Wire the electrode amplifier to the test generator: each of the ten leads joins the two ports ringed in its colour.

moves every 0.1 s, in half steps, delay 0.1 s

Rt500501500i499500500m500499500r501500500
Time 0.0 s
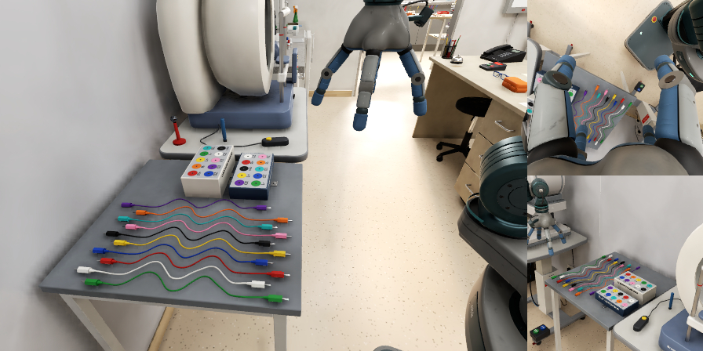C534 R547546378500600500462500408160t500407658i593500658m500593658r407500658e605501341

Rt500512500i488500500m500488500r512500500
R500502500
R500504500t500511500i489500500m500489500r511500500
Rt500510499i490500499m500490499r510500499
Rt500511500i489500500m500489500r511500500
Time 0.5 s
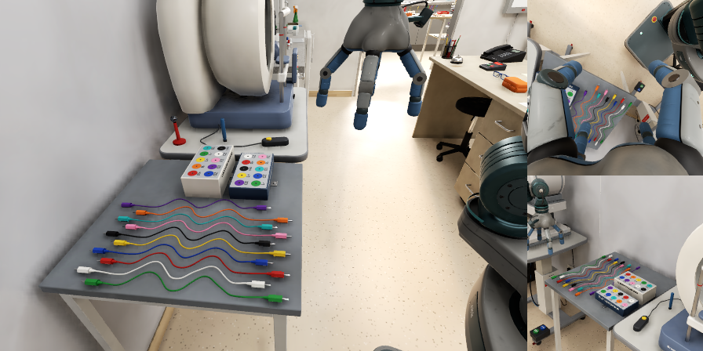C534 R547547378500600500462500408144t500419658i582500658m500582658r418500658e605501341

Rt500511500i489500500m500489500r511500500
Rt500512500i489500500m500489500r511500500
Rt500511500i489500500m500489500r511500500
Rt500511500i489500500m500489500r511500500 B495500496
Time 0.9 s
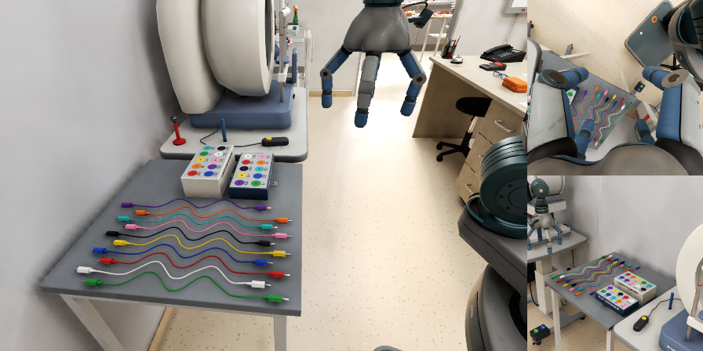C534 R547547378500600500462500408119t500432658i570500658m500570658r430500658e605501341

Rt500512500i489500500m500489500r511500500 B483500488
Rt500512500i489500500m500489500r511500500 B467501476
Rt500512500i489500500m500489500r511500500 B455501466
R506498501t500512500i488500500m500488500r512500500 B448502462
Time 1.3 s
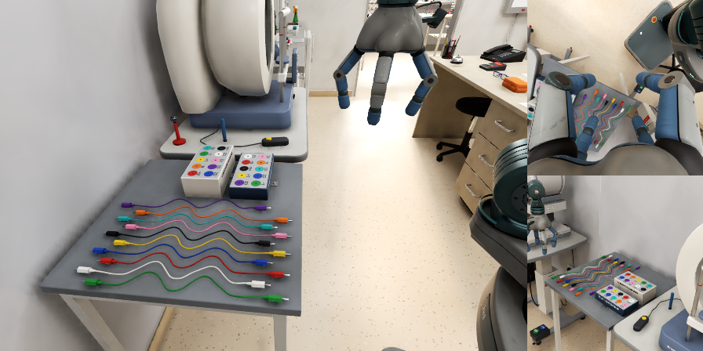C534 R560547378500600500457500410089t500448658i556500658m500556658r444500658e620501337

Rt500512500i488500500m500488500r512500500 B449502463
Rt500513500i487500500m500487500r513500500 B455502468
Rt500513500i487500500m500487500r513500500 B467501478
Rt500513500i487500500m500487500r513500500 B483500490
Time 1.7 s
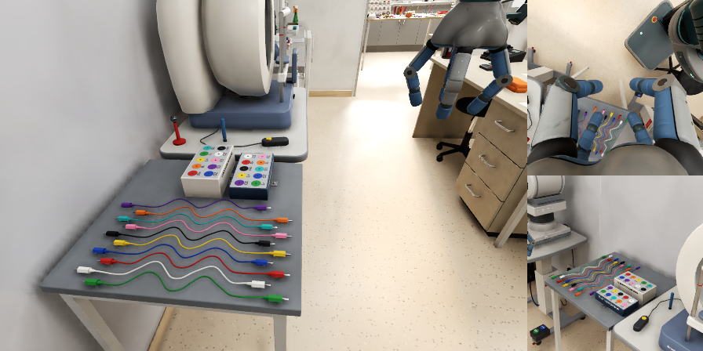C534 R587546376500600500449500414064t500461658i544500658m500544658r456500658e638501330

R494502499t500513500i487500500m500487500r513500500
Rt500506499i486500499m500487499r513500499 B501500499
Ri497500499m500497499r503500499 B502500496
Rt500512494i482500492m500482492r518500492 B501500494
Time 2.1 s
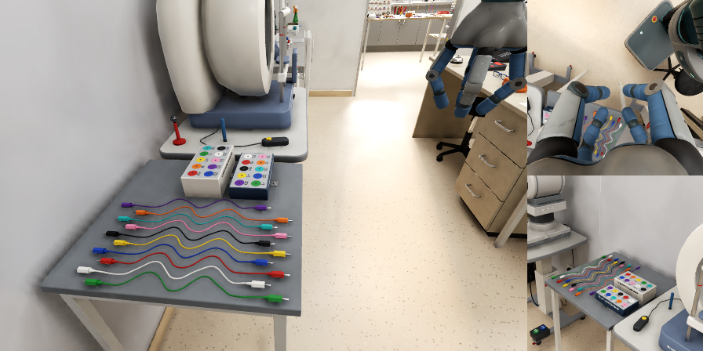C534 R591547375500600500447500415032t500476657i527500658m500527658r473500658e642501328

Rt500501500i497500499m500496499r504500499 B501500492
Rt500513494i477500490m500478490r522500490 B501500490
Rt500520488i467500478m500467478r533500478 B501500488
Rt500496502i506500503m500506503r494500503 B501500488
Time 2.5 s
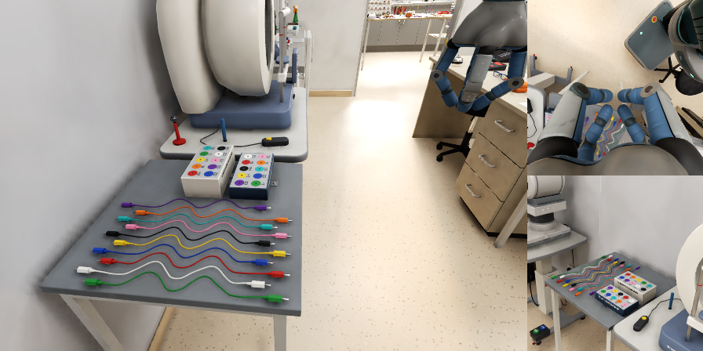C534 R593547377500600500445500416010t500484654i513500652m500514652r486500652e643501329

Rt500496503i504500503m500503503r496500503 B501500487
Rt500489506i513500507m500512507r487500507 B501500486
Rm500507504 B501500485
Rt500496502 B501500485
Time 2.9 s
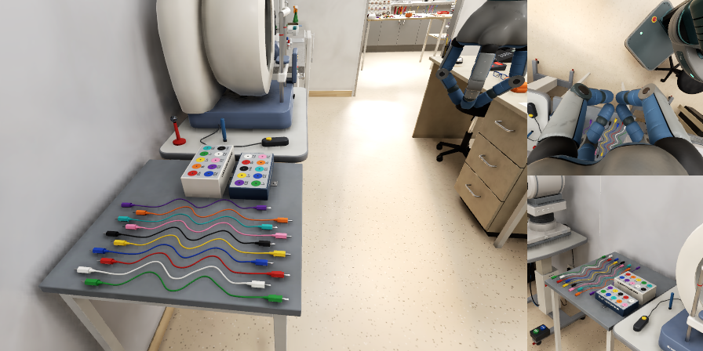C534 R597547380500600500442500419018t500481656i517500655m500518655r483500655e645501330

B501500484
Rr499500501 B502500483
B502500482
B502500482
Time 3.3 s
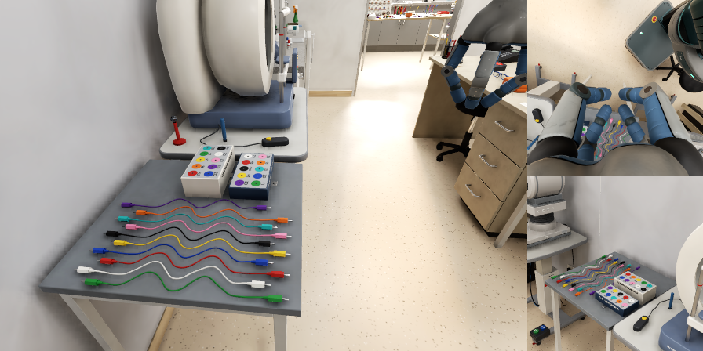C534 R601547382500600500438500421024t500478657i522500657m500521657r478500657e646501330

B501500482
B501500483
B501500483
B502500484
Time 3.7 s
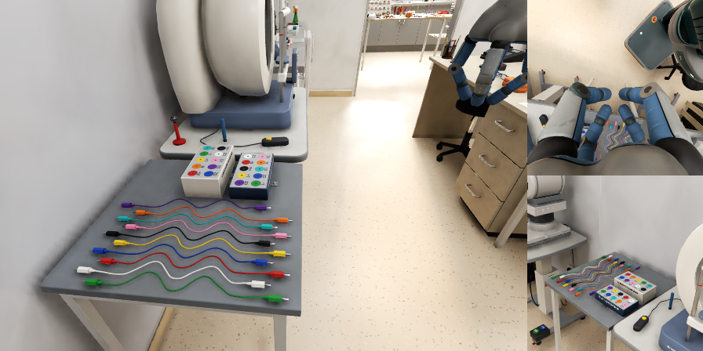C534 R606547386500600500434500425024t500478657i522500657m500522657r478500658e649501331

B502500484
B501500485
B501500486
B501500487
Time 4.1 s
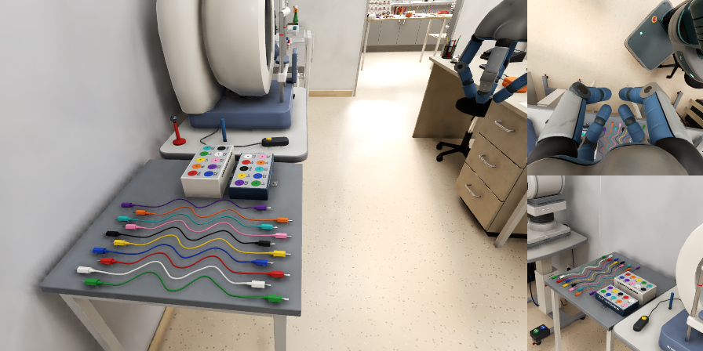C534 R611547388500600500430500428024t500478657i522500657m500522657r478500658e651501331

B501500488
B501500489
B501500491
B501500493
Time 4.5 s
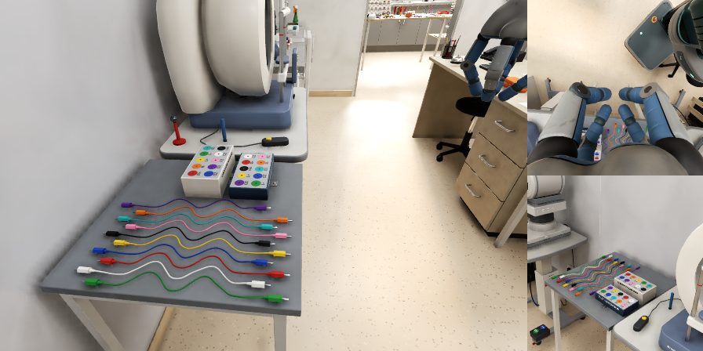C534 R614547390500600500428500431024t500478657i522500657m500522657r478500658e652501332

B501500494
B500500496
B500500498
hold
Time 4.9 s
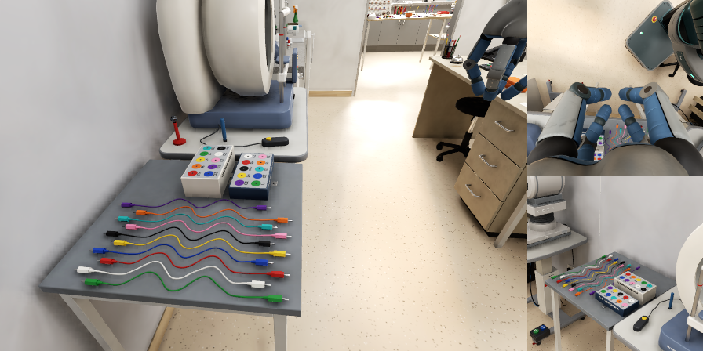C534 R616547391500600500427500432024t500478657i522500657m500522657r478500658e653501332

B500500500
B500500499
hold
B500500498
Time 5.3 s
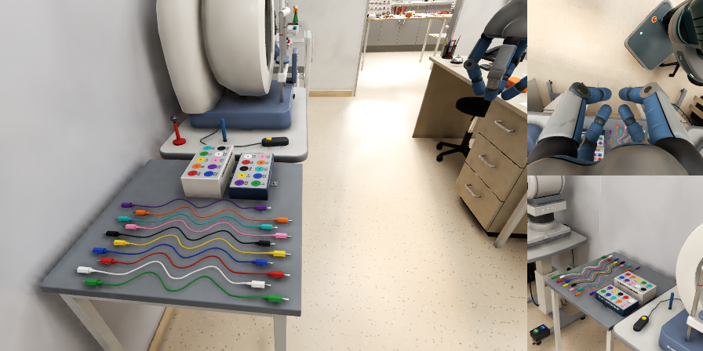C534 R616547391500600500426500432024t500478657i522500657m500522657r478500658e653501332

B500500497
B501500496
B501500495
B500500495
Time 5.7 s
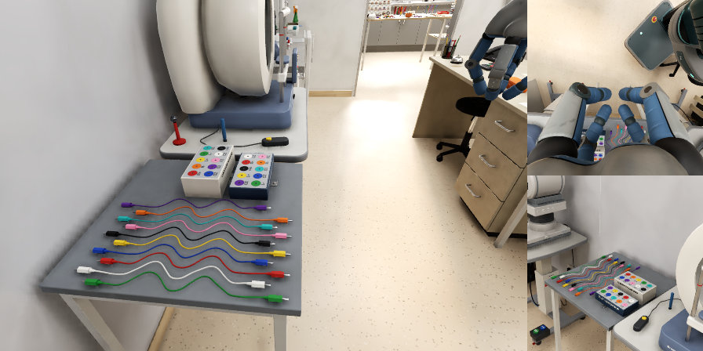C534 R617547391500600500426500433024t500478657i522500657m500522657r478500658e653501332

B500500495
B500500495
B501500494
B501500493
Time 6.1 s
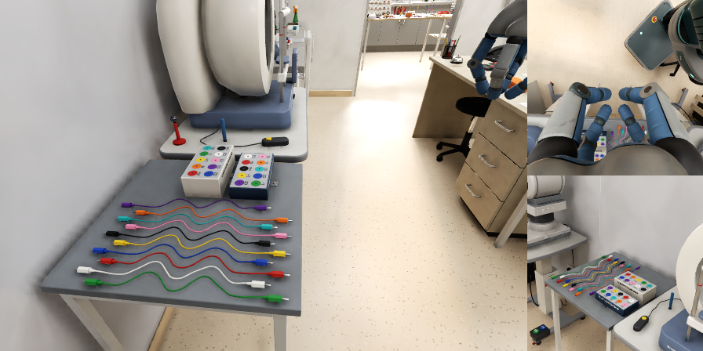C534 R618547392500600500425500434024t500478657i522500657m500522657r478500658e654501332

B501500493
B500500493
B500500493
B501500492
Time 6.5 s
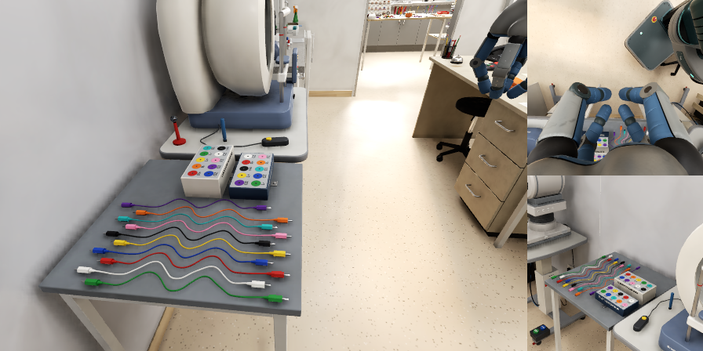C534 R621547393500600500423500436024t500478657i522500657m500522657r478500658e655501332

B501500492
B501500491
B501500491
B501500491
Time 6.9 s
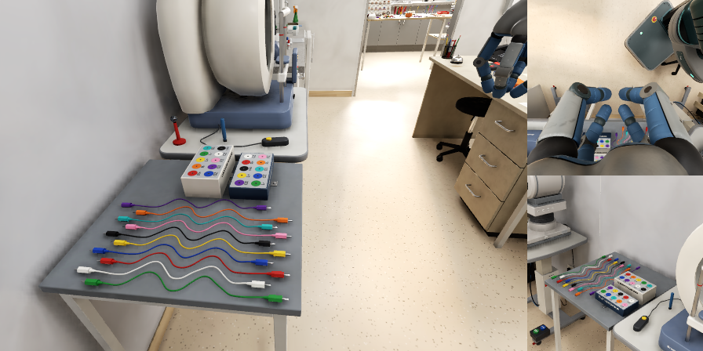C534 R623547393500600500422500437024t500478657i522500657m500522657r478500658e655501332

B500500491
B500500503
hold
hold
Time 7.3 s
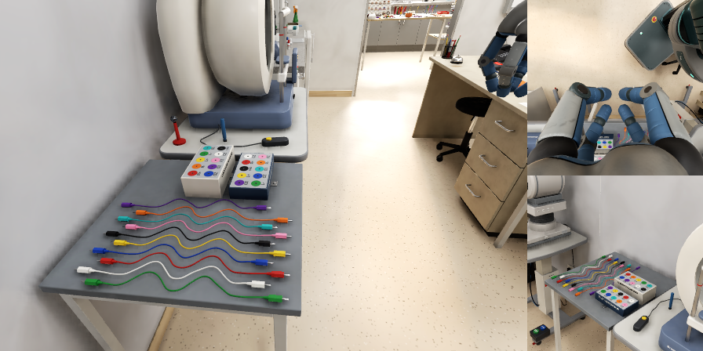C534 R625547394500600500421500439024t500478657i522500657m500522657r478500658e656501332

hold
hold
hold
hold
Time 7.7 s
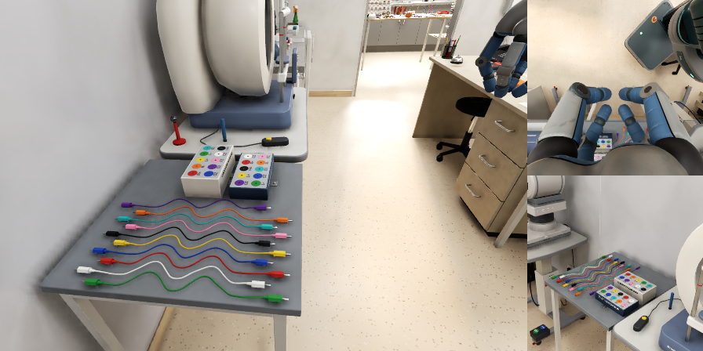C534 R624547394500600500422500438024t500478657i522500657m500522657r478500658e656501333

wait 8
B500500501
B500500504
B499500508
B499500510
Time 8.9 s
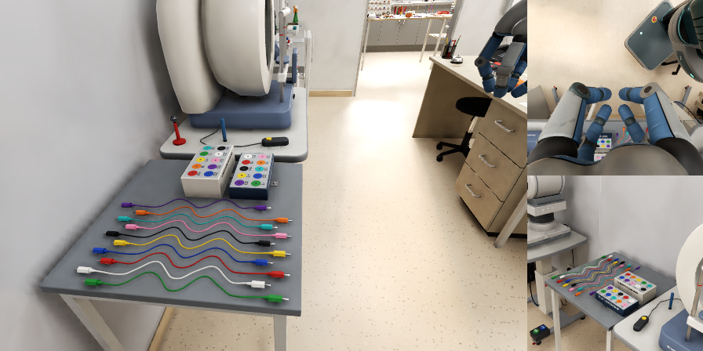C534 R623547394500600500422500437024t500478657i522500657m500522657r478500658e656501333

B499500507
R500496500 B500500496
R503482500e500482500
R506464501500502500500e502464499
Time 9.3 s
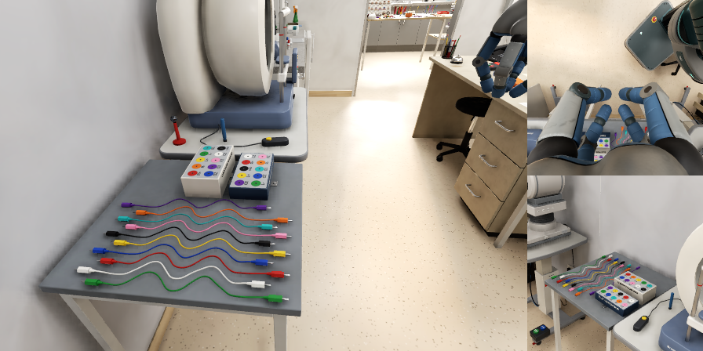C534 R622546393500600500422500437024t500478657i522500657m500522657r478500658e655501332

R501454502e500454500
R497454500500500500500e498456501
R496464501e500458500
R497480500500498500500e502474499
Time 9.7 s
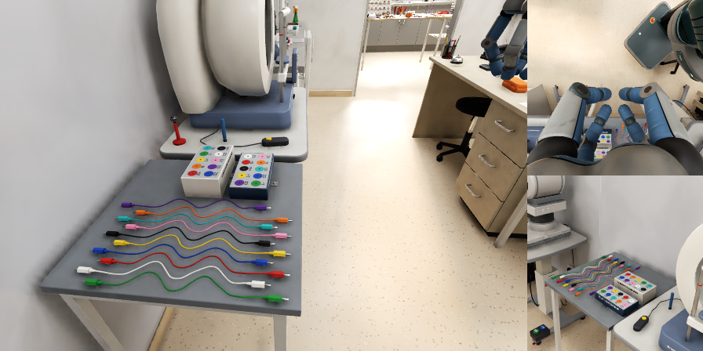C534 R623537393500600500422500438024t500478657i522500657m500522657r478500658e655493332

hold
hold
hold
hold
B503500500
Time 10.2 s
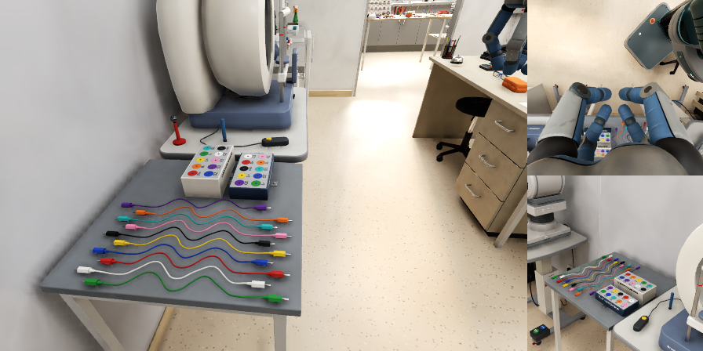C534 R623535393500600500422500437024t500478657i522500657m500522657r478500658e655490332

B513500500
B528500500
B538500499
B538500499
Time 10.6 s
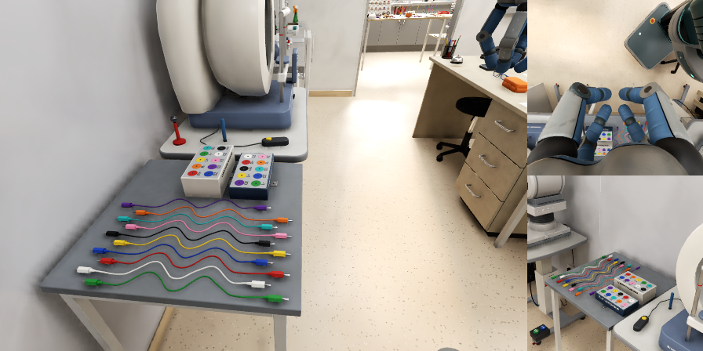C534 R619535397500600500422500437024t500478657i522500657m500522657r478500658e652490337

B528500499
B514500499
B510500492
B520500481
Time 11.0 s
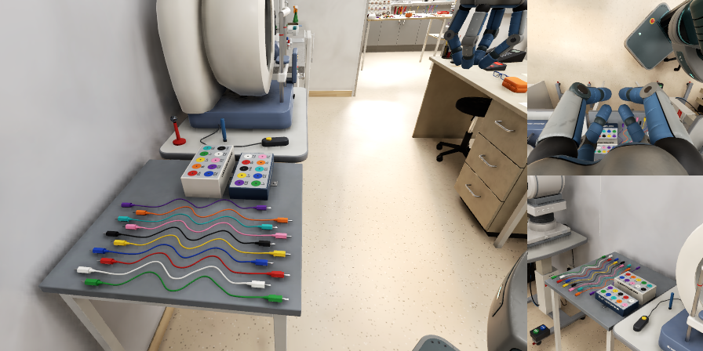C534 R611535408500600500422500437024t500478657i522500657m500522657r478500658e644490347

B535499467
R496504508 B547498457
B554497450
B559497448
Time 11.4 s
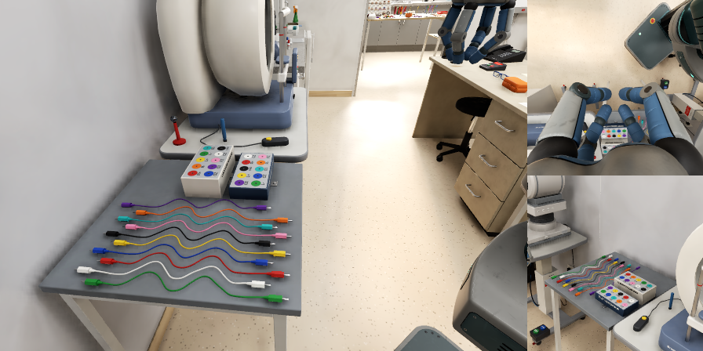C534 R614535423500600500416500446024t500478657i522500657m500522657r478500658e639490361

B560497448
B557497450
B551498455
B541498464
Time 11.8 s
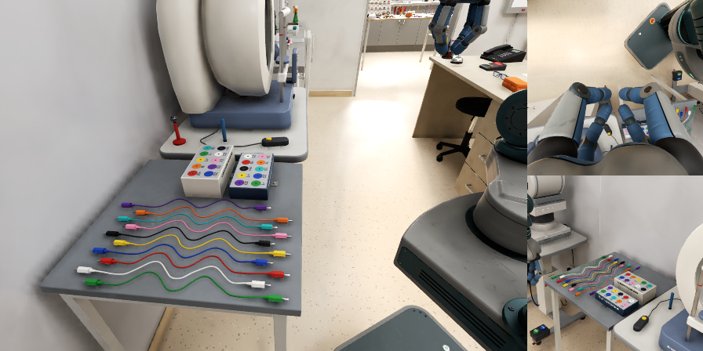C534 R619535444500600500409500458024t500478657i522500657m500522657r478500658e635490377

B529499475
B515499488
R499498496 B505500501
B501500509
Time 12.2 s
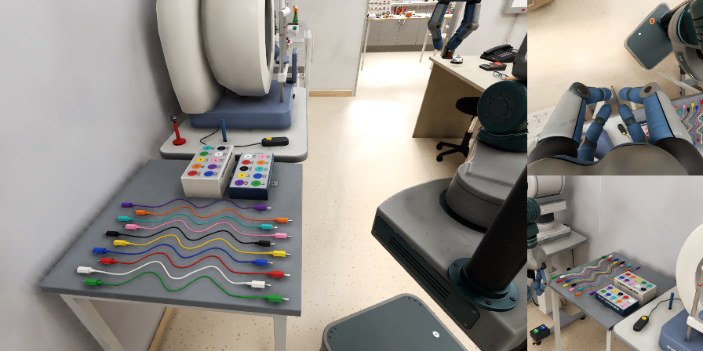C534 R623535457500600500406500466024t500478657i522500657m500522657r478500658e634490388

B503500518
B505500527
R498500501 B507500536
B509500544
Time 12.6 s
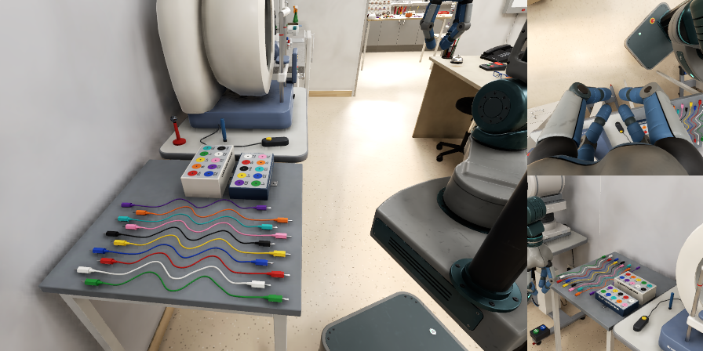C534 R617535458500600500408500461024t500478657i522500657m500522657r478500658e631490390

B511500551
R498500501 B512500558
R497500500 B513500565
B514501571
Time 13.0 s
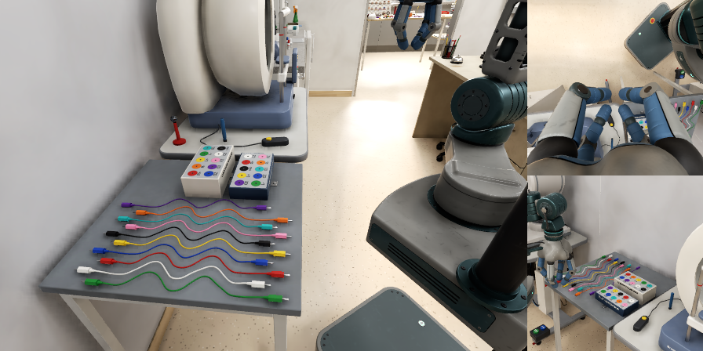C534 R598535461500600500414500448024t500478657i522500657m500522657r478500658e622490396

B515501576
B516501579
B516501581
B516501583
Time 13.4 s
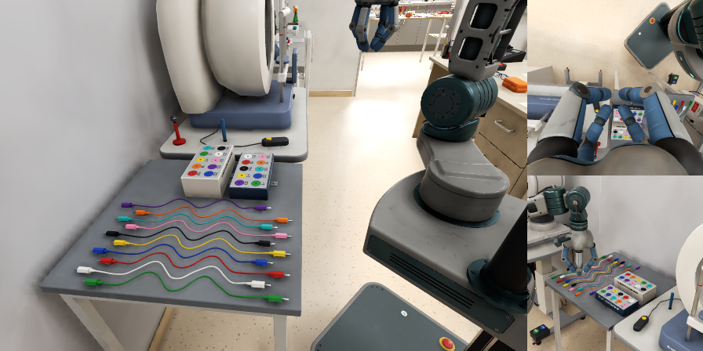C534 R570535460500600500428500431024t500478657i522500657m500522657r478500658e608490402

B517501584
B517501584
B517501583
B516501580
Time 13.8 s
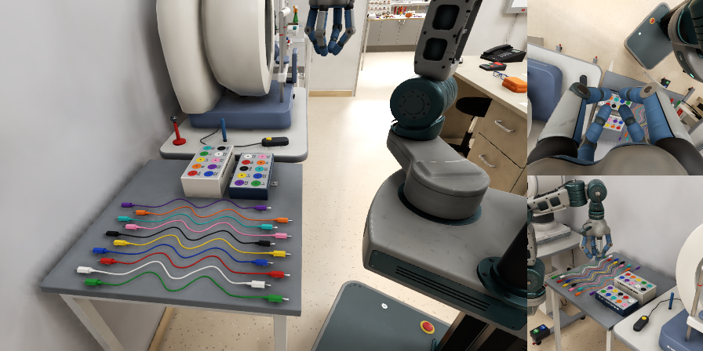C534 R539535452500600500447500415024t500478657i522500657m500522657r478500658e590490406

B515501576
B514501572
B514501566
B513501560
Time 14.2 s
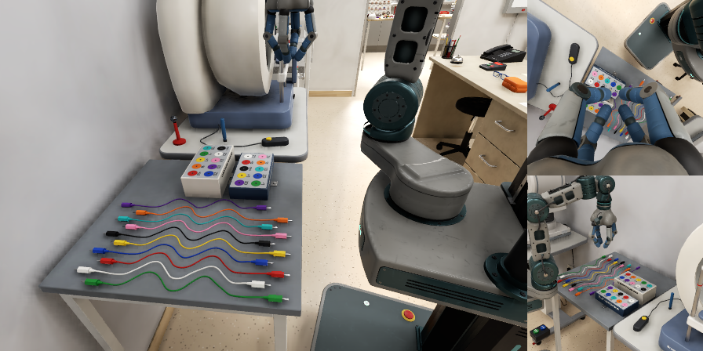C534 R511535436500600500470500405024t500478657i522500657m500522657r478500658e570490404

B511501553
B509501546
B508501537
R501500502 B506501528
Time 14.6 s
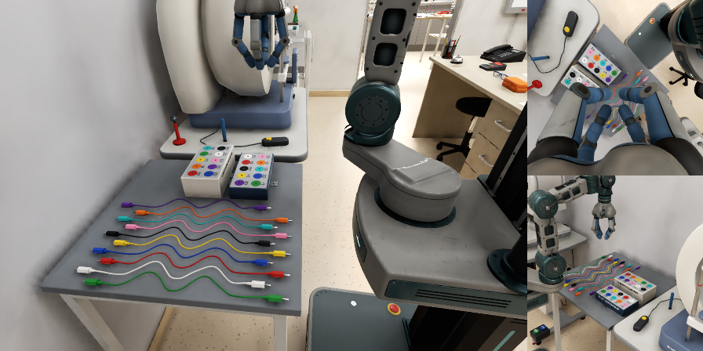C534 R497535425500600500484500401024t500478657i522500657m500522657r478500658e562490401

B504500518
B502500510
R501500502
hold
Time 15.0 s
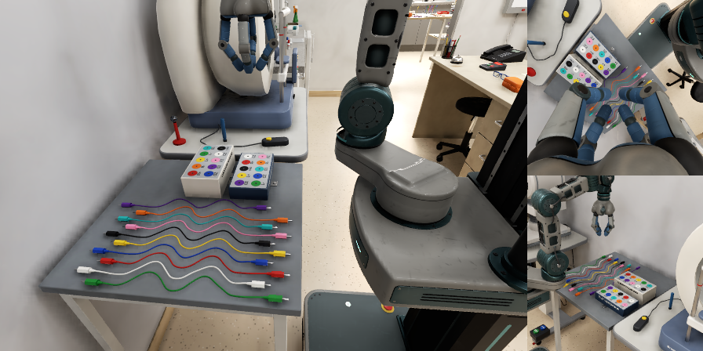C534 R491535419500600500490500400024t500478657i522500657m500522657r478500658e558490400

hold
hold
R500512497500504500500
R501528494500508500500
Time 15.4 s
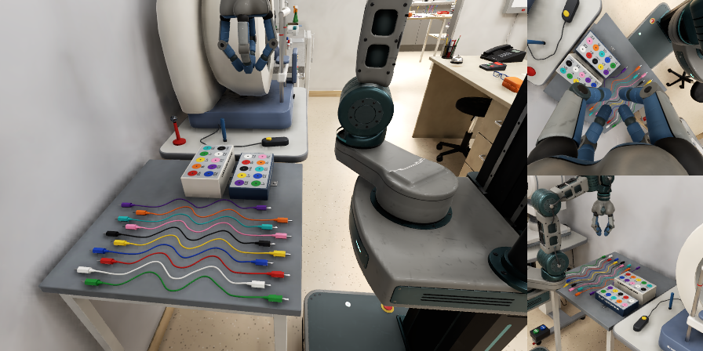C534 R491535419500600500490500401024t500478657i522500657m500522657r478500658e558490400

R502554490500512500500
R503578485500518500500
R505600481501526502500
R505614478500530503500
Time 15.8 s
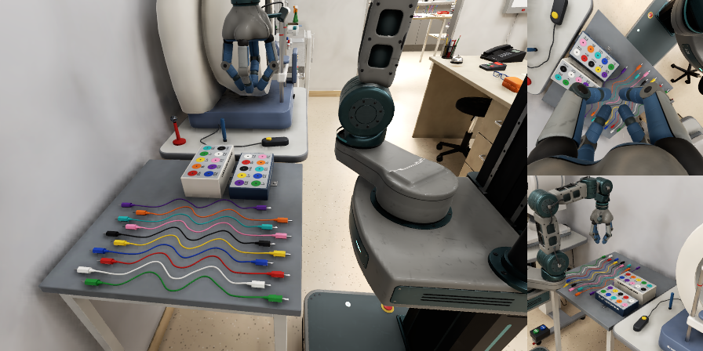C534 R492549417500600500479500402024t500478657i522500657m500522657r478500658e560490399

R506620475500530503500
R504620473500530503500
R503620475501530504500
R504620476502530506500
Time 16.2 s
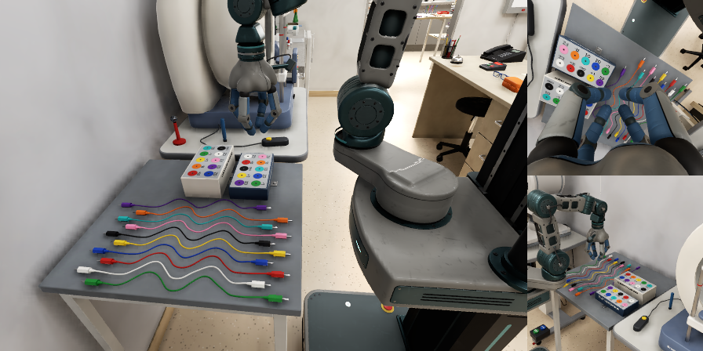C534 R493577411499600501455500410024t500478657i522500657m500522657r478500658e561490398

R507620477504530505500e464498506
R506620475504530505500e447498517
R505616478502530506500e434502520
R505608481503528507500e426508510
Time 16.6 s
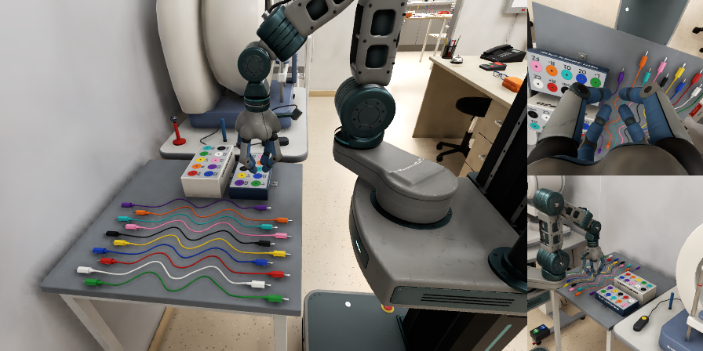C534 R494600407497600504439501421024t500478657i522500657m500522657r478500658e554490400

R503590482505524509500e434514501
R502570486507518509500e449516494
R501542492507510509500e473514491
R499520496507506509500e490506490
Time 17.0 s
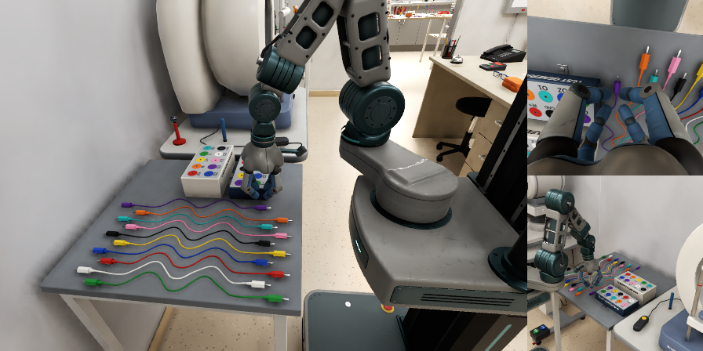C534 R494618404491599510427500432024t500478657i522500657m500522657r478500658e539493400

R499506498505502506500e501502494
Re502502499
R497500500501500502500
hold
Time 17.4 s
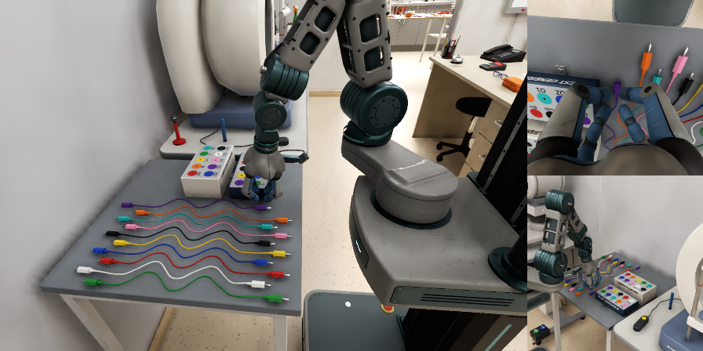C534 R494619404489599512426500432024t500478657i522500657m500522657r478500658e539493399

R500500500
hold
hold
R500504500501502502500
R500510500505504503500
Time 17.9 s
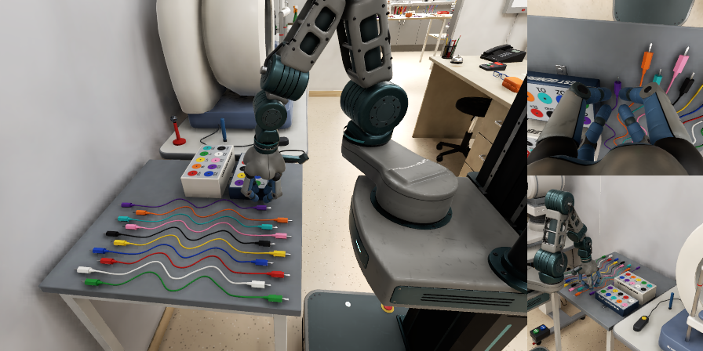C534 R494619404488598513426500433024t500478657i522500657m500522657r478500658e539493399

R502518499507506505500e486510488
R502526499508508507500e483516485
R504528502508508507500e480520485
R503530500507504505500e478520485
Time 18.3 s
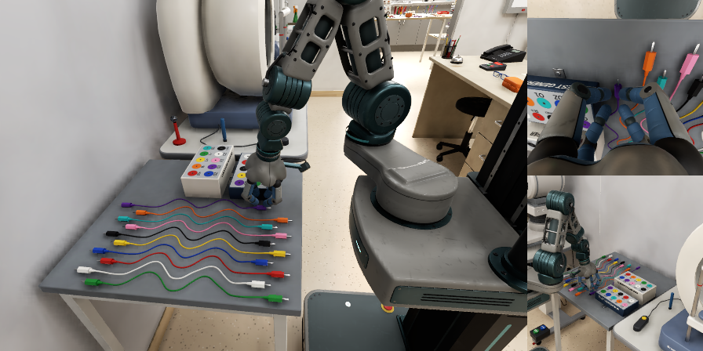C534 R494623404485597518423500436024t500478657i522500657m500522657r478500658e536495397

R502528499
R500526500
R500522500
R500518500
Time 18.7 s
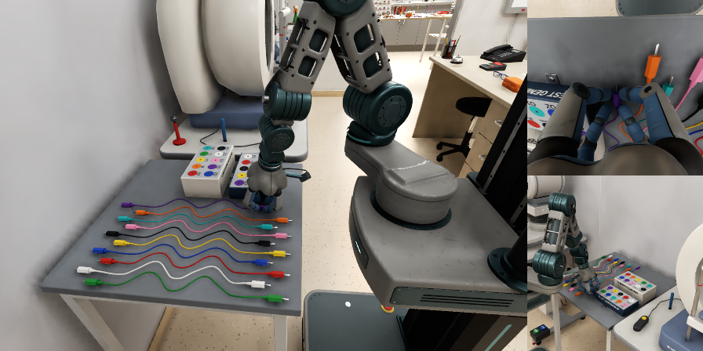C534 R494629404484597521422500437024t500478657i522500657m500522657r478500658e531499394

hold
R500508503500502500500t500505500i500500502m500496500r505500500
hold
Rt500499500i504500503m500495500r505500500
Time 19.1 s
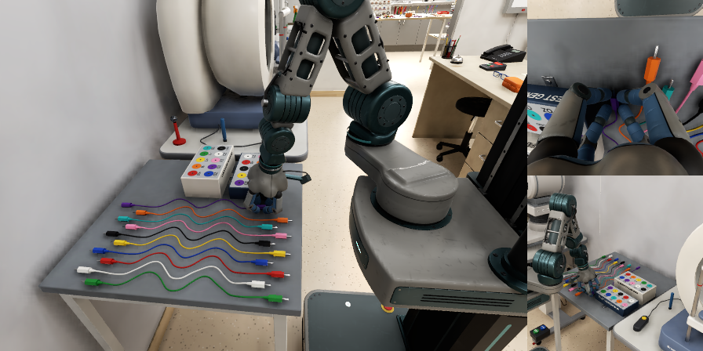C534 R495630404484597520422500437021t500480657i516500655m500520657r480500658e529500393

Rt500498500i507500503m500498500r505500500
Rt500501500i505500503m500499500r501500500
Rt500505498i500500501m500495497r505500497
R498506501t500506498i499500500m500494497r506500496
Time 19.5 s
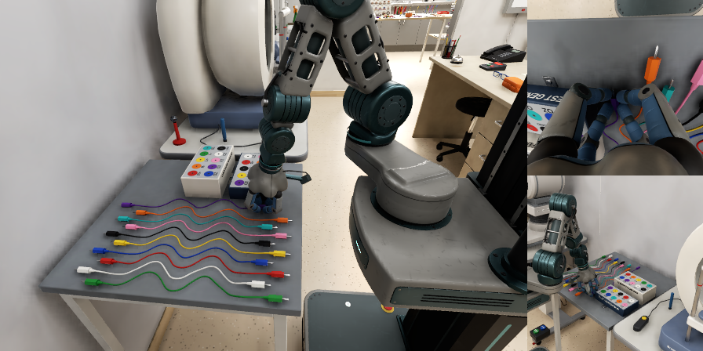C534 R495630404484597520422500438019t500480658i516500655m500518657r482500658e529500394

Rr507500496
Rr506500497
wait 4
R499506496
R501506489
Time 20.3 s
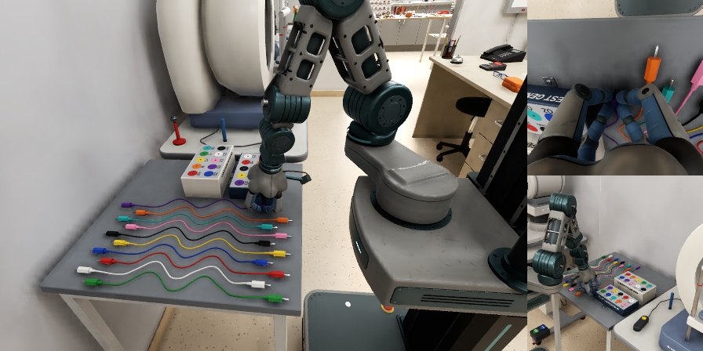C534 R495630404484597520422500438017t500481657i515500655m500517657r483500657e529500393

R501506479e524514491
R504506473e527516492
R514506473r505500498e516508488
R518508481e512504490
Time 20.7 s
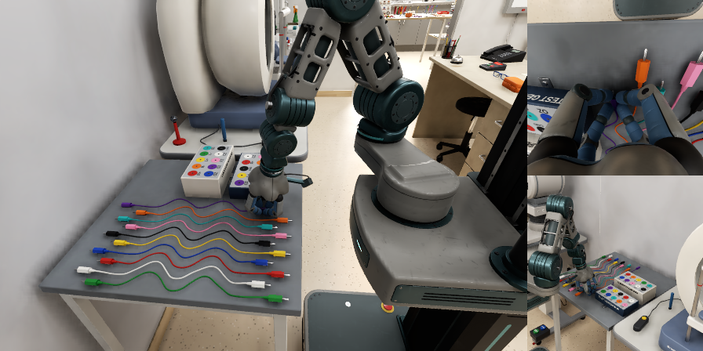C534 R495630400484596521422500438016t500482657i515500654m500517656r483500657e533501392

R525508490e520502497
R534506501495498497500e520500509
R534506511492500493500e523500520
R532506518487500487500i500501500e519498533
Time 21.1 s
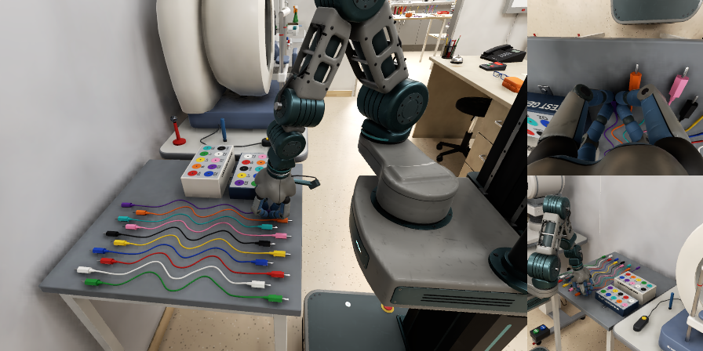C534 R500630399484597519422500437013t500484656i514500654m500516656r483500657e537501392

R532506521481500482500r505501498e511500545
R525506518477500480500i499501500r505501498
R517506515477500480500i498501500r505501498
R513506510483500485500t500500501i499500500m500498499r502500499
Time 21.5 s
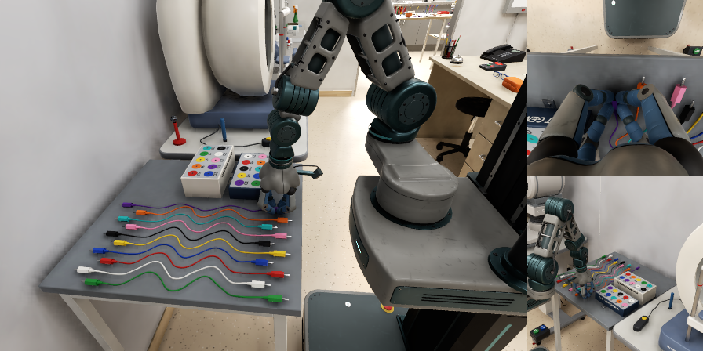C534 R505630402496600504422499437013t500484656i514500655m500517656r483500657e540500402

R508506504491500492500t500499500i500500499m500499500r499500500
Rt500497500i503500500m500501500r497500500
R504506502t500495500i505500500m500504500r496500500
R502506503500500497500t500493500i507500501m500507500r492500500
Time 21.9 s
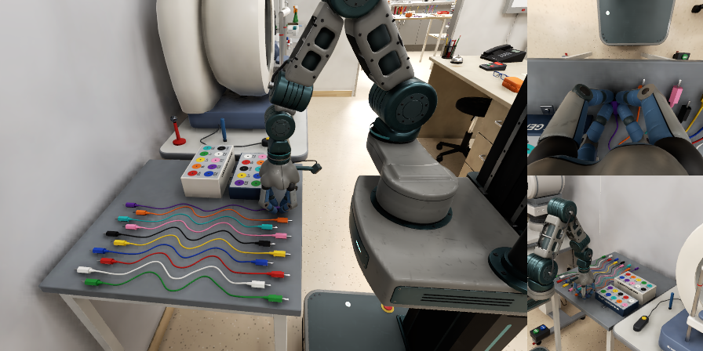C534 R506630402498600500422499437016t500483656i515500654m500518657r481500657e540501404

R501504502t500493501i508500502m500508501r491500501
Rt500495501i507500502m500509501r490500501
Rt500496501i505500502m500506501r489500502
R498498504t500496501m500505501r490500502
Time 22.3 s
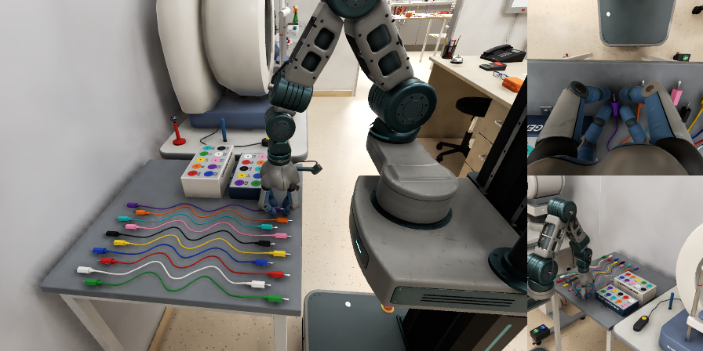C534 R507630402499600501422500437029t500477656i523500656m500525657r478500656e540501403

R499490506t500495502i503500502r489500503
R499472506t500498501i502500501m500500501
R501452504m500498500r492500502
R501444502t500501500r497500501
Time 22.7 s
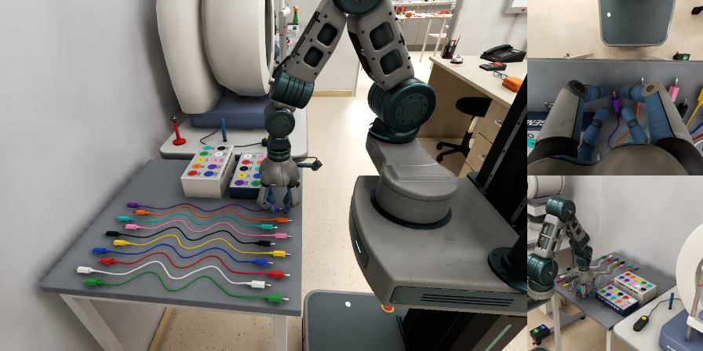C534 R507625402499600501422500437037t500472658i526500658m500528658r468500658e544498404

R500448500r504500500
R499466498r506500499
R499484498
hold
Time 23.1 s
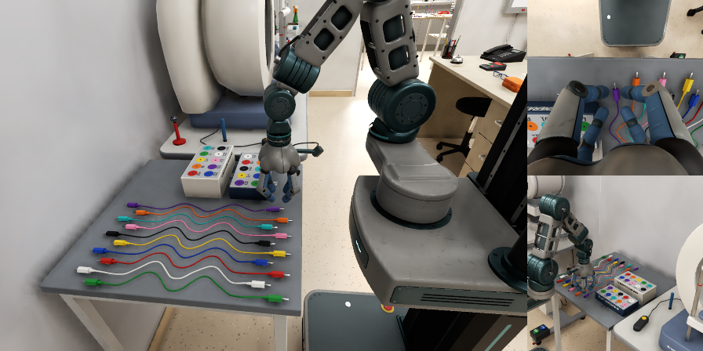C534 R507617402499600500422500437034t500473658i526500658m500527657r471500658e551495404

hold
Rr501500500
hold
R500496500
R500492500
hold
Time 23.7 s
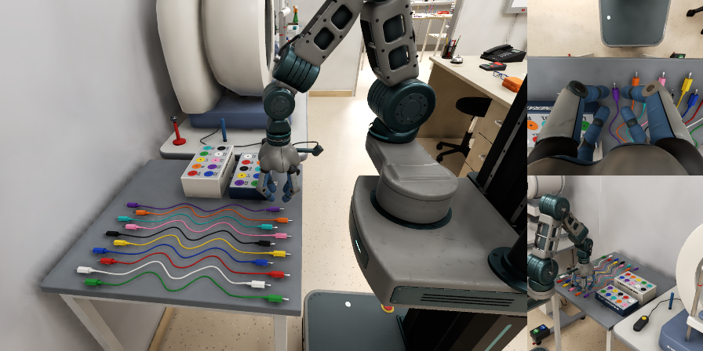C534 R507617402500600500422500437034t500473658i526500658m500527657r473500658e551495404

hold
hold
Rt500497501i505500502m500503502r495500502
Rt500481505i522500505m500519506r480500505
Rt500458505i566500500m500543506r434500500
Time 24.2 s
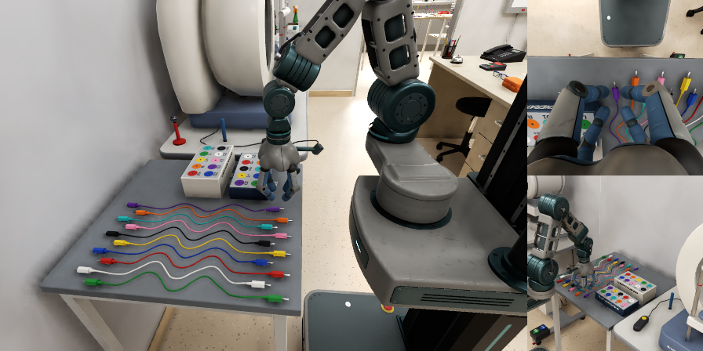C534 R507616402500600500422500437037t500472658i528500659m500528658r472500658e552494404

Rt500445500i577500490m500558500r423500490
Rt500451495i575500477m500551495r424500477
hold
Rr476500484
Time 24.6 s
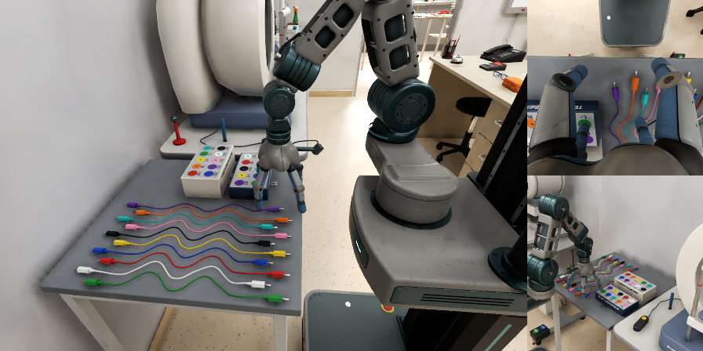C534 R507616402500600500422500437152t500414660i607500650m500584661r392500650e552494404

Ri511500491r490500491
hold
R498500501500496500500t500512499i503500497m500489499
R498504501500488500500t500512500r499500499
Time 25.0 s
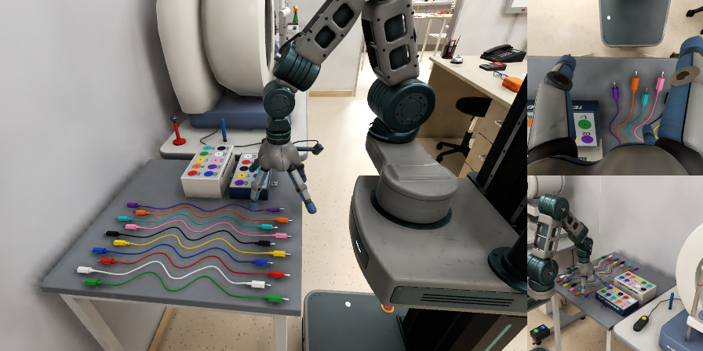C534 R507616402500600500422500437160t500407658i624500639m500593658r377500638e552494404

R496508501500472500500t500510499m500490499
R493512501500454500500t500511499m500490499
R491516502500442500500t500511500m500488500
R491518502502434499500t500512500m500488500
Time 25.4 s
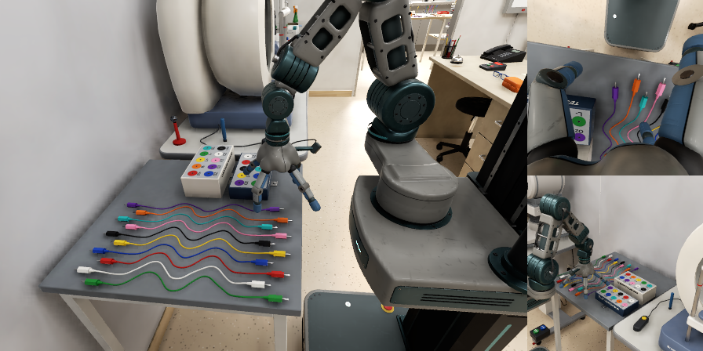C534 R506618402500600500436500423141t500420657i624500638m500581657r376500638e550495404

R491518502500436500500t500512500m500488500
R491514502500450500500t500512500m500488500
R496508501500468500500t500512500m500488500
R497504500500484500500t500512500m500488500
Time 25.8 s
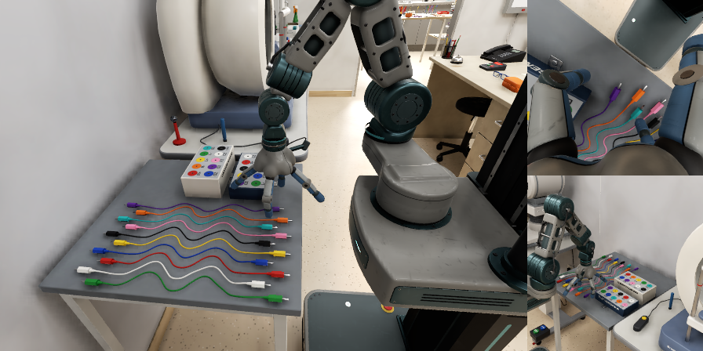C534 R504621403500600500477500403108t500438657i624500638m500565657r376500638e544497404

R500502500500492500500t500512500m500488500
Rt500512499m500488500
R500500500t500512489m500488497
Rt500512480m500488488
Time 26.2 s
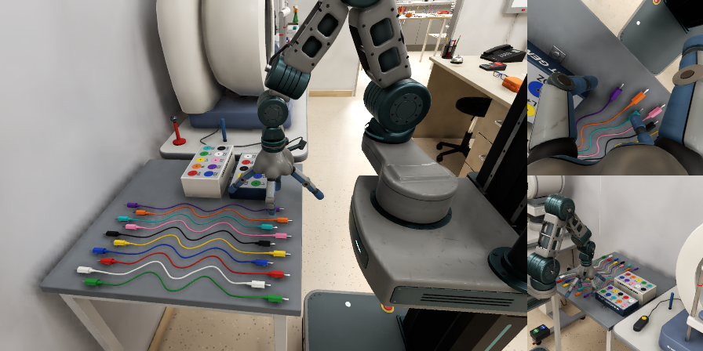C534 R504622403500600500483500402080t500452657i624500638m500551657r376500638e544497404

Rt500513473m500488481
Rt500511480m500487473
Rt500511488m500488479
Rt500510496m500489487
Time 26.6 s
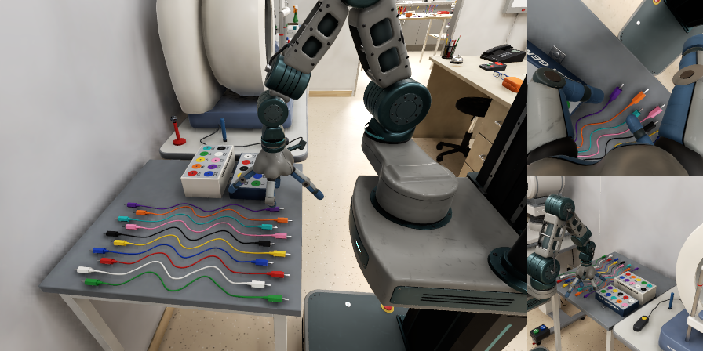C534 R504622403500600500482500402048t500468630i624500638m500535636r376500638e544497404

Rt500509499m500490495
Rt500505500m500493498
Rt500504500m500494499
Rm500495500
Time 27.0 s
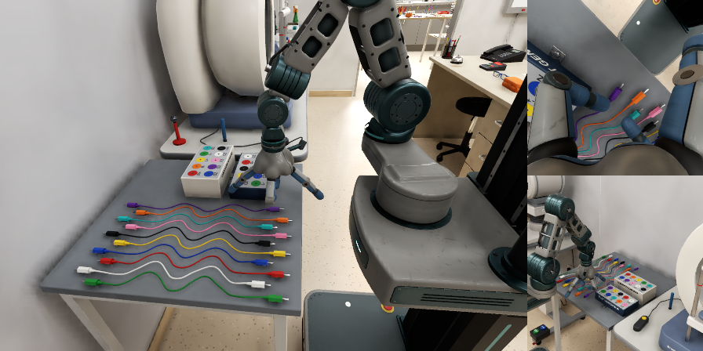C534 R504622403500600500482500402027t500478628i624500638m500525628r376500638e544497404

Rt500502499i499500501m500498499
Rt500501500i500500501m500497500
Rt500504497i497500503m500494496r501500501
Rt500500501i501500500m500498500r500500501
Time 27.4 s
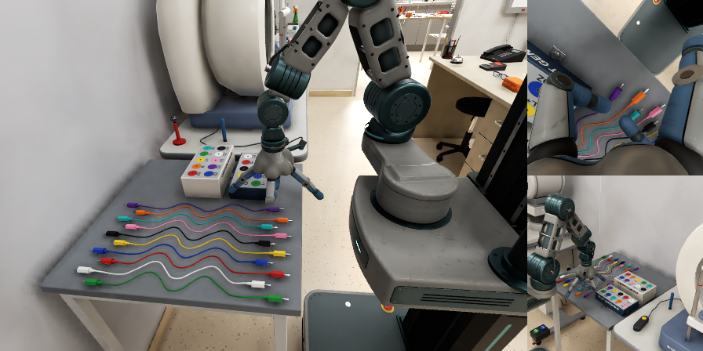C534 R504622403500600500482500402022t500480627i624500638m500521627r376500638e544497404

Rt500500501
hold
hold
R500506500t500497500m500503501
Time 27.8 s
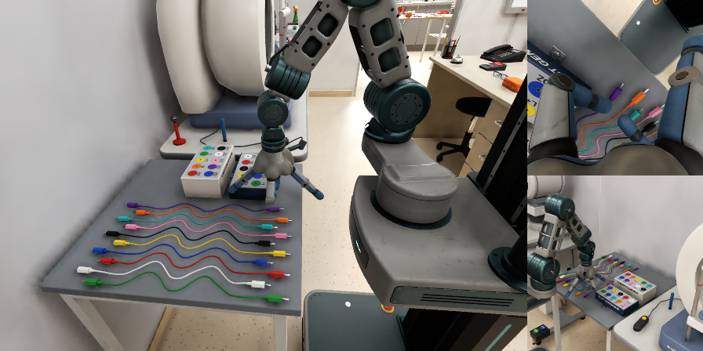C534 R504622403500600500482500402019t500481628i624500638m500519627r376500638e544497404

R499514498500496500500e493510498
R497528500500494500500
R497538500500492500500
R496544498500492500500
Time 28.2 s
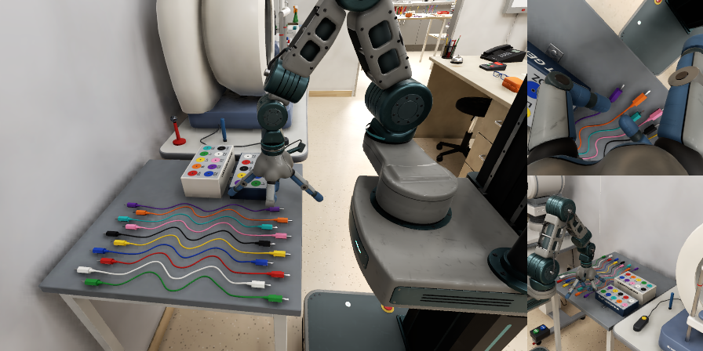C534 R503625403500600500484500401024t500478628i624500638m500521628r376500638e542499404

R496544498500492500500
R497540500
R499534498501498502500
R500526500
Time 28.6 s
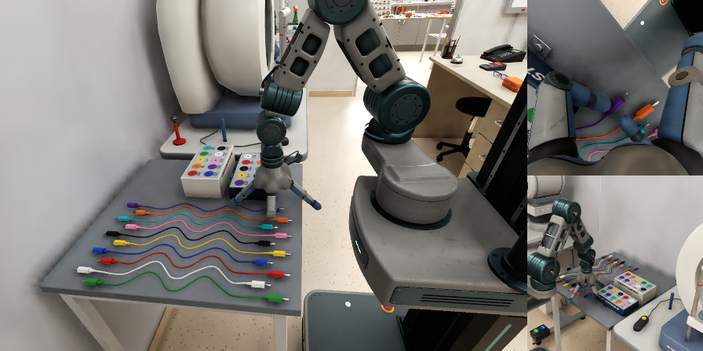C534 R503634403501600500490500401025t500478628i624500638m500522628r376500638e533504404

R502518499r499500499
R500514500
Rt500505500m500495500r503500503
hold
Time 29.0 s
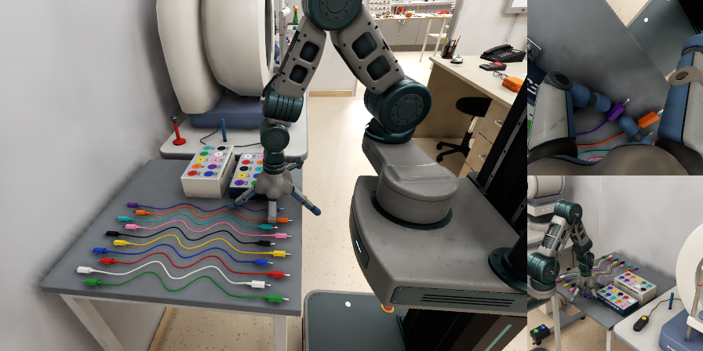C534 R503638402497600501490500401025t500478628i624500638m500522628r372500634e531506403

Rt500505500m500495500r504500504
Rt500505500m500495500
Rt500505500m500495500
Rt500505500m500495500
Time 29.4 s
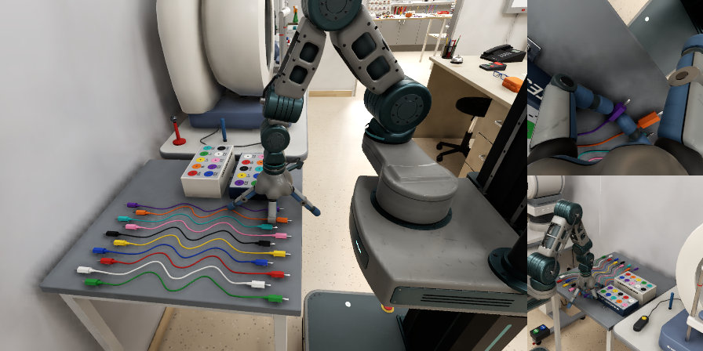C534 R502638403497600501490500401014t500484628i624500638m500517628r372500634e531506403

Rt500501499m500498499
Rt500503498i498500502m500496497r506500506
Rt500503497i494500506m500495496r507500507
Ri493500506
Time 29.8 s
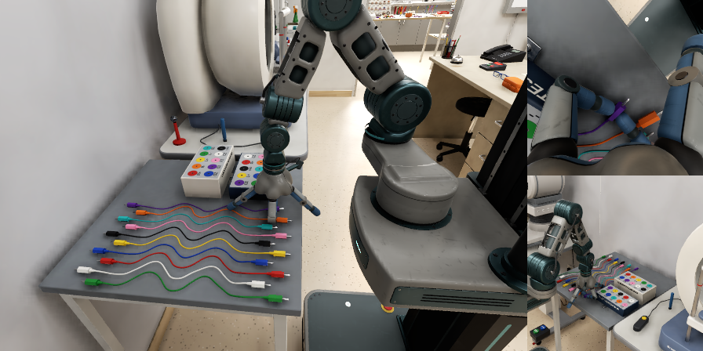C534 R502638403497600501490500401008t500487628i623500639m500514628r373500635e531506403

Ri493500506r507500507
Ri493500505
Ri493500505r507500507
hold
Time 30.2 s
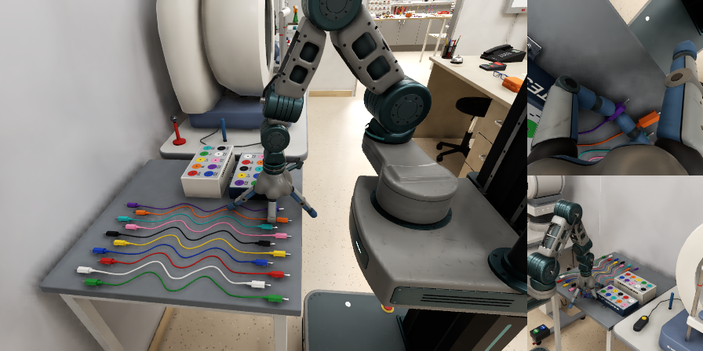C534 R502637403497600501490500401008t500487628i615500646m500514628r373500635e531506403

Ri493500505
Ri493500504
R503504500
R503500500
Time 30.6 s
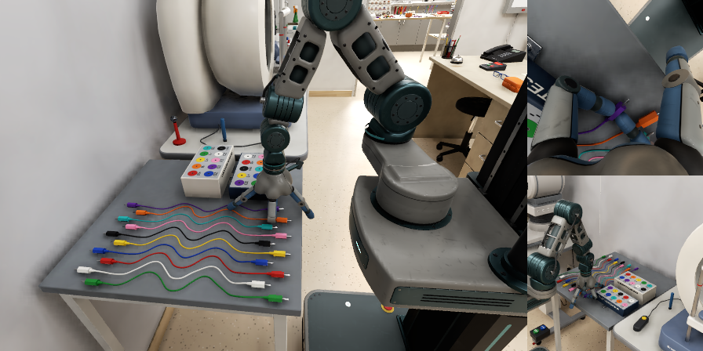C534 R502637403497600501490500401008t500487627i607500651m500514628r373500636e531506403

R503496500i496500502r507500507
R504490499
R507478499r507500507
R509464498r507500506
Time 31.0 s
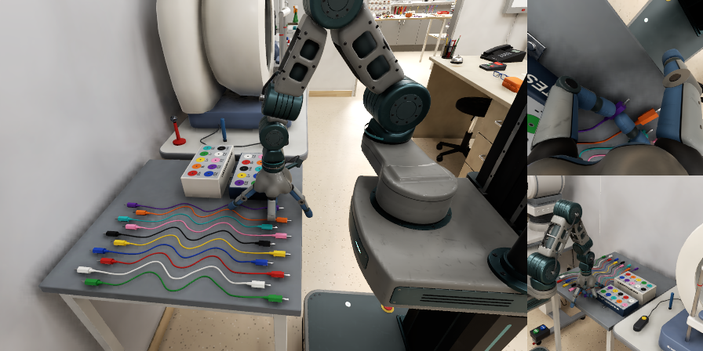C534 R502636403498600501490500401005t500488627i603500653m500512627r377500639e532505403

R514448499r508500506
R522434498r507500506
R527422499r507500505
R532414498r507500505
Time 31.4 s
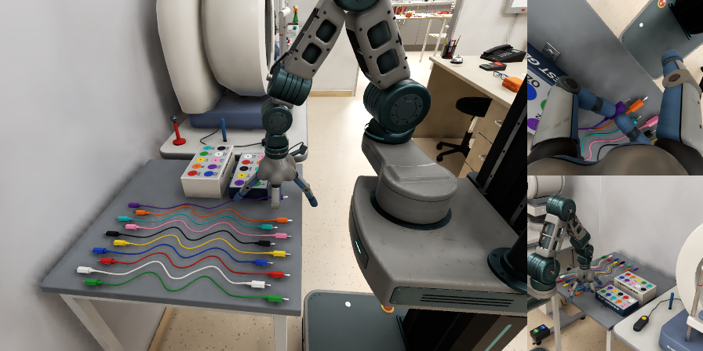C534 R507622402499600501490501401005t500488627i603500653m500512627r387500647e546496404

R533410497
R533410497
R523422500499502498500r503500502
R504440505499504498500
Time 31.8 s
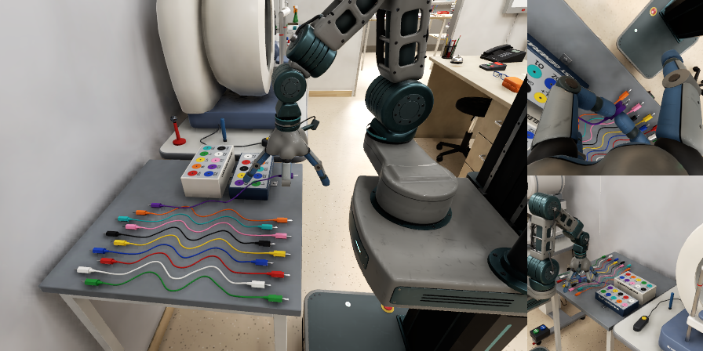C534 R513605402499600501490501401005t500488627i603500653m500512627r391500650e563491405

R476464512500508500500
R451490519501514502500
R432512524501516504500
R417526528501518507500
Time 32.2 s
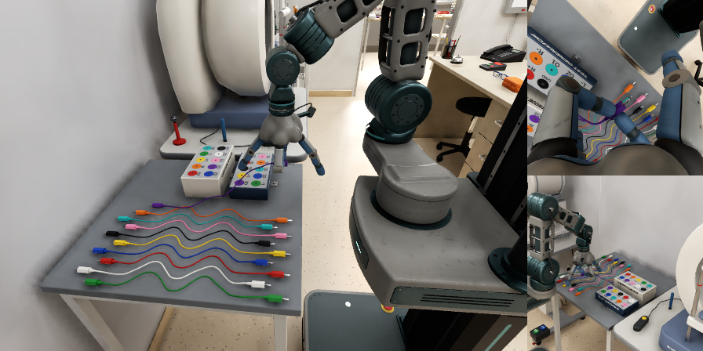C534 R504600405498600501481500402005t500488627i603500653m500512627r393500651e563491405

R413532529502520509500
R410534528504520512500e425526506
R410534528505520516500
R411534530507520518500
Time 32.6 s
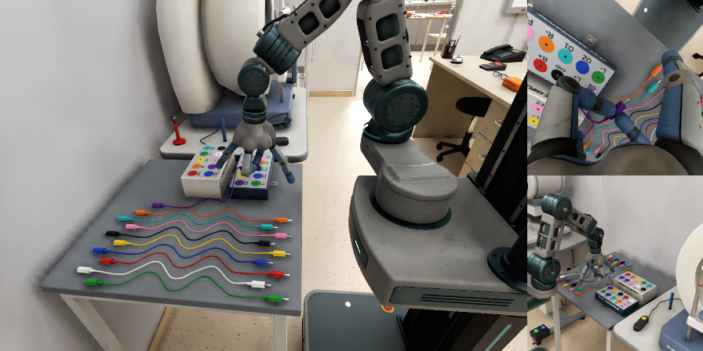C534 R488606411493600503469500405005t500488627i603500653m500512627r393500652e550494406

R411532530508520519500
R416530526508518519500
R430524525508516519500
R444518519507512515500
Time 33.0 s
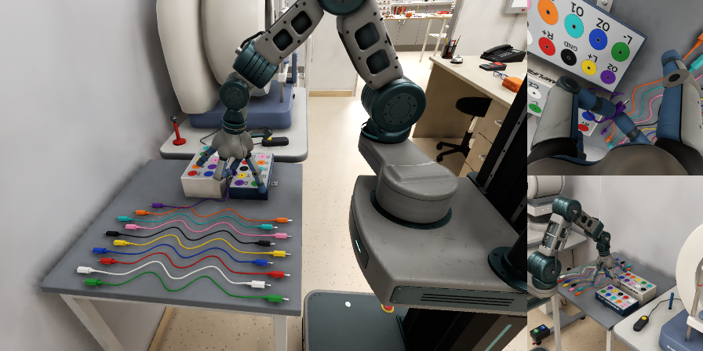C534 R470613417481598509456500410005t500488627i603500653m500512627r393500652e536500407

R463512512506508511500
R484506505
R496500501
hold
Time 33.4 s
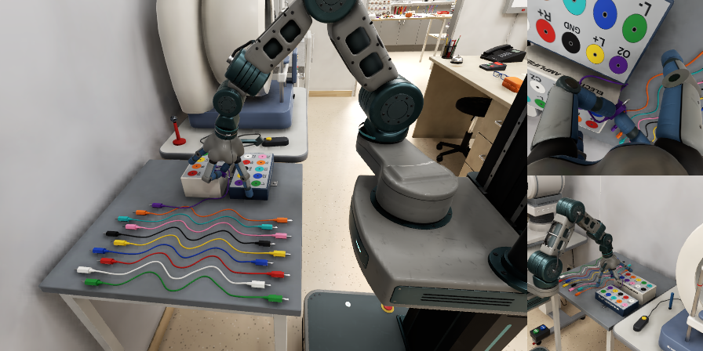C534 R464615419476596513452500413005t500488627i603500653m500512627r393500652e531502406

hold
hold
R502504499
R502508499i501500499m500498499r499500499
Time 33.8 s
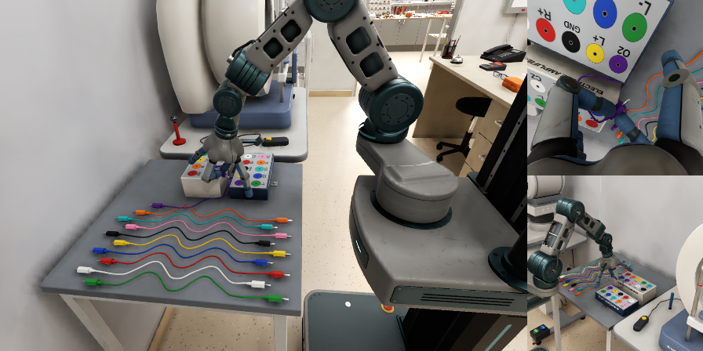C534 R463615419476596513452500412005t500488627i603500653m500512627r393500652e531502406

R503512498t500501500i504500498m500499499r498500498
R502514496i506500497r497500498
R502518496i506500496
R502520499i506500497r497500498
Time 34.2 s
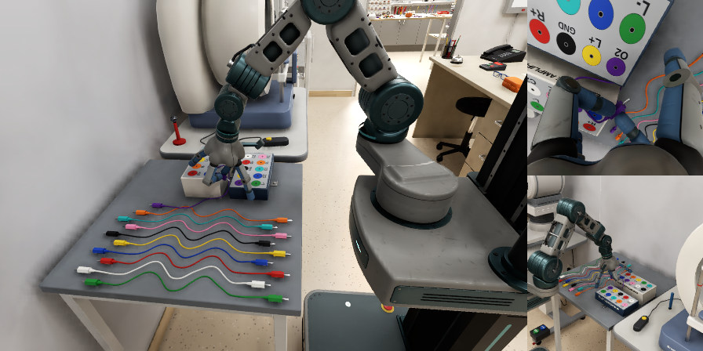C534 R464617419476596513452500413006t500488627i607500651m500513627r391500650e530503406

R502518499i505500497r497500498
R499514498i504500497r497500497
R496514501i504500497m500499500r497500498
R493512501i506500495r497500498
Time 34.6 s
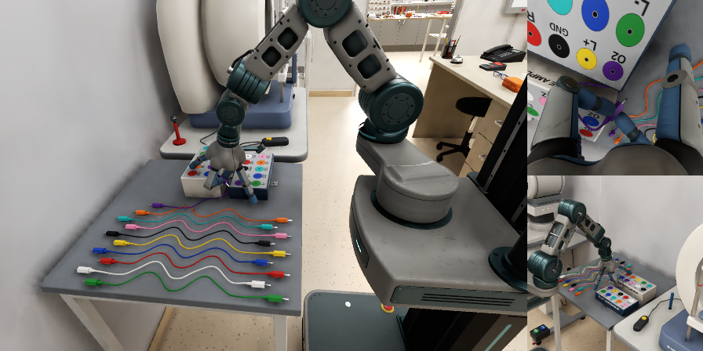C534 R464621418476596513452500413006t500487628i613500647m500513626r388500648e528504406

R490508503
R487504503r498500499
R485502504
R484500505
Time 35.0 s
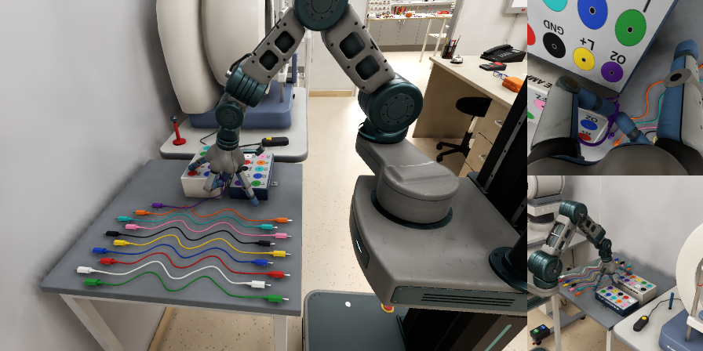C534 R464622418476596513452500412007t500487628i618500644m500513627r385500646e526506406

Ri501500499m500499500r497500498
Rt500502498r496500497
hold
hold
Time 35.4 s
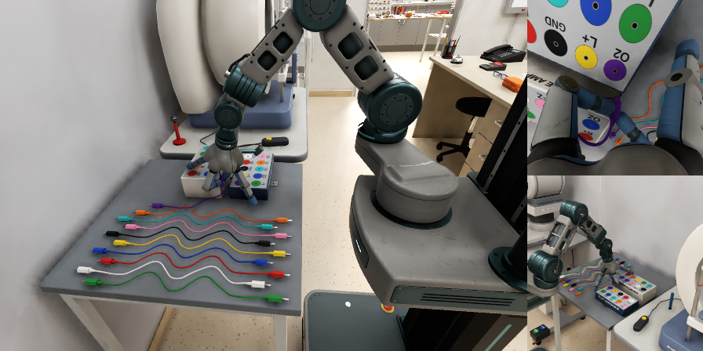C534 R463622419476596513451500413009t500486628i619500643m500514628r381500643e526506406

R494498499t500504497m500496498
R499494498t500506495i499500501m500493495r501500501
R503484495t500508493i496500503m500489491r504500503
R509474495499500498500i494500505r506500505
R512466496495500491500i493500505r507500505
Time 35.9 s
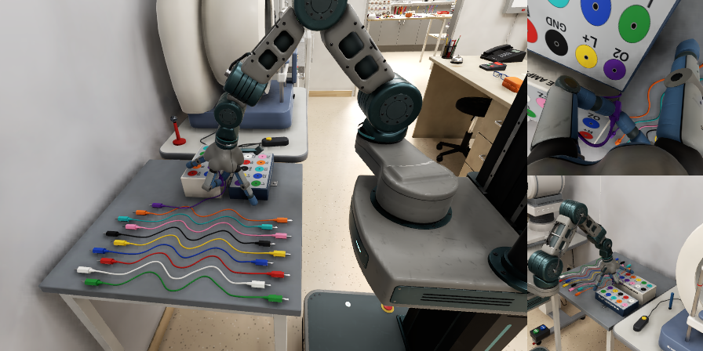C534 R463621419476596513452500412007t500487627i618500644m500513628r382500644e527505406

R510462500493502485500i493500505r507500505
R499462511491510482500
R488466527488518482500i494500504r506500504
R475474548489530486500
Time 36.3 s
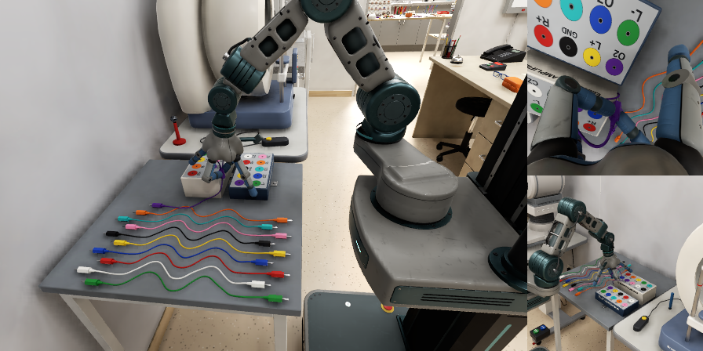C534 R465614419484598510449500414007t500487627i610500649m500513628r390500649e529502407

R464480564494540492500
R461484567502542499500
R465488559507536505500
R474492541512526511500e497510502
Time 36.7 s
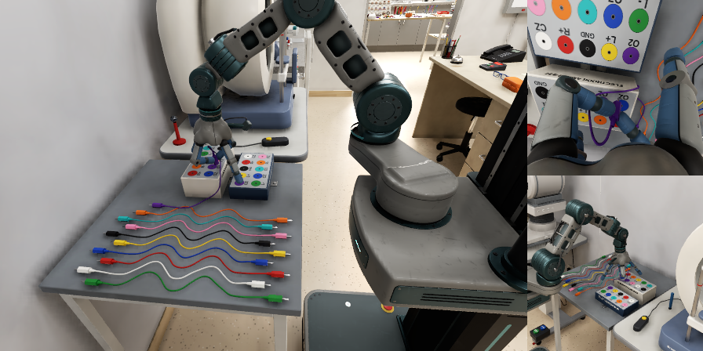C534 R459609431493599507429500430007t500487627i606500652m500513627r394500652e522505412

R484494528517518515500
R492496512521510517500
R497500502520508515500
R499506498515508509500
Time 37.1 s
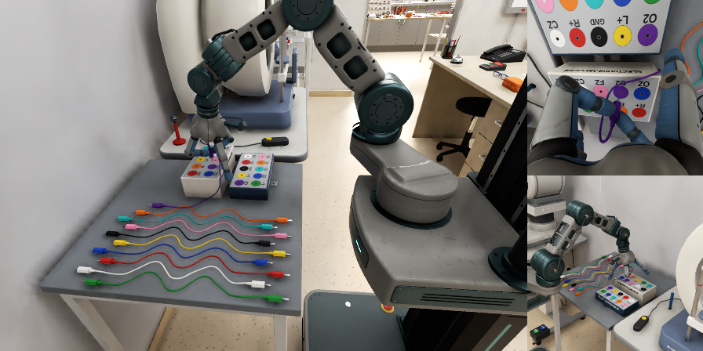C534 R454608438484597521419500441007t500487627i606500652m500513627r394500652e523505410

R501508502509510505500
R500508500505510503500
R499506498501510502500
R499504498
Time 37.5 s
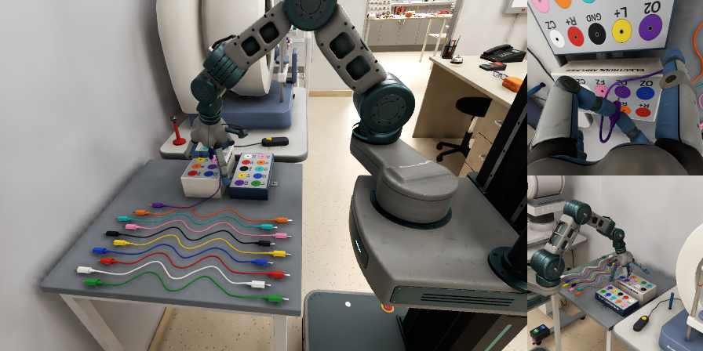C534 R454609438482594528415500447007t500487627i606500652m500513627r394500652e523506408

R500502500
hold
hold
hold
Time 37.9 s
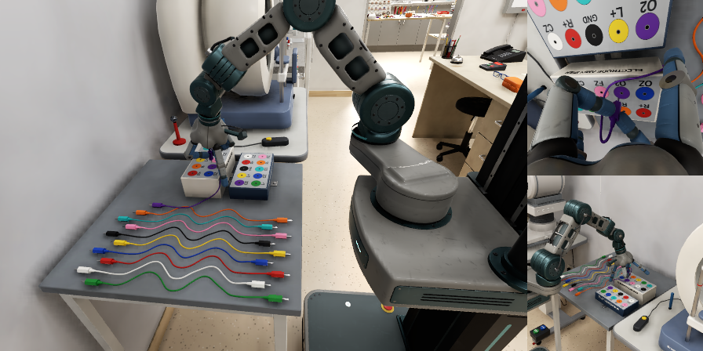C534 R454609438483594528414500449007t500487627i606500652m500513627r394500652e522506408

R500502500502500499500
R502504499
R500506497
R500508497
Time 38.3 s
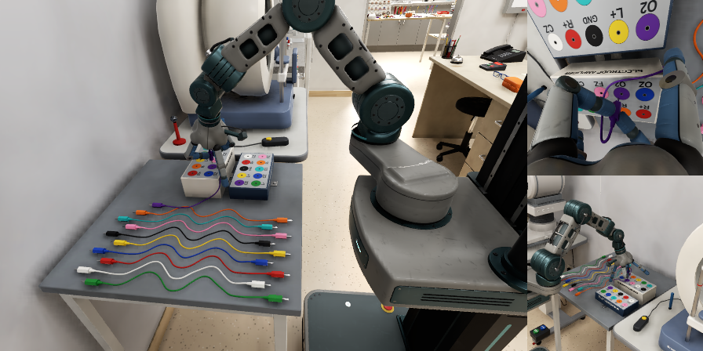C534 R454610438483594529414501449007t500487627i606500652m500513627r394500652e522506408

R500510497
R500512497
R499510498
R500510500
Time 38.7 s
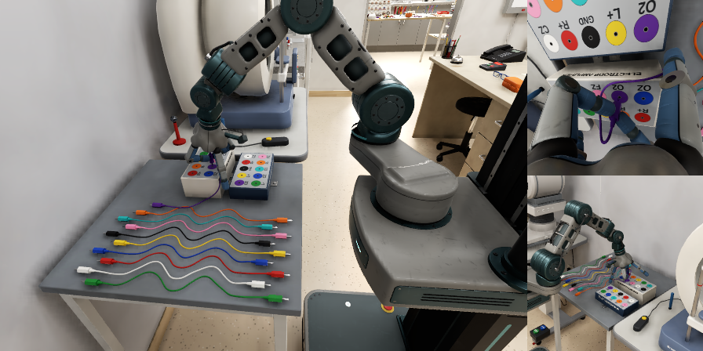C534 R454612437483594529414500449007t500487627i606500652m500513627r394500652e521507408

R500508500
R502506499
R500504500
hold
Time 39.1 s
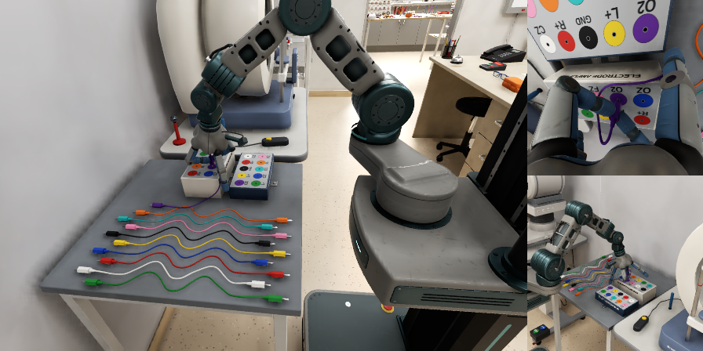C534 R454613437483594529414500449007t500487627i606500652m500513627r394500652e520507408

hold
hold
R501502502t500509492i499500500m500486486r501500500
Rt500510492m500485485
R500506503501500502500i498500501r502500501
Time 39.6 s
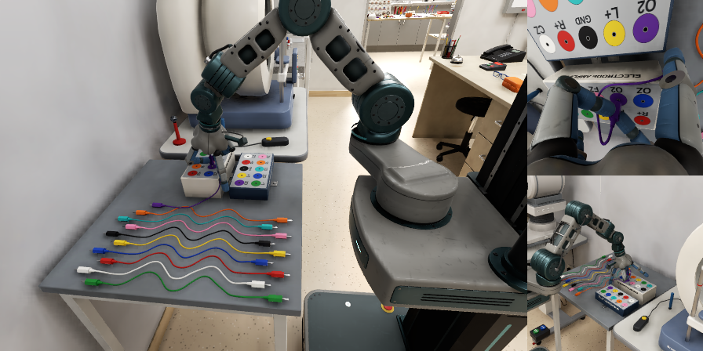C534 R454614437483594529414500449006t500487627i606500652m500513627r394500652e520508408

R500508503i496500502r504500502
R500510503503500500500i495500503r505500503
R500514503r504500502
R498514501i496500502r503500501
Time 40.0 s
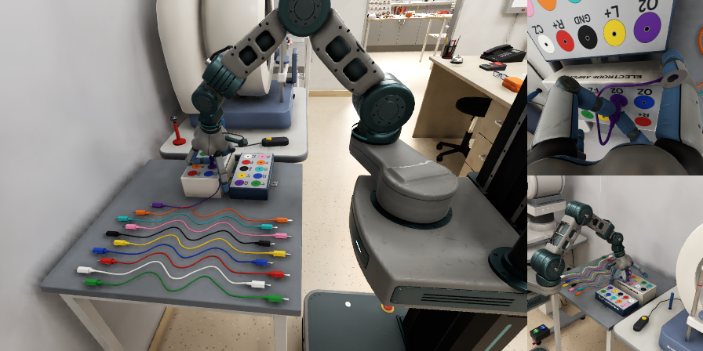C534 R454615438483594530414500449006t500488626i602500654m500513626r398500654e519508408

R500516500
R500520500t500510492i499500500r502500501
R501522502i498500500r502500501
R501522502
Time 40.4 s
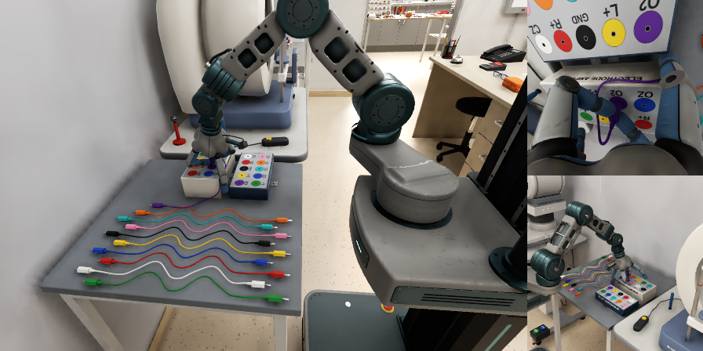C534 R454616438483594530414500449006t500488626i600500655m500513626r401500655e518509408

R500522500500498500500
R500524500
R502526499
R502528499
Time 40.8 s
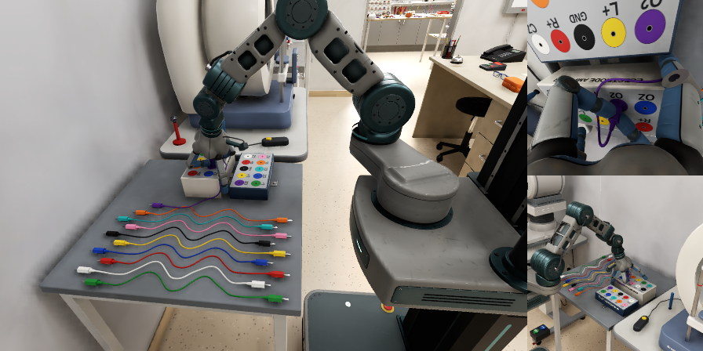C534 R454617438482594530414500449006t500488624i598500655m500513624r402500656e518509408

Rt500509495i499500501m500485490
hold
hold
R502520499t500507496i501500500m500487492r498500499
R502514499t500502500i511500494m500493498r488500493
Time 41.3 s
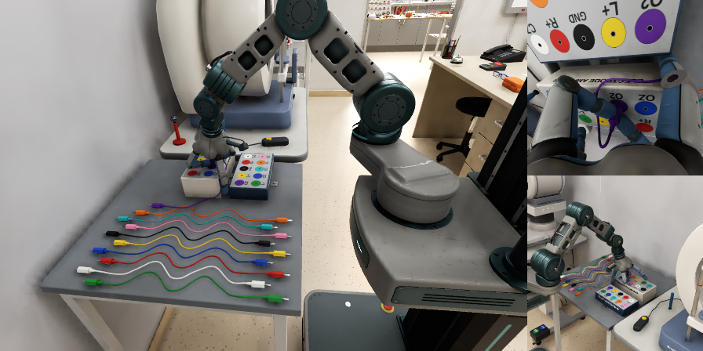C534 R454617438482594530414499449006t500488624i599500655m500513623r402500656e518509408

R502506499502500499500t500496503i520500487m500502503r485500491
R502498499t500494504i519500487m500505504r481500488
Rt500494504i517500488m500505504r483500488
R500498500t500491502i512500491m500509503r487500490
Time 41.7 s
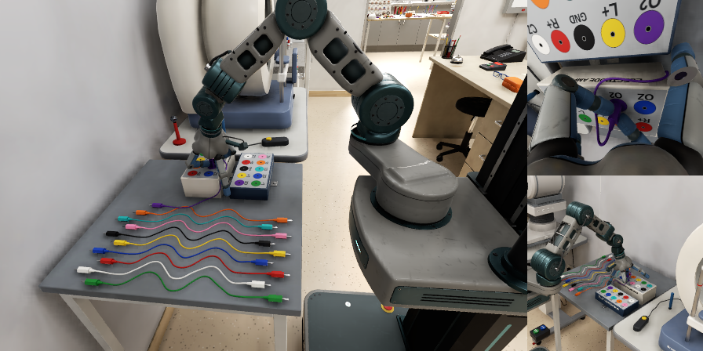C534 R454617438482594530414500449013t500484627i616500644m500516626r386500646e518509408

R500496500i506500495m500507501
R502490499t500496500m500505500
R503482495
R505474491
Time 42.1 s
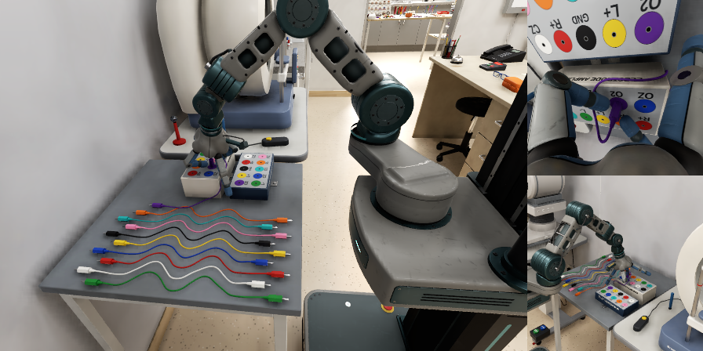C534 R454616438482594530414500448027t500477628i624500638m500523628r376500638e519508408

R509466485
R509460483500502500500t500502500m500499500
R505458481499510498500t500504496i498500502m500494495r501500501
R495458478498520497500t500503500i501500500m500496500r500500499
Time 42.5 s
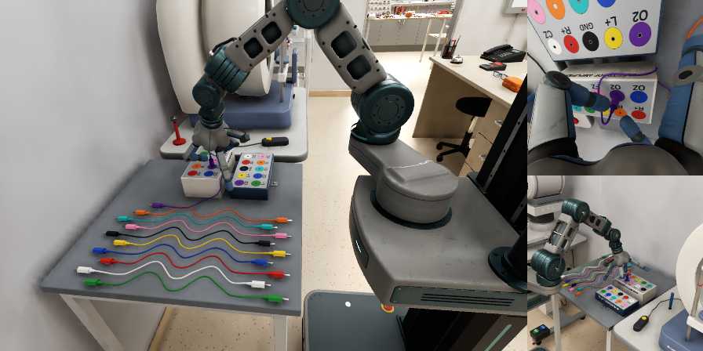C534 R456607434483594530413500451025t500478627i624500638m500522627r376500638e524504405

R480468478495538497500t500506495i497500503m500491493r502500501
R470478478492554496500t500499501i501500499m500501501r499500499
R458490477490568498500t500504497i498500502m500493496r502500502e439530485
R454496475489576499500t500498503i502500498m500503504r499500499
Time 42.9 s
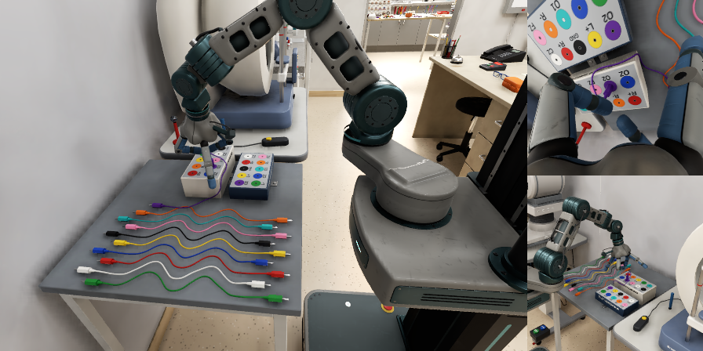C534 R451602429496596529401500485017t500481625i623500639m500517624r377500638e515506402

R453500473487578500500i501500499
R450500473488578502500
R450500473488580504500
R450500473489580506500
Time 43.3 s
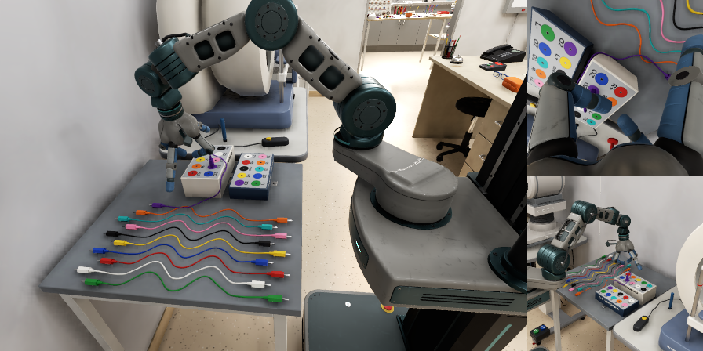C534 R441602423509598518409500542019t500480627i624500638m500519627r376500638e501514400

R450500476491580507500e458544505
R449500474489578509500
R450502476490578510500
R450508476494578512500
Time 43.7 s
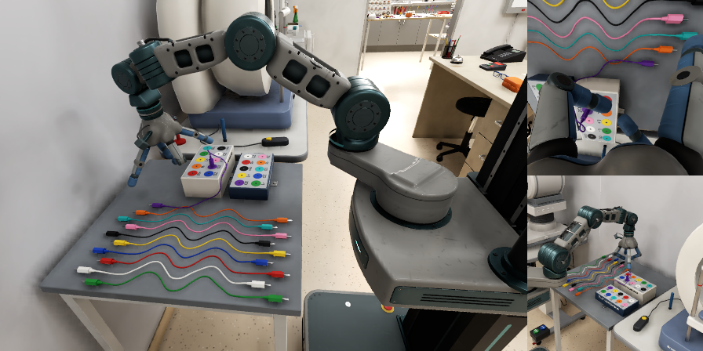C534 R432602418511599507441501581020t500480627i624500638m500519627r376500638e494521401

R452528475496576514500
R456548477496570514500
R461566483496562511500
R465576482498552510500
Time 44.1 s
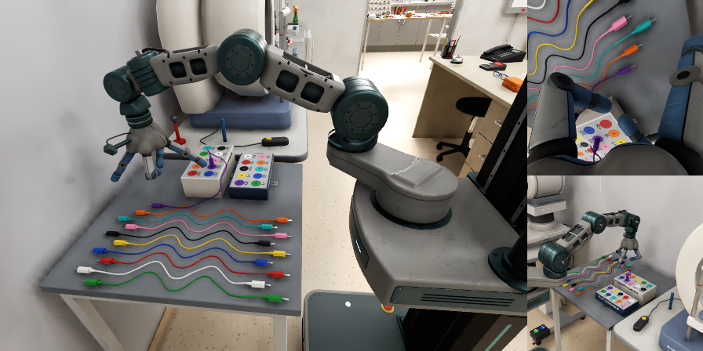C534 R422608413505600501491500600020t500480627i624500638m500519627r376500638e489528403

R474566487499536508500e486538501
R484546493501522507500e492526499
R493526498501512504500e499512498
R495514497500506503500
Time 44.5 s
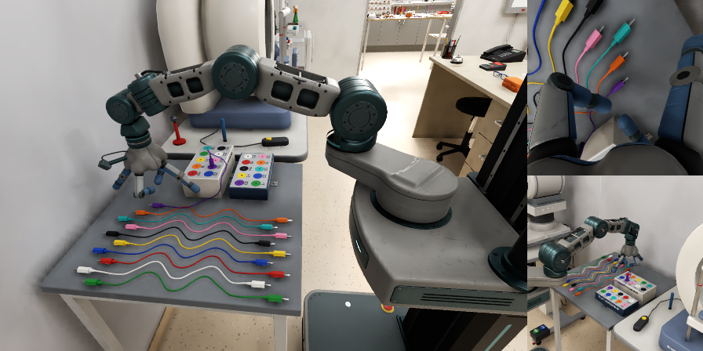C534 R417621411501600500516500599020t500480627i624500638m500519627r376500638e485536403

hold
hold
hold
hold
R500508500
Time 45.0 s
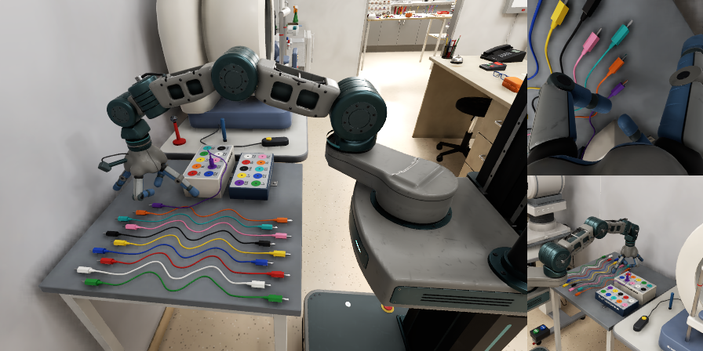C534 R416622411500600500517500599020t500480627i624500638m500519627r376500638e485536403

R497518500500498500500
R494530499
R493540501500496500500
R493548501
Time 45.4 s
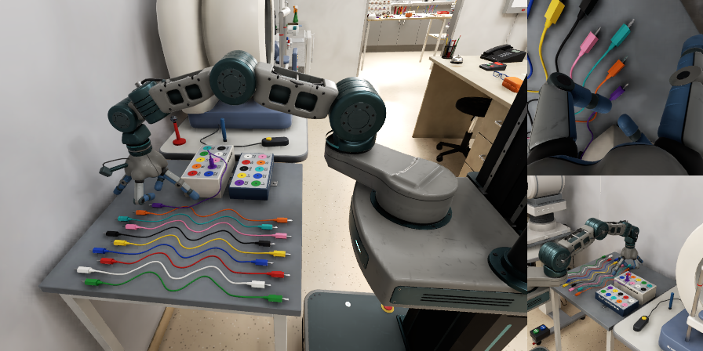C534 R415627411500600500515500599020t500480627i624500638m500519627r376500638e484540403

R494550499500496500500
R496542498
R498534501
R501526502
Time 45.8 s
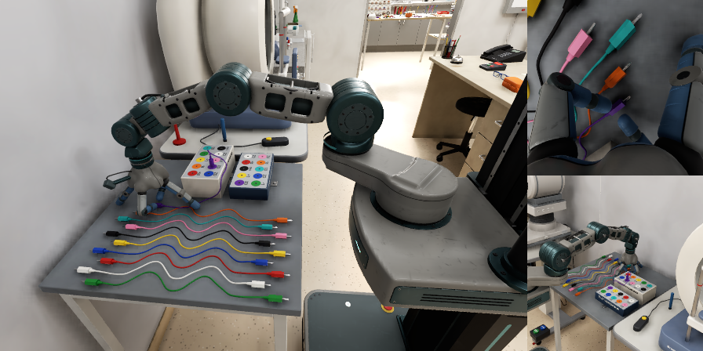C534 R415635410500600500513500599020t500480627i624500638m500519627r376500638e481544402

R503524500r501500501
Rt500505500m500495500r501500502
R503522500
Rt500505500m500495500
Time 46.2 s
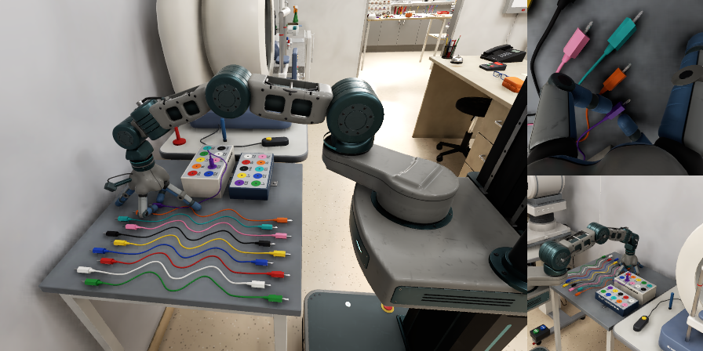C534 R414637411500600500513500599016t500482628i627500635m500518627r372500634e481546402

R503518500t500505500m500495500
Rt500505500m500495500
Rt500505500m500495500
Rt500500498i495500504m500499498r505500505
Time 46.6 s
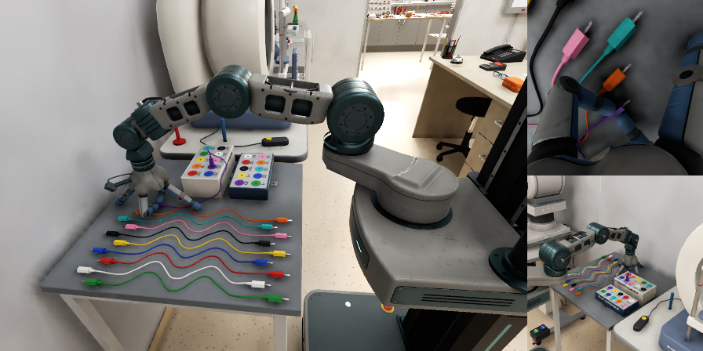C534 R414637411500600500513500599005t500488628i628500635m500513628r371500633e481546402

Rt500501497i494500506m500498496r507500507
hold
Rt500503498i493500507m500496497
Rt500502499i494500506
Ri493500507r507500507
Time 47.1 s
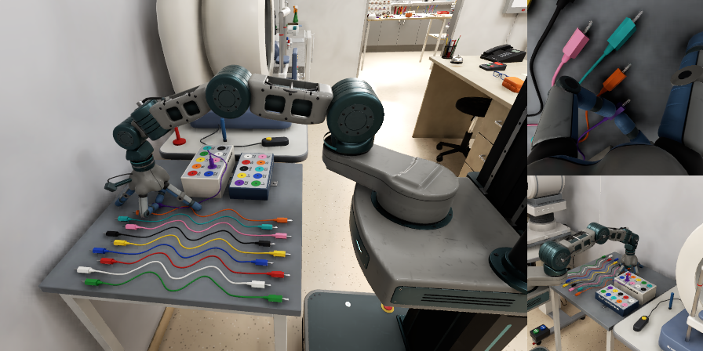C534 R414637411500600500513500599005t500488627i627500635m500512627r372500634e481546402

hold
Rm500497498
R503516500
R503512500
R503504500
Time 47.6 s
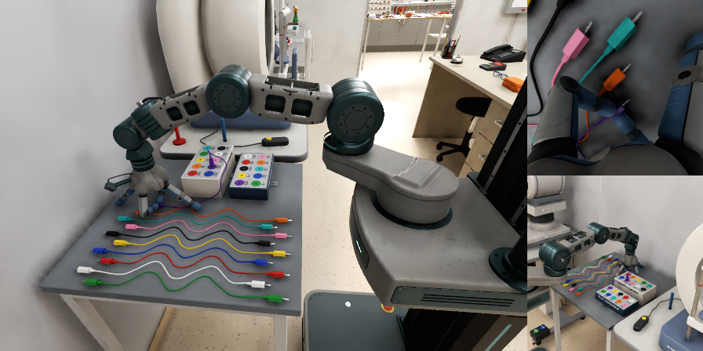C534 R414637411500600500513500599005t500488627i627500635m500512627r372500634e481546402

R503494500
R503480500i493500507r507500507e507490502
R503466500500498500500i493500507r507500507e510482502
R504444502500494500500i492500506r508500506e514474504
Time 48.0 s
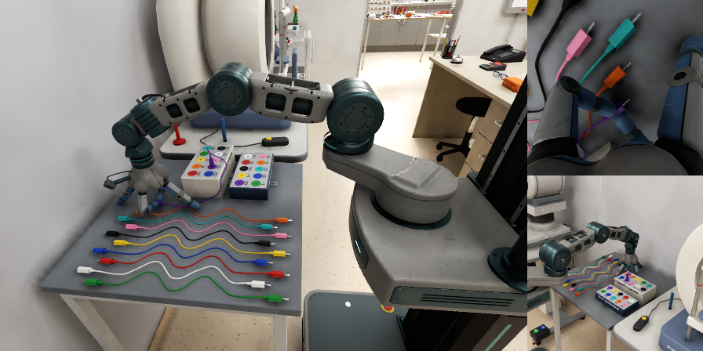C534 R415633411500600500513500599005t500488627i620500641m500512627r379500641e482543403

R508428504500488500500i492500506r508500506
R512412506500478500500i493500505r507500505
R516406507500470497500i493500505r507500505
R520406509501462494500i493500505r507500505
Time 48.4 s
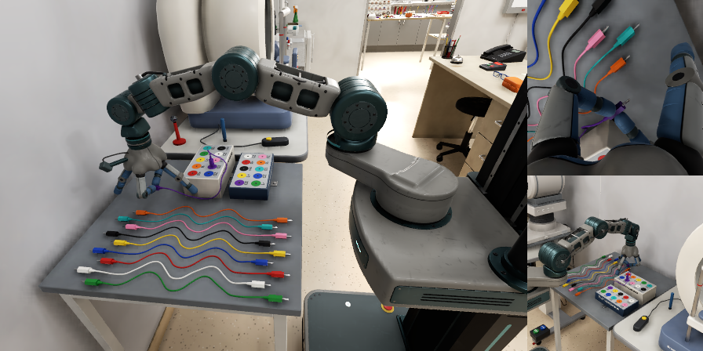C534 R417615412500600500498500600005t500488627i612500648m500512627r387500647e487534404

R524416511501456492500i493500504r507500505
R530436515502446490500r506500504
R534458517503438488500
R538486518507430484500i496500502r502500501
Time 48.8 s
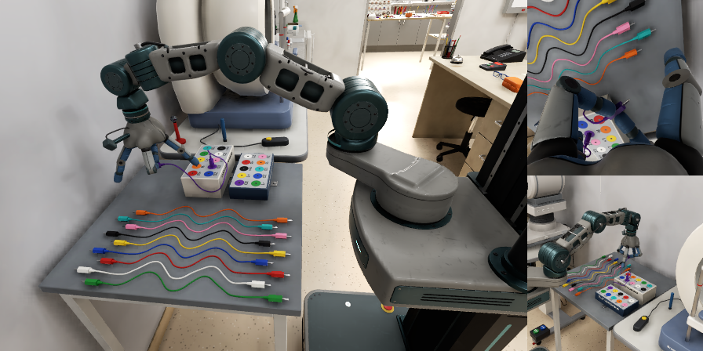C534 R423601415505600502461500592005t500488627i605500652m500512627r394500652e490526403

R539508520512428480500
R539526520516432482500
R535536518517440483500r501500500
R527544514517454486500
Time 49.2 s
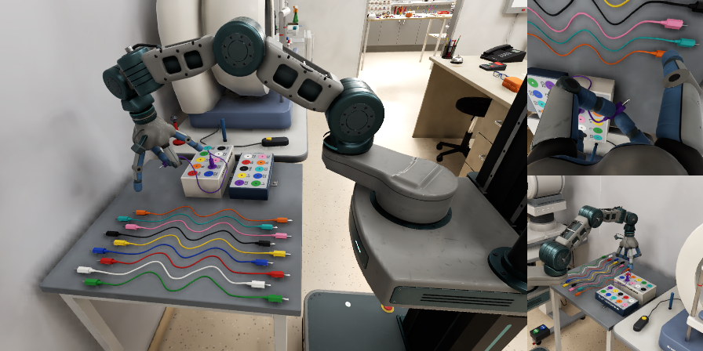C534 R431605419513598516422500563005t500488627i603500653m500512627r395500652e489522396

R516550507512470490500r502500501
R507546502507484497500
R504534502
R503518500
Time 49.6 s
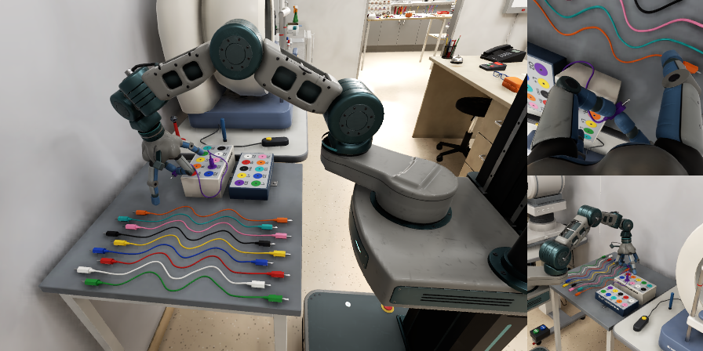C534 R433614421514596523414500551005t500488627i602500653m500512627r397500653e488523394

hold
hold
hold
R498504501
R498508501t500501499i502500499r499500499
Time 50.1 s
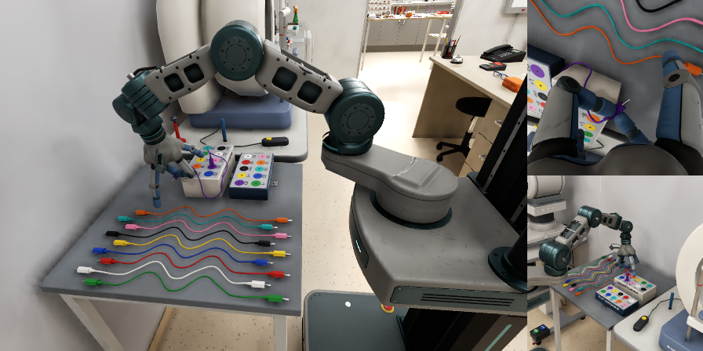C534 R433615421514596523414500551005t500488627i602500653m500512627r397500653e488524394

R500512500i504500498m500498499r497500498
R500516500t500501500i506500497r495500497
R500518500i506500496r494500496
R498520501i506500496r494500496
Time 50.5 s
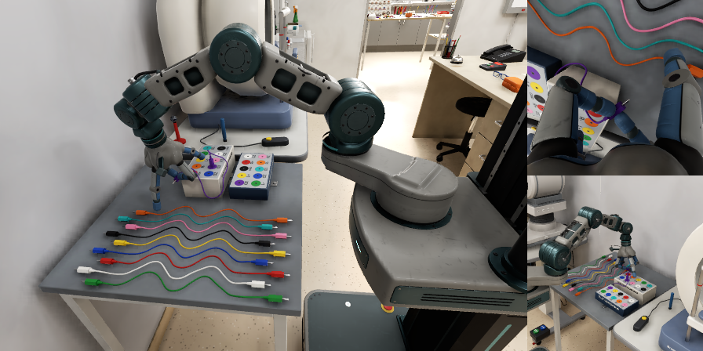C534 R433618421514596523414500551005t500488627i606500651m500512627r394500651e487525395

R498518501i505500497r494500496
R500516503i504500497m500499499r495500497
R501516507i503500498r496500498
R502516512i503500498r497500498
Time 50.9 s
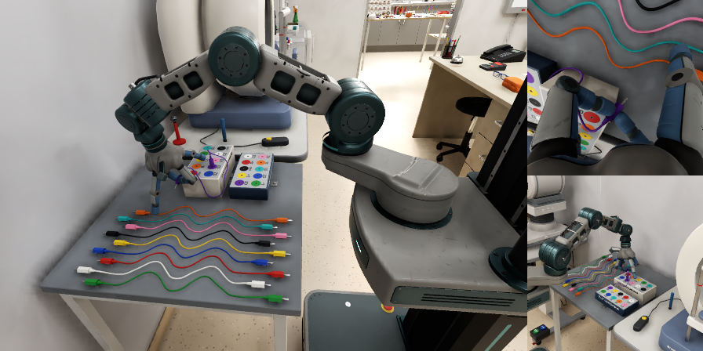C534 R433620420514596524414500551006t500487628i612500648m500513627r388500647e486526395

R504510515499502498500
R507506518t500502498r499500499
R508504519500502500500
R508502519
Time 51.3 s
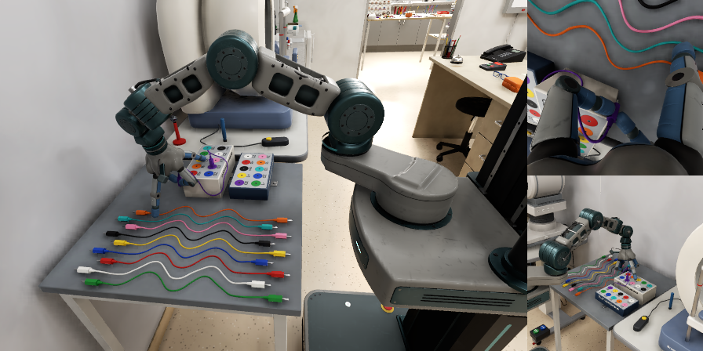C534 R433622421514596524414500550008t500486628i615500646m500513627r385500646e485528395

R507502518
hold
hold
R501498507t500505497i501500499m500496498r499500499
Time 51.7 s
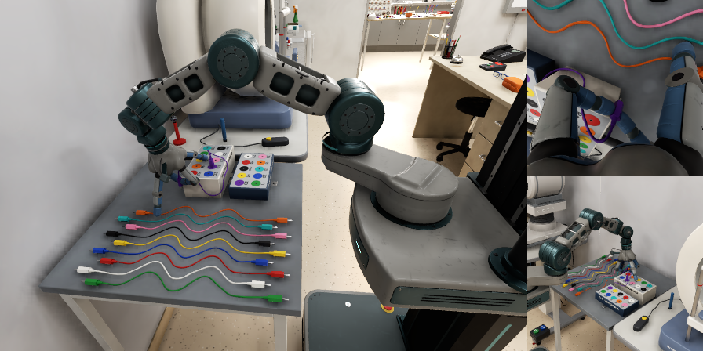C534 R434622422514596524414500551008t500486628i615500646m500513628r385500646e486527396

R500494503t500507495i498500501m500492495r502500502
R498482497t500509492i495500503m500489491r506500504
R495468491497500502500i493500505r507500505
R494448487493500503500i493500505r507500505e519478505
R498432488487500506500t500507494i493500504r507500504e529468517
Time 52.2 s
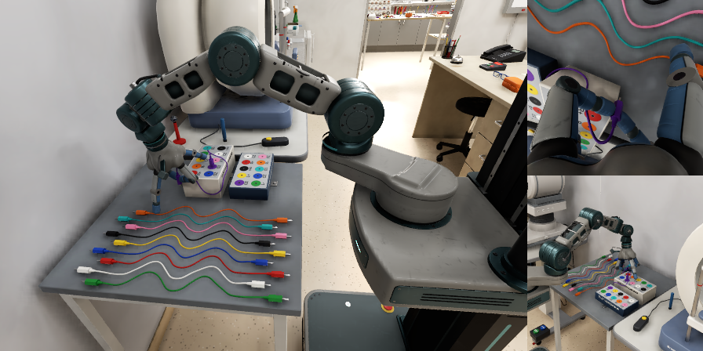C534 R433619422514596523414500551007t500487627i611500648m500513628r389500648e487526395

R506424495483504508500i493500504r507500504e547458529
R520424499483508511500i494500503
R542436502485516510500i493500504r506500503
R565454504488524507500
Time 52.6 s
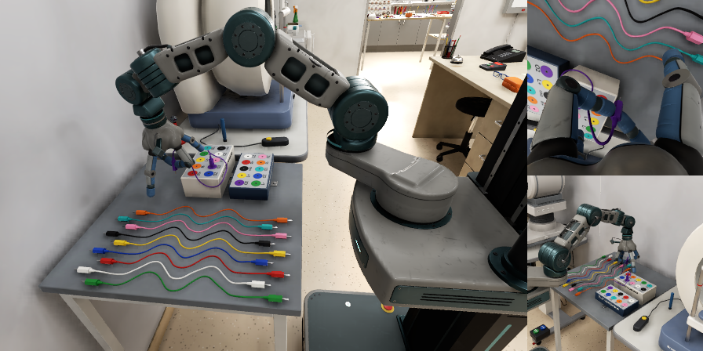C534 R435603419507599512416500555007t500487627i603500653m500513628r397500653e499514402

R584470509493530503500i495500502m500489490r505500502
R598482511496534501500
R601496511499536498500
R598512511499536498500
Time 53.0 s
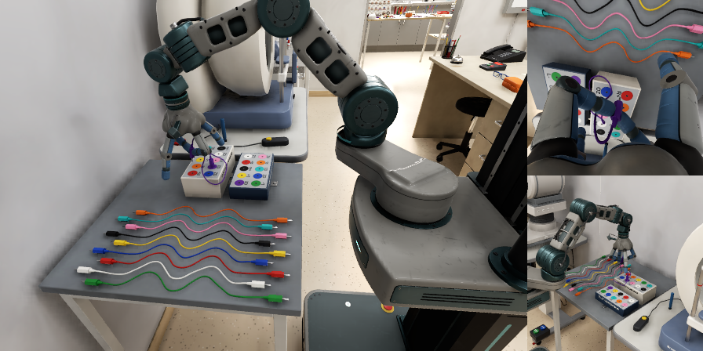C534 R450597421506600507428500569007t500487627i597500656m500513628r402500655e513506406

R587536510499532498500
R576554508499528498500
R561566505499522498500e521508514
R549570504500518497500
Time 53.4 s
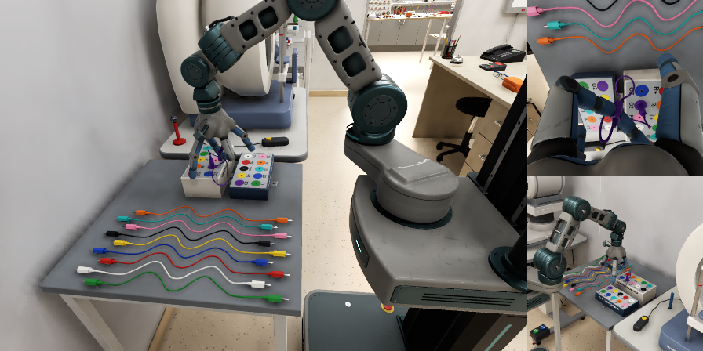C534 R470605423508600505448500585007t500487627i597500656m500513628r403500656e525502409

R537560504504512492500
R521544504507506487500
R511526501511504481500
R507510502511502478500
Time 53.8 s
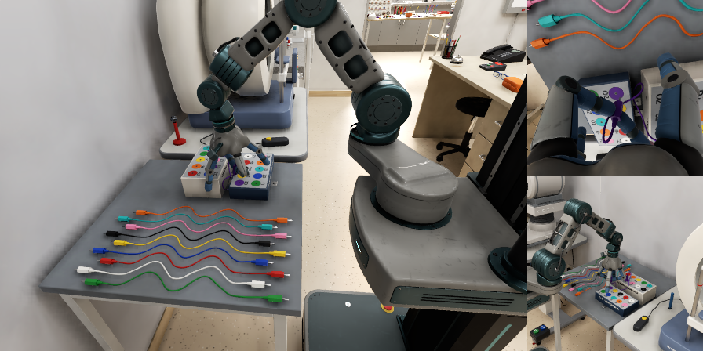C534 R477617424515599507454500589007t500487627i597500656m500513628r403500656e520506409

R503502500511500478500
R502500499511500481500
R502500499507500489500
hold
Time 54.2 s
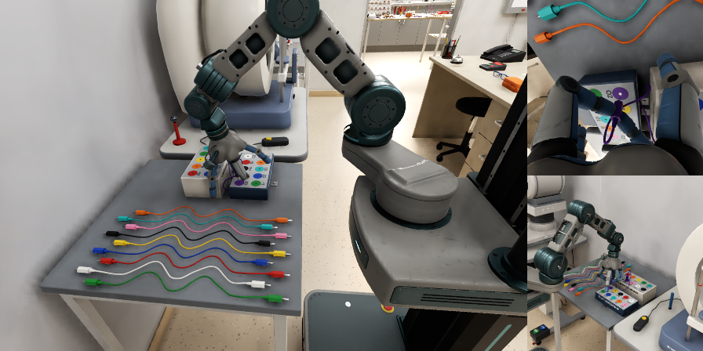C534 R478617424529595514455500589007t500487627i597500656m500513628r403500656e513509405

hold
hold
hold
R500500500
R501502502
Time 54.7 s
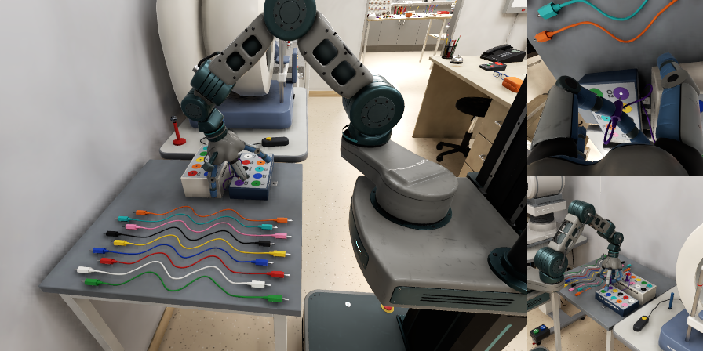C534 R478617424529595515455500589007t500487627i597500656m500513628r403500656e513509405

R501506502
R501510502
R501510502
R501510502
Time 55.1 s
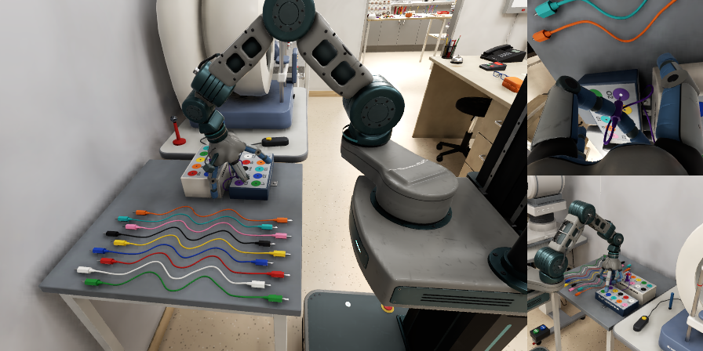C534 R479619424529594515455500589007t500487627i597500656m500513628r403500656e512509405

R501510502
R500510500
R500508500
R500506500
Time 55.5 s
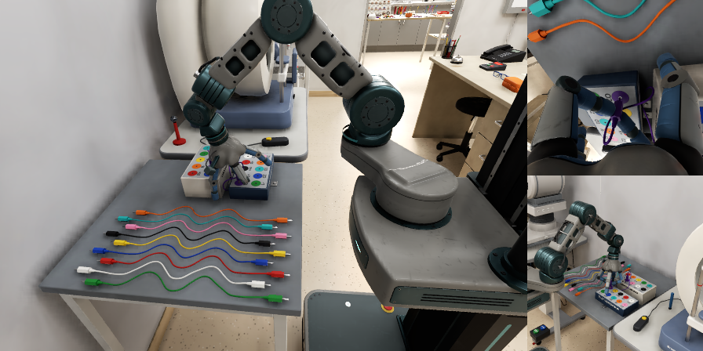C534 R479621424529594515455500589007t500487627i597500656m500513628r403500656e511510406

hold
hold
hold
R500502500t500509492i501500500m500485484r499500500
R500502500498500501500t500510491m500484483
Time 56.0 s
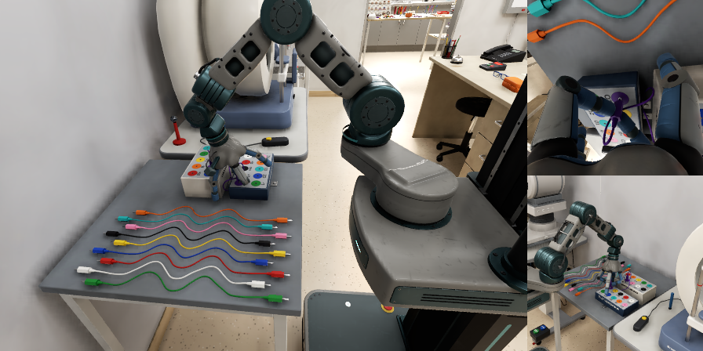C534 R479621424529595515455500589006t500487627i597500656m500513628r403500656e511511406

R500504500497500505500
R500506500496500508500m500484484r501500500
R500506500495498509500i499500500
R500508500495498509500
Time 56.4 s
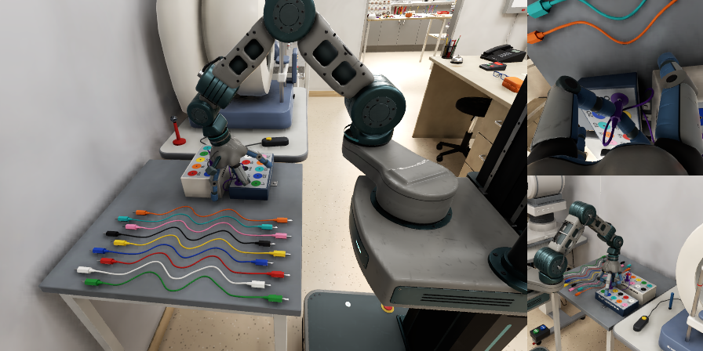C534 R479622424524596512455500589006t500488627i598500656m500513627r403500656e514510407

R500510500496500508500
R500512500
R499514498498500501500
R500516500
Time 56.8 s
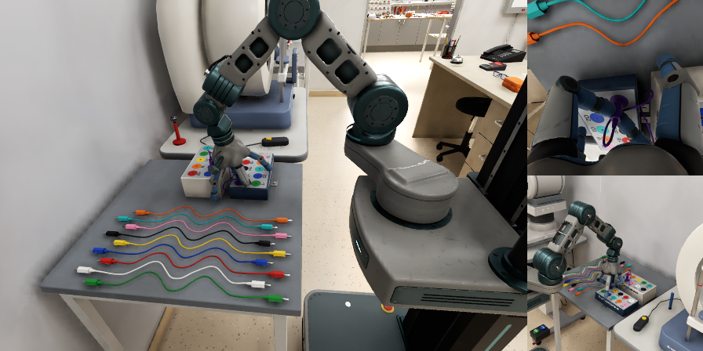C534 R479624424521597510455500589006t500488626i597500656m500513626r403500656e515509408

R500516500
R500516500500500500500
R500518500
R500522500
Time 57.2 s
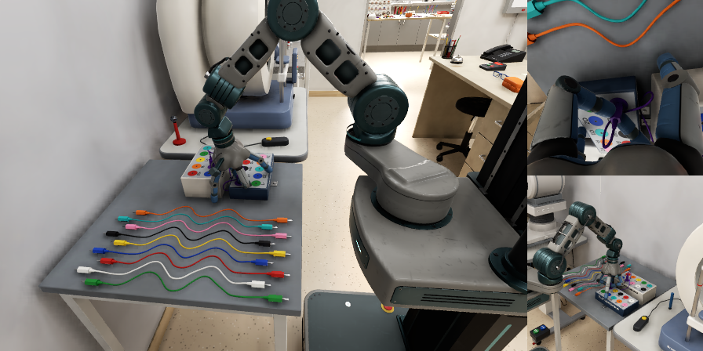C534 R479625424520597510455500589005t500488625i597500656m500512625r403500656e514510409

R500524500m500485488
R500524500
R500524500
hold
R498502501
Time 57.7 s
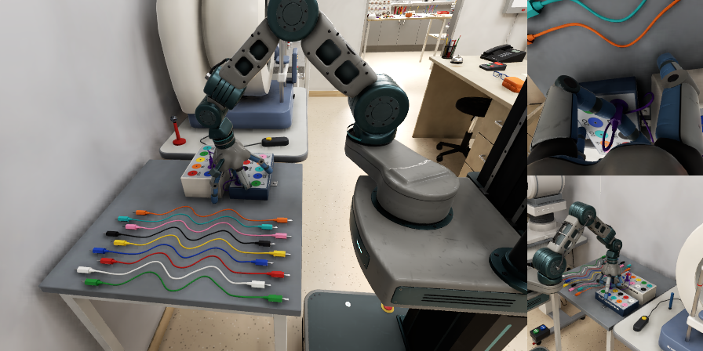C534 R479625424520598510455500589006t500488623i597500656m500513623r403500655e514510409

hold
R498506501500500500500
hold
hold
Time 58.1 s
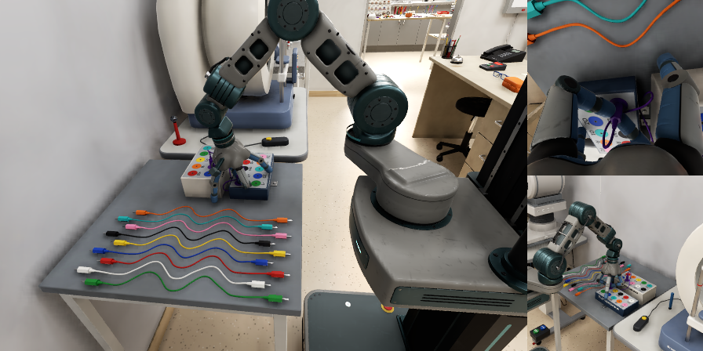C534 R479625424520598510455500589006t500488625i597500656m500513625r403500655e515510409

hold
R500502500500500497500t500506496m500490493
R500498500t500501499m500498499
R500498500t500498500m500502500
R500498500t500500499m500500499
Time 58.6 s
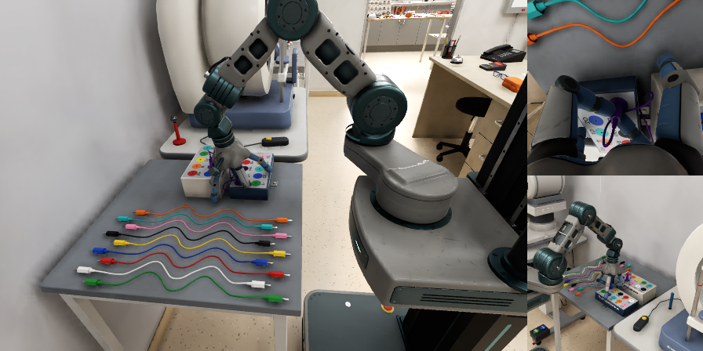C534 R479624424521597510454500589010t500486626i597500656m500515626r403500655e515509408

R500496500t500498499m500502499
R497492500t500496499m500503499
R493484498t500492500i512500494m500508500r489500494
R491476495t500492501i518500490m500508501r482500490
R485468491t500495502i516500491m500505502
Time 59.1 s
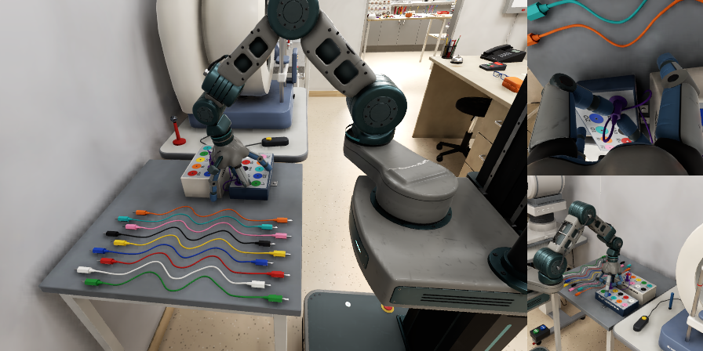C534 R478623424521597510455500589016t500482625i598500655m500518626r401500655e515509408

R481460489500498500500t500499501i519500486m500501501r481500486
R486454488498494501500t500504498i510500492m500493496r490500492
R493454488498486501500t500503500i510500492m500497500r491500493
R505460483498470501500t500505497i502500499m500493495r498500499
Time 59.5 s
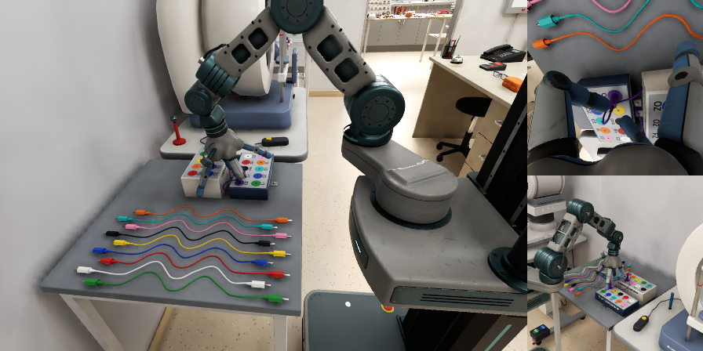C534 R475614422520597510453500588024t500478627i620500642m500521627r380500641e517506406

R514470479498454501500t500499502i503500498m500501502r497500498
R526484474497440502500t500504498i497500502m500493496r503500502
R532496472495430504500t500499502i501500499m500503503r499500499
R535502470495424504500
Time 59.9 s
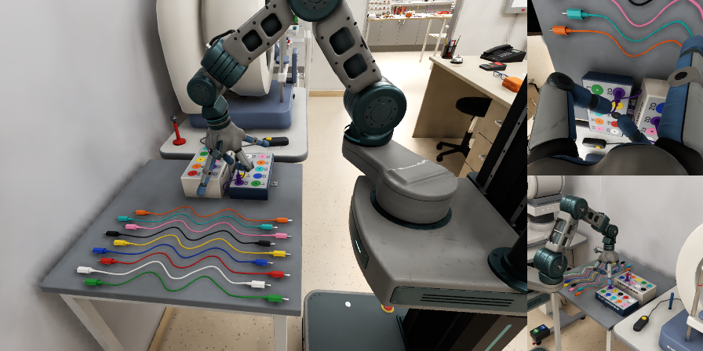C534 R477608418514598514428501570017t500481626i623500639m500517625r377500639e524501403

R533502468494422502500t500498502
R535502467493422501500
R533502468493422501500
R535502467493422501500
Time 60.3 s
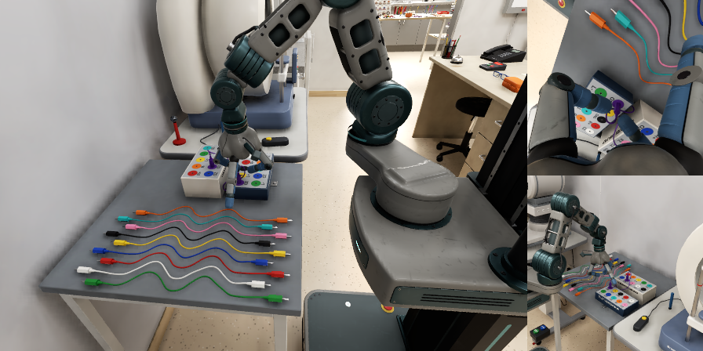C534 R485608410503599515401501513020t500481627i624500638m500519627r376500638e537495401

R533502468492424499500
R535502467493424498500
R533504468493424498500
R535508467493422495500
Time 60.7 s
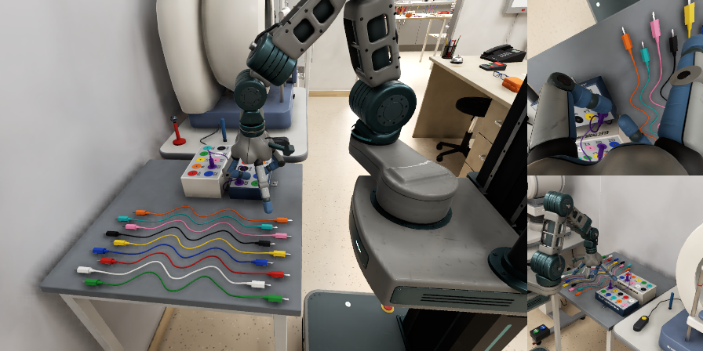C534 R491609404497599510407500465020t500481627i624500638m500520627r376500638e544493402

R535514467493422495500
R533526468495424494500
R535536470496426495500
R533544471498430494500
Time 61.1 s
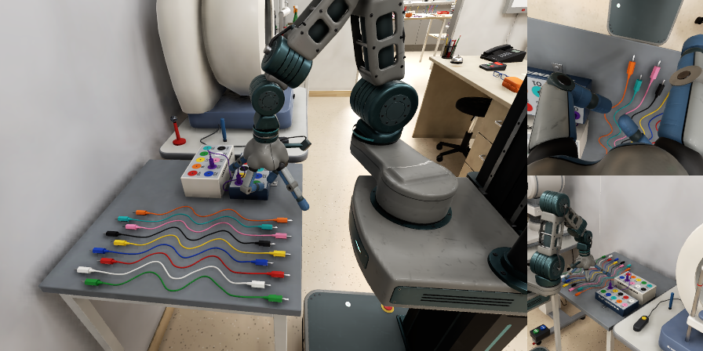C534 R498612397496600504440501420020t500481627i624500638m500520627r376500638e548493401

R530544473498438494500
R521534481499454496500
R513522487499470498500e508522494
R508512494499484498500e517522499
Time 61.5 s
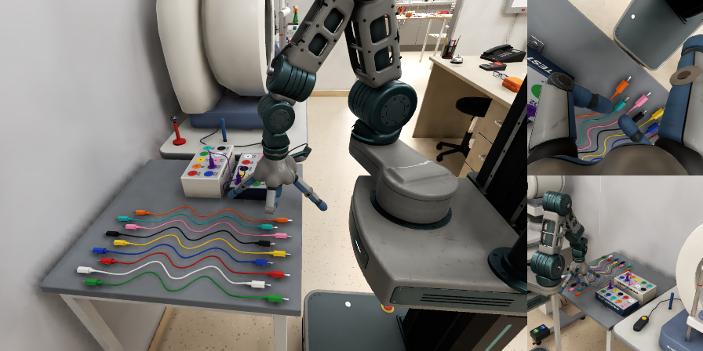C534 R504621391499600501483501401020t500481627i624500638m500520627r376500638e543495399

R507506497499492498500
hold
hold
hold
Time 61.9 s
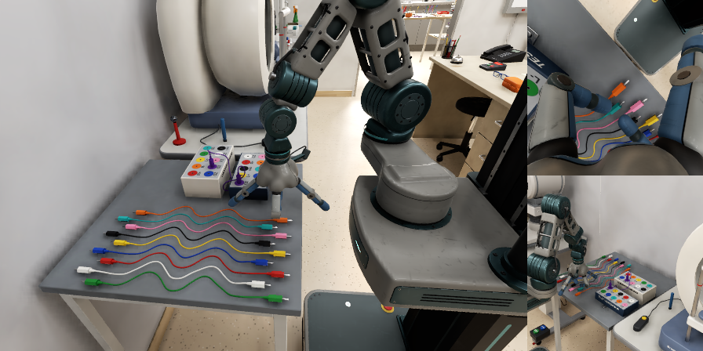C534 R505623391500600501489501401020t500481627i624500638m500520627r376500638e544497399

hold
hold
R503506500
R504514499498500501500
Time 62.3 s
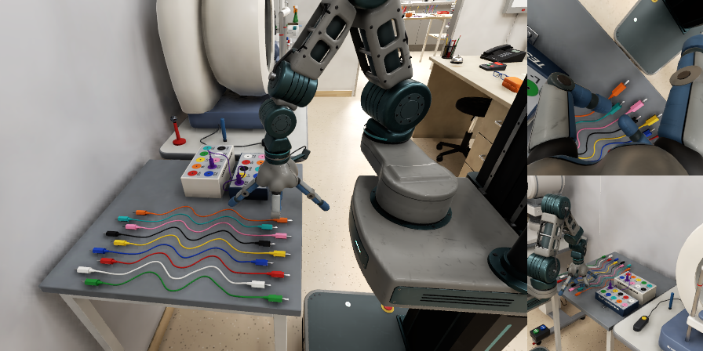C534 R505622391500600501489500401020t500481627i624500638m500520627r376500638e544497399

R506526501498498501500
R507534502500496500500
R508542501
R507544499500498500500
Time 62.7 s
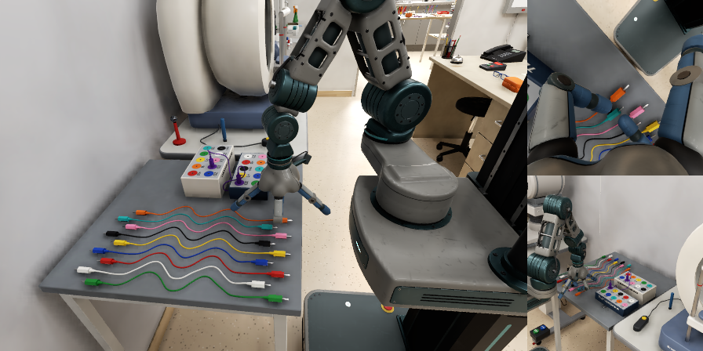C534 R506627391499600500490500400020t500481627i624500638m500520627r376500638e541499398

R504540499
R503532500
R500524500
R501518502
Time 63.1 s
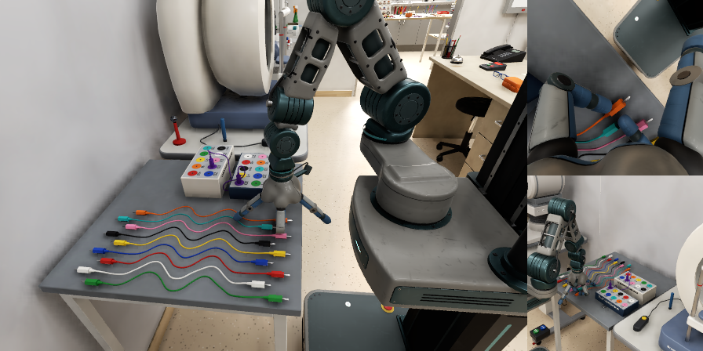C534 R507636391499600500491500400020t500481627i624500638m500520627r375500637e534503396

hold
R500508500t500505500m500495500
R500506500
Rt500505500
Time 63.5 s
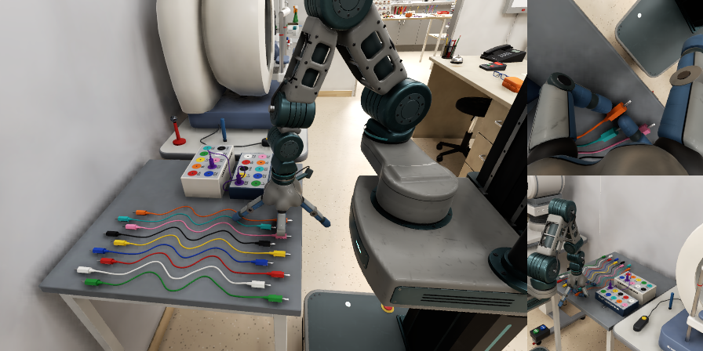C534 R507638391496600500491500400016t500483627i624500638m500518627r372500634e533504396

Rt500505500m500495500
Rt500505500m500495500
Rt500501499m500498499r505500505
Rt500502498i495500504m500496497r506500506
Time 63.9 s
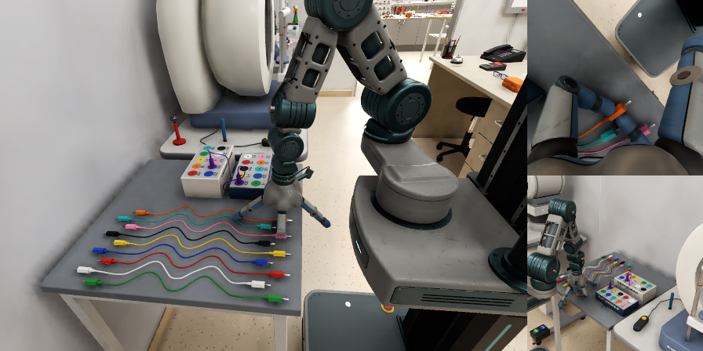C534 R507637391496600500491500400008t500487628i624500638m500514628r372500634e533504396

Ri493500506
Rt500503498
Ri493500505r507500507
Ri493500505
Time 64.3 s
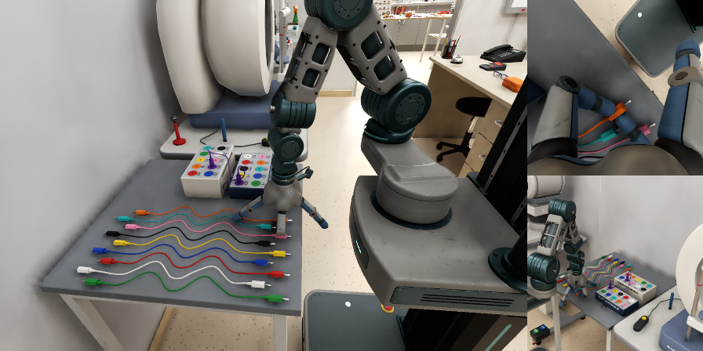C534 R507637391496600500491500400007t500487627i617500644m500514627r372500634e533504396

Ri493500505r507500507
Ri493500505
Ri493500505r507500507
R503504500i493500504
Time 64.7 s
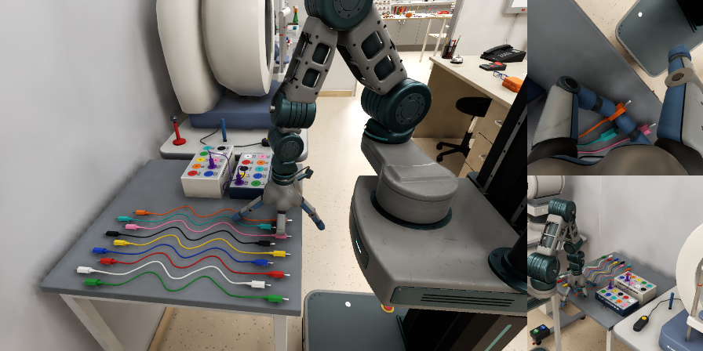C534 R507637391496600500491500400007t500487627i610500649m500514627r373500635e533504396

R503500500
R503496500
R503488500i497500501r507500507
R506476501
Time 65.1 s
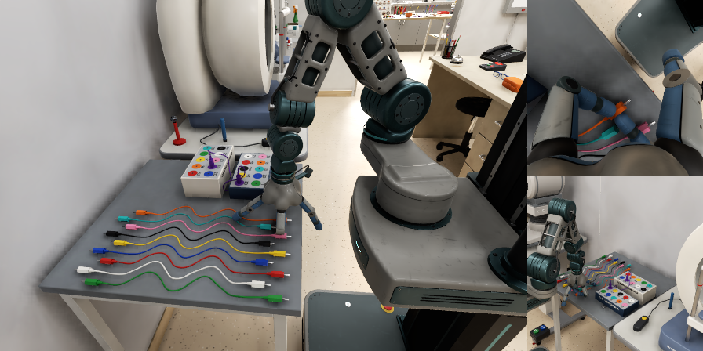C534 R507636391497600500491500400005t500488627i604500652m500513627r374500636e533504396

R509462498r507500507e540478509
R512444498r508500506e566474512
R516428497r508500506e582466513
R519416498
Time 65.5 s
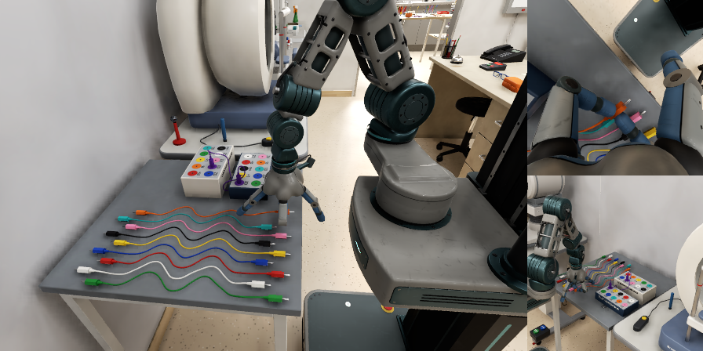C534 R509627391499600500491500400005t500488627i602500653m500513627r383500644e542500398

R520412499r507500505
R509420505500502500500r507500505
R490434513500506500500r507500505
R463452524500512500500
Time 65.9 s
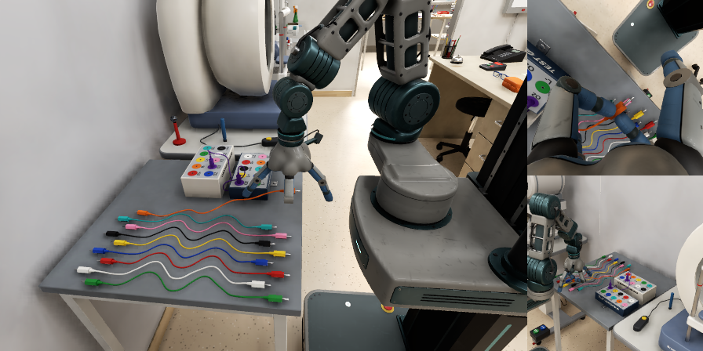C534 R511608392498600500489500401005t500488627i602500653m500513627r392500651e562492402

R441470535500516500500r501500501
R423484544501518504500
R413492549503520507500r498500498
R412492550503522510500r496500497
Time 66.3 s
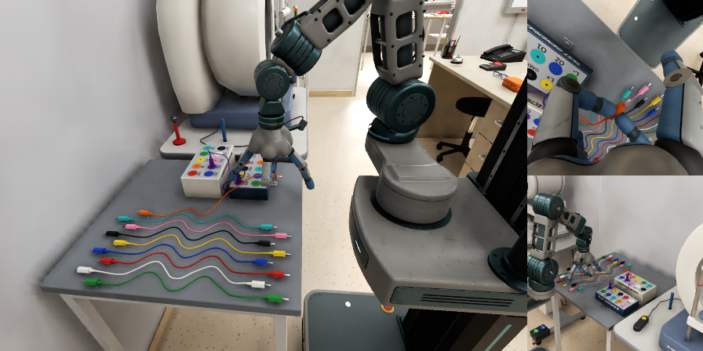C534 R497604400496600501477500403005t500488627i602500653m500513627r393500652e555493404

R412492550504522515500
R412496550505522516500r502500501
R411502548507522518500
R414512546508520519500
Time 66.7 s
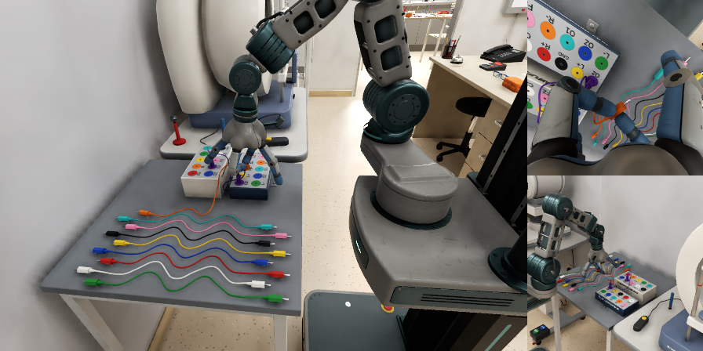C534 R478603411486599505461500408005t500488627i602500653m500513627r392500651e545496406

R426522542509516518500r503500502
R442534533508514517500
R459542522507510512500
R476542512505506509500
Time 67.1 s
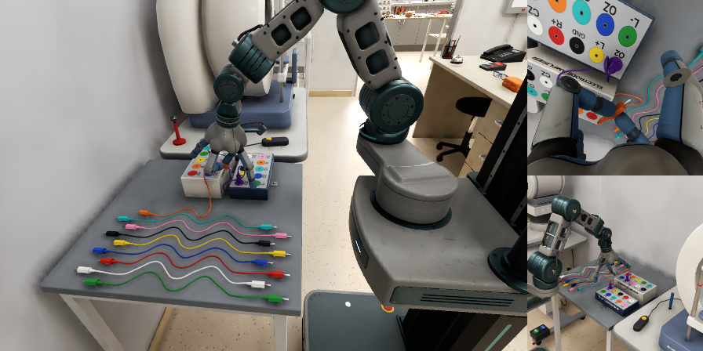C534 R466608418478597511452500412005t500488627i602500653m500513627r395500652e537499406

R491534505
R500522500501500502500e493516501
R502510499e500512500
Re502500499
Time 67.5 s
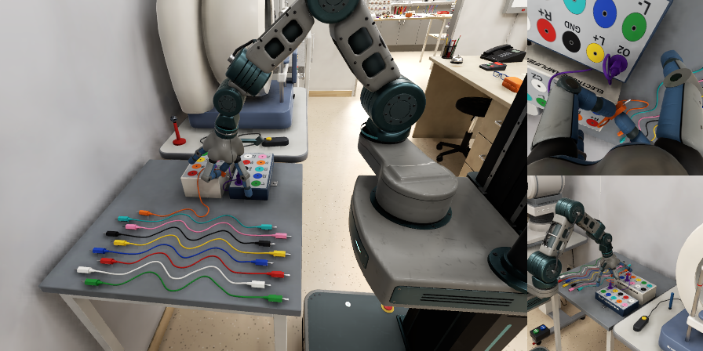C534 R464614419476596514451500413005t500488627i602500653m500513627r395500653e532503406

hold
hold
hold
hold
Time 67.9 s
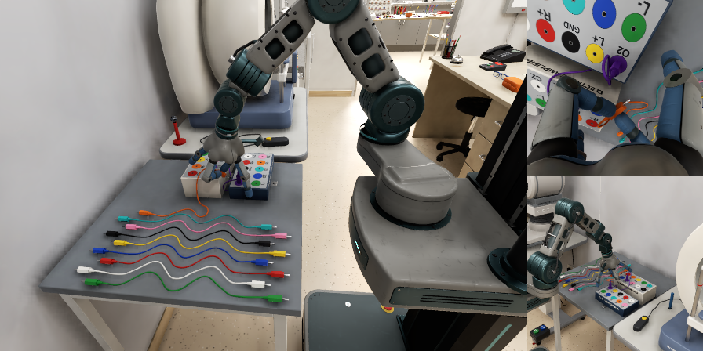C534 R464614419476596514451500413005t500488627i602500653m500513627r395500653e532503406

hold
R499504498
R499508498i502500499m500498499r499500499
R499512498t500501500i504500498r498500498
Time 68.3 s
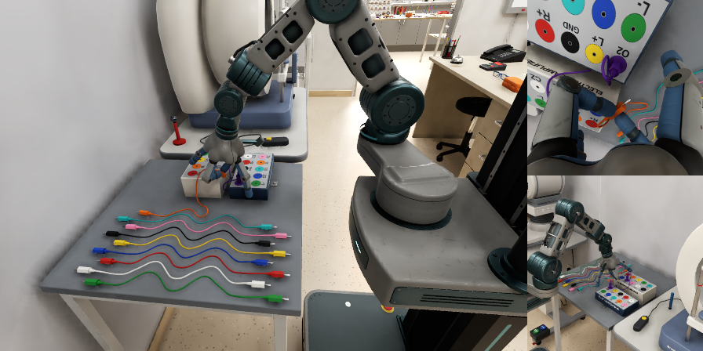C534 R464615419476596514451500413005t500488627i602500653m500513627r395500653e531503406

R502514499i506500497r497500498
R502516499i507500497m500499499r495500497
R500518500i506500496r495500497
R500518500i505500497r495500497
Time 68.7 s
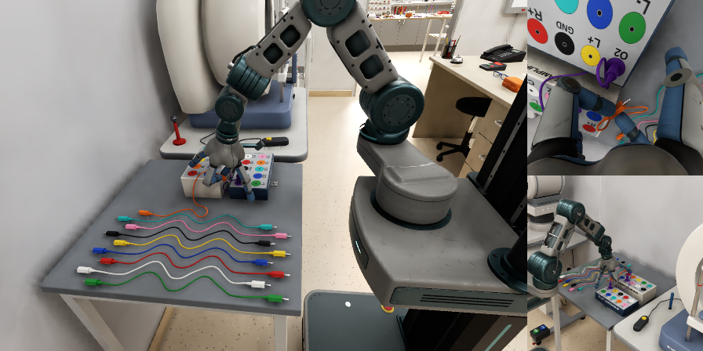C534 R464618419476596514451500413005t500488627i608500650m500513627r391500650e530504406

R497516500i504500497r496500497
R494514499i504500498m500499500r497500497
R491514502t500501499i503500498m500499501r497500498
R487510503
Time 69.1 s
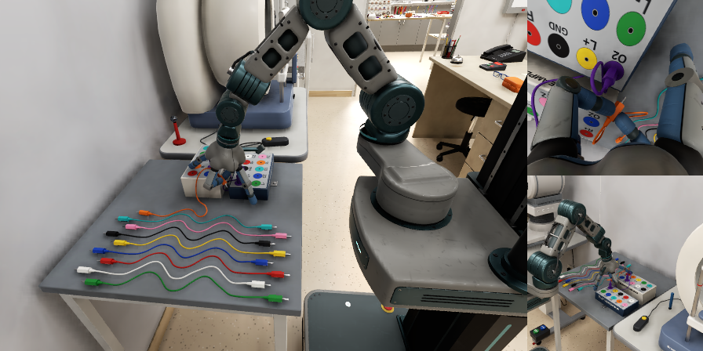C534 R464621419476596514451500413006t500487628i613500647m500513626r387500647e528505406

R484506503i503500498r498500499
R483502504i504500496
R484500503
Rm500499500
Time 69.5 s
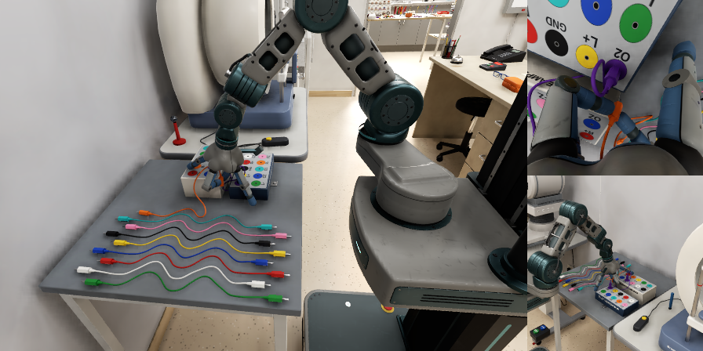C534 R462622420476596514451500413009t500486629i617500644m500514628r385500646e527506406

Rt500503497
hold
Ri501500499
hold
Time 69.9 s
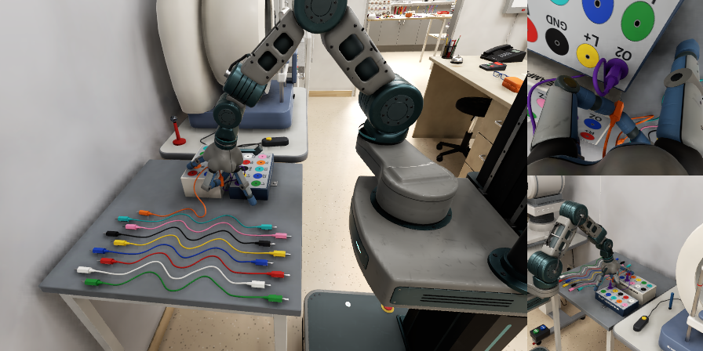C534 R462622420476596514451500413009t500486628i619500643m500514628r385500646e526507407

R495498497t500505496m500496497r499500499
R496496495t500507494i499500501m500493494r502500501
R502488496t500509492i496500503m500490491r505500503
R506476495t500508493i494500505r507500505
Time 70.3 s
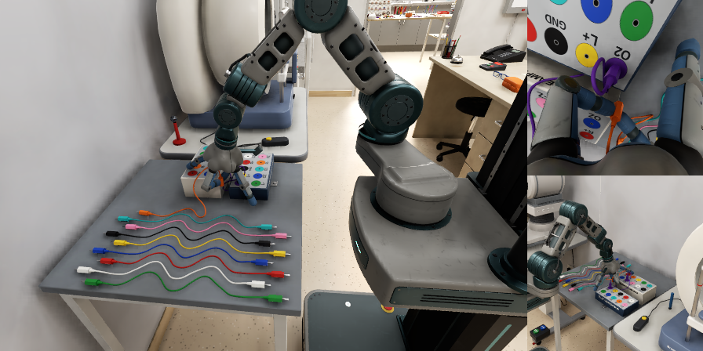C534 R462622419475596513451500413007t500487627i619500643m500514628r386500646e526506406

R512460496498500494500t500507494i493500505r507500505
R512444496494500489500i493500505r507500505
R510432500492500486500i494500504r507500504
R513426507491500482500t500506495i494500504m500489491
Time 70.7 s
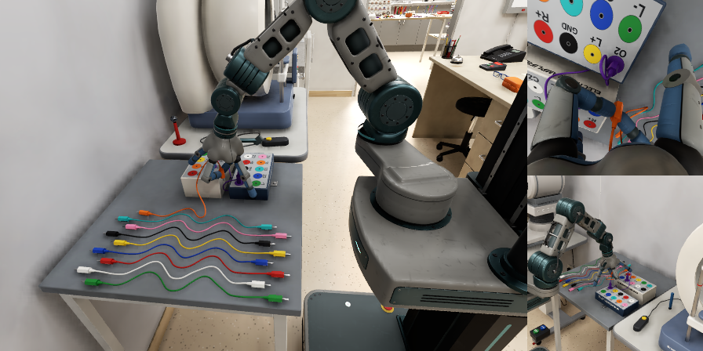C534 R465611418481598510451500413007t500488626i610500649m500514628r394500652e532501407

R520434522489500480500i494500503
R531452539492502483500i495500503r504500502
R544470555494502489500
R555486569i495500503r504500502
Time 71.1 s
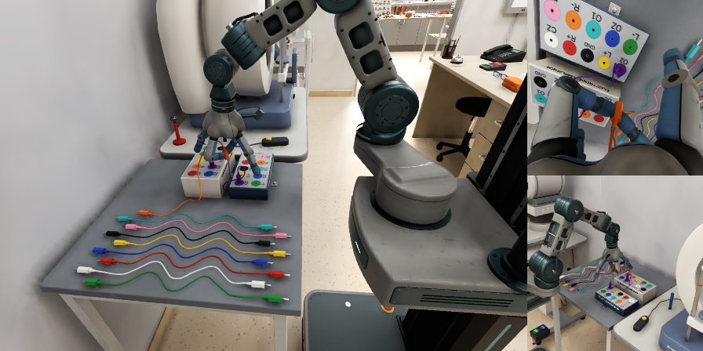C534 R471600425492600505451500413007t500488626i605500653m500514628r399500654e538499410

R562496578499502498500
R563502582
R561508579501502502500
R556516573502502503500e540506527
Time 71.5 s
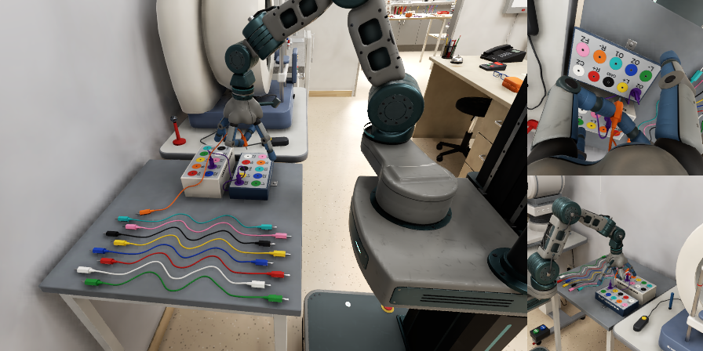C534 R483600440492600504450500413007t500488626i601500655m500514628r401500655e544498415

R549528561505504506500
R536542545508502514500
R520554528513500520500
R507556515516500523500
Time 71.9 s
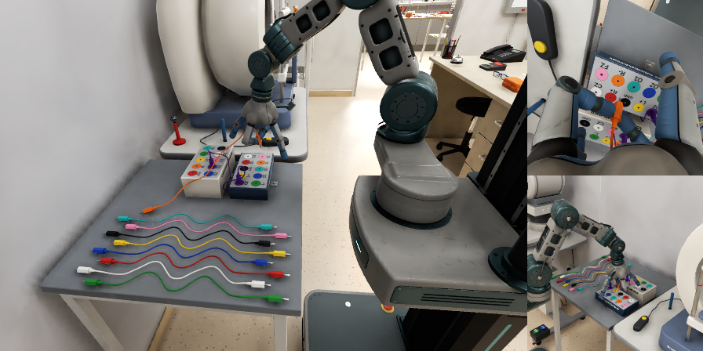C534 R492609452483598510449500414007t500488626i600500655m500514628r401500655e552499420

R502548506513502520500
R498536501507500515500
R499524498505500509500t500506496m500489490r501500500
hold
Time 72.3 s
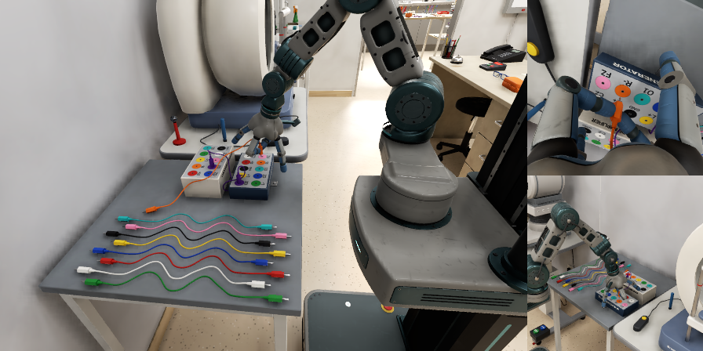C534 R492616453473595516449500414007t500488626i600500655m500514628r402500656e552500420

hold
hold
hold
R499502498
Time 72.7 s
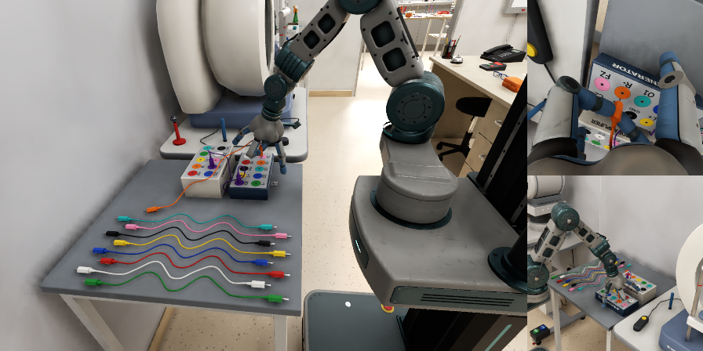C534 R492617453472595517448500414007t500488627i600500655m500514628r403500656e552501420

R499504498
R499506498
R499510498
R499512498
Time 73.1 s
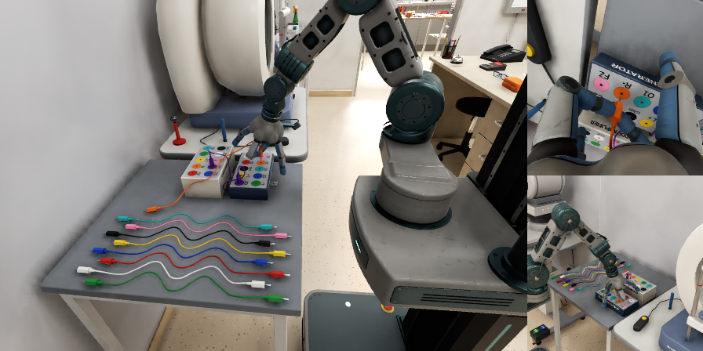C534 R491618453472595517448500414007t500488627i600500655m500514628r403500656e551501420

R499512498
R499512498
R500512500
R500510500
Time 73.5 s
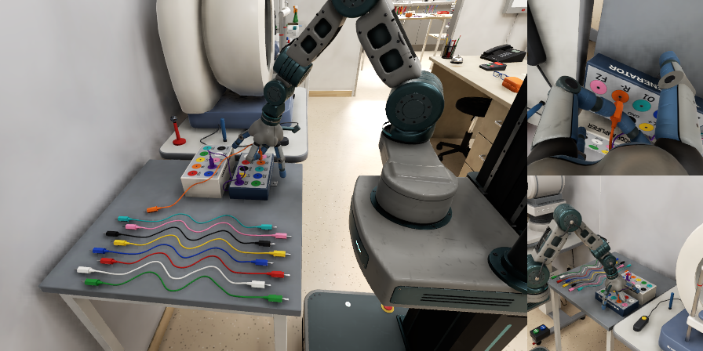C534 R491621452472595517448500414007t500488627i600500655m500514628r403500656e549503421

R500506500m500489489
hold
hold
Rt500507495i500500499m500487487
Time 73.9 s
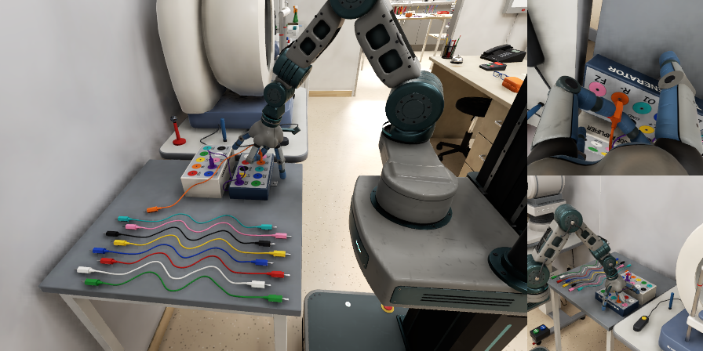C534 R491621453472595517448500414007t500488627i600500655m500514627r403500656e549503422

R502502499499500498500t500509493m500484484
R500504500498500497500t500509492m500484483
R500506500497500493500i497500501
R500508500495500491500
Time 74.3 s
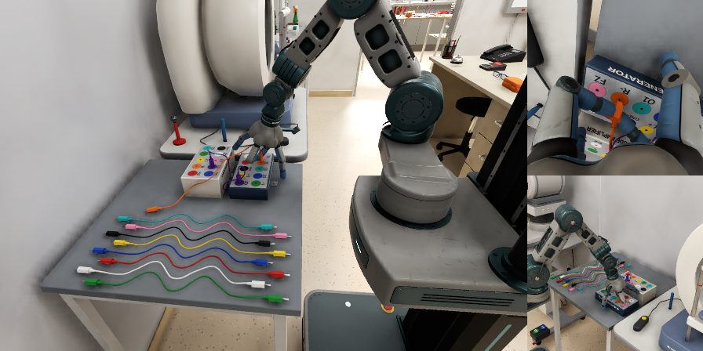C534 R491622453474595516448500414006t500488626i600500654m500513627r403500656e548503422

R500510500494500489500t500509493
R500512500494500492500
R500514500495500494500
R502514499
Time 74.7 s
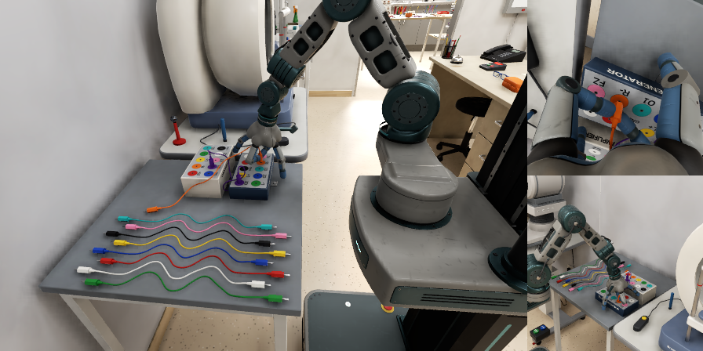C534 R491623453479597512448500415006t500488626i598500655m500513626r403500656e546504423

R502516499
R502520499
R502522499
R502524499
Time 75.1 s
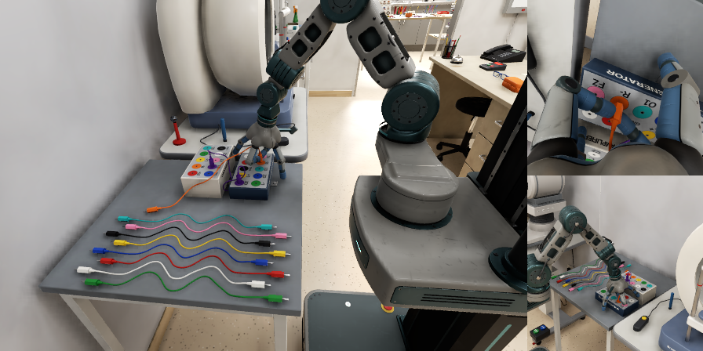C534 R491625453480597512448500414005t500488625i597500655m500513625r403500656e544505424

R502520499t500509493m500485488
R502524499
R500526497
R502526499
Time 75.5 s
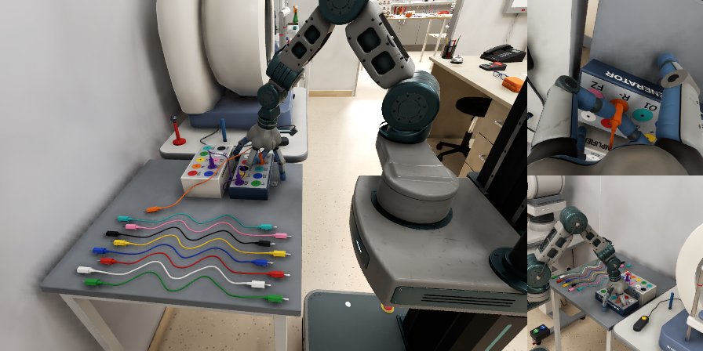C534 R491625453480597512448500414006t500488623i598500655m500513624r403500656e544506424

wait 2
R502520499t500505498m500493496
R502512499t500500501m500500501r501500500
R500504497t500498500m500502500r501500500
R500498497r501500500
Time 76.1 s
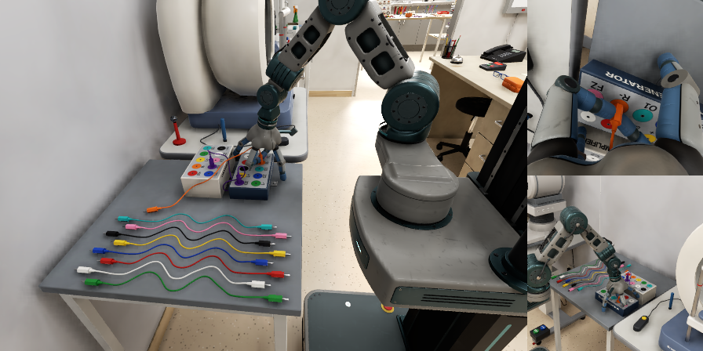C534 R491626453480597512448500414007t500488623i597500655m500514623r403500656e544506424

R502496499r499500500
R500496500t500499500i502500499m500501500r497500499
R500494500t500493502i512500494m500507502r489500495
R500490500t500490503i515500492m500509503r485500492
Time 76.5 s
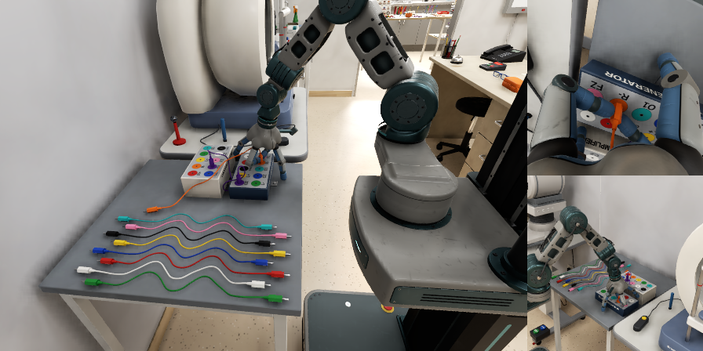C534 R492625452481597511448500414012t500485624i598500655m500516624r402500655e544505424

R503484498t500492503i518500489m500507503r479500487
R506476495t500497502i516500489m500503502r483500490
R508466491i512500490m500500501r474500481
R510458490t500504501i509500493m500496501
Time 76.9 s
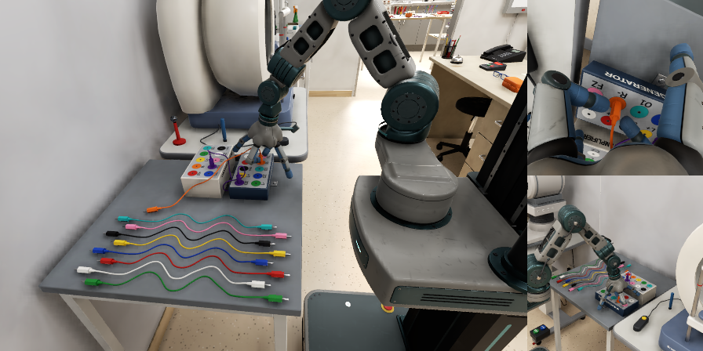C534 R494621452481598511448500415027t500477627i618500644m500523627r392500650e548502422

R507454487500504500500t500503498i502500498m500494497r490500492
R499450483499514498500t500508493i499500501m500486489r502500502
R477448475498528497500t500503498i501500499m500496497r502500502
R455450469498544494500t500506497i497500503m500493495r503500503
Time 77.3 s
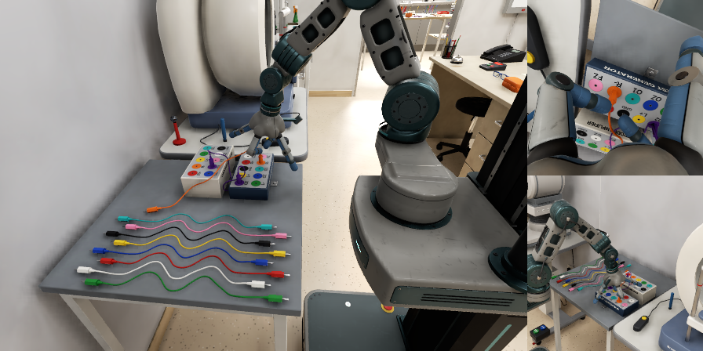C534 R494612449481597512444500417017t500481625i622500640m500517624r376500638e552498419

R432458463496558495500t500497504i502500498m500506507r498500498e458504477
R417468457493570495500i502500498m500506506
R410478452493576495500t500496504
R406486450495578497500
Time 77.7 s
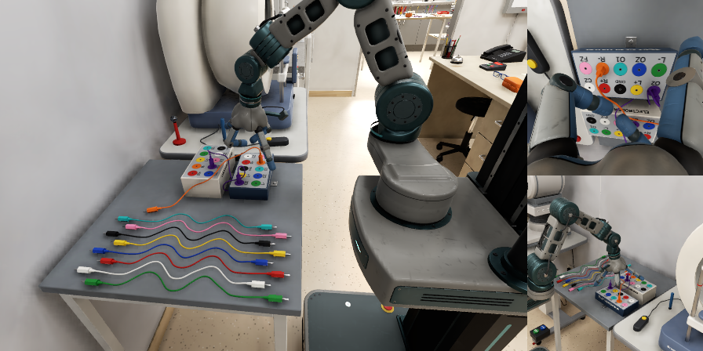C534 R480603441491598515413500451017t500481627i623500639m500518626r377500639e540499413

R406492450493578498500
R410496452493578501500
R408498453493578501500
R407498451493578501500
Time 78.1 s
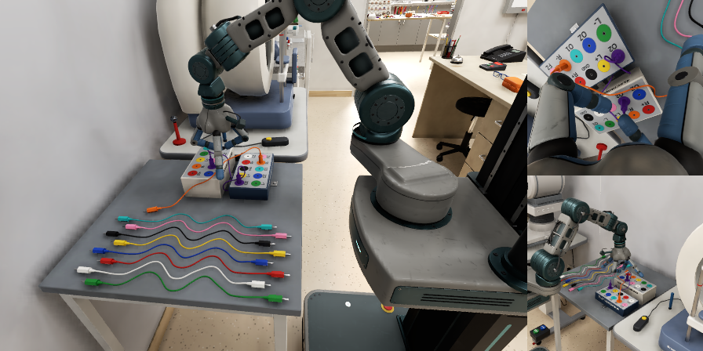C534 R463601432500599513400500499020t500480628i624500638m500520627r376500638e525503410

R409498450494576502500
R409498450494576505500
R407498451494578505500e429546485
R408500453494578505500
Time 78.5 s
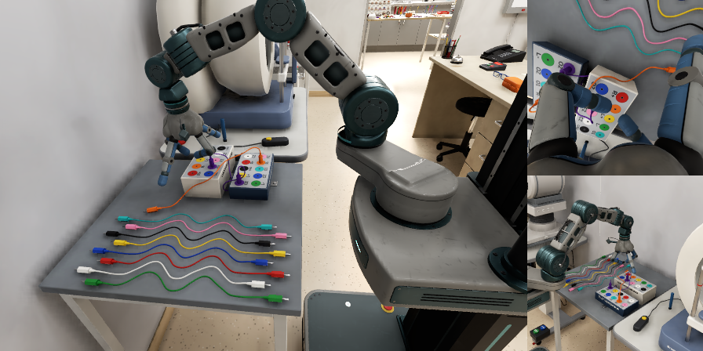C534 R441600420505600506419500559020t500480628i624500638m500520627r376500638e503513405

R414512456495572507500
R421524458498564507500
R434544466498554507500
R449560474498544507500
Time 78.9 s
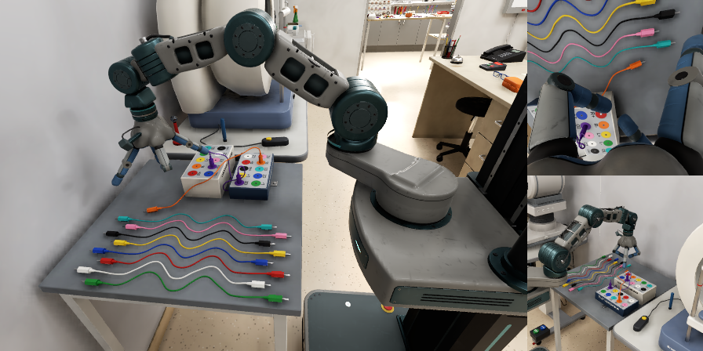C534 R425603411504600501453500588020t500480628i624500638m500520627r376500638e492521402

R463568483499532506500
R474568487500522503500
R481556489500514503500
R488542494500510503500
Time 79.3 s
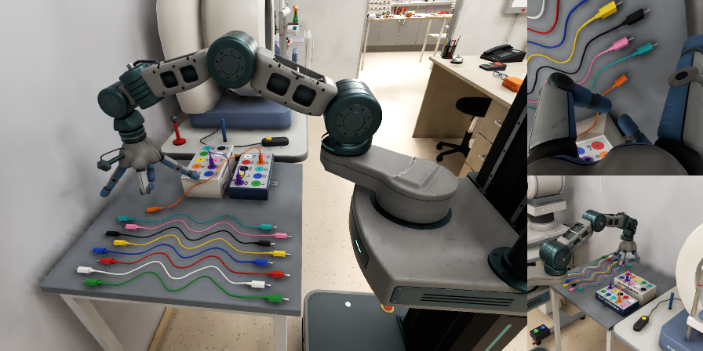C534 R416616407502600500477500597020t500480628i624500638m500520627r376500638e484530399

R493520498
R497506500
hold
hold
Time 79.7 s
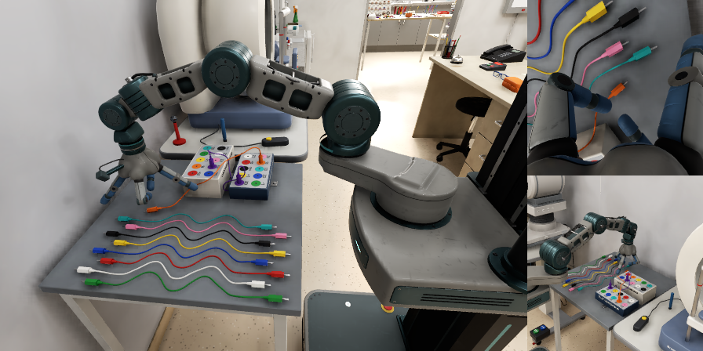C534 R414621406501600500481500598020t500480628i624500638m500520627r376500638e482533398

R500508500
R497518500
R494530499
R492540499e492528499
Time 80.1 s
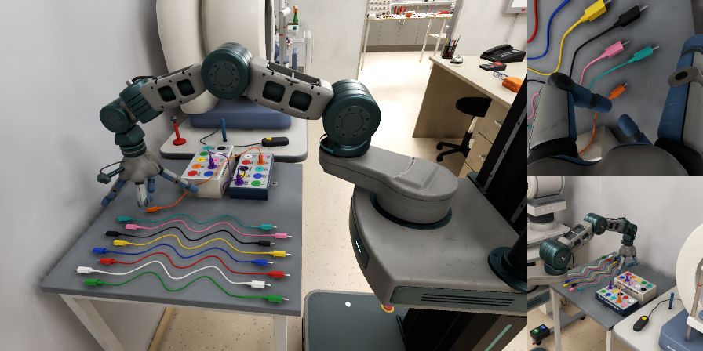C534 R414625406501600500481500598020t500480628i624500638m500520627r376500638e481535398

R493548498e493536501
R494550499501502502500
R494544499
R496536498
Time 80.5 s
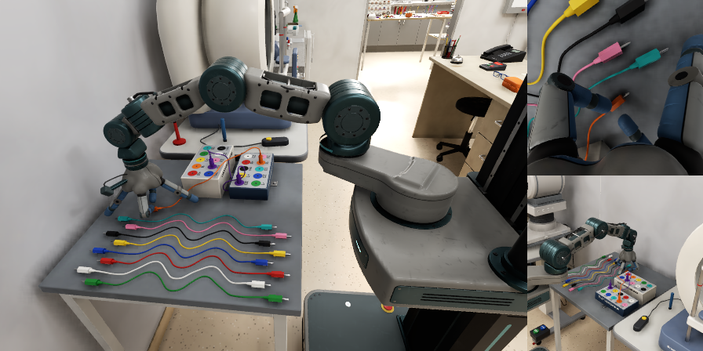C534 R413634406500600500482500598020t500480628i624500638m500520627r376500638e479541398

R500526500
R503524500r499500499
R503524500499500498500t500505500m500495500r502500502
hold
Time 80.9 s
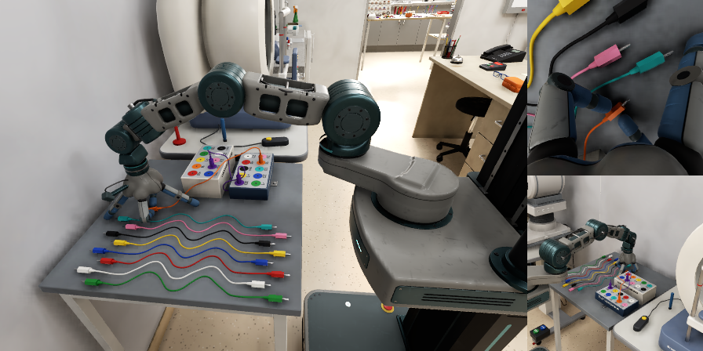C534 R412637405500600501482499598020t500481628i627500636m500520627r372500634e478543398

Rt500505500m500495500
Rt500505500m500495500
Rt500505500m500495500
Rt500501500m500499500
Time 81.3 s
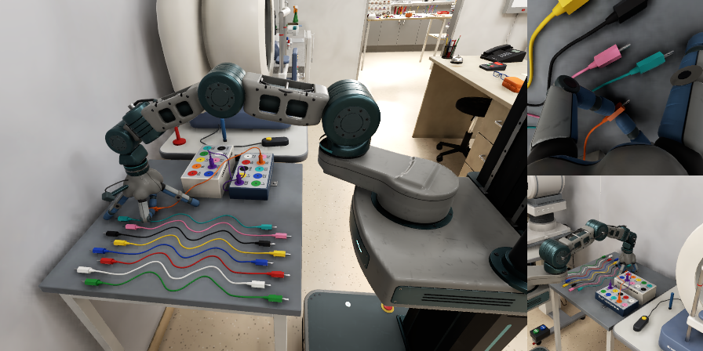C534 R412637406500600500482500598008t500487628i627500635m500514628r372500634e478544398

Rt500500498i496500504m500498497r505500505
Rt500501497i493500507m500497496r507500507
hold
Rt500502499m500497498
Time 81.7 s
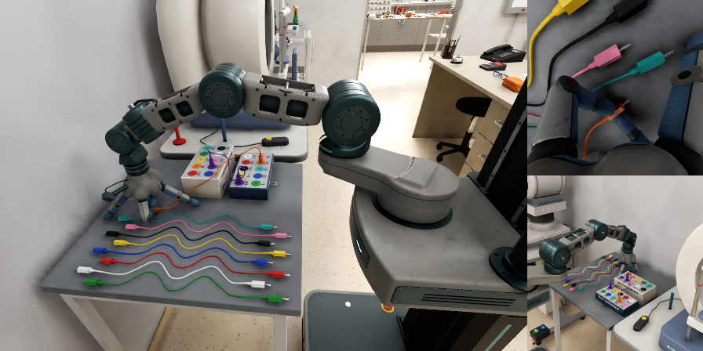C534 R412637406500600500482500598006t500488627i627500635m500513626r372500634e478544398

Ri493500507
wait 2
R504516502
R504514502
R504508502
R504498502
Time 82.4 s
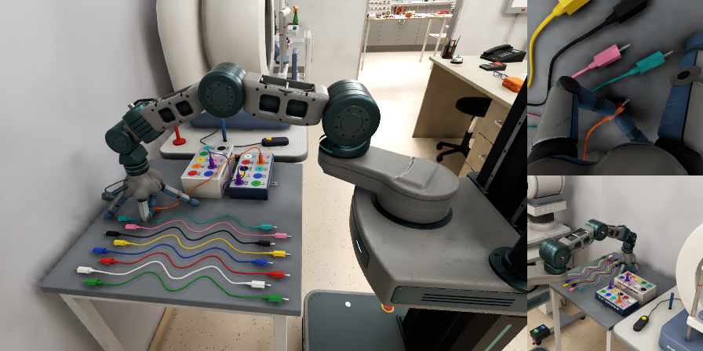C534 R412637406500600500482500598005t500488627i626500636m500512627r373500635e478543398

R503486500i493500507r507500507
R503472500i493500507r507500507
R504452502500496500500i492500506r507500506
R505436503500494500500i492500506r508500506
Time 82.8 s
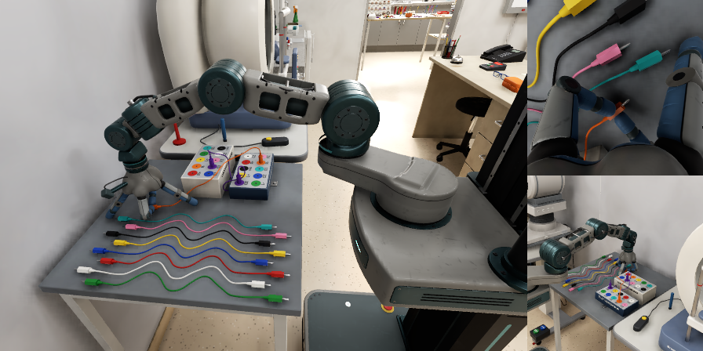C534 R413632406500600500482500598005t500488627i620500642m500512627r380500642e480539398

R509422508500490500500i493500505r507500506
R512412508500484500500i493500505r507500505e525456508
R519408511500478497500i493500505r507500505
R524410517502474496500i493500505r504500502
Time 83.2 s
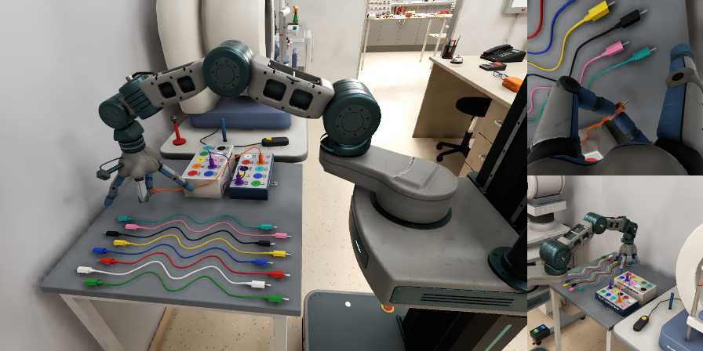C534 R414618407499600500475500597005t500488627i612500648m500512627r387500647e483532399

R529428520502466493500r503500502
R537448524504456489500i498500501r503500501
R546476532510444484500i501500499r505500503
R550498537515438480500
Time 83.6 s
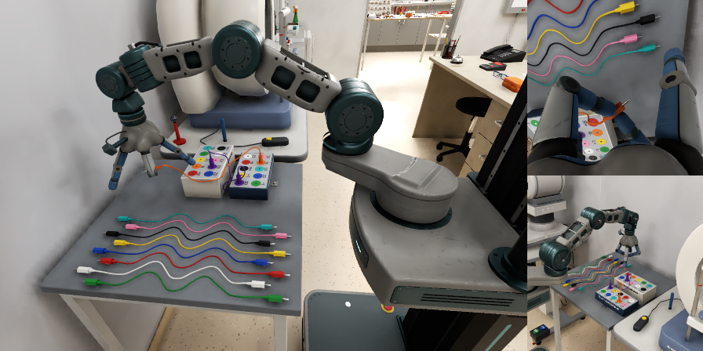C534 R422602412504600503447499585005t500488627i606500652m500512627r392500651e489522399

R550524534518442481500i499500500r505500502
R544540529519450482500
R533546522517462486500i496500502r502500501
R520548515512476490500
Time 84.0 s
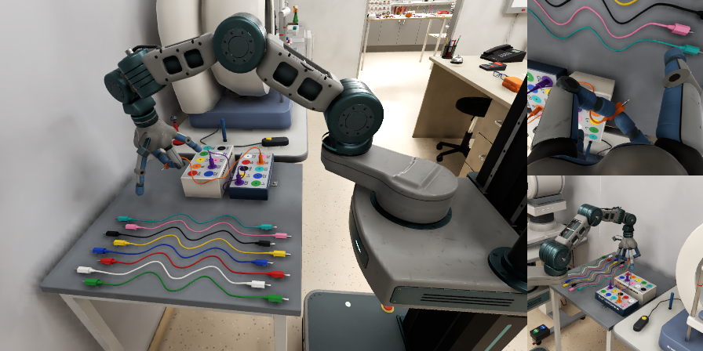C534 R432607419512598518418500558005t500488627i605500652m500512627r398500653e489521395

R509542508509488495500
R502532503
R502518499500500500500
hold
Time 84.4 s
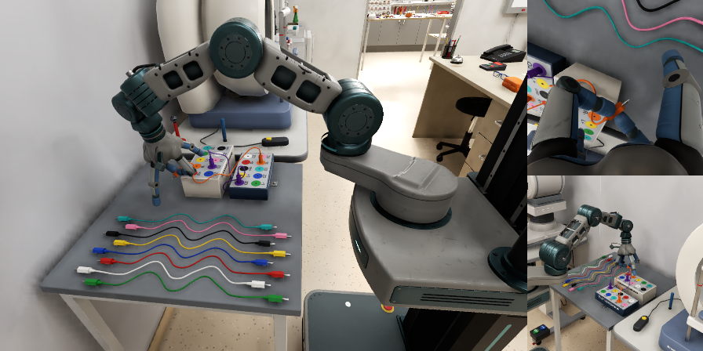C534 R433614421514596524414500551005t500488627i603500653m500512627r398500654e487523394

hold
hold
R499502498
R497506500i501500500r498500499
R497512500i503500498m500498499r496500498
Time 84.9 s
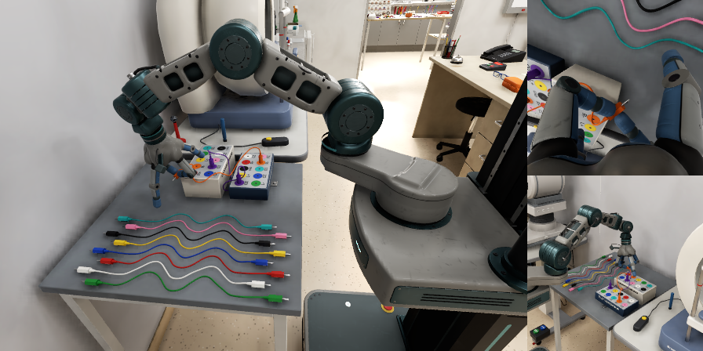C534 R433615421514596523414500551005t500488627i603500653m500512627r398500654e487523394

R500516500i505500497m500499499r494500497
R500520500i506500496r494500496
R499520498t500501500i506500496r494500496
R500516500i505500497r495500496
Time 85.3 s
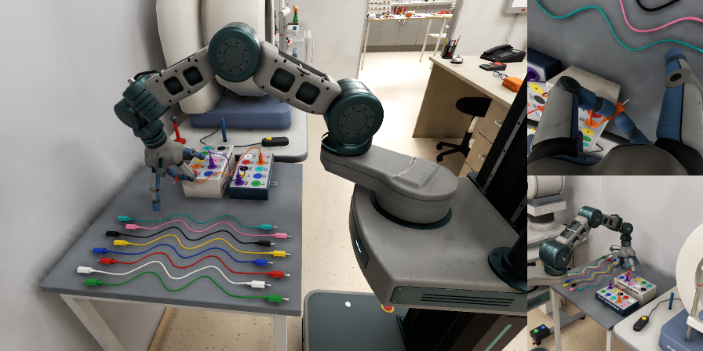C534 R433619421514596523414500551005t500488627i608500650m500513627r392500650e486525394

R501514502i504500497r495500497
R502516506i503500498
R502516509i503500498m500499500r497500498
R503510513
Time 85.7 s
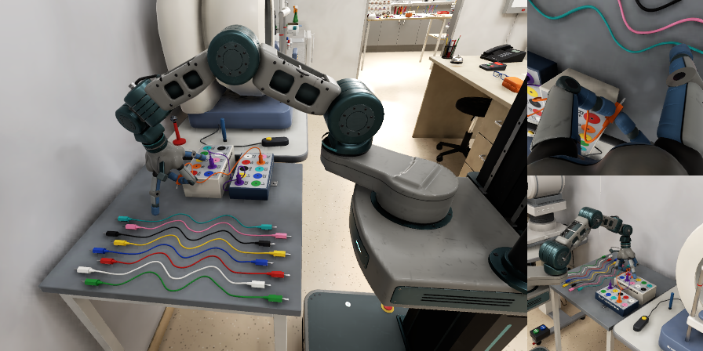C534 R433621420514596523414500551007t500487628i613500647m500513627r387500647e486526395

R504504515i502500499
R505502516
R505502519
R505502516500502500500
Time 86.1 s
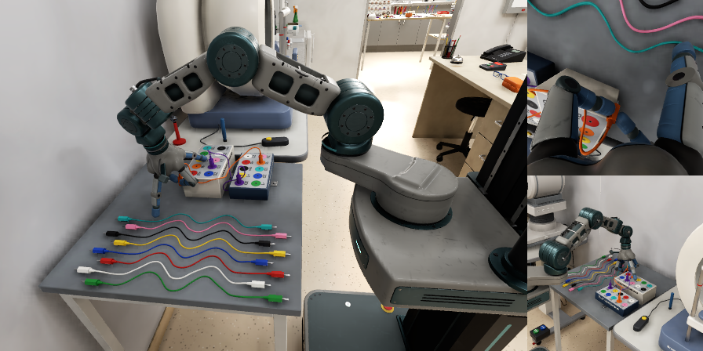C534 R433622421514596523414500551008t500486629i615500646m500513627r386500646e486526395

R504500515
hold
Rt500503497r499500499
hold
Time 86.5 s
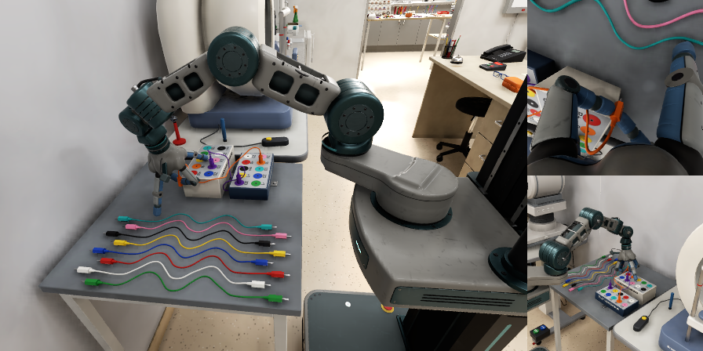C534 R434622422514596524414500551009t500486629i615500646m500514628r386500646e486526395

R501500507i501500499r498500499
R501498504t500505496i500500499m500495497r500500501
R498496501t500507494i497500502m500491494r505500503
R498486497498500501500t500508492i493500505m500489491r505500503
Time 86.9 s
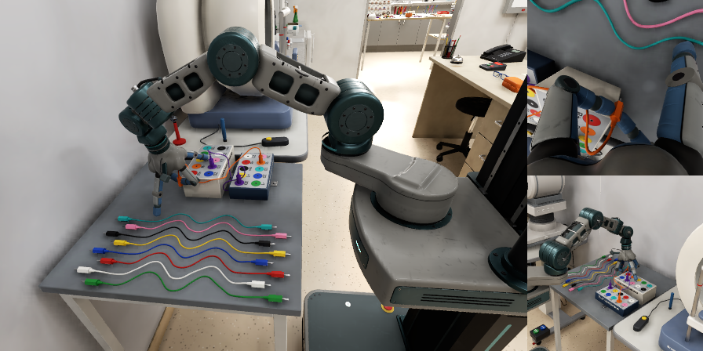C534 R434622422514596524414500551008t500486628i615500645m500514628r384500645e486526395

R495472491i493500505r505500503
R496454488494500502500i493500505r507500505
R496438488489500506500t500507494i493500504r507500504e528470513
R500426497485502510500i493500504r507500504e541464529
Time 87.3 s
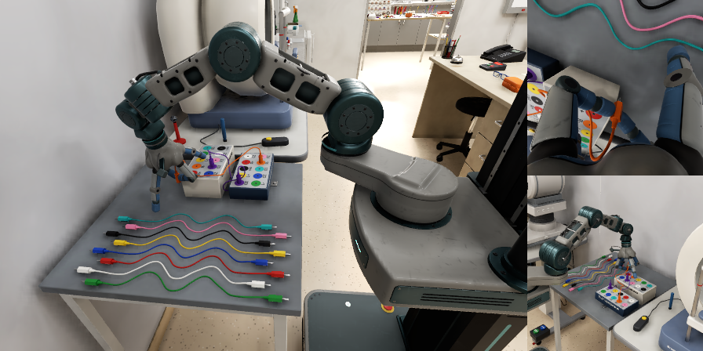C534 R433617421513597522414500551007t500487627i609500650m500513627r390500649e487523395

R505420506483504511500i494500503r506500503
R513426526485512510500i494500503r507500504
R522440544488520507500
R533462561493526503500i496500502r505500502
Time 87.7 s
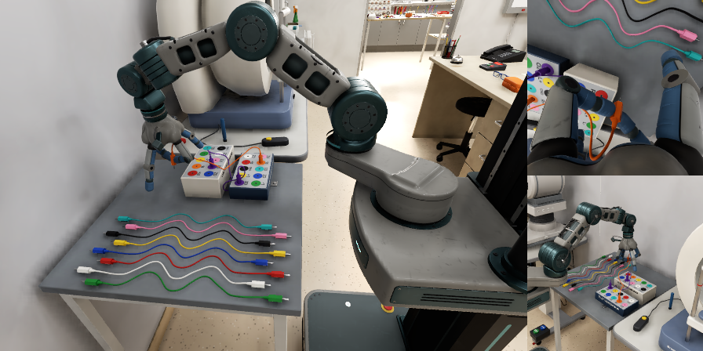C534 R433601421506599512416499555007t500487627i602500654m500513627r398500654e496515401

R538482570499528498500
R532504562508526491500
R523522545516520485500
R514536524519510479500
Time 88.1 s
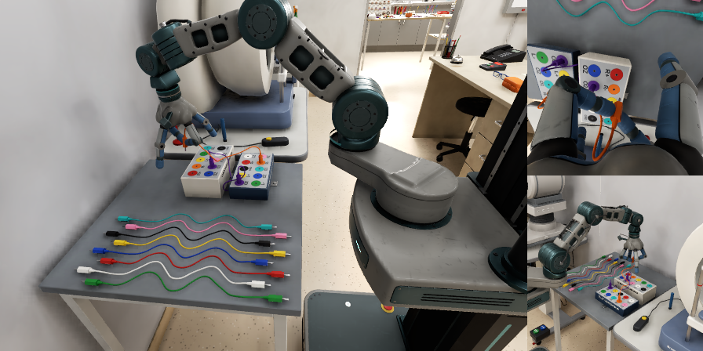C534 R441597436510599510430500571007t500487627i598500656m500513627r403500656e498514407

R506544511522502477500
R504542502522496480500
R503536498517492483500
R504524499511486491500
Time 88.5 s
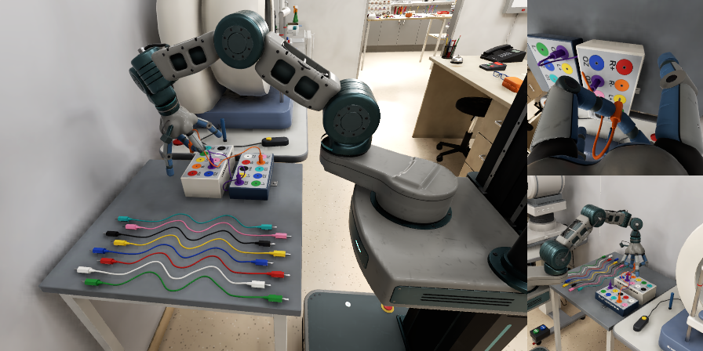C534 R443604439523595522431500572007t500487627i598500656m500513627r403500656e488521401

R500518500506484495500
R500512500503486498500
R499508498500490500500
R499504498500494500500
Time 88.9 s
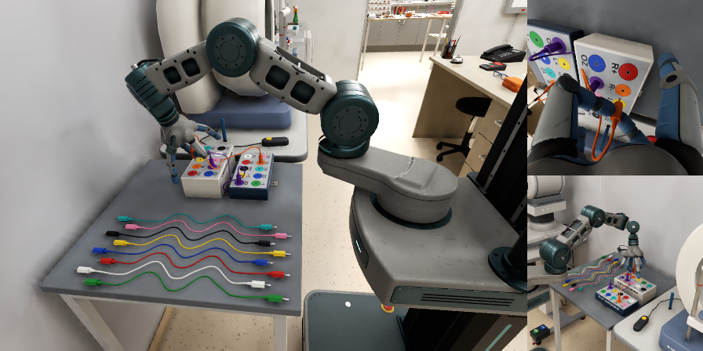C534 R443608439525592529424500565007t500487627i598500656m500513627r403500656e486523398

hold
hold
R500500500
hold
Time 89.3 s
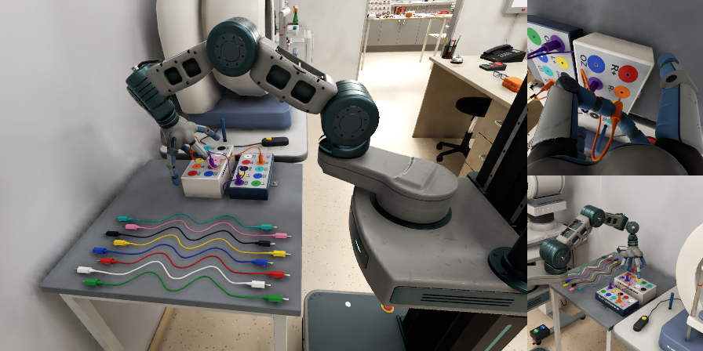C534 R443609439524592529423500563007t500487627i598500656m500513627r403500656e486522398

hold
R500502500
R501504502
R501508502
R500512500
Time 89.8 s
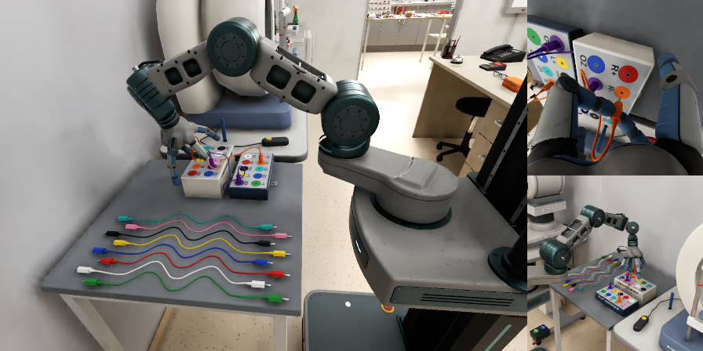C534 R443609439524592530423500563007t500487627i598500656m500513627r403500656e486523398

R498514501
R498514501t500506495i499500500m500489490
R500512500
R502510499
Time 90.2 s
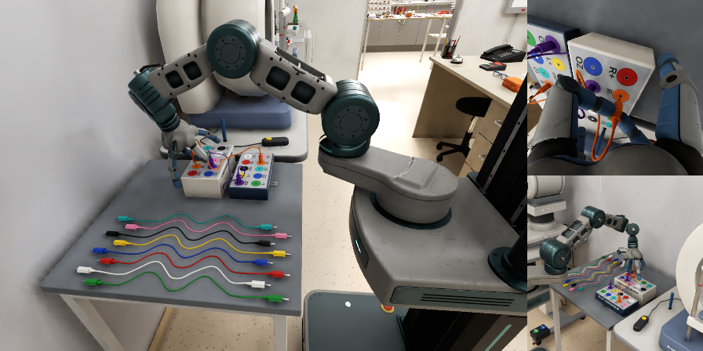C534 R443612439524592530423500563007t500487627i598500656m500513627r403500656e486524399

R500508500
R500506500
hold
hold
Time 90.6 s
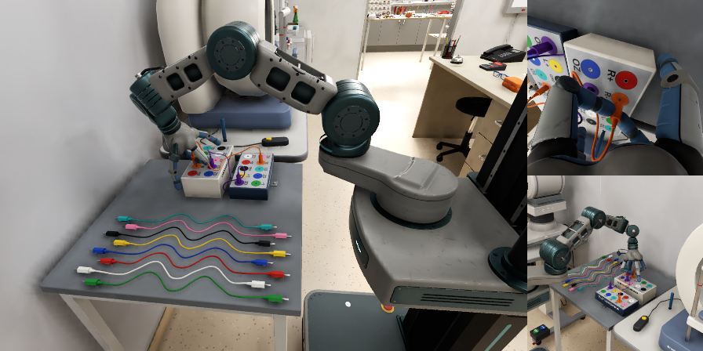C534 R443614439524592529423500563007t500487627i597500656m500513627r403500656e486524399

Rt500507495i501500500m500489490
Rt500510492m500485485r499500500
R500502500m500485484
R501504502498498501500
R502506503i499500500
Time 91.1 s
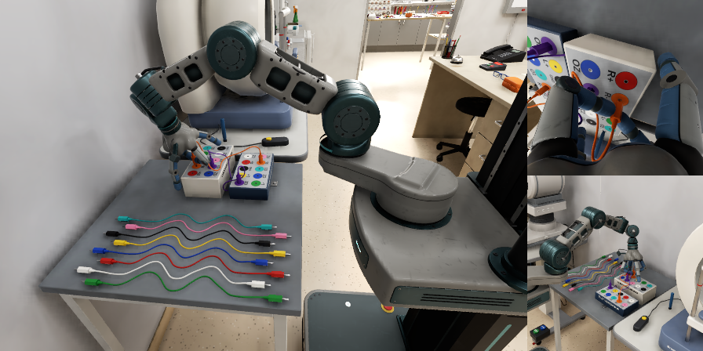C534 R443614439524593529423500563006t500488627i598500656m500513627r402500655e486524399

R502510503m500485485r501500500
R502512503
R501514502
R502514503
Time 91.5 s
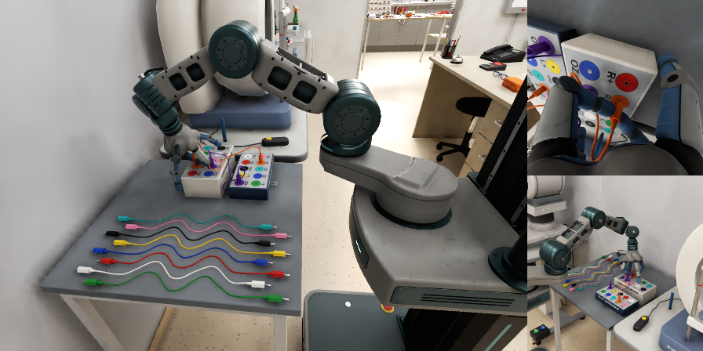C534 R444615439523593529422500563006t500488627i597500656m500513626r403500656e487524400

R501516502
R501518502
R501520502
R501524502
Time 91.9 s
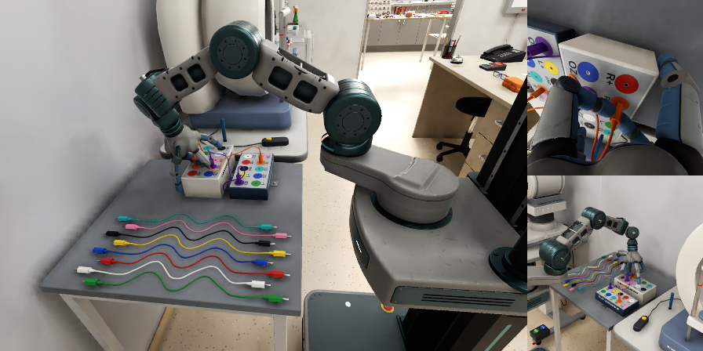C534 R444617440523593529422499563006t500488626i597500656m500513625r403500656e486525401

R500522500
R500522500t500509493m500485489
R500524500
R500526500
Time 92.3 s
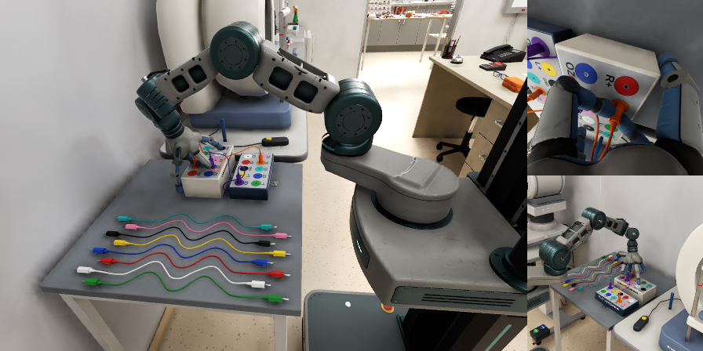C534 R444618440522593529422499563005t500488624i597500656m500513624r403500656e487525401

hold
hold
R502518499t500508496m500488492
R502514499t500503498m500495497
R502506499t500499500m500501500
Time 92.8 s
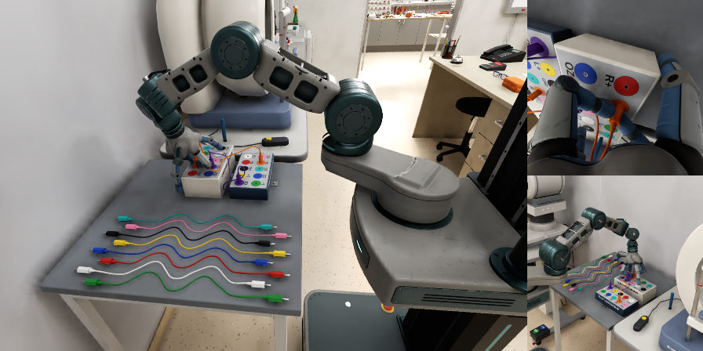C534 R444618440522593528422499563006t500488624i597500656m500513624r403500656e487525401

R502500499t500498500m500502500
R499498498
hold
R499496498t500494500i506500497m500506500r494500497
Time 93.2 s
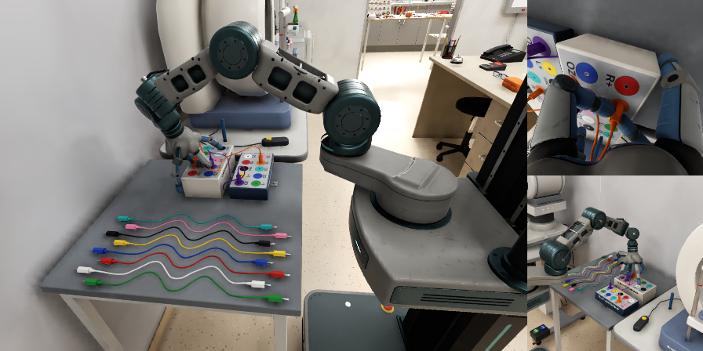C534 R444617440523593529422500563010t500485624i597500656m500515624r403500656e487525401

R499492498t500492502i516500491m500508502r486500493
R498484497t500492503i517500491m500509503r480500488
R495478494t500496503i519500487m500504503
R491470489i514500490r487500490
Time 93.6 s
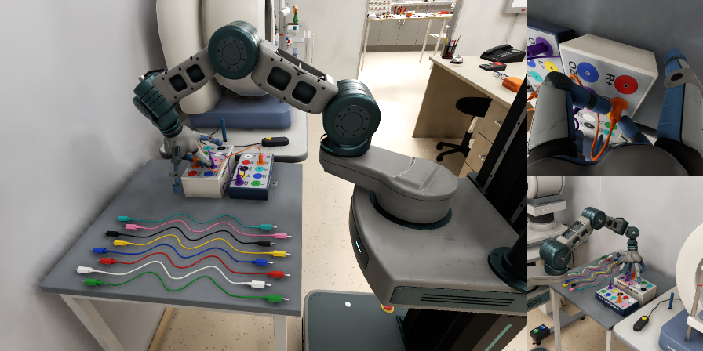C534 R443615439523593529422500563026t500478626i611500648m500523626r389500648e486524399

R490464485t500503501i510500491m500496501r490500492
R492458481500496500500t500504497i504500497m500495496r495500496e503490485
R500458477498490501500t500503500i503500497m500497500r495500496
R513462472497476502500t500505497i499500500m500493495r500500501
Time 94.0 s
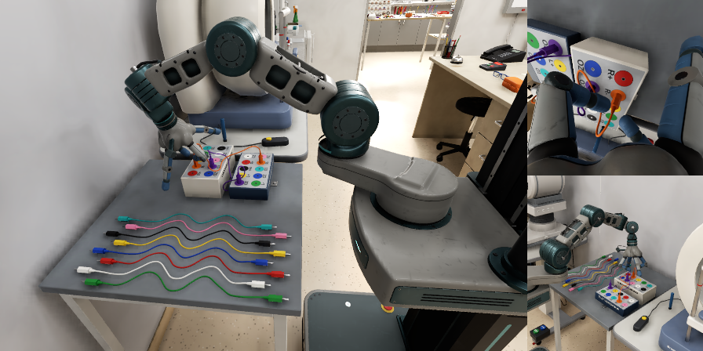C534 R442608436523593529421500562022t500479627i623500639m500521627r378500640e486522397

R528470465494460502500t500499501i501500499m500501501r498500499
R546482455493444503500t500504497i498500502m500494496r503500503
R558492448488434504500t500498502i501500499m500503503r499500499
R565500440484428503500i501500499m500502503
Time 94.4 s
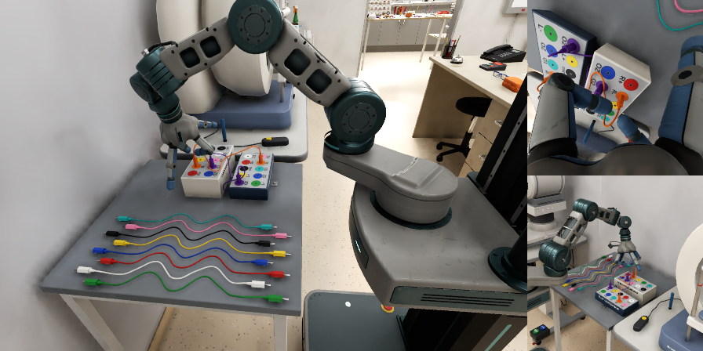C534 R447602429512594531408500538017t500482626i623500639m500518625r377500639e500510396

R567502439484426500500
R567502439486426498500
R567502439485426497500
R567504439485424494500
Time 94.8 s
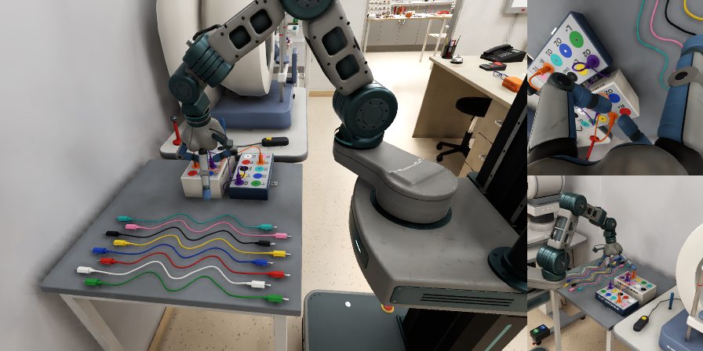C534 R460602416496597524401500486019t500480627i624500638m500519627r376500639e521499398

R568506441487424493500
R568514441487426493500
R568524441487426490500
R567540439490426488500
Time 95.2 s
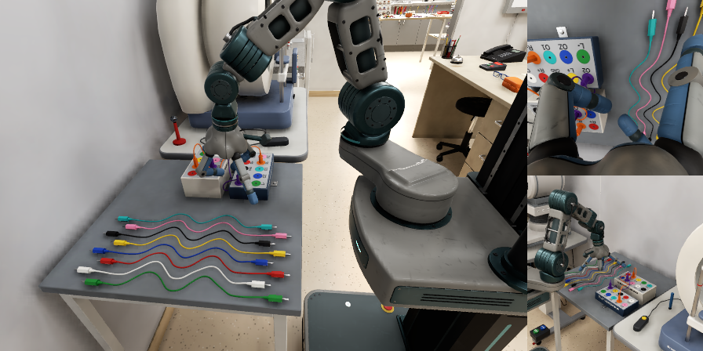C534 R474604403490599511423500436020t500480627i624500638m500519627r376500639e536494399

R565554440493426488500
R562560446493432488500e488512492
R555558453496442488500
R541544468498456491500
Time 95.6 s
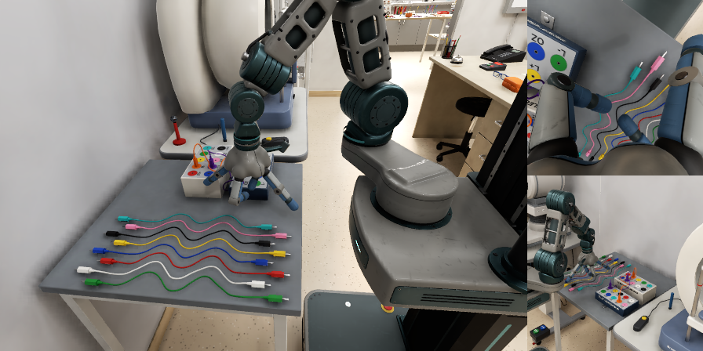C534 R488614390496600502466500406020t500480627i624500638m500519627r376500638e537494398

R527530476498470494500
R516516488498484497500
R508508494499492498500
hold
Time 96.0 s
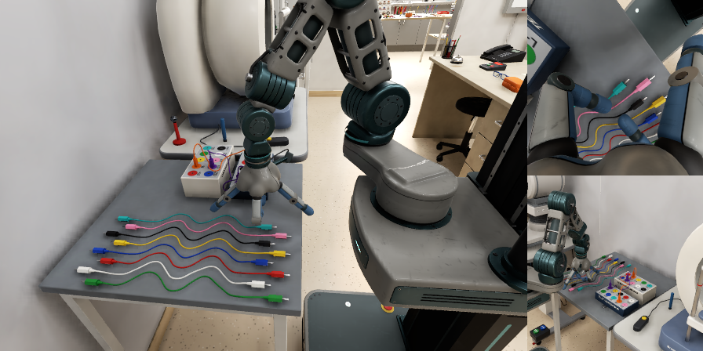C534 R494621385500600500490500400020t500480627i624500638m500519627r376500638e533496396

hold
hold
R501506502
R503514500
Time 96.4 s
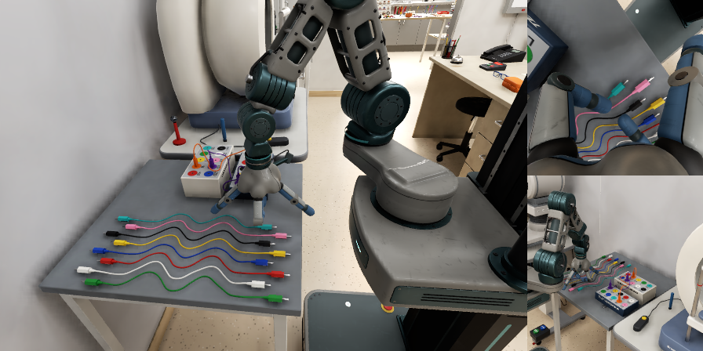C534 R495622385500600500492500400020t500480627i624500638m500519627r376500638e533496395

R507526499500498500500
R509536498
R507544499500496500500
R507546499
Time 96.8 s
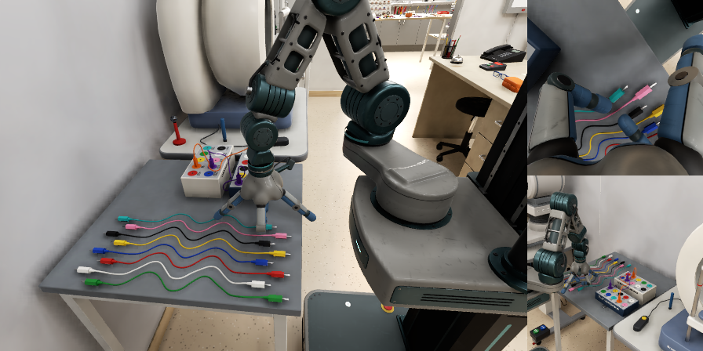C534 R496628384500600500493500400020t500480627i624500638m500519627r376500638e529498394

R504542499
R503534500
R500524500
R500518500
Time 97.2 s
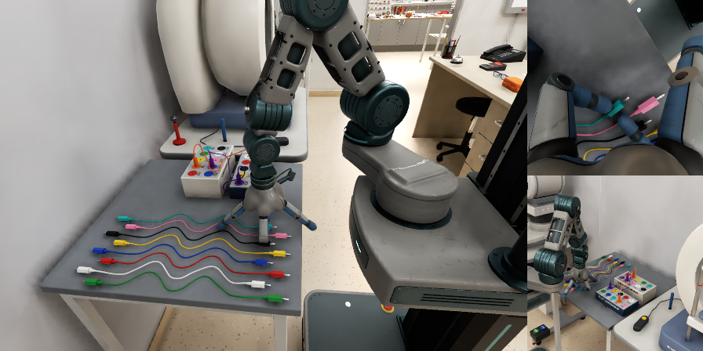C534 R497636384500600500494500400020t500480627i624500638m500519627r375500637e522503392

R500514500
Rt500505500m500495500
R498506501
Rt500505500m500495500
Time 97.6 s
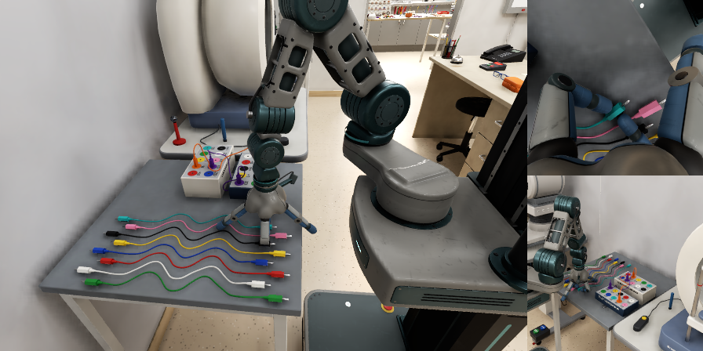C534 R497637384497600500494499400013t500484628i624500638m500516628r373500636e521504391

Rt500505500m500495500
Rt500505500m500495500
Rt500501499m500498499
Rt500502498i497500503m500496497r506500505
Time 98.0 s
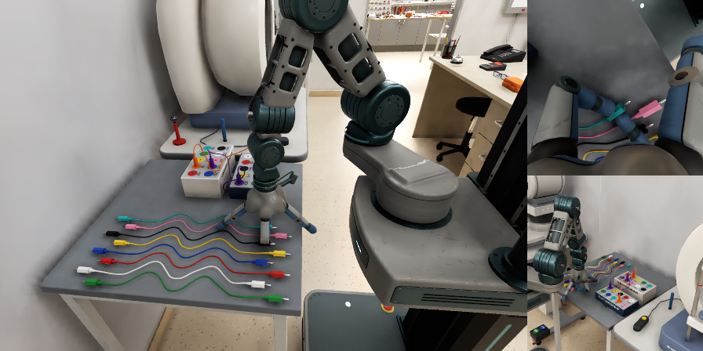C534 R497637384497600500494499400007t500487628i624500638m500514628r373500636e521504391

Rt500503497i493500506m500495496r507500507
Ri493500506r507500506
Ri493500506
Ri493500505r507500506
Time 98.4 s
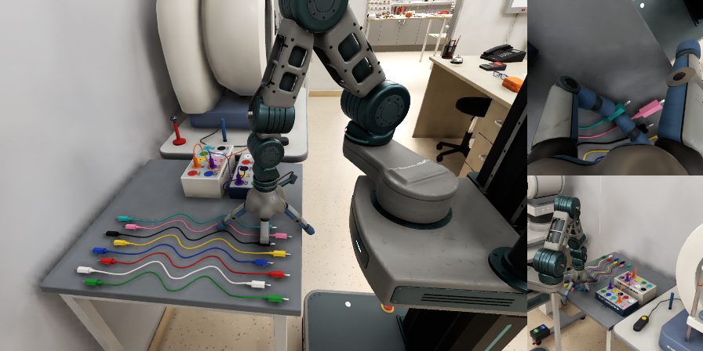C534 R497637384497600500494499400007t500487627i618500643m500513628r374500636e521504391

Ri493500505r507500507
hold
Ri493500504r506500506
R500504500i493500504r507500507
R500502500
R500496500i493500505
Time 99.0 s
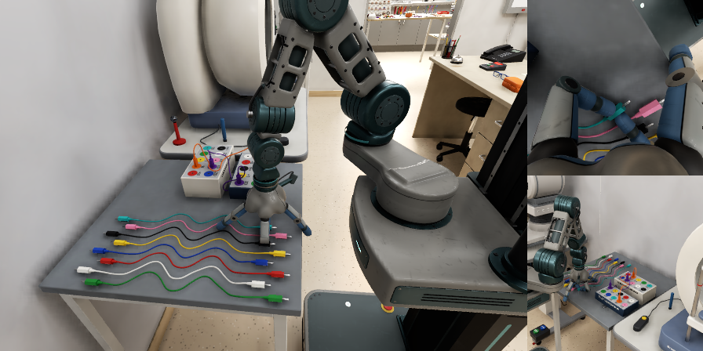C534 R497637384497600500494499400006t500488627i611500648m500513628r374500636e521504391

R500490500
R506478501i493500504r507500507e520490509
R513466500i495500503r508500506e542484515
R522452498r508500506e567476516
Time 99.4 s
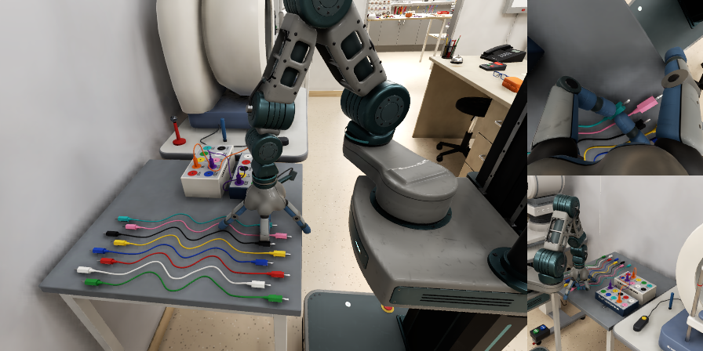C534 R497634384499600500494500400005t500488627i606500652m500512627r380500642e523503392

R533438497i497500501r507500505e585468519
R542428495r507500505e599466521
R551422493r507500505e607466522
R546424497r507500505e604472522
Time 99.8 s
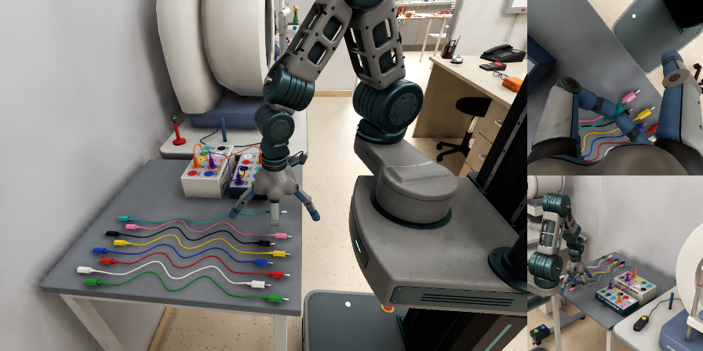C534 R505621383500600500494500400005t500488627i602500653m500512627r388500648e541497396

R534430504500502500500e586480521
R510444515500506500500e558488518
R481460528500512500500
R453476540501516502500r499500499
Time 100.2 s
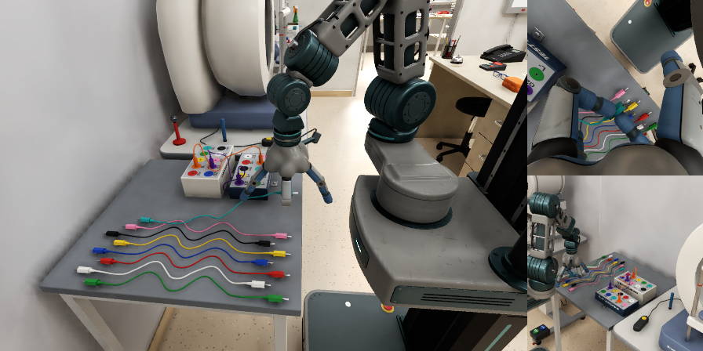C534 R510607385499600500491500400005t500488627i602500653m500512627r394500652e559492400

R433486551501518504500
R423494557501520507500
R419496559502520509500m500497498r502500501
R418496558504520512500
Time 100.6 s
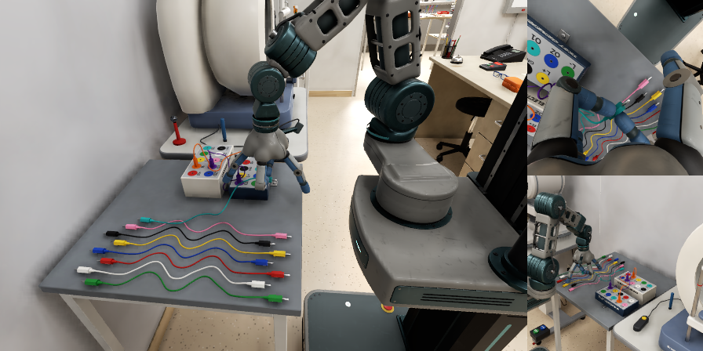C534 R494604397495600501476499403005t500488627i602500653m500512627r393500651e552493403

R417494556506522513500
R418496558505522516500r503500501
R418500558507520518500
R424510556509520518500
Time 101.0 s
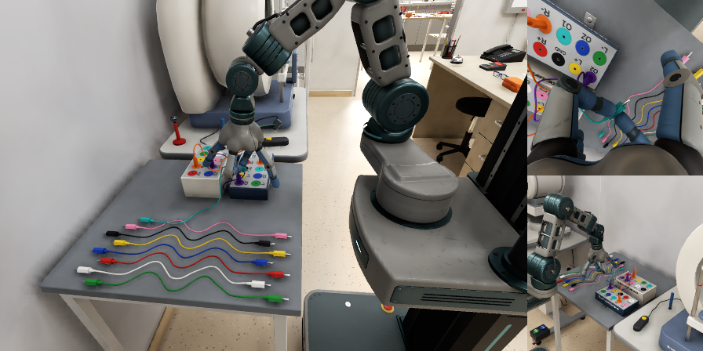C534 R476603410486599505461499408005t500488627i602500653m500512627r397500653e543496405

R432522547509518518500
R448532537507514515500
R464540526506508511500
R480540513503504507500
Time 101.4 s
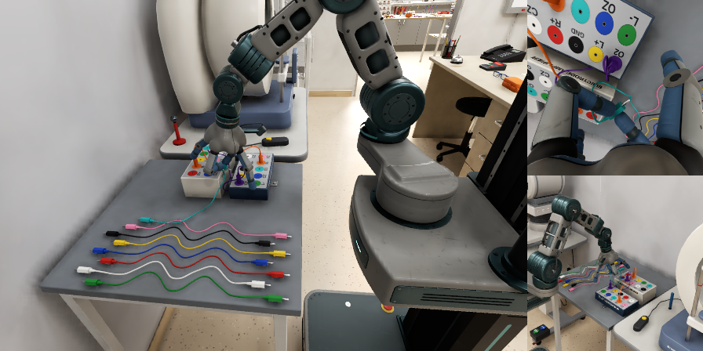C534 R465608418478597512452500412005t500488627i602500653m500512627r398500653e536499406

R493534503
R500522500
R502510499
hold
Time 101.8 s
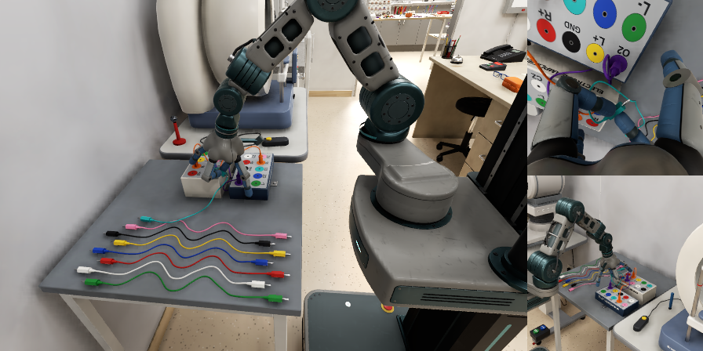C534 R464614419476596513451499413005t500488627i602500653m500512627r398500653e531502406

hold
R500500500
hold
R500504500502500499500t500501499i502500499m500498498r498500499
R500508500i504500498r496500498
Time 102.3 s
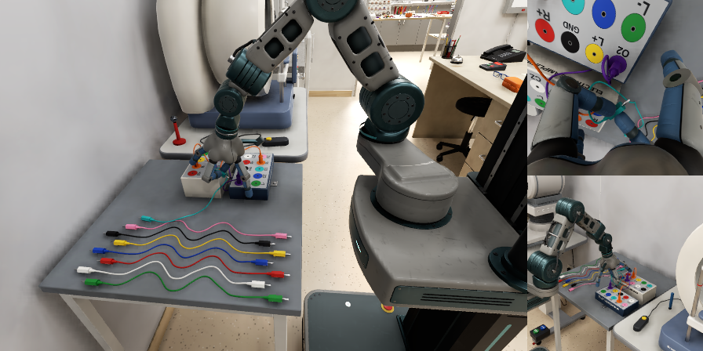C534 R464615419476596513451500413005t500488627i602500653m500512627r397500653e531502406

R499512498i506500497m500498499r494500497
R500516497i507500496r494500497
R500518497i506500496m500499499r494500497
R500520497t500501500i506500497r495500497
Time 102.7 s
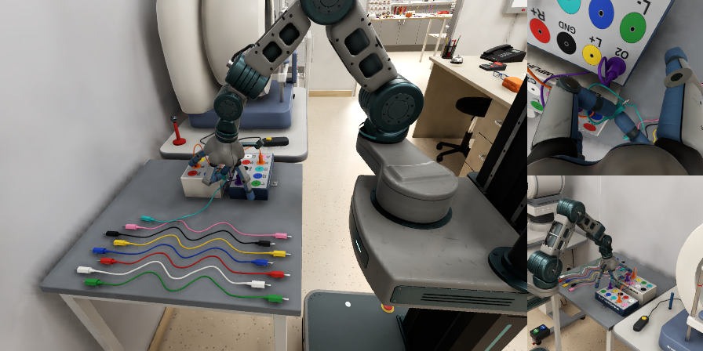C534 R464618419476596514451500413005t500488627i609500650m500512628r391500650e529504406

R500518500i505500497r496500497
R498516501r497500497
R496516501i503500498m500499500
R490514500t500501499i505500496r498500498
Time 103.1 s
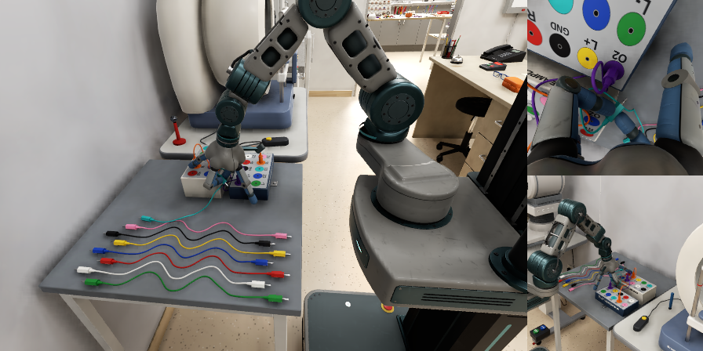C534 R464621419476596514451500413007t500487628i614500647m500513627r387500646e527505406

R486508501
R484502503
R484502503
R484500503
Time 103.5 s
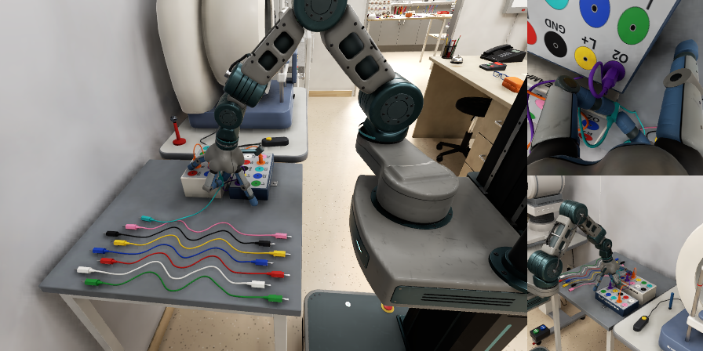C534 R463622419476596514451500413008t500486628i618500644m500513628r385500645e526506406

hold
hold
R492500499500500500500
hold
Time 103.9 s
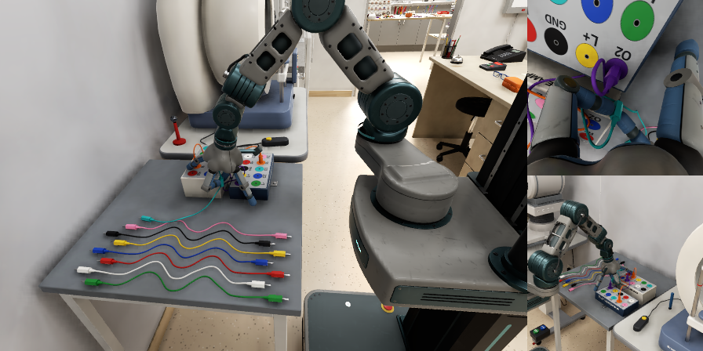C534 R462623420476596514451500413009t500486628i618500643m500514628r385500645e525506406

hold
R496496498t500505496i501500499m500496497r499500500
R499492496t500507494i499500501m500492494r502500502
R505482493t500509492i496500503m500489491r505500503
R511468494499500498500t500508493i494500505r507500505
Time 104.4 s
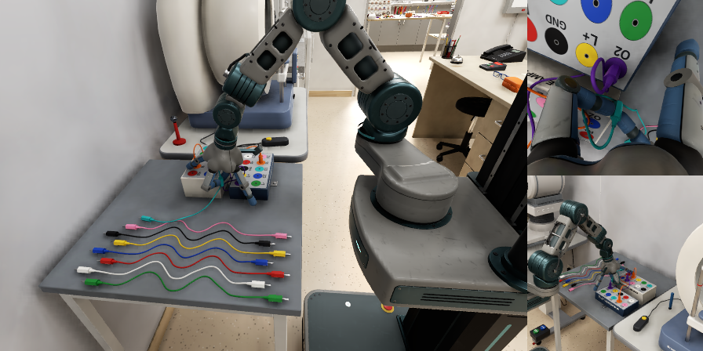C534 R462622419476596514451500413007t500487627i618500643m500513628r385500646e526506406

R513448497495500491500i494500505r507500505
R512434498493500485500t500507494i493500505r507500504
R512426503491500482500i496500503r507500504
R520430512491502482500r506500504e528488513
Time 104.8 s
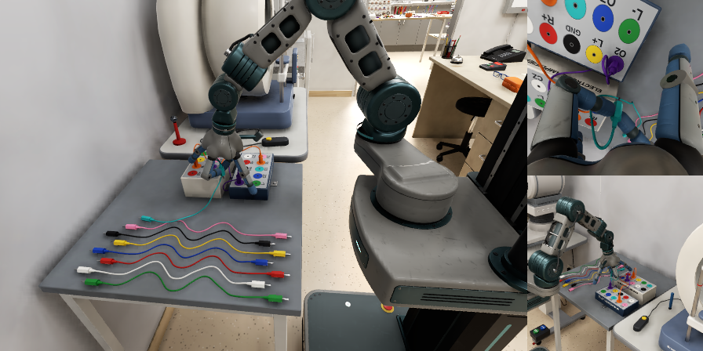C534 R465608418484598509451500413007t500487627i610500649m500513628r395500652e532500407

R534444529490504485500i498500501r507500504
R549464545493508488500
R560482559497510493500i499500500r501500500
R572498568499512498500i497500502r501500500
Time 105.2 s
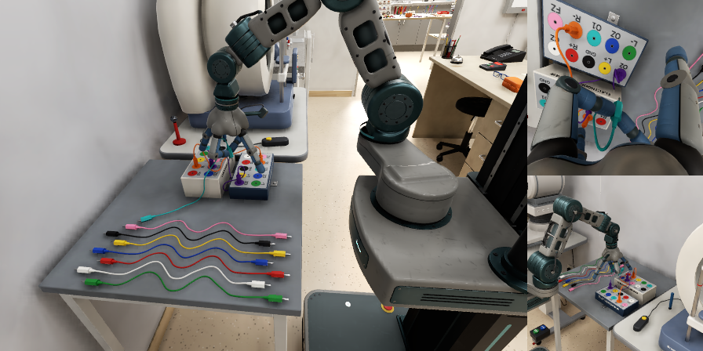C534 R473600425492600505448500415007t500487627i608500650m500513628r401500655e538498410

R572510568501512502500i495500503r501500500
R567520564502510503500i494500503r502500501
R551534551506508508500i497500502r502500501
R537548537511506514500i497500501m500489490
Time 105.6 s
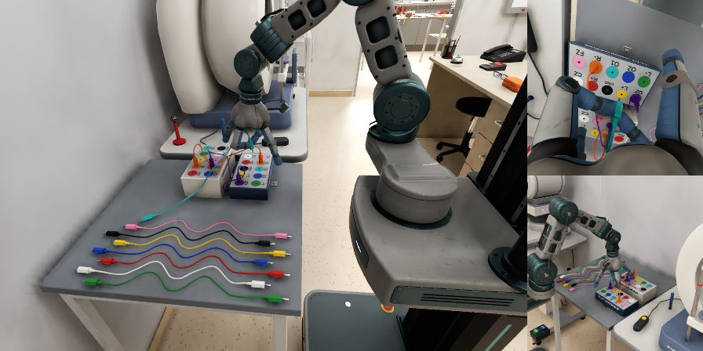C534 R487603439491599507441500419007t500487627i603500653m500513628r402500655e548497414

R519556521516504520500i497500501
R507556509517502522500i498500501
R500544503514500517500t500507495i497500501
R498530501509500511500i496500502
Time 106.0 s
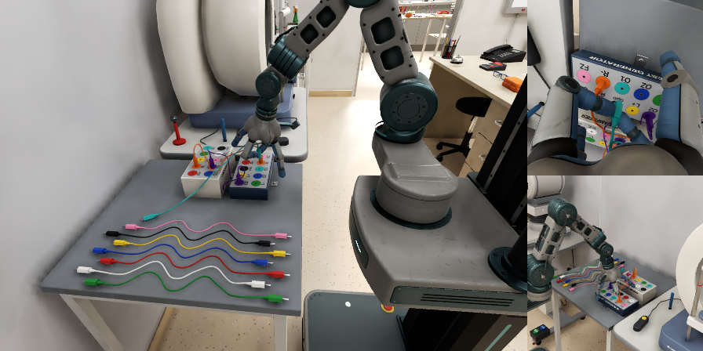C534 R491614443478596517439500421007t500487627i601500654m500513628r403500656e550498415

R499516498
hold
R500500500501500502500
hold
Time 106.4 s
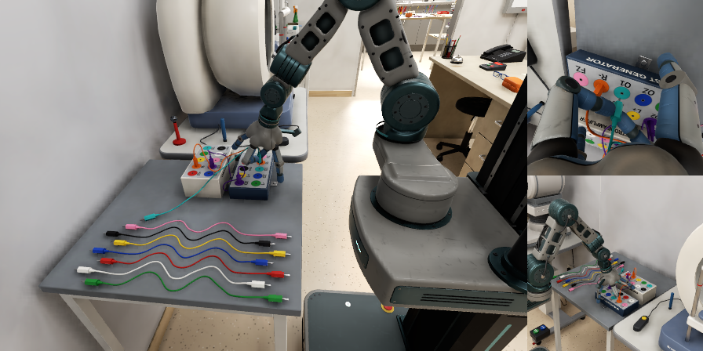C534 R490617443474595520439501420007t500487627i597500656m500513628r403500656e549499415

R500500500
hold
hold
R500502500
R499504498498500501500
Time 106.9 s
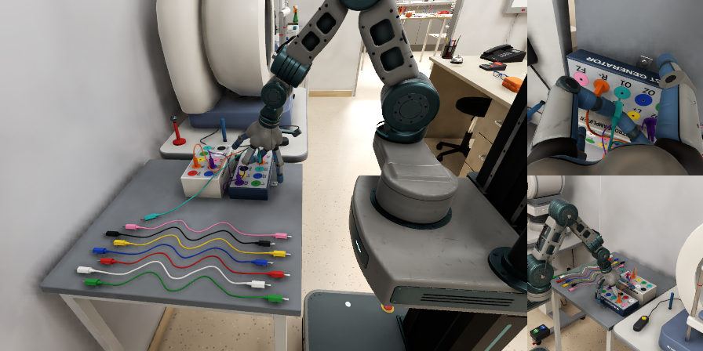C534 R490617443474594520439501420007t500487627i597500656m500513628r403500656e549499415

R499506498
R500508500
R500510497
R499512498
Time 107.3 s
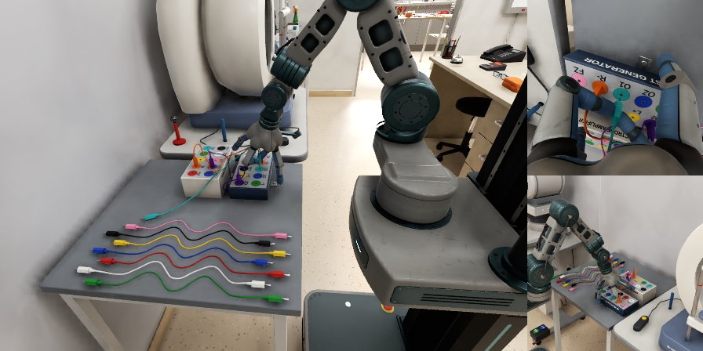C534 R490619443474594520439500421007t500487627i597500656m500513628r403500656e548499415

R499512498
R500510500
R500508500
R500506500
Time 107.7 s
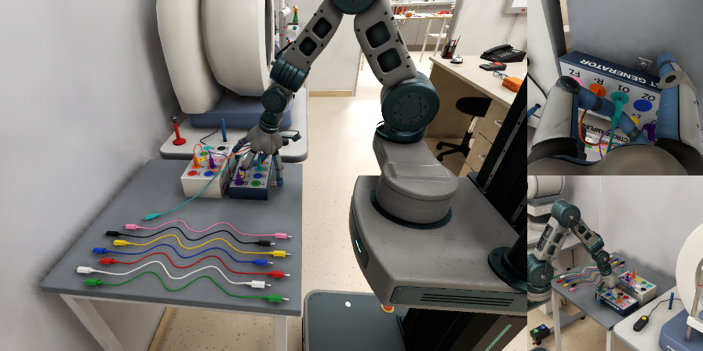C534 R490621443474594520439500420007t500487627i597500656m500513628r403500656e546500416

hold
hold
hold
R500502500499500498500t500509491i501500499m500485486r499500500
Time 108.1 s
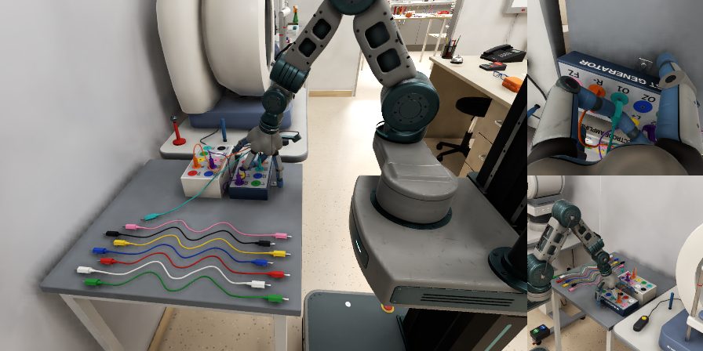C534 R490621443474594520439500420007t500487627i597500656m500513628r403500656e546501416

R500502500498500497500t500510490m500484484
R500504500498500494500r500500499
R500506500495500491500
R500508500493498491500r501500500
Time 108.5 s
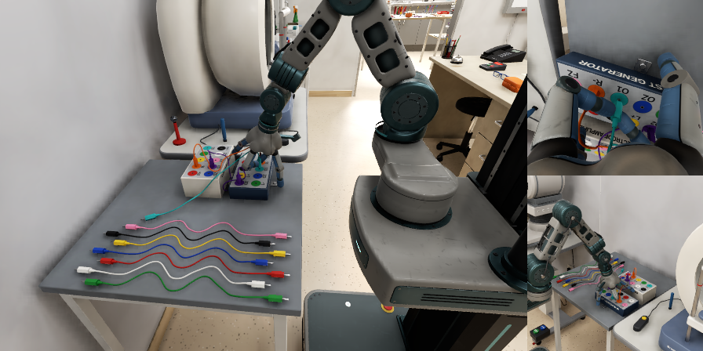C534 R490622443476595518439500420006t500488626i598500655m500513627r402500656e545501416

R498510501493498491500i499500501
R501510502495500494500
R500512500
R501514502500500497500e494510502
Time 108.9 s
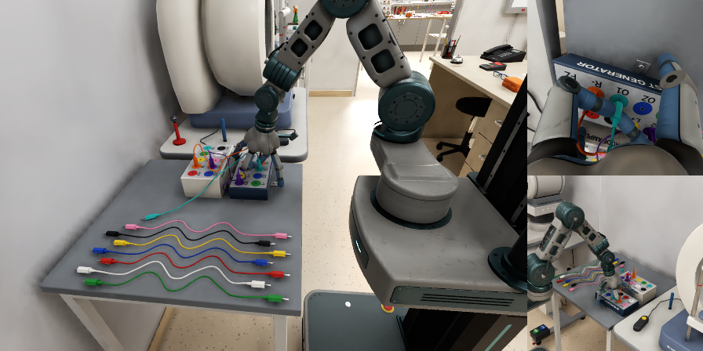C534 R490623443481597513440499420006t500488626i597500656m500513627r403500656e543502418

R501516502500500497500e494512502
R502518499
R502520499
R500520500
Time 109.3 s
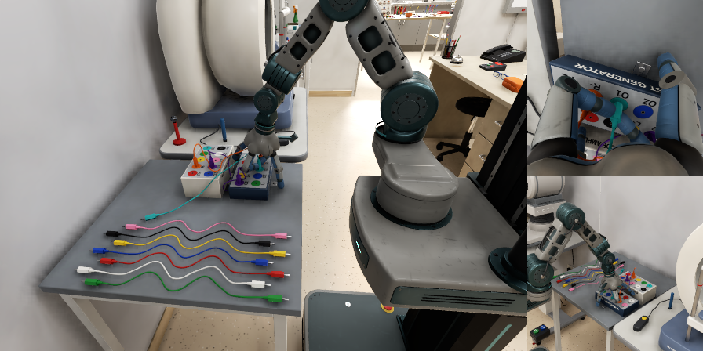C534 R490625443482597514440500420005t500488625i597500656m500513625r403500656e542504418

R502522499
R502524499
R502524499499500498500t500509495m500485490
R502524499
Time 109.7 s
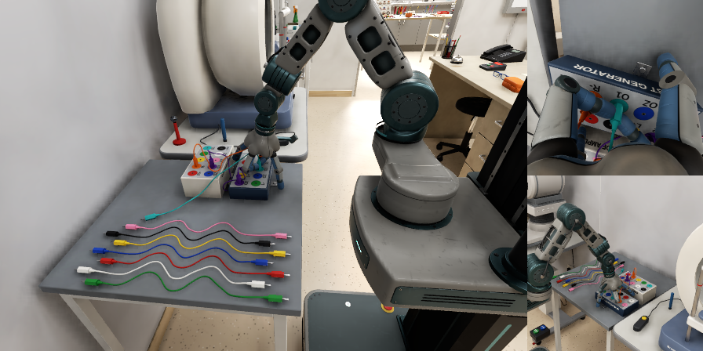C534 R490626443481597514440500420006t500488623i597500656m500513623r403500656e541504419

hold
R498502501500500500500
R500502500
hold
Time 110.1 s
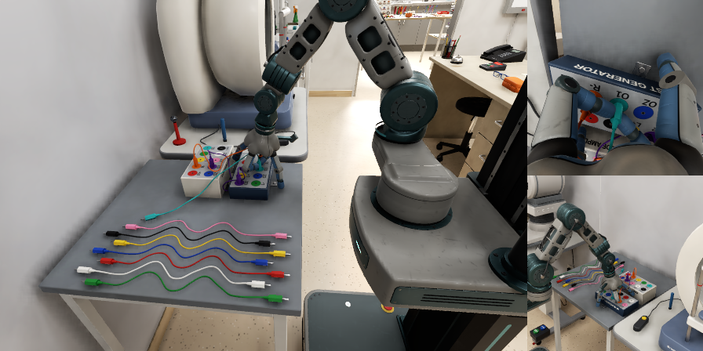C534 R490625443482597513440499420006t500488625i597500656m500513625r403500656e542504419

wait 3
R500508500t500510493m500485487
R500504500500500497500t500508494i504500498m500487489r497500499
R500500500t500502498i514500492m500494495r487500493
R500500500t500496501i520500488m500503500r476500485
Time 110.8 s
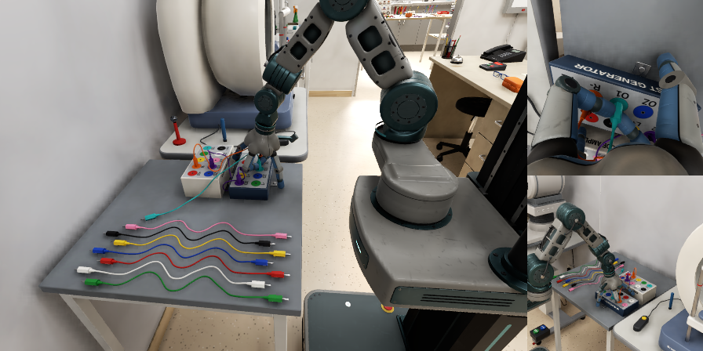C534 R490625443482597513440500420006t500488626i597500656m500513626r402500656e542503418

R500500500t500493502i516500490m500507502
R500496500t500489502i514500490m500512502r479500485
R497490500i510500491m500511501r480500484
R498480497t500496500i508500493m500509501r481500483
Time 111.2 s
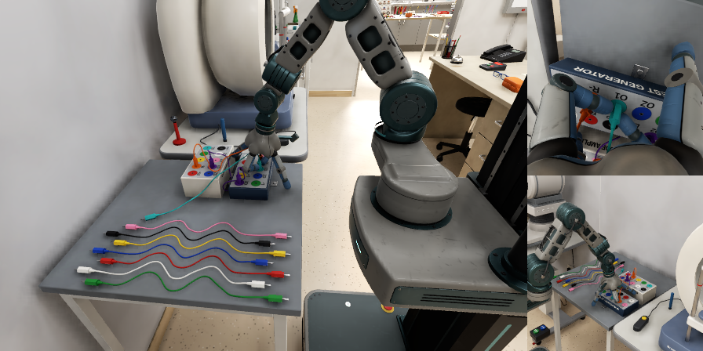C534 R492625443483598513439500421023t500479628i618500644m500520627r389500649e543503418

R499470493m500506500r481500483
R504460489r483500484
R512456483502502499500t500504500m500497500r495500495
R498450478499514498500r503500503
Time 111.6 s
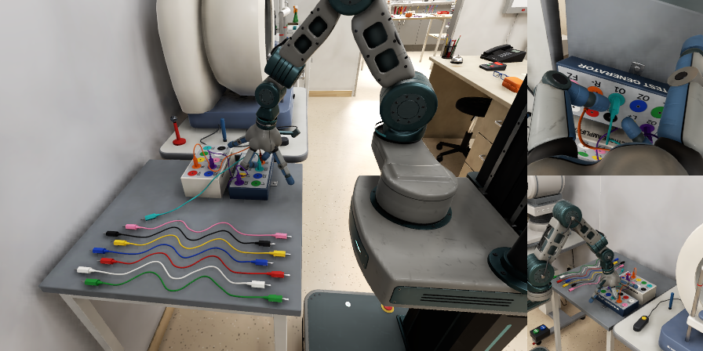C534 R492619441483598513440500420032t500477628i624500639m500527628r372500634e547500416

R476450473498528497500m500495500r505500505
R445456467496546495500m500495500r504500504
R421462458496562495500t500502499m500498498r503500503
R404470451493574495500t500505496i497500502m500493494r506500505
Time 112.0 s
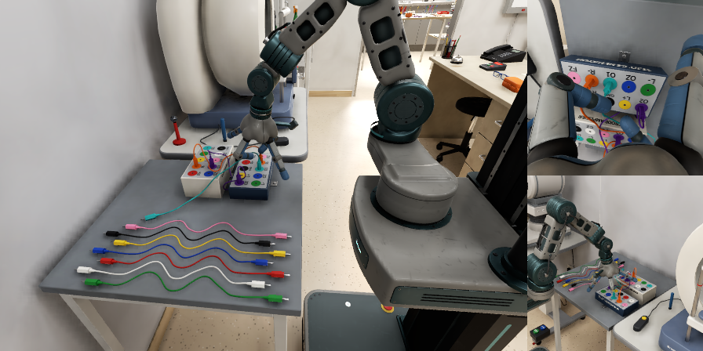C534 R488609436487598515425500434023t500480628i624500638m500523628r374500637e547497412

R399478448492580496500t500502499i499500500m500497498r501500501
R396484447492582496500t500499501i501500499m500499502
R395488448492582499500e404538482
R393492447493580501500
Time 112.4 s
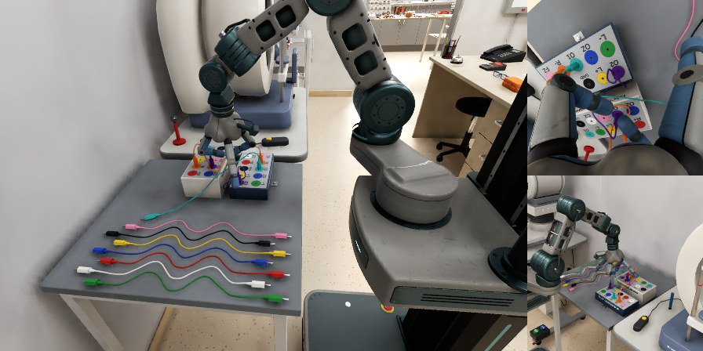C534 R468604425499599514401501484017t500483626i623500639m500519625r377500639e528500407

R396494447491580502500m500500501
R395494446493580503500t500499500
R396496447494582505500
R398504449493580508500
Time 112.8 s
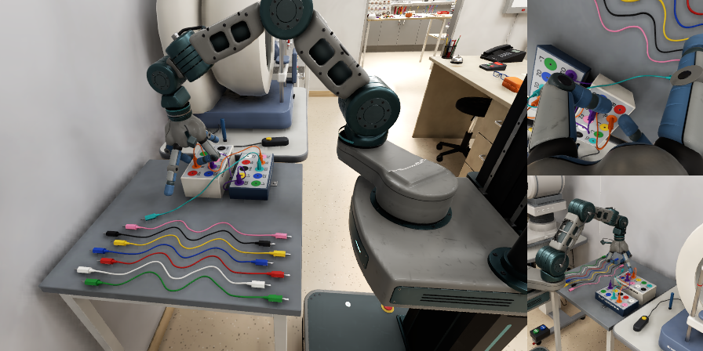C534 R446602414505600507409501542019t500481627i625500638m500520628r376500638e509509403

R402516451493576508500
R413536459495566507500
R428556465496554508500
R449570474498540507500e456554489
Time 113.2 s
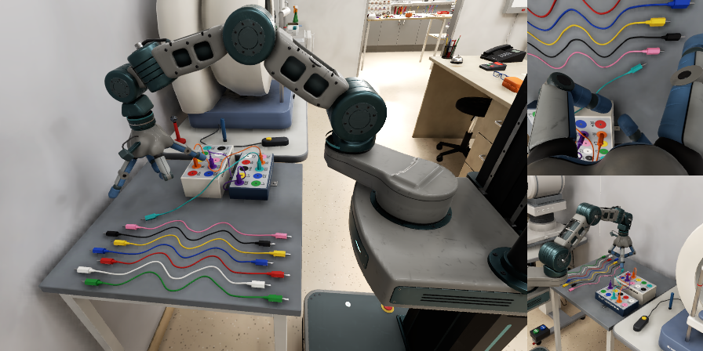C534 R426605404503600501444501583020t500480627i625500638m500519628r376500638e492519398

R463572483499528506500
R477560490498518504500
R485542494498510504500
R493522498500504503500
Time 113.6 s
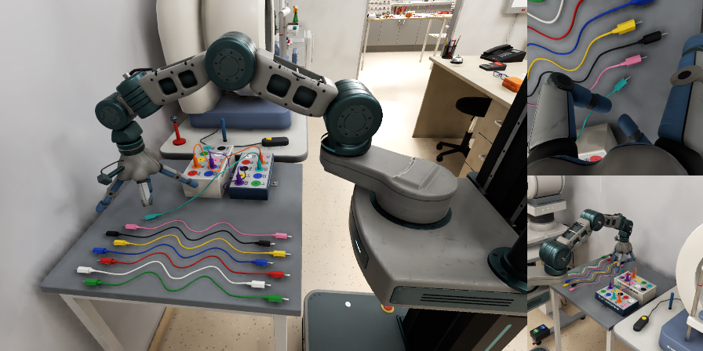C534 R417619399501600499465501594020t500480627i625500638m500519628r376500638e484529396

R497510500501502502500
hold
hold
R500500500
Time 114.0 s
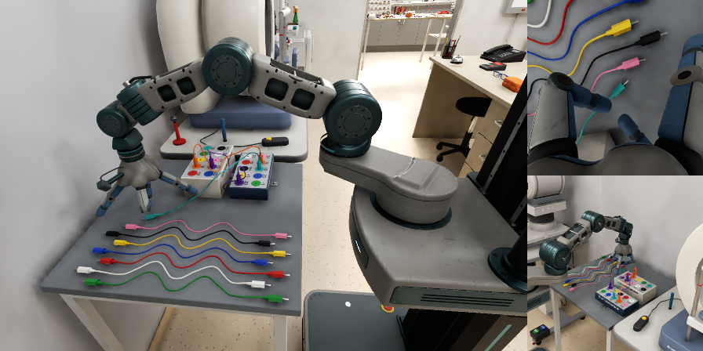C534 R416623399500600500467500594020t500480627i625500638m500519628r376500638e483531395

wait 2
R499508498
R497516500500498500500
R494528499500496500500
R493538498500494500500
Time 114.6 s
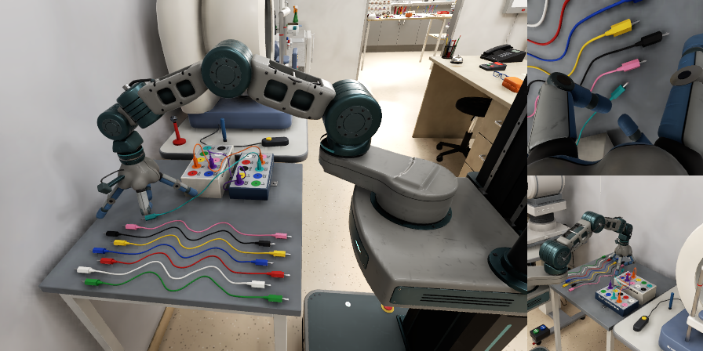C534 R415626399500600500466500594020t500480627i625500638m500519628r376500638e482533395

R492546496
R492546496501496502500
R496540498
R500534500
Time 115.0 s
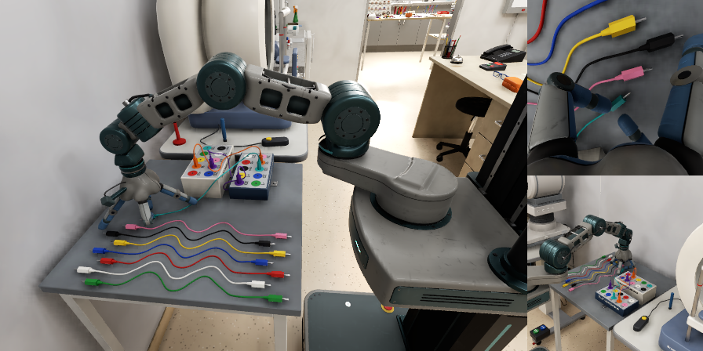C534 R414634398500600500463500593020t500480627i625500638m500519628r376500638e479538394

R500526500
R503524500i499500501
R503522500t500505500m500495500
hold
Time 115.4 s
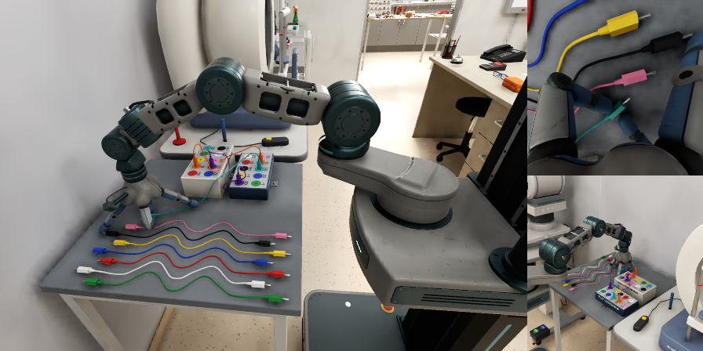C534 R413637398499600500463499593019t500481627i627500635m500519628r371500634e478540394

Rt500505500m500495500
R503518500497500500500t500505500m500495500
Rt500505500m500495500
Rt500505500m500495500
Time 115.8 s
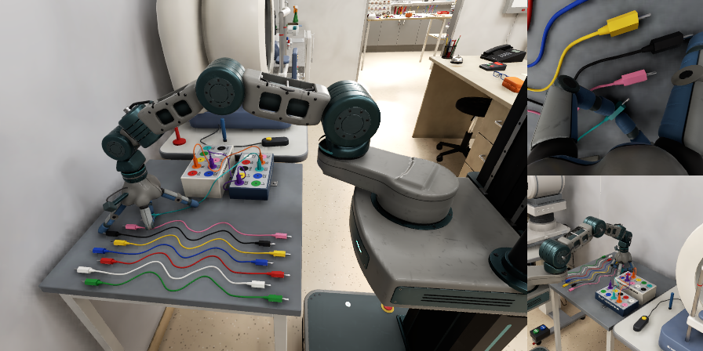C534 R413637398500600500463500593008t500487628i628500634m500514628r371500633e478540394

Rt500501499m500497498r506500506
Rt500503497i493500506m500495496
hold
Rt500503498i494500506
Ri493500507
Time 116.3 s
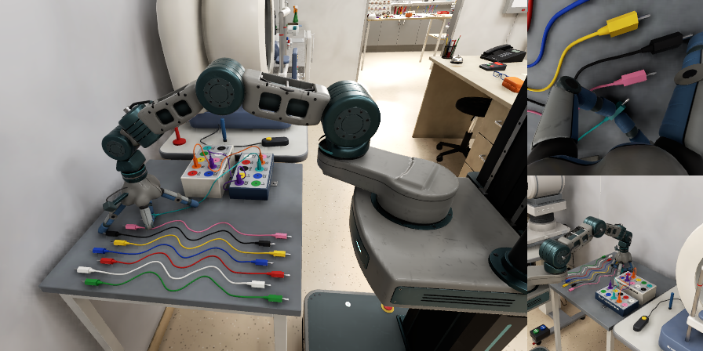C534 R413637398500600500463500593005t500488628i627500634m500512628r371500633e478540394

hold
hold
R504516502
R504512502
R504504502
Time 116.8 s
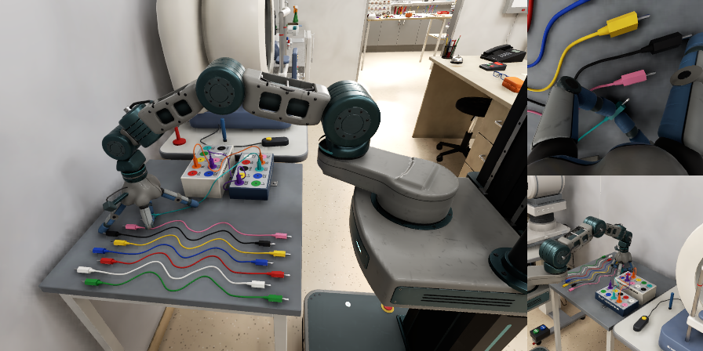C534 R413637398499600500463500593005t500488628i627500635m500512628r371500633e478540394

R504496502
R503482500i493500507
R503468500500498500500i493500507r506500506e511484504
R506448501500494500500i492500506r506500506e518474506
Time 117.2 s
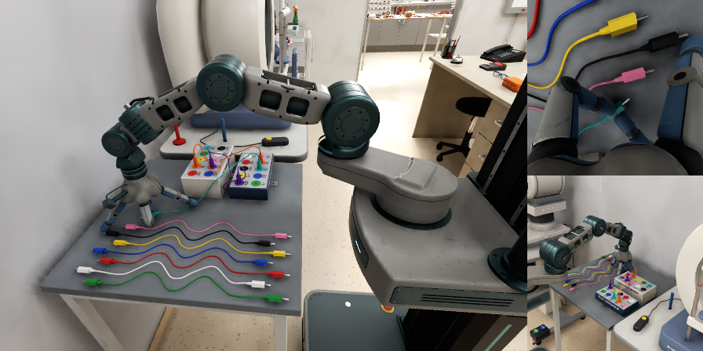C534 R414634398500600499463500593005t500488628i622500640m500512628r375500637e479539394

R511432504500488500500i492500506r507500506
R516418507500480500500i493500505r507500506
R522410508502472499500i493500505r507500505
R529408510500464497500i493500505r507500505
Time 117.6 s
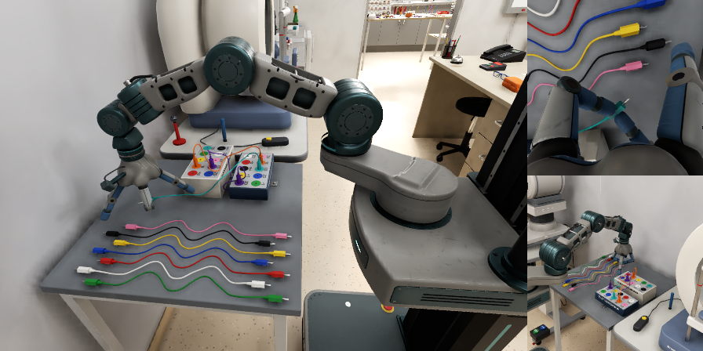C534 R416619399499600500453500588005t500488628i613500647m500512628r383500644e483531396

R534412514500458497500i493500505r507500505
R539426517500450497500r507500505
R546442519502442496500i498500501r507500505
R553466522505434496500i501500499r505500503
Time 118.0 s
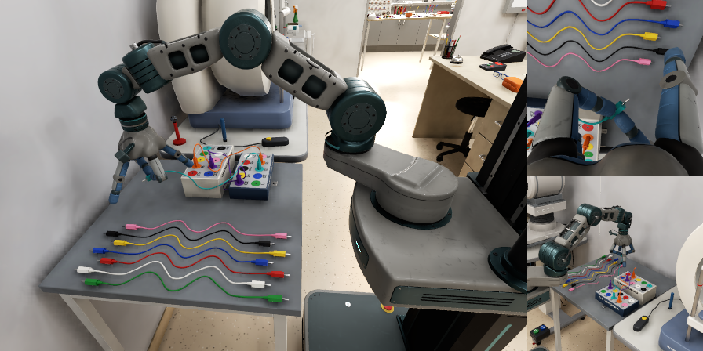C534 R424602402500600500426500568005t500488628i606500652m500512628r391500650e492519398

R557486523505428496500r502500501e548474512
R560498524507424497500i499500500e552478510
R561504525507422497500i497500501r501500500
R560508524510422497500
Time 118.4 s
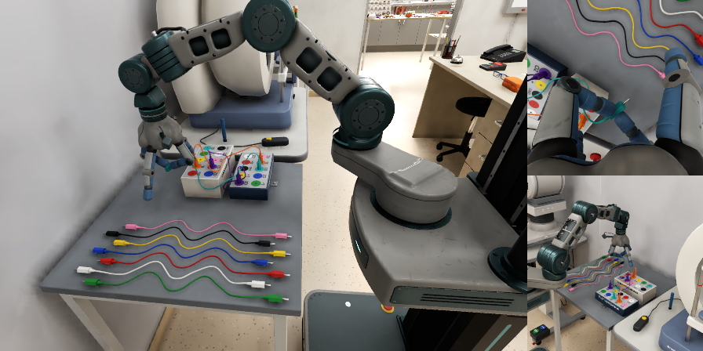C534 R437600408500600506401499514005t500488628i605500652m500512628r394500652e505511401

R561510525512422498500i497500502r503500501
R560512524511422501500
R561512525512422503500
R558512525512424506500
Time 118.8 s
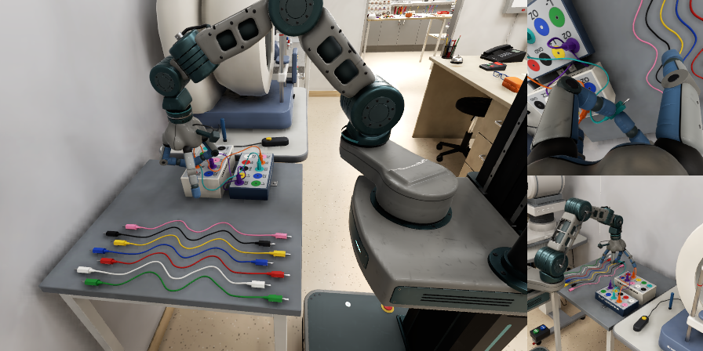C534 R450602413494599513409500459005t500488628i603500653m500512628r397500653e518505402

R557514523513424507500
R553520522512430508500
R547528517509440508500
R533536512506456508500
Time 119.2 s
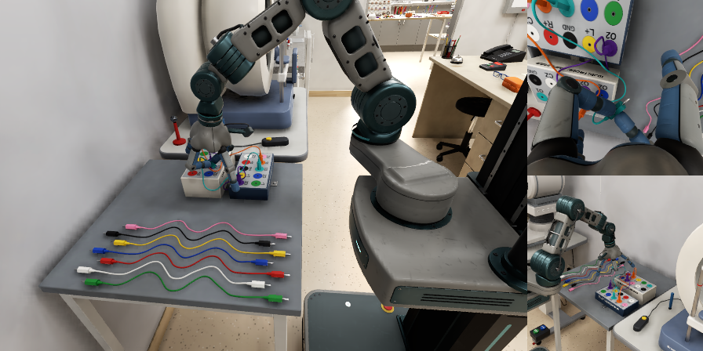C534 R460605417482597515437500423005t500488628i603500654m500512628r397500653e528501404

R522540508502472506500e514510512
R511536504500488503500e501512507
R504530502500496500500e490514503
R499518498
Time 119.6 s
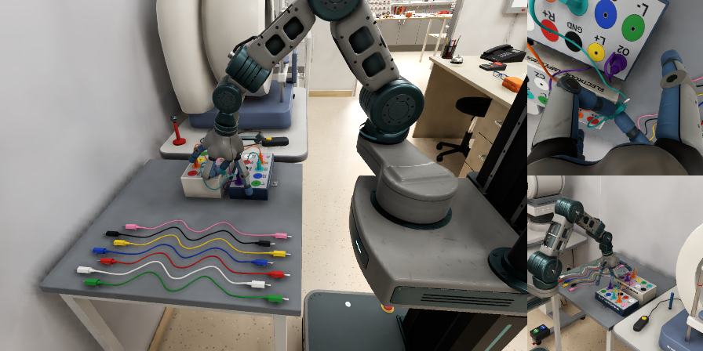C534 R464614419476596513452500412005t500488628i603500654m500512628r397500653e532502406

hold
hold
R500502500
R500508500i502500499m500497497r499500500
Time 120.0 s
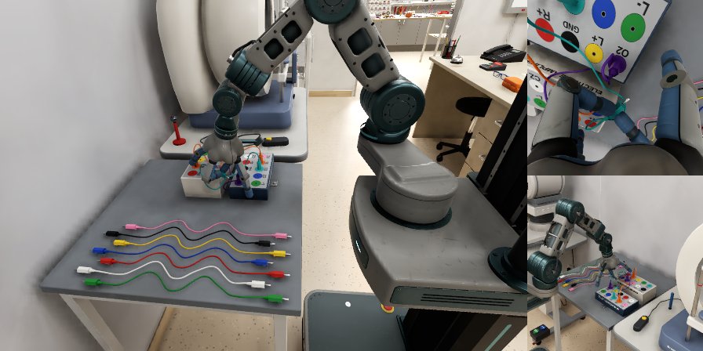C534 R464615419477596513452500412005t500488628i603500654m500512628r397500653e531503406

R500514500i504500498m500497498r497500499
R499516498t500502499i505500497r495500497
R500518500i506500496r494500497
R500520500i506500496r494500496
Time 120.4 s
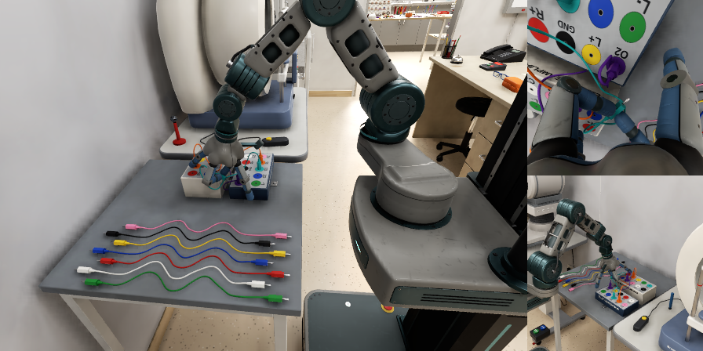C534 R463618419477596513452500412005t500488628i607500651m500512628r393500651e529504406

R500518500i505500496r495500497
R499518498i504500497m500498499r496500497
R494520499500500500500i503500498
R491518502i503500498m500498501r497500498
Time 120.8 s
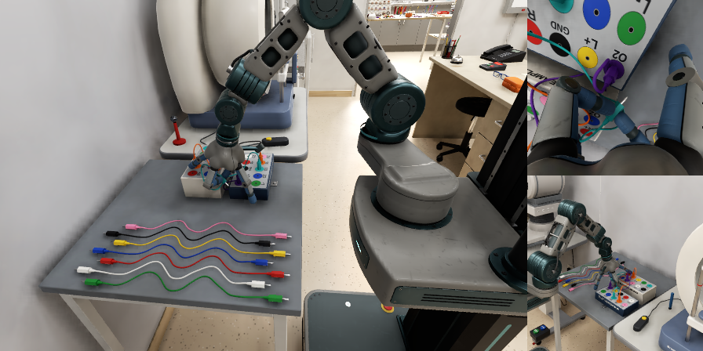C534 R464620418477596513452500413006t500487629i612500648m500512627r388500648e528505406

R487510503m500498500
R484504505t500503497i502500499r498500499
R482502507
R479500506
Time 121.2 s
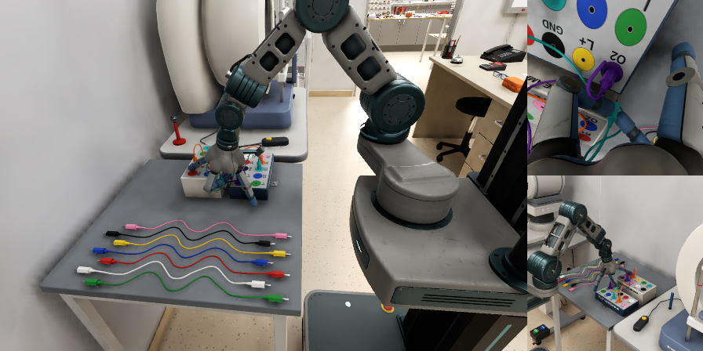C534 R463623419476596514451500413008t500486629i615500646m500513628r384500645e526507406

R484500503i502500498r497500498
Ri504500497r497500497
hold
Ri499500500
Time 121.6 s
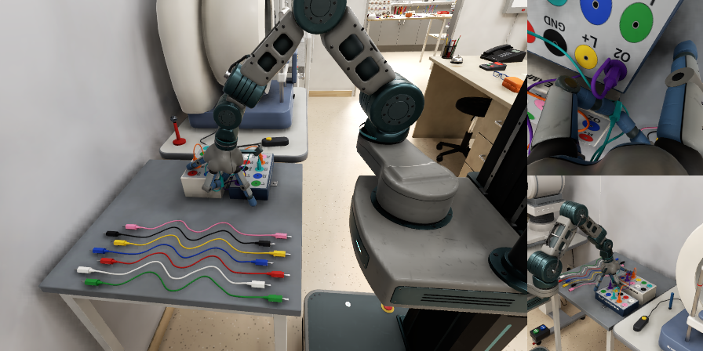C534 R462623419476596513451500413008t500486628i618500644m500513629r382500644e526507407

Ri499500500
R490498498t500505496m500495496
R493496498t500507494i495500503m500491493r501500501
R498490497t500509492i495500504m500488490r504500503
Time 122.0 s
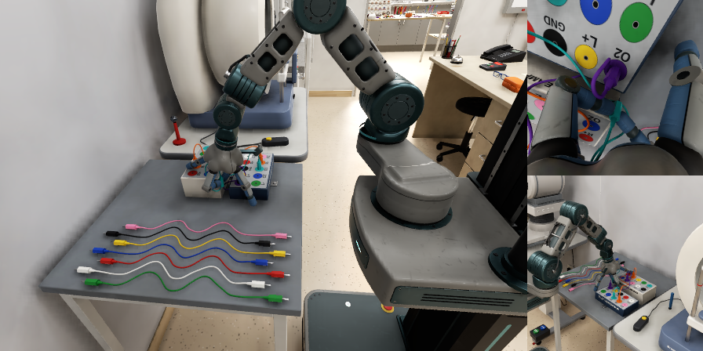C534 R462623419476596513451500413008t500486628i617500644m500513629r381500643e526507407

R503478495i494500504r506500505
R508462494498500497500i494500504r507500505
R512448496495500491500i493500505r507500505
R507434499494502487500i493500504
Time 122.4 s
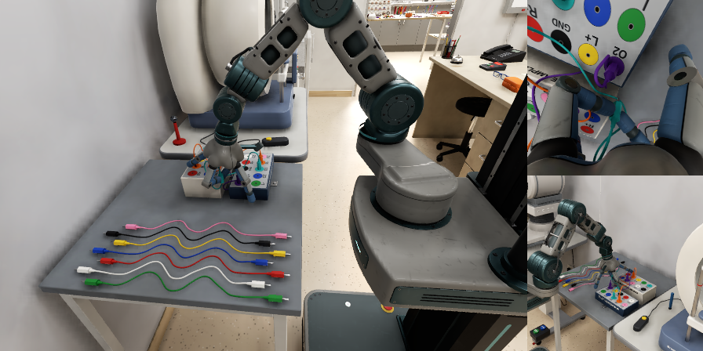C534 R463617418477597512451500413006t500487627i610500648m500513628r387500648e529504406

R502424503492506483500i493500504r506500504
R496426514489516483500i492500504
R490436529490530485500
R482450545491546489500
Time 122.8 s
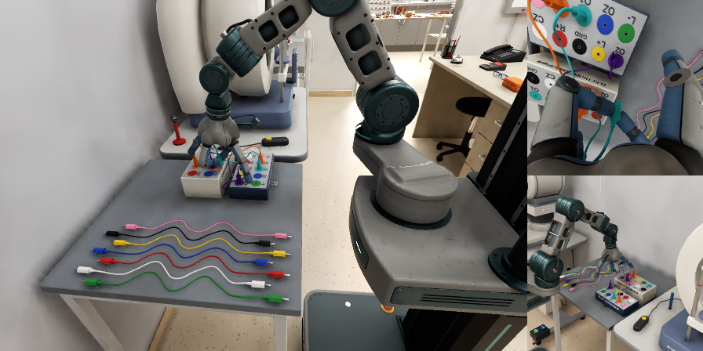C534 R464601421490599507441500419006t500487627i601500654m500513628r394500652e532500408

R477466557495562494500t500508494i496500502m500488489
R475480568499572498500e469520522
R472488571500576500500
R472494574500578500500
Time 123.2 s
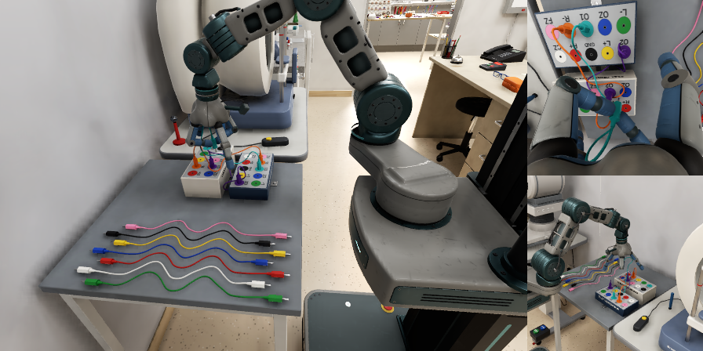C534 R460596432496600507413500450006t500487628i598500655m500513628r394500652e528502411

R469498573502578499500
R469500573502576499500
R472500574501576502500
R473500572501578502500
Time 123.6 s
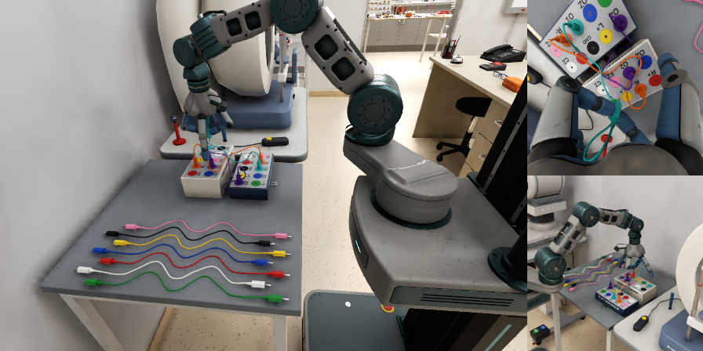C534 R454595448501600508400501505006t500487628i597500656m500513628r394500652e518508417

R472502571503578500500
R473506565504570499500
R478514559509560495500
R483524547514546492500
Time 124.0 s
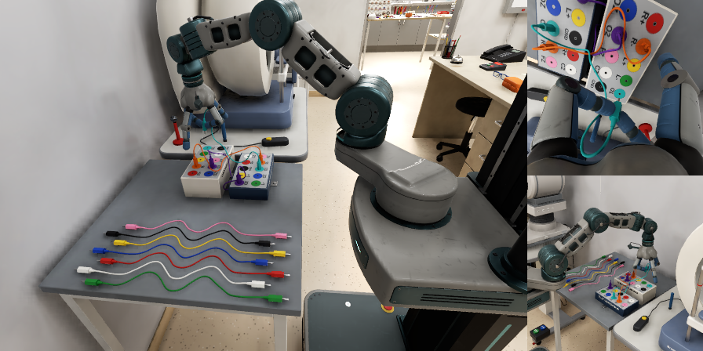C534 R448596464507599509420501560006t500487628i597500656m500513628r394500652e503519423

R485536530520530487500
R494542515522514483500
R500544503521500481500
R504538499516492485500
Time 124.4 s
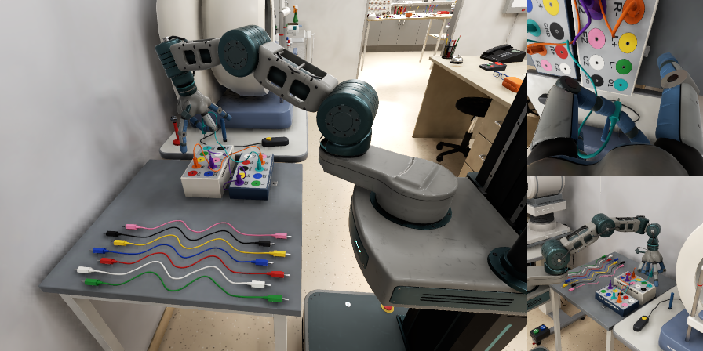C534 R446603469518597517429500571006t500487628i597500656m500513628r394500652e490528418

R504528499511488491500
R504520502506488495500
R503512500502488499500
R498506497
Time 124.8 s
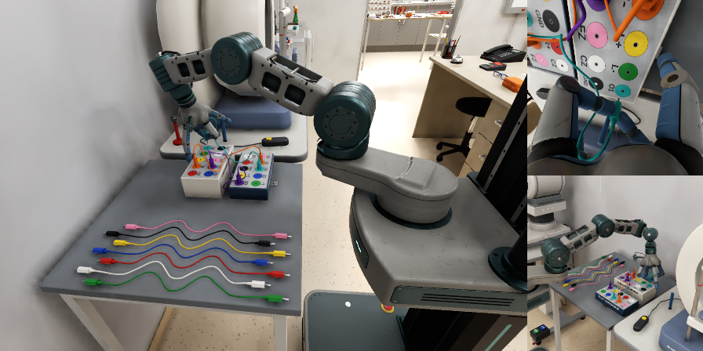C534 R447609469522594525425500566006t500487628i597500656m500513628r394500652e485531414

R500500500500496500500
hold
R500500500
hold
R500500500
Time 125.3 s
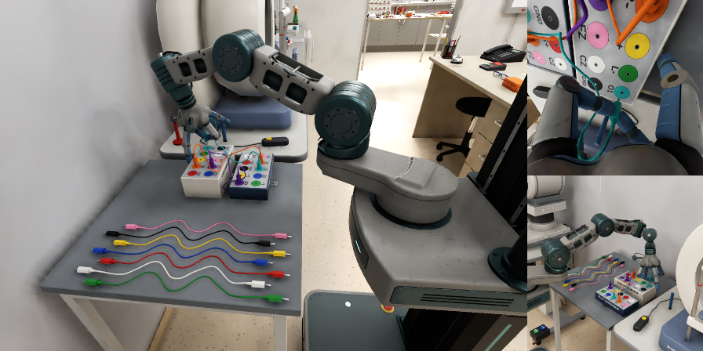C534 R447609469521594525423500563006t500487628i597500656m500513628r394500652e486530414

hold
R499504498
R499506498
R497510500
R497510500
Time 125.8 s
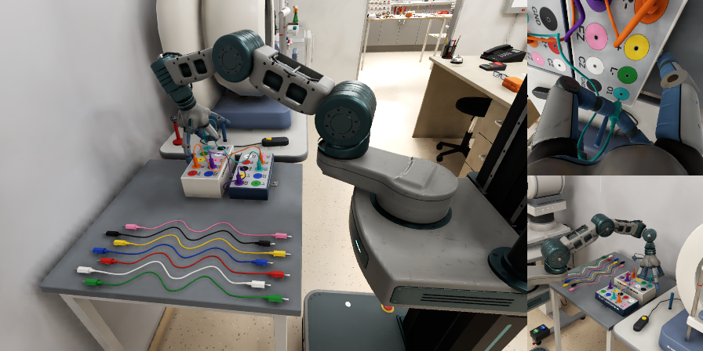C534 R447611469521594525423500563006t500487628i597500656m500513628r394500652e486530414

R499512498
R500512500
R500510500501500502500
R498508501
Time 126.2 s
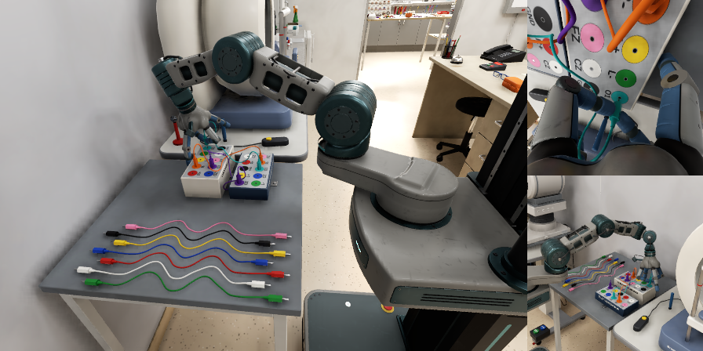C534 R447613469521594526423500563006t500487628i597500656m500513628r394500652e486531415

R499506498
R500504500
hold
hold
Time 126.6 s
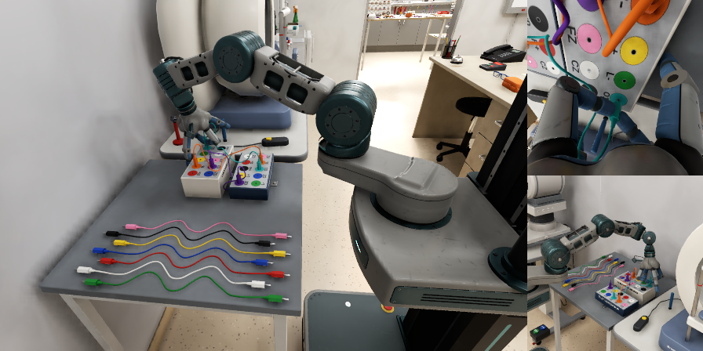C534 R447614469520594526423499563006t500487628i597500656m500513628r394500652e487530415

hold
R500502500t500510491i501500500m500484485
R500504500t500511490m500483483
R501506502r501500500
R501508502i499500500
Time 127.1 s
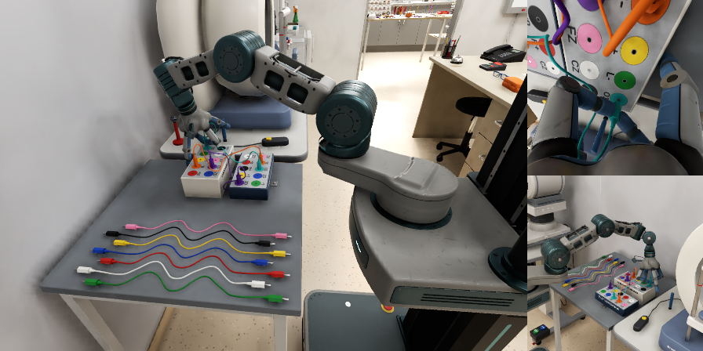C534 R447614469520594526423499563006t500488627i598500656m500513628r394500652e487530415

R502510503r501500501
R502512503r504500502
R501514502
R501518502r500500499
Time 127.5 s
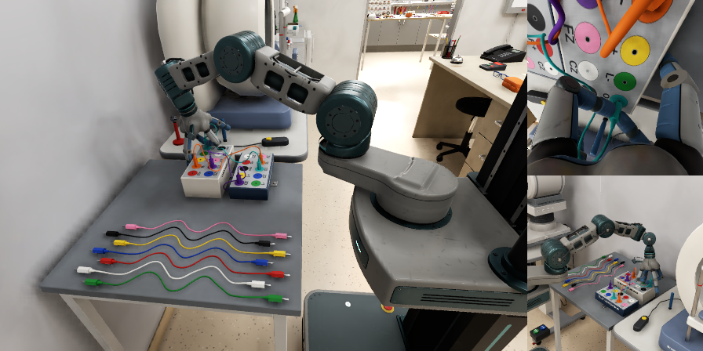C534 R447615469520594526423499563006t500488627i597500656m500513628r395500653e487531415

R501520502499498498500r501500500e506514508
R501522502r503500501e505512506
R501520502r506500503
R500522500
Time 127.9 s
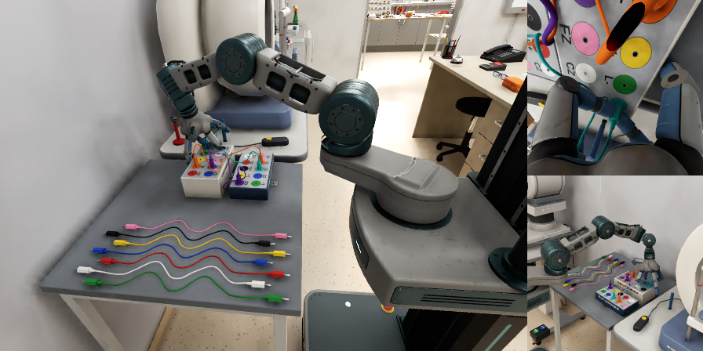C534 R447617469520595526422499563005t500488626i597500656m500512627r398500654e487532416

R500526500
R500526500499500498500
R500528500
Rm500484488
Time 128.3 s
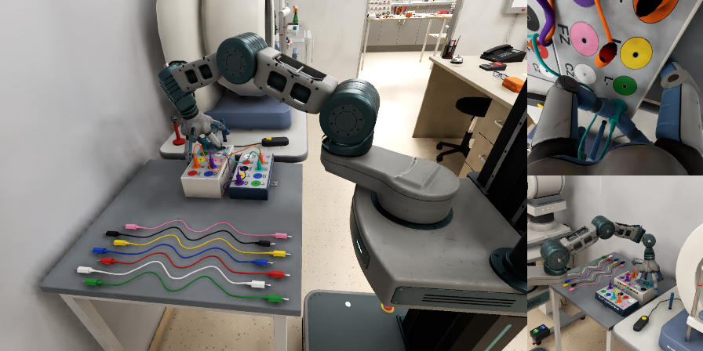C534 R447618469519595525422499563005t500488624i597500656m500512625r403500656e488532417

hold
hold
R500520500t500509495i503500499m500486490r497500499
R500514500t500503499i511500495m500493496r487500493
R500506500t500497502i520500488m500502501r485500491
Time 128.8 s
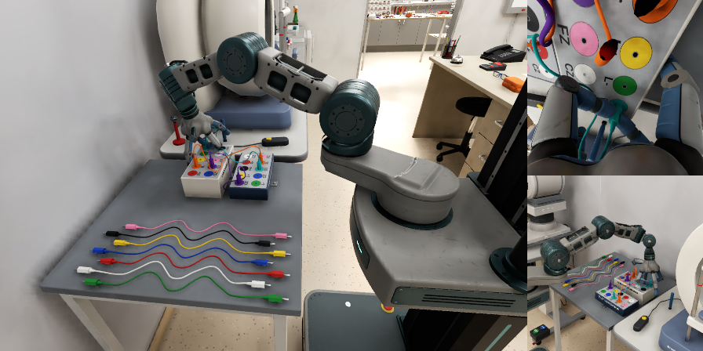C534 R447618469519595525423499563006t500488624i598500655m500512625r402500656e488532417

R500500500t500495503i519500488m500505503r477500484
R500500500t500495503i516500488m500506503
R500498500t500491503i511500491m500509503
R499494498t500493501i507500494m500508501r495500495
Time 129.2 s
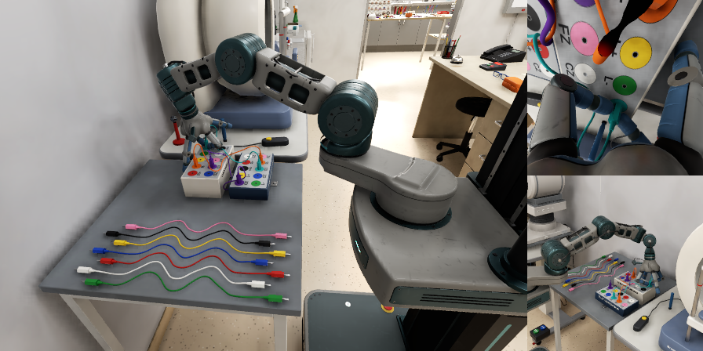C534 R447617469520595525422500563015t500483627i619500643m500517627r379500641e487532416

R499490498m500505500
R496484495t500499499
R494474492r499500499
R490466488
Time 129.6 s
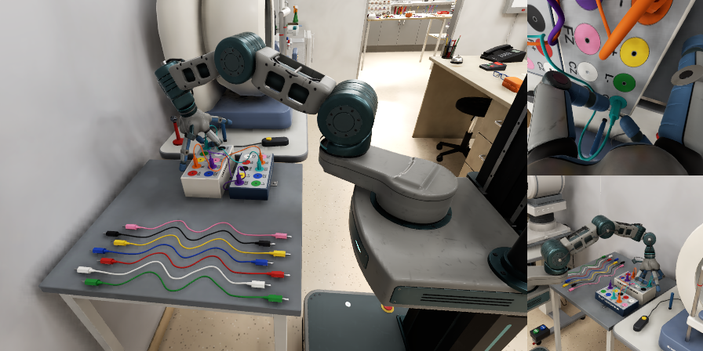C534 R446615468520595525422500563027t500477628i624500638m500523628r377500638e487531416

R489458483
R488444484495500504500
R492428486491500507500
R497414493486500511500
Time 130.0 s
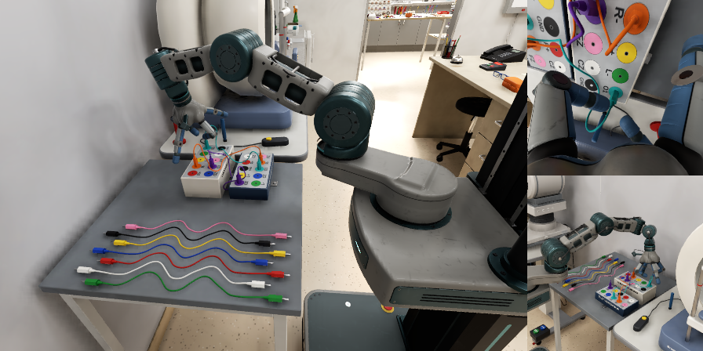C534 R444604465518596523422499563027t500477627i624500638m500523628r376500638e486529412

R499406493481500515500e520454497
R502402490478498517500e534444504
R510400490477494516500e540460514
R509428495483494511500e530484522
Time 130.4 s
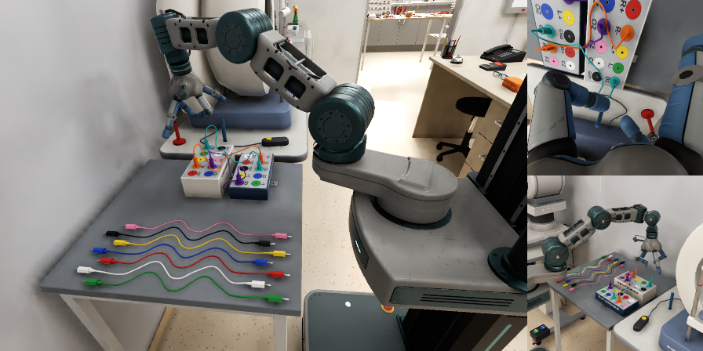C534 R444582463505600508421499561027t500477627i624500638m500523628r376500638e492518413

R503470500e521496519
R499498498e517498515
Re518496513
R501500502498500501500e517492512
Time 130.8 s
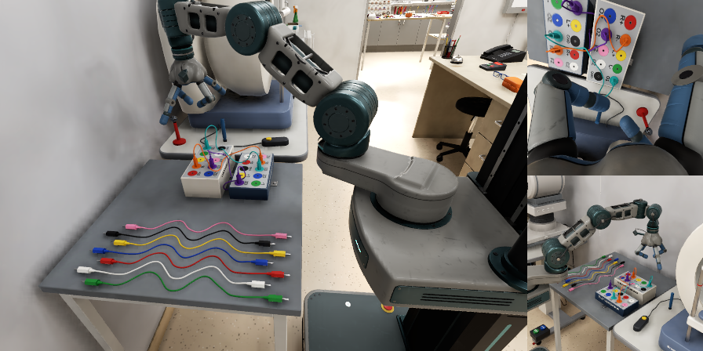C534 R444578462503600505420499560027t500477627i624500638m500523628r376500638e495517416

Re518486506
R508496494498494501500t500502499m500497498r501500501
R516488475495482504500t500506495i496500504m500490492r503500503
R530484461491472505500t500503498i499500501m500495497r501500501
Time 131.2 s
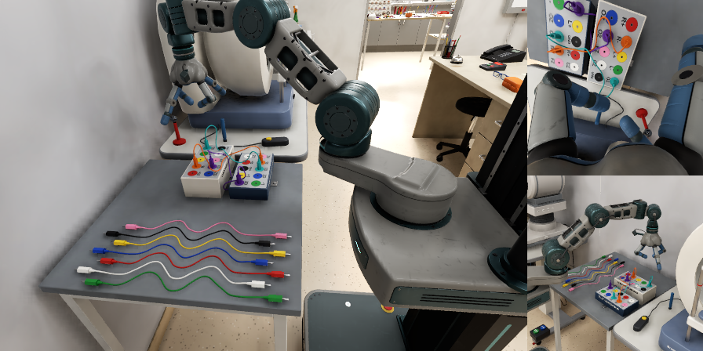C534 R445578461503600505418500557025t500478627i624500638m500522627r376500638e499514417

R547500440491458505500t500501502i501500500m500499502r499500500
R556524417494444502500t500502500i499500500m500497500r501500501
R565538402497436502500t500500502i501500499m500502503r499500499
R569542404498434501500i501500499
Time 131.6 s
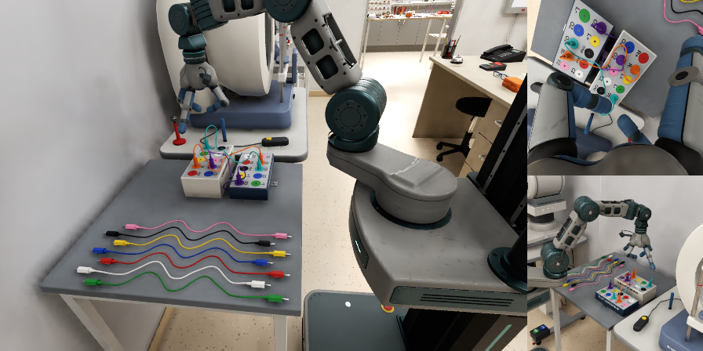C534 R454580447500600501404500527017t500481626i622500640m500517625r377500639e515502415

R571544403499432498500e570468472
R571546403499432498500e564476474
R571544403499434498500m500501501e558480474
R569544404499434498500
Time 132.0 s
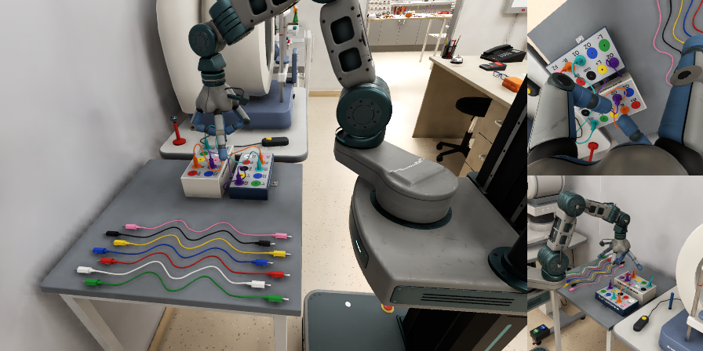C534 R469589427499600501402499478019t500481627i624500638m500519627r376500638e531495408

R569546404499434498500
R569548404498434497500
R566550406499436498500
R563556409499438498500
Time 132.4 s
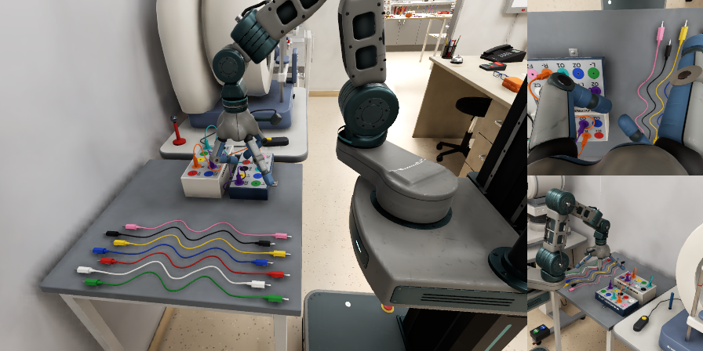C534 R483599406500600500424500435020t500481627i624500638m500519627r376500638e541492402

R562562412499440498500e504504489
R561566413499442498500e496512488
R558564423499446498500e492516483
R551558429497452500500e489518473
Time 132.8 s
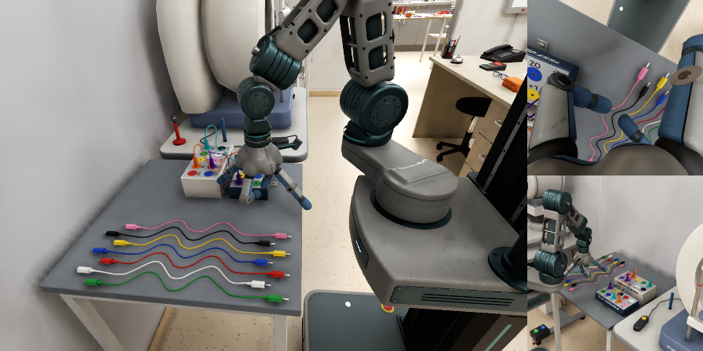C534 R496612388500600501459500409020t500481627i624500638m500519627r376500638e542492399

R537544444497462500500e493520475
R527530463500474500500e495516478
R517518479500486500500e500510487
R507510489497494500500e503504498
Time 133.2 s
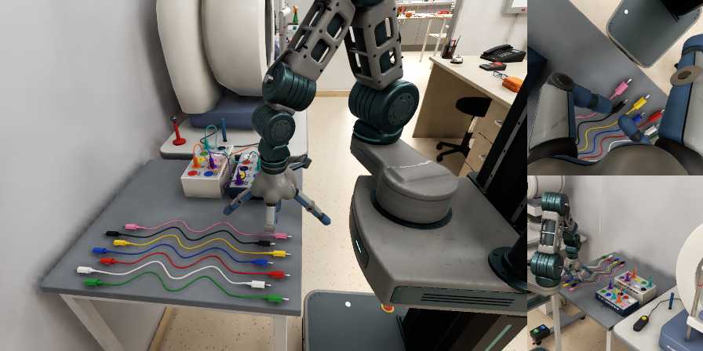C534 R504621377500600501483501401020t500481627i624500638m500519627r376500638e540496393

R502502496497498500500
R502500499
hold
hold
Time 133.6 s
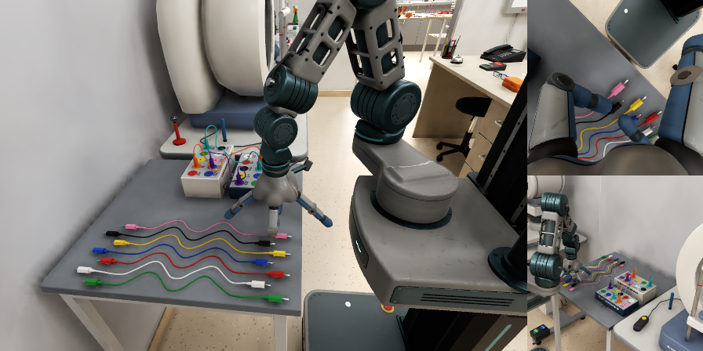C534 R504622376500600499484499401020t500481627i624500638m500519627r376500638e541496393

hold
R500506500
R503514500503498500500
R506528501
R507538499
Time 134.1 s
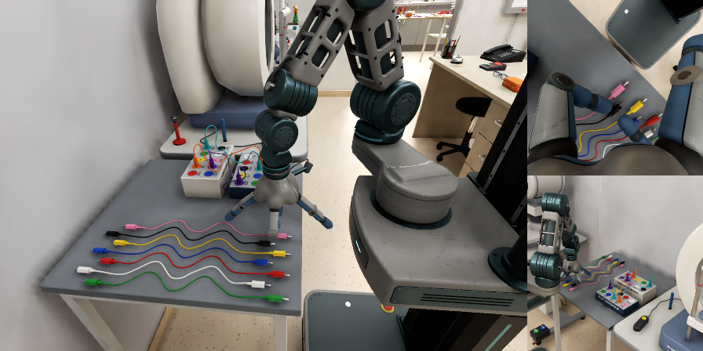C534 R504624376500600500485500401020t500481627i624500638m500519627r376500638e540497392

R506544498
R506546498500498500500
R504542499
R503534500
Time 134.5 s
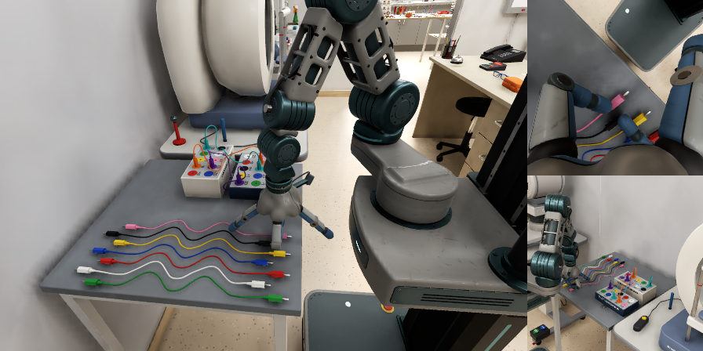C534 R506633376500600501486501401020t500481627i624500638m500519627r376500638e533501389

R500524500
R500518500r501500501
R500512500499500498500r502500502
Rr502500502
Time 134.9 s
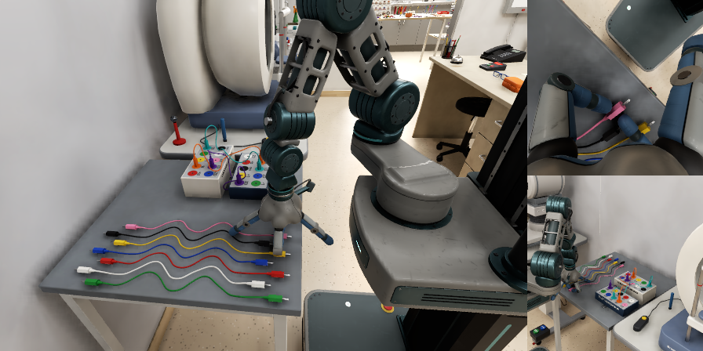C534 R506637376498600501486501401020t500481627i624500638m500519627r373500635e529504386

Rt500505500m500495500r503500504
hold
Rt500505500m500495500
Rt500505500m500495500
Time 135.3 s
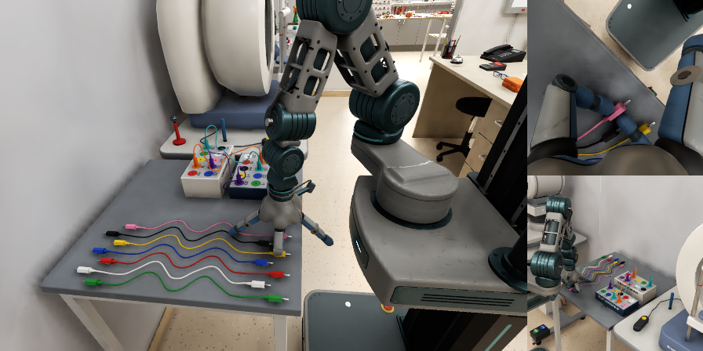C534 R506638376498600500486500401012t500485627i624500638m500516627r372500634e529504386

Rt500505500m500495500
Rt500501499i499500501m500498498r504500504
Rt500502498i494500505m500496497r507500507
R500506500t500503497i493500506m500495496
Ri493500506
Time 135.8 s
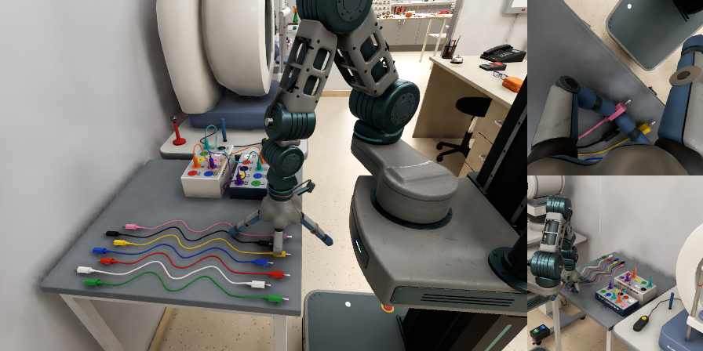C534 R506637376498600500486500401008t500487628i623500639m500514628r373500635e529504386

Ri493500505r507500507
Ri493500505
Ri493500505
Ri493500505r507500507
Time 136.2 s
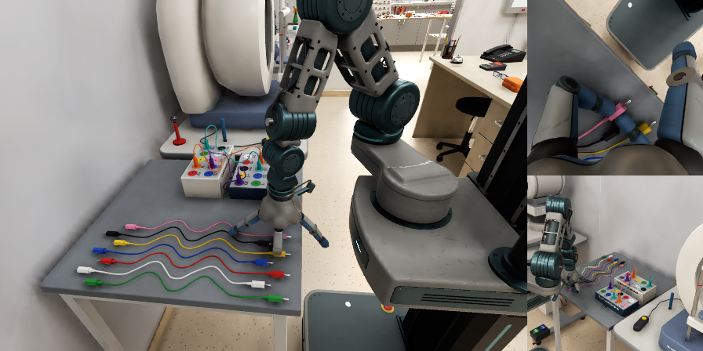C534 R506637376497600500486500401007t500487627i614500646m500514628r374500636e529504386

Ri493500505
R503502500
R503498500
R503492500
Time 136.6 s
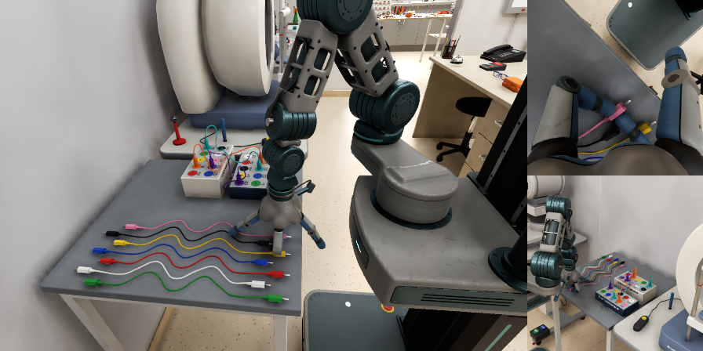C534 R506637376497600500486500401005t500488627i606500652m500513627r374500637e530504386

R503484500r507500507
R507468499r507500507
R513450500r508500506e545474521
R519432498i501500499r508500506e577468528
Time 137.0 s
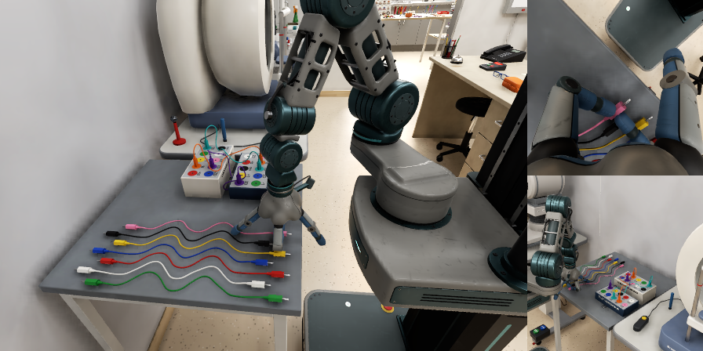C534 R506632376499600500486500401005t500488627i605500652m500512627r381500643e535500389

R524422498e587466532
R518420503500502500500r507500505e580468533
R504426515500504500500i498500501r506500504
R481442531500508500500
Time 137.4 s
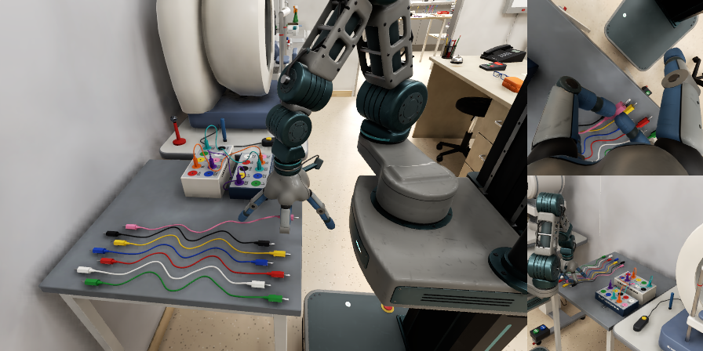C534 R510618376499600500485500401005t500488627i606500652m500512627r388500648e549495394

R461458544500510500500
R440474556501514502500i497500501r502500501
R428482563502516506500
R423486567503516507500i498500501r503500501
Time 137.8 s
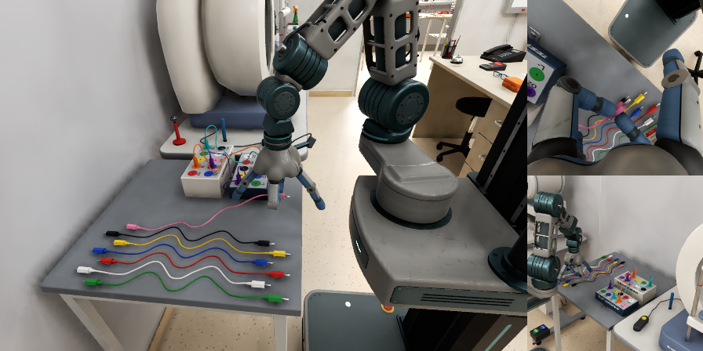C534 R503608384498600500478500402005t500488627i604500653m500512627r393500651e553493399

R421486568505516509500
R421486568504516512500r503500502
R421486568506516513500
R423490567507516518500
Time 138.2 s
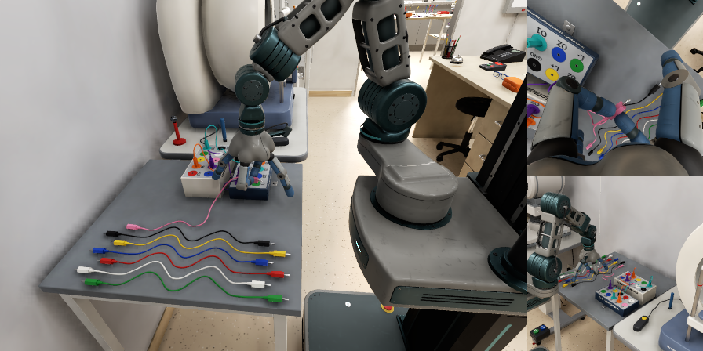C534 R487605399493600503467500406005t500488627i602500654m500512627r396500652e547494402

R422496565508516519500
R429508562509516518500
R439522552508514517500
R455534536507510512500r499500499
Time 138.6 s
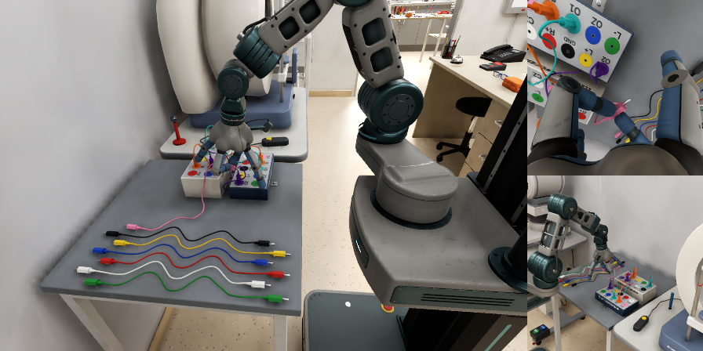C534 R471605413482598509456500410005t500488627i602500654m500512627r397500654e539497405

R470540524505506509500
R486540511
R495532504r501500500
R500518500501500502500
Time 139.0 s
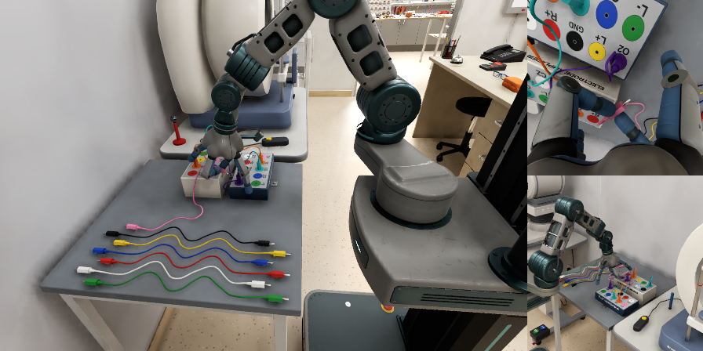C534 R463612419477596513452500412005t500488627i602500654m500512627r396500653e532501406

R502506499
hold
hold
hold
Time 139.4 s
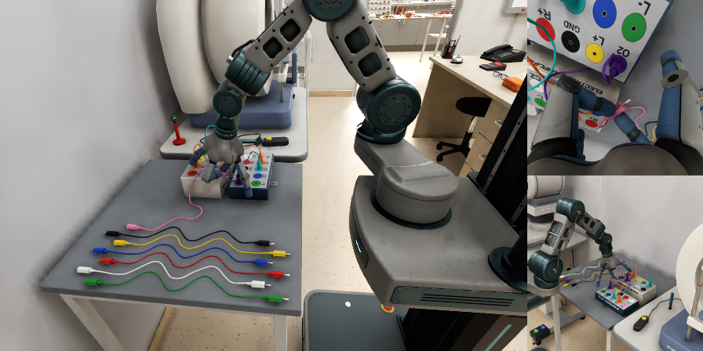C534 R464615419476596513452500412005t500488627i602500654m500512627r398500653e530502406

R500502500t500501499i501500499m500498498r499500500
R500506500i503500498m500498499r497500499
R502512499i505500497r495500498
R500516497t500501500i506500496r494500497
R500518497i507500496r494500496
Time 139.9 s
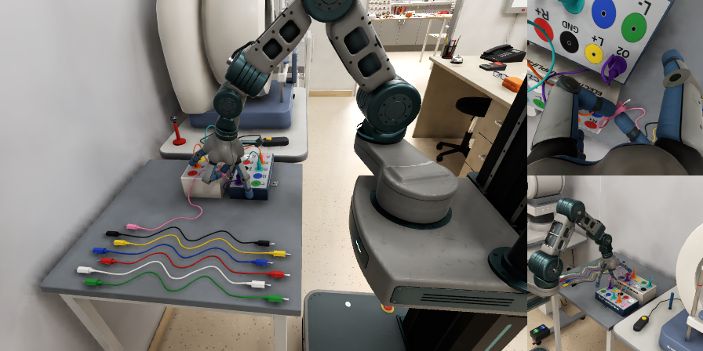C534 R464616419476596513452500412005t500488627i604500652m500512627r395500652e530502406

R500518500i506500497r495500496
R500518500i505500497m500499499r495500496
R499516498i504500498e497510500
R494516499t500501499i503500498r497500498
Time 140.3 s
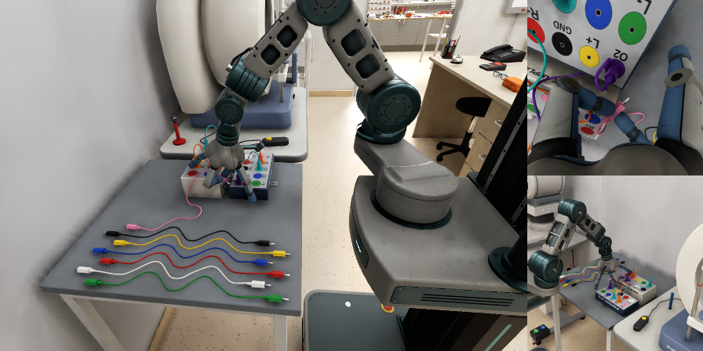C534 R464619419476596514452500412005t500488628i612500648m500512626r389500648e528504406

R491512502
R487508503i503500497r498500499
R485506504t500502498i504500496m500499501
R483504504
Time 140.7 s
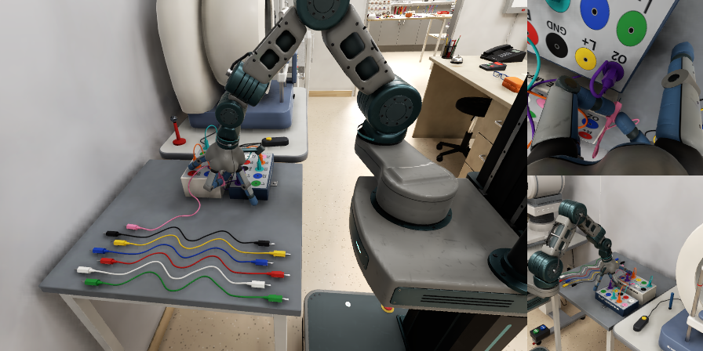C534 R463622419476596514452500412008t500486629i615500646m500513626r385500646e526506406

R484500503
Rr499500499
Ri499500500
hold
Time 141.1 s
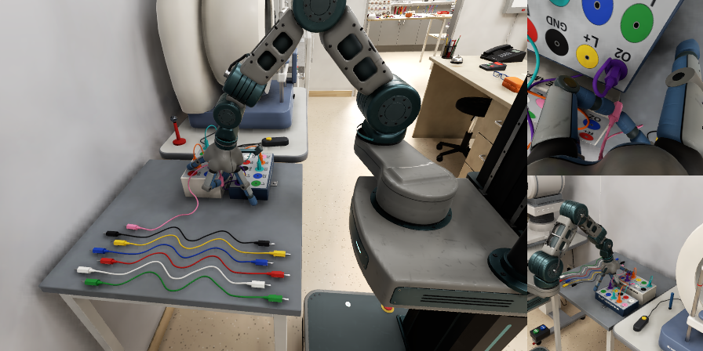C534 R462622420476596513452500413009t500486628i619500643m500514628r385500646e526506406

Ri498500501
Ri498500502
hold
Ri499500501
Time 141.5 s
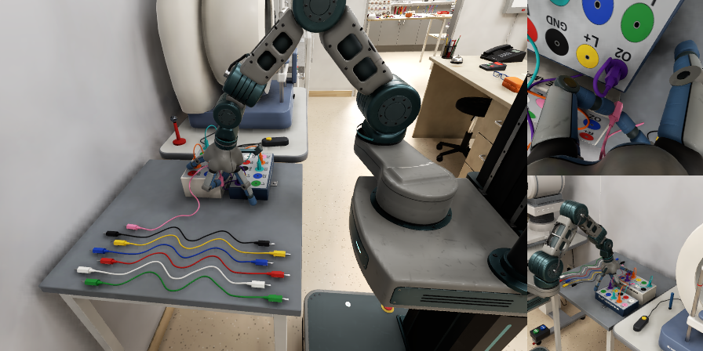C534 R462622420476596513452500413009t500486628i617500644m500514628r384500645e526506406

hold
hold
hold
R493496498t500504497m500497498
R496494495t500506495i499500501m500494496r502500501
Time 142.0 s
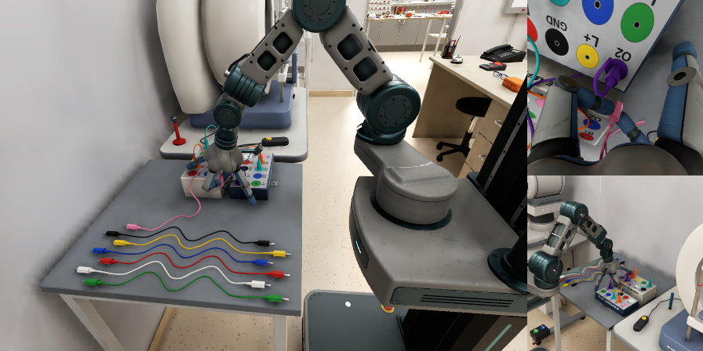C534 R462622420476596513452500413009t500486628i616500645m500514628r384500645e526506406

R502484493t500508493i494500504m500491492r505500504
R508472494499500498500t500508493i493500505m500489491r507500505
R512454496498500494500i493500505r507500505
R512440498494500489500i493500505r507500505
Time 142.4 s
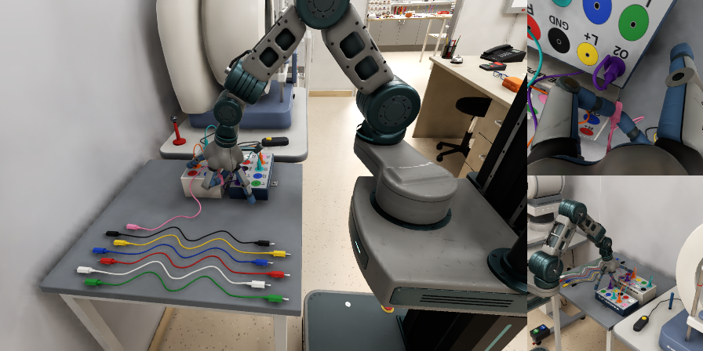C534 R463618418477596513452500412007t500488627i611500649m500514628r389500648e529503406

R504430502492500483500i493500504m500489490r507500504
R499426511491502482500i495500503
R491432527491506482500r502500501
R485444545492510486500i497500502r503500501
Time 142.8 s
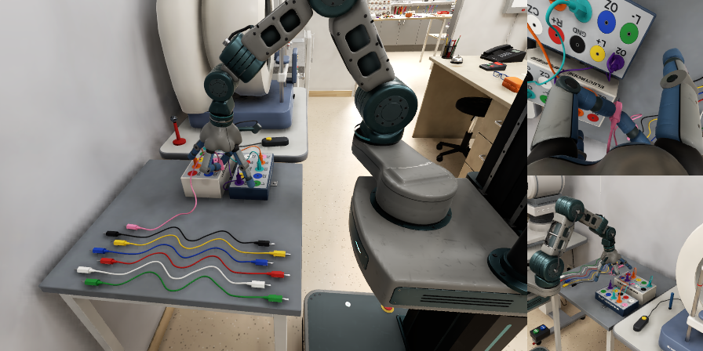C534 R465606419485599508451500413007t500488627i604500653m500513628r396500653e533500407

R476462566494514492500r504500502
R471476579498516497500
R471490585500518500500t500507495i500500499r504500502
R470502581502518503500
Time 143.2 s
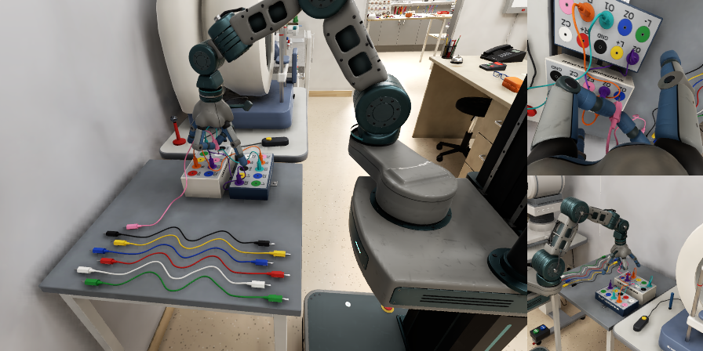C534 R460596434493600505442500418007t500488627i601500655m500513628r400500655e527503414

R474520567505514506500
R480536549510510510500i496500502r502500501e488522517
R490546529512506511500
R497550512510502512500
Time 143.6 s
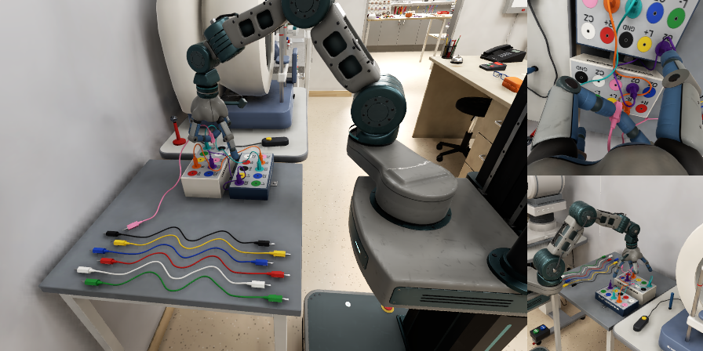C534 R455600446490599508435500424007t500488627i601500654m500514628r402500656e524506418

R497544502509500511500
R497532500506500508500
R500516500
R502506499
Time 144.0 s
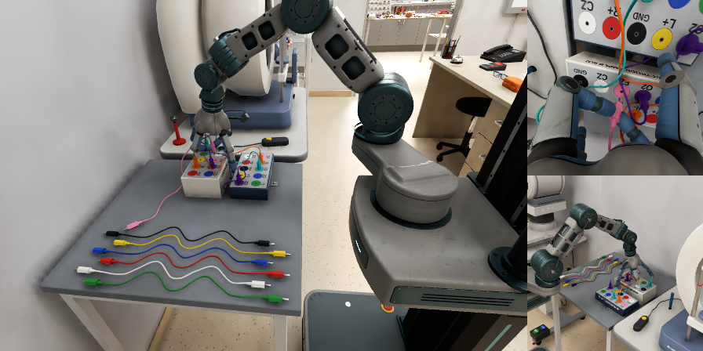C534 R454609448483598514434500425007t500488627i598500656m500514628r403500656e523508418

hold
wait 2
R500500500
R500502500
R499506498
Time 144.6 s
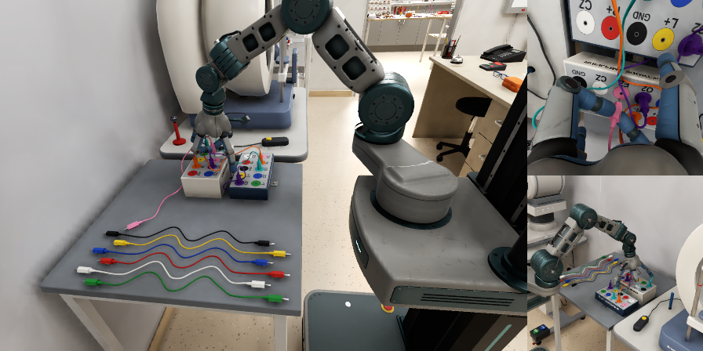C534 R454610448483597515434500425007t500488627i598500656m500514628r403500656e523508418

R500510497
R500512497
R500512497
R502512499
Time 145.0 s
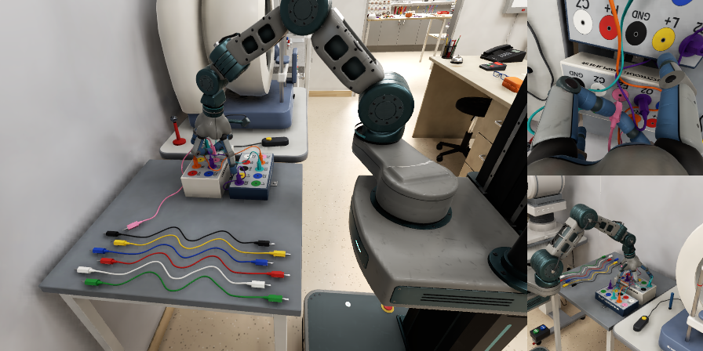C534 R454612447483597515434500425007t500488627i598500656m500514628r403500656e523509418

R502512499
R500508500
R500506500
R500504500
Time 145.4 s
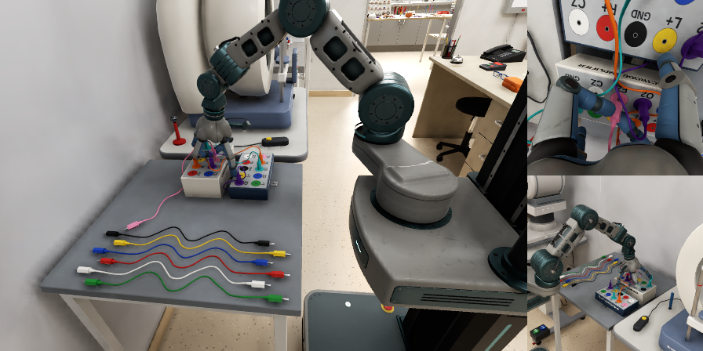C534 R454614447483597515434500425007t500488627i598500656m500514628r403500656e522510418

hold
hold
Rt500509492m500485485r499500499
R502504499499500498500t500510491m500484484
R502506499496500495500r500500499
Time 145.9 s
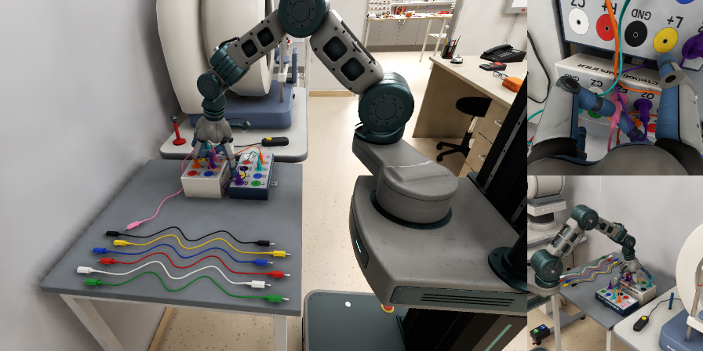C534 R454614447483597515434500425006t500488627i598500656m500513628r403500656e522510418

R503508498495500494500
R503510498494500492500r501500501
R503512498495500494500
R503516498496500495500
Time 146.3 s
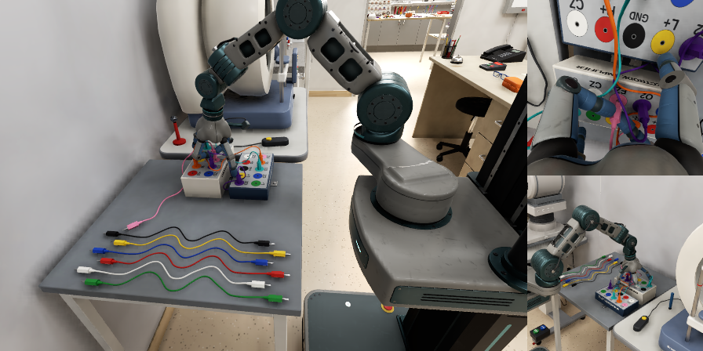C534 R455615447487599511434500425006t500488626i597500656m500513627r403500655e520511420

R502516499498500497500
R503518498
R503520498
R503522498
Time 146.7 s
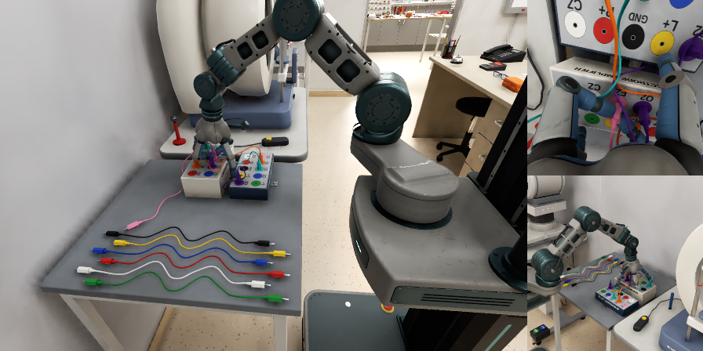C534 R455616447488599510434500425006t500488625i598500656m500513627r403500656e519512420

R503524498
hold
hold
R503520498t500509494m500485487r501500500
R503518498t500506496i505500498m500489491r496500498
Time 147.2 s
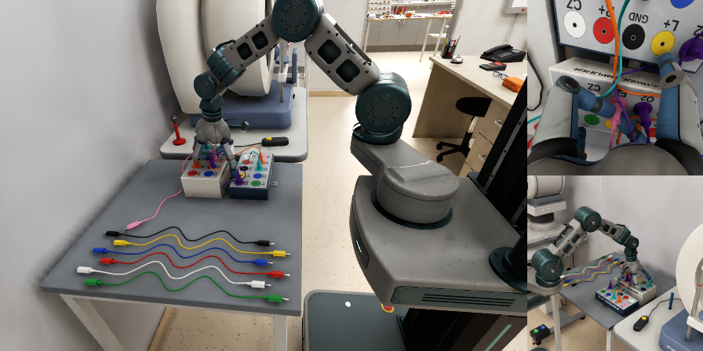C534 R455616447488599509434499425006t500488625i598500656m500513626r402500656e518512420

Rt500499500i511500494m500498497r489500494
R505516496t500495502i522500486m500504501r479500486
R505510496t500494503i521500486m500505502r481500487
R502496499t500495503i517500487m500505503r486500490
R502476499502500503500i513500488r492500493
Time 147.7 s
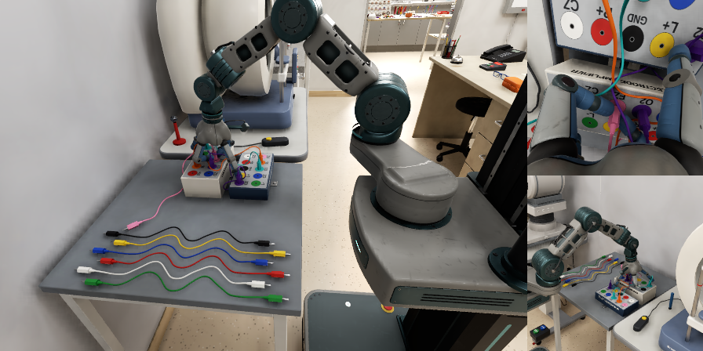C534 R455618447489599509434500425014t500483627i617500645m500517626r383500644e519512420

R500466497504500505500t500499501i512500488m500501501r494500495
R502466499i508500492r497500497
R502470499502502503500t500501500i506500494
R502482499i501500499
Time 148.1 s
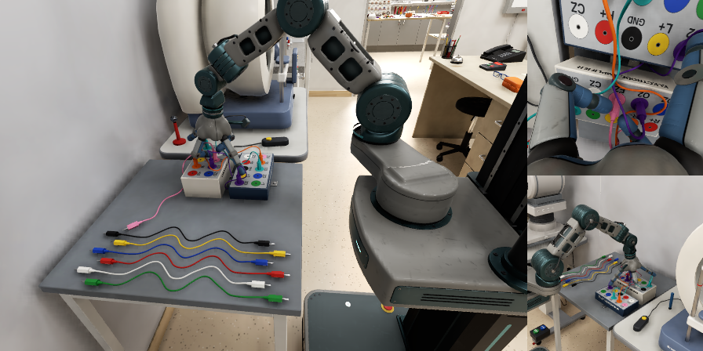C534 R456612446487598511435500424018t500481628i628500634m500518628r376500639e522508418

Ri499500501m500499500
Ri498500502
Rt500505500i498500502m500495500
Ri497500503m500495500
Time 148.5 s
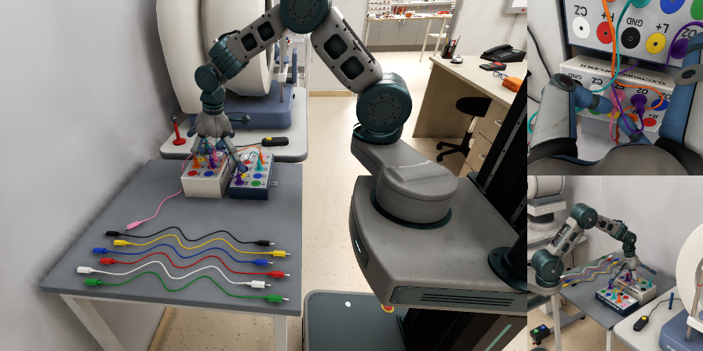C534 R456610446486598512434500425016t500482628i627500635m500518628r376500638e523508418

Rt500505500m500495500
Rt500505500m500495500
Rt500505500m500495500
Rt500505500m500495500
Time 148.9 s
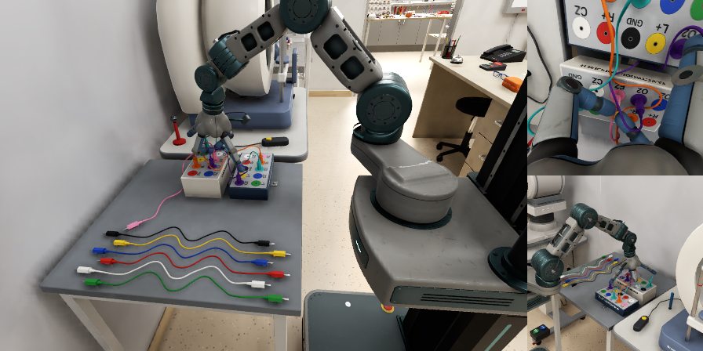C534 R456610446486598512434500425002t500490628i624500638m500511628r376500638e523508418

Rt500505499m500494499
Rt500501499i499500501m500498498
R498504501t500503497i496500504m500495495r503500503
R498508501t500505495i493500506m500492493r506500505
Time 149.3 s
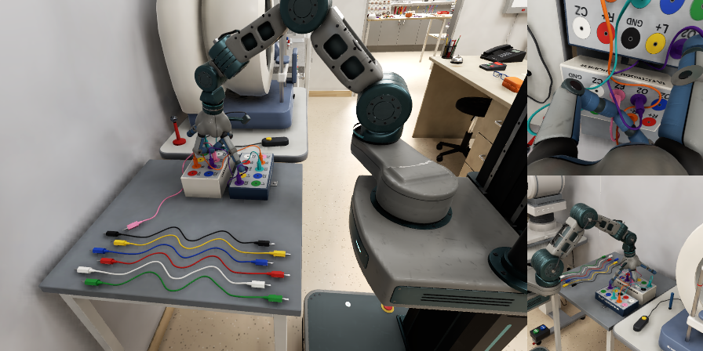C534 R456610446486598512434500425000t500492628i624500638m500510629r376500638e523508418

R498512501m500492493r507500506
R500518500i493500505r507500505
R500524500i493500505r507500505
R500528500i493500505r507500505
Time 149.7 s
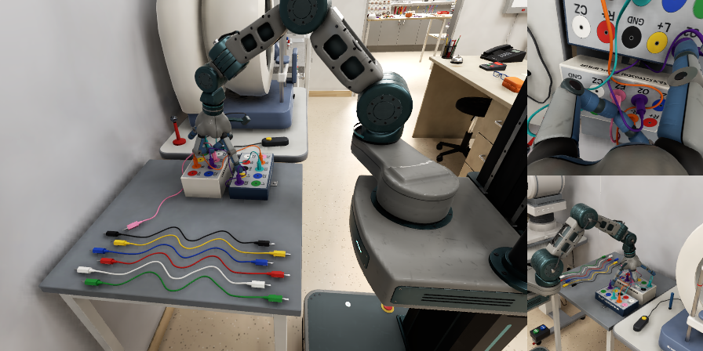C534 R455611446485598512434500425000t500492627i616500645m500510627r384500644e522508418

R500530500i493500505r507500505
R498532501i493500505r507500505
R497530502i493500504m500492496r507500504
Ri493500504r507500504
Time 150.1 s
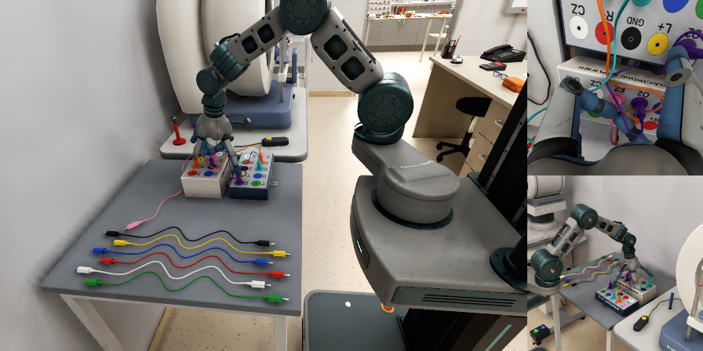C534 R456612446485598512434499425000t500491625i608500650m500510625r391500650e522509419

Ri493500504r508500504
Ri493500504r507500504
hold
Rr504500502
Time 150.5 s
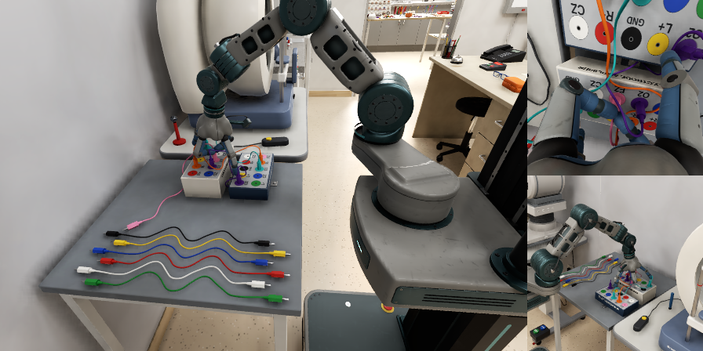C534 R456612446485598512434499425000t500492625i600500655m500510625r400500654e522509419

R497524502t500504499i501500499m500493497r499500500
R497520502t500499501i512500493m500499500r489500494
R496512501t500493502i515500491m500505502r480500487
R496504501t500491503i519500488m500508503r481500487
R498498501t500490504i515500489m500509504r486500490
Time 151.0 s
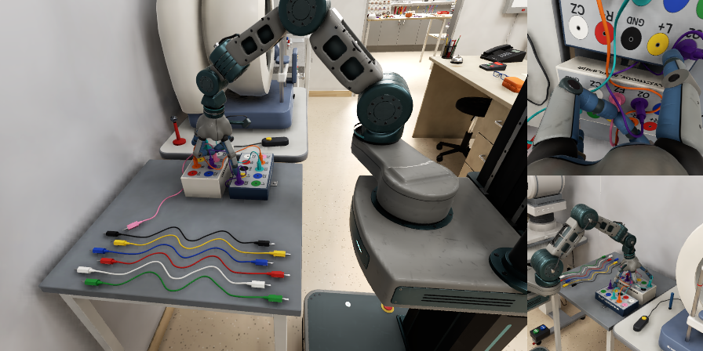C534 R456613446486598512434500425001t500491624i607500651m500510624r393500651e521509419

Rt500491504i512500490m500507503r491500493
R502498499t500491501i508500493m500507501r494500495
R502494496t500495500i507500494m500505500
R505488493t500498499i503500497
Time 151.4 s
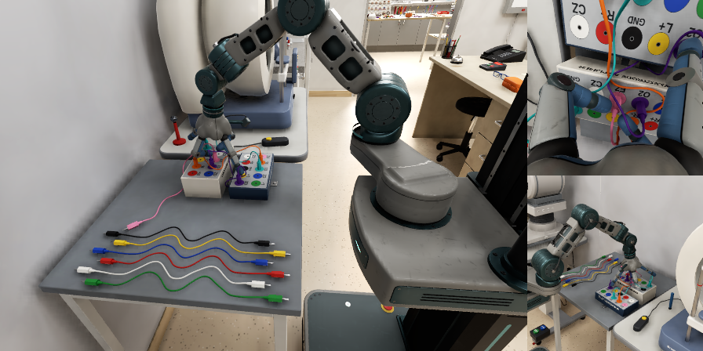C534 R456612446486598512434500425024t500478628i623500639m500520628r377500639e522509418

R509484493
R511484491
R509488493
R506494495
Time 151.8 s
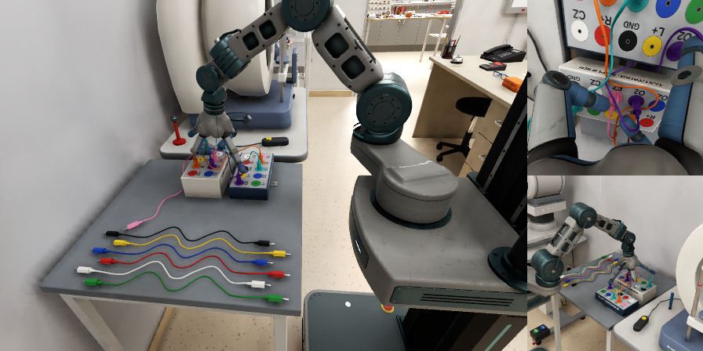C534 R457609445486598512434500425027t500477627i623500639m500523628r376500638e524506417

hold
Rm500500499
Ri503500497
Ri504500497
R502496499i504500496
R502490499
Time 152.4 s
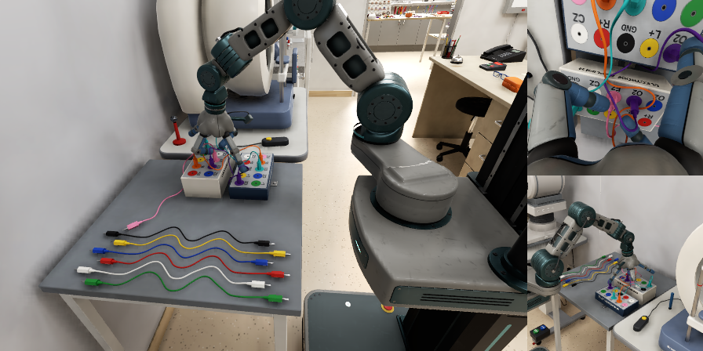C534 R458609444486598512434500425027t500477627i623500639m500523628r376500638e525506417

R502484499i504500496m500499499
R497474502
R490464510i504500496
R476456522e496506508
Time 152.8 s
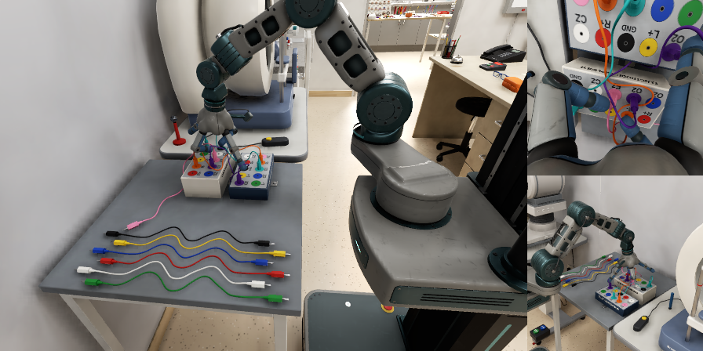C534 R457605445486598513434500425027t500477627i624500638m500523628r376500638e526505417

R465454530
R458454534
R455456531499502498500t500502500i501500499m500499500
R454464513499512498500t500504497i497500503m500494496r502500502
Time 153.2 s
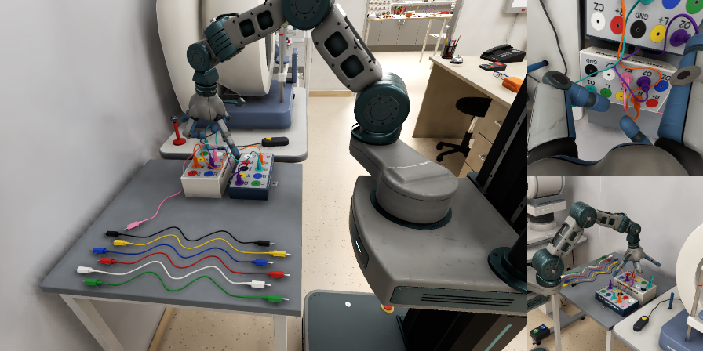C534 R451597450486598512434500425027t500477627i626500636m500523627r376500638e523507418

R457472491499526498500t500503500i498500502m500497500r499500500
R455486459498542497500t500505496i496500504m500492494r503500503
R449500433496556495500t500499502i499500501m500501502r499500499
R444514414496568495500t500504497i498500502m500494496r502500501
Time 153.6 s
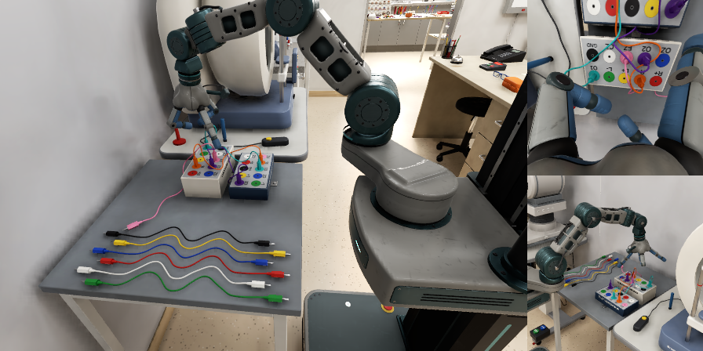C534 R442590449489599512422499438019t500481626i624500638m500518625r377500639e514509416

R443522407495574497500t500499503i501500499m500503504r498500498
R442526405493576498500
R442526405492576499500i501500499e436548459
R441526404493576501500
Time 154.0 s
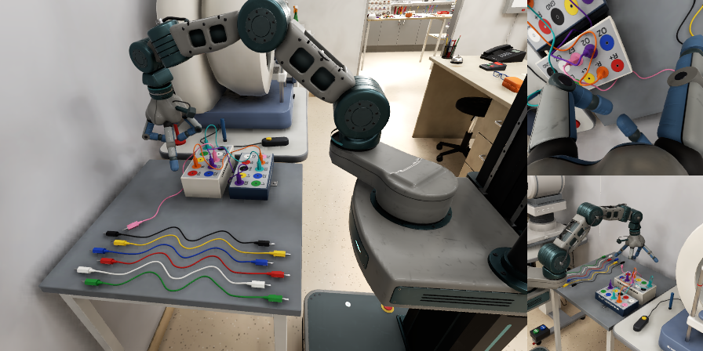C534 R429595428500599510400500492018t500481627i624500638m500518627r376500638e496518404

R441526404491576502500
R441528407493574503500
R444536414493570503500
R450548422494564505500
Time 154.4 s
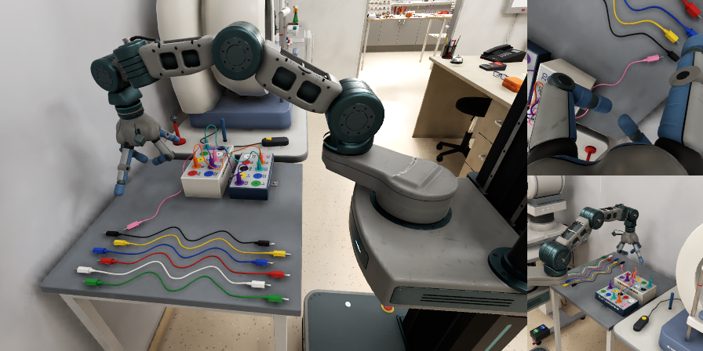C534 R418600410503600505408500539019t500481628i624500638m500519627r376500638e487526397

R458562434495556504500
R466570448495542504500e473550483
R473572463497530505500e481546489
R483556478498520504500
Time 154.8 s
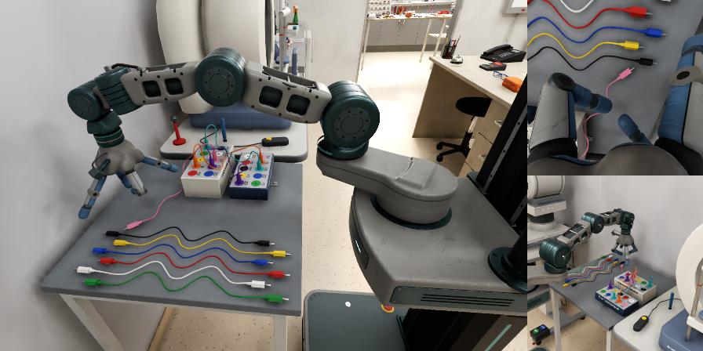C534 R409612395502600501431501572019t500481628i624500638m500519627r376500638e478536391

R489538486498514504500
R494520492
R498510497498502501500
R500504500
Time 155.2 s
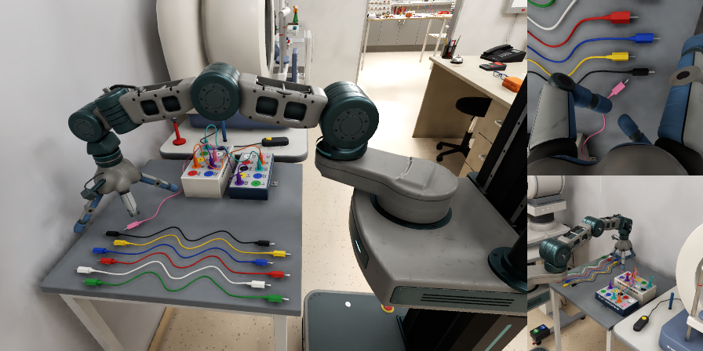C534 R406621391500600500440500580019t500481628i624500638m500519627r376500638e476542390

hold
hold
hold
R499506498
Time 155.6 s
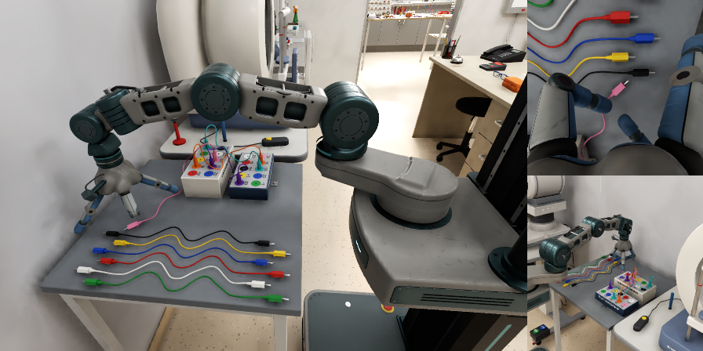C534 R406622391500600500440500580019t500481628i624500638m500519627r376500638e476542390

R498516497
R495530497501502502500
R493540495
R495548494
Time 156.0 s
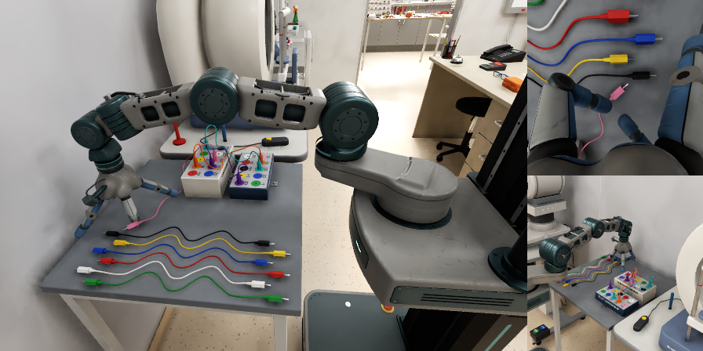C534 R405626391500600500440500580019t500481628i624500638m500519627r376500638e475544389

R493548495500500500500
R498542497
R499536498
R500528500
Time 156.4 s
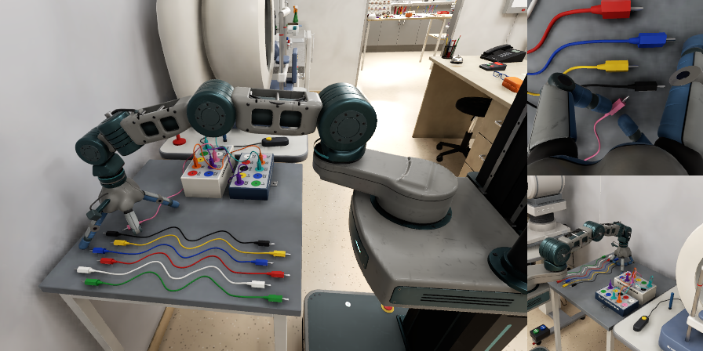C534 R404635390500600500440500580019t500481628i624500638m500519627r376500638e473549388

R500522500r501500501
R501522502t500505500m500495500
hold
Rt500505500m500495500
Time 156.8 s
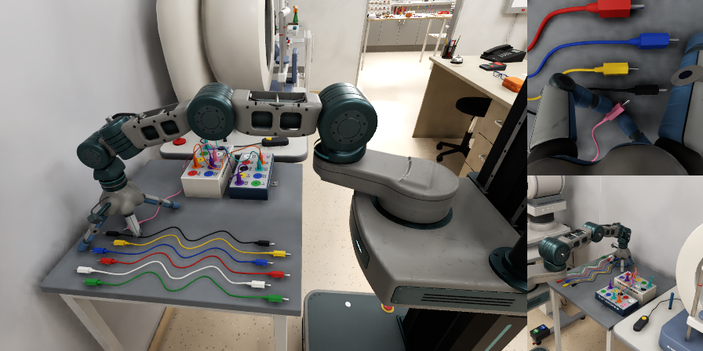C534 R404637390499600500440499580016t500483628i627500635m500518628r372500634e473551387

Rt500505500m500495500
Rt500505500m500495500
Rt500505500m500495500
Rt500500498i496500504m500499498r505500505
Rt500501497i494500506m500498496r506500506
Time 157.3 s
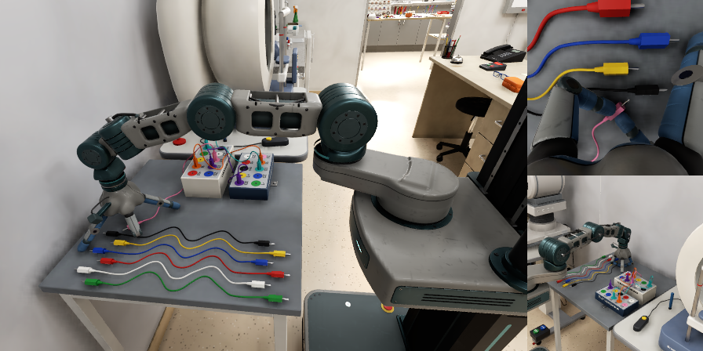C534 R404637390499600501440499580005t500489629i627500635m500513629r372500634e473551387

hold
Rt500503498i493500507m500496497
Ri493500507r507500507
hold
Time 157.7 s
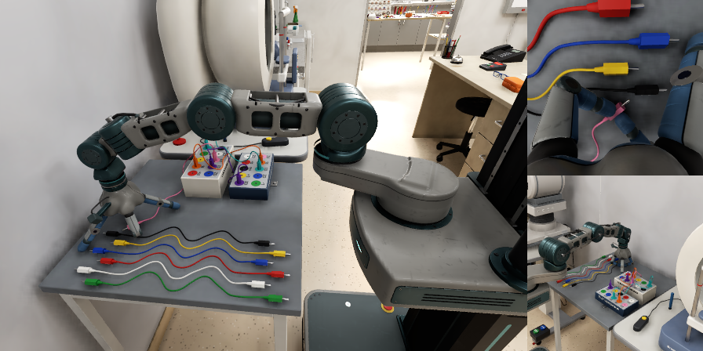C534 R404637390499600501440499580005t500488627i627500635m500513627r372500634e473551387

hold
R504514502
R504512502
R504506502
R504496502e505500506
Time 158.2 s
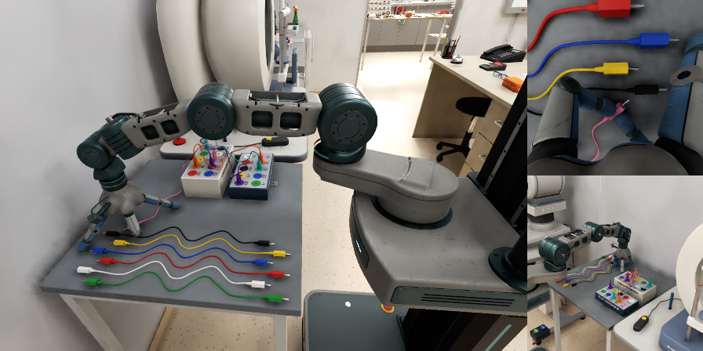C534 R404637390499600500440499580005t500489627i627500636m500513627r373500635e473551387

R502484503i493500507r507500507
R502470503i493500507r507500507
R507452502500492500500i492500506r508500506
R515440506500484500500i492500506r508500506
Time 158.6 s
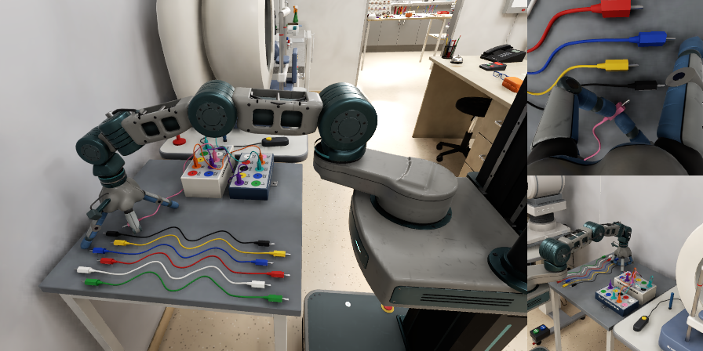C534 R404633390500600500440500580005t500489627i620500641m500513627r379500641e474549388

R528430513500474500500i493500505r507500505
R539424520499464498500i493500505r507500505
R550420524500456497500i493500505r507500505e548440528
R555422527503450498500i493500505r507500505
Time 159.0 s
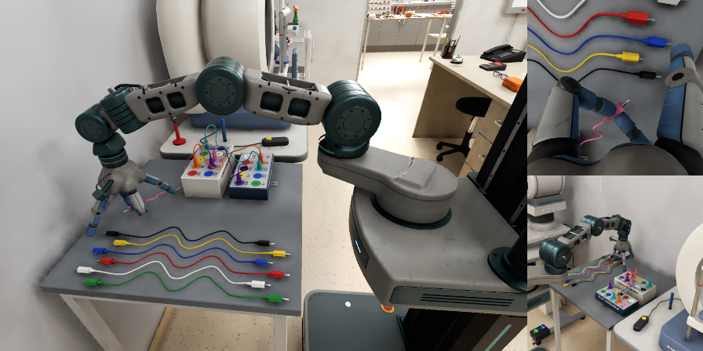C534 R411617393499600500424499565005t500489627i611500648m500513627r388500648e483534393

R561430528503444498500i495500503r506500504
R564440528503440498500
R569456532505434496500i500500499r501500500
R573472537507430497500i499500500
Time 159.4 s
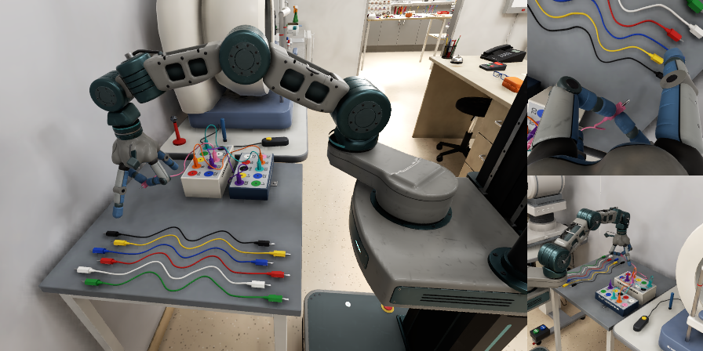C534 R422605398500600502406499535005t500489627i605500652m500513627r394500652e492524397

R577488538510428497500i497500501r501500500
R580498539512426498500r503500501
R581504537513424500500e582462513
R580506539514424504500e589464516
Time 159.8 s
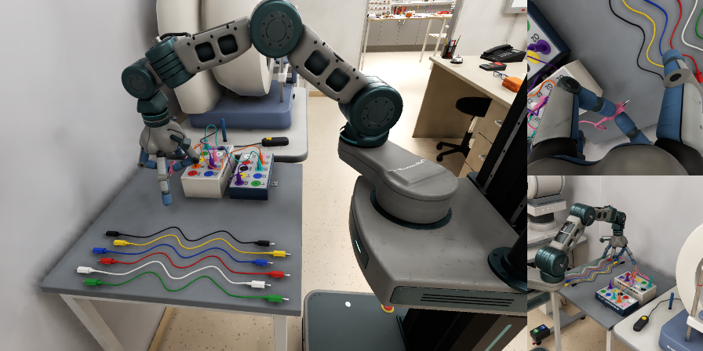C534 R440601407497600509403499476005t500489627i603500653m500513627r397500653e512512401

R580510539513424507500
R577512538513426507500
R569522532512434508500
R558530528510444510500
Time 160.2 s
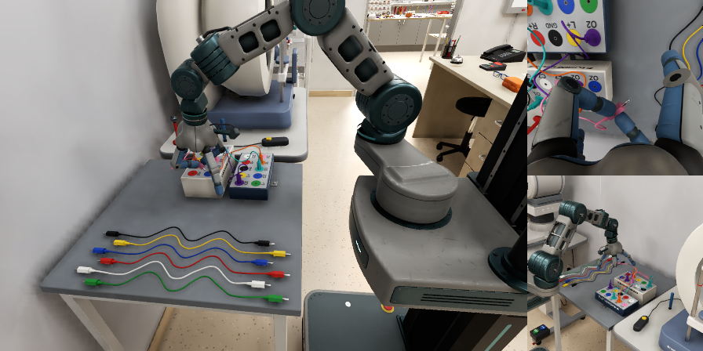C534 R454603414487598514425499434005t500489627i602500653m500513627r398500653e526506403

R542536520506458508500
R526540513504474505500
R512538506501488502500
R504530502500496500500
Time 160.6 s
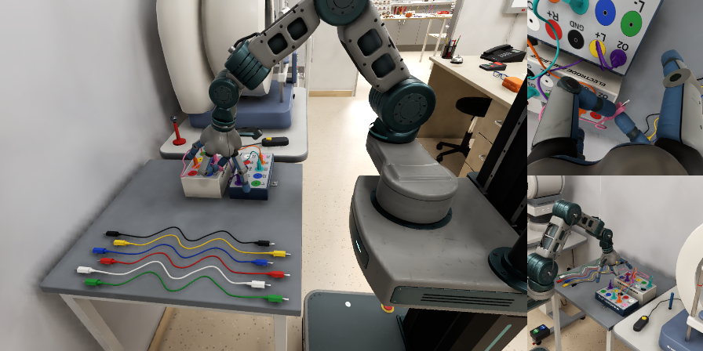C534 R463611419476596514451500413005t500489627i602500653m500513627r398500653e535505406

R500516500
hold
hold
hold
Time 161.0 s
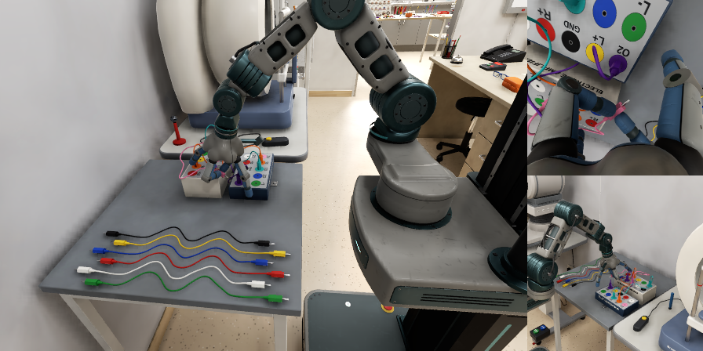C534 R463614419476596513452500413005t500489627i602500653m500513627r398500653e534505406

R500504500
R502508499t500502499i501500500m500497498r499500500
R502512499i503500499r497500499
R502516499t500501499i505500498r495500498
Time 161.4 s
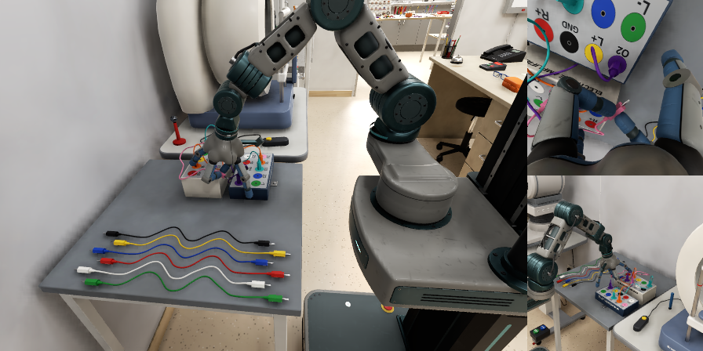C534 R464615419476596513451500413005t500489627i603500653m500513627r397500653e534506406

R500520500i505500497m500498498r494500497
R499520498i505500496r494500496
R499516498i505500496m500498499r495500496
R499516498i505500497r496500497
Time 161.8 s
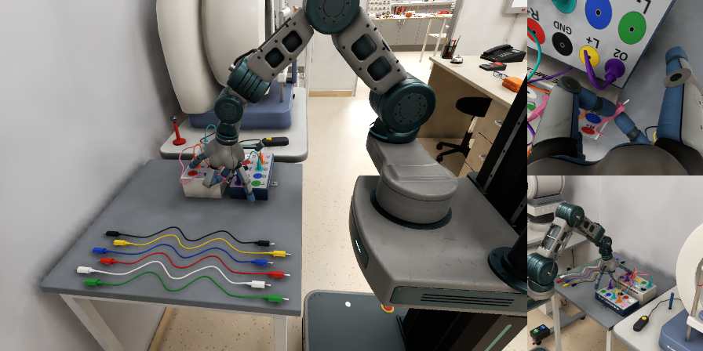C534 R464619419476596513451500413005t500488627i609500650m500512626r391500650e532507406

R494516499i504500497m500499500r496500497e496516498
R493516501i503500498e493516501
R488512502m500499501r497500498
R484510503i502500499
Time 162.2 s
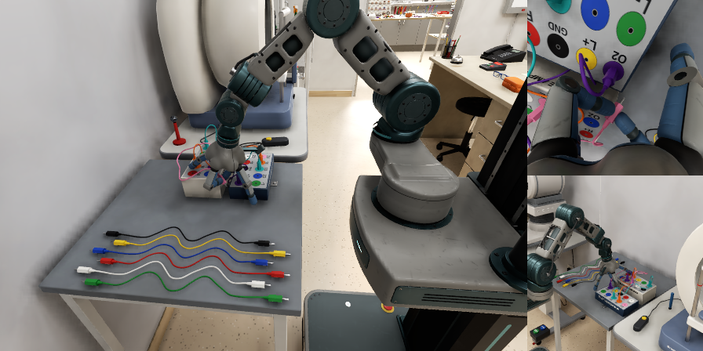C534 R464622419476596513451500413007t500487628i613500646m500513626r387500646e531509406

R483504504
R484500503
hold
hold
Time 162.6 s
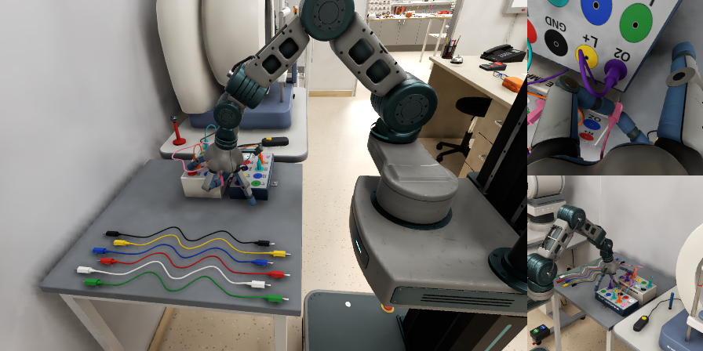C534 R462622420476596513451500413008t500486629i615500646m500514628r385500645e530510407

hold
hold
hold
hold
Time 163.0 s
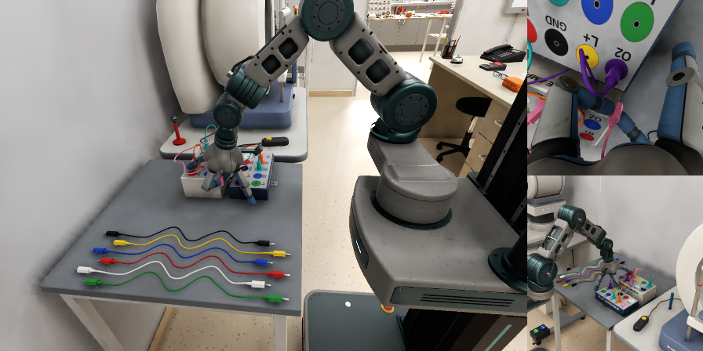C534 R462622420476596513451500413008t500486629i615500646m500514628r385500645e529510407

hold
hold
hold
hold
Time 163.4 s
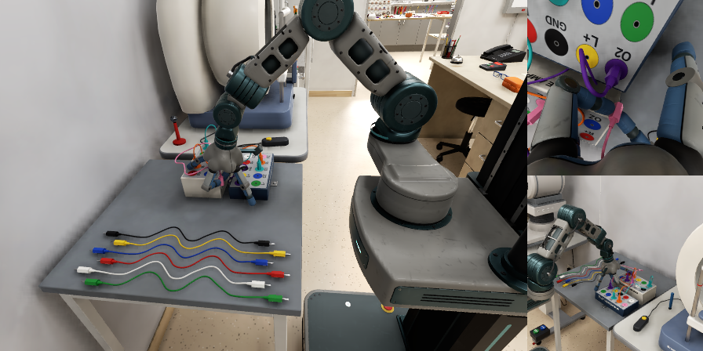C534 R462622420476596513451500413008t500486629i615500646m500514628r385500645e529510407

hold
hold
R495496497t500505495i501500499m500496497r499500499
R496494495t500508493i497500502m500492494r502500502
R502484493t500509491i494500504m500489491r507500505
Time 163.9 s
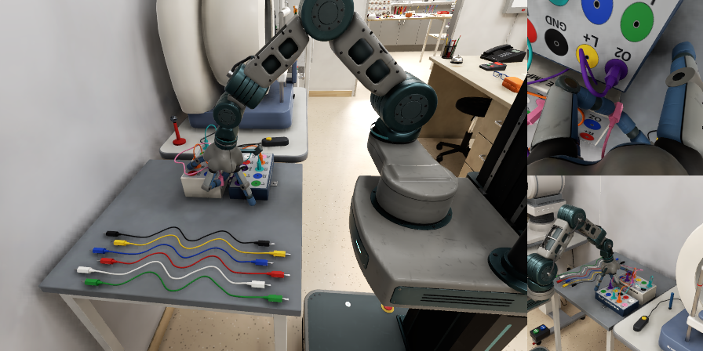C534 R462622420476596513451500413008t500486629i615500646m500514628r385500645e530510407

R508470494500500497500t500509493i493500505
R512452496497500493500i493500505r507500505
R510438497494500489500i493500504r507500504
R511430504492500483500t500507494i493500504m500488490
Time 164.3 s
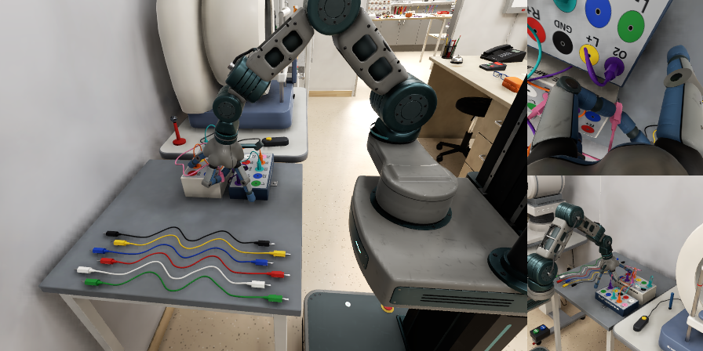C534 R464615418479597512451500413006t500488627i608500651m500514629r392500651e534505407

R513428513491502482500
R520442528489504483500i494500503r504500502
R531458545492506486500r505500502
R541478564497508493500
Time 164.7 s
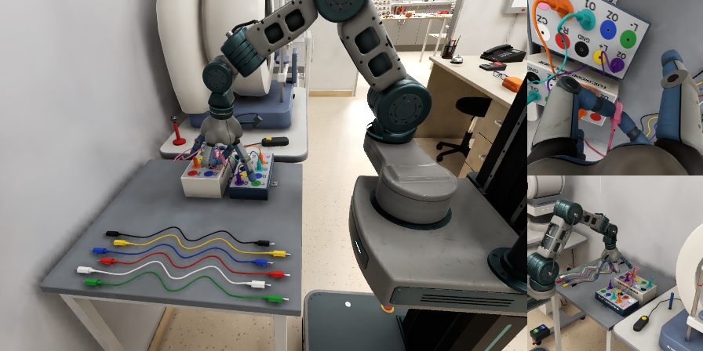C534 R468602422490599505450500414006t500488627i601500654m500514629r397500653e538502410

R550490578499510496500t500507495i497500501m500488489r504500502
R555498584499512498500
R556502586500512500500
R556504586500512500500e535506531
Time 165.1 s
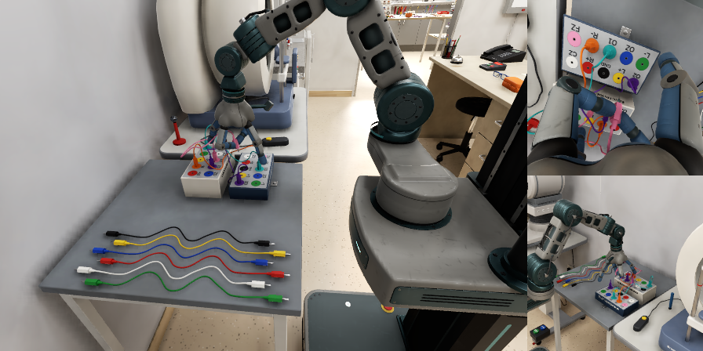C534 R478600438493600505443500418007t500488627i598500656m500514629r402500655e545501416

R553506583500512500500
R551516577503512500500
R545526572507510505500
R535538557509508511500
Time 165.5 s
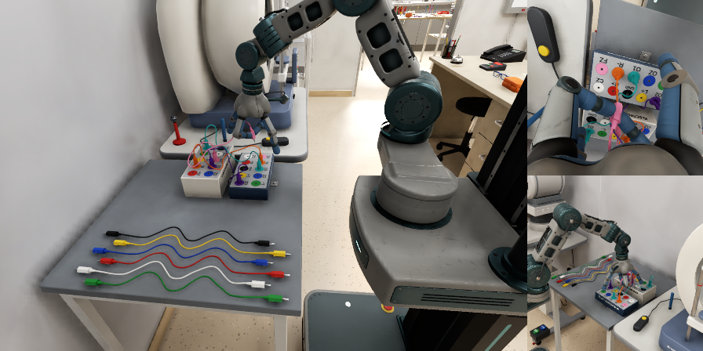C534 R488601453493600506437500422007t500488627i597500656m500514629r402500656e549502421

R524548540514506517500
R511554520518502519500
R502550509518500519500
R498540501512500516500
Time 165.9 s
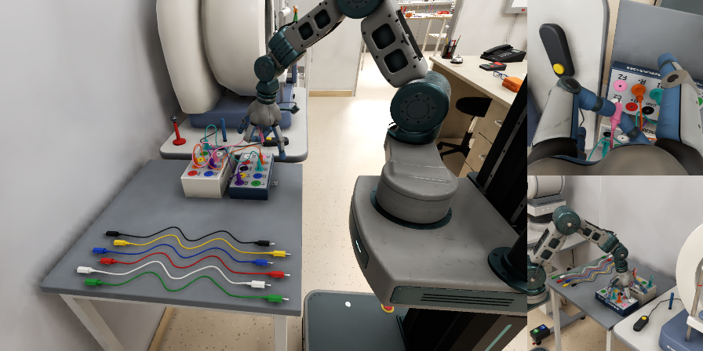C534 R494611462483597515434500425007t500488627i597500656m500514629r402500656e553503423

R500530500509500511500
R499516498
hold
hold
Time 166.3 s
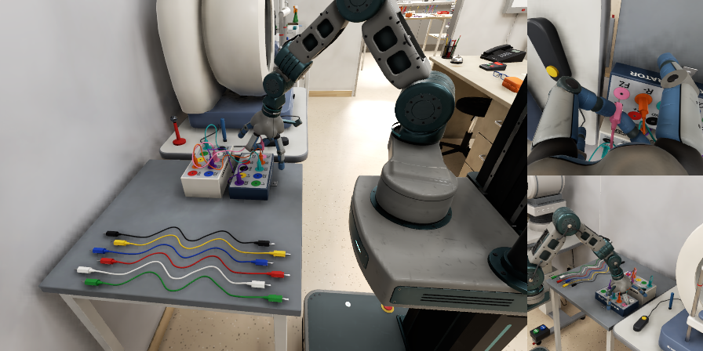C534 R493617463475595521434500425007t500488627i597500656m500514629r402500656e553505423

R500502500
R500504500
R499508498
R497510500
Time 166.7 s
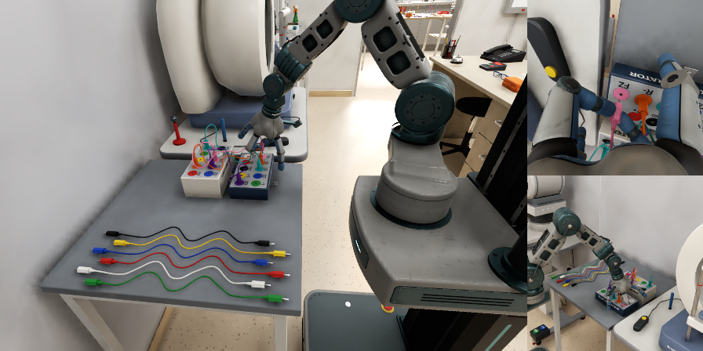C534 R493618463475595521434500425007t500488627i597500656m500514629r402500656e553505423

R497512500
R497512500e498514501
R499512498e500512500
R502512499e498506501
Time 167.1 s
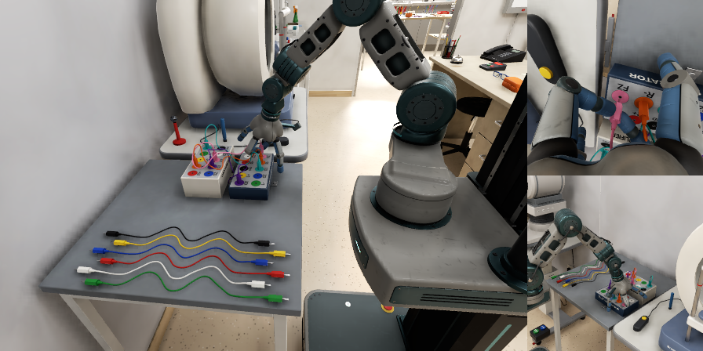C534 R493621463476595521434500425007t500488627i597500656m500514629r402500656e551507424

R500510500
R500508500
hold
hold
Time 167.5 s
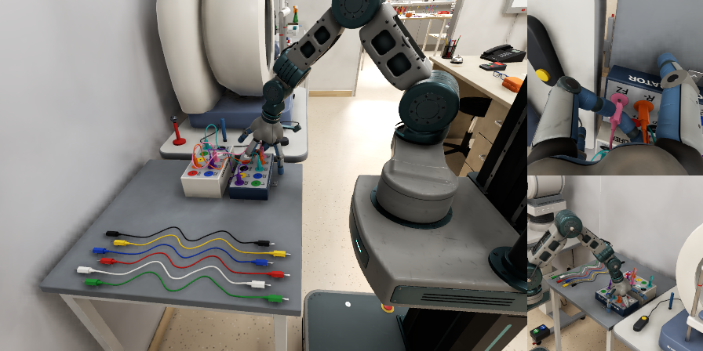C534 R493622463475595521434500425006t500488627i597500656m500514628r402500656e551508424

R499504498t500508493m500487488
R500506500499500498500t500510491m500484484
R500506500498500497500m500483483
R502506499495500494500t500510491
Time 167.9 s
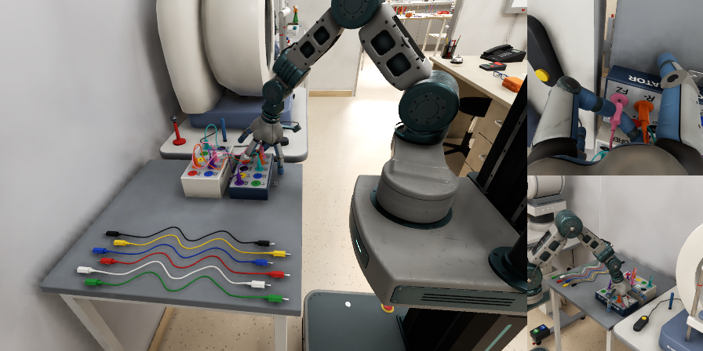C534 R493622463476595520434500425006t500488626i597500656m500514628r402500656e550508424

R502508499494500492500
R502512499493500491500
R502514499493500491500r501500500
R503518500
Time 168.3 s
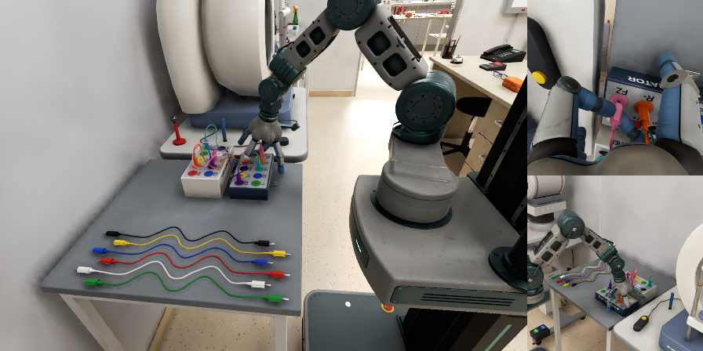C534 R493623463482597516434500425006t500489626i597500656m500514628r402500656e548509426

R502516499498500497500
R502518499
R502522499
R503526498
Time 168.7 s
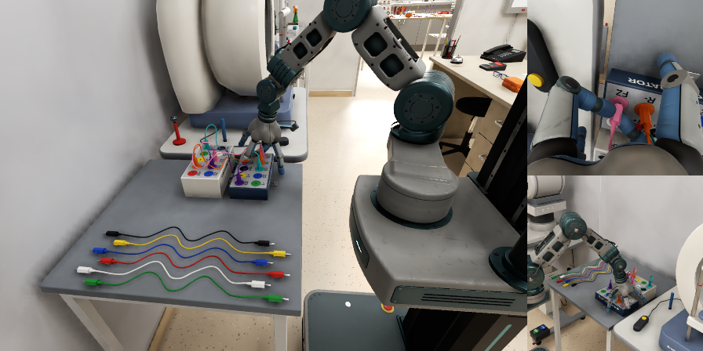C534 R493624463483597515434500425005t500489625i597500656m500513626r403500656e547510427

R503528498
R502530496t500510494m500484488
R502532496
R502534496
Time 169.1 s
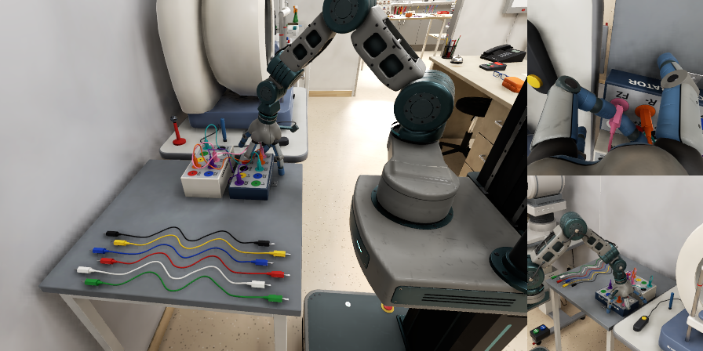C534 R493625463482597515434500425005t500489623i597500656m500513624r403500656e547510427

R502534496
R497502502500500500500
R500500500
hold
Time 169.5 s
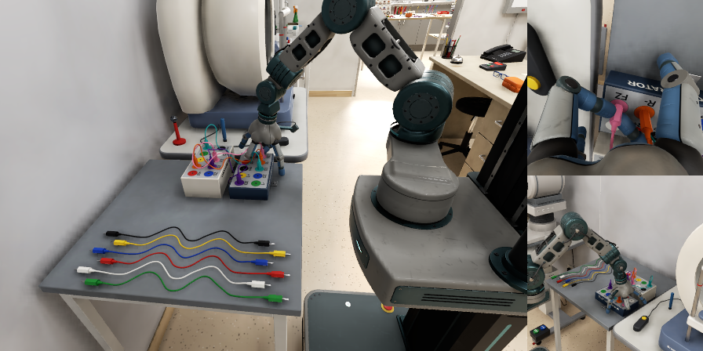C534 R493625463483598514434500425006t500489625i597500656m500514626r403500656e546510427

hold
hold
hold
R499504498500498497500m500484486
R499500498t500508493i504500498m500486488r495500498
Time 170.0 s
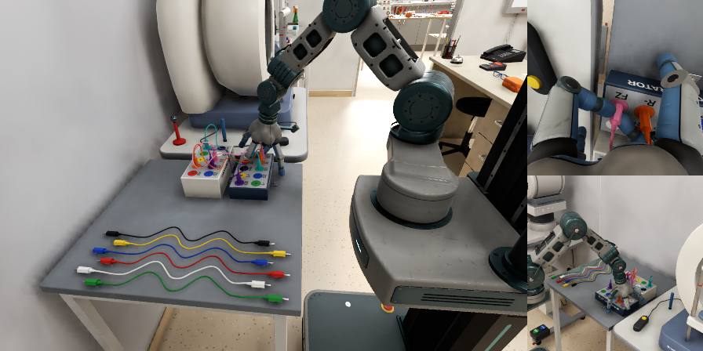C534 R493625463483597515434500425006t500488626i597500656m500513627r403500656e547510427

Rt500501498i515500492m500494495r484500491
R499500498500500500500t500494501i521500487m500504500r475500484
R500498500t500492501i520500487m500506501r481500487
R502494499t500493501i516500488m500507501r485500489
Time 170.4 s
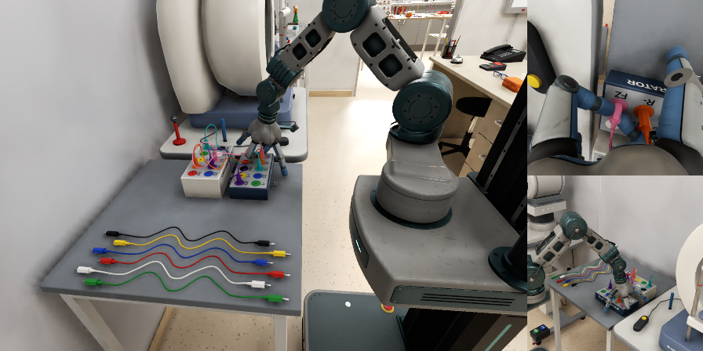C534 R493625463483597515434501425013t500484627i615500645m500516627r383500644e547510427

R505486496i509500493
R509478493t500499500m500502500
R512468490
R514462486t500501500m500499500
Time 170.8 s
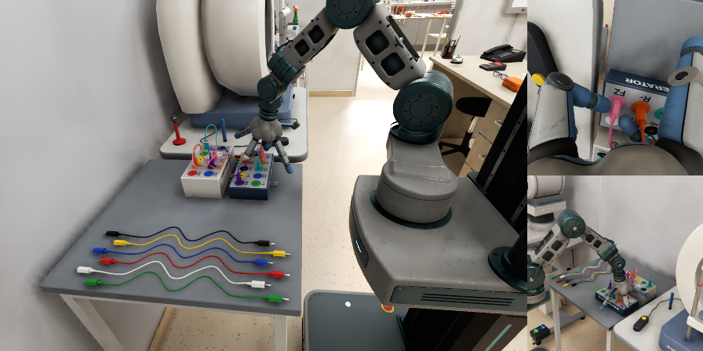C534 R495620461483597515434501425021t500480627i624500638m500520628r376500638e550507425

R514460476499498498500
R511460463499496498500m500499500
R506466444498490497500
R501474425496486495500
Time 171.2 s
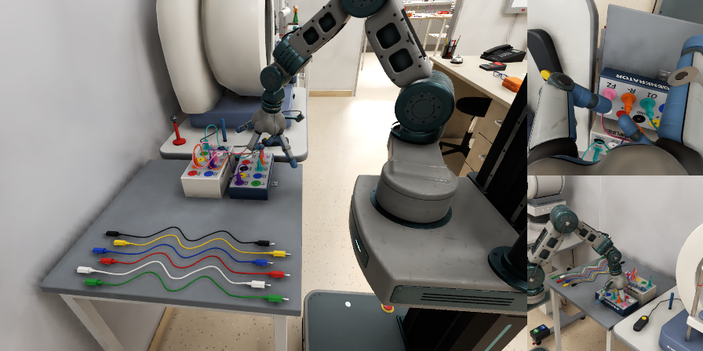C534 R497613456484598515436501423020t500480627i624500638m500519628r376500638e554502421

R494486403495482494500
R491494387494478492500
R493500380494478492500e497492461
R493502380495478491500e490496462
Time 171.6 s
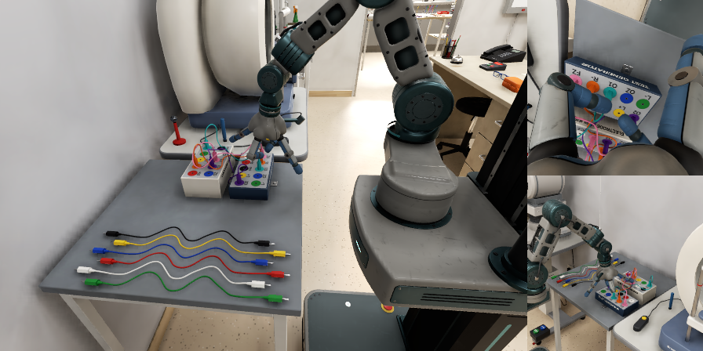C534 R496610431487599509449501414020t500481627i624500638m500519628r376500638e556498411

R493506380495478491500e486498463
R493512380495476491500
R495520381495476491500
R493524383495478491500
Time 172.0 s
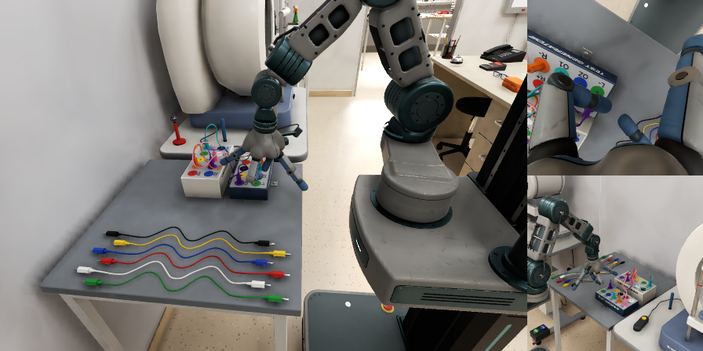C534 R495613406492600504464501407020t500481627i624500638m500519628r376500638e551497403

R492530384495478491500
R493532385495478491500
R495530394497480493500e458522457
R495526407498482494500
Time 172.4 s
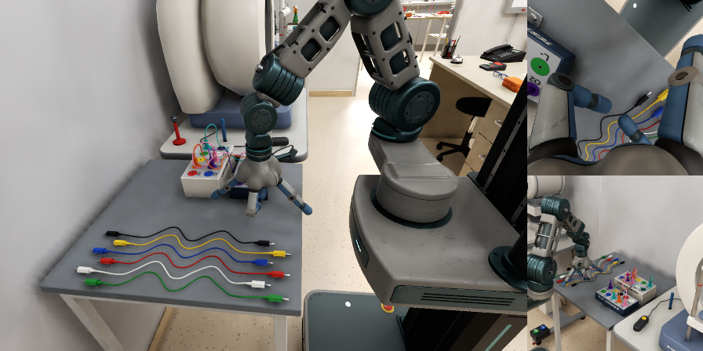C534 R493618385497600502477501403020t500481627i624500638m500519628r376500638e543499397

R498520430498486494500
R497514451498490497500
R497508474
R500504487
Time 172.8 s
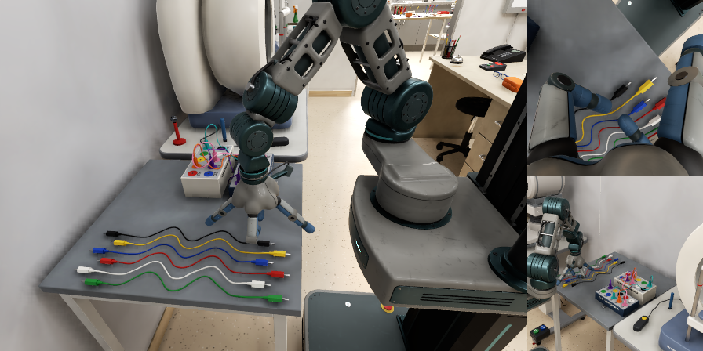C534 R493622371501600501486501401020t500481627i624500638m500519628r376500638e537503390

R499502496500498500500
hold
hold
hold
R503506500
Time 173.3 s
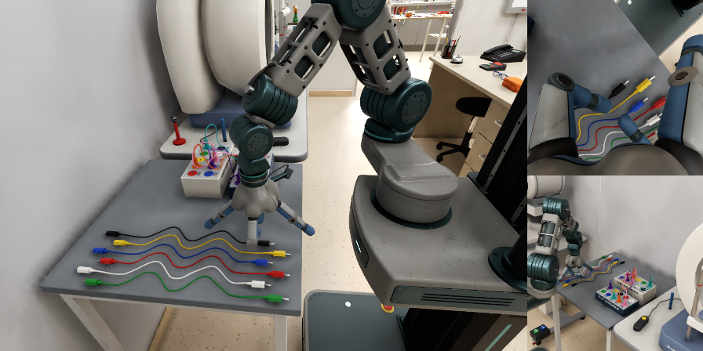C534 R493623370500600501487501401020t500481627i624500638m500519628r376500638e536503389

R504514499497500500500
R506524501
R507534502
R507542499
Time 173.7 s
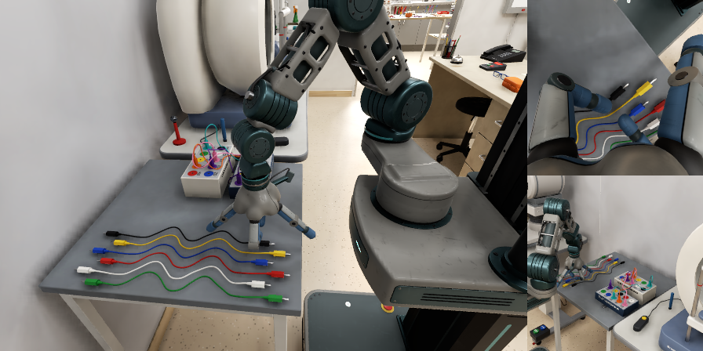C534 R493626371501600499486500401020t500481627i624500638m500519628r376500638e535504389

R507542499
R506538501
R503532500
R500524500e493518495
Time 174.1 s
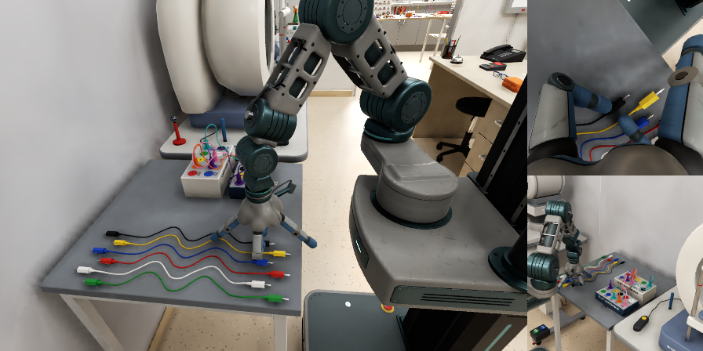C534 R495635370501600499487500401020t500481627i624500638m500519628r376500638e530508387

R500518500r499500499
hold
Rr502500502
R498506501t500505500m500495500r504500504
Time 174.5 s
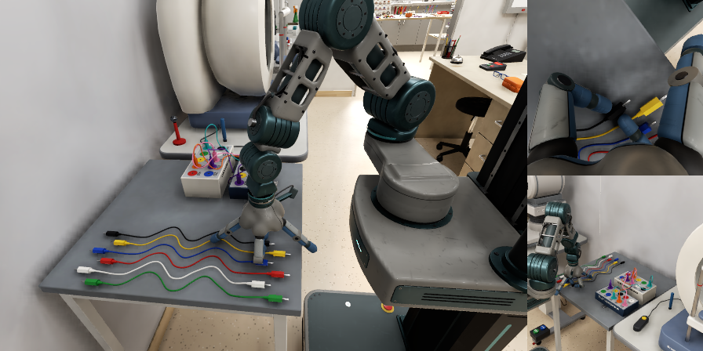C534 R495637370498600500487499401020t500481627i624500638m500519628r372500634e530511386

hold
Rt500505500m500495500
Rt500505500m500495500
Rt500503500m500499500
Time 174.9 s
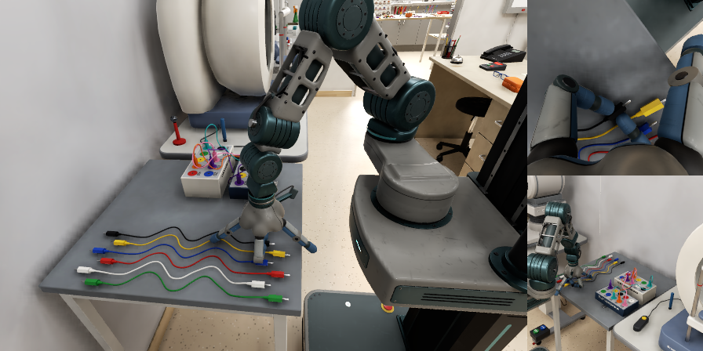C534 R495637370498600500487499401010t500485628i624500638m500515628r372500634e530511386

Rt500501499m500497498r505500505
Rt500502497i496500504m500495496r507500507
Ri493500506
Ri493500506
Ri493500506r507500507
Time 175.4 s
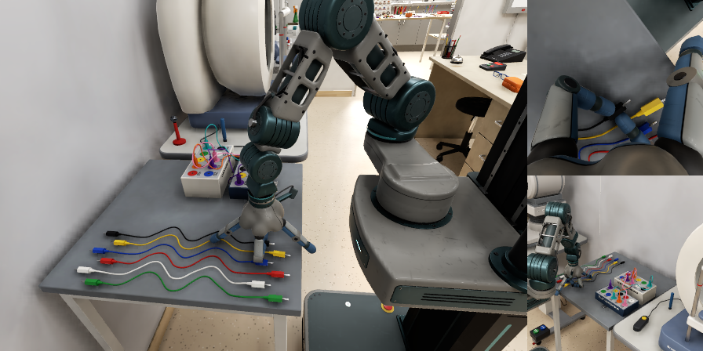C534 R495637370497600500487499401007t500487627i621500641m500513627r373500635e530511386

Rt500502499i493500505
Ri493500505
R501504502
R500500500i493500505
R500496500
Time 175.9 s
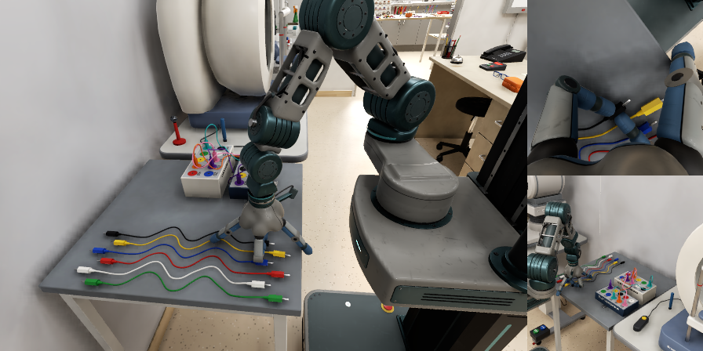C534 R494637370497600500487499401006t500487627i614500646m500513627r373500635e530511386

R503488500
R507476499i495500503r507500507
R514464499i497500502r507500507
R526448497r508500506
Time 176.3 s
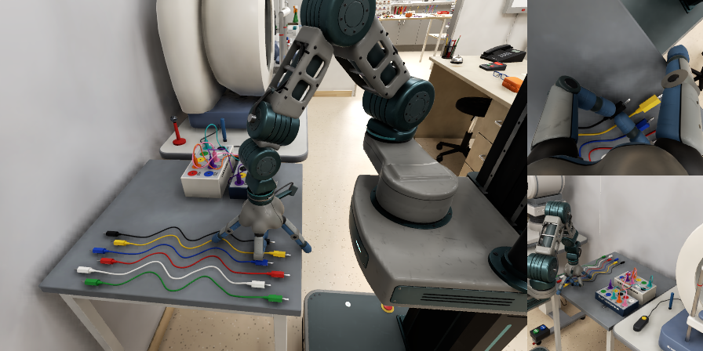C534 R495635370499600500487499401005t500487627i609500650m500512627r378500640e532509386

R540434496i498500501r507500506
R547426495i499500500
R550422496r506500504
R541428503502502499500i497500501r503500502
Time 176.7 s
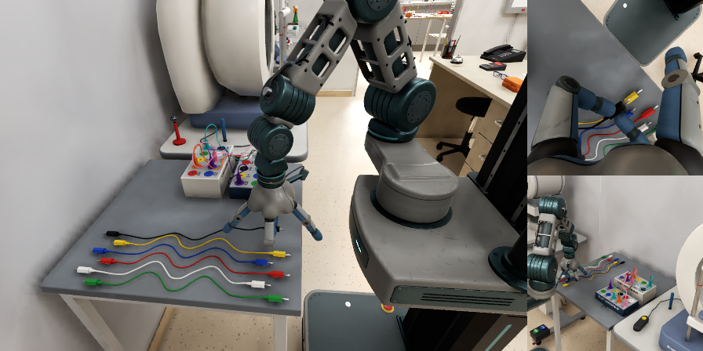C534 R503622369500600499487499401005t500487627i607500651m500512627r386500647e543500390

R522440515500504500500i496500502
R496456534500508500500i496500503r503500502
R467470552500512500500
R443482563501514502500
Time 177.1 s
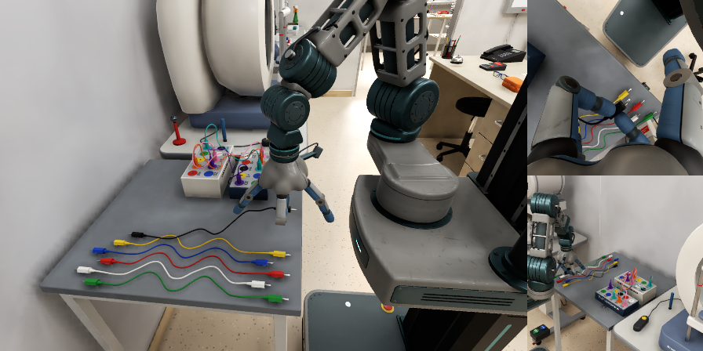C534 R508609373499600499483499401005t500487627i604500652m500512627r390500649e555494395

R433490569502516506500
R429492572503516507500i501500499r502500501
R429492575503516510500
R428492576504516512500
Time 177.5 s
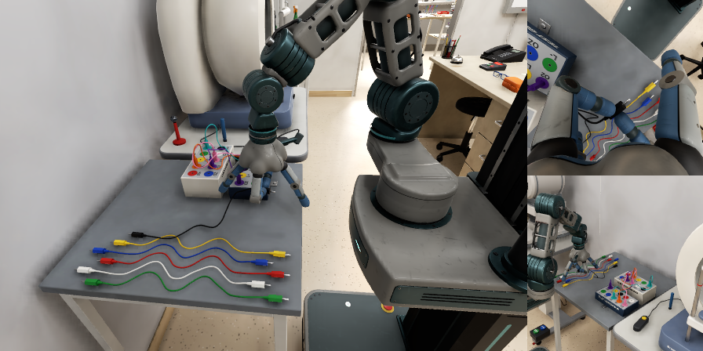C534 R493605389496600501472500404005t500487627i603500653m500512627r393500651e550495400

R428492576506516513500i499500500r502500501
R428492573507516515500
R428496573507516515500r503500501
R431504571508516517500
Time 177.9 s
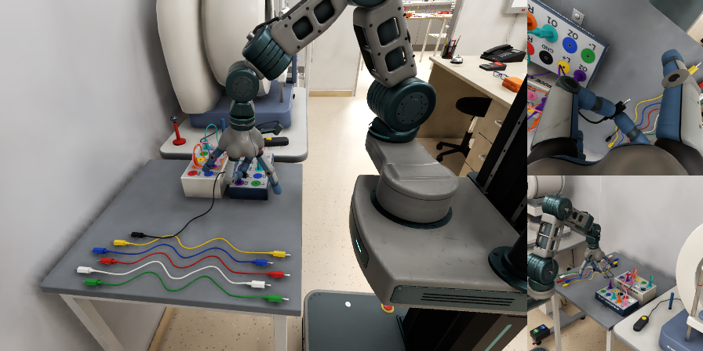C534 R479604403488599504462500408005t500487627i603500653m500512627r394500652e545497403

R439516564508514517500r503500501
R452528549507510515500
R465538533506508511500
R481540518503504507500
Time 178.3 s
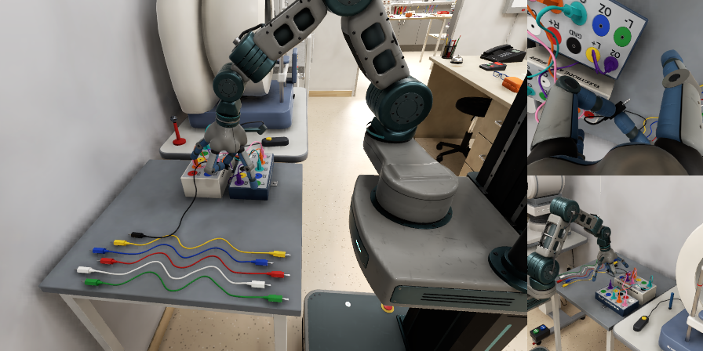C534 R465608417478597511453499412005t500487627i602500653m500512627r398500653e536502406

R492536506e487520503
R500524503
R502510499
hold
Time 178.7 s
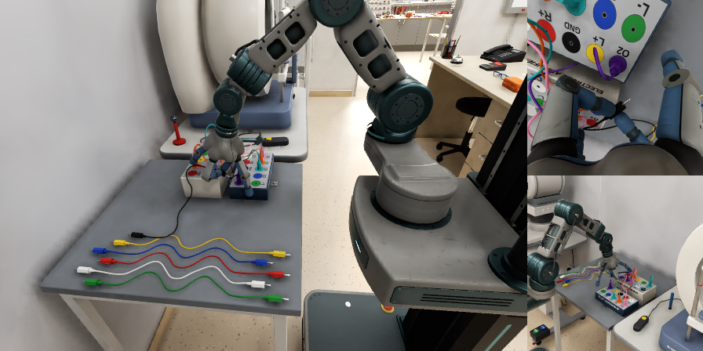C534 R464614419476596512452499413005t500487627i602500653m500512627r398500653e534505407

hold
R500500500
hold
R500504500502502499500i502500499m500498499r498500499
R500508500i504500498m500499499r496500498
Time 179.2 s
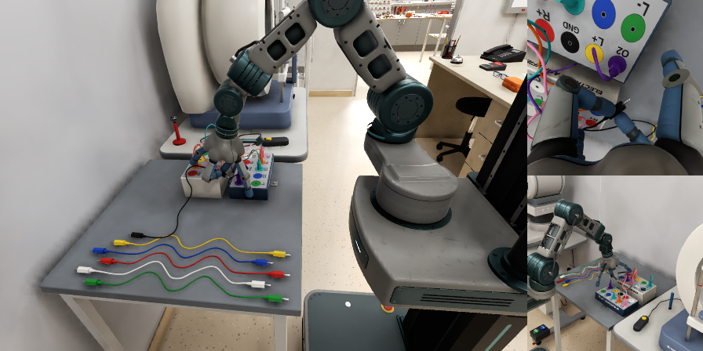C534 R464614419476596513452499412005t500487627i602500653m500512627r398500653e534505407

R499512498i506500497r494500497
R499516498t500501500i506500496m500499499r493500496
R500518497i506500496r494500496
R500520497i505500497r494500497
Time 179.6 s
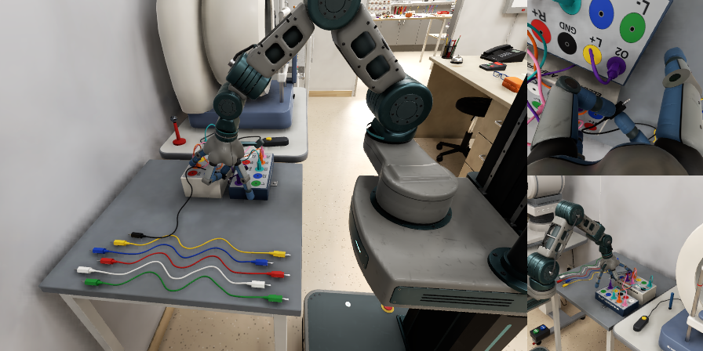C534 R464617419476596513451500413005t500488627i607500651m500512627r393500651e532506406

R499518498i504500497r496500497
R497516500i503500498r497500498
R496514501i503500498m500499500r497500498
R491514502r496500497
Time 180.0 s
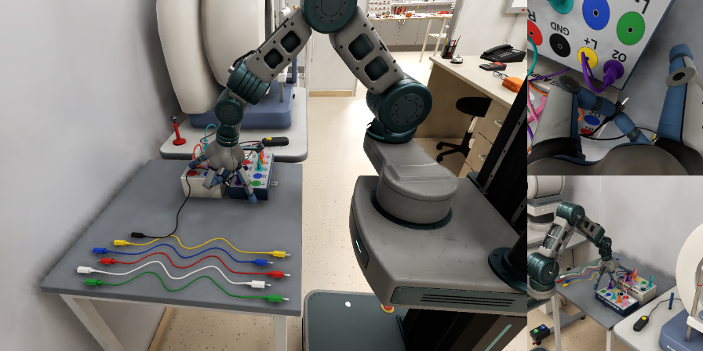C534 R464620419476596513451500413006t500487627i612500647m500512626r387500647e530507406

R487510503r498500498
R484508503r497500498
R484504503
R486500501i501500499r501500500
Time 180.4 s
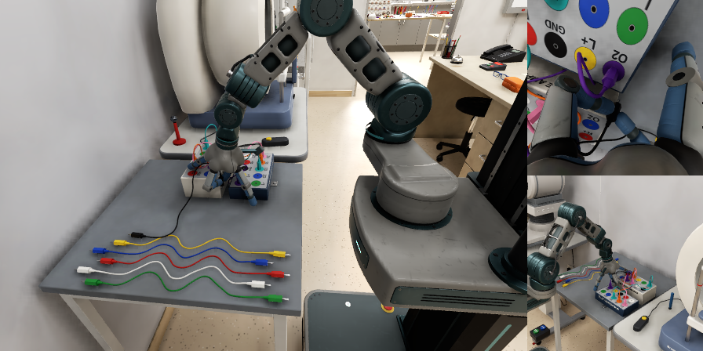C534 R463622419476596513451500413008t500485629i615500646m500513627r383500644e528509406

Rr499500499
R493498501
Rr501500500
hold
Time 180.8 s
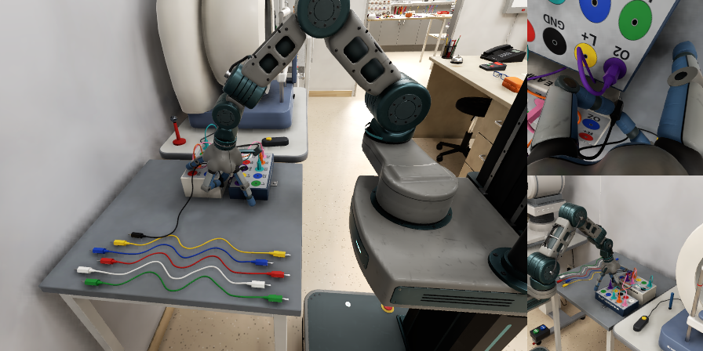C534 R462623419477596513451500413008t500486629i616500645m500513627r382500644e528509406

hold
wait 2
R496496501m500497498r499500500
R499492498t500505496i499500501m500494496r500500501
R505482496t500507493i495500504m500491492r503500502
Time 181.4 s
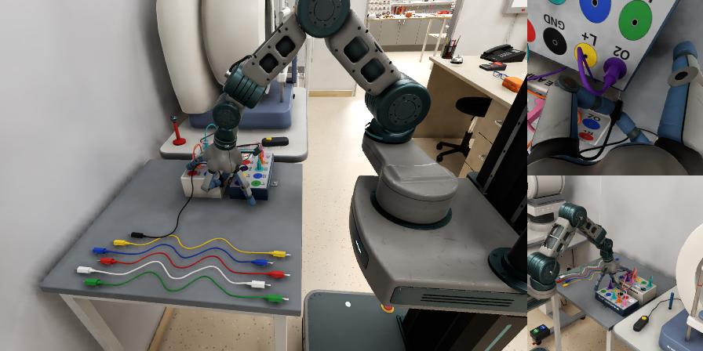C534 R462622419476596513451500413008t500486629i616500645m500513627r384500645e528508406

R509470495499500498500t500508492i493500505m500489491r507500505
R513452494497500493500t500508493i493500505r507500505
R512436498496500488500i493500505r507500505
R507426505492500483500i493500504m500490492r507500504
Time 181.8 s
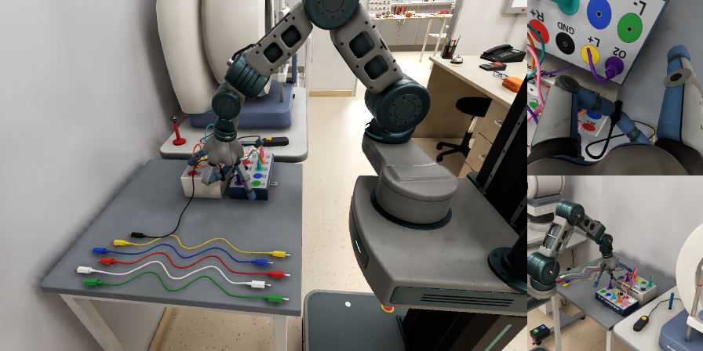C534 R464613418480597512451500413007t500487627i609500650m500512627r391500650e533504406

R500426516489504480500r507500504
R496436537490508485500
R491450556493512488500i496500502r506500503
R488466578497518493500i495500502r505500503
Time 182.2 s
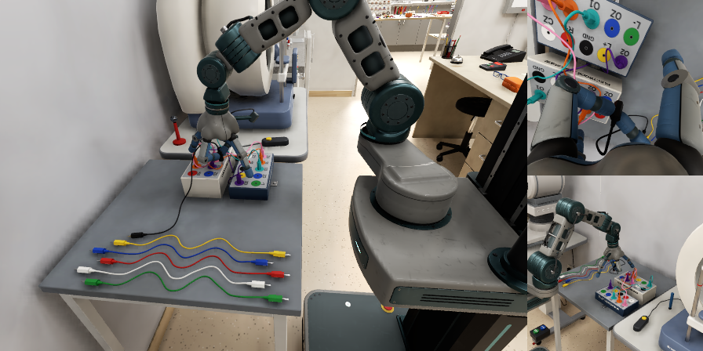C534 R464599425491599506447500416007t500487627i603500653m500513627r398500653e533502410

R486478591498522497500e484520538
R485486599500522500500i496500502r503500501
R487490602500522500500
R483496601500522500500
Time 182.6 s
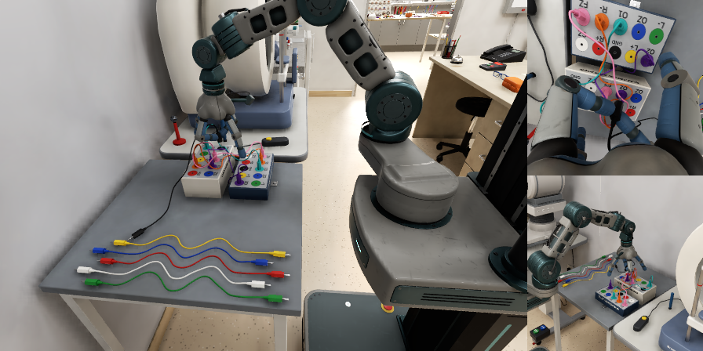C534 R462596442493600506435500424007t500487627i598500655m500513627r402500656e530505417

R483500598501522502500
R488506587507520505500
R489516570512516508500
R491528546518512516500
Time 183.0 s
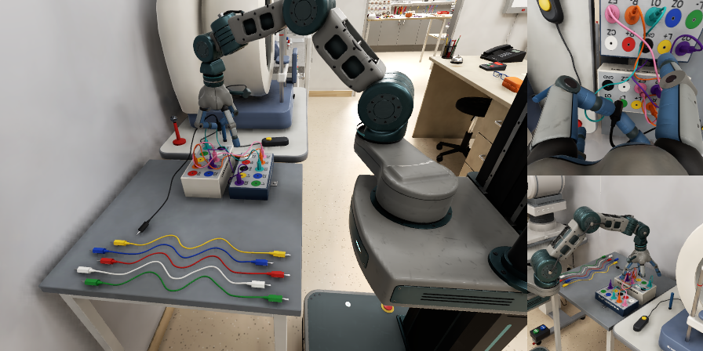C534 R459596462493599508425500434007t500487627i598500656m500513627r403500656e525510425

R494538528523508520500
R498540514523506520500
R498540504520506515500
R499534498513508510500e504510489
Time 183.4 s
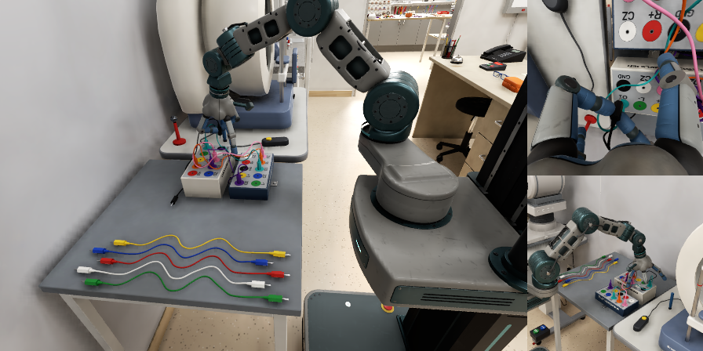C534 R457604468482596523421500439007t500487627i597500656m500513627r403500655e527510424

R500524497508510507500
R502514499504510502500
R499510498503510500500
hold
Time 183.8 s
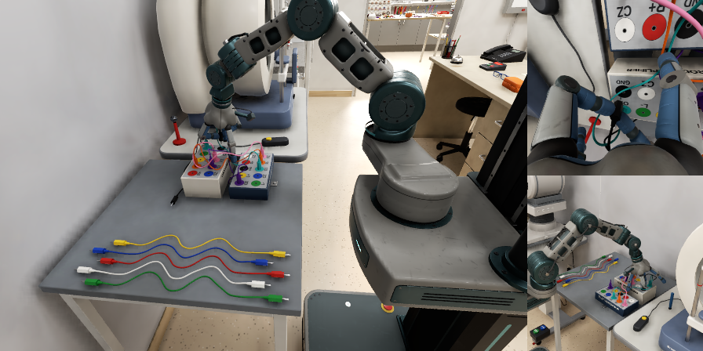C534 R458609468481594529417500444007t500487627i598500656m500513627r403500655e527512423

R499502498
hold
hold
R499496498498500501500
R499492498
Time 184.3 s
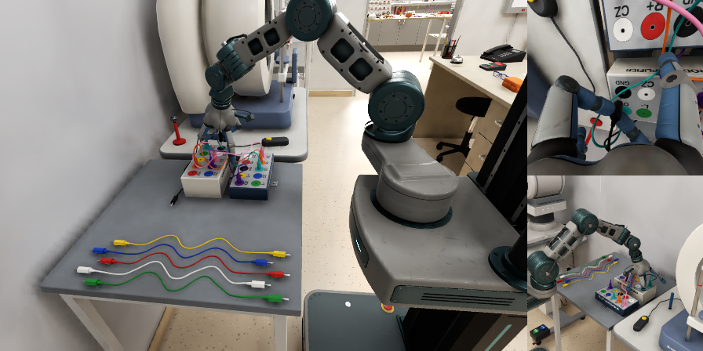C534 R458609468481594530416501446007t500487627i599500655m500513627r403500655e526512422

R496490498
R493490495
R493496495
R493502495
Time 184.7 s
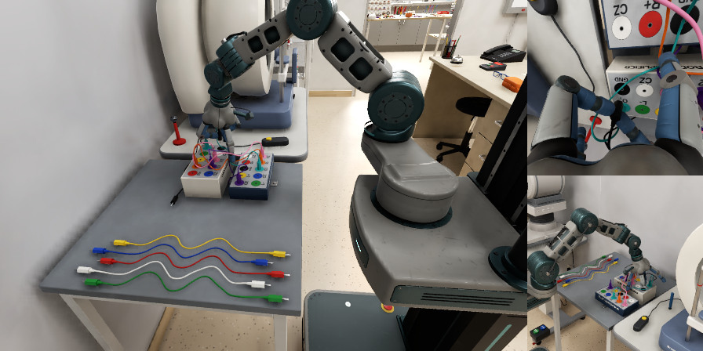C534 R457607467481594529416500445007t500487627i599500655m500513627r403500655e526512422

R495510497
R498516497
R499518498
R500518500
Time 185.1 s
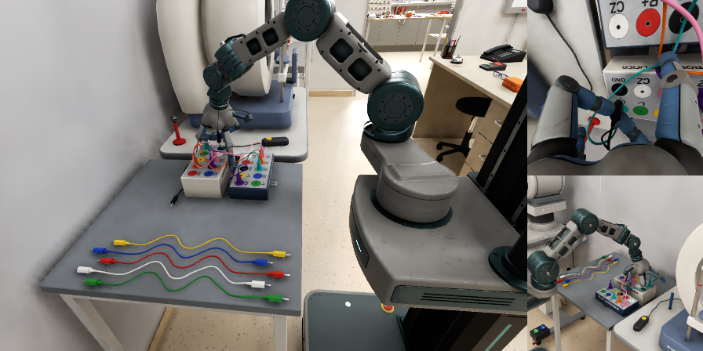C534 R456610466481594529416500445007t500487627i600500655m500513627r403500655e525513422

R502516503
R505512506501502502500
R512508508501506502500
R516504510501512502500
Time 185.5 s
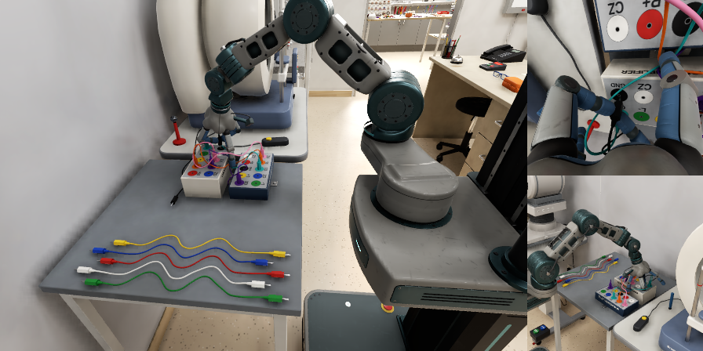C534 R457612467481594529416500446007t500487627i600500655m500513627r403500655e525513423

R518502513501520502500
R521500514500524500500
R524500514500528500500
R524502514500530500500
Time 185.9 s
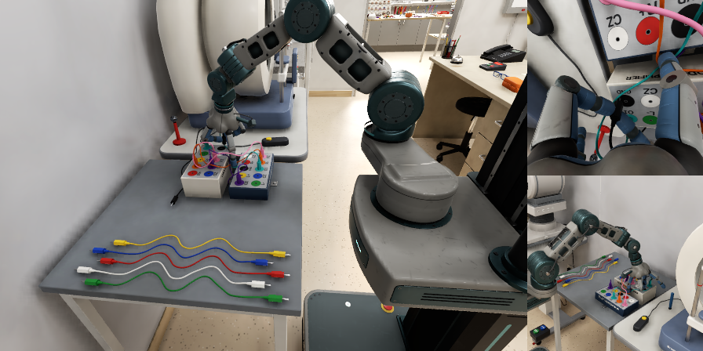C534 R462612470486594532408499462007t500487627i598500656m500513627r403500655e525513423

R523502512502530499500
R520502512502528499500
R515500509500520500500
R508500504500512500500
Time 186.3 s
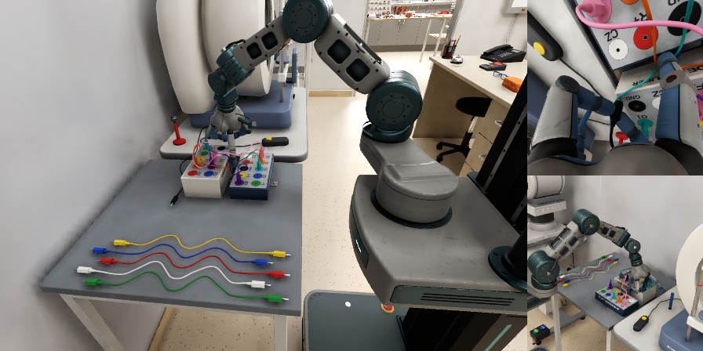C534 R466613472492594534402499479007t500487627i598500656m500513627r403500655e524513423

R497498500502498499500
R487498493502484499500
R478496489500472500500
R476496486500464500500e510500500
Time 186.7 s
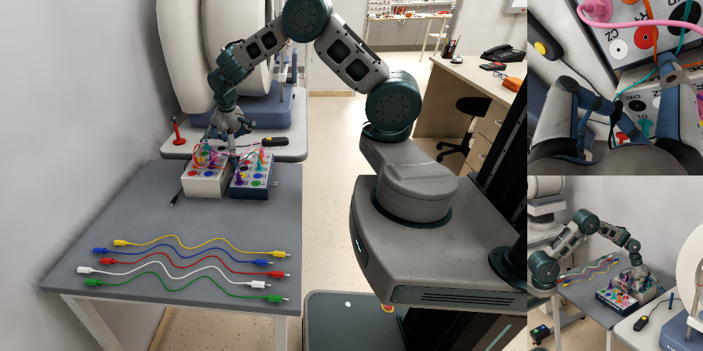C534 R464612471490594534404500472007t500487627i598500656m500513627r403500655e524513423

R475498484500462500500e513502500
R476500483500466500500
R479500486500474500500
R483500488500480500500
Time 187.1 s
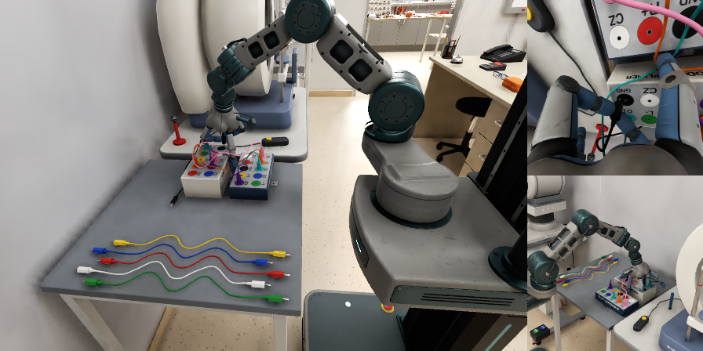C534 R459612469483594531412500452007t500487627i597500656m500513627r403500655e526513423

R489500493
R495500497498496501500
R497500500
hold
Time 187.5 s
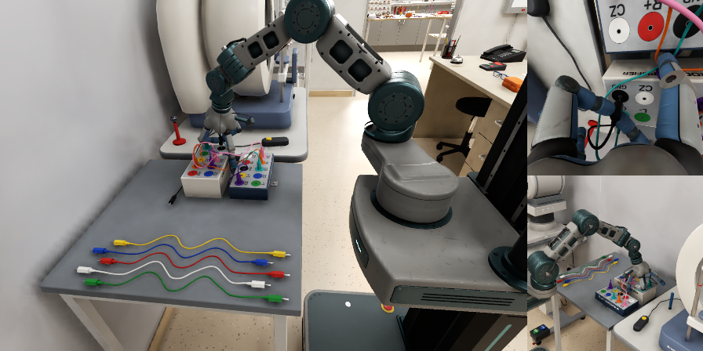C534 R457612467481594529416500445007t500487627i598500656m500513627r403500655e525513423

hold
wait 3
R500502500502500499500
R501504502
R501506502
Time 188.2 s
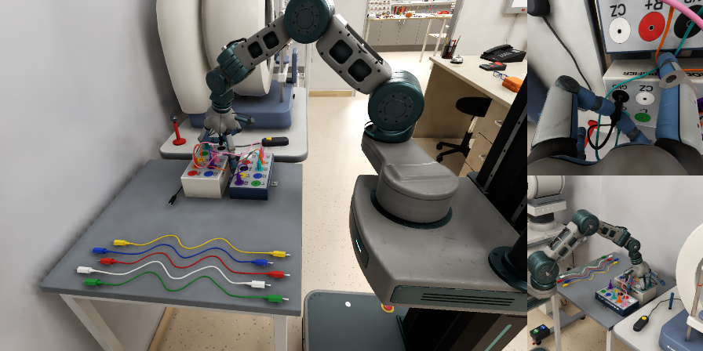C534 R457612467481594529416500445007t500487627i598500656m500513627r403500655e525513423

R501506502
R500506500
R500506500
hold
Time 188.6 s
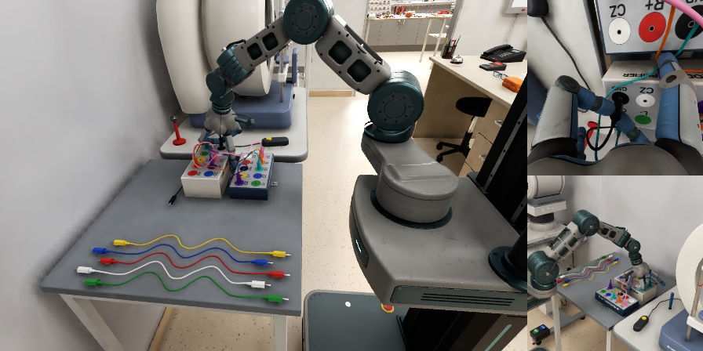C534 R458613468481594529416500446007t500487627i598500656m500513627r403500655e525514423

hold
Rt500508493m500488490
R500504500t500510491m500485486
R498506501t500511490m500485485
R498508501
R498510501501500502500
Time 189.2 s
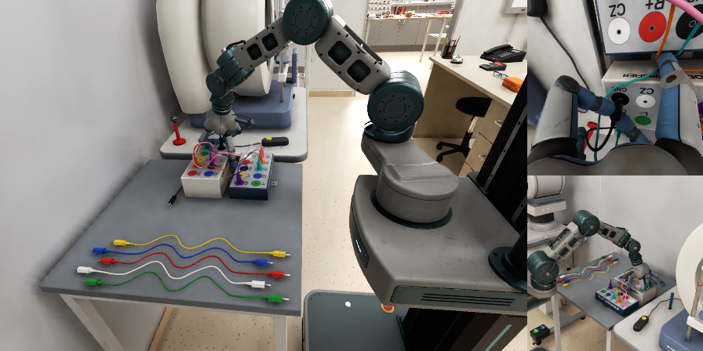C534 R457614468481594529416500446006t500487627i598500656m500512626r403500655e525514423

R498514501
R498516501
R497518500
R497518500
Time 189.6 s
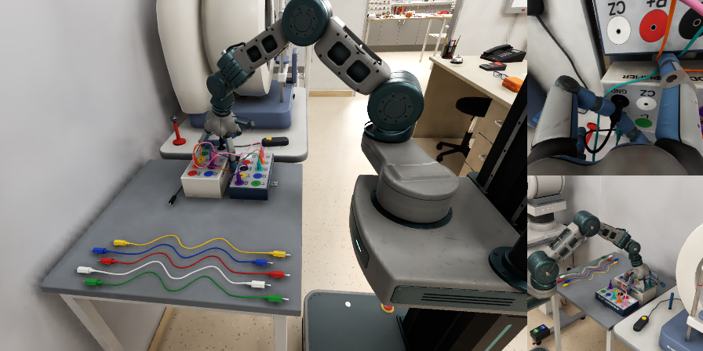C534 R457615468481594529416500446006t500487627i599500655m500512626r403500655e524515424

R498522501
R500524500
R500526500
R500524500
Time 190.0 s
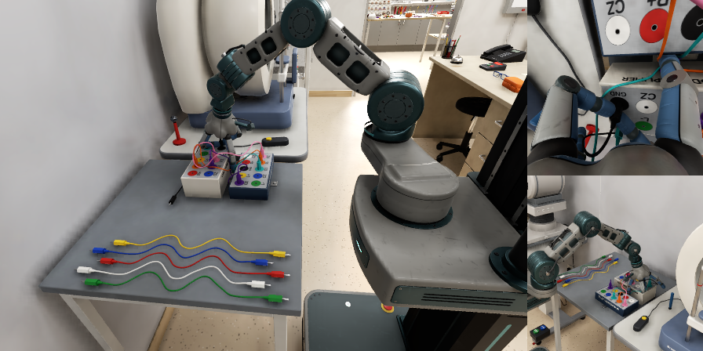C534 R457617468481594529416500446006t500487626i600500655m500512625r403500655e523516424

R500526500
R499528498
Rt500509493m500485489
hold
hold
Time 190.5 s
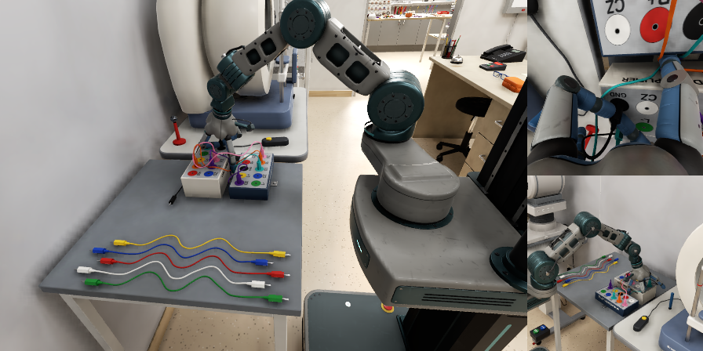C534 R457617468481594529416500446006t500488624i600500655m500512624r403500655e523516424

R502520499t500508495i499500500m500487491r498500499
R502514499t500503499i510500494m500494497r489500494
R502508499t500497502i517500489m500502502r480500488
R500502497t500495503m500505503r481500488
R502502499t500495503i523500484m500506504r486500490
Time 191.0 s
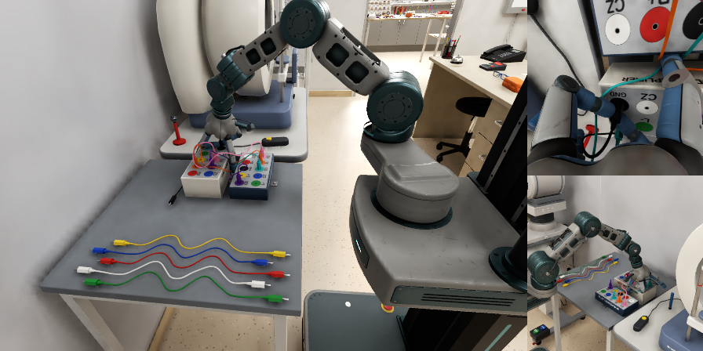C534 R457617468481594529416500446007t500486625i602500653m500513624r394500651e523516424

R503500498t500491503i524500482m500510504r490500492
R505498496t500491502i523500481m500508502
R508494494t500492501i523500480m500505500
R511484488t500495500r497500498
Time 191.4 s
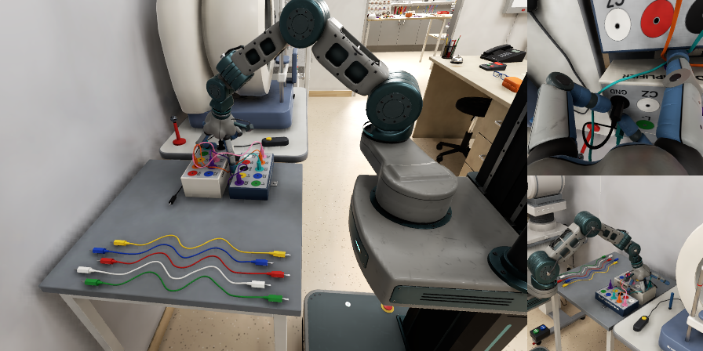C534 R456617469479593531416499446027t500476628i610500649m500523628r378500640e523515423

R514474486i523500479
R519464482t500500499i524500477
R522456477t500503499i526500475
R519450479t500504499i528500473
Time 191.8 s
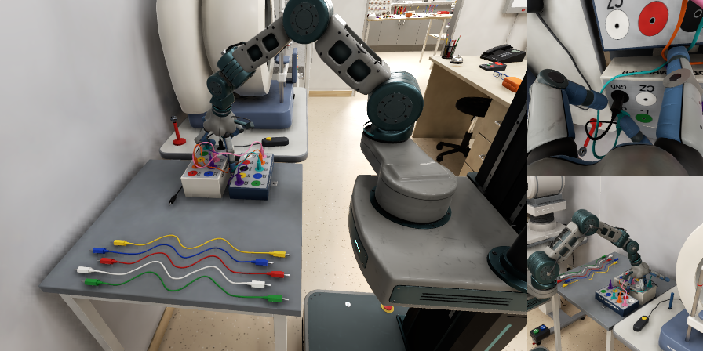C534 R456612468478592533415499447031t500473628i609500650m500523627r376500638e526513422

R508448494i520500480
R488452517i499500501
R476452534i493500508
R469450545i492500509e484514518
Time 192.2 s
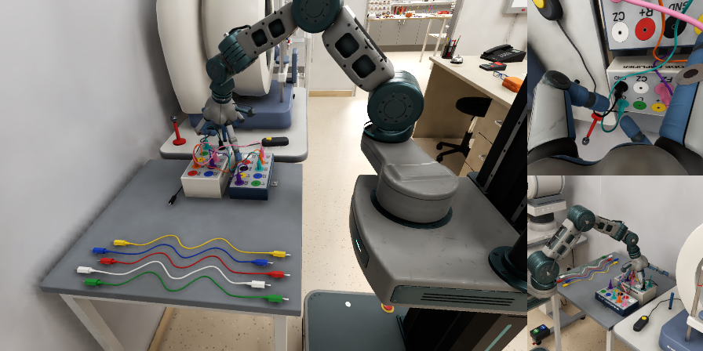C534 R458602466480593530416500446027t500477627i632500629m500523627r376500638e529508421

R467454545499502498500t500504500m500496500
R466460525499508498500t500504498i496500504m500494496r501500501
R463470492495514497500t500503500i499500501m500497500r501500500
R458484451491522495500t500505496i498500502m500492494r502500502
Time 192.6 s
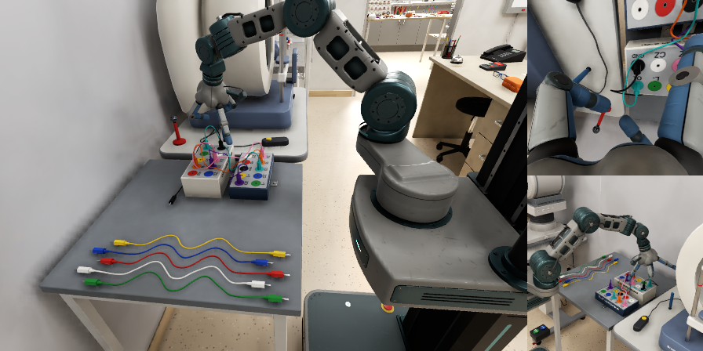C534 R452592474482594529415500448022t500479627i624500638m500521627r376500638e524511424

R458500421487530493500t500500501i500500499m500500501r500500499
R453516399484536493500m500501502
R448526390484538493500i501500499
R448532388482540494500e439534462
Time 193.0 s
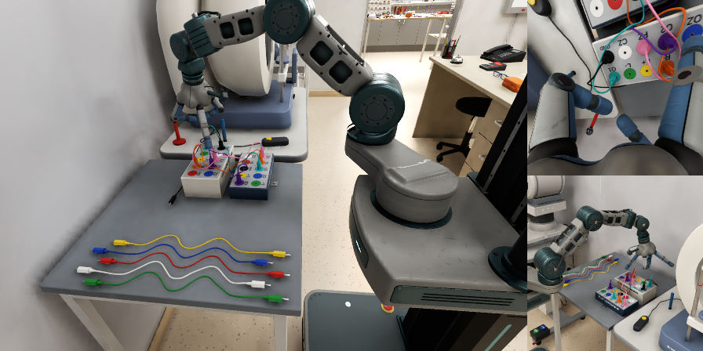C534 R443592460491597523406500466017t500481626i623500638m500517625r376500638e512513418

R448536388481540495500e447542468
R452540392480538498500
R453546399482536499500
R460550414484530500500
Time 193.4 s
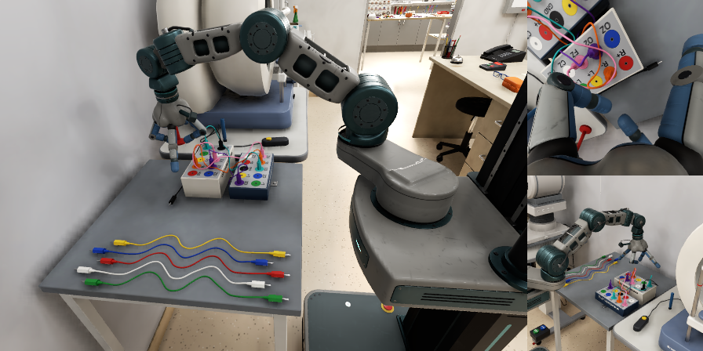C534 R432599436500599511400500494020t500480627i624500638m500519627r376500638e500521411

R469556435486522501500
R480560459490514503500
R488560479494508502500
R494552487497504502500
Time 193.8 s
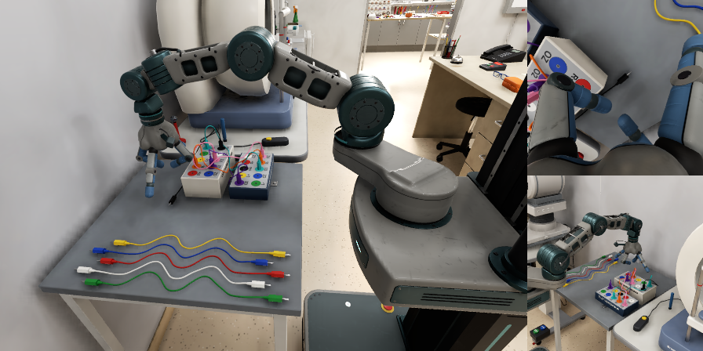C534 R425612421501600502401501513020t500480627i624500638m500519627r376500638e493530408

R497540493
R499522498e502514503
R498506501498500501500
R500500500
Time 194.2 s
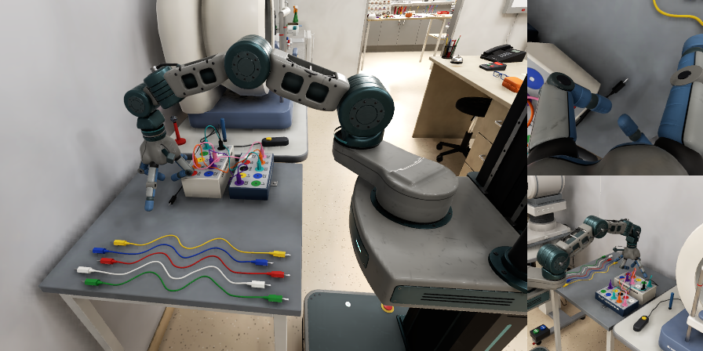C534 R424619419500600501401500514020t500480627i624500638m500519627r376500638e492532408

hold
hold
R500508500
R500520497
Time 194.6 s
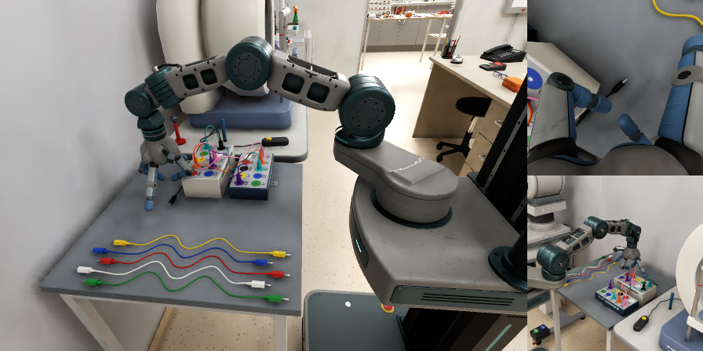C534 R424619419500600500401500514020t500480627i624500638m500519627r376500638e492533409

R499536493
R498548491
R499556493
R499554493
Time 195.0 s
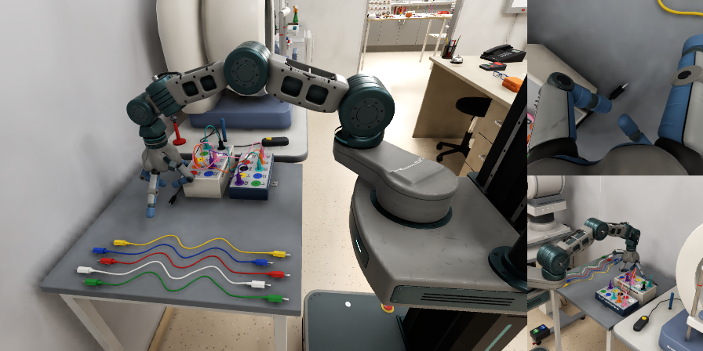C534 R424626418500600500401500514020t500480627i624500638m500519627r376500638e491536408

R501548494
R500540497
R501530502
R501524502
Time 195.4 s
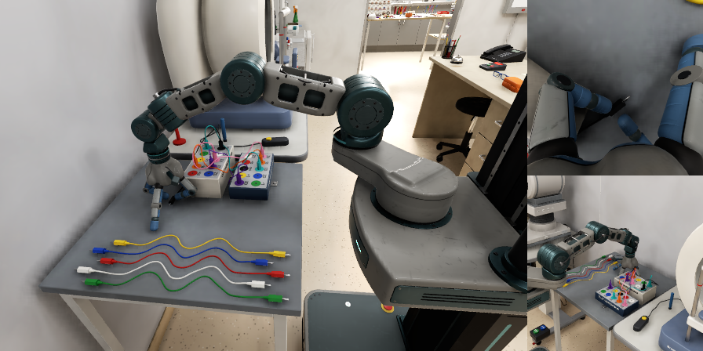C534 R424636417500600501401500514020t500480627i626500637m500519627r374500637e489541408

R500524500t500505500m500495500
hold
Rm500495500
Rt500505500m500495500
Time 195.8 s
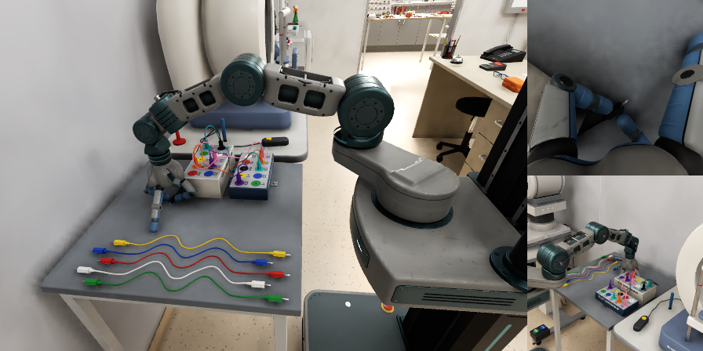C534 R424637417499600501401499514013t500484627i628500634m500516628r372500634e489541408

Rt500505500m500495500
Rt500505500m500495500
Rt500501499i495500505m500498498
Rt500502498i494500506m500496497r507500507
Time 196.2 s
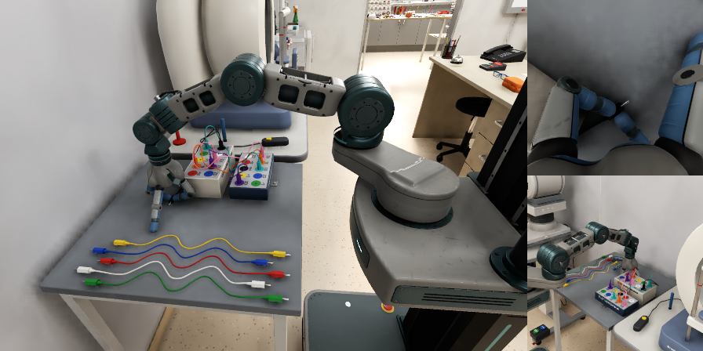C534 R424637417499600501401499514005t500488628i629500634m500512628r372500634e489541408

Rm500495496
Rt500503498
R502518499499498498500i493500507
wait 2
R502516499
R502512499e501510502
R502504499e504508502
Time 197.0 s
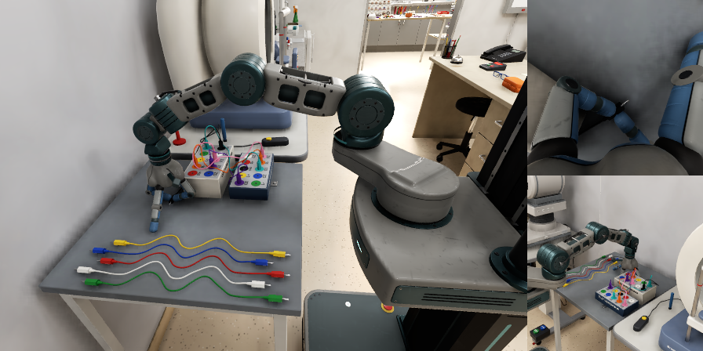C534 R424637417499600501401499514005t500488628i628500634m500512628r372500634e489541408

R502494499
R502480499i493500507m500496497r507500507
R502464499i493500507r507500507
R507444499500494500500i493500506r507500506
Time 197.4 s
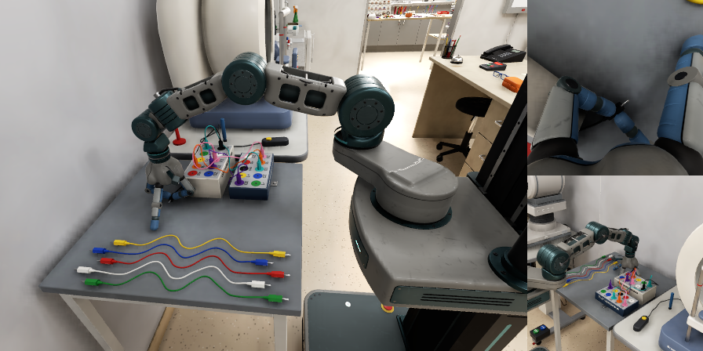C534 R424633417500600500401500514005t500488628i621500641m500512628r378500640e490539408

R513428500500488500500i492500506r508500506
R522414502500482500500i493500506r507500506
R531410501502474499500i493500505r507500505
R545414502502462499500i493500505r507500505e551442503
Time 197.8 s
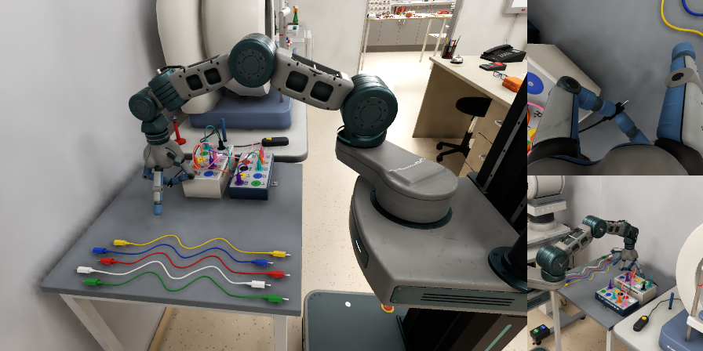C534 R429616418499600501400499501005t500488628i613500647m500512628r386500647e497528408

R557424501504452499500i496500503r505500503e564448500
R572442504508440501500i496500502r504500503e576442496
R581462502512432503500i498500501r504500502e589440490
R587482502515426506500i499500500
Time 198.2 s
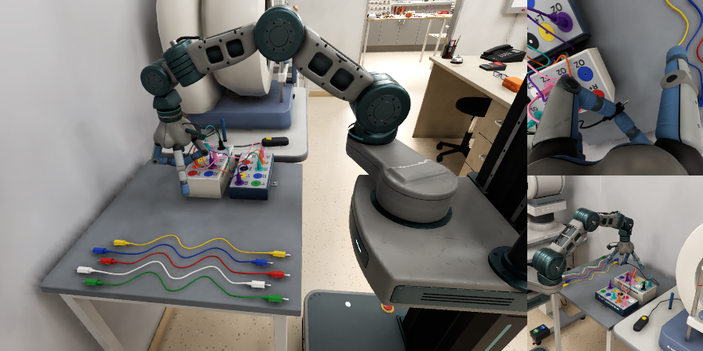C534 R440604418497600505406499466005t500488628i609500650m500512628r391500650e508519408

R588496504517424509500i497500502r501500500
R582512503518430513500i496500502r502500501
R571526499517438515500r504500502
R553540499510454512500
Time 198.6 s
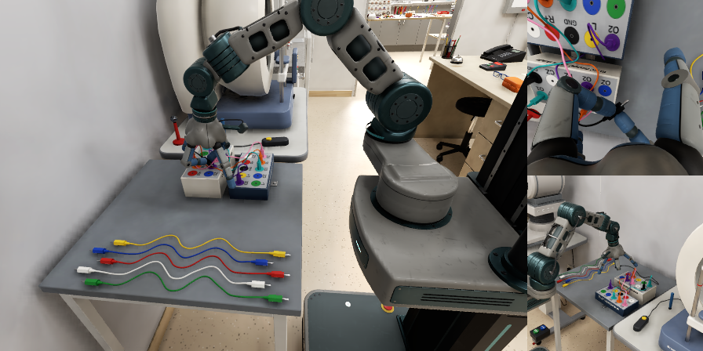C534 R458604419484598513435500424005t500488628i605500652m500512628r394500652e529508406

R534546501506470508500i498500501
R517544502502486503500
R506534501501496502500
R500518500
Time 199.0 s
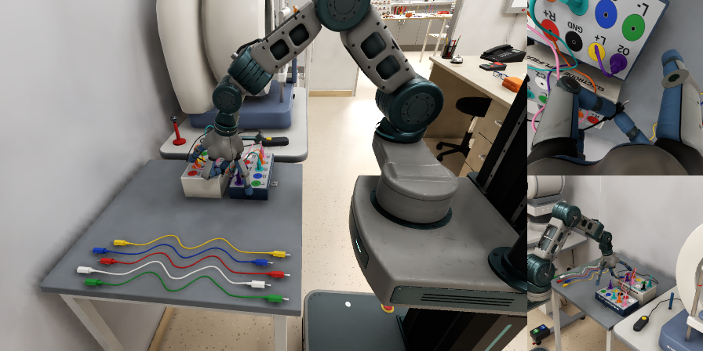C534 R464614419476596514452500413005t500488628i603500653m500512628r398500653e536507406

R500506500
hold
hold
R500504500
R500508500t500502498r499500500
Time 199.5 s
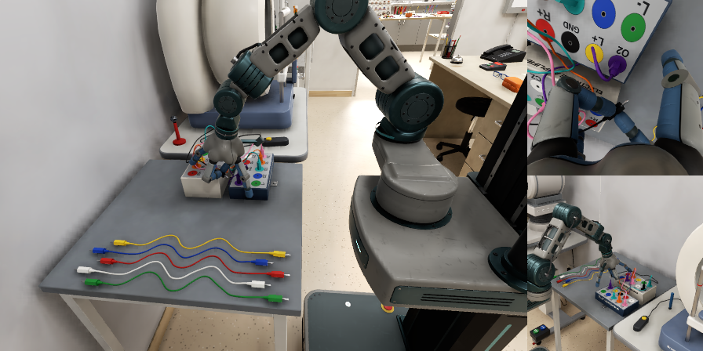C534 R464615419476596514451500413005t500488628i603500653m500512628r398500653e535507406

R500512500i502500499m500497498r497500499
R500516500t500502499i504500497r495500497
R502518499i506500496r494500496
R500518500i507500496r494500496e494514499
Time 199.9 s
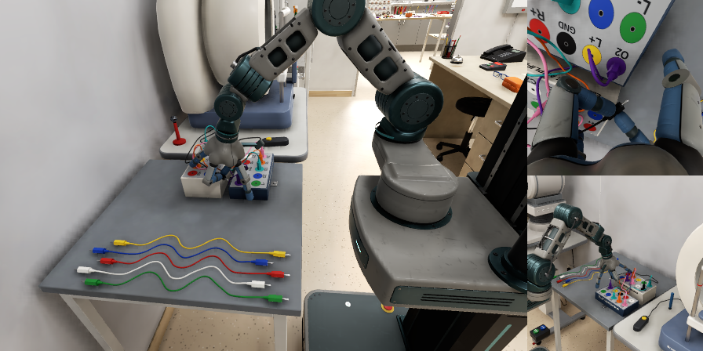C534 R464617419476596514451500413005t500488628i605500652m500512628r394500652e534508406

R499518498i506500497m500498498r495500497
R497516500i505500497r495500497
R494518499i503500498
R491516502t500502499i503500498r497500498
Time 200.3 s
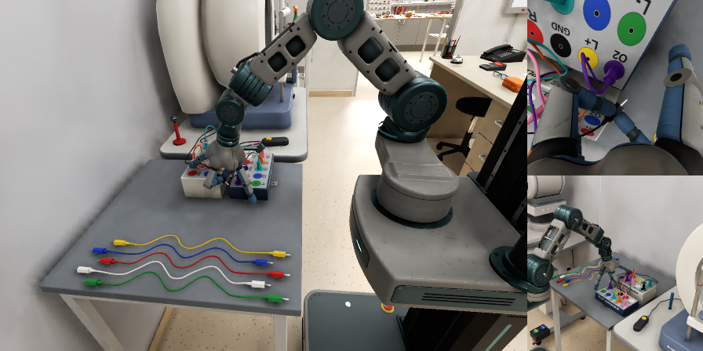C534 R464620419476596514451500413006t500487628i612500648m500512626r388500648e533510406

R487514503r498500498
R484508503r498500498
R483502501
R484500503i501500499
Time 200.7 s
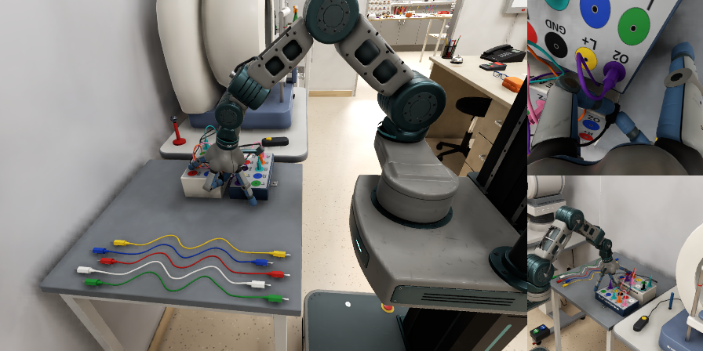C534 R463622419476596514451500413007t500486629i614500646m500513627r386500646e532511406

hold
hold
R488498502i499500500m500496499
R492494499t500504497i498500502r502500502
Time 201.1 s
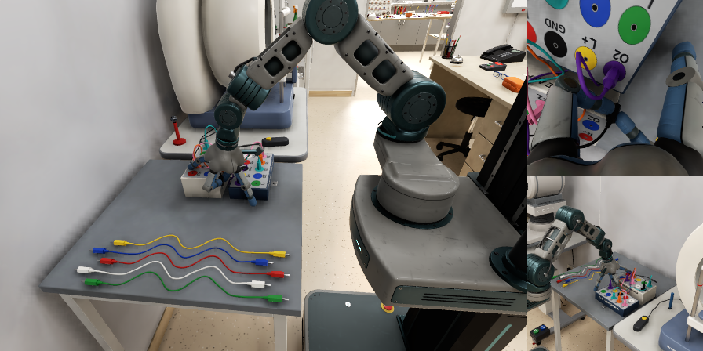C534 R463622419476596514451500413008t500486629i615500645m500513627r385500645e531512406

R498486497i497500502r503500502
R503474495499498498500i497500502r503500503
R506458495496498495500i499500501m500496497r503500502
R509444495494500489500i498500501
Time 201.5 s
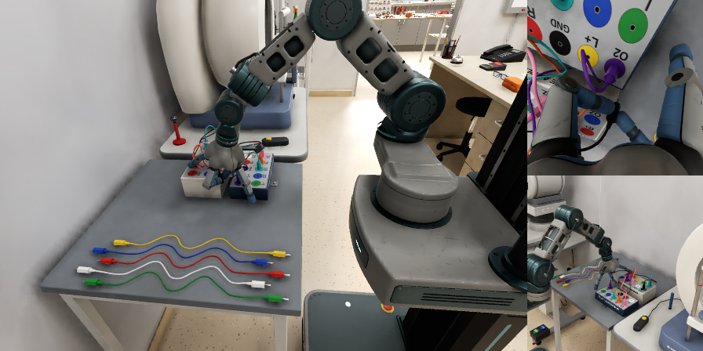C534 R464618418477596513452500412008t500486630i612500648m500513629r388500648e534509406

R507432499492504483500r500500499
R505428503489508480500i500500499r501500500
R507436512489522483500i499500500
R513452520492536486500
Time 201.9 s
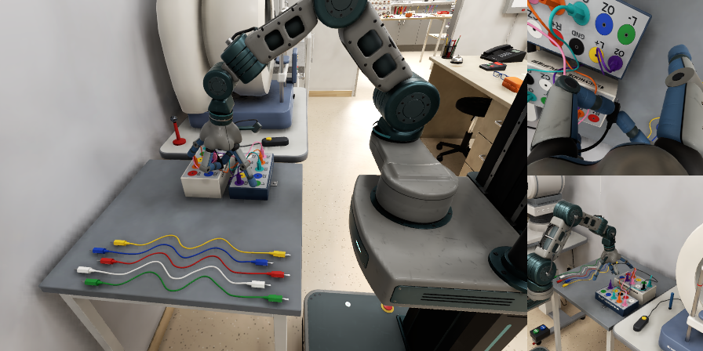C534 R465605419487599508448500415008t500486630i611500648m500513629r389500648e536505407

R518472532493554491500e507502515
R521488539496566495500
R525496544499574498500
R523502545500576500500
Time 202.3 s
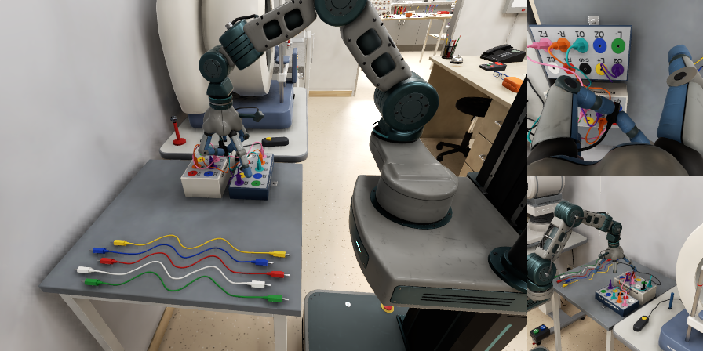C534 R470600427495600507414500449008t500486629i610500648m500513629r390500648e537504411

R523506545500578500500
R525508547500578500500
R526510546500578500500
R525514544502576499500e503514516
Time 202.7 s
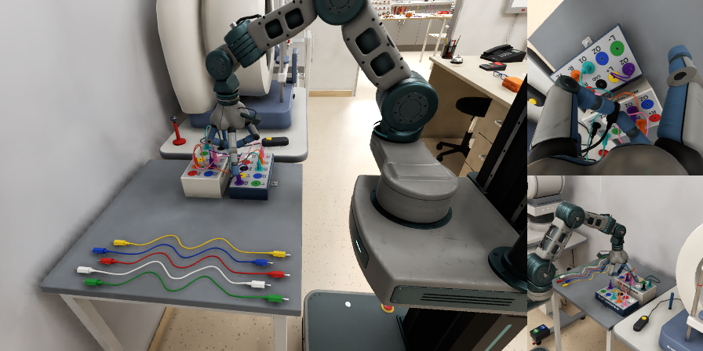C534 R476601436500600508400499503008t500486629i610500648m500513629r390500648e538504414

R521522539502568499500
R519530533504556499500
R513542526507540497500
R508550514509526495500
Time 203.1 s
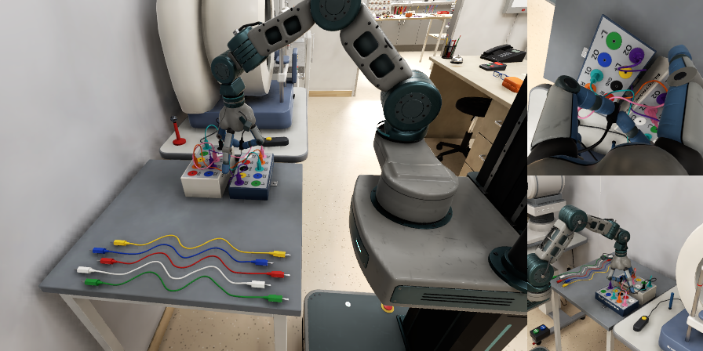C534 R479606443504599510409500541008t500486629i610500648m500513629r390500648e537507416

R503550507509514495500
R501544502507508497500
R500532500504504499500
R500520500503504500500
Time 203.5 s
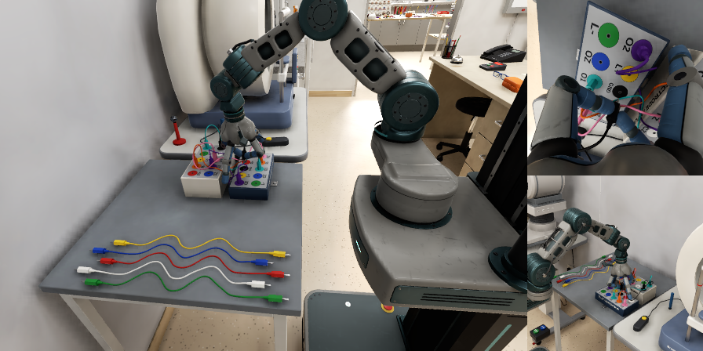C534 R480616445509599514414500551008t500486629i610500648m500513629r390500648e531511417

hold
hold
hold
hold
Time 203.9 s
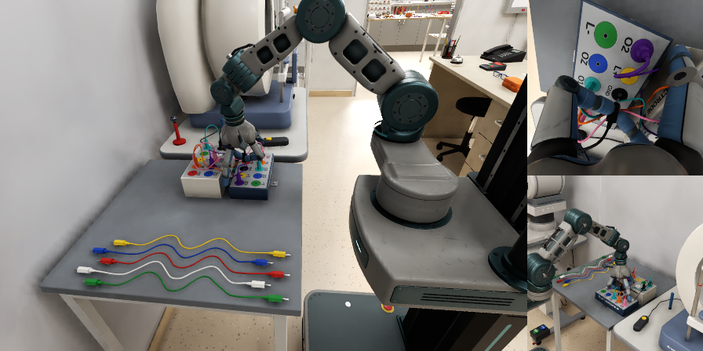C534 R480618445509598515414500552008t500486629i610500648m500513629r390500648e530512417

R499502498i499500501m500495496r501500501
Rt500505496i497500502r503500502
R499506498
R499508498i496500503r504500503
R500510503
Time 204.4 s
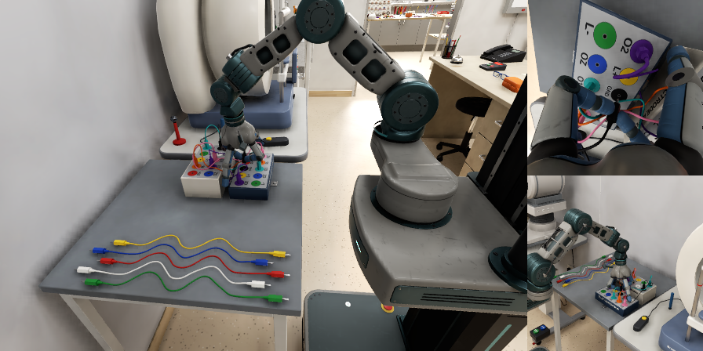C534 R480619444509598515414500552008t500486629i608500650m500513629r392500650e530513417

R501508507
R501506514
R501502517
R498500520500496500500
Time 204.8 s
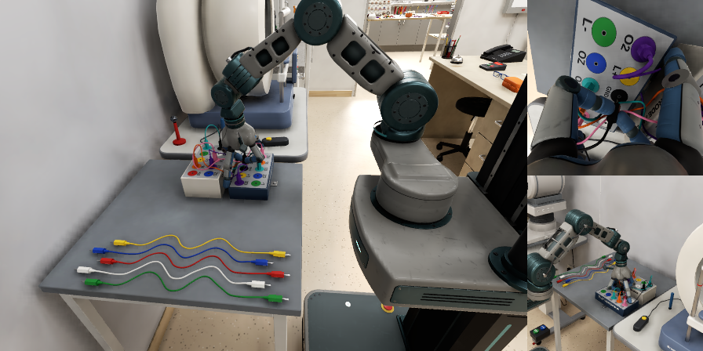C534 R480620446509598515414500552008t500486629i606500652m500513629r394500652e529514417

R494500518500490500500
R487500516500484500500
R483500514500480500500
R479500512500476500500
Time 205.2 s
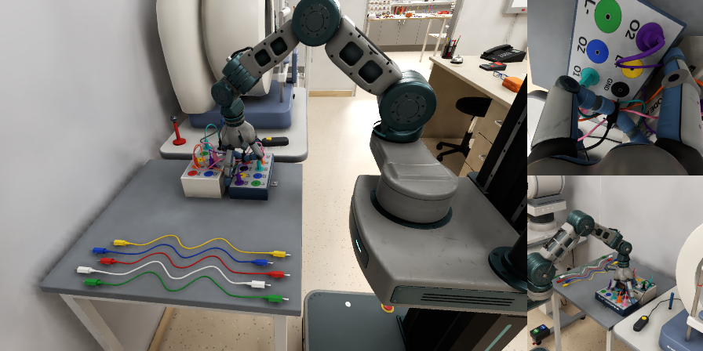C534 R478620449508598516410500544008t500486629i606500652m500513629r395500652e528515419

R479500509500476500500
R484498505500482500500
Re503510500
R504500499498504501500
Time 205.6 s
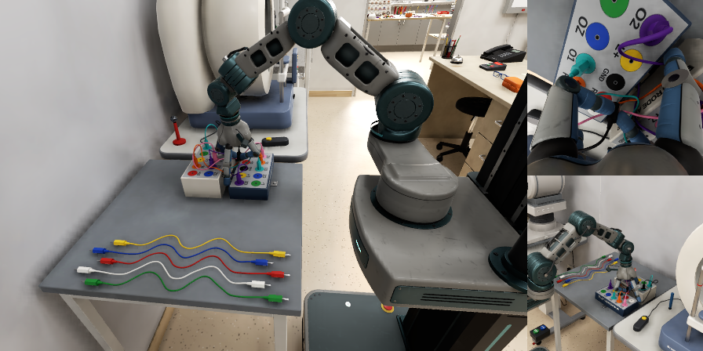C534 R475620451506598517405500531008t500486629i606500652m500513629r395500652e527516419

R515500496498514501500
R519500492500522500500
R523500487500524500500
R519500482500522500500
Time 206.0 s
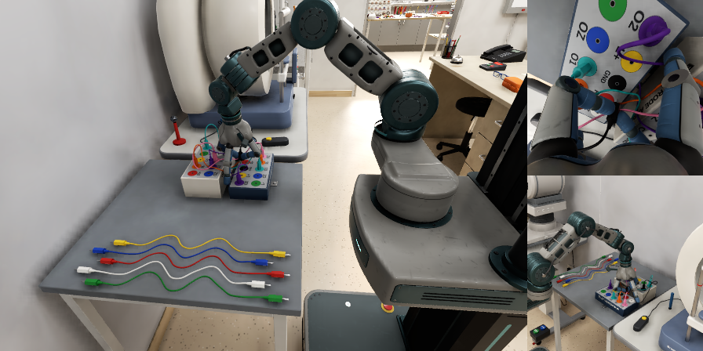C534 R478620450507599515409500542008t500486629i606500652m500513629r395500652e529515419

R514500479500518500500
R505502478500510500500
R502500480500504500500
R500500487
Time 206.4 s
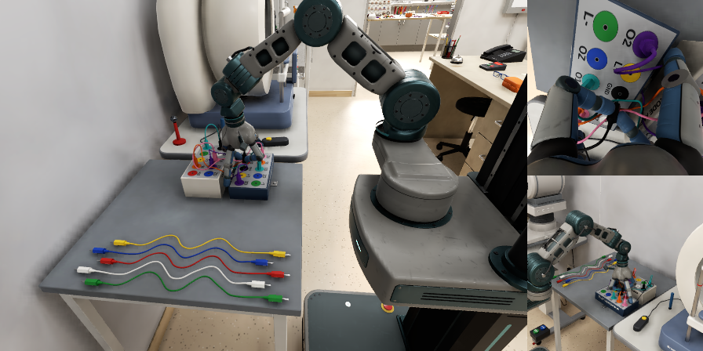C534 R480620446509599515414500551008t500486629i606500652m500513629r395500652e530514418

R499502493
hold
hold
hold
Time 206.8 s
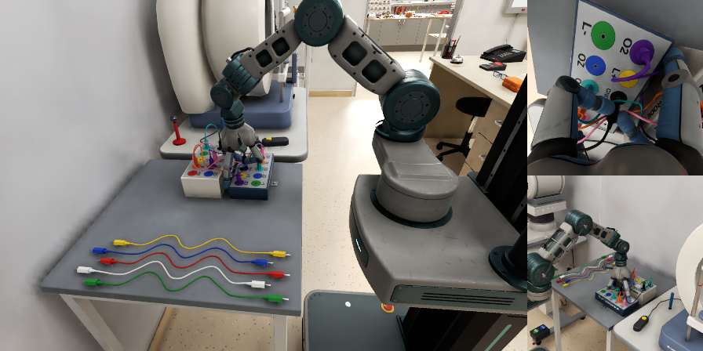C534 R480620444509599514414500552008t500486629i606500652m500513629r395500652e529514417

hold
R499500498
hold
R499502498
R500506497
R500506497
R500506500
R500506500
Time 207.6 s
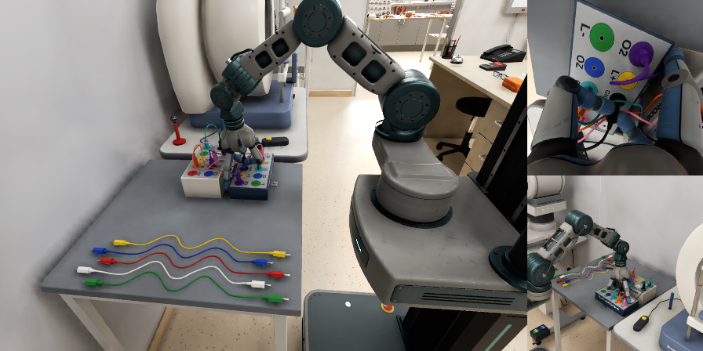C534 R480621444509599515414500552008t500486629i606500652m500513629r395500652e529514417

hold
hold
Rm500493495
Rt500508494i501500499m500489491r499500499
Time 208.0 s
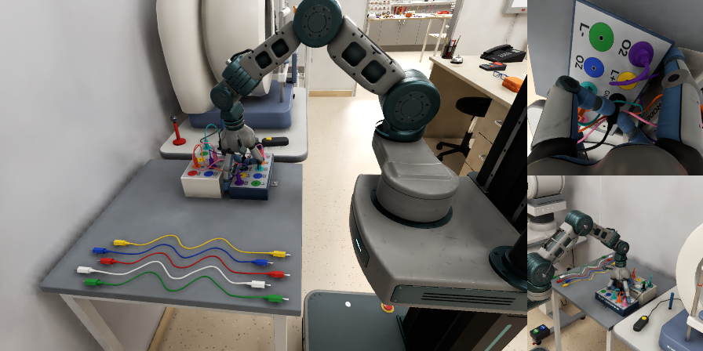C534 R480621444509599515414500552007t500487628i606500652m500513628r395500652e529515417

Rt500511490i499500500m500484485r501500500
Rt500512488i497500502m500483483r503500501
R499504498t500511489i494500503r505500503
R498506497i494500503m500483484r506500503
R496508495
R498512494i495500502r505500502
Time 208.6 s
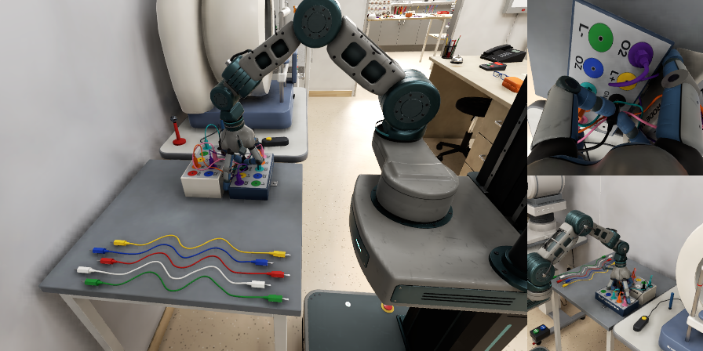C534 R480621444509599515414500552006t500487627i602500653m500513627r397500653e529515417

R498514494
R498518494
R498522494
R499526496
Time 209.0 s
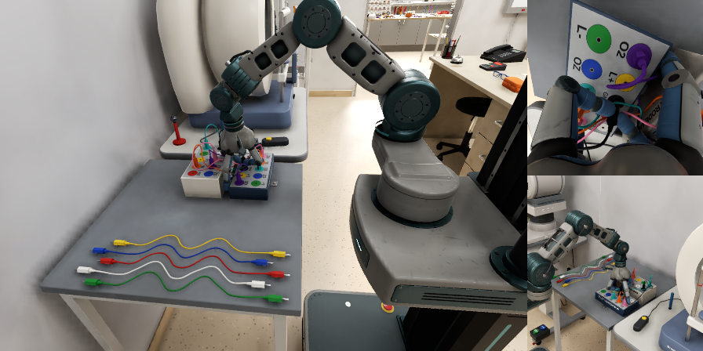C534 R479622443509599515414500552006t500487626i599500655m500512626r398500653e528515417

R499528496
R500530497t500511493i499500501m500485489r503500502
R502530499
hold
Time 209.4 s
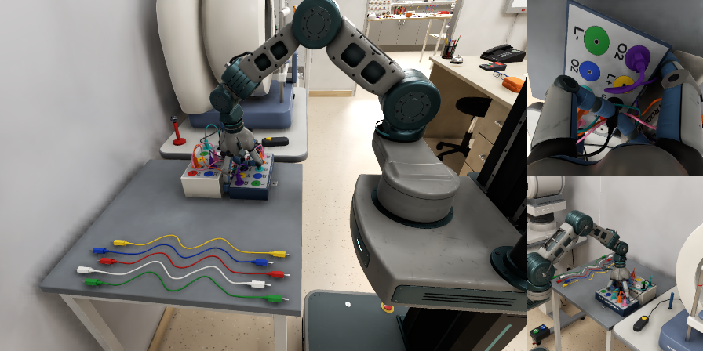C534 R479623443508599515414499552006t500487625i598500655m500512624r400500654e528515417

R498502501499500498500
R500502500
hold
R500506500
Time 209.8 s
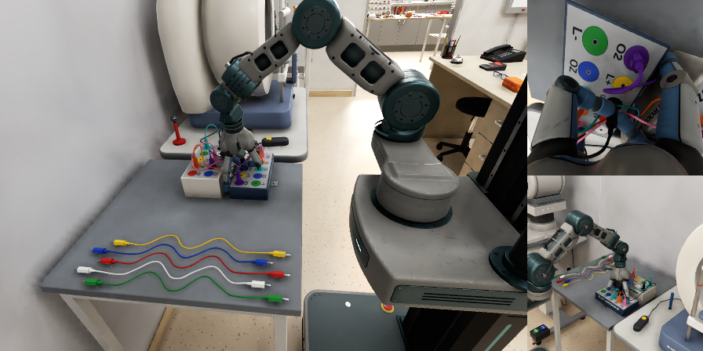C534 R479623443508599514414499552006t500487627i598500656m500512626r401500655e528515416

Rt500511491m500484487
hold
R503506500502500499500
R503504500500500497500t500510492m500486489
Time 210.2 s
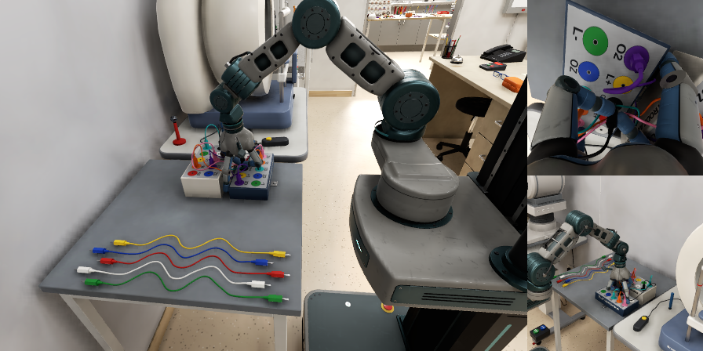C534 R479623443508599515414499552006t500487627i598500656m500512626r402500655e528515417

R503500500t500510493m500487490
R502494499t500509493
R502488499t500509493m500488490
R502484499m500488490
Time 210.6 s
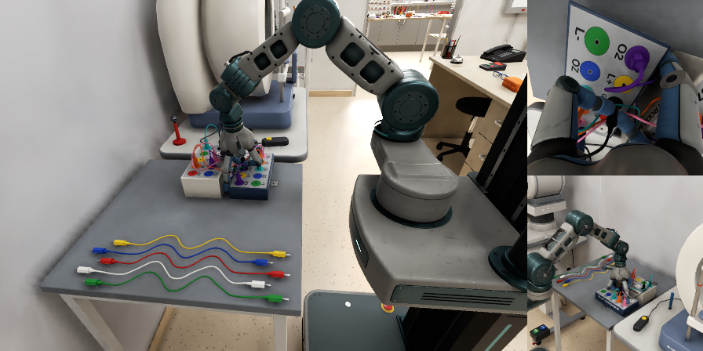C534 R479621443509599514414500551006t500487628i598500656m500512627r403500656e528514416

R503486500
R501492502
Rt500508493m500488491
hold
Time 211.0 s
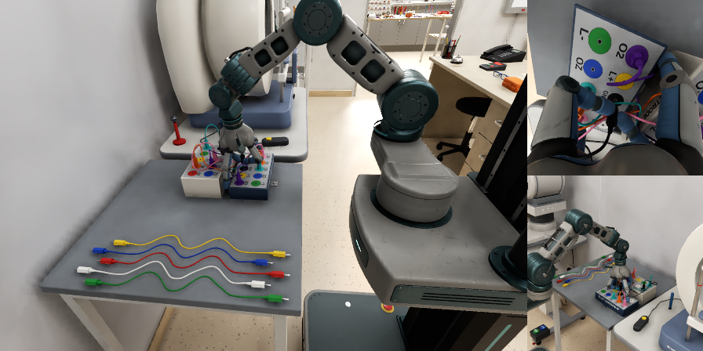C534 R479620443509599514414500551006t500487628i598500656m500512627r403500656e529514416

hold
R500496500m500489491
R500492500t500508494
R502486499m500490492
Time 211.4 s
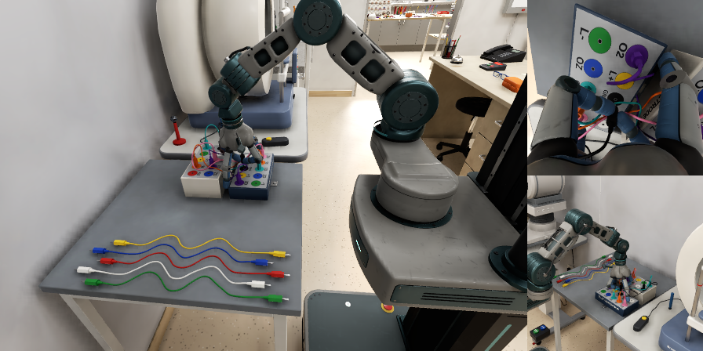C534 R479619443509599514414500551006t500487628i598500656m500512628r403500656e529513416

R502480499t500507494
R500476500
R500474500
R500476500
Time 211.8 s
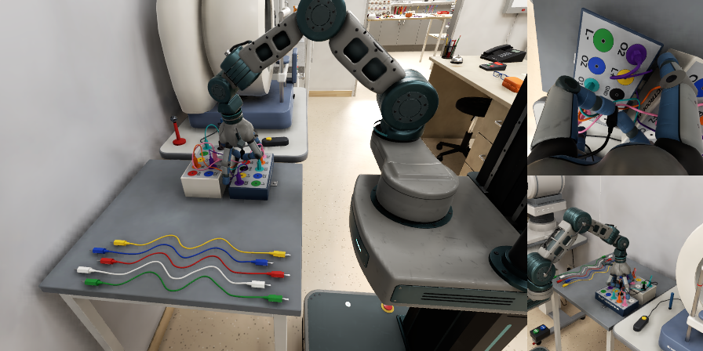C534 R479614443509599515414500552007t500487629i598500656m500512628r403500656e531511416

R500482500t500507494m500491492
R499490498
hold
hold
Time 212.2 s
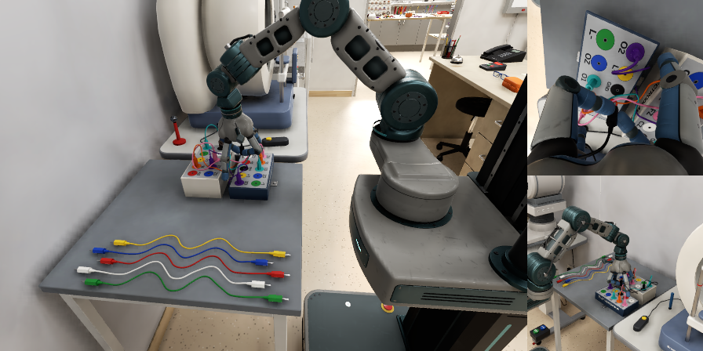C534 R479612443509599515414500552007t500487629i598500656m500512628r403500656e531510415

R500500500
hold
R500498500
R500496500
R500490500
R500482500
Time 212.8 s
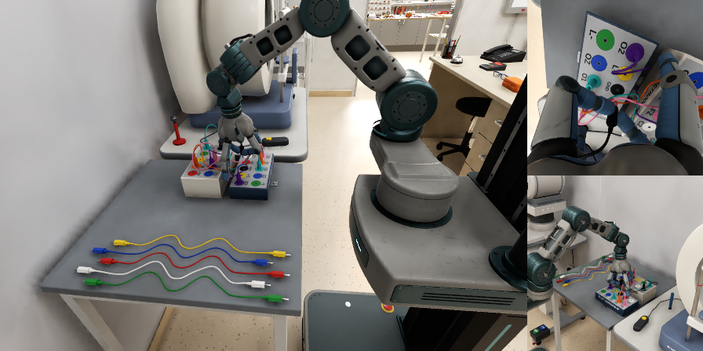C534 R479611443509599515414500552007t500487629i598500656m500512628r403500656e531510415

R499470498498500501500
R496458498494500502500
R487450493491498505500
R472448487489498506500
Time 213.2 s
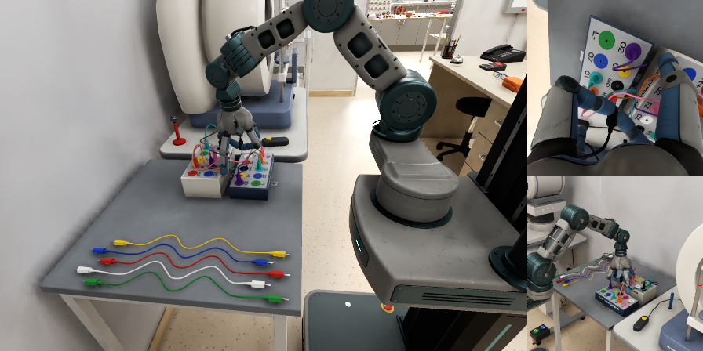C534 R479605442508599513414500552007t500487629i598500656m500512628r403500656e534507415

R457454478491498505500
R441462471493498503500
R431474465e460518491
R426484462498498501500
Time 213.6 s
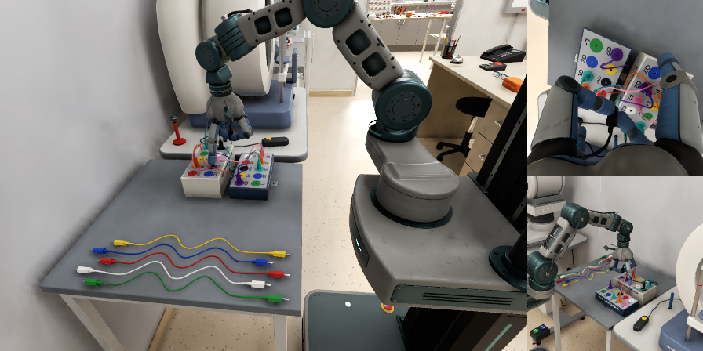C534 R470596438504600506414501550007t500487629i598500656m500512628r403500656e532506415

R425492460498496501500
R423496462497496502500
R422498463497496502500
R423500462497496502500
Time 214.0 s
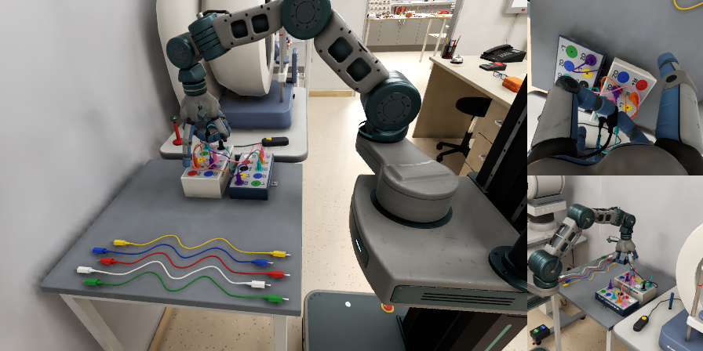C534 R452593429503600504412501548007t500487629i598500656m500512628r403500656e517512412

R423506462
R426512462498496501500
R426516462
R427522463498498504500e439542482
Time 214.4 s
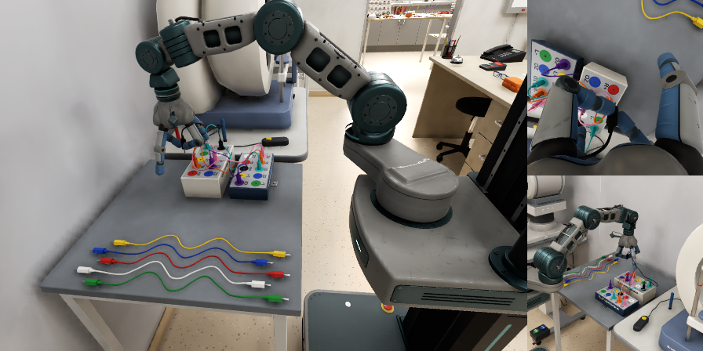C534 R438594422503600503411501546007t500487629i598500656m500512628r403500656e506517409

R431532465498498504500e443550484
R441542471497496502500
R448554473
R456564477
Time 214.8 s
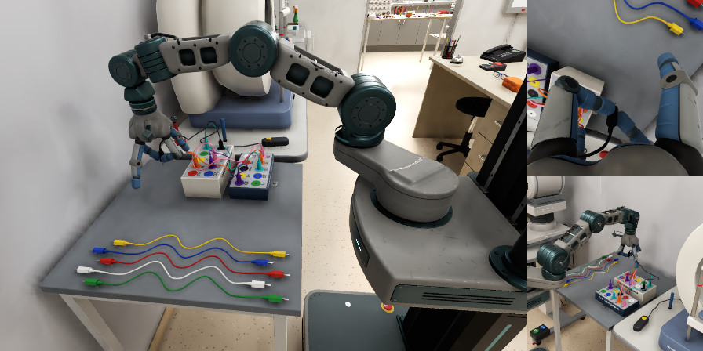C534 R423602414502600501410501544007t500487629i598500656m500512628r401500655e491529404

R462572482500498503500
R466576483
R470574485500498503500
R474568487
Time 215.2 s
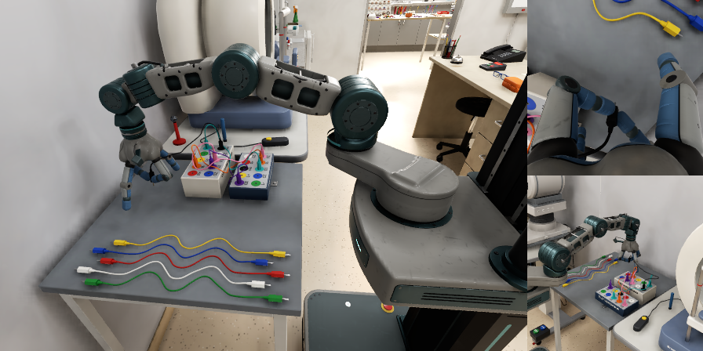C534 R415617410502600501410501543007t500487629i598500656m500512628r402500656e483539401

R483556491498500501500
R489542496
R496526498
hold
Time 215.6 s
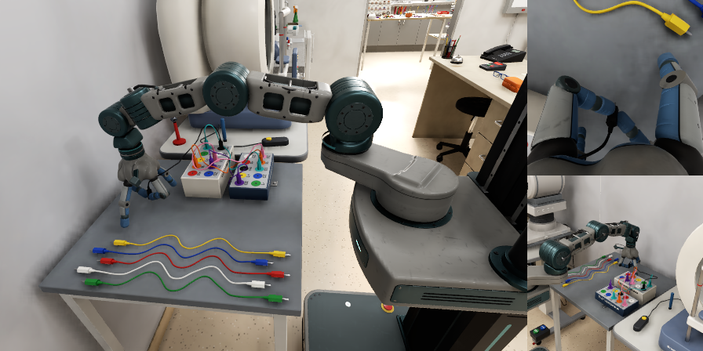C534 R411627408501600500410501543007t500487629i598500656m500512628r402500656e480544400

hold
hold
hold
R500502503t500506495m500492494r501500500
R501506504m500493495
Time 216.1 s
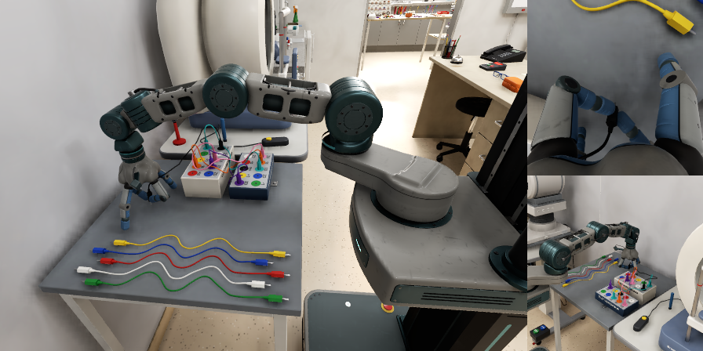C534 R411629409501600500410501543007t500487629i598500656m500512628r402500656e480545400

R503512507t500505496m500494495e505512506
R506516511t500504497m500495496
R508518514i501500500r498500499
R509520518i503500499m500495497r496500499
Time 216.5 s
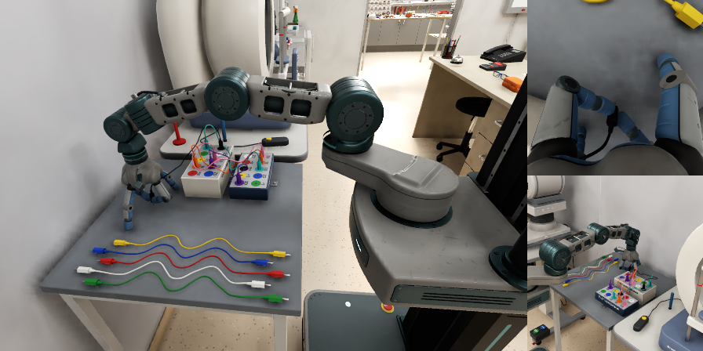C534 R412631411501600500410501543007t500486629i599500655m500513628r403500656e481547402

R512522524i504500498r494500498
R514526527500500500500i503500498r493500497
R514528527i501500499r494500497
R514528527t500503497i499500500m500496496r497500498
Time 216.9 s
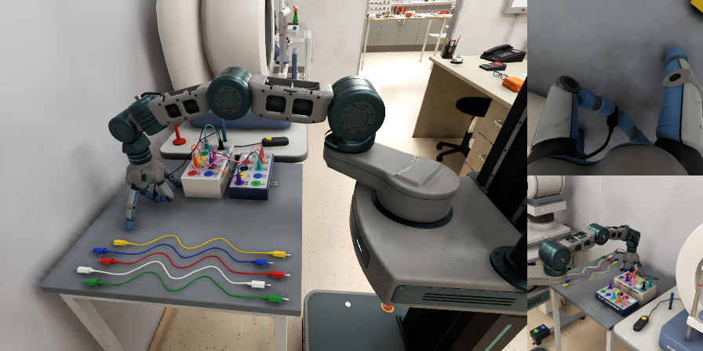C534 R413633413500600502409499542008t500486629i609500649m500513629r396500653e481547403

R512526521t500498499i501500500m500502499r496500498
Rt500487501i505500496m500513501r495500497
Rt500480502i507500494m500520502r488500492
Rt500482502i506500494m500519502r488500491
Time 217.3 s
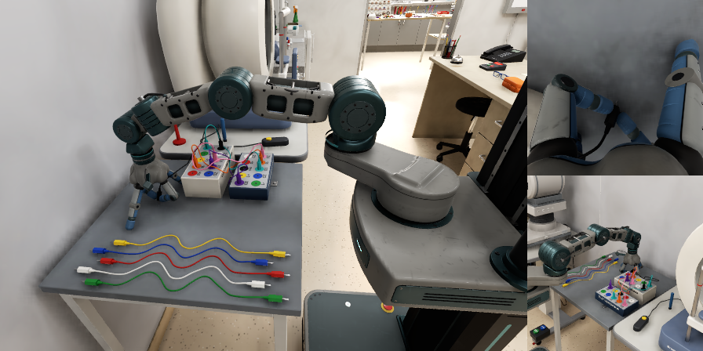C534 R415634416500600502409499542020t500480629i620500642m500519629r388500648e482547404

Ri504500496r490500491
R500508500i501500499r492500493
Ri501500499r494500494
R499504496
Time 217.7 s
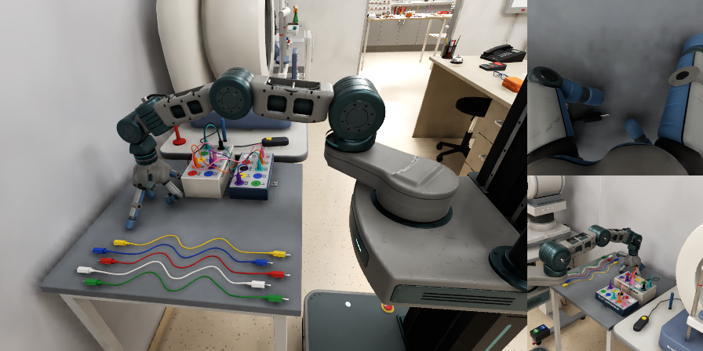C534 R415636417500600500410500543050t500465631i625500637m500535630r375500637e482548406

Ri501500499r499500499
Rr502500502
R500494500
R500488500i499500501
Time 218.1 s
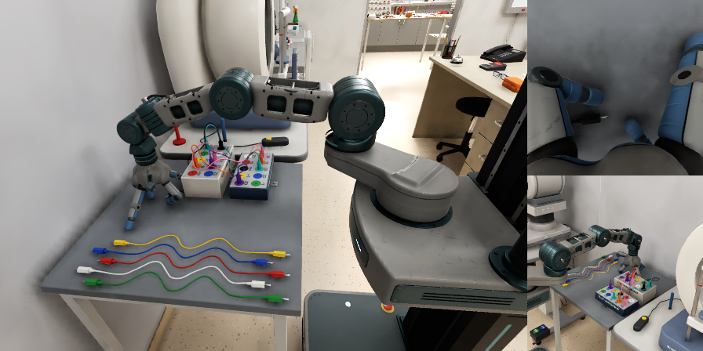C534 R415636416500600500410500543050t500465631i626500636m500535631r374500636e482548405

R500476500i498500501r502500502
R499468498t500506497i498500502m500494497r501500501
R499460498t500512497i499500501m500488497
R500460497
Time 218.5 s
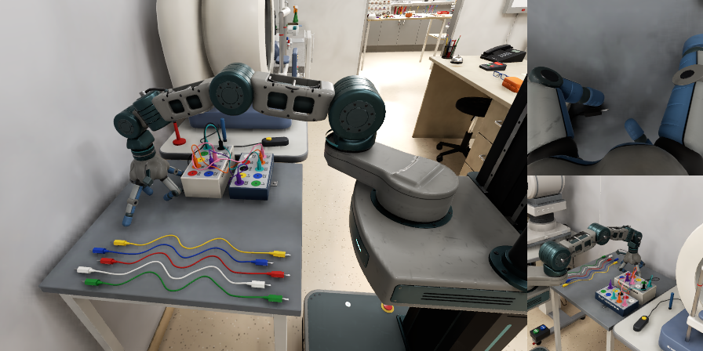C534 R415630416500600500410500543041t500470629i624500638m500531629r376500638e483544405

R499466498t500506499m500494499
R499476498t500505500m500494500
R500488500t500501499m500499499
Rt500502499i497500503m500498498r503500502
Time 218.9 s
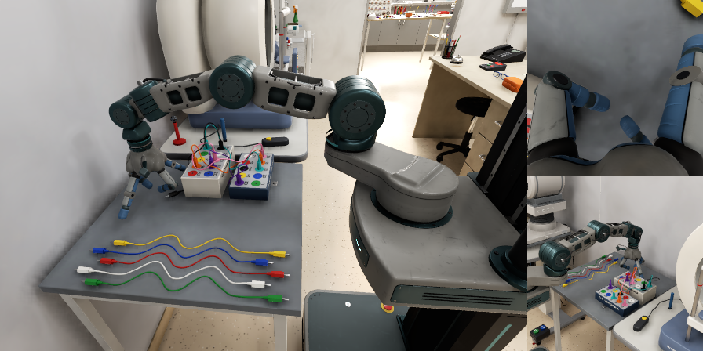C534 R415624416500600500410500543026t500478628i624500638m500523628r376500638e483541405

Ri499500500m500499499r501500500
Rt500502500i497500502m500498499r503500502
Ri497500503r504500504
R500494500t500501501i501500499m500498501r498500499
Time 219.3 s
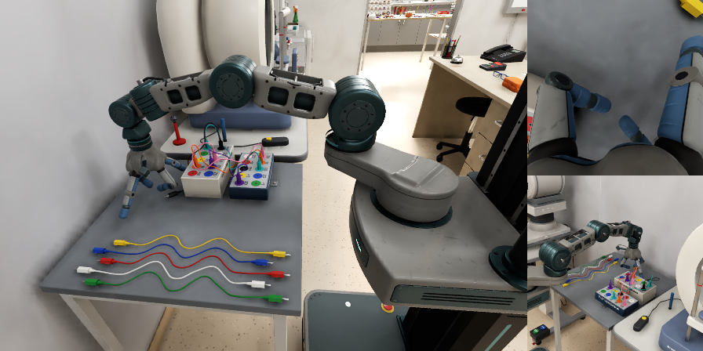C534 R415624416500600500410500543023t500479627i622500640m500521626r378500639e484541405

R500486500t500504497i499500500m500494496r500500501
R500484500t500500501i503500497m500500501r497500497e504500502
R500490500i502500498m500500501
Rt500498502
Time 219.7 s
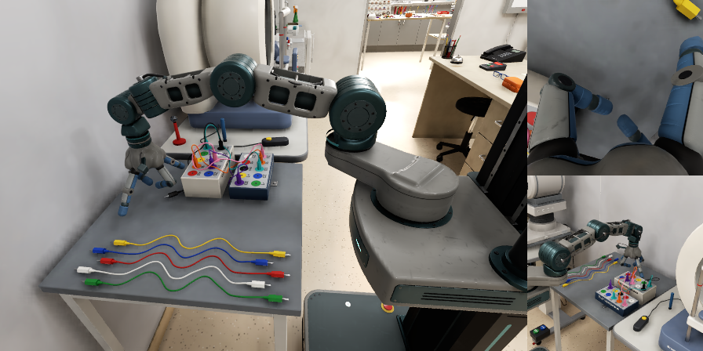C534 R415622416500600500410500543017t500482626i622500639m500518625r377500639e484541405

hold
hold
R505490509
R511480520
R515474529
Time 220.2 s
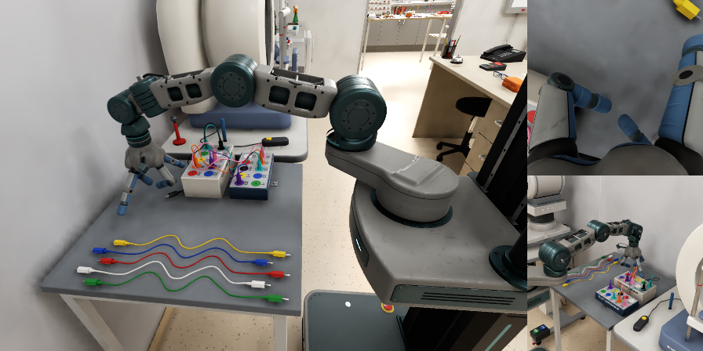C534 R415621416500600500410500543020t500480628i624500638m500519627r376500639e484540406

R515474529
R508480519
R506490511
hold
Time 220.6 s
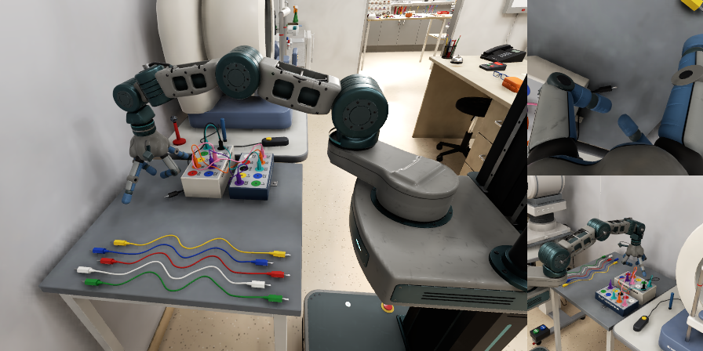C534 R418616422500600500410500543020t500480628i624500638m500519627r376500638e487537409

hold
hold
Rm500501501
Rt500493510i496500504m500507511r504500503
Rt500473526i486500511m500529528r513500510
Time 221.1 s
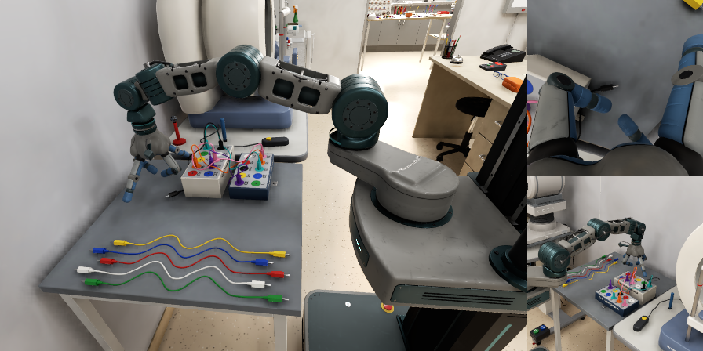C534 R418616422500600500410500543020t500480628i624500638m500519627r376500638e487537409

Rt500448531i476500516m500557531r523500516
Rt500439520i473500516m500566520r526500516
Rt500451505r520500511
Rm500528497
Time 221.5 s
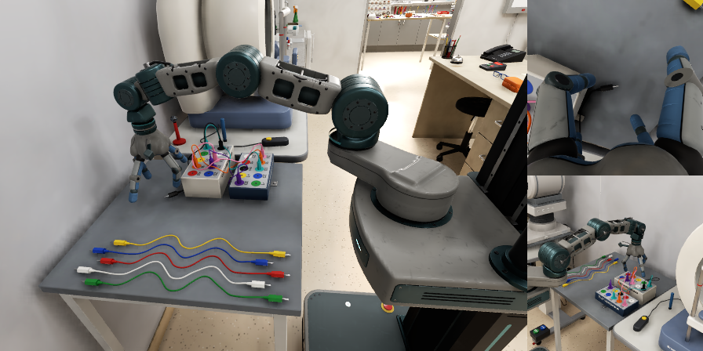C534 R418616422500600500410500543113t500433660i605500652m500565660r395500652e487537409

hold
Ri498500501m500504499
Rt500505500i493500501m500494500r507500501
R507496502502502499500t500512499i487500500m500488500r513500500
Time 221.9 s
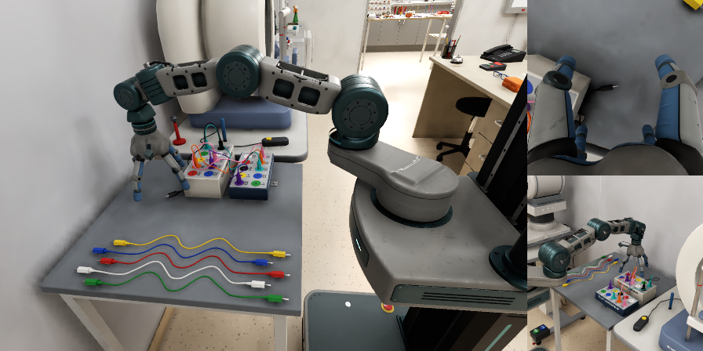C534 R418616422500600500410500543160t500407658i594500657m500593657r406500657e487537409

R514496504506504498500t500511500i488500500m500488500
R518500506509506495500t500510499i489500499m500489499r510500499
R519508505511506494500t500512500i489500500m500489500r510500500
R514516504507504497500t500512500i488500500m500488500r511500500
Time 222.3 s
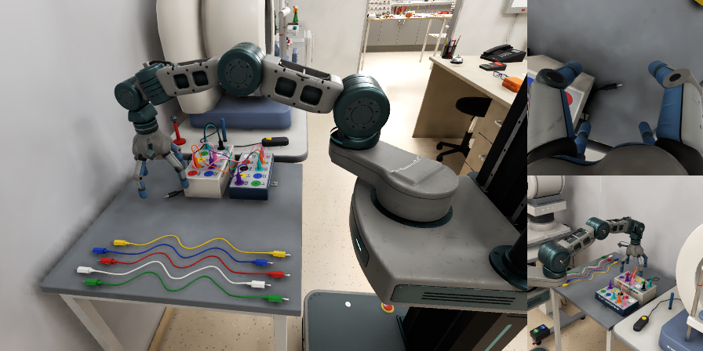C534 R421615423503600504411500546139t500421658i580500657m500579658r420500658e488535407

R507516502504502499500t500512500i488500500m500488500r512500500
R502512503t500512500i488500500m500488500r511500500
Rt500512500i488500500m500488500r511500500
Rt500512500i488500500m500488500r511500500
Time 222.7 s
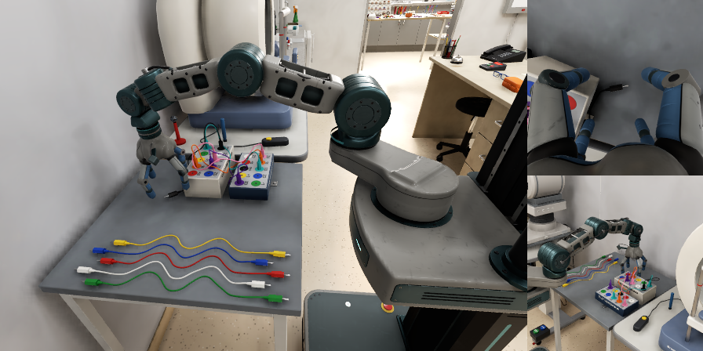C534 R422618424504600507412500547113t500434658i568500657m500567658r431500658e488535406

Rt500512500i488500500m500488500r511500500
Rt500512500i488500500m500488500r512500500
Rt500512500i488500500m500488500r512500500
Rt500512500i488500500m500488500r512500500
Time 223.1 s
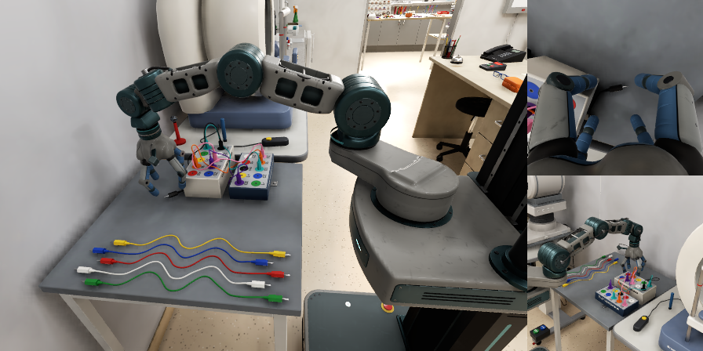C534 R422618424504600507412500547082t500451658i552500658m500552658r445500658e488536406

Rt500512500i488500500m500488500r512500500
Rt500512500i488500500m500487500r513500500
Rt500512500i488500500m500487500r513500500
Rt500513500i488500500m500487500r513500500
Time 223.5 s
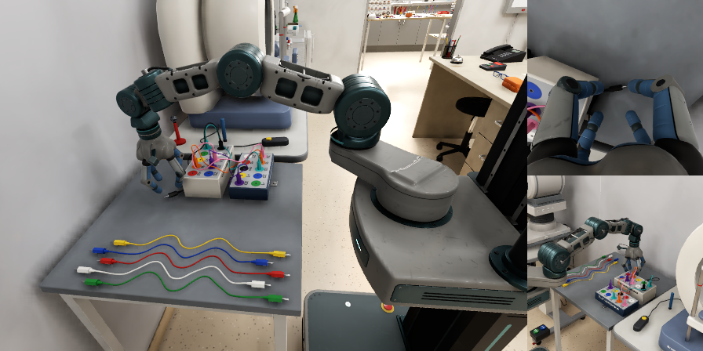C534 R422618424504600507412500547057t500464658i540500658m500539658r458500658e488536406

Rt500508500i488500500m500487500r513500500
Rt500506500i488500500m500494500r513500500
Rt500503500i494500500m500494500r506500500
Rt500502499i497500499m500497499r503500499
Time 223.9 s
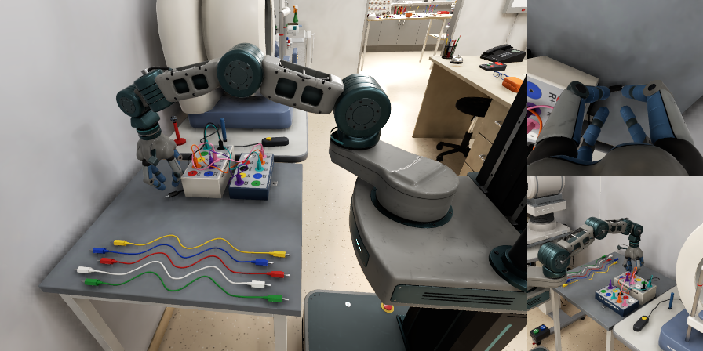C534 R422618424504600507412500547031t500475658i527500658m500525658r473500658e488536406

R500500500499500498500t500511495i486500493m500483493r514500493
Rt500501500i498500500m500498500r502500500
Rm500501501
hold
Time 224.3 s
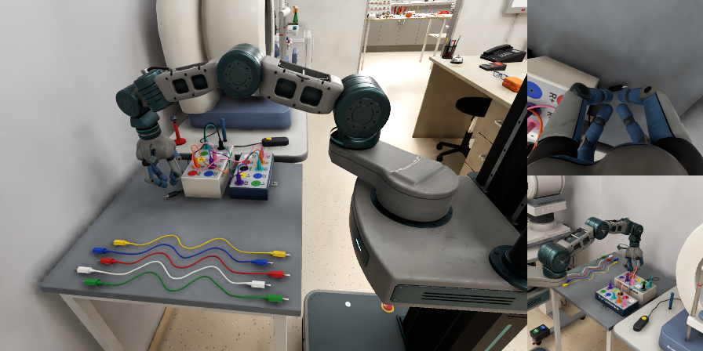C534 R422618424504600507412501547013t500483655i517500654m500516655r482500655e488536406

hold
R500504500498500501500r499500500
R502510499497502502500
R502520499494502505500e512516518
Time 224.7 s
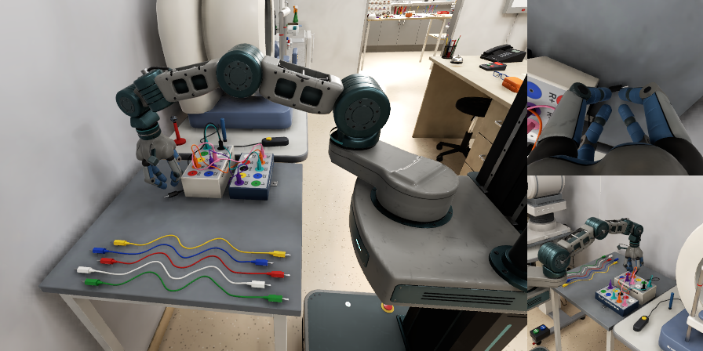C534 R422619424504600506412501547024t500478658i522500657m500522657r478500658e488536406

R502526499492502506500
R503530500493502503500
R502532499494500502500
R499532498497500502500
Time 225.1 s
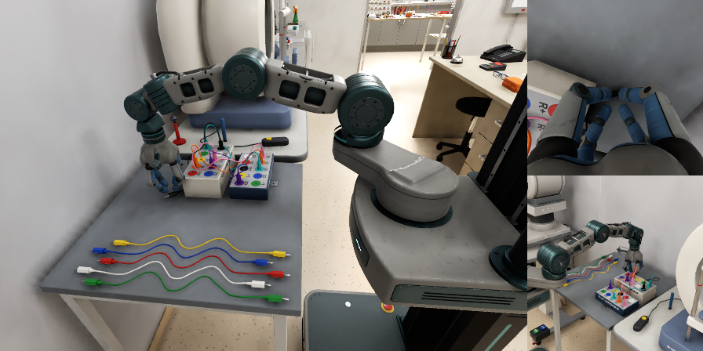C534 R423624424501600501413500548024t500478658i522500657m500522657r478500657e490540410

R501528502
R501522502
R500516500t500505500i495500500m500495500r505500500
R499510498i499500500r500500501
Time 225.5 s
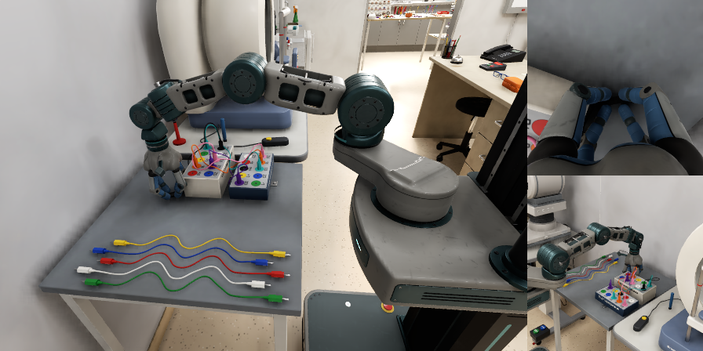C534 R422630424500600501413500548024t500478658i522500658m500522658r477500657e489542411

Rt500505500m500495500r501500500
Rt500505500m500495500r500500499
Rt500505500m500500499
Rt500502499i497500499m500497499r504500499
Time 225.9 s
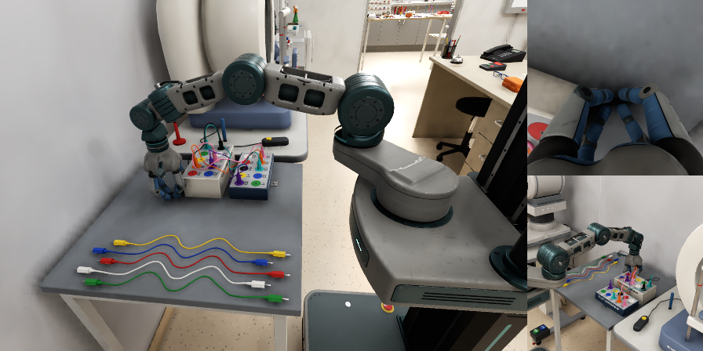C534 R422630423500600501413500548014t500484658i521500658m500518658r477500658e489542411

Rt500503497i492500497m500492496r509500497
hold
Ri493500497r508500497
Rm500493497
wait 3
R497506500
R492506499
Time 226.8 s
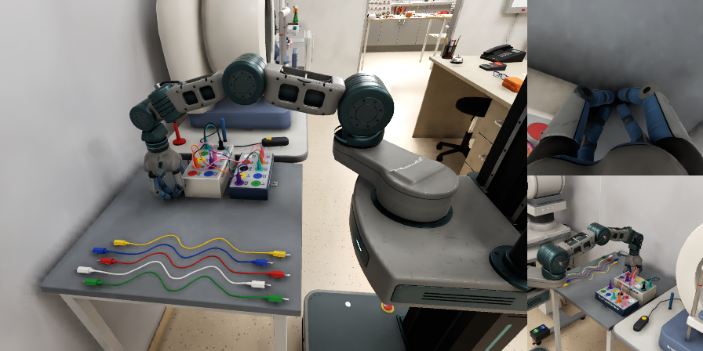C534 R422630423500600501413500548012t500485656i521500657m500517658r477500658e489542411

R482506497
R473506496500498500500
R471506495500492500500
R471506495500484500500
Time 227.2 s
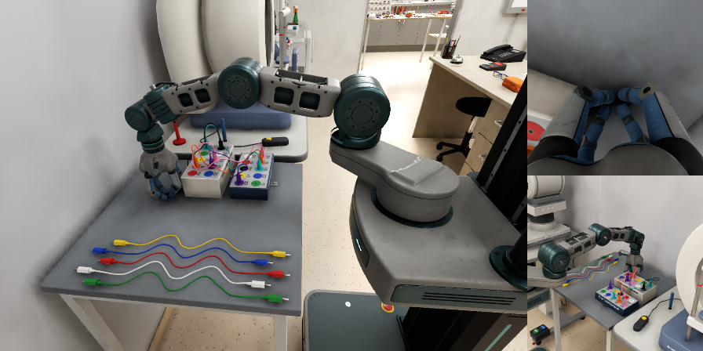C534 R419630423500600501412500548012t500485656i520500657m500517657r477500658e487544410

R476506496500472500500
R482506497500462500500
R488506497500454500500
R489506499500450500500t500501500i493501497r508501497e495518497
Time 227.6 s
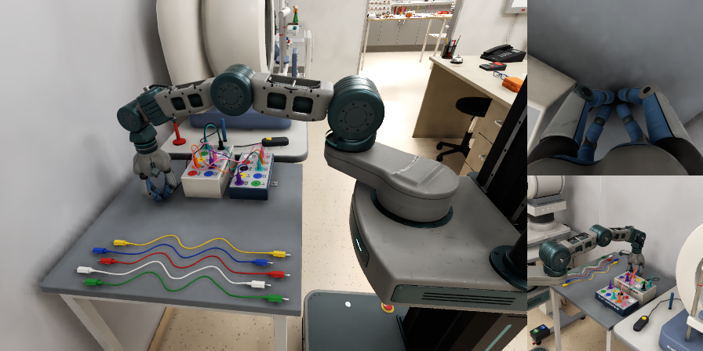C534 R415630423500600501404500528012t500485656i520500657m500517657r478500658e483547408

R490506498500448500500
R492506499500450500500
R492506499500452500500
R492506499500454500500
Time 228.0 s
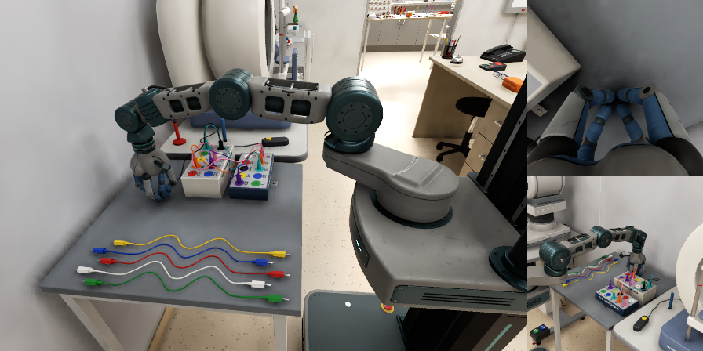C534 R413630423500600501400500493013t500484657i520500657m500517657r478500658e482549408

R494506499500460500500
R494506499500468500500i495501498m500495498r506501498
R497506500500482500500t500501500i498500499m500498499r502500499
Rt500499500i501500500m500501500r499500500
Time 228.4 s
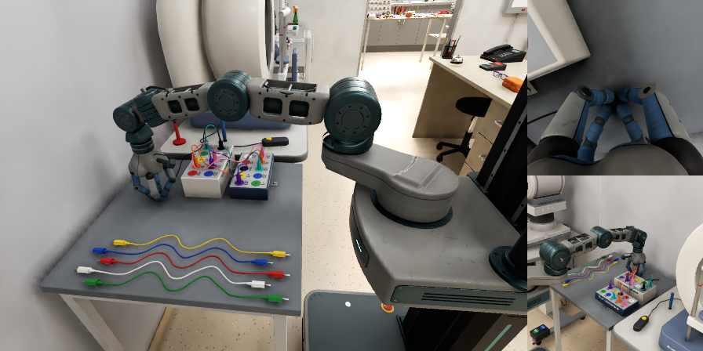C534 R412630422500600500405500467013t500484657i521500657m500517657r478500658e481550407

R499506498500498500500t500497500i503500500m500503500r496500500
Rt500494500i505500500m500505500r495500500
Rt500489500i508500500m500510500r492500500
Rt500489500i509500500m500511500r492500500
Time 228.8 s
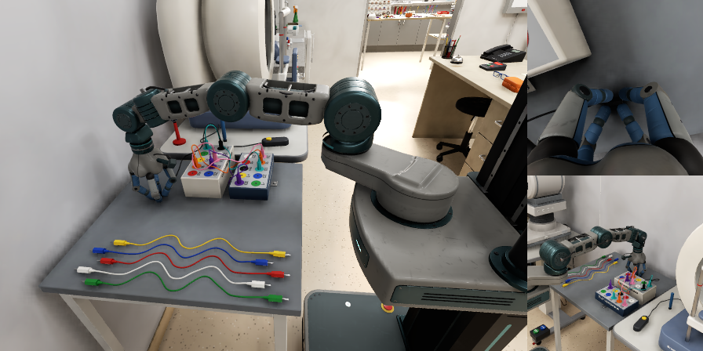C534 R412630422500600500406500466019t500481657i523500657m500519657r475500657e481550407

R500504500t500490500i509500500m500511500r492500500
R500502500t500493501i507500501m500508501r494500501
R500494500t500499500i501500500m500500499r501500500
R500480500t500504499i493500498m500492498r507500498
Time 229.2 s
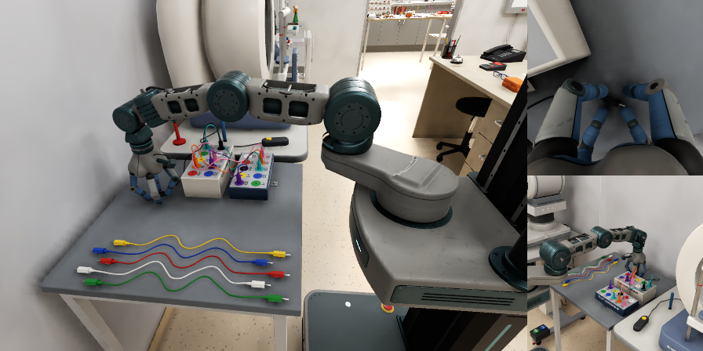C534 R412630422500600500406500466040t500470657i531500657m500529657r468500657e481550407

R500456500t500506499i492500498r508500498e504486502
R500436500
R501420502t500498501i503500501m500503501r498500501
R500410500t500501500i499500500m500499500r502500500
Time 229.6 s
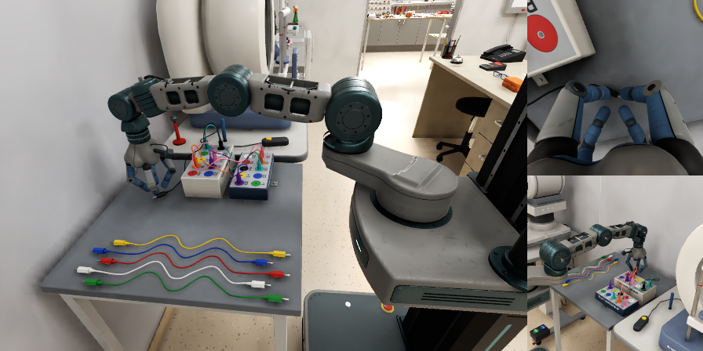C534 R411620422499600500406500466027t500475656i524500655m500522655r475500655e482547407

R500408500t500499501i502500502m500504502r499500502
R500414500t500501500i499500500m500499500r501500500
R500426500t500502499i497500499m500497499r503500499
R502442499t500500501i500500501m500500501r501500500e495472491
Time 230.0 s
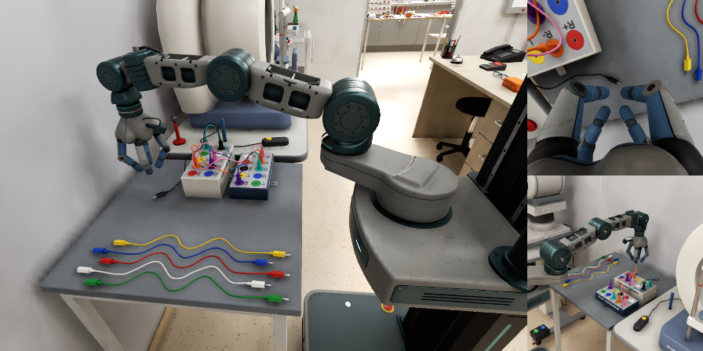C534 R412600423499600500406500466029t500475657i525500656m500523656r475500656e482537406

R502468499t500502499i497500499m500497499r504500499e497478493
R500490500
Rt500499500i502500501m500504501r497500501
hold
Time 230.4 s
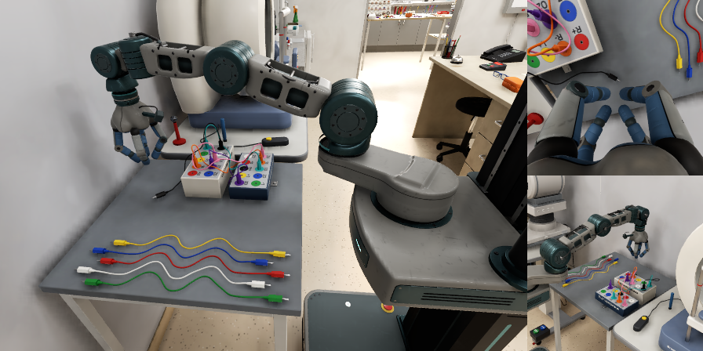C534 R411596422500600500406500466026t500476656i523500656m500521656r478500656e482534405

Rt500498502r496500502
Rt500496502i507500503m500506502r493500503
Rt500482506i526500506m500520506r474500506
Rt500458506i555500503m500534507r445500503
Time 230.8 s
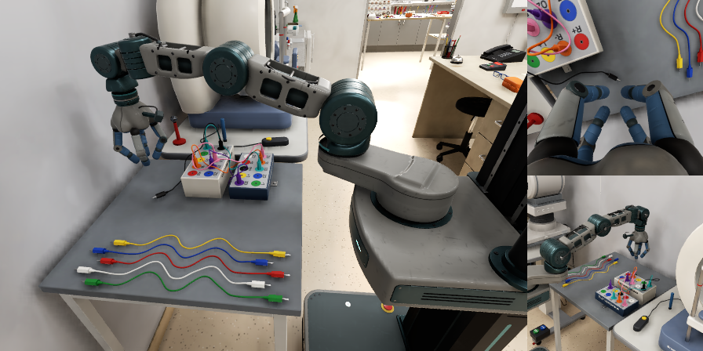C534 R412596422500600500406500466036t500472658i528500658m500528658r472500658e482534405

Rt500446501i578500490m500551503r422500490
Rt500453496i569500482m500543499r431500482
Rt500474495m500530496
Rt500486496i521500487m500522494r480500488
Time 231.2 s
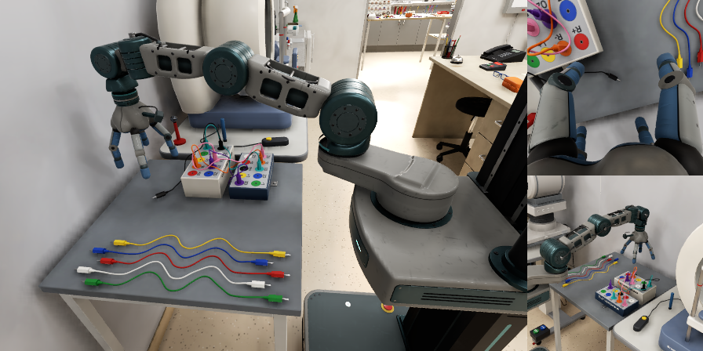C534 R412596422500600500406500466147t500413660i609500650m500579662r391500650e482534405

Ri513500490r486500489
Ri510500492r490500491
R501500502500504500500t500510499m500492498
R501502502500512500500r496500497
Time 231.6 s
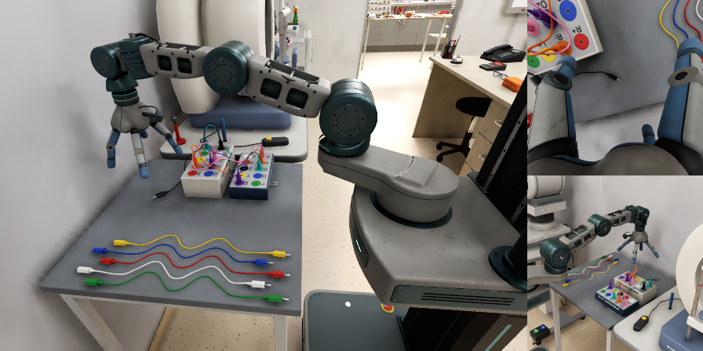C534 R412596422500600500406500466160t500408658i622500640m500592658r378500640e482534405

R502508503499524498500t500510499m500489499
R504512505499538498500t500510499m500489499
R506516508500554500500t500512500m500488500
R509518508500566500500t500512500m500488500
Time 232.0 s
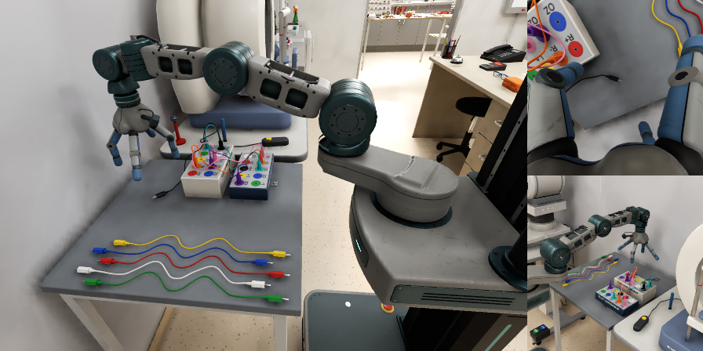C534 R412598423500600500401500487136t500422657i624500638m500578657r376500638e482534406

R509522508500572500500t500512500m500487500e510500510
R509526508500572500500t500512500m500488500e509502511
R508530507498564501500t500512500m500488500
R508538507498552501500t500512500m500488500
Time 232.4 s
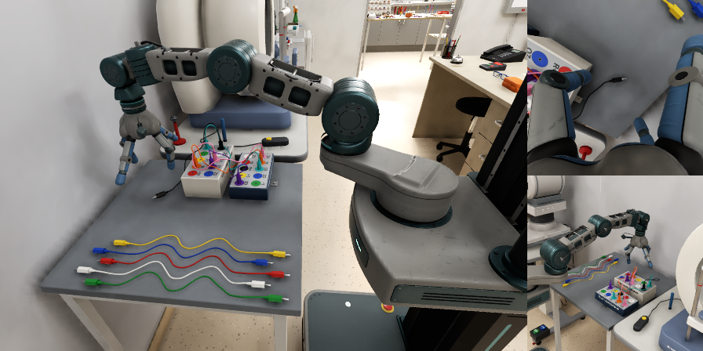C534 R414603425500600500407500538107t500438657i624500638m500563657r376500638e483534407

R504546505500536500500t500512500m500488500
R501552502500520500500t500512499m500488500
R500548500500510500500t500512489m500488494
R501536502t500512481m500488486
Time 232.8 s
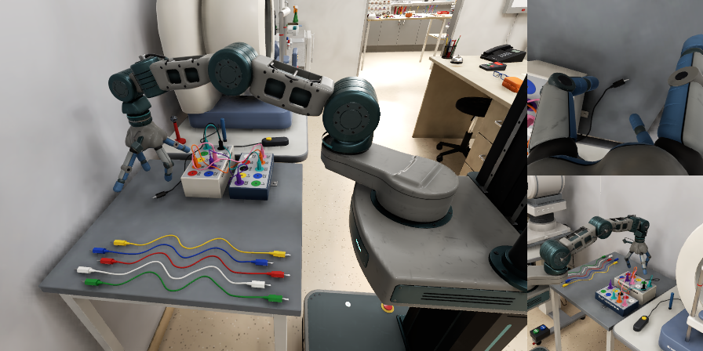C534 R415613425500600500419501558078t500452657i624500638m500550657r376500638e484535408

R501522502t500513473m500488478
R500510500t500511480m500488475
Rt500511488m500489481
Rt500510496m500490489
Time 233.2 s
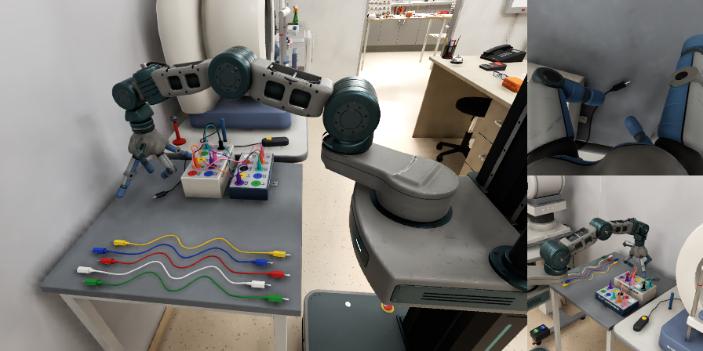C534 R415617426500600500419500559047t500468630i624500638m500534634r376500638e483537409

Rt500509499m500491496
hold
Rt500504500m500495500
Rm500495500
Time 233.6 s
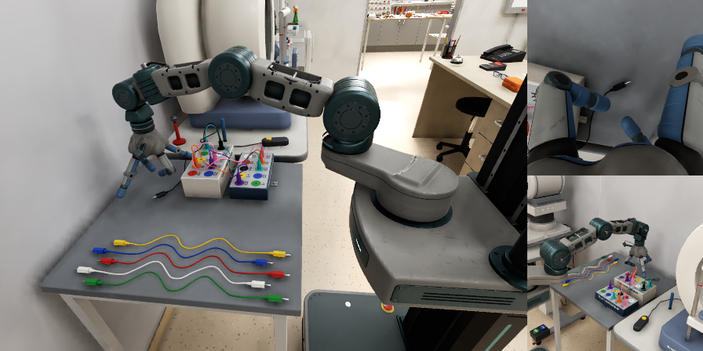C534 R415617426500600500419500559027t500478628i624500638m500525628r376500638e483537409

Rt500502499m500498499
Rt500506495i498500502m500492493r503500502
Rt500502498i499500500m500497498r501500500
Rt500504497i497500502m500492495r503500503
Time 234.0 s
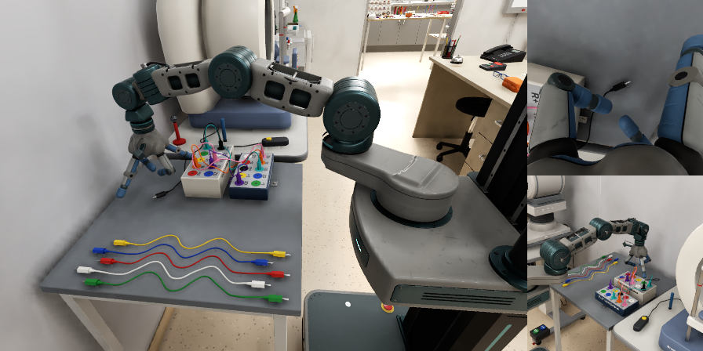C534 R415617426500600500419500559016t500483625i623500639m500518624r378500639e483537409

Rt500497503i501500499m500501504r498500499
Rt500495503m500504504
R499506498501500502500m500506504
R499514498
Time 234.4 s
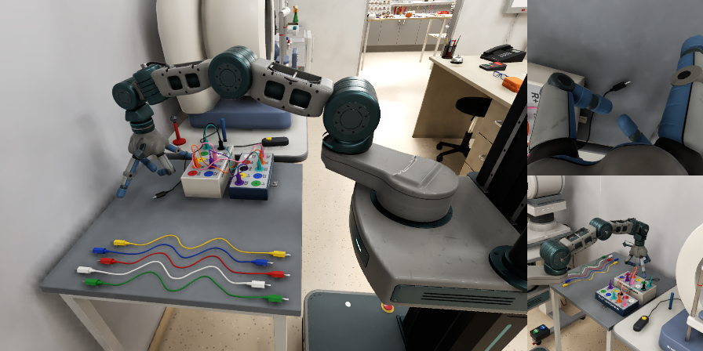C534 R415617426500600500419500559020t500480627i624500639m500519627r376500638e483537409

R496526498
R495540497
R493552495e489536499
R493556495
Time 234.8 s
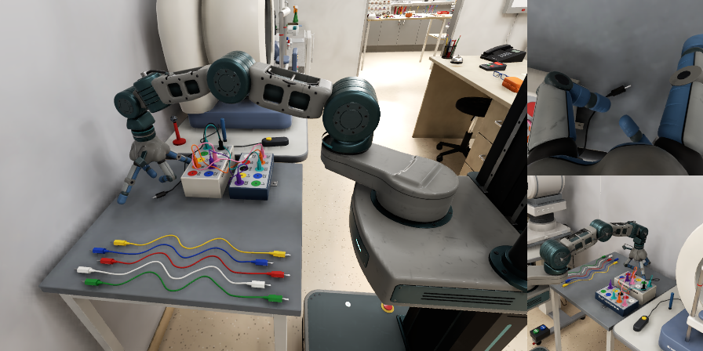C534 R414623425500600500419500559024t500478628i624500638m500522628r376500638e482540408

R495554497
R495548497
R496540498
R500532500
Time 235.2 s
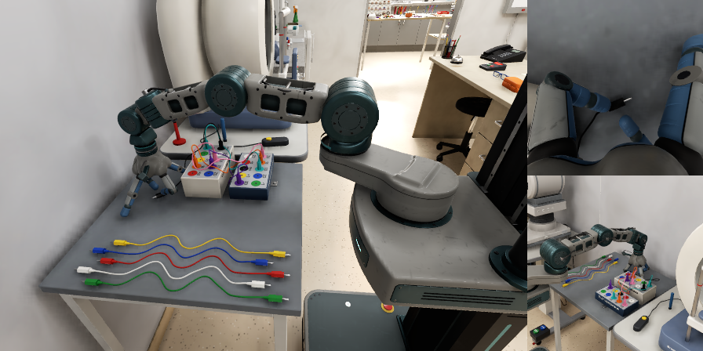C534 R413634424500600500419500559024t500478628i624500638m500522628r376500638e480547408

R501524502
R501524502t500505500m500495500
R501524502
Rt500505500m500495500
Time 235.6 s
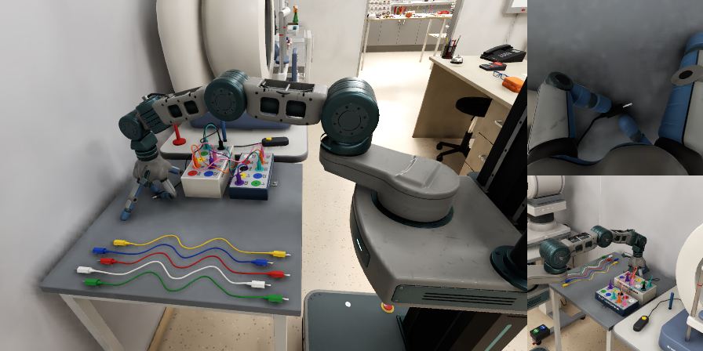C534 R412637424499600501419499559018t500482628i627500635m500519628r373500635e479550407

Rt500505500m500495500
Rt500505500m500495500
Rt500505500m500495500
Rt500505500m500495500
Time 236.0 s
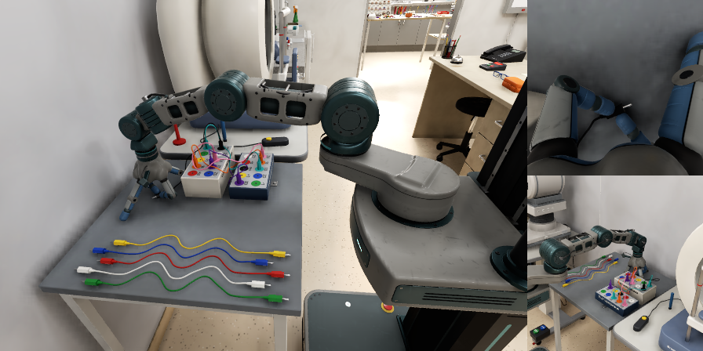C534 R412637424499600501419498559009t500487628i628500634m500514628r373500635e479550407

Rt500501499m500498499
Rt500502497i494500506m500496496r506500506
Rt500502497r507500507
hold
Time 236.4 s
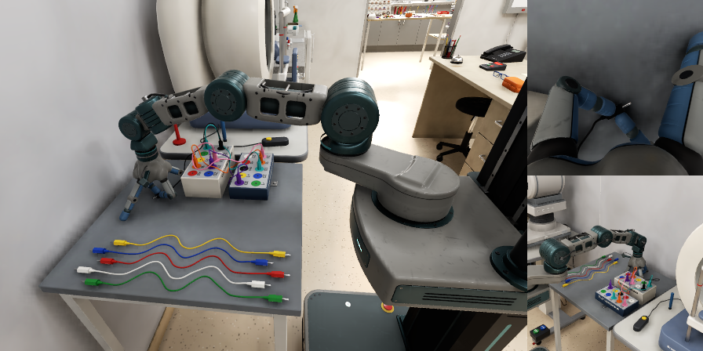C534 R412637424499600501419498559006t500488627i628500634m500513628r373500636e479550407

Ri493500507
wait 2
R502518503
R502514503
R502506503
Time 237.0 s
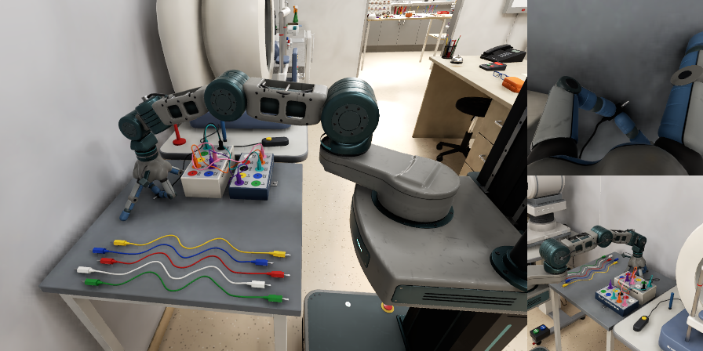C534 R412637424499600501419499559005t500488627i627500635m500513627r374500636e479550407

R504496502
R504480502i493500507r507500507
R503462500i493500507r507500507
R503440500498502501500i492500506m500497498r508500506e513468507
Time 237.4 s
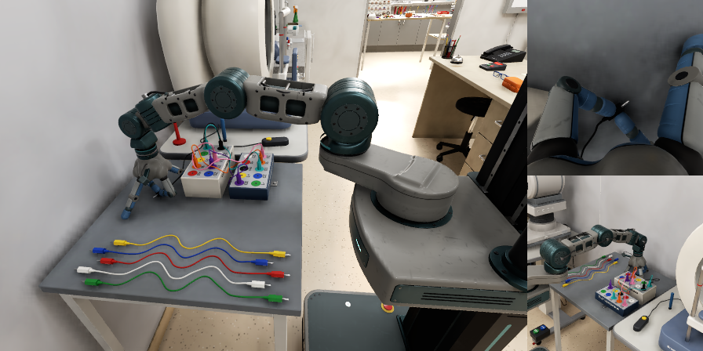C534 R413634424500600501419499559005t500488627i622500640m500513627r379500641e480546407

R504424499500504500500t500501499i493500506m500498499
R508410501499508498500i496500503r503500502
R509402498499510498500i495500503r504500503
R516404497502518499500i499500500r504500503
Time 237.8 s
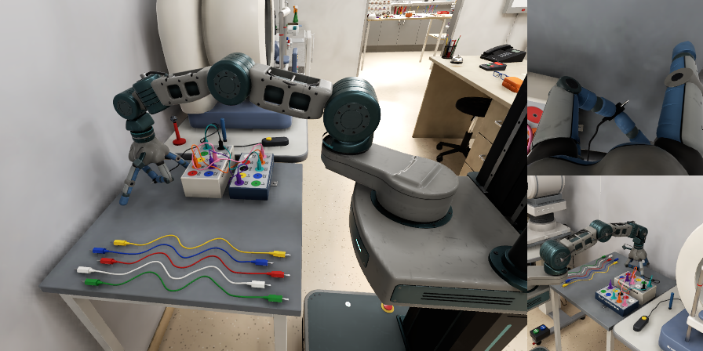C534 R414620424499600500421499561005t500488627i615500646m500513627r386500646e483539408

R526414497505526496500
R539440497507540489500t500502499i496500502m500497498
R547470495510552484500i494500504r502500501
R553506493514556479500m500497497r503500502
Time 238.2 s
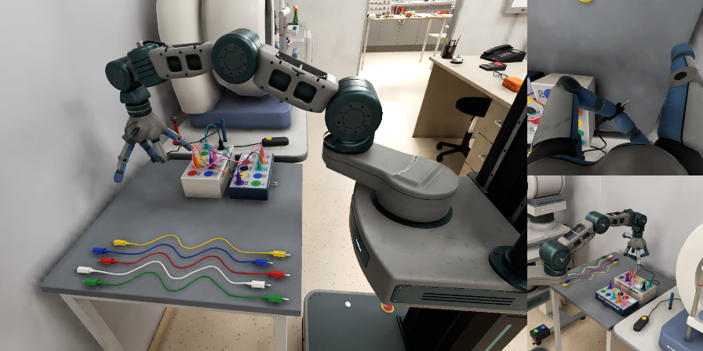C534 R419602424502600503434499575005t500488627i613500647m500513627r389500649e487528406

R552532492514554476500i495500503r504500502
R541550493511540478500t500502498i495500503r504500502
R527558496507526484500i495500503r504500502
R517552499502514490500r504500502
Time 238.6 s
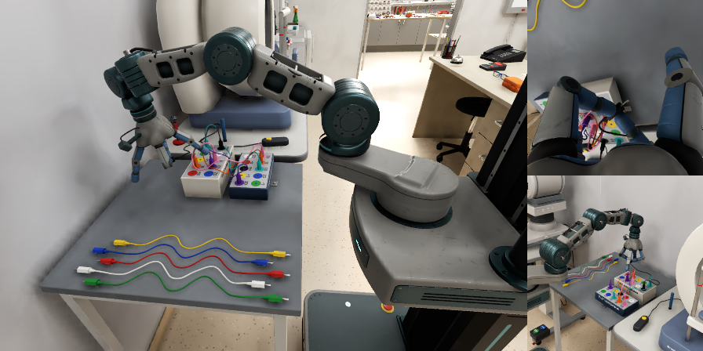C534 R430608423520598507467500594005t500488627i606500651m500513627r394500652e482529399

R507538499e496528508
R503520500t500502499i501500500m500498498r501500500
Rt500501499i504500498m500498499r496500498
Ri506500497r494500497
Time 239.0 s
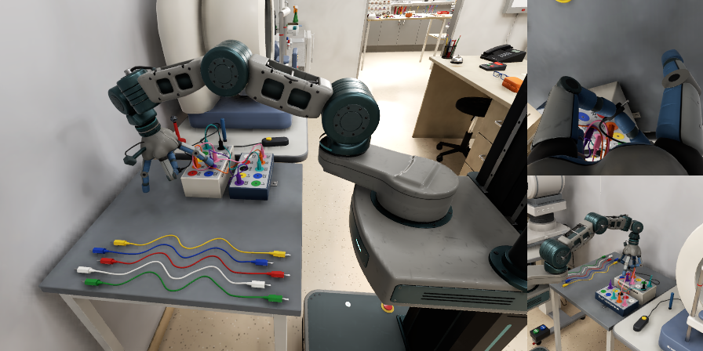C534 R431615423523597507471500596005t500488627i603500653m500513627r397500653e481533400

Ri505500497r494500497
Ri504500497m500498498r496500497
R500502500
R499506498
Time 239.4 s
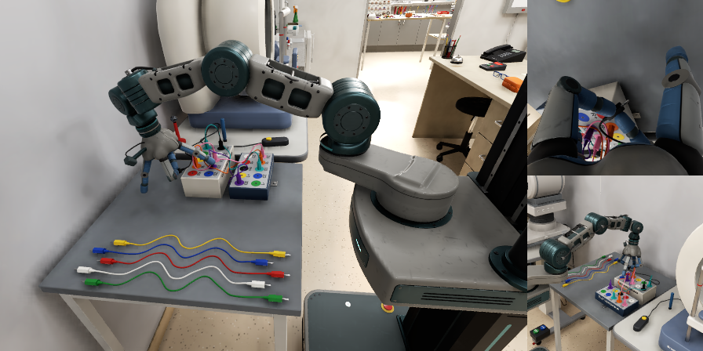C534 R431615423523597507471500596005t500488627i609500650m500513628r391500650e482533400

R499510498
R498514501i502500499r498500499
R500516503
R500518500i502500499m500498499r498500499
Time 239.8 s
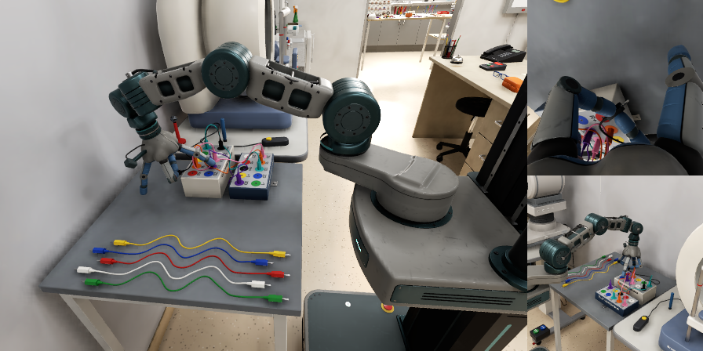C534 R431616422523597507471500596005t500488627i610500649m500513627r390500648e481534400

R500518500i502500499r498500499
R500516500i502500498r498500499
R504516499t500501500r498500499
R507516499i502500499m500498499
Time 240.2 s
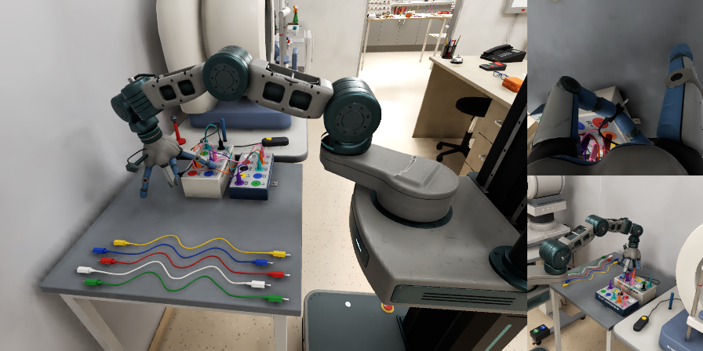C534 R431620423523597507471500596006t500488626i613500647m500513628r386500647e482536401

R511514501i502500499r499500499
R514512502
R517508502i501500499
R514506502i504500497
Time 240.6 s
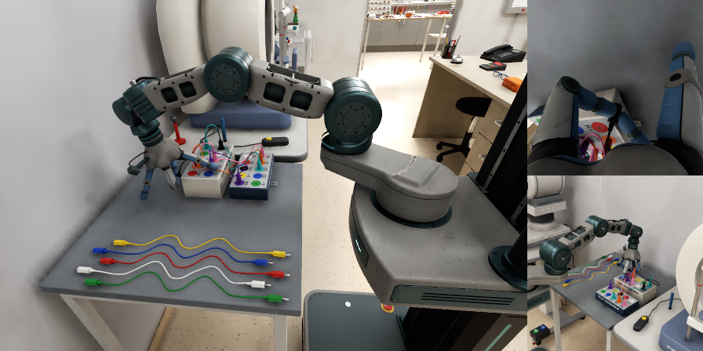C534 R432622422523597507471500596008t500488627i615500646m500516630r384500645e482536401

hold
hold
hold
hold
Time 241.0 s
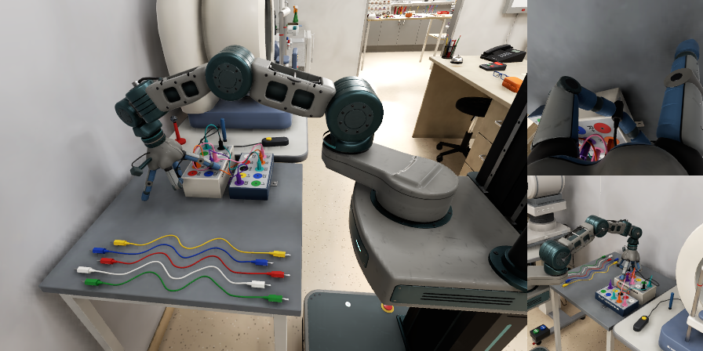C534 R433622422524597507471500596009t500488628i619500643m500516630r383500644e483536402

hold
R501500502
R498496501m500495496
R493484501500500503500i499500501r504500503
R487470500i498500501r505500504
R486450498499500508500
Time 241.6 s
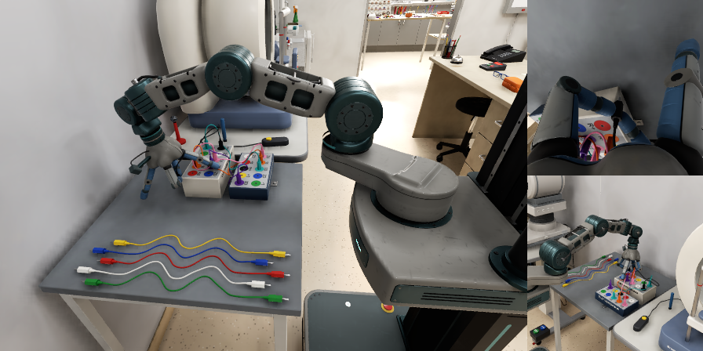C534 R432620423523597507471500596008t500488628i619500643m500515630r385500645e483535401

R488436497497500512500i499500501
R502424503494498515500i495500504e547460527
R512422506494492515500e562458530
R533430512496484514500i498500502r501500500
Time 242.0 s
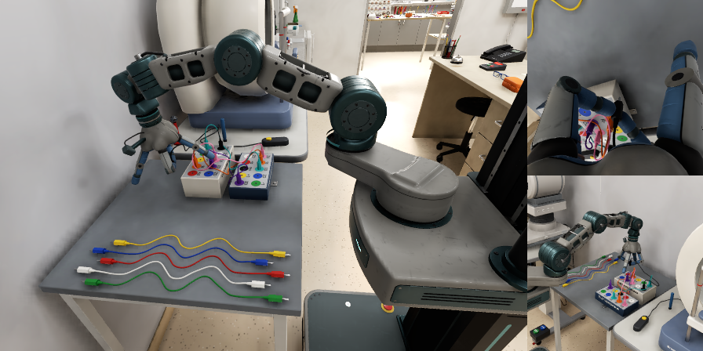C534 R431604423513599505468499595008t500488628i614500646m500515630r388500648e491526405

R552444520495476509500
R574464528495466504500
R586482534498458501500i502500498
R594492535500456500500
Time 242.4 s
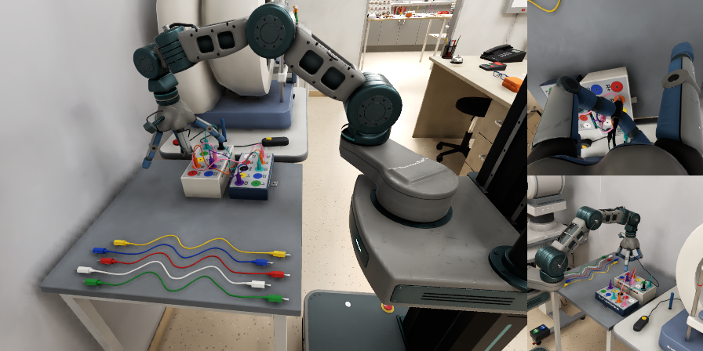C534 R443596427507600505451499587008t500488628i615500646m500515630r389500648e504517409

R596498536499454498500
R596502536499454498500
R594508537499456498500
R587520532500460500500e568480515
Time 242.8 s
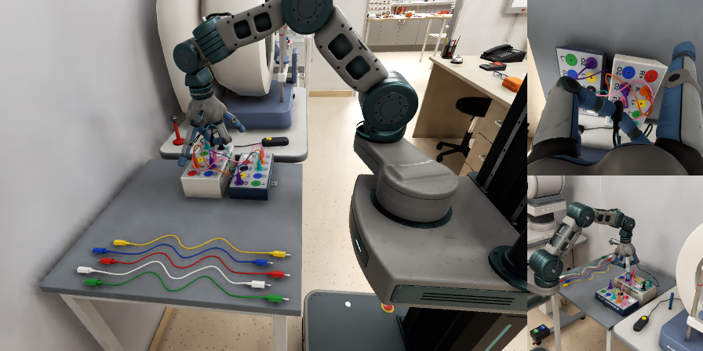C534 R463596434505600507425499566008t500488628i616500645m500515630r389500648e523508413

R574534528502466499500m500495496r501500501e550492511
R553554519505476496500e527508504
R534566514506484495500e500518503
R518572506506492495500
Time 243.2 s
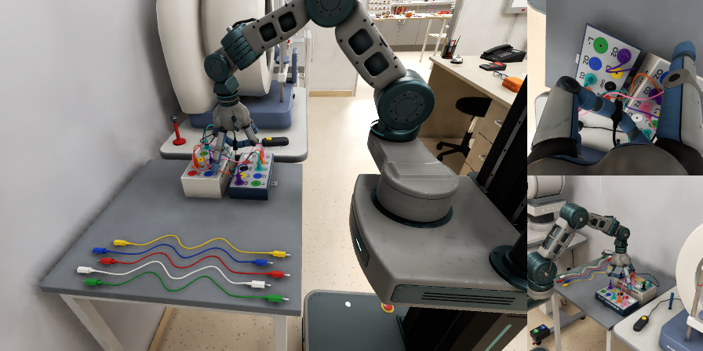C534 R477607440505599511411499546008t500488628i616500645m500515630r390500649e534507415

R507566505506498495500
R502554503507502497500
R502538506504504499500
R503520510503506500500
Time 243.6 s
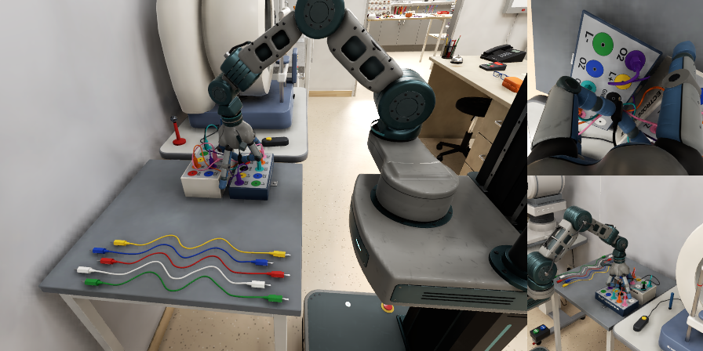C534 R478618441507599515411500546008t500488628i616500645m500515630r390500649e529511415

R504510515500508500500
R504502515500508500500
R504500515500506500500
R503498513
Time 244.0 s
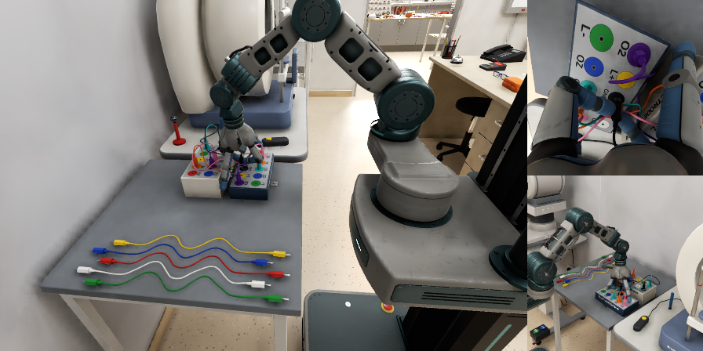C534 R479620444508599515414500551008t500488628i616500645m500515630r390500649e528512417

R502500509i501500499r499500499
R501500504
hold
hold
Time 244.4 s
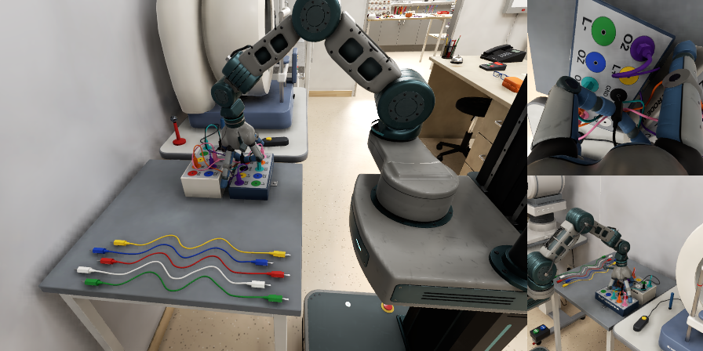C534 R480620446508599515414500551008t500488628i617500645m500515630r389500648e528512418

R501500502
R502502503
R502502506
R502504509
R500502513500498500500
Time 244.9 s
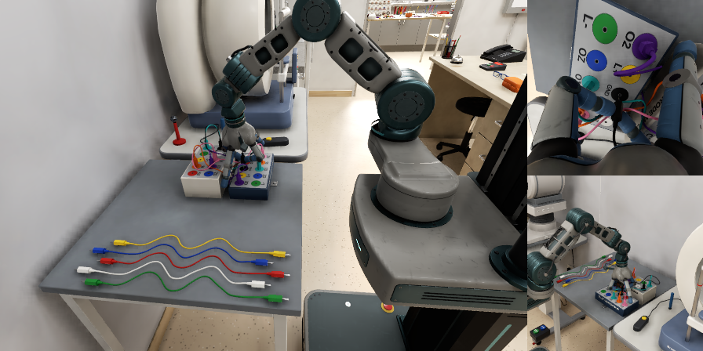C534 R480620446508599515414500551008t500488628i617500645m500515630r389500648e528512418

R498502517500496500500
R494500518500490500500
R489500519500486500500
R483498517500480500500
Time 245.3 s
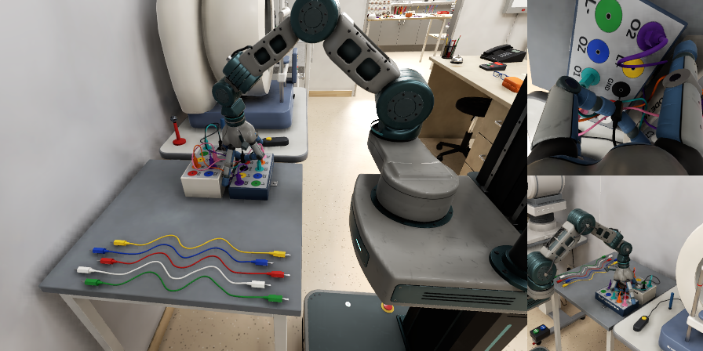C534 R479620449508599515412500547008t500487628i617500644m500515629r389500648e528513419

R481500515500478500500
R485500510500482500500
R491500505500490500500t500503498i499500501m500495496r501500501
R502498499500502500500i498500501r502500502
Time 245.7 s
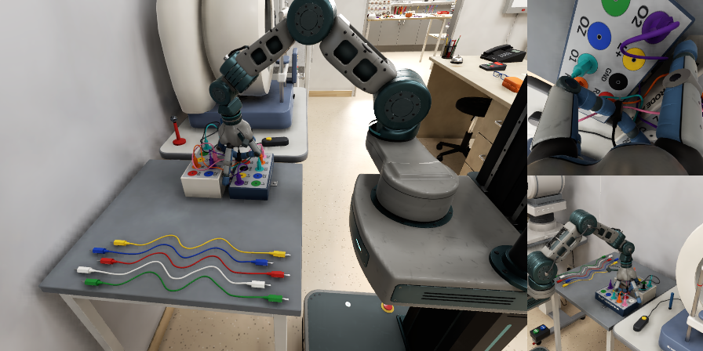C534 R476620452506599516406500535008t500487628i617500644m500515629r389500648e526514420

R512500496500514500500i497500502r503500502
R518500488500522500500r504500503
R519500482500524500500i495500503r501500501
R515500478500518500500r499500500
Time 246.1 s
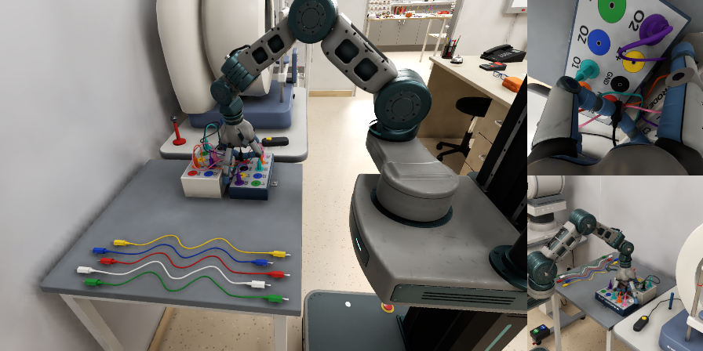C534 R479620450508599515411500545008t500488628i614500646m500515629r392500650e527513420

R509500480500512500500r498500498
R505502483r498500498
R501500489
hold
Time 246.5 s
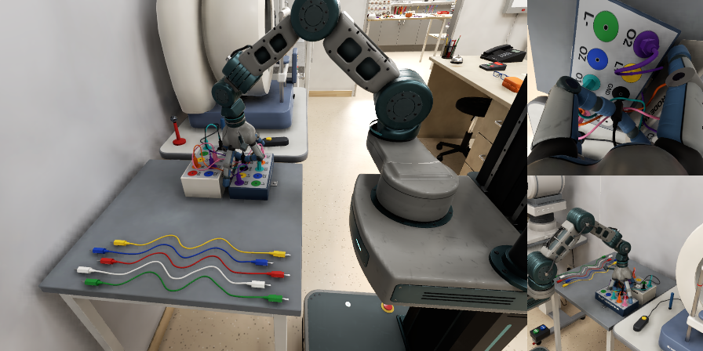C534 R480620446509599514414500551008t500488628i610500649m500515629r390500649e528512418

hold
R500500500
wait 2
R500496500
R500492500
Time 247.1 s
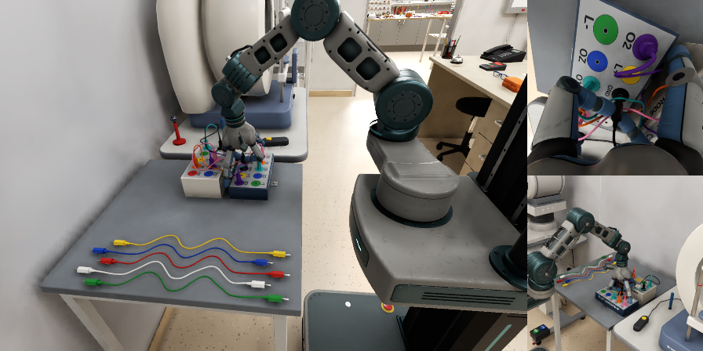C534 R480620446509599514414500551008t500488628i610500649m500515629r390500648e528512418

R500484500501500502500
R499478498
R498476494500498500500e515492493
R496478488500494500500
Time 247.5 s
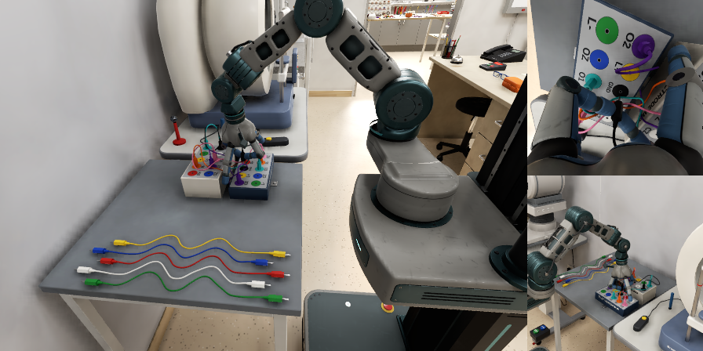C534 R480616445508599515414500551008t500488628i610500649m500515629r390500648e530510417

R495484484500492500500
R494492479500490500500
R495502481499492498500
R496508485500494500500
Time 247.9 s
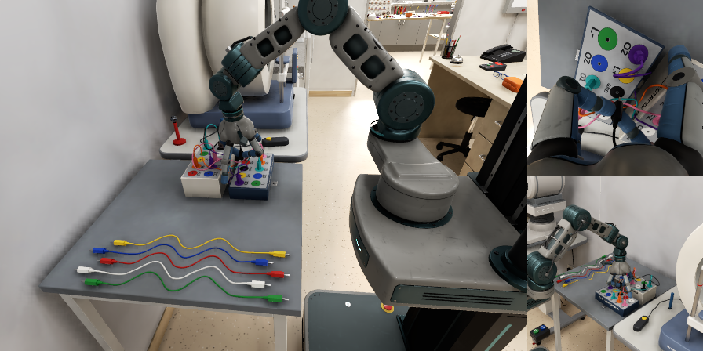C534 R479614442507599515411500546008t500488628i610500649m500515629r390500648e531509416

R497514493500496500500
R499516498
R500518500
R500518500
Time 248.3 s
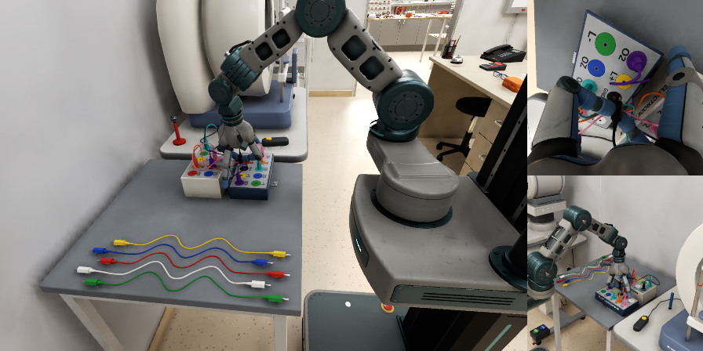C534 R479617441507599515410500544008t500488628i610500649m500515629r390500648e529510415

R501516502500502500500
R501514504500504500500
R503510507500506500500
R504508512500508500500
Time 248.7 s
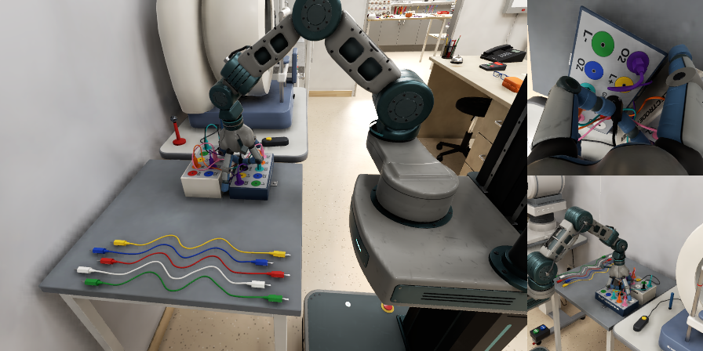C534 R479620441508599515411500546008t500488628i611500648m500515629r390500648e528511415

R505504516500510500500
R506502521500510500500
R503500523
R502500524
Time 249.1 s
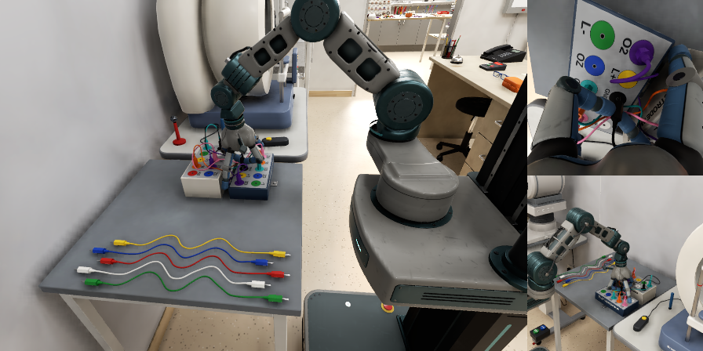C534 R480621445508599514414500551008t500488628i611500648m500515629r390500648e528512417

R498500522500496500500
R495500519500492500500
R494500512500492500500
R496500508501494502500
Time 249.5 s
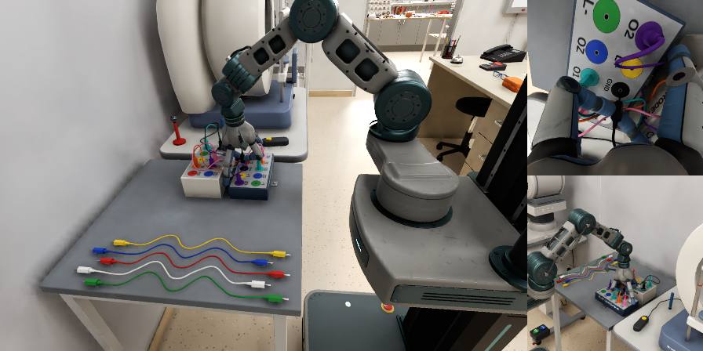C534 R479621449508599514412500548008t500488628i611500648m500515629r390500648e527513420

R500500500501500502500
R505500491500504500500
R507500484500506500500
R505500481500506500500
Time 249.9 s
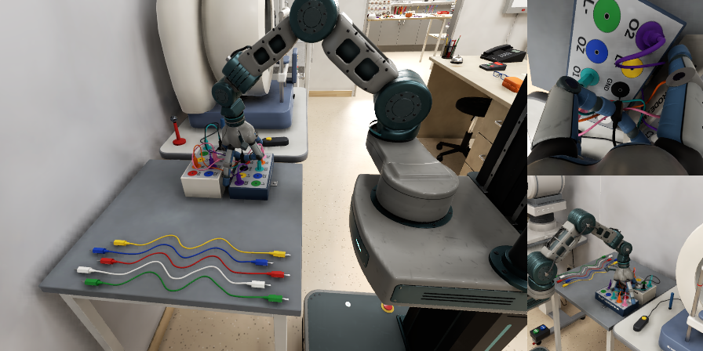C534 R480621449508599515413500549008t500488628i611500648m500515629r390500648e527513419

R503500485500504500500
R501500489
hold
hold
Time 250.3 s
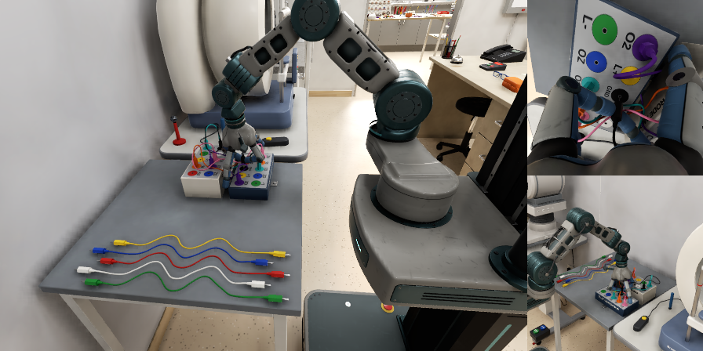C534 R480621446508599515414500551008t500488628i611500648m500515629r390500648e528512418

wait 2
R499500498
R500502497
R500504497
R502506499
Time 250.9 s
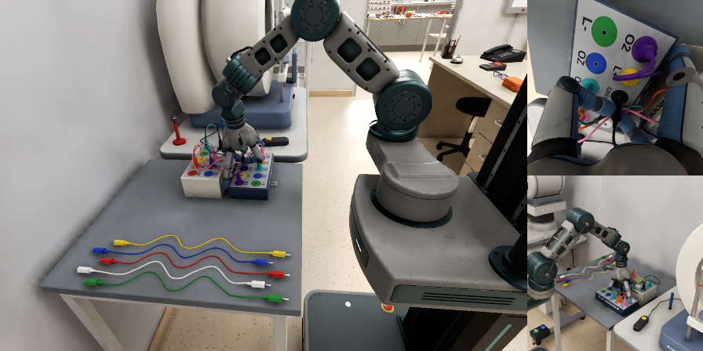C534 R480621445508599515414500551008t500488628i611500648m500515629r390500648e528512418

R500506500
R500506500
hold
hold
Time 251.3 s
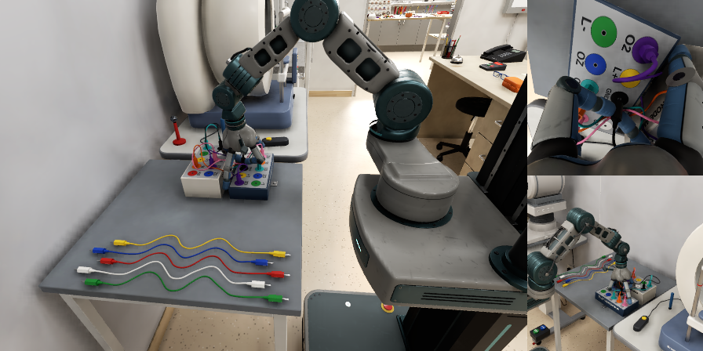C534 R480622445508599515414500551008t500488628i611500648m500515629r390500648e527512418

hold
Rt500504497i501500500m500492494r499500500
Rt500507494i499500501m500488489r501500501
Rt500510491i496500503m500483483r504500503
Rt500510490i494500504m500482482r507500504
R500504497t500510491i493500504m500483483r507500504
R499506496500502500500r507500504
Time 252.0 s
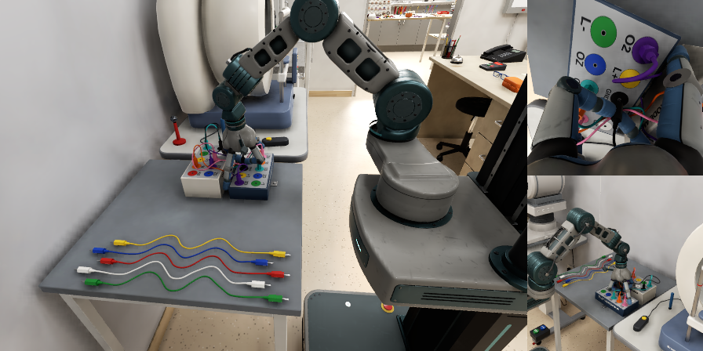C534 R480622445508599514414500551006t500489626i608500650m500514628r393500651e527512418

R499510496i494500503r507500504e502512499
R499514496i494500503r506500503e499510498
R500514497i494500503e497510500
R500516497i493500503e493510501
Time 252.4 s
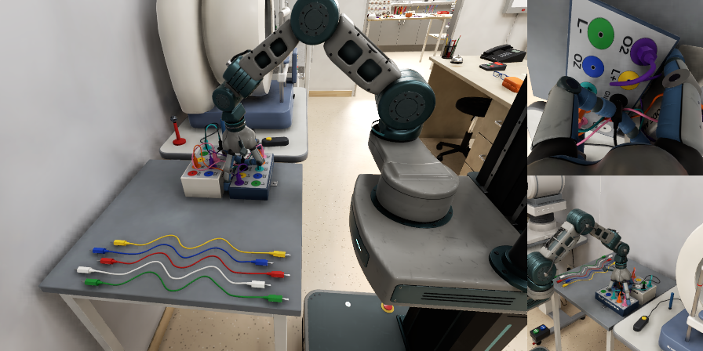C534 R480623445508599514415499552006t500489626i604500652m500514628r399500654e527513418

R500520497
R500522497
R500524497
R503526498
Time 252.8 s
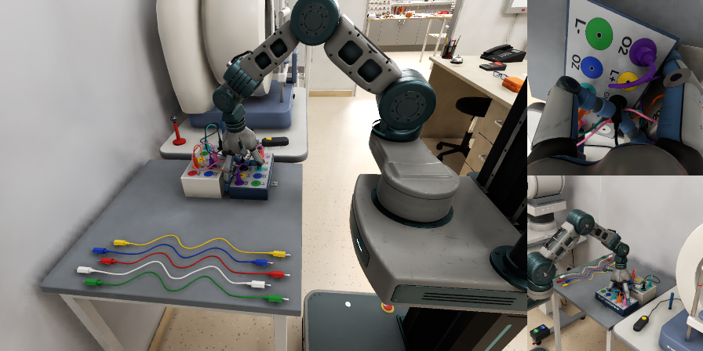C534 R480623445507599514415499552006t500488626i602500653m500514628r399500654e527514418

R503526498
Ri496500502r504500502
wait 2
R503522498t500509494i499500501m500485486r501500501
R503520498t500503498i507500496m500492493r495500497
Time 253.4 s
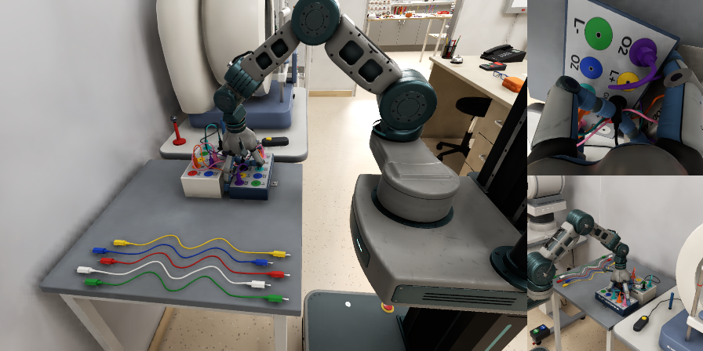C534 R480624445507599514415498552006t500488625i603500653m500514627r399500654e528514418

Rt500496501i513500492m500501498r484500490
R502518496t500494502i513500492m500504500r487500492
R500512497t500494503i512500491m500505501r480500485
R499502496t500495502i510500492m500505503
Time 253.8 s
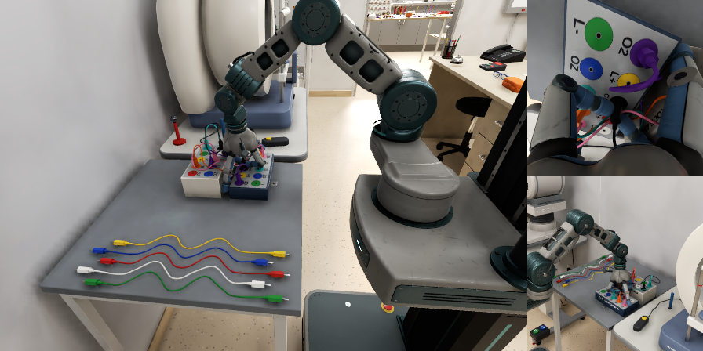C534 R480624445506599515415497552012t500484626i614500646m500515625r387500647e528514418

R496488495t500499501i508500493m500505504r491500492
R493472495499498493500i504500497r497500497
R493466498m500503503
R495468497m500501501
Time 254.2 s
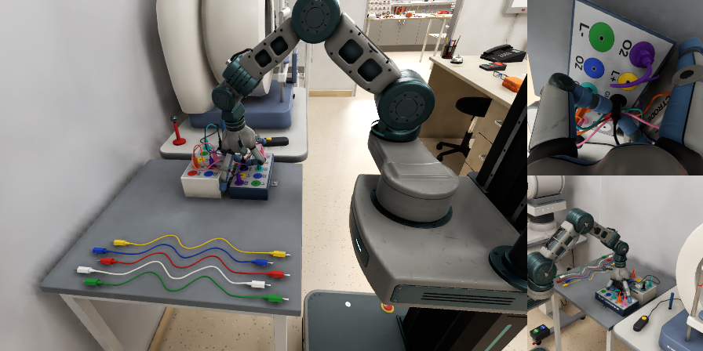C534 R480621444509599515414500551019t500482628i620500641m500519628r376500638e528513417

R496480498502502499500m500499500
Ri504500497m500498499
Ri505500496
Rt500505500m500494499
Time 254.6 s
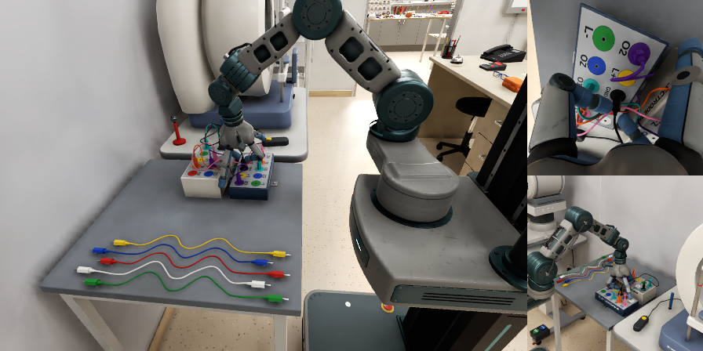C534 R480618443510598516414500551018t500482628i620500641m500519628r376500638e528511416

hold
Rt500505500i502500498m500495500
Rt500505500m500495500
Rt500505500m500495500
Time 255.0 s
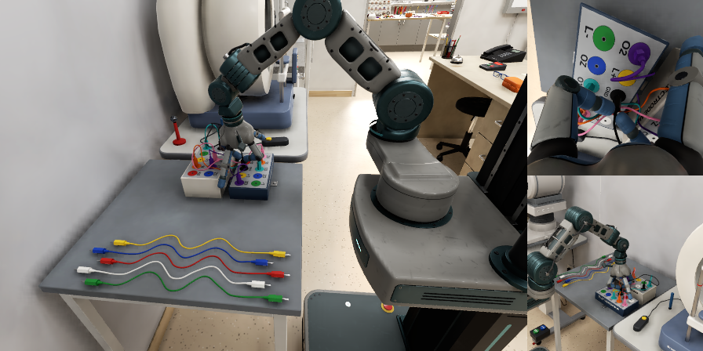C534 R480618443510598516414500551007t500487628i623500639m500513628r376500638e528511416

Rt500505500m500495500
Rt500505500m500497500
R498502501t500502498i501500499m500497498r501500501
R497504502t500504496i496500504m500494495r503500503
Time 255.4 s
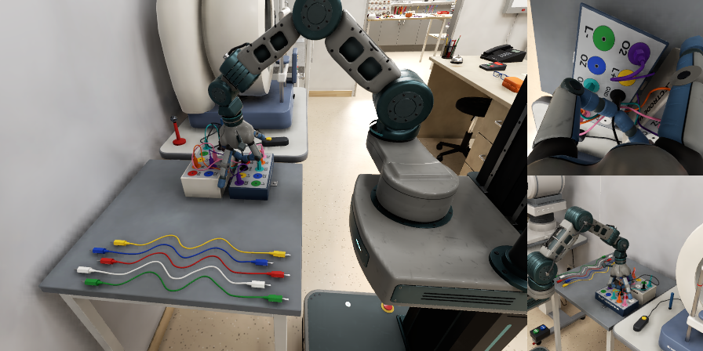C534 R480617443510598516414500551000t500492629i622500640m500510629r376500638e528511416

R497508502t500505495i493500505m500492493r506500505
R498512501r507500505
R500518503i493500505r507500505
R500524503i493500505r507500505
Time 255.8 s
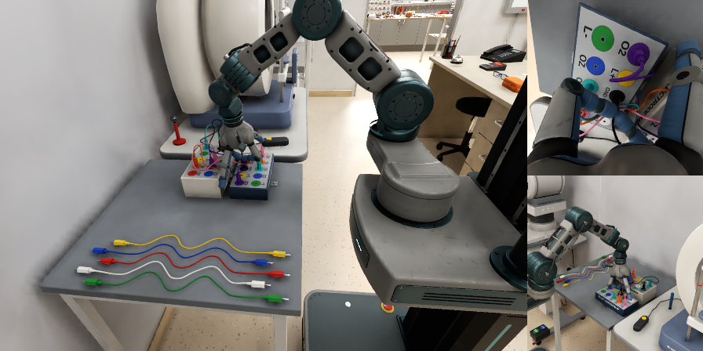C534 R479618443509598515414500551000t500492627i617500644m500510627r382500643e528511416

R500526503i493500505r506500504
R500524503i493500505r506500504
R501526504i493500505r506500504
R501528504i493500504
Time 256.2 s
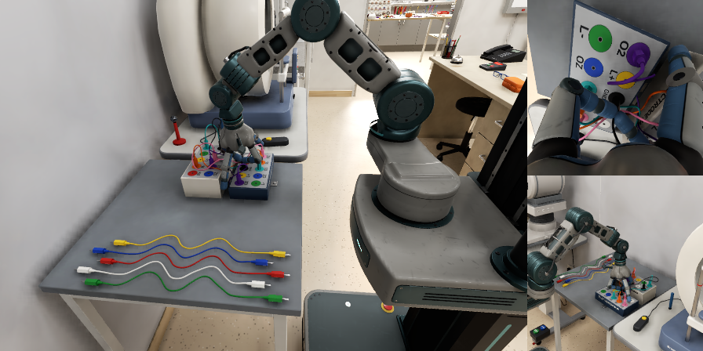C534 R479620443509598516415499552000t500491626i610500649m500510625r389500647e527512416

R501528504i493500504r505500503
Rt500505499i492500504r505500503
hold
Ri495500503r504500503
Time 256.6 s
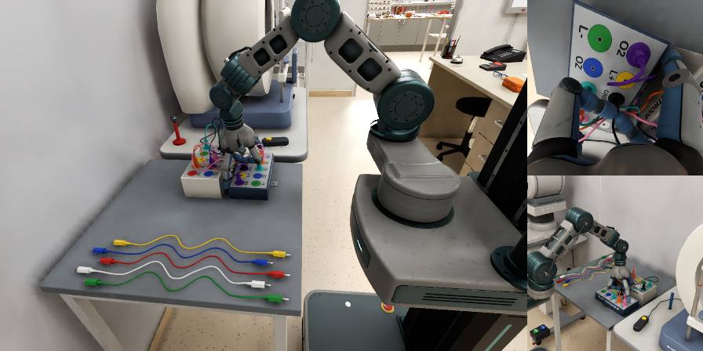C534 R479620443509598516415499552000t500491625i601500654m500510624r394500651e527512416

hold
R501522504t500504500i501500500m500494498r501500501
R501518504t500499501i505500497m500499500r491500495
R501510504t500493502i515500491m500505502r483500488
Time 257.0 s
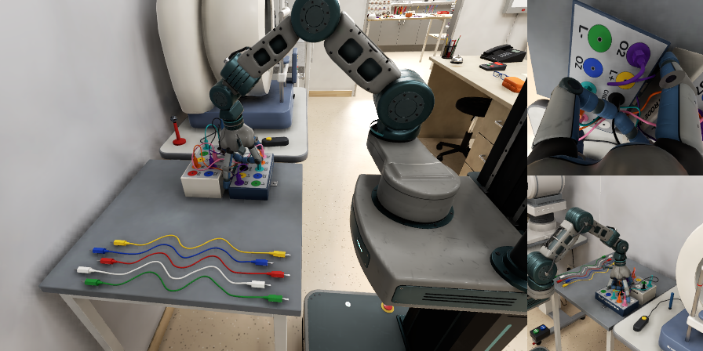C534 R479620443509598516415499552000t500491625i599500655m500510624r397500653e527512416

R501500504t500491503i515500491m500508503r483500488
R502494503t500491504i514500490m500509504r487500490
Rt500492504i514500489
R499496498t500493501i508500493m500507501r495500496
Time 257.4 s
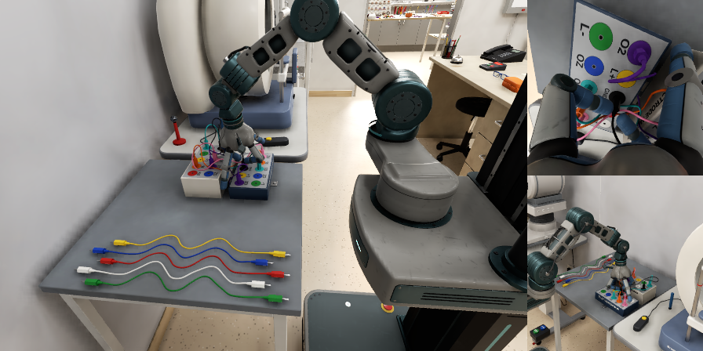C534 R480620444510598515415500552017t500481628i615500645m500518627r378500640e527512416

R496494495i511500491
R491488489t500498499i510500491
R486484483i511500491
R485484481i510500491
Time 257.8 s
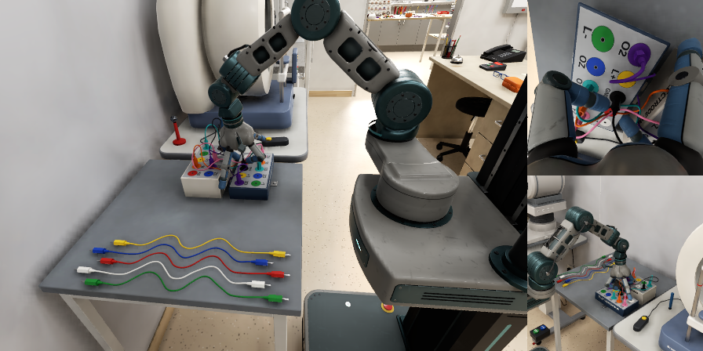C534 R479618442510598516414500551027t500477627i623500639m500523628r375500638e527511415

R488488484i507500493
R493492491
R496498495i498500502
Ri496500504
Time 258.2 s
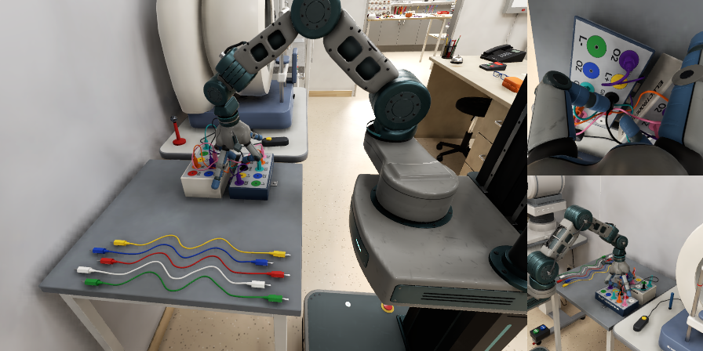C534 R477616440509598516415500552027t500477627i629500633m500523628r375500638e527510414

Ri495500505
hold
R500498500
R500492500
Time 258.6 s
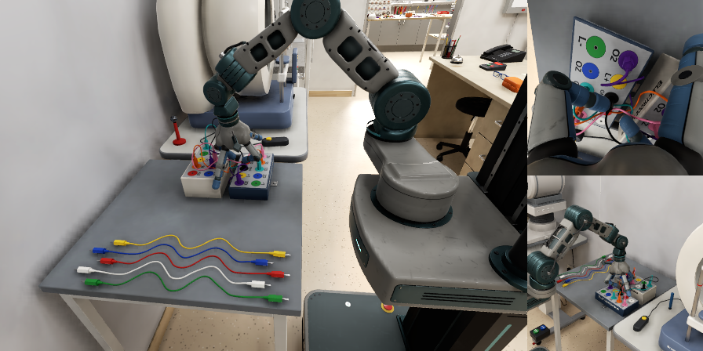C534 R477616440509598516415500552027t500477627i625500637m500523628r375500638e527510414

R498484497t500501500m500499500
R498470491500496500500t500504497i497500502m500494495r502500502
R502460483500492500500t500503500i499500500m500497500r501500500
R509458467498480501500t500505496i497500503m500491493r502500502
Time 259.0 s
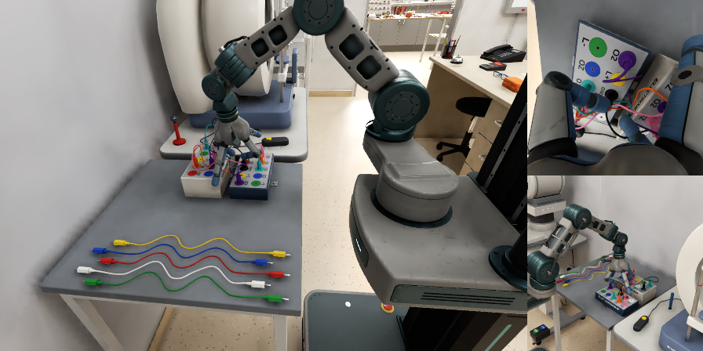C534 R477611439509598516414500550022t500479626i623500639m500520626r376500638e528508414

R516466449496464501500t500499501i502500499m500501501r499500499e542478479
R522482426496446501500t500504497i499500501m500493495r503500503
R532498408493434501500t500499503i502500498m500503504r499500499
R534508396493426501500i501500499
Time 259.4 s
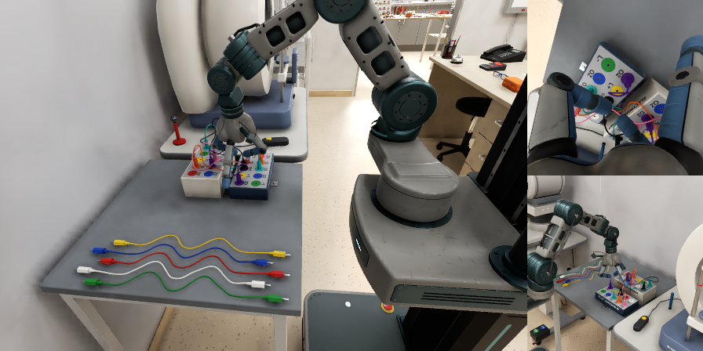C534 R481606424502599515401500516013t500483625i622500639m500515623r378500640e539502407

R535510393492424499500
R535512393492422499500
R535516393492422496500
R537522393492422496500
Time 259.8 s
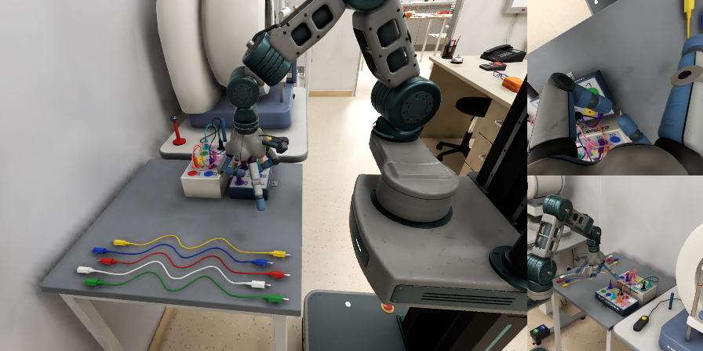C534 R487608404496599510406500467019t500481628i624500638m500519627r376500638e545498402

R537528393493424495500e506500469
R538534390493424495500e495506465
R537538393494424492500e484508464
R534536401495428494500e477510462
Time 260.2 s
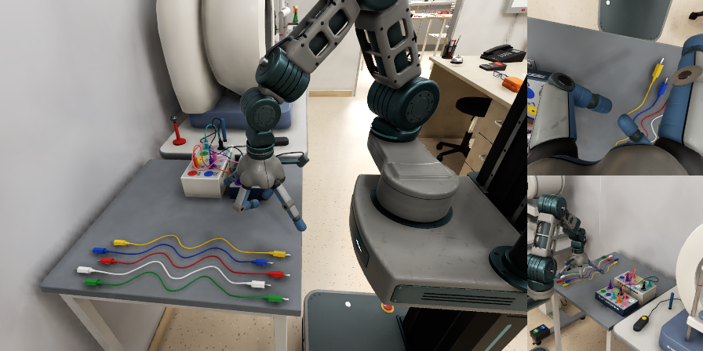C534 R495614381496600503438500421019t500481628i624500638m500519627r376500638e546498395

R531534414495436494500e476510463
R523524433496452495500e478508469
R515518455498468497500e484508477
R508510475499482498500e494506487
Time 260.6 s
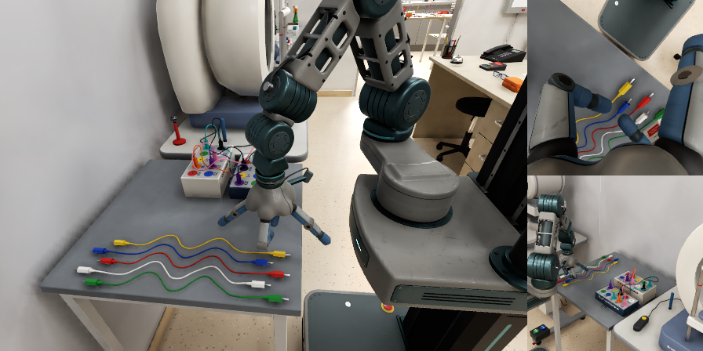C534 R501621363500600500478500402019t500481628i624500638m500519627r376500638e540500387

R506504488500492500500
R502502496500498500500
hold
hold
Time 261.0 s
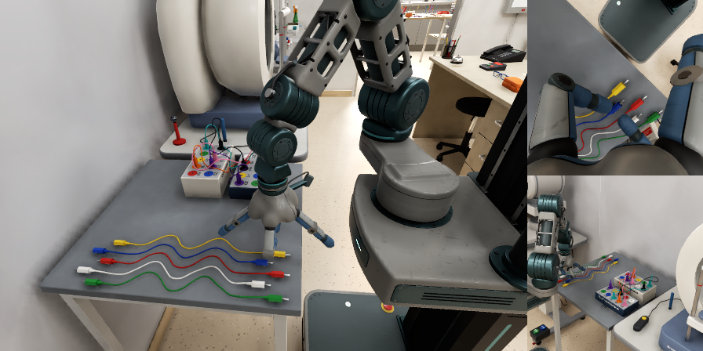C534 R502622362500600500482500402019t500481628i624500638m500519627r376500638e540500385

hold
R500506500
R503514500
R506526501500498500500
R508536501
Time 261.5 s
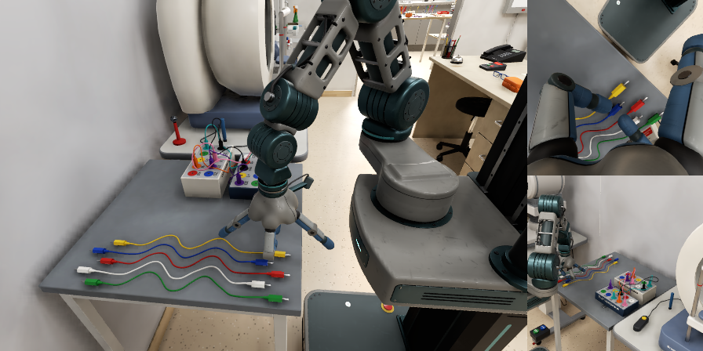C534 R502625362500600500482500402019t500481628i624500638m500519627r376500638e539501385

R510544500500498500500
R509546498
R504542499
R503534500
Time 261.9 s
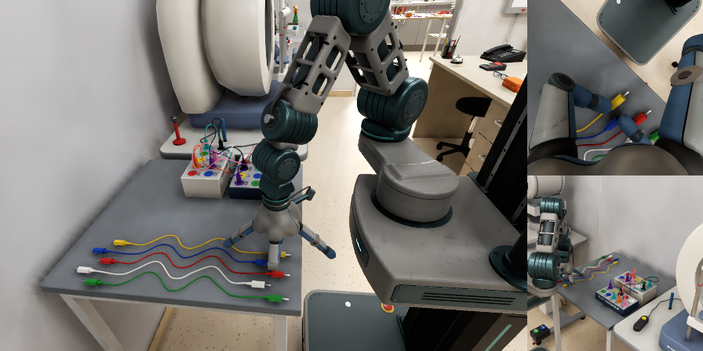C534 R504633362500600500483500401019t500481628i624500638m500519627r376500638e535505382

R500524500
R500518500
Rr502500502
hold
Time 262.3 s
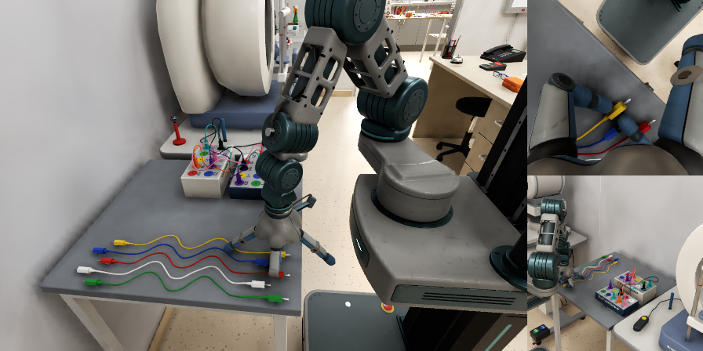C534 R504637362498600500483500401019t500481628i624500638m500519627r373500635e532508379

Rt500505500m500495500
hold
Rt500505500m500495500
Rt500505500m500495500r503500503
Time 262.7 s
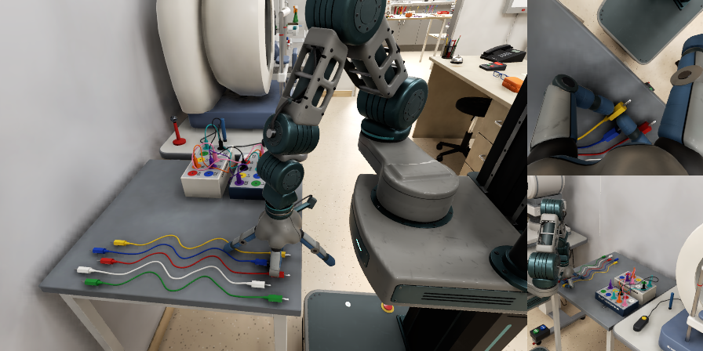C534 R504637362498600500483500401010t500485628i624500638m500515628r373500635e532508379

Rt500501500m500499500
Rt500502498i498500502m500497498r504500504
Rt500503497i493500506m500496496r507500507
hold
Ri493500506m500496497
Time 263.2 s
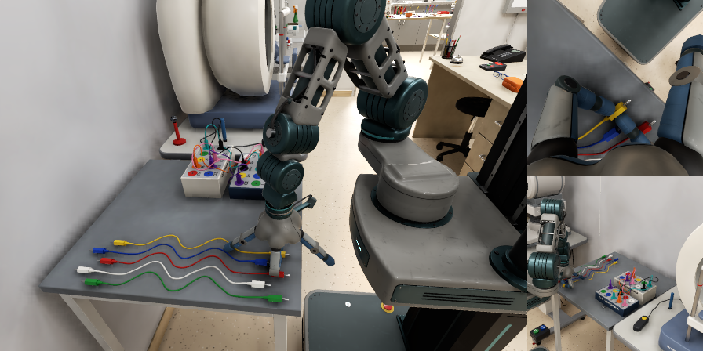C534 R504637362497600500483500401007t500487627i621500641m500514627r374500636e533508379

Ri493500505r507500507
Ri493500505
Ri493500505
R503506500i493500505r507500507
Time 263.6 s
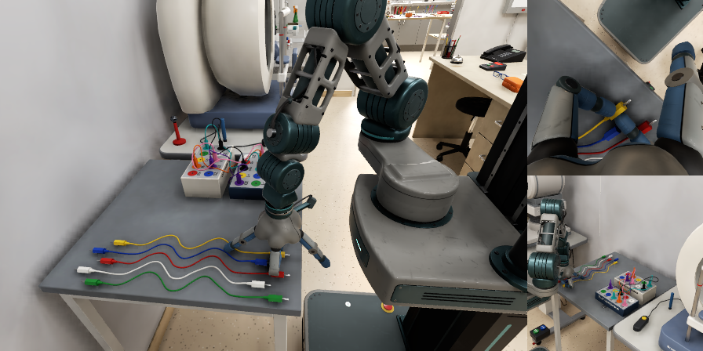C534 R504637362497600500483500401006t500488627i613500647m500513627r375500637e533508379

Ri493500504
R503504500
R503500500
R503492500i496500502
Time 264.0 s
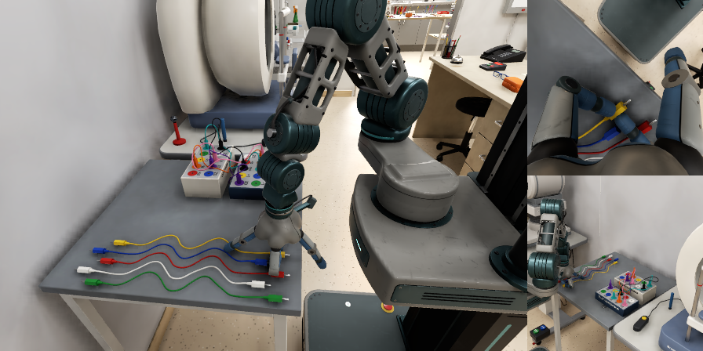C534 R504637362497600500483500401006t500488627i606500652m500513627r375500637e533508379

R503484500
R507468499r508500506
R512452498r508500506
R519434498r507500505
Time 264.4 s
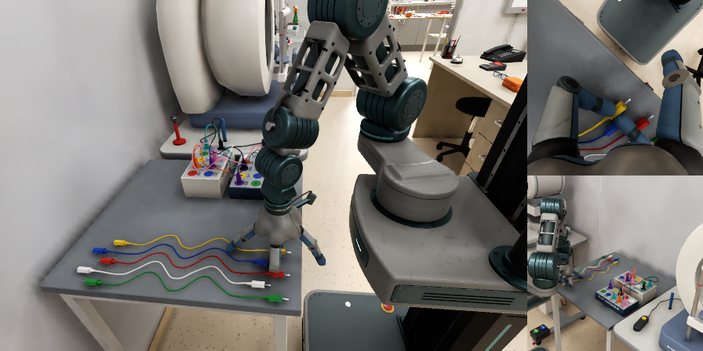C534 R504634362499600500483500401005t500488627i603500653m500513627r381500643e534505381

R522424498r507500505
R518422506r507500505
R507426515500502500500r507500505
R488442533500506500500r507500504
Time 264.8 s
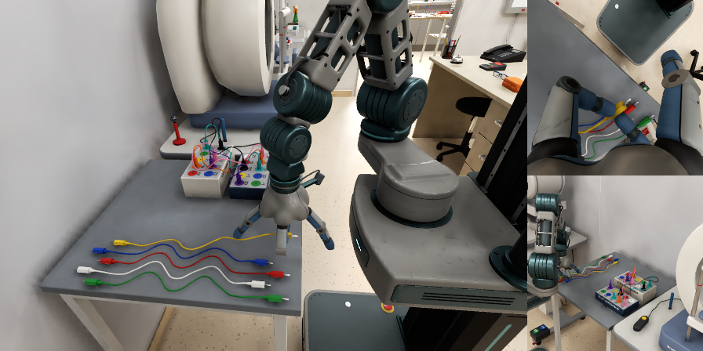C534 R508617362499600500483500401005t500488627i602500653m500513627r390500649e548495389

R470458549500510500500
R452474564501512502500
R441484573502512503500r503500501
R436490577502512506500
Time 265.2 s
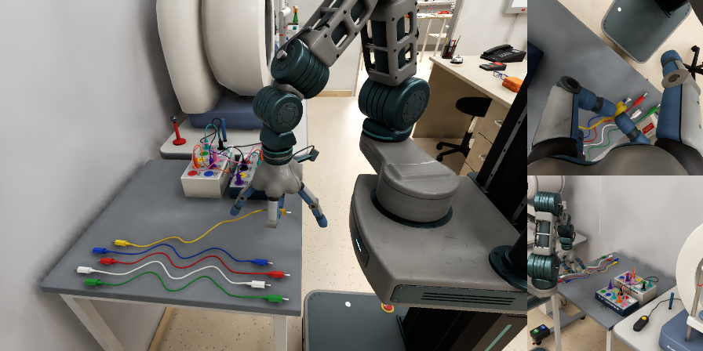C534 R503609371499600500477499403005t500488627i602500653m500513627r396500652e550494394

R434490578502514506500
R436488580503514507500
R434488578504514512500
R434490578506514513500
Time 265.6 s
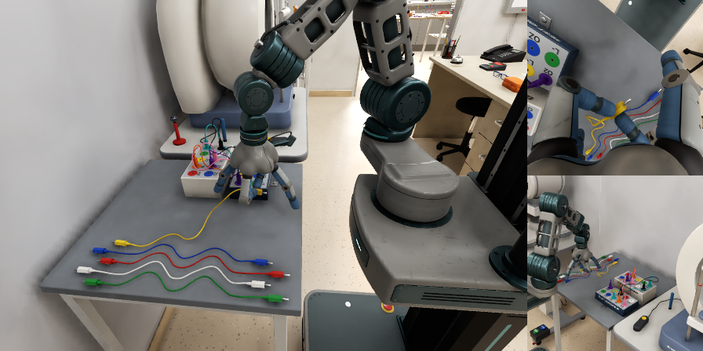C534 R489606388495600501468500405005t500488627i602500653m500513627r398500653e546495399

R436490577506514513500
R434492578507514515500
R436496577508514517500
R443508569508512517500
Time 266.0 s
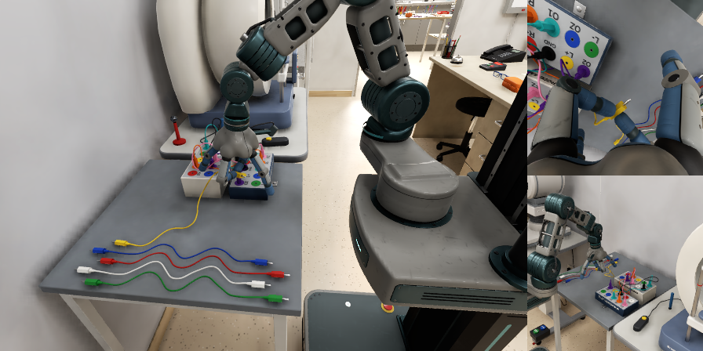C534 R475604404486599506459500409005t500488627i602500653m500513627r398500653e542496403

R451520560508510514500e474524513
R463532543506506511500
R478540527503504507500
R489538512502502506500
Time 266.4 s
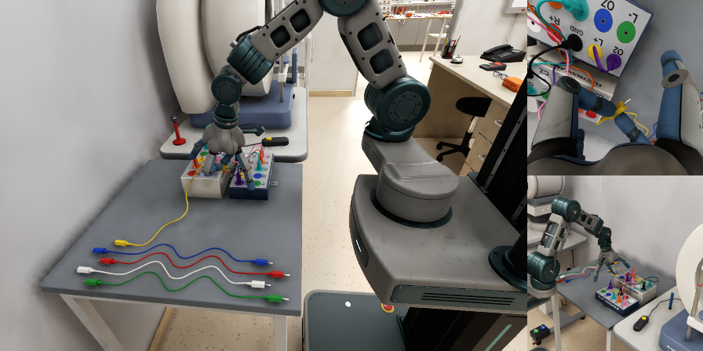C534 R464609418477597512452500412005t500488627i602500654m500513627r398500653e534502406

R497530502
R502516499
R502506499
hold
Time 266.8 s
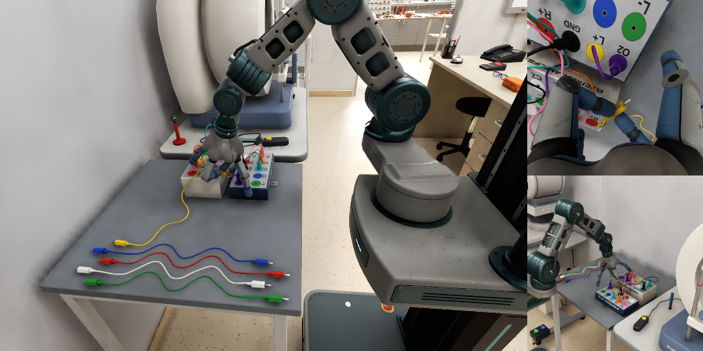C534 R463614419476596513452500413005t500488627i602500654m500513627r398500653e532503406

hold
R500504500
R500508500502500499500t500501500i502500499m500498499r498500499
R502512499i504500498r496500498
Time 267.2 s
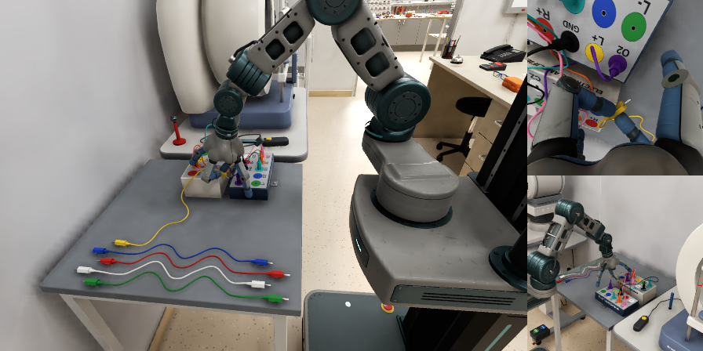C534 R463615419476596513452500413005t500488627i602500653m500513627r398500653e532503406

R500516497i506500497m500499499r494500497
R500518497i507500496r493500496
R500518500i506500496r494500496
R500518500i505500496r494500497
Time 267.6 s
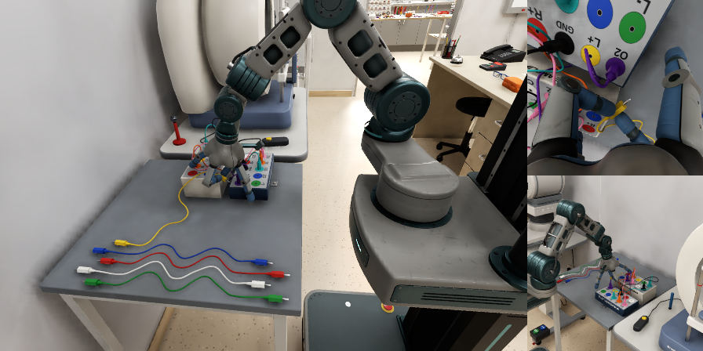C534 R464618419476596514452500413005t500488627i608500650m500513627r392500650e530505406

R500516500i504500497r495500497
R496516501i504500498m500499500
R491514502i503500498r497500498
R487510503t500501499r495500496
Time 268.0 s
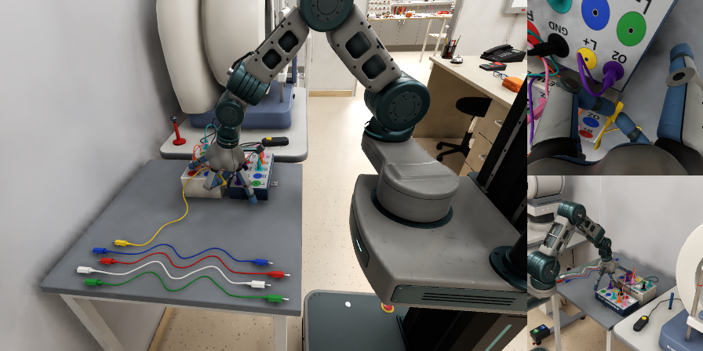C534 R464621419476596514452500413007t500487628i614500647m500513626r386500647e529506406

R485504504i502500498m500498500
R484502505i504500497
R486500501
Ri503500497
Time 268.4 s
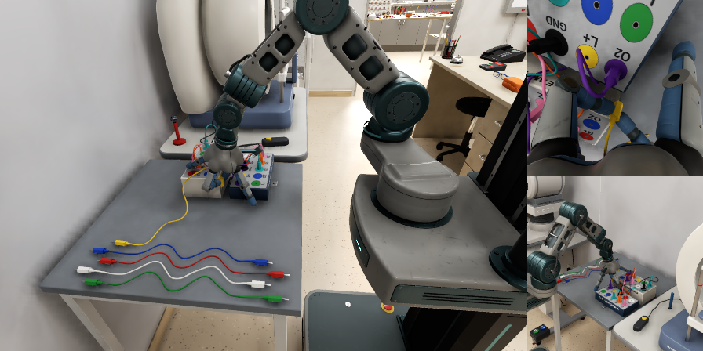C534 R462622420476596514451501413008t500486628i617500645m500514627r382500643e527507406

Rr499500499
hold
hold
hold
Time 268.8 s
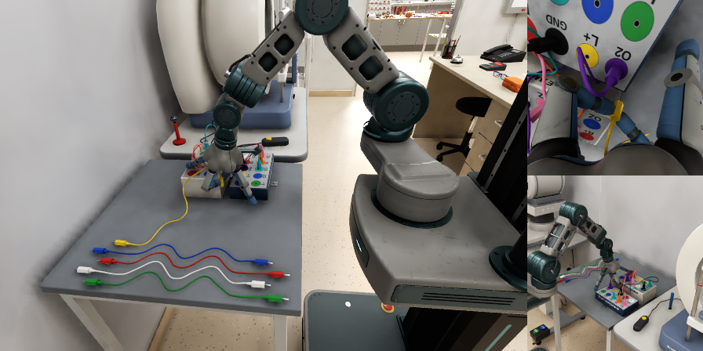C534 R462622420476596514451500413008t500486628i619500643m500514627r381500643e527507406

R496496498
R499494496t500504497m500496497
R503482495t500506495i499500501m500492494r501500501
R509468495498500497500t500508493i496500503m500489491r504500503
R512450496497500493500i494500505r506500505
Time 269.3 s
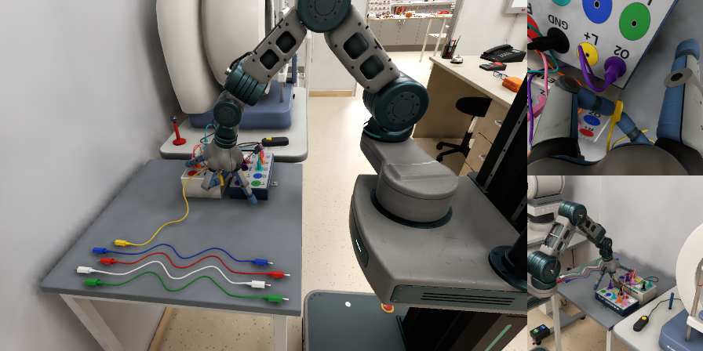C534 R463619419476596513452500413007t500487628i618500644m500513627r382500644e529505406

R510436497493502488500i493500505r507500505
R508428501492508483500i493500505r507500505
R512428508489516480500
R517442517489530483500i494500504r506500504
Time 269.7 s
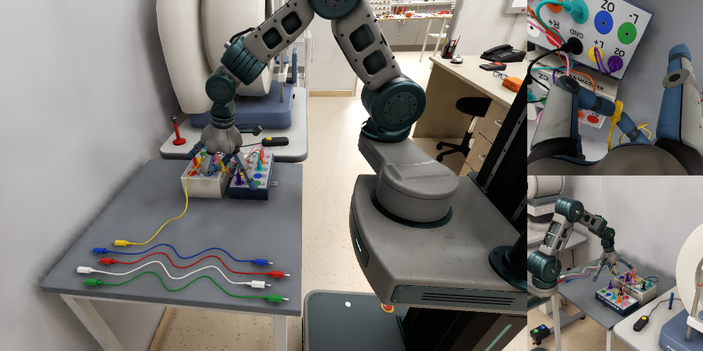C534 R465607418485598509448500414007t500487627i611500649m500513627r389500649e533501407

R521462529491546489500
R528482539495564494500
R533496545498574497500e517502515
R535510547500576500500
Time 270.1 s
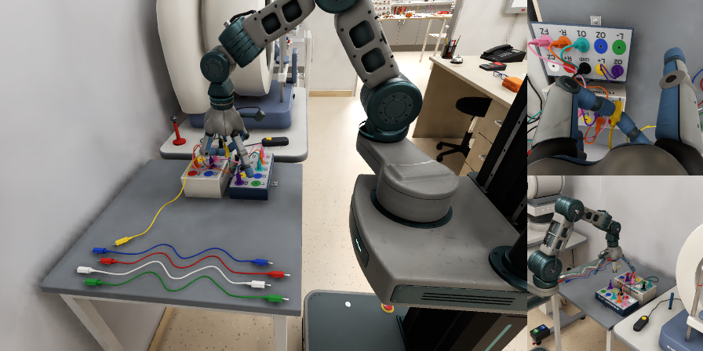C534 R471600425495600507421500439007t500487627i606500652m500513627r394500652e535499409

R533520545503574500500
R524534537510560502500
R518548529515544503500
R512554518518522503500
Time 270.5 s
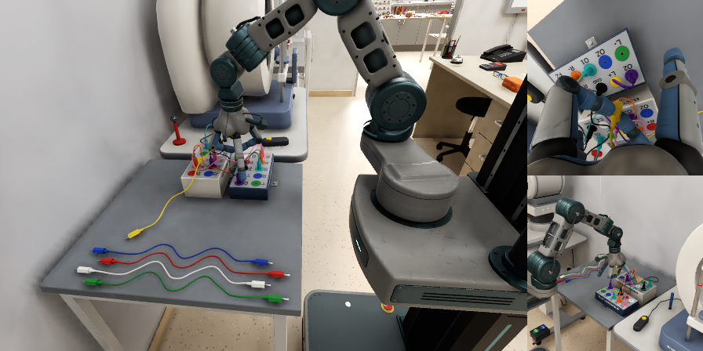C534 R477605434498599513401500483007t500487627i606500652m500513627r394500652e536500412

R506552508520506502500
R501542502514494502500
R499530498508488501500
R498518501504488502500
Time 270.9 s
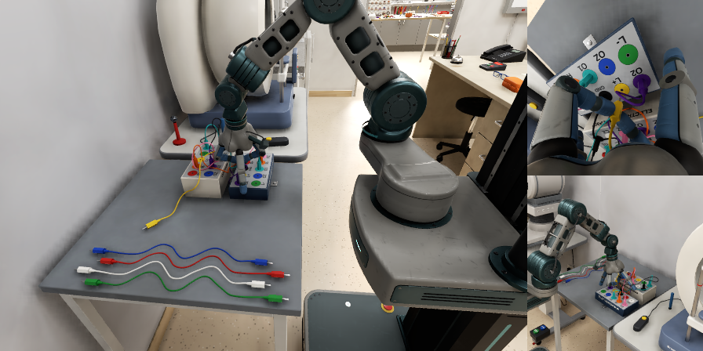C534 R478616436497597524401500486007t500487627i606500652m500513627r394500652e531503409

R500510500501490502500
hold
hold
hold
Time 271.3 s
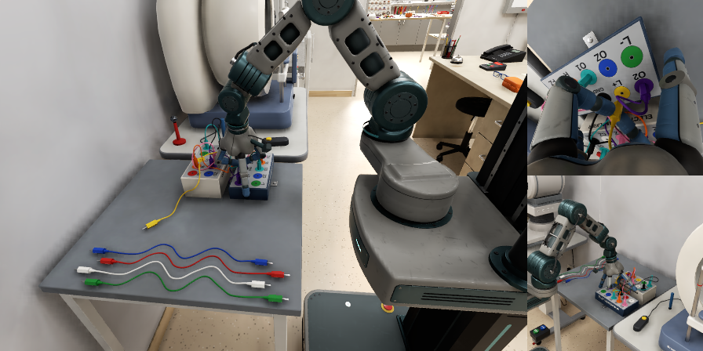C534 R478617436495597525402500481007t500487627i606500652m500513627r394500652e531504409

R499502498
R500504500
R500506500
R500508500
R499510498
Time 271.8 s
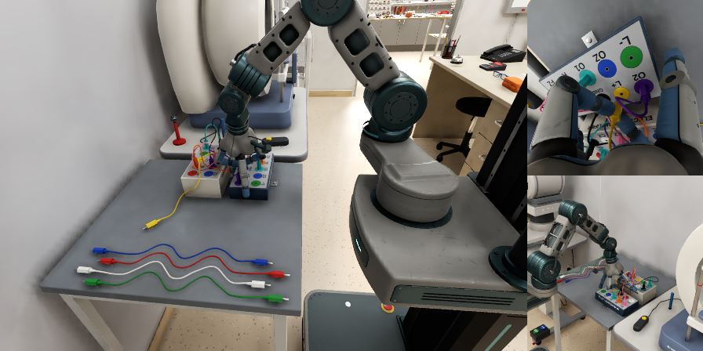C534 R478618436495597525402500481007t500487627i606500652m500513627r394500652e530504409

R499512498
R500512500
R500510500
R500508500
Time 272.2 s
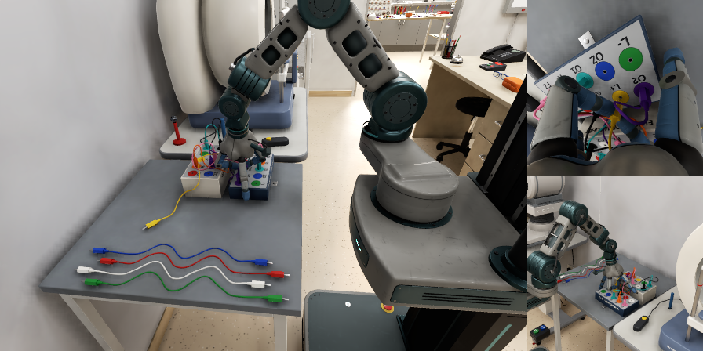C534 R478620436495597525402500481007t500487627i606500652m500513627r394500652e529505409

R500506500
R502504499
hold
hold
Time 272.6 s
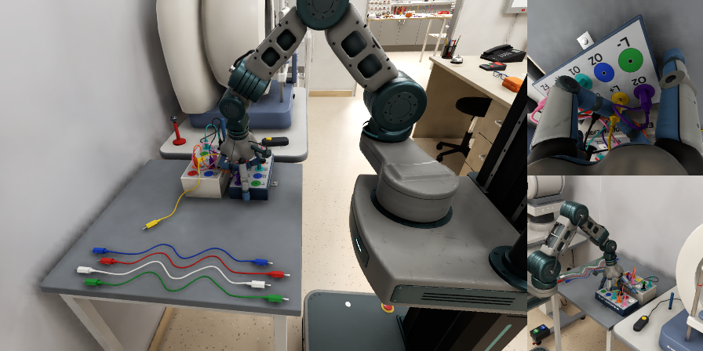C534 R478621435495597525402500481007t500487627i606500652m500513627r394500652e528506409

R500502500
hold
Rt500510492m500486487
R500504500t500510491i499500500m500485486r501500500
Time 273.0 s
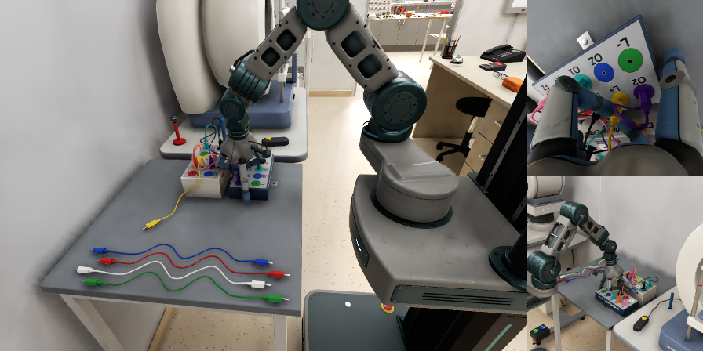C534 R478621436495597525402500481006t500487627i606500652m500513627r394500652e528506410

R499506498m500485485
R500508497t500510491i498500501r502500501e497508500
R500510497i496500502r504500502e497510500
R500512497i495500503r505500503e497512500
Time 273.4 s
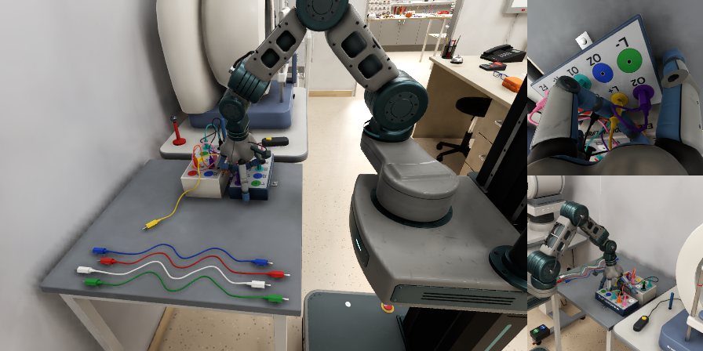C534 R478622435495597525402500481006t500488626i605500653m500513626r395500652e528506409

R500516497i496500502r504500502e494510499
R502514499
R502518499
R500520500i498500501m500485487r502500501
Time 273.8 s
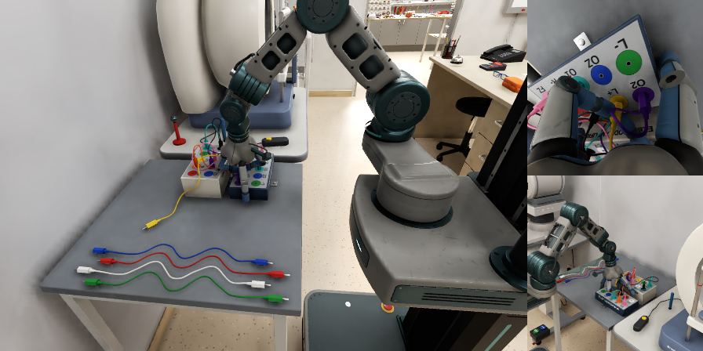C534 R478623435494597525402499482006t500488625i600500655m500513625r400500655e528507410

R502522499
R502524499
hold
hold
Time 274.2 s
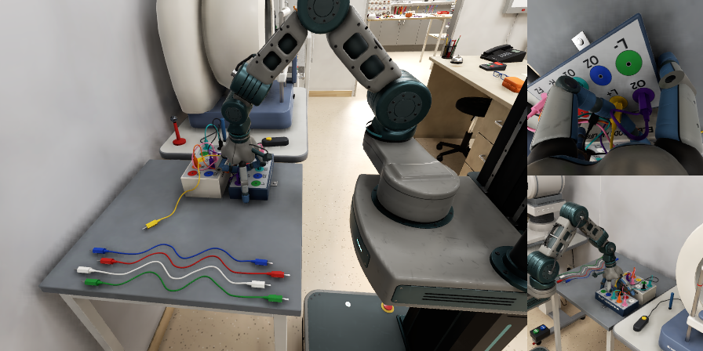C534 R477624435493597524402497481006t500488625i599500656m500513625r401500655e528507410

R502520499t500509494m500485488
R502518499t500506496i506500496m500489492r494500497
Rt500499500i518500489m500498498r483500489
R502516499t500495502i518500489m500504502r481500488
R500510497499500493500t500494503i514500490m500505503r485500490
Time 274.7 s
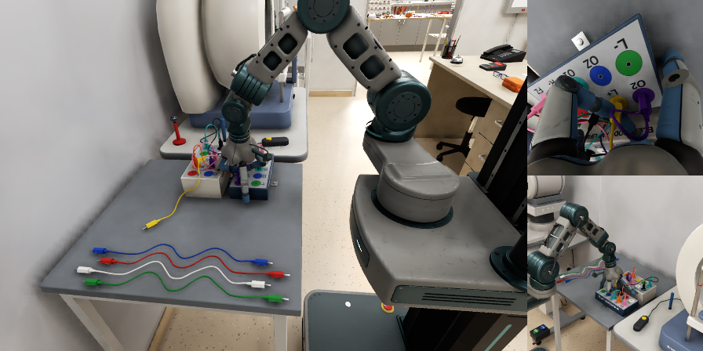C534 R478624435493597524402497481007t500487625i608500650m500513624r392500651e528507410

R500502497497500493500t500495503i511500491m500506504r487500490
R499488496495498494500t500497502i509500492m500506505
R498474494495498494500t500500501
R498468494493500495500t500501500m500504504
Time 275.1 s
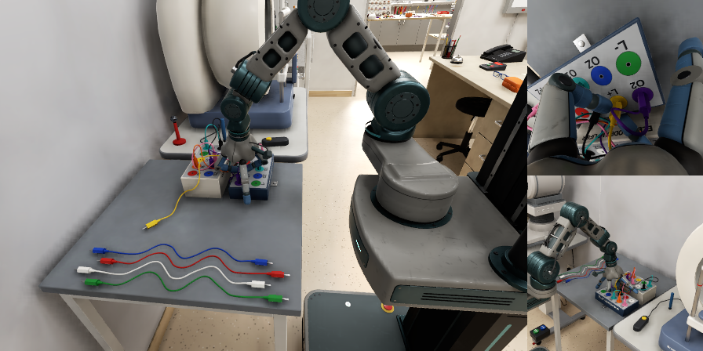C534 R478622435495598521402499481018t500481628i622500640m500518627r378500640e529507411

R499472496495500497500m500499500
R500484500496500498500
R500494500m500498498
hold
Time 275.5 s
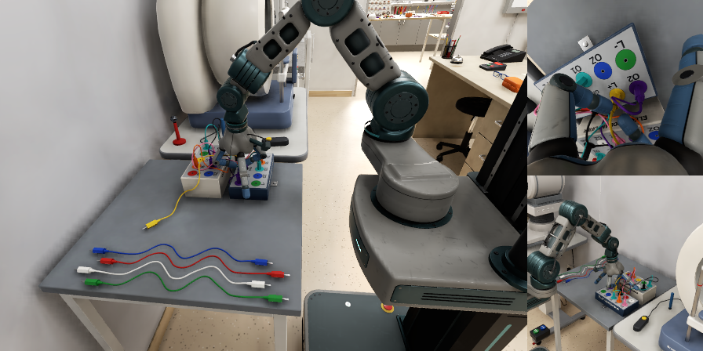C534 R478617434497598518402500481017t500482628i624500638m500519628r376500638e531504411

Rt500505500m500494499
Rm500495500
Rt500505500m500495500
Rt500505500m500495500
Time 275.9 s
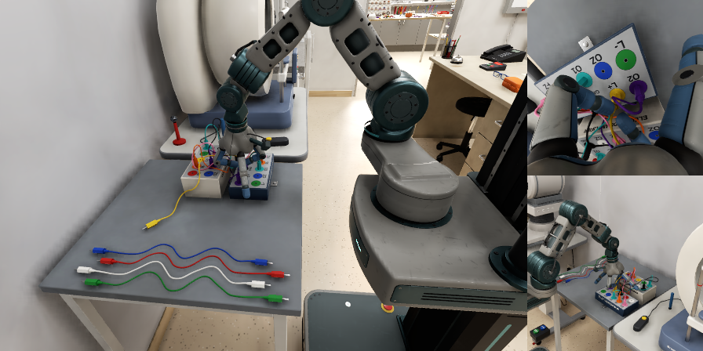C534 R478617434497598518402500481009t500486628i624500638m500514628r376500638e531504411

Rt500505500m500495500
Rt500505500m500495500
Rt500501500m500499500
R500504500t500502497i499500501m500497497
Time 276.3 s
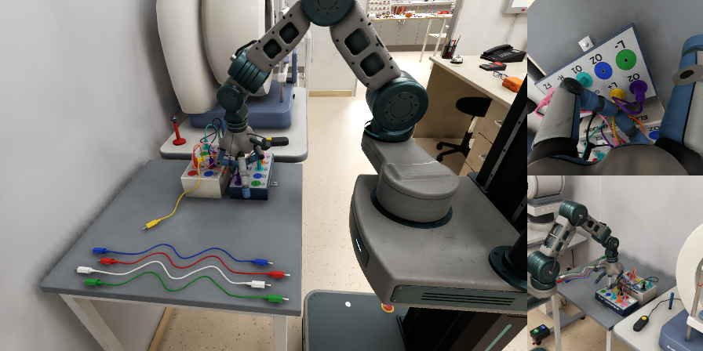C534 R478617434497598518402500481001t500491629i624500638m500511628r376500638e531504411

R500508500t500504496i495500504m500494495r504500503
R500512500t500505496i493500506m500492494r507500506
R500514500m500493495
R500522500i493500505r507500505
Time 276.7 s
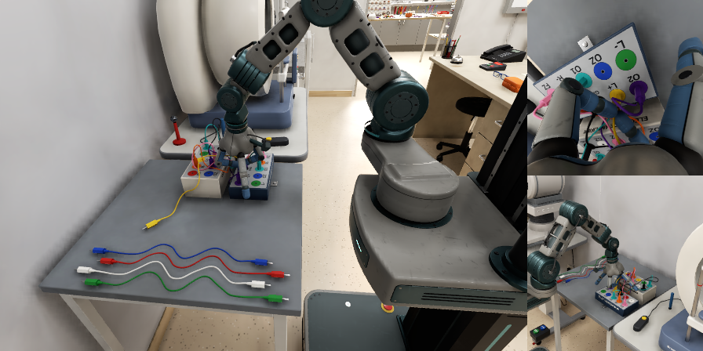C534 R478618434496598518402500481000t500491626i619500642m500510626r381500642e531505411

R500528500i493500505r507500505
R500532500i493500505r507500505
R498532501i493500505r507500505
R498534501i493500505r507500505
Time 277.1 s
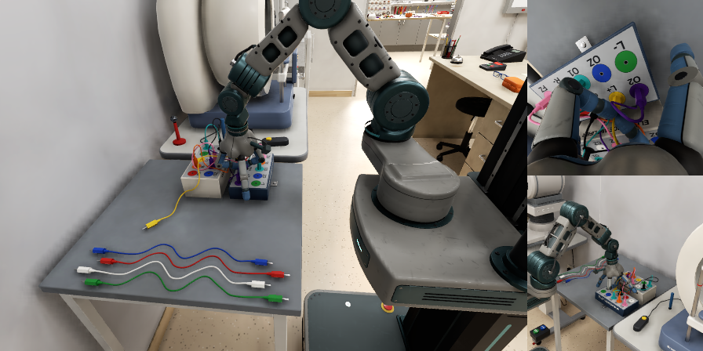C534 R478620434496598518402499481000t500491624i611500648m500510624r389500648e529506411

R498536501i493500504r507500504
R498536501i493500504m500493499r507500504
Ri492500504
Ri493500504r506500503
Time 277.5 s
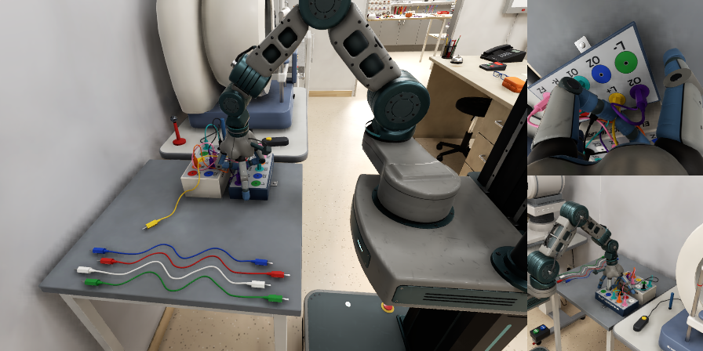C534 R478621434496598518402499481001t500491623i604500652m500511623r396500653e529506412

hold
hold
R498528501t500503502i501500500m500494500r499500500
R498520501t500498503i512500493m500499502r489500494
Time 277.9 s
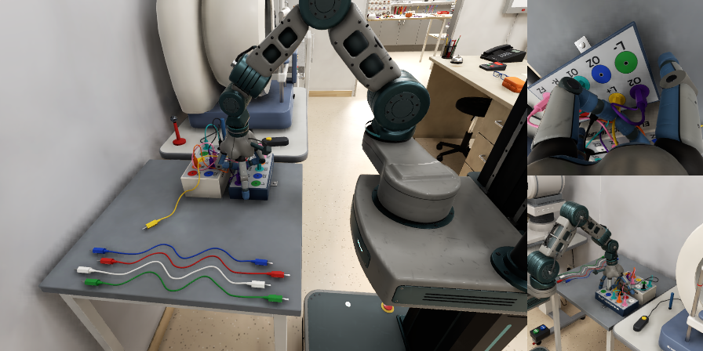C534 R478621434495598518402499481001t500491623i598500656m500511623r401500655e529506412

R498510501t500493504i518500489m500505504r483500489
R498502501t500491505i523500484m500507505
Rt500491506i516500488m500509506r486500490
R501502502t500489505i510500491m500509503r490500492
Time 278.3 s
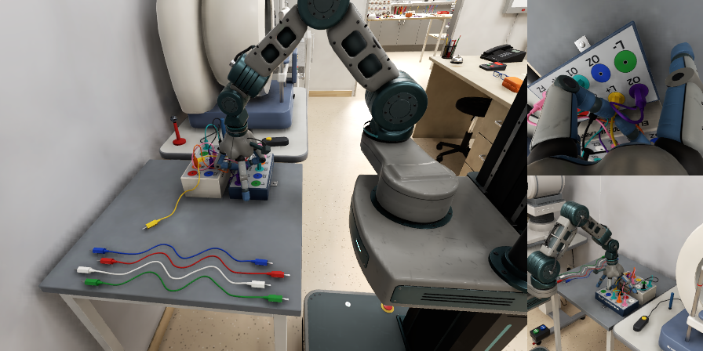C534 R477620434496598517402500481009t500486624i617500644m500514626r386500646e529506411

R502498499t500491502m500507501r492500493
R501490494t500496500
R501484489t500499499
R502480483i500500501
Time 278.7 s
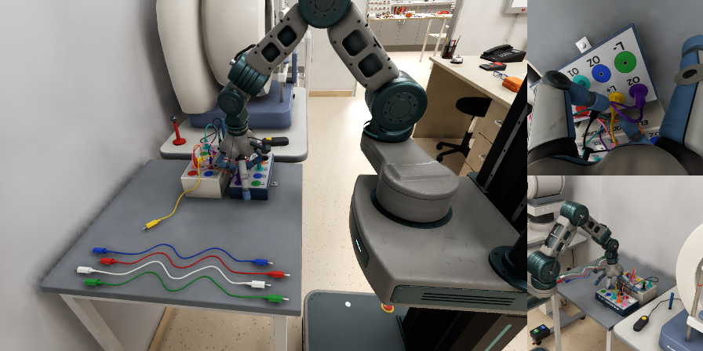C534 R478619433497598517402500481027t500476628i624500638m500522628r376500639e530505411

R501468479500502500500
R497456474500504500500t500502500i501500500m500499500
R481448469499512498500t500504497i498500502m500494495r501500501
R461446464496522498500t500504500i500500499m500497500r500500499
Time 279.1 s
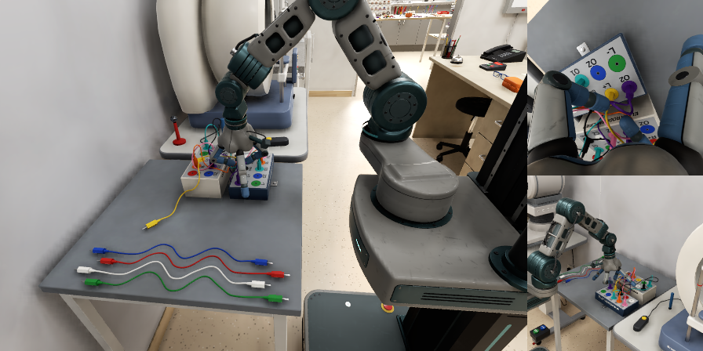C534 R478612429497598517401500483026t500477628i624500638m500522628r376500638e533502409

R435454457494536499500t500505496i498500502m500491494r502500501
R416466449492548499500t500499501i501500499m500501502r499500499e442522485
R403478442492554499500t500500501m500501502
R397486439491556502500
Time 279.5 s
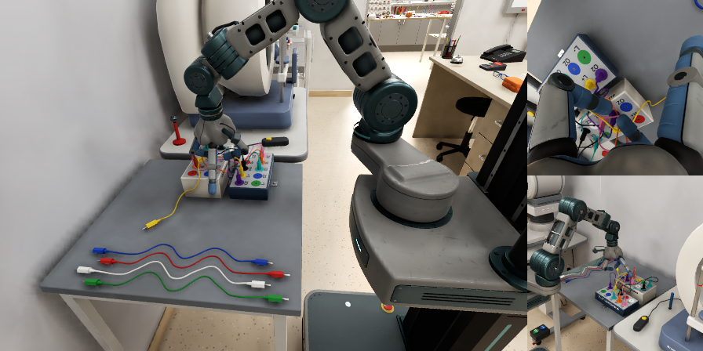C534 R463603419502599513401500512017t500481626i623500639m500517625r377500638e527502406

R393492437493558503500t500500501
R394498438491560505500
R398506440491558505500
R403516442492554506500
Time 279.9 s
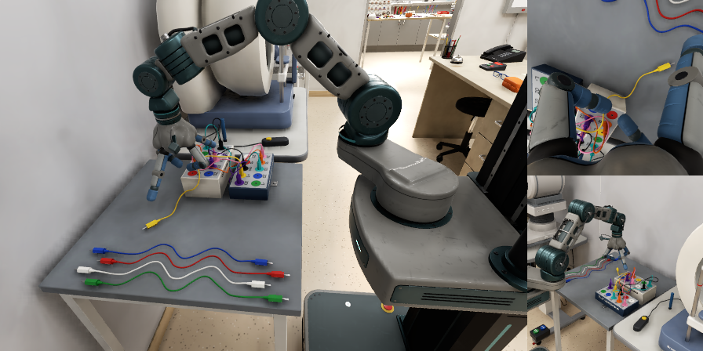C534 R439601404504600505417501556019t500480627i624500638m500519627r376500638e504512400

R413536449495548507500
R427556456495540507500e441560483
R444570468497532505500
R460574478497524505500
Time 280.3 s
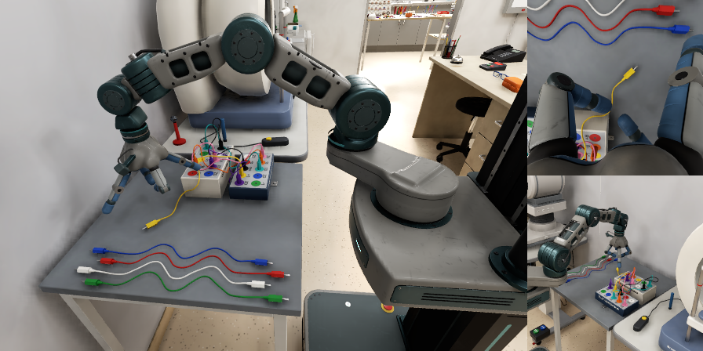C534 R423612395502600501438501579019t500480627i624500638m500519627r376500638e490524395

R473560486498514504500
R484542493498508504500
R492522496
R496512498500502503500
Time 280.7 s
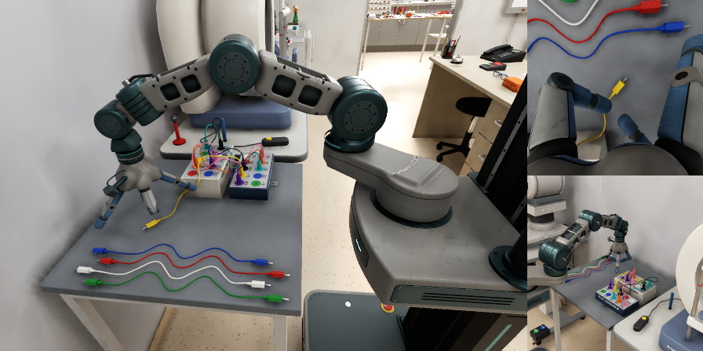C534 R419621393501600500444501583020t500480627i624500638m500519627r376500638e486529394

hold
hold
hold
hold
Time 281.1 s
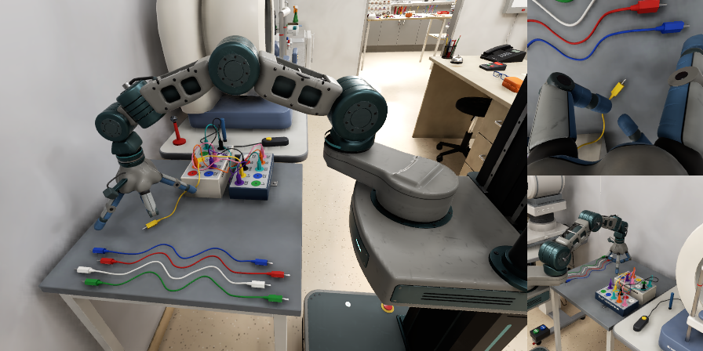C534 R418622392500600500445500583020t500480627i624500638m500519627r376500638e486530394

hold
R500508500
R499516498
R498530497
R495540497
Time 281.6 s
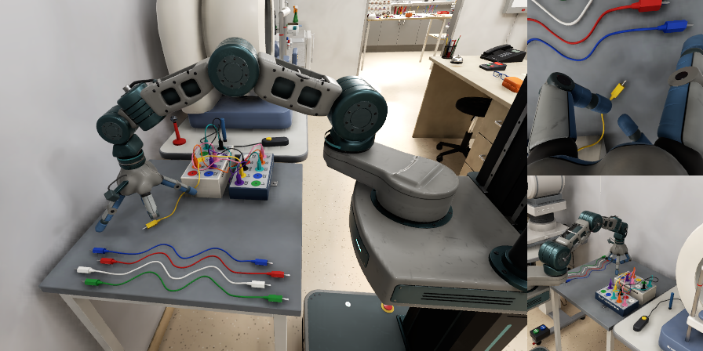C534 R418624392500600500445500583020t500480627i624500638m500519627r376500638e485531394

R495548497
R496550495500498500500
R498544497
R499536498
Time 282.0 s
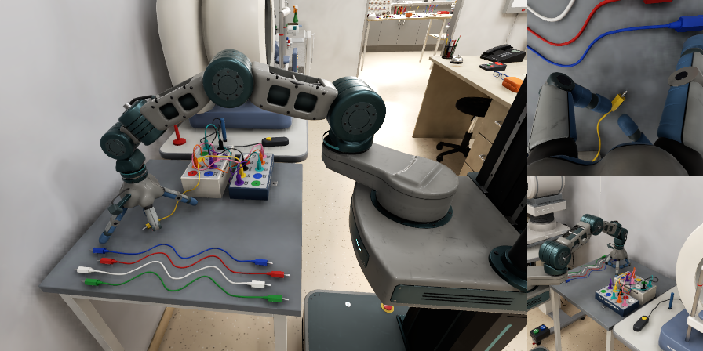C534 R417634391500600499444501583020t500480627i624500638m500519627r376500638e482536393

R499526498
R502524499
R503522500t500505500m500495500
R504520502
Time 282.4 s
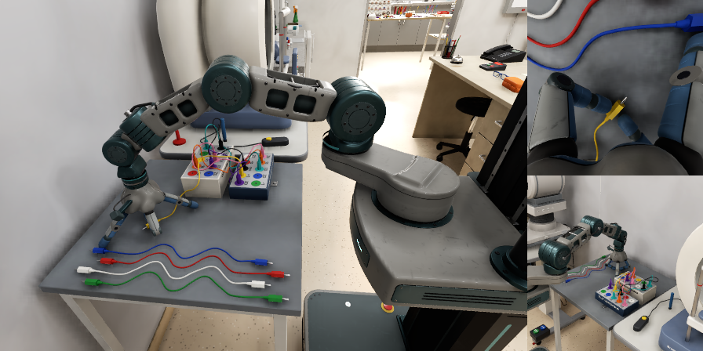C534 R417637391499600500444500583019t500480627i627500636m500519627r372500634e481539392

Rt500505500m500495500
Rt500505500m500495500
Rt500505500m500495500
Rt500503500m500495500
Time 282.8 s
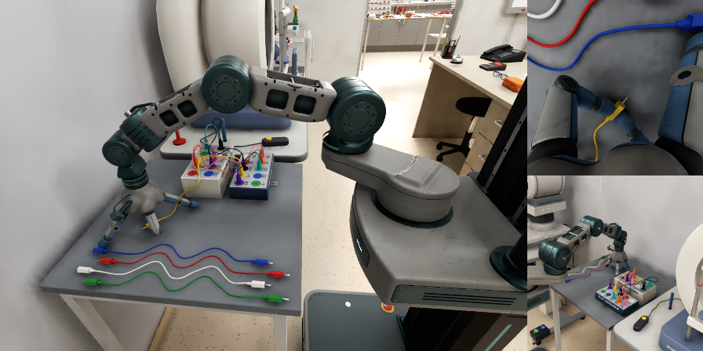C534 R417637391499600500444500583006t500487628i627500635m500513628r371500633e481539392

Rt500500499i496500503m500499498r506500506
Rt500501497i493500506m500498496
Ri494500506
Rt500503498i493500507m500496497
Rt500502499
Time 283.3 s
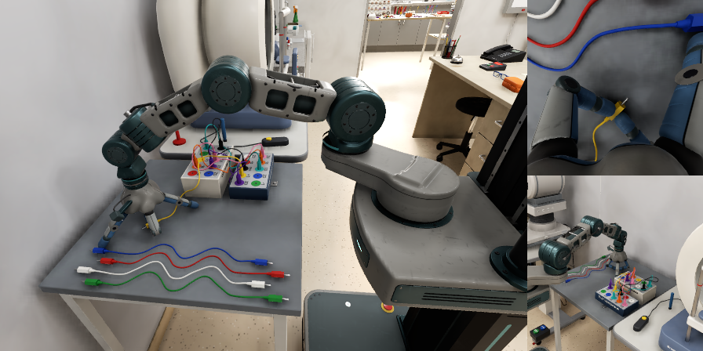C534 R417637391499600500444500583006t500487627i627500635m500512627r371500633e481539392

Ri494500506
Ri493500507
hold
R504516502
R505512503
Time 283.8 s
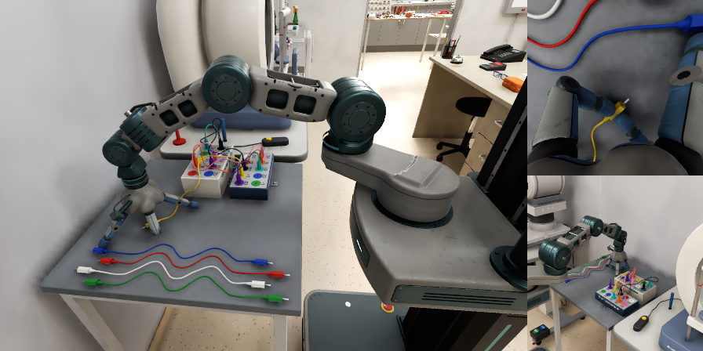C534 R417637391499600500444500583005t500488627i626500636m500512627r371500633e481539392

R505504503
R504496502
R504480502i493500507r507500506
R505464503i493500507r506500506e509484505
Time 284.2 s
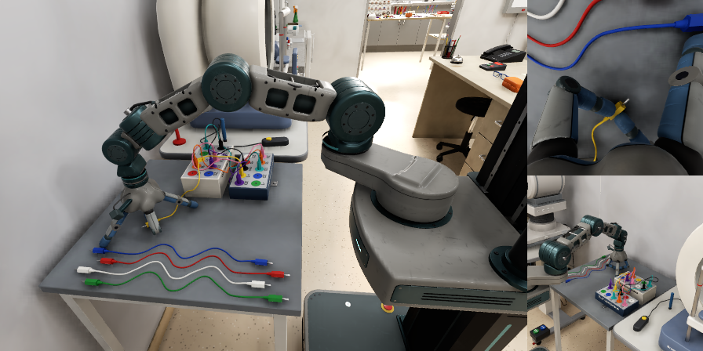C534 R417636391499600500444500583005t500488627i624500638m500512627r374500636e481538392

R506446511502504499500i492500506r507500506e515472506
R508432519502506499500i492500506r507500505e519466511
R512422531502508499500r507500505
R518416542502512496500i493500505r507500505
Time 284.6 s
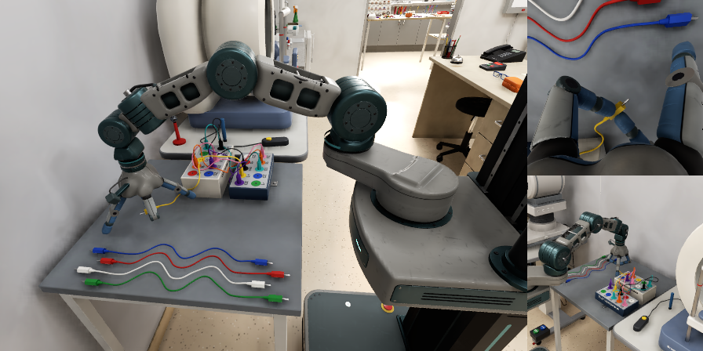C534 R418624394500600500446500584005t500488627i614500646m500512627r383500643e484532394

R522414554502514493500i493500505r507500505
R523420558505516491500
R528438567507518487500r507500504
R532460572509520483500i499500500r507500504
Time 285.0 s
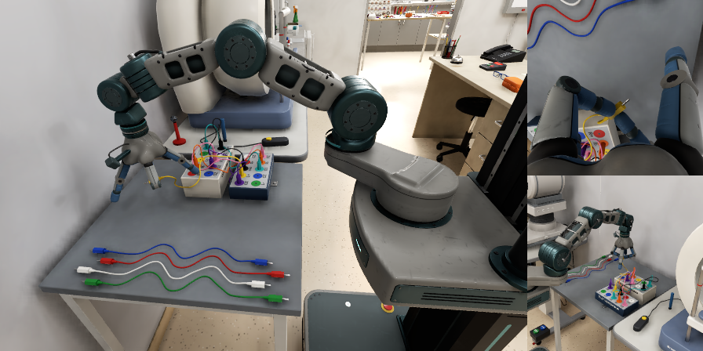C534 R423607405505600503456500590005t500488627i607500651m500512627r390500648e489524398

R530492573508520478500
R528520564508518478500
R522542547506514482500i497500501r503500502
R517550530506508488500i496500502r503500502
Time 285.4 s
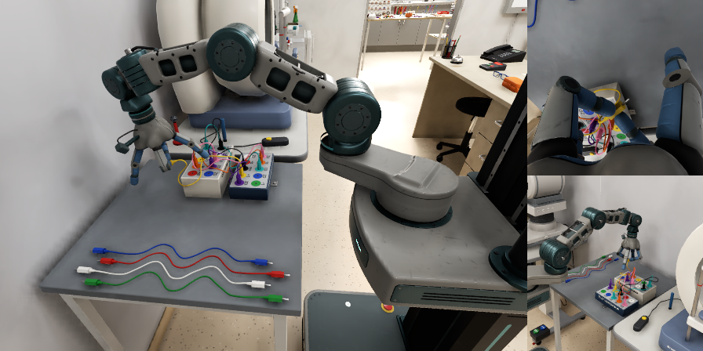C534 R430606420519598506468501595005t500488627i607500651m500512627r395500652e485525399

R510548515505504493500
R504536505
R502520499502500499500
hold
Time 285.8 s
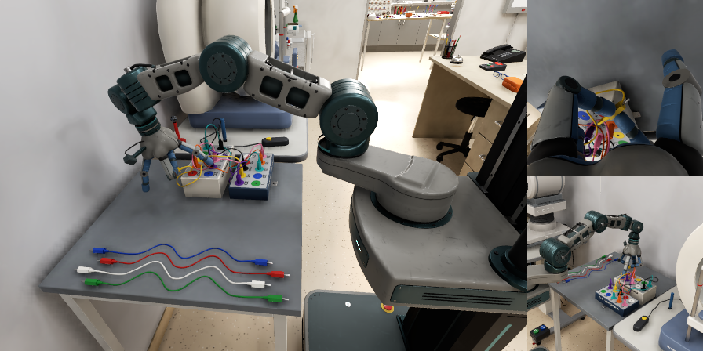C534 R431614423523597507471500596005t500488627i603500653m500512627r398500653e481530399

hold
hold
hold
R498504501m500497498r499500499
R498508501t500501499i502500499m500498498r497500498
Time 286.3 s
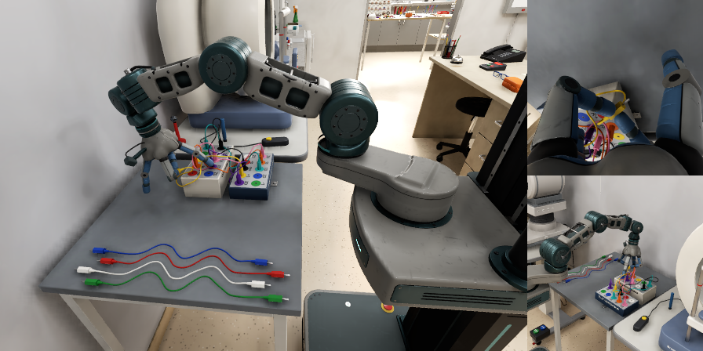C534 R431615423523597507471500596005t500488627i603500653m500512627r398500654e481531399

R500512500i504500498m500498499r495500497
R500516500t500501500i506500497r494500497
R500518500i506500496r493500497
R498520501i506500496r494500497
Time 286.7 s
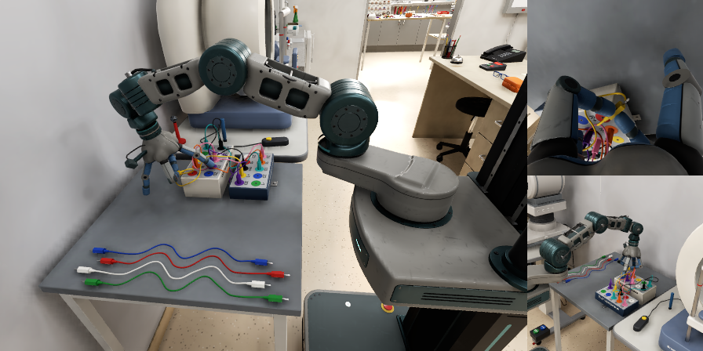C534 R431617423524597507471500596005t500487627i606500652m500512627r394500651e481532399

R500518500i505500497m500499499r495500497
R502516499i504500497r495500496
R504516499i503500498r494500495
R508516501r494500495e509504508
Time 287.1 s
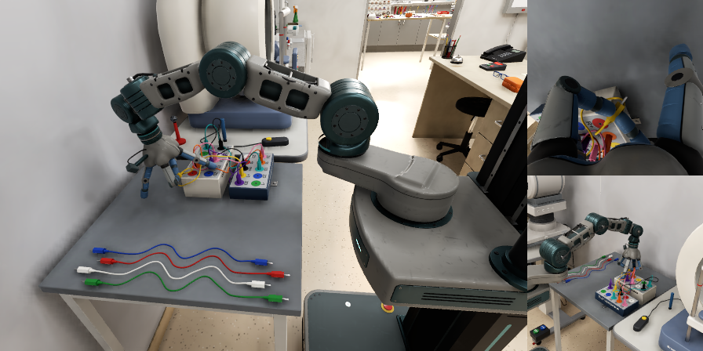C534 R431620423523597507471500596006t500488627i612500647m500513627r387500648e480534400

R511510501i502500499e513504510
R515506503
R515504503i501500499r501500501
R511502501i501500499r503500502
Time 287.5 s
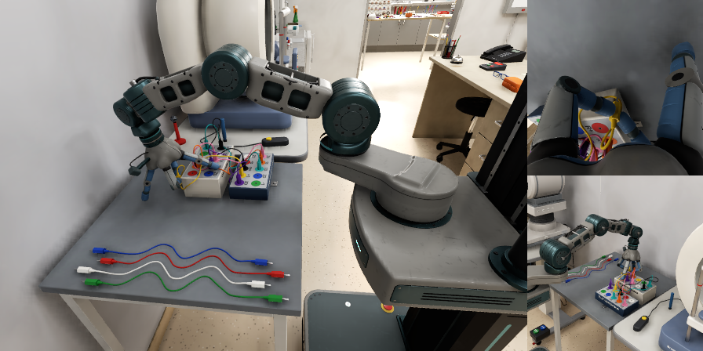C534 R433622423524597507471500596009t500487628i615500646m500515629r381500643e482534401

hold
Rr501500501
Rr502500502
hold
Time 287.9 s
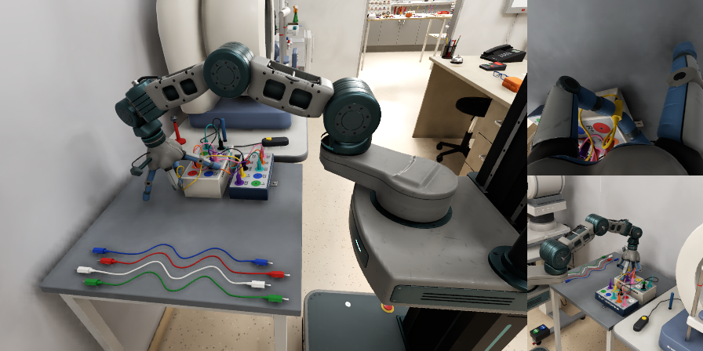C534 R433622423523597507470500596009t500487628i616500645m500515629r382500643e482534401

Rr501500500
R506500501t500503498m500493496r498500499
R503498500t500505496i497500502m500490492r501500500
R497492500t500507494i493500505m500487489r503500502
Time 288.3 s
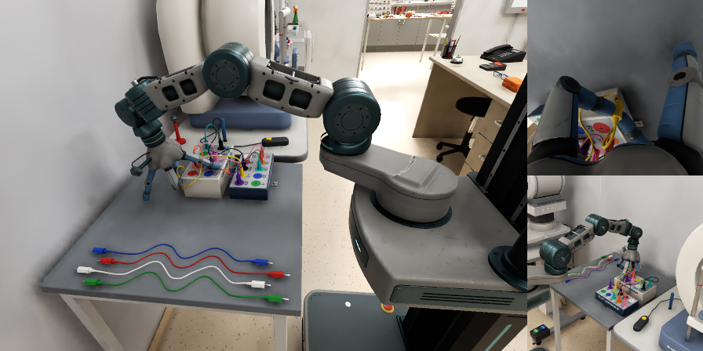C534 R433622423524597507471500596008t500488628i615500645m500515629r382500643e482534401

R493482498i493500505r506500505
R489464499499500506500i493500505r507500505
R489448499499500508500i493500504r507500505
R491434502497500512500i493500504r507500504
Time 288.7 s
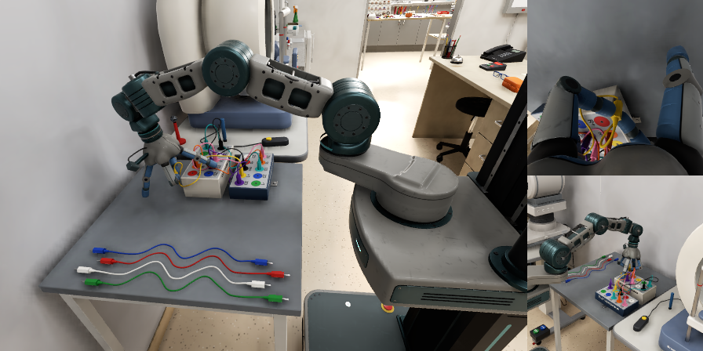C534 R431617423522597507471500596007t500488627i608500650m500514629r388500648e482533401

R497428505494498515500r507500504
R505428516494496515500i494500503r507500504
R516436533494494512500r508500504
R526450548495490509500
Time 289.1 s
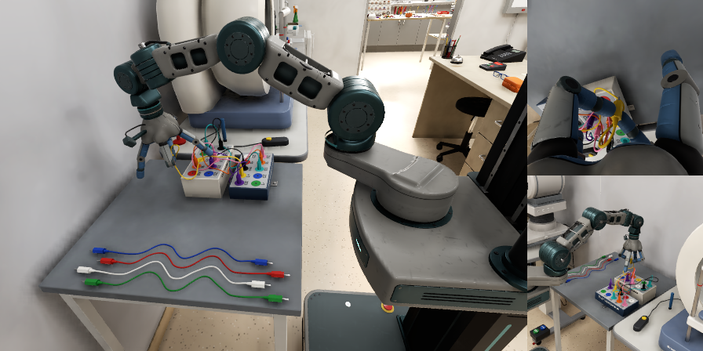C534 R431603425511599504469499595007t500488627i601500654m500514629r396500652e490523404

R535466567497486505500i497500501r506500503
R541480577498482501500
R540492578500482497500
R535508569504486492500
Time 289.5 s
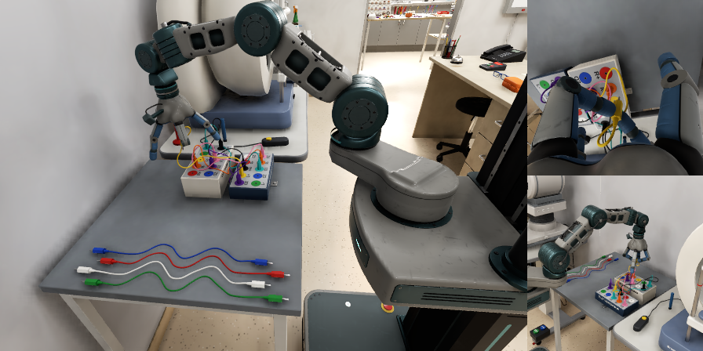C534 R438596438508600504458500591007t500488627i598500655m500514629r402500656e499517412

R528528554507488487500
R518544532511492481500
R510552515514496479500
R505550503512498480500
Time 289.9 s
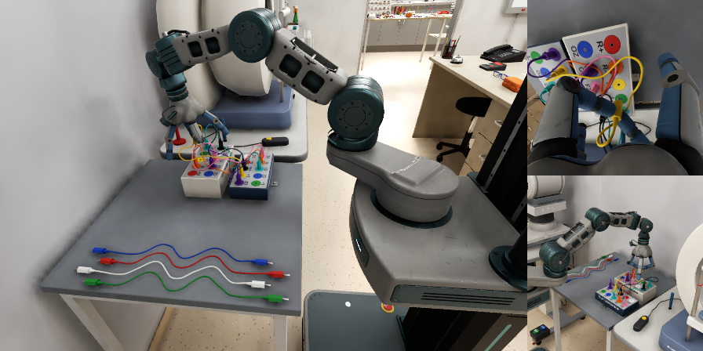C534 R444602449517598509452501588007t500488627i598500655m500514629r402500656e496520414

R503538498510500487500
R503524498507500492500
R503512498
hold
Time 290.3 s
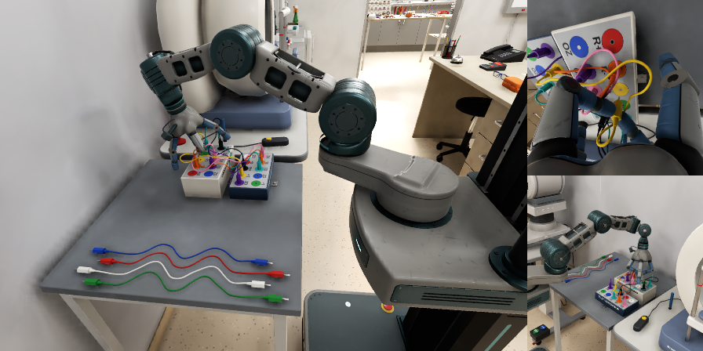C534 R445609450525596514451500587007t500488627i598500655m500514629r402500656e486527409

hold
hold
R499502498
R499504498
R500508500
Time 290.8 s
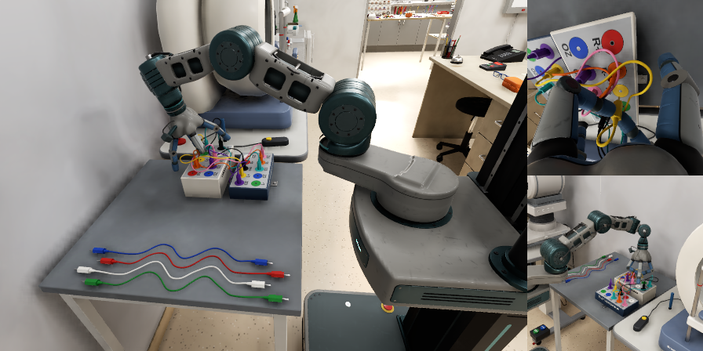C534 R445609449525596514451500587007t500488627i598500655m500514629r402500656e486527409

R502510499
R502512499
R500512497
R500512500
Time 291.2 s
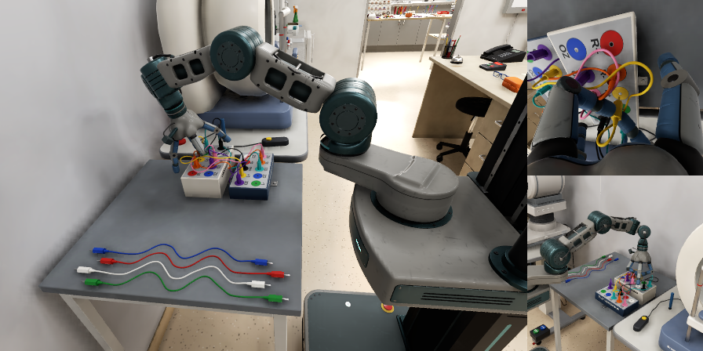C534 R445611449525596514451500587007t500488627i598500655m500514629r403500656e486528409

R500512500
R500510500
R500508500
hold
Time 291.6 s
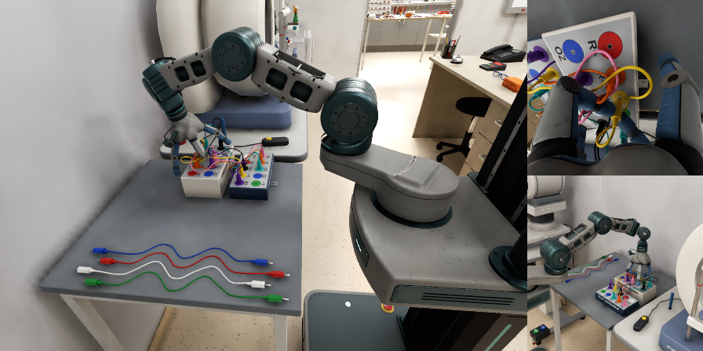C534 R445613449525596514451500587006t500488627i598500655m500514629r402500656e486528410

hold
hold
R500504500t500508492m500484484
Rt500509491m500483483
R502508499
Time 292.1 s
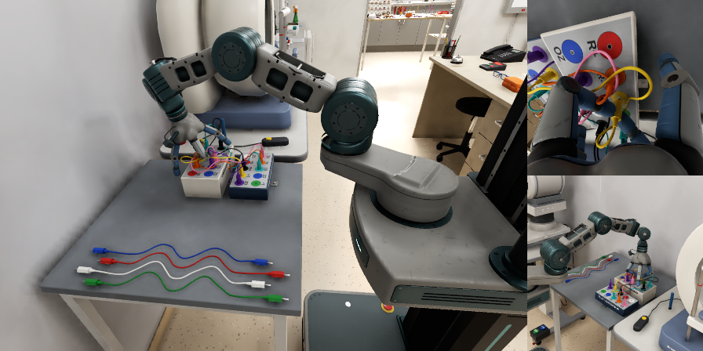C534 R445614449525596514451500587006t500488627i598500655m500514628r402500656e487528410

R500510497500502500500
R502512499
R502514499
R502516499502500499500
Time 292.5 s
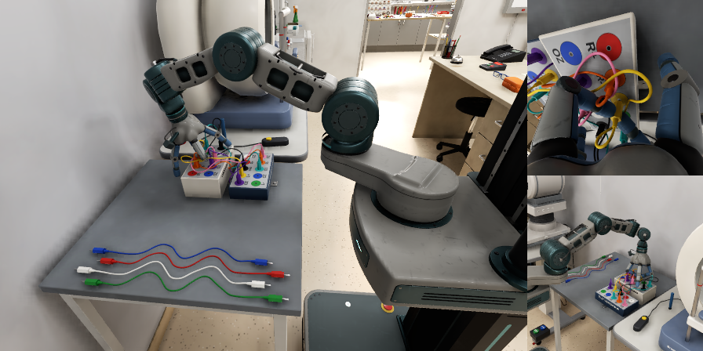C534 R445615449525596514452500588006t500488626i598500655m500513627r402500656e487528410

R502518499
R500520497e502516503
R502522499e501516504
R502524499
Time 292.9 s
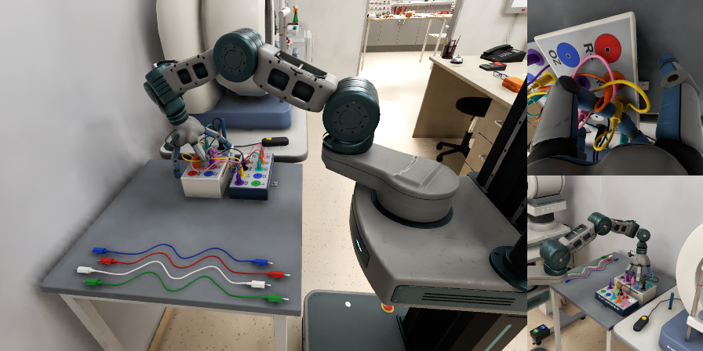C534 R445616449525596514452499588006t500488625i598500655m500513626r402500656e487529411

R502522499
R500526500
R500528500t500509495m500485488
hold
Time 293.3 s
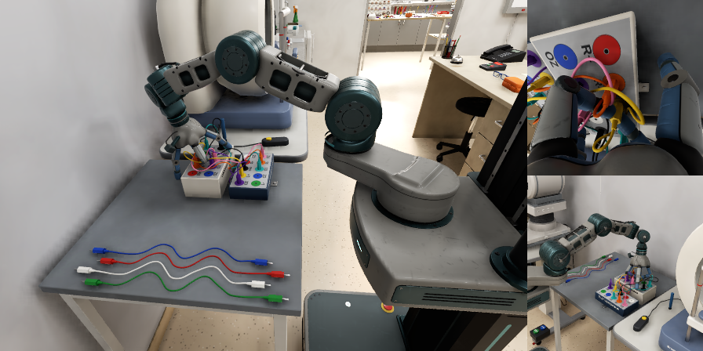C534 R445617449524596514452499588005t500488623i598500655m500513624r402500656e487530411

R500526500
hold
hold
R500520500t500508496i502500499m500486491r498500499
R500514500t500502500i511500494m500493497r487500493
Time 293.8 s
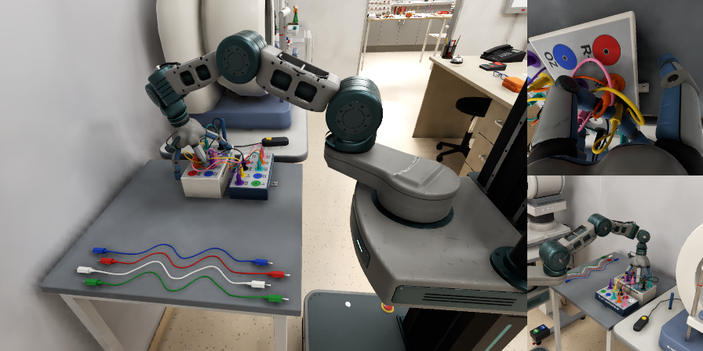C534 R445618449524596514452499588006t500488623i598500655m500513624r402500656e488530412

R500506500t500496503i520500488m500502502r485500491
R500500500t500494504i519500488m500505503r481500488
R502500499t500494504i514500490m500506503r484500489
R502498499t500491503i510500492m500510503r488500490
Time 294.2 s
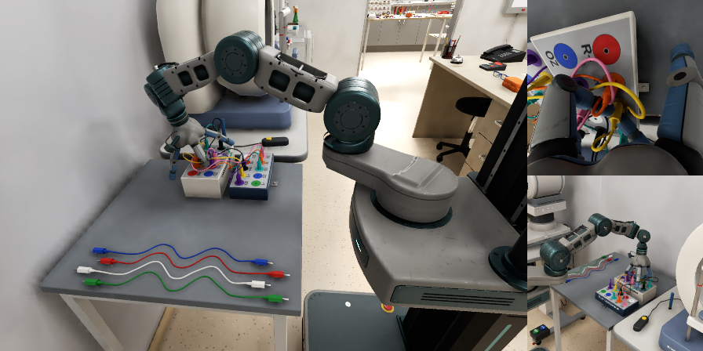C534 R445617449525596514452500588012t500484626i615500645m500516626r386500646e487530411

R500496497t500491502m500507501r492500493
R498492497t500492501r496500496
R495482497t500494501i503500498m500501500
R492472496t500497501
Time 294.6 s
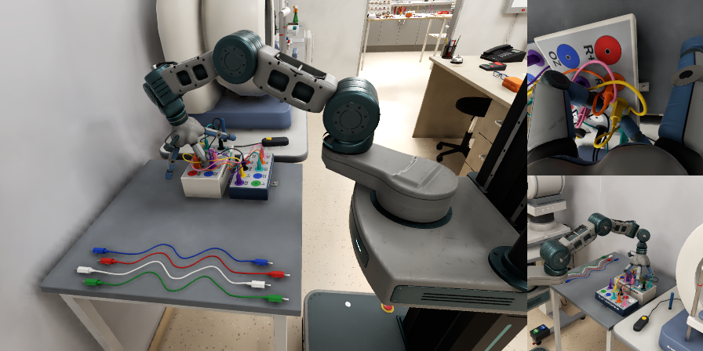C534 R445615448525596514452500588030t500474628i623500639m500523628r376500638e487529410

R489462493
R488456489500498500500t500504500m500497500
R497456477498488501500t500506499
R508460463498474501500t500506499m500497500
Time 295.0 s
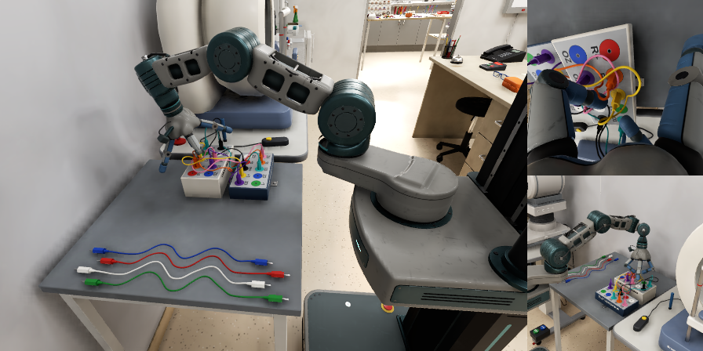C534 R443608447525596514450500587029t500474629i624500638m500522628r376500638e485528407

R527468445497456502500t500503497m500497498
R540480425495440504500t500506495i497500503m500491493r503500503e590410482
R552492408492430506500t500503498i499500501m500497498r501500501
R555498399491424505500t500505497i497500503m500494495r504500504
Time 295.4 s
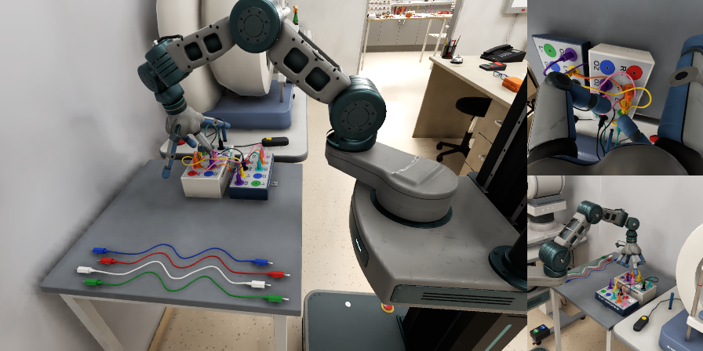C534 R448602434516597520423499564016t500481625i623500639m500516624r377500639e497513404

R557502398490420503500t500499503i501500499m500504504r498500499
R557502398488418502500
R558504400487420500500i502500498m500505504
R558506400489420499500
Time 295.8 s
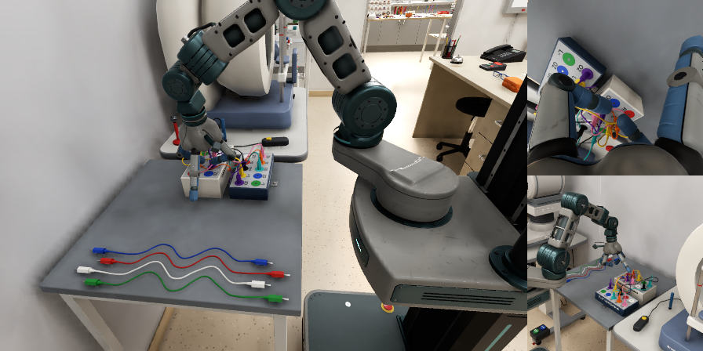C534 R461602410500598518400499504018t500481627i623500639m500518627r376500639e520498397

R557512398489420499500
R558518397489420496500
R558530397489420493500
R557540398491420492500
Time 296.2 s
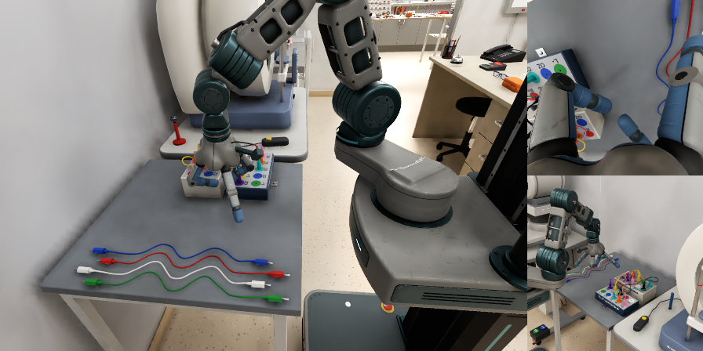C534 R472605390494599510411500454019t500481628i624500638m500519627r376500638e529494394

R557546398491420492500
R557548401493422491500e493508469
R554548408494426492500
R547542418495434494500
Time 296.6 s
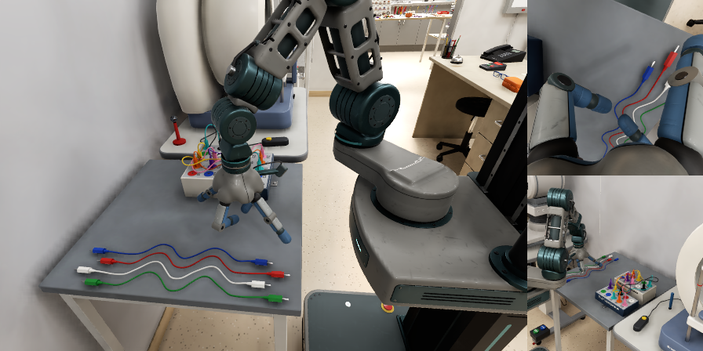C534 R485616367497600502457500410019t500481628i624500638m500519627r376500638e528496386

R535532438498452494500
R523522458499468496500
R514512476498482497500
R507506489499492498500
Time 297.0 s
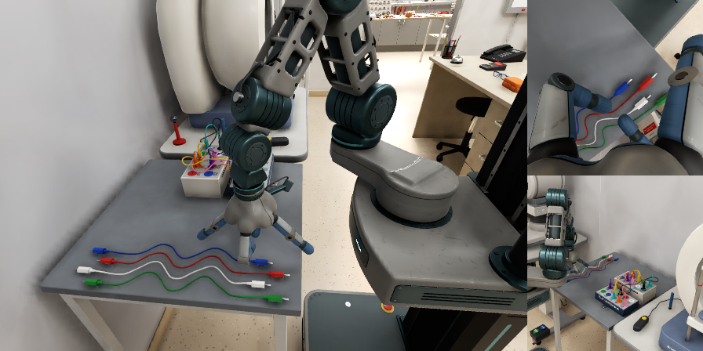C534 R491622357500600500483500401019t500481628i624500638m500519627r376500638e525497380

R502502496
hold
R500500500500500500500
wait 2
R500506500
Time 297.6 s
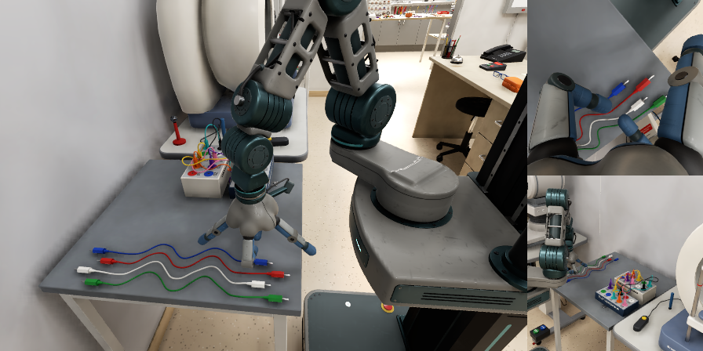C534 R491622356500600500484500401019t500481628i624500638m500519627r376500638e525497380

R503514500
R506526501
R507536499
R507544499
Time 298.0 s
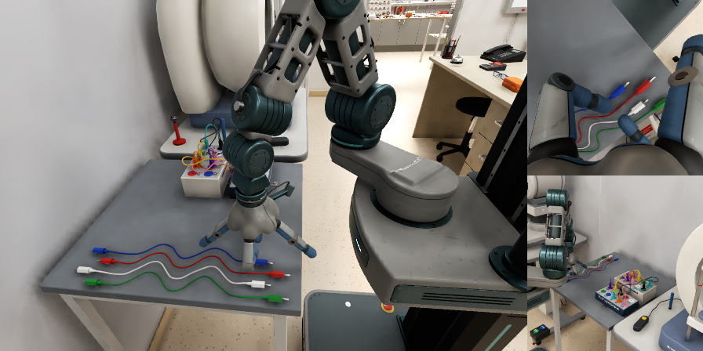C534 R492625356500600500484500401019t500481628i624500638m500519627r376500638e523499378

R507546499
R504542499
R503534500
R500524500
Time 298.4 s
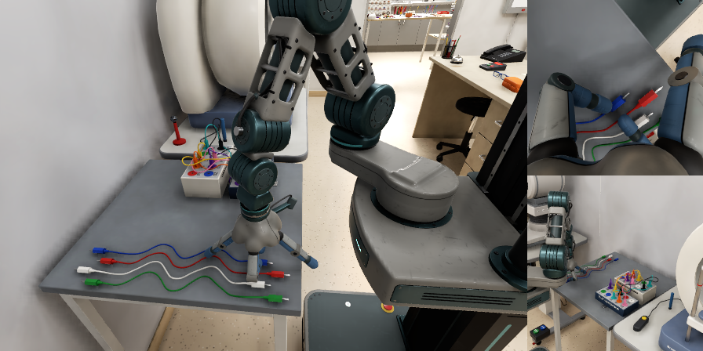C534 R493634356500600500484500401019t500481628i624500638m500519627r376500638e517503374

R500518500r499500499
R500512500499500498500
R500508500t500505500m500495500r503500503
hold
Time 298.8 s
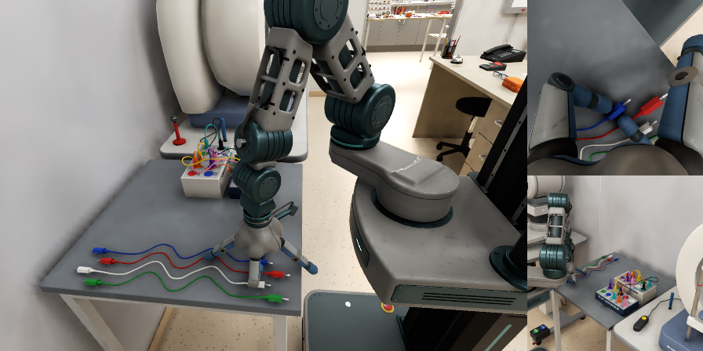C534 R493637356497600500484500401019t500481628i624500638m500519627r372500635e516505371

Rt500505500
Rt500505500m500495500
Rt500501500m500499500
Rt500502498i499500501m500497498r505500505
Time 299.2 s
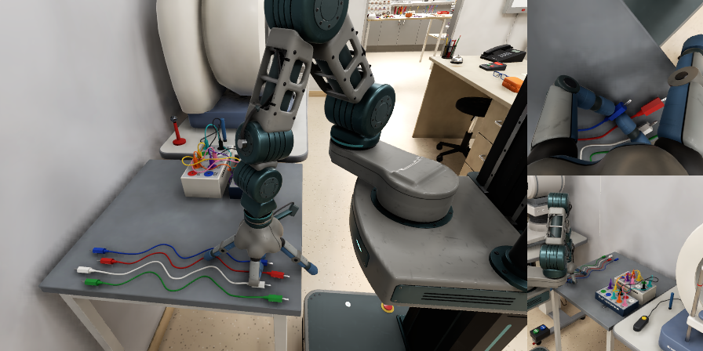C534 R493638356497600500484500401009t500487628i624500638m500514628r373500635e516505371

Rt500503498i495500504m500496497r507500507
Rt500503498i493500506
Ri493500506
Ri493500505r507500507
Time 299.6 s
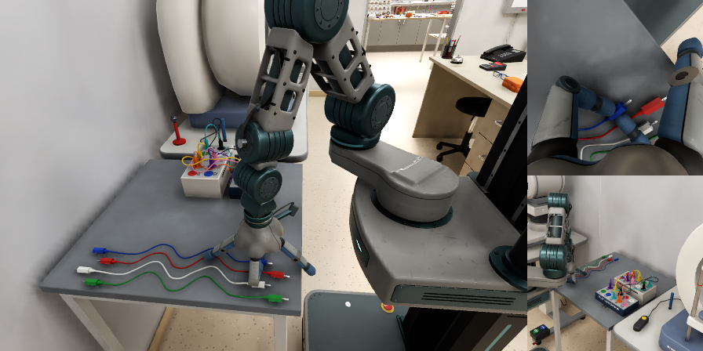C534 R493637356497600500484500401007t500487627i618500643m500514627r373500636e516505371

Ri493500505
Ri493500505
R501504502i493500505
R501500502
R501494502
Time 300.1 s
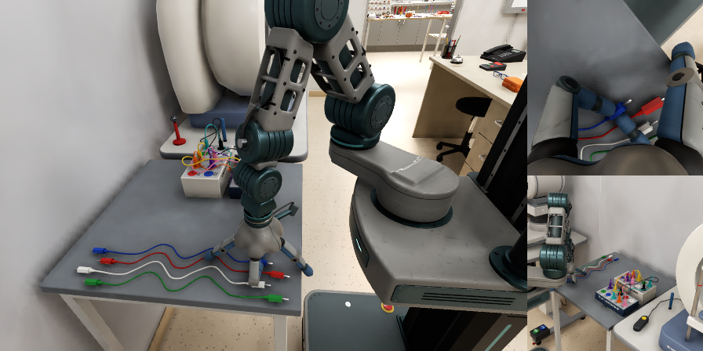C534 R493637356497600500484500401007t500487627i614500646m500514627r373500636e516505372

R501488502i493500505r507500507
R500476503m500497498r507500507
R497464505i495500503r508500506
R493454516500502497500i498500501r508500506
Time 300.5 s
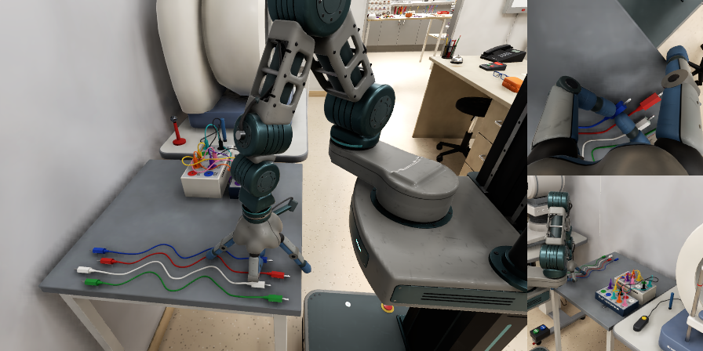C534 R493632357499600500484500401005t500488627i608500651m500513627r381500643e519502375

R485448532499506498500r507500505
R476450553500508500500i499500500r507500505
R468456572501510502500t500502499i498500501r507500505
R463460581501512504500i497500502r507500505
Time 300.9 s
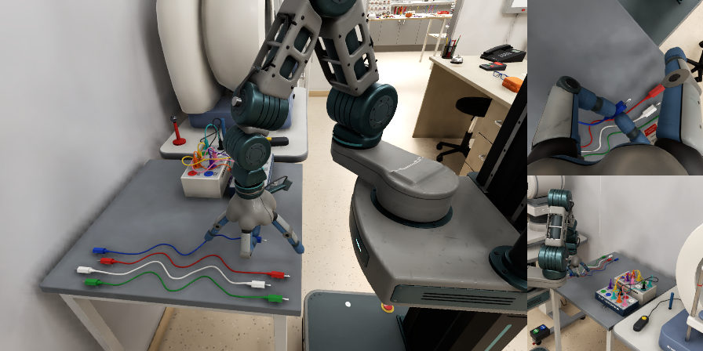C534 R489623365499600500480500402005t500488627i607500651m500512627r388500648e523498382

R459462587501512504500i496500502r506500504
R459464587502512506500
R459464587505512509500r501500500
R459464589504514512500
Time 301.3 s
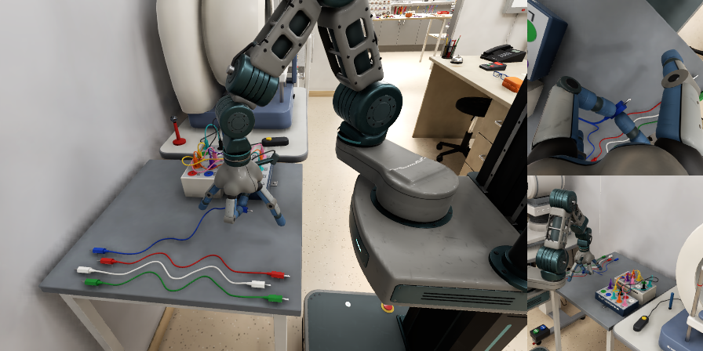C534 R481615383495600501471499404005t500488627i602500653m500513627r395500652e528495393

R459464589504514512500r501500500
R458466588506512513500r503500502
R458468588507512515500
R461478585508512517500e513506526
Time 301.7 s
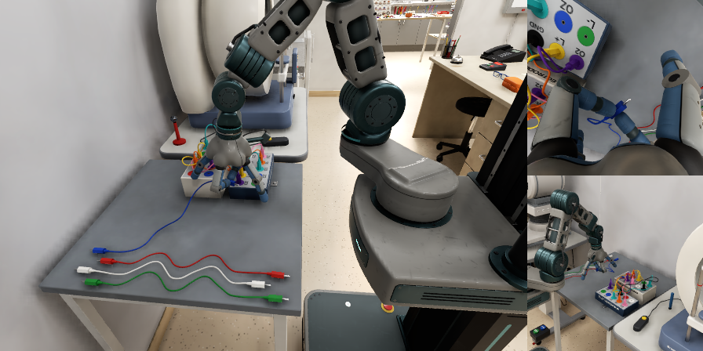C534 R472608401486599505463499407005t500488627i602500653m500513627r396500653e533494400

R464494580508512517500
R470514562506510513500
R478532543505506509500r499500499
R487540526505504506500
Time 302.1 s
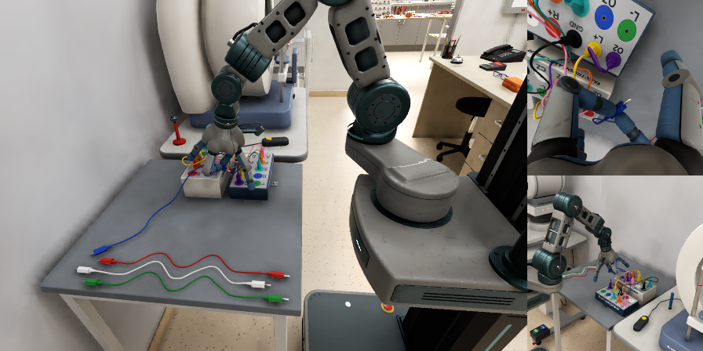C534 R464608417477597510456499410005t500488627i602500653m500513627r398500654e533496405

R496536511
R500524500r501500500
hold
hold
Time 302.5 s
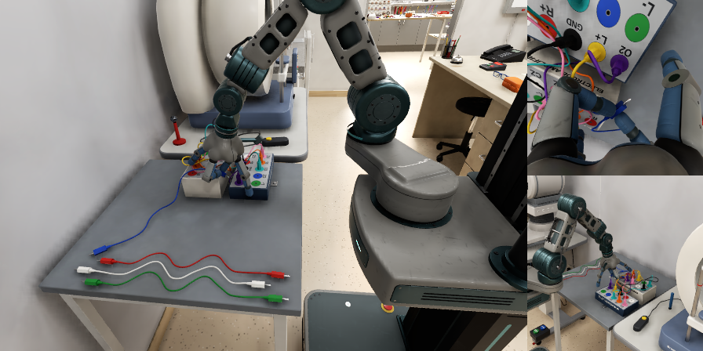C534 R463614419476596512455500411005t500488627i602500653m500513627r397500653e528499406

R500500500
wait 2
R500502500i502500499r498500499
R502508499t500501499i504500498m500498499r496500498
R502514499i506500497r494500497
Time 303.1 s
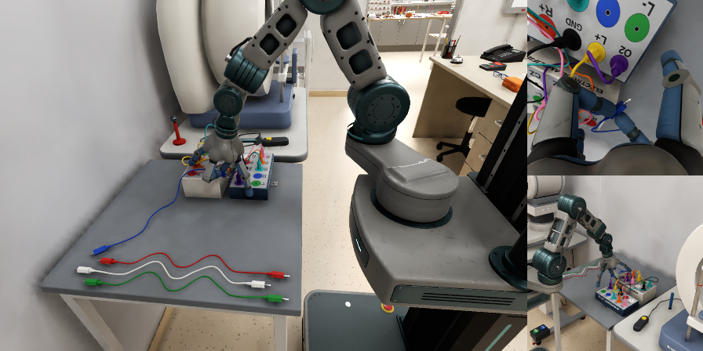C534 R463615419476596513455500411005t500488627i603500653m500513627r398500653e527499406

R502516499i507500496r493500496
R502518499i506500496r494500496
R502518499498500501500i505500496r494500496
R499518498i504500497
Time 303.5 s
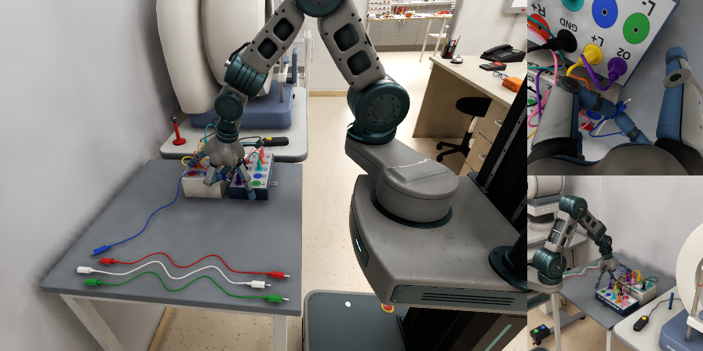C534 R464618419476596513455500411005t500488627i609500650m500513627r391500650e526500406

R498516501i504500498m500499499r496500498
R496516501i503500498r497500498
R493516501
R488514502i502500498r497500498
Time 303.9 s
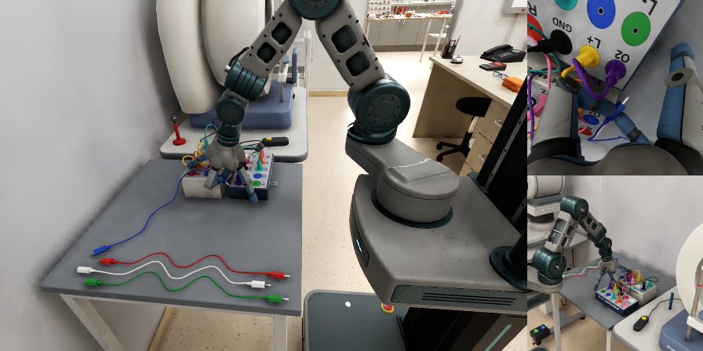C534 R464620419475596512455500411006t500487627i614500646m500512625r386500647e524501406

R487510503t500502499i504500497r496500496
R485504504
R488502502
R490500500i502500498
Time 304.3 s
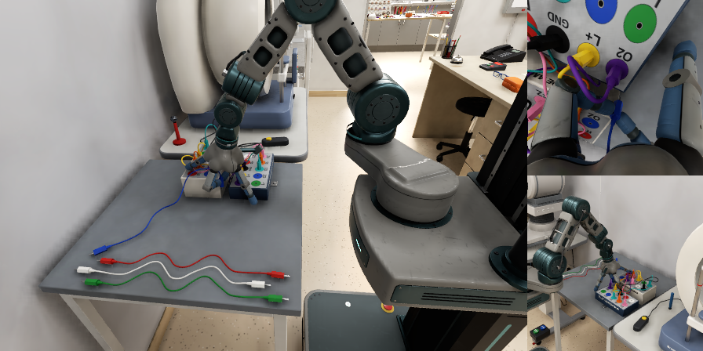C534 R462622419476596512455500411008t500486628i618500644m500514628r382500644e522503406

hold
hold
hold
hold
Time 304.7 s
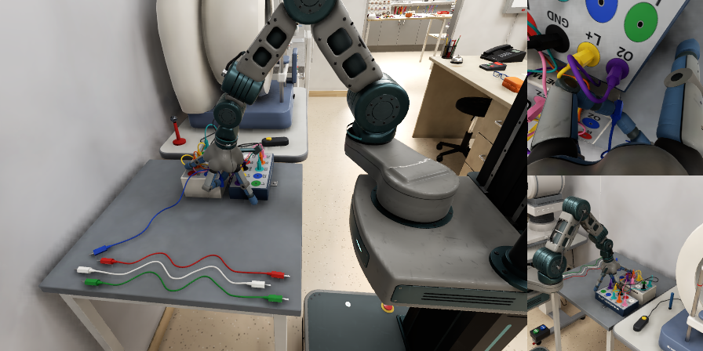C534 R462622419476596512455500411008t500486628i619500643m500514628r381500643e522503406

hold
R494498499t500503498m500496498r499500499
R498494497t500505496i499500500m500493495r500500499
R503486498t500507494i497500502m500490492r502500502
R509474495499500498500t500508493i494500505m500489490r506500505
R512456496497500493500i493500505r507500505
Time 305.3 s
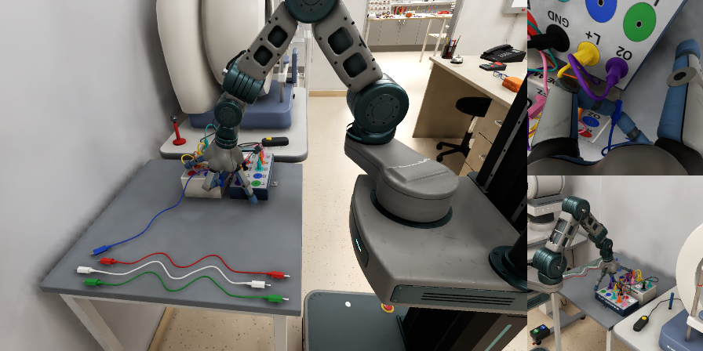C534 R462621419475596512455499411007t500487628i618500643m500513628r382500643e523502406

R512440496494500489500i493500505r507500505
R513430500493500485500i493500505m500489491r506500504
R515430506491502482500i493500505r507500505
R527440514491506482500i493500504r507500505
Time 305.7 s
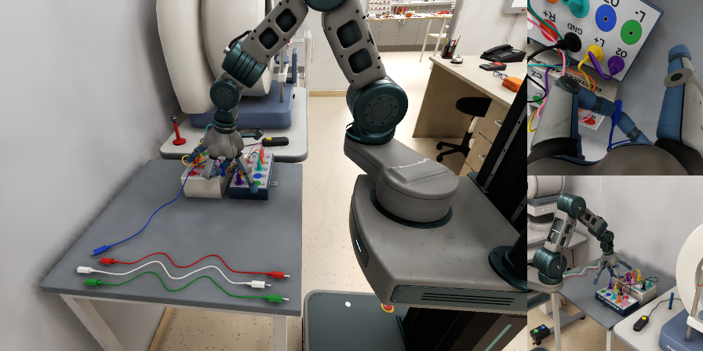C534 R465610418482598509455500411007t500487627i610500649m500513627r389500649e530497406

R543456525493510485500i497500502r505500503
R561476538495512491500r499500499
R573494544498514497500i498500501r496500497
R575510545501516502500i499500500
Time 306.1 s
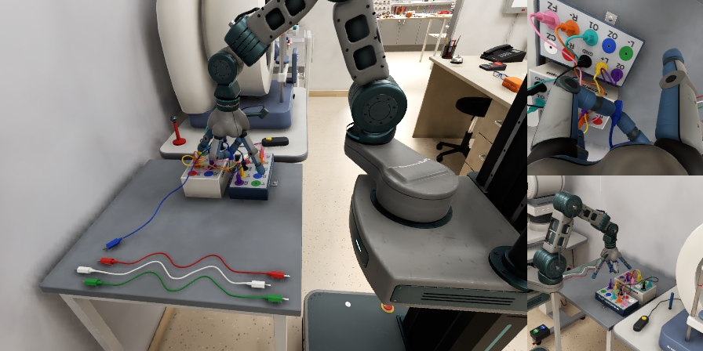C534 R474600423492600505449500414007t500487627i605500652m500513627r395500653e537494408

R567522539504514505500
R549536530509510511500i498500501
R533548522512506516500i496500502
R516554513515504519500
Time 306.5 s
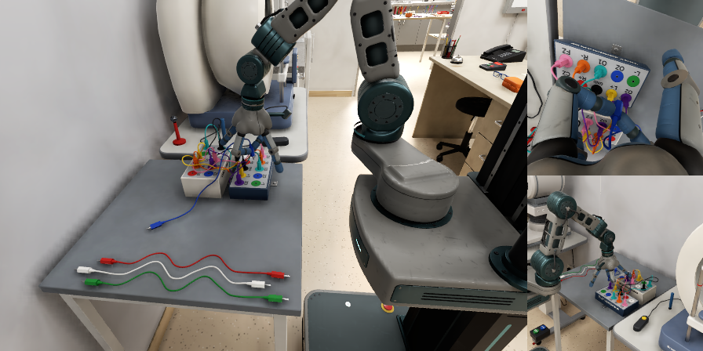C534 R488606432487599509441500419007t500487627i603500653m500513627r391500650e547492410

R505552506516502520500e490512500
R500540500512500516500i497500501e492512499
R502526499506500511500
R497514500
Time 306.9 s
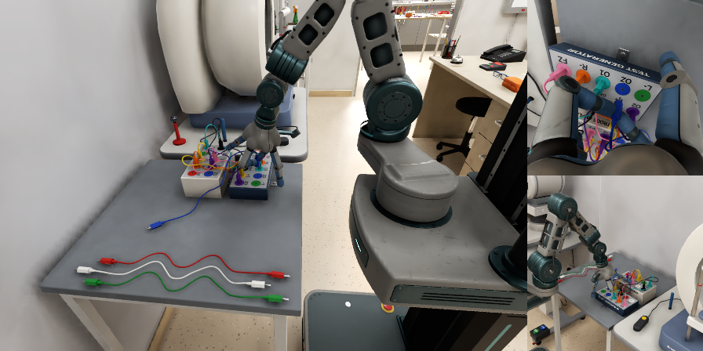C534 R489615433476595518440500420007t500487627i600500655m500513627r391500650e546494410

hold
R500500500
hold
hold
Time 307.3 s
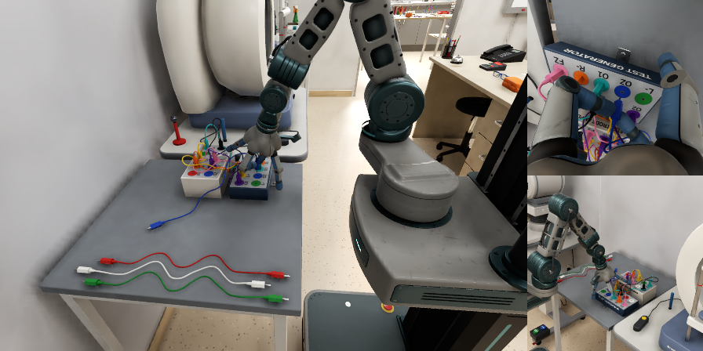C534 R489617433474595519440499420007t500487627i598500655m500513627r391500650e545495411

R500502500502500499500
R502504499
R502506499
R502508499
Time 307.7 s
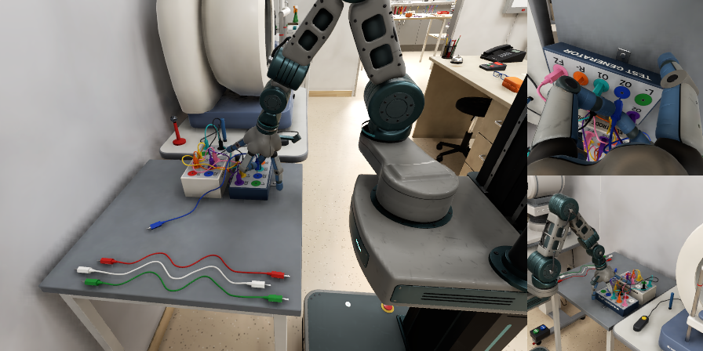C534 R489617433474595520440500420007t500487627i598500655m500513627r391500650e544495410

R502510499e501508502
R500512497
R502510499
R500510500
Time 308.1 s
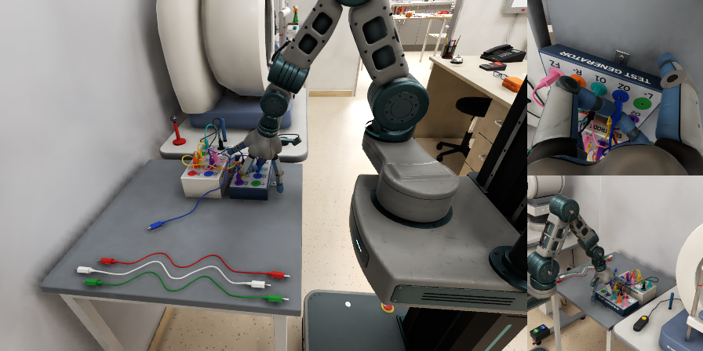C534 R490619433474595520440500420007t500487627i598500655m500513627r391500650e543497411

R500508500
R500506500
hold
hold
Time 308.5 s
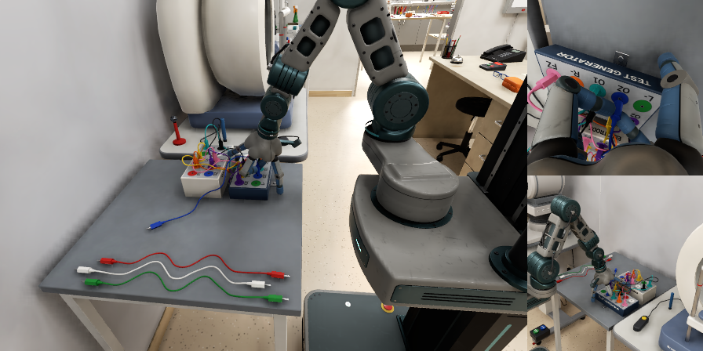C534 R489621433474595520440500420006t500487627i598500655m500513627r391500650e542497411

hold
Rt500508493m500488489
R500504500499500498500t500510491m500485485
R500504500498500497500m500484485
R500506500495500494500
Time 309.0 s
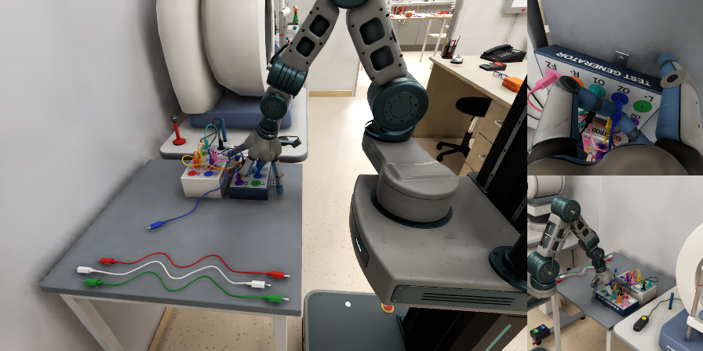C534 R489621433475595519440500420006t500488627i598500655m500513626r391500650e542497411

R498510501494500492500t500510491i499500500
R500514500495500494500m500485486
R500516500496500495500
R500516500
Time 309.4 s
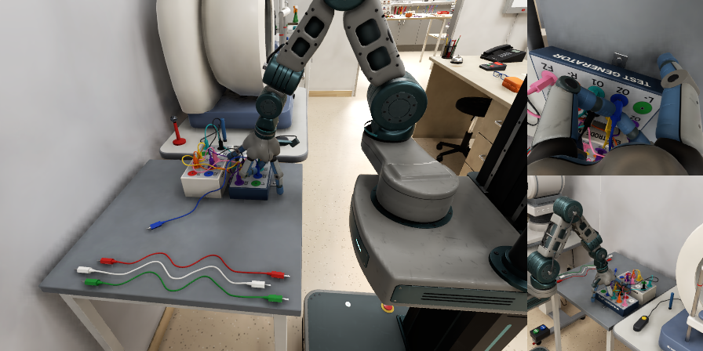C534 R489622433478596516440500420006t500488626i597500656m500513626r389500649e540498412

R500520500
R500524500
R500526500498500494500
R500528500
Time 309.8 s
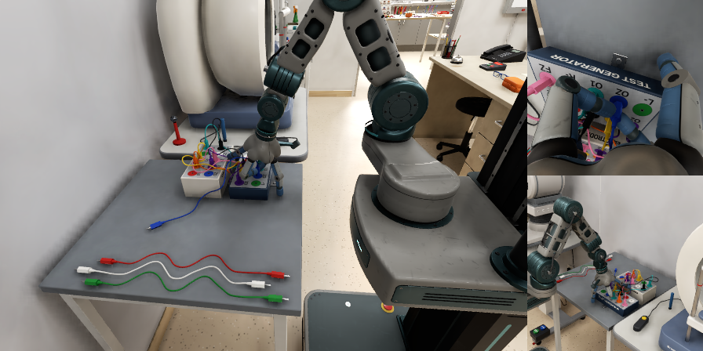C534 R489623433477596517440500420005t500488625i597500656m500513625r388500648e539499412

R498532501
R500532500
R497502502499500498500
hold
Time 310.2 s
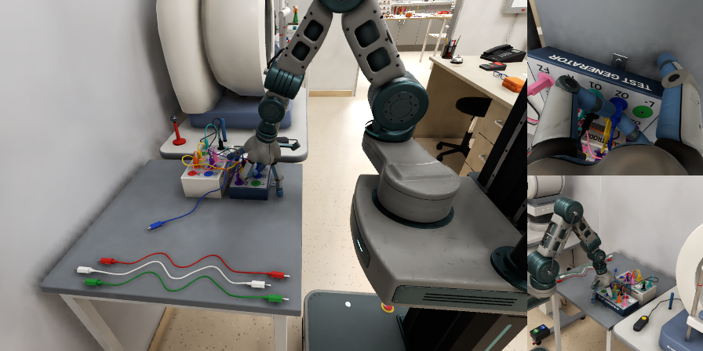C534 R489624433476595518440500420006t500488625i597500655m500513625r387500648e538499412

hold
hold
hold
hold
R497502500
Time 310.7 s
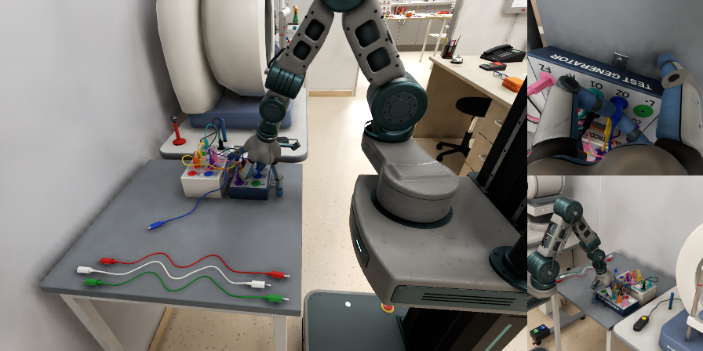C534 R489624433475595519440500420006t500488626i597500655m500513626r389500649e539499412

R497500500t500507494i506500498m500488490r498500499
Rt500501498i516500492m500497496r494500496
R497500500t500494501i523500485m500505501r488500490
R497496500t500489501m500510501r488500490
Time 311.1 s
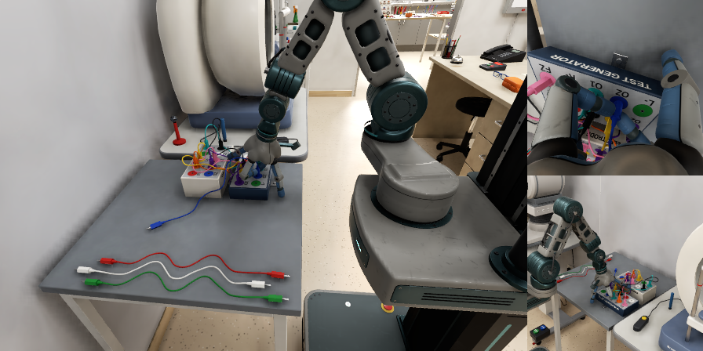C534 R489623433476595518440500420009t500486627i610500649m500514627r387500648e539499412

R500492500t500489501i514500489m500511501r488500489
R505484496r491500491
R511476491t500498500m500503500r492500492
R514466489502502499500t500501500r497500498
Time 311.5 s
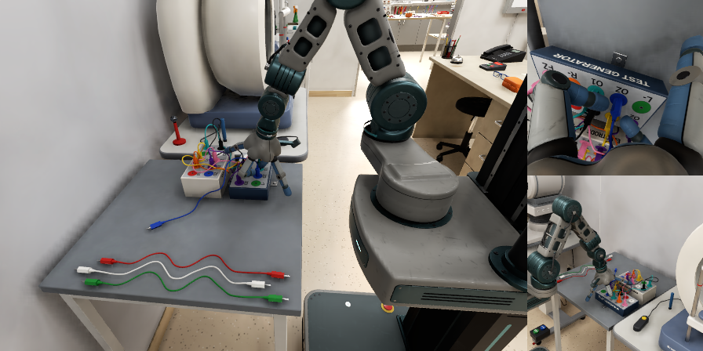C534 R490621432477596517440500420029t500475628i623500639m500524628r376500637e541498411

R512458486500506500500t500505500m500495500r501500501
R494456477498516497500t500504497i499500501m500494496r504500504
R471458470496530495500t500503500i500500499m500496500r503500503
R440466461495548494500t500505496i498500501m500492494r504500504
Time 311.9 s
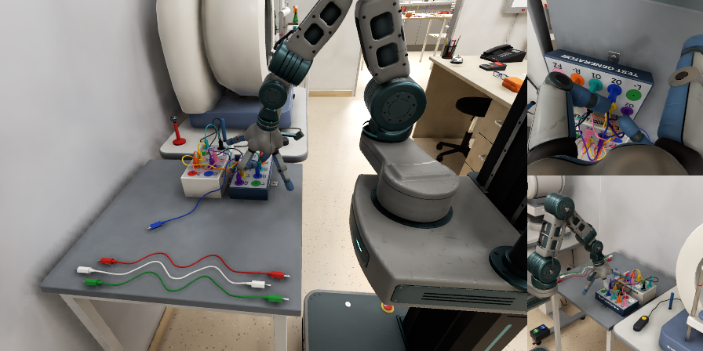C534 R489611428480596519431500428021t500480626i624500639m500519626r376500638e547493407

R420474454492564493500t500499501i500500499m500501501r500500501
R403480449489574493500t500504497i498500502m500494496r503500503
R398484446488578494500t500499502i501500500m500503503r499500499
R397486444488580497500r499500499
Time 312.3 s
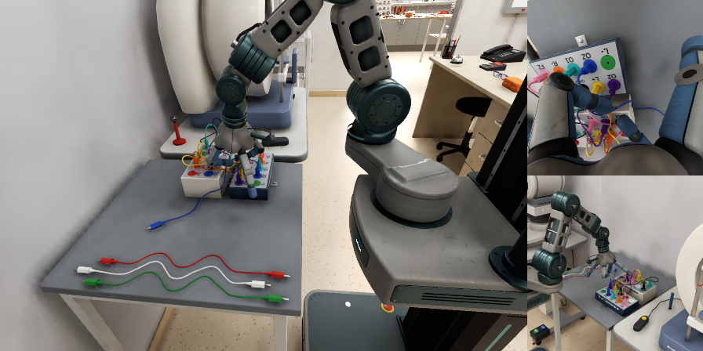C534 R473607419493598519407500464015t500482625i623500639m500516624r378500640e535495403

R397488444488580497500t500498503i501500499
R397488444487578500500
R397488444487578503500m500501501e419540485
R398492446488578507500
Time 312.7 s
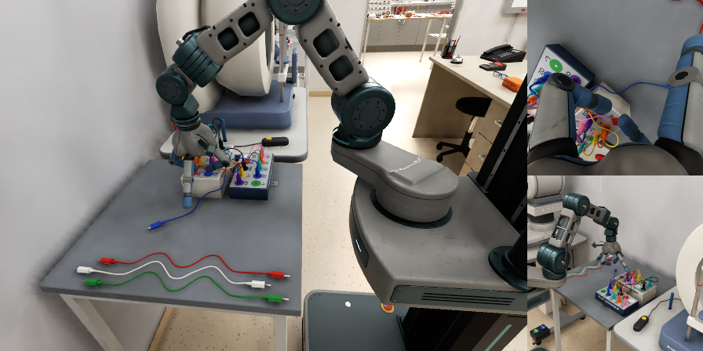C534 R449604405504599510404501528019t500481628i624500638m500519627r376500638e510504397

R402504451488576507500
R408528453491568507500
R421550458493558508500
R438566468493546508500
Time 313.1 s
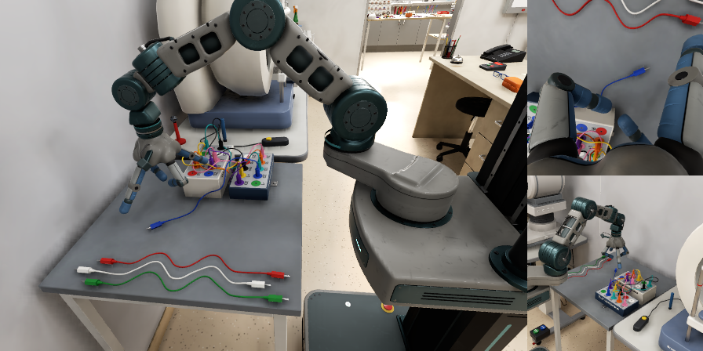C534 R432607396503600502426501567019t500481628i624500638m500519627r376500638e498511395

R453572476495536507500
R468560485497524505500
R480542491499514506500
R491524495499508506500
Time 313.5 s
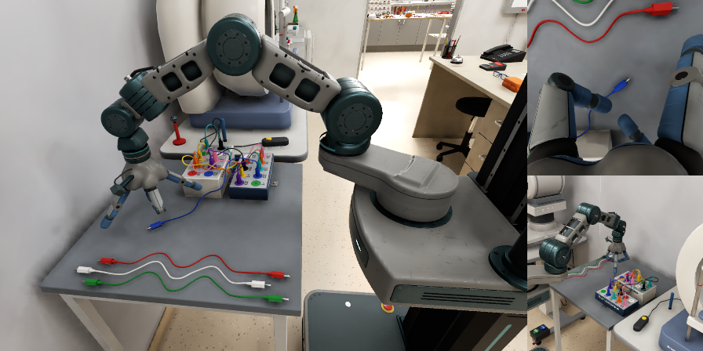C534 R423621391500600499445500583019t500481628i624500638m500519627r376500638e486521392

R496512498500504503500
hold
hold
R500500500
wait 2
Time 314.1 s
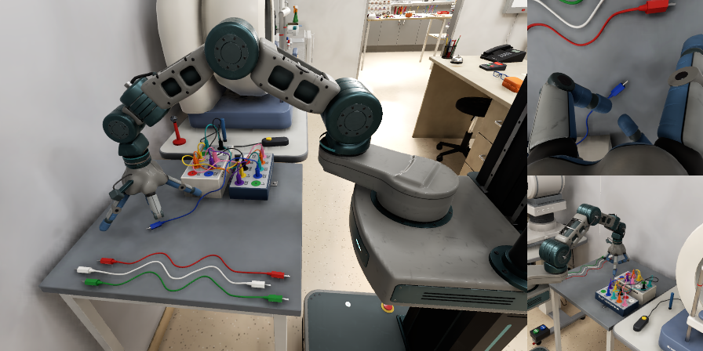C534 R422622391499600499446500584019t500481628i624500638m500519627r376500638e486522391

R499508498
R498516497
R496528495
R495538497
R495546497
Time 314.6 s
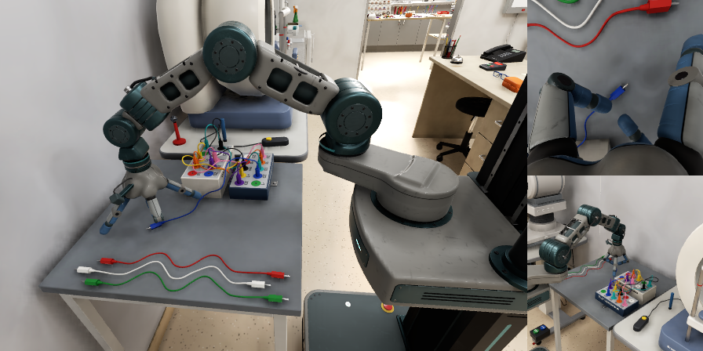C534 R421626390499600499446500584019t500481628i624500638m500519627r376500638e484524391

R495548497
R498542497
R499534498
R500524500e497520502
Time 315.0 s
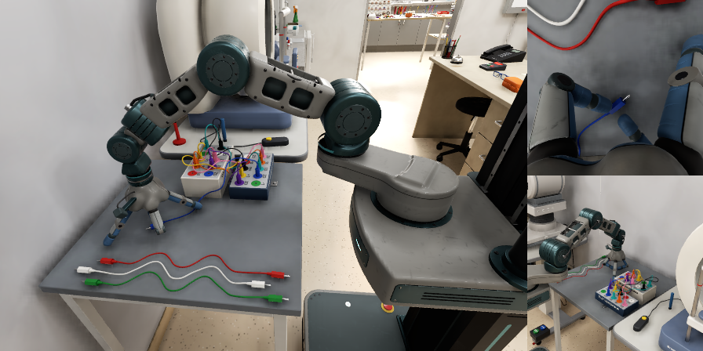C534 R421635390499600499446500584019t500481628i624500638m500519627r376500638e481530390

R501524502
R502524503t500505500i499500501m500495500
hold
Rt500505500m500495500
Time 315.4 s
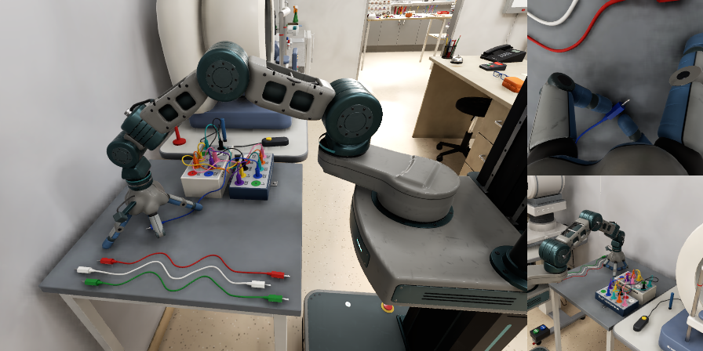C534 R420637389499600500446499584018t500481628i626500636m500519627r372500634e480532390

R505520503t500505500m500495500
Rt500505500m500495500
Rt500505500m500495500
Rt500500499i497500503m500499499
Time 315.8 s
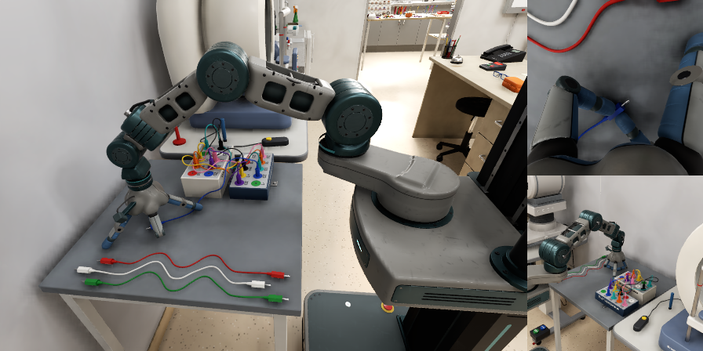C534 R420637389499600500446499584005t500488629i627500636m500512628r372500634e480532390

Rt500501497i494500506m500498497r507500507
Ri493500507
Rt500503498m500496497
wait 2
R505518503
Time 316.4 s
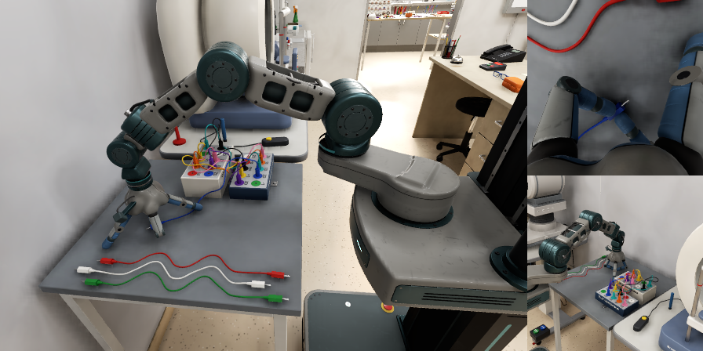C534 R420637389499600500446499584005t500488627i626500636m500512627r372500634e480532390

R505514503i493500507
R505506503
R505498503
R505482503i493500507r507500507
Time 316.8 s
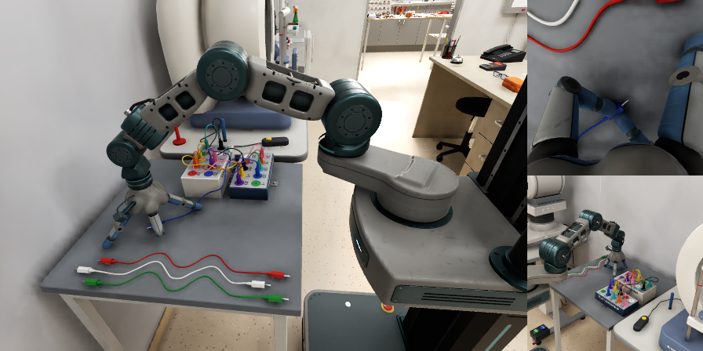C534 R420636389499600500446500584005t500488628i625500637m500512628r373500636e481532390

R504466505i493500507r507500507
R503448510500502500500i492500506r507500506
R506434521500506497500i492500506r508500506
R510422535502510496500r507500506
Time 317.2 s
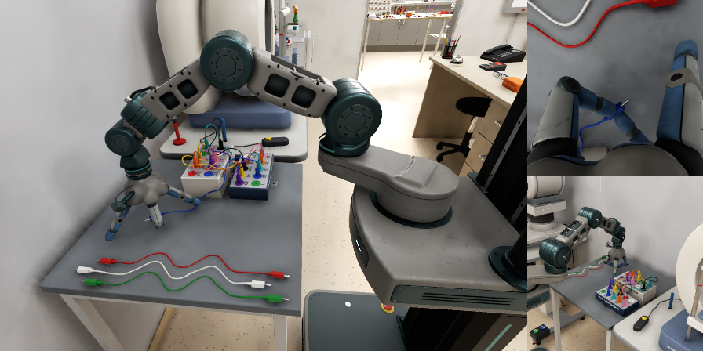C534 R421628391499600500447500585005t500488628i616500645m500512628r381500643e483527391

R513418548502512496500i493500505r507500505
R517416556502512493500i493500504r507500505
R519422562504514492500i495500503r504500503
R521438568507516487500i497500502r504500502
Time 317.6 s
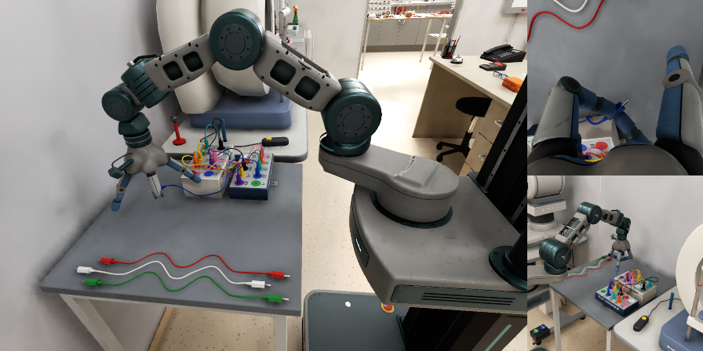C534 R425609403503600501456500590005t500488628i607500651m500512628r390500650e489517396

R523458574509518483500i496500502r502500501
R522488572508516478500r500500499
R521516568508516478500r503500502
R516540549506512482500i498500501r504500502
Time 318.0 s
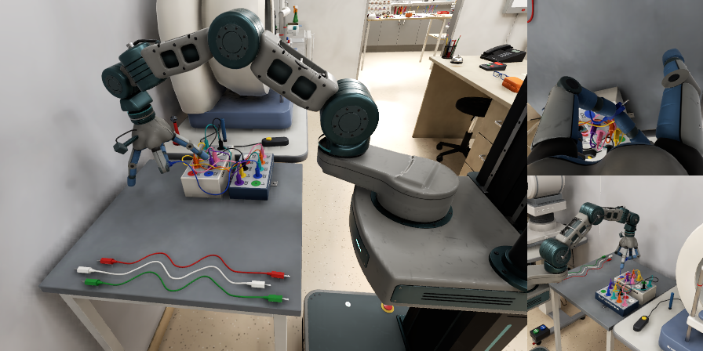C534 R429604417515599505466501594005t500488628i604500653m500512628r392500650e487519398

R511550530506508488500r506500503
R507548515r503500502
R502536503
R500520500
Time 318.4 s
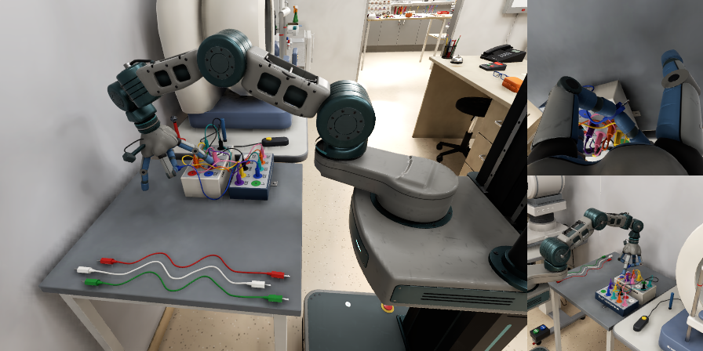C534 R431613423523597506471501596005t500488628i602500653m500512628r397500653e481528398

hold
R500502500
Rr499500499
hold
R500502500i501500500m500497498
R500506500i503500498r499500499
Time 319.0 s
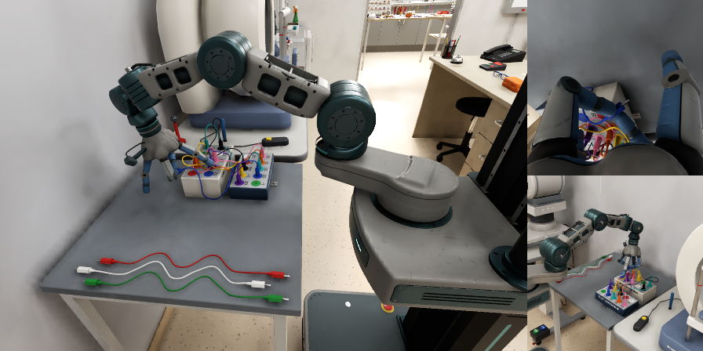C534 R431615422522597507471500596005t500488628i602500653m500512628r396500653e481528399

R500510500t500502499i505500497r497500498
R498514501i506500496m500498498r495500497
R498516501t500501499i506500496r494500497
R500518500i505500497r494500497
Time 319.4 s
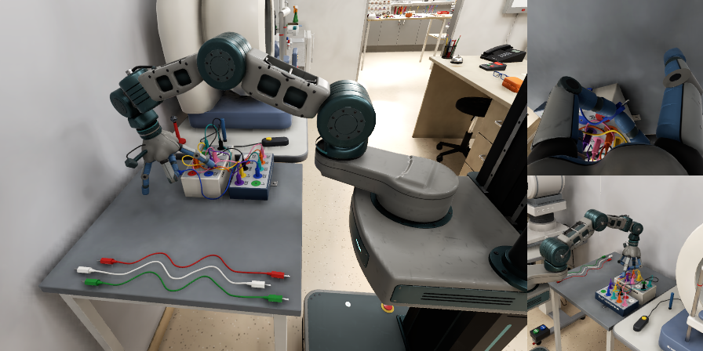C534 R431617423523597507471500596005t500489628i606500651m500513628r394500651e481529399

R502518499i505500497r496500497
R503518500r495500496e499514508
R504518502i503500498m500498499r494500495
R507516502r494500495
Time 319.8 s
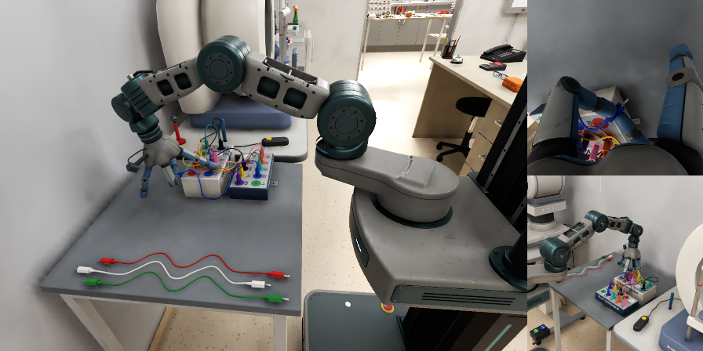C534 R431620422522597507470500595006t500489626i613500647m500514627r387500647e480532400

R511516501i502500499
R514510502
R517506502i501500499r501500501
R514504502i502500498r503500503
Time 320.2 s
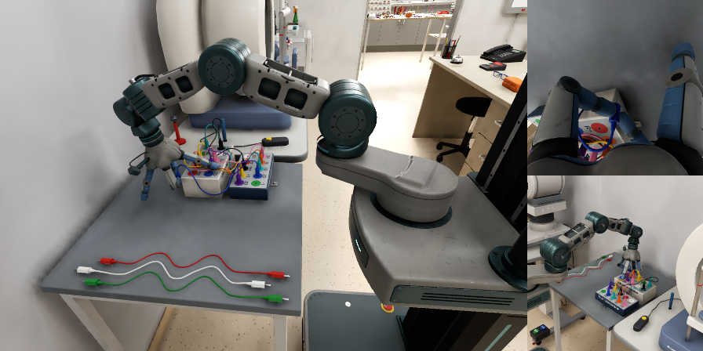C534 R432622423523597507470500595008t500488627i615500646m500516630r381500642e481531400

hold
R506502501i501500499r501500500
hold
hold
R503500500t500503498m500492494
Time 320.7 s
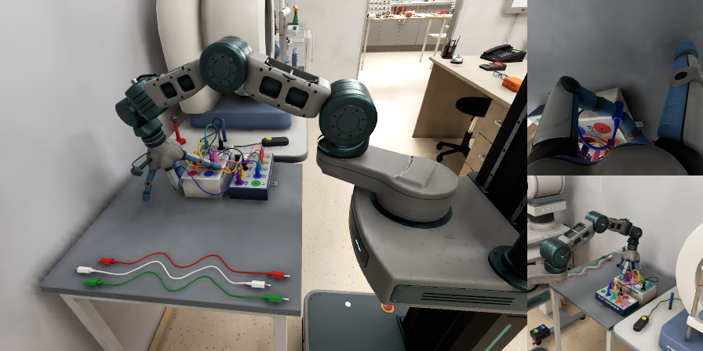C534 R433622423523597507470500595008t500488627i616500644m500516630r381500642e481531400

R500496500t500505496i496500503m500489491r502500501
R494488499t500507494i493500505m500486487r504500504
R489474499i493500505m500486488r507500505
R486456498499500506500i493500505r507500505
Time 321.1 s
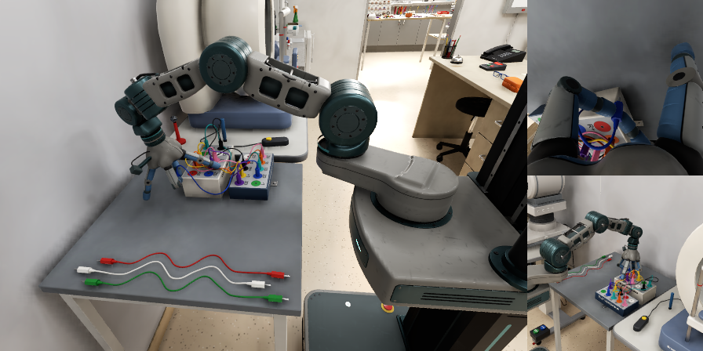C534 R433621423523597507471500596007t500489627i612500647m500515629r383500644e481531400

R487442500498500510500i493500505r507500505
R498430501496500514500i493500504r507500505
R507424502494498515500r507500505
R524430504496494514500
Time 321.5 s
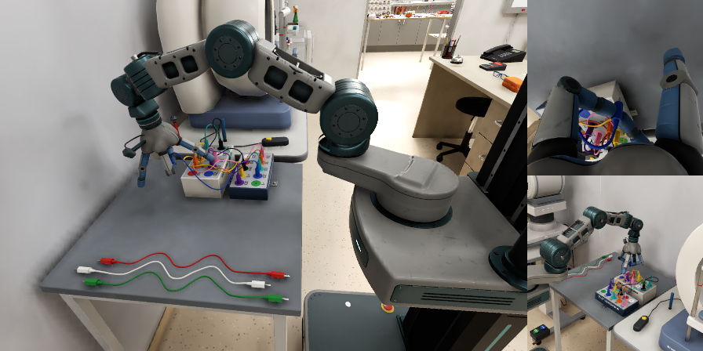C534 R431608422516599505470500595006t500489627i604500653m500514629r391500650e485524401

R540442509496488511500i496500502r502500501
R561458512495482507500i495500502
R575474517497480502500
R578494517502480496500r502500501
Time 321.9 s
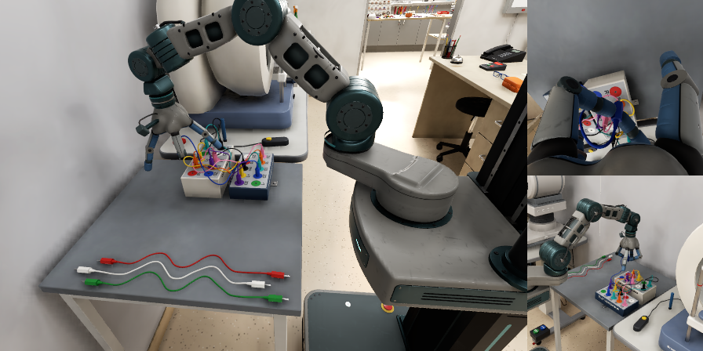C534 R440597424508600504461500592006t500489627i600500655m500514629r395500652e499510405

R570510513504480489500e538484506
R550528511507486484500r503500502
R536540510509492480500
R518546503512500480500
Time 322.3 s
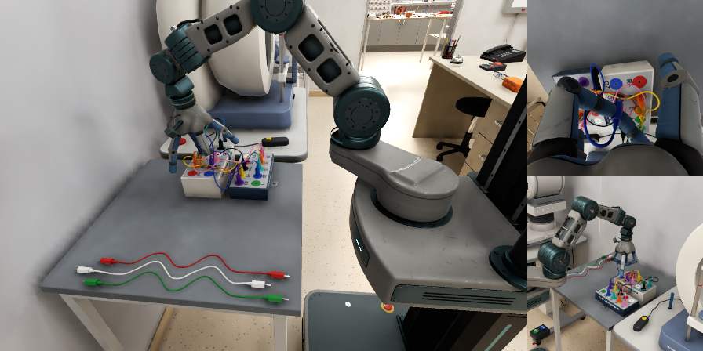C534 R454600428515599509450500587006t500489627i598500655m500514629r397500653e507506406

R507544499511506481500
R502534499507510489500r499500499
R500524500503512495500
R501512502502510499500
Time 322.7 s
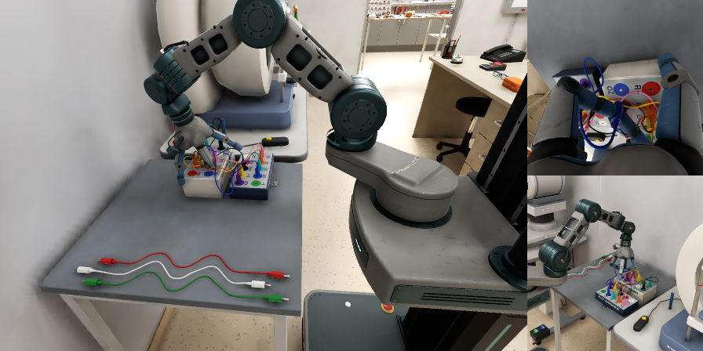C534 R456608428526596513454500589006t500489627i598500655m500514629r397500654e499511403

R500508500500506500500r502500501
R499504498500504500500
hold
hold
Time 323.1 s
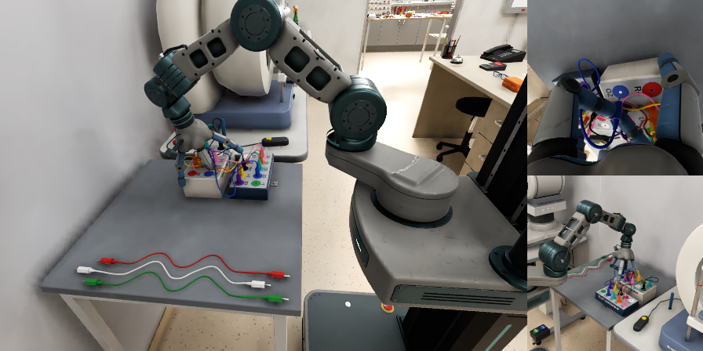C534 R456610428527596512458500591006t500489627i598500655m500514629r398500654e498513403

hold
R500500500
R500504500
R500506497
R500508497
R500510497
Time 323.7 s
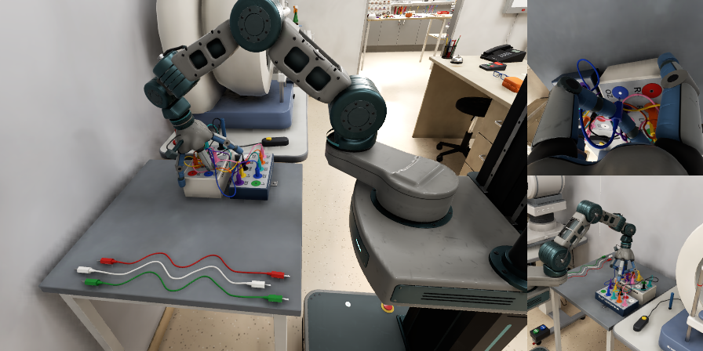C534 R456611428527596512458500591006t500489627i598500655m500514629r399500654e498513403

R500512497
R500512497
R500510500
R500508500
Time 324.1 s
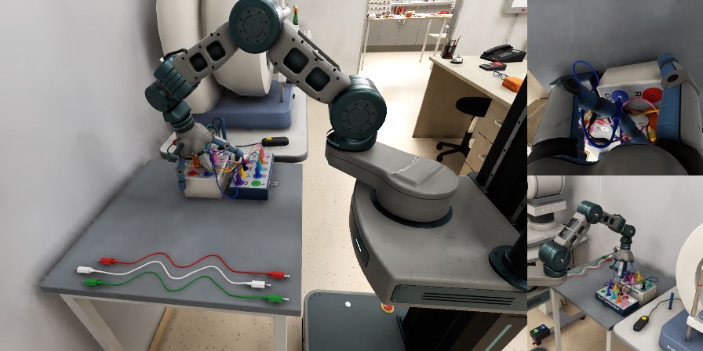C534 R456613427527596512458500591006t500489627i598500655m500514629r399500654e497514403

R500506500
R500506500
hold
hold
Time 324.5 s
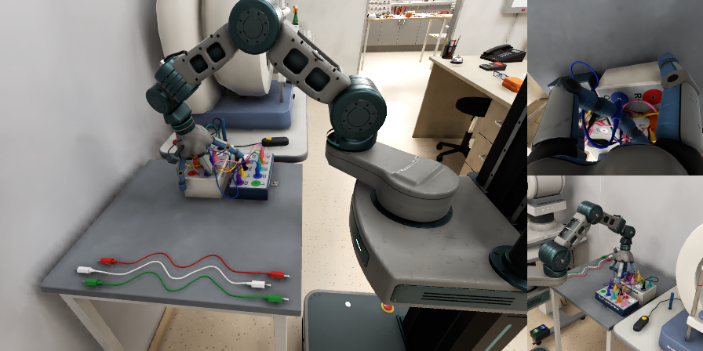C534 R456614427526596513458500591006t500489627i598500655m500514629r399500654e497514403

Rt500507494m500486487r501500500
Rt500509491m500483482
R502504499498500501500t500510491m500482482r501500500
R502508499497500505500r503500501
R502510499497498505500
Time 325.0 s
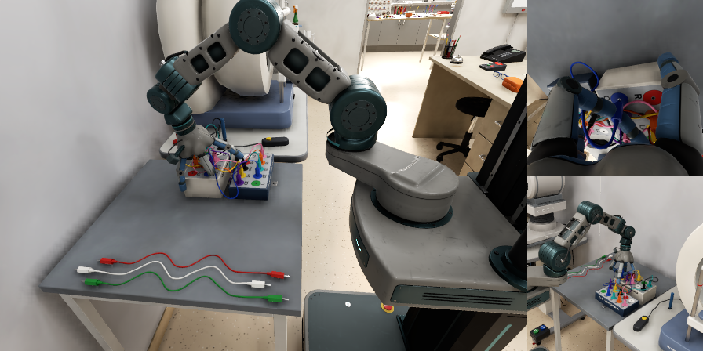C534 R456614427525596512458500591006t500489626i598500655m500514628r400500655e497514404

R502512499497498505500
R500516500
R500516500498500501500
R500518500
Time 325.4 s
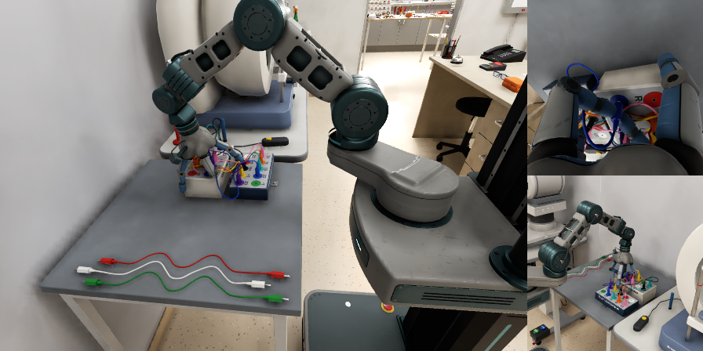C534 R456616427522597511458500591006t500489626i598500655m500514628r402500655e499513405

R500520500
R500524500
R500526500
R500524500
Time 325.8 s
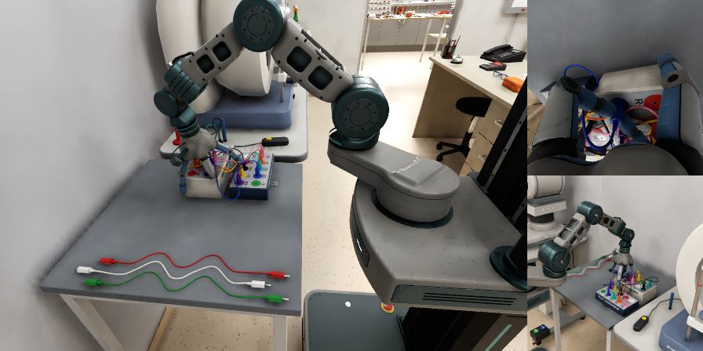C534 R456618427521597511458499591005t500489625i598500655m500513626r402500655e499513405

R500524500
R500526500
Rm500484487
hold
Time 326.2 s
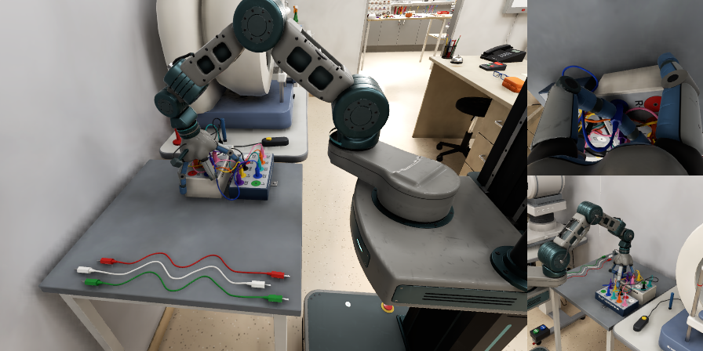C534 R456618427521597511458499591005t500489623i598500655m500514625r402500655e498514405

hold
R500518503t500508496i502500499m500485490r498500499
R500512503t500502500i511500494m500492496r488500494
R500504503t500496503i520500488m500501501r483500490
R501498502t500494503i519500488m500504502r480500487
R500498500t500494503i514500490m500505502r484500489
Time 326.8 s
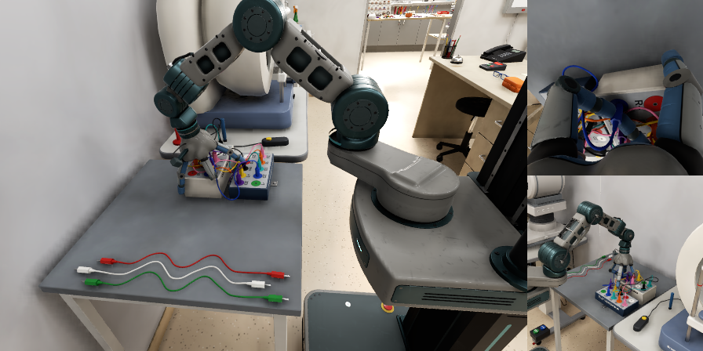C534 R456618427521597511458499591009t500486625i610500649m500514626r391500649e499513405

Rt500491502i510500492m500508502r489500491
R499496498i507500494m500509502r493500494
R497492500m500509501
R496484498
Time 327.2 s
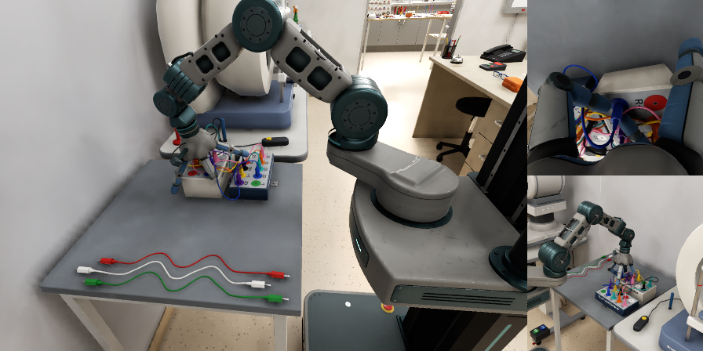C534 R456617427522597510458500591024t500478628i622500640m500521628r378500640e499513405

R492476496
R487468493t500501499
R483462491t500504499m500496499
R484458487500494500500m500495499
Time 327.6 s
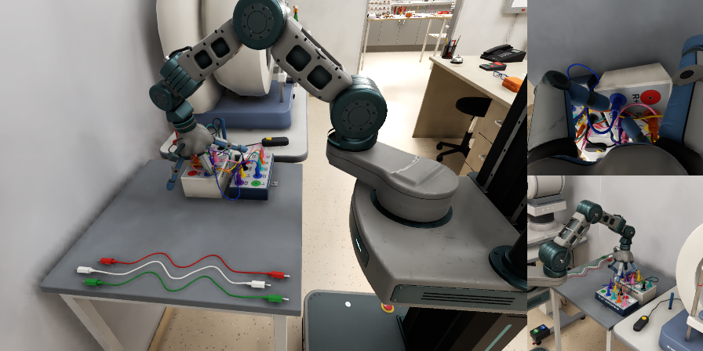C534 R454613426522597510458500591031t500476628i624500638m500527628r376500638e499512404

R494460479500486500500t500503500m500494499
R508468465498472501500t500500501m500499499
R522478451498458504500t500503498i498500502m500495496r501500501
R540494438497442505500t500501500i501500500m500499500r500500499e559464478
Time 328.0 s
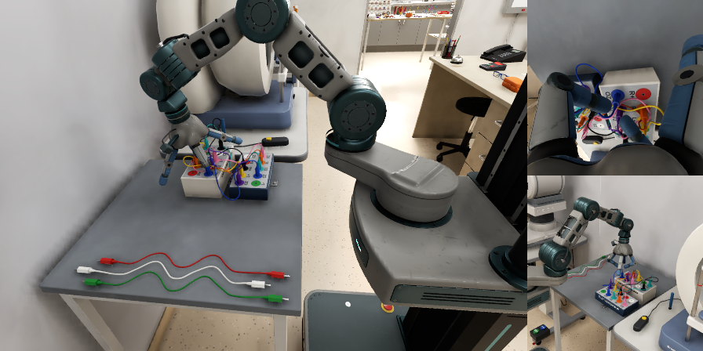C534 R453605422520597512449500586023t500480627i624500638m500522627r376500638e502508401

R548508426495432504500t500504497i497500503m500494496r502500502e564468477
R553516422494426502500t500505496i493500506m500491494r505500505
R553520419493424503500t500499501i501500499m500500502r499500499
R555522418493424503500
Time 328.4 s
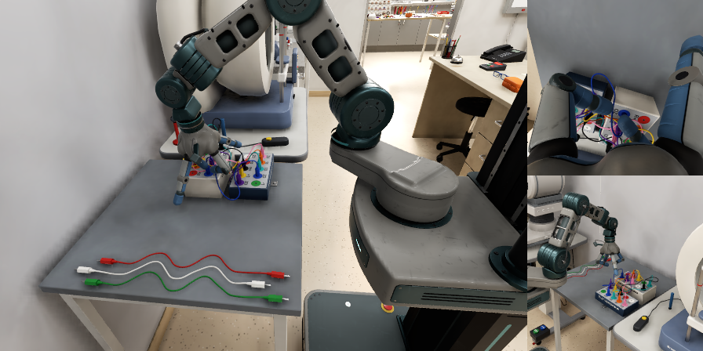C534 R462605407510598516415500553014t500484625i622500640m500517624r378500640e514501396

R555522418491424502500r497500497
R553524416492424499500t500498501i502500498
R555524418492424499500
R553522419493424498500
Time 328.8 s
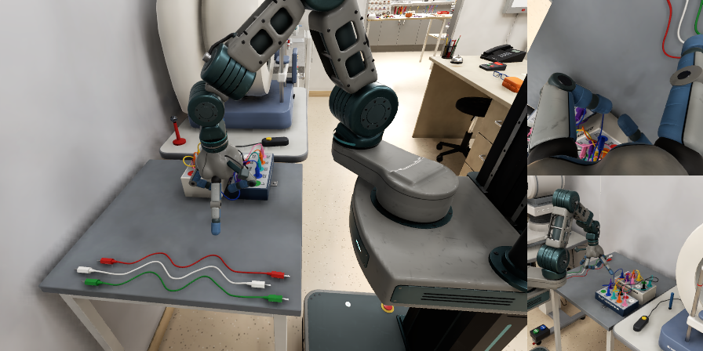C534 R474611388499599513400500492019t500481627i624500638m500519627r376500638e526496390

R553522419492424496500
R553524416491424495500
R555522418493424495500
R556522419493424495500
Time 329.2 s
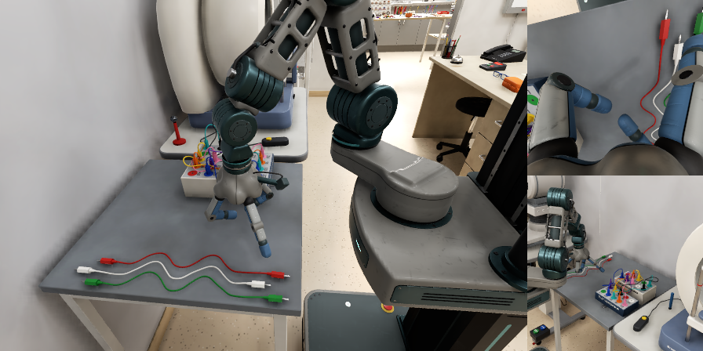C534 R484615372495600507416500446020t500481627i624500638m500520628r376500638e528495387

R554522421495426494500
R549520427497432493500
R543516435497442493500e499510470
R534512453496456495500e501508479
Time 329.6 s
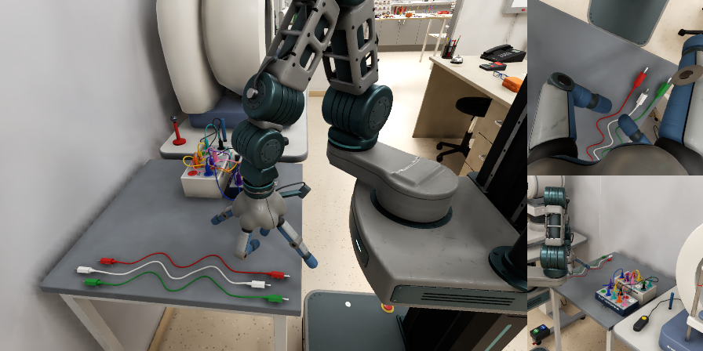C534 R495619356497600502456500410020t500481627i624500638m500520628r376500638e528495380

R523508471498472497500
R511506481499484498500
R504504489499492498500
hold
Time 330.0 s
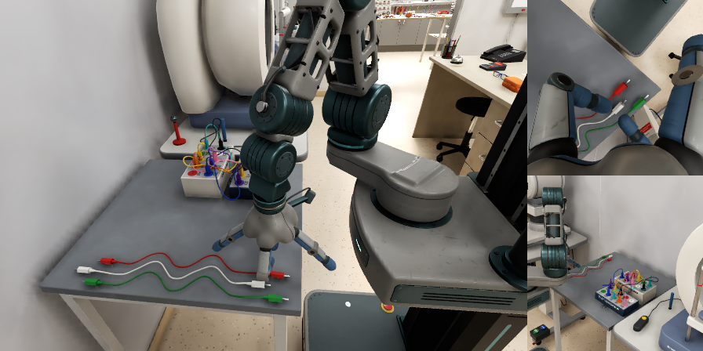C534 R500622348499600500478500402020t500481627i624500638m500520628r376500638e528496376

hold
hold
R503506500
R504514499500498500500
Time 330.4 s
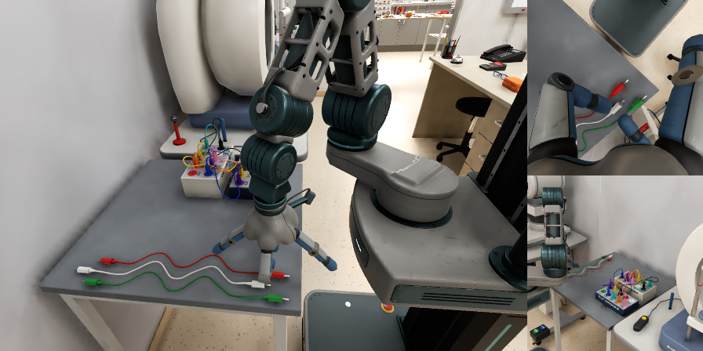C534 R500622347500600500480500402020t500481627i624500638m500520628r376500638e528496375

R506526498
R509538498500498500500
R509546498500498500500
R509546498500496500500
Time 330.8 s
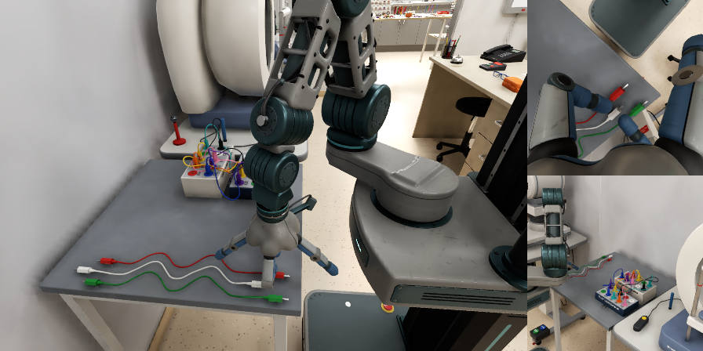C534 R502627347500600500481500402020t500481627i624500638m500520628r376500638e525498372

R504540499
R502534499
R500526500
R502518499
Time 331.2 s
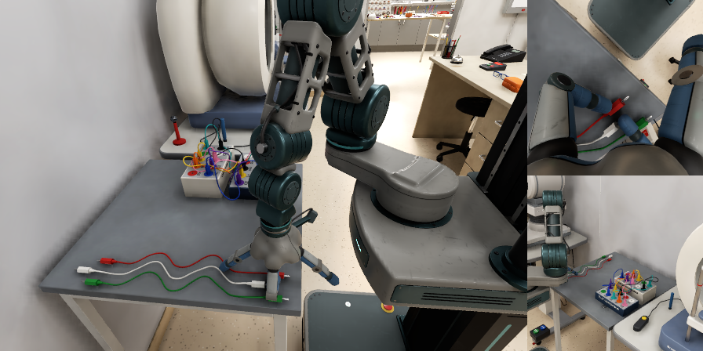C534 R503636347500600500483500402020t500481627i624500638m500520628r376500638e520503366

R500512500
hold
Rt500505500m500495500
hold
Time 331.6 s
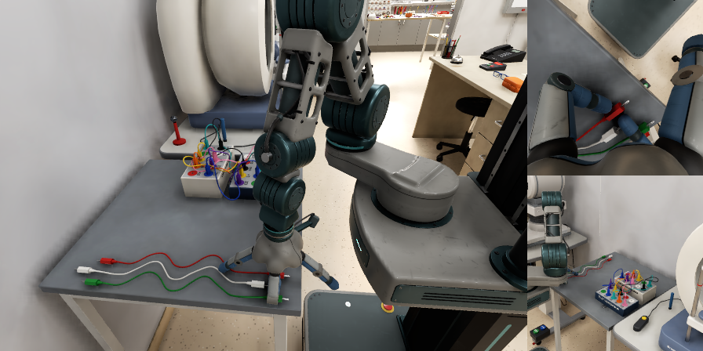C534 R503638347497600500482500402020t500481627i624500638m500520628r373500635e520504364

Rt500505500m500495500
Rt500505500m500495500
Rt500501500m500499499
Rt500501499i498500502m500497498r504500504
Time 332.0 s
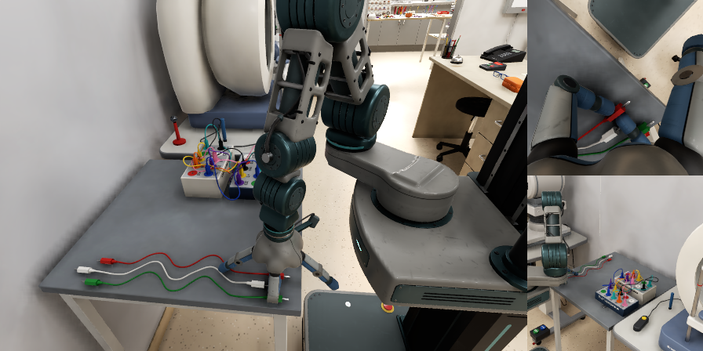C534 R503638347497600500482500402009t500486628i624500638m500515628r373500635e520504364

Rt500502498i494500505m500496497r506500506
Ri493500506m500495497
Ri493500505
Ri493500505r507500507
Ri493500505r507500507
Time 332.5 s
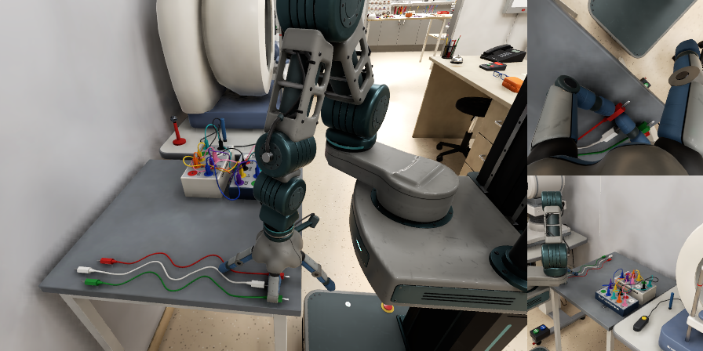C534 R503638347497600500482500402008t500486627i617500644m500513627r374500636e520504364

Ri493500505
hold
Ri494500504r507500507
R501502502i494500504
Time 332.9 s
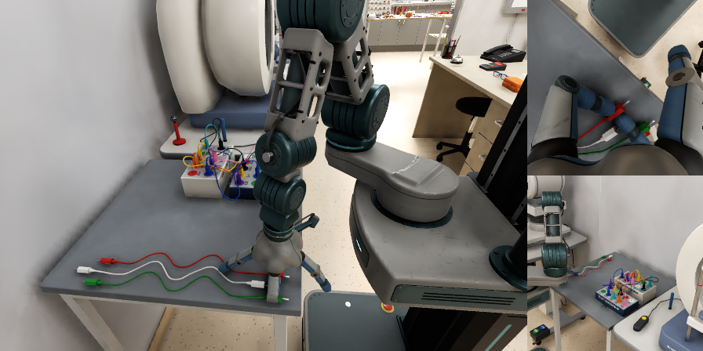C534 R502637347496600500482500402007t500486627i610500649m500513627r374500636e520504364

R501498502i494500504
R503492500
R504482499t500502499i497500502r507500507
R507466499r508500506
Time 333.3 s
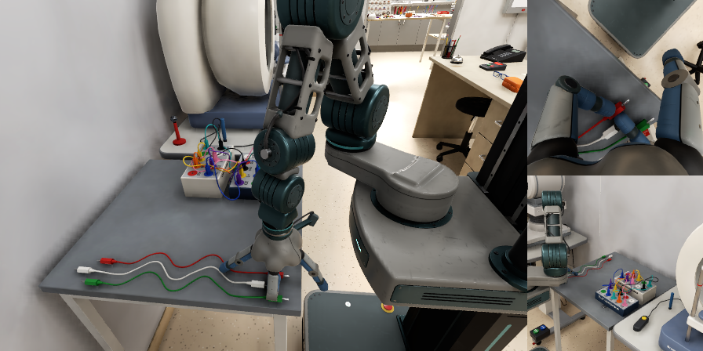C534 R502636347498600500482500402005t500487627i604500653m500512627r377500639e521503365

R510448500r508500506e539476543
R517430499r507500505e558466556
R523416500r507500505
R521412501r507500505
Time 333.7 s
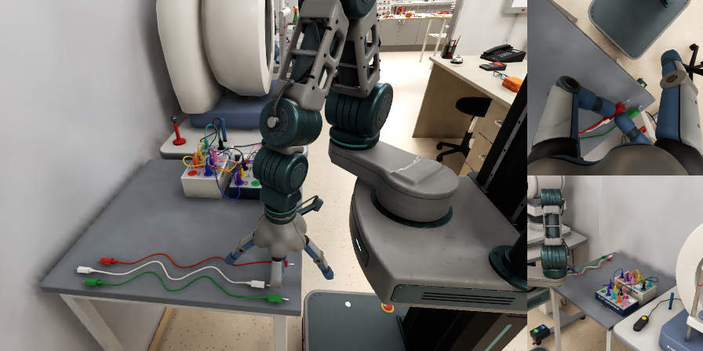C534 R506622346499600500483499402005t500488627i603500654m500512627r387500647e532496376

R516414507r507500505
R503430526502502499500r506500504
R485452542503506500500
R465474562501508502500
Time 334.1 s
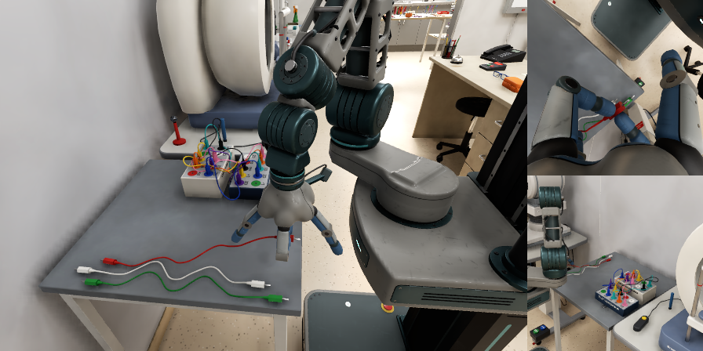C534 R507607351499600500481500402005t500488627i603500654m500512627r394500652e542491388

R453490579501508502500
R446498587501508504500
R443500589502510506500
R443500589503510510500
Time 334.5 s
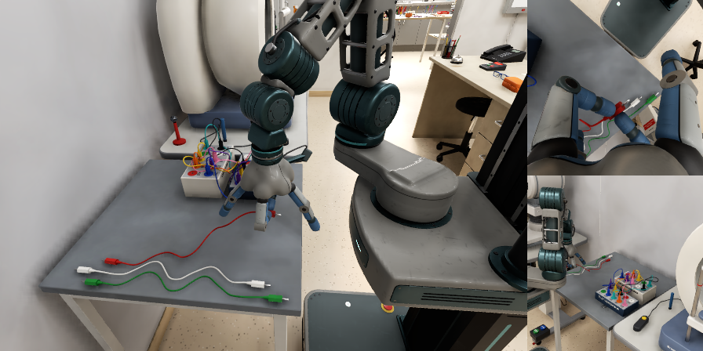C534 R496606368497600500475500403005t500488627i603500654m500512627r395500652e543491394

R443500589504510512500
R443500589504510512500
R442500587506510513500
R442500587507510515500
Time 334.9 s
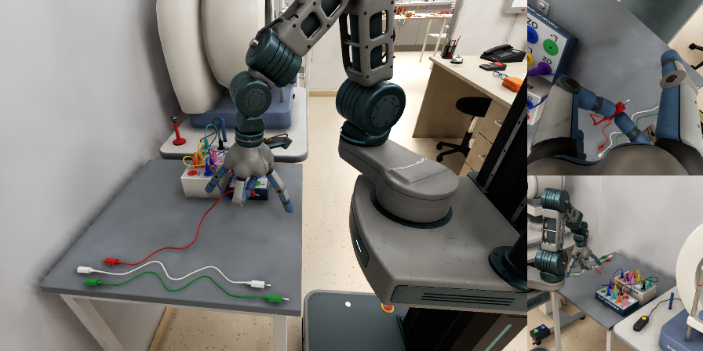C534 R485606385490599503469500405005t500488627i603500654m500512627r395500652e543491397

R442500587507510518500
R443500589507510518500
R445500588508508519500
R447506581508508519500
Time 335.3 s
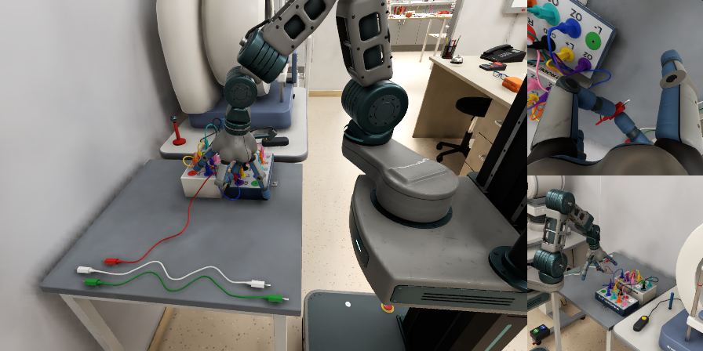C534 R473606404479598508462500407005t500488627i603500654m500512627r395500652e539492400

R452514572508508519500
R464524554507506515500e474520516
R475532536506504511500e473522511
R488534517
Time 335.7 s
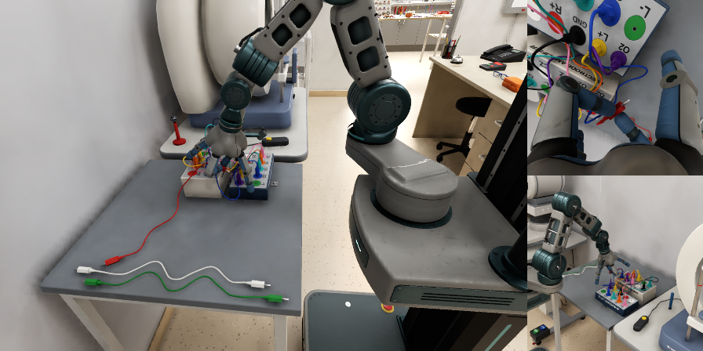C534 R464609418469594514458500409005t500488627i602500654m500512627r395500652e535495404

R495530504
R499518498
hold
R500500497
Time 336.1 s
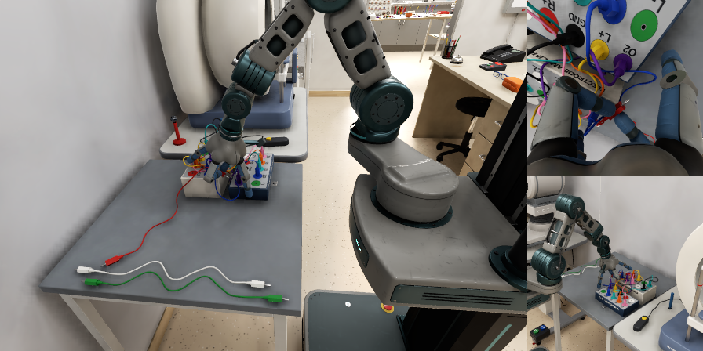C534 R463614419468594515458500409005t500488627i602500654m500512627r395500652e530498405

hold
hold
R500504500
R500508500i502500499r499500499
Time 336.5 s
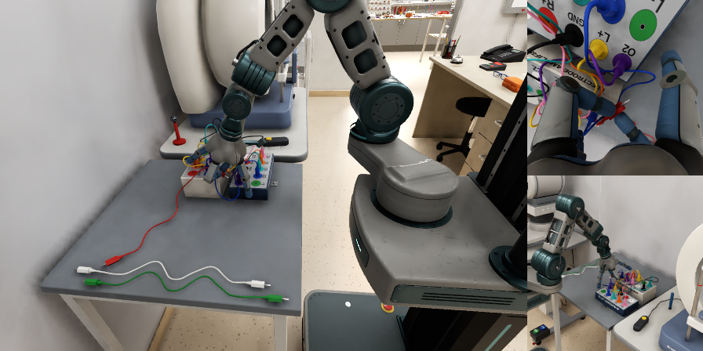C534 R463614419468593515458500409005t500488627i602500654m500512627r395500652e530498405

R500512497i504500498m500498499r498500498
R500516497t500501500i505500497m500499499r497500498
R500518497i506500496r496500497
R500518500i506500496r495500497
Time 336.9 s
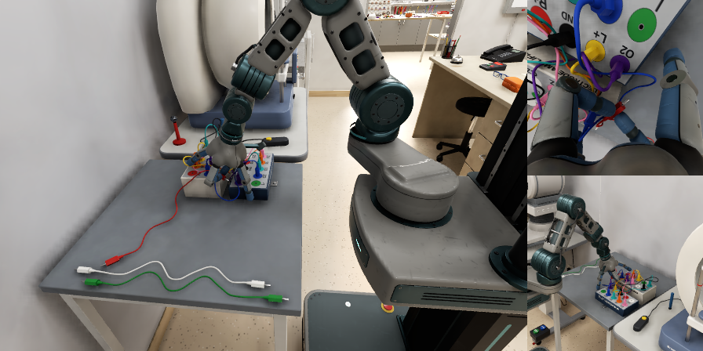C534 R463617419468594515458500409005t500488627i606500652m500512627r393500651e528499405

R500516500i505500496r495500497
R500516500i504500497r495500497
R497516500i503500498m500499500
R493514501i503500498r498500498
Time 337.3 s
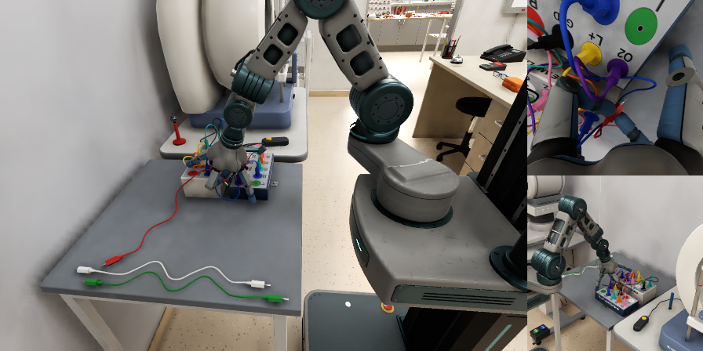C534 R463620419468593515458500409007t500487628i612500647m500513626r387500647e526501405

R488512502r498500499
R485506504i502500499
R484504505
R483502504i501500499r498500498
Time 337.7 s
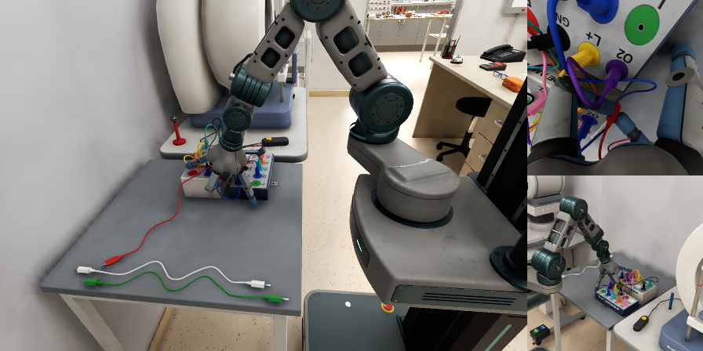C534 R462622419468594515458501409008t500486629i615500646m500513627r385500646e524502405

Ri502500498r496500497
R490500500500500503500
Ri500500499
hold
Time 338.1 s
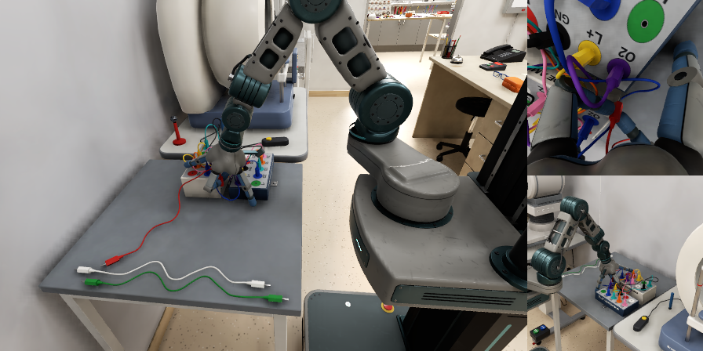C534 R462622419468593515458500409008t500486628i617500644m500514628r382500644e524502405

hold
R492498499
R496494498t500504498i501500500m500495497r499500499
R500486497t500506495i500500501m500492494r501500501
R507474497498500497500t500508493i497500503m500489491r504500503
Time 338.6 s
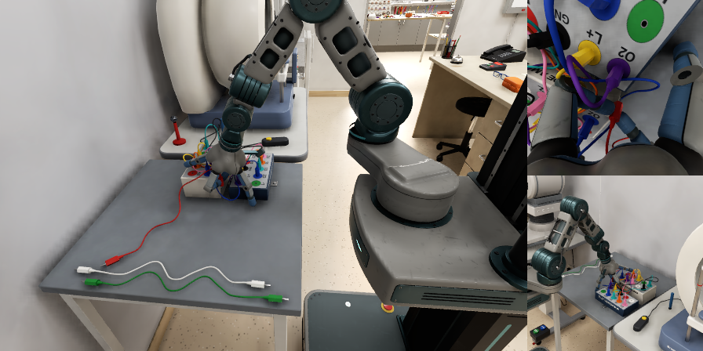C534 R462621419467593515458500409008t500486629i616500644m500514628r381500643e525501405

R510456497495500491500i493500505m500489490r506500505
R510444497493500485500i493500505r507500505
R504432499491502479500i493500505r507500505
R496428501487504474500i493500505
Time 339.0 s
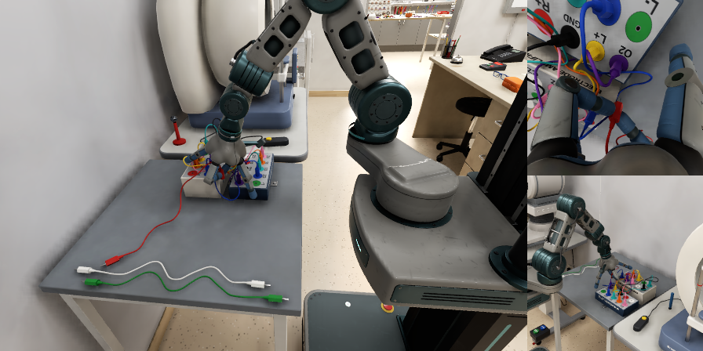C534 R464612418474596512458500409007t500487628i610500649m500513627r387500648e531497406

R479430509487510474500i493500504r506500504
R461440516491516479500i496500502
R440458525493526488500
R425476532495534494500i498500501
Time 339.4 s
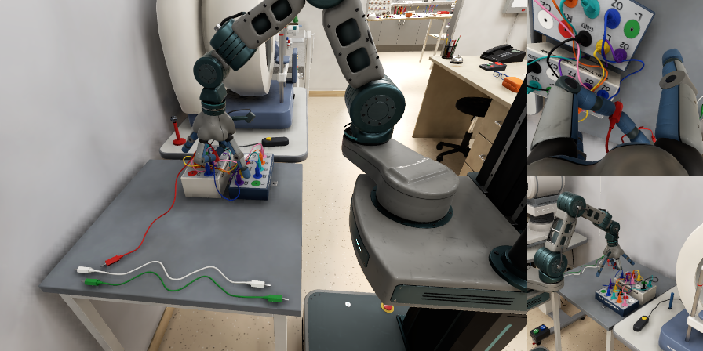C534 R461600420489599506451500413007t500487628i604500653m500513627r393500651e528497406

R419492534500536500500i496500502
R424504530507532505500
R442516523513524513500
R461528518518516519500
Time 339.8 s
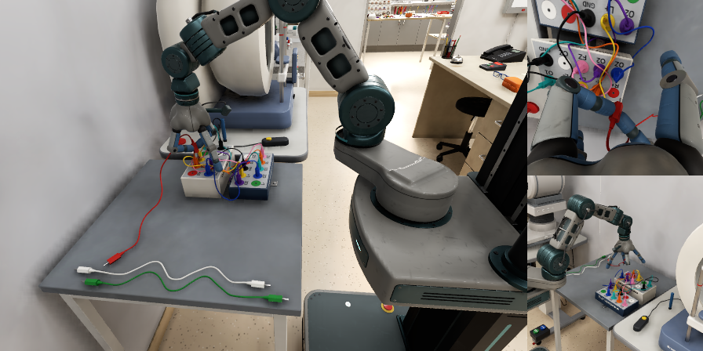C534 R445597426492599507432500427007t500487628i601500655m500513627r394500652e514503407

R480536511523508522500i498500501
R491540505524500524500e510504484
R498536501521494519500
R501530502514490514500
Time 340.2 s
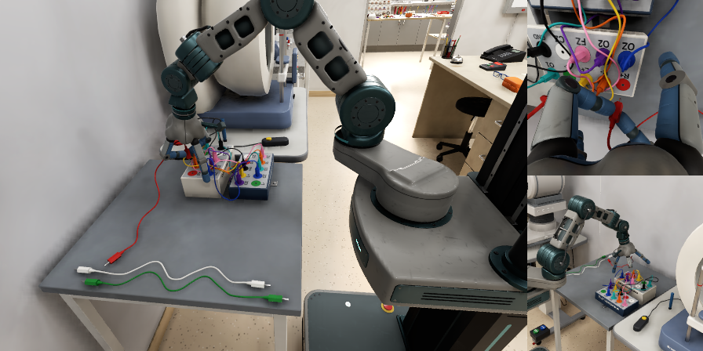C534 R439604429479595522427500432007t500487628i599500655m500513627r394500652e512504404

R500522500506486508500
R500514497502484503500
R503508500500486500500
R500506500500490500500
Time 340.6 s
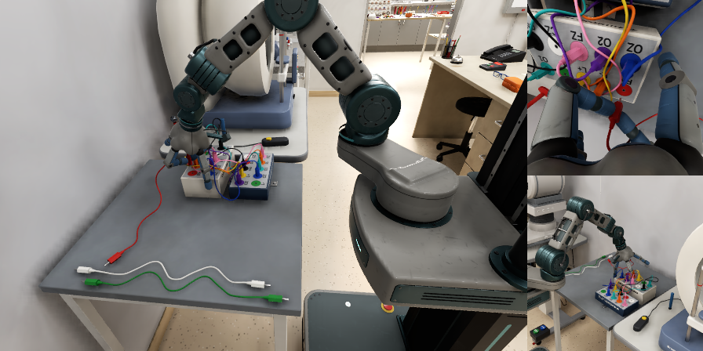C534 R439609430471592526433500426007t500487628i598500656m500513627r394500652e514505404

hold
R500502500500498500500
hold
hold
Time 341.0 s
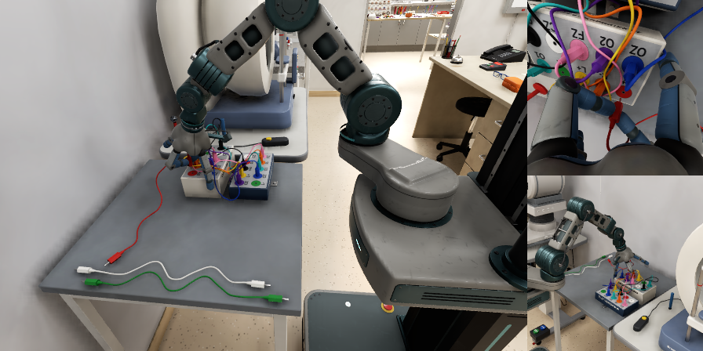C534 R439610430470592524437500423007t500487628i598500656m500513627r394500652e514505405

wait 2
R500502497
R500506497
R500510497
R502512499
R502512499
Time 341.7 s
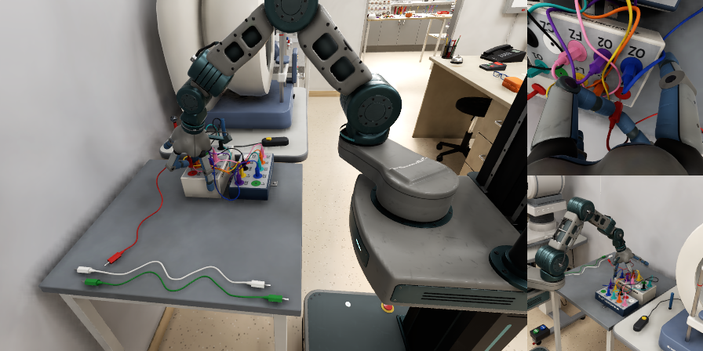C534 R439611429470592524437500423007t500487628i598500656m500513627r394500652e513506405

R502512499
R502512499
R502510499
R500508497
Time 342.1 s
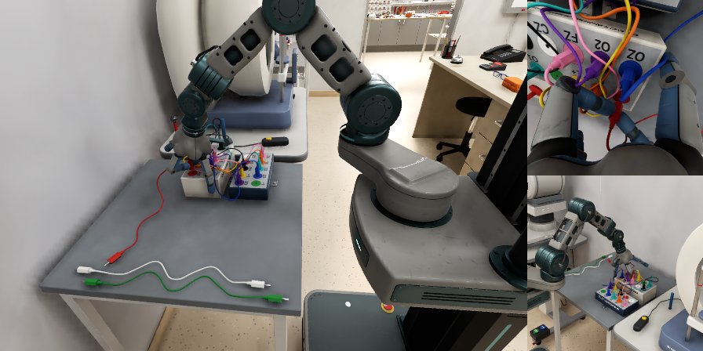C534 R439613429470592524437500422007t500487628i598500656m500513627r394500652e512506405

hold
hold
hold
Rt500510491m500486487
R502502499499502498500t500510490m500485485
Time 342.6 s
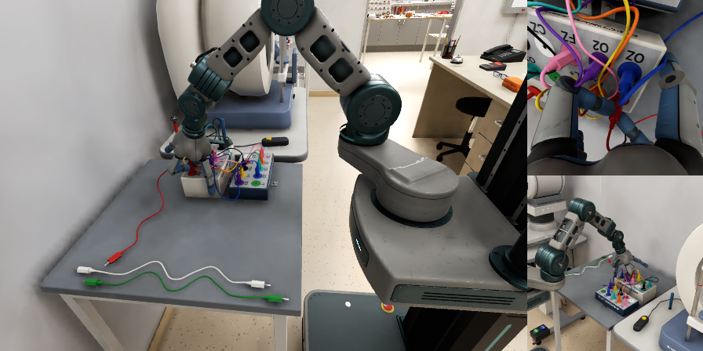C534 R439614429470592524437500422007t500487628i598500656m500513627r394500652e512507405

R502504499496500495500i499500500m500484485
R502504499494500492500t500510490
R500506500491500492500
R502508499490502490500
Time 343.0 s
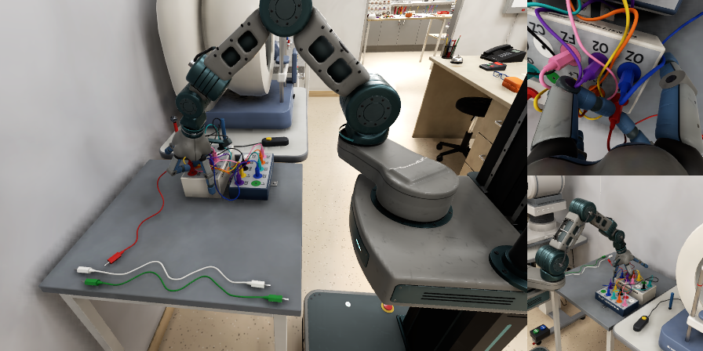C534 R439614429474594522437501422006t500487627i598500656m500513627r394500652e511507405

R502510499491502489500r501500500
R502510499493500491500
R502512499495500494500
R502512499t500510491r504500502
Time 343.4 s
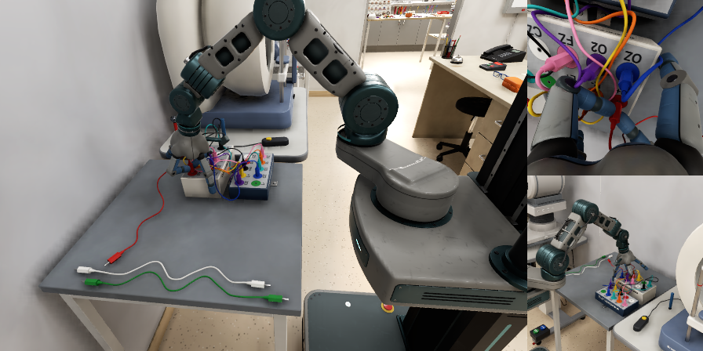C534 R439615429481597516437500422006t500488627i597500656m500513627r395500652e508509407

R502516499499500498500r505500503
R502518499
R502520499
R502520499
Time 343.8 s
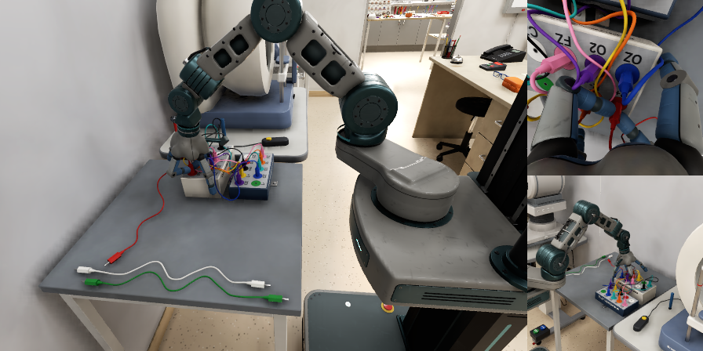C534 R439617429482597515437500422006t500488626i597500656m500512626r399500655e507510408

R502520499
R502524499
R502526499
R502526499
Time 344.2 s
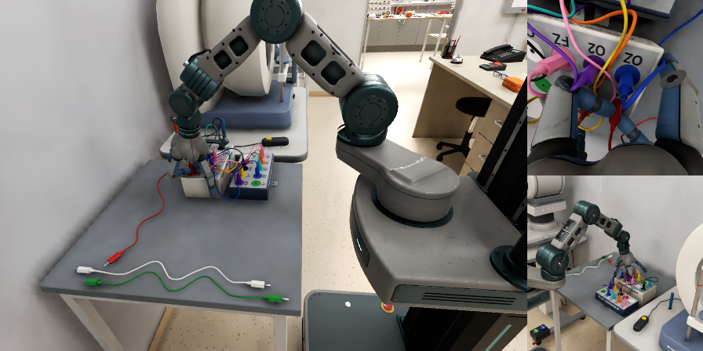C534 R439618429481597515437500422005t500487624i597500656m500512624r400500655e506511408

R503526498t500510494m500486489
R503526498
hold
hold
R503520498t500508496i503500499m500487492r497500498
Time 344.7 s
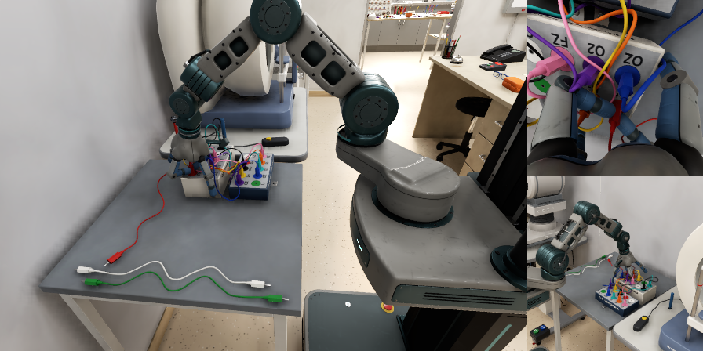C534 R439618429481597515437500422006t500488624i597500656m500512623r400500655e506511408

R503514498t500503499i512500493m500494497r489500493
R502506499t500497502i519500488m500502502r482500488
R502502499t500495503i519500488m500505504r484500489
R502500499t500495503i516500488m500506504r485500488
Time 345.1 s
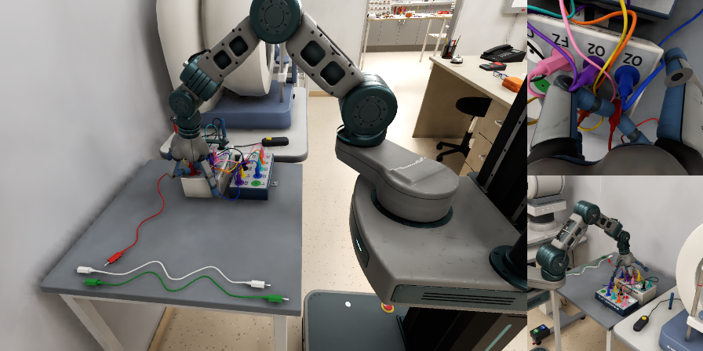C534 R439618429482597515437500422010t500485626i613500647m500514625r386500646e507510408

Rt500491503i511500491m500510504r490500492
R502496499t500491501m500508501
R502492499t500492501m500505500
R503484498t500495500
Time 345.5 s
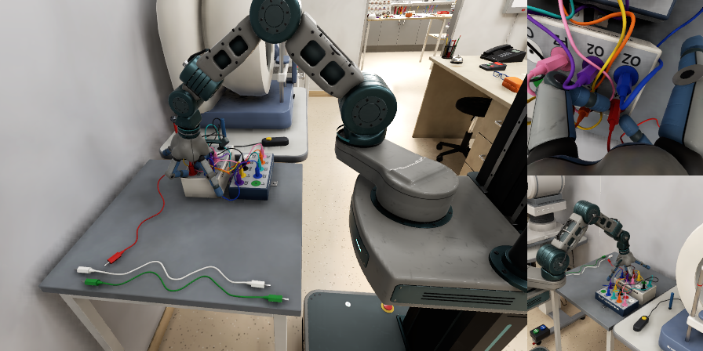C534 R440617428482597515437500422029t500475628i623500638m500523628r376500638e507510407

R507476497
R512468493t500499500
R514462489t500501500
R512458483500504500500t500502500
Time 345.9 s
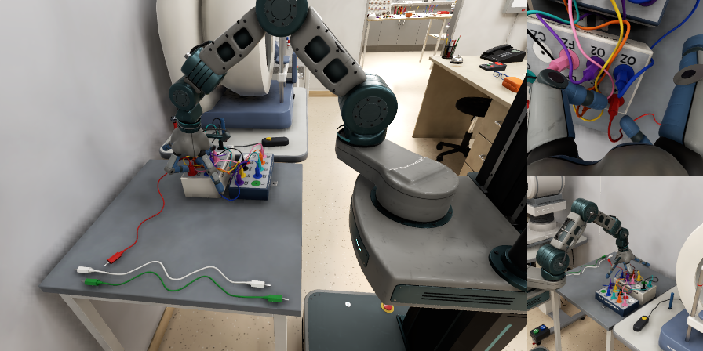C534 R441612427482597515437500422031t500473628i624500638m500523628r376500638e510507407

R506460475499510498500t500505500m500496500
R489468460498522497500t500505499
R473480444496534495500m500499500
R456500425493548495500t500504497i499500501m500494496r502500501
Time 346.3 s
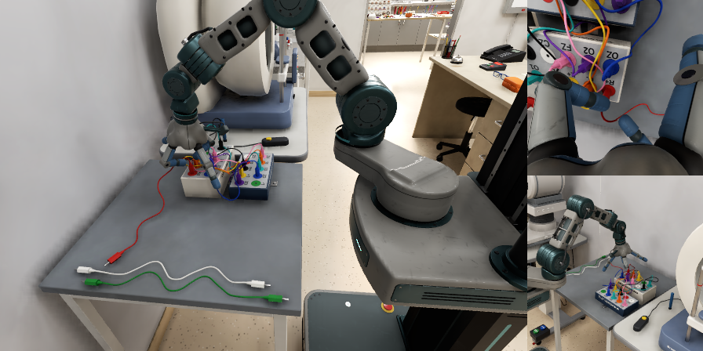C534 R441604421484598515429500430023t500478628i624500638m500520628r376500638e513503404

R444518414492560493500t500501499i501500500m500499499r501500500e427540451
R438530406491566495500t500503497i499500502m500494495r502500502
R435534403491568495500t500501502i501500500m500502502r499500499
R436534400490568498500m500502502
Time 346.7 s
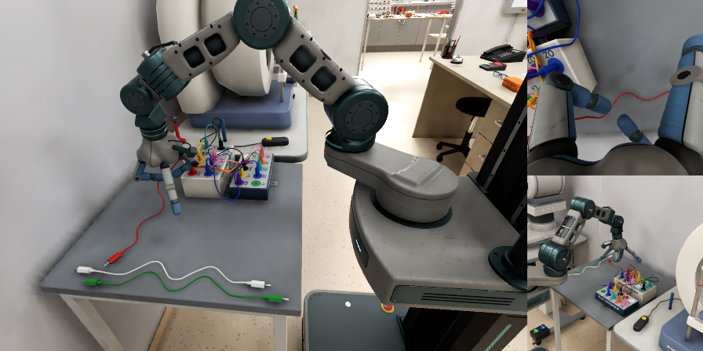C534 R430608403495599514406500467017t500480625i624500638m500517625r377500639e499510394

R437534402489568499500t500500502
R437534405488568502500
R437534405490566503500
R440534409490562503500
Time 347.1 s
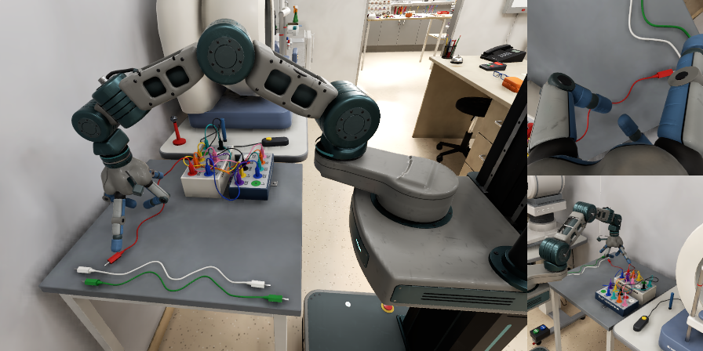C534 R416615382502600507401501516019t500481628i624500638m500519627r376500638e483522382

R446528420491556505500
R458520441492544506500
R470514460494530505500
R483508478497516502500
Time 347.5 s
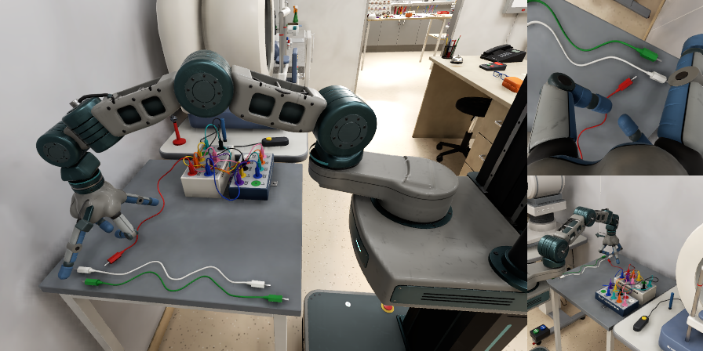C534 R406621366501600501414500550019t500481628i624500638m500519627r376500638e474532373

R491504489498508501500
hold
hold
hold
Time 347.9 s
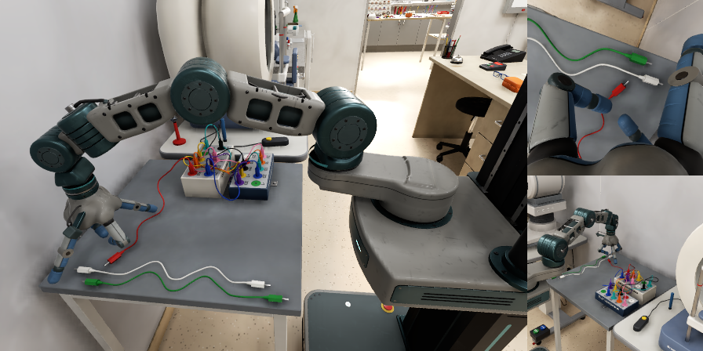C534 R405622364501600500417500555019t500481628i624500638m500519627r376500638e473535371

hold
R499506498
R499516498
R498528497501498502500
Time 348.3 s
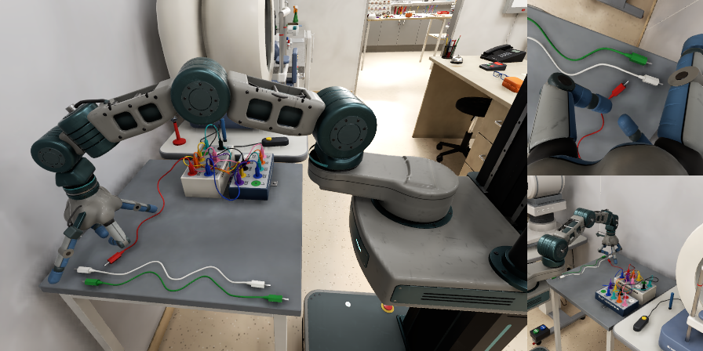C534 R404622364500600500417500555019t500481628i624500638m500519627r376500638e473535371

R495538497
R496544495500498500500
R495546497
R498542497e496534501
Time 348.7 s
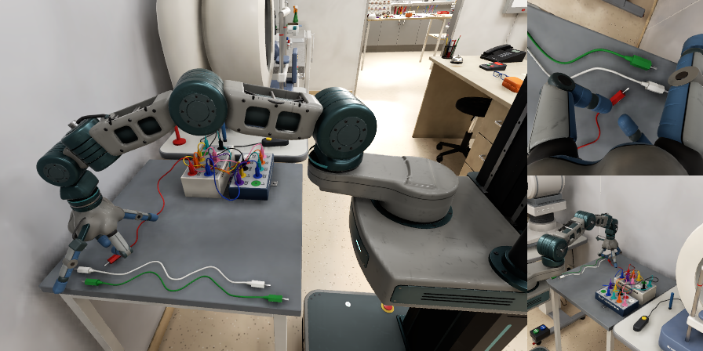C534 R403632363500600500416500554019t500481628i624500638m500519627r376500638e470541370

R499536498
R500526500
R500518500
R500514500r501500501
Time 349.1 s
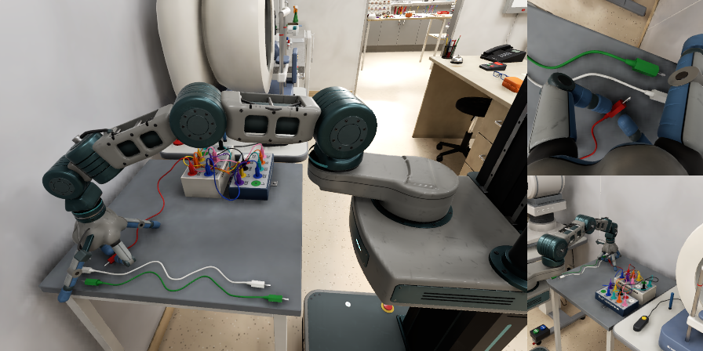C534 R403637363500600501416500554019t500481628i624500638m500519627r374500636e470545369

Rr502500502
Rr504500504
Rt500505500m500495500
hold
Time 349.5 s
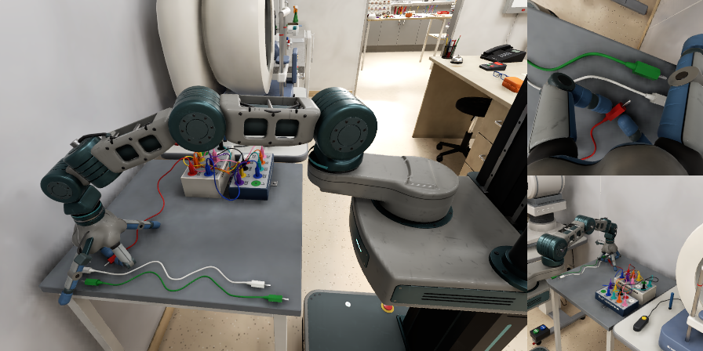C534 R403637362501600502416500554019t500481628i624500638m500519627r372500635e470547368

Rt500505500m500495500r503500503
Rt500505500m500495500
Rt500501500m500499500
Rt500501499i499500501m500498498r504500504
Rt500501497i495500504m500497496r507500507
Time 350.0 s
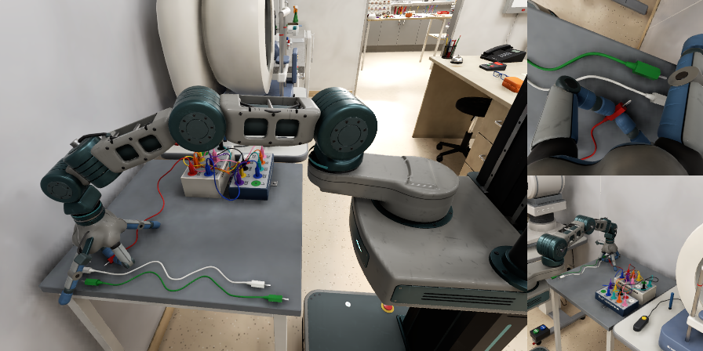C534 R403637363501600502416499554009t500487628i624500638m500515628r373500635e470547368

Ri493500506
Rt500502498
Ri493500505m500498499r507500507
Ri493500505
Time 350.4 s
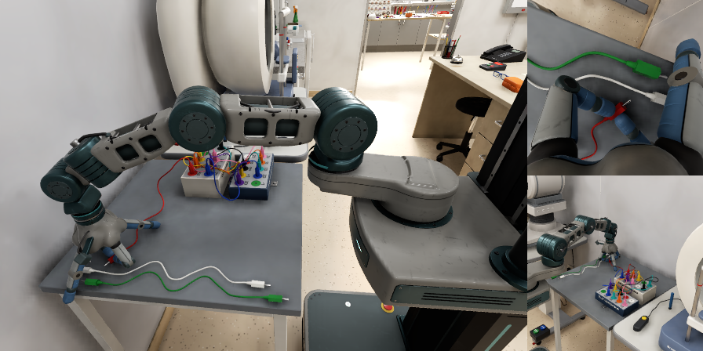C534 R403637363501600503416500554006t500487626i617500644m500513626r374500636e470547368

Rt500501500i493500505
R500506503i493500505r507500507
R500504503i493500505
R500498503i493500505
R500490503i493500505
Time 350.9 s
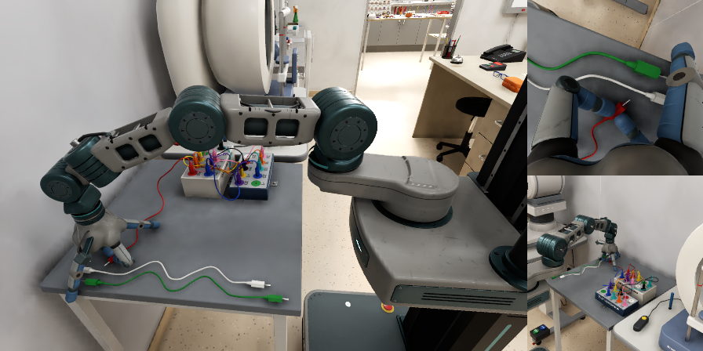C534 R403637363501600502416499554006t500488627i614500646m500513626r374500636e470546368

R501478504i493500505r507500507
R501466507r508500506
R505452516r508500506
R514444527i498500501r507500505
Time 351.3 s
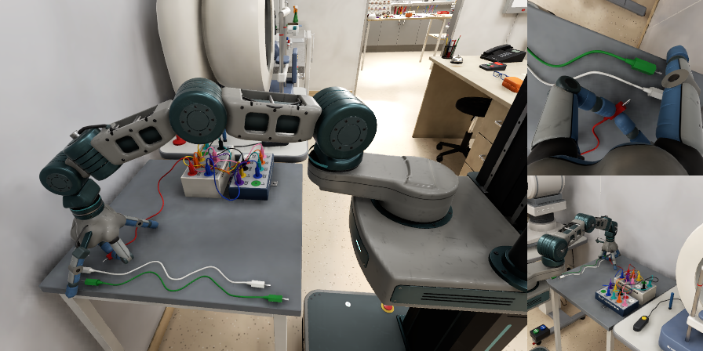C534 R403633363500600501416500554006t500488626i609500650m500513626r381500643e471543370

R522442544i501500499m500499500r507500505
R530444560502500499500r507500505
R536446571505500496500i499500500r507500504
R540448576506500495500i498500501m500498499r505500503
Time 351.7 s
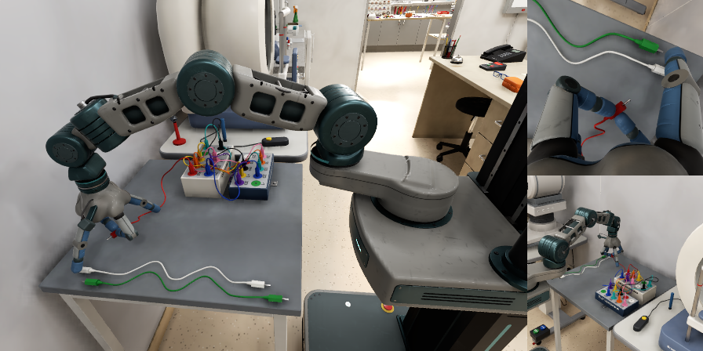C534 R409620374500600502416499554006t500488626i608500651m500513627r391500650e477528378

R541450577508500494500t500501499i496500502r504500502
R540450578511500491500r504500502
R541454580512500490500i497500502
R541460580515500490500
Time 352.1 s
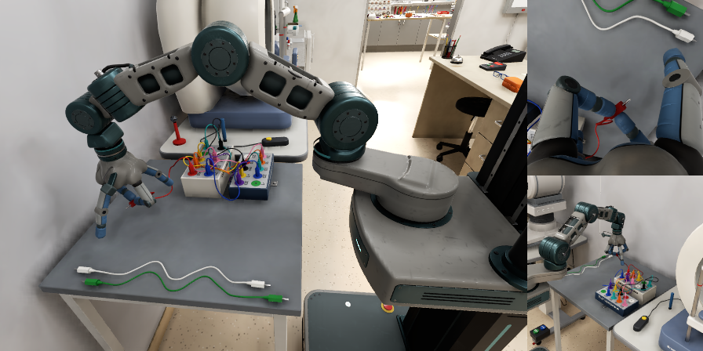C534 R416610388503600507416499554006t500488626i605500652m500513627r395500652e482522383

R543472586518500488500
R543486586522500485500
R542502582523500484500i499500500
R540518576523500484500t500502499m500498498
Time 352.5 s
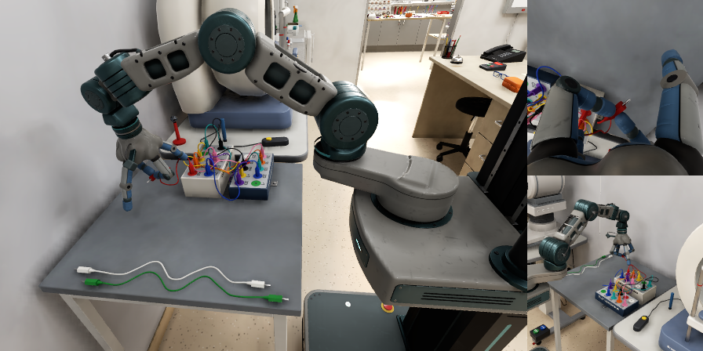C534 R425604406511598518416500554006t500488626i603500654m500513627r397500653e484518386

R534530562520500487500
R525540544517500489500
R513540526512500493500m500497498
R506534511
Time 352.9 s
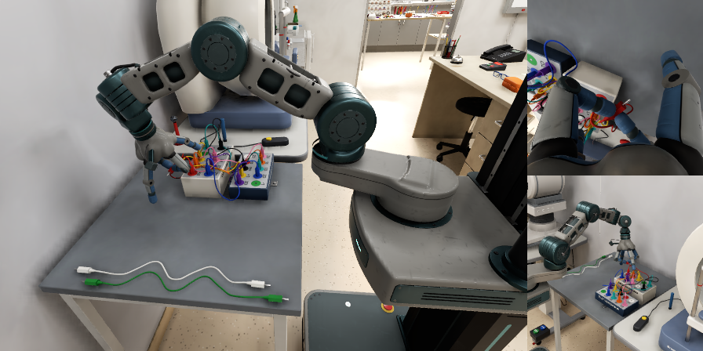C534 R433610420521593531416501554005t500488627i602500654m500513627r397500653e480523385

R501524502
hold
hold
hold
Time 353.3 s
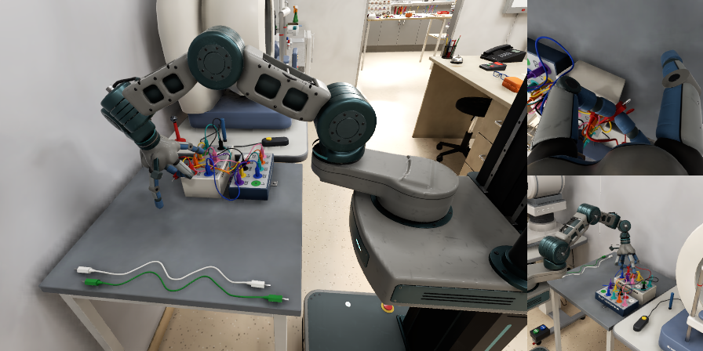C534 R433614421521592533416500554005t500488627i602500653m500513627r397500653e479525385

hold
hold
hold
R500504500
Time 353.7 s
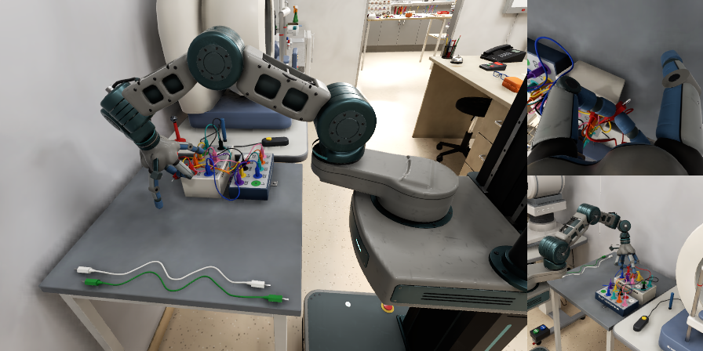C534 R433614421521592533416500554005t500488627i602500653m500513627r396500653e479525385

R500508500500500503500t500501499i502500499m500498498r499500500
R498514501i504500498m500498499r497500499
R500516503t500501500i506500497r496500498
R498520501i507500496m500499499r497500498
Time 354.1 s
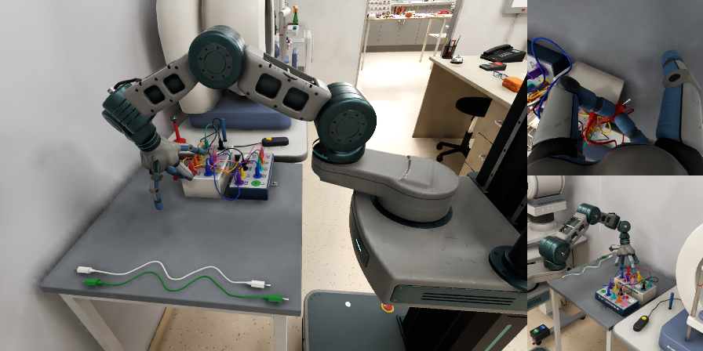C534 R433616421520592533416499554005t500488627i603500653m500513627r394500651e479525385

R500520500i506500496r497500498
R500520503i505500496r498500499
R501520504i504500497r499500499
R501518507i504500498
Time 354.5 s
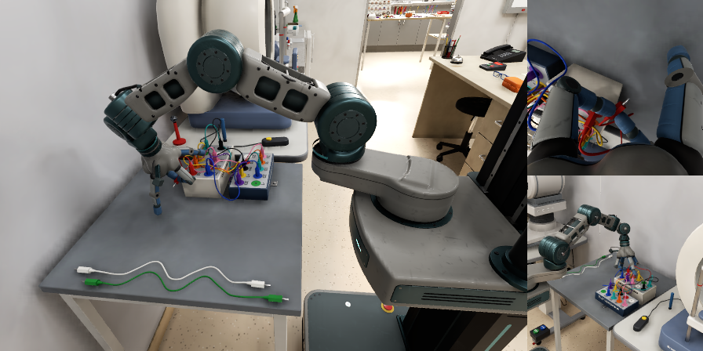C534 R433619421521592534415499553005t500488627i611500648m500513627r384500645e478527385

R503516510i503500498r501500501
R504514515r503500502
R507512518i502500498e506506523
R506510521i504500497r504500503
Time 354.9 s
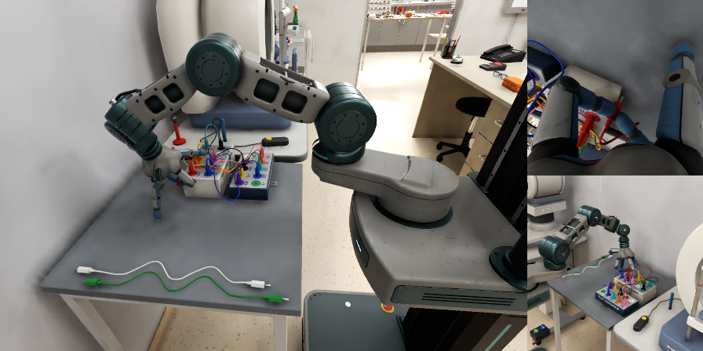C534 R433621421521592535415499553007t500487628i615500646m500513626r380500641e478527385

R508508522
R508508522
hold
R506506521496504501500
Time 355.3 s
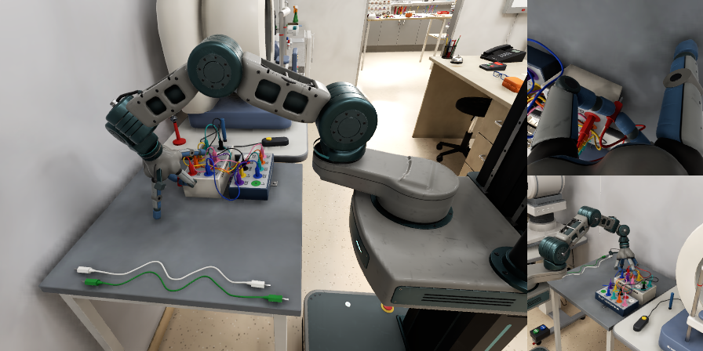C534 R433621421520591535415499553007t500487628i618500644m500513626r380500641e478528386

hold
hold
R500504510
hold
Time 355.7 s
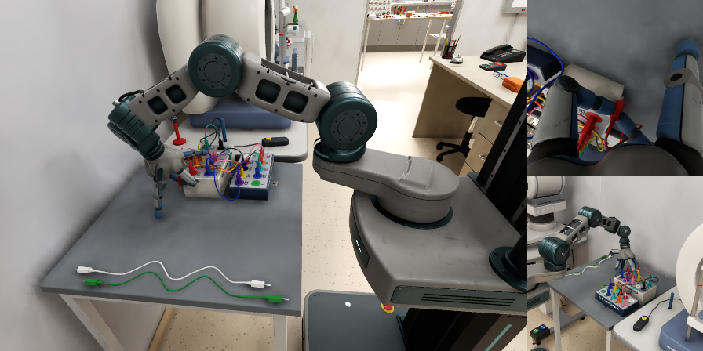C534 R434622423521591534416499554008t500486629i618500643m500514627r381500642e478528387

hold
hold
hold
hold
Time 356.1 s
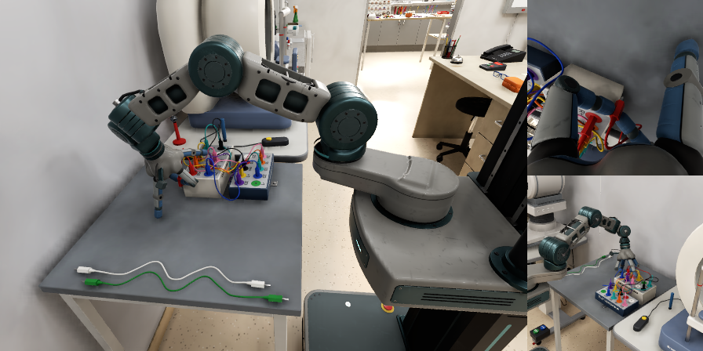C534 R434622423521592534416499554008t500486629i618500643m500514627r381500642e478528387

R499500508i501500499m500497499r504500503
R498498504i500500499r505500504
R496488498497500502500i499500501
R495476494494500502500i498500502r505500504
R495458491489500506500i494500505r506500504
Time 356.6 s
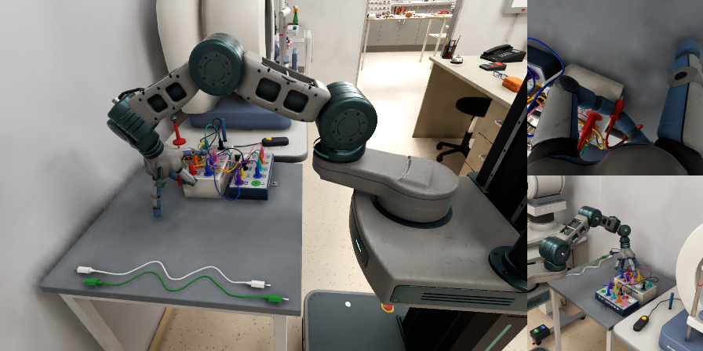C534 R434619422520592533416499554008t500486629i618500644m500514628r384500645e479527387

R494446489485498510500i497500502r505500504
R498436494477500513500i499500500r504500503
R500432497473500517500
R512434508474500516500i497500502
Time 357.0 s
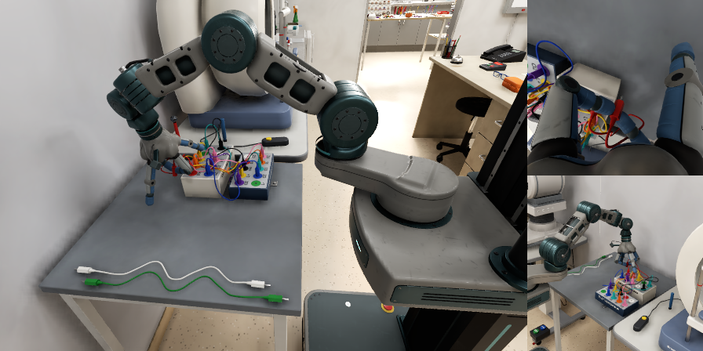C534 R432609420513597522416499554008t500486629i615500646m500514628r389500648e485519391

R528442519477500513500i495500503
R546454532483502508500
R562466545488502504500
R572480552494500502500
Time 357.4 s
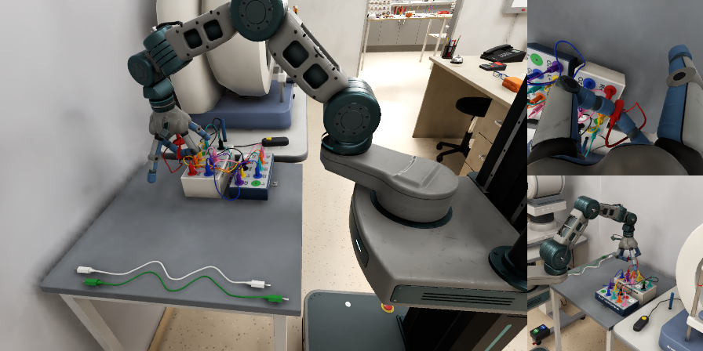C534 R439598424505599509416499554008t500486629i610500648m500514628r389500649e499508401

R579488557
R580494559
R582498560
R582500560499502498500e560484534
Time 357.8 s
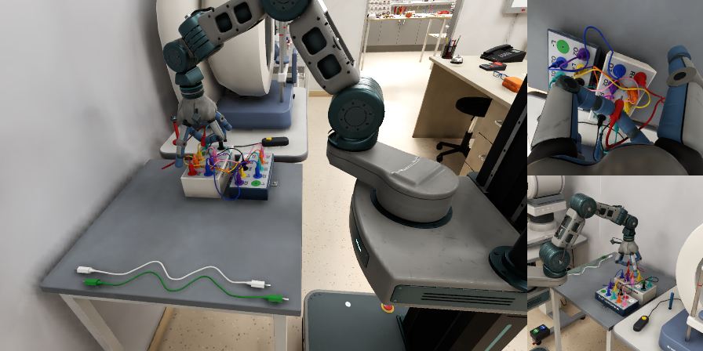C534 R458596438504600507416499554008t500486629i610500649m500514628r389500649e516500409

R582502560
R579508557
R575518552502502499500
R563534544505502496500
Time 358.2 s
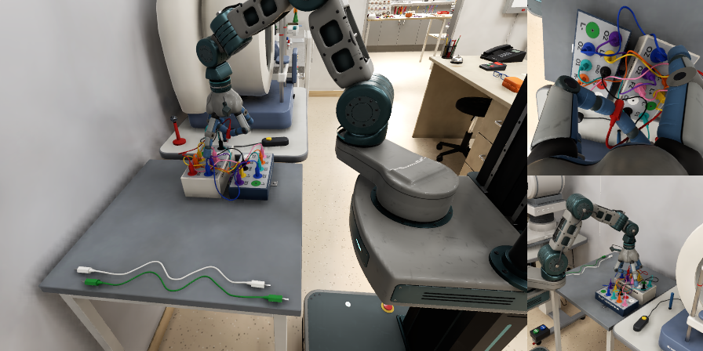C534 R474598449504600507416500555008t500486629i610500649m500514628r389500649e527497415

R550550537508500494500
R530562525515500490500
R517566515518500488500
R507558505517498489500
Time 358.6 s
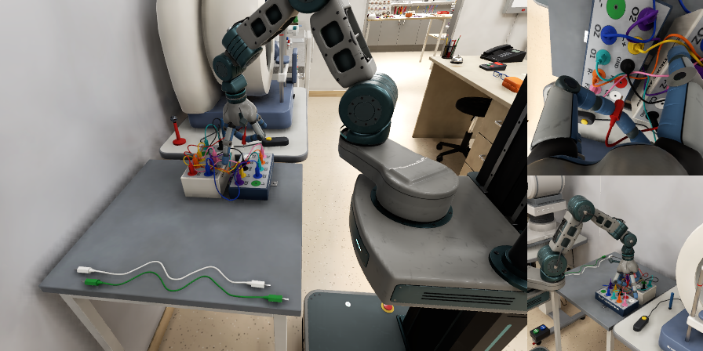C534 R482609456510598516416500555008t500486629i610500649m500514628r389500649e523500417

R503548500514496492500
R500532500509496495500
R499518498504496499500
hold
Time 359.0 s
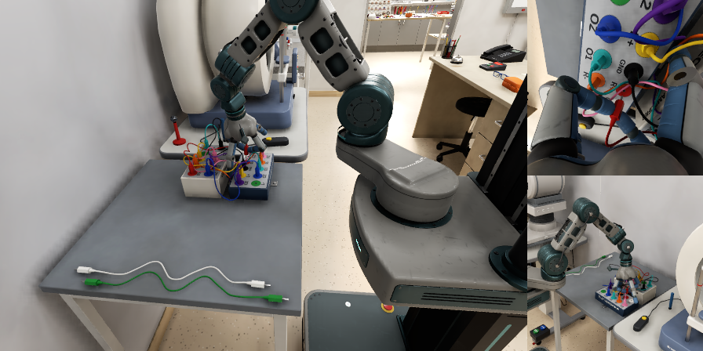C534 R483616456514597522415500553008t500486629i610500648m500514628r389500649e518503417

hold
hold
R501502502
hold
R500504500
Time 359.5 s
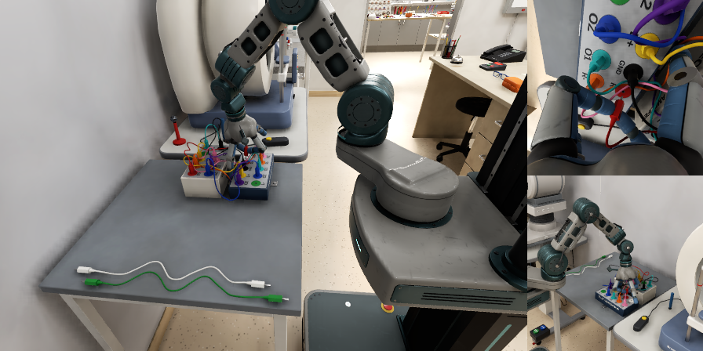C534 R482617456513597522415500553008t500486629i611500648m500514628r389500649e518503417

R502506499500500497500
R502508499500502497500
R500510500500502500500
R500512500501502502500
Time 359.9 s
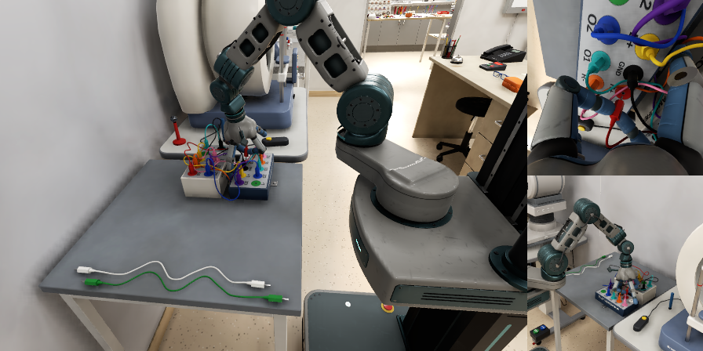C534 R483618456515597522416501554008t500486629i611500648m500514628r389500649e517504417

R500512500
R500512500
R500512500500500500500
R500510500
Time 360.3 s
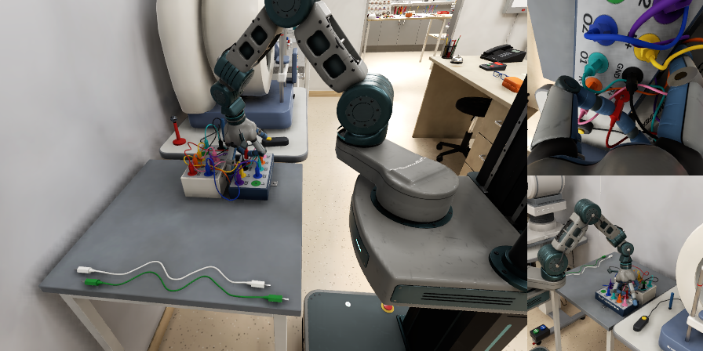C534 R482620456514597522416500554008t500487628i611500648m500514628r389500649e516505417

R500508500
hold
hold
Rt500503497i500500501m500496497
Rt500506495m500492493
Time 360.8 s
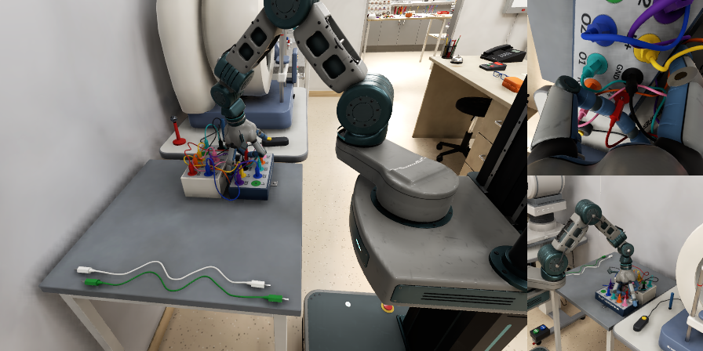C534 R482621456514597521416501554008t500487628i611500648m500514628r389500649e515505418

Rt500509492i497500502m500487488r502500501
R500504500t500511489i495500503m500484484r504500503
R499504498t500511490i494500504r506500504
R498506497i493500504r507500504
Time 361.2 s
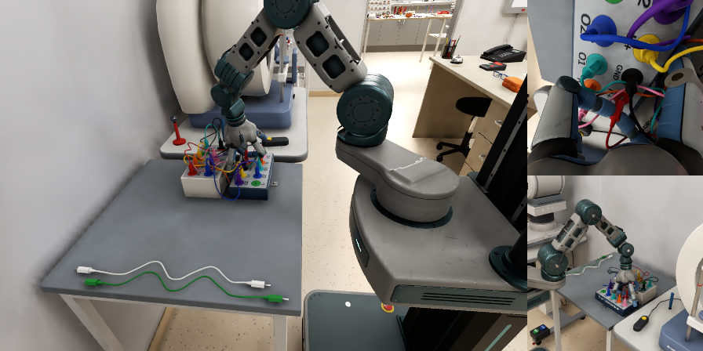C534 R482621456514597521416500554006t500488627i611500649m500513627r391500650e515506418

R496508495503498500500t500510491i493500504m500485486r503500502
R496510495i493500504r502500501
R496512495503498498500i492500504r503500501
R498516494r502500501
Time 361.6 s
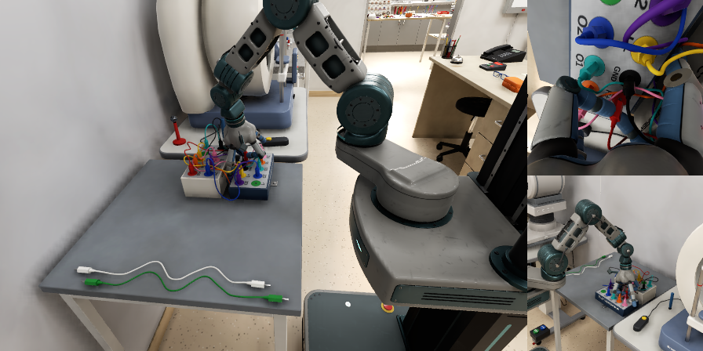C534 R482622455514597522416500554006t500488626i606500651m500513626r397500653e514506417

R499520496i492500504r503500501
R500518497r504500502
R500520497
R500522497
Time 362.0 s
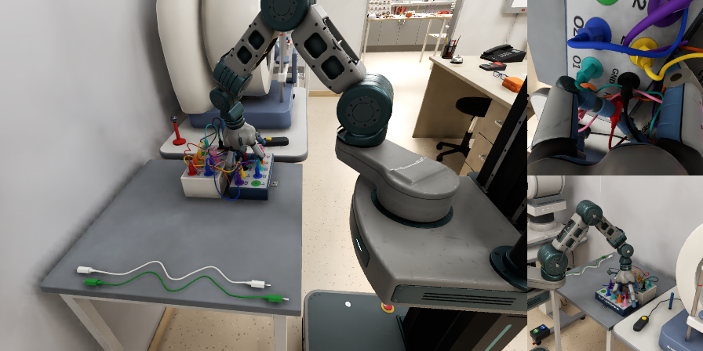C534 R482623455514597522416500555006t500488626i604500652m500513626r400500655e513507418

R500524497
hold
hold
R500520497i496500502r501500500
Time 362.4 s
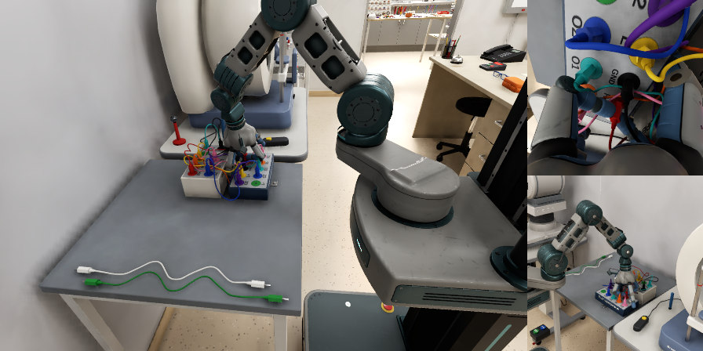C534 R482623455513597522416499555006t500488625i604500652m500513625r402500656e513507418

R500516497t500507495i500500501m500488491r496500498
Rt500501499i509500495m500496497r485500491
Rt500496502i517500489m500504502
R499510496497496500500t500495502i512500492m500505502r482500488
R498502494490496503500t500495503i510500492m500506504r484500488
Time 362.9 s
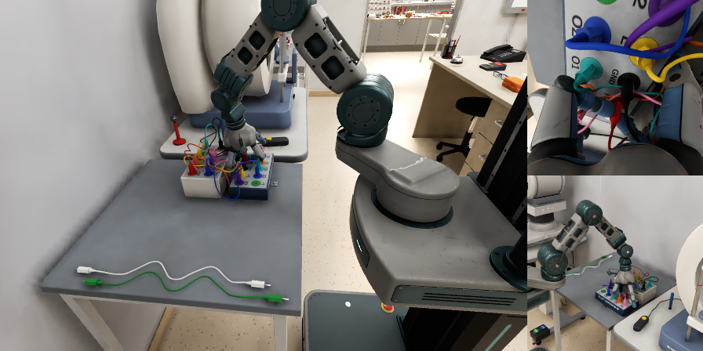C534 R482624455513597522416499554009t500486626i614500646m500514624r390500649e514506418

R496490495481498508500t500495502i512500489m500506504r489500491
R493476495474500513500t500496502m500505504r493500494
R495468497475500517500
R493468498478500515500i510500490m500500501
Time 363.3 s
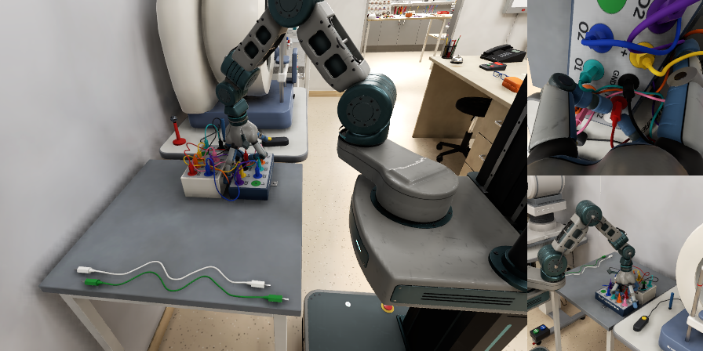C534 R482621453506599508415501553020t500480628i619500642m500519628r377500639e521504422

R493478501485502510500i510500490m500499499
Rt500501500i511500489m500498499
R494496499498504504500t500502499i510500491
R494496499t500506499i508500492m500494499
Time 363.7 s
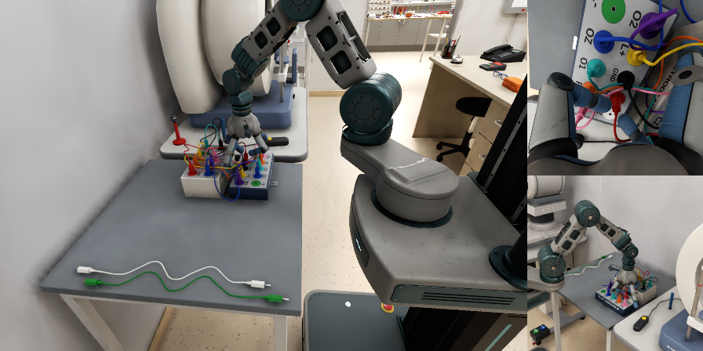C534 R481618453501600501414501552020t500480628i620500641m500519628r376500638e524503424

Ri505500496
Rt500505500i504500497m500495500
Rt500505500m500495500
Rt500505500m500495500
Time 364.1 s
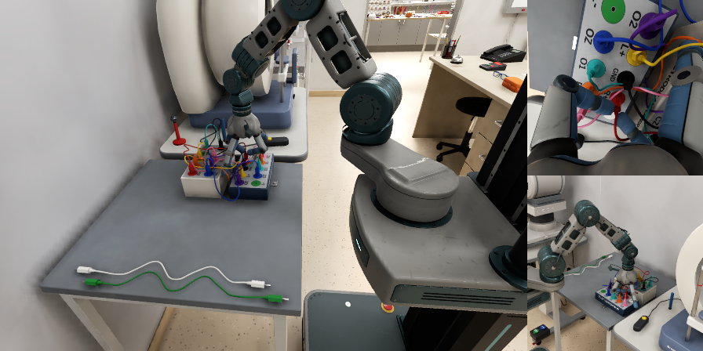C534 R481618453501600501415500552008t500486628i619500642m500513628r376500638e524503424

Rt500505500m500495500
Rt500505500m500501500
Rt500502498i504500496m500497497r501500501
Rt500503496i500500499m500494495r506500505
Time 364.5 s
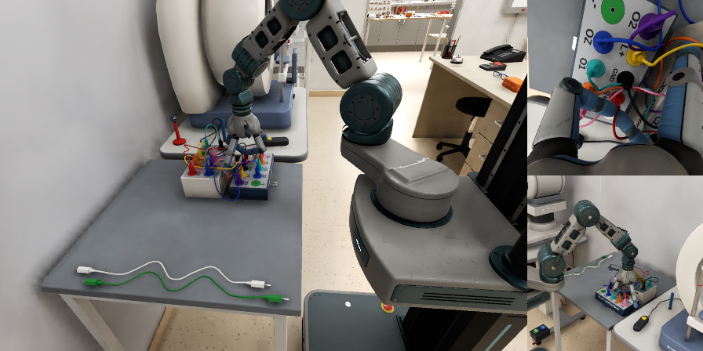C534 R481618453501600501415500552001t500490628i619500643m500511628r376500638e524503424

Rt500504495i496500503m500491493r507500506
Rt500504496i493500505
R495500504i493500505r507500505
R495504504i493500505r507500505
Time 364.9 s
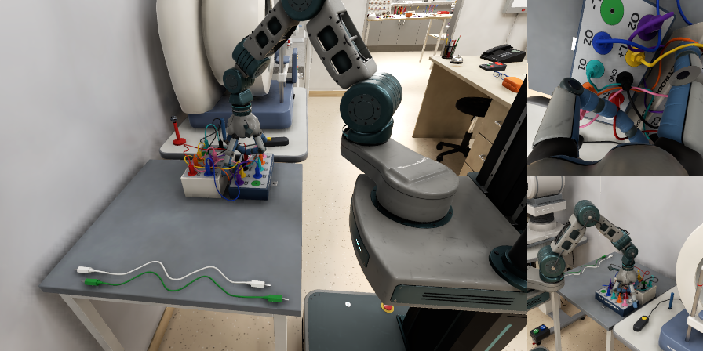C534 R481618453500600500414500552000t500491627i617500644m500510627r381500643e525503424

R498506501i493500505r507500505
R498510501i493500505m500493495r507500505
R500518500i493500504r507500505
R501522502i493500504r507500504
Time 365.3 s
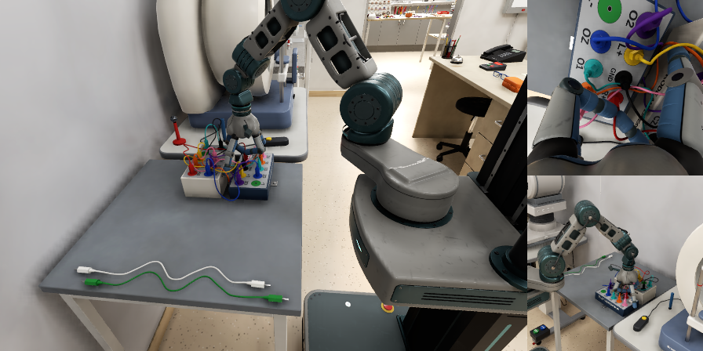C534 R480618453500600500415499553000t500491626i609500650m500510626r389500648e524503425

R501526502i493500504r507500504
R501524502i493500504r507500504
R501526502r507500504
R501528502
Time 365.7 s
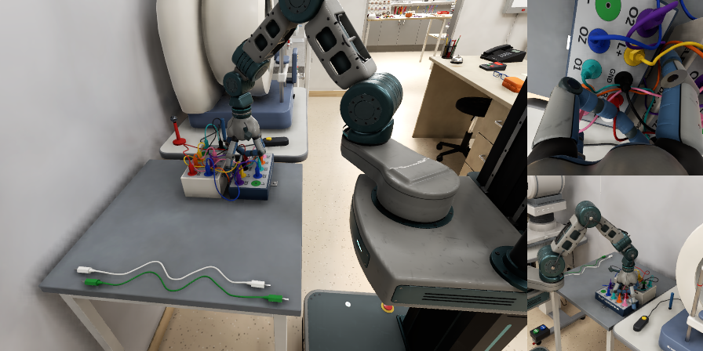C534 R480620453499600501415499553000t500491625i601500654m500510625r397500653e523504425

hold
hold
R501518502m500494499e499512508
R501512502t500501501i507500496m500497500r494500497
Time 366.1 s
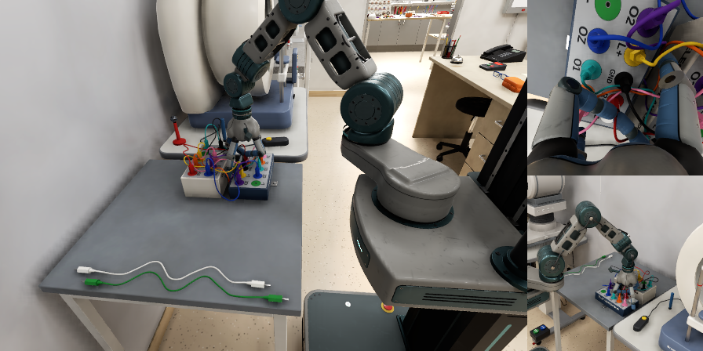C534 R480621453499600501415499553001t500490624i598500656m500510624r402500656e523504425

R501504502t500496503i518500489m500503502r482500489
R501496502t500492503i519500488m500507503r481500488
R501496502t500492503i517500488m500508503r485500490
R500496500t500492502i511500492m500509503r488500491
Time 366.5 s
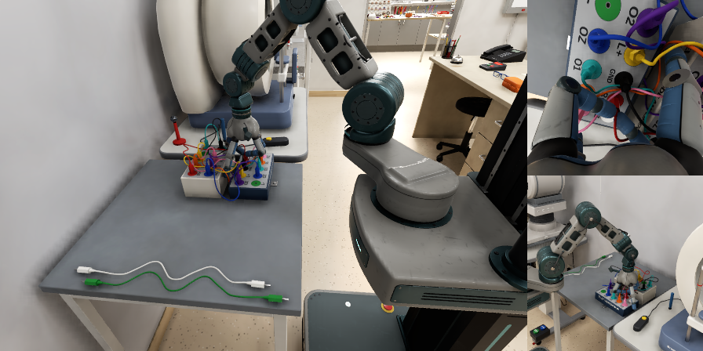C534 R481620453500600500415500553009t500486626i611500649m500513626r386500647e524504425

R496494498t500490501i509500493m500509501r491500493
R493490495t500490501i509500492
R488486489i511500490m500503500
R485482481t500497500i512500490m500501500
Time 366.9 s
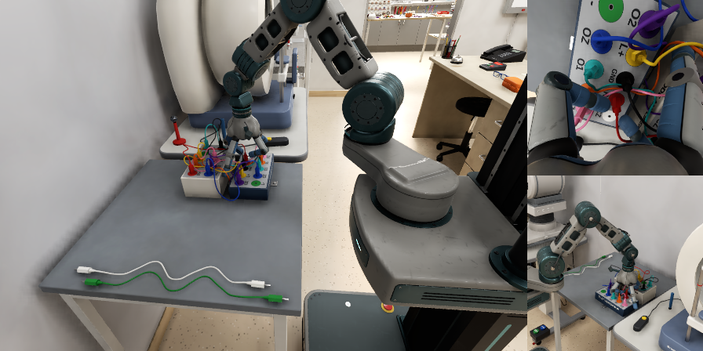C534 R481619453500600501415500553027t500476628i614500646m500522628r377500639e524504425

R483484483t500502500i516500487
R484488487t500504499i518500485
R486492488i518500485
Ri521500481
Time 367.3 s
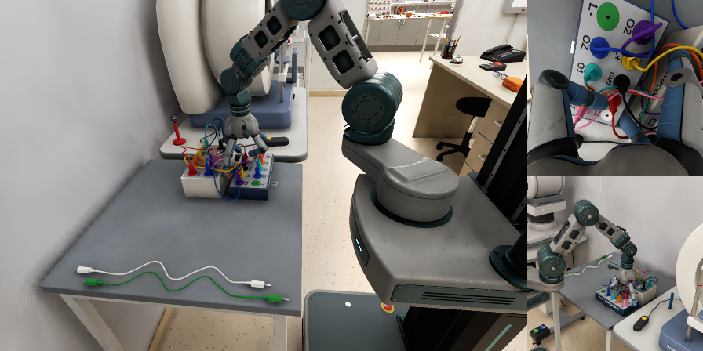C534 R480617451501600501415500552029t500475628i610500649m500523627r376500638e525503423

R485496491t500501500i524500479
Ri526500476
Ri527500474
R488496492i528500472
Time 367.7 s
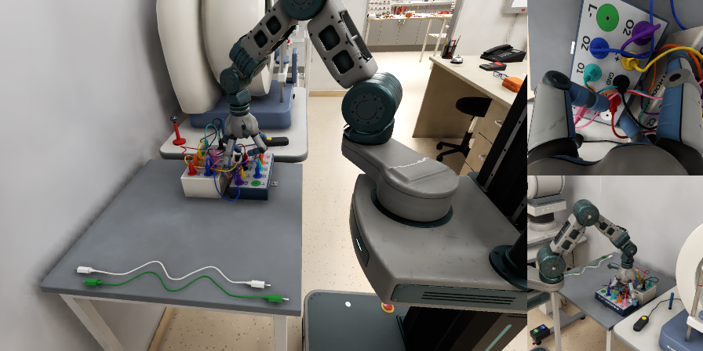C534 R480617451501600501415501552027t500477627i610500649m500523627r376500638e524503423

R489496493i530500470
R493494495i530500469
R499490498i531500467
R505486503i531500466
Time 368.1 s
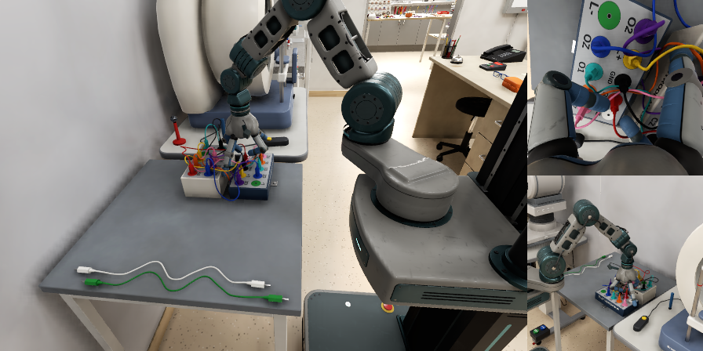C534 R481617451502600502415501552027t500477627i617500644m500523627r376500638e525503423

R510482515i526500466
R522482524i513500480
R522474528i505500493
R521466527i496500505
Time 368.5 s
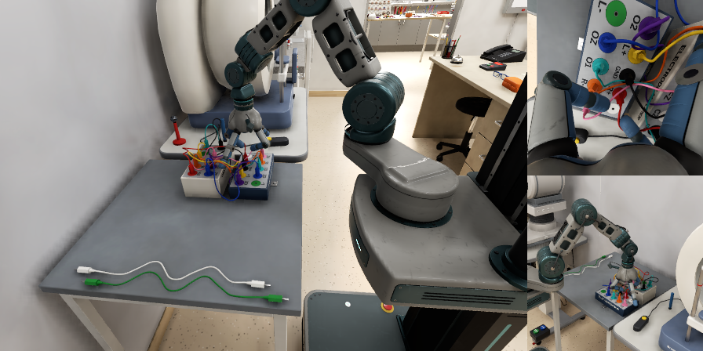C534 R483613454500600501415500553027t500477627i633500629m500523628r376500638e528501423

R518458526i493500508
R516456523i492500509
R511460517
R505472509i496500504
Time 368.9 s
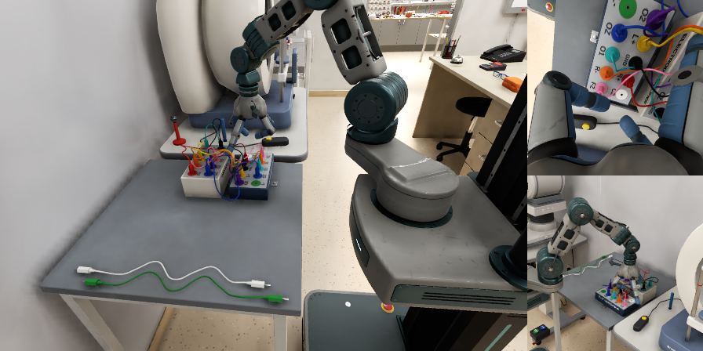C534 R487604460500600500415499553027t500477627i625500637m500523628r376500638e535498424

hold
Ri498500501
hold
hold
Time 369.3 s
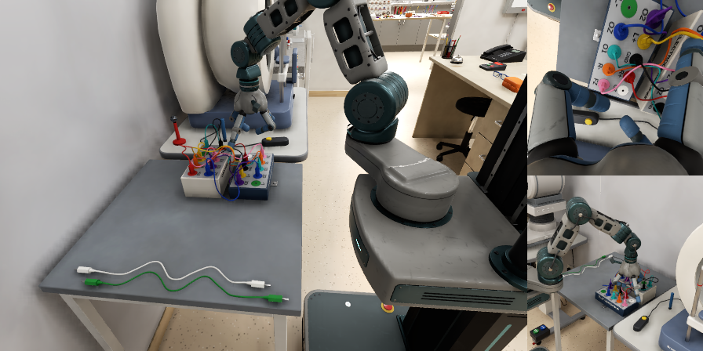C534 R487602460500600500415500553027t500477627i622500639m500523628r376500638e536498423

Ri501500499
hold
hold
Ri501500500
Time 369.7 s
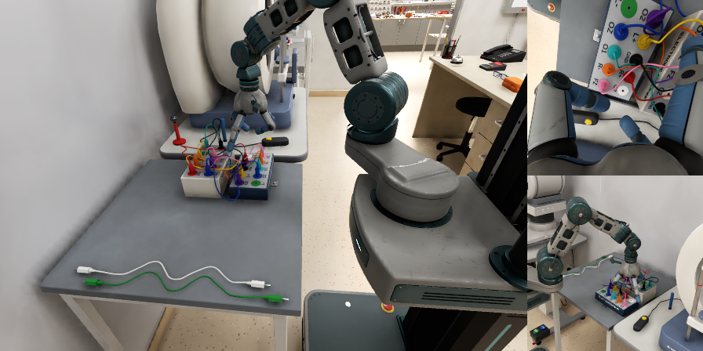C534 R487602460500600500415500553027t500477627i623500638m500523628r376500638e536498423

R500496497
R501492494500498500500
R500486487500494500500t500501499m500498499
R501486469500484500500t500505496i498500502m500491494r502500502
R501490443500472500500t500502499i500500499m500497498r500500499
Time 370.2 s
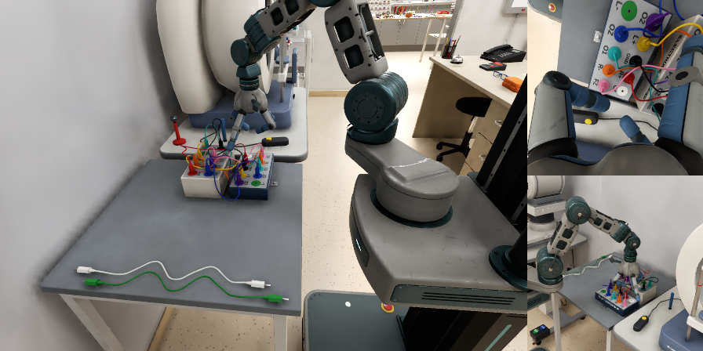C534 R488601459500600500414500552026t500477627i624500638m500523627r376500638e537497422

R502498416500460500500t500507495i498500502m500490492r502500502
R503504398499452498500t500499501i501500499m500500501r499500499
R501512386499446498500t500504498i498500502m500493497r502500502
R500516382500442500500t500498504i501500499m500505506r499500499
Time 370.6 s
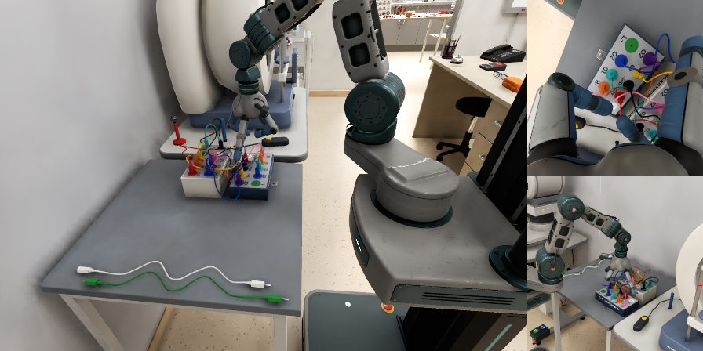C534 R488600443500600500404500527013t500483624i623500639m500515622r377500639e540493415

R502518381500440500500
R505518381499442498500e507496467
R503518379499442498500m500503502
R505520381497442500500i501500499
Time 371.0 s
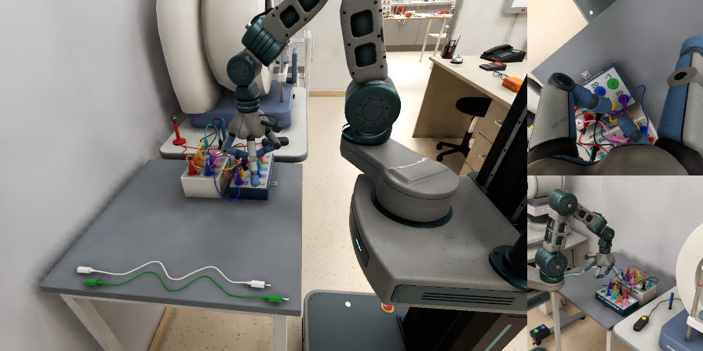C534 R488604418500600501401500485018t500481627i623500639m500519627r377500639e541491406

R502520381497442500500
R502524381500442500500
R503526382500444500500
R503528382499444498500e465508459
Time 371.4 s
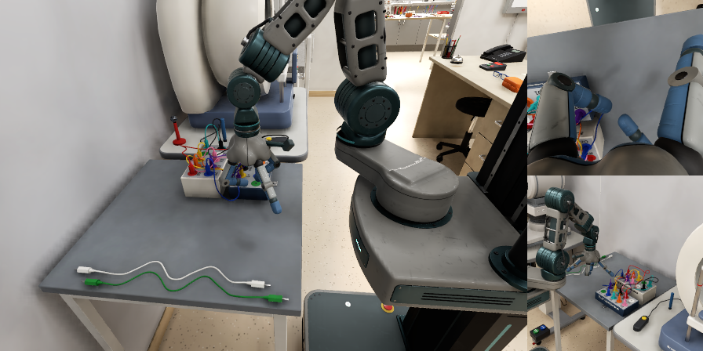C534 R489609390500600501419500441020t500481628i624500638m500520628r376500639e537491396

R502530383497444500500e458514454
R503532385498442501500e458512444
R502532383498444501500e456514435
R502530388499446498500
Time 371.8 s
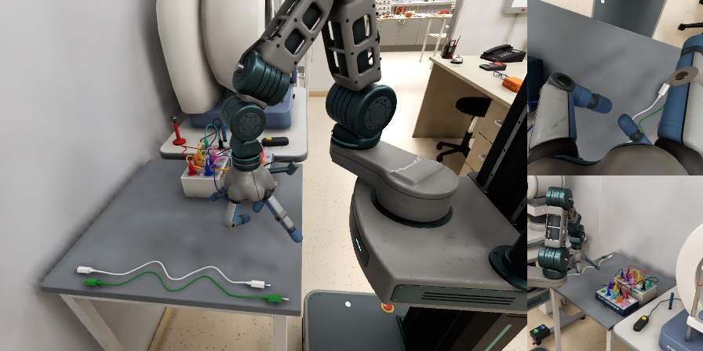C534 R489614369500600501446500416020t500481628i624500638m500520628r376500639e530493388

R502528401499452498500
R502522416498460501500
R501516440498470501500
R501510463498480501500
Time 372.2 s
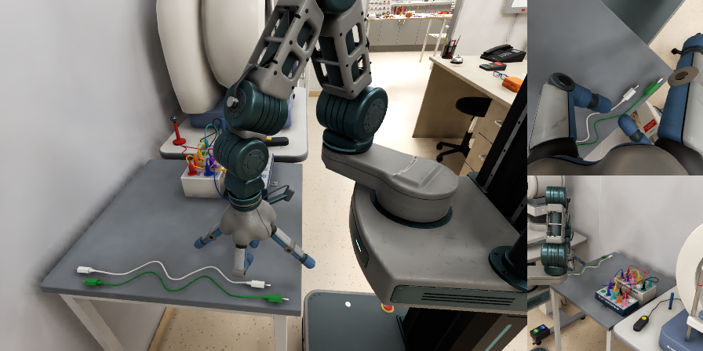C534 R489621346500600500481500402020t500481628i624500638m500520628r376500639e521497372

R501506482500490500500
R500502490
hold
hold
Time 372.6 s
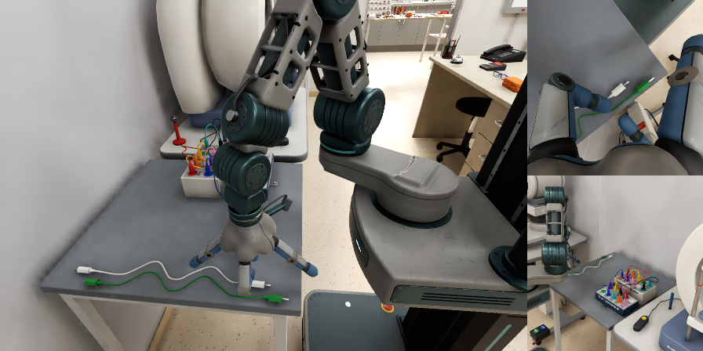C534 R490622342500600501488501401020t500481628i624500638m500520628r376500639e520498370

R500506500
R502514499
R504528499497502500500
R506538498497504500500
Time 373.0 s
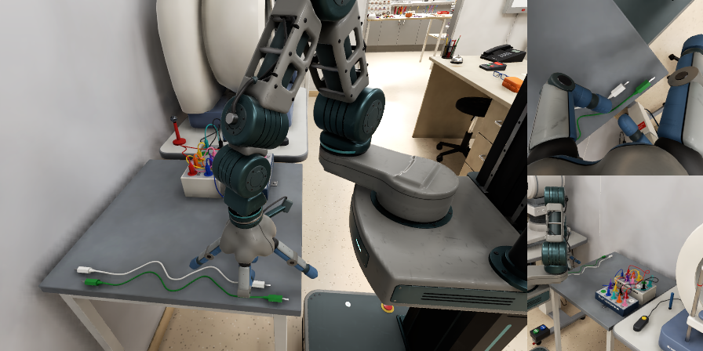C534 R490623342500600500488500401020t500481628i624500638m500520628r376500639e519498369

R506544498500504500500
R507544497
R505540496500502500500
R502532499
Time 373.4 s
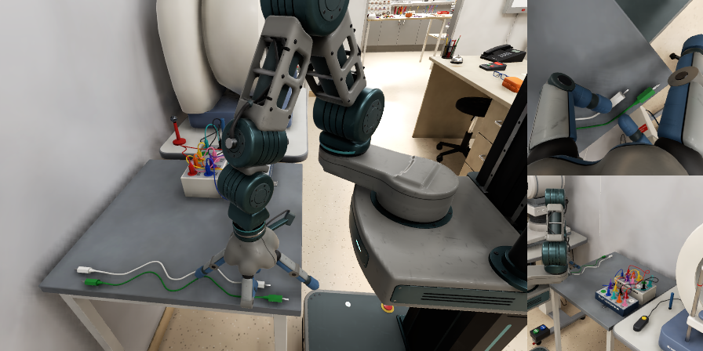C534 R491632341500600500486500401020t500481628i624500638m500520628r376500639e514503364

R500524500
R501518502r499500499
R500514503
R498510501t500505500m500495500r502500502
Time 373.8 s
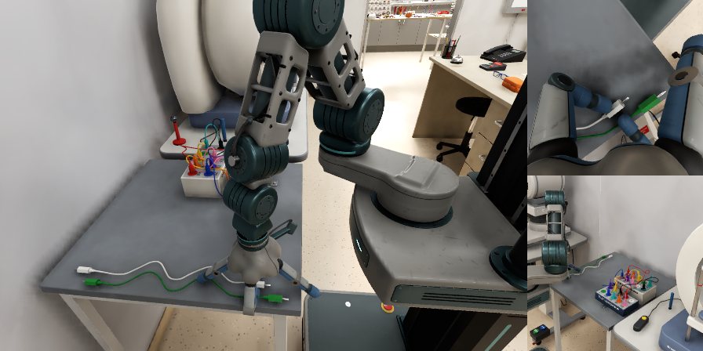C534 R491637341498600500485500401020t500481628i624500638m500520628r373500635e512506360

Rr503500503
Rt500505500m500495500
Rt500505500m500495500
Rt500501499m500499499
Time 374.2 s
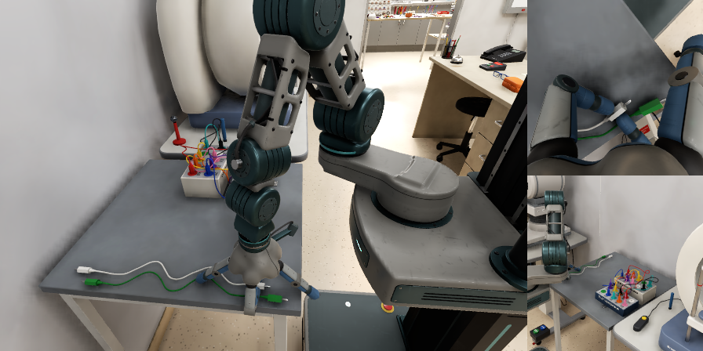C534 R491638341497600500485499401011t500486628i624500638m500515628r373500635e512506360

Rt500502498i498500502m500497497r505500505
Rt500503497i494500505m500496496r507500507
Rt500503498i493500506
Ri493500506
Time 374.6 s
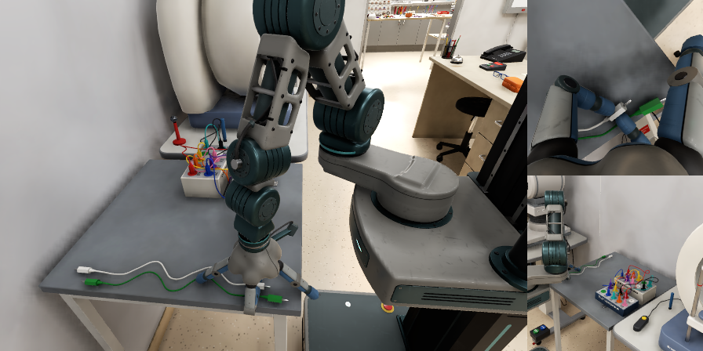C534 R491638341497600500485499401009t500487627i622500640m500514627r373500635e512506360

R501506502499500493500i493500505m500496498r507500507
Ri493500505
hold
R501504502i493500505
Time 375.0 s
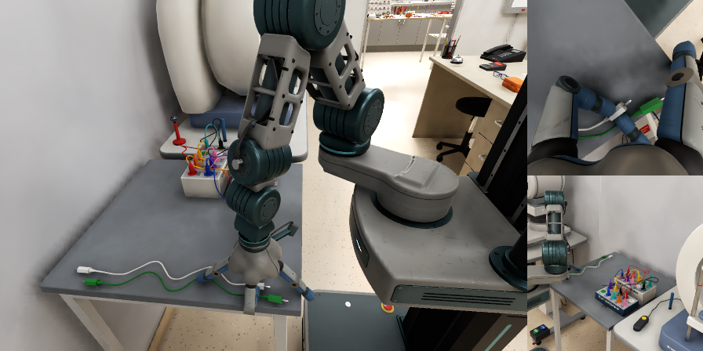C534 R491638341496600500485499401007t500487627i615500646m500514627r374500636e512506360

R501502502
R501496502
R501488502i493500505r507500507
R500478503i494500504r507500507
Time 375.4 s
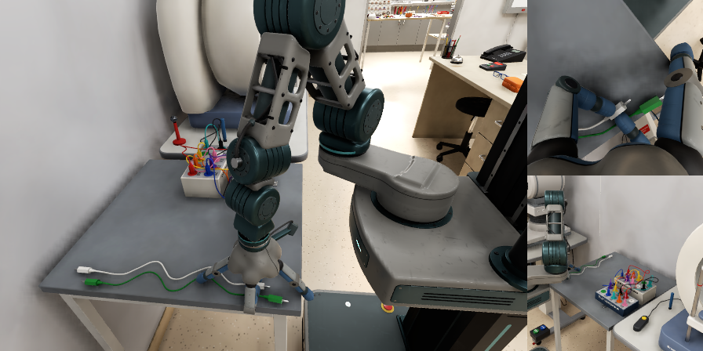C534 R491637341497600500485499401005t500488627i613500647m500513627r375500637e513505360

R497466505499504496500r508500506
R488456514500510497500i498500501r508500506
R481450528500520497500r507500505
R468452543500530500500i499500500r507500505
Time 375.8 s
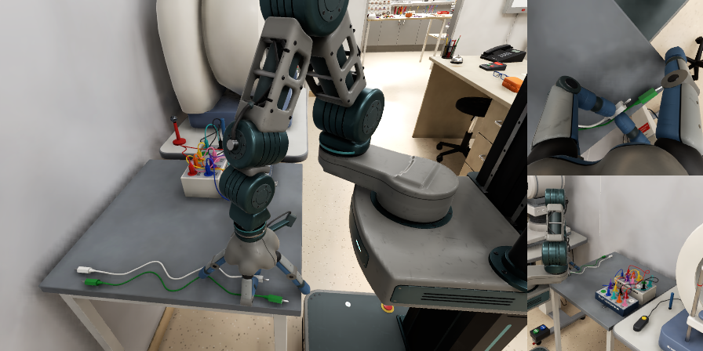C534 R490630342499600500482499402005t500488627i607500651m500512627r384500645e515501365

R455458559501542502500i498500501r507500505
R447462568501550502500i497500502r507500505
R443466573502554503500i496500502r506500504
R442466577504556505500
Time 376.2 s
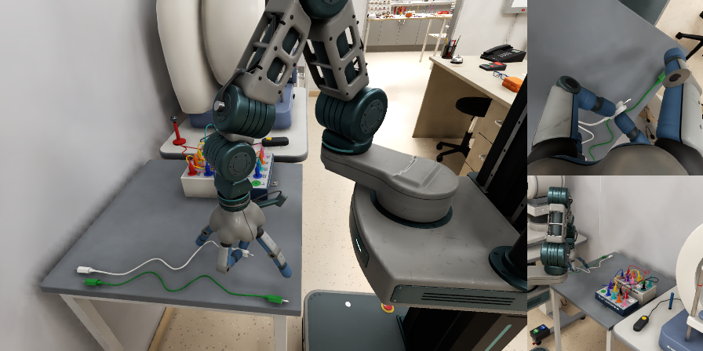C534 R482621353499600500455500411005t500488627i606500652m500512627r392500650e518497376

R442468577504556505500r501500500
R440468576505556506500
R440468576508556507500r501500500e497504528
R442466575509554505500r503500502
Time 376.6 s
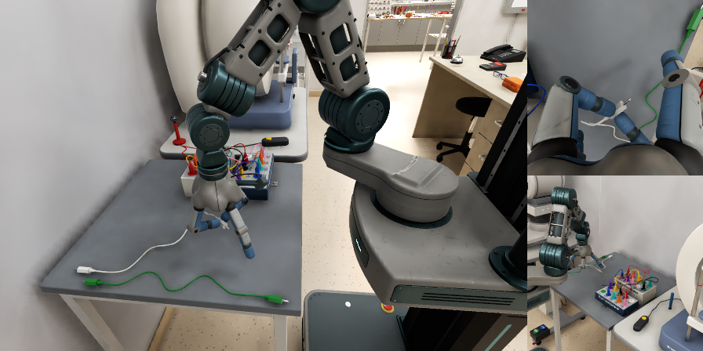C534 R468613372496600504420499440005t500488627i602500653m500512627r395500652e518497385

R443466576509554505500
R442470577511556504500
R442472577514556504500
R443480579517556502500r500500499
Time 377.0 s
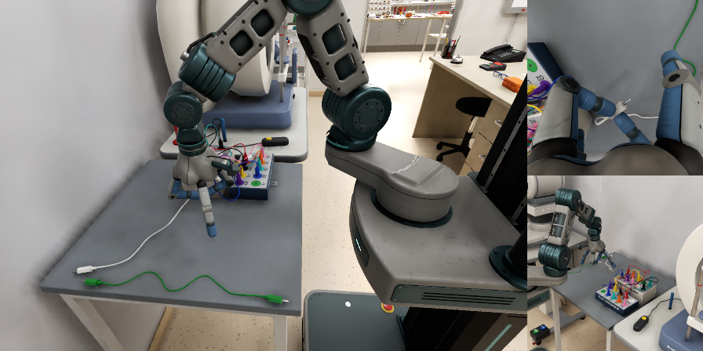C534 R456606388497599513403500477005t500488627i602500653m500512627r397500654e513498388

R442488577517556502500
R440498579518558501500
R440502582520558497500
R443510576521554494500
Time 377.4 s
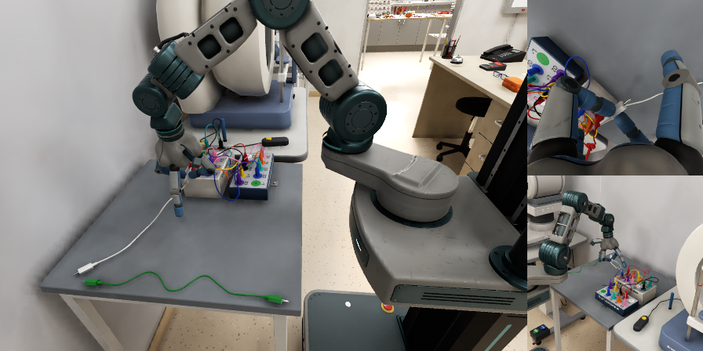C534 R444604406505597525402500519005t500488627i602500653m500512627r398500653e499506388

R448520570519550495500
R460530555516540495500
R472536538512528496500
R483538521509514498500
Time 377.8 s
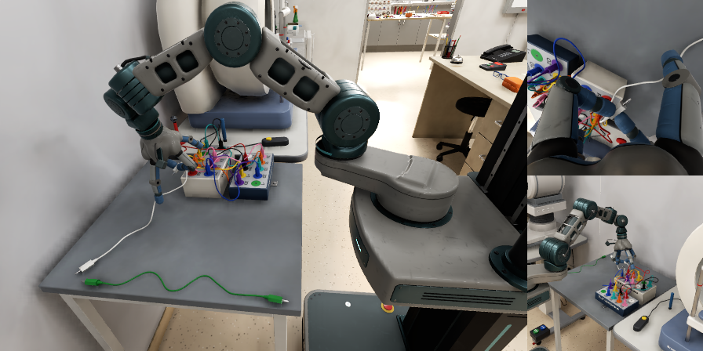C534 R435607418518594531413501548005t500488627i602500653m500512627r397500653e485518386

R495534509506506501500
R500524503
hold
R499502498500498500500
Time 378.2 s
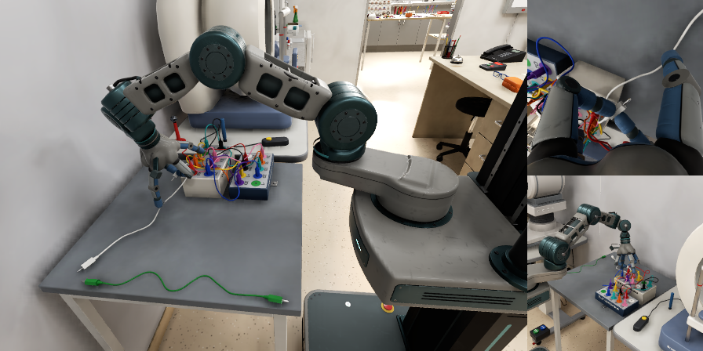C534 R434614421521592533416499555005t500488627i602500653m500512627r397500653e480525386

hold
hold
R498504501
R498508501i502500499m500498499r499500500
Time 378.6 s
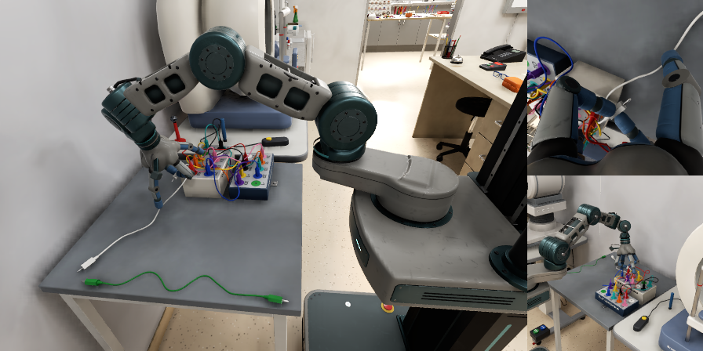C534 R433614421521592533416500554005t500488627i602500653m500512627r397500653e480525386

R500512500t500501500i504500498m500499499r497500499
R499514498499500498500i506500497r495500498
R500518500i506500496r495500497
R498520501i506500496m500499499r495500497
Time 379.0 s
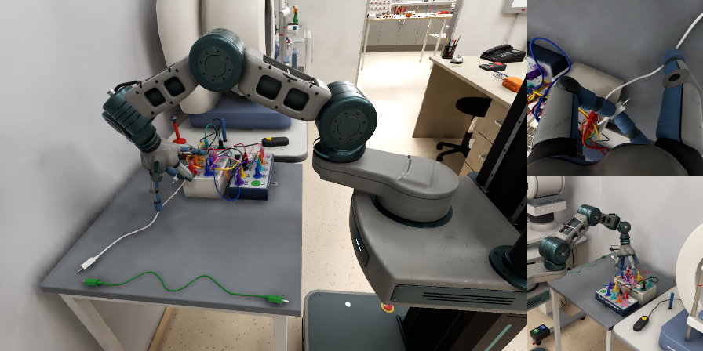C534 R433616421521592533416500554005t500488627i605500652m500513627r393500651e479526386

R500518503i505500497r497500498
R500518503i504500497r498500499
R502518506i503500498m500499500
R502516509i503500498r501500500
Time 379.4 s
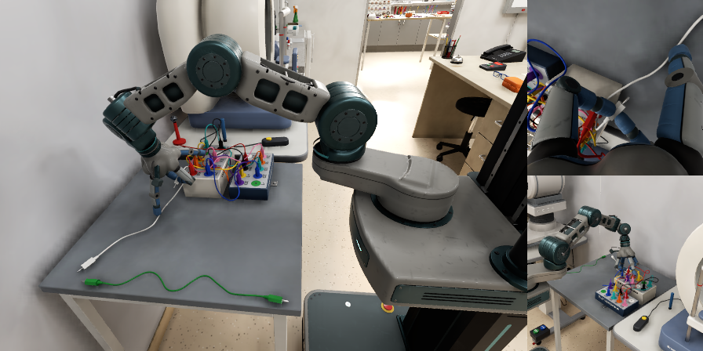C534 R433619421522592533416500554006t500488627i612500648m500513626r385500646e478528385

R503514513r501500501
R505510516
R508508519
R508508522497502502500i501500499r503500502
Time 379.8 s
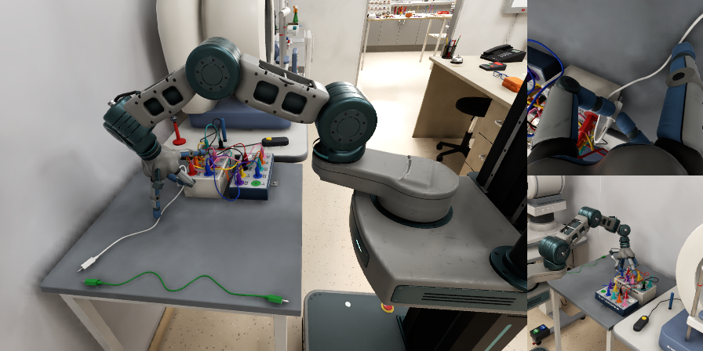C534 R433621421522591534416500554007t500487627i615500646m500513627r380500641e477529385

Rr502500501
hold
Rr505500504
Rr504500503
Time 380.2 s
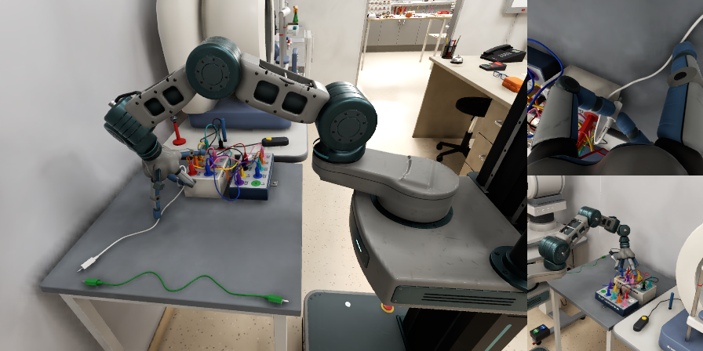C534 R433621421521591535416499554007t500487627i615500645m500513626r380500641e478529386

hold
hold
R507504518
R502502512
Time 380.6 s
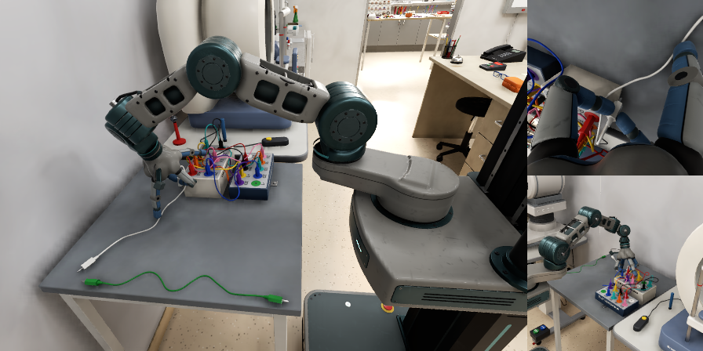C534 R434621422522591534416499554008t500486628i617500644m500514627r381500642e478529386

R497502502
R496500498
R493500495
R490500490
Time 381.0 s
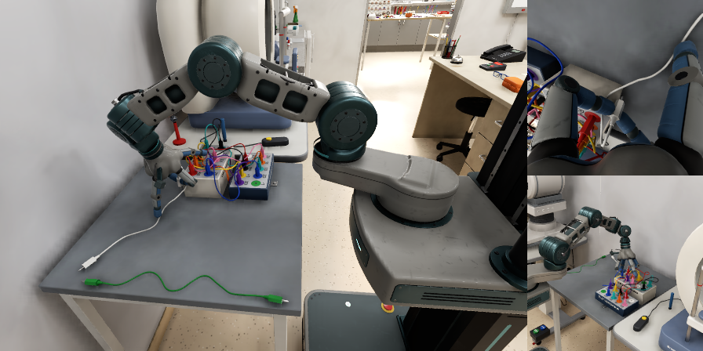C534 R433621422521592533416500555009t500486628i616500645m500514628r382500642e478529386

R491502492
R495502497r502500502
R498502501r502500502
R499502506
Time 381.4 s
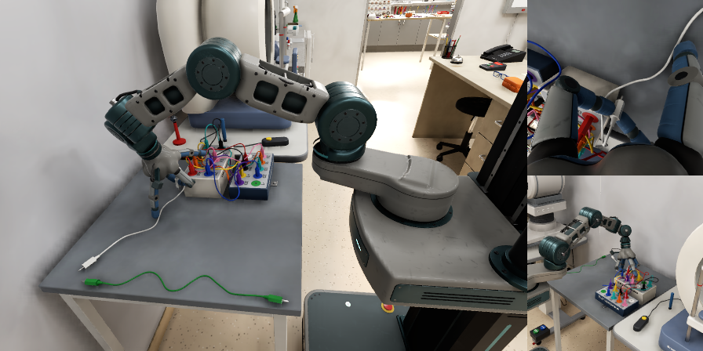C534 R432622422521592533417500555009t500487628i616500645m500514629r380500641e477530386

R503504510r504500503
R506504513
R507502515
R507502512
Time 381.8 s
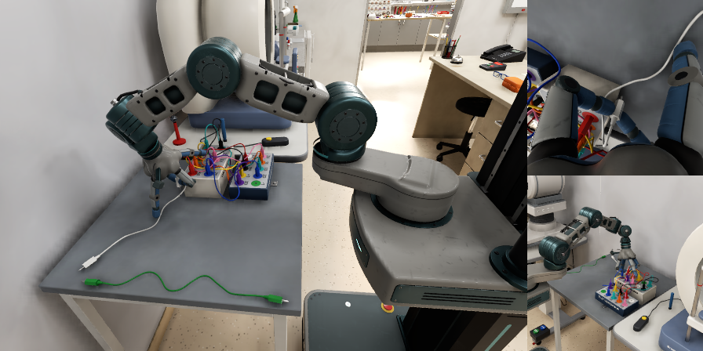C534 R433622422521592533416499555009t500487628i616500645m500514629r380500641e478529387

hold
R504502512
hold
hold
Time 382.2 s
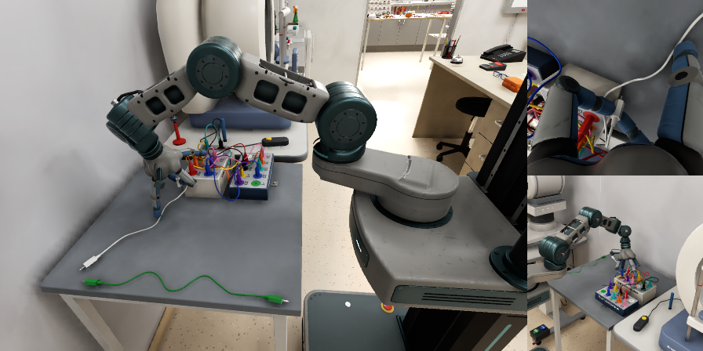C534 R433622423521592534416499554009t500487628i616500645m500515629r381500642e478529387

R503502510i499500501m500496497r502500502
R502498506i497500502
R502490499i496500503r503500503
R499478493496500501500i496500503r505500504
R498462488493500503500i497500502r506500505e517480509
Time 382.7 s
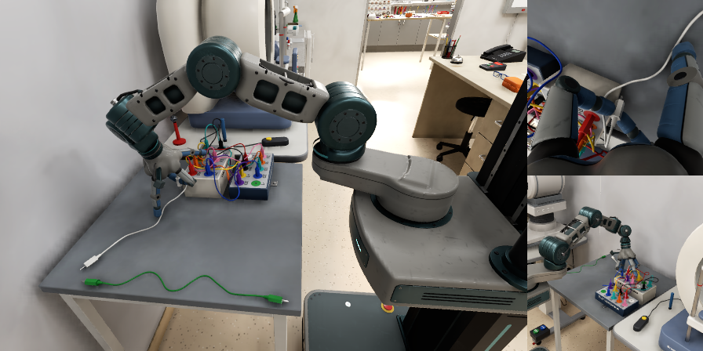C534 R433621422521592533416500555009t500487628i613500647m500514629r382500644e478528387

R496448488486498508500i498500502r506500504
R497438493479500512500
R500430497474500516500
R509430505473500517500i501500499r501500501
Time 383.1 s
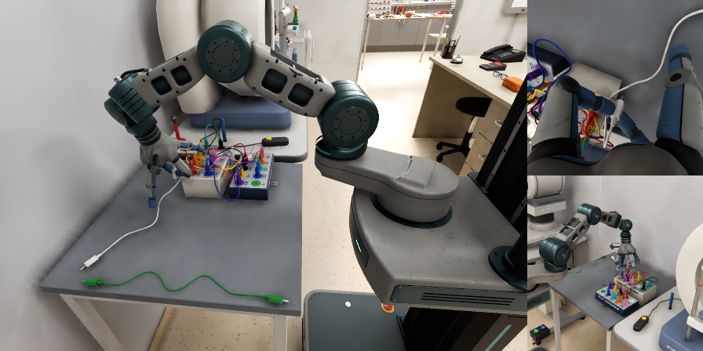C534 R432610420515596523416500555008t500487628i611500649m500514629r389500648e487518393

R522436518474500516500i504500497
R542450536480500511500
R556464550489500506500i500500499
R567478562494498502500
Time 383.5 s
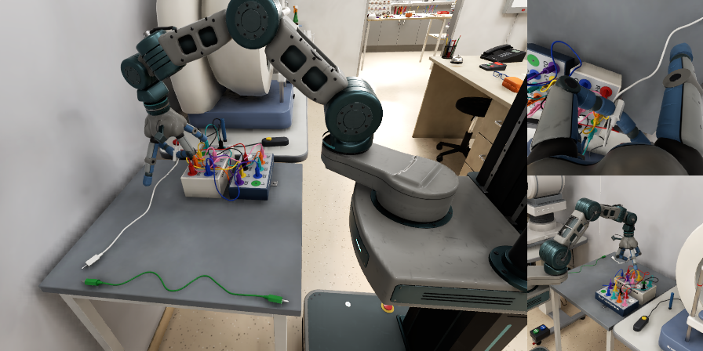C534 R438598425505599509416500554008t500487628i614500646m500514629r389500649e502508404

R572488568
R576494570i497500502
R578498568
R576498570500498500500
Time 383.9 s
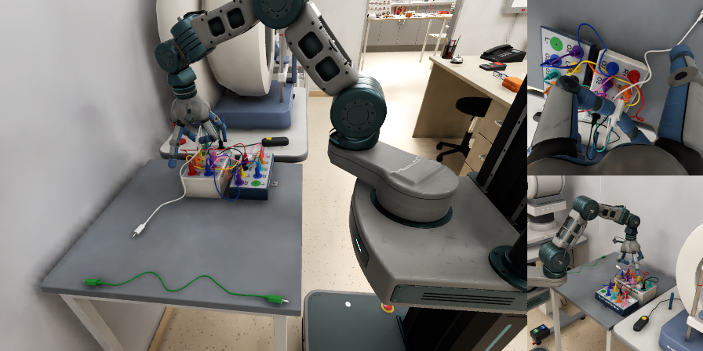C534 R451596437505600507415500553008t500487628i612500647m500514629r389500649e511503409

R576500570
R576502570
R575506568
R570518565502498499500
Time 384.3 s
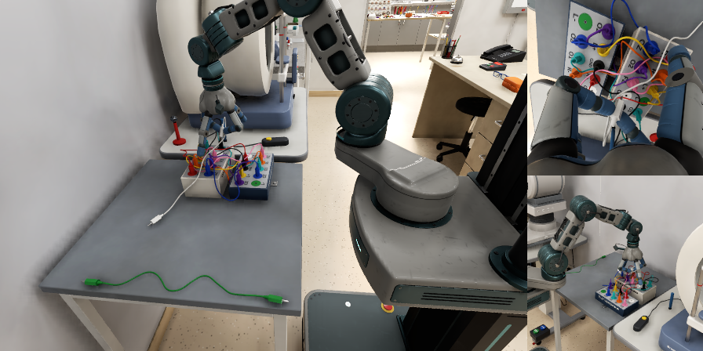C534 R467596451504600507415500552008t500487628i610500649m500514629r389500649e522500416

R563532557
R551550544505500496500
R536562532508500494500
R519568518509500493500e481524515
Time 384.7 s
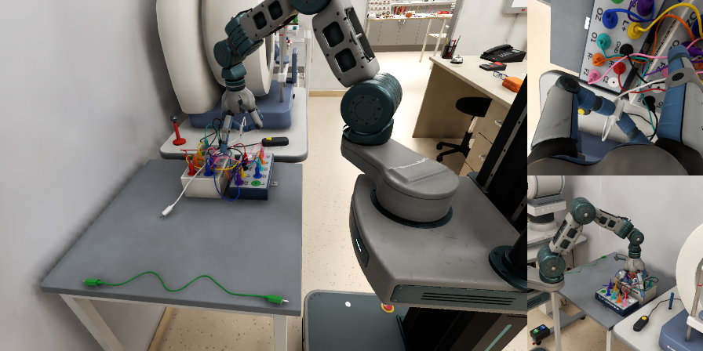C534 R481602463505599509414500552008t500487628i610500649m500514629r389500649e528500422

R509564508511500494500
R504550502509500495500
R500534500506500498500
R497518500
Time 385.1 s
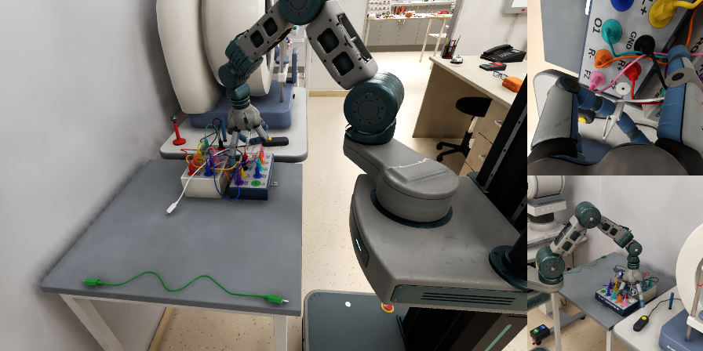C534 R484616466510598515414501552008t500487628i610500649m500514629r389500649e522506425

R500506500503500500500
R500502500
hold
hold
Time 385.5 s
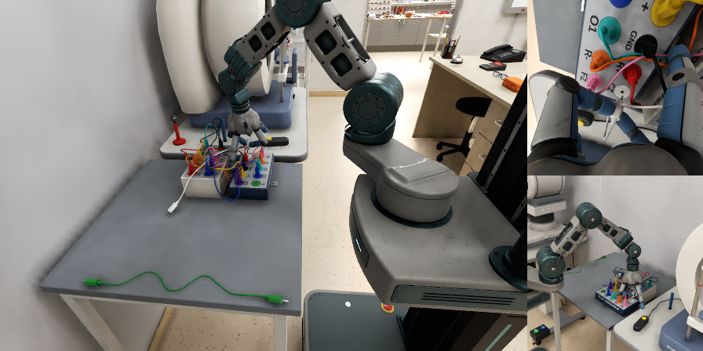C534 R483617466510598516414500551008t500487628i611500648m500514629r389500649e522506425

R500504500502500499500
hold
R501508502503502498500
R501512502505504496500
R501514502506504495500
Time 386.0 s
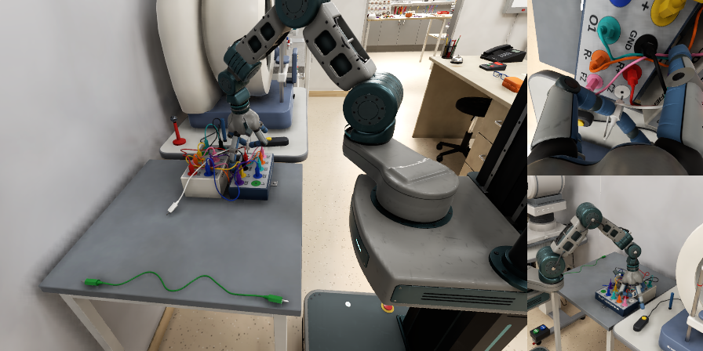C534 R483618466510598517415500552008t500487628i612500648m500514629r389500649e521507425

R501516502506502495500
R503516500506502498500
R503514500
R503514500
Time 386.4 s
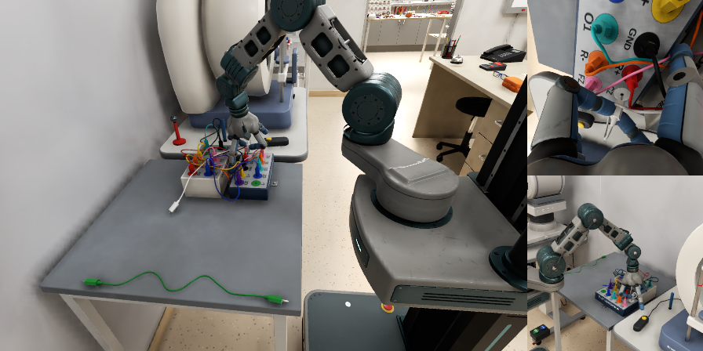C534 R483620466512597519416500554008t500487628i613500647m500514629r389500649e519508424

R501514502
hold
hold
hold
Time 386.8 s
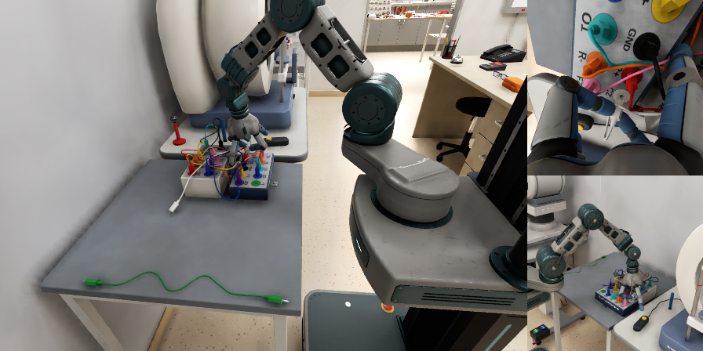C534 R483621466512598519416500554008t500487628i612500647m500514628r389500649e519508425

R504510502503500498500
hold
R504512502502500499500
R504512502500500500500
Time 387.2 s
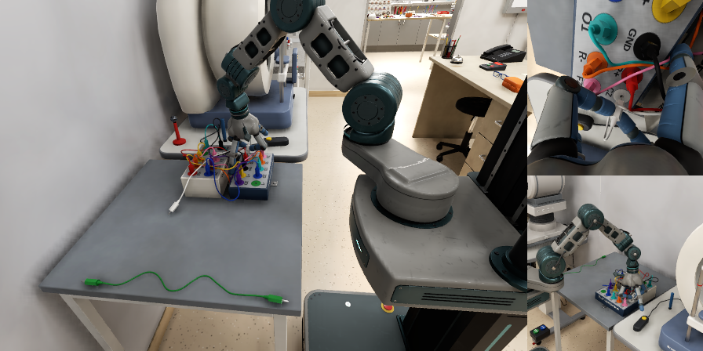C534 R483621466512598518416500554008t500487628i612500647m500514628r389500649e519508425

R504514502498500501500
hold
R504512502500500500500
hold
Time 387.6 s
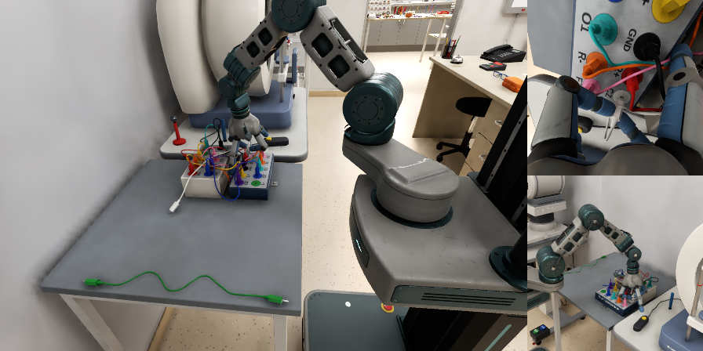C534 R483621466510598516416500554008t500487627i612500647m500514628r389500649e520508426

hold
hold
R503510500
R502510499500500500500
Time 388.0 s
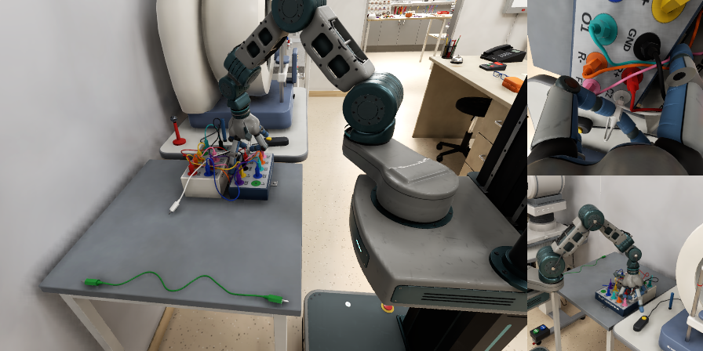C534 R484622466510598515416500554008t500487627i612500647m500514628r389500649e520508426

R500508497498500501500
R499508496495500504500
R498508494494500505500
R495506491492498506500
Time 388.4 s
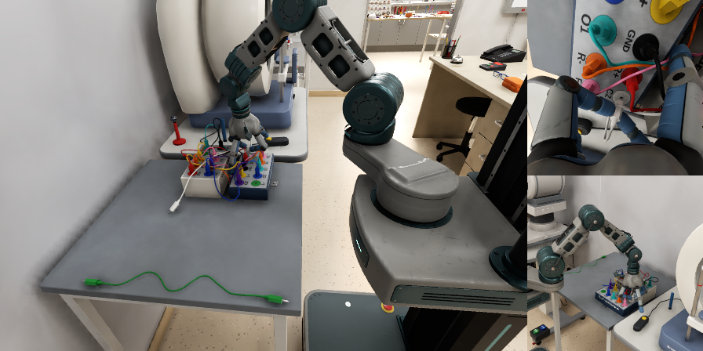C534 R483622466509599513416501554008t500487627i611500648m500514628r389500649e520508427

R494506492494498505500
R495506494494498505500
R498504497
hold
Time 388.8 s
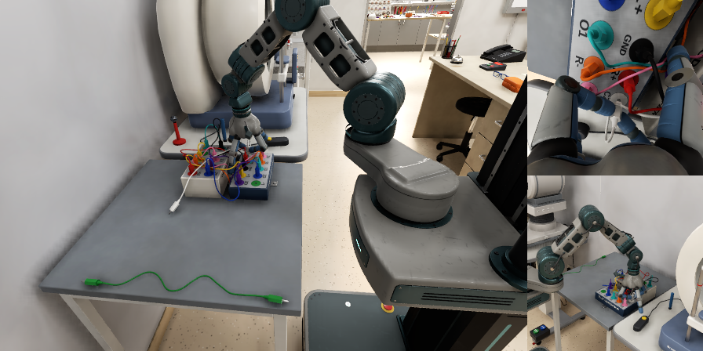C534 R483622464506600508416500554008t500487627i609500649m500514628r389500649e522508429

hold
hold
Ri501500499
Rt500505496i502500499m500492493r499500499
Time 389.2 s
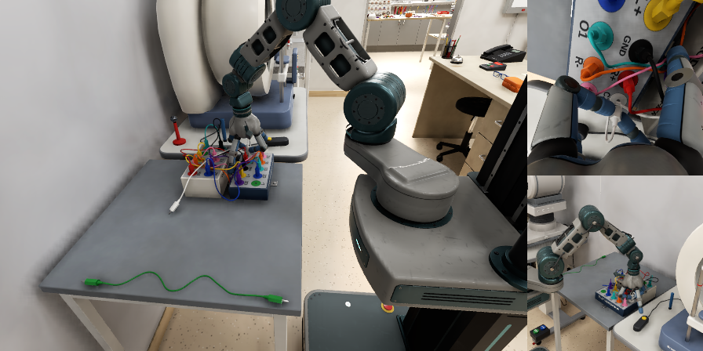C534 R483622464505600508415500553008t500487627i609500649m500514628r389500649e522508429

Rt500508493i500500501m500487488r501500500
R499504498502502499500t500511490i496500503m500483484r503500502
R499504498i494500503m500484485r507500504
R497506500503500498500t500510491i498500501r507500504
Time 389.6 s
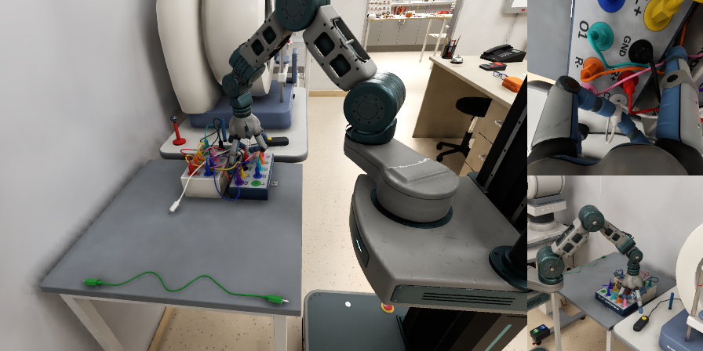C534 R483622464506599508416501554006t500488626i607500651m500513627r392500650e522508428

R498510501506500498500i497500502r507500504
R499512498506500498500i494500503r507500503
R499516498i494500503r506500503
R497518500i496500502
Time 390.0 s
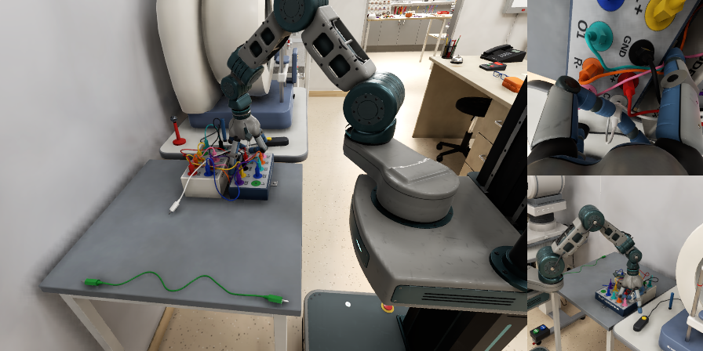C534 R483623464507599510416500554006t500488626i605500652m500513627r400500654e520509428

R498520501i494500503
R500522500
R499522498
R499522498i493500504r501500500
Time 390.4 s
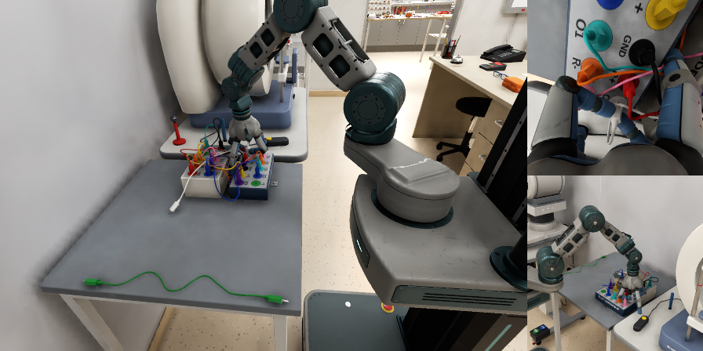C534 R483624464506599510416500554006t500488626i604500652m500513626r402500655e520509428

hold
hold
hold
R500522500i495500503m500485487
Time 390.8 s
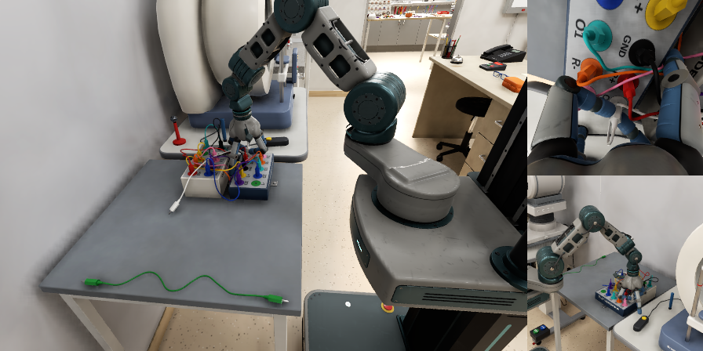C534 R483624464505599510416499554006t500488626i604500653m500513626r403500655e521509428

Rt500509493i497500502m500486488r498500499
R500518500t500504497i505500497m500493494r488500494
R499516498t500497501i516500489m500501500r483500490
Rt500495502m500505502r477500485
R499514498t500495502i519500485m500506502r483500488
R497508500t500495502i518500485m500506503r488500491
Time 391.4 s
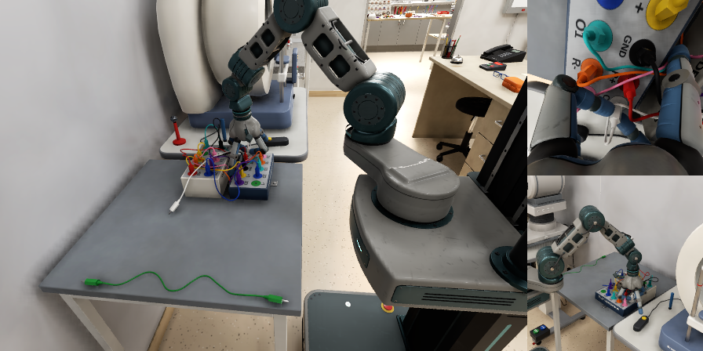C534 R483624464506599510416499554010t500485626i612500648m500514625r385500645e520509428

R496498498499500498500t500495503i519500483m500506503
R493484495497500500500t500495503m500505503
R493472495497500502500t500496503i519500481m500503502
R493466495495500504500i520500480m500499500
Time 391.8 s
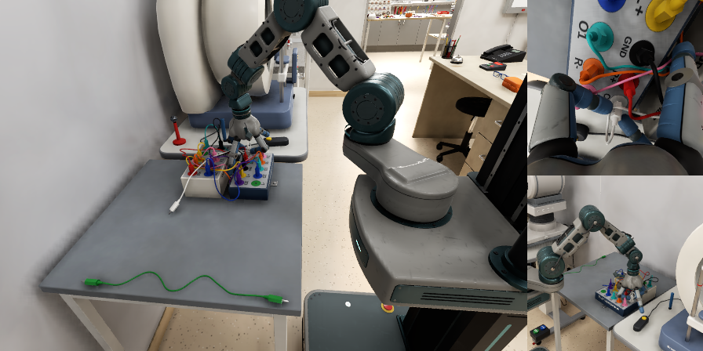C534 R483622464507599509415501553019t500482627i616500645m500520628r376500638e521509428

R492472496t500498502i519500480
R490484498498504504500t500501500i517500481m500497499
Rt500502499i515500483
Ri515500483m500499500
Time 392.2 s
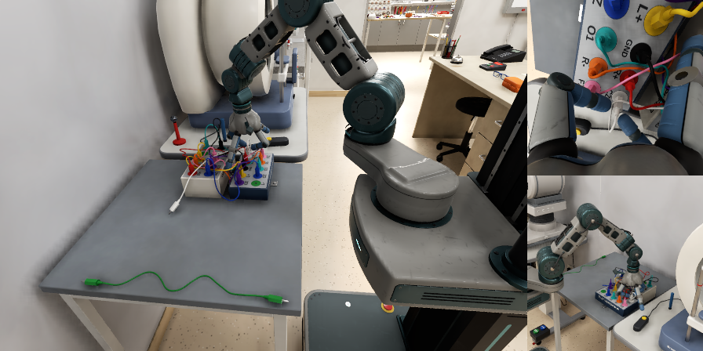C534 R483618464506599508415501552019t500480629i624500638m500518627r376500638e523506427

Rt500502499i515500482
Ri514500484
R489494496497502502500
R489494496497500502500t500505500i508500492m500495500
R490496498t500505500i501500499
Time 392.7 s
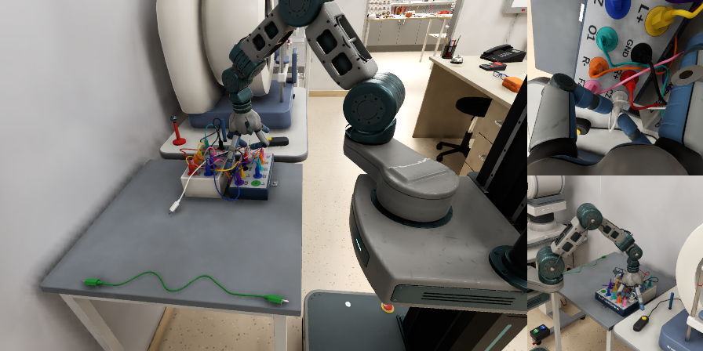C534 R483618464506599508414501551016t500482628i626500636m500518628r376500638e523506427

Rt500505500i499500501m500495500
Rt500505500i499500501m500495500
Rt500505500m500495500
Rt500505500m500495500
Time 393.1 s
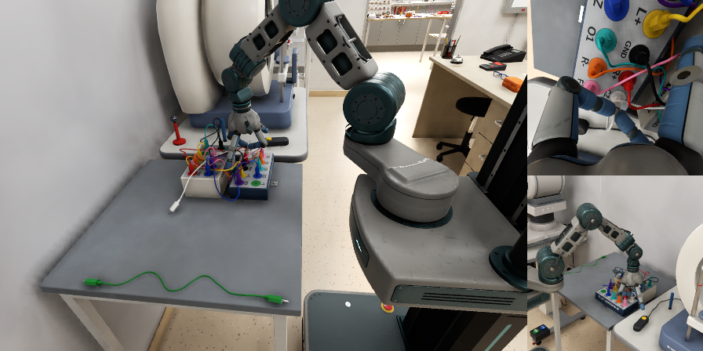C534 R483618463505600507414501550003t500490628i623500639m500511628r376500638e524506427

Rt500501499m500499499
R494502502t500503497i499500501m500496496r501500501
R494504502t500504496i494500505m500493494r505500504
R494508502t500505496m500492494r507500506
R496514501i493500506r507500506
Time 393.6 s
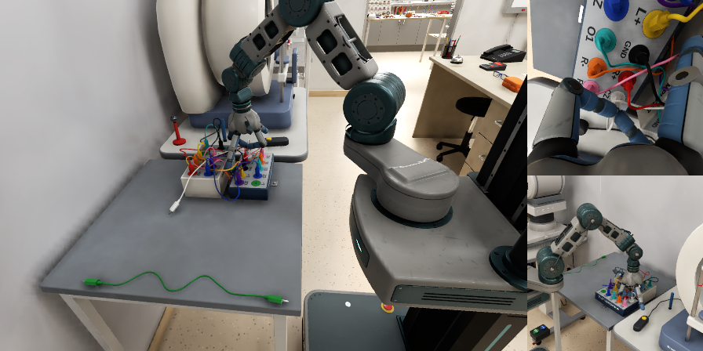C534 R482618463505600507414501550001t500491627i622500640m500511627r377500639e524506427

R496520501i493500505r507500505
R497528500i493500505r507500505
R497532500i493500505r507500505
R500532503i493500505r507500505
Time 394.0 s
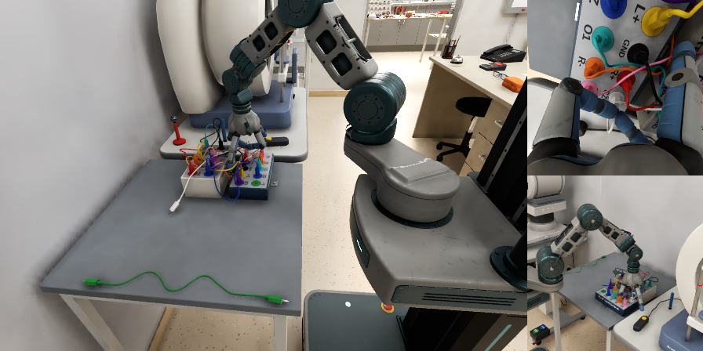C534 R482620463504600507414500551000t500491626i614500646m500510626r386500646e523507428

R500534503i493500505r507500505
R500538503i493500505m500493498r507500504
hold
Ri499500501r504500502
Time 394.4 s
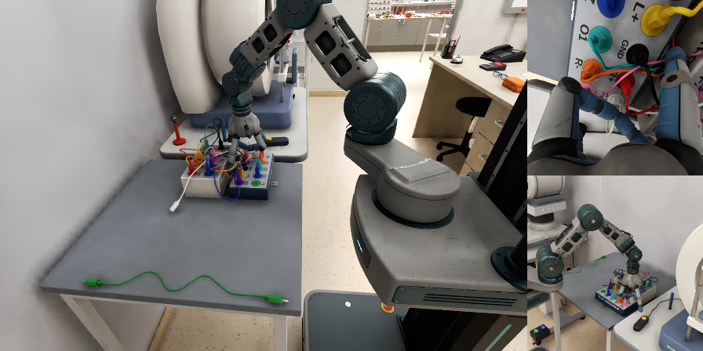C534 R482621463504600508414499552001t500491623i607500652m500510623r394500652e522508428

Ri503500498r505500502
hold
Ri504500498r505500502
hold
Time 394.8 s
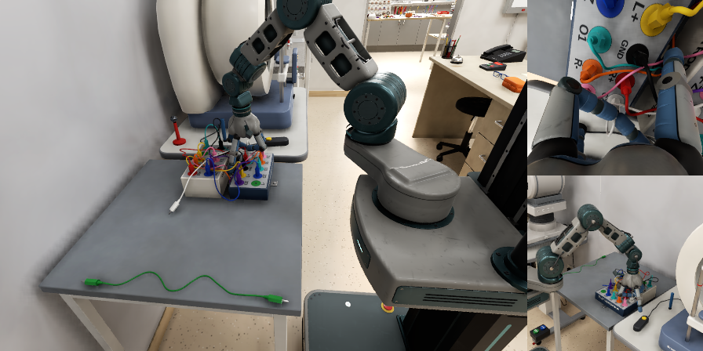C534 R482621463504600508414499552001t500491622i607500652m500511622r399500654e522508428

R501532504t500504502m500493500r501500501
R501526504t500500503i506500496m500498502r492500496
R501520504t500495504i510500493m500504504r482500489
R501510504t500492505i515500487m500507505r480500487
R502502503t500491506i515500488m500508506r483500488
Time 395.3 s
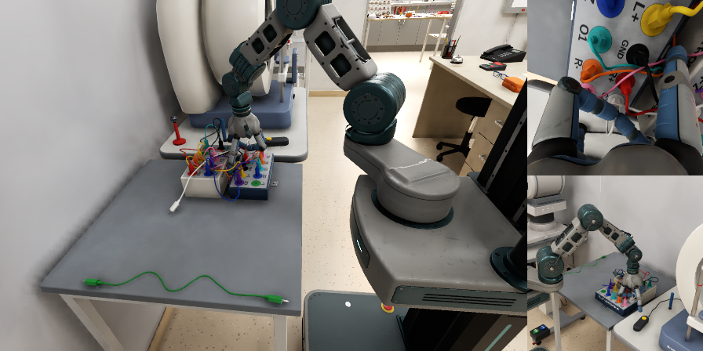C534 R482621463504600508414500552001t500490622i610500649m500510622r395500652e522508428

Rt500490507i515500487m500509507r488500491
R498502501t500493504m500511508r493500494
R497498500t500497501i512500488m500511509
R496492501498500501500i511500489m500512509
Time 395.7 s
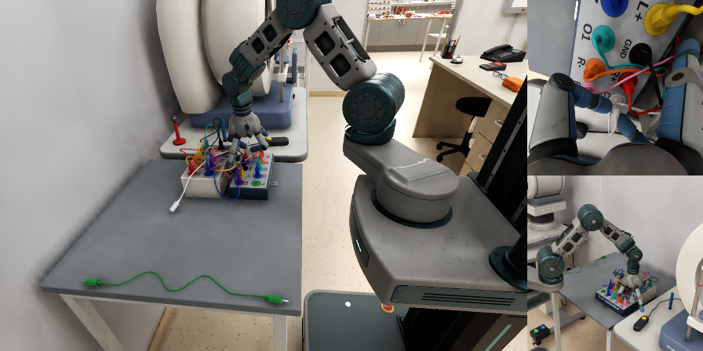C534 R483621464505600508414501551018t500480628i620500642m500517625r377500639e522507428

R500478503i511500489m500502501
R502466506i510500489m500497498
R508458514t500501499i508500491m500495497
R512452521i505500494
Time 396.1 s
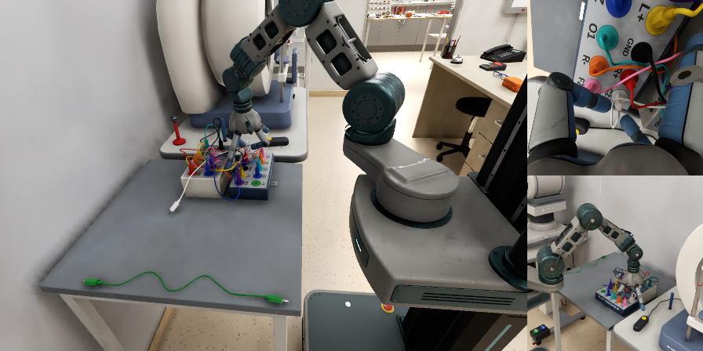C534 R483617464505600507414501550024t500479628i627500635m500523630r376500638e524506427

R516448526i502500498
R516448526500500500500i499500501
R513452520i498500502
R510462515i497500503e523494500
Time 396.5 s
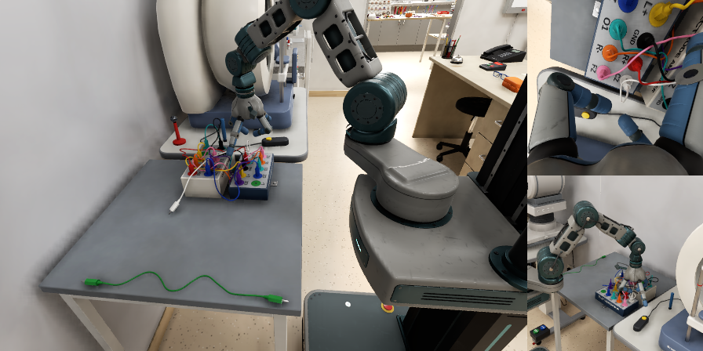C534 R486607469504600507414500551020t500480627i627500635m500520628r376500638e530502427

R505478509
hold
hold
hold
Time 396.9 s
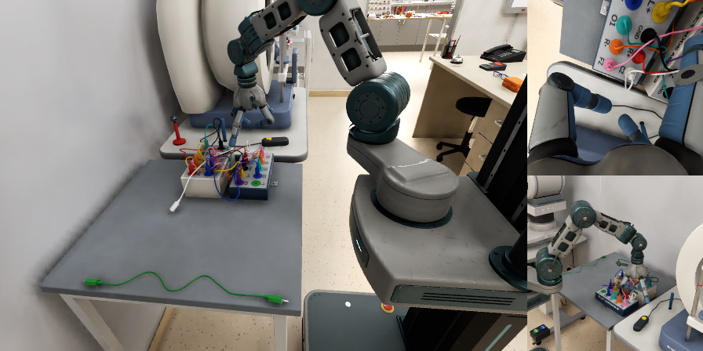C534 R487601471505600507414500551020t500480627i624500637m500520628r376500638e533501427

R498494497
R493486491500504500500
R477482475498508501500
R463482458498514501500
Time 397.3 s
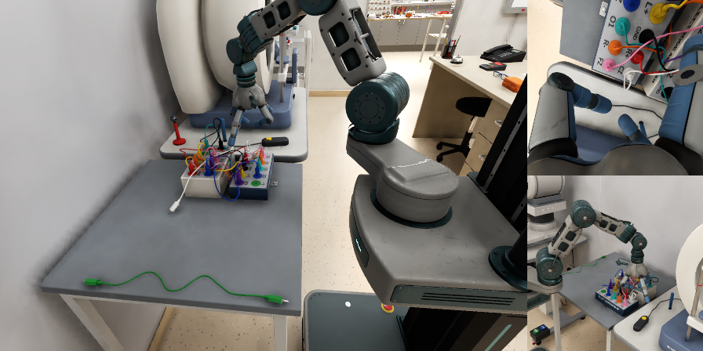C534 R487600470505600507414500552020t500480627i624500638m500520628r376500638e533501426

R444488437498522501500
R428494419498528501500
R418500410497532502500
R415504407497534502500
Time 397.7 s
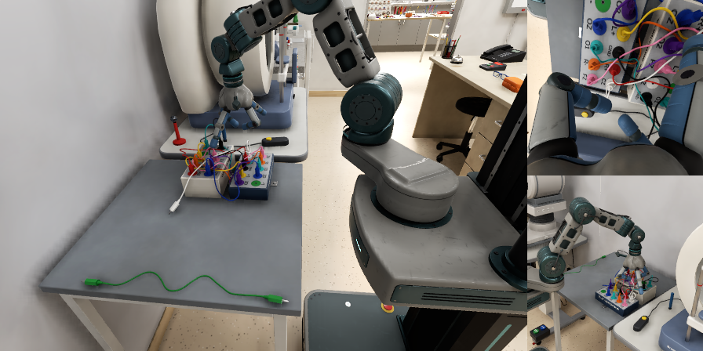C534 R476597458504600505423500564020t500480627i624500638m500520628r376500638e527500420

R415506404497534502500
R415508404497534502500
R415506404498534504500
R415508404498534504500
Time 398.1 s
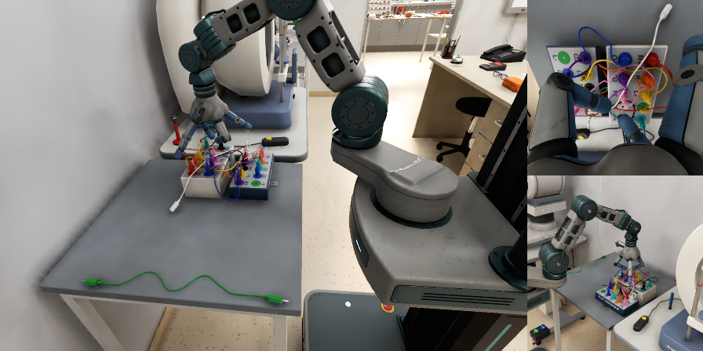C534 R458598438504600503441500581020t500480627i624500638m500520628r376500638e515502412

R414508405498534504500
R418512410498532504500e444526463
R430524423498528504500
R446536438498522504500
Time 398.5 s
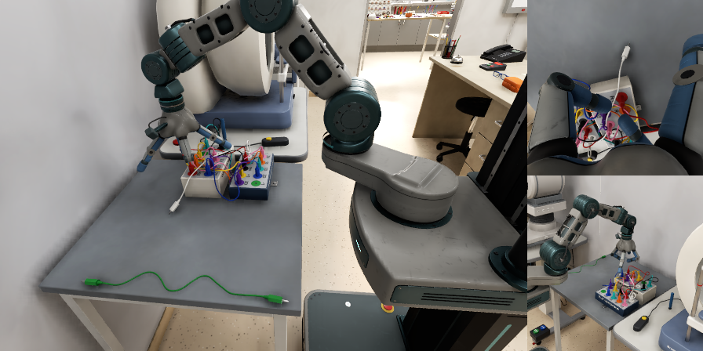C534 R440600418502600501463500593020t500480627i624500638m500520628r376500638e502506403

R463548458500514503500
R480554478500508503500
R492548493
R499534498
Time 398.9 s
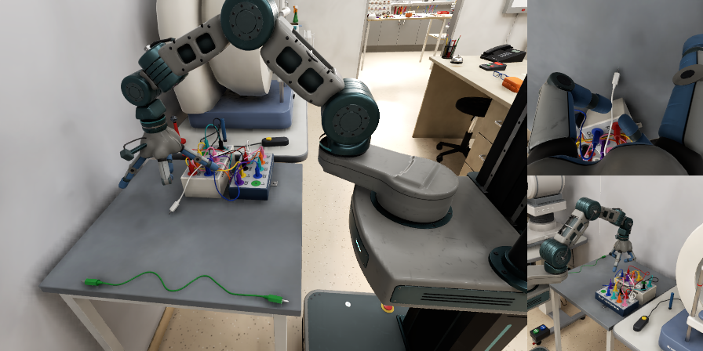C534 R431610409501600500474500597020t500480627i624500638m500520628r376500638e494512399

R500518500
hold
R501500502
hold
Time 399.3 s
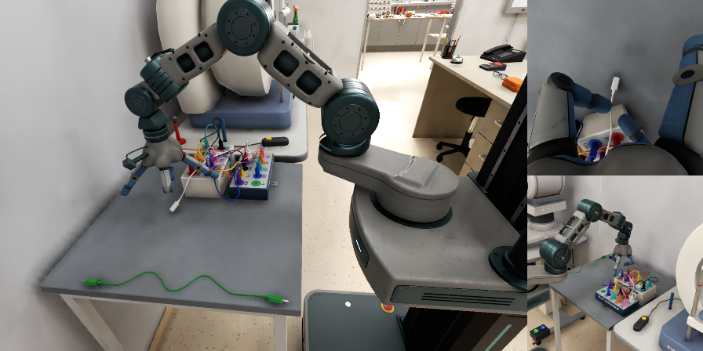C534 R431614409500600500474500597020t500480627i624500638m500520628r376500638e492513399

hold
R499506498t500497500m500502499
R499516498
R498532497t500498500m500502500
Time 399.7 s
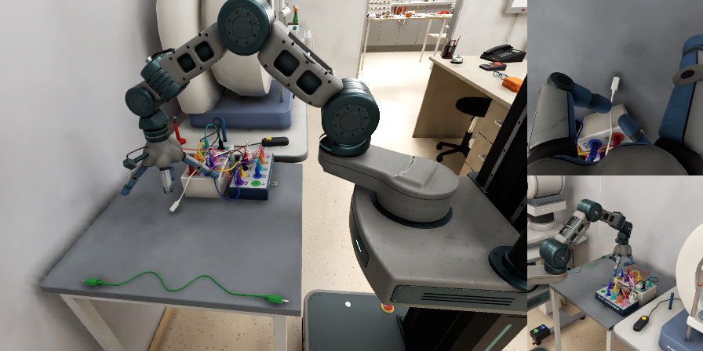C534 R431615408500600500474500597022t500479627i624500638m500520627r376500638e492514399

R498546497
R498558497500502500500
R498562497
R499558496
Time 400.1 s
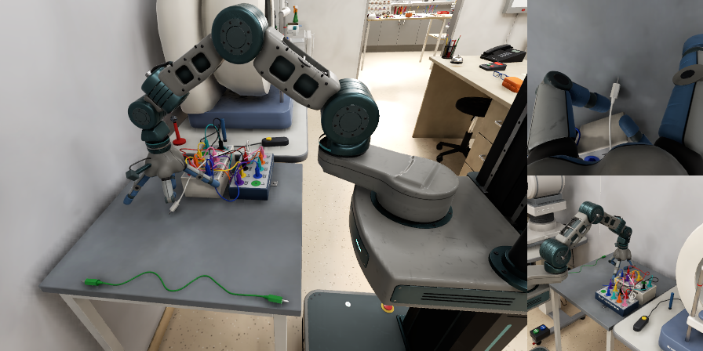C534 R430626408501600500475500597025t500478627i624500638m500522627r376500638e487520399

R499552496
R499542498
R500534500
R500526500
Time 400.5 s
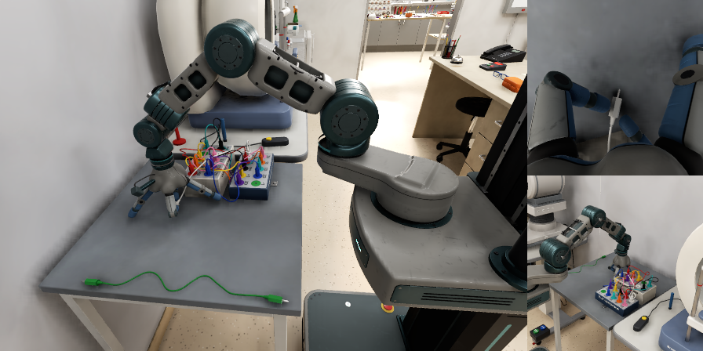C534 R430635407501600500475500597025t500478627i624500638m500522628r376500638e485524399

R502524499r499500499
Rt500505500m500495500r502500502
hold
R506518501t500505500m500495500
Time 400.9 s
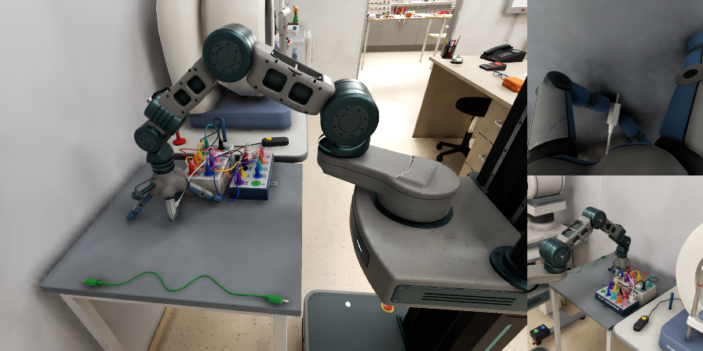C534 R429637407500600500475500597021t500480627i628500634m500520628r372500634e483525398

Rt500505500m500495500
Rt500505500m500495500
Rt500505500m500495500
Rt500505500m500495500
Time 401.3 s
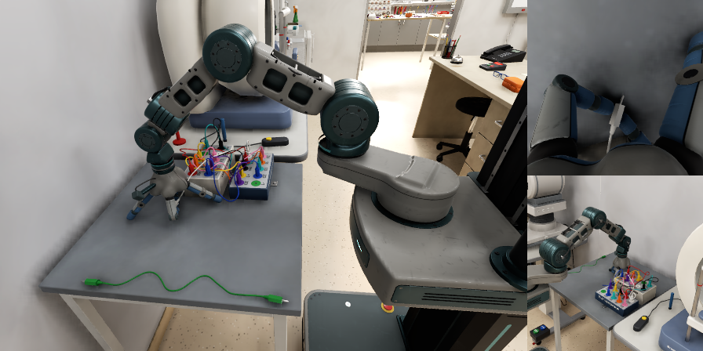C534 R429637407500600501475500597010t500485627i628500634m500515628r372500634e484525398

Rt500501500m500499500
Rt500500499i495500505m500499498r505500505
Rt500500498i492500507m500498497r507500507
hold
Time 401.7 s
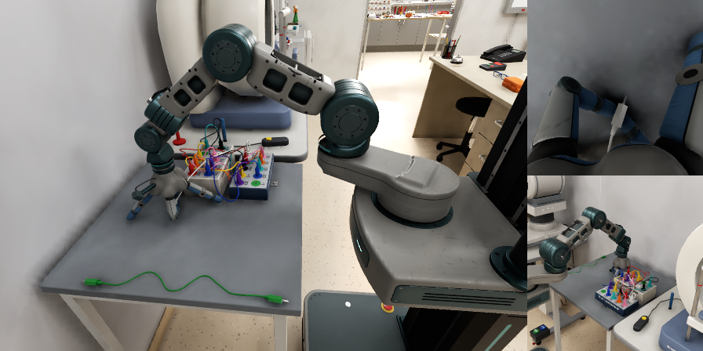C534 R430637407500600501475500597005t500488627i629500633m500512627r372500634e483525398

Rt500502499m500497498
Ri492500507
Ri492500507
hold
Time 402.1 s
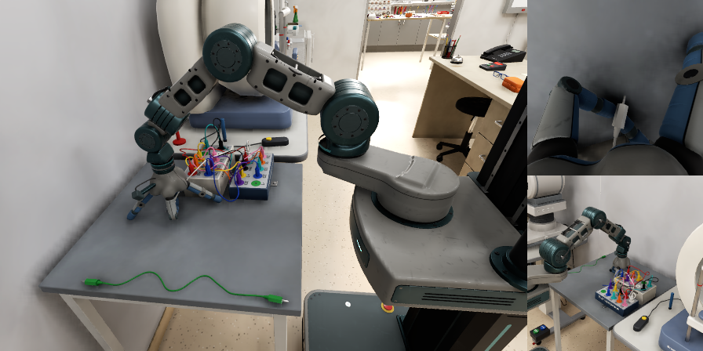C534 R429637407500600500475499597001t500490626i627500635m500510625r372500634e484525398

Rt500501500m500499500
hold
R498502501500500500500m500499500
Rm500499500
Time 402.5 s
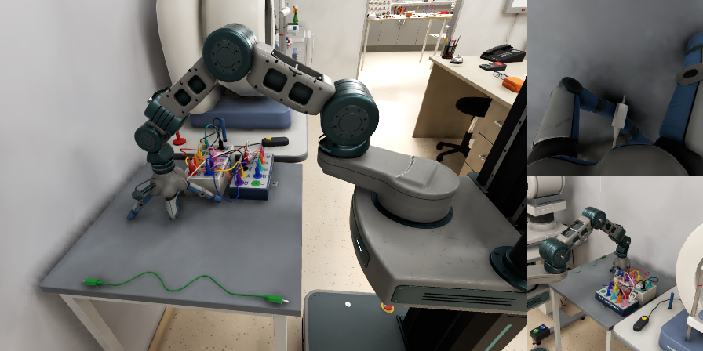C534 R429637407500600500475499597000t500491626i627500635m500509625r372500634e484525398

Rt500501500i492500507r507500507
Ri492500507r507500507
R500500500
Rm500498499
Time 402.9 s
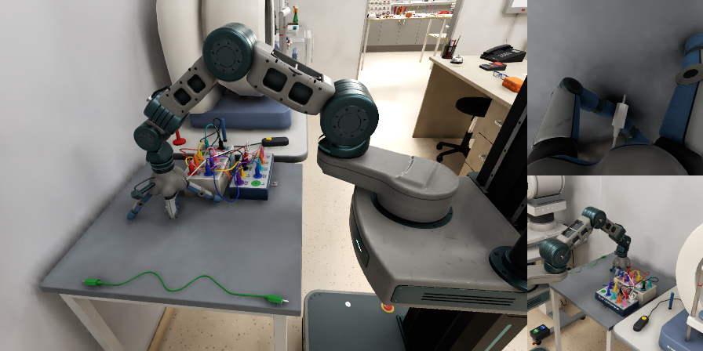C534 R429636407500600501475499597000t500491626i625500636m500508626r374500636e484525398

R500504500r507500507
Ri493500506r507500507
Ri495500504r504500504
Rm500501500
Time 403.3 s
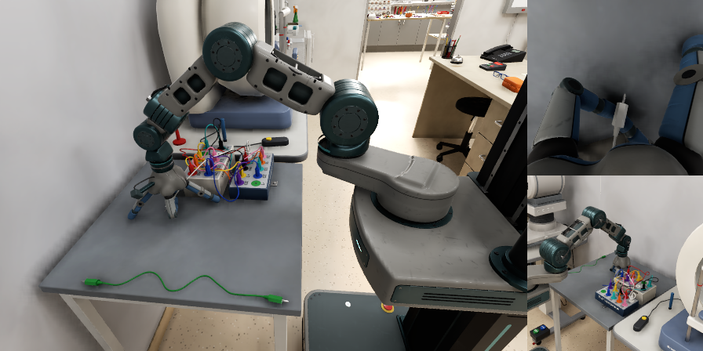C534 R429636407500600501475499597000t500491626i624500638m500508626r376500638e484525398

Rt500495501i498500502m500505501r502500502
Rt500491501i501500499m500510502r500500499
Rt500490501i502500499m500511501r499500499
R500504500m500508501r501500500
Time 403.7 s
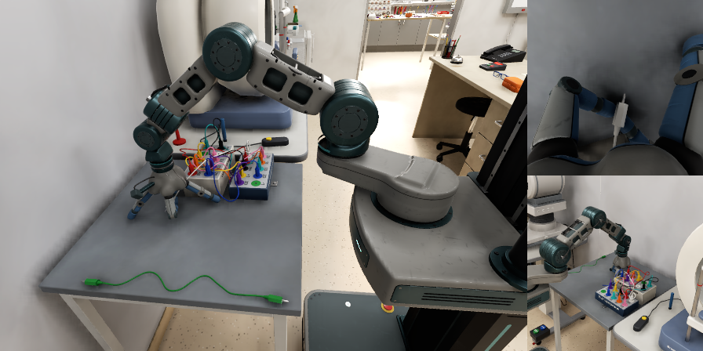C534 R429636407500600501475499597005t500487627i624500637m500512626r375500637e484525398

Rr502500502
Ri498500502
Rr501500501
R503506500r502500503
R508512501499500498500r503500503
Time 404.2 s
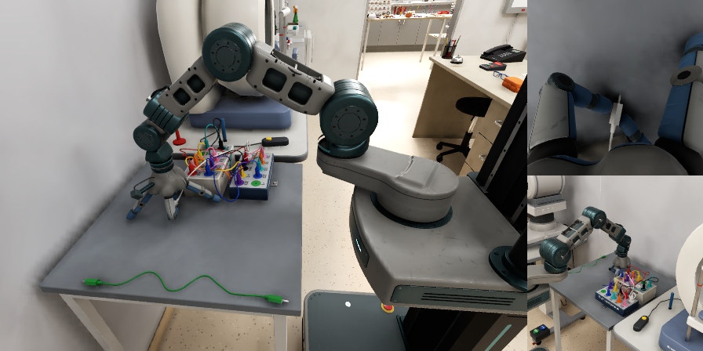C534 R429636407500600501475499597020t500481627i626500636m500520627r374500636e484525398

R510500500i497500503
R507480499r505500505
R504452499
R501426502r501500501
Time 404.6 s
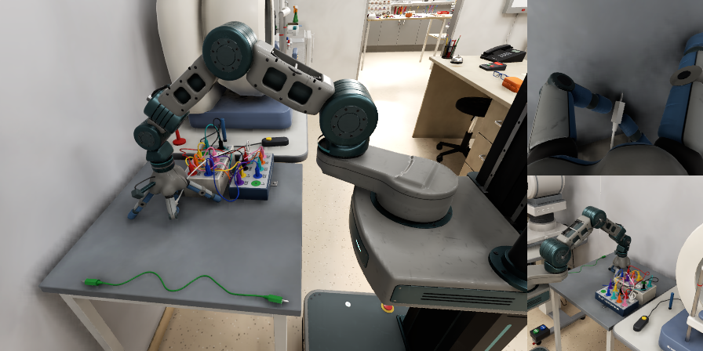C534 R430635407501600500475500597020t500481627i625500637m500520627r376500638e484524398

R501410502i500500499r499500499
R502402503i501500499
R505412503
R505432506r499500499
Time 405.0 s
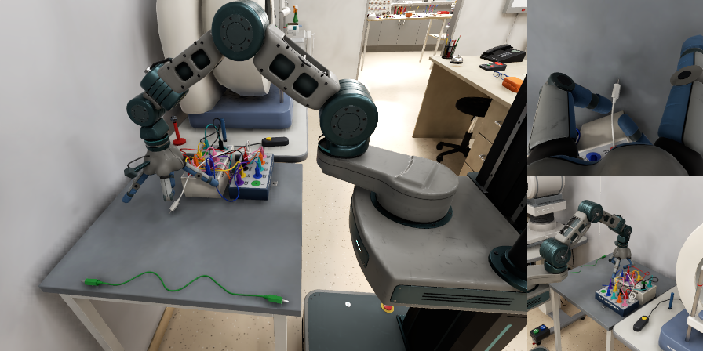C534 R430615407500600500475500597020t500481627i624500638m500520627r377500639e493512398

R505468506
R504502505
R502526503
R501532502
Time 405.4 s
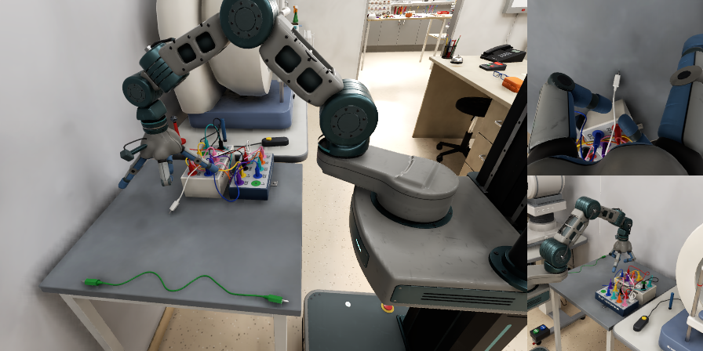C534 R431610408500600500475500597020t500481627i624500638m500520627r376500638e493511398

R500524500
R500512500
hold
R500500500
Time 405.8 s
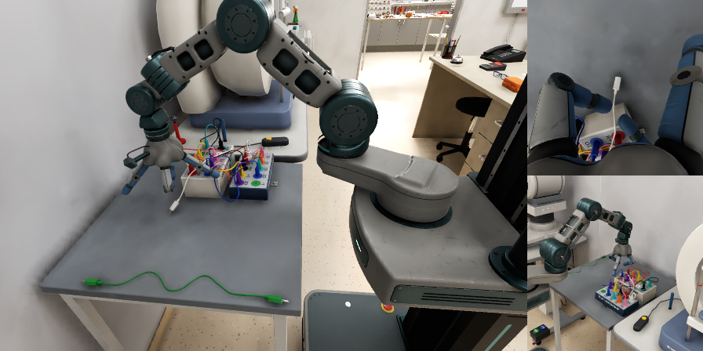C534 R431614409500600500475500597020t500481627i624500638m500520627r376500638e492512398

hold
R500502500t500497500m500503500
R500508500
R497518500m500502500
R496534498
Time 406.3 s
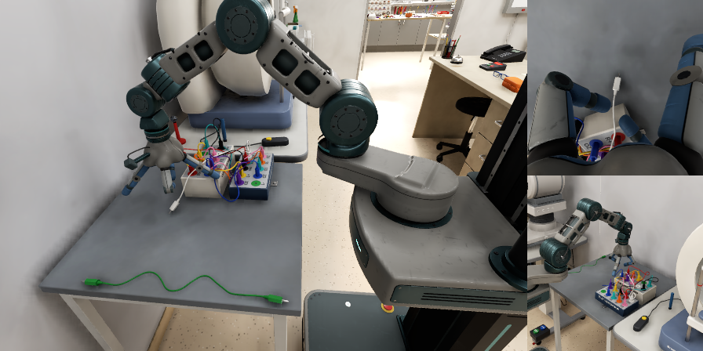C534 R431615409500600500475500597024t500478627i624500638m500522628r376500638e492513398

R495548497500502500500
R493560495
R495564497
R496560498
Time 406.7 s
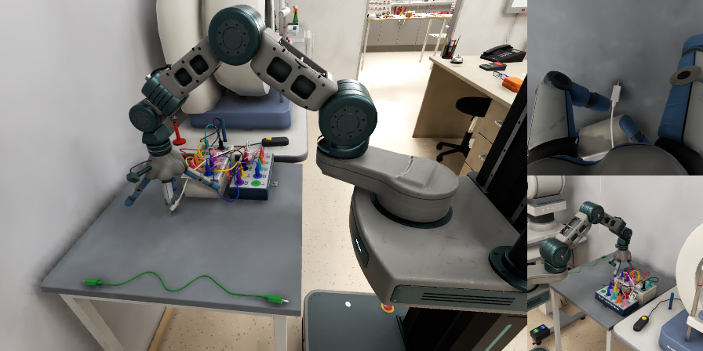C534 R430626408501600500476500597025t500478627i624500638m500522628r376500638e488517398

R497552500
R497542500e488528504
R499534498e494524505
R500526500
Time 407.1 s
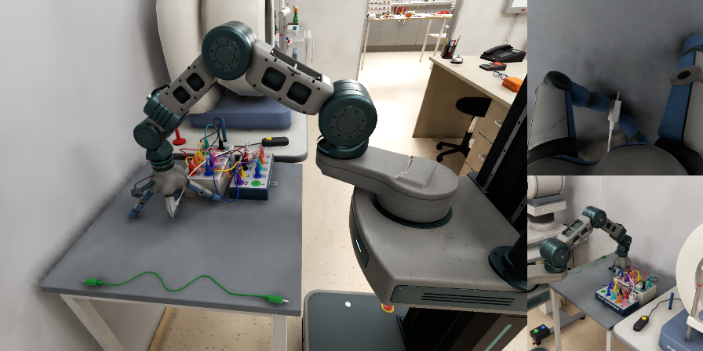C534 R429636408501600500476500597025t500478627i626500637m500522628r375500637e484524398

R503526500500500500500t500505500m500495500
R503526500
Rt500505500m500495500
Rt500505500m500495500
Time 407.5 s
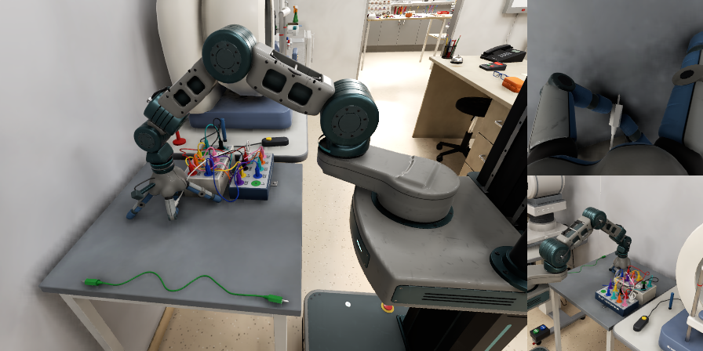C534 R429637408500600500476500597017t500482628i629500634m500518628r372500634e483526399

Rt500505500m500495500
Rt500505500m500495500
Rt500505500m500495500
Rt500505500m500495500
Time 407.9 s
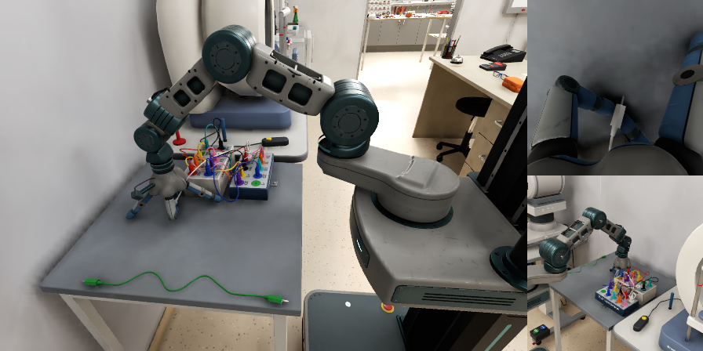C534 R429637408500600500476500597007t500487628i629500633m500513628r371500633e483526399

Rt500500499i495500505m500499499
Rt500502498i494500506m500496497r507500507
Rt500502498m500496497
hold
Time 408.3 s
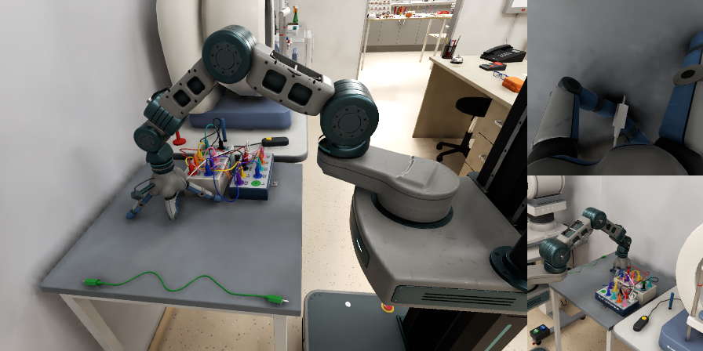C534 R429637408500600500476500597001t500490627i629500633m500510627r371500634e483526399

hold
hold
R506520501i496500504r506500506
R506518501497500500500t500499500m500501500
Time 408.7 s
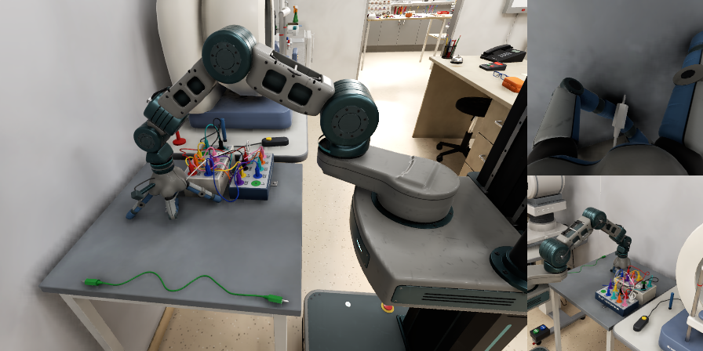C534 R429637408500600501476500597000t500492626i629500633m500508626r372500634e483526399

R506516501t500495501m500505501r505500505
Rt500493501i496500504m500507501r504500504
Rt500488501m500513501r504500504
Rr505500505
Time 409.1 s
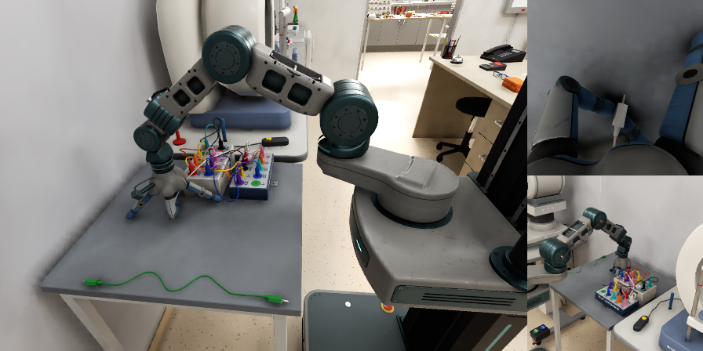C534 R429637408501600500476500597007t500486627i630500632m500513627r372500634e483526399

Ri495500505
Ri494500506r506500506
Rt500499500i493500507r507500506
R504514502r507500507
Ri492500508r508500507
R503512500i491500509
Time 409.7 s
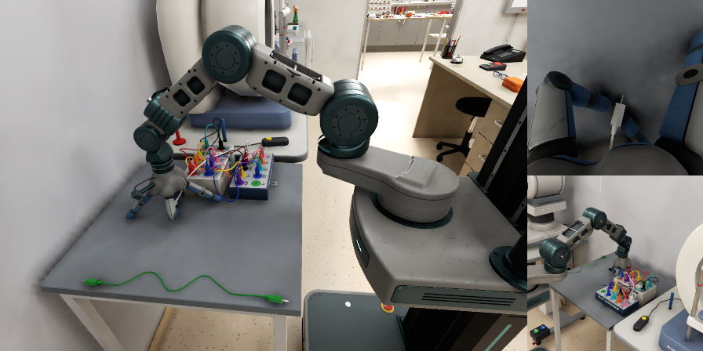C534 R429637408501600500476500597025t500478627i629500632m500522627r372500634e483526399

R504506502i489500510r509500508
R503502500i487500512
R503500500r508500507
R503500500i486500512r508500507
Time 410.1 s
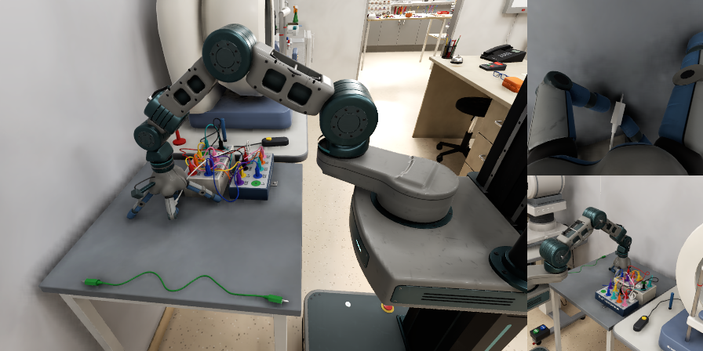C534 R429636408500600500476501597025t500478627i627500635m500522627r373500635e484525399

R503502500r508500508
Rr509500508
hold
hold
R503504500
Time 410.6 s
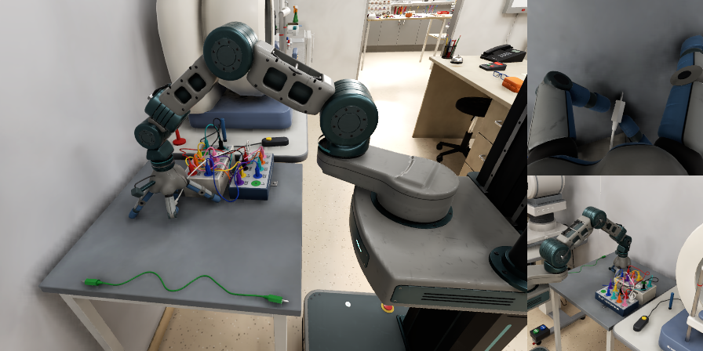C534 R429636408500600499476501597025t500478627i623500639m500522627r376500638e484525399

R503502500
R503500500i492500507
R503496500
R502494499i494500505
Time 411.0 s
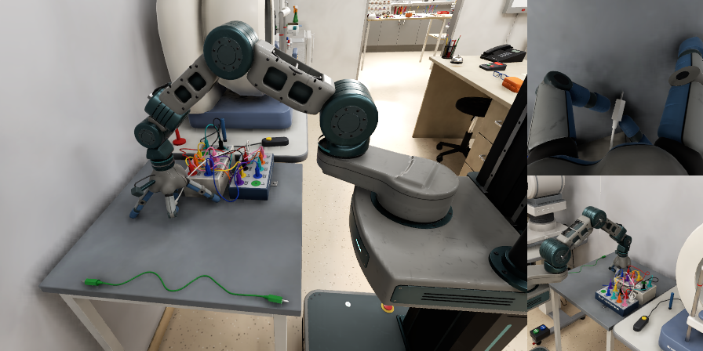C534 R429635408500600499476501597025t500478627i621500641m500522627r378500640e484524399

R502494499i496500503
Ri499500501
Rr501500501
Ri501500499r496500497
Ri501500499r495500496
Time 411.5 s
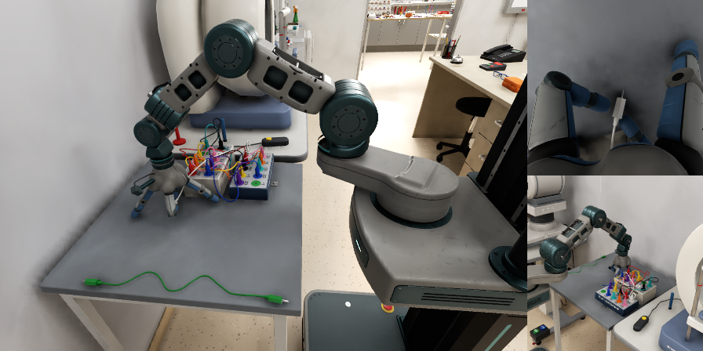C534 R430634408500600499476501597025t500478627i618500644m500522627r383500644e485523399

Ri503500497r494500495
R498500501i504500496
R494500499501498502500i505500496
R492498499503496500500
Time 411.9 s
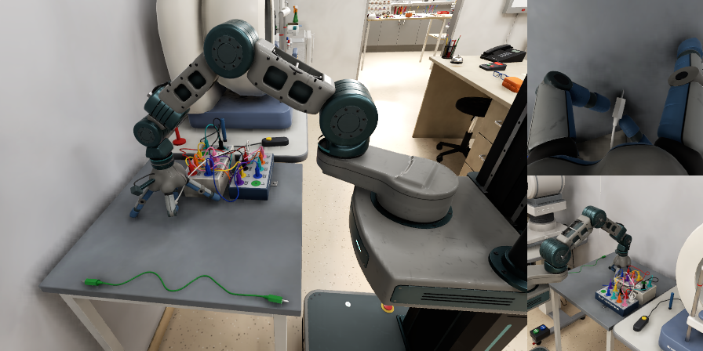C534 R429634408500600499476501597025t500478627i621500641m500522627r377500639e485524399

R490498498502494499500
R492500499500496500500i501500499
hold
hold
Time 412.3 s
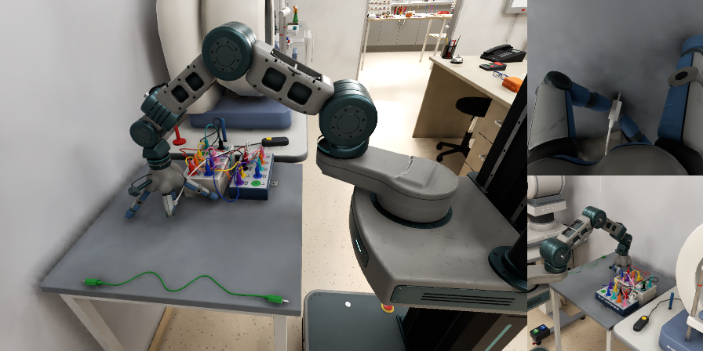C534 R428634407500600500473500596025t500478627i624500638m500522627r376500639e484524398

Rt500505500m500495500
hold
Rt500505500m500495500
Rt500505500m500495500
Rt500505500m500495500
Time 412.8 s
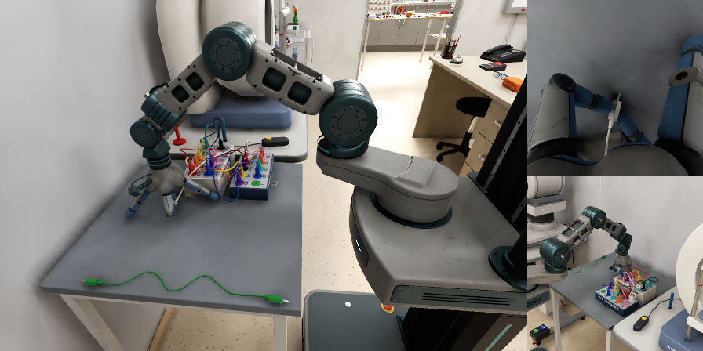C534 R428634407500600500473500596016t500483627i624500638m500518627r376500639e484524398

Rt500505500m500495500
Rt500505500m500495500
Rt500500499m500500499
Rt500500498i499500501m500498497r501500501
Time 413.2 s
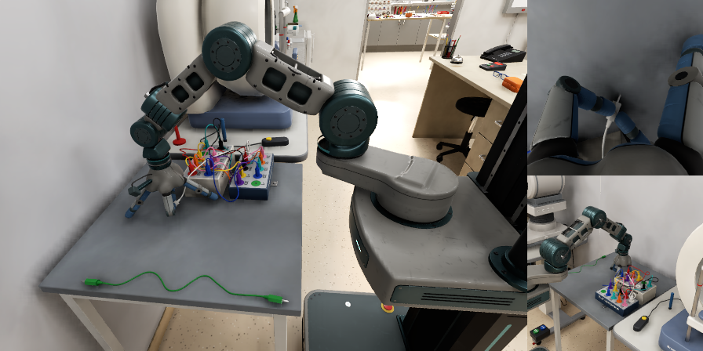C534 R428634407500600500473500596005t500488628i624500638m500513628r376500639e484524398

Rt500500498i495500504r504500504
Rt500502499i493500506m500497498r507500506
Ri493500506r507500506
Ri493500505r506500505
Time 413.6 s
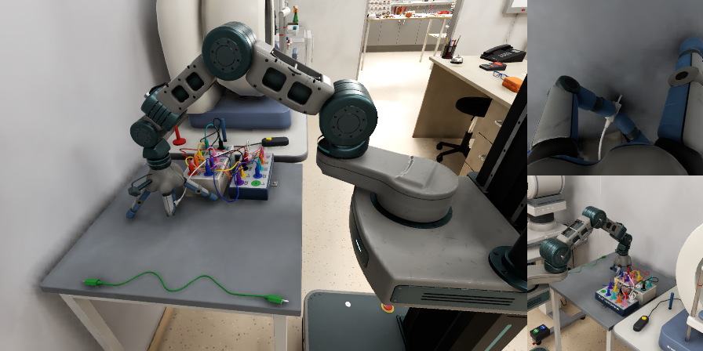C534 R428634407500600500473500596006t500488627i619500642m500513627r381500642e484524398

Ri493500505r506500504
Ri493500505r504500503
Ri493500505r504500503
Ri493500505m500497497r507500505
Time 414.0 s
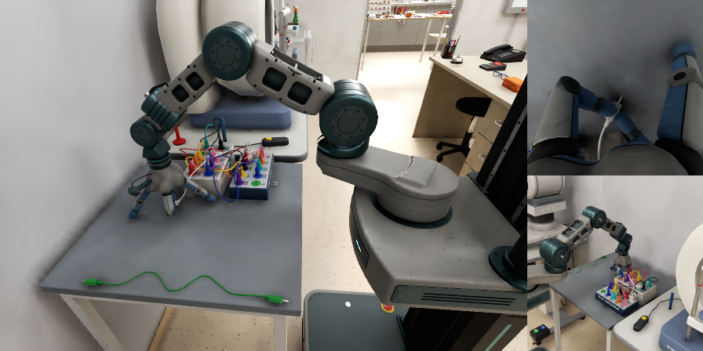C534 R428634407500600500473500596005t500488627i614500646m500513627r385500645e484524398

Ri493500505
R500502500i493500505r505500504
R500500500r505500504
R500492500i495500503
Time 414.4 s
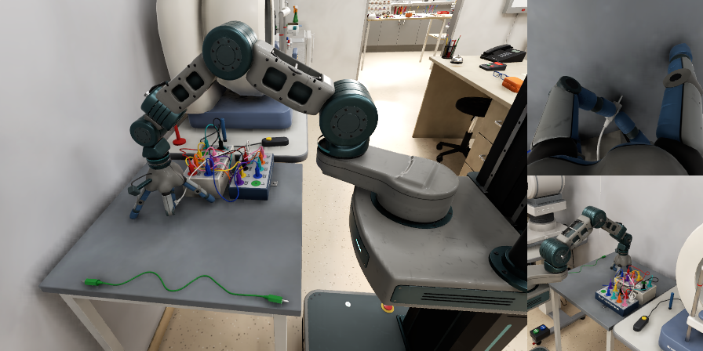C534 R427633407500600500473500596005t500488627i612500648m500513627r387500647e484524398

R502484499i497500502r502500501
R502466499500498500500
R503448500500496500500i497500502
R504430502500494500500
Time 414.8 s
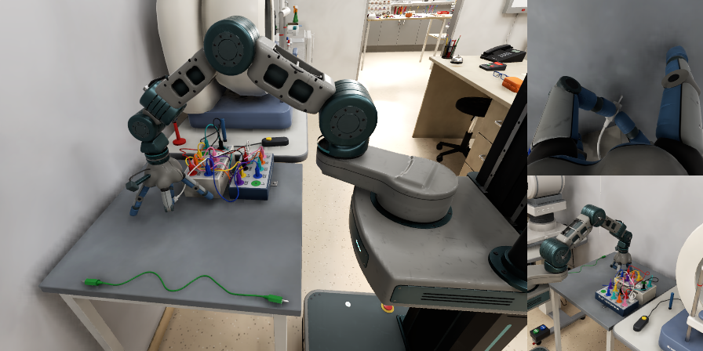C534 R428628407500600500472500596005t500488627i609500650m500513627r389500649e485522398

R504416502500494500500i498500501
R504408502500490500500
R510408502500482497500
R517420505500472497500i498500501
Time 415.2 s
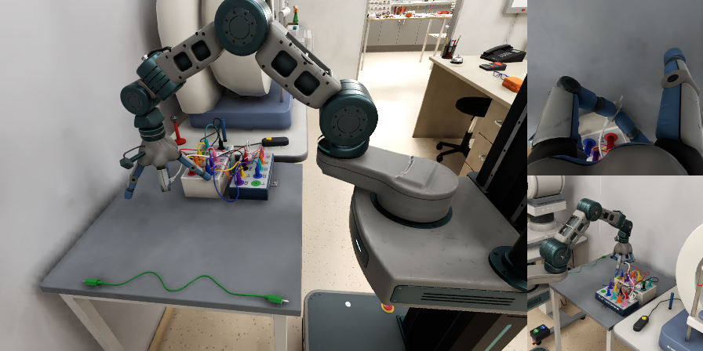C534 R429611407499600500466500594005t500488627i606500652m500513627r389500649e491513397

R523438507500458497500
R532460511500444497500
R537480511502434496500i498500501
R541496513505428496500
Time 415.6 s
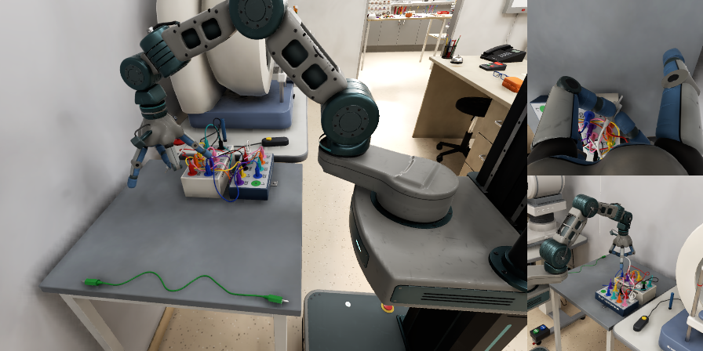C534 R434599409501600501436500577005t500488627i605500652m500513627r389500649e499507398

R541504513505424496500e532488508
R542506515506422495500e532492508
R542508515509424495500e534488504
R541510513510424497500
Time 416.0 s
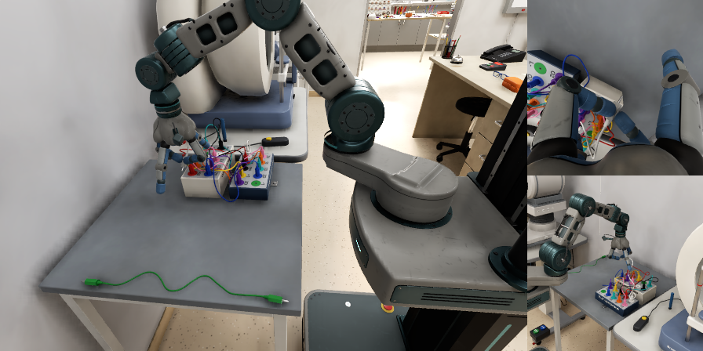C534 R443600412502600506405500532005t500488627i603500653m500513627r389500649e505504399

R541510513512424498500
R541512513514424502500
R540512512515424503500
R541512513517424505500
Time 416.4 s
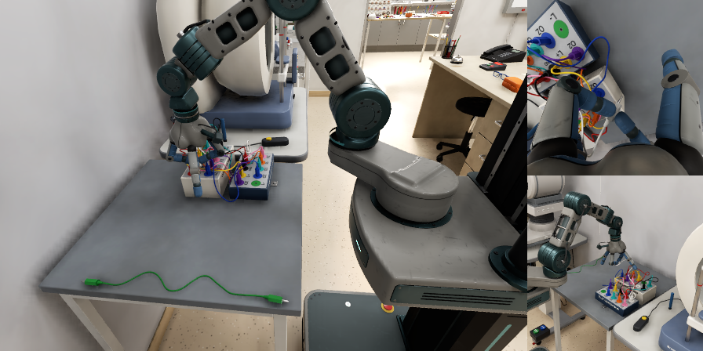C534 R453602415494599515404499471005t500488627i603500653m500513627r389500649e516499399

R541514513516426507500
R538518513515428509500
R534522511513434510500
R527528509510446510500
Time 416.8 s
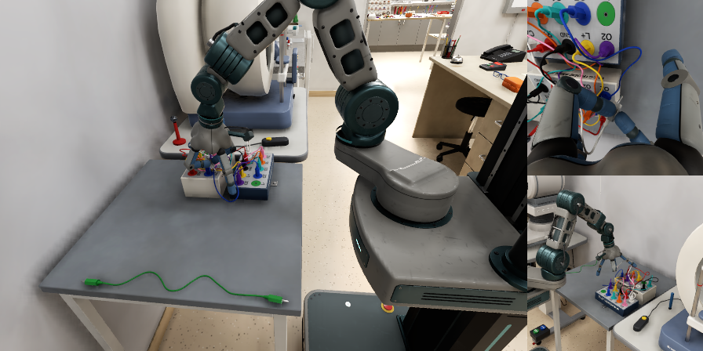C534 R459606418481596519428500431005t500488627i603500653m500513627r389500649e525496400

R522534505506460508500
R512534503502476506500
R506530501502490503500
R503522500501496502500
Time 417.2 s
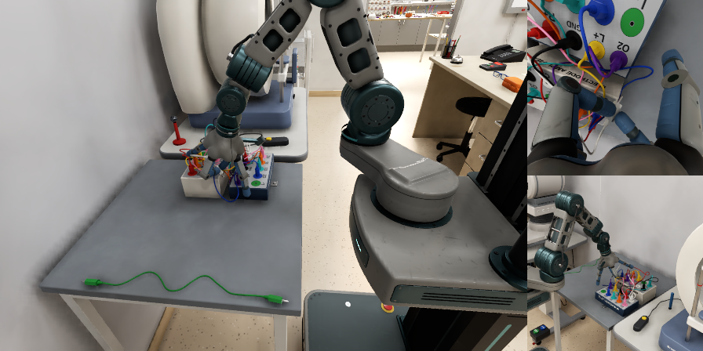C534 R463612419471594517448500415005t500488627i603500653m500513627r389500649e529496403

R500510500
hold
R500500500
hold
hold
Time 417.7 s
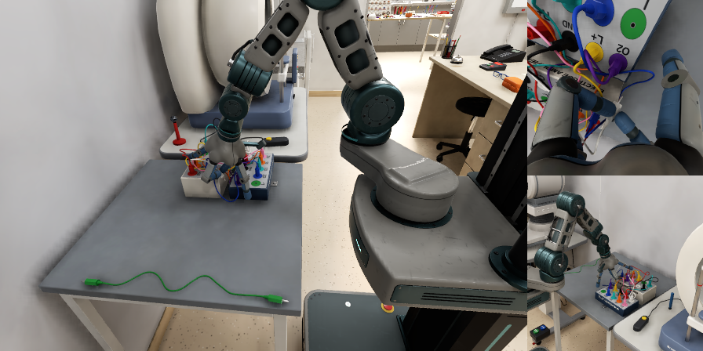C534 R463614419471594518449500414005t500488627i603500653m500513627r389500649e527497403

R500504500i501500499m500498498r499500499
R500508500i503500498m500498499r497500498
R500512500i505500497r496500497
R500514500t500501500i506500497r496500497
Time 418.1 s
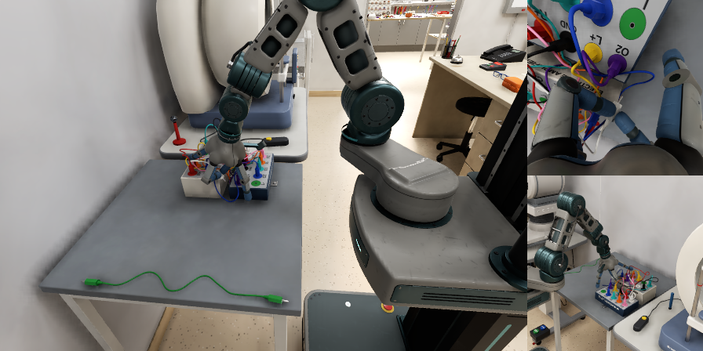C534 R463616419471594518449500414005t500488627i605500652m500513627r387500648e526497403

R502518499i506500497r497500497
R502520499i505500497r497500498
R500518500i504500497
R496516501i505500496r501500501
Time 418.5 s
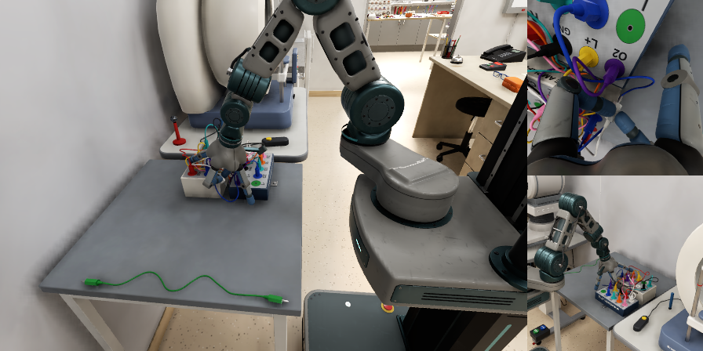C534 R464619419471594518449500414005t500488627i612500648m500512627r383500644e523499403

R490516500i503500497r500500499
R487512500i502500499r498500499
R484510503r499500499
R481506502m500499500r502500501
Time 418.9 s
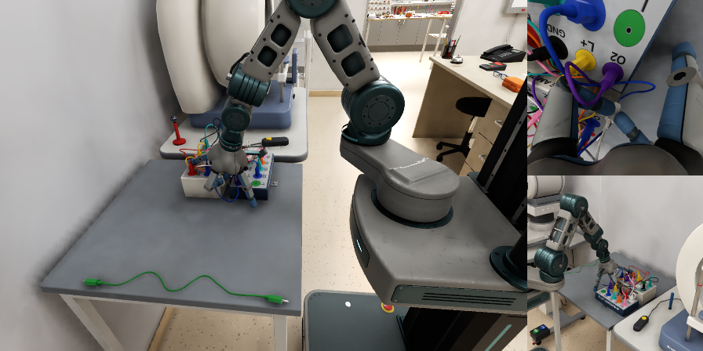C534 R464621419471594518449500414006t500487628i615500646m500512627r381500643e521500403

R480504503i501500499r502500501
R484502503i504500497r502500502
hold
hold
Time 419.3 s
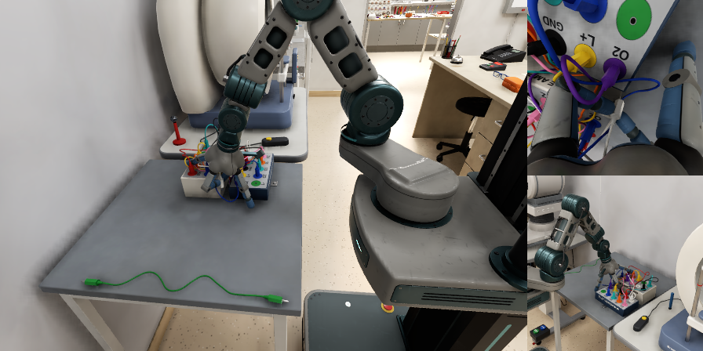C534 R462622420471594518448500414008t500486629i618500644m500514628r383500644e520501403

Rr500500499
Rr498500498
Rt500504497i501500499m500496497r497500498
R494498499t500506496i499500500m500493495r499500499
R499494498t500508493i497500502m500490491r502500502
R503484498499500498500t500509492i494500505m500489490r505500504
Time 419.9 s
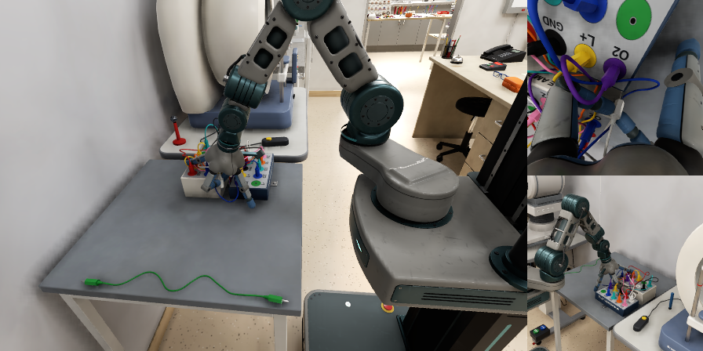C534 R462622420471594518448500414008t500486629i619500643m500513628r381500643e520501403

R509470495498500497500i493500505r507500505
R511454494494500492500i493500505r507500505
R510440497492500486500i493500505r506500504
R505430503488500479500t500507494i493500505m500490492r507500505
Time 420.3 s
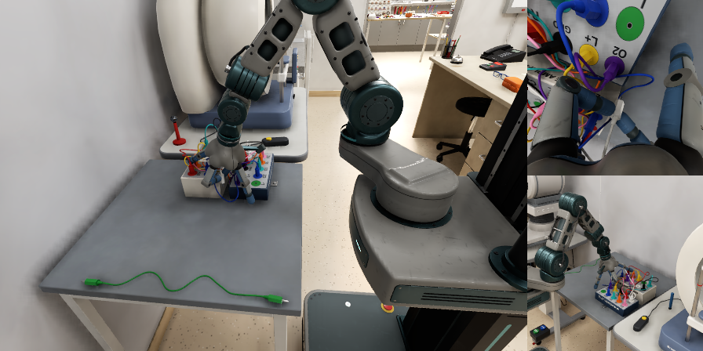C534 R463616418473595516448500414007t500487628i612500648m500513628r388500648e525498403

R502428512484502474500t500507493i493500504m500489490r507500504
R497434531486506476500i497500502
R492446550489510483500r501500501e494510528
R485462571494514489500i498500501m500489491r503500502
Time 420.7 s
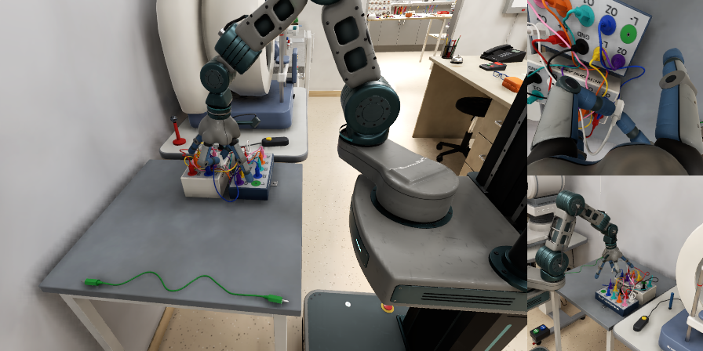C534 R464602421488599507447500415007t500487628i605500653m500513627r395500652e529495406

R482474589496518495500i499500500r503500502
R478484597499520498500r500500499
R479490599501520502500t500506496i498500501m500492494r499500499
R481498595502518503500t500504497i495500502m500494496r500500499
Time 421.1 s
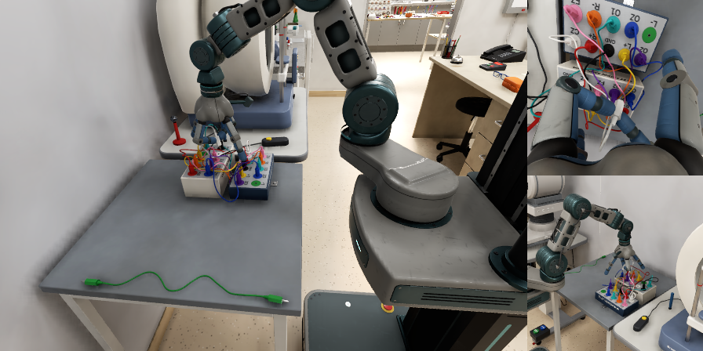C534 R460596441494600505436500424006t500487628i604500653m500513627r397500653e524500415

R482504586505516503500r504500502
R485516568510514510500t500505496m500493494
R488524548514510514500t500506495i497500501m500491493r506500503
R494530528517506515500t500507494m500490491
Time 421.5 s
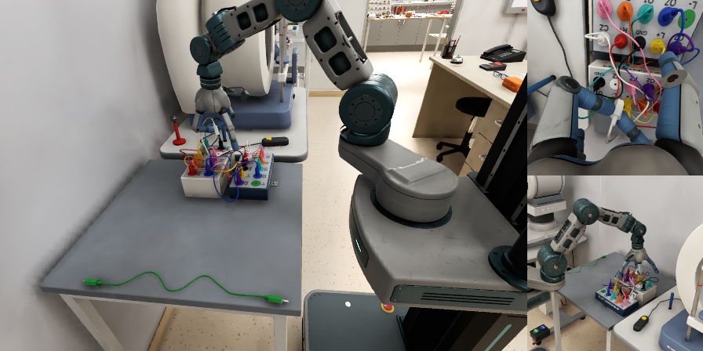C534 R457597456491599509428500430007t500487628i599500655m500513628r399500654e521503420

R496534511516502513500r503500501
R498534501510500510500t500508493m500489490
R502530499505500506500
R502528499t500507494m500490491
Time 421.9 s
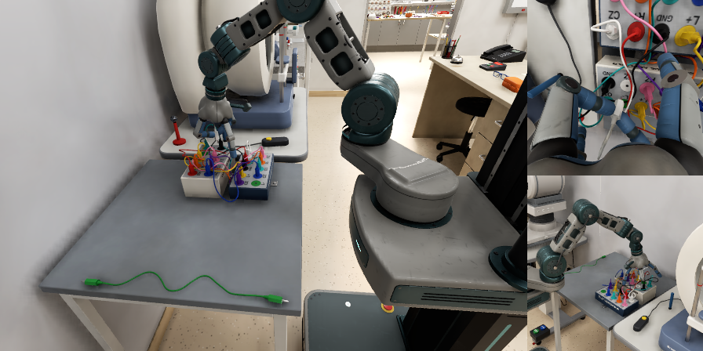C534 R456604460483597519426500432007t500487628i597500656m500513628r403500656e522504420

R499524498t500505496i499500501m500493494r501500500
R499522498t500504497m500494496
R498520497500498500500
R498516494500496500500r499500500
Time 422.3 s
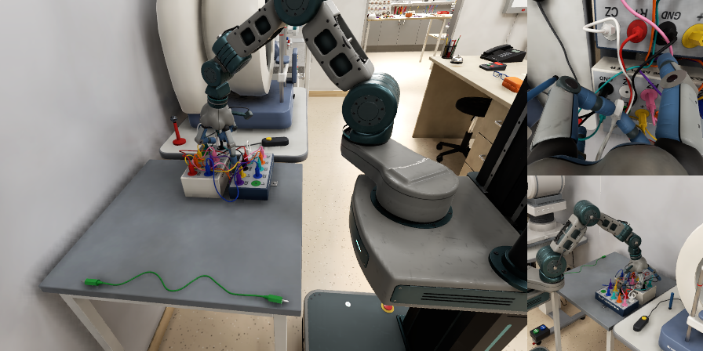C534 R456609460482596519426500432007t500487629i597500656m500514628r404500656e520505421

R498512491500496500500i501500500m500494495
R498508491502496499500t500505496m500493494
R497504493t500506495i501500499m500492493
Rt500506494m500491492
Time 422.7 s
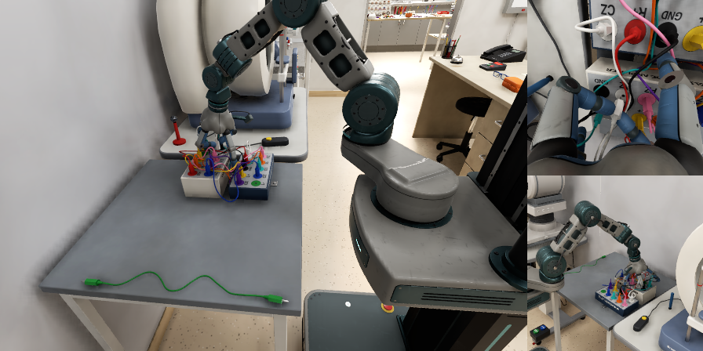C534 R456612458481596519429500430007t500487629i597500656m500514628r403500656e519506420

R499500498500500500500t500507493m500490491
Rt500506494m500491492
Rt500504497i499500501m500494496r501500500
hold
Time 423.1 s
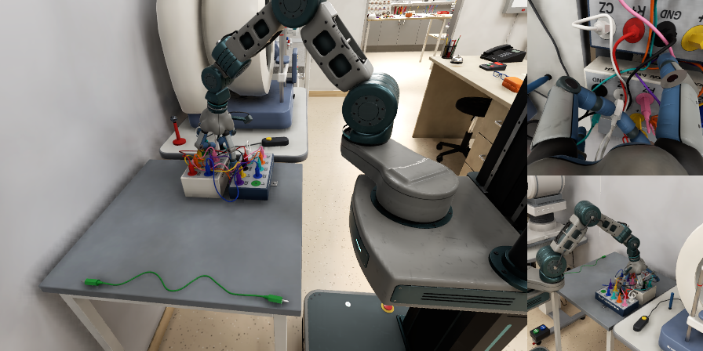C534 R455612458481596519429500430007t500487628i597500656m500514628r404500656e519505420

hold
Rm500494495r499500500
R501502502
R501504502i501500499
R501506502
R500506500
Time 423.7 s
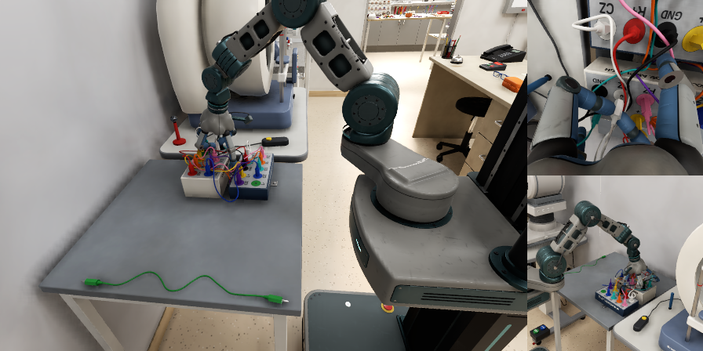C534 R456612458481596519429500430007t500487628i596500656m500514628r402500656e519506420

R500506500m500493495
R500506500t500505495m500492493
R500506500t500506495m500491493
Rt500506494m500490492
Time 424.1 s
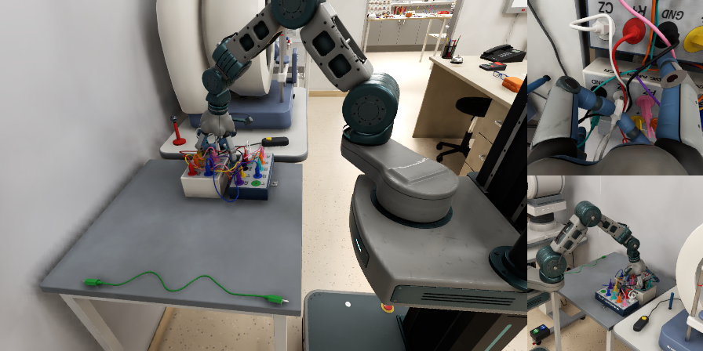C534 R455613458481596519429500430007t500487628i597500656m500514628r402500656e519506421

Rt500507494m500490491
Rm500489490
Rt500507494
Rt500508493i501500500m500487489
R500504500499500498500t500511490m500484485
R500504500496500495500
R502506499494500492500
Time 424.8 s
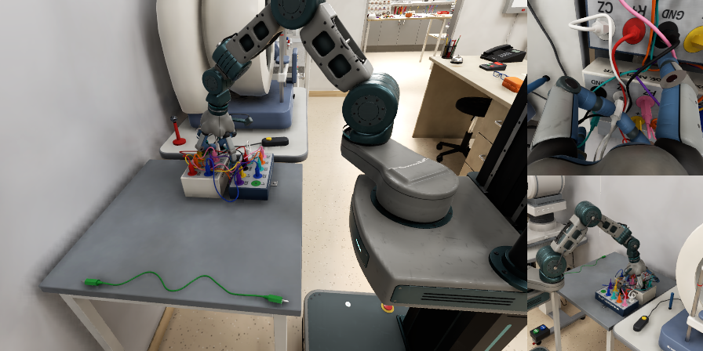C534 R455613458481596518429500429006t500488628i598500656m500513627r402500656e519506421

R503508498493500491500i499500500
R505512496493500491500
R505514496494500492500m500484485
R502518496
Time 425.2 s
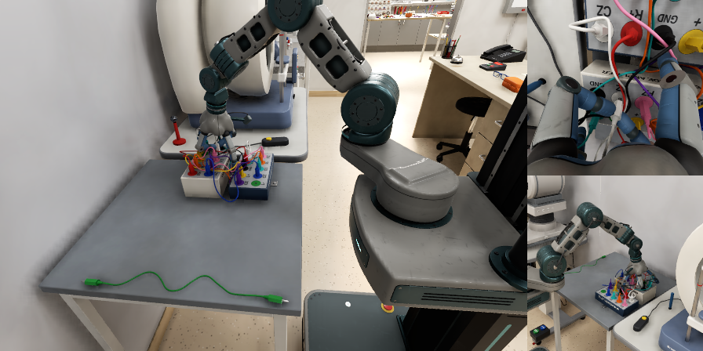C534 R456614458486598514429500429006t500488627i597500656m500513627r402500656e517508422

R503520498
R503520498
R503522498499502496500
R503522498
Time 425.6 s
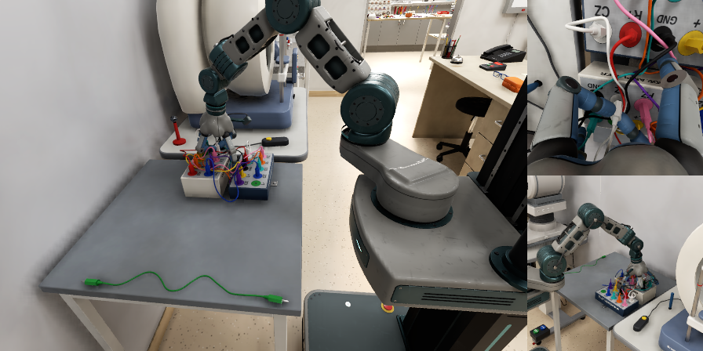C534 R456615457487598512430499429006t500488626i597500656m500513626r402500656e516509423

R503524498
hold
hold
hold
R503518498
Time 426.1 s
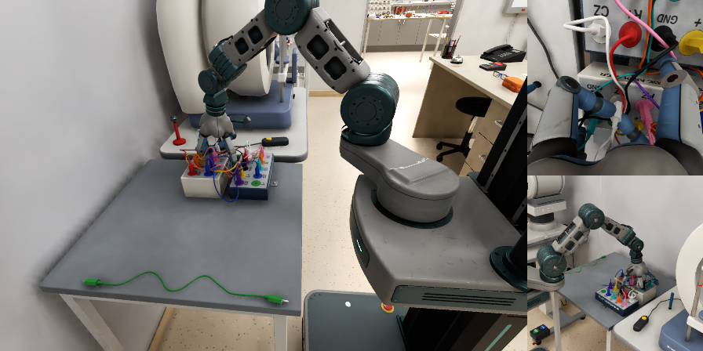C534 R456616457487598512429500429005t500488625i597500656m500513625r402500656e515509423

R503516498t500507494i504500498m500487490r495500498
Rt500501499i515500492m500496497r485500491
R503514498t500495501i522500486m500503501r485500491
R505510496t500494502i517500489m500505502r480500485
R505502496t500494503i516500488m500505503r486500489
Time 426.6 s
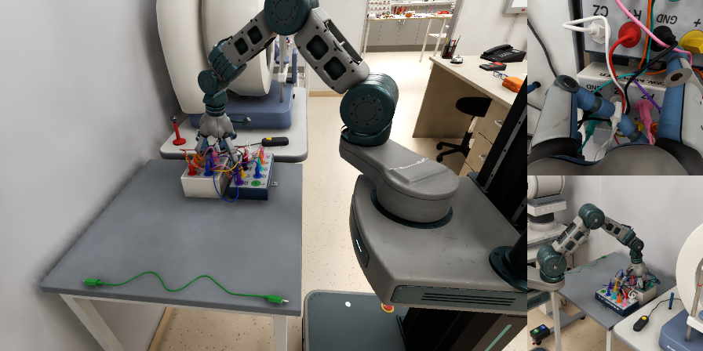C534 R456617457488599512429500429012t500484626i614500646m500515626r387500647e515509423

R503484498501500502500i511500491m500504503r488500490
R505470496t500499501i512500490m500503502r495500496
R505468493t500501500
R505474493i513500489m500501500r499500499
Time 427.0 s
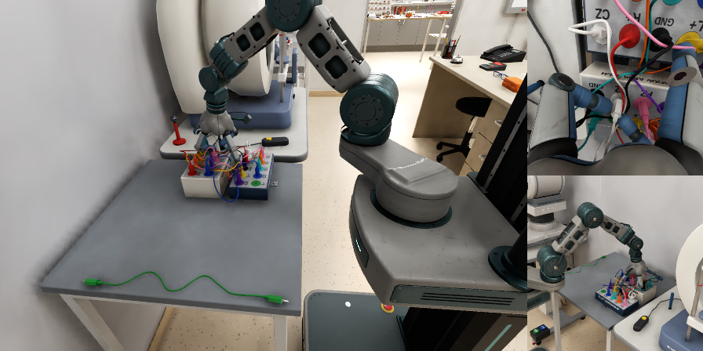C534 R456613457487598513429500430019t500481628i615500645m500519628r377500638e517507422

R504484492499500498500i514500488m500499499
Ri515500487
Ri515500485
Rt500505500i513500488m500495500
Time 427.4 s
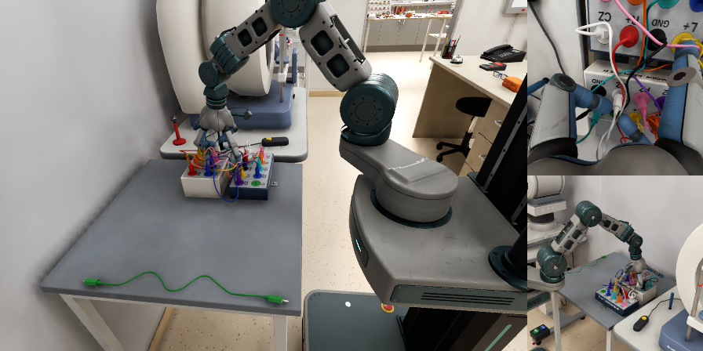C534 R457610457486598513429500430017t500482628i618500644m500519628r376500638e519506421

Ri508500493m500495500
Rt500505500i507500494m500495500
Rt500505500i506500494m500495500
Rt500505500i507500494m500495500
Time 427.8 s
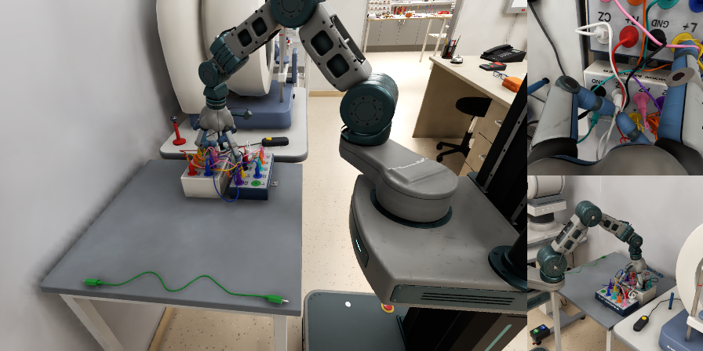C534 R457610457486598513429500430006t500488628i617500644m500513628r376500638e519506421

Rt500505500m500495500
Rt500505500m500497500
R502502496t500502498i507500494m500498498r500500501
R502506496t500503496i503500498m500495495r502500502
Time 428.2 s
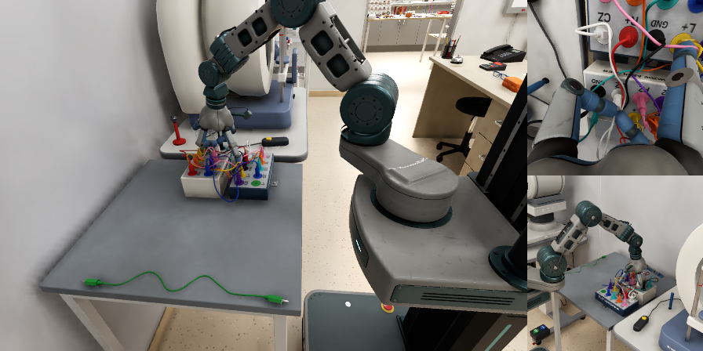C534 R457610457486598513429500429000t500492629i616500645m500511629r376500638e519506421

R502510496t500505495i498500501m500492493r505500505
R502514496i494500504m500492494r507500506
R500518497i493500505r507500506e499512506
R500524497i493500505r507500505
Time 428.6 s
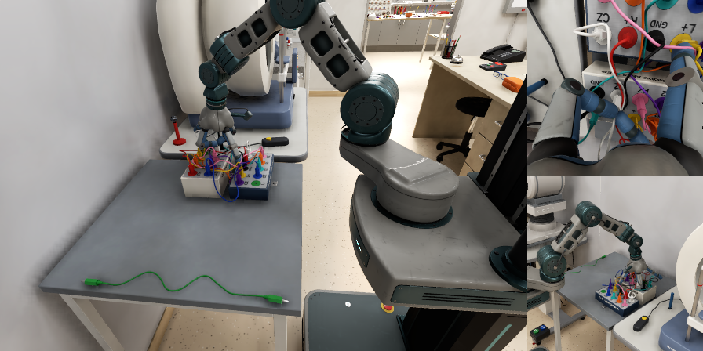C534 R457611456487598513429500430000t500492627i613500647m500510627r382500643e518506421

R502528499i493500505r507500505
R500534497502500499500r507500505
R499536498r507500505
R500536497r507500505
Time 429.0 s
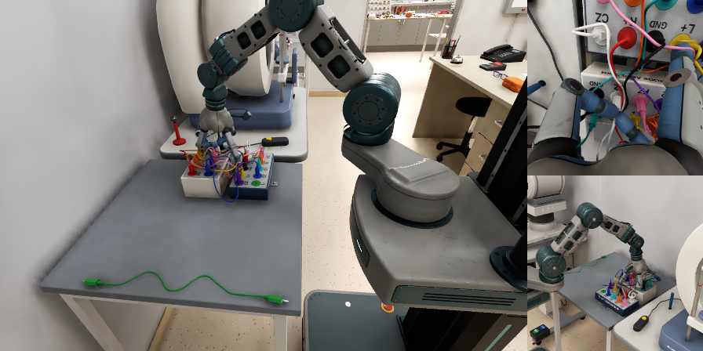C534 R457612457489599511429500430000t500492626i614500647m500511626r389500648e518508422

Rr507500504
Rr506500504
hold
Rt500504498r504500502
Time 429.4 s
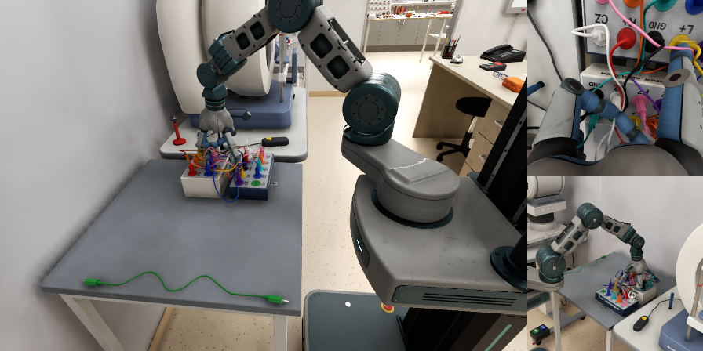C534 R457612457490599510429500430000t500492626i613500647m500511626r396500653e517508423

Rr501500500
Ri495500503r499500499
R500526500t500501499i497500502m500495498r493500496
R500520500t500495501i503500498m500502500r486500491
R500510500t500491502i508500493m500507502r486500490
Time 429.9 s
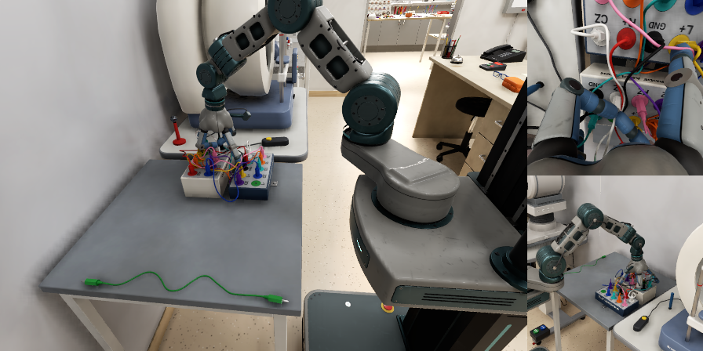C534 R457612456490599510429500430000t500492625i613500647m500510625r395500652e517508423

R502502499t500491503i509500492m500508503r487500490
R503498498t500493502i510500492m500507503r488500491
Rt500495501i510500491m500505501
R503498495t500494500i511500490m500506500
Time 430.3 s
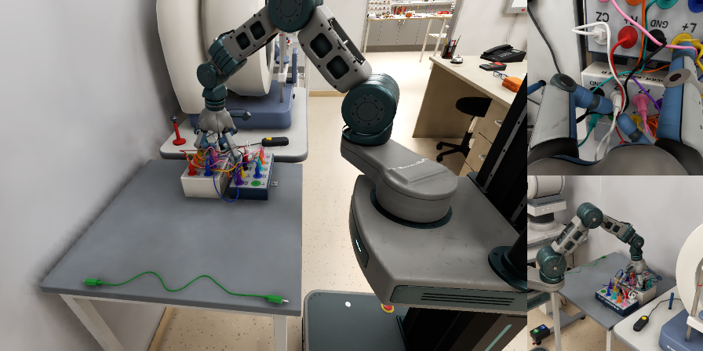C534 R457612457488599512429500430017t500482628i615500646m500518628r379500641e518508422

R507496492i511500490
R513490484i512500489
R518486481i513500488
R518488481i517500485
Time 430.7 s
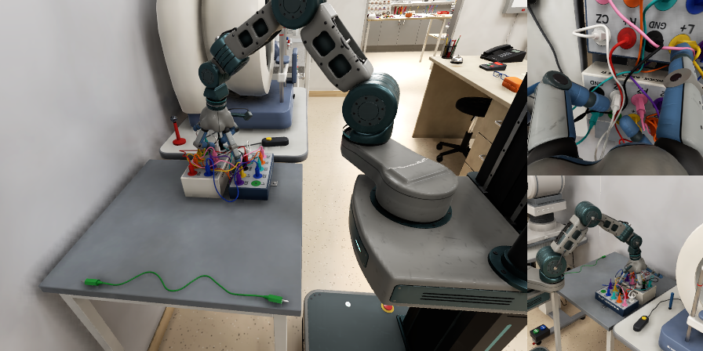C534 R457610456487598514429500430027t500477628i612500648m500523628r376500638e519506421

R516492482i520500482
R513496484i523500479
R513498487i525500478
Ri527500476
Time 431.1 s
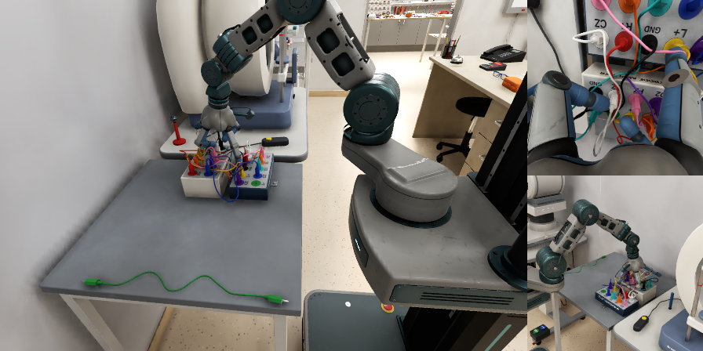C534 R459608455485598515429500430027t500477628i607500651m500523628r376500638e522504419

Ri529500473
Ri530500471
R510500490i532500469
R508498491i533500467
R507492492i534500464
R503486495i535500462
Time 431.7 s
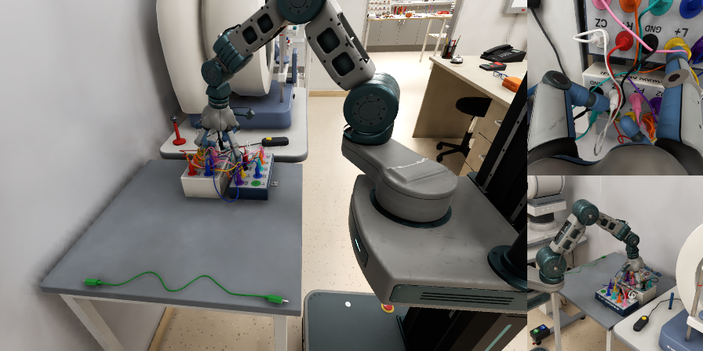C534 R458608455485598515429500430027t500477628i610500649m500523628r376500638e522504419

R497480500i535500460
R489472506i532500461
R475466523i515500476
R467464532i514500478
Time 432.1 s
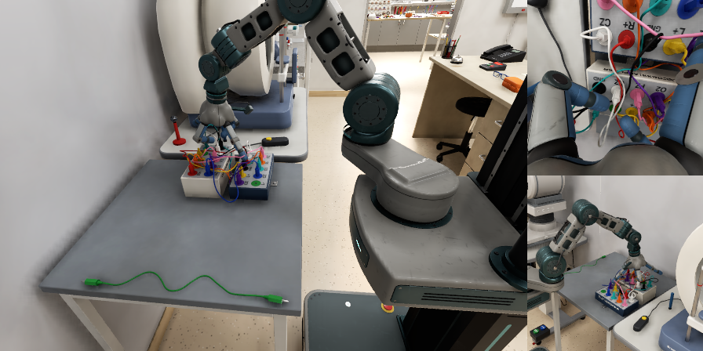C534 R457604456486598514429500429027t500477628i633500629m500523628r376500638e522504420

R462462536i513500481
R462464538i512500483
R463470537i511500485
R468474531i509500487
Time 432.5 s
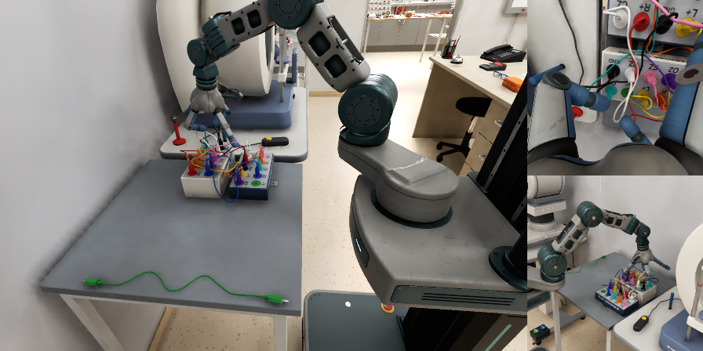C534 R450597463487598513429500429027t500477628i633500629m500523628r376500638e517507422

R478482520i508500489
Ri507500491
Ri505500493
R500498500i504500495
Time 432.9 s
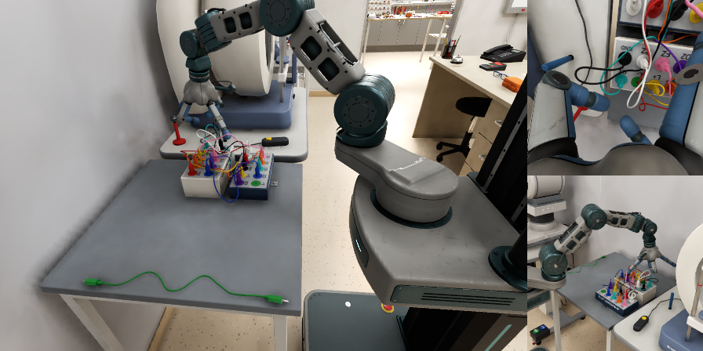C534 R445593468487598513429500429027t500477628i633500629m500523628r376500638e513510424

R500498500i502500497
Ri501500499
R498500501i499500501
R494498505i499500501
R486496511i497500503
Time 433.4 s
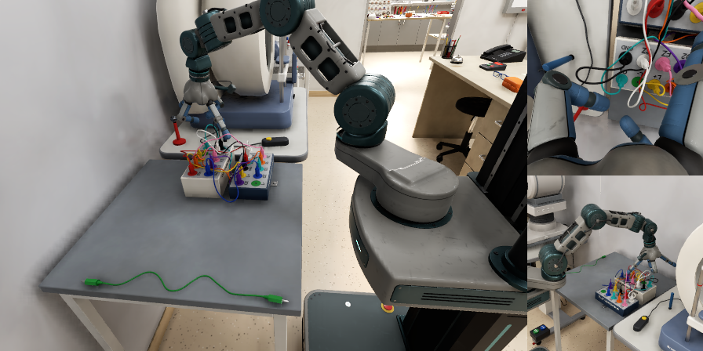C534 R445593469487598513429500429027t500477628i631500631m500523628r376500638e513510424

R481494518i497500503
R479488519i497500503
R481482521i497500504
R484478515
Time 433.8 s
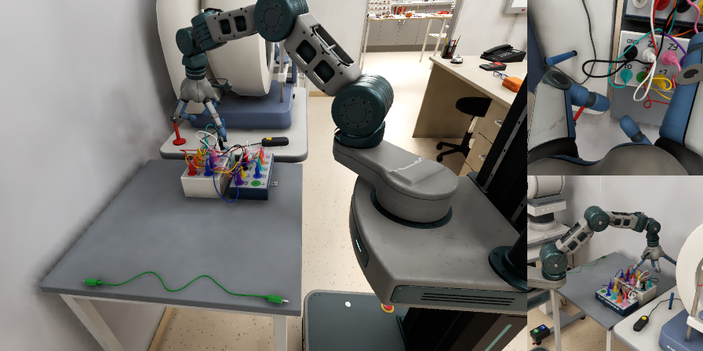C534 R442592472487598513429500430027t500477628i628500634m500523628r376500638e510513426

R490478510
R495486504i498500502
Ri499500501
hold
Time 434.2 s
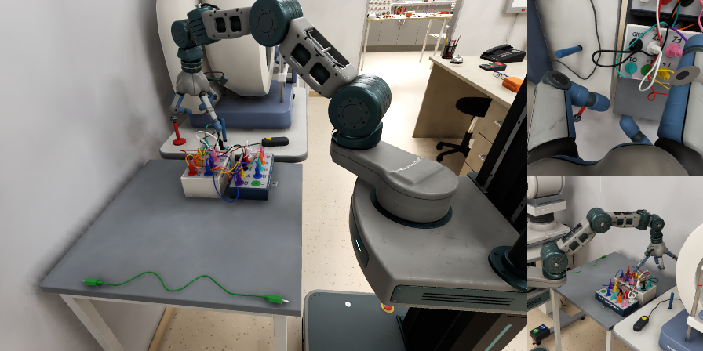C534 R439587474487598513429500430027t500477628i625500637m500523628r376500638e507515426

hold
R504502489500498500500t500502498m500497498
R510506474500496500500t500507494i497500502m500490492r503500502
R520510451499494498500t500503498i499500501m500495497r501500501
R531514429498492497500t500507495i497500503m500489491r503500503
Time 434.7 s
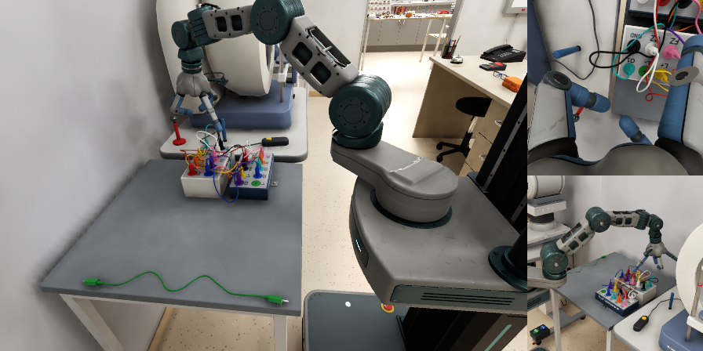C534 R441588471487598513430500428018t500480625i623500639m500518624r377500639e510511424

R540520409498490497500t500500501i501500500m500500502r499500500
R544524395498490497500t500505498i497500503m500494497r503500503
R547524388498488497500t500497504i502500498m500506507r498500498e548464461
R548526387495488497500
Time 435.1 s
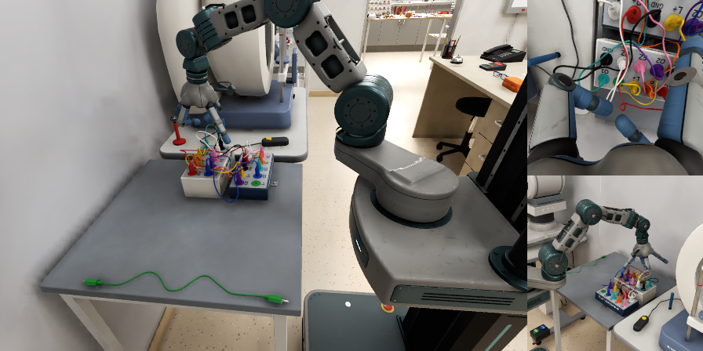C534 R447592454488599511435500424012t500483624i622500640m500514622r378500640e517504417

R551526390495488497500
R548526387496488495500
R547526386496486495500
R548526387495486494500
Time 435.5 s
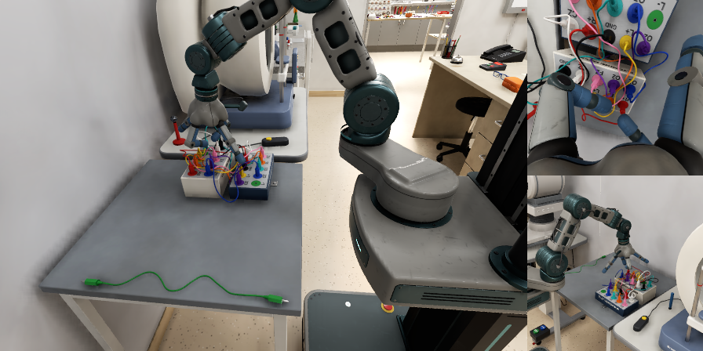C534 R457598430489599508442500419019t500480627i624500638m500519627r376500638e526498409

R548526390495488494500
R547526388496488495500
R547528388498488497500
R548528390498488494500
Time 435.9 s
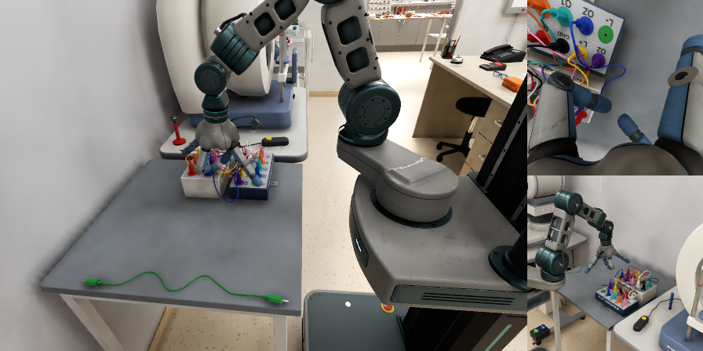C534 R467603407491599505449500414019t500480627i624500638m500519627r376500638e530494401

R547528388498486494500
R547528388496486495500
R548526390496488495500
R548526390496488495500
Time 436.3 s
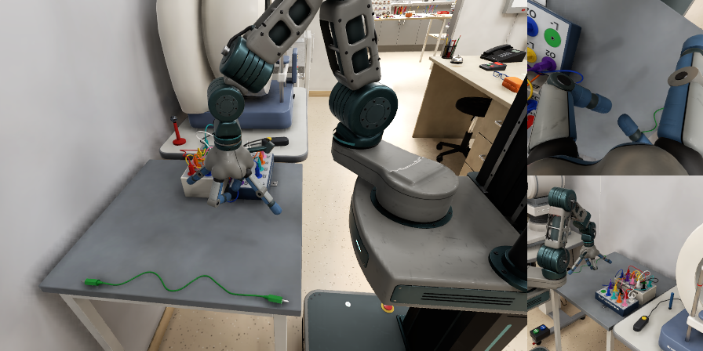C534 R477609383494600503458500409019t500480627i624500638m500519627r376500638e531493393

R547528388498488494500
R547528388499488496500e482512445
R546528391498488497500
R547526396496488495500
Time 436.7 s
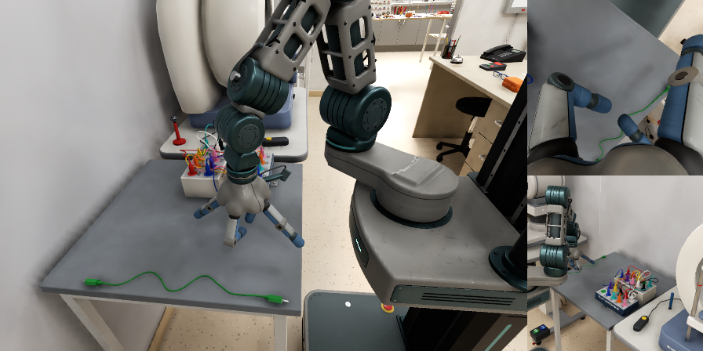C534 R487615360497600502465501406019t500480627i624500638m500519627r376500638e527494382

R541524403496488495500
R535522416498490497500
R528516439499492498500
R519510459499494498500
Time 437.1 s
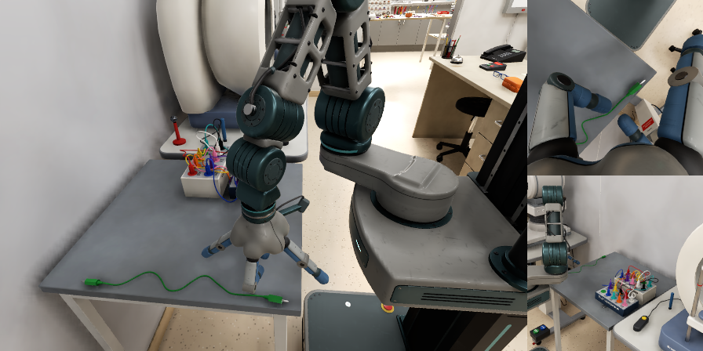C534 R497621338499600501474500403019t500480627i624500638m500519627r376500638e524496368

R508504478
R504502489
hold
hold
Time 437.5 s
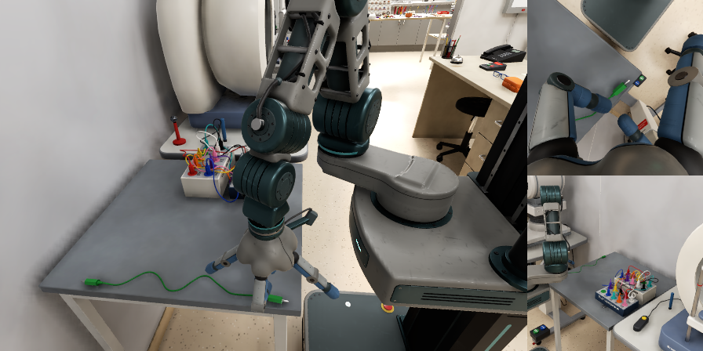C534 R498622334500600500475500403019t500480627i624500638m500519627r376500638e523497365

hold
R501506502
R503514500
R506526498
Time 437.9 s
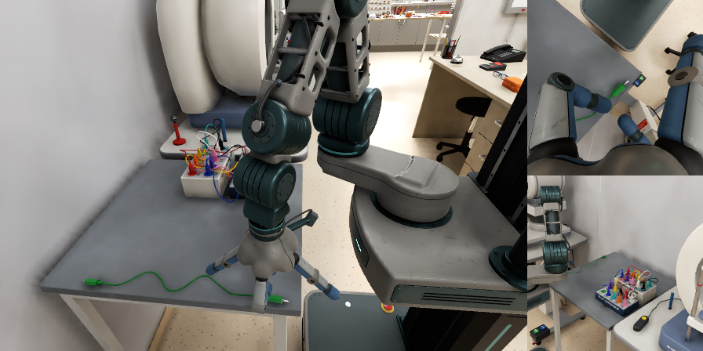C534 R499623333500600500475500403019t500480627i624500638m500519627r376500638e523497364

R507536497
R507546497
R507546497
R506540498
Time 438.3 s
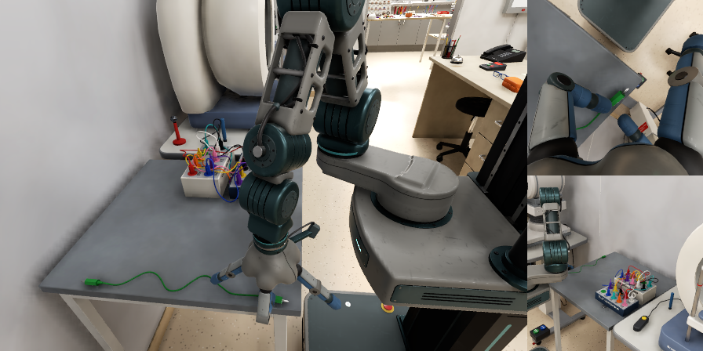C534 R500631333500600500476500403020t500480627i624500638m500519627r376500638e520500360

R503534500
R500526500
R500518500
R500512500
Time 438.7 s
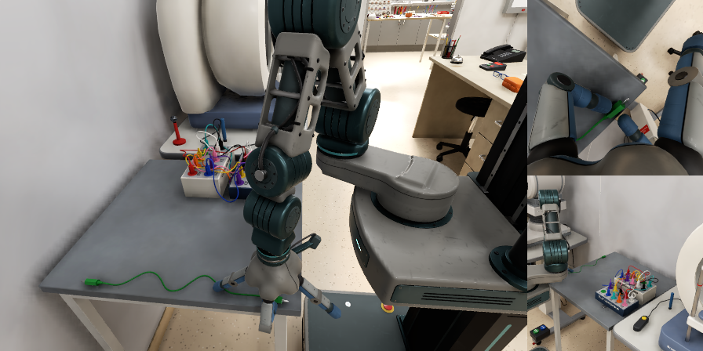C534 R501637332498600500476500403020t500480627i624500638m500519627r374500636e517505354

R498508501499500496500
R498506501t500505500m500495500
hold
Rt500505500m500495500
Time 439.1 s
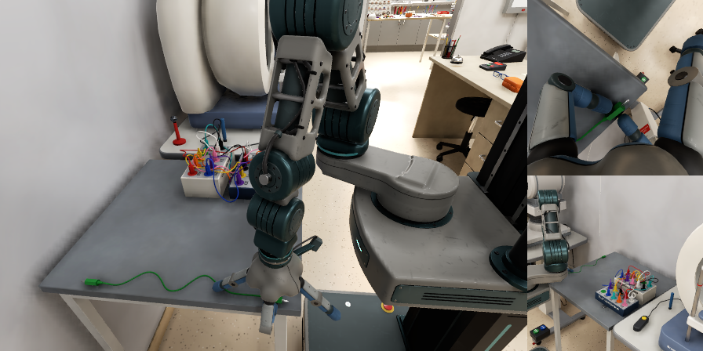C534 R501638332497600501475500403016t500482628i624500638m500517628r373500635e517505353

Rt500505500m500495500
Rt500501500m500499500
Rt500502499i499500501m500497498r504500504
Rt500503497i495500504m500496496r507500507
Rt500503498i493500506
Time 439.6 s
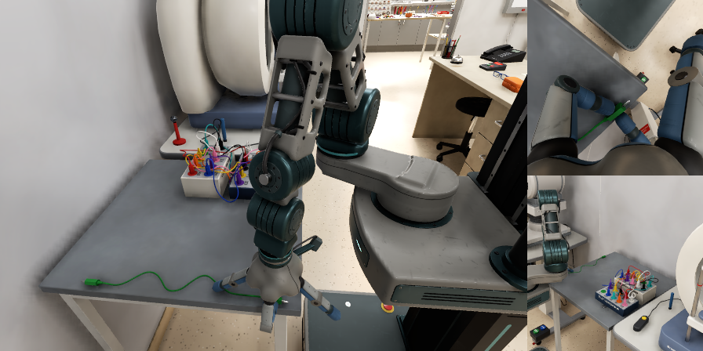C534 R501637332497600501475500403009t500486628i624500639m500514628r373500635e517505353

Ri493500506m500496497
Ri493500505r507500507
Ri493500505
Ri493500505
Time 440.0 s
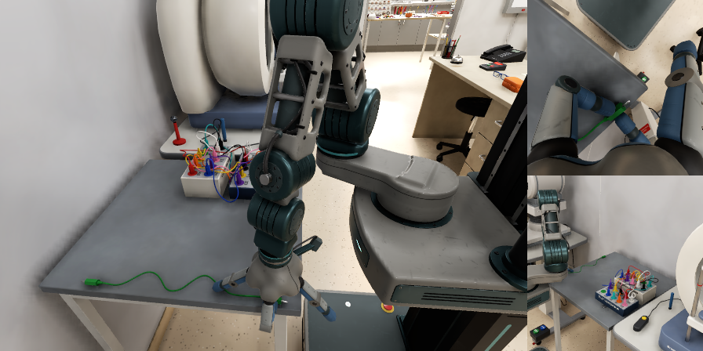C534 R500637332496600501475500403007t500487627i615500646m500513627r374500636e517505353

Ri493500505
Ri493500505r507500507
R501502502
R501498502
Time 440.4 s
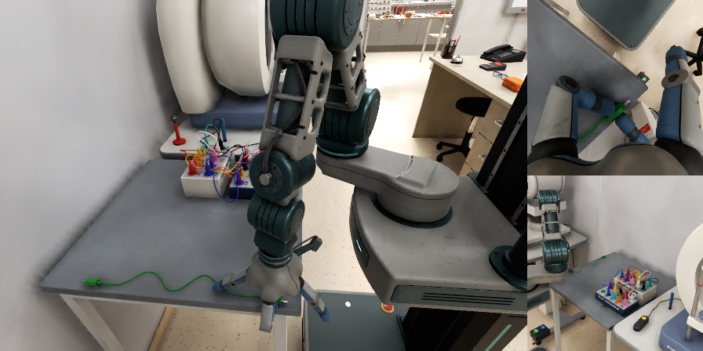C534 R500637332496600501475500403007t500487627i607500651m500513627r374500637e517505353

R501492502i500500499r507500507
R501484502i501500499m500497498r507500507
R501470504i501500499r508500506
R499458511i497500502r508500506
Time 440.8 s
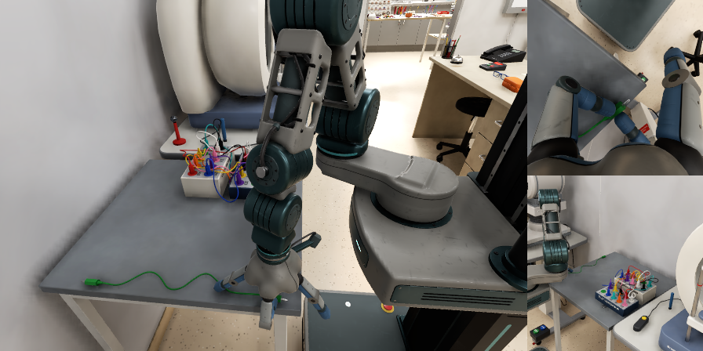C534 R500635333498600500476500403005t500488627i606500651m500512627r380500642e518504355

R490452529500502497500r507500505
R481454546500504497500r507500505
R471462567500508500500i499500500r507500505
R465468582501508502500r507500505
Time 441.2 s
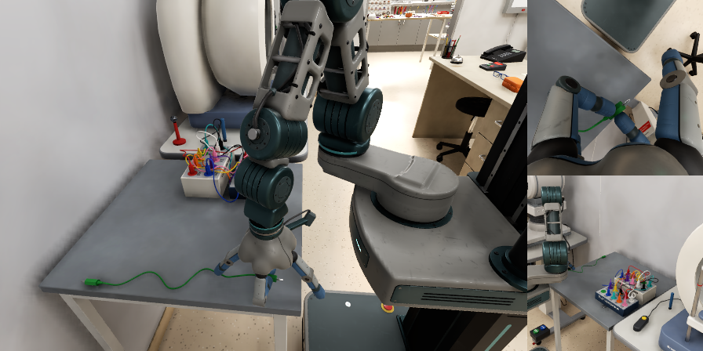C534 R498625340500600500474500404005t500488627i603500653m500512627r388500648e521498365

R462472590502508503500
R460474591501510504500i499500500r504500502
R461476592502510506500r501500500
R461474592503510507500
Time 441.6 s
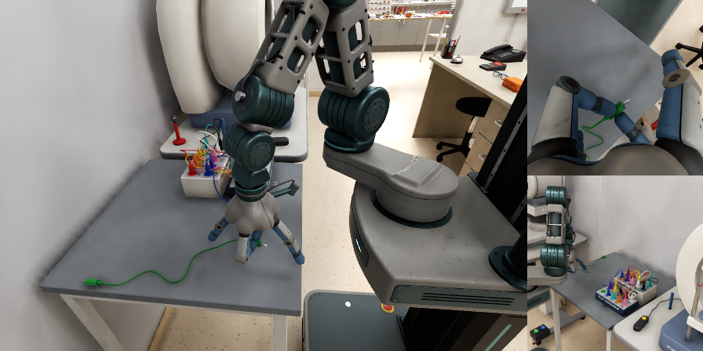C534 R490619358498600500467500406005t500488627i603500653m500512627r395500652e525495379

R460474591505510509500r502500501
R458474592505508509500
R460476594506508511500
R460474594506510511500
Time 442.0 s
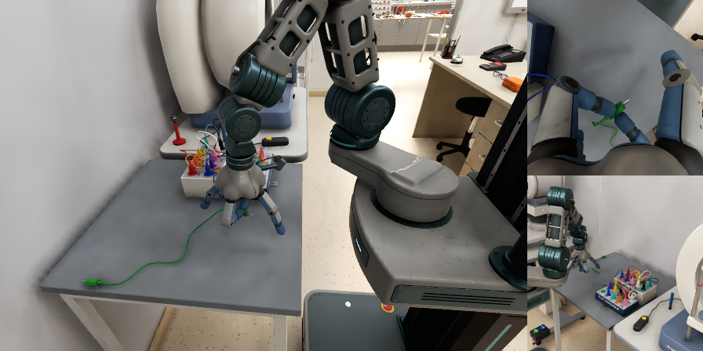C534 R481614378492600503461500408005t500488627i602500653m500512627r396500653e529493389

R458474592506510513500
R458474592507510515500e522502534
R460476594510510515500
R461480592510508515500
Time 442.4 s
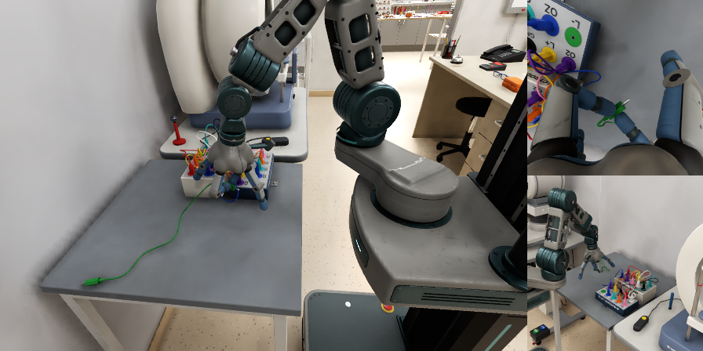C534 R472608400482598510454500411005t500488627i602500653m500512627r397500653e534493398

R461492585508508517500
R464506577507508515500
R476520560507506512500
R483530539506504508500
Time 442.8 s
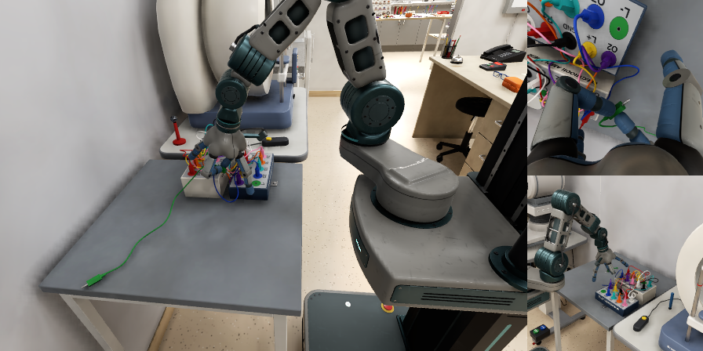C534 R465608416474595515450500413005t500488627i602500653m500512627r397500653e533494402

R491534517
R497530505
R500518500
R502506499
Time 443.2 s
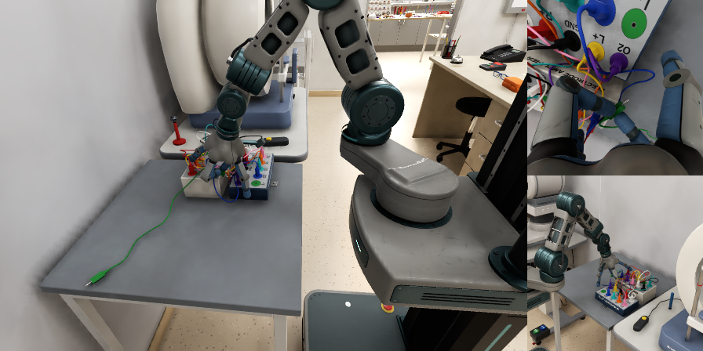C534 R463614419472594517449500414005t500488627i602500653m500512627r397500653e527497403

hold
hold
hold
hold
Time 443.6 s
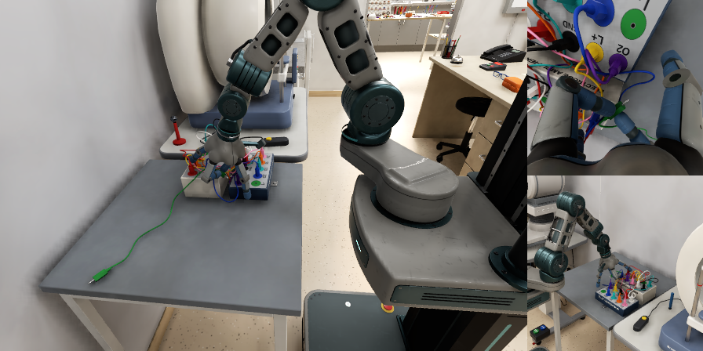C534 R463614419471594517449500414005t500488627i602500653m500512627r397500653e527497403

R500504500
R500508500498500501500i501500500
R500512497i503500499m500498499r498500499
R502514499i505500497r496500498
R500518497i506500497m500499499r494500497
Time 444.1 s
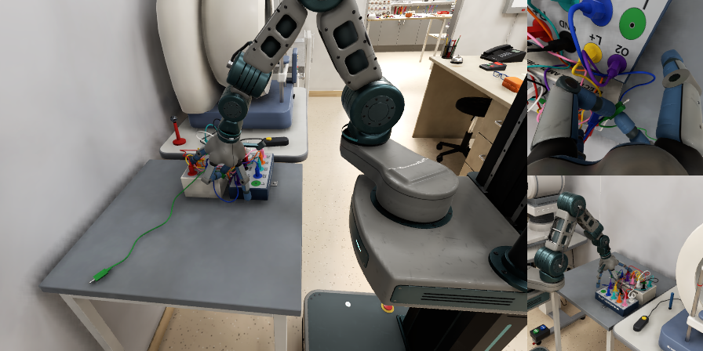C534 R463616419471594517449499414005t500488627i603500653m500512627r397500653e526498403

R502520499t500501500i506500496r494500496
R500518500i506500496r495500496
R497514500i505500497r495500497
R496514501i504500497m500499500
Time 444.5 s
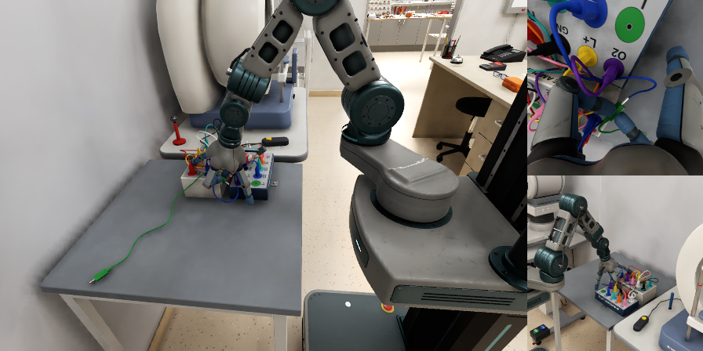C534 R463619419471594517449499414005t500487627i610500649m500512626r390500649e523499403

R493514501t500501499i503500498r497500498
R488512502r497500498
R485510504i502500499r496500496
R483508504500500500500
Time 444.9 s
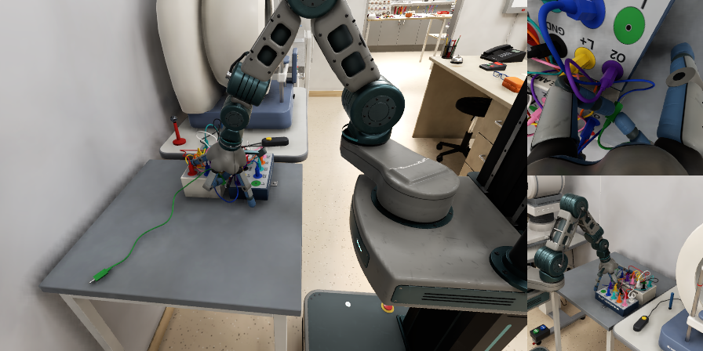C534 R463621419471594517449500414007t500486628i614500646m500512625r385500646e521500403

R483504504
Ri502500498
Ri504500497r499500499
Ri503500497
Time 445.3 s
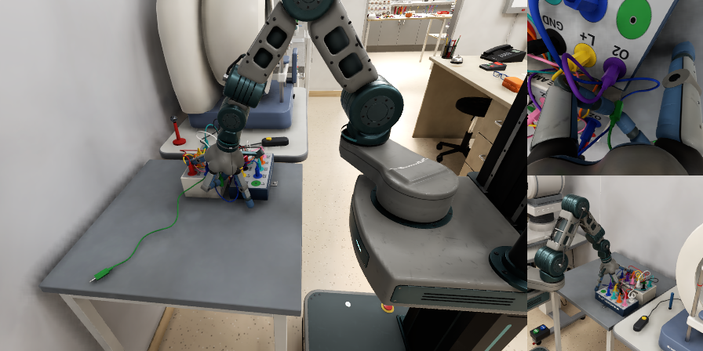C534 R462622419471594517448500414009t500485628i616500645m500513627r382500643e520501403

Ri499500500
Ri499500501
Ri498500502
hold
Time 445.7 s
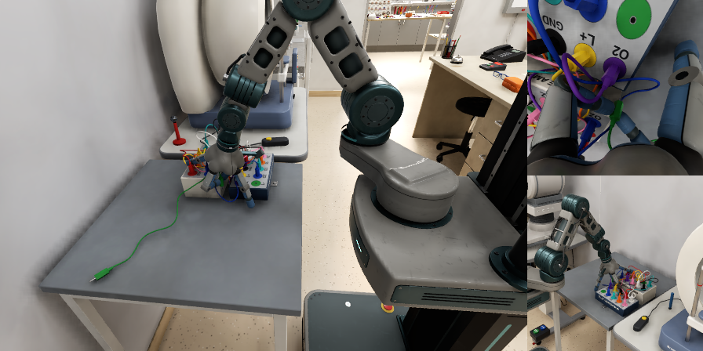C534 R462622419471594517448500414009t500485628i617500644m500513627r381500643e520501403

Ri500500499r499500499
R494498499t500505497i502500498m500494496r500500499
R499494498t500507495i499500500m500491493r502500502
R502486496t500508493i493500505m500489491r506500505
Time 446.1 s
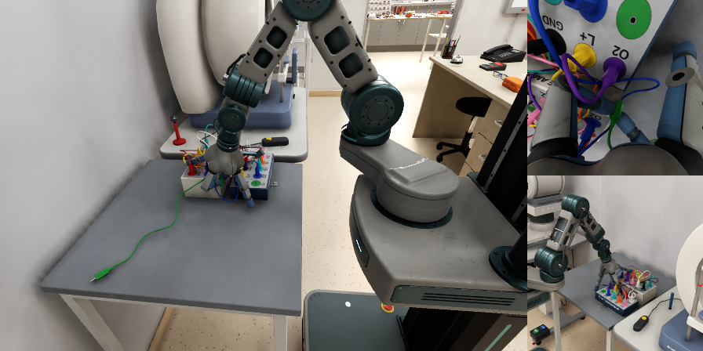C534 R462622419471594517448500414008t500486628i617500644m500513627r381500643e520501403

R508474494499500498500i493500505r507500505
R512458493497500493500i493500505r507500505
R512442496492500486500i493500505r506500504
R512432498489500480500i493500504r507500505
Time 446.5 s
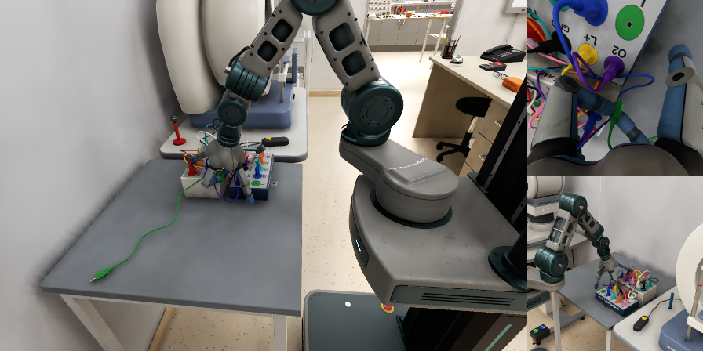C534 R463617418473595516448500414007t500487628i611500648m500513627r388500648e525498403

R517430502486502476500i493500504r507500505
R532438505487504477500i494500503r505500503
R549454510488506482500i494500503r499500500
R570478513493508488500i494500503
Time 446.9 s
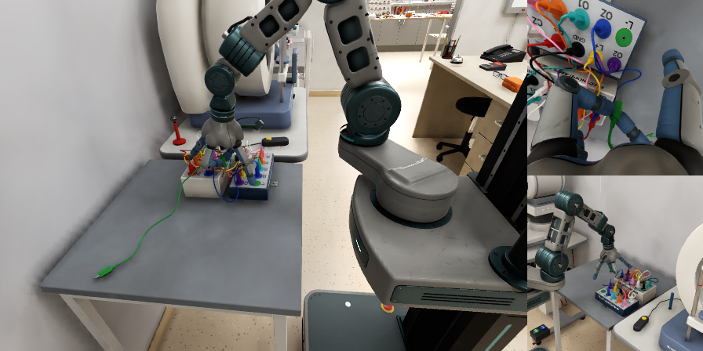C534 R468603418487599508447500415007t500487627i603500653m500513627r395500653e532494405

R581498517496510495500r499500499
R575518517502510503500r499500499
R560530514507510509500
R537542508512506516500r502500501
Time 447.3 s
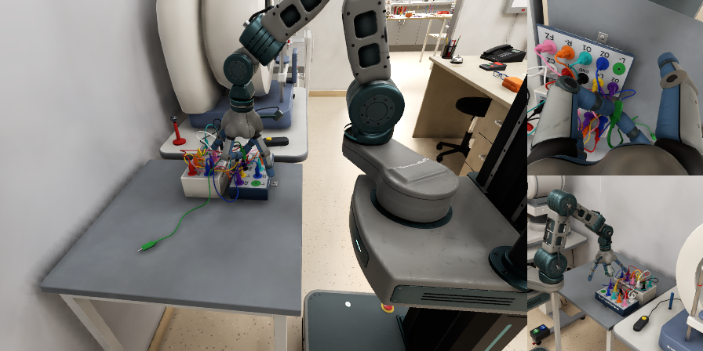C534 R483602421491599506442500419007t500487627i598500656m500513627r393500652e543491406

R521548507516504523500r504500502e514504499
R509548505517502525500e499510498
R502544503517500522500r504500502e485512494
R497534500514500517500r504500502e477510490
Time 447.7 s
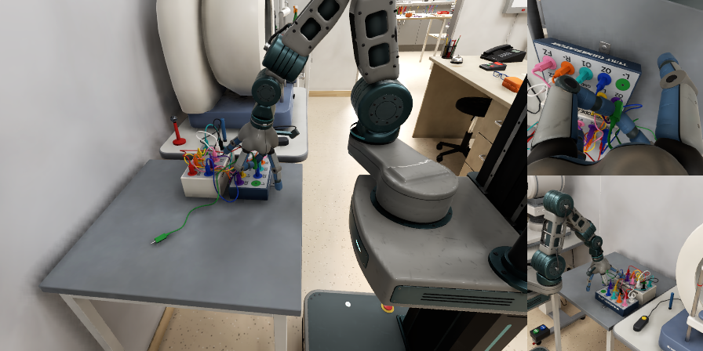C534 R488611423477596517439499421007t500487627i598500656m500513627r396500653e546492406

R499524498509500511500e484514493
R500514500r504500502e492506496
hold
hold
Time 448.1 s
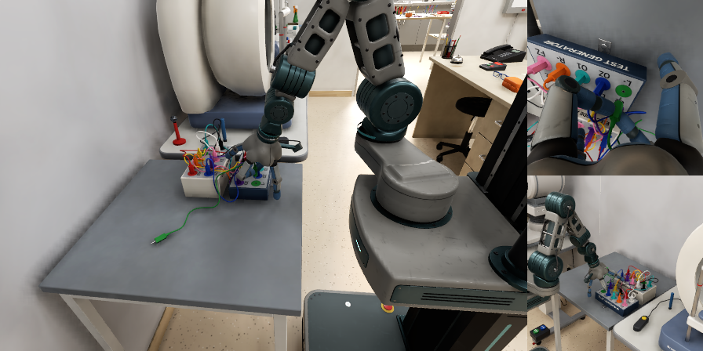C534 R488617424469592524439500421007t500487627i598500656m500513627r400500655e543494404

hold
hold
hold
R499502498
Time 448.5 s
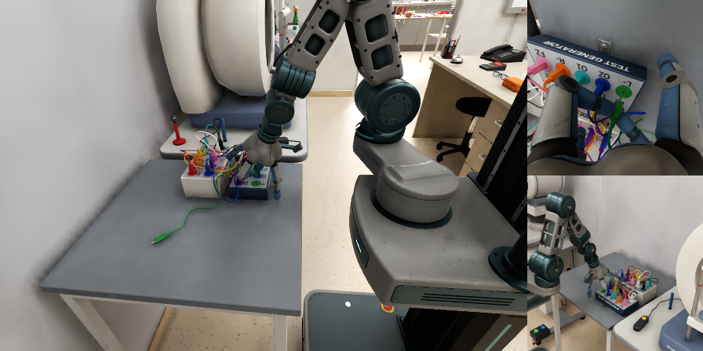C534 R488617424469592524439500421007t500487627i598500656m500513627r401500655e543494404

R500506497
R499510498e501508502
R499512498
R502510499
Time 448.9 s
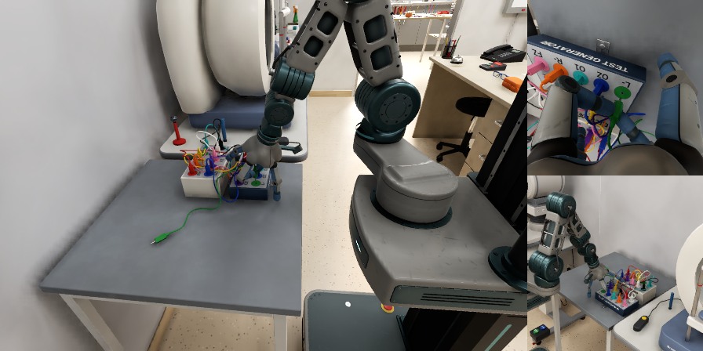C534 R487618423469592524439500421007t500487627i598500656m500513627r401500655e542495404

R499510498
R500510500e498508501
R501508502e502510503
R500506500e503506500
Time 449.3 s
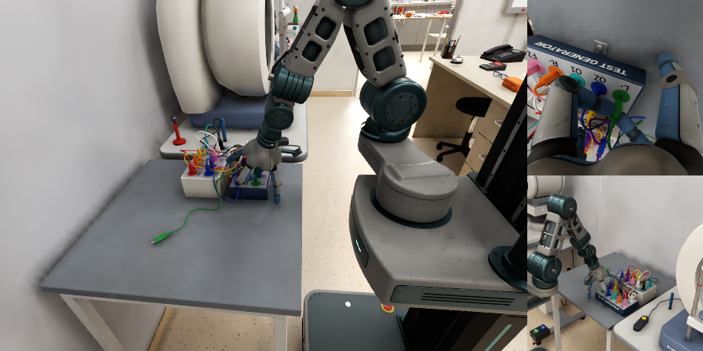C534 R487620423469592524439500421007t500487627i598500656m500513627r401500655e541497404

Re500502500
hold
hold
Rt500508493m500488489r501500500
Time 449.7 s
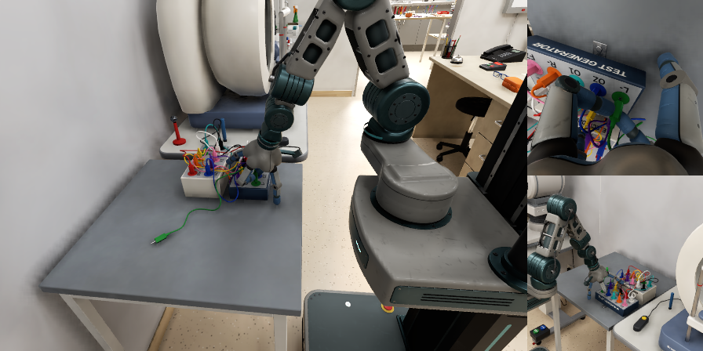C534 R487621423469592524439500421007t500487627i598500656m500513627r401500655e541498404

Rt500510491m500485486
R500502500498500497500m500485485
R500502500495500494500
R502504499493500491500
R502506499491498489500t500510491
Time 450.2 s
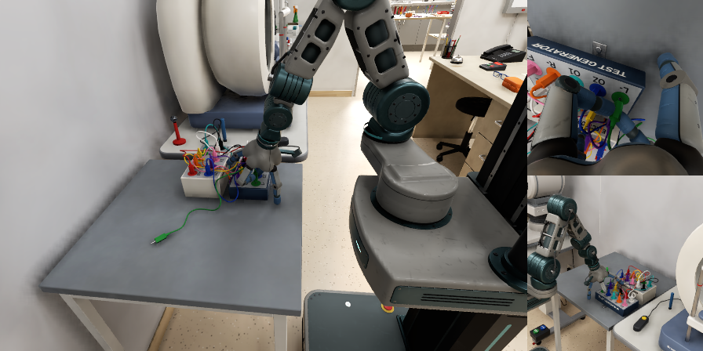C534 R488621423471593522439500421006t500487627i598500656m500512627r402500656e541498405

R502508499490498488500e501510514
R500508500491500489500
R502510499494500492500
R502512499
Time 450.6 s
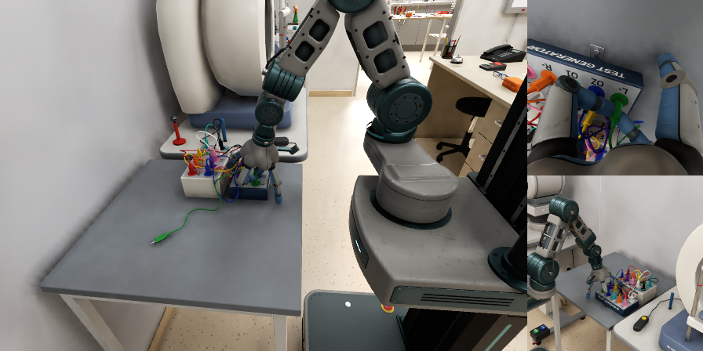C534 R488622423478596516440500420006t500487627i598500656m500512626r402500656e541499407

R502512499
R503514498499500498500
R503518498
R503520498
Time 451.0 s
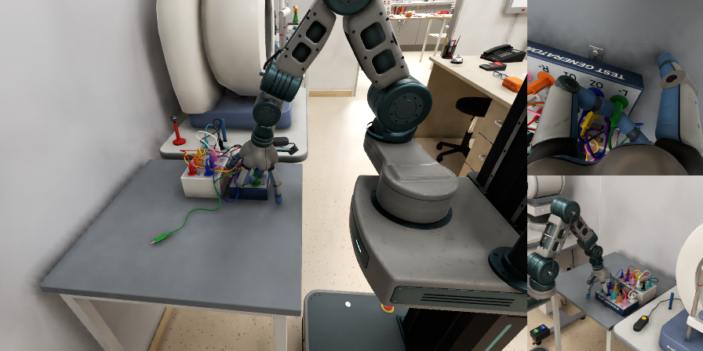C534 R488624423480597515440500420006t500487626i598500656m500512626r402500655e539500408

R502518499
R502520499
R502522499
R503522498
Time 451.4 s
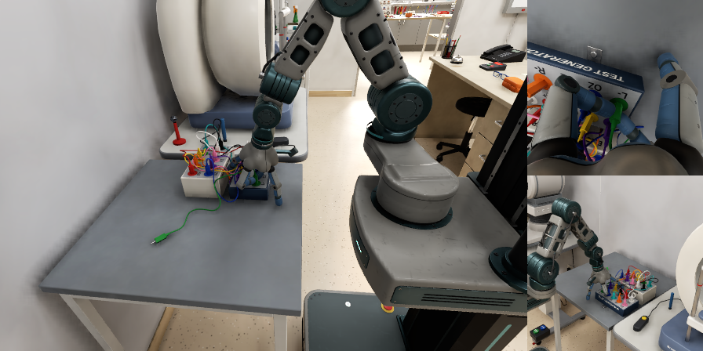C534 R488625423480597515440499420005t500487625i598500656m500512624r401500655e538501408

R503524498m500486490
hold
R498502501500500500500
R500500500
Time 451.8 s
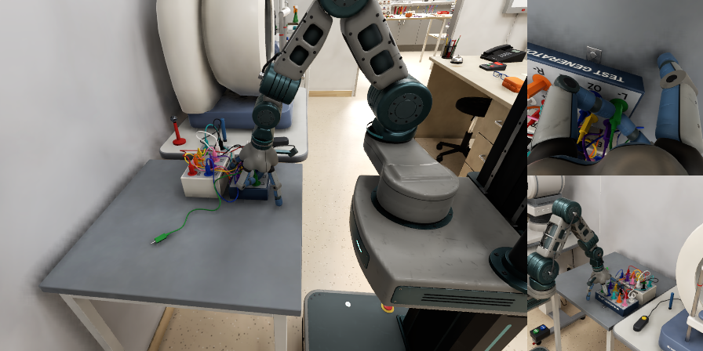C534 R488625423480597514440499420006t500487624i597500656m500512624r401500655e537501408

R500504500
hold
hold
hold
R502502499502500499500m500485488
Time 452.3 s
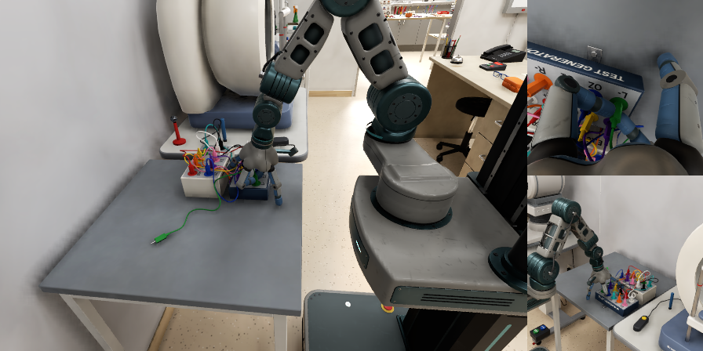C534 R488625423480597514440499420006t500487625i597500656m500512625r401500655e538500408

R502500499t500508494i504500498m500488490r497500499
R502500499t500502498i514500492m500496496r486500492
R502500499t500495501i521500487m500505501r482500489
R502496499t500490501i519500488m500511501r478500485
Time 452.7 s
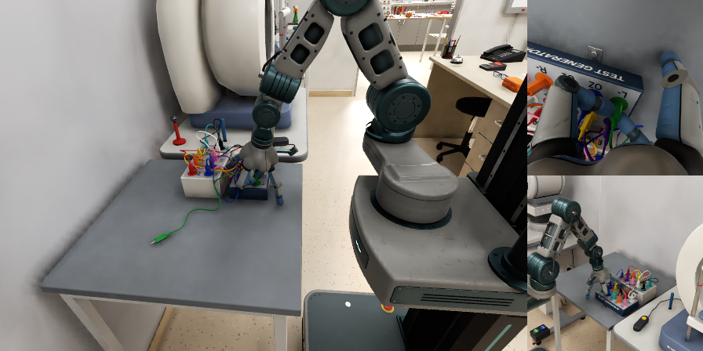C534 R488624423480597515440500420007t500486626i604500652m500513626r396500653e538500408

R500492497500500500500t500489501i514500490m500512502r479500484
R502482496t500493501i509500492r480500484
R502472493t500498500m500503500r483500485
R507462489t500501500r484500486
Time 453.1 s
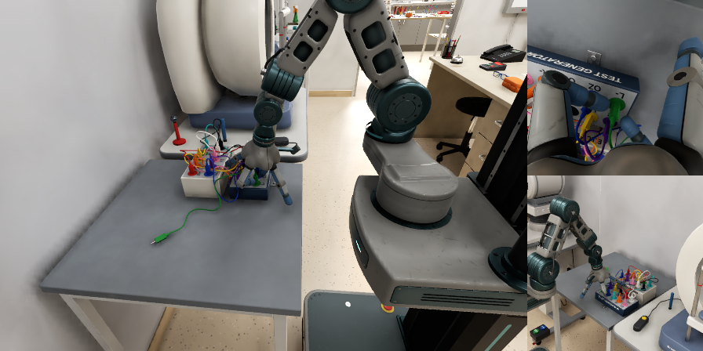C534 R489622422481597515439500421029t500476627i622500640m500524628r380500642e540499407

R513458484500502500500t500505500m500495500r498500498
R501452479499514498500t500504497i499500501m500494496r503500503
R479452471498526497500t500503500i501500500m500496500r504500504
R449456459496544495500t500505496i499500501m500492494r505500504
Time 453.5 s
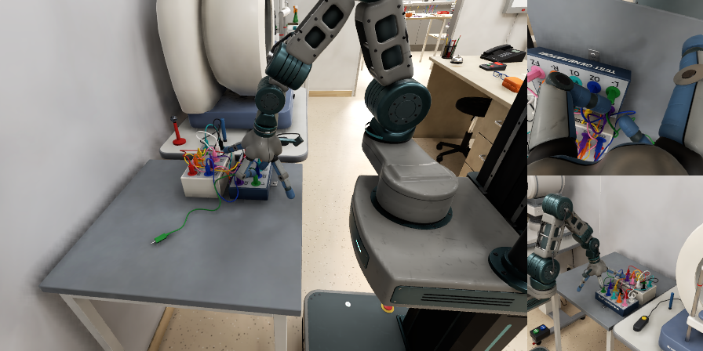C534 R489612417483597516432500426020t500480626i623500639m500519626r375500637e548494405

R424464450494560492500t500499501i501500499m500501501r501500501
R408474443491572492500t500504497i497500503m500494496r503500502
R402480438491578495500t500498503i501500499m500503504r499500499
R400484436490582498500t500499502
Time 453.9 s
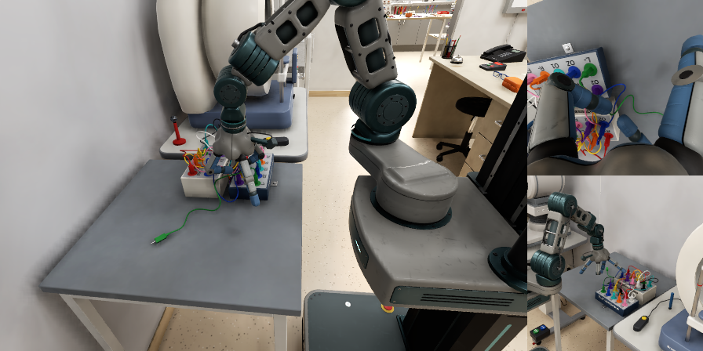C534 R472605406495599515405500467014t500483625i623500639m500516624r378500639e532497399

R400488436489582499500
R399498438487580500500e408542478
R403508439488576502500m500501500
R408530443491574505500
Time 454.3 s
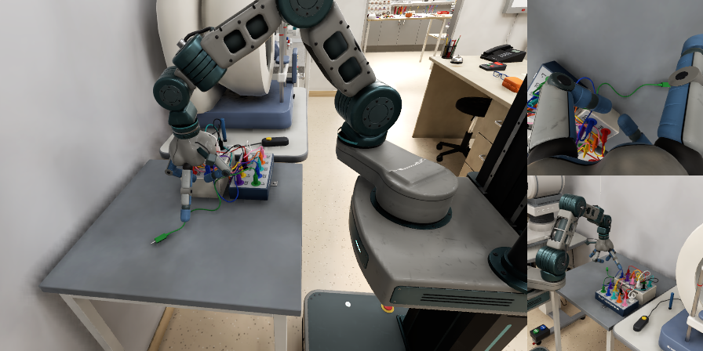C534 R454604394503600509402501519019t500481627i624500638m500519628r377500638e517503395

R412550445492570506500
R422566450492562506500
R433568458492552506500
R451558470495538507500
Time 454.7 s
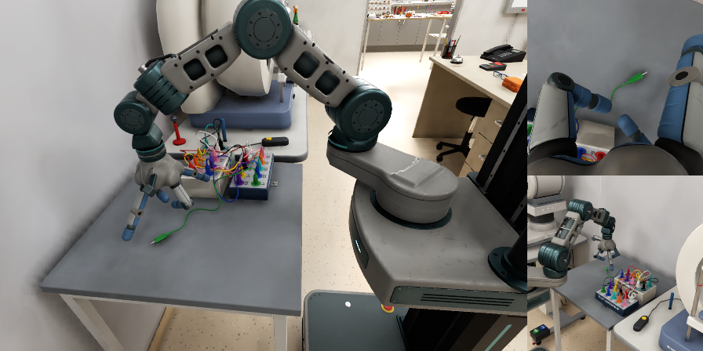C534 R435616382503600502424501565020t500481627i624500638m500519627r376500638e495516389

R467540481497526505500
R481522489497514505500
R489510496498508504500
hold
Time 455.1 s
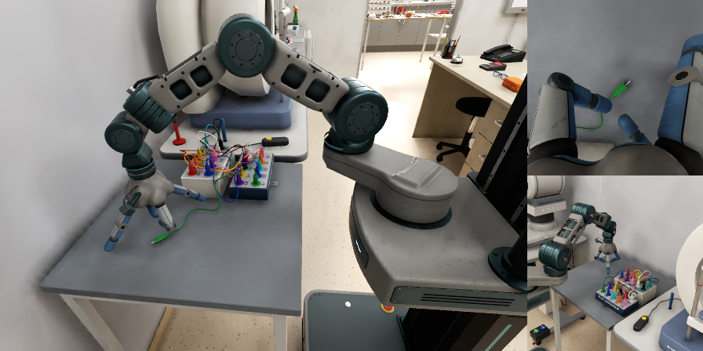C534 R430622379500600500434501575020t500481627i624500638m500519627r376500638e491521387

hold
R500500500
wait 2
R500508500
R499516498
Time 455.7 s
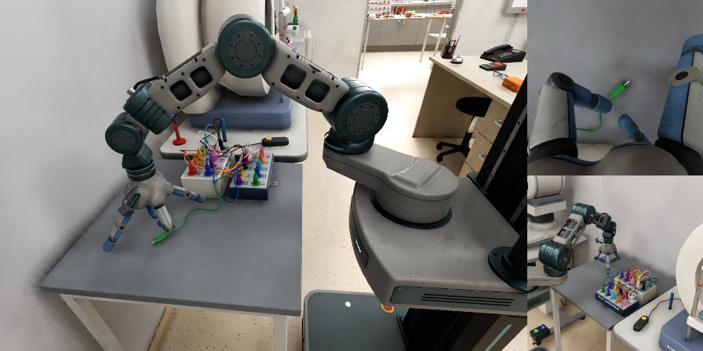C534 R429623379500600500434500575020t500481627i624500638m500519627r376500638e491521387

R495530497
R493540495
R493546495e485534497
R493546495
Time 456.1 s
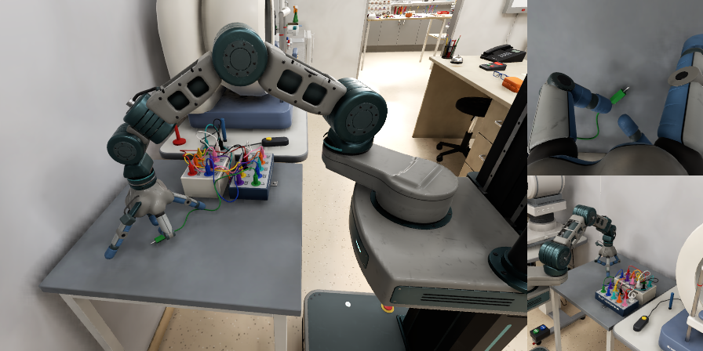C534 R428629378500600500434500575020t500481627i624500638m500519627r376500638e488524386

R496540498
R499534498
R500526500
R501524502
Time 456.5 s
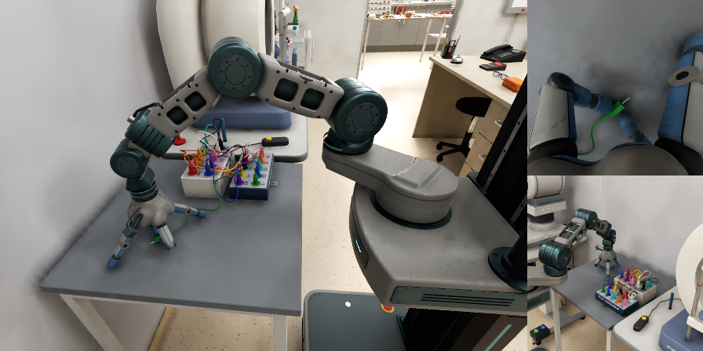C534 R427636378500600500434500575020t500481627i625500637m500519627r374500636e486529386

R501524502t500505500m500495500
hold
R505520503t500505500m500495500
Rt500505500m500495500
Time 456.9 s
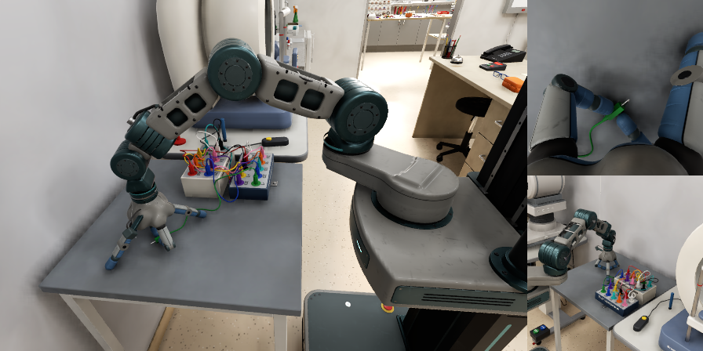C534 R427637377499600500434500575012t500485627i627500635m500516627r371500633e485530385

Rt500505500m500495500
Rt500505500m500495500
Rt500500499i496500504m500499499
Rt500501498i493500507m500498497r507500507
Rr508500507
Rt500503498m500496497r507500507
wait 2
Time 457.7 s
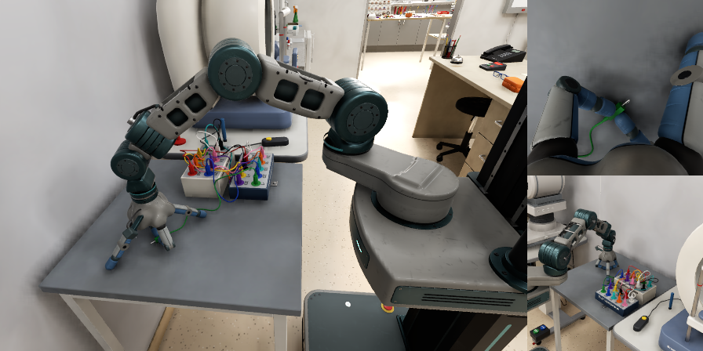C534 R427637377499600500434500575005t500488627i627500635m500512627r371500633e485530385

R505516503
R505514503i493500507r506500506
R505506503
R505498503
R505484503i493500507r506500506
R504468505500496500500i493500507r506500506
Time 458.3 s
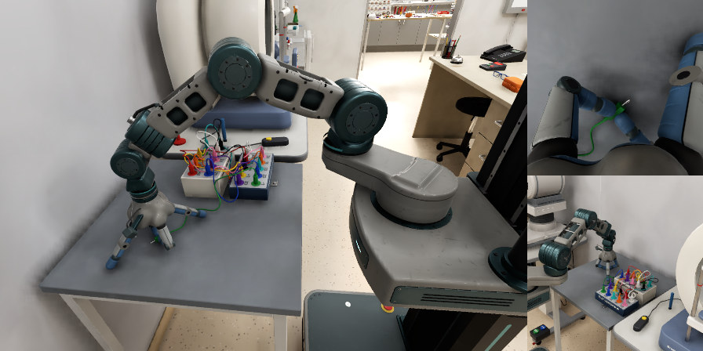C534 R427636377500600500434500575005t500488627i626500637m500512627r373500635e486529386

R506450508500490500500i492500506r506500506
R513438513502480499500i492500506r507500506
R523428525502468499500i493500505r507500506
R533422535502454499500i493500505r507500506
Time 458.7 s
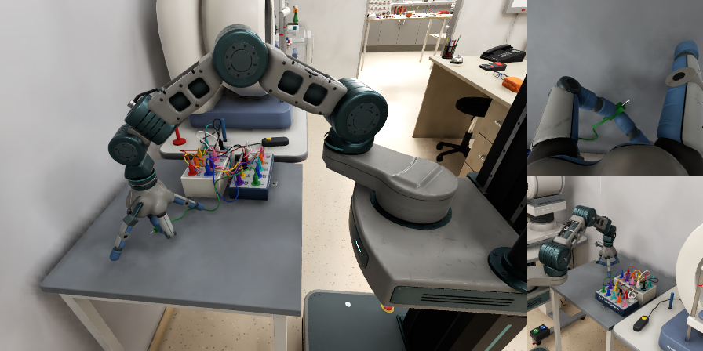C534 R429627379500600500429500570005t500488627i616500645m500512627r380500642e490523387

R539420543503444498500i493500505r506500505
R543424547505440496500i493500505
R544432549506436495500
R547440552509432495500e555468520
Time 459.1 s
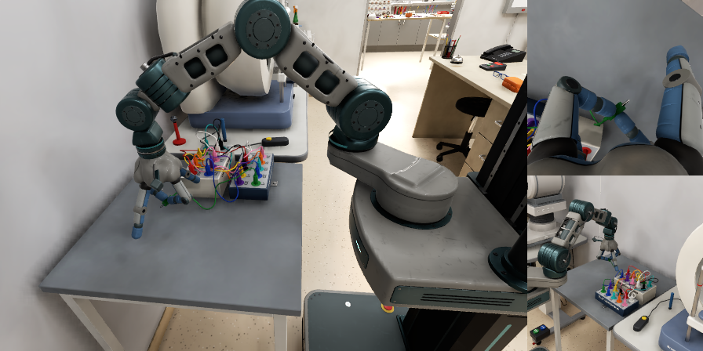C534 R438609389500600502406499533005t500488627i607500651m500512627r388500648e503510393

R548458554512428498500i499500500
R551478557513428500500i501500499
R551496557516426500500
R551508557518424503500i498500501
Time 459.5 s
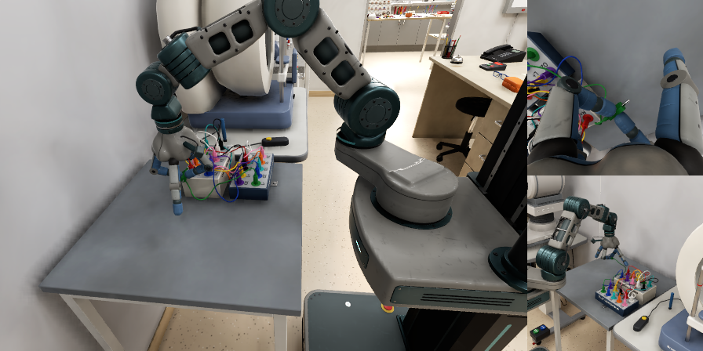C534 R448601401497599510402499482005t500488627i606500652m500512627r388500648e516504397

R551512557519424508500
R549514558519426511500
R544520552517432512500i497500501
R539528546514440512500
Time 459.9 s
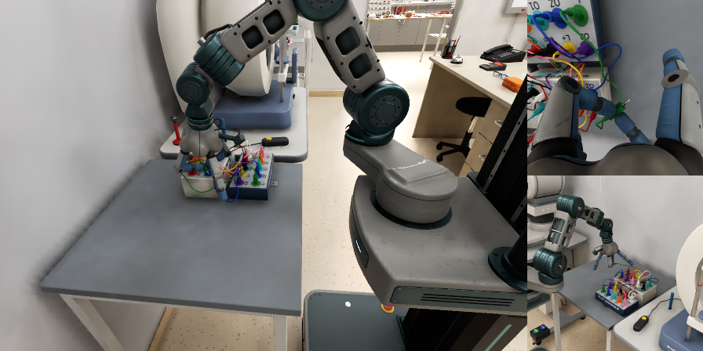C534 R458604413483597518426500433005t500488627i604500653m500512627r388500648e529500401

R529536533510456510500
R519538521506470508500
R509536508502486506500
R504530502500496503500
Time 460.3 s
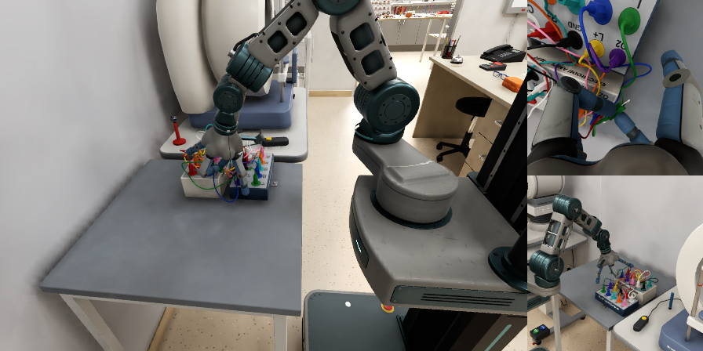C534 R463610419472594518447501415005t500488627i602500653m500512627r388500648e533499404

R501518502500500500500
hold
hold
hold
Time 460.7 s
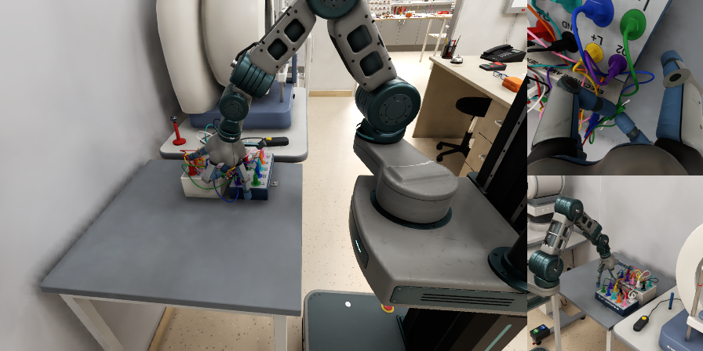C534 R463615419471594518449500414005t500488627i602500653m500512627r388500648e531501404

R499504498t500501499i501500500m500497498r499500499
R499508498i503500499m500498498r498500499
R500512500i505500498r497500498e498512501
R500514500i506500497m500498499r496500497
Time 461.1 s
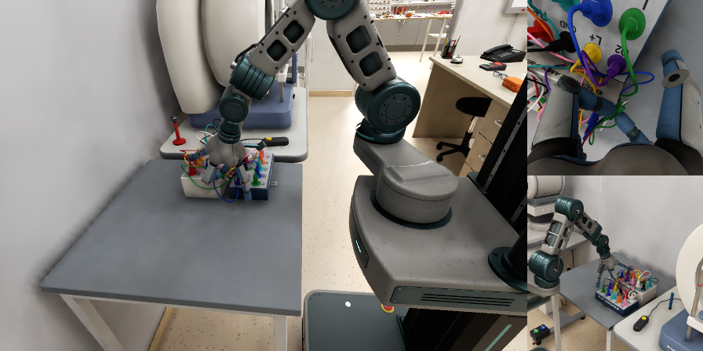C534 R463616419471594518449500414005t500488627i605500652m500512627r387500648e531502404

R502518499i506500496
R499518498i505500496r497500497
R500518500i505500497r497500498
R498514501i504500497m500499499
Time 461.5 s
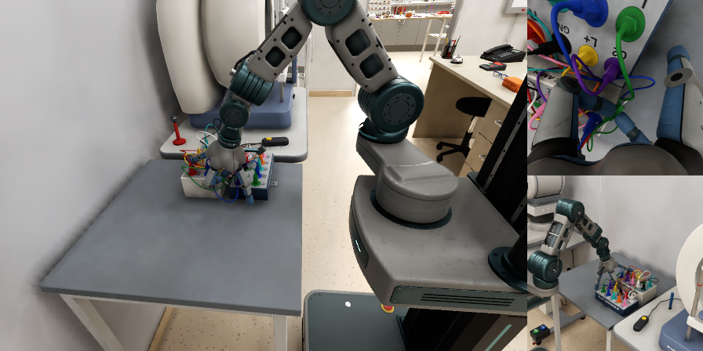C534 R463619419471594518449500414005t500488627i610500649m500512627r384500645e529503404

R496516501i503500498m500499500r501500501
R491516502i503500498r500500499
R488512504t500502499i505500496r499500499
R484506505
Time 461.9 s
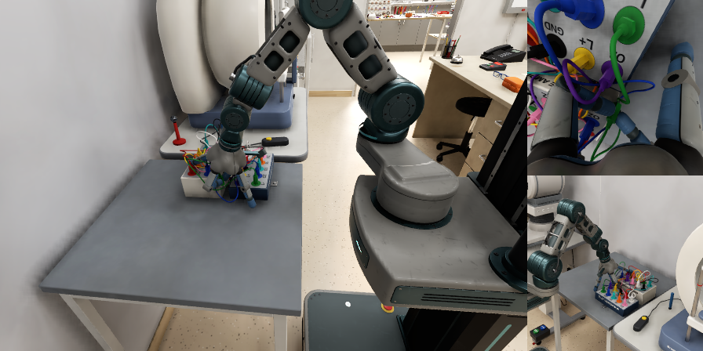C534 R463622419471594518449500414007t500487628i615500646m500513627r383500644e528505404

R482502507r502500502
R484502505
R491500502
Ri501500499r499500499
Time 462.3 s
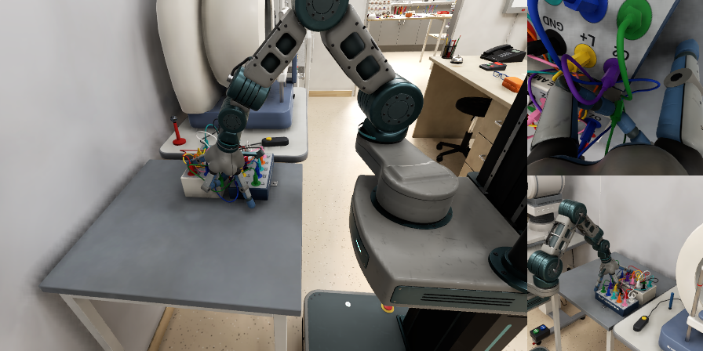C534 R462622420471594518448500414008t500487628i618500643m500514628r383500645e526506405

hold
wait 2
R494498499
R497494500i499500501m500496497r501500501
R503484498r502500501
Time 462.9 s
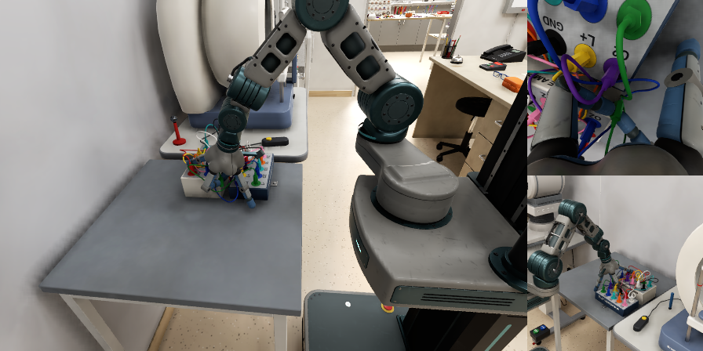C534 R462622420471594518448500414009t500486628i619500643m500514629r382500643e526506405

R508470494499498498500i498500502r502500502
R511454494494500492500
R510438497492500486500r504500503
R503424500488496479500i499500501r502500501
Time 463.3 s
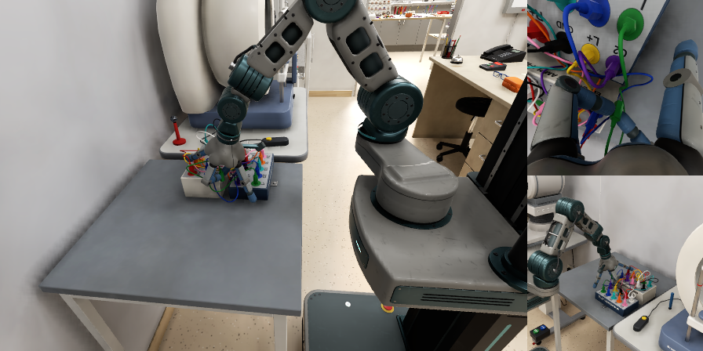C534 R463615419474595516449500414008t500487628i617500644m500514629r384500645e530502405

R498416504487490474500
R488418517488476476500r501500501
R477428532492462481500r504500503
R462446546494446487500
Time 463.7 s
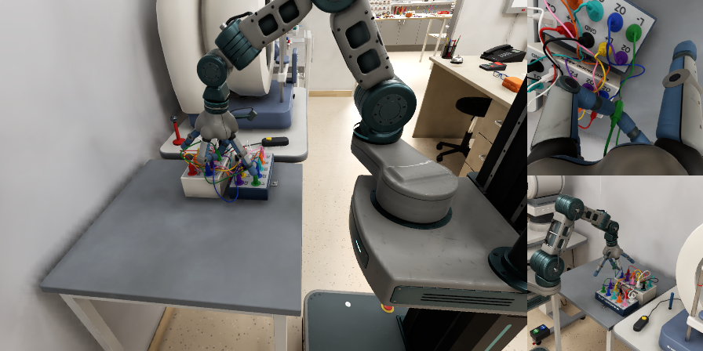C534 R463598420488599506459500409008t500487628i617500645m500514629r386500646e533498408

R453462556497434493500r501500500
R449478561499426498500
R448488562500424500500r500500499
R446496564501422502500r501500501
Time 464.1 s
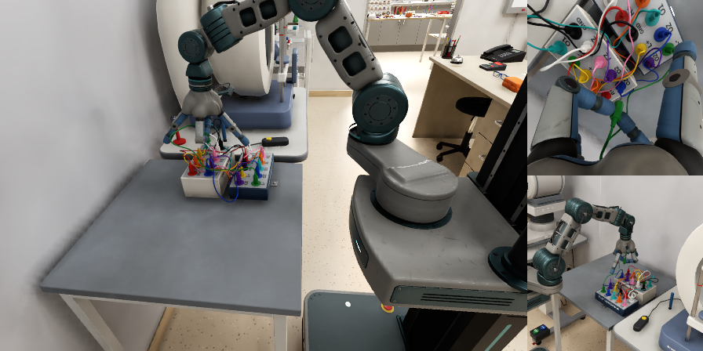C534 R453591432492600499507499400008t500487628i617500645m500514629r388500648e526502414

R446502564501422502500e448552541
R449508564501424502500
R450512563501426502500
R451522557500430503500
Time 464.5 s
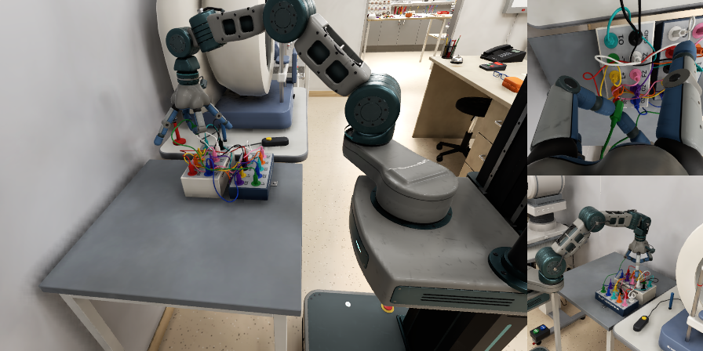C534 R443592445494600495559500419008t500487628i617500645m500514629r389500649e514513422

R456534551498438504500
R466546540497452502500
R476552527495468504500
R486552514494484505500
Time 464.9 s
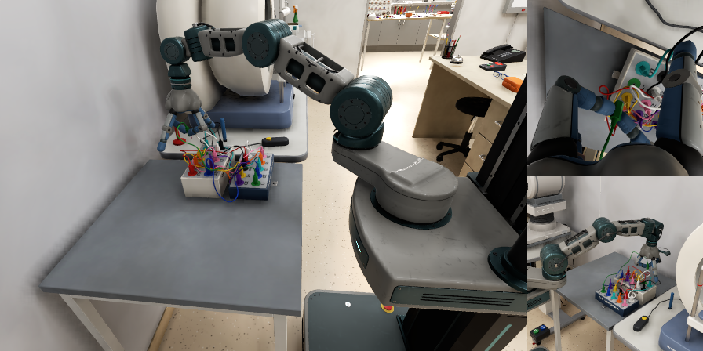C534 R434601455495599490588499452008t500487628i616500645m500514629r390500649e500530431

R495546507494494505500
R500538503
R499530498498500504500
R500522500
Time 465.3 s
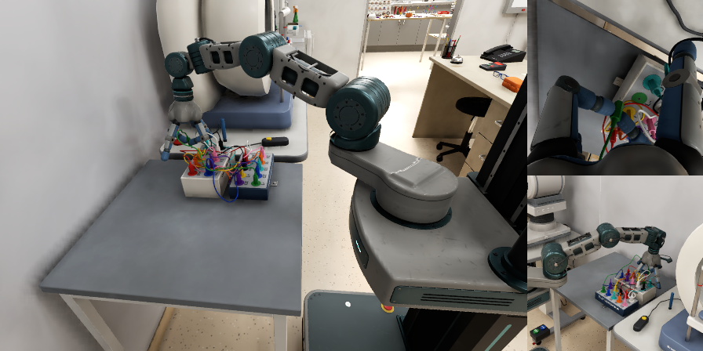C534 R433609456494599487589500455008t500487628i616500645m500514629r390500649e499534433

R501516502
hold
hold
hold
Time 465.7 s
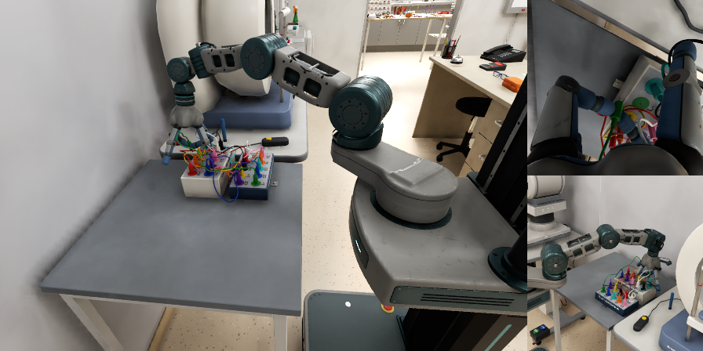C534 R433612456493599486589500454008t500487628i616500645m500514629r390500649e500535434

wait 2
R501500502500502497500
R505502503
R509504505503504498500
R515504509507506497500e514508502
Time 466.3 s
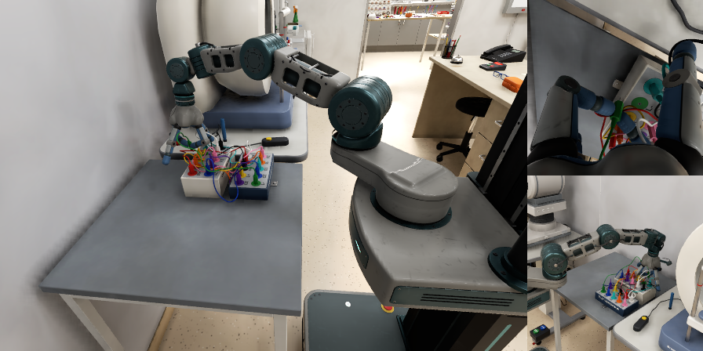C534 R434612456494599487588499453008t500487628i616500645m500514629r390500649e501535434

R517502509509508495500e520514499
R520504509507508497500e523510500
R521504507507508497500e519504495
R521504504505506496500
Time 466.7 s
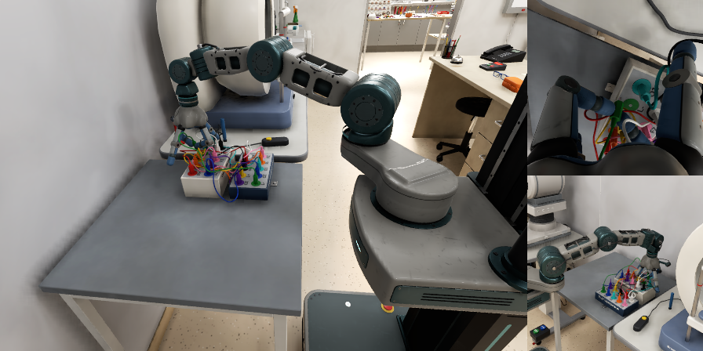C534 R438613458496600493586500448008t500487628i616500645m500514629r390500649e504536434

R517504499503504498500
R516502497503502498500
R513500494500500500500
R508500491
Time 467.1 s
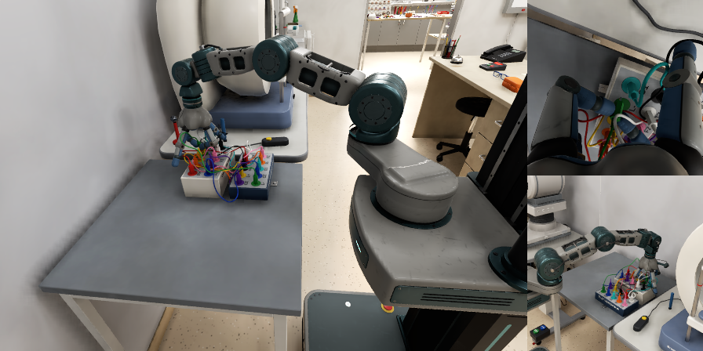C534 R442613458497600495584500446008t500487628i616500645m500514629r390500649e508535432

R505500493495496504500
R502500490493494503500
R503500495491494505500
R502500493489492506500
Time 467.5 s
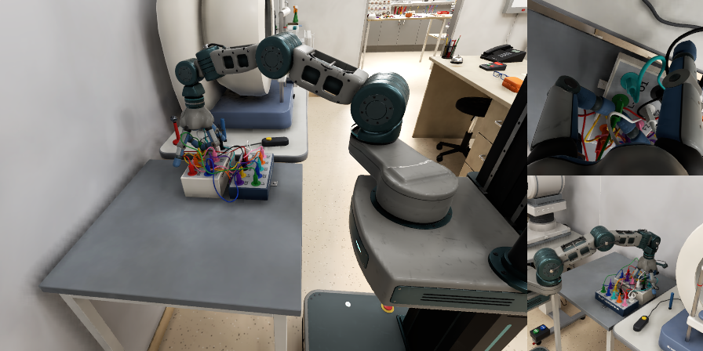C534 R442614456495599491586500449008t500487628i616500645m500514629r390500649e510534434

R502498493489492506500
R503498495489492506500
R502500496491494505500
R502500499493496503500
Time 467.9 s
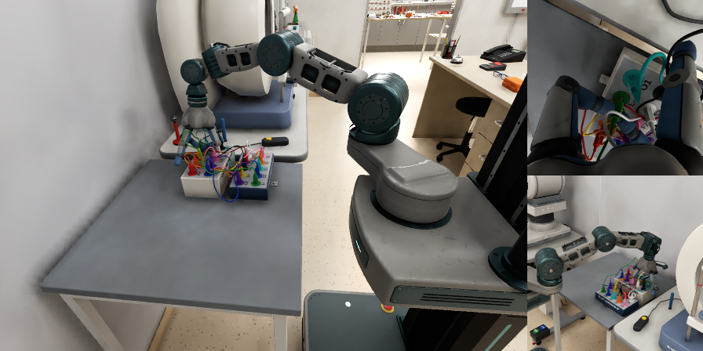C534 R443613455492598484589500454008t500487628i616500645m500514629r390500649e510534437

hold
hold
hold
R500500500496500501500
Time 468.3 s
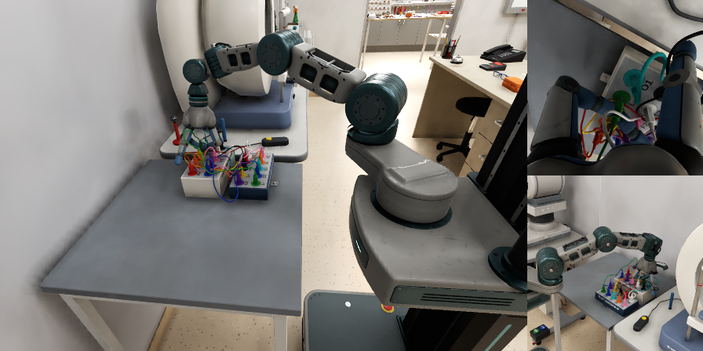C534 R443613455491598482589500455008t500487628i616500645m500514629r390500649e510534438

R500500500494500502500
R500502500491500505500
R501504502488500507500
R501506502488500507500
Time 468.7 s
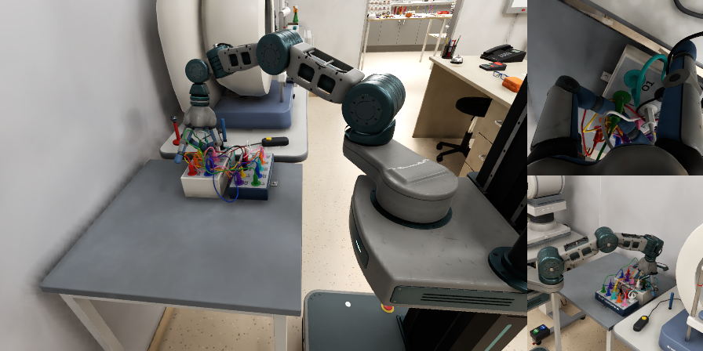C534 R443613455488596476589500455008t500487628i616500645m500514629r390500649e510534440

R501504502489500506500
R500504500493500503500
hold
hold
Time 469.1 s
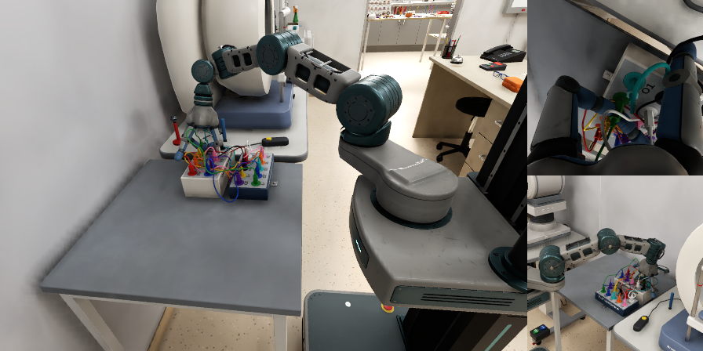C534 R443614455485595471589500455008t500487628i616500645m500514628r390500649e510535442

hold
hold
Rt500504497m500495496r499500499
Rt500506495m500491493r500500499
Rt500509492i498500502m500487488r502500501
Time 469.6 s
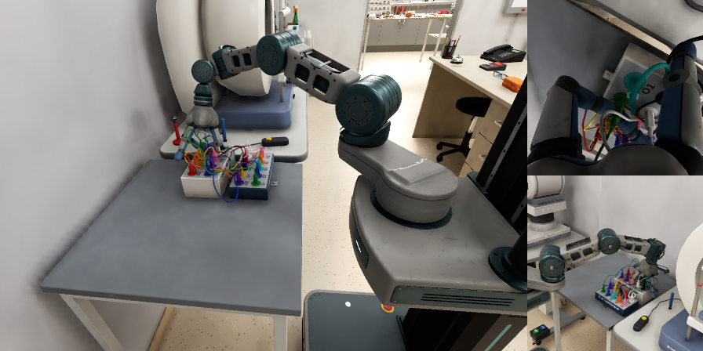C534 R443614455485595471589500455008t500487628i616500645m500514628r389500649e509535443

R502502499502500499500i496500503m500486488r507500504
R501504502505500496500i495500504r507500504
R501504502509500495500i495500503r507500504
R501506502509500495500i496500503m500487489r507500504
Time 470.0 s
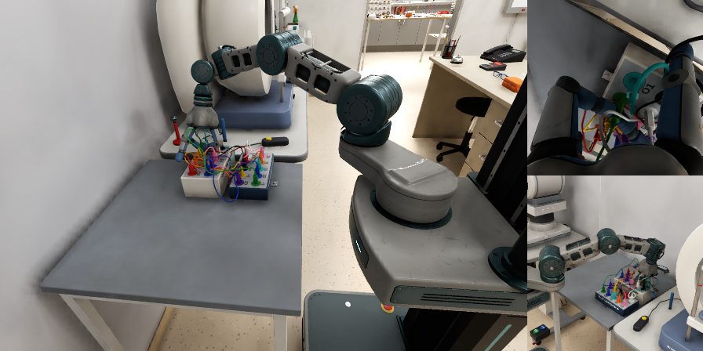C534 R443614455487595473589499455006t500488627i613500648m500513627r395500652e510535441

R502508503509500495500
R502510503509500495500i495500503r505500503
R501510502i498500502
R501510502
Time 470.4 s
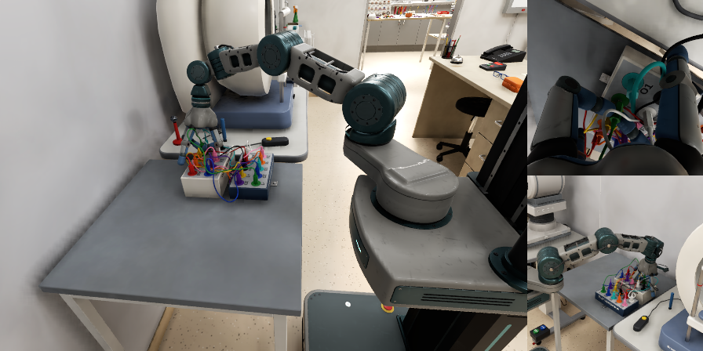C534 R443615455489597479589500455006t500488627i609500650m500513627r400500655e510534440

Ri498500501
Ri500500499
R501506502502500499500
Ri498500501r501500500
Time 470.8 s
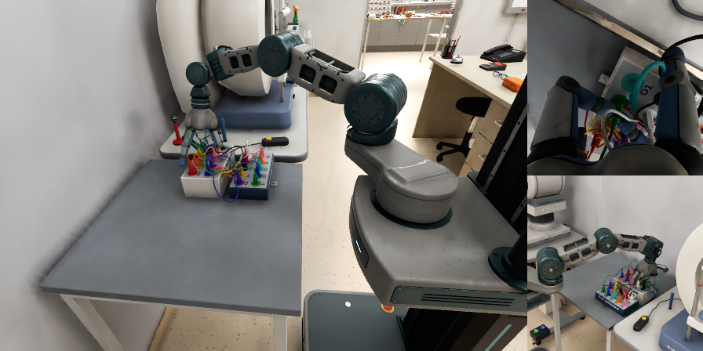C534 R443615455490597479589500455006t500488626i607500652m500513627r401500656e510535439

Ri493500504
hold
hold
R502502503i497500501
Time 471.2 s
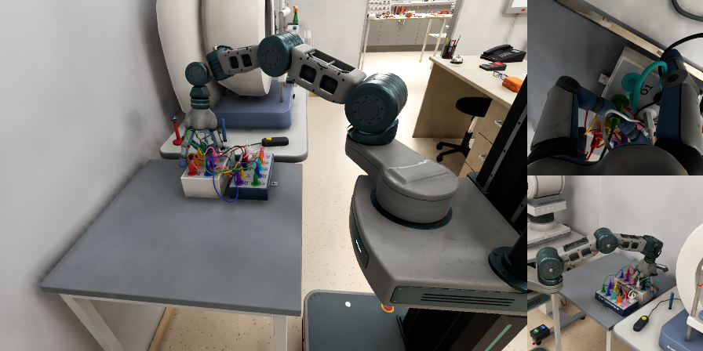C534 R443615455490598480589500455006t500488626i603500654m500513627r402500655e510535439

R502500503t500506495i503500498m500490491r496500498
Rt500500498i514500491m500497496r484500491
R501500502t500494501i518500488m500505500r483500490
R501496502t500493501m500507501r481500487
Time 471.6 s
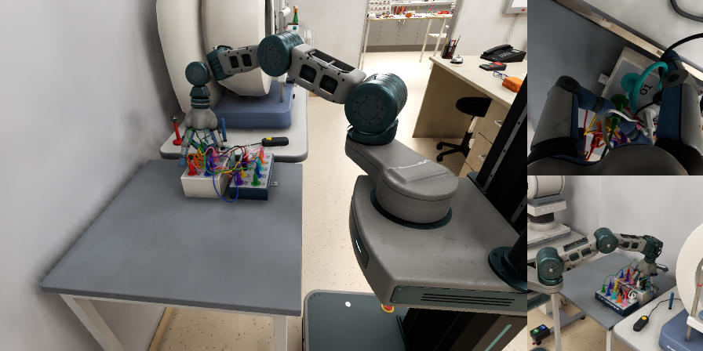C534 R443615455490598480589500455008t500486627i607500651m500514627r394500652e510535439

R500492503t500493501i511500492m500507501r486500489
R500486503t500496501i507500495r490500492
R500480503t500499500i506500495m500501500r494500495
R504470505t500501500
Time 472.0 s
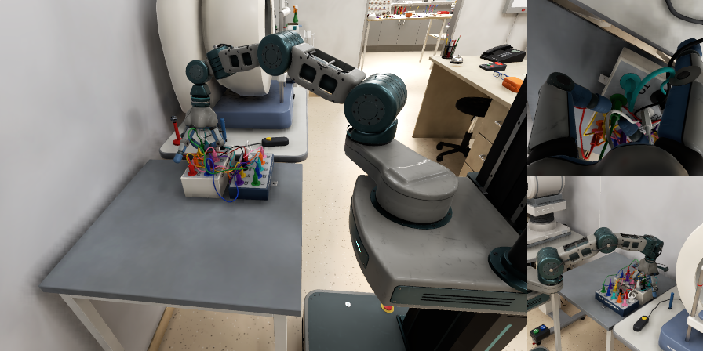C534 R444613456490598480589499455022t500479628i621500641m500520628r377500639e511533439

R505464506i502500498
R504458505
R500456503
R500460500
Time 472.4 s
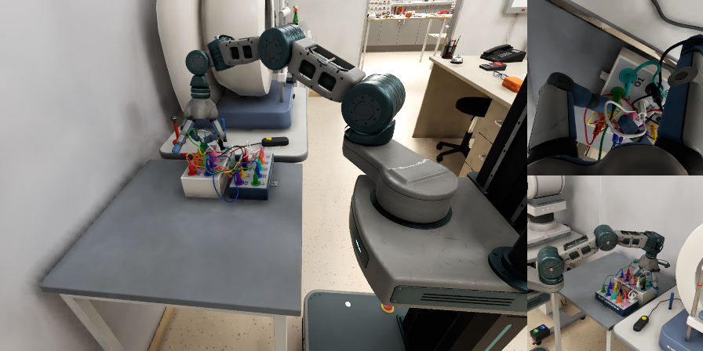C534 R444605457490598480589500455020t500480628i624500639m500520627r376500638e511529439

R502466499
R500474497
R499484498
R499492498
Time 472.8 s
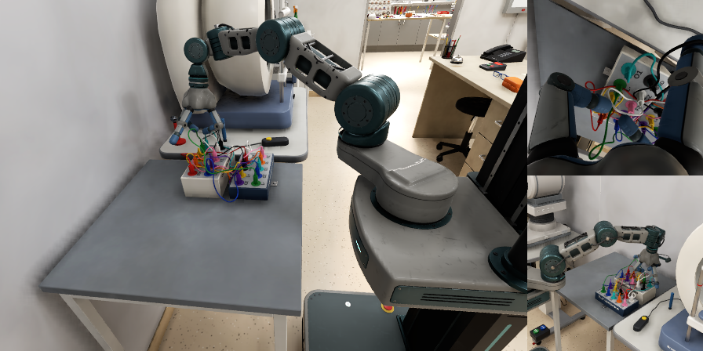C534 R444599457490598480589500455020t500480628i624500638m500520627r376500638e510526438

hold
hold
hold
hold
R495498497502504499500t500501499m500498499
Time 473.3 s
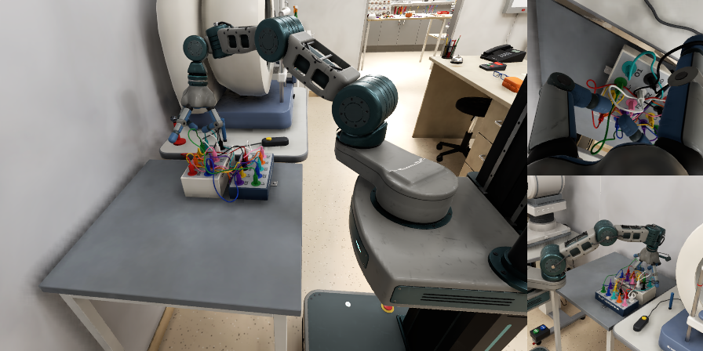C534 R444598457490598480589500455020t500480628i624500638m500520627r376500638e509526438

R487494493504510499500t500504496i498500502m500494495r503500503
R474488490506518498500t500502498i499500500m500497498r501500501
R465484492507526497500t500505497i497500503m500493495r503500503
R456484497505538496500t500499503i501500499m500502503r499500499
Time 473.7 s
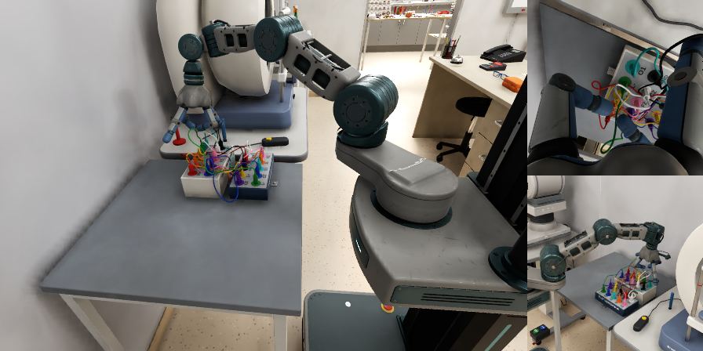C534 R439596456490598485583500444013t500483625i623500639m500516624r377500639e507525435

R454484503502548499500
R456484515497554502500i502500498r498500498
R456484522495558507500t500499501
R456486525495558509500e477524493
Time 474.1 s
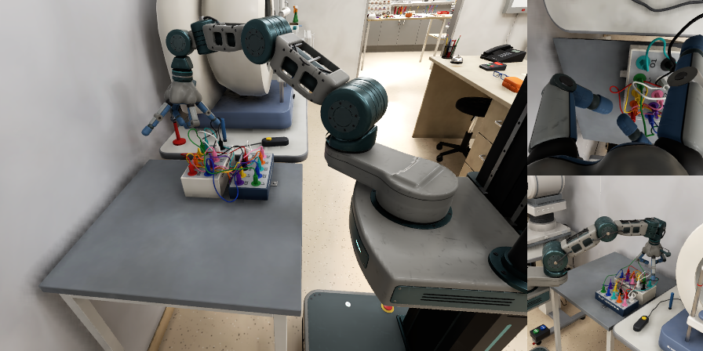C534 R431593458485598488561499420016t500482628i623500639m500517627r376500639e502525432

R454484526496558514500e483520501
R454482526494556518500e495496494
R452482523495552522500
R450484514496542524500
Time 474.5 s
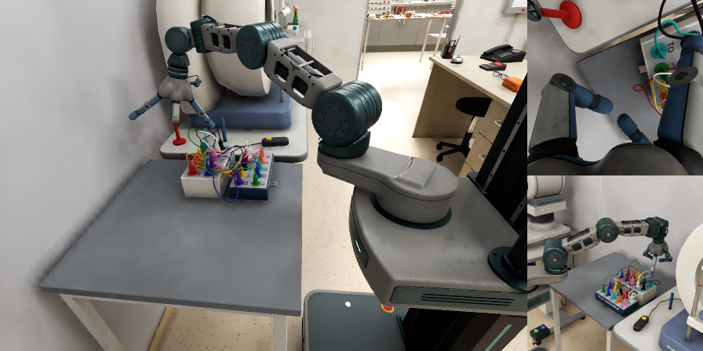C534 R421590463471595492523499403016t500482628i624500638m500518627r376500638e498528431

R450494504498532522500
R451508490499520518500
R456522477501508514500
R463534466500498510500
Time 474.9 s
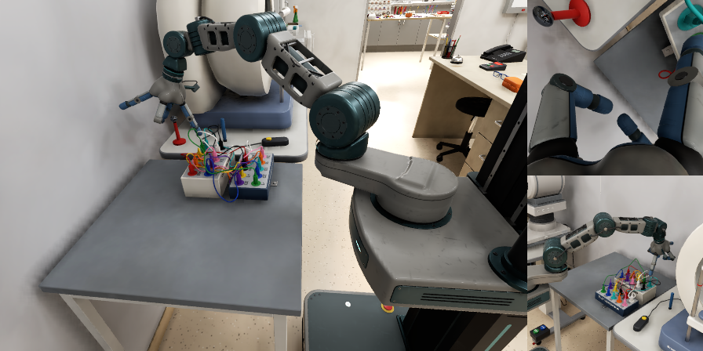C534 R411590463456590498503499400016t500482628i624500638m500518627r376500638e498523426

R473544470502496506500
R485550478
R492550483501498502500
R497542487
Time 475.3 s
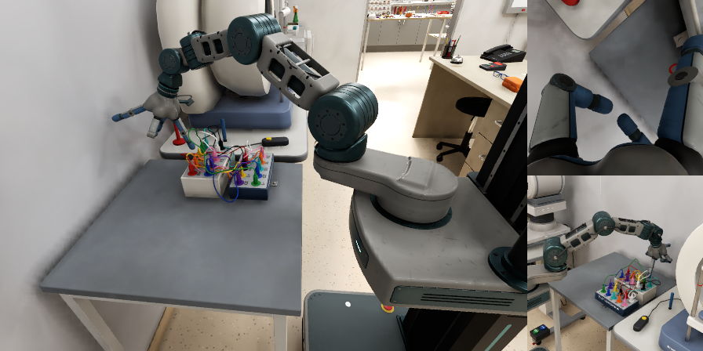C534 R406599457453588498505500400016t500482628i624500638m500518627r376500638e495523422

R497532484
R497516474
R496506470
R498502468
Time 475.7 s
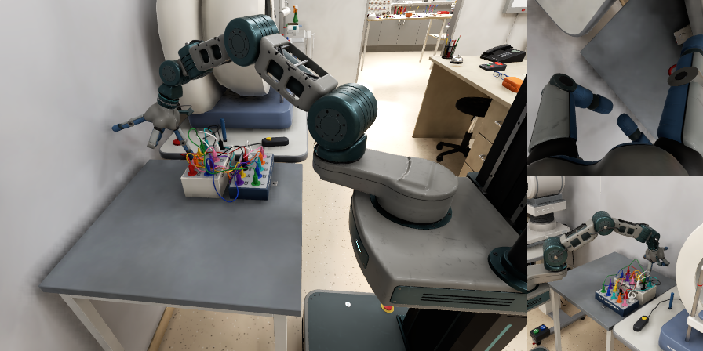C534 R405605452453588498505500400016t500482628i624500638m500518627r376500638e493523420

R498500468
R497498467
R498500468
R498500476
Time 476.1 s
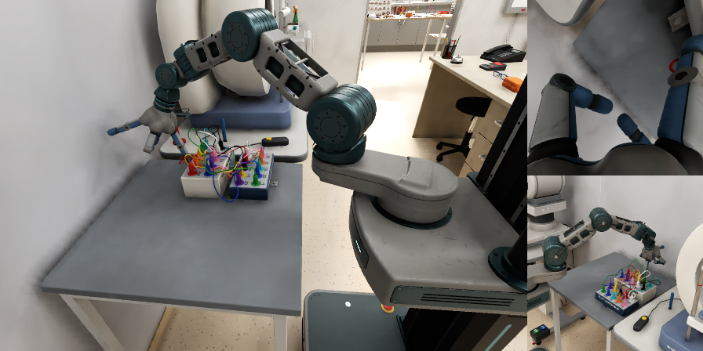C534 R404605446453588498505500400016t500482628i624500638m500518627r376500638e493520417

R498500481i501500499
hold
R499500496i500500499
hold
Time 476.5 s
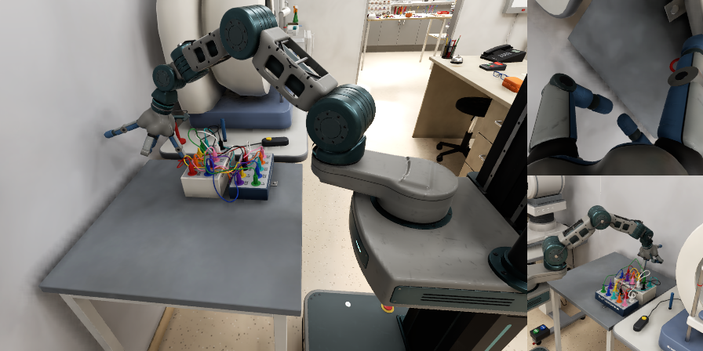C534 R404605443453588498505500400016t500482628i624500638m500518627r376500638e492519414

Ri500500499
Ri501500500
Ri499500501
R500498500i499500501
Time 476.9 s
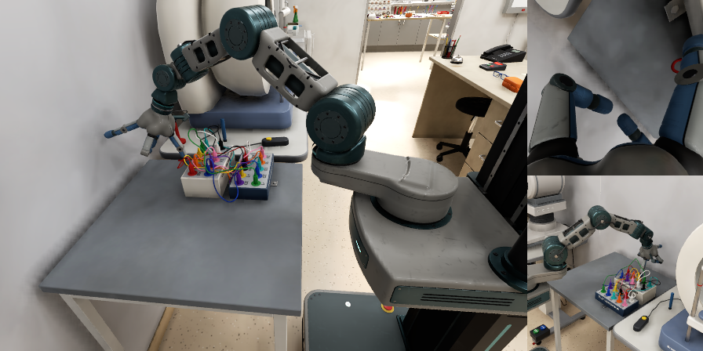C534 R404605443453588498505500400016t500482628i624500638m500518627r376500638e492519414

Ri500500501
hold
Ri501500499
hold
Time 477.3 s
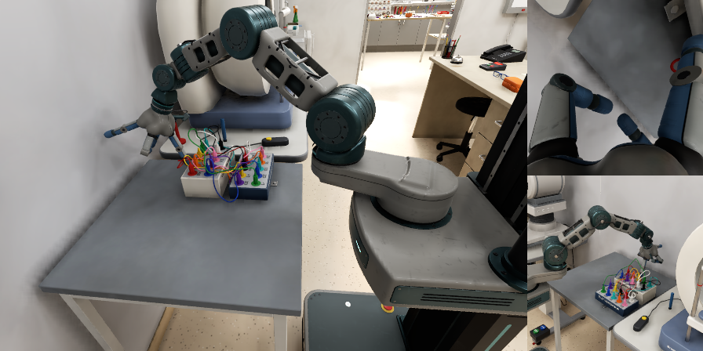C534 R404605443453588498505500400016t500482628i624500638m500518627r376500638e492518414

R502498499
hold
Ri502500498
hold
R498500501
R498496501499500498500i503500497
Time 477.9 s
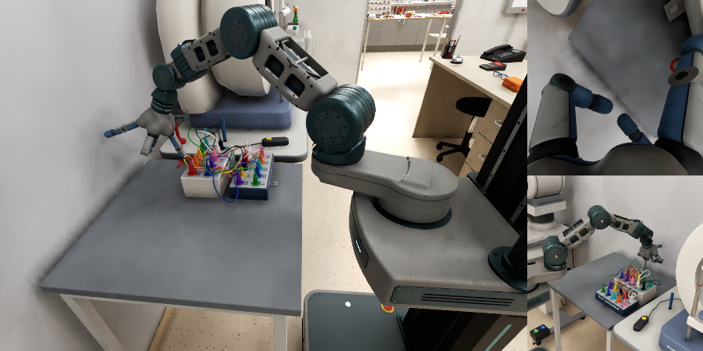C534 R404605443453588498505500400016t500482628i624500638m500518627r376500638e492518414

R497490505
R498484510
R496478514
R495472519i500500499
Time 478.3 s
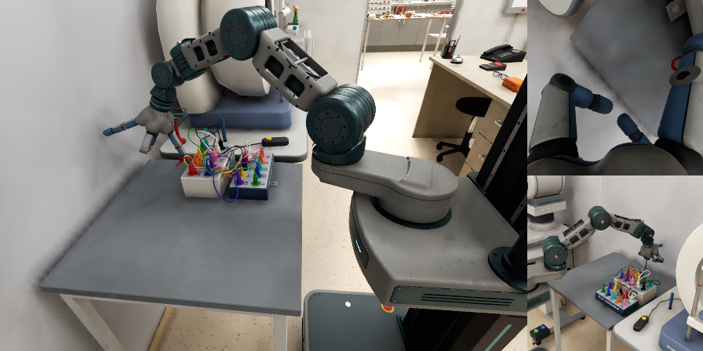C534 R403602444453588497505500400016t500482628i626500636m500518627r376500638e492519415

R497468525i499500501
R501466530i498500502
R505466535
R509468537
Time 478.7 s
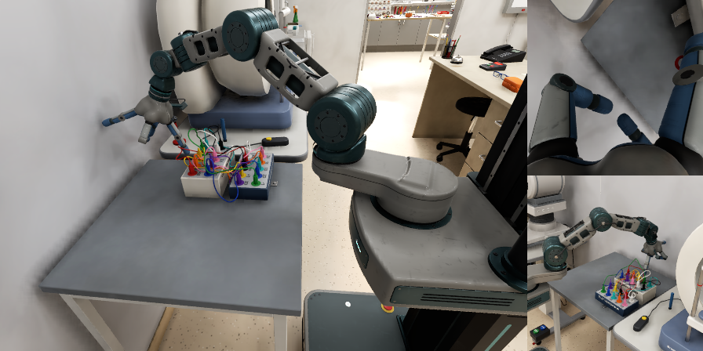C534 R403597449453588497505500400016t500482628i626500637m500518627r376500638e493520417

R511470532
R510476528
R508486519
R503494510
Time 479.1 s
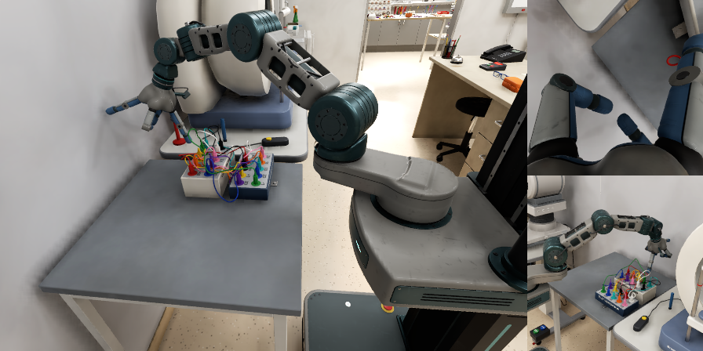C534 R405590456453588497505500400016t500482628i624500638m500518627r376500638e495522422

R501496504
hold
hold
hold
R505496506500502500500t500498500m500502500
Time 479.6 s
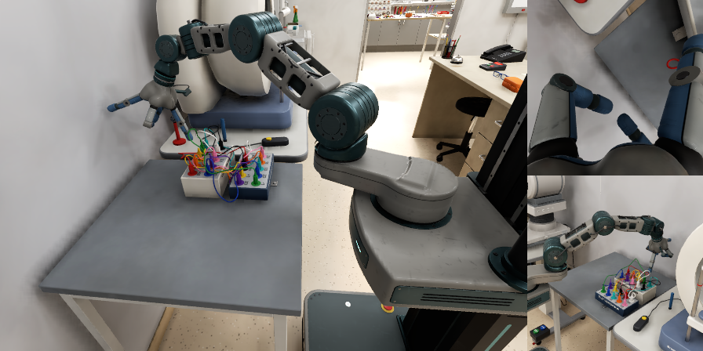C534 R405589457453588497505500400016t500482628i624500638m500518627r376500638e495522423

R513494513
R524490524500504497500
R534490529501502492500
R543492525500494487500
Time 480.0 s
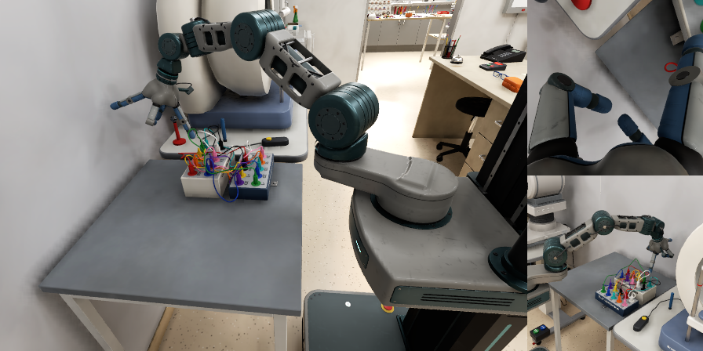C534 R408588460454589498504500400020t500480628i624500638m500520628r376500638e497521424

R548498515502484483500
R551508506504472479500
R549514491504462476500
R549518481504454479500e494554538
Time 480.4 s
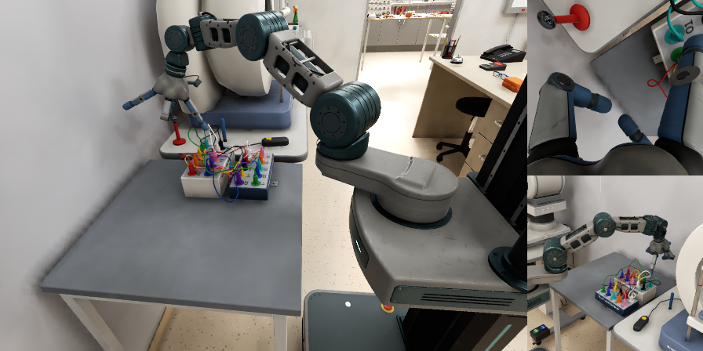C534 R418588464464593495514500401020t500480628i624500638m500520628r376500638e499523428

R554520478505448481500e496558537
R558522477506444485500
R557520472506442488500
R556520471505442491500
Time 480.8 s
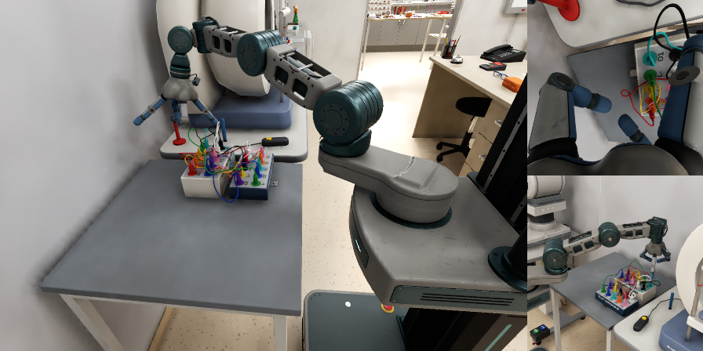C534 R429591460480598490548501412020t500480628i624500638m500520628r376500638e498534434

R553522473504444492500
R545528479502452493500
R534534485502462496500
R524540491499474498500e526532523
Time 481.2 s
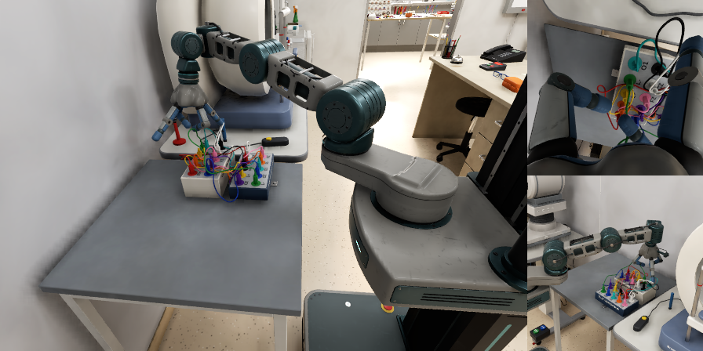C534 R439596455489599488578501437020t500480628i622500640m500520628r376500638e499539438

R518542501497484500500i503500497e525534518
R509538505i504500496e516528513
R502534506497496500500i502500498
R503522507
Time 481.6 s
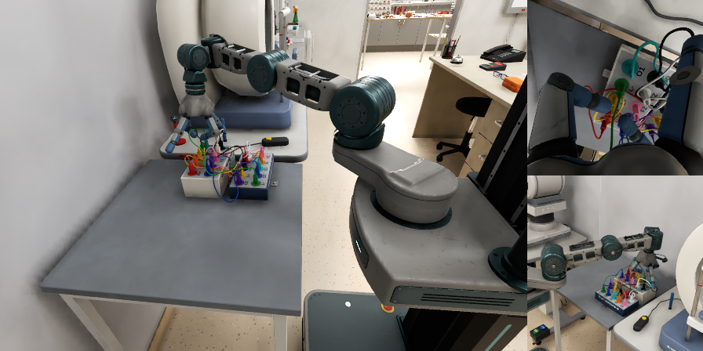C534 R443604454492599487585500448020t500480628i624500638m500520628r376500638e503546441

R505516509i499500501
R502506506
hold
hold
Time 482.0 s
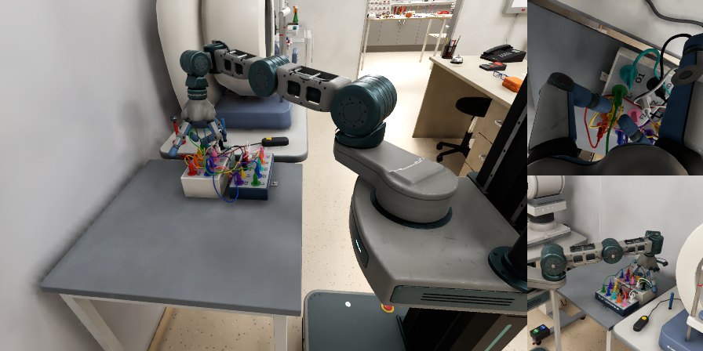C534 R443608456492599486586500449020t500480628i624500638m500520628r376500638e504549442

hold
R501504502t500501499m500498499
R504508505t500503498i496500503m500496497r502500502
R503510507t500501499i499500500m500499499r501500500
R502510506503500500500t500502499i497500503m500497498r502500502e510510502
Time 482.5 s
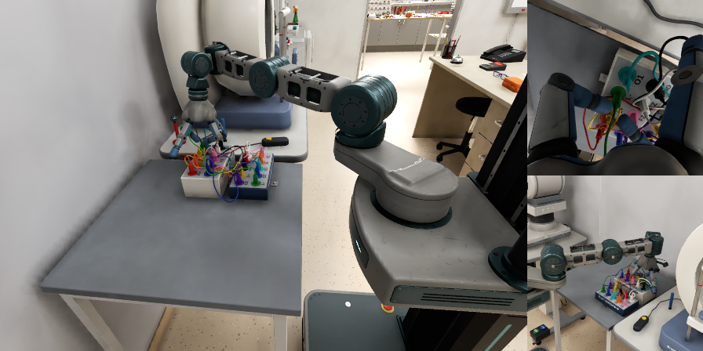C534 R444609456492599486586500449017t500482627i622500639m500518626r377500639e504550443

R501508502t500500501i502500498m500501502r499500499
Ri502500499
R500500500m500501502
Rt500505501m500496501
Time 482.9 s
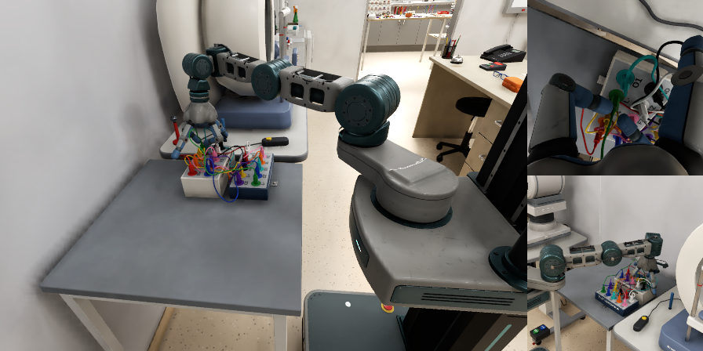C534 R444610457492599487586500449016t500482627i623500639m500518627r377500639e505552443

Rt500505500m500495500
Rt500505500m500495500
Rt500505500m500495500
Rt500505500m500495500
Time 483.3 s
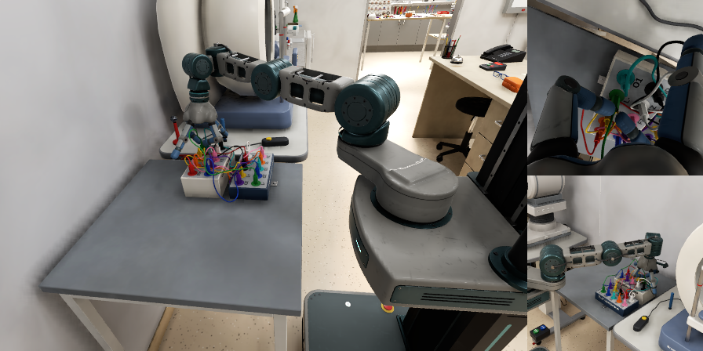C534 R444610457492599487586500449007t500487628i624500638m500513628r376500638e505551443

Rt500505500m500495500
Rm500495500
R500502500t500502499m500498498
R500506500t500503497i497500503m500495496r503500502
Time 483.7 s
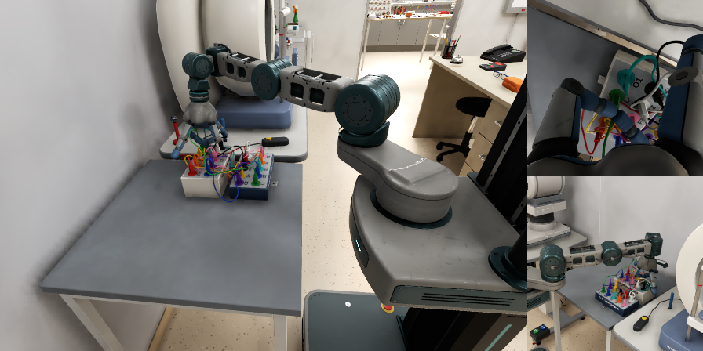C534 R444610457492599487586500449000t500491629i624500638m500510629r376500638e505551443

R500510500t500505495i493500506m500493493r507500506
R500512500i493500506e510508500
R500518500i493500506r507500505
R500524500i493500505r507500505
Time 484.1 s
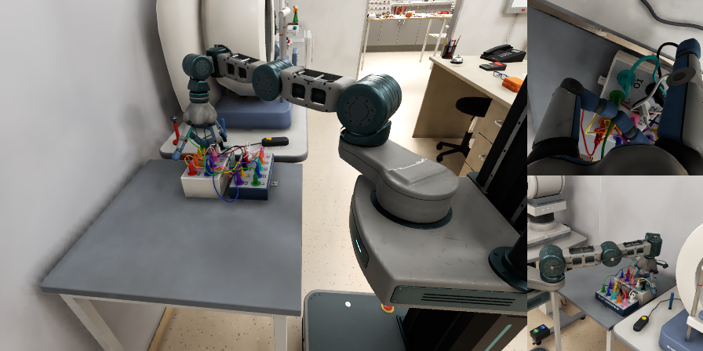C534 R444611457491599488586501449000t500492627i617500644m500510627r383500644e506552443

R499528498i493500505r507500505
R500530497i493500505r507500505e507520499
R500532497i493500505r507500505e509520498
R500534497i493500505r507500504e507522499
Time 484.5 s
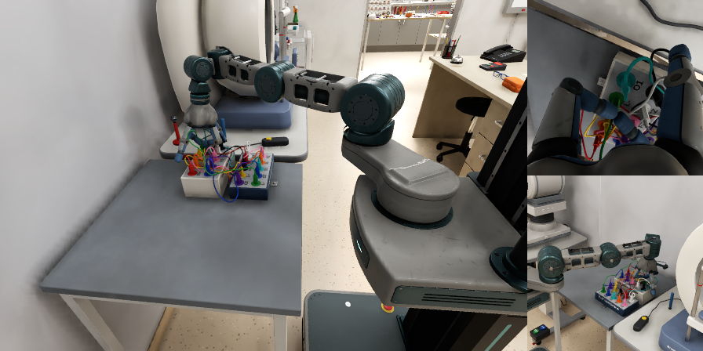C534 R444613458491599488586501448000t500492625i610500650m500510625r391500650e508554443

Ri495500503r507500504
Ri499500500r507500504
Ri502500499r507500504
Ri499500500r506500503
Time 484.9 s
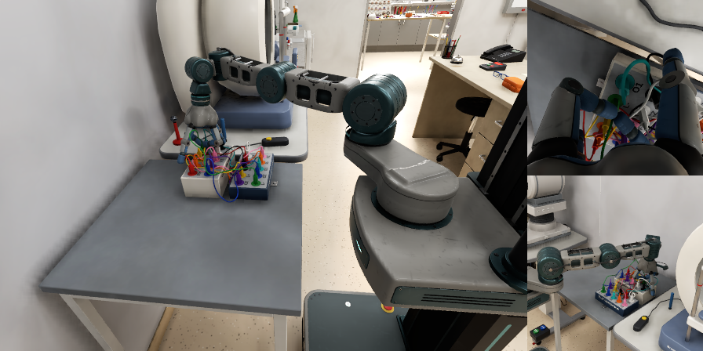C534 R444613458491599488586502448000t500491625i605500652m500510625r397500653e508554443

Ri497500502
Ri498500501
R498524494t500504499i501500500r500500499
R498518494t500500501i508500495m500498500r490500495
R498512494t500494502i515500489m500504502r485500491
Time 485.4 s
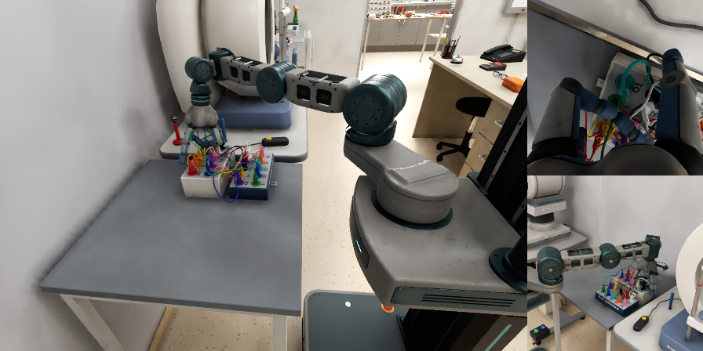C534 R444613458491599488586501448000t500491625i605500653m500510625r402500655e508554443

R498506494499500498500t500491502m500507502r480500487
R498500494t500490503m500509503r484500489e505494496
R499498496t500491504i506500495m500509504r488500491e503494498
Rt500492501i505500495m500509502r493500494e504492499
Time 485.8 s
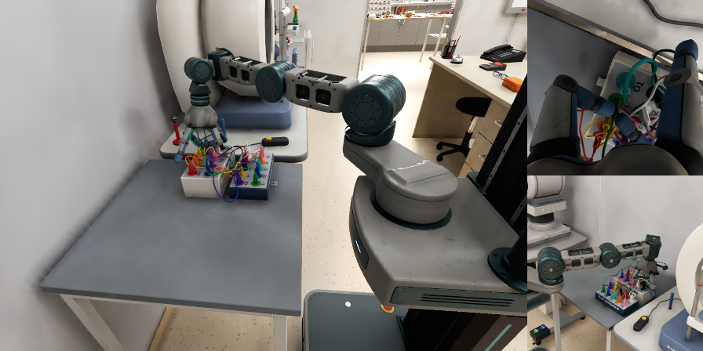C534 R444613457492599487586500448012t500484627i619500643m500515626r383500644e508553443

R500496503t500495500m500506501
R502494506m500503500r498500498
R506490511
R508486514i501500499
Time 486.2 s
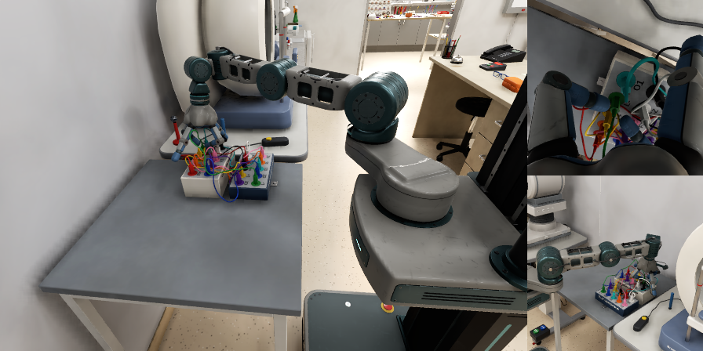C534 R444612457492599487586500448027t500477628i623500639m500523628r377500639e509551443

R508486514
R506488511
R505492509
R504496505
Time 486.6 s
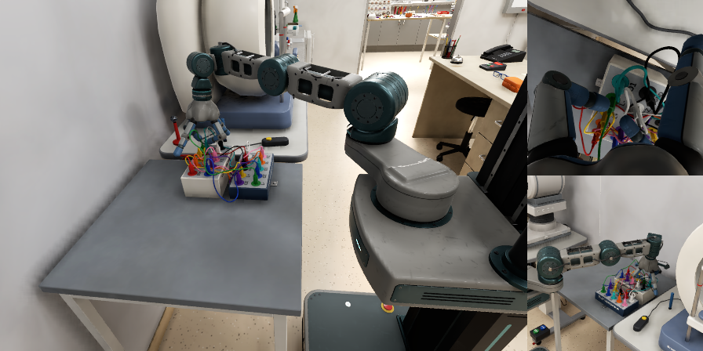C534 R446609460492599487586500448027t500477628i624500638m500523628r376500638e510548444

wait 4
Rm500500499
hold
R500502500
hold
hold
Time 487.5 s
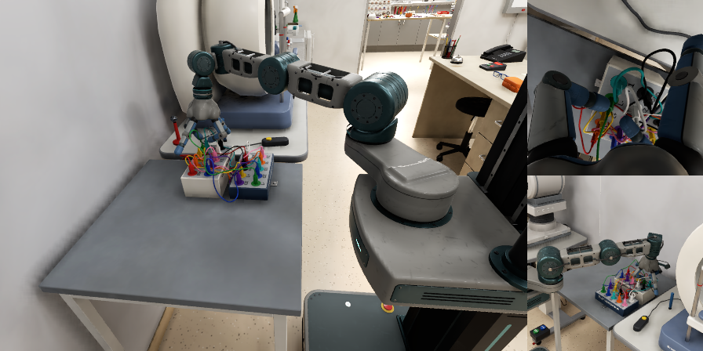C534 R446609461492599487586500448027t500477628i624500638m500523627r376500638e510548444

hold
R501494502m500501501
R504486502
R508472504
R511460504
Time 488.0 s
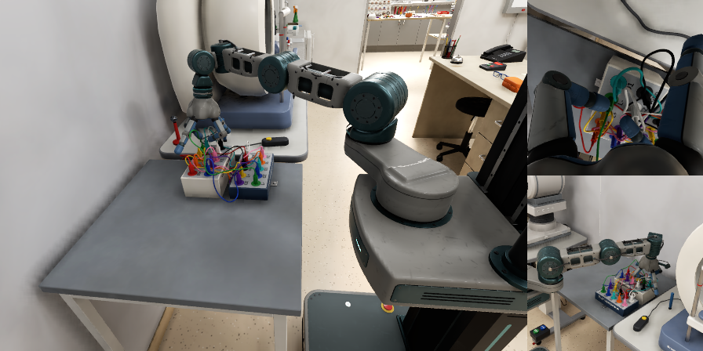C534 R447607461492599487586500448027t500477628i624500638m500523627r376500638e511545444

R517452505502502499500
R525450503502506499500
R541454503505516496500
R555464507508524494500
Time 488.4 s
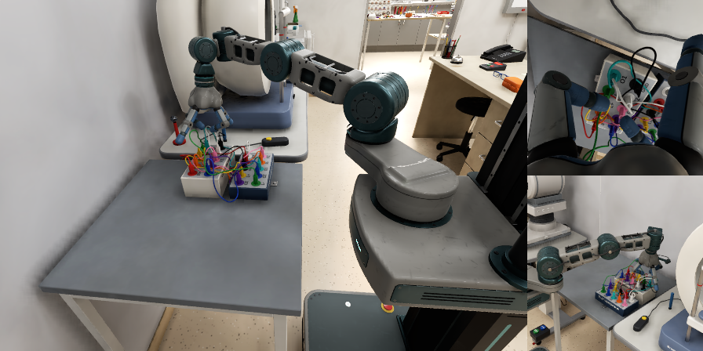C534 R450598462492599488585501447028t500477628i624500638m500523628r376500638e513539444

R566478509510532490500e556492493
R570488508511536488500
R566494506510534490500
R551496506508526491500
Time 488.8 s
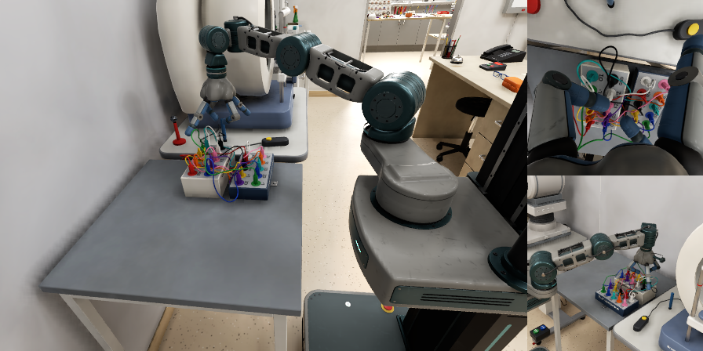C534 R463593464496600497571501430028t500477628i624500638m500523628r376500638e524537443

R528500503502516493500
hold
hold
R500500500
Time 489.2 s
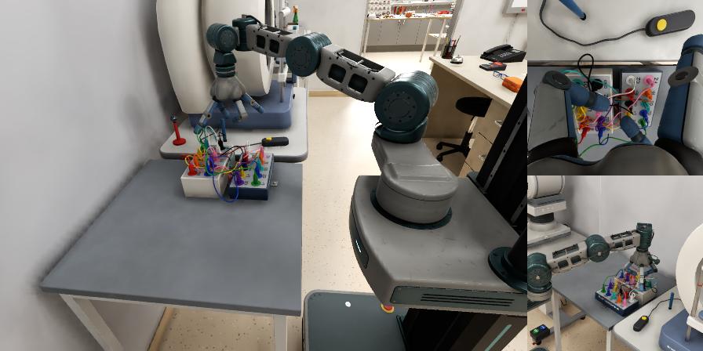C534 R470592464500600500561500421028t500477628i624500638m500523628r376500638e528536443

hold
Rt500497504m500503504
Rt500477520i499500500m500523520
Rt500447527i499500501m500561526r501500501
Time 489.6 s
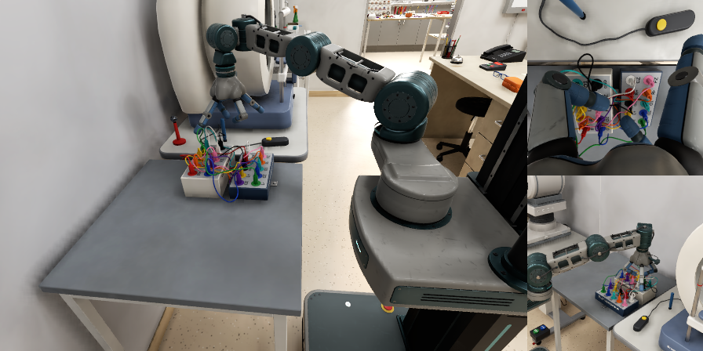C534 R470592464500600500561500421030t500475630i624500638m500525629r376500638e529536443

Rt500420514i498500501m500582514r502500501
Rt500425494m500575497
hold
Rt500478488m500525487
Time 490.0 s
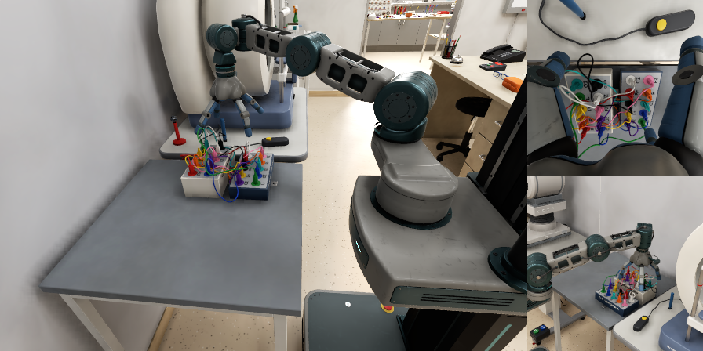C534 R470592464500600500561500421160t500391647i622500640m500605649r378500640e529536443

hold
hold
R500510500
R500518500
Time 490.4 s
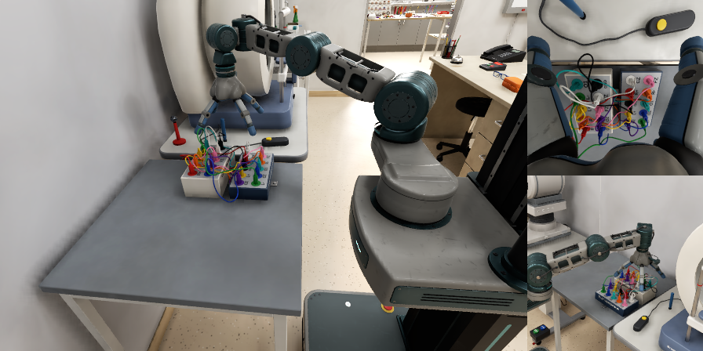C534 R470593464500600500561500421160t500378639i622500639m500620640r378500639e529537443

R500520500
R500514500
R500508500
hold
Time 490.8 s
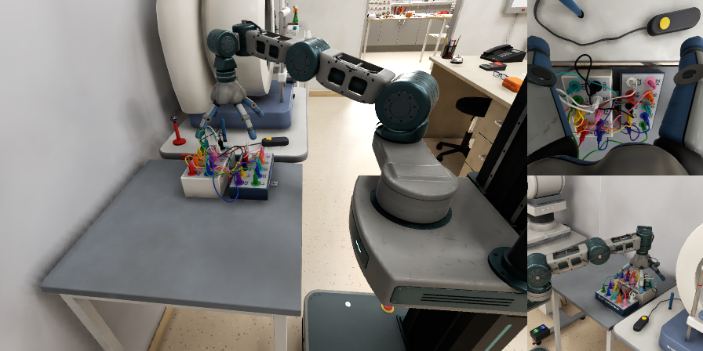C534 R470596465500600500561500421160t500378639i622500639m500620640r378500639e528540443

hold
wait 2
Re489500506
hold
Re482500509
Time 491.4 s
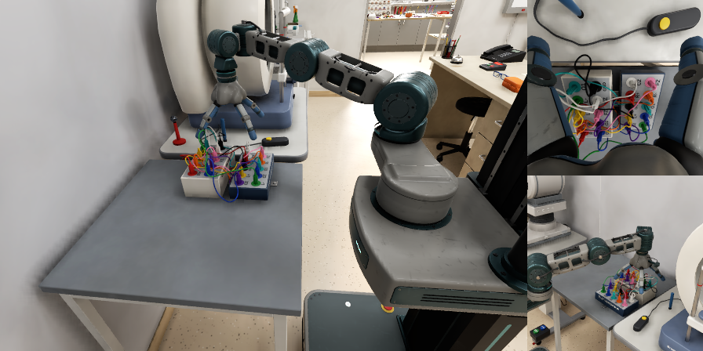C534 R470596465500600500561500421160t500378639i622500639m500620640r378500639e527540444

R502500496502504499500
R502502493502512499500
R510500487499526498500
R518498481498540501500
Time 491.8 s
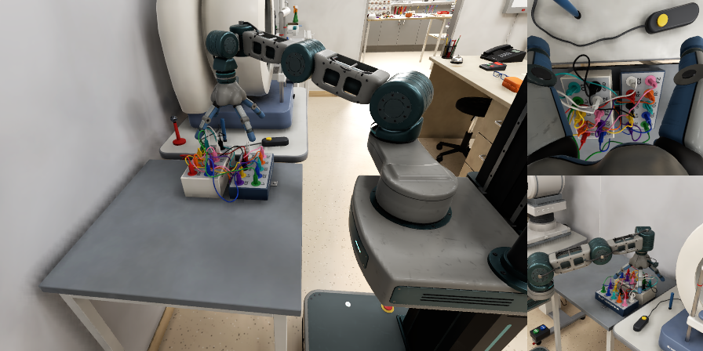C534 R471596464500600501556501417160t500378639i622500639m500620640r378500639e526541444

R522500473500554500500
R527500466500566500500
R527500463499572498500
R530500463499574498500
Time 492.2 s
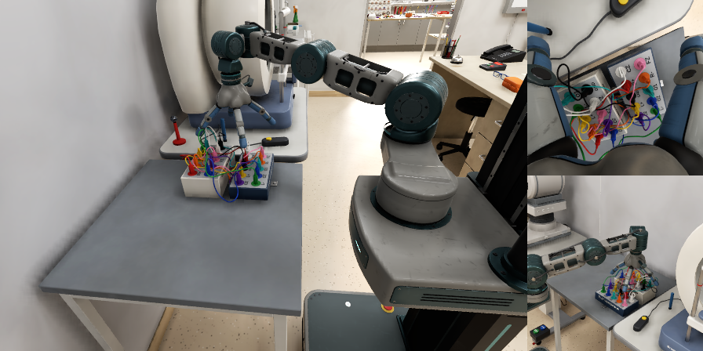C534 R475596458500600501518501402160t500378639i622500639m500620640r378500639e532540440

R530500463500574500500
R528500462498574501500
R528498462498572501500
R528500465499572498500
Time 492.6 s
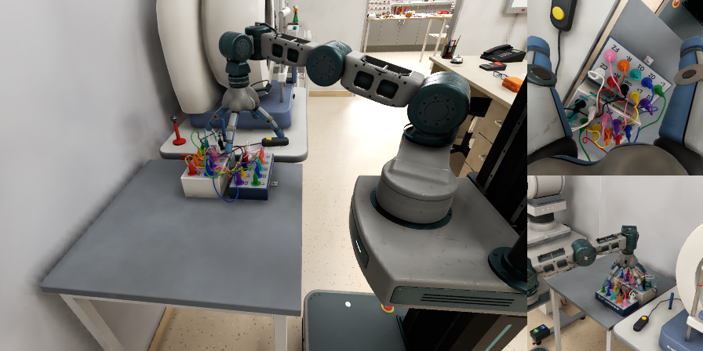C534 R482596450500600500464500407160t500378639i622500639m500620640r378500639e541540434

R525500467499566498500
R522500473499556498500
R515500480500540500500
R510500487500524500500
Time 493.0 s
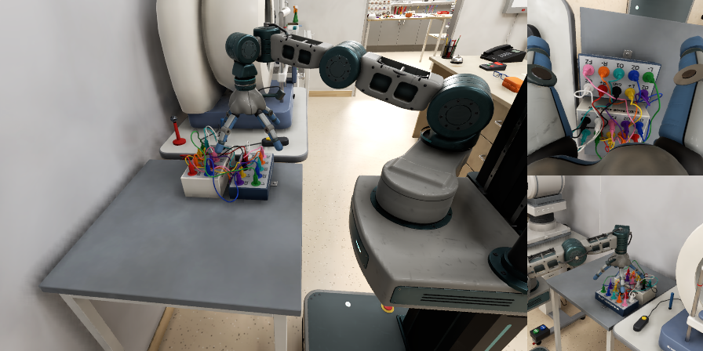C534 R486596443501600500427501432160t500378639i622500639m500620640r378500639e547540426

R505500493498512501500
hold
hold
R498500497499506498500
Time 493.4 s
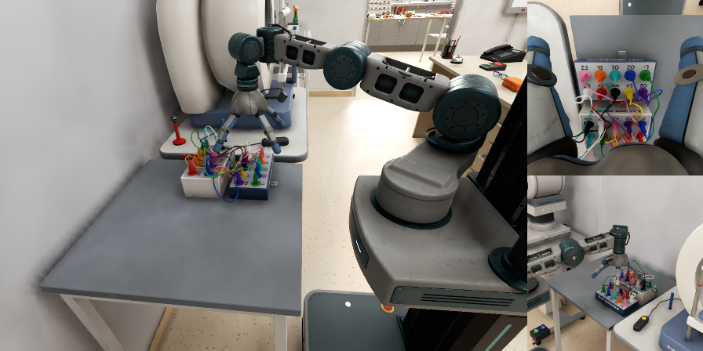C534 R487596442500600500421500439160t500378639i622500639m500620640r378500639e549540424

R492500493500516497500
R486500488502530499500
R476500483500544500500
R471500477500558500500
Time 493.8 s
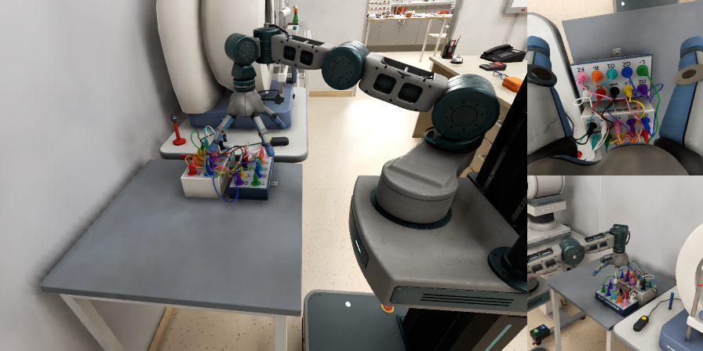C534 R485596440501600500410501456160t500378639i622500639m500620640r378500639e548540423

R466500473500568500500
R463500470501572502500
R463498470501574502500
R463500470500574500500
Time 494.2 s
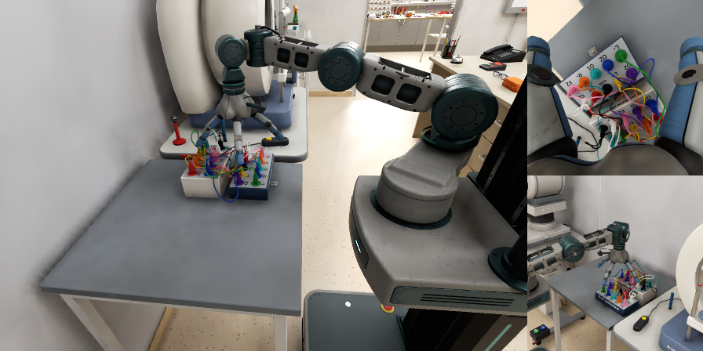C534 R478596435501600499400501500160t500378639i622500639m500620640r378500639e545539420

R463500470500574500500
R465500472500572500500
R465498472501570502500
R468498477501562502500
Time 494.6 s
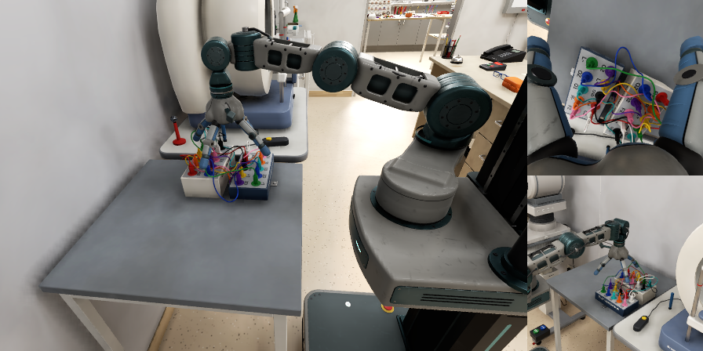C534 R471596429501600499414501552160t500378639i622500639m500620640r378500639e540538415

R474500480501550502500
R482500487500534500500e490492490
R490500490500520500500e493484491
R495498497500510500500e499490496
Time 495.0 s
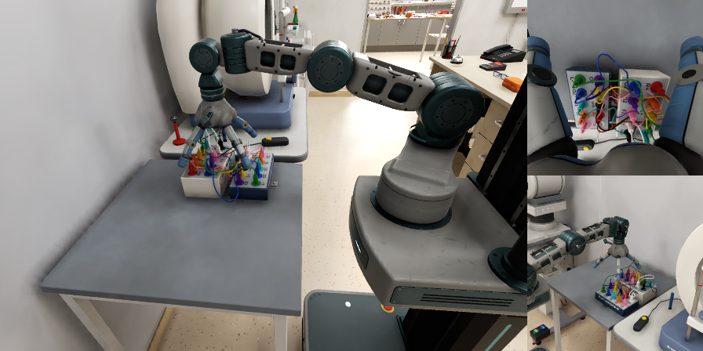C534 R466596425500600499436501577160t500378639i622500639m500620640r378500639e536537412

hold
hold
hold
hold
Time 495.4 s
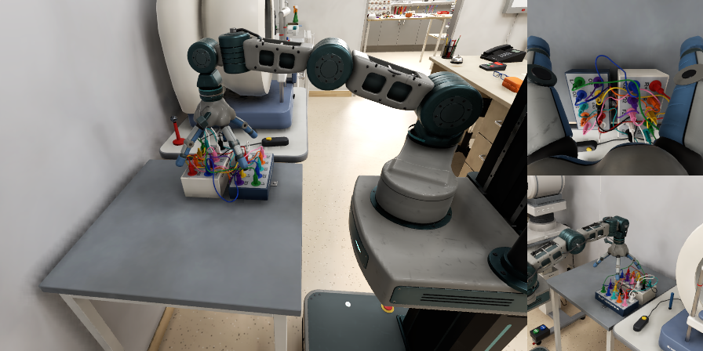C534 R465596425500600499438501579160t500378639i622500639m500620640r378500639e536536412

R500494497501500502500
R499486493
R501474479
R500466464
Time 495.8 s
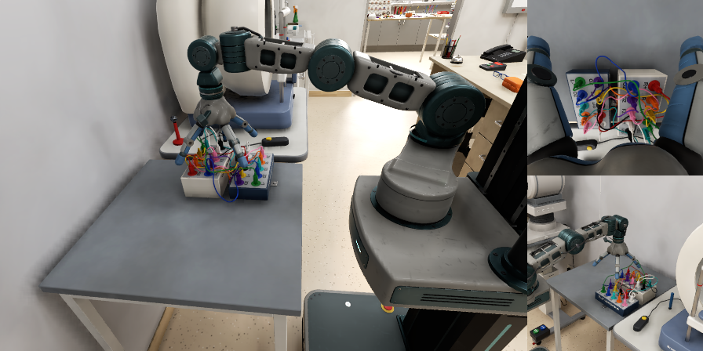C534 R465594424499600500439500579160t500378639i622500639m500620640r378500639e536536411

R499458442
R502454422e503466475
R503456408e503466472
R502458403e501458469
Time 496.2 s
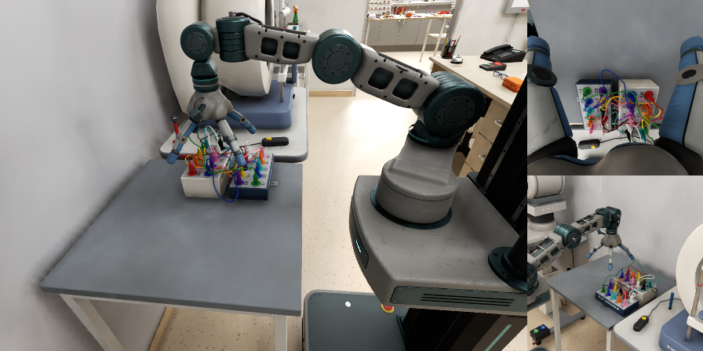C534 R465585410499600500438499579160t500378639i622500639m500620640r378500639e537531406

R501462405
R501466415
R502474432
R501480450
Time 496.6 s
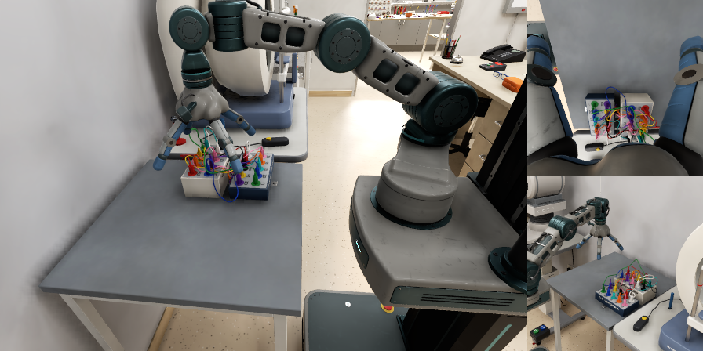C534 R466577390499600500438499579160t500378639i622500639m500620640r378500639e537522398

R500490474
hold
R500502500
hold
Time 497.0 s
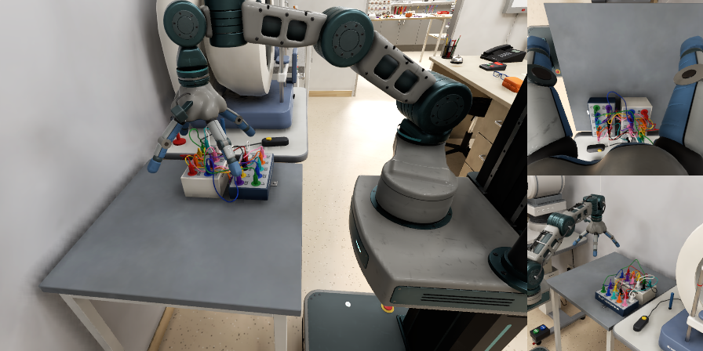C534 R466576387499600500438500579160t500378639i622500639m500620640r378500639e537520397

R500500500
hold
hold
hold
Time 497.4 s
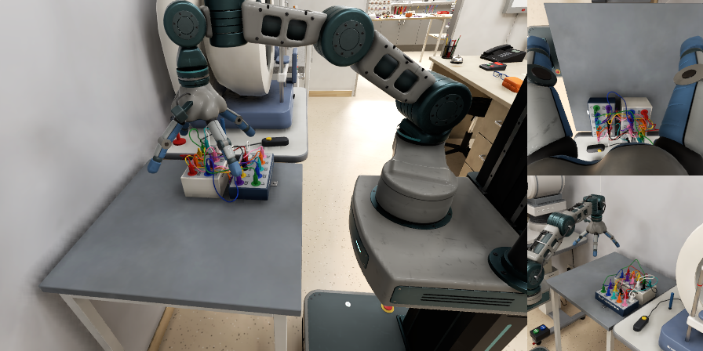C534 R466576387499600500438500579160t500378639i622500639m500620640r378500639e537520397

hold
hold
hold
hold
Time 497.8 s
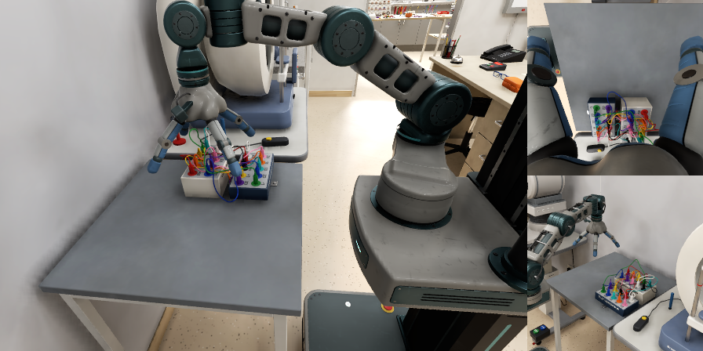C534 R466576387499600500438500579160t500378639i622500639m500620640r378500639e537520397

done
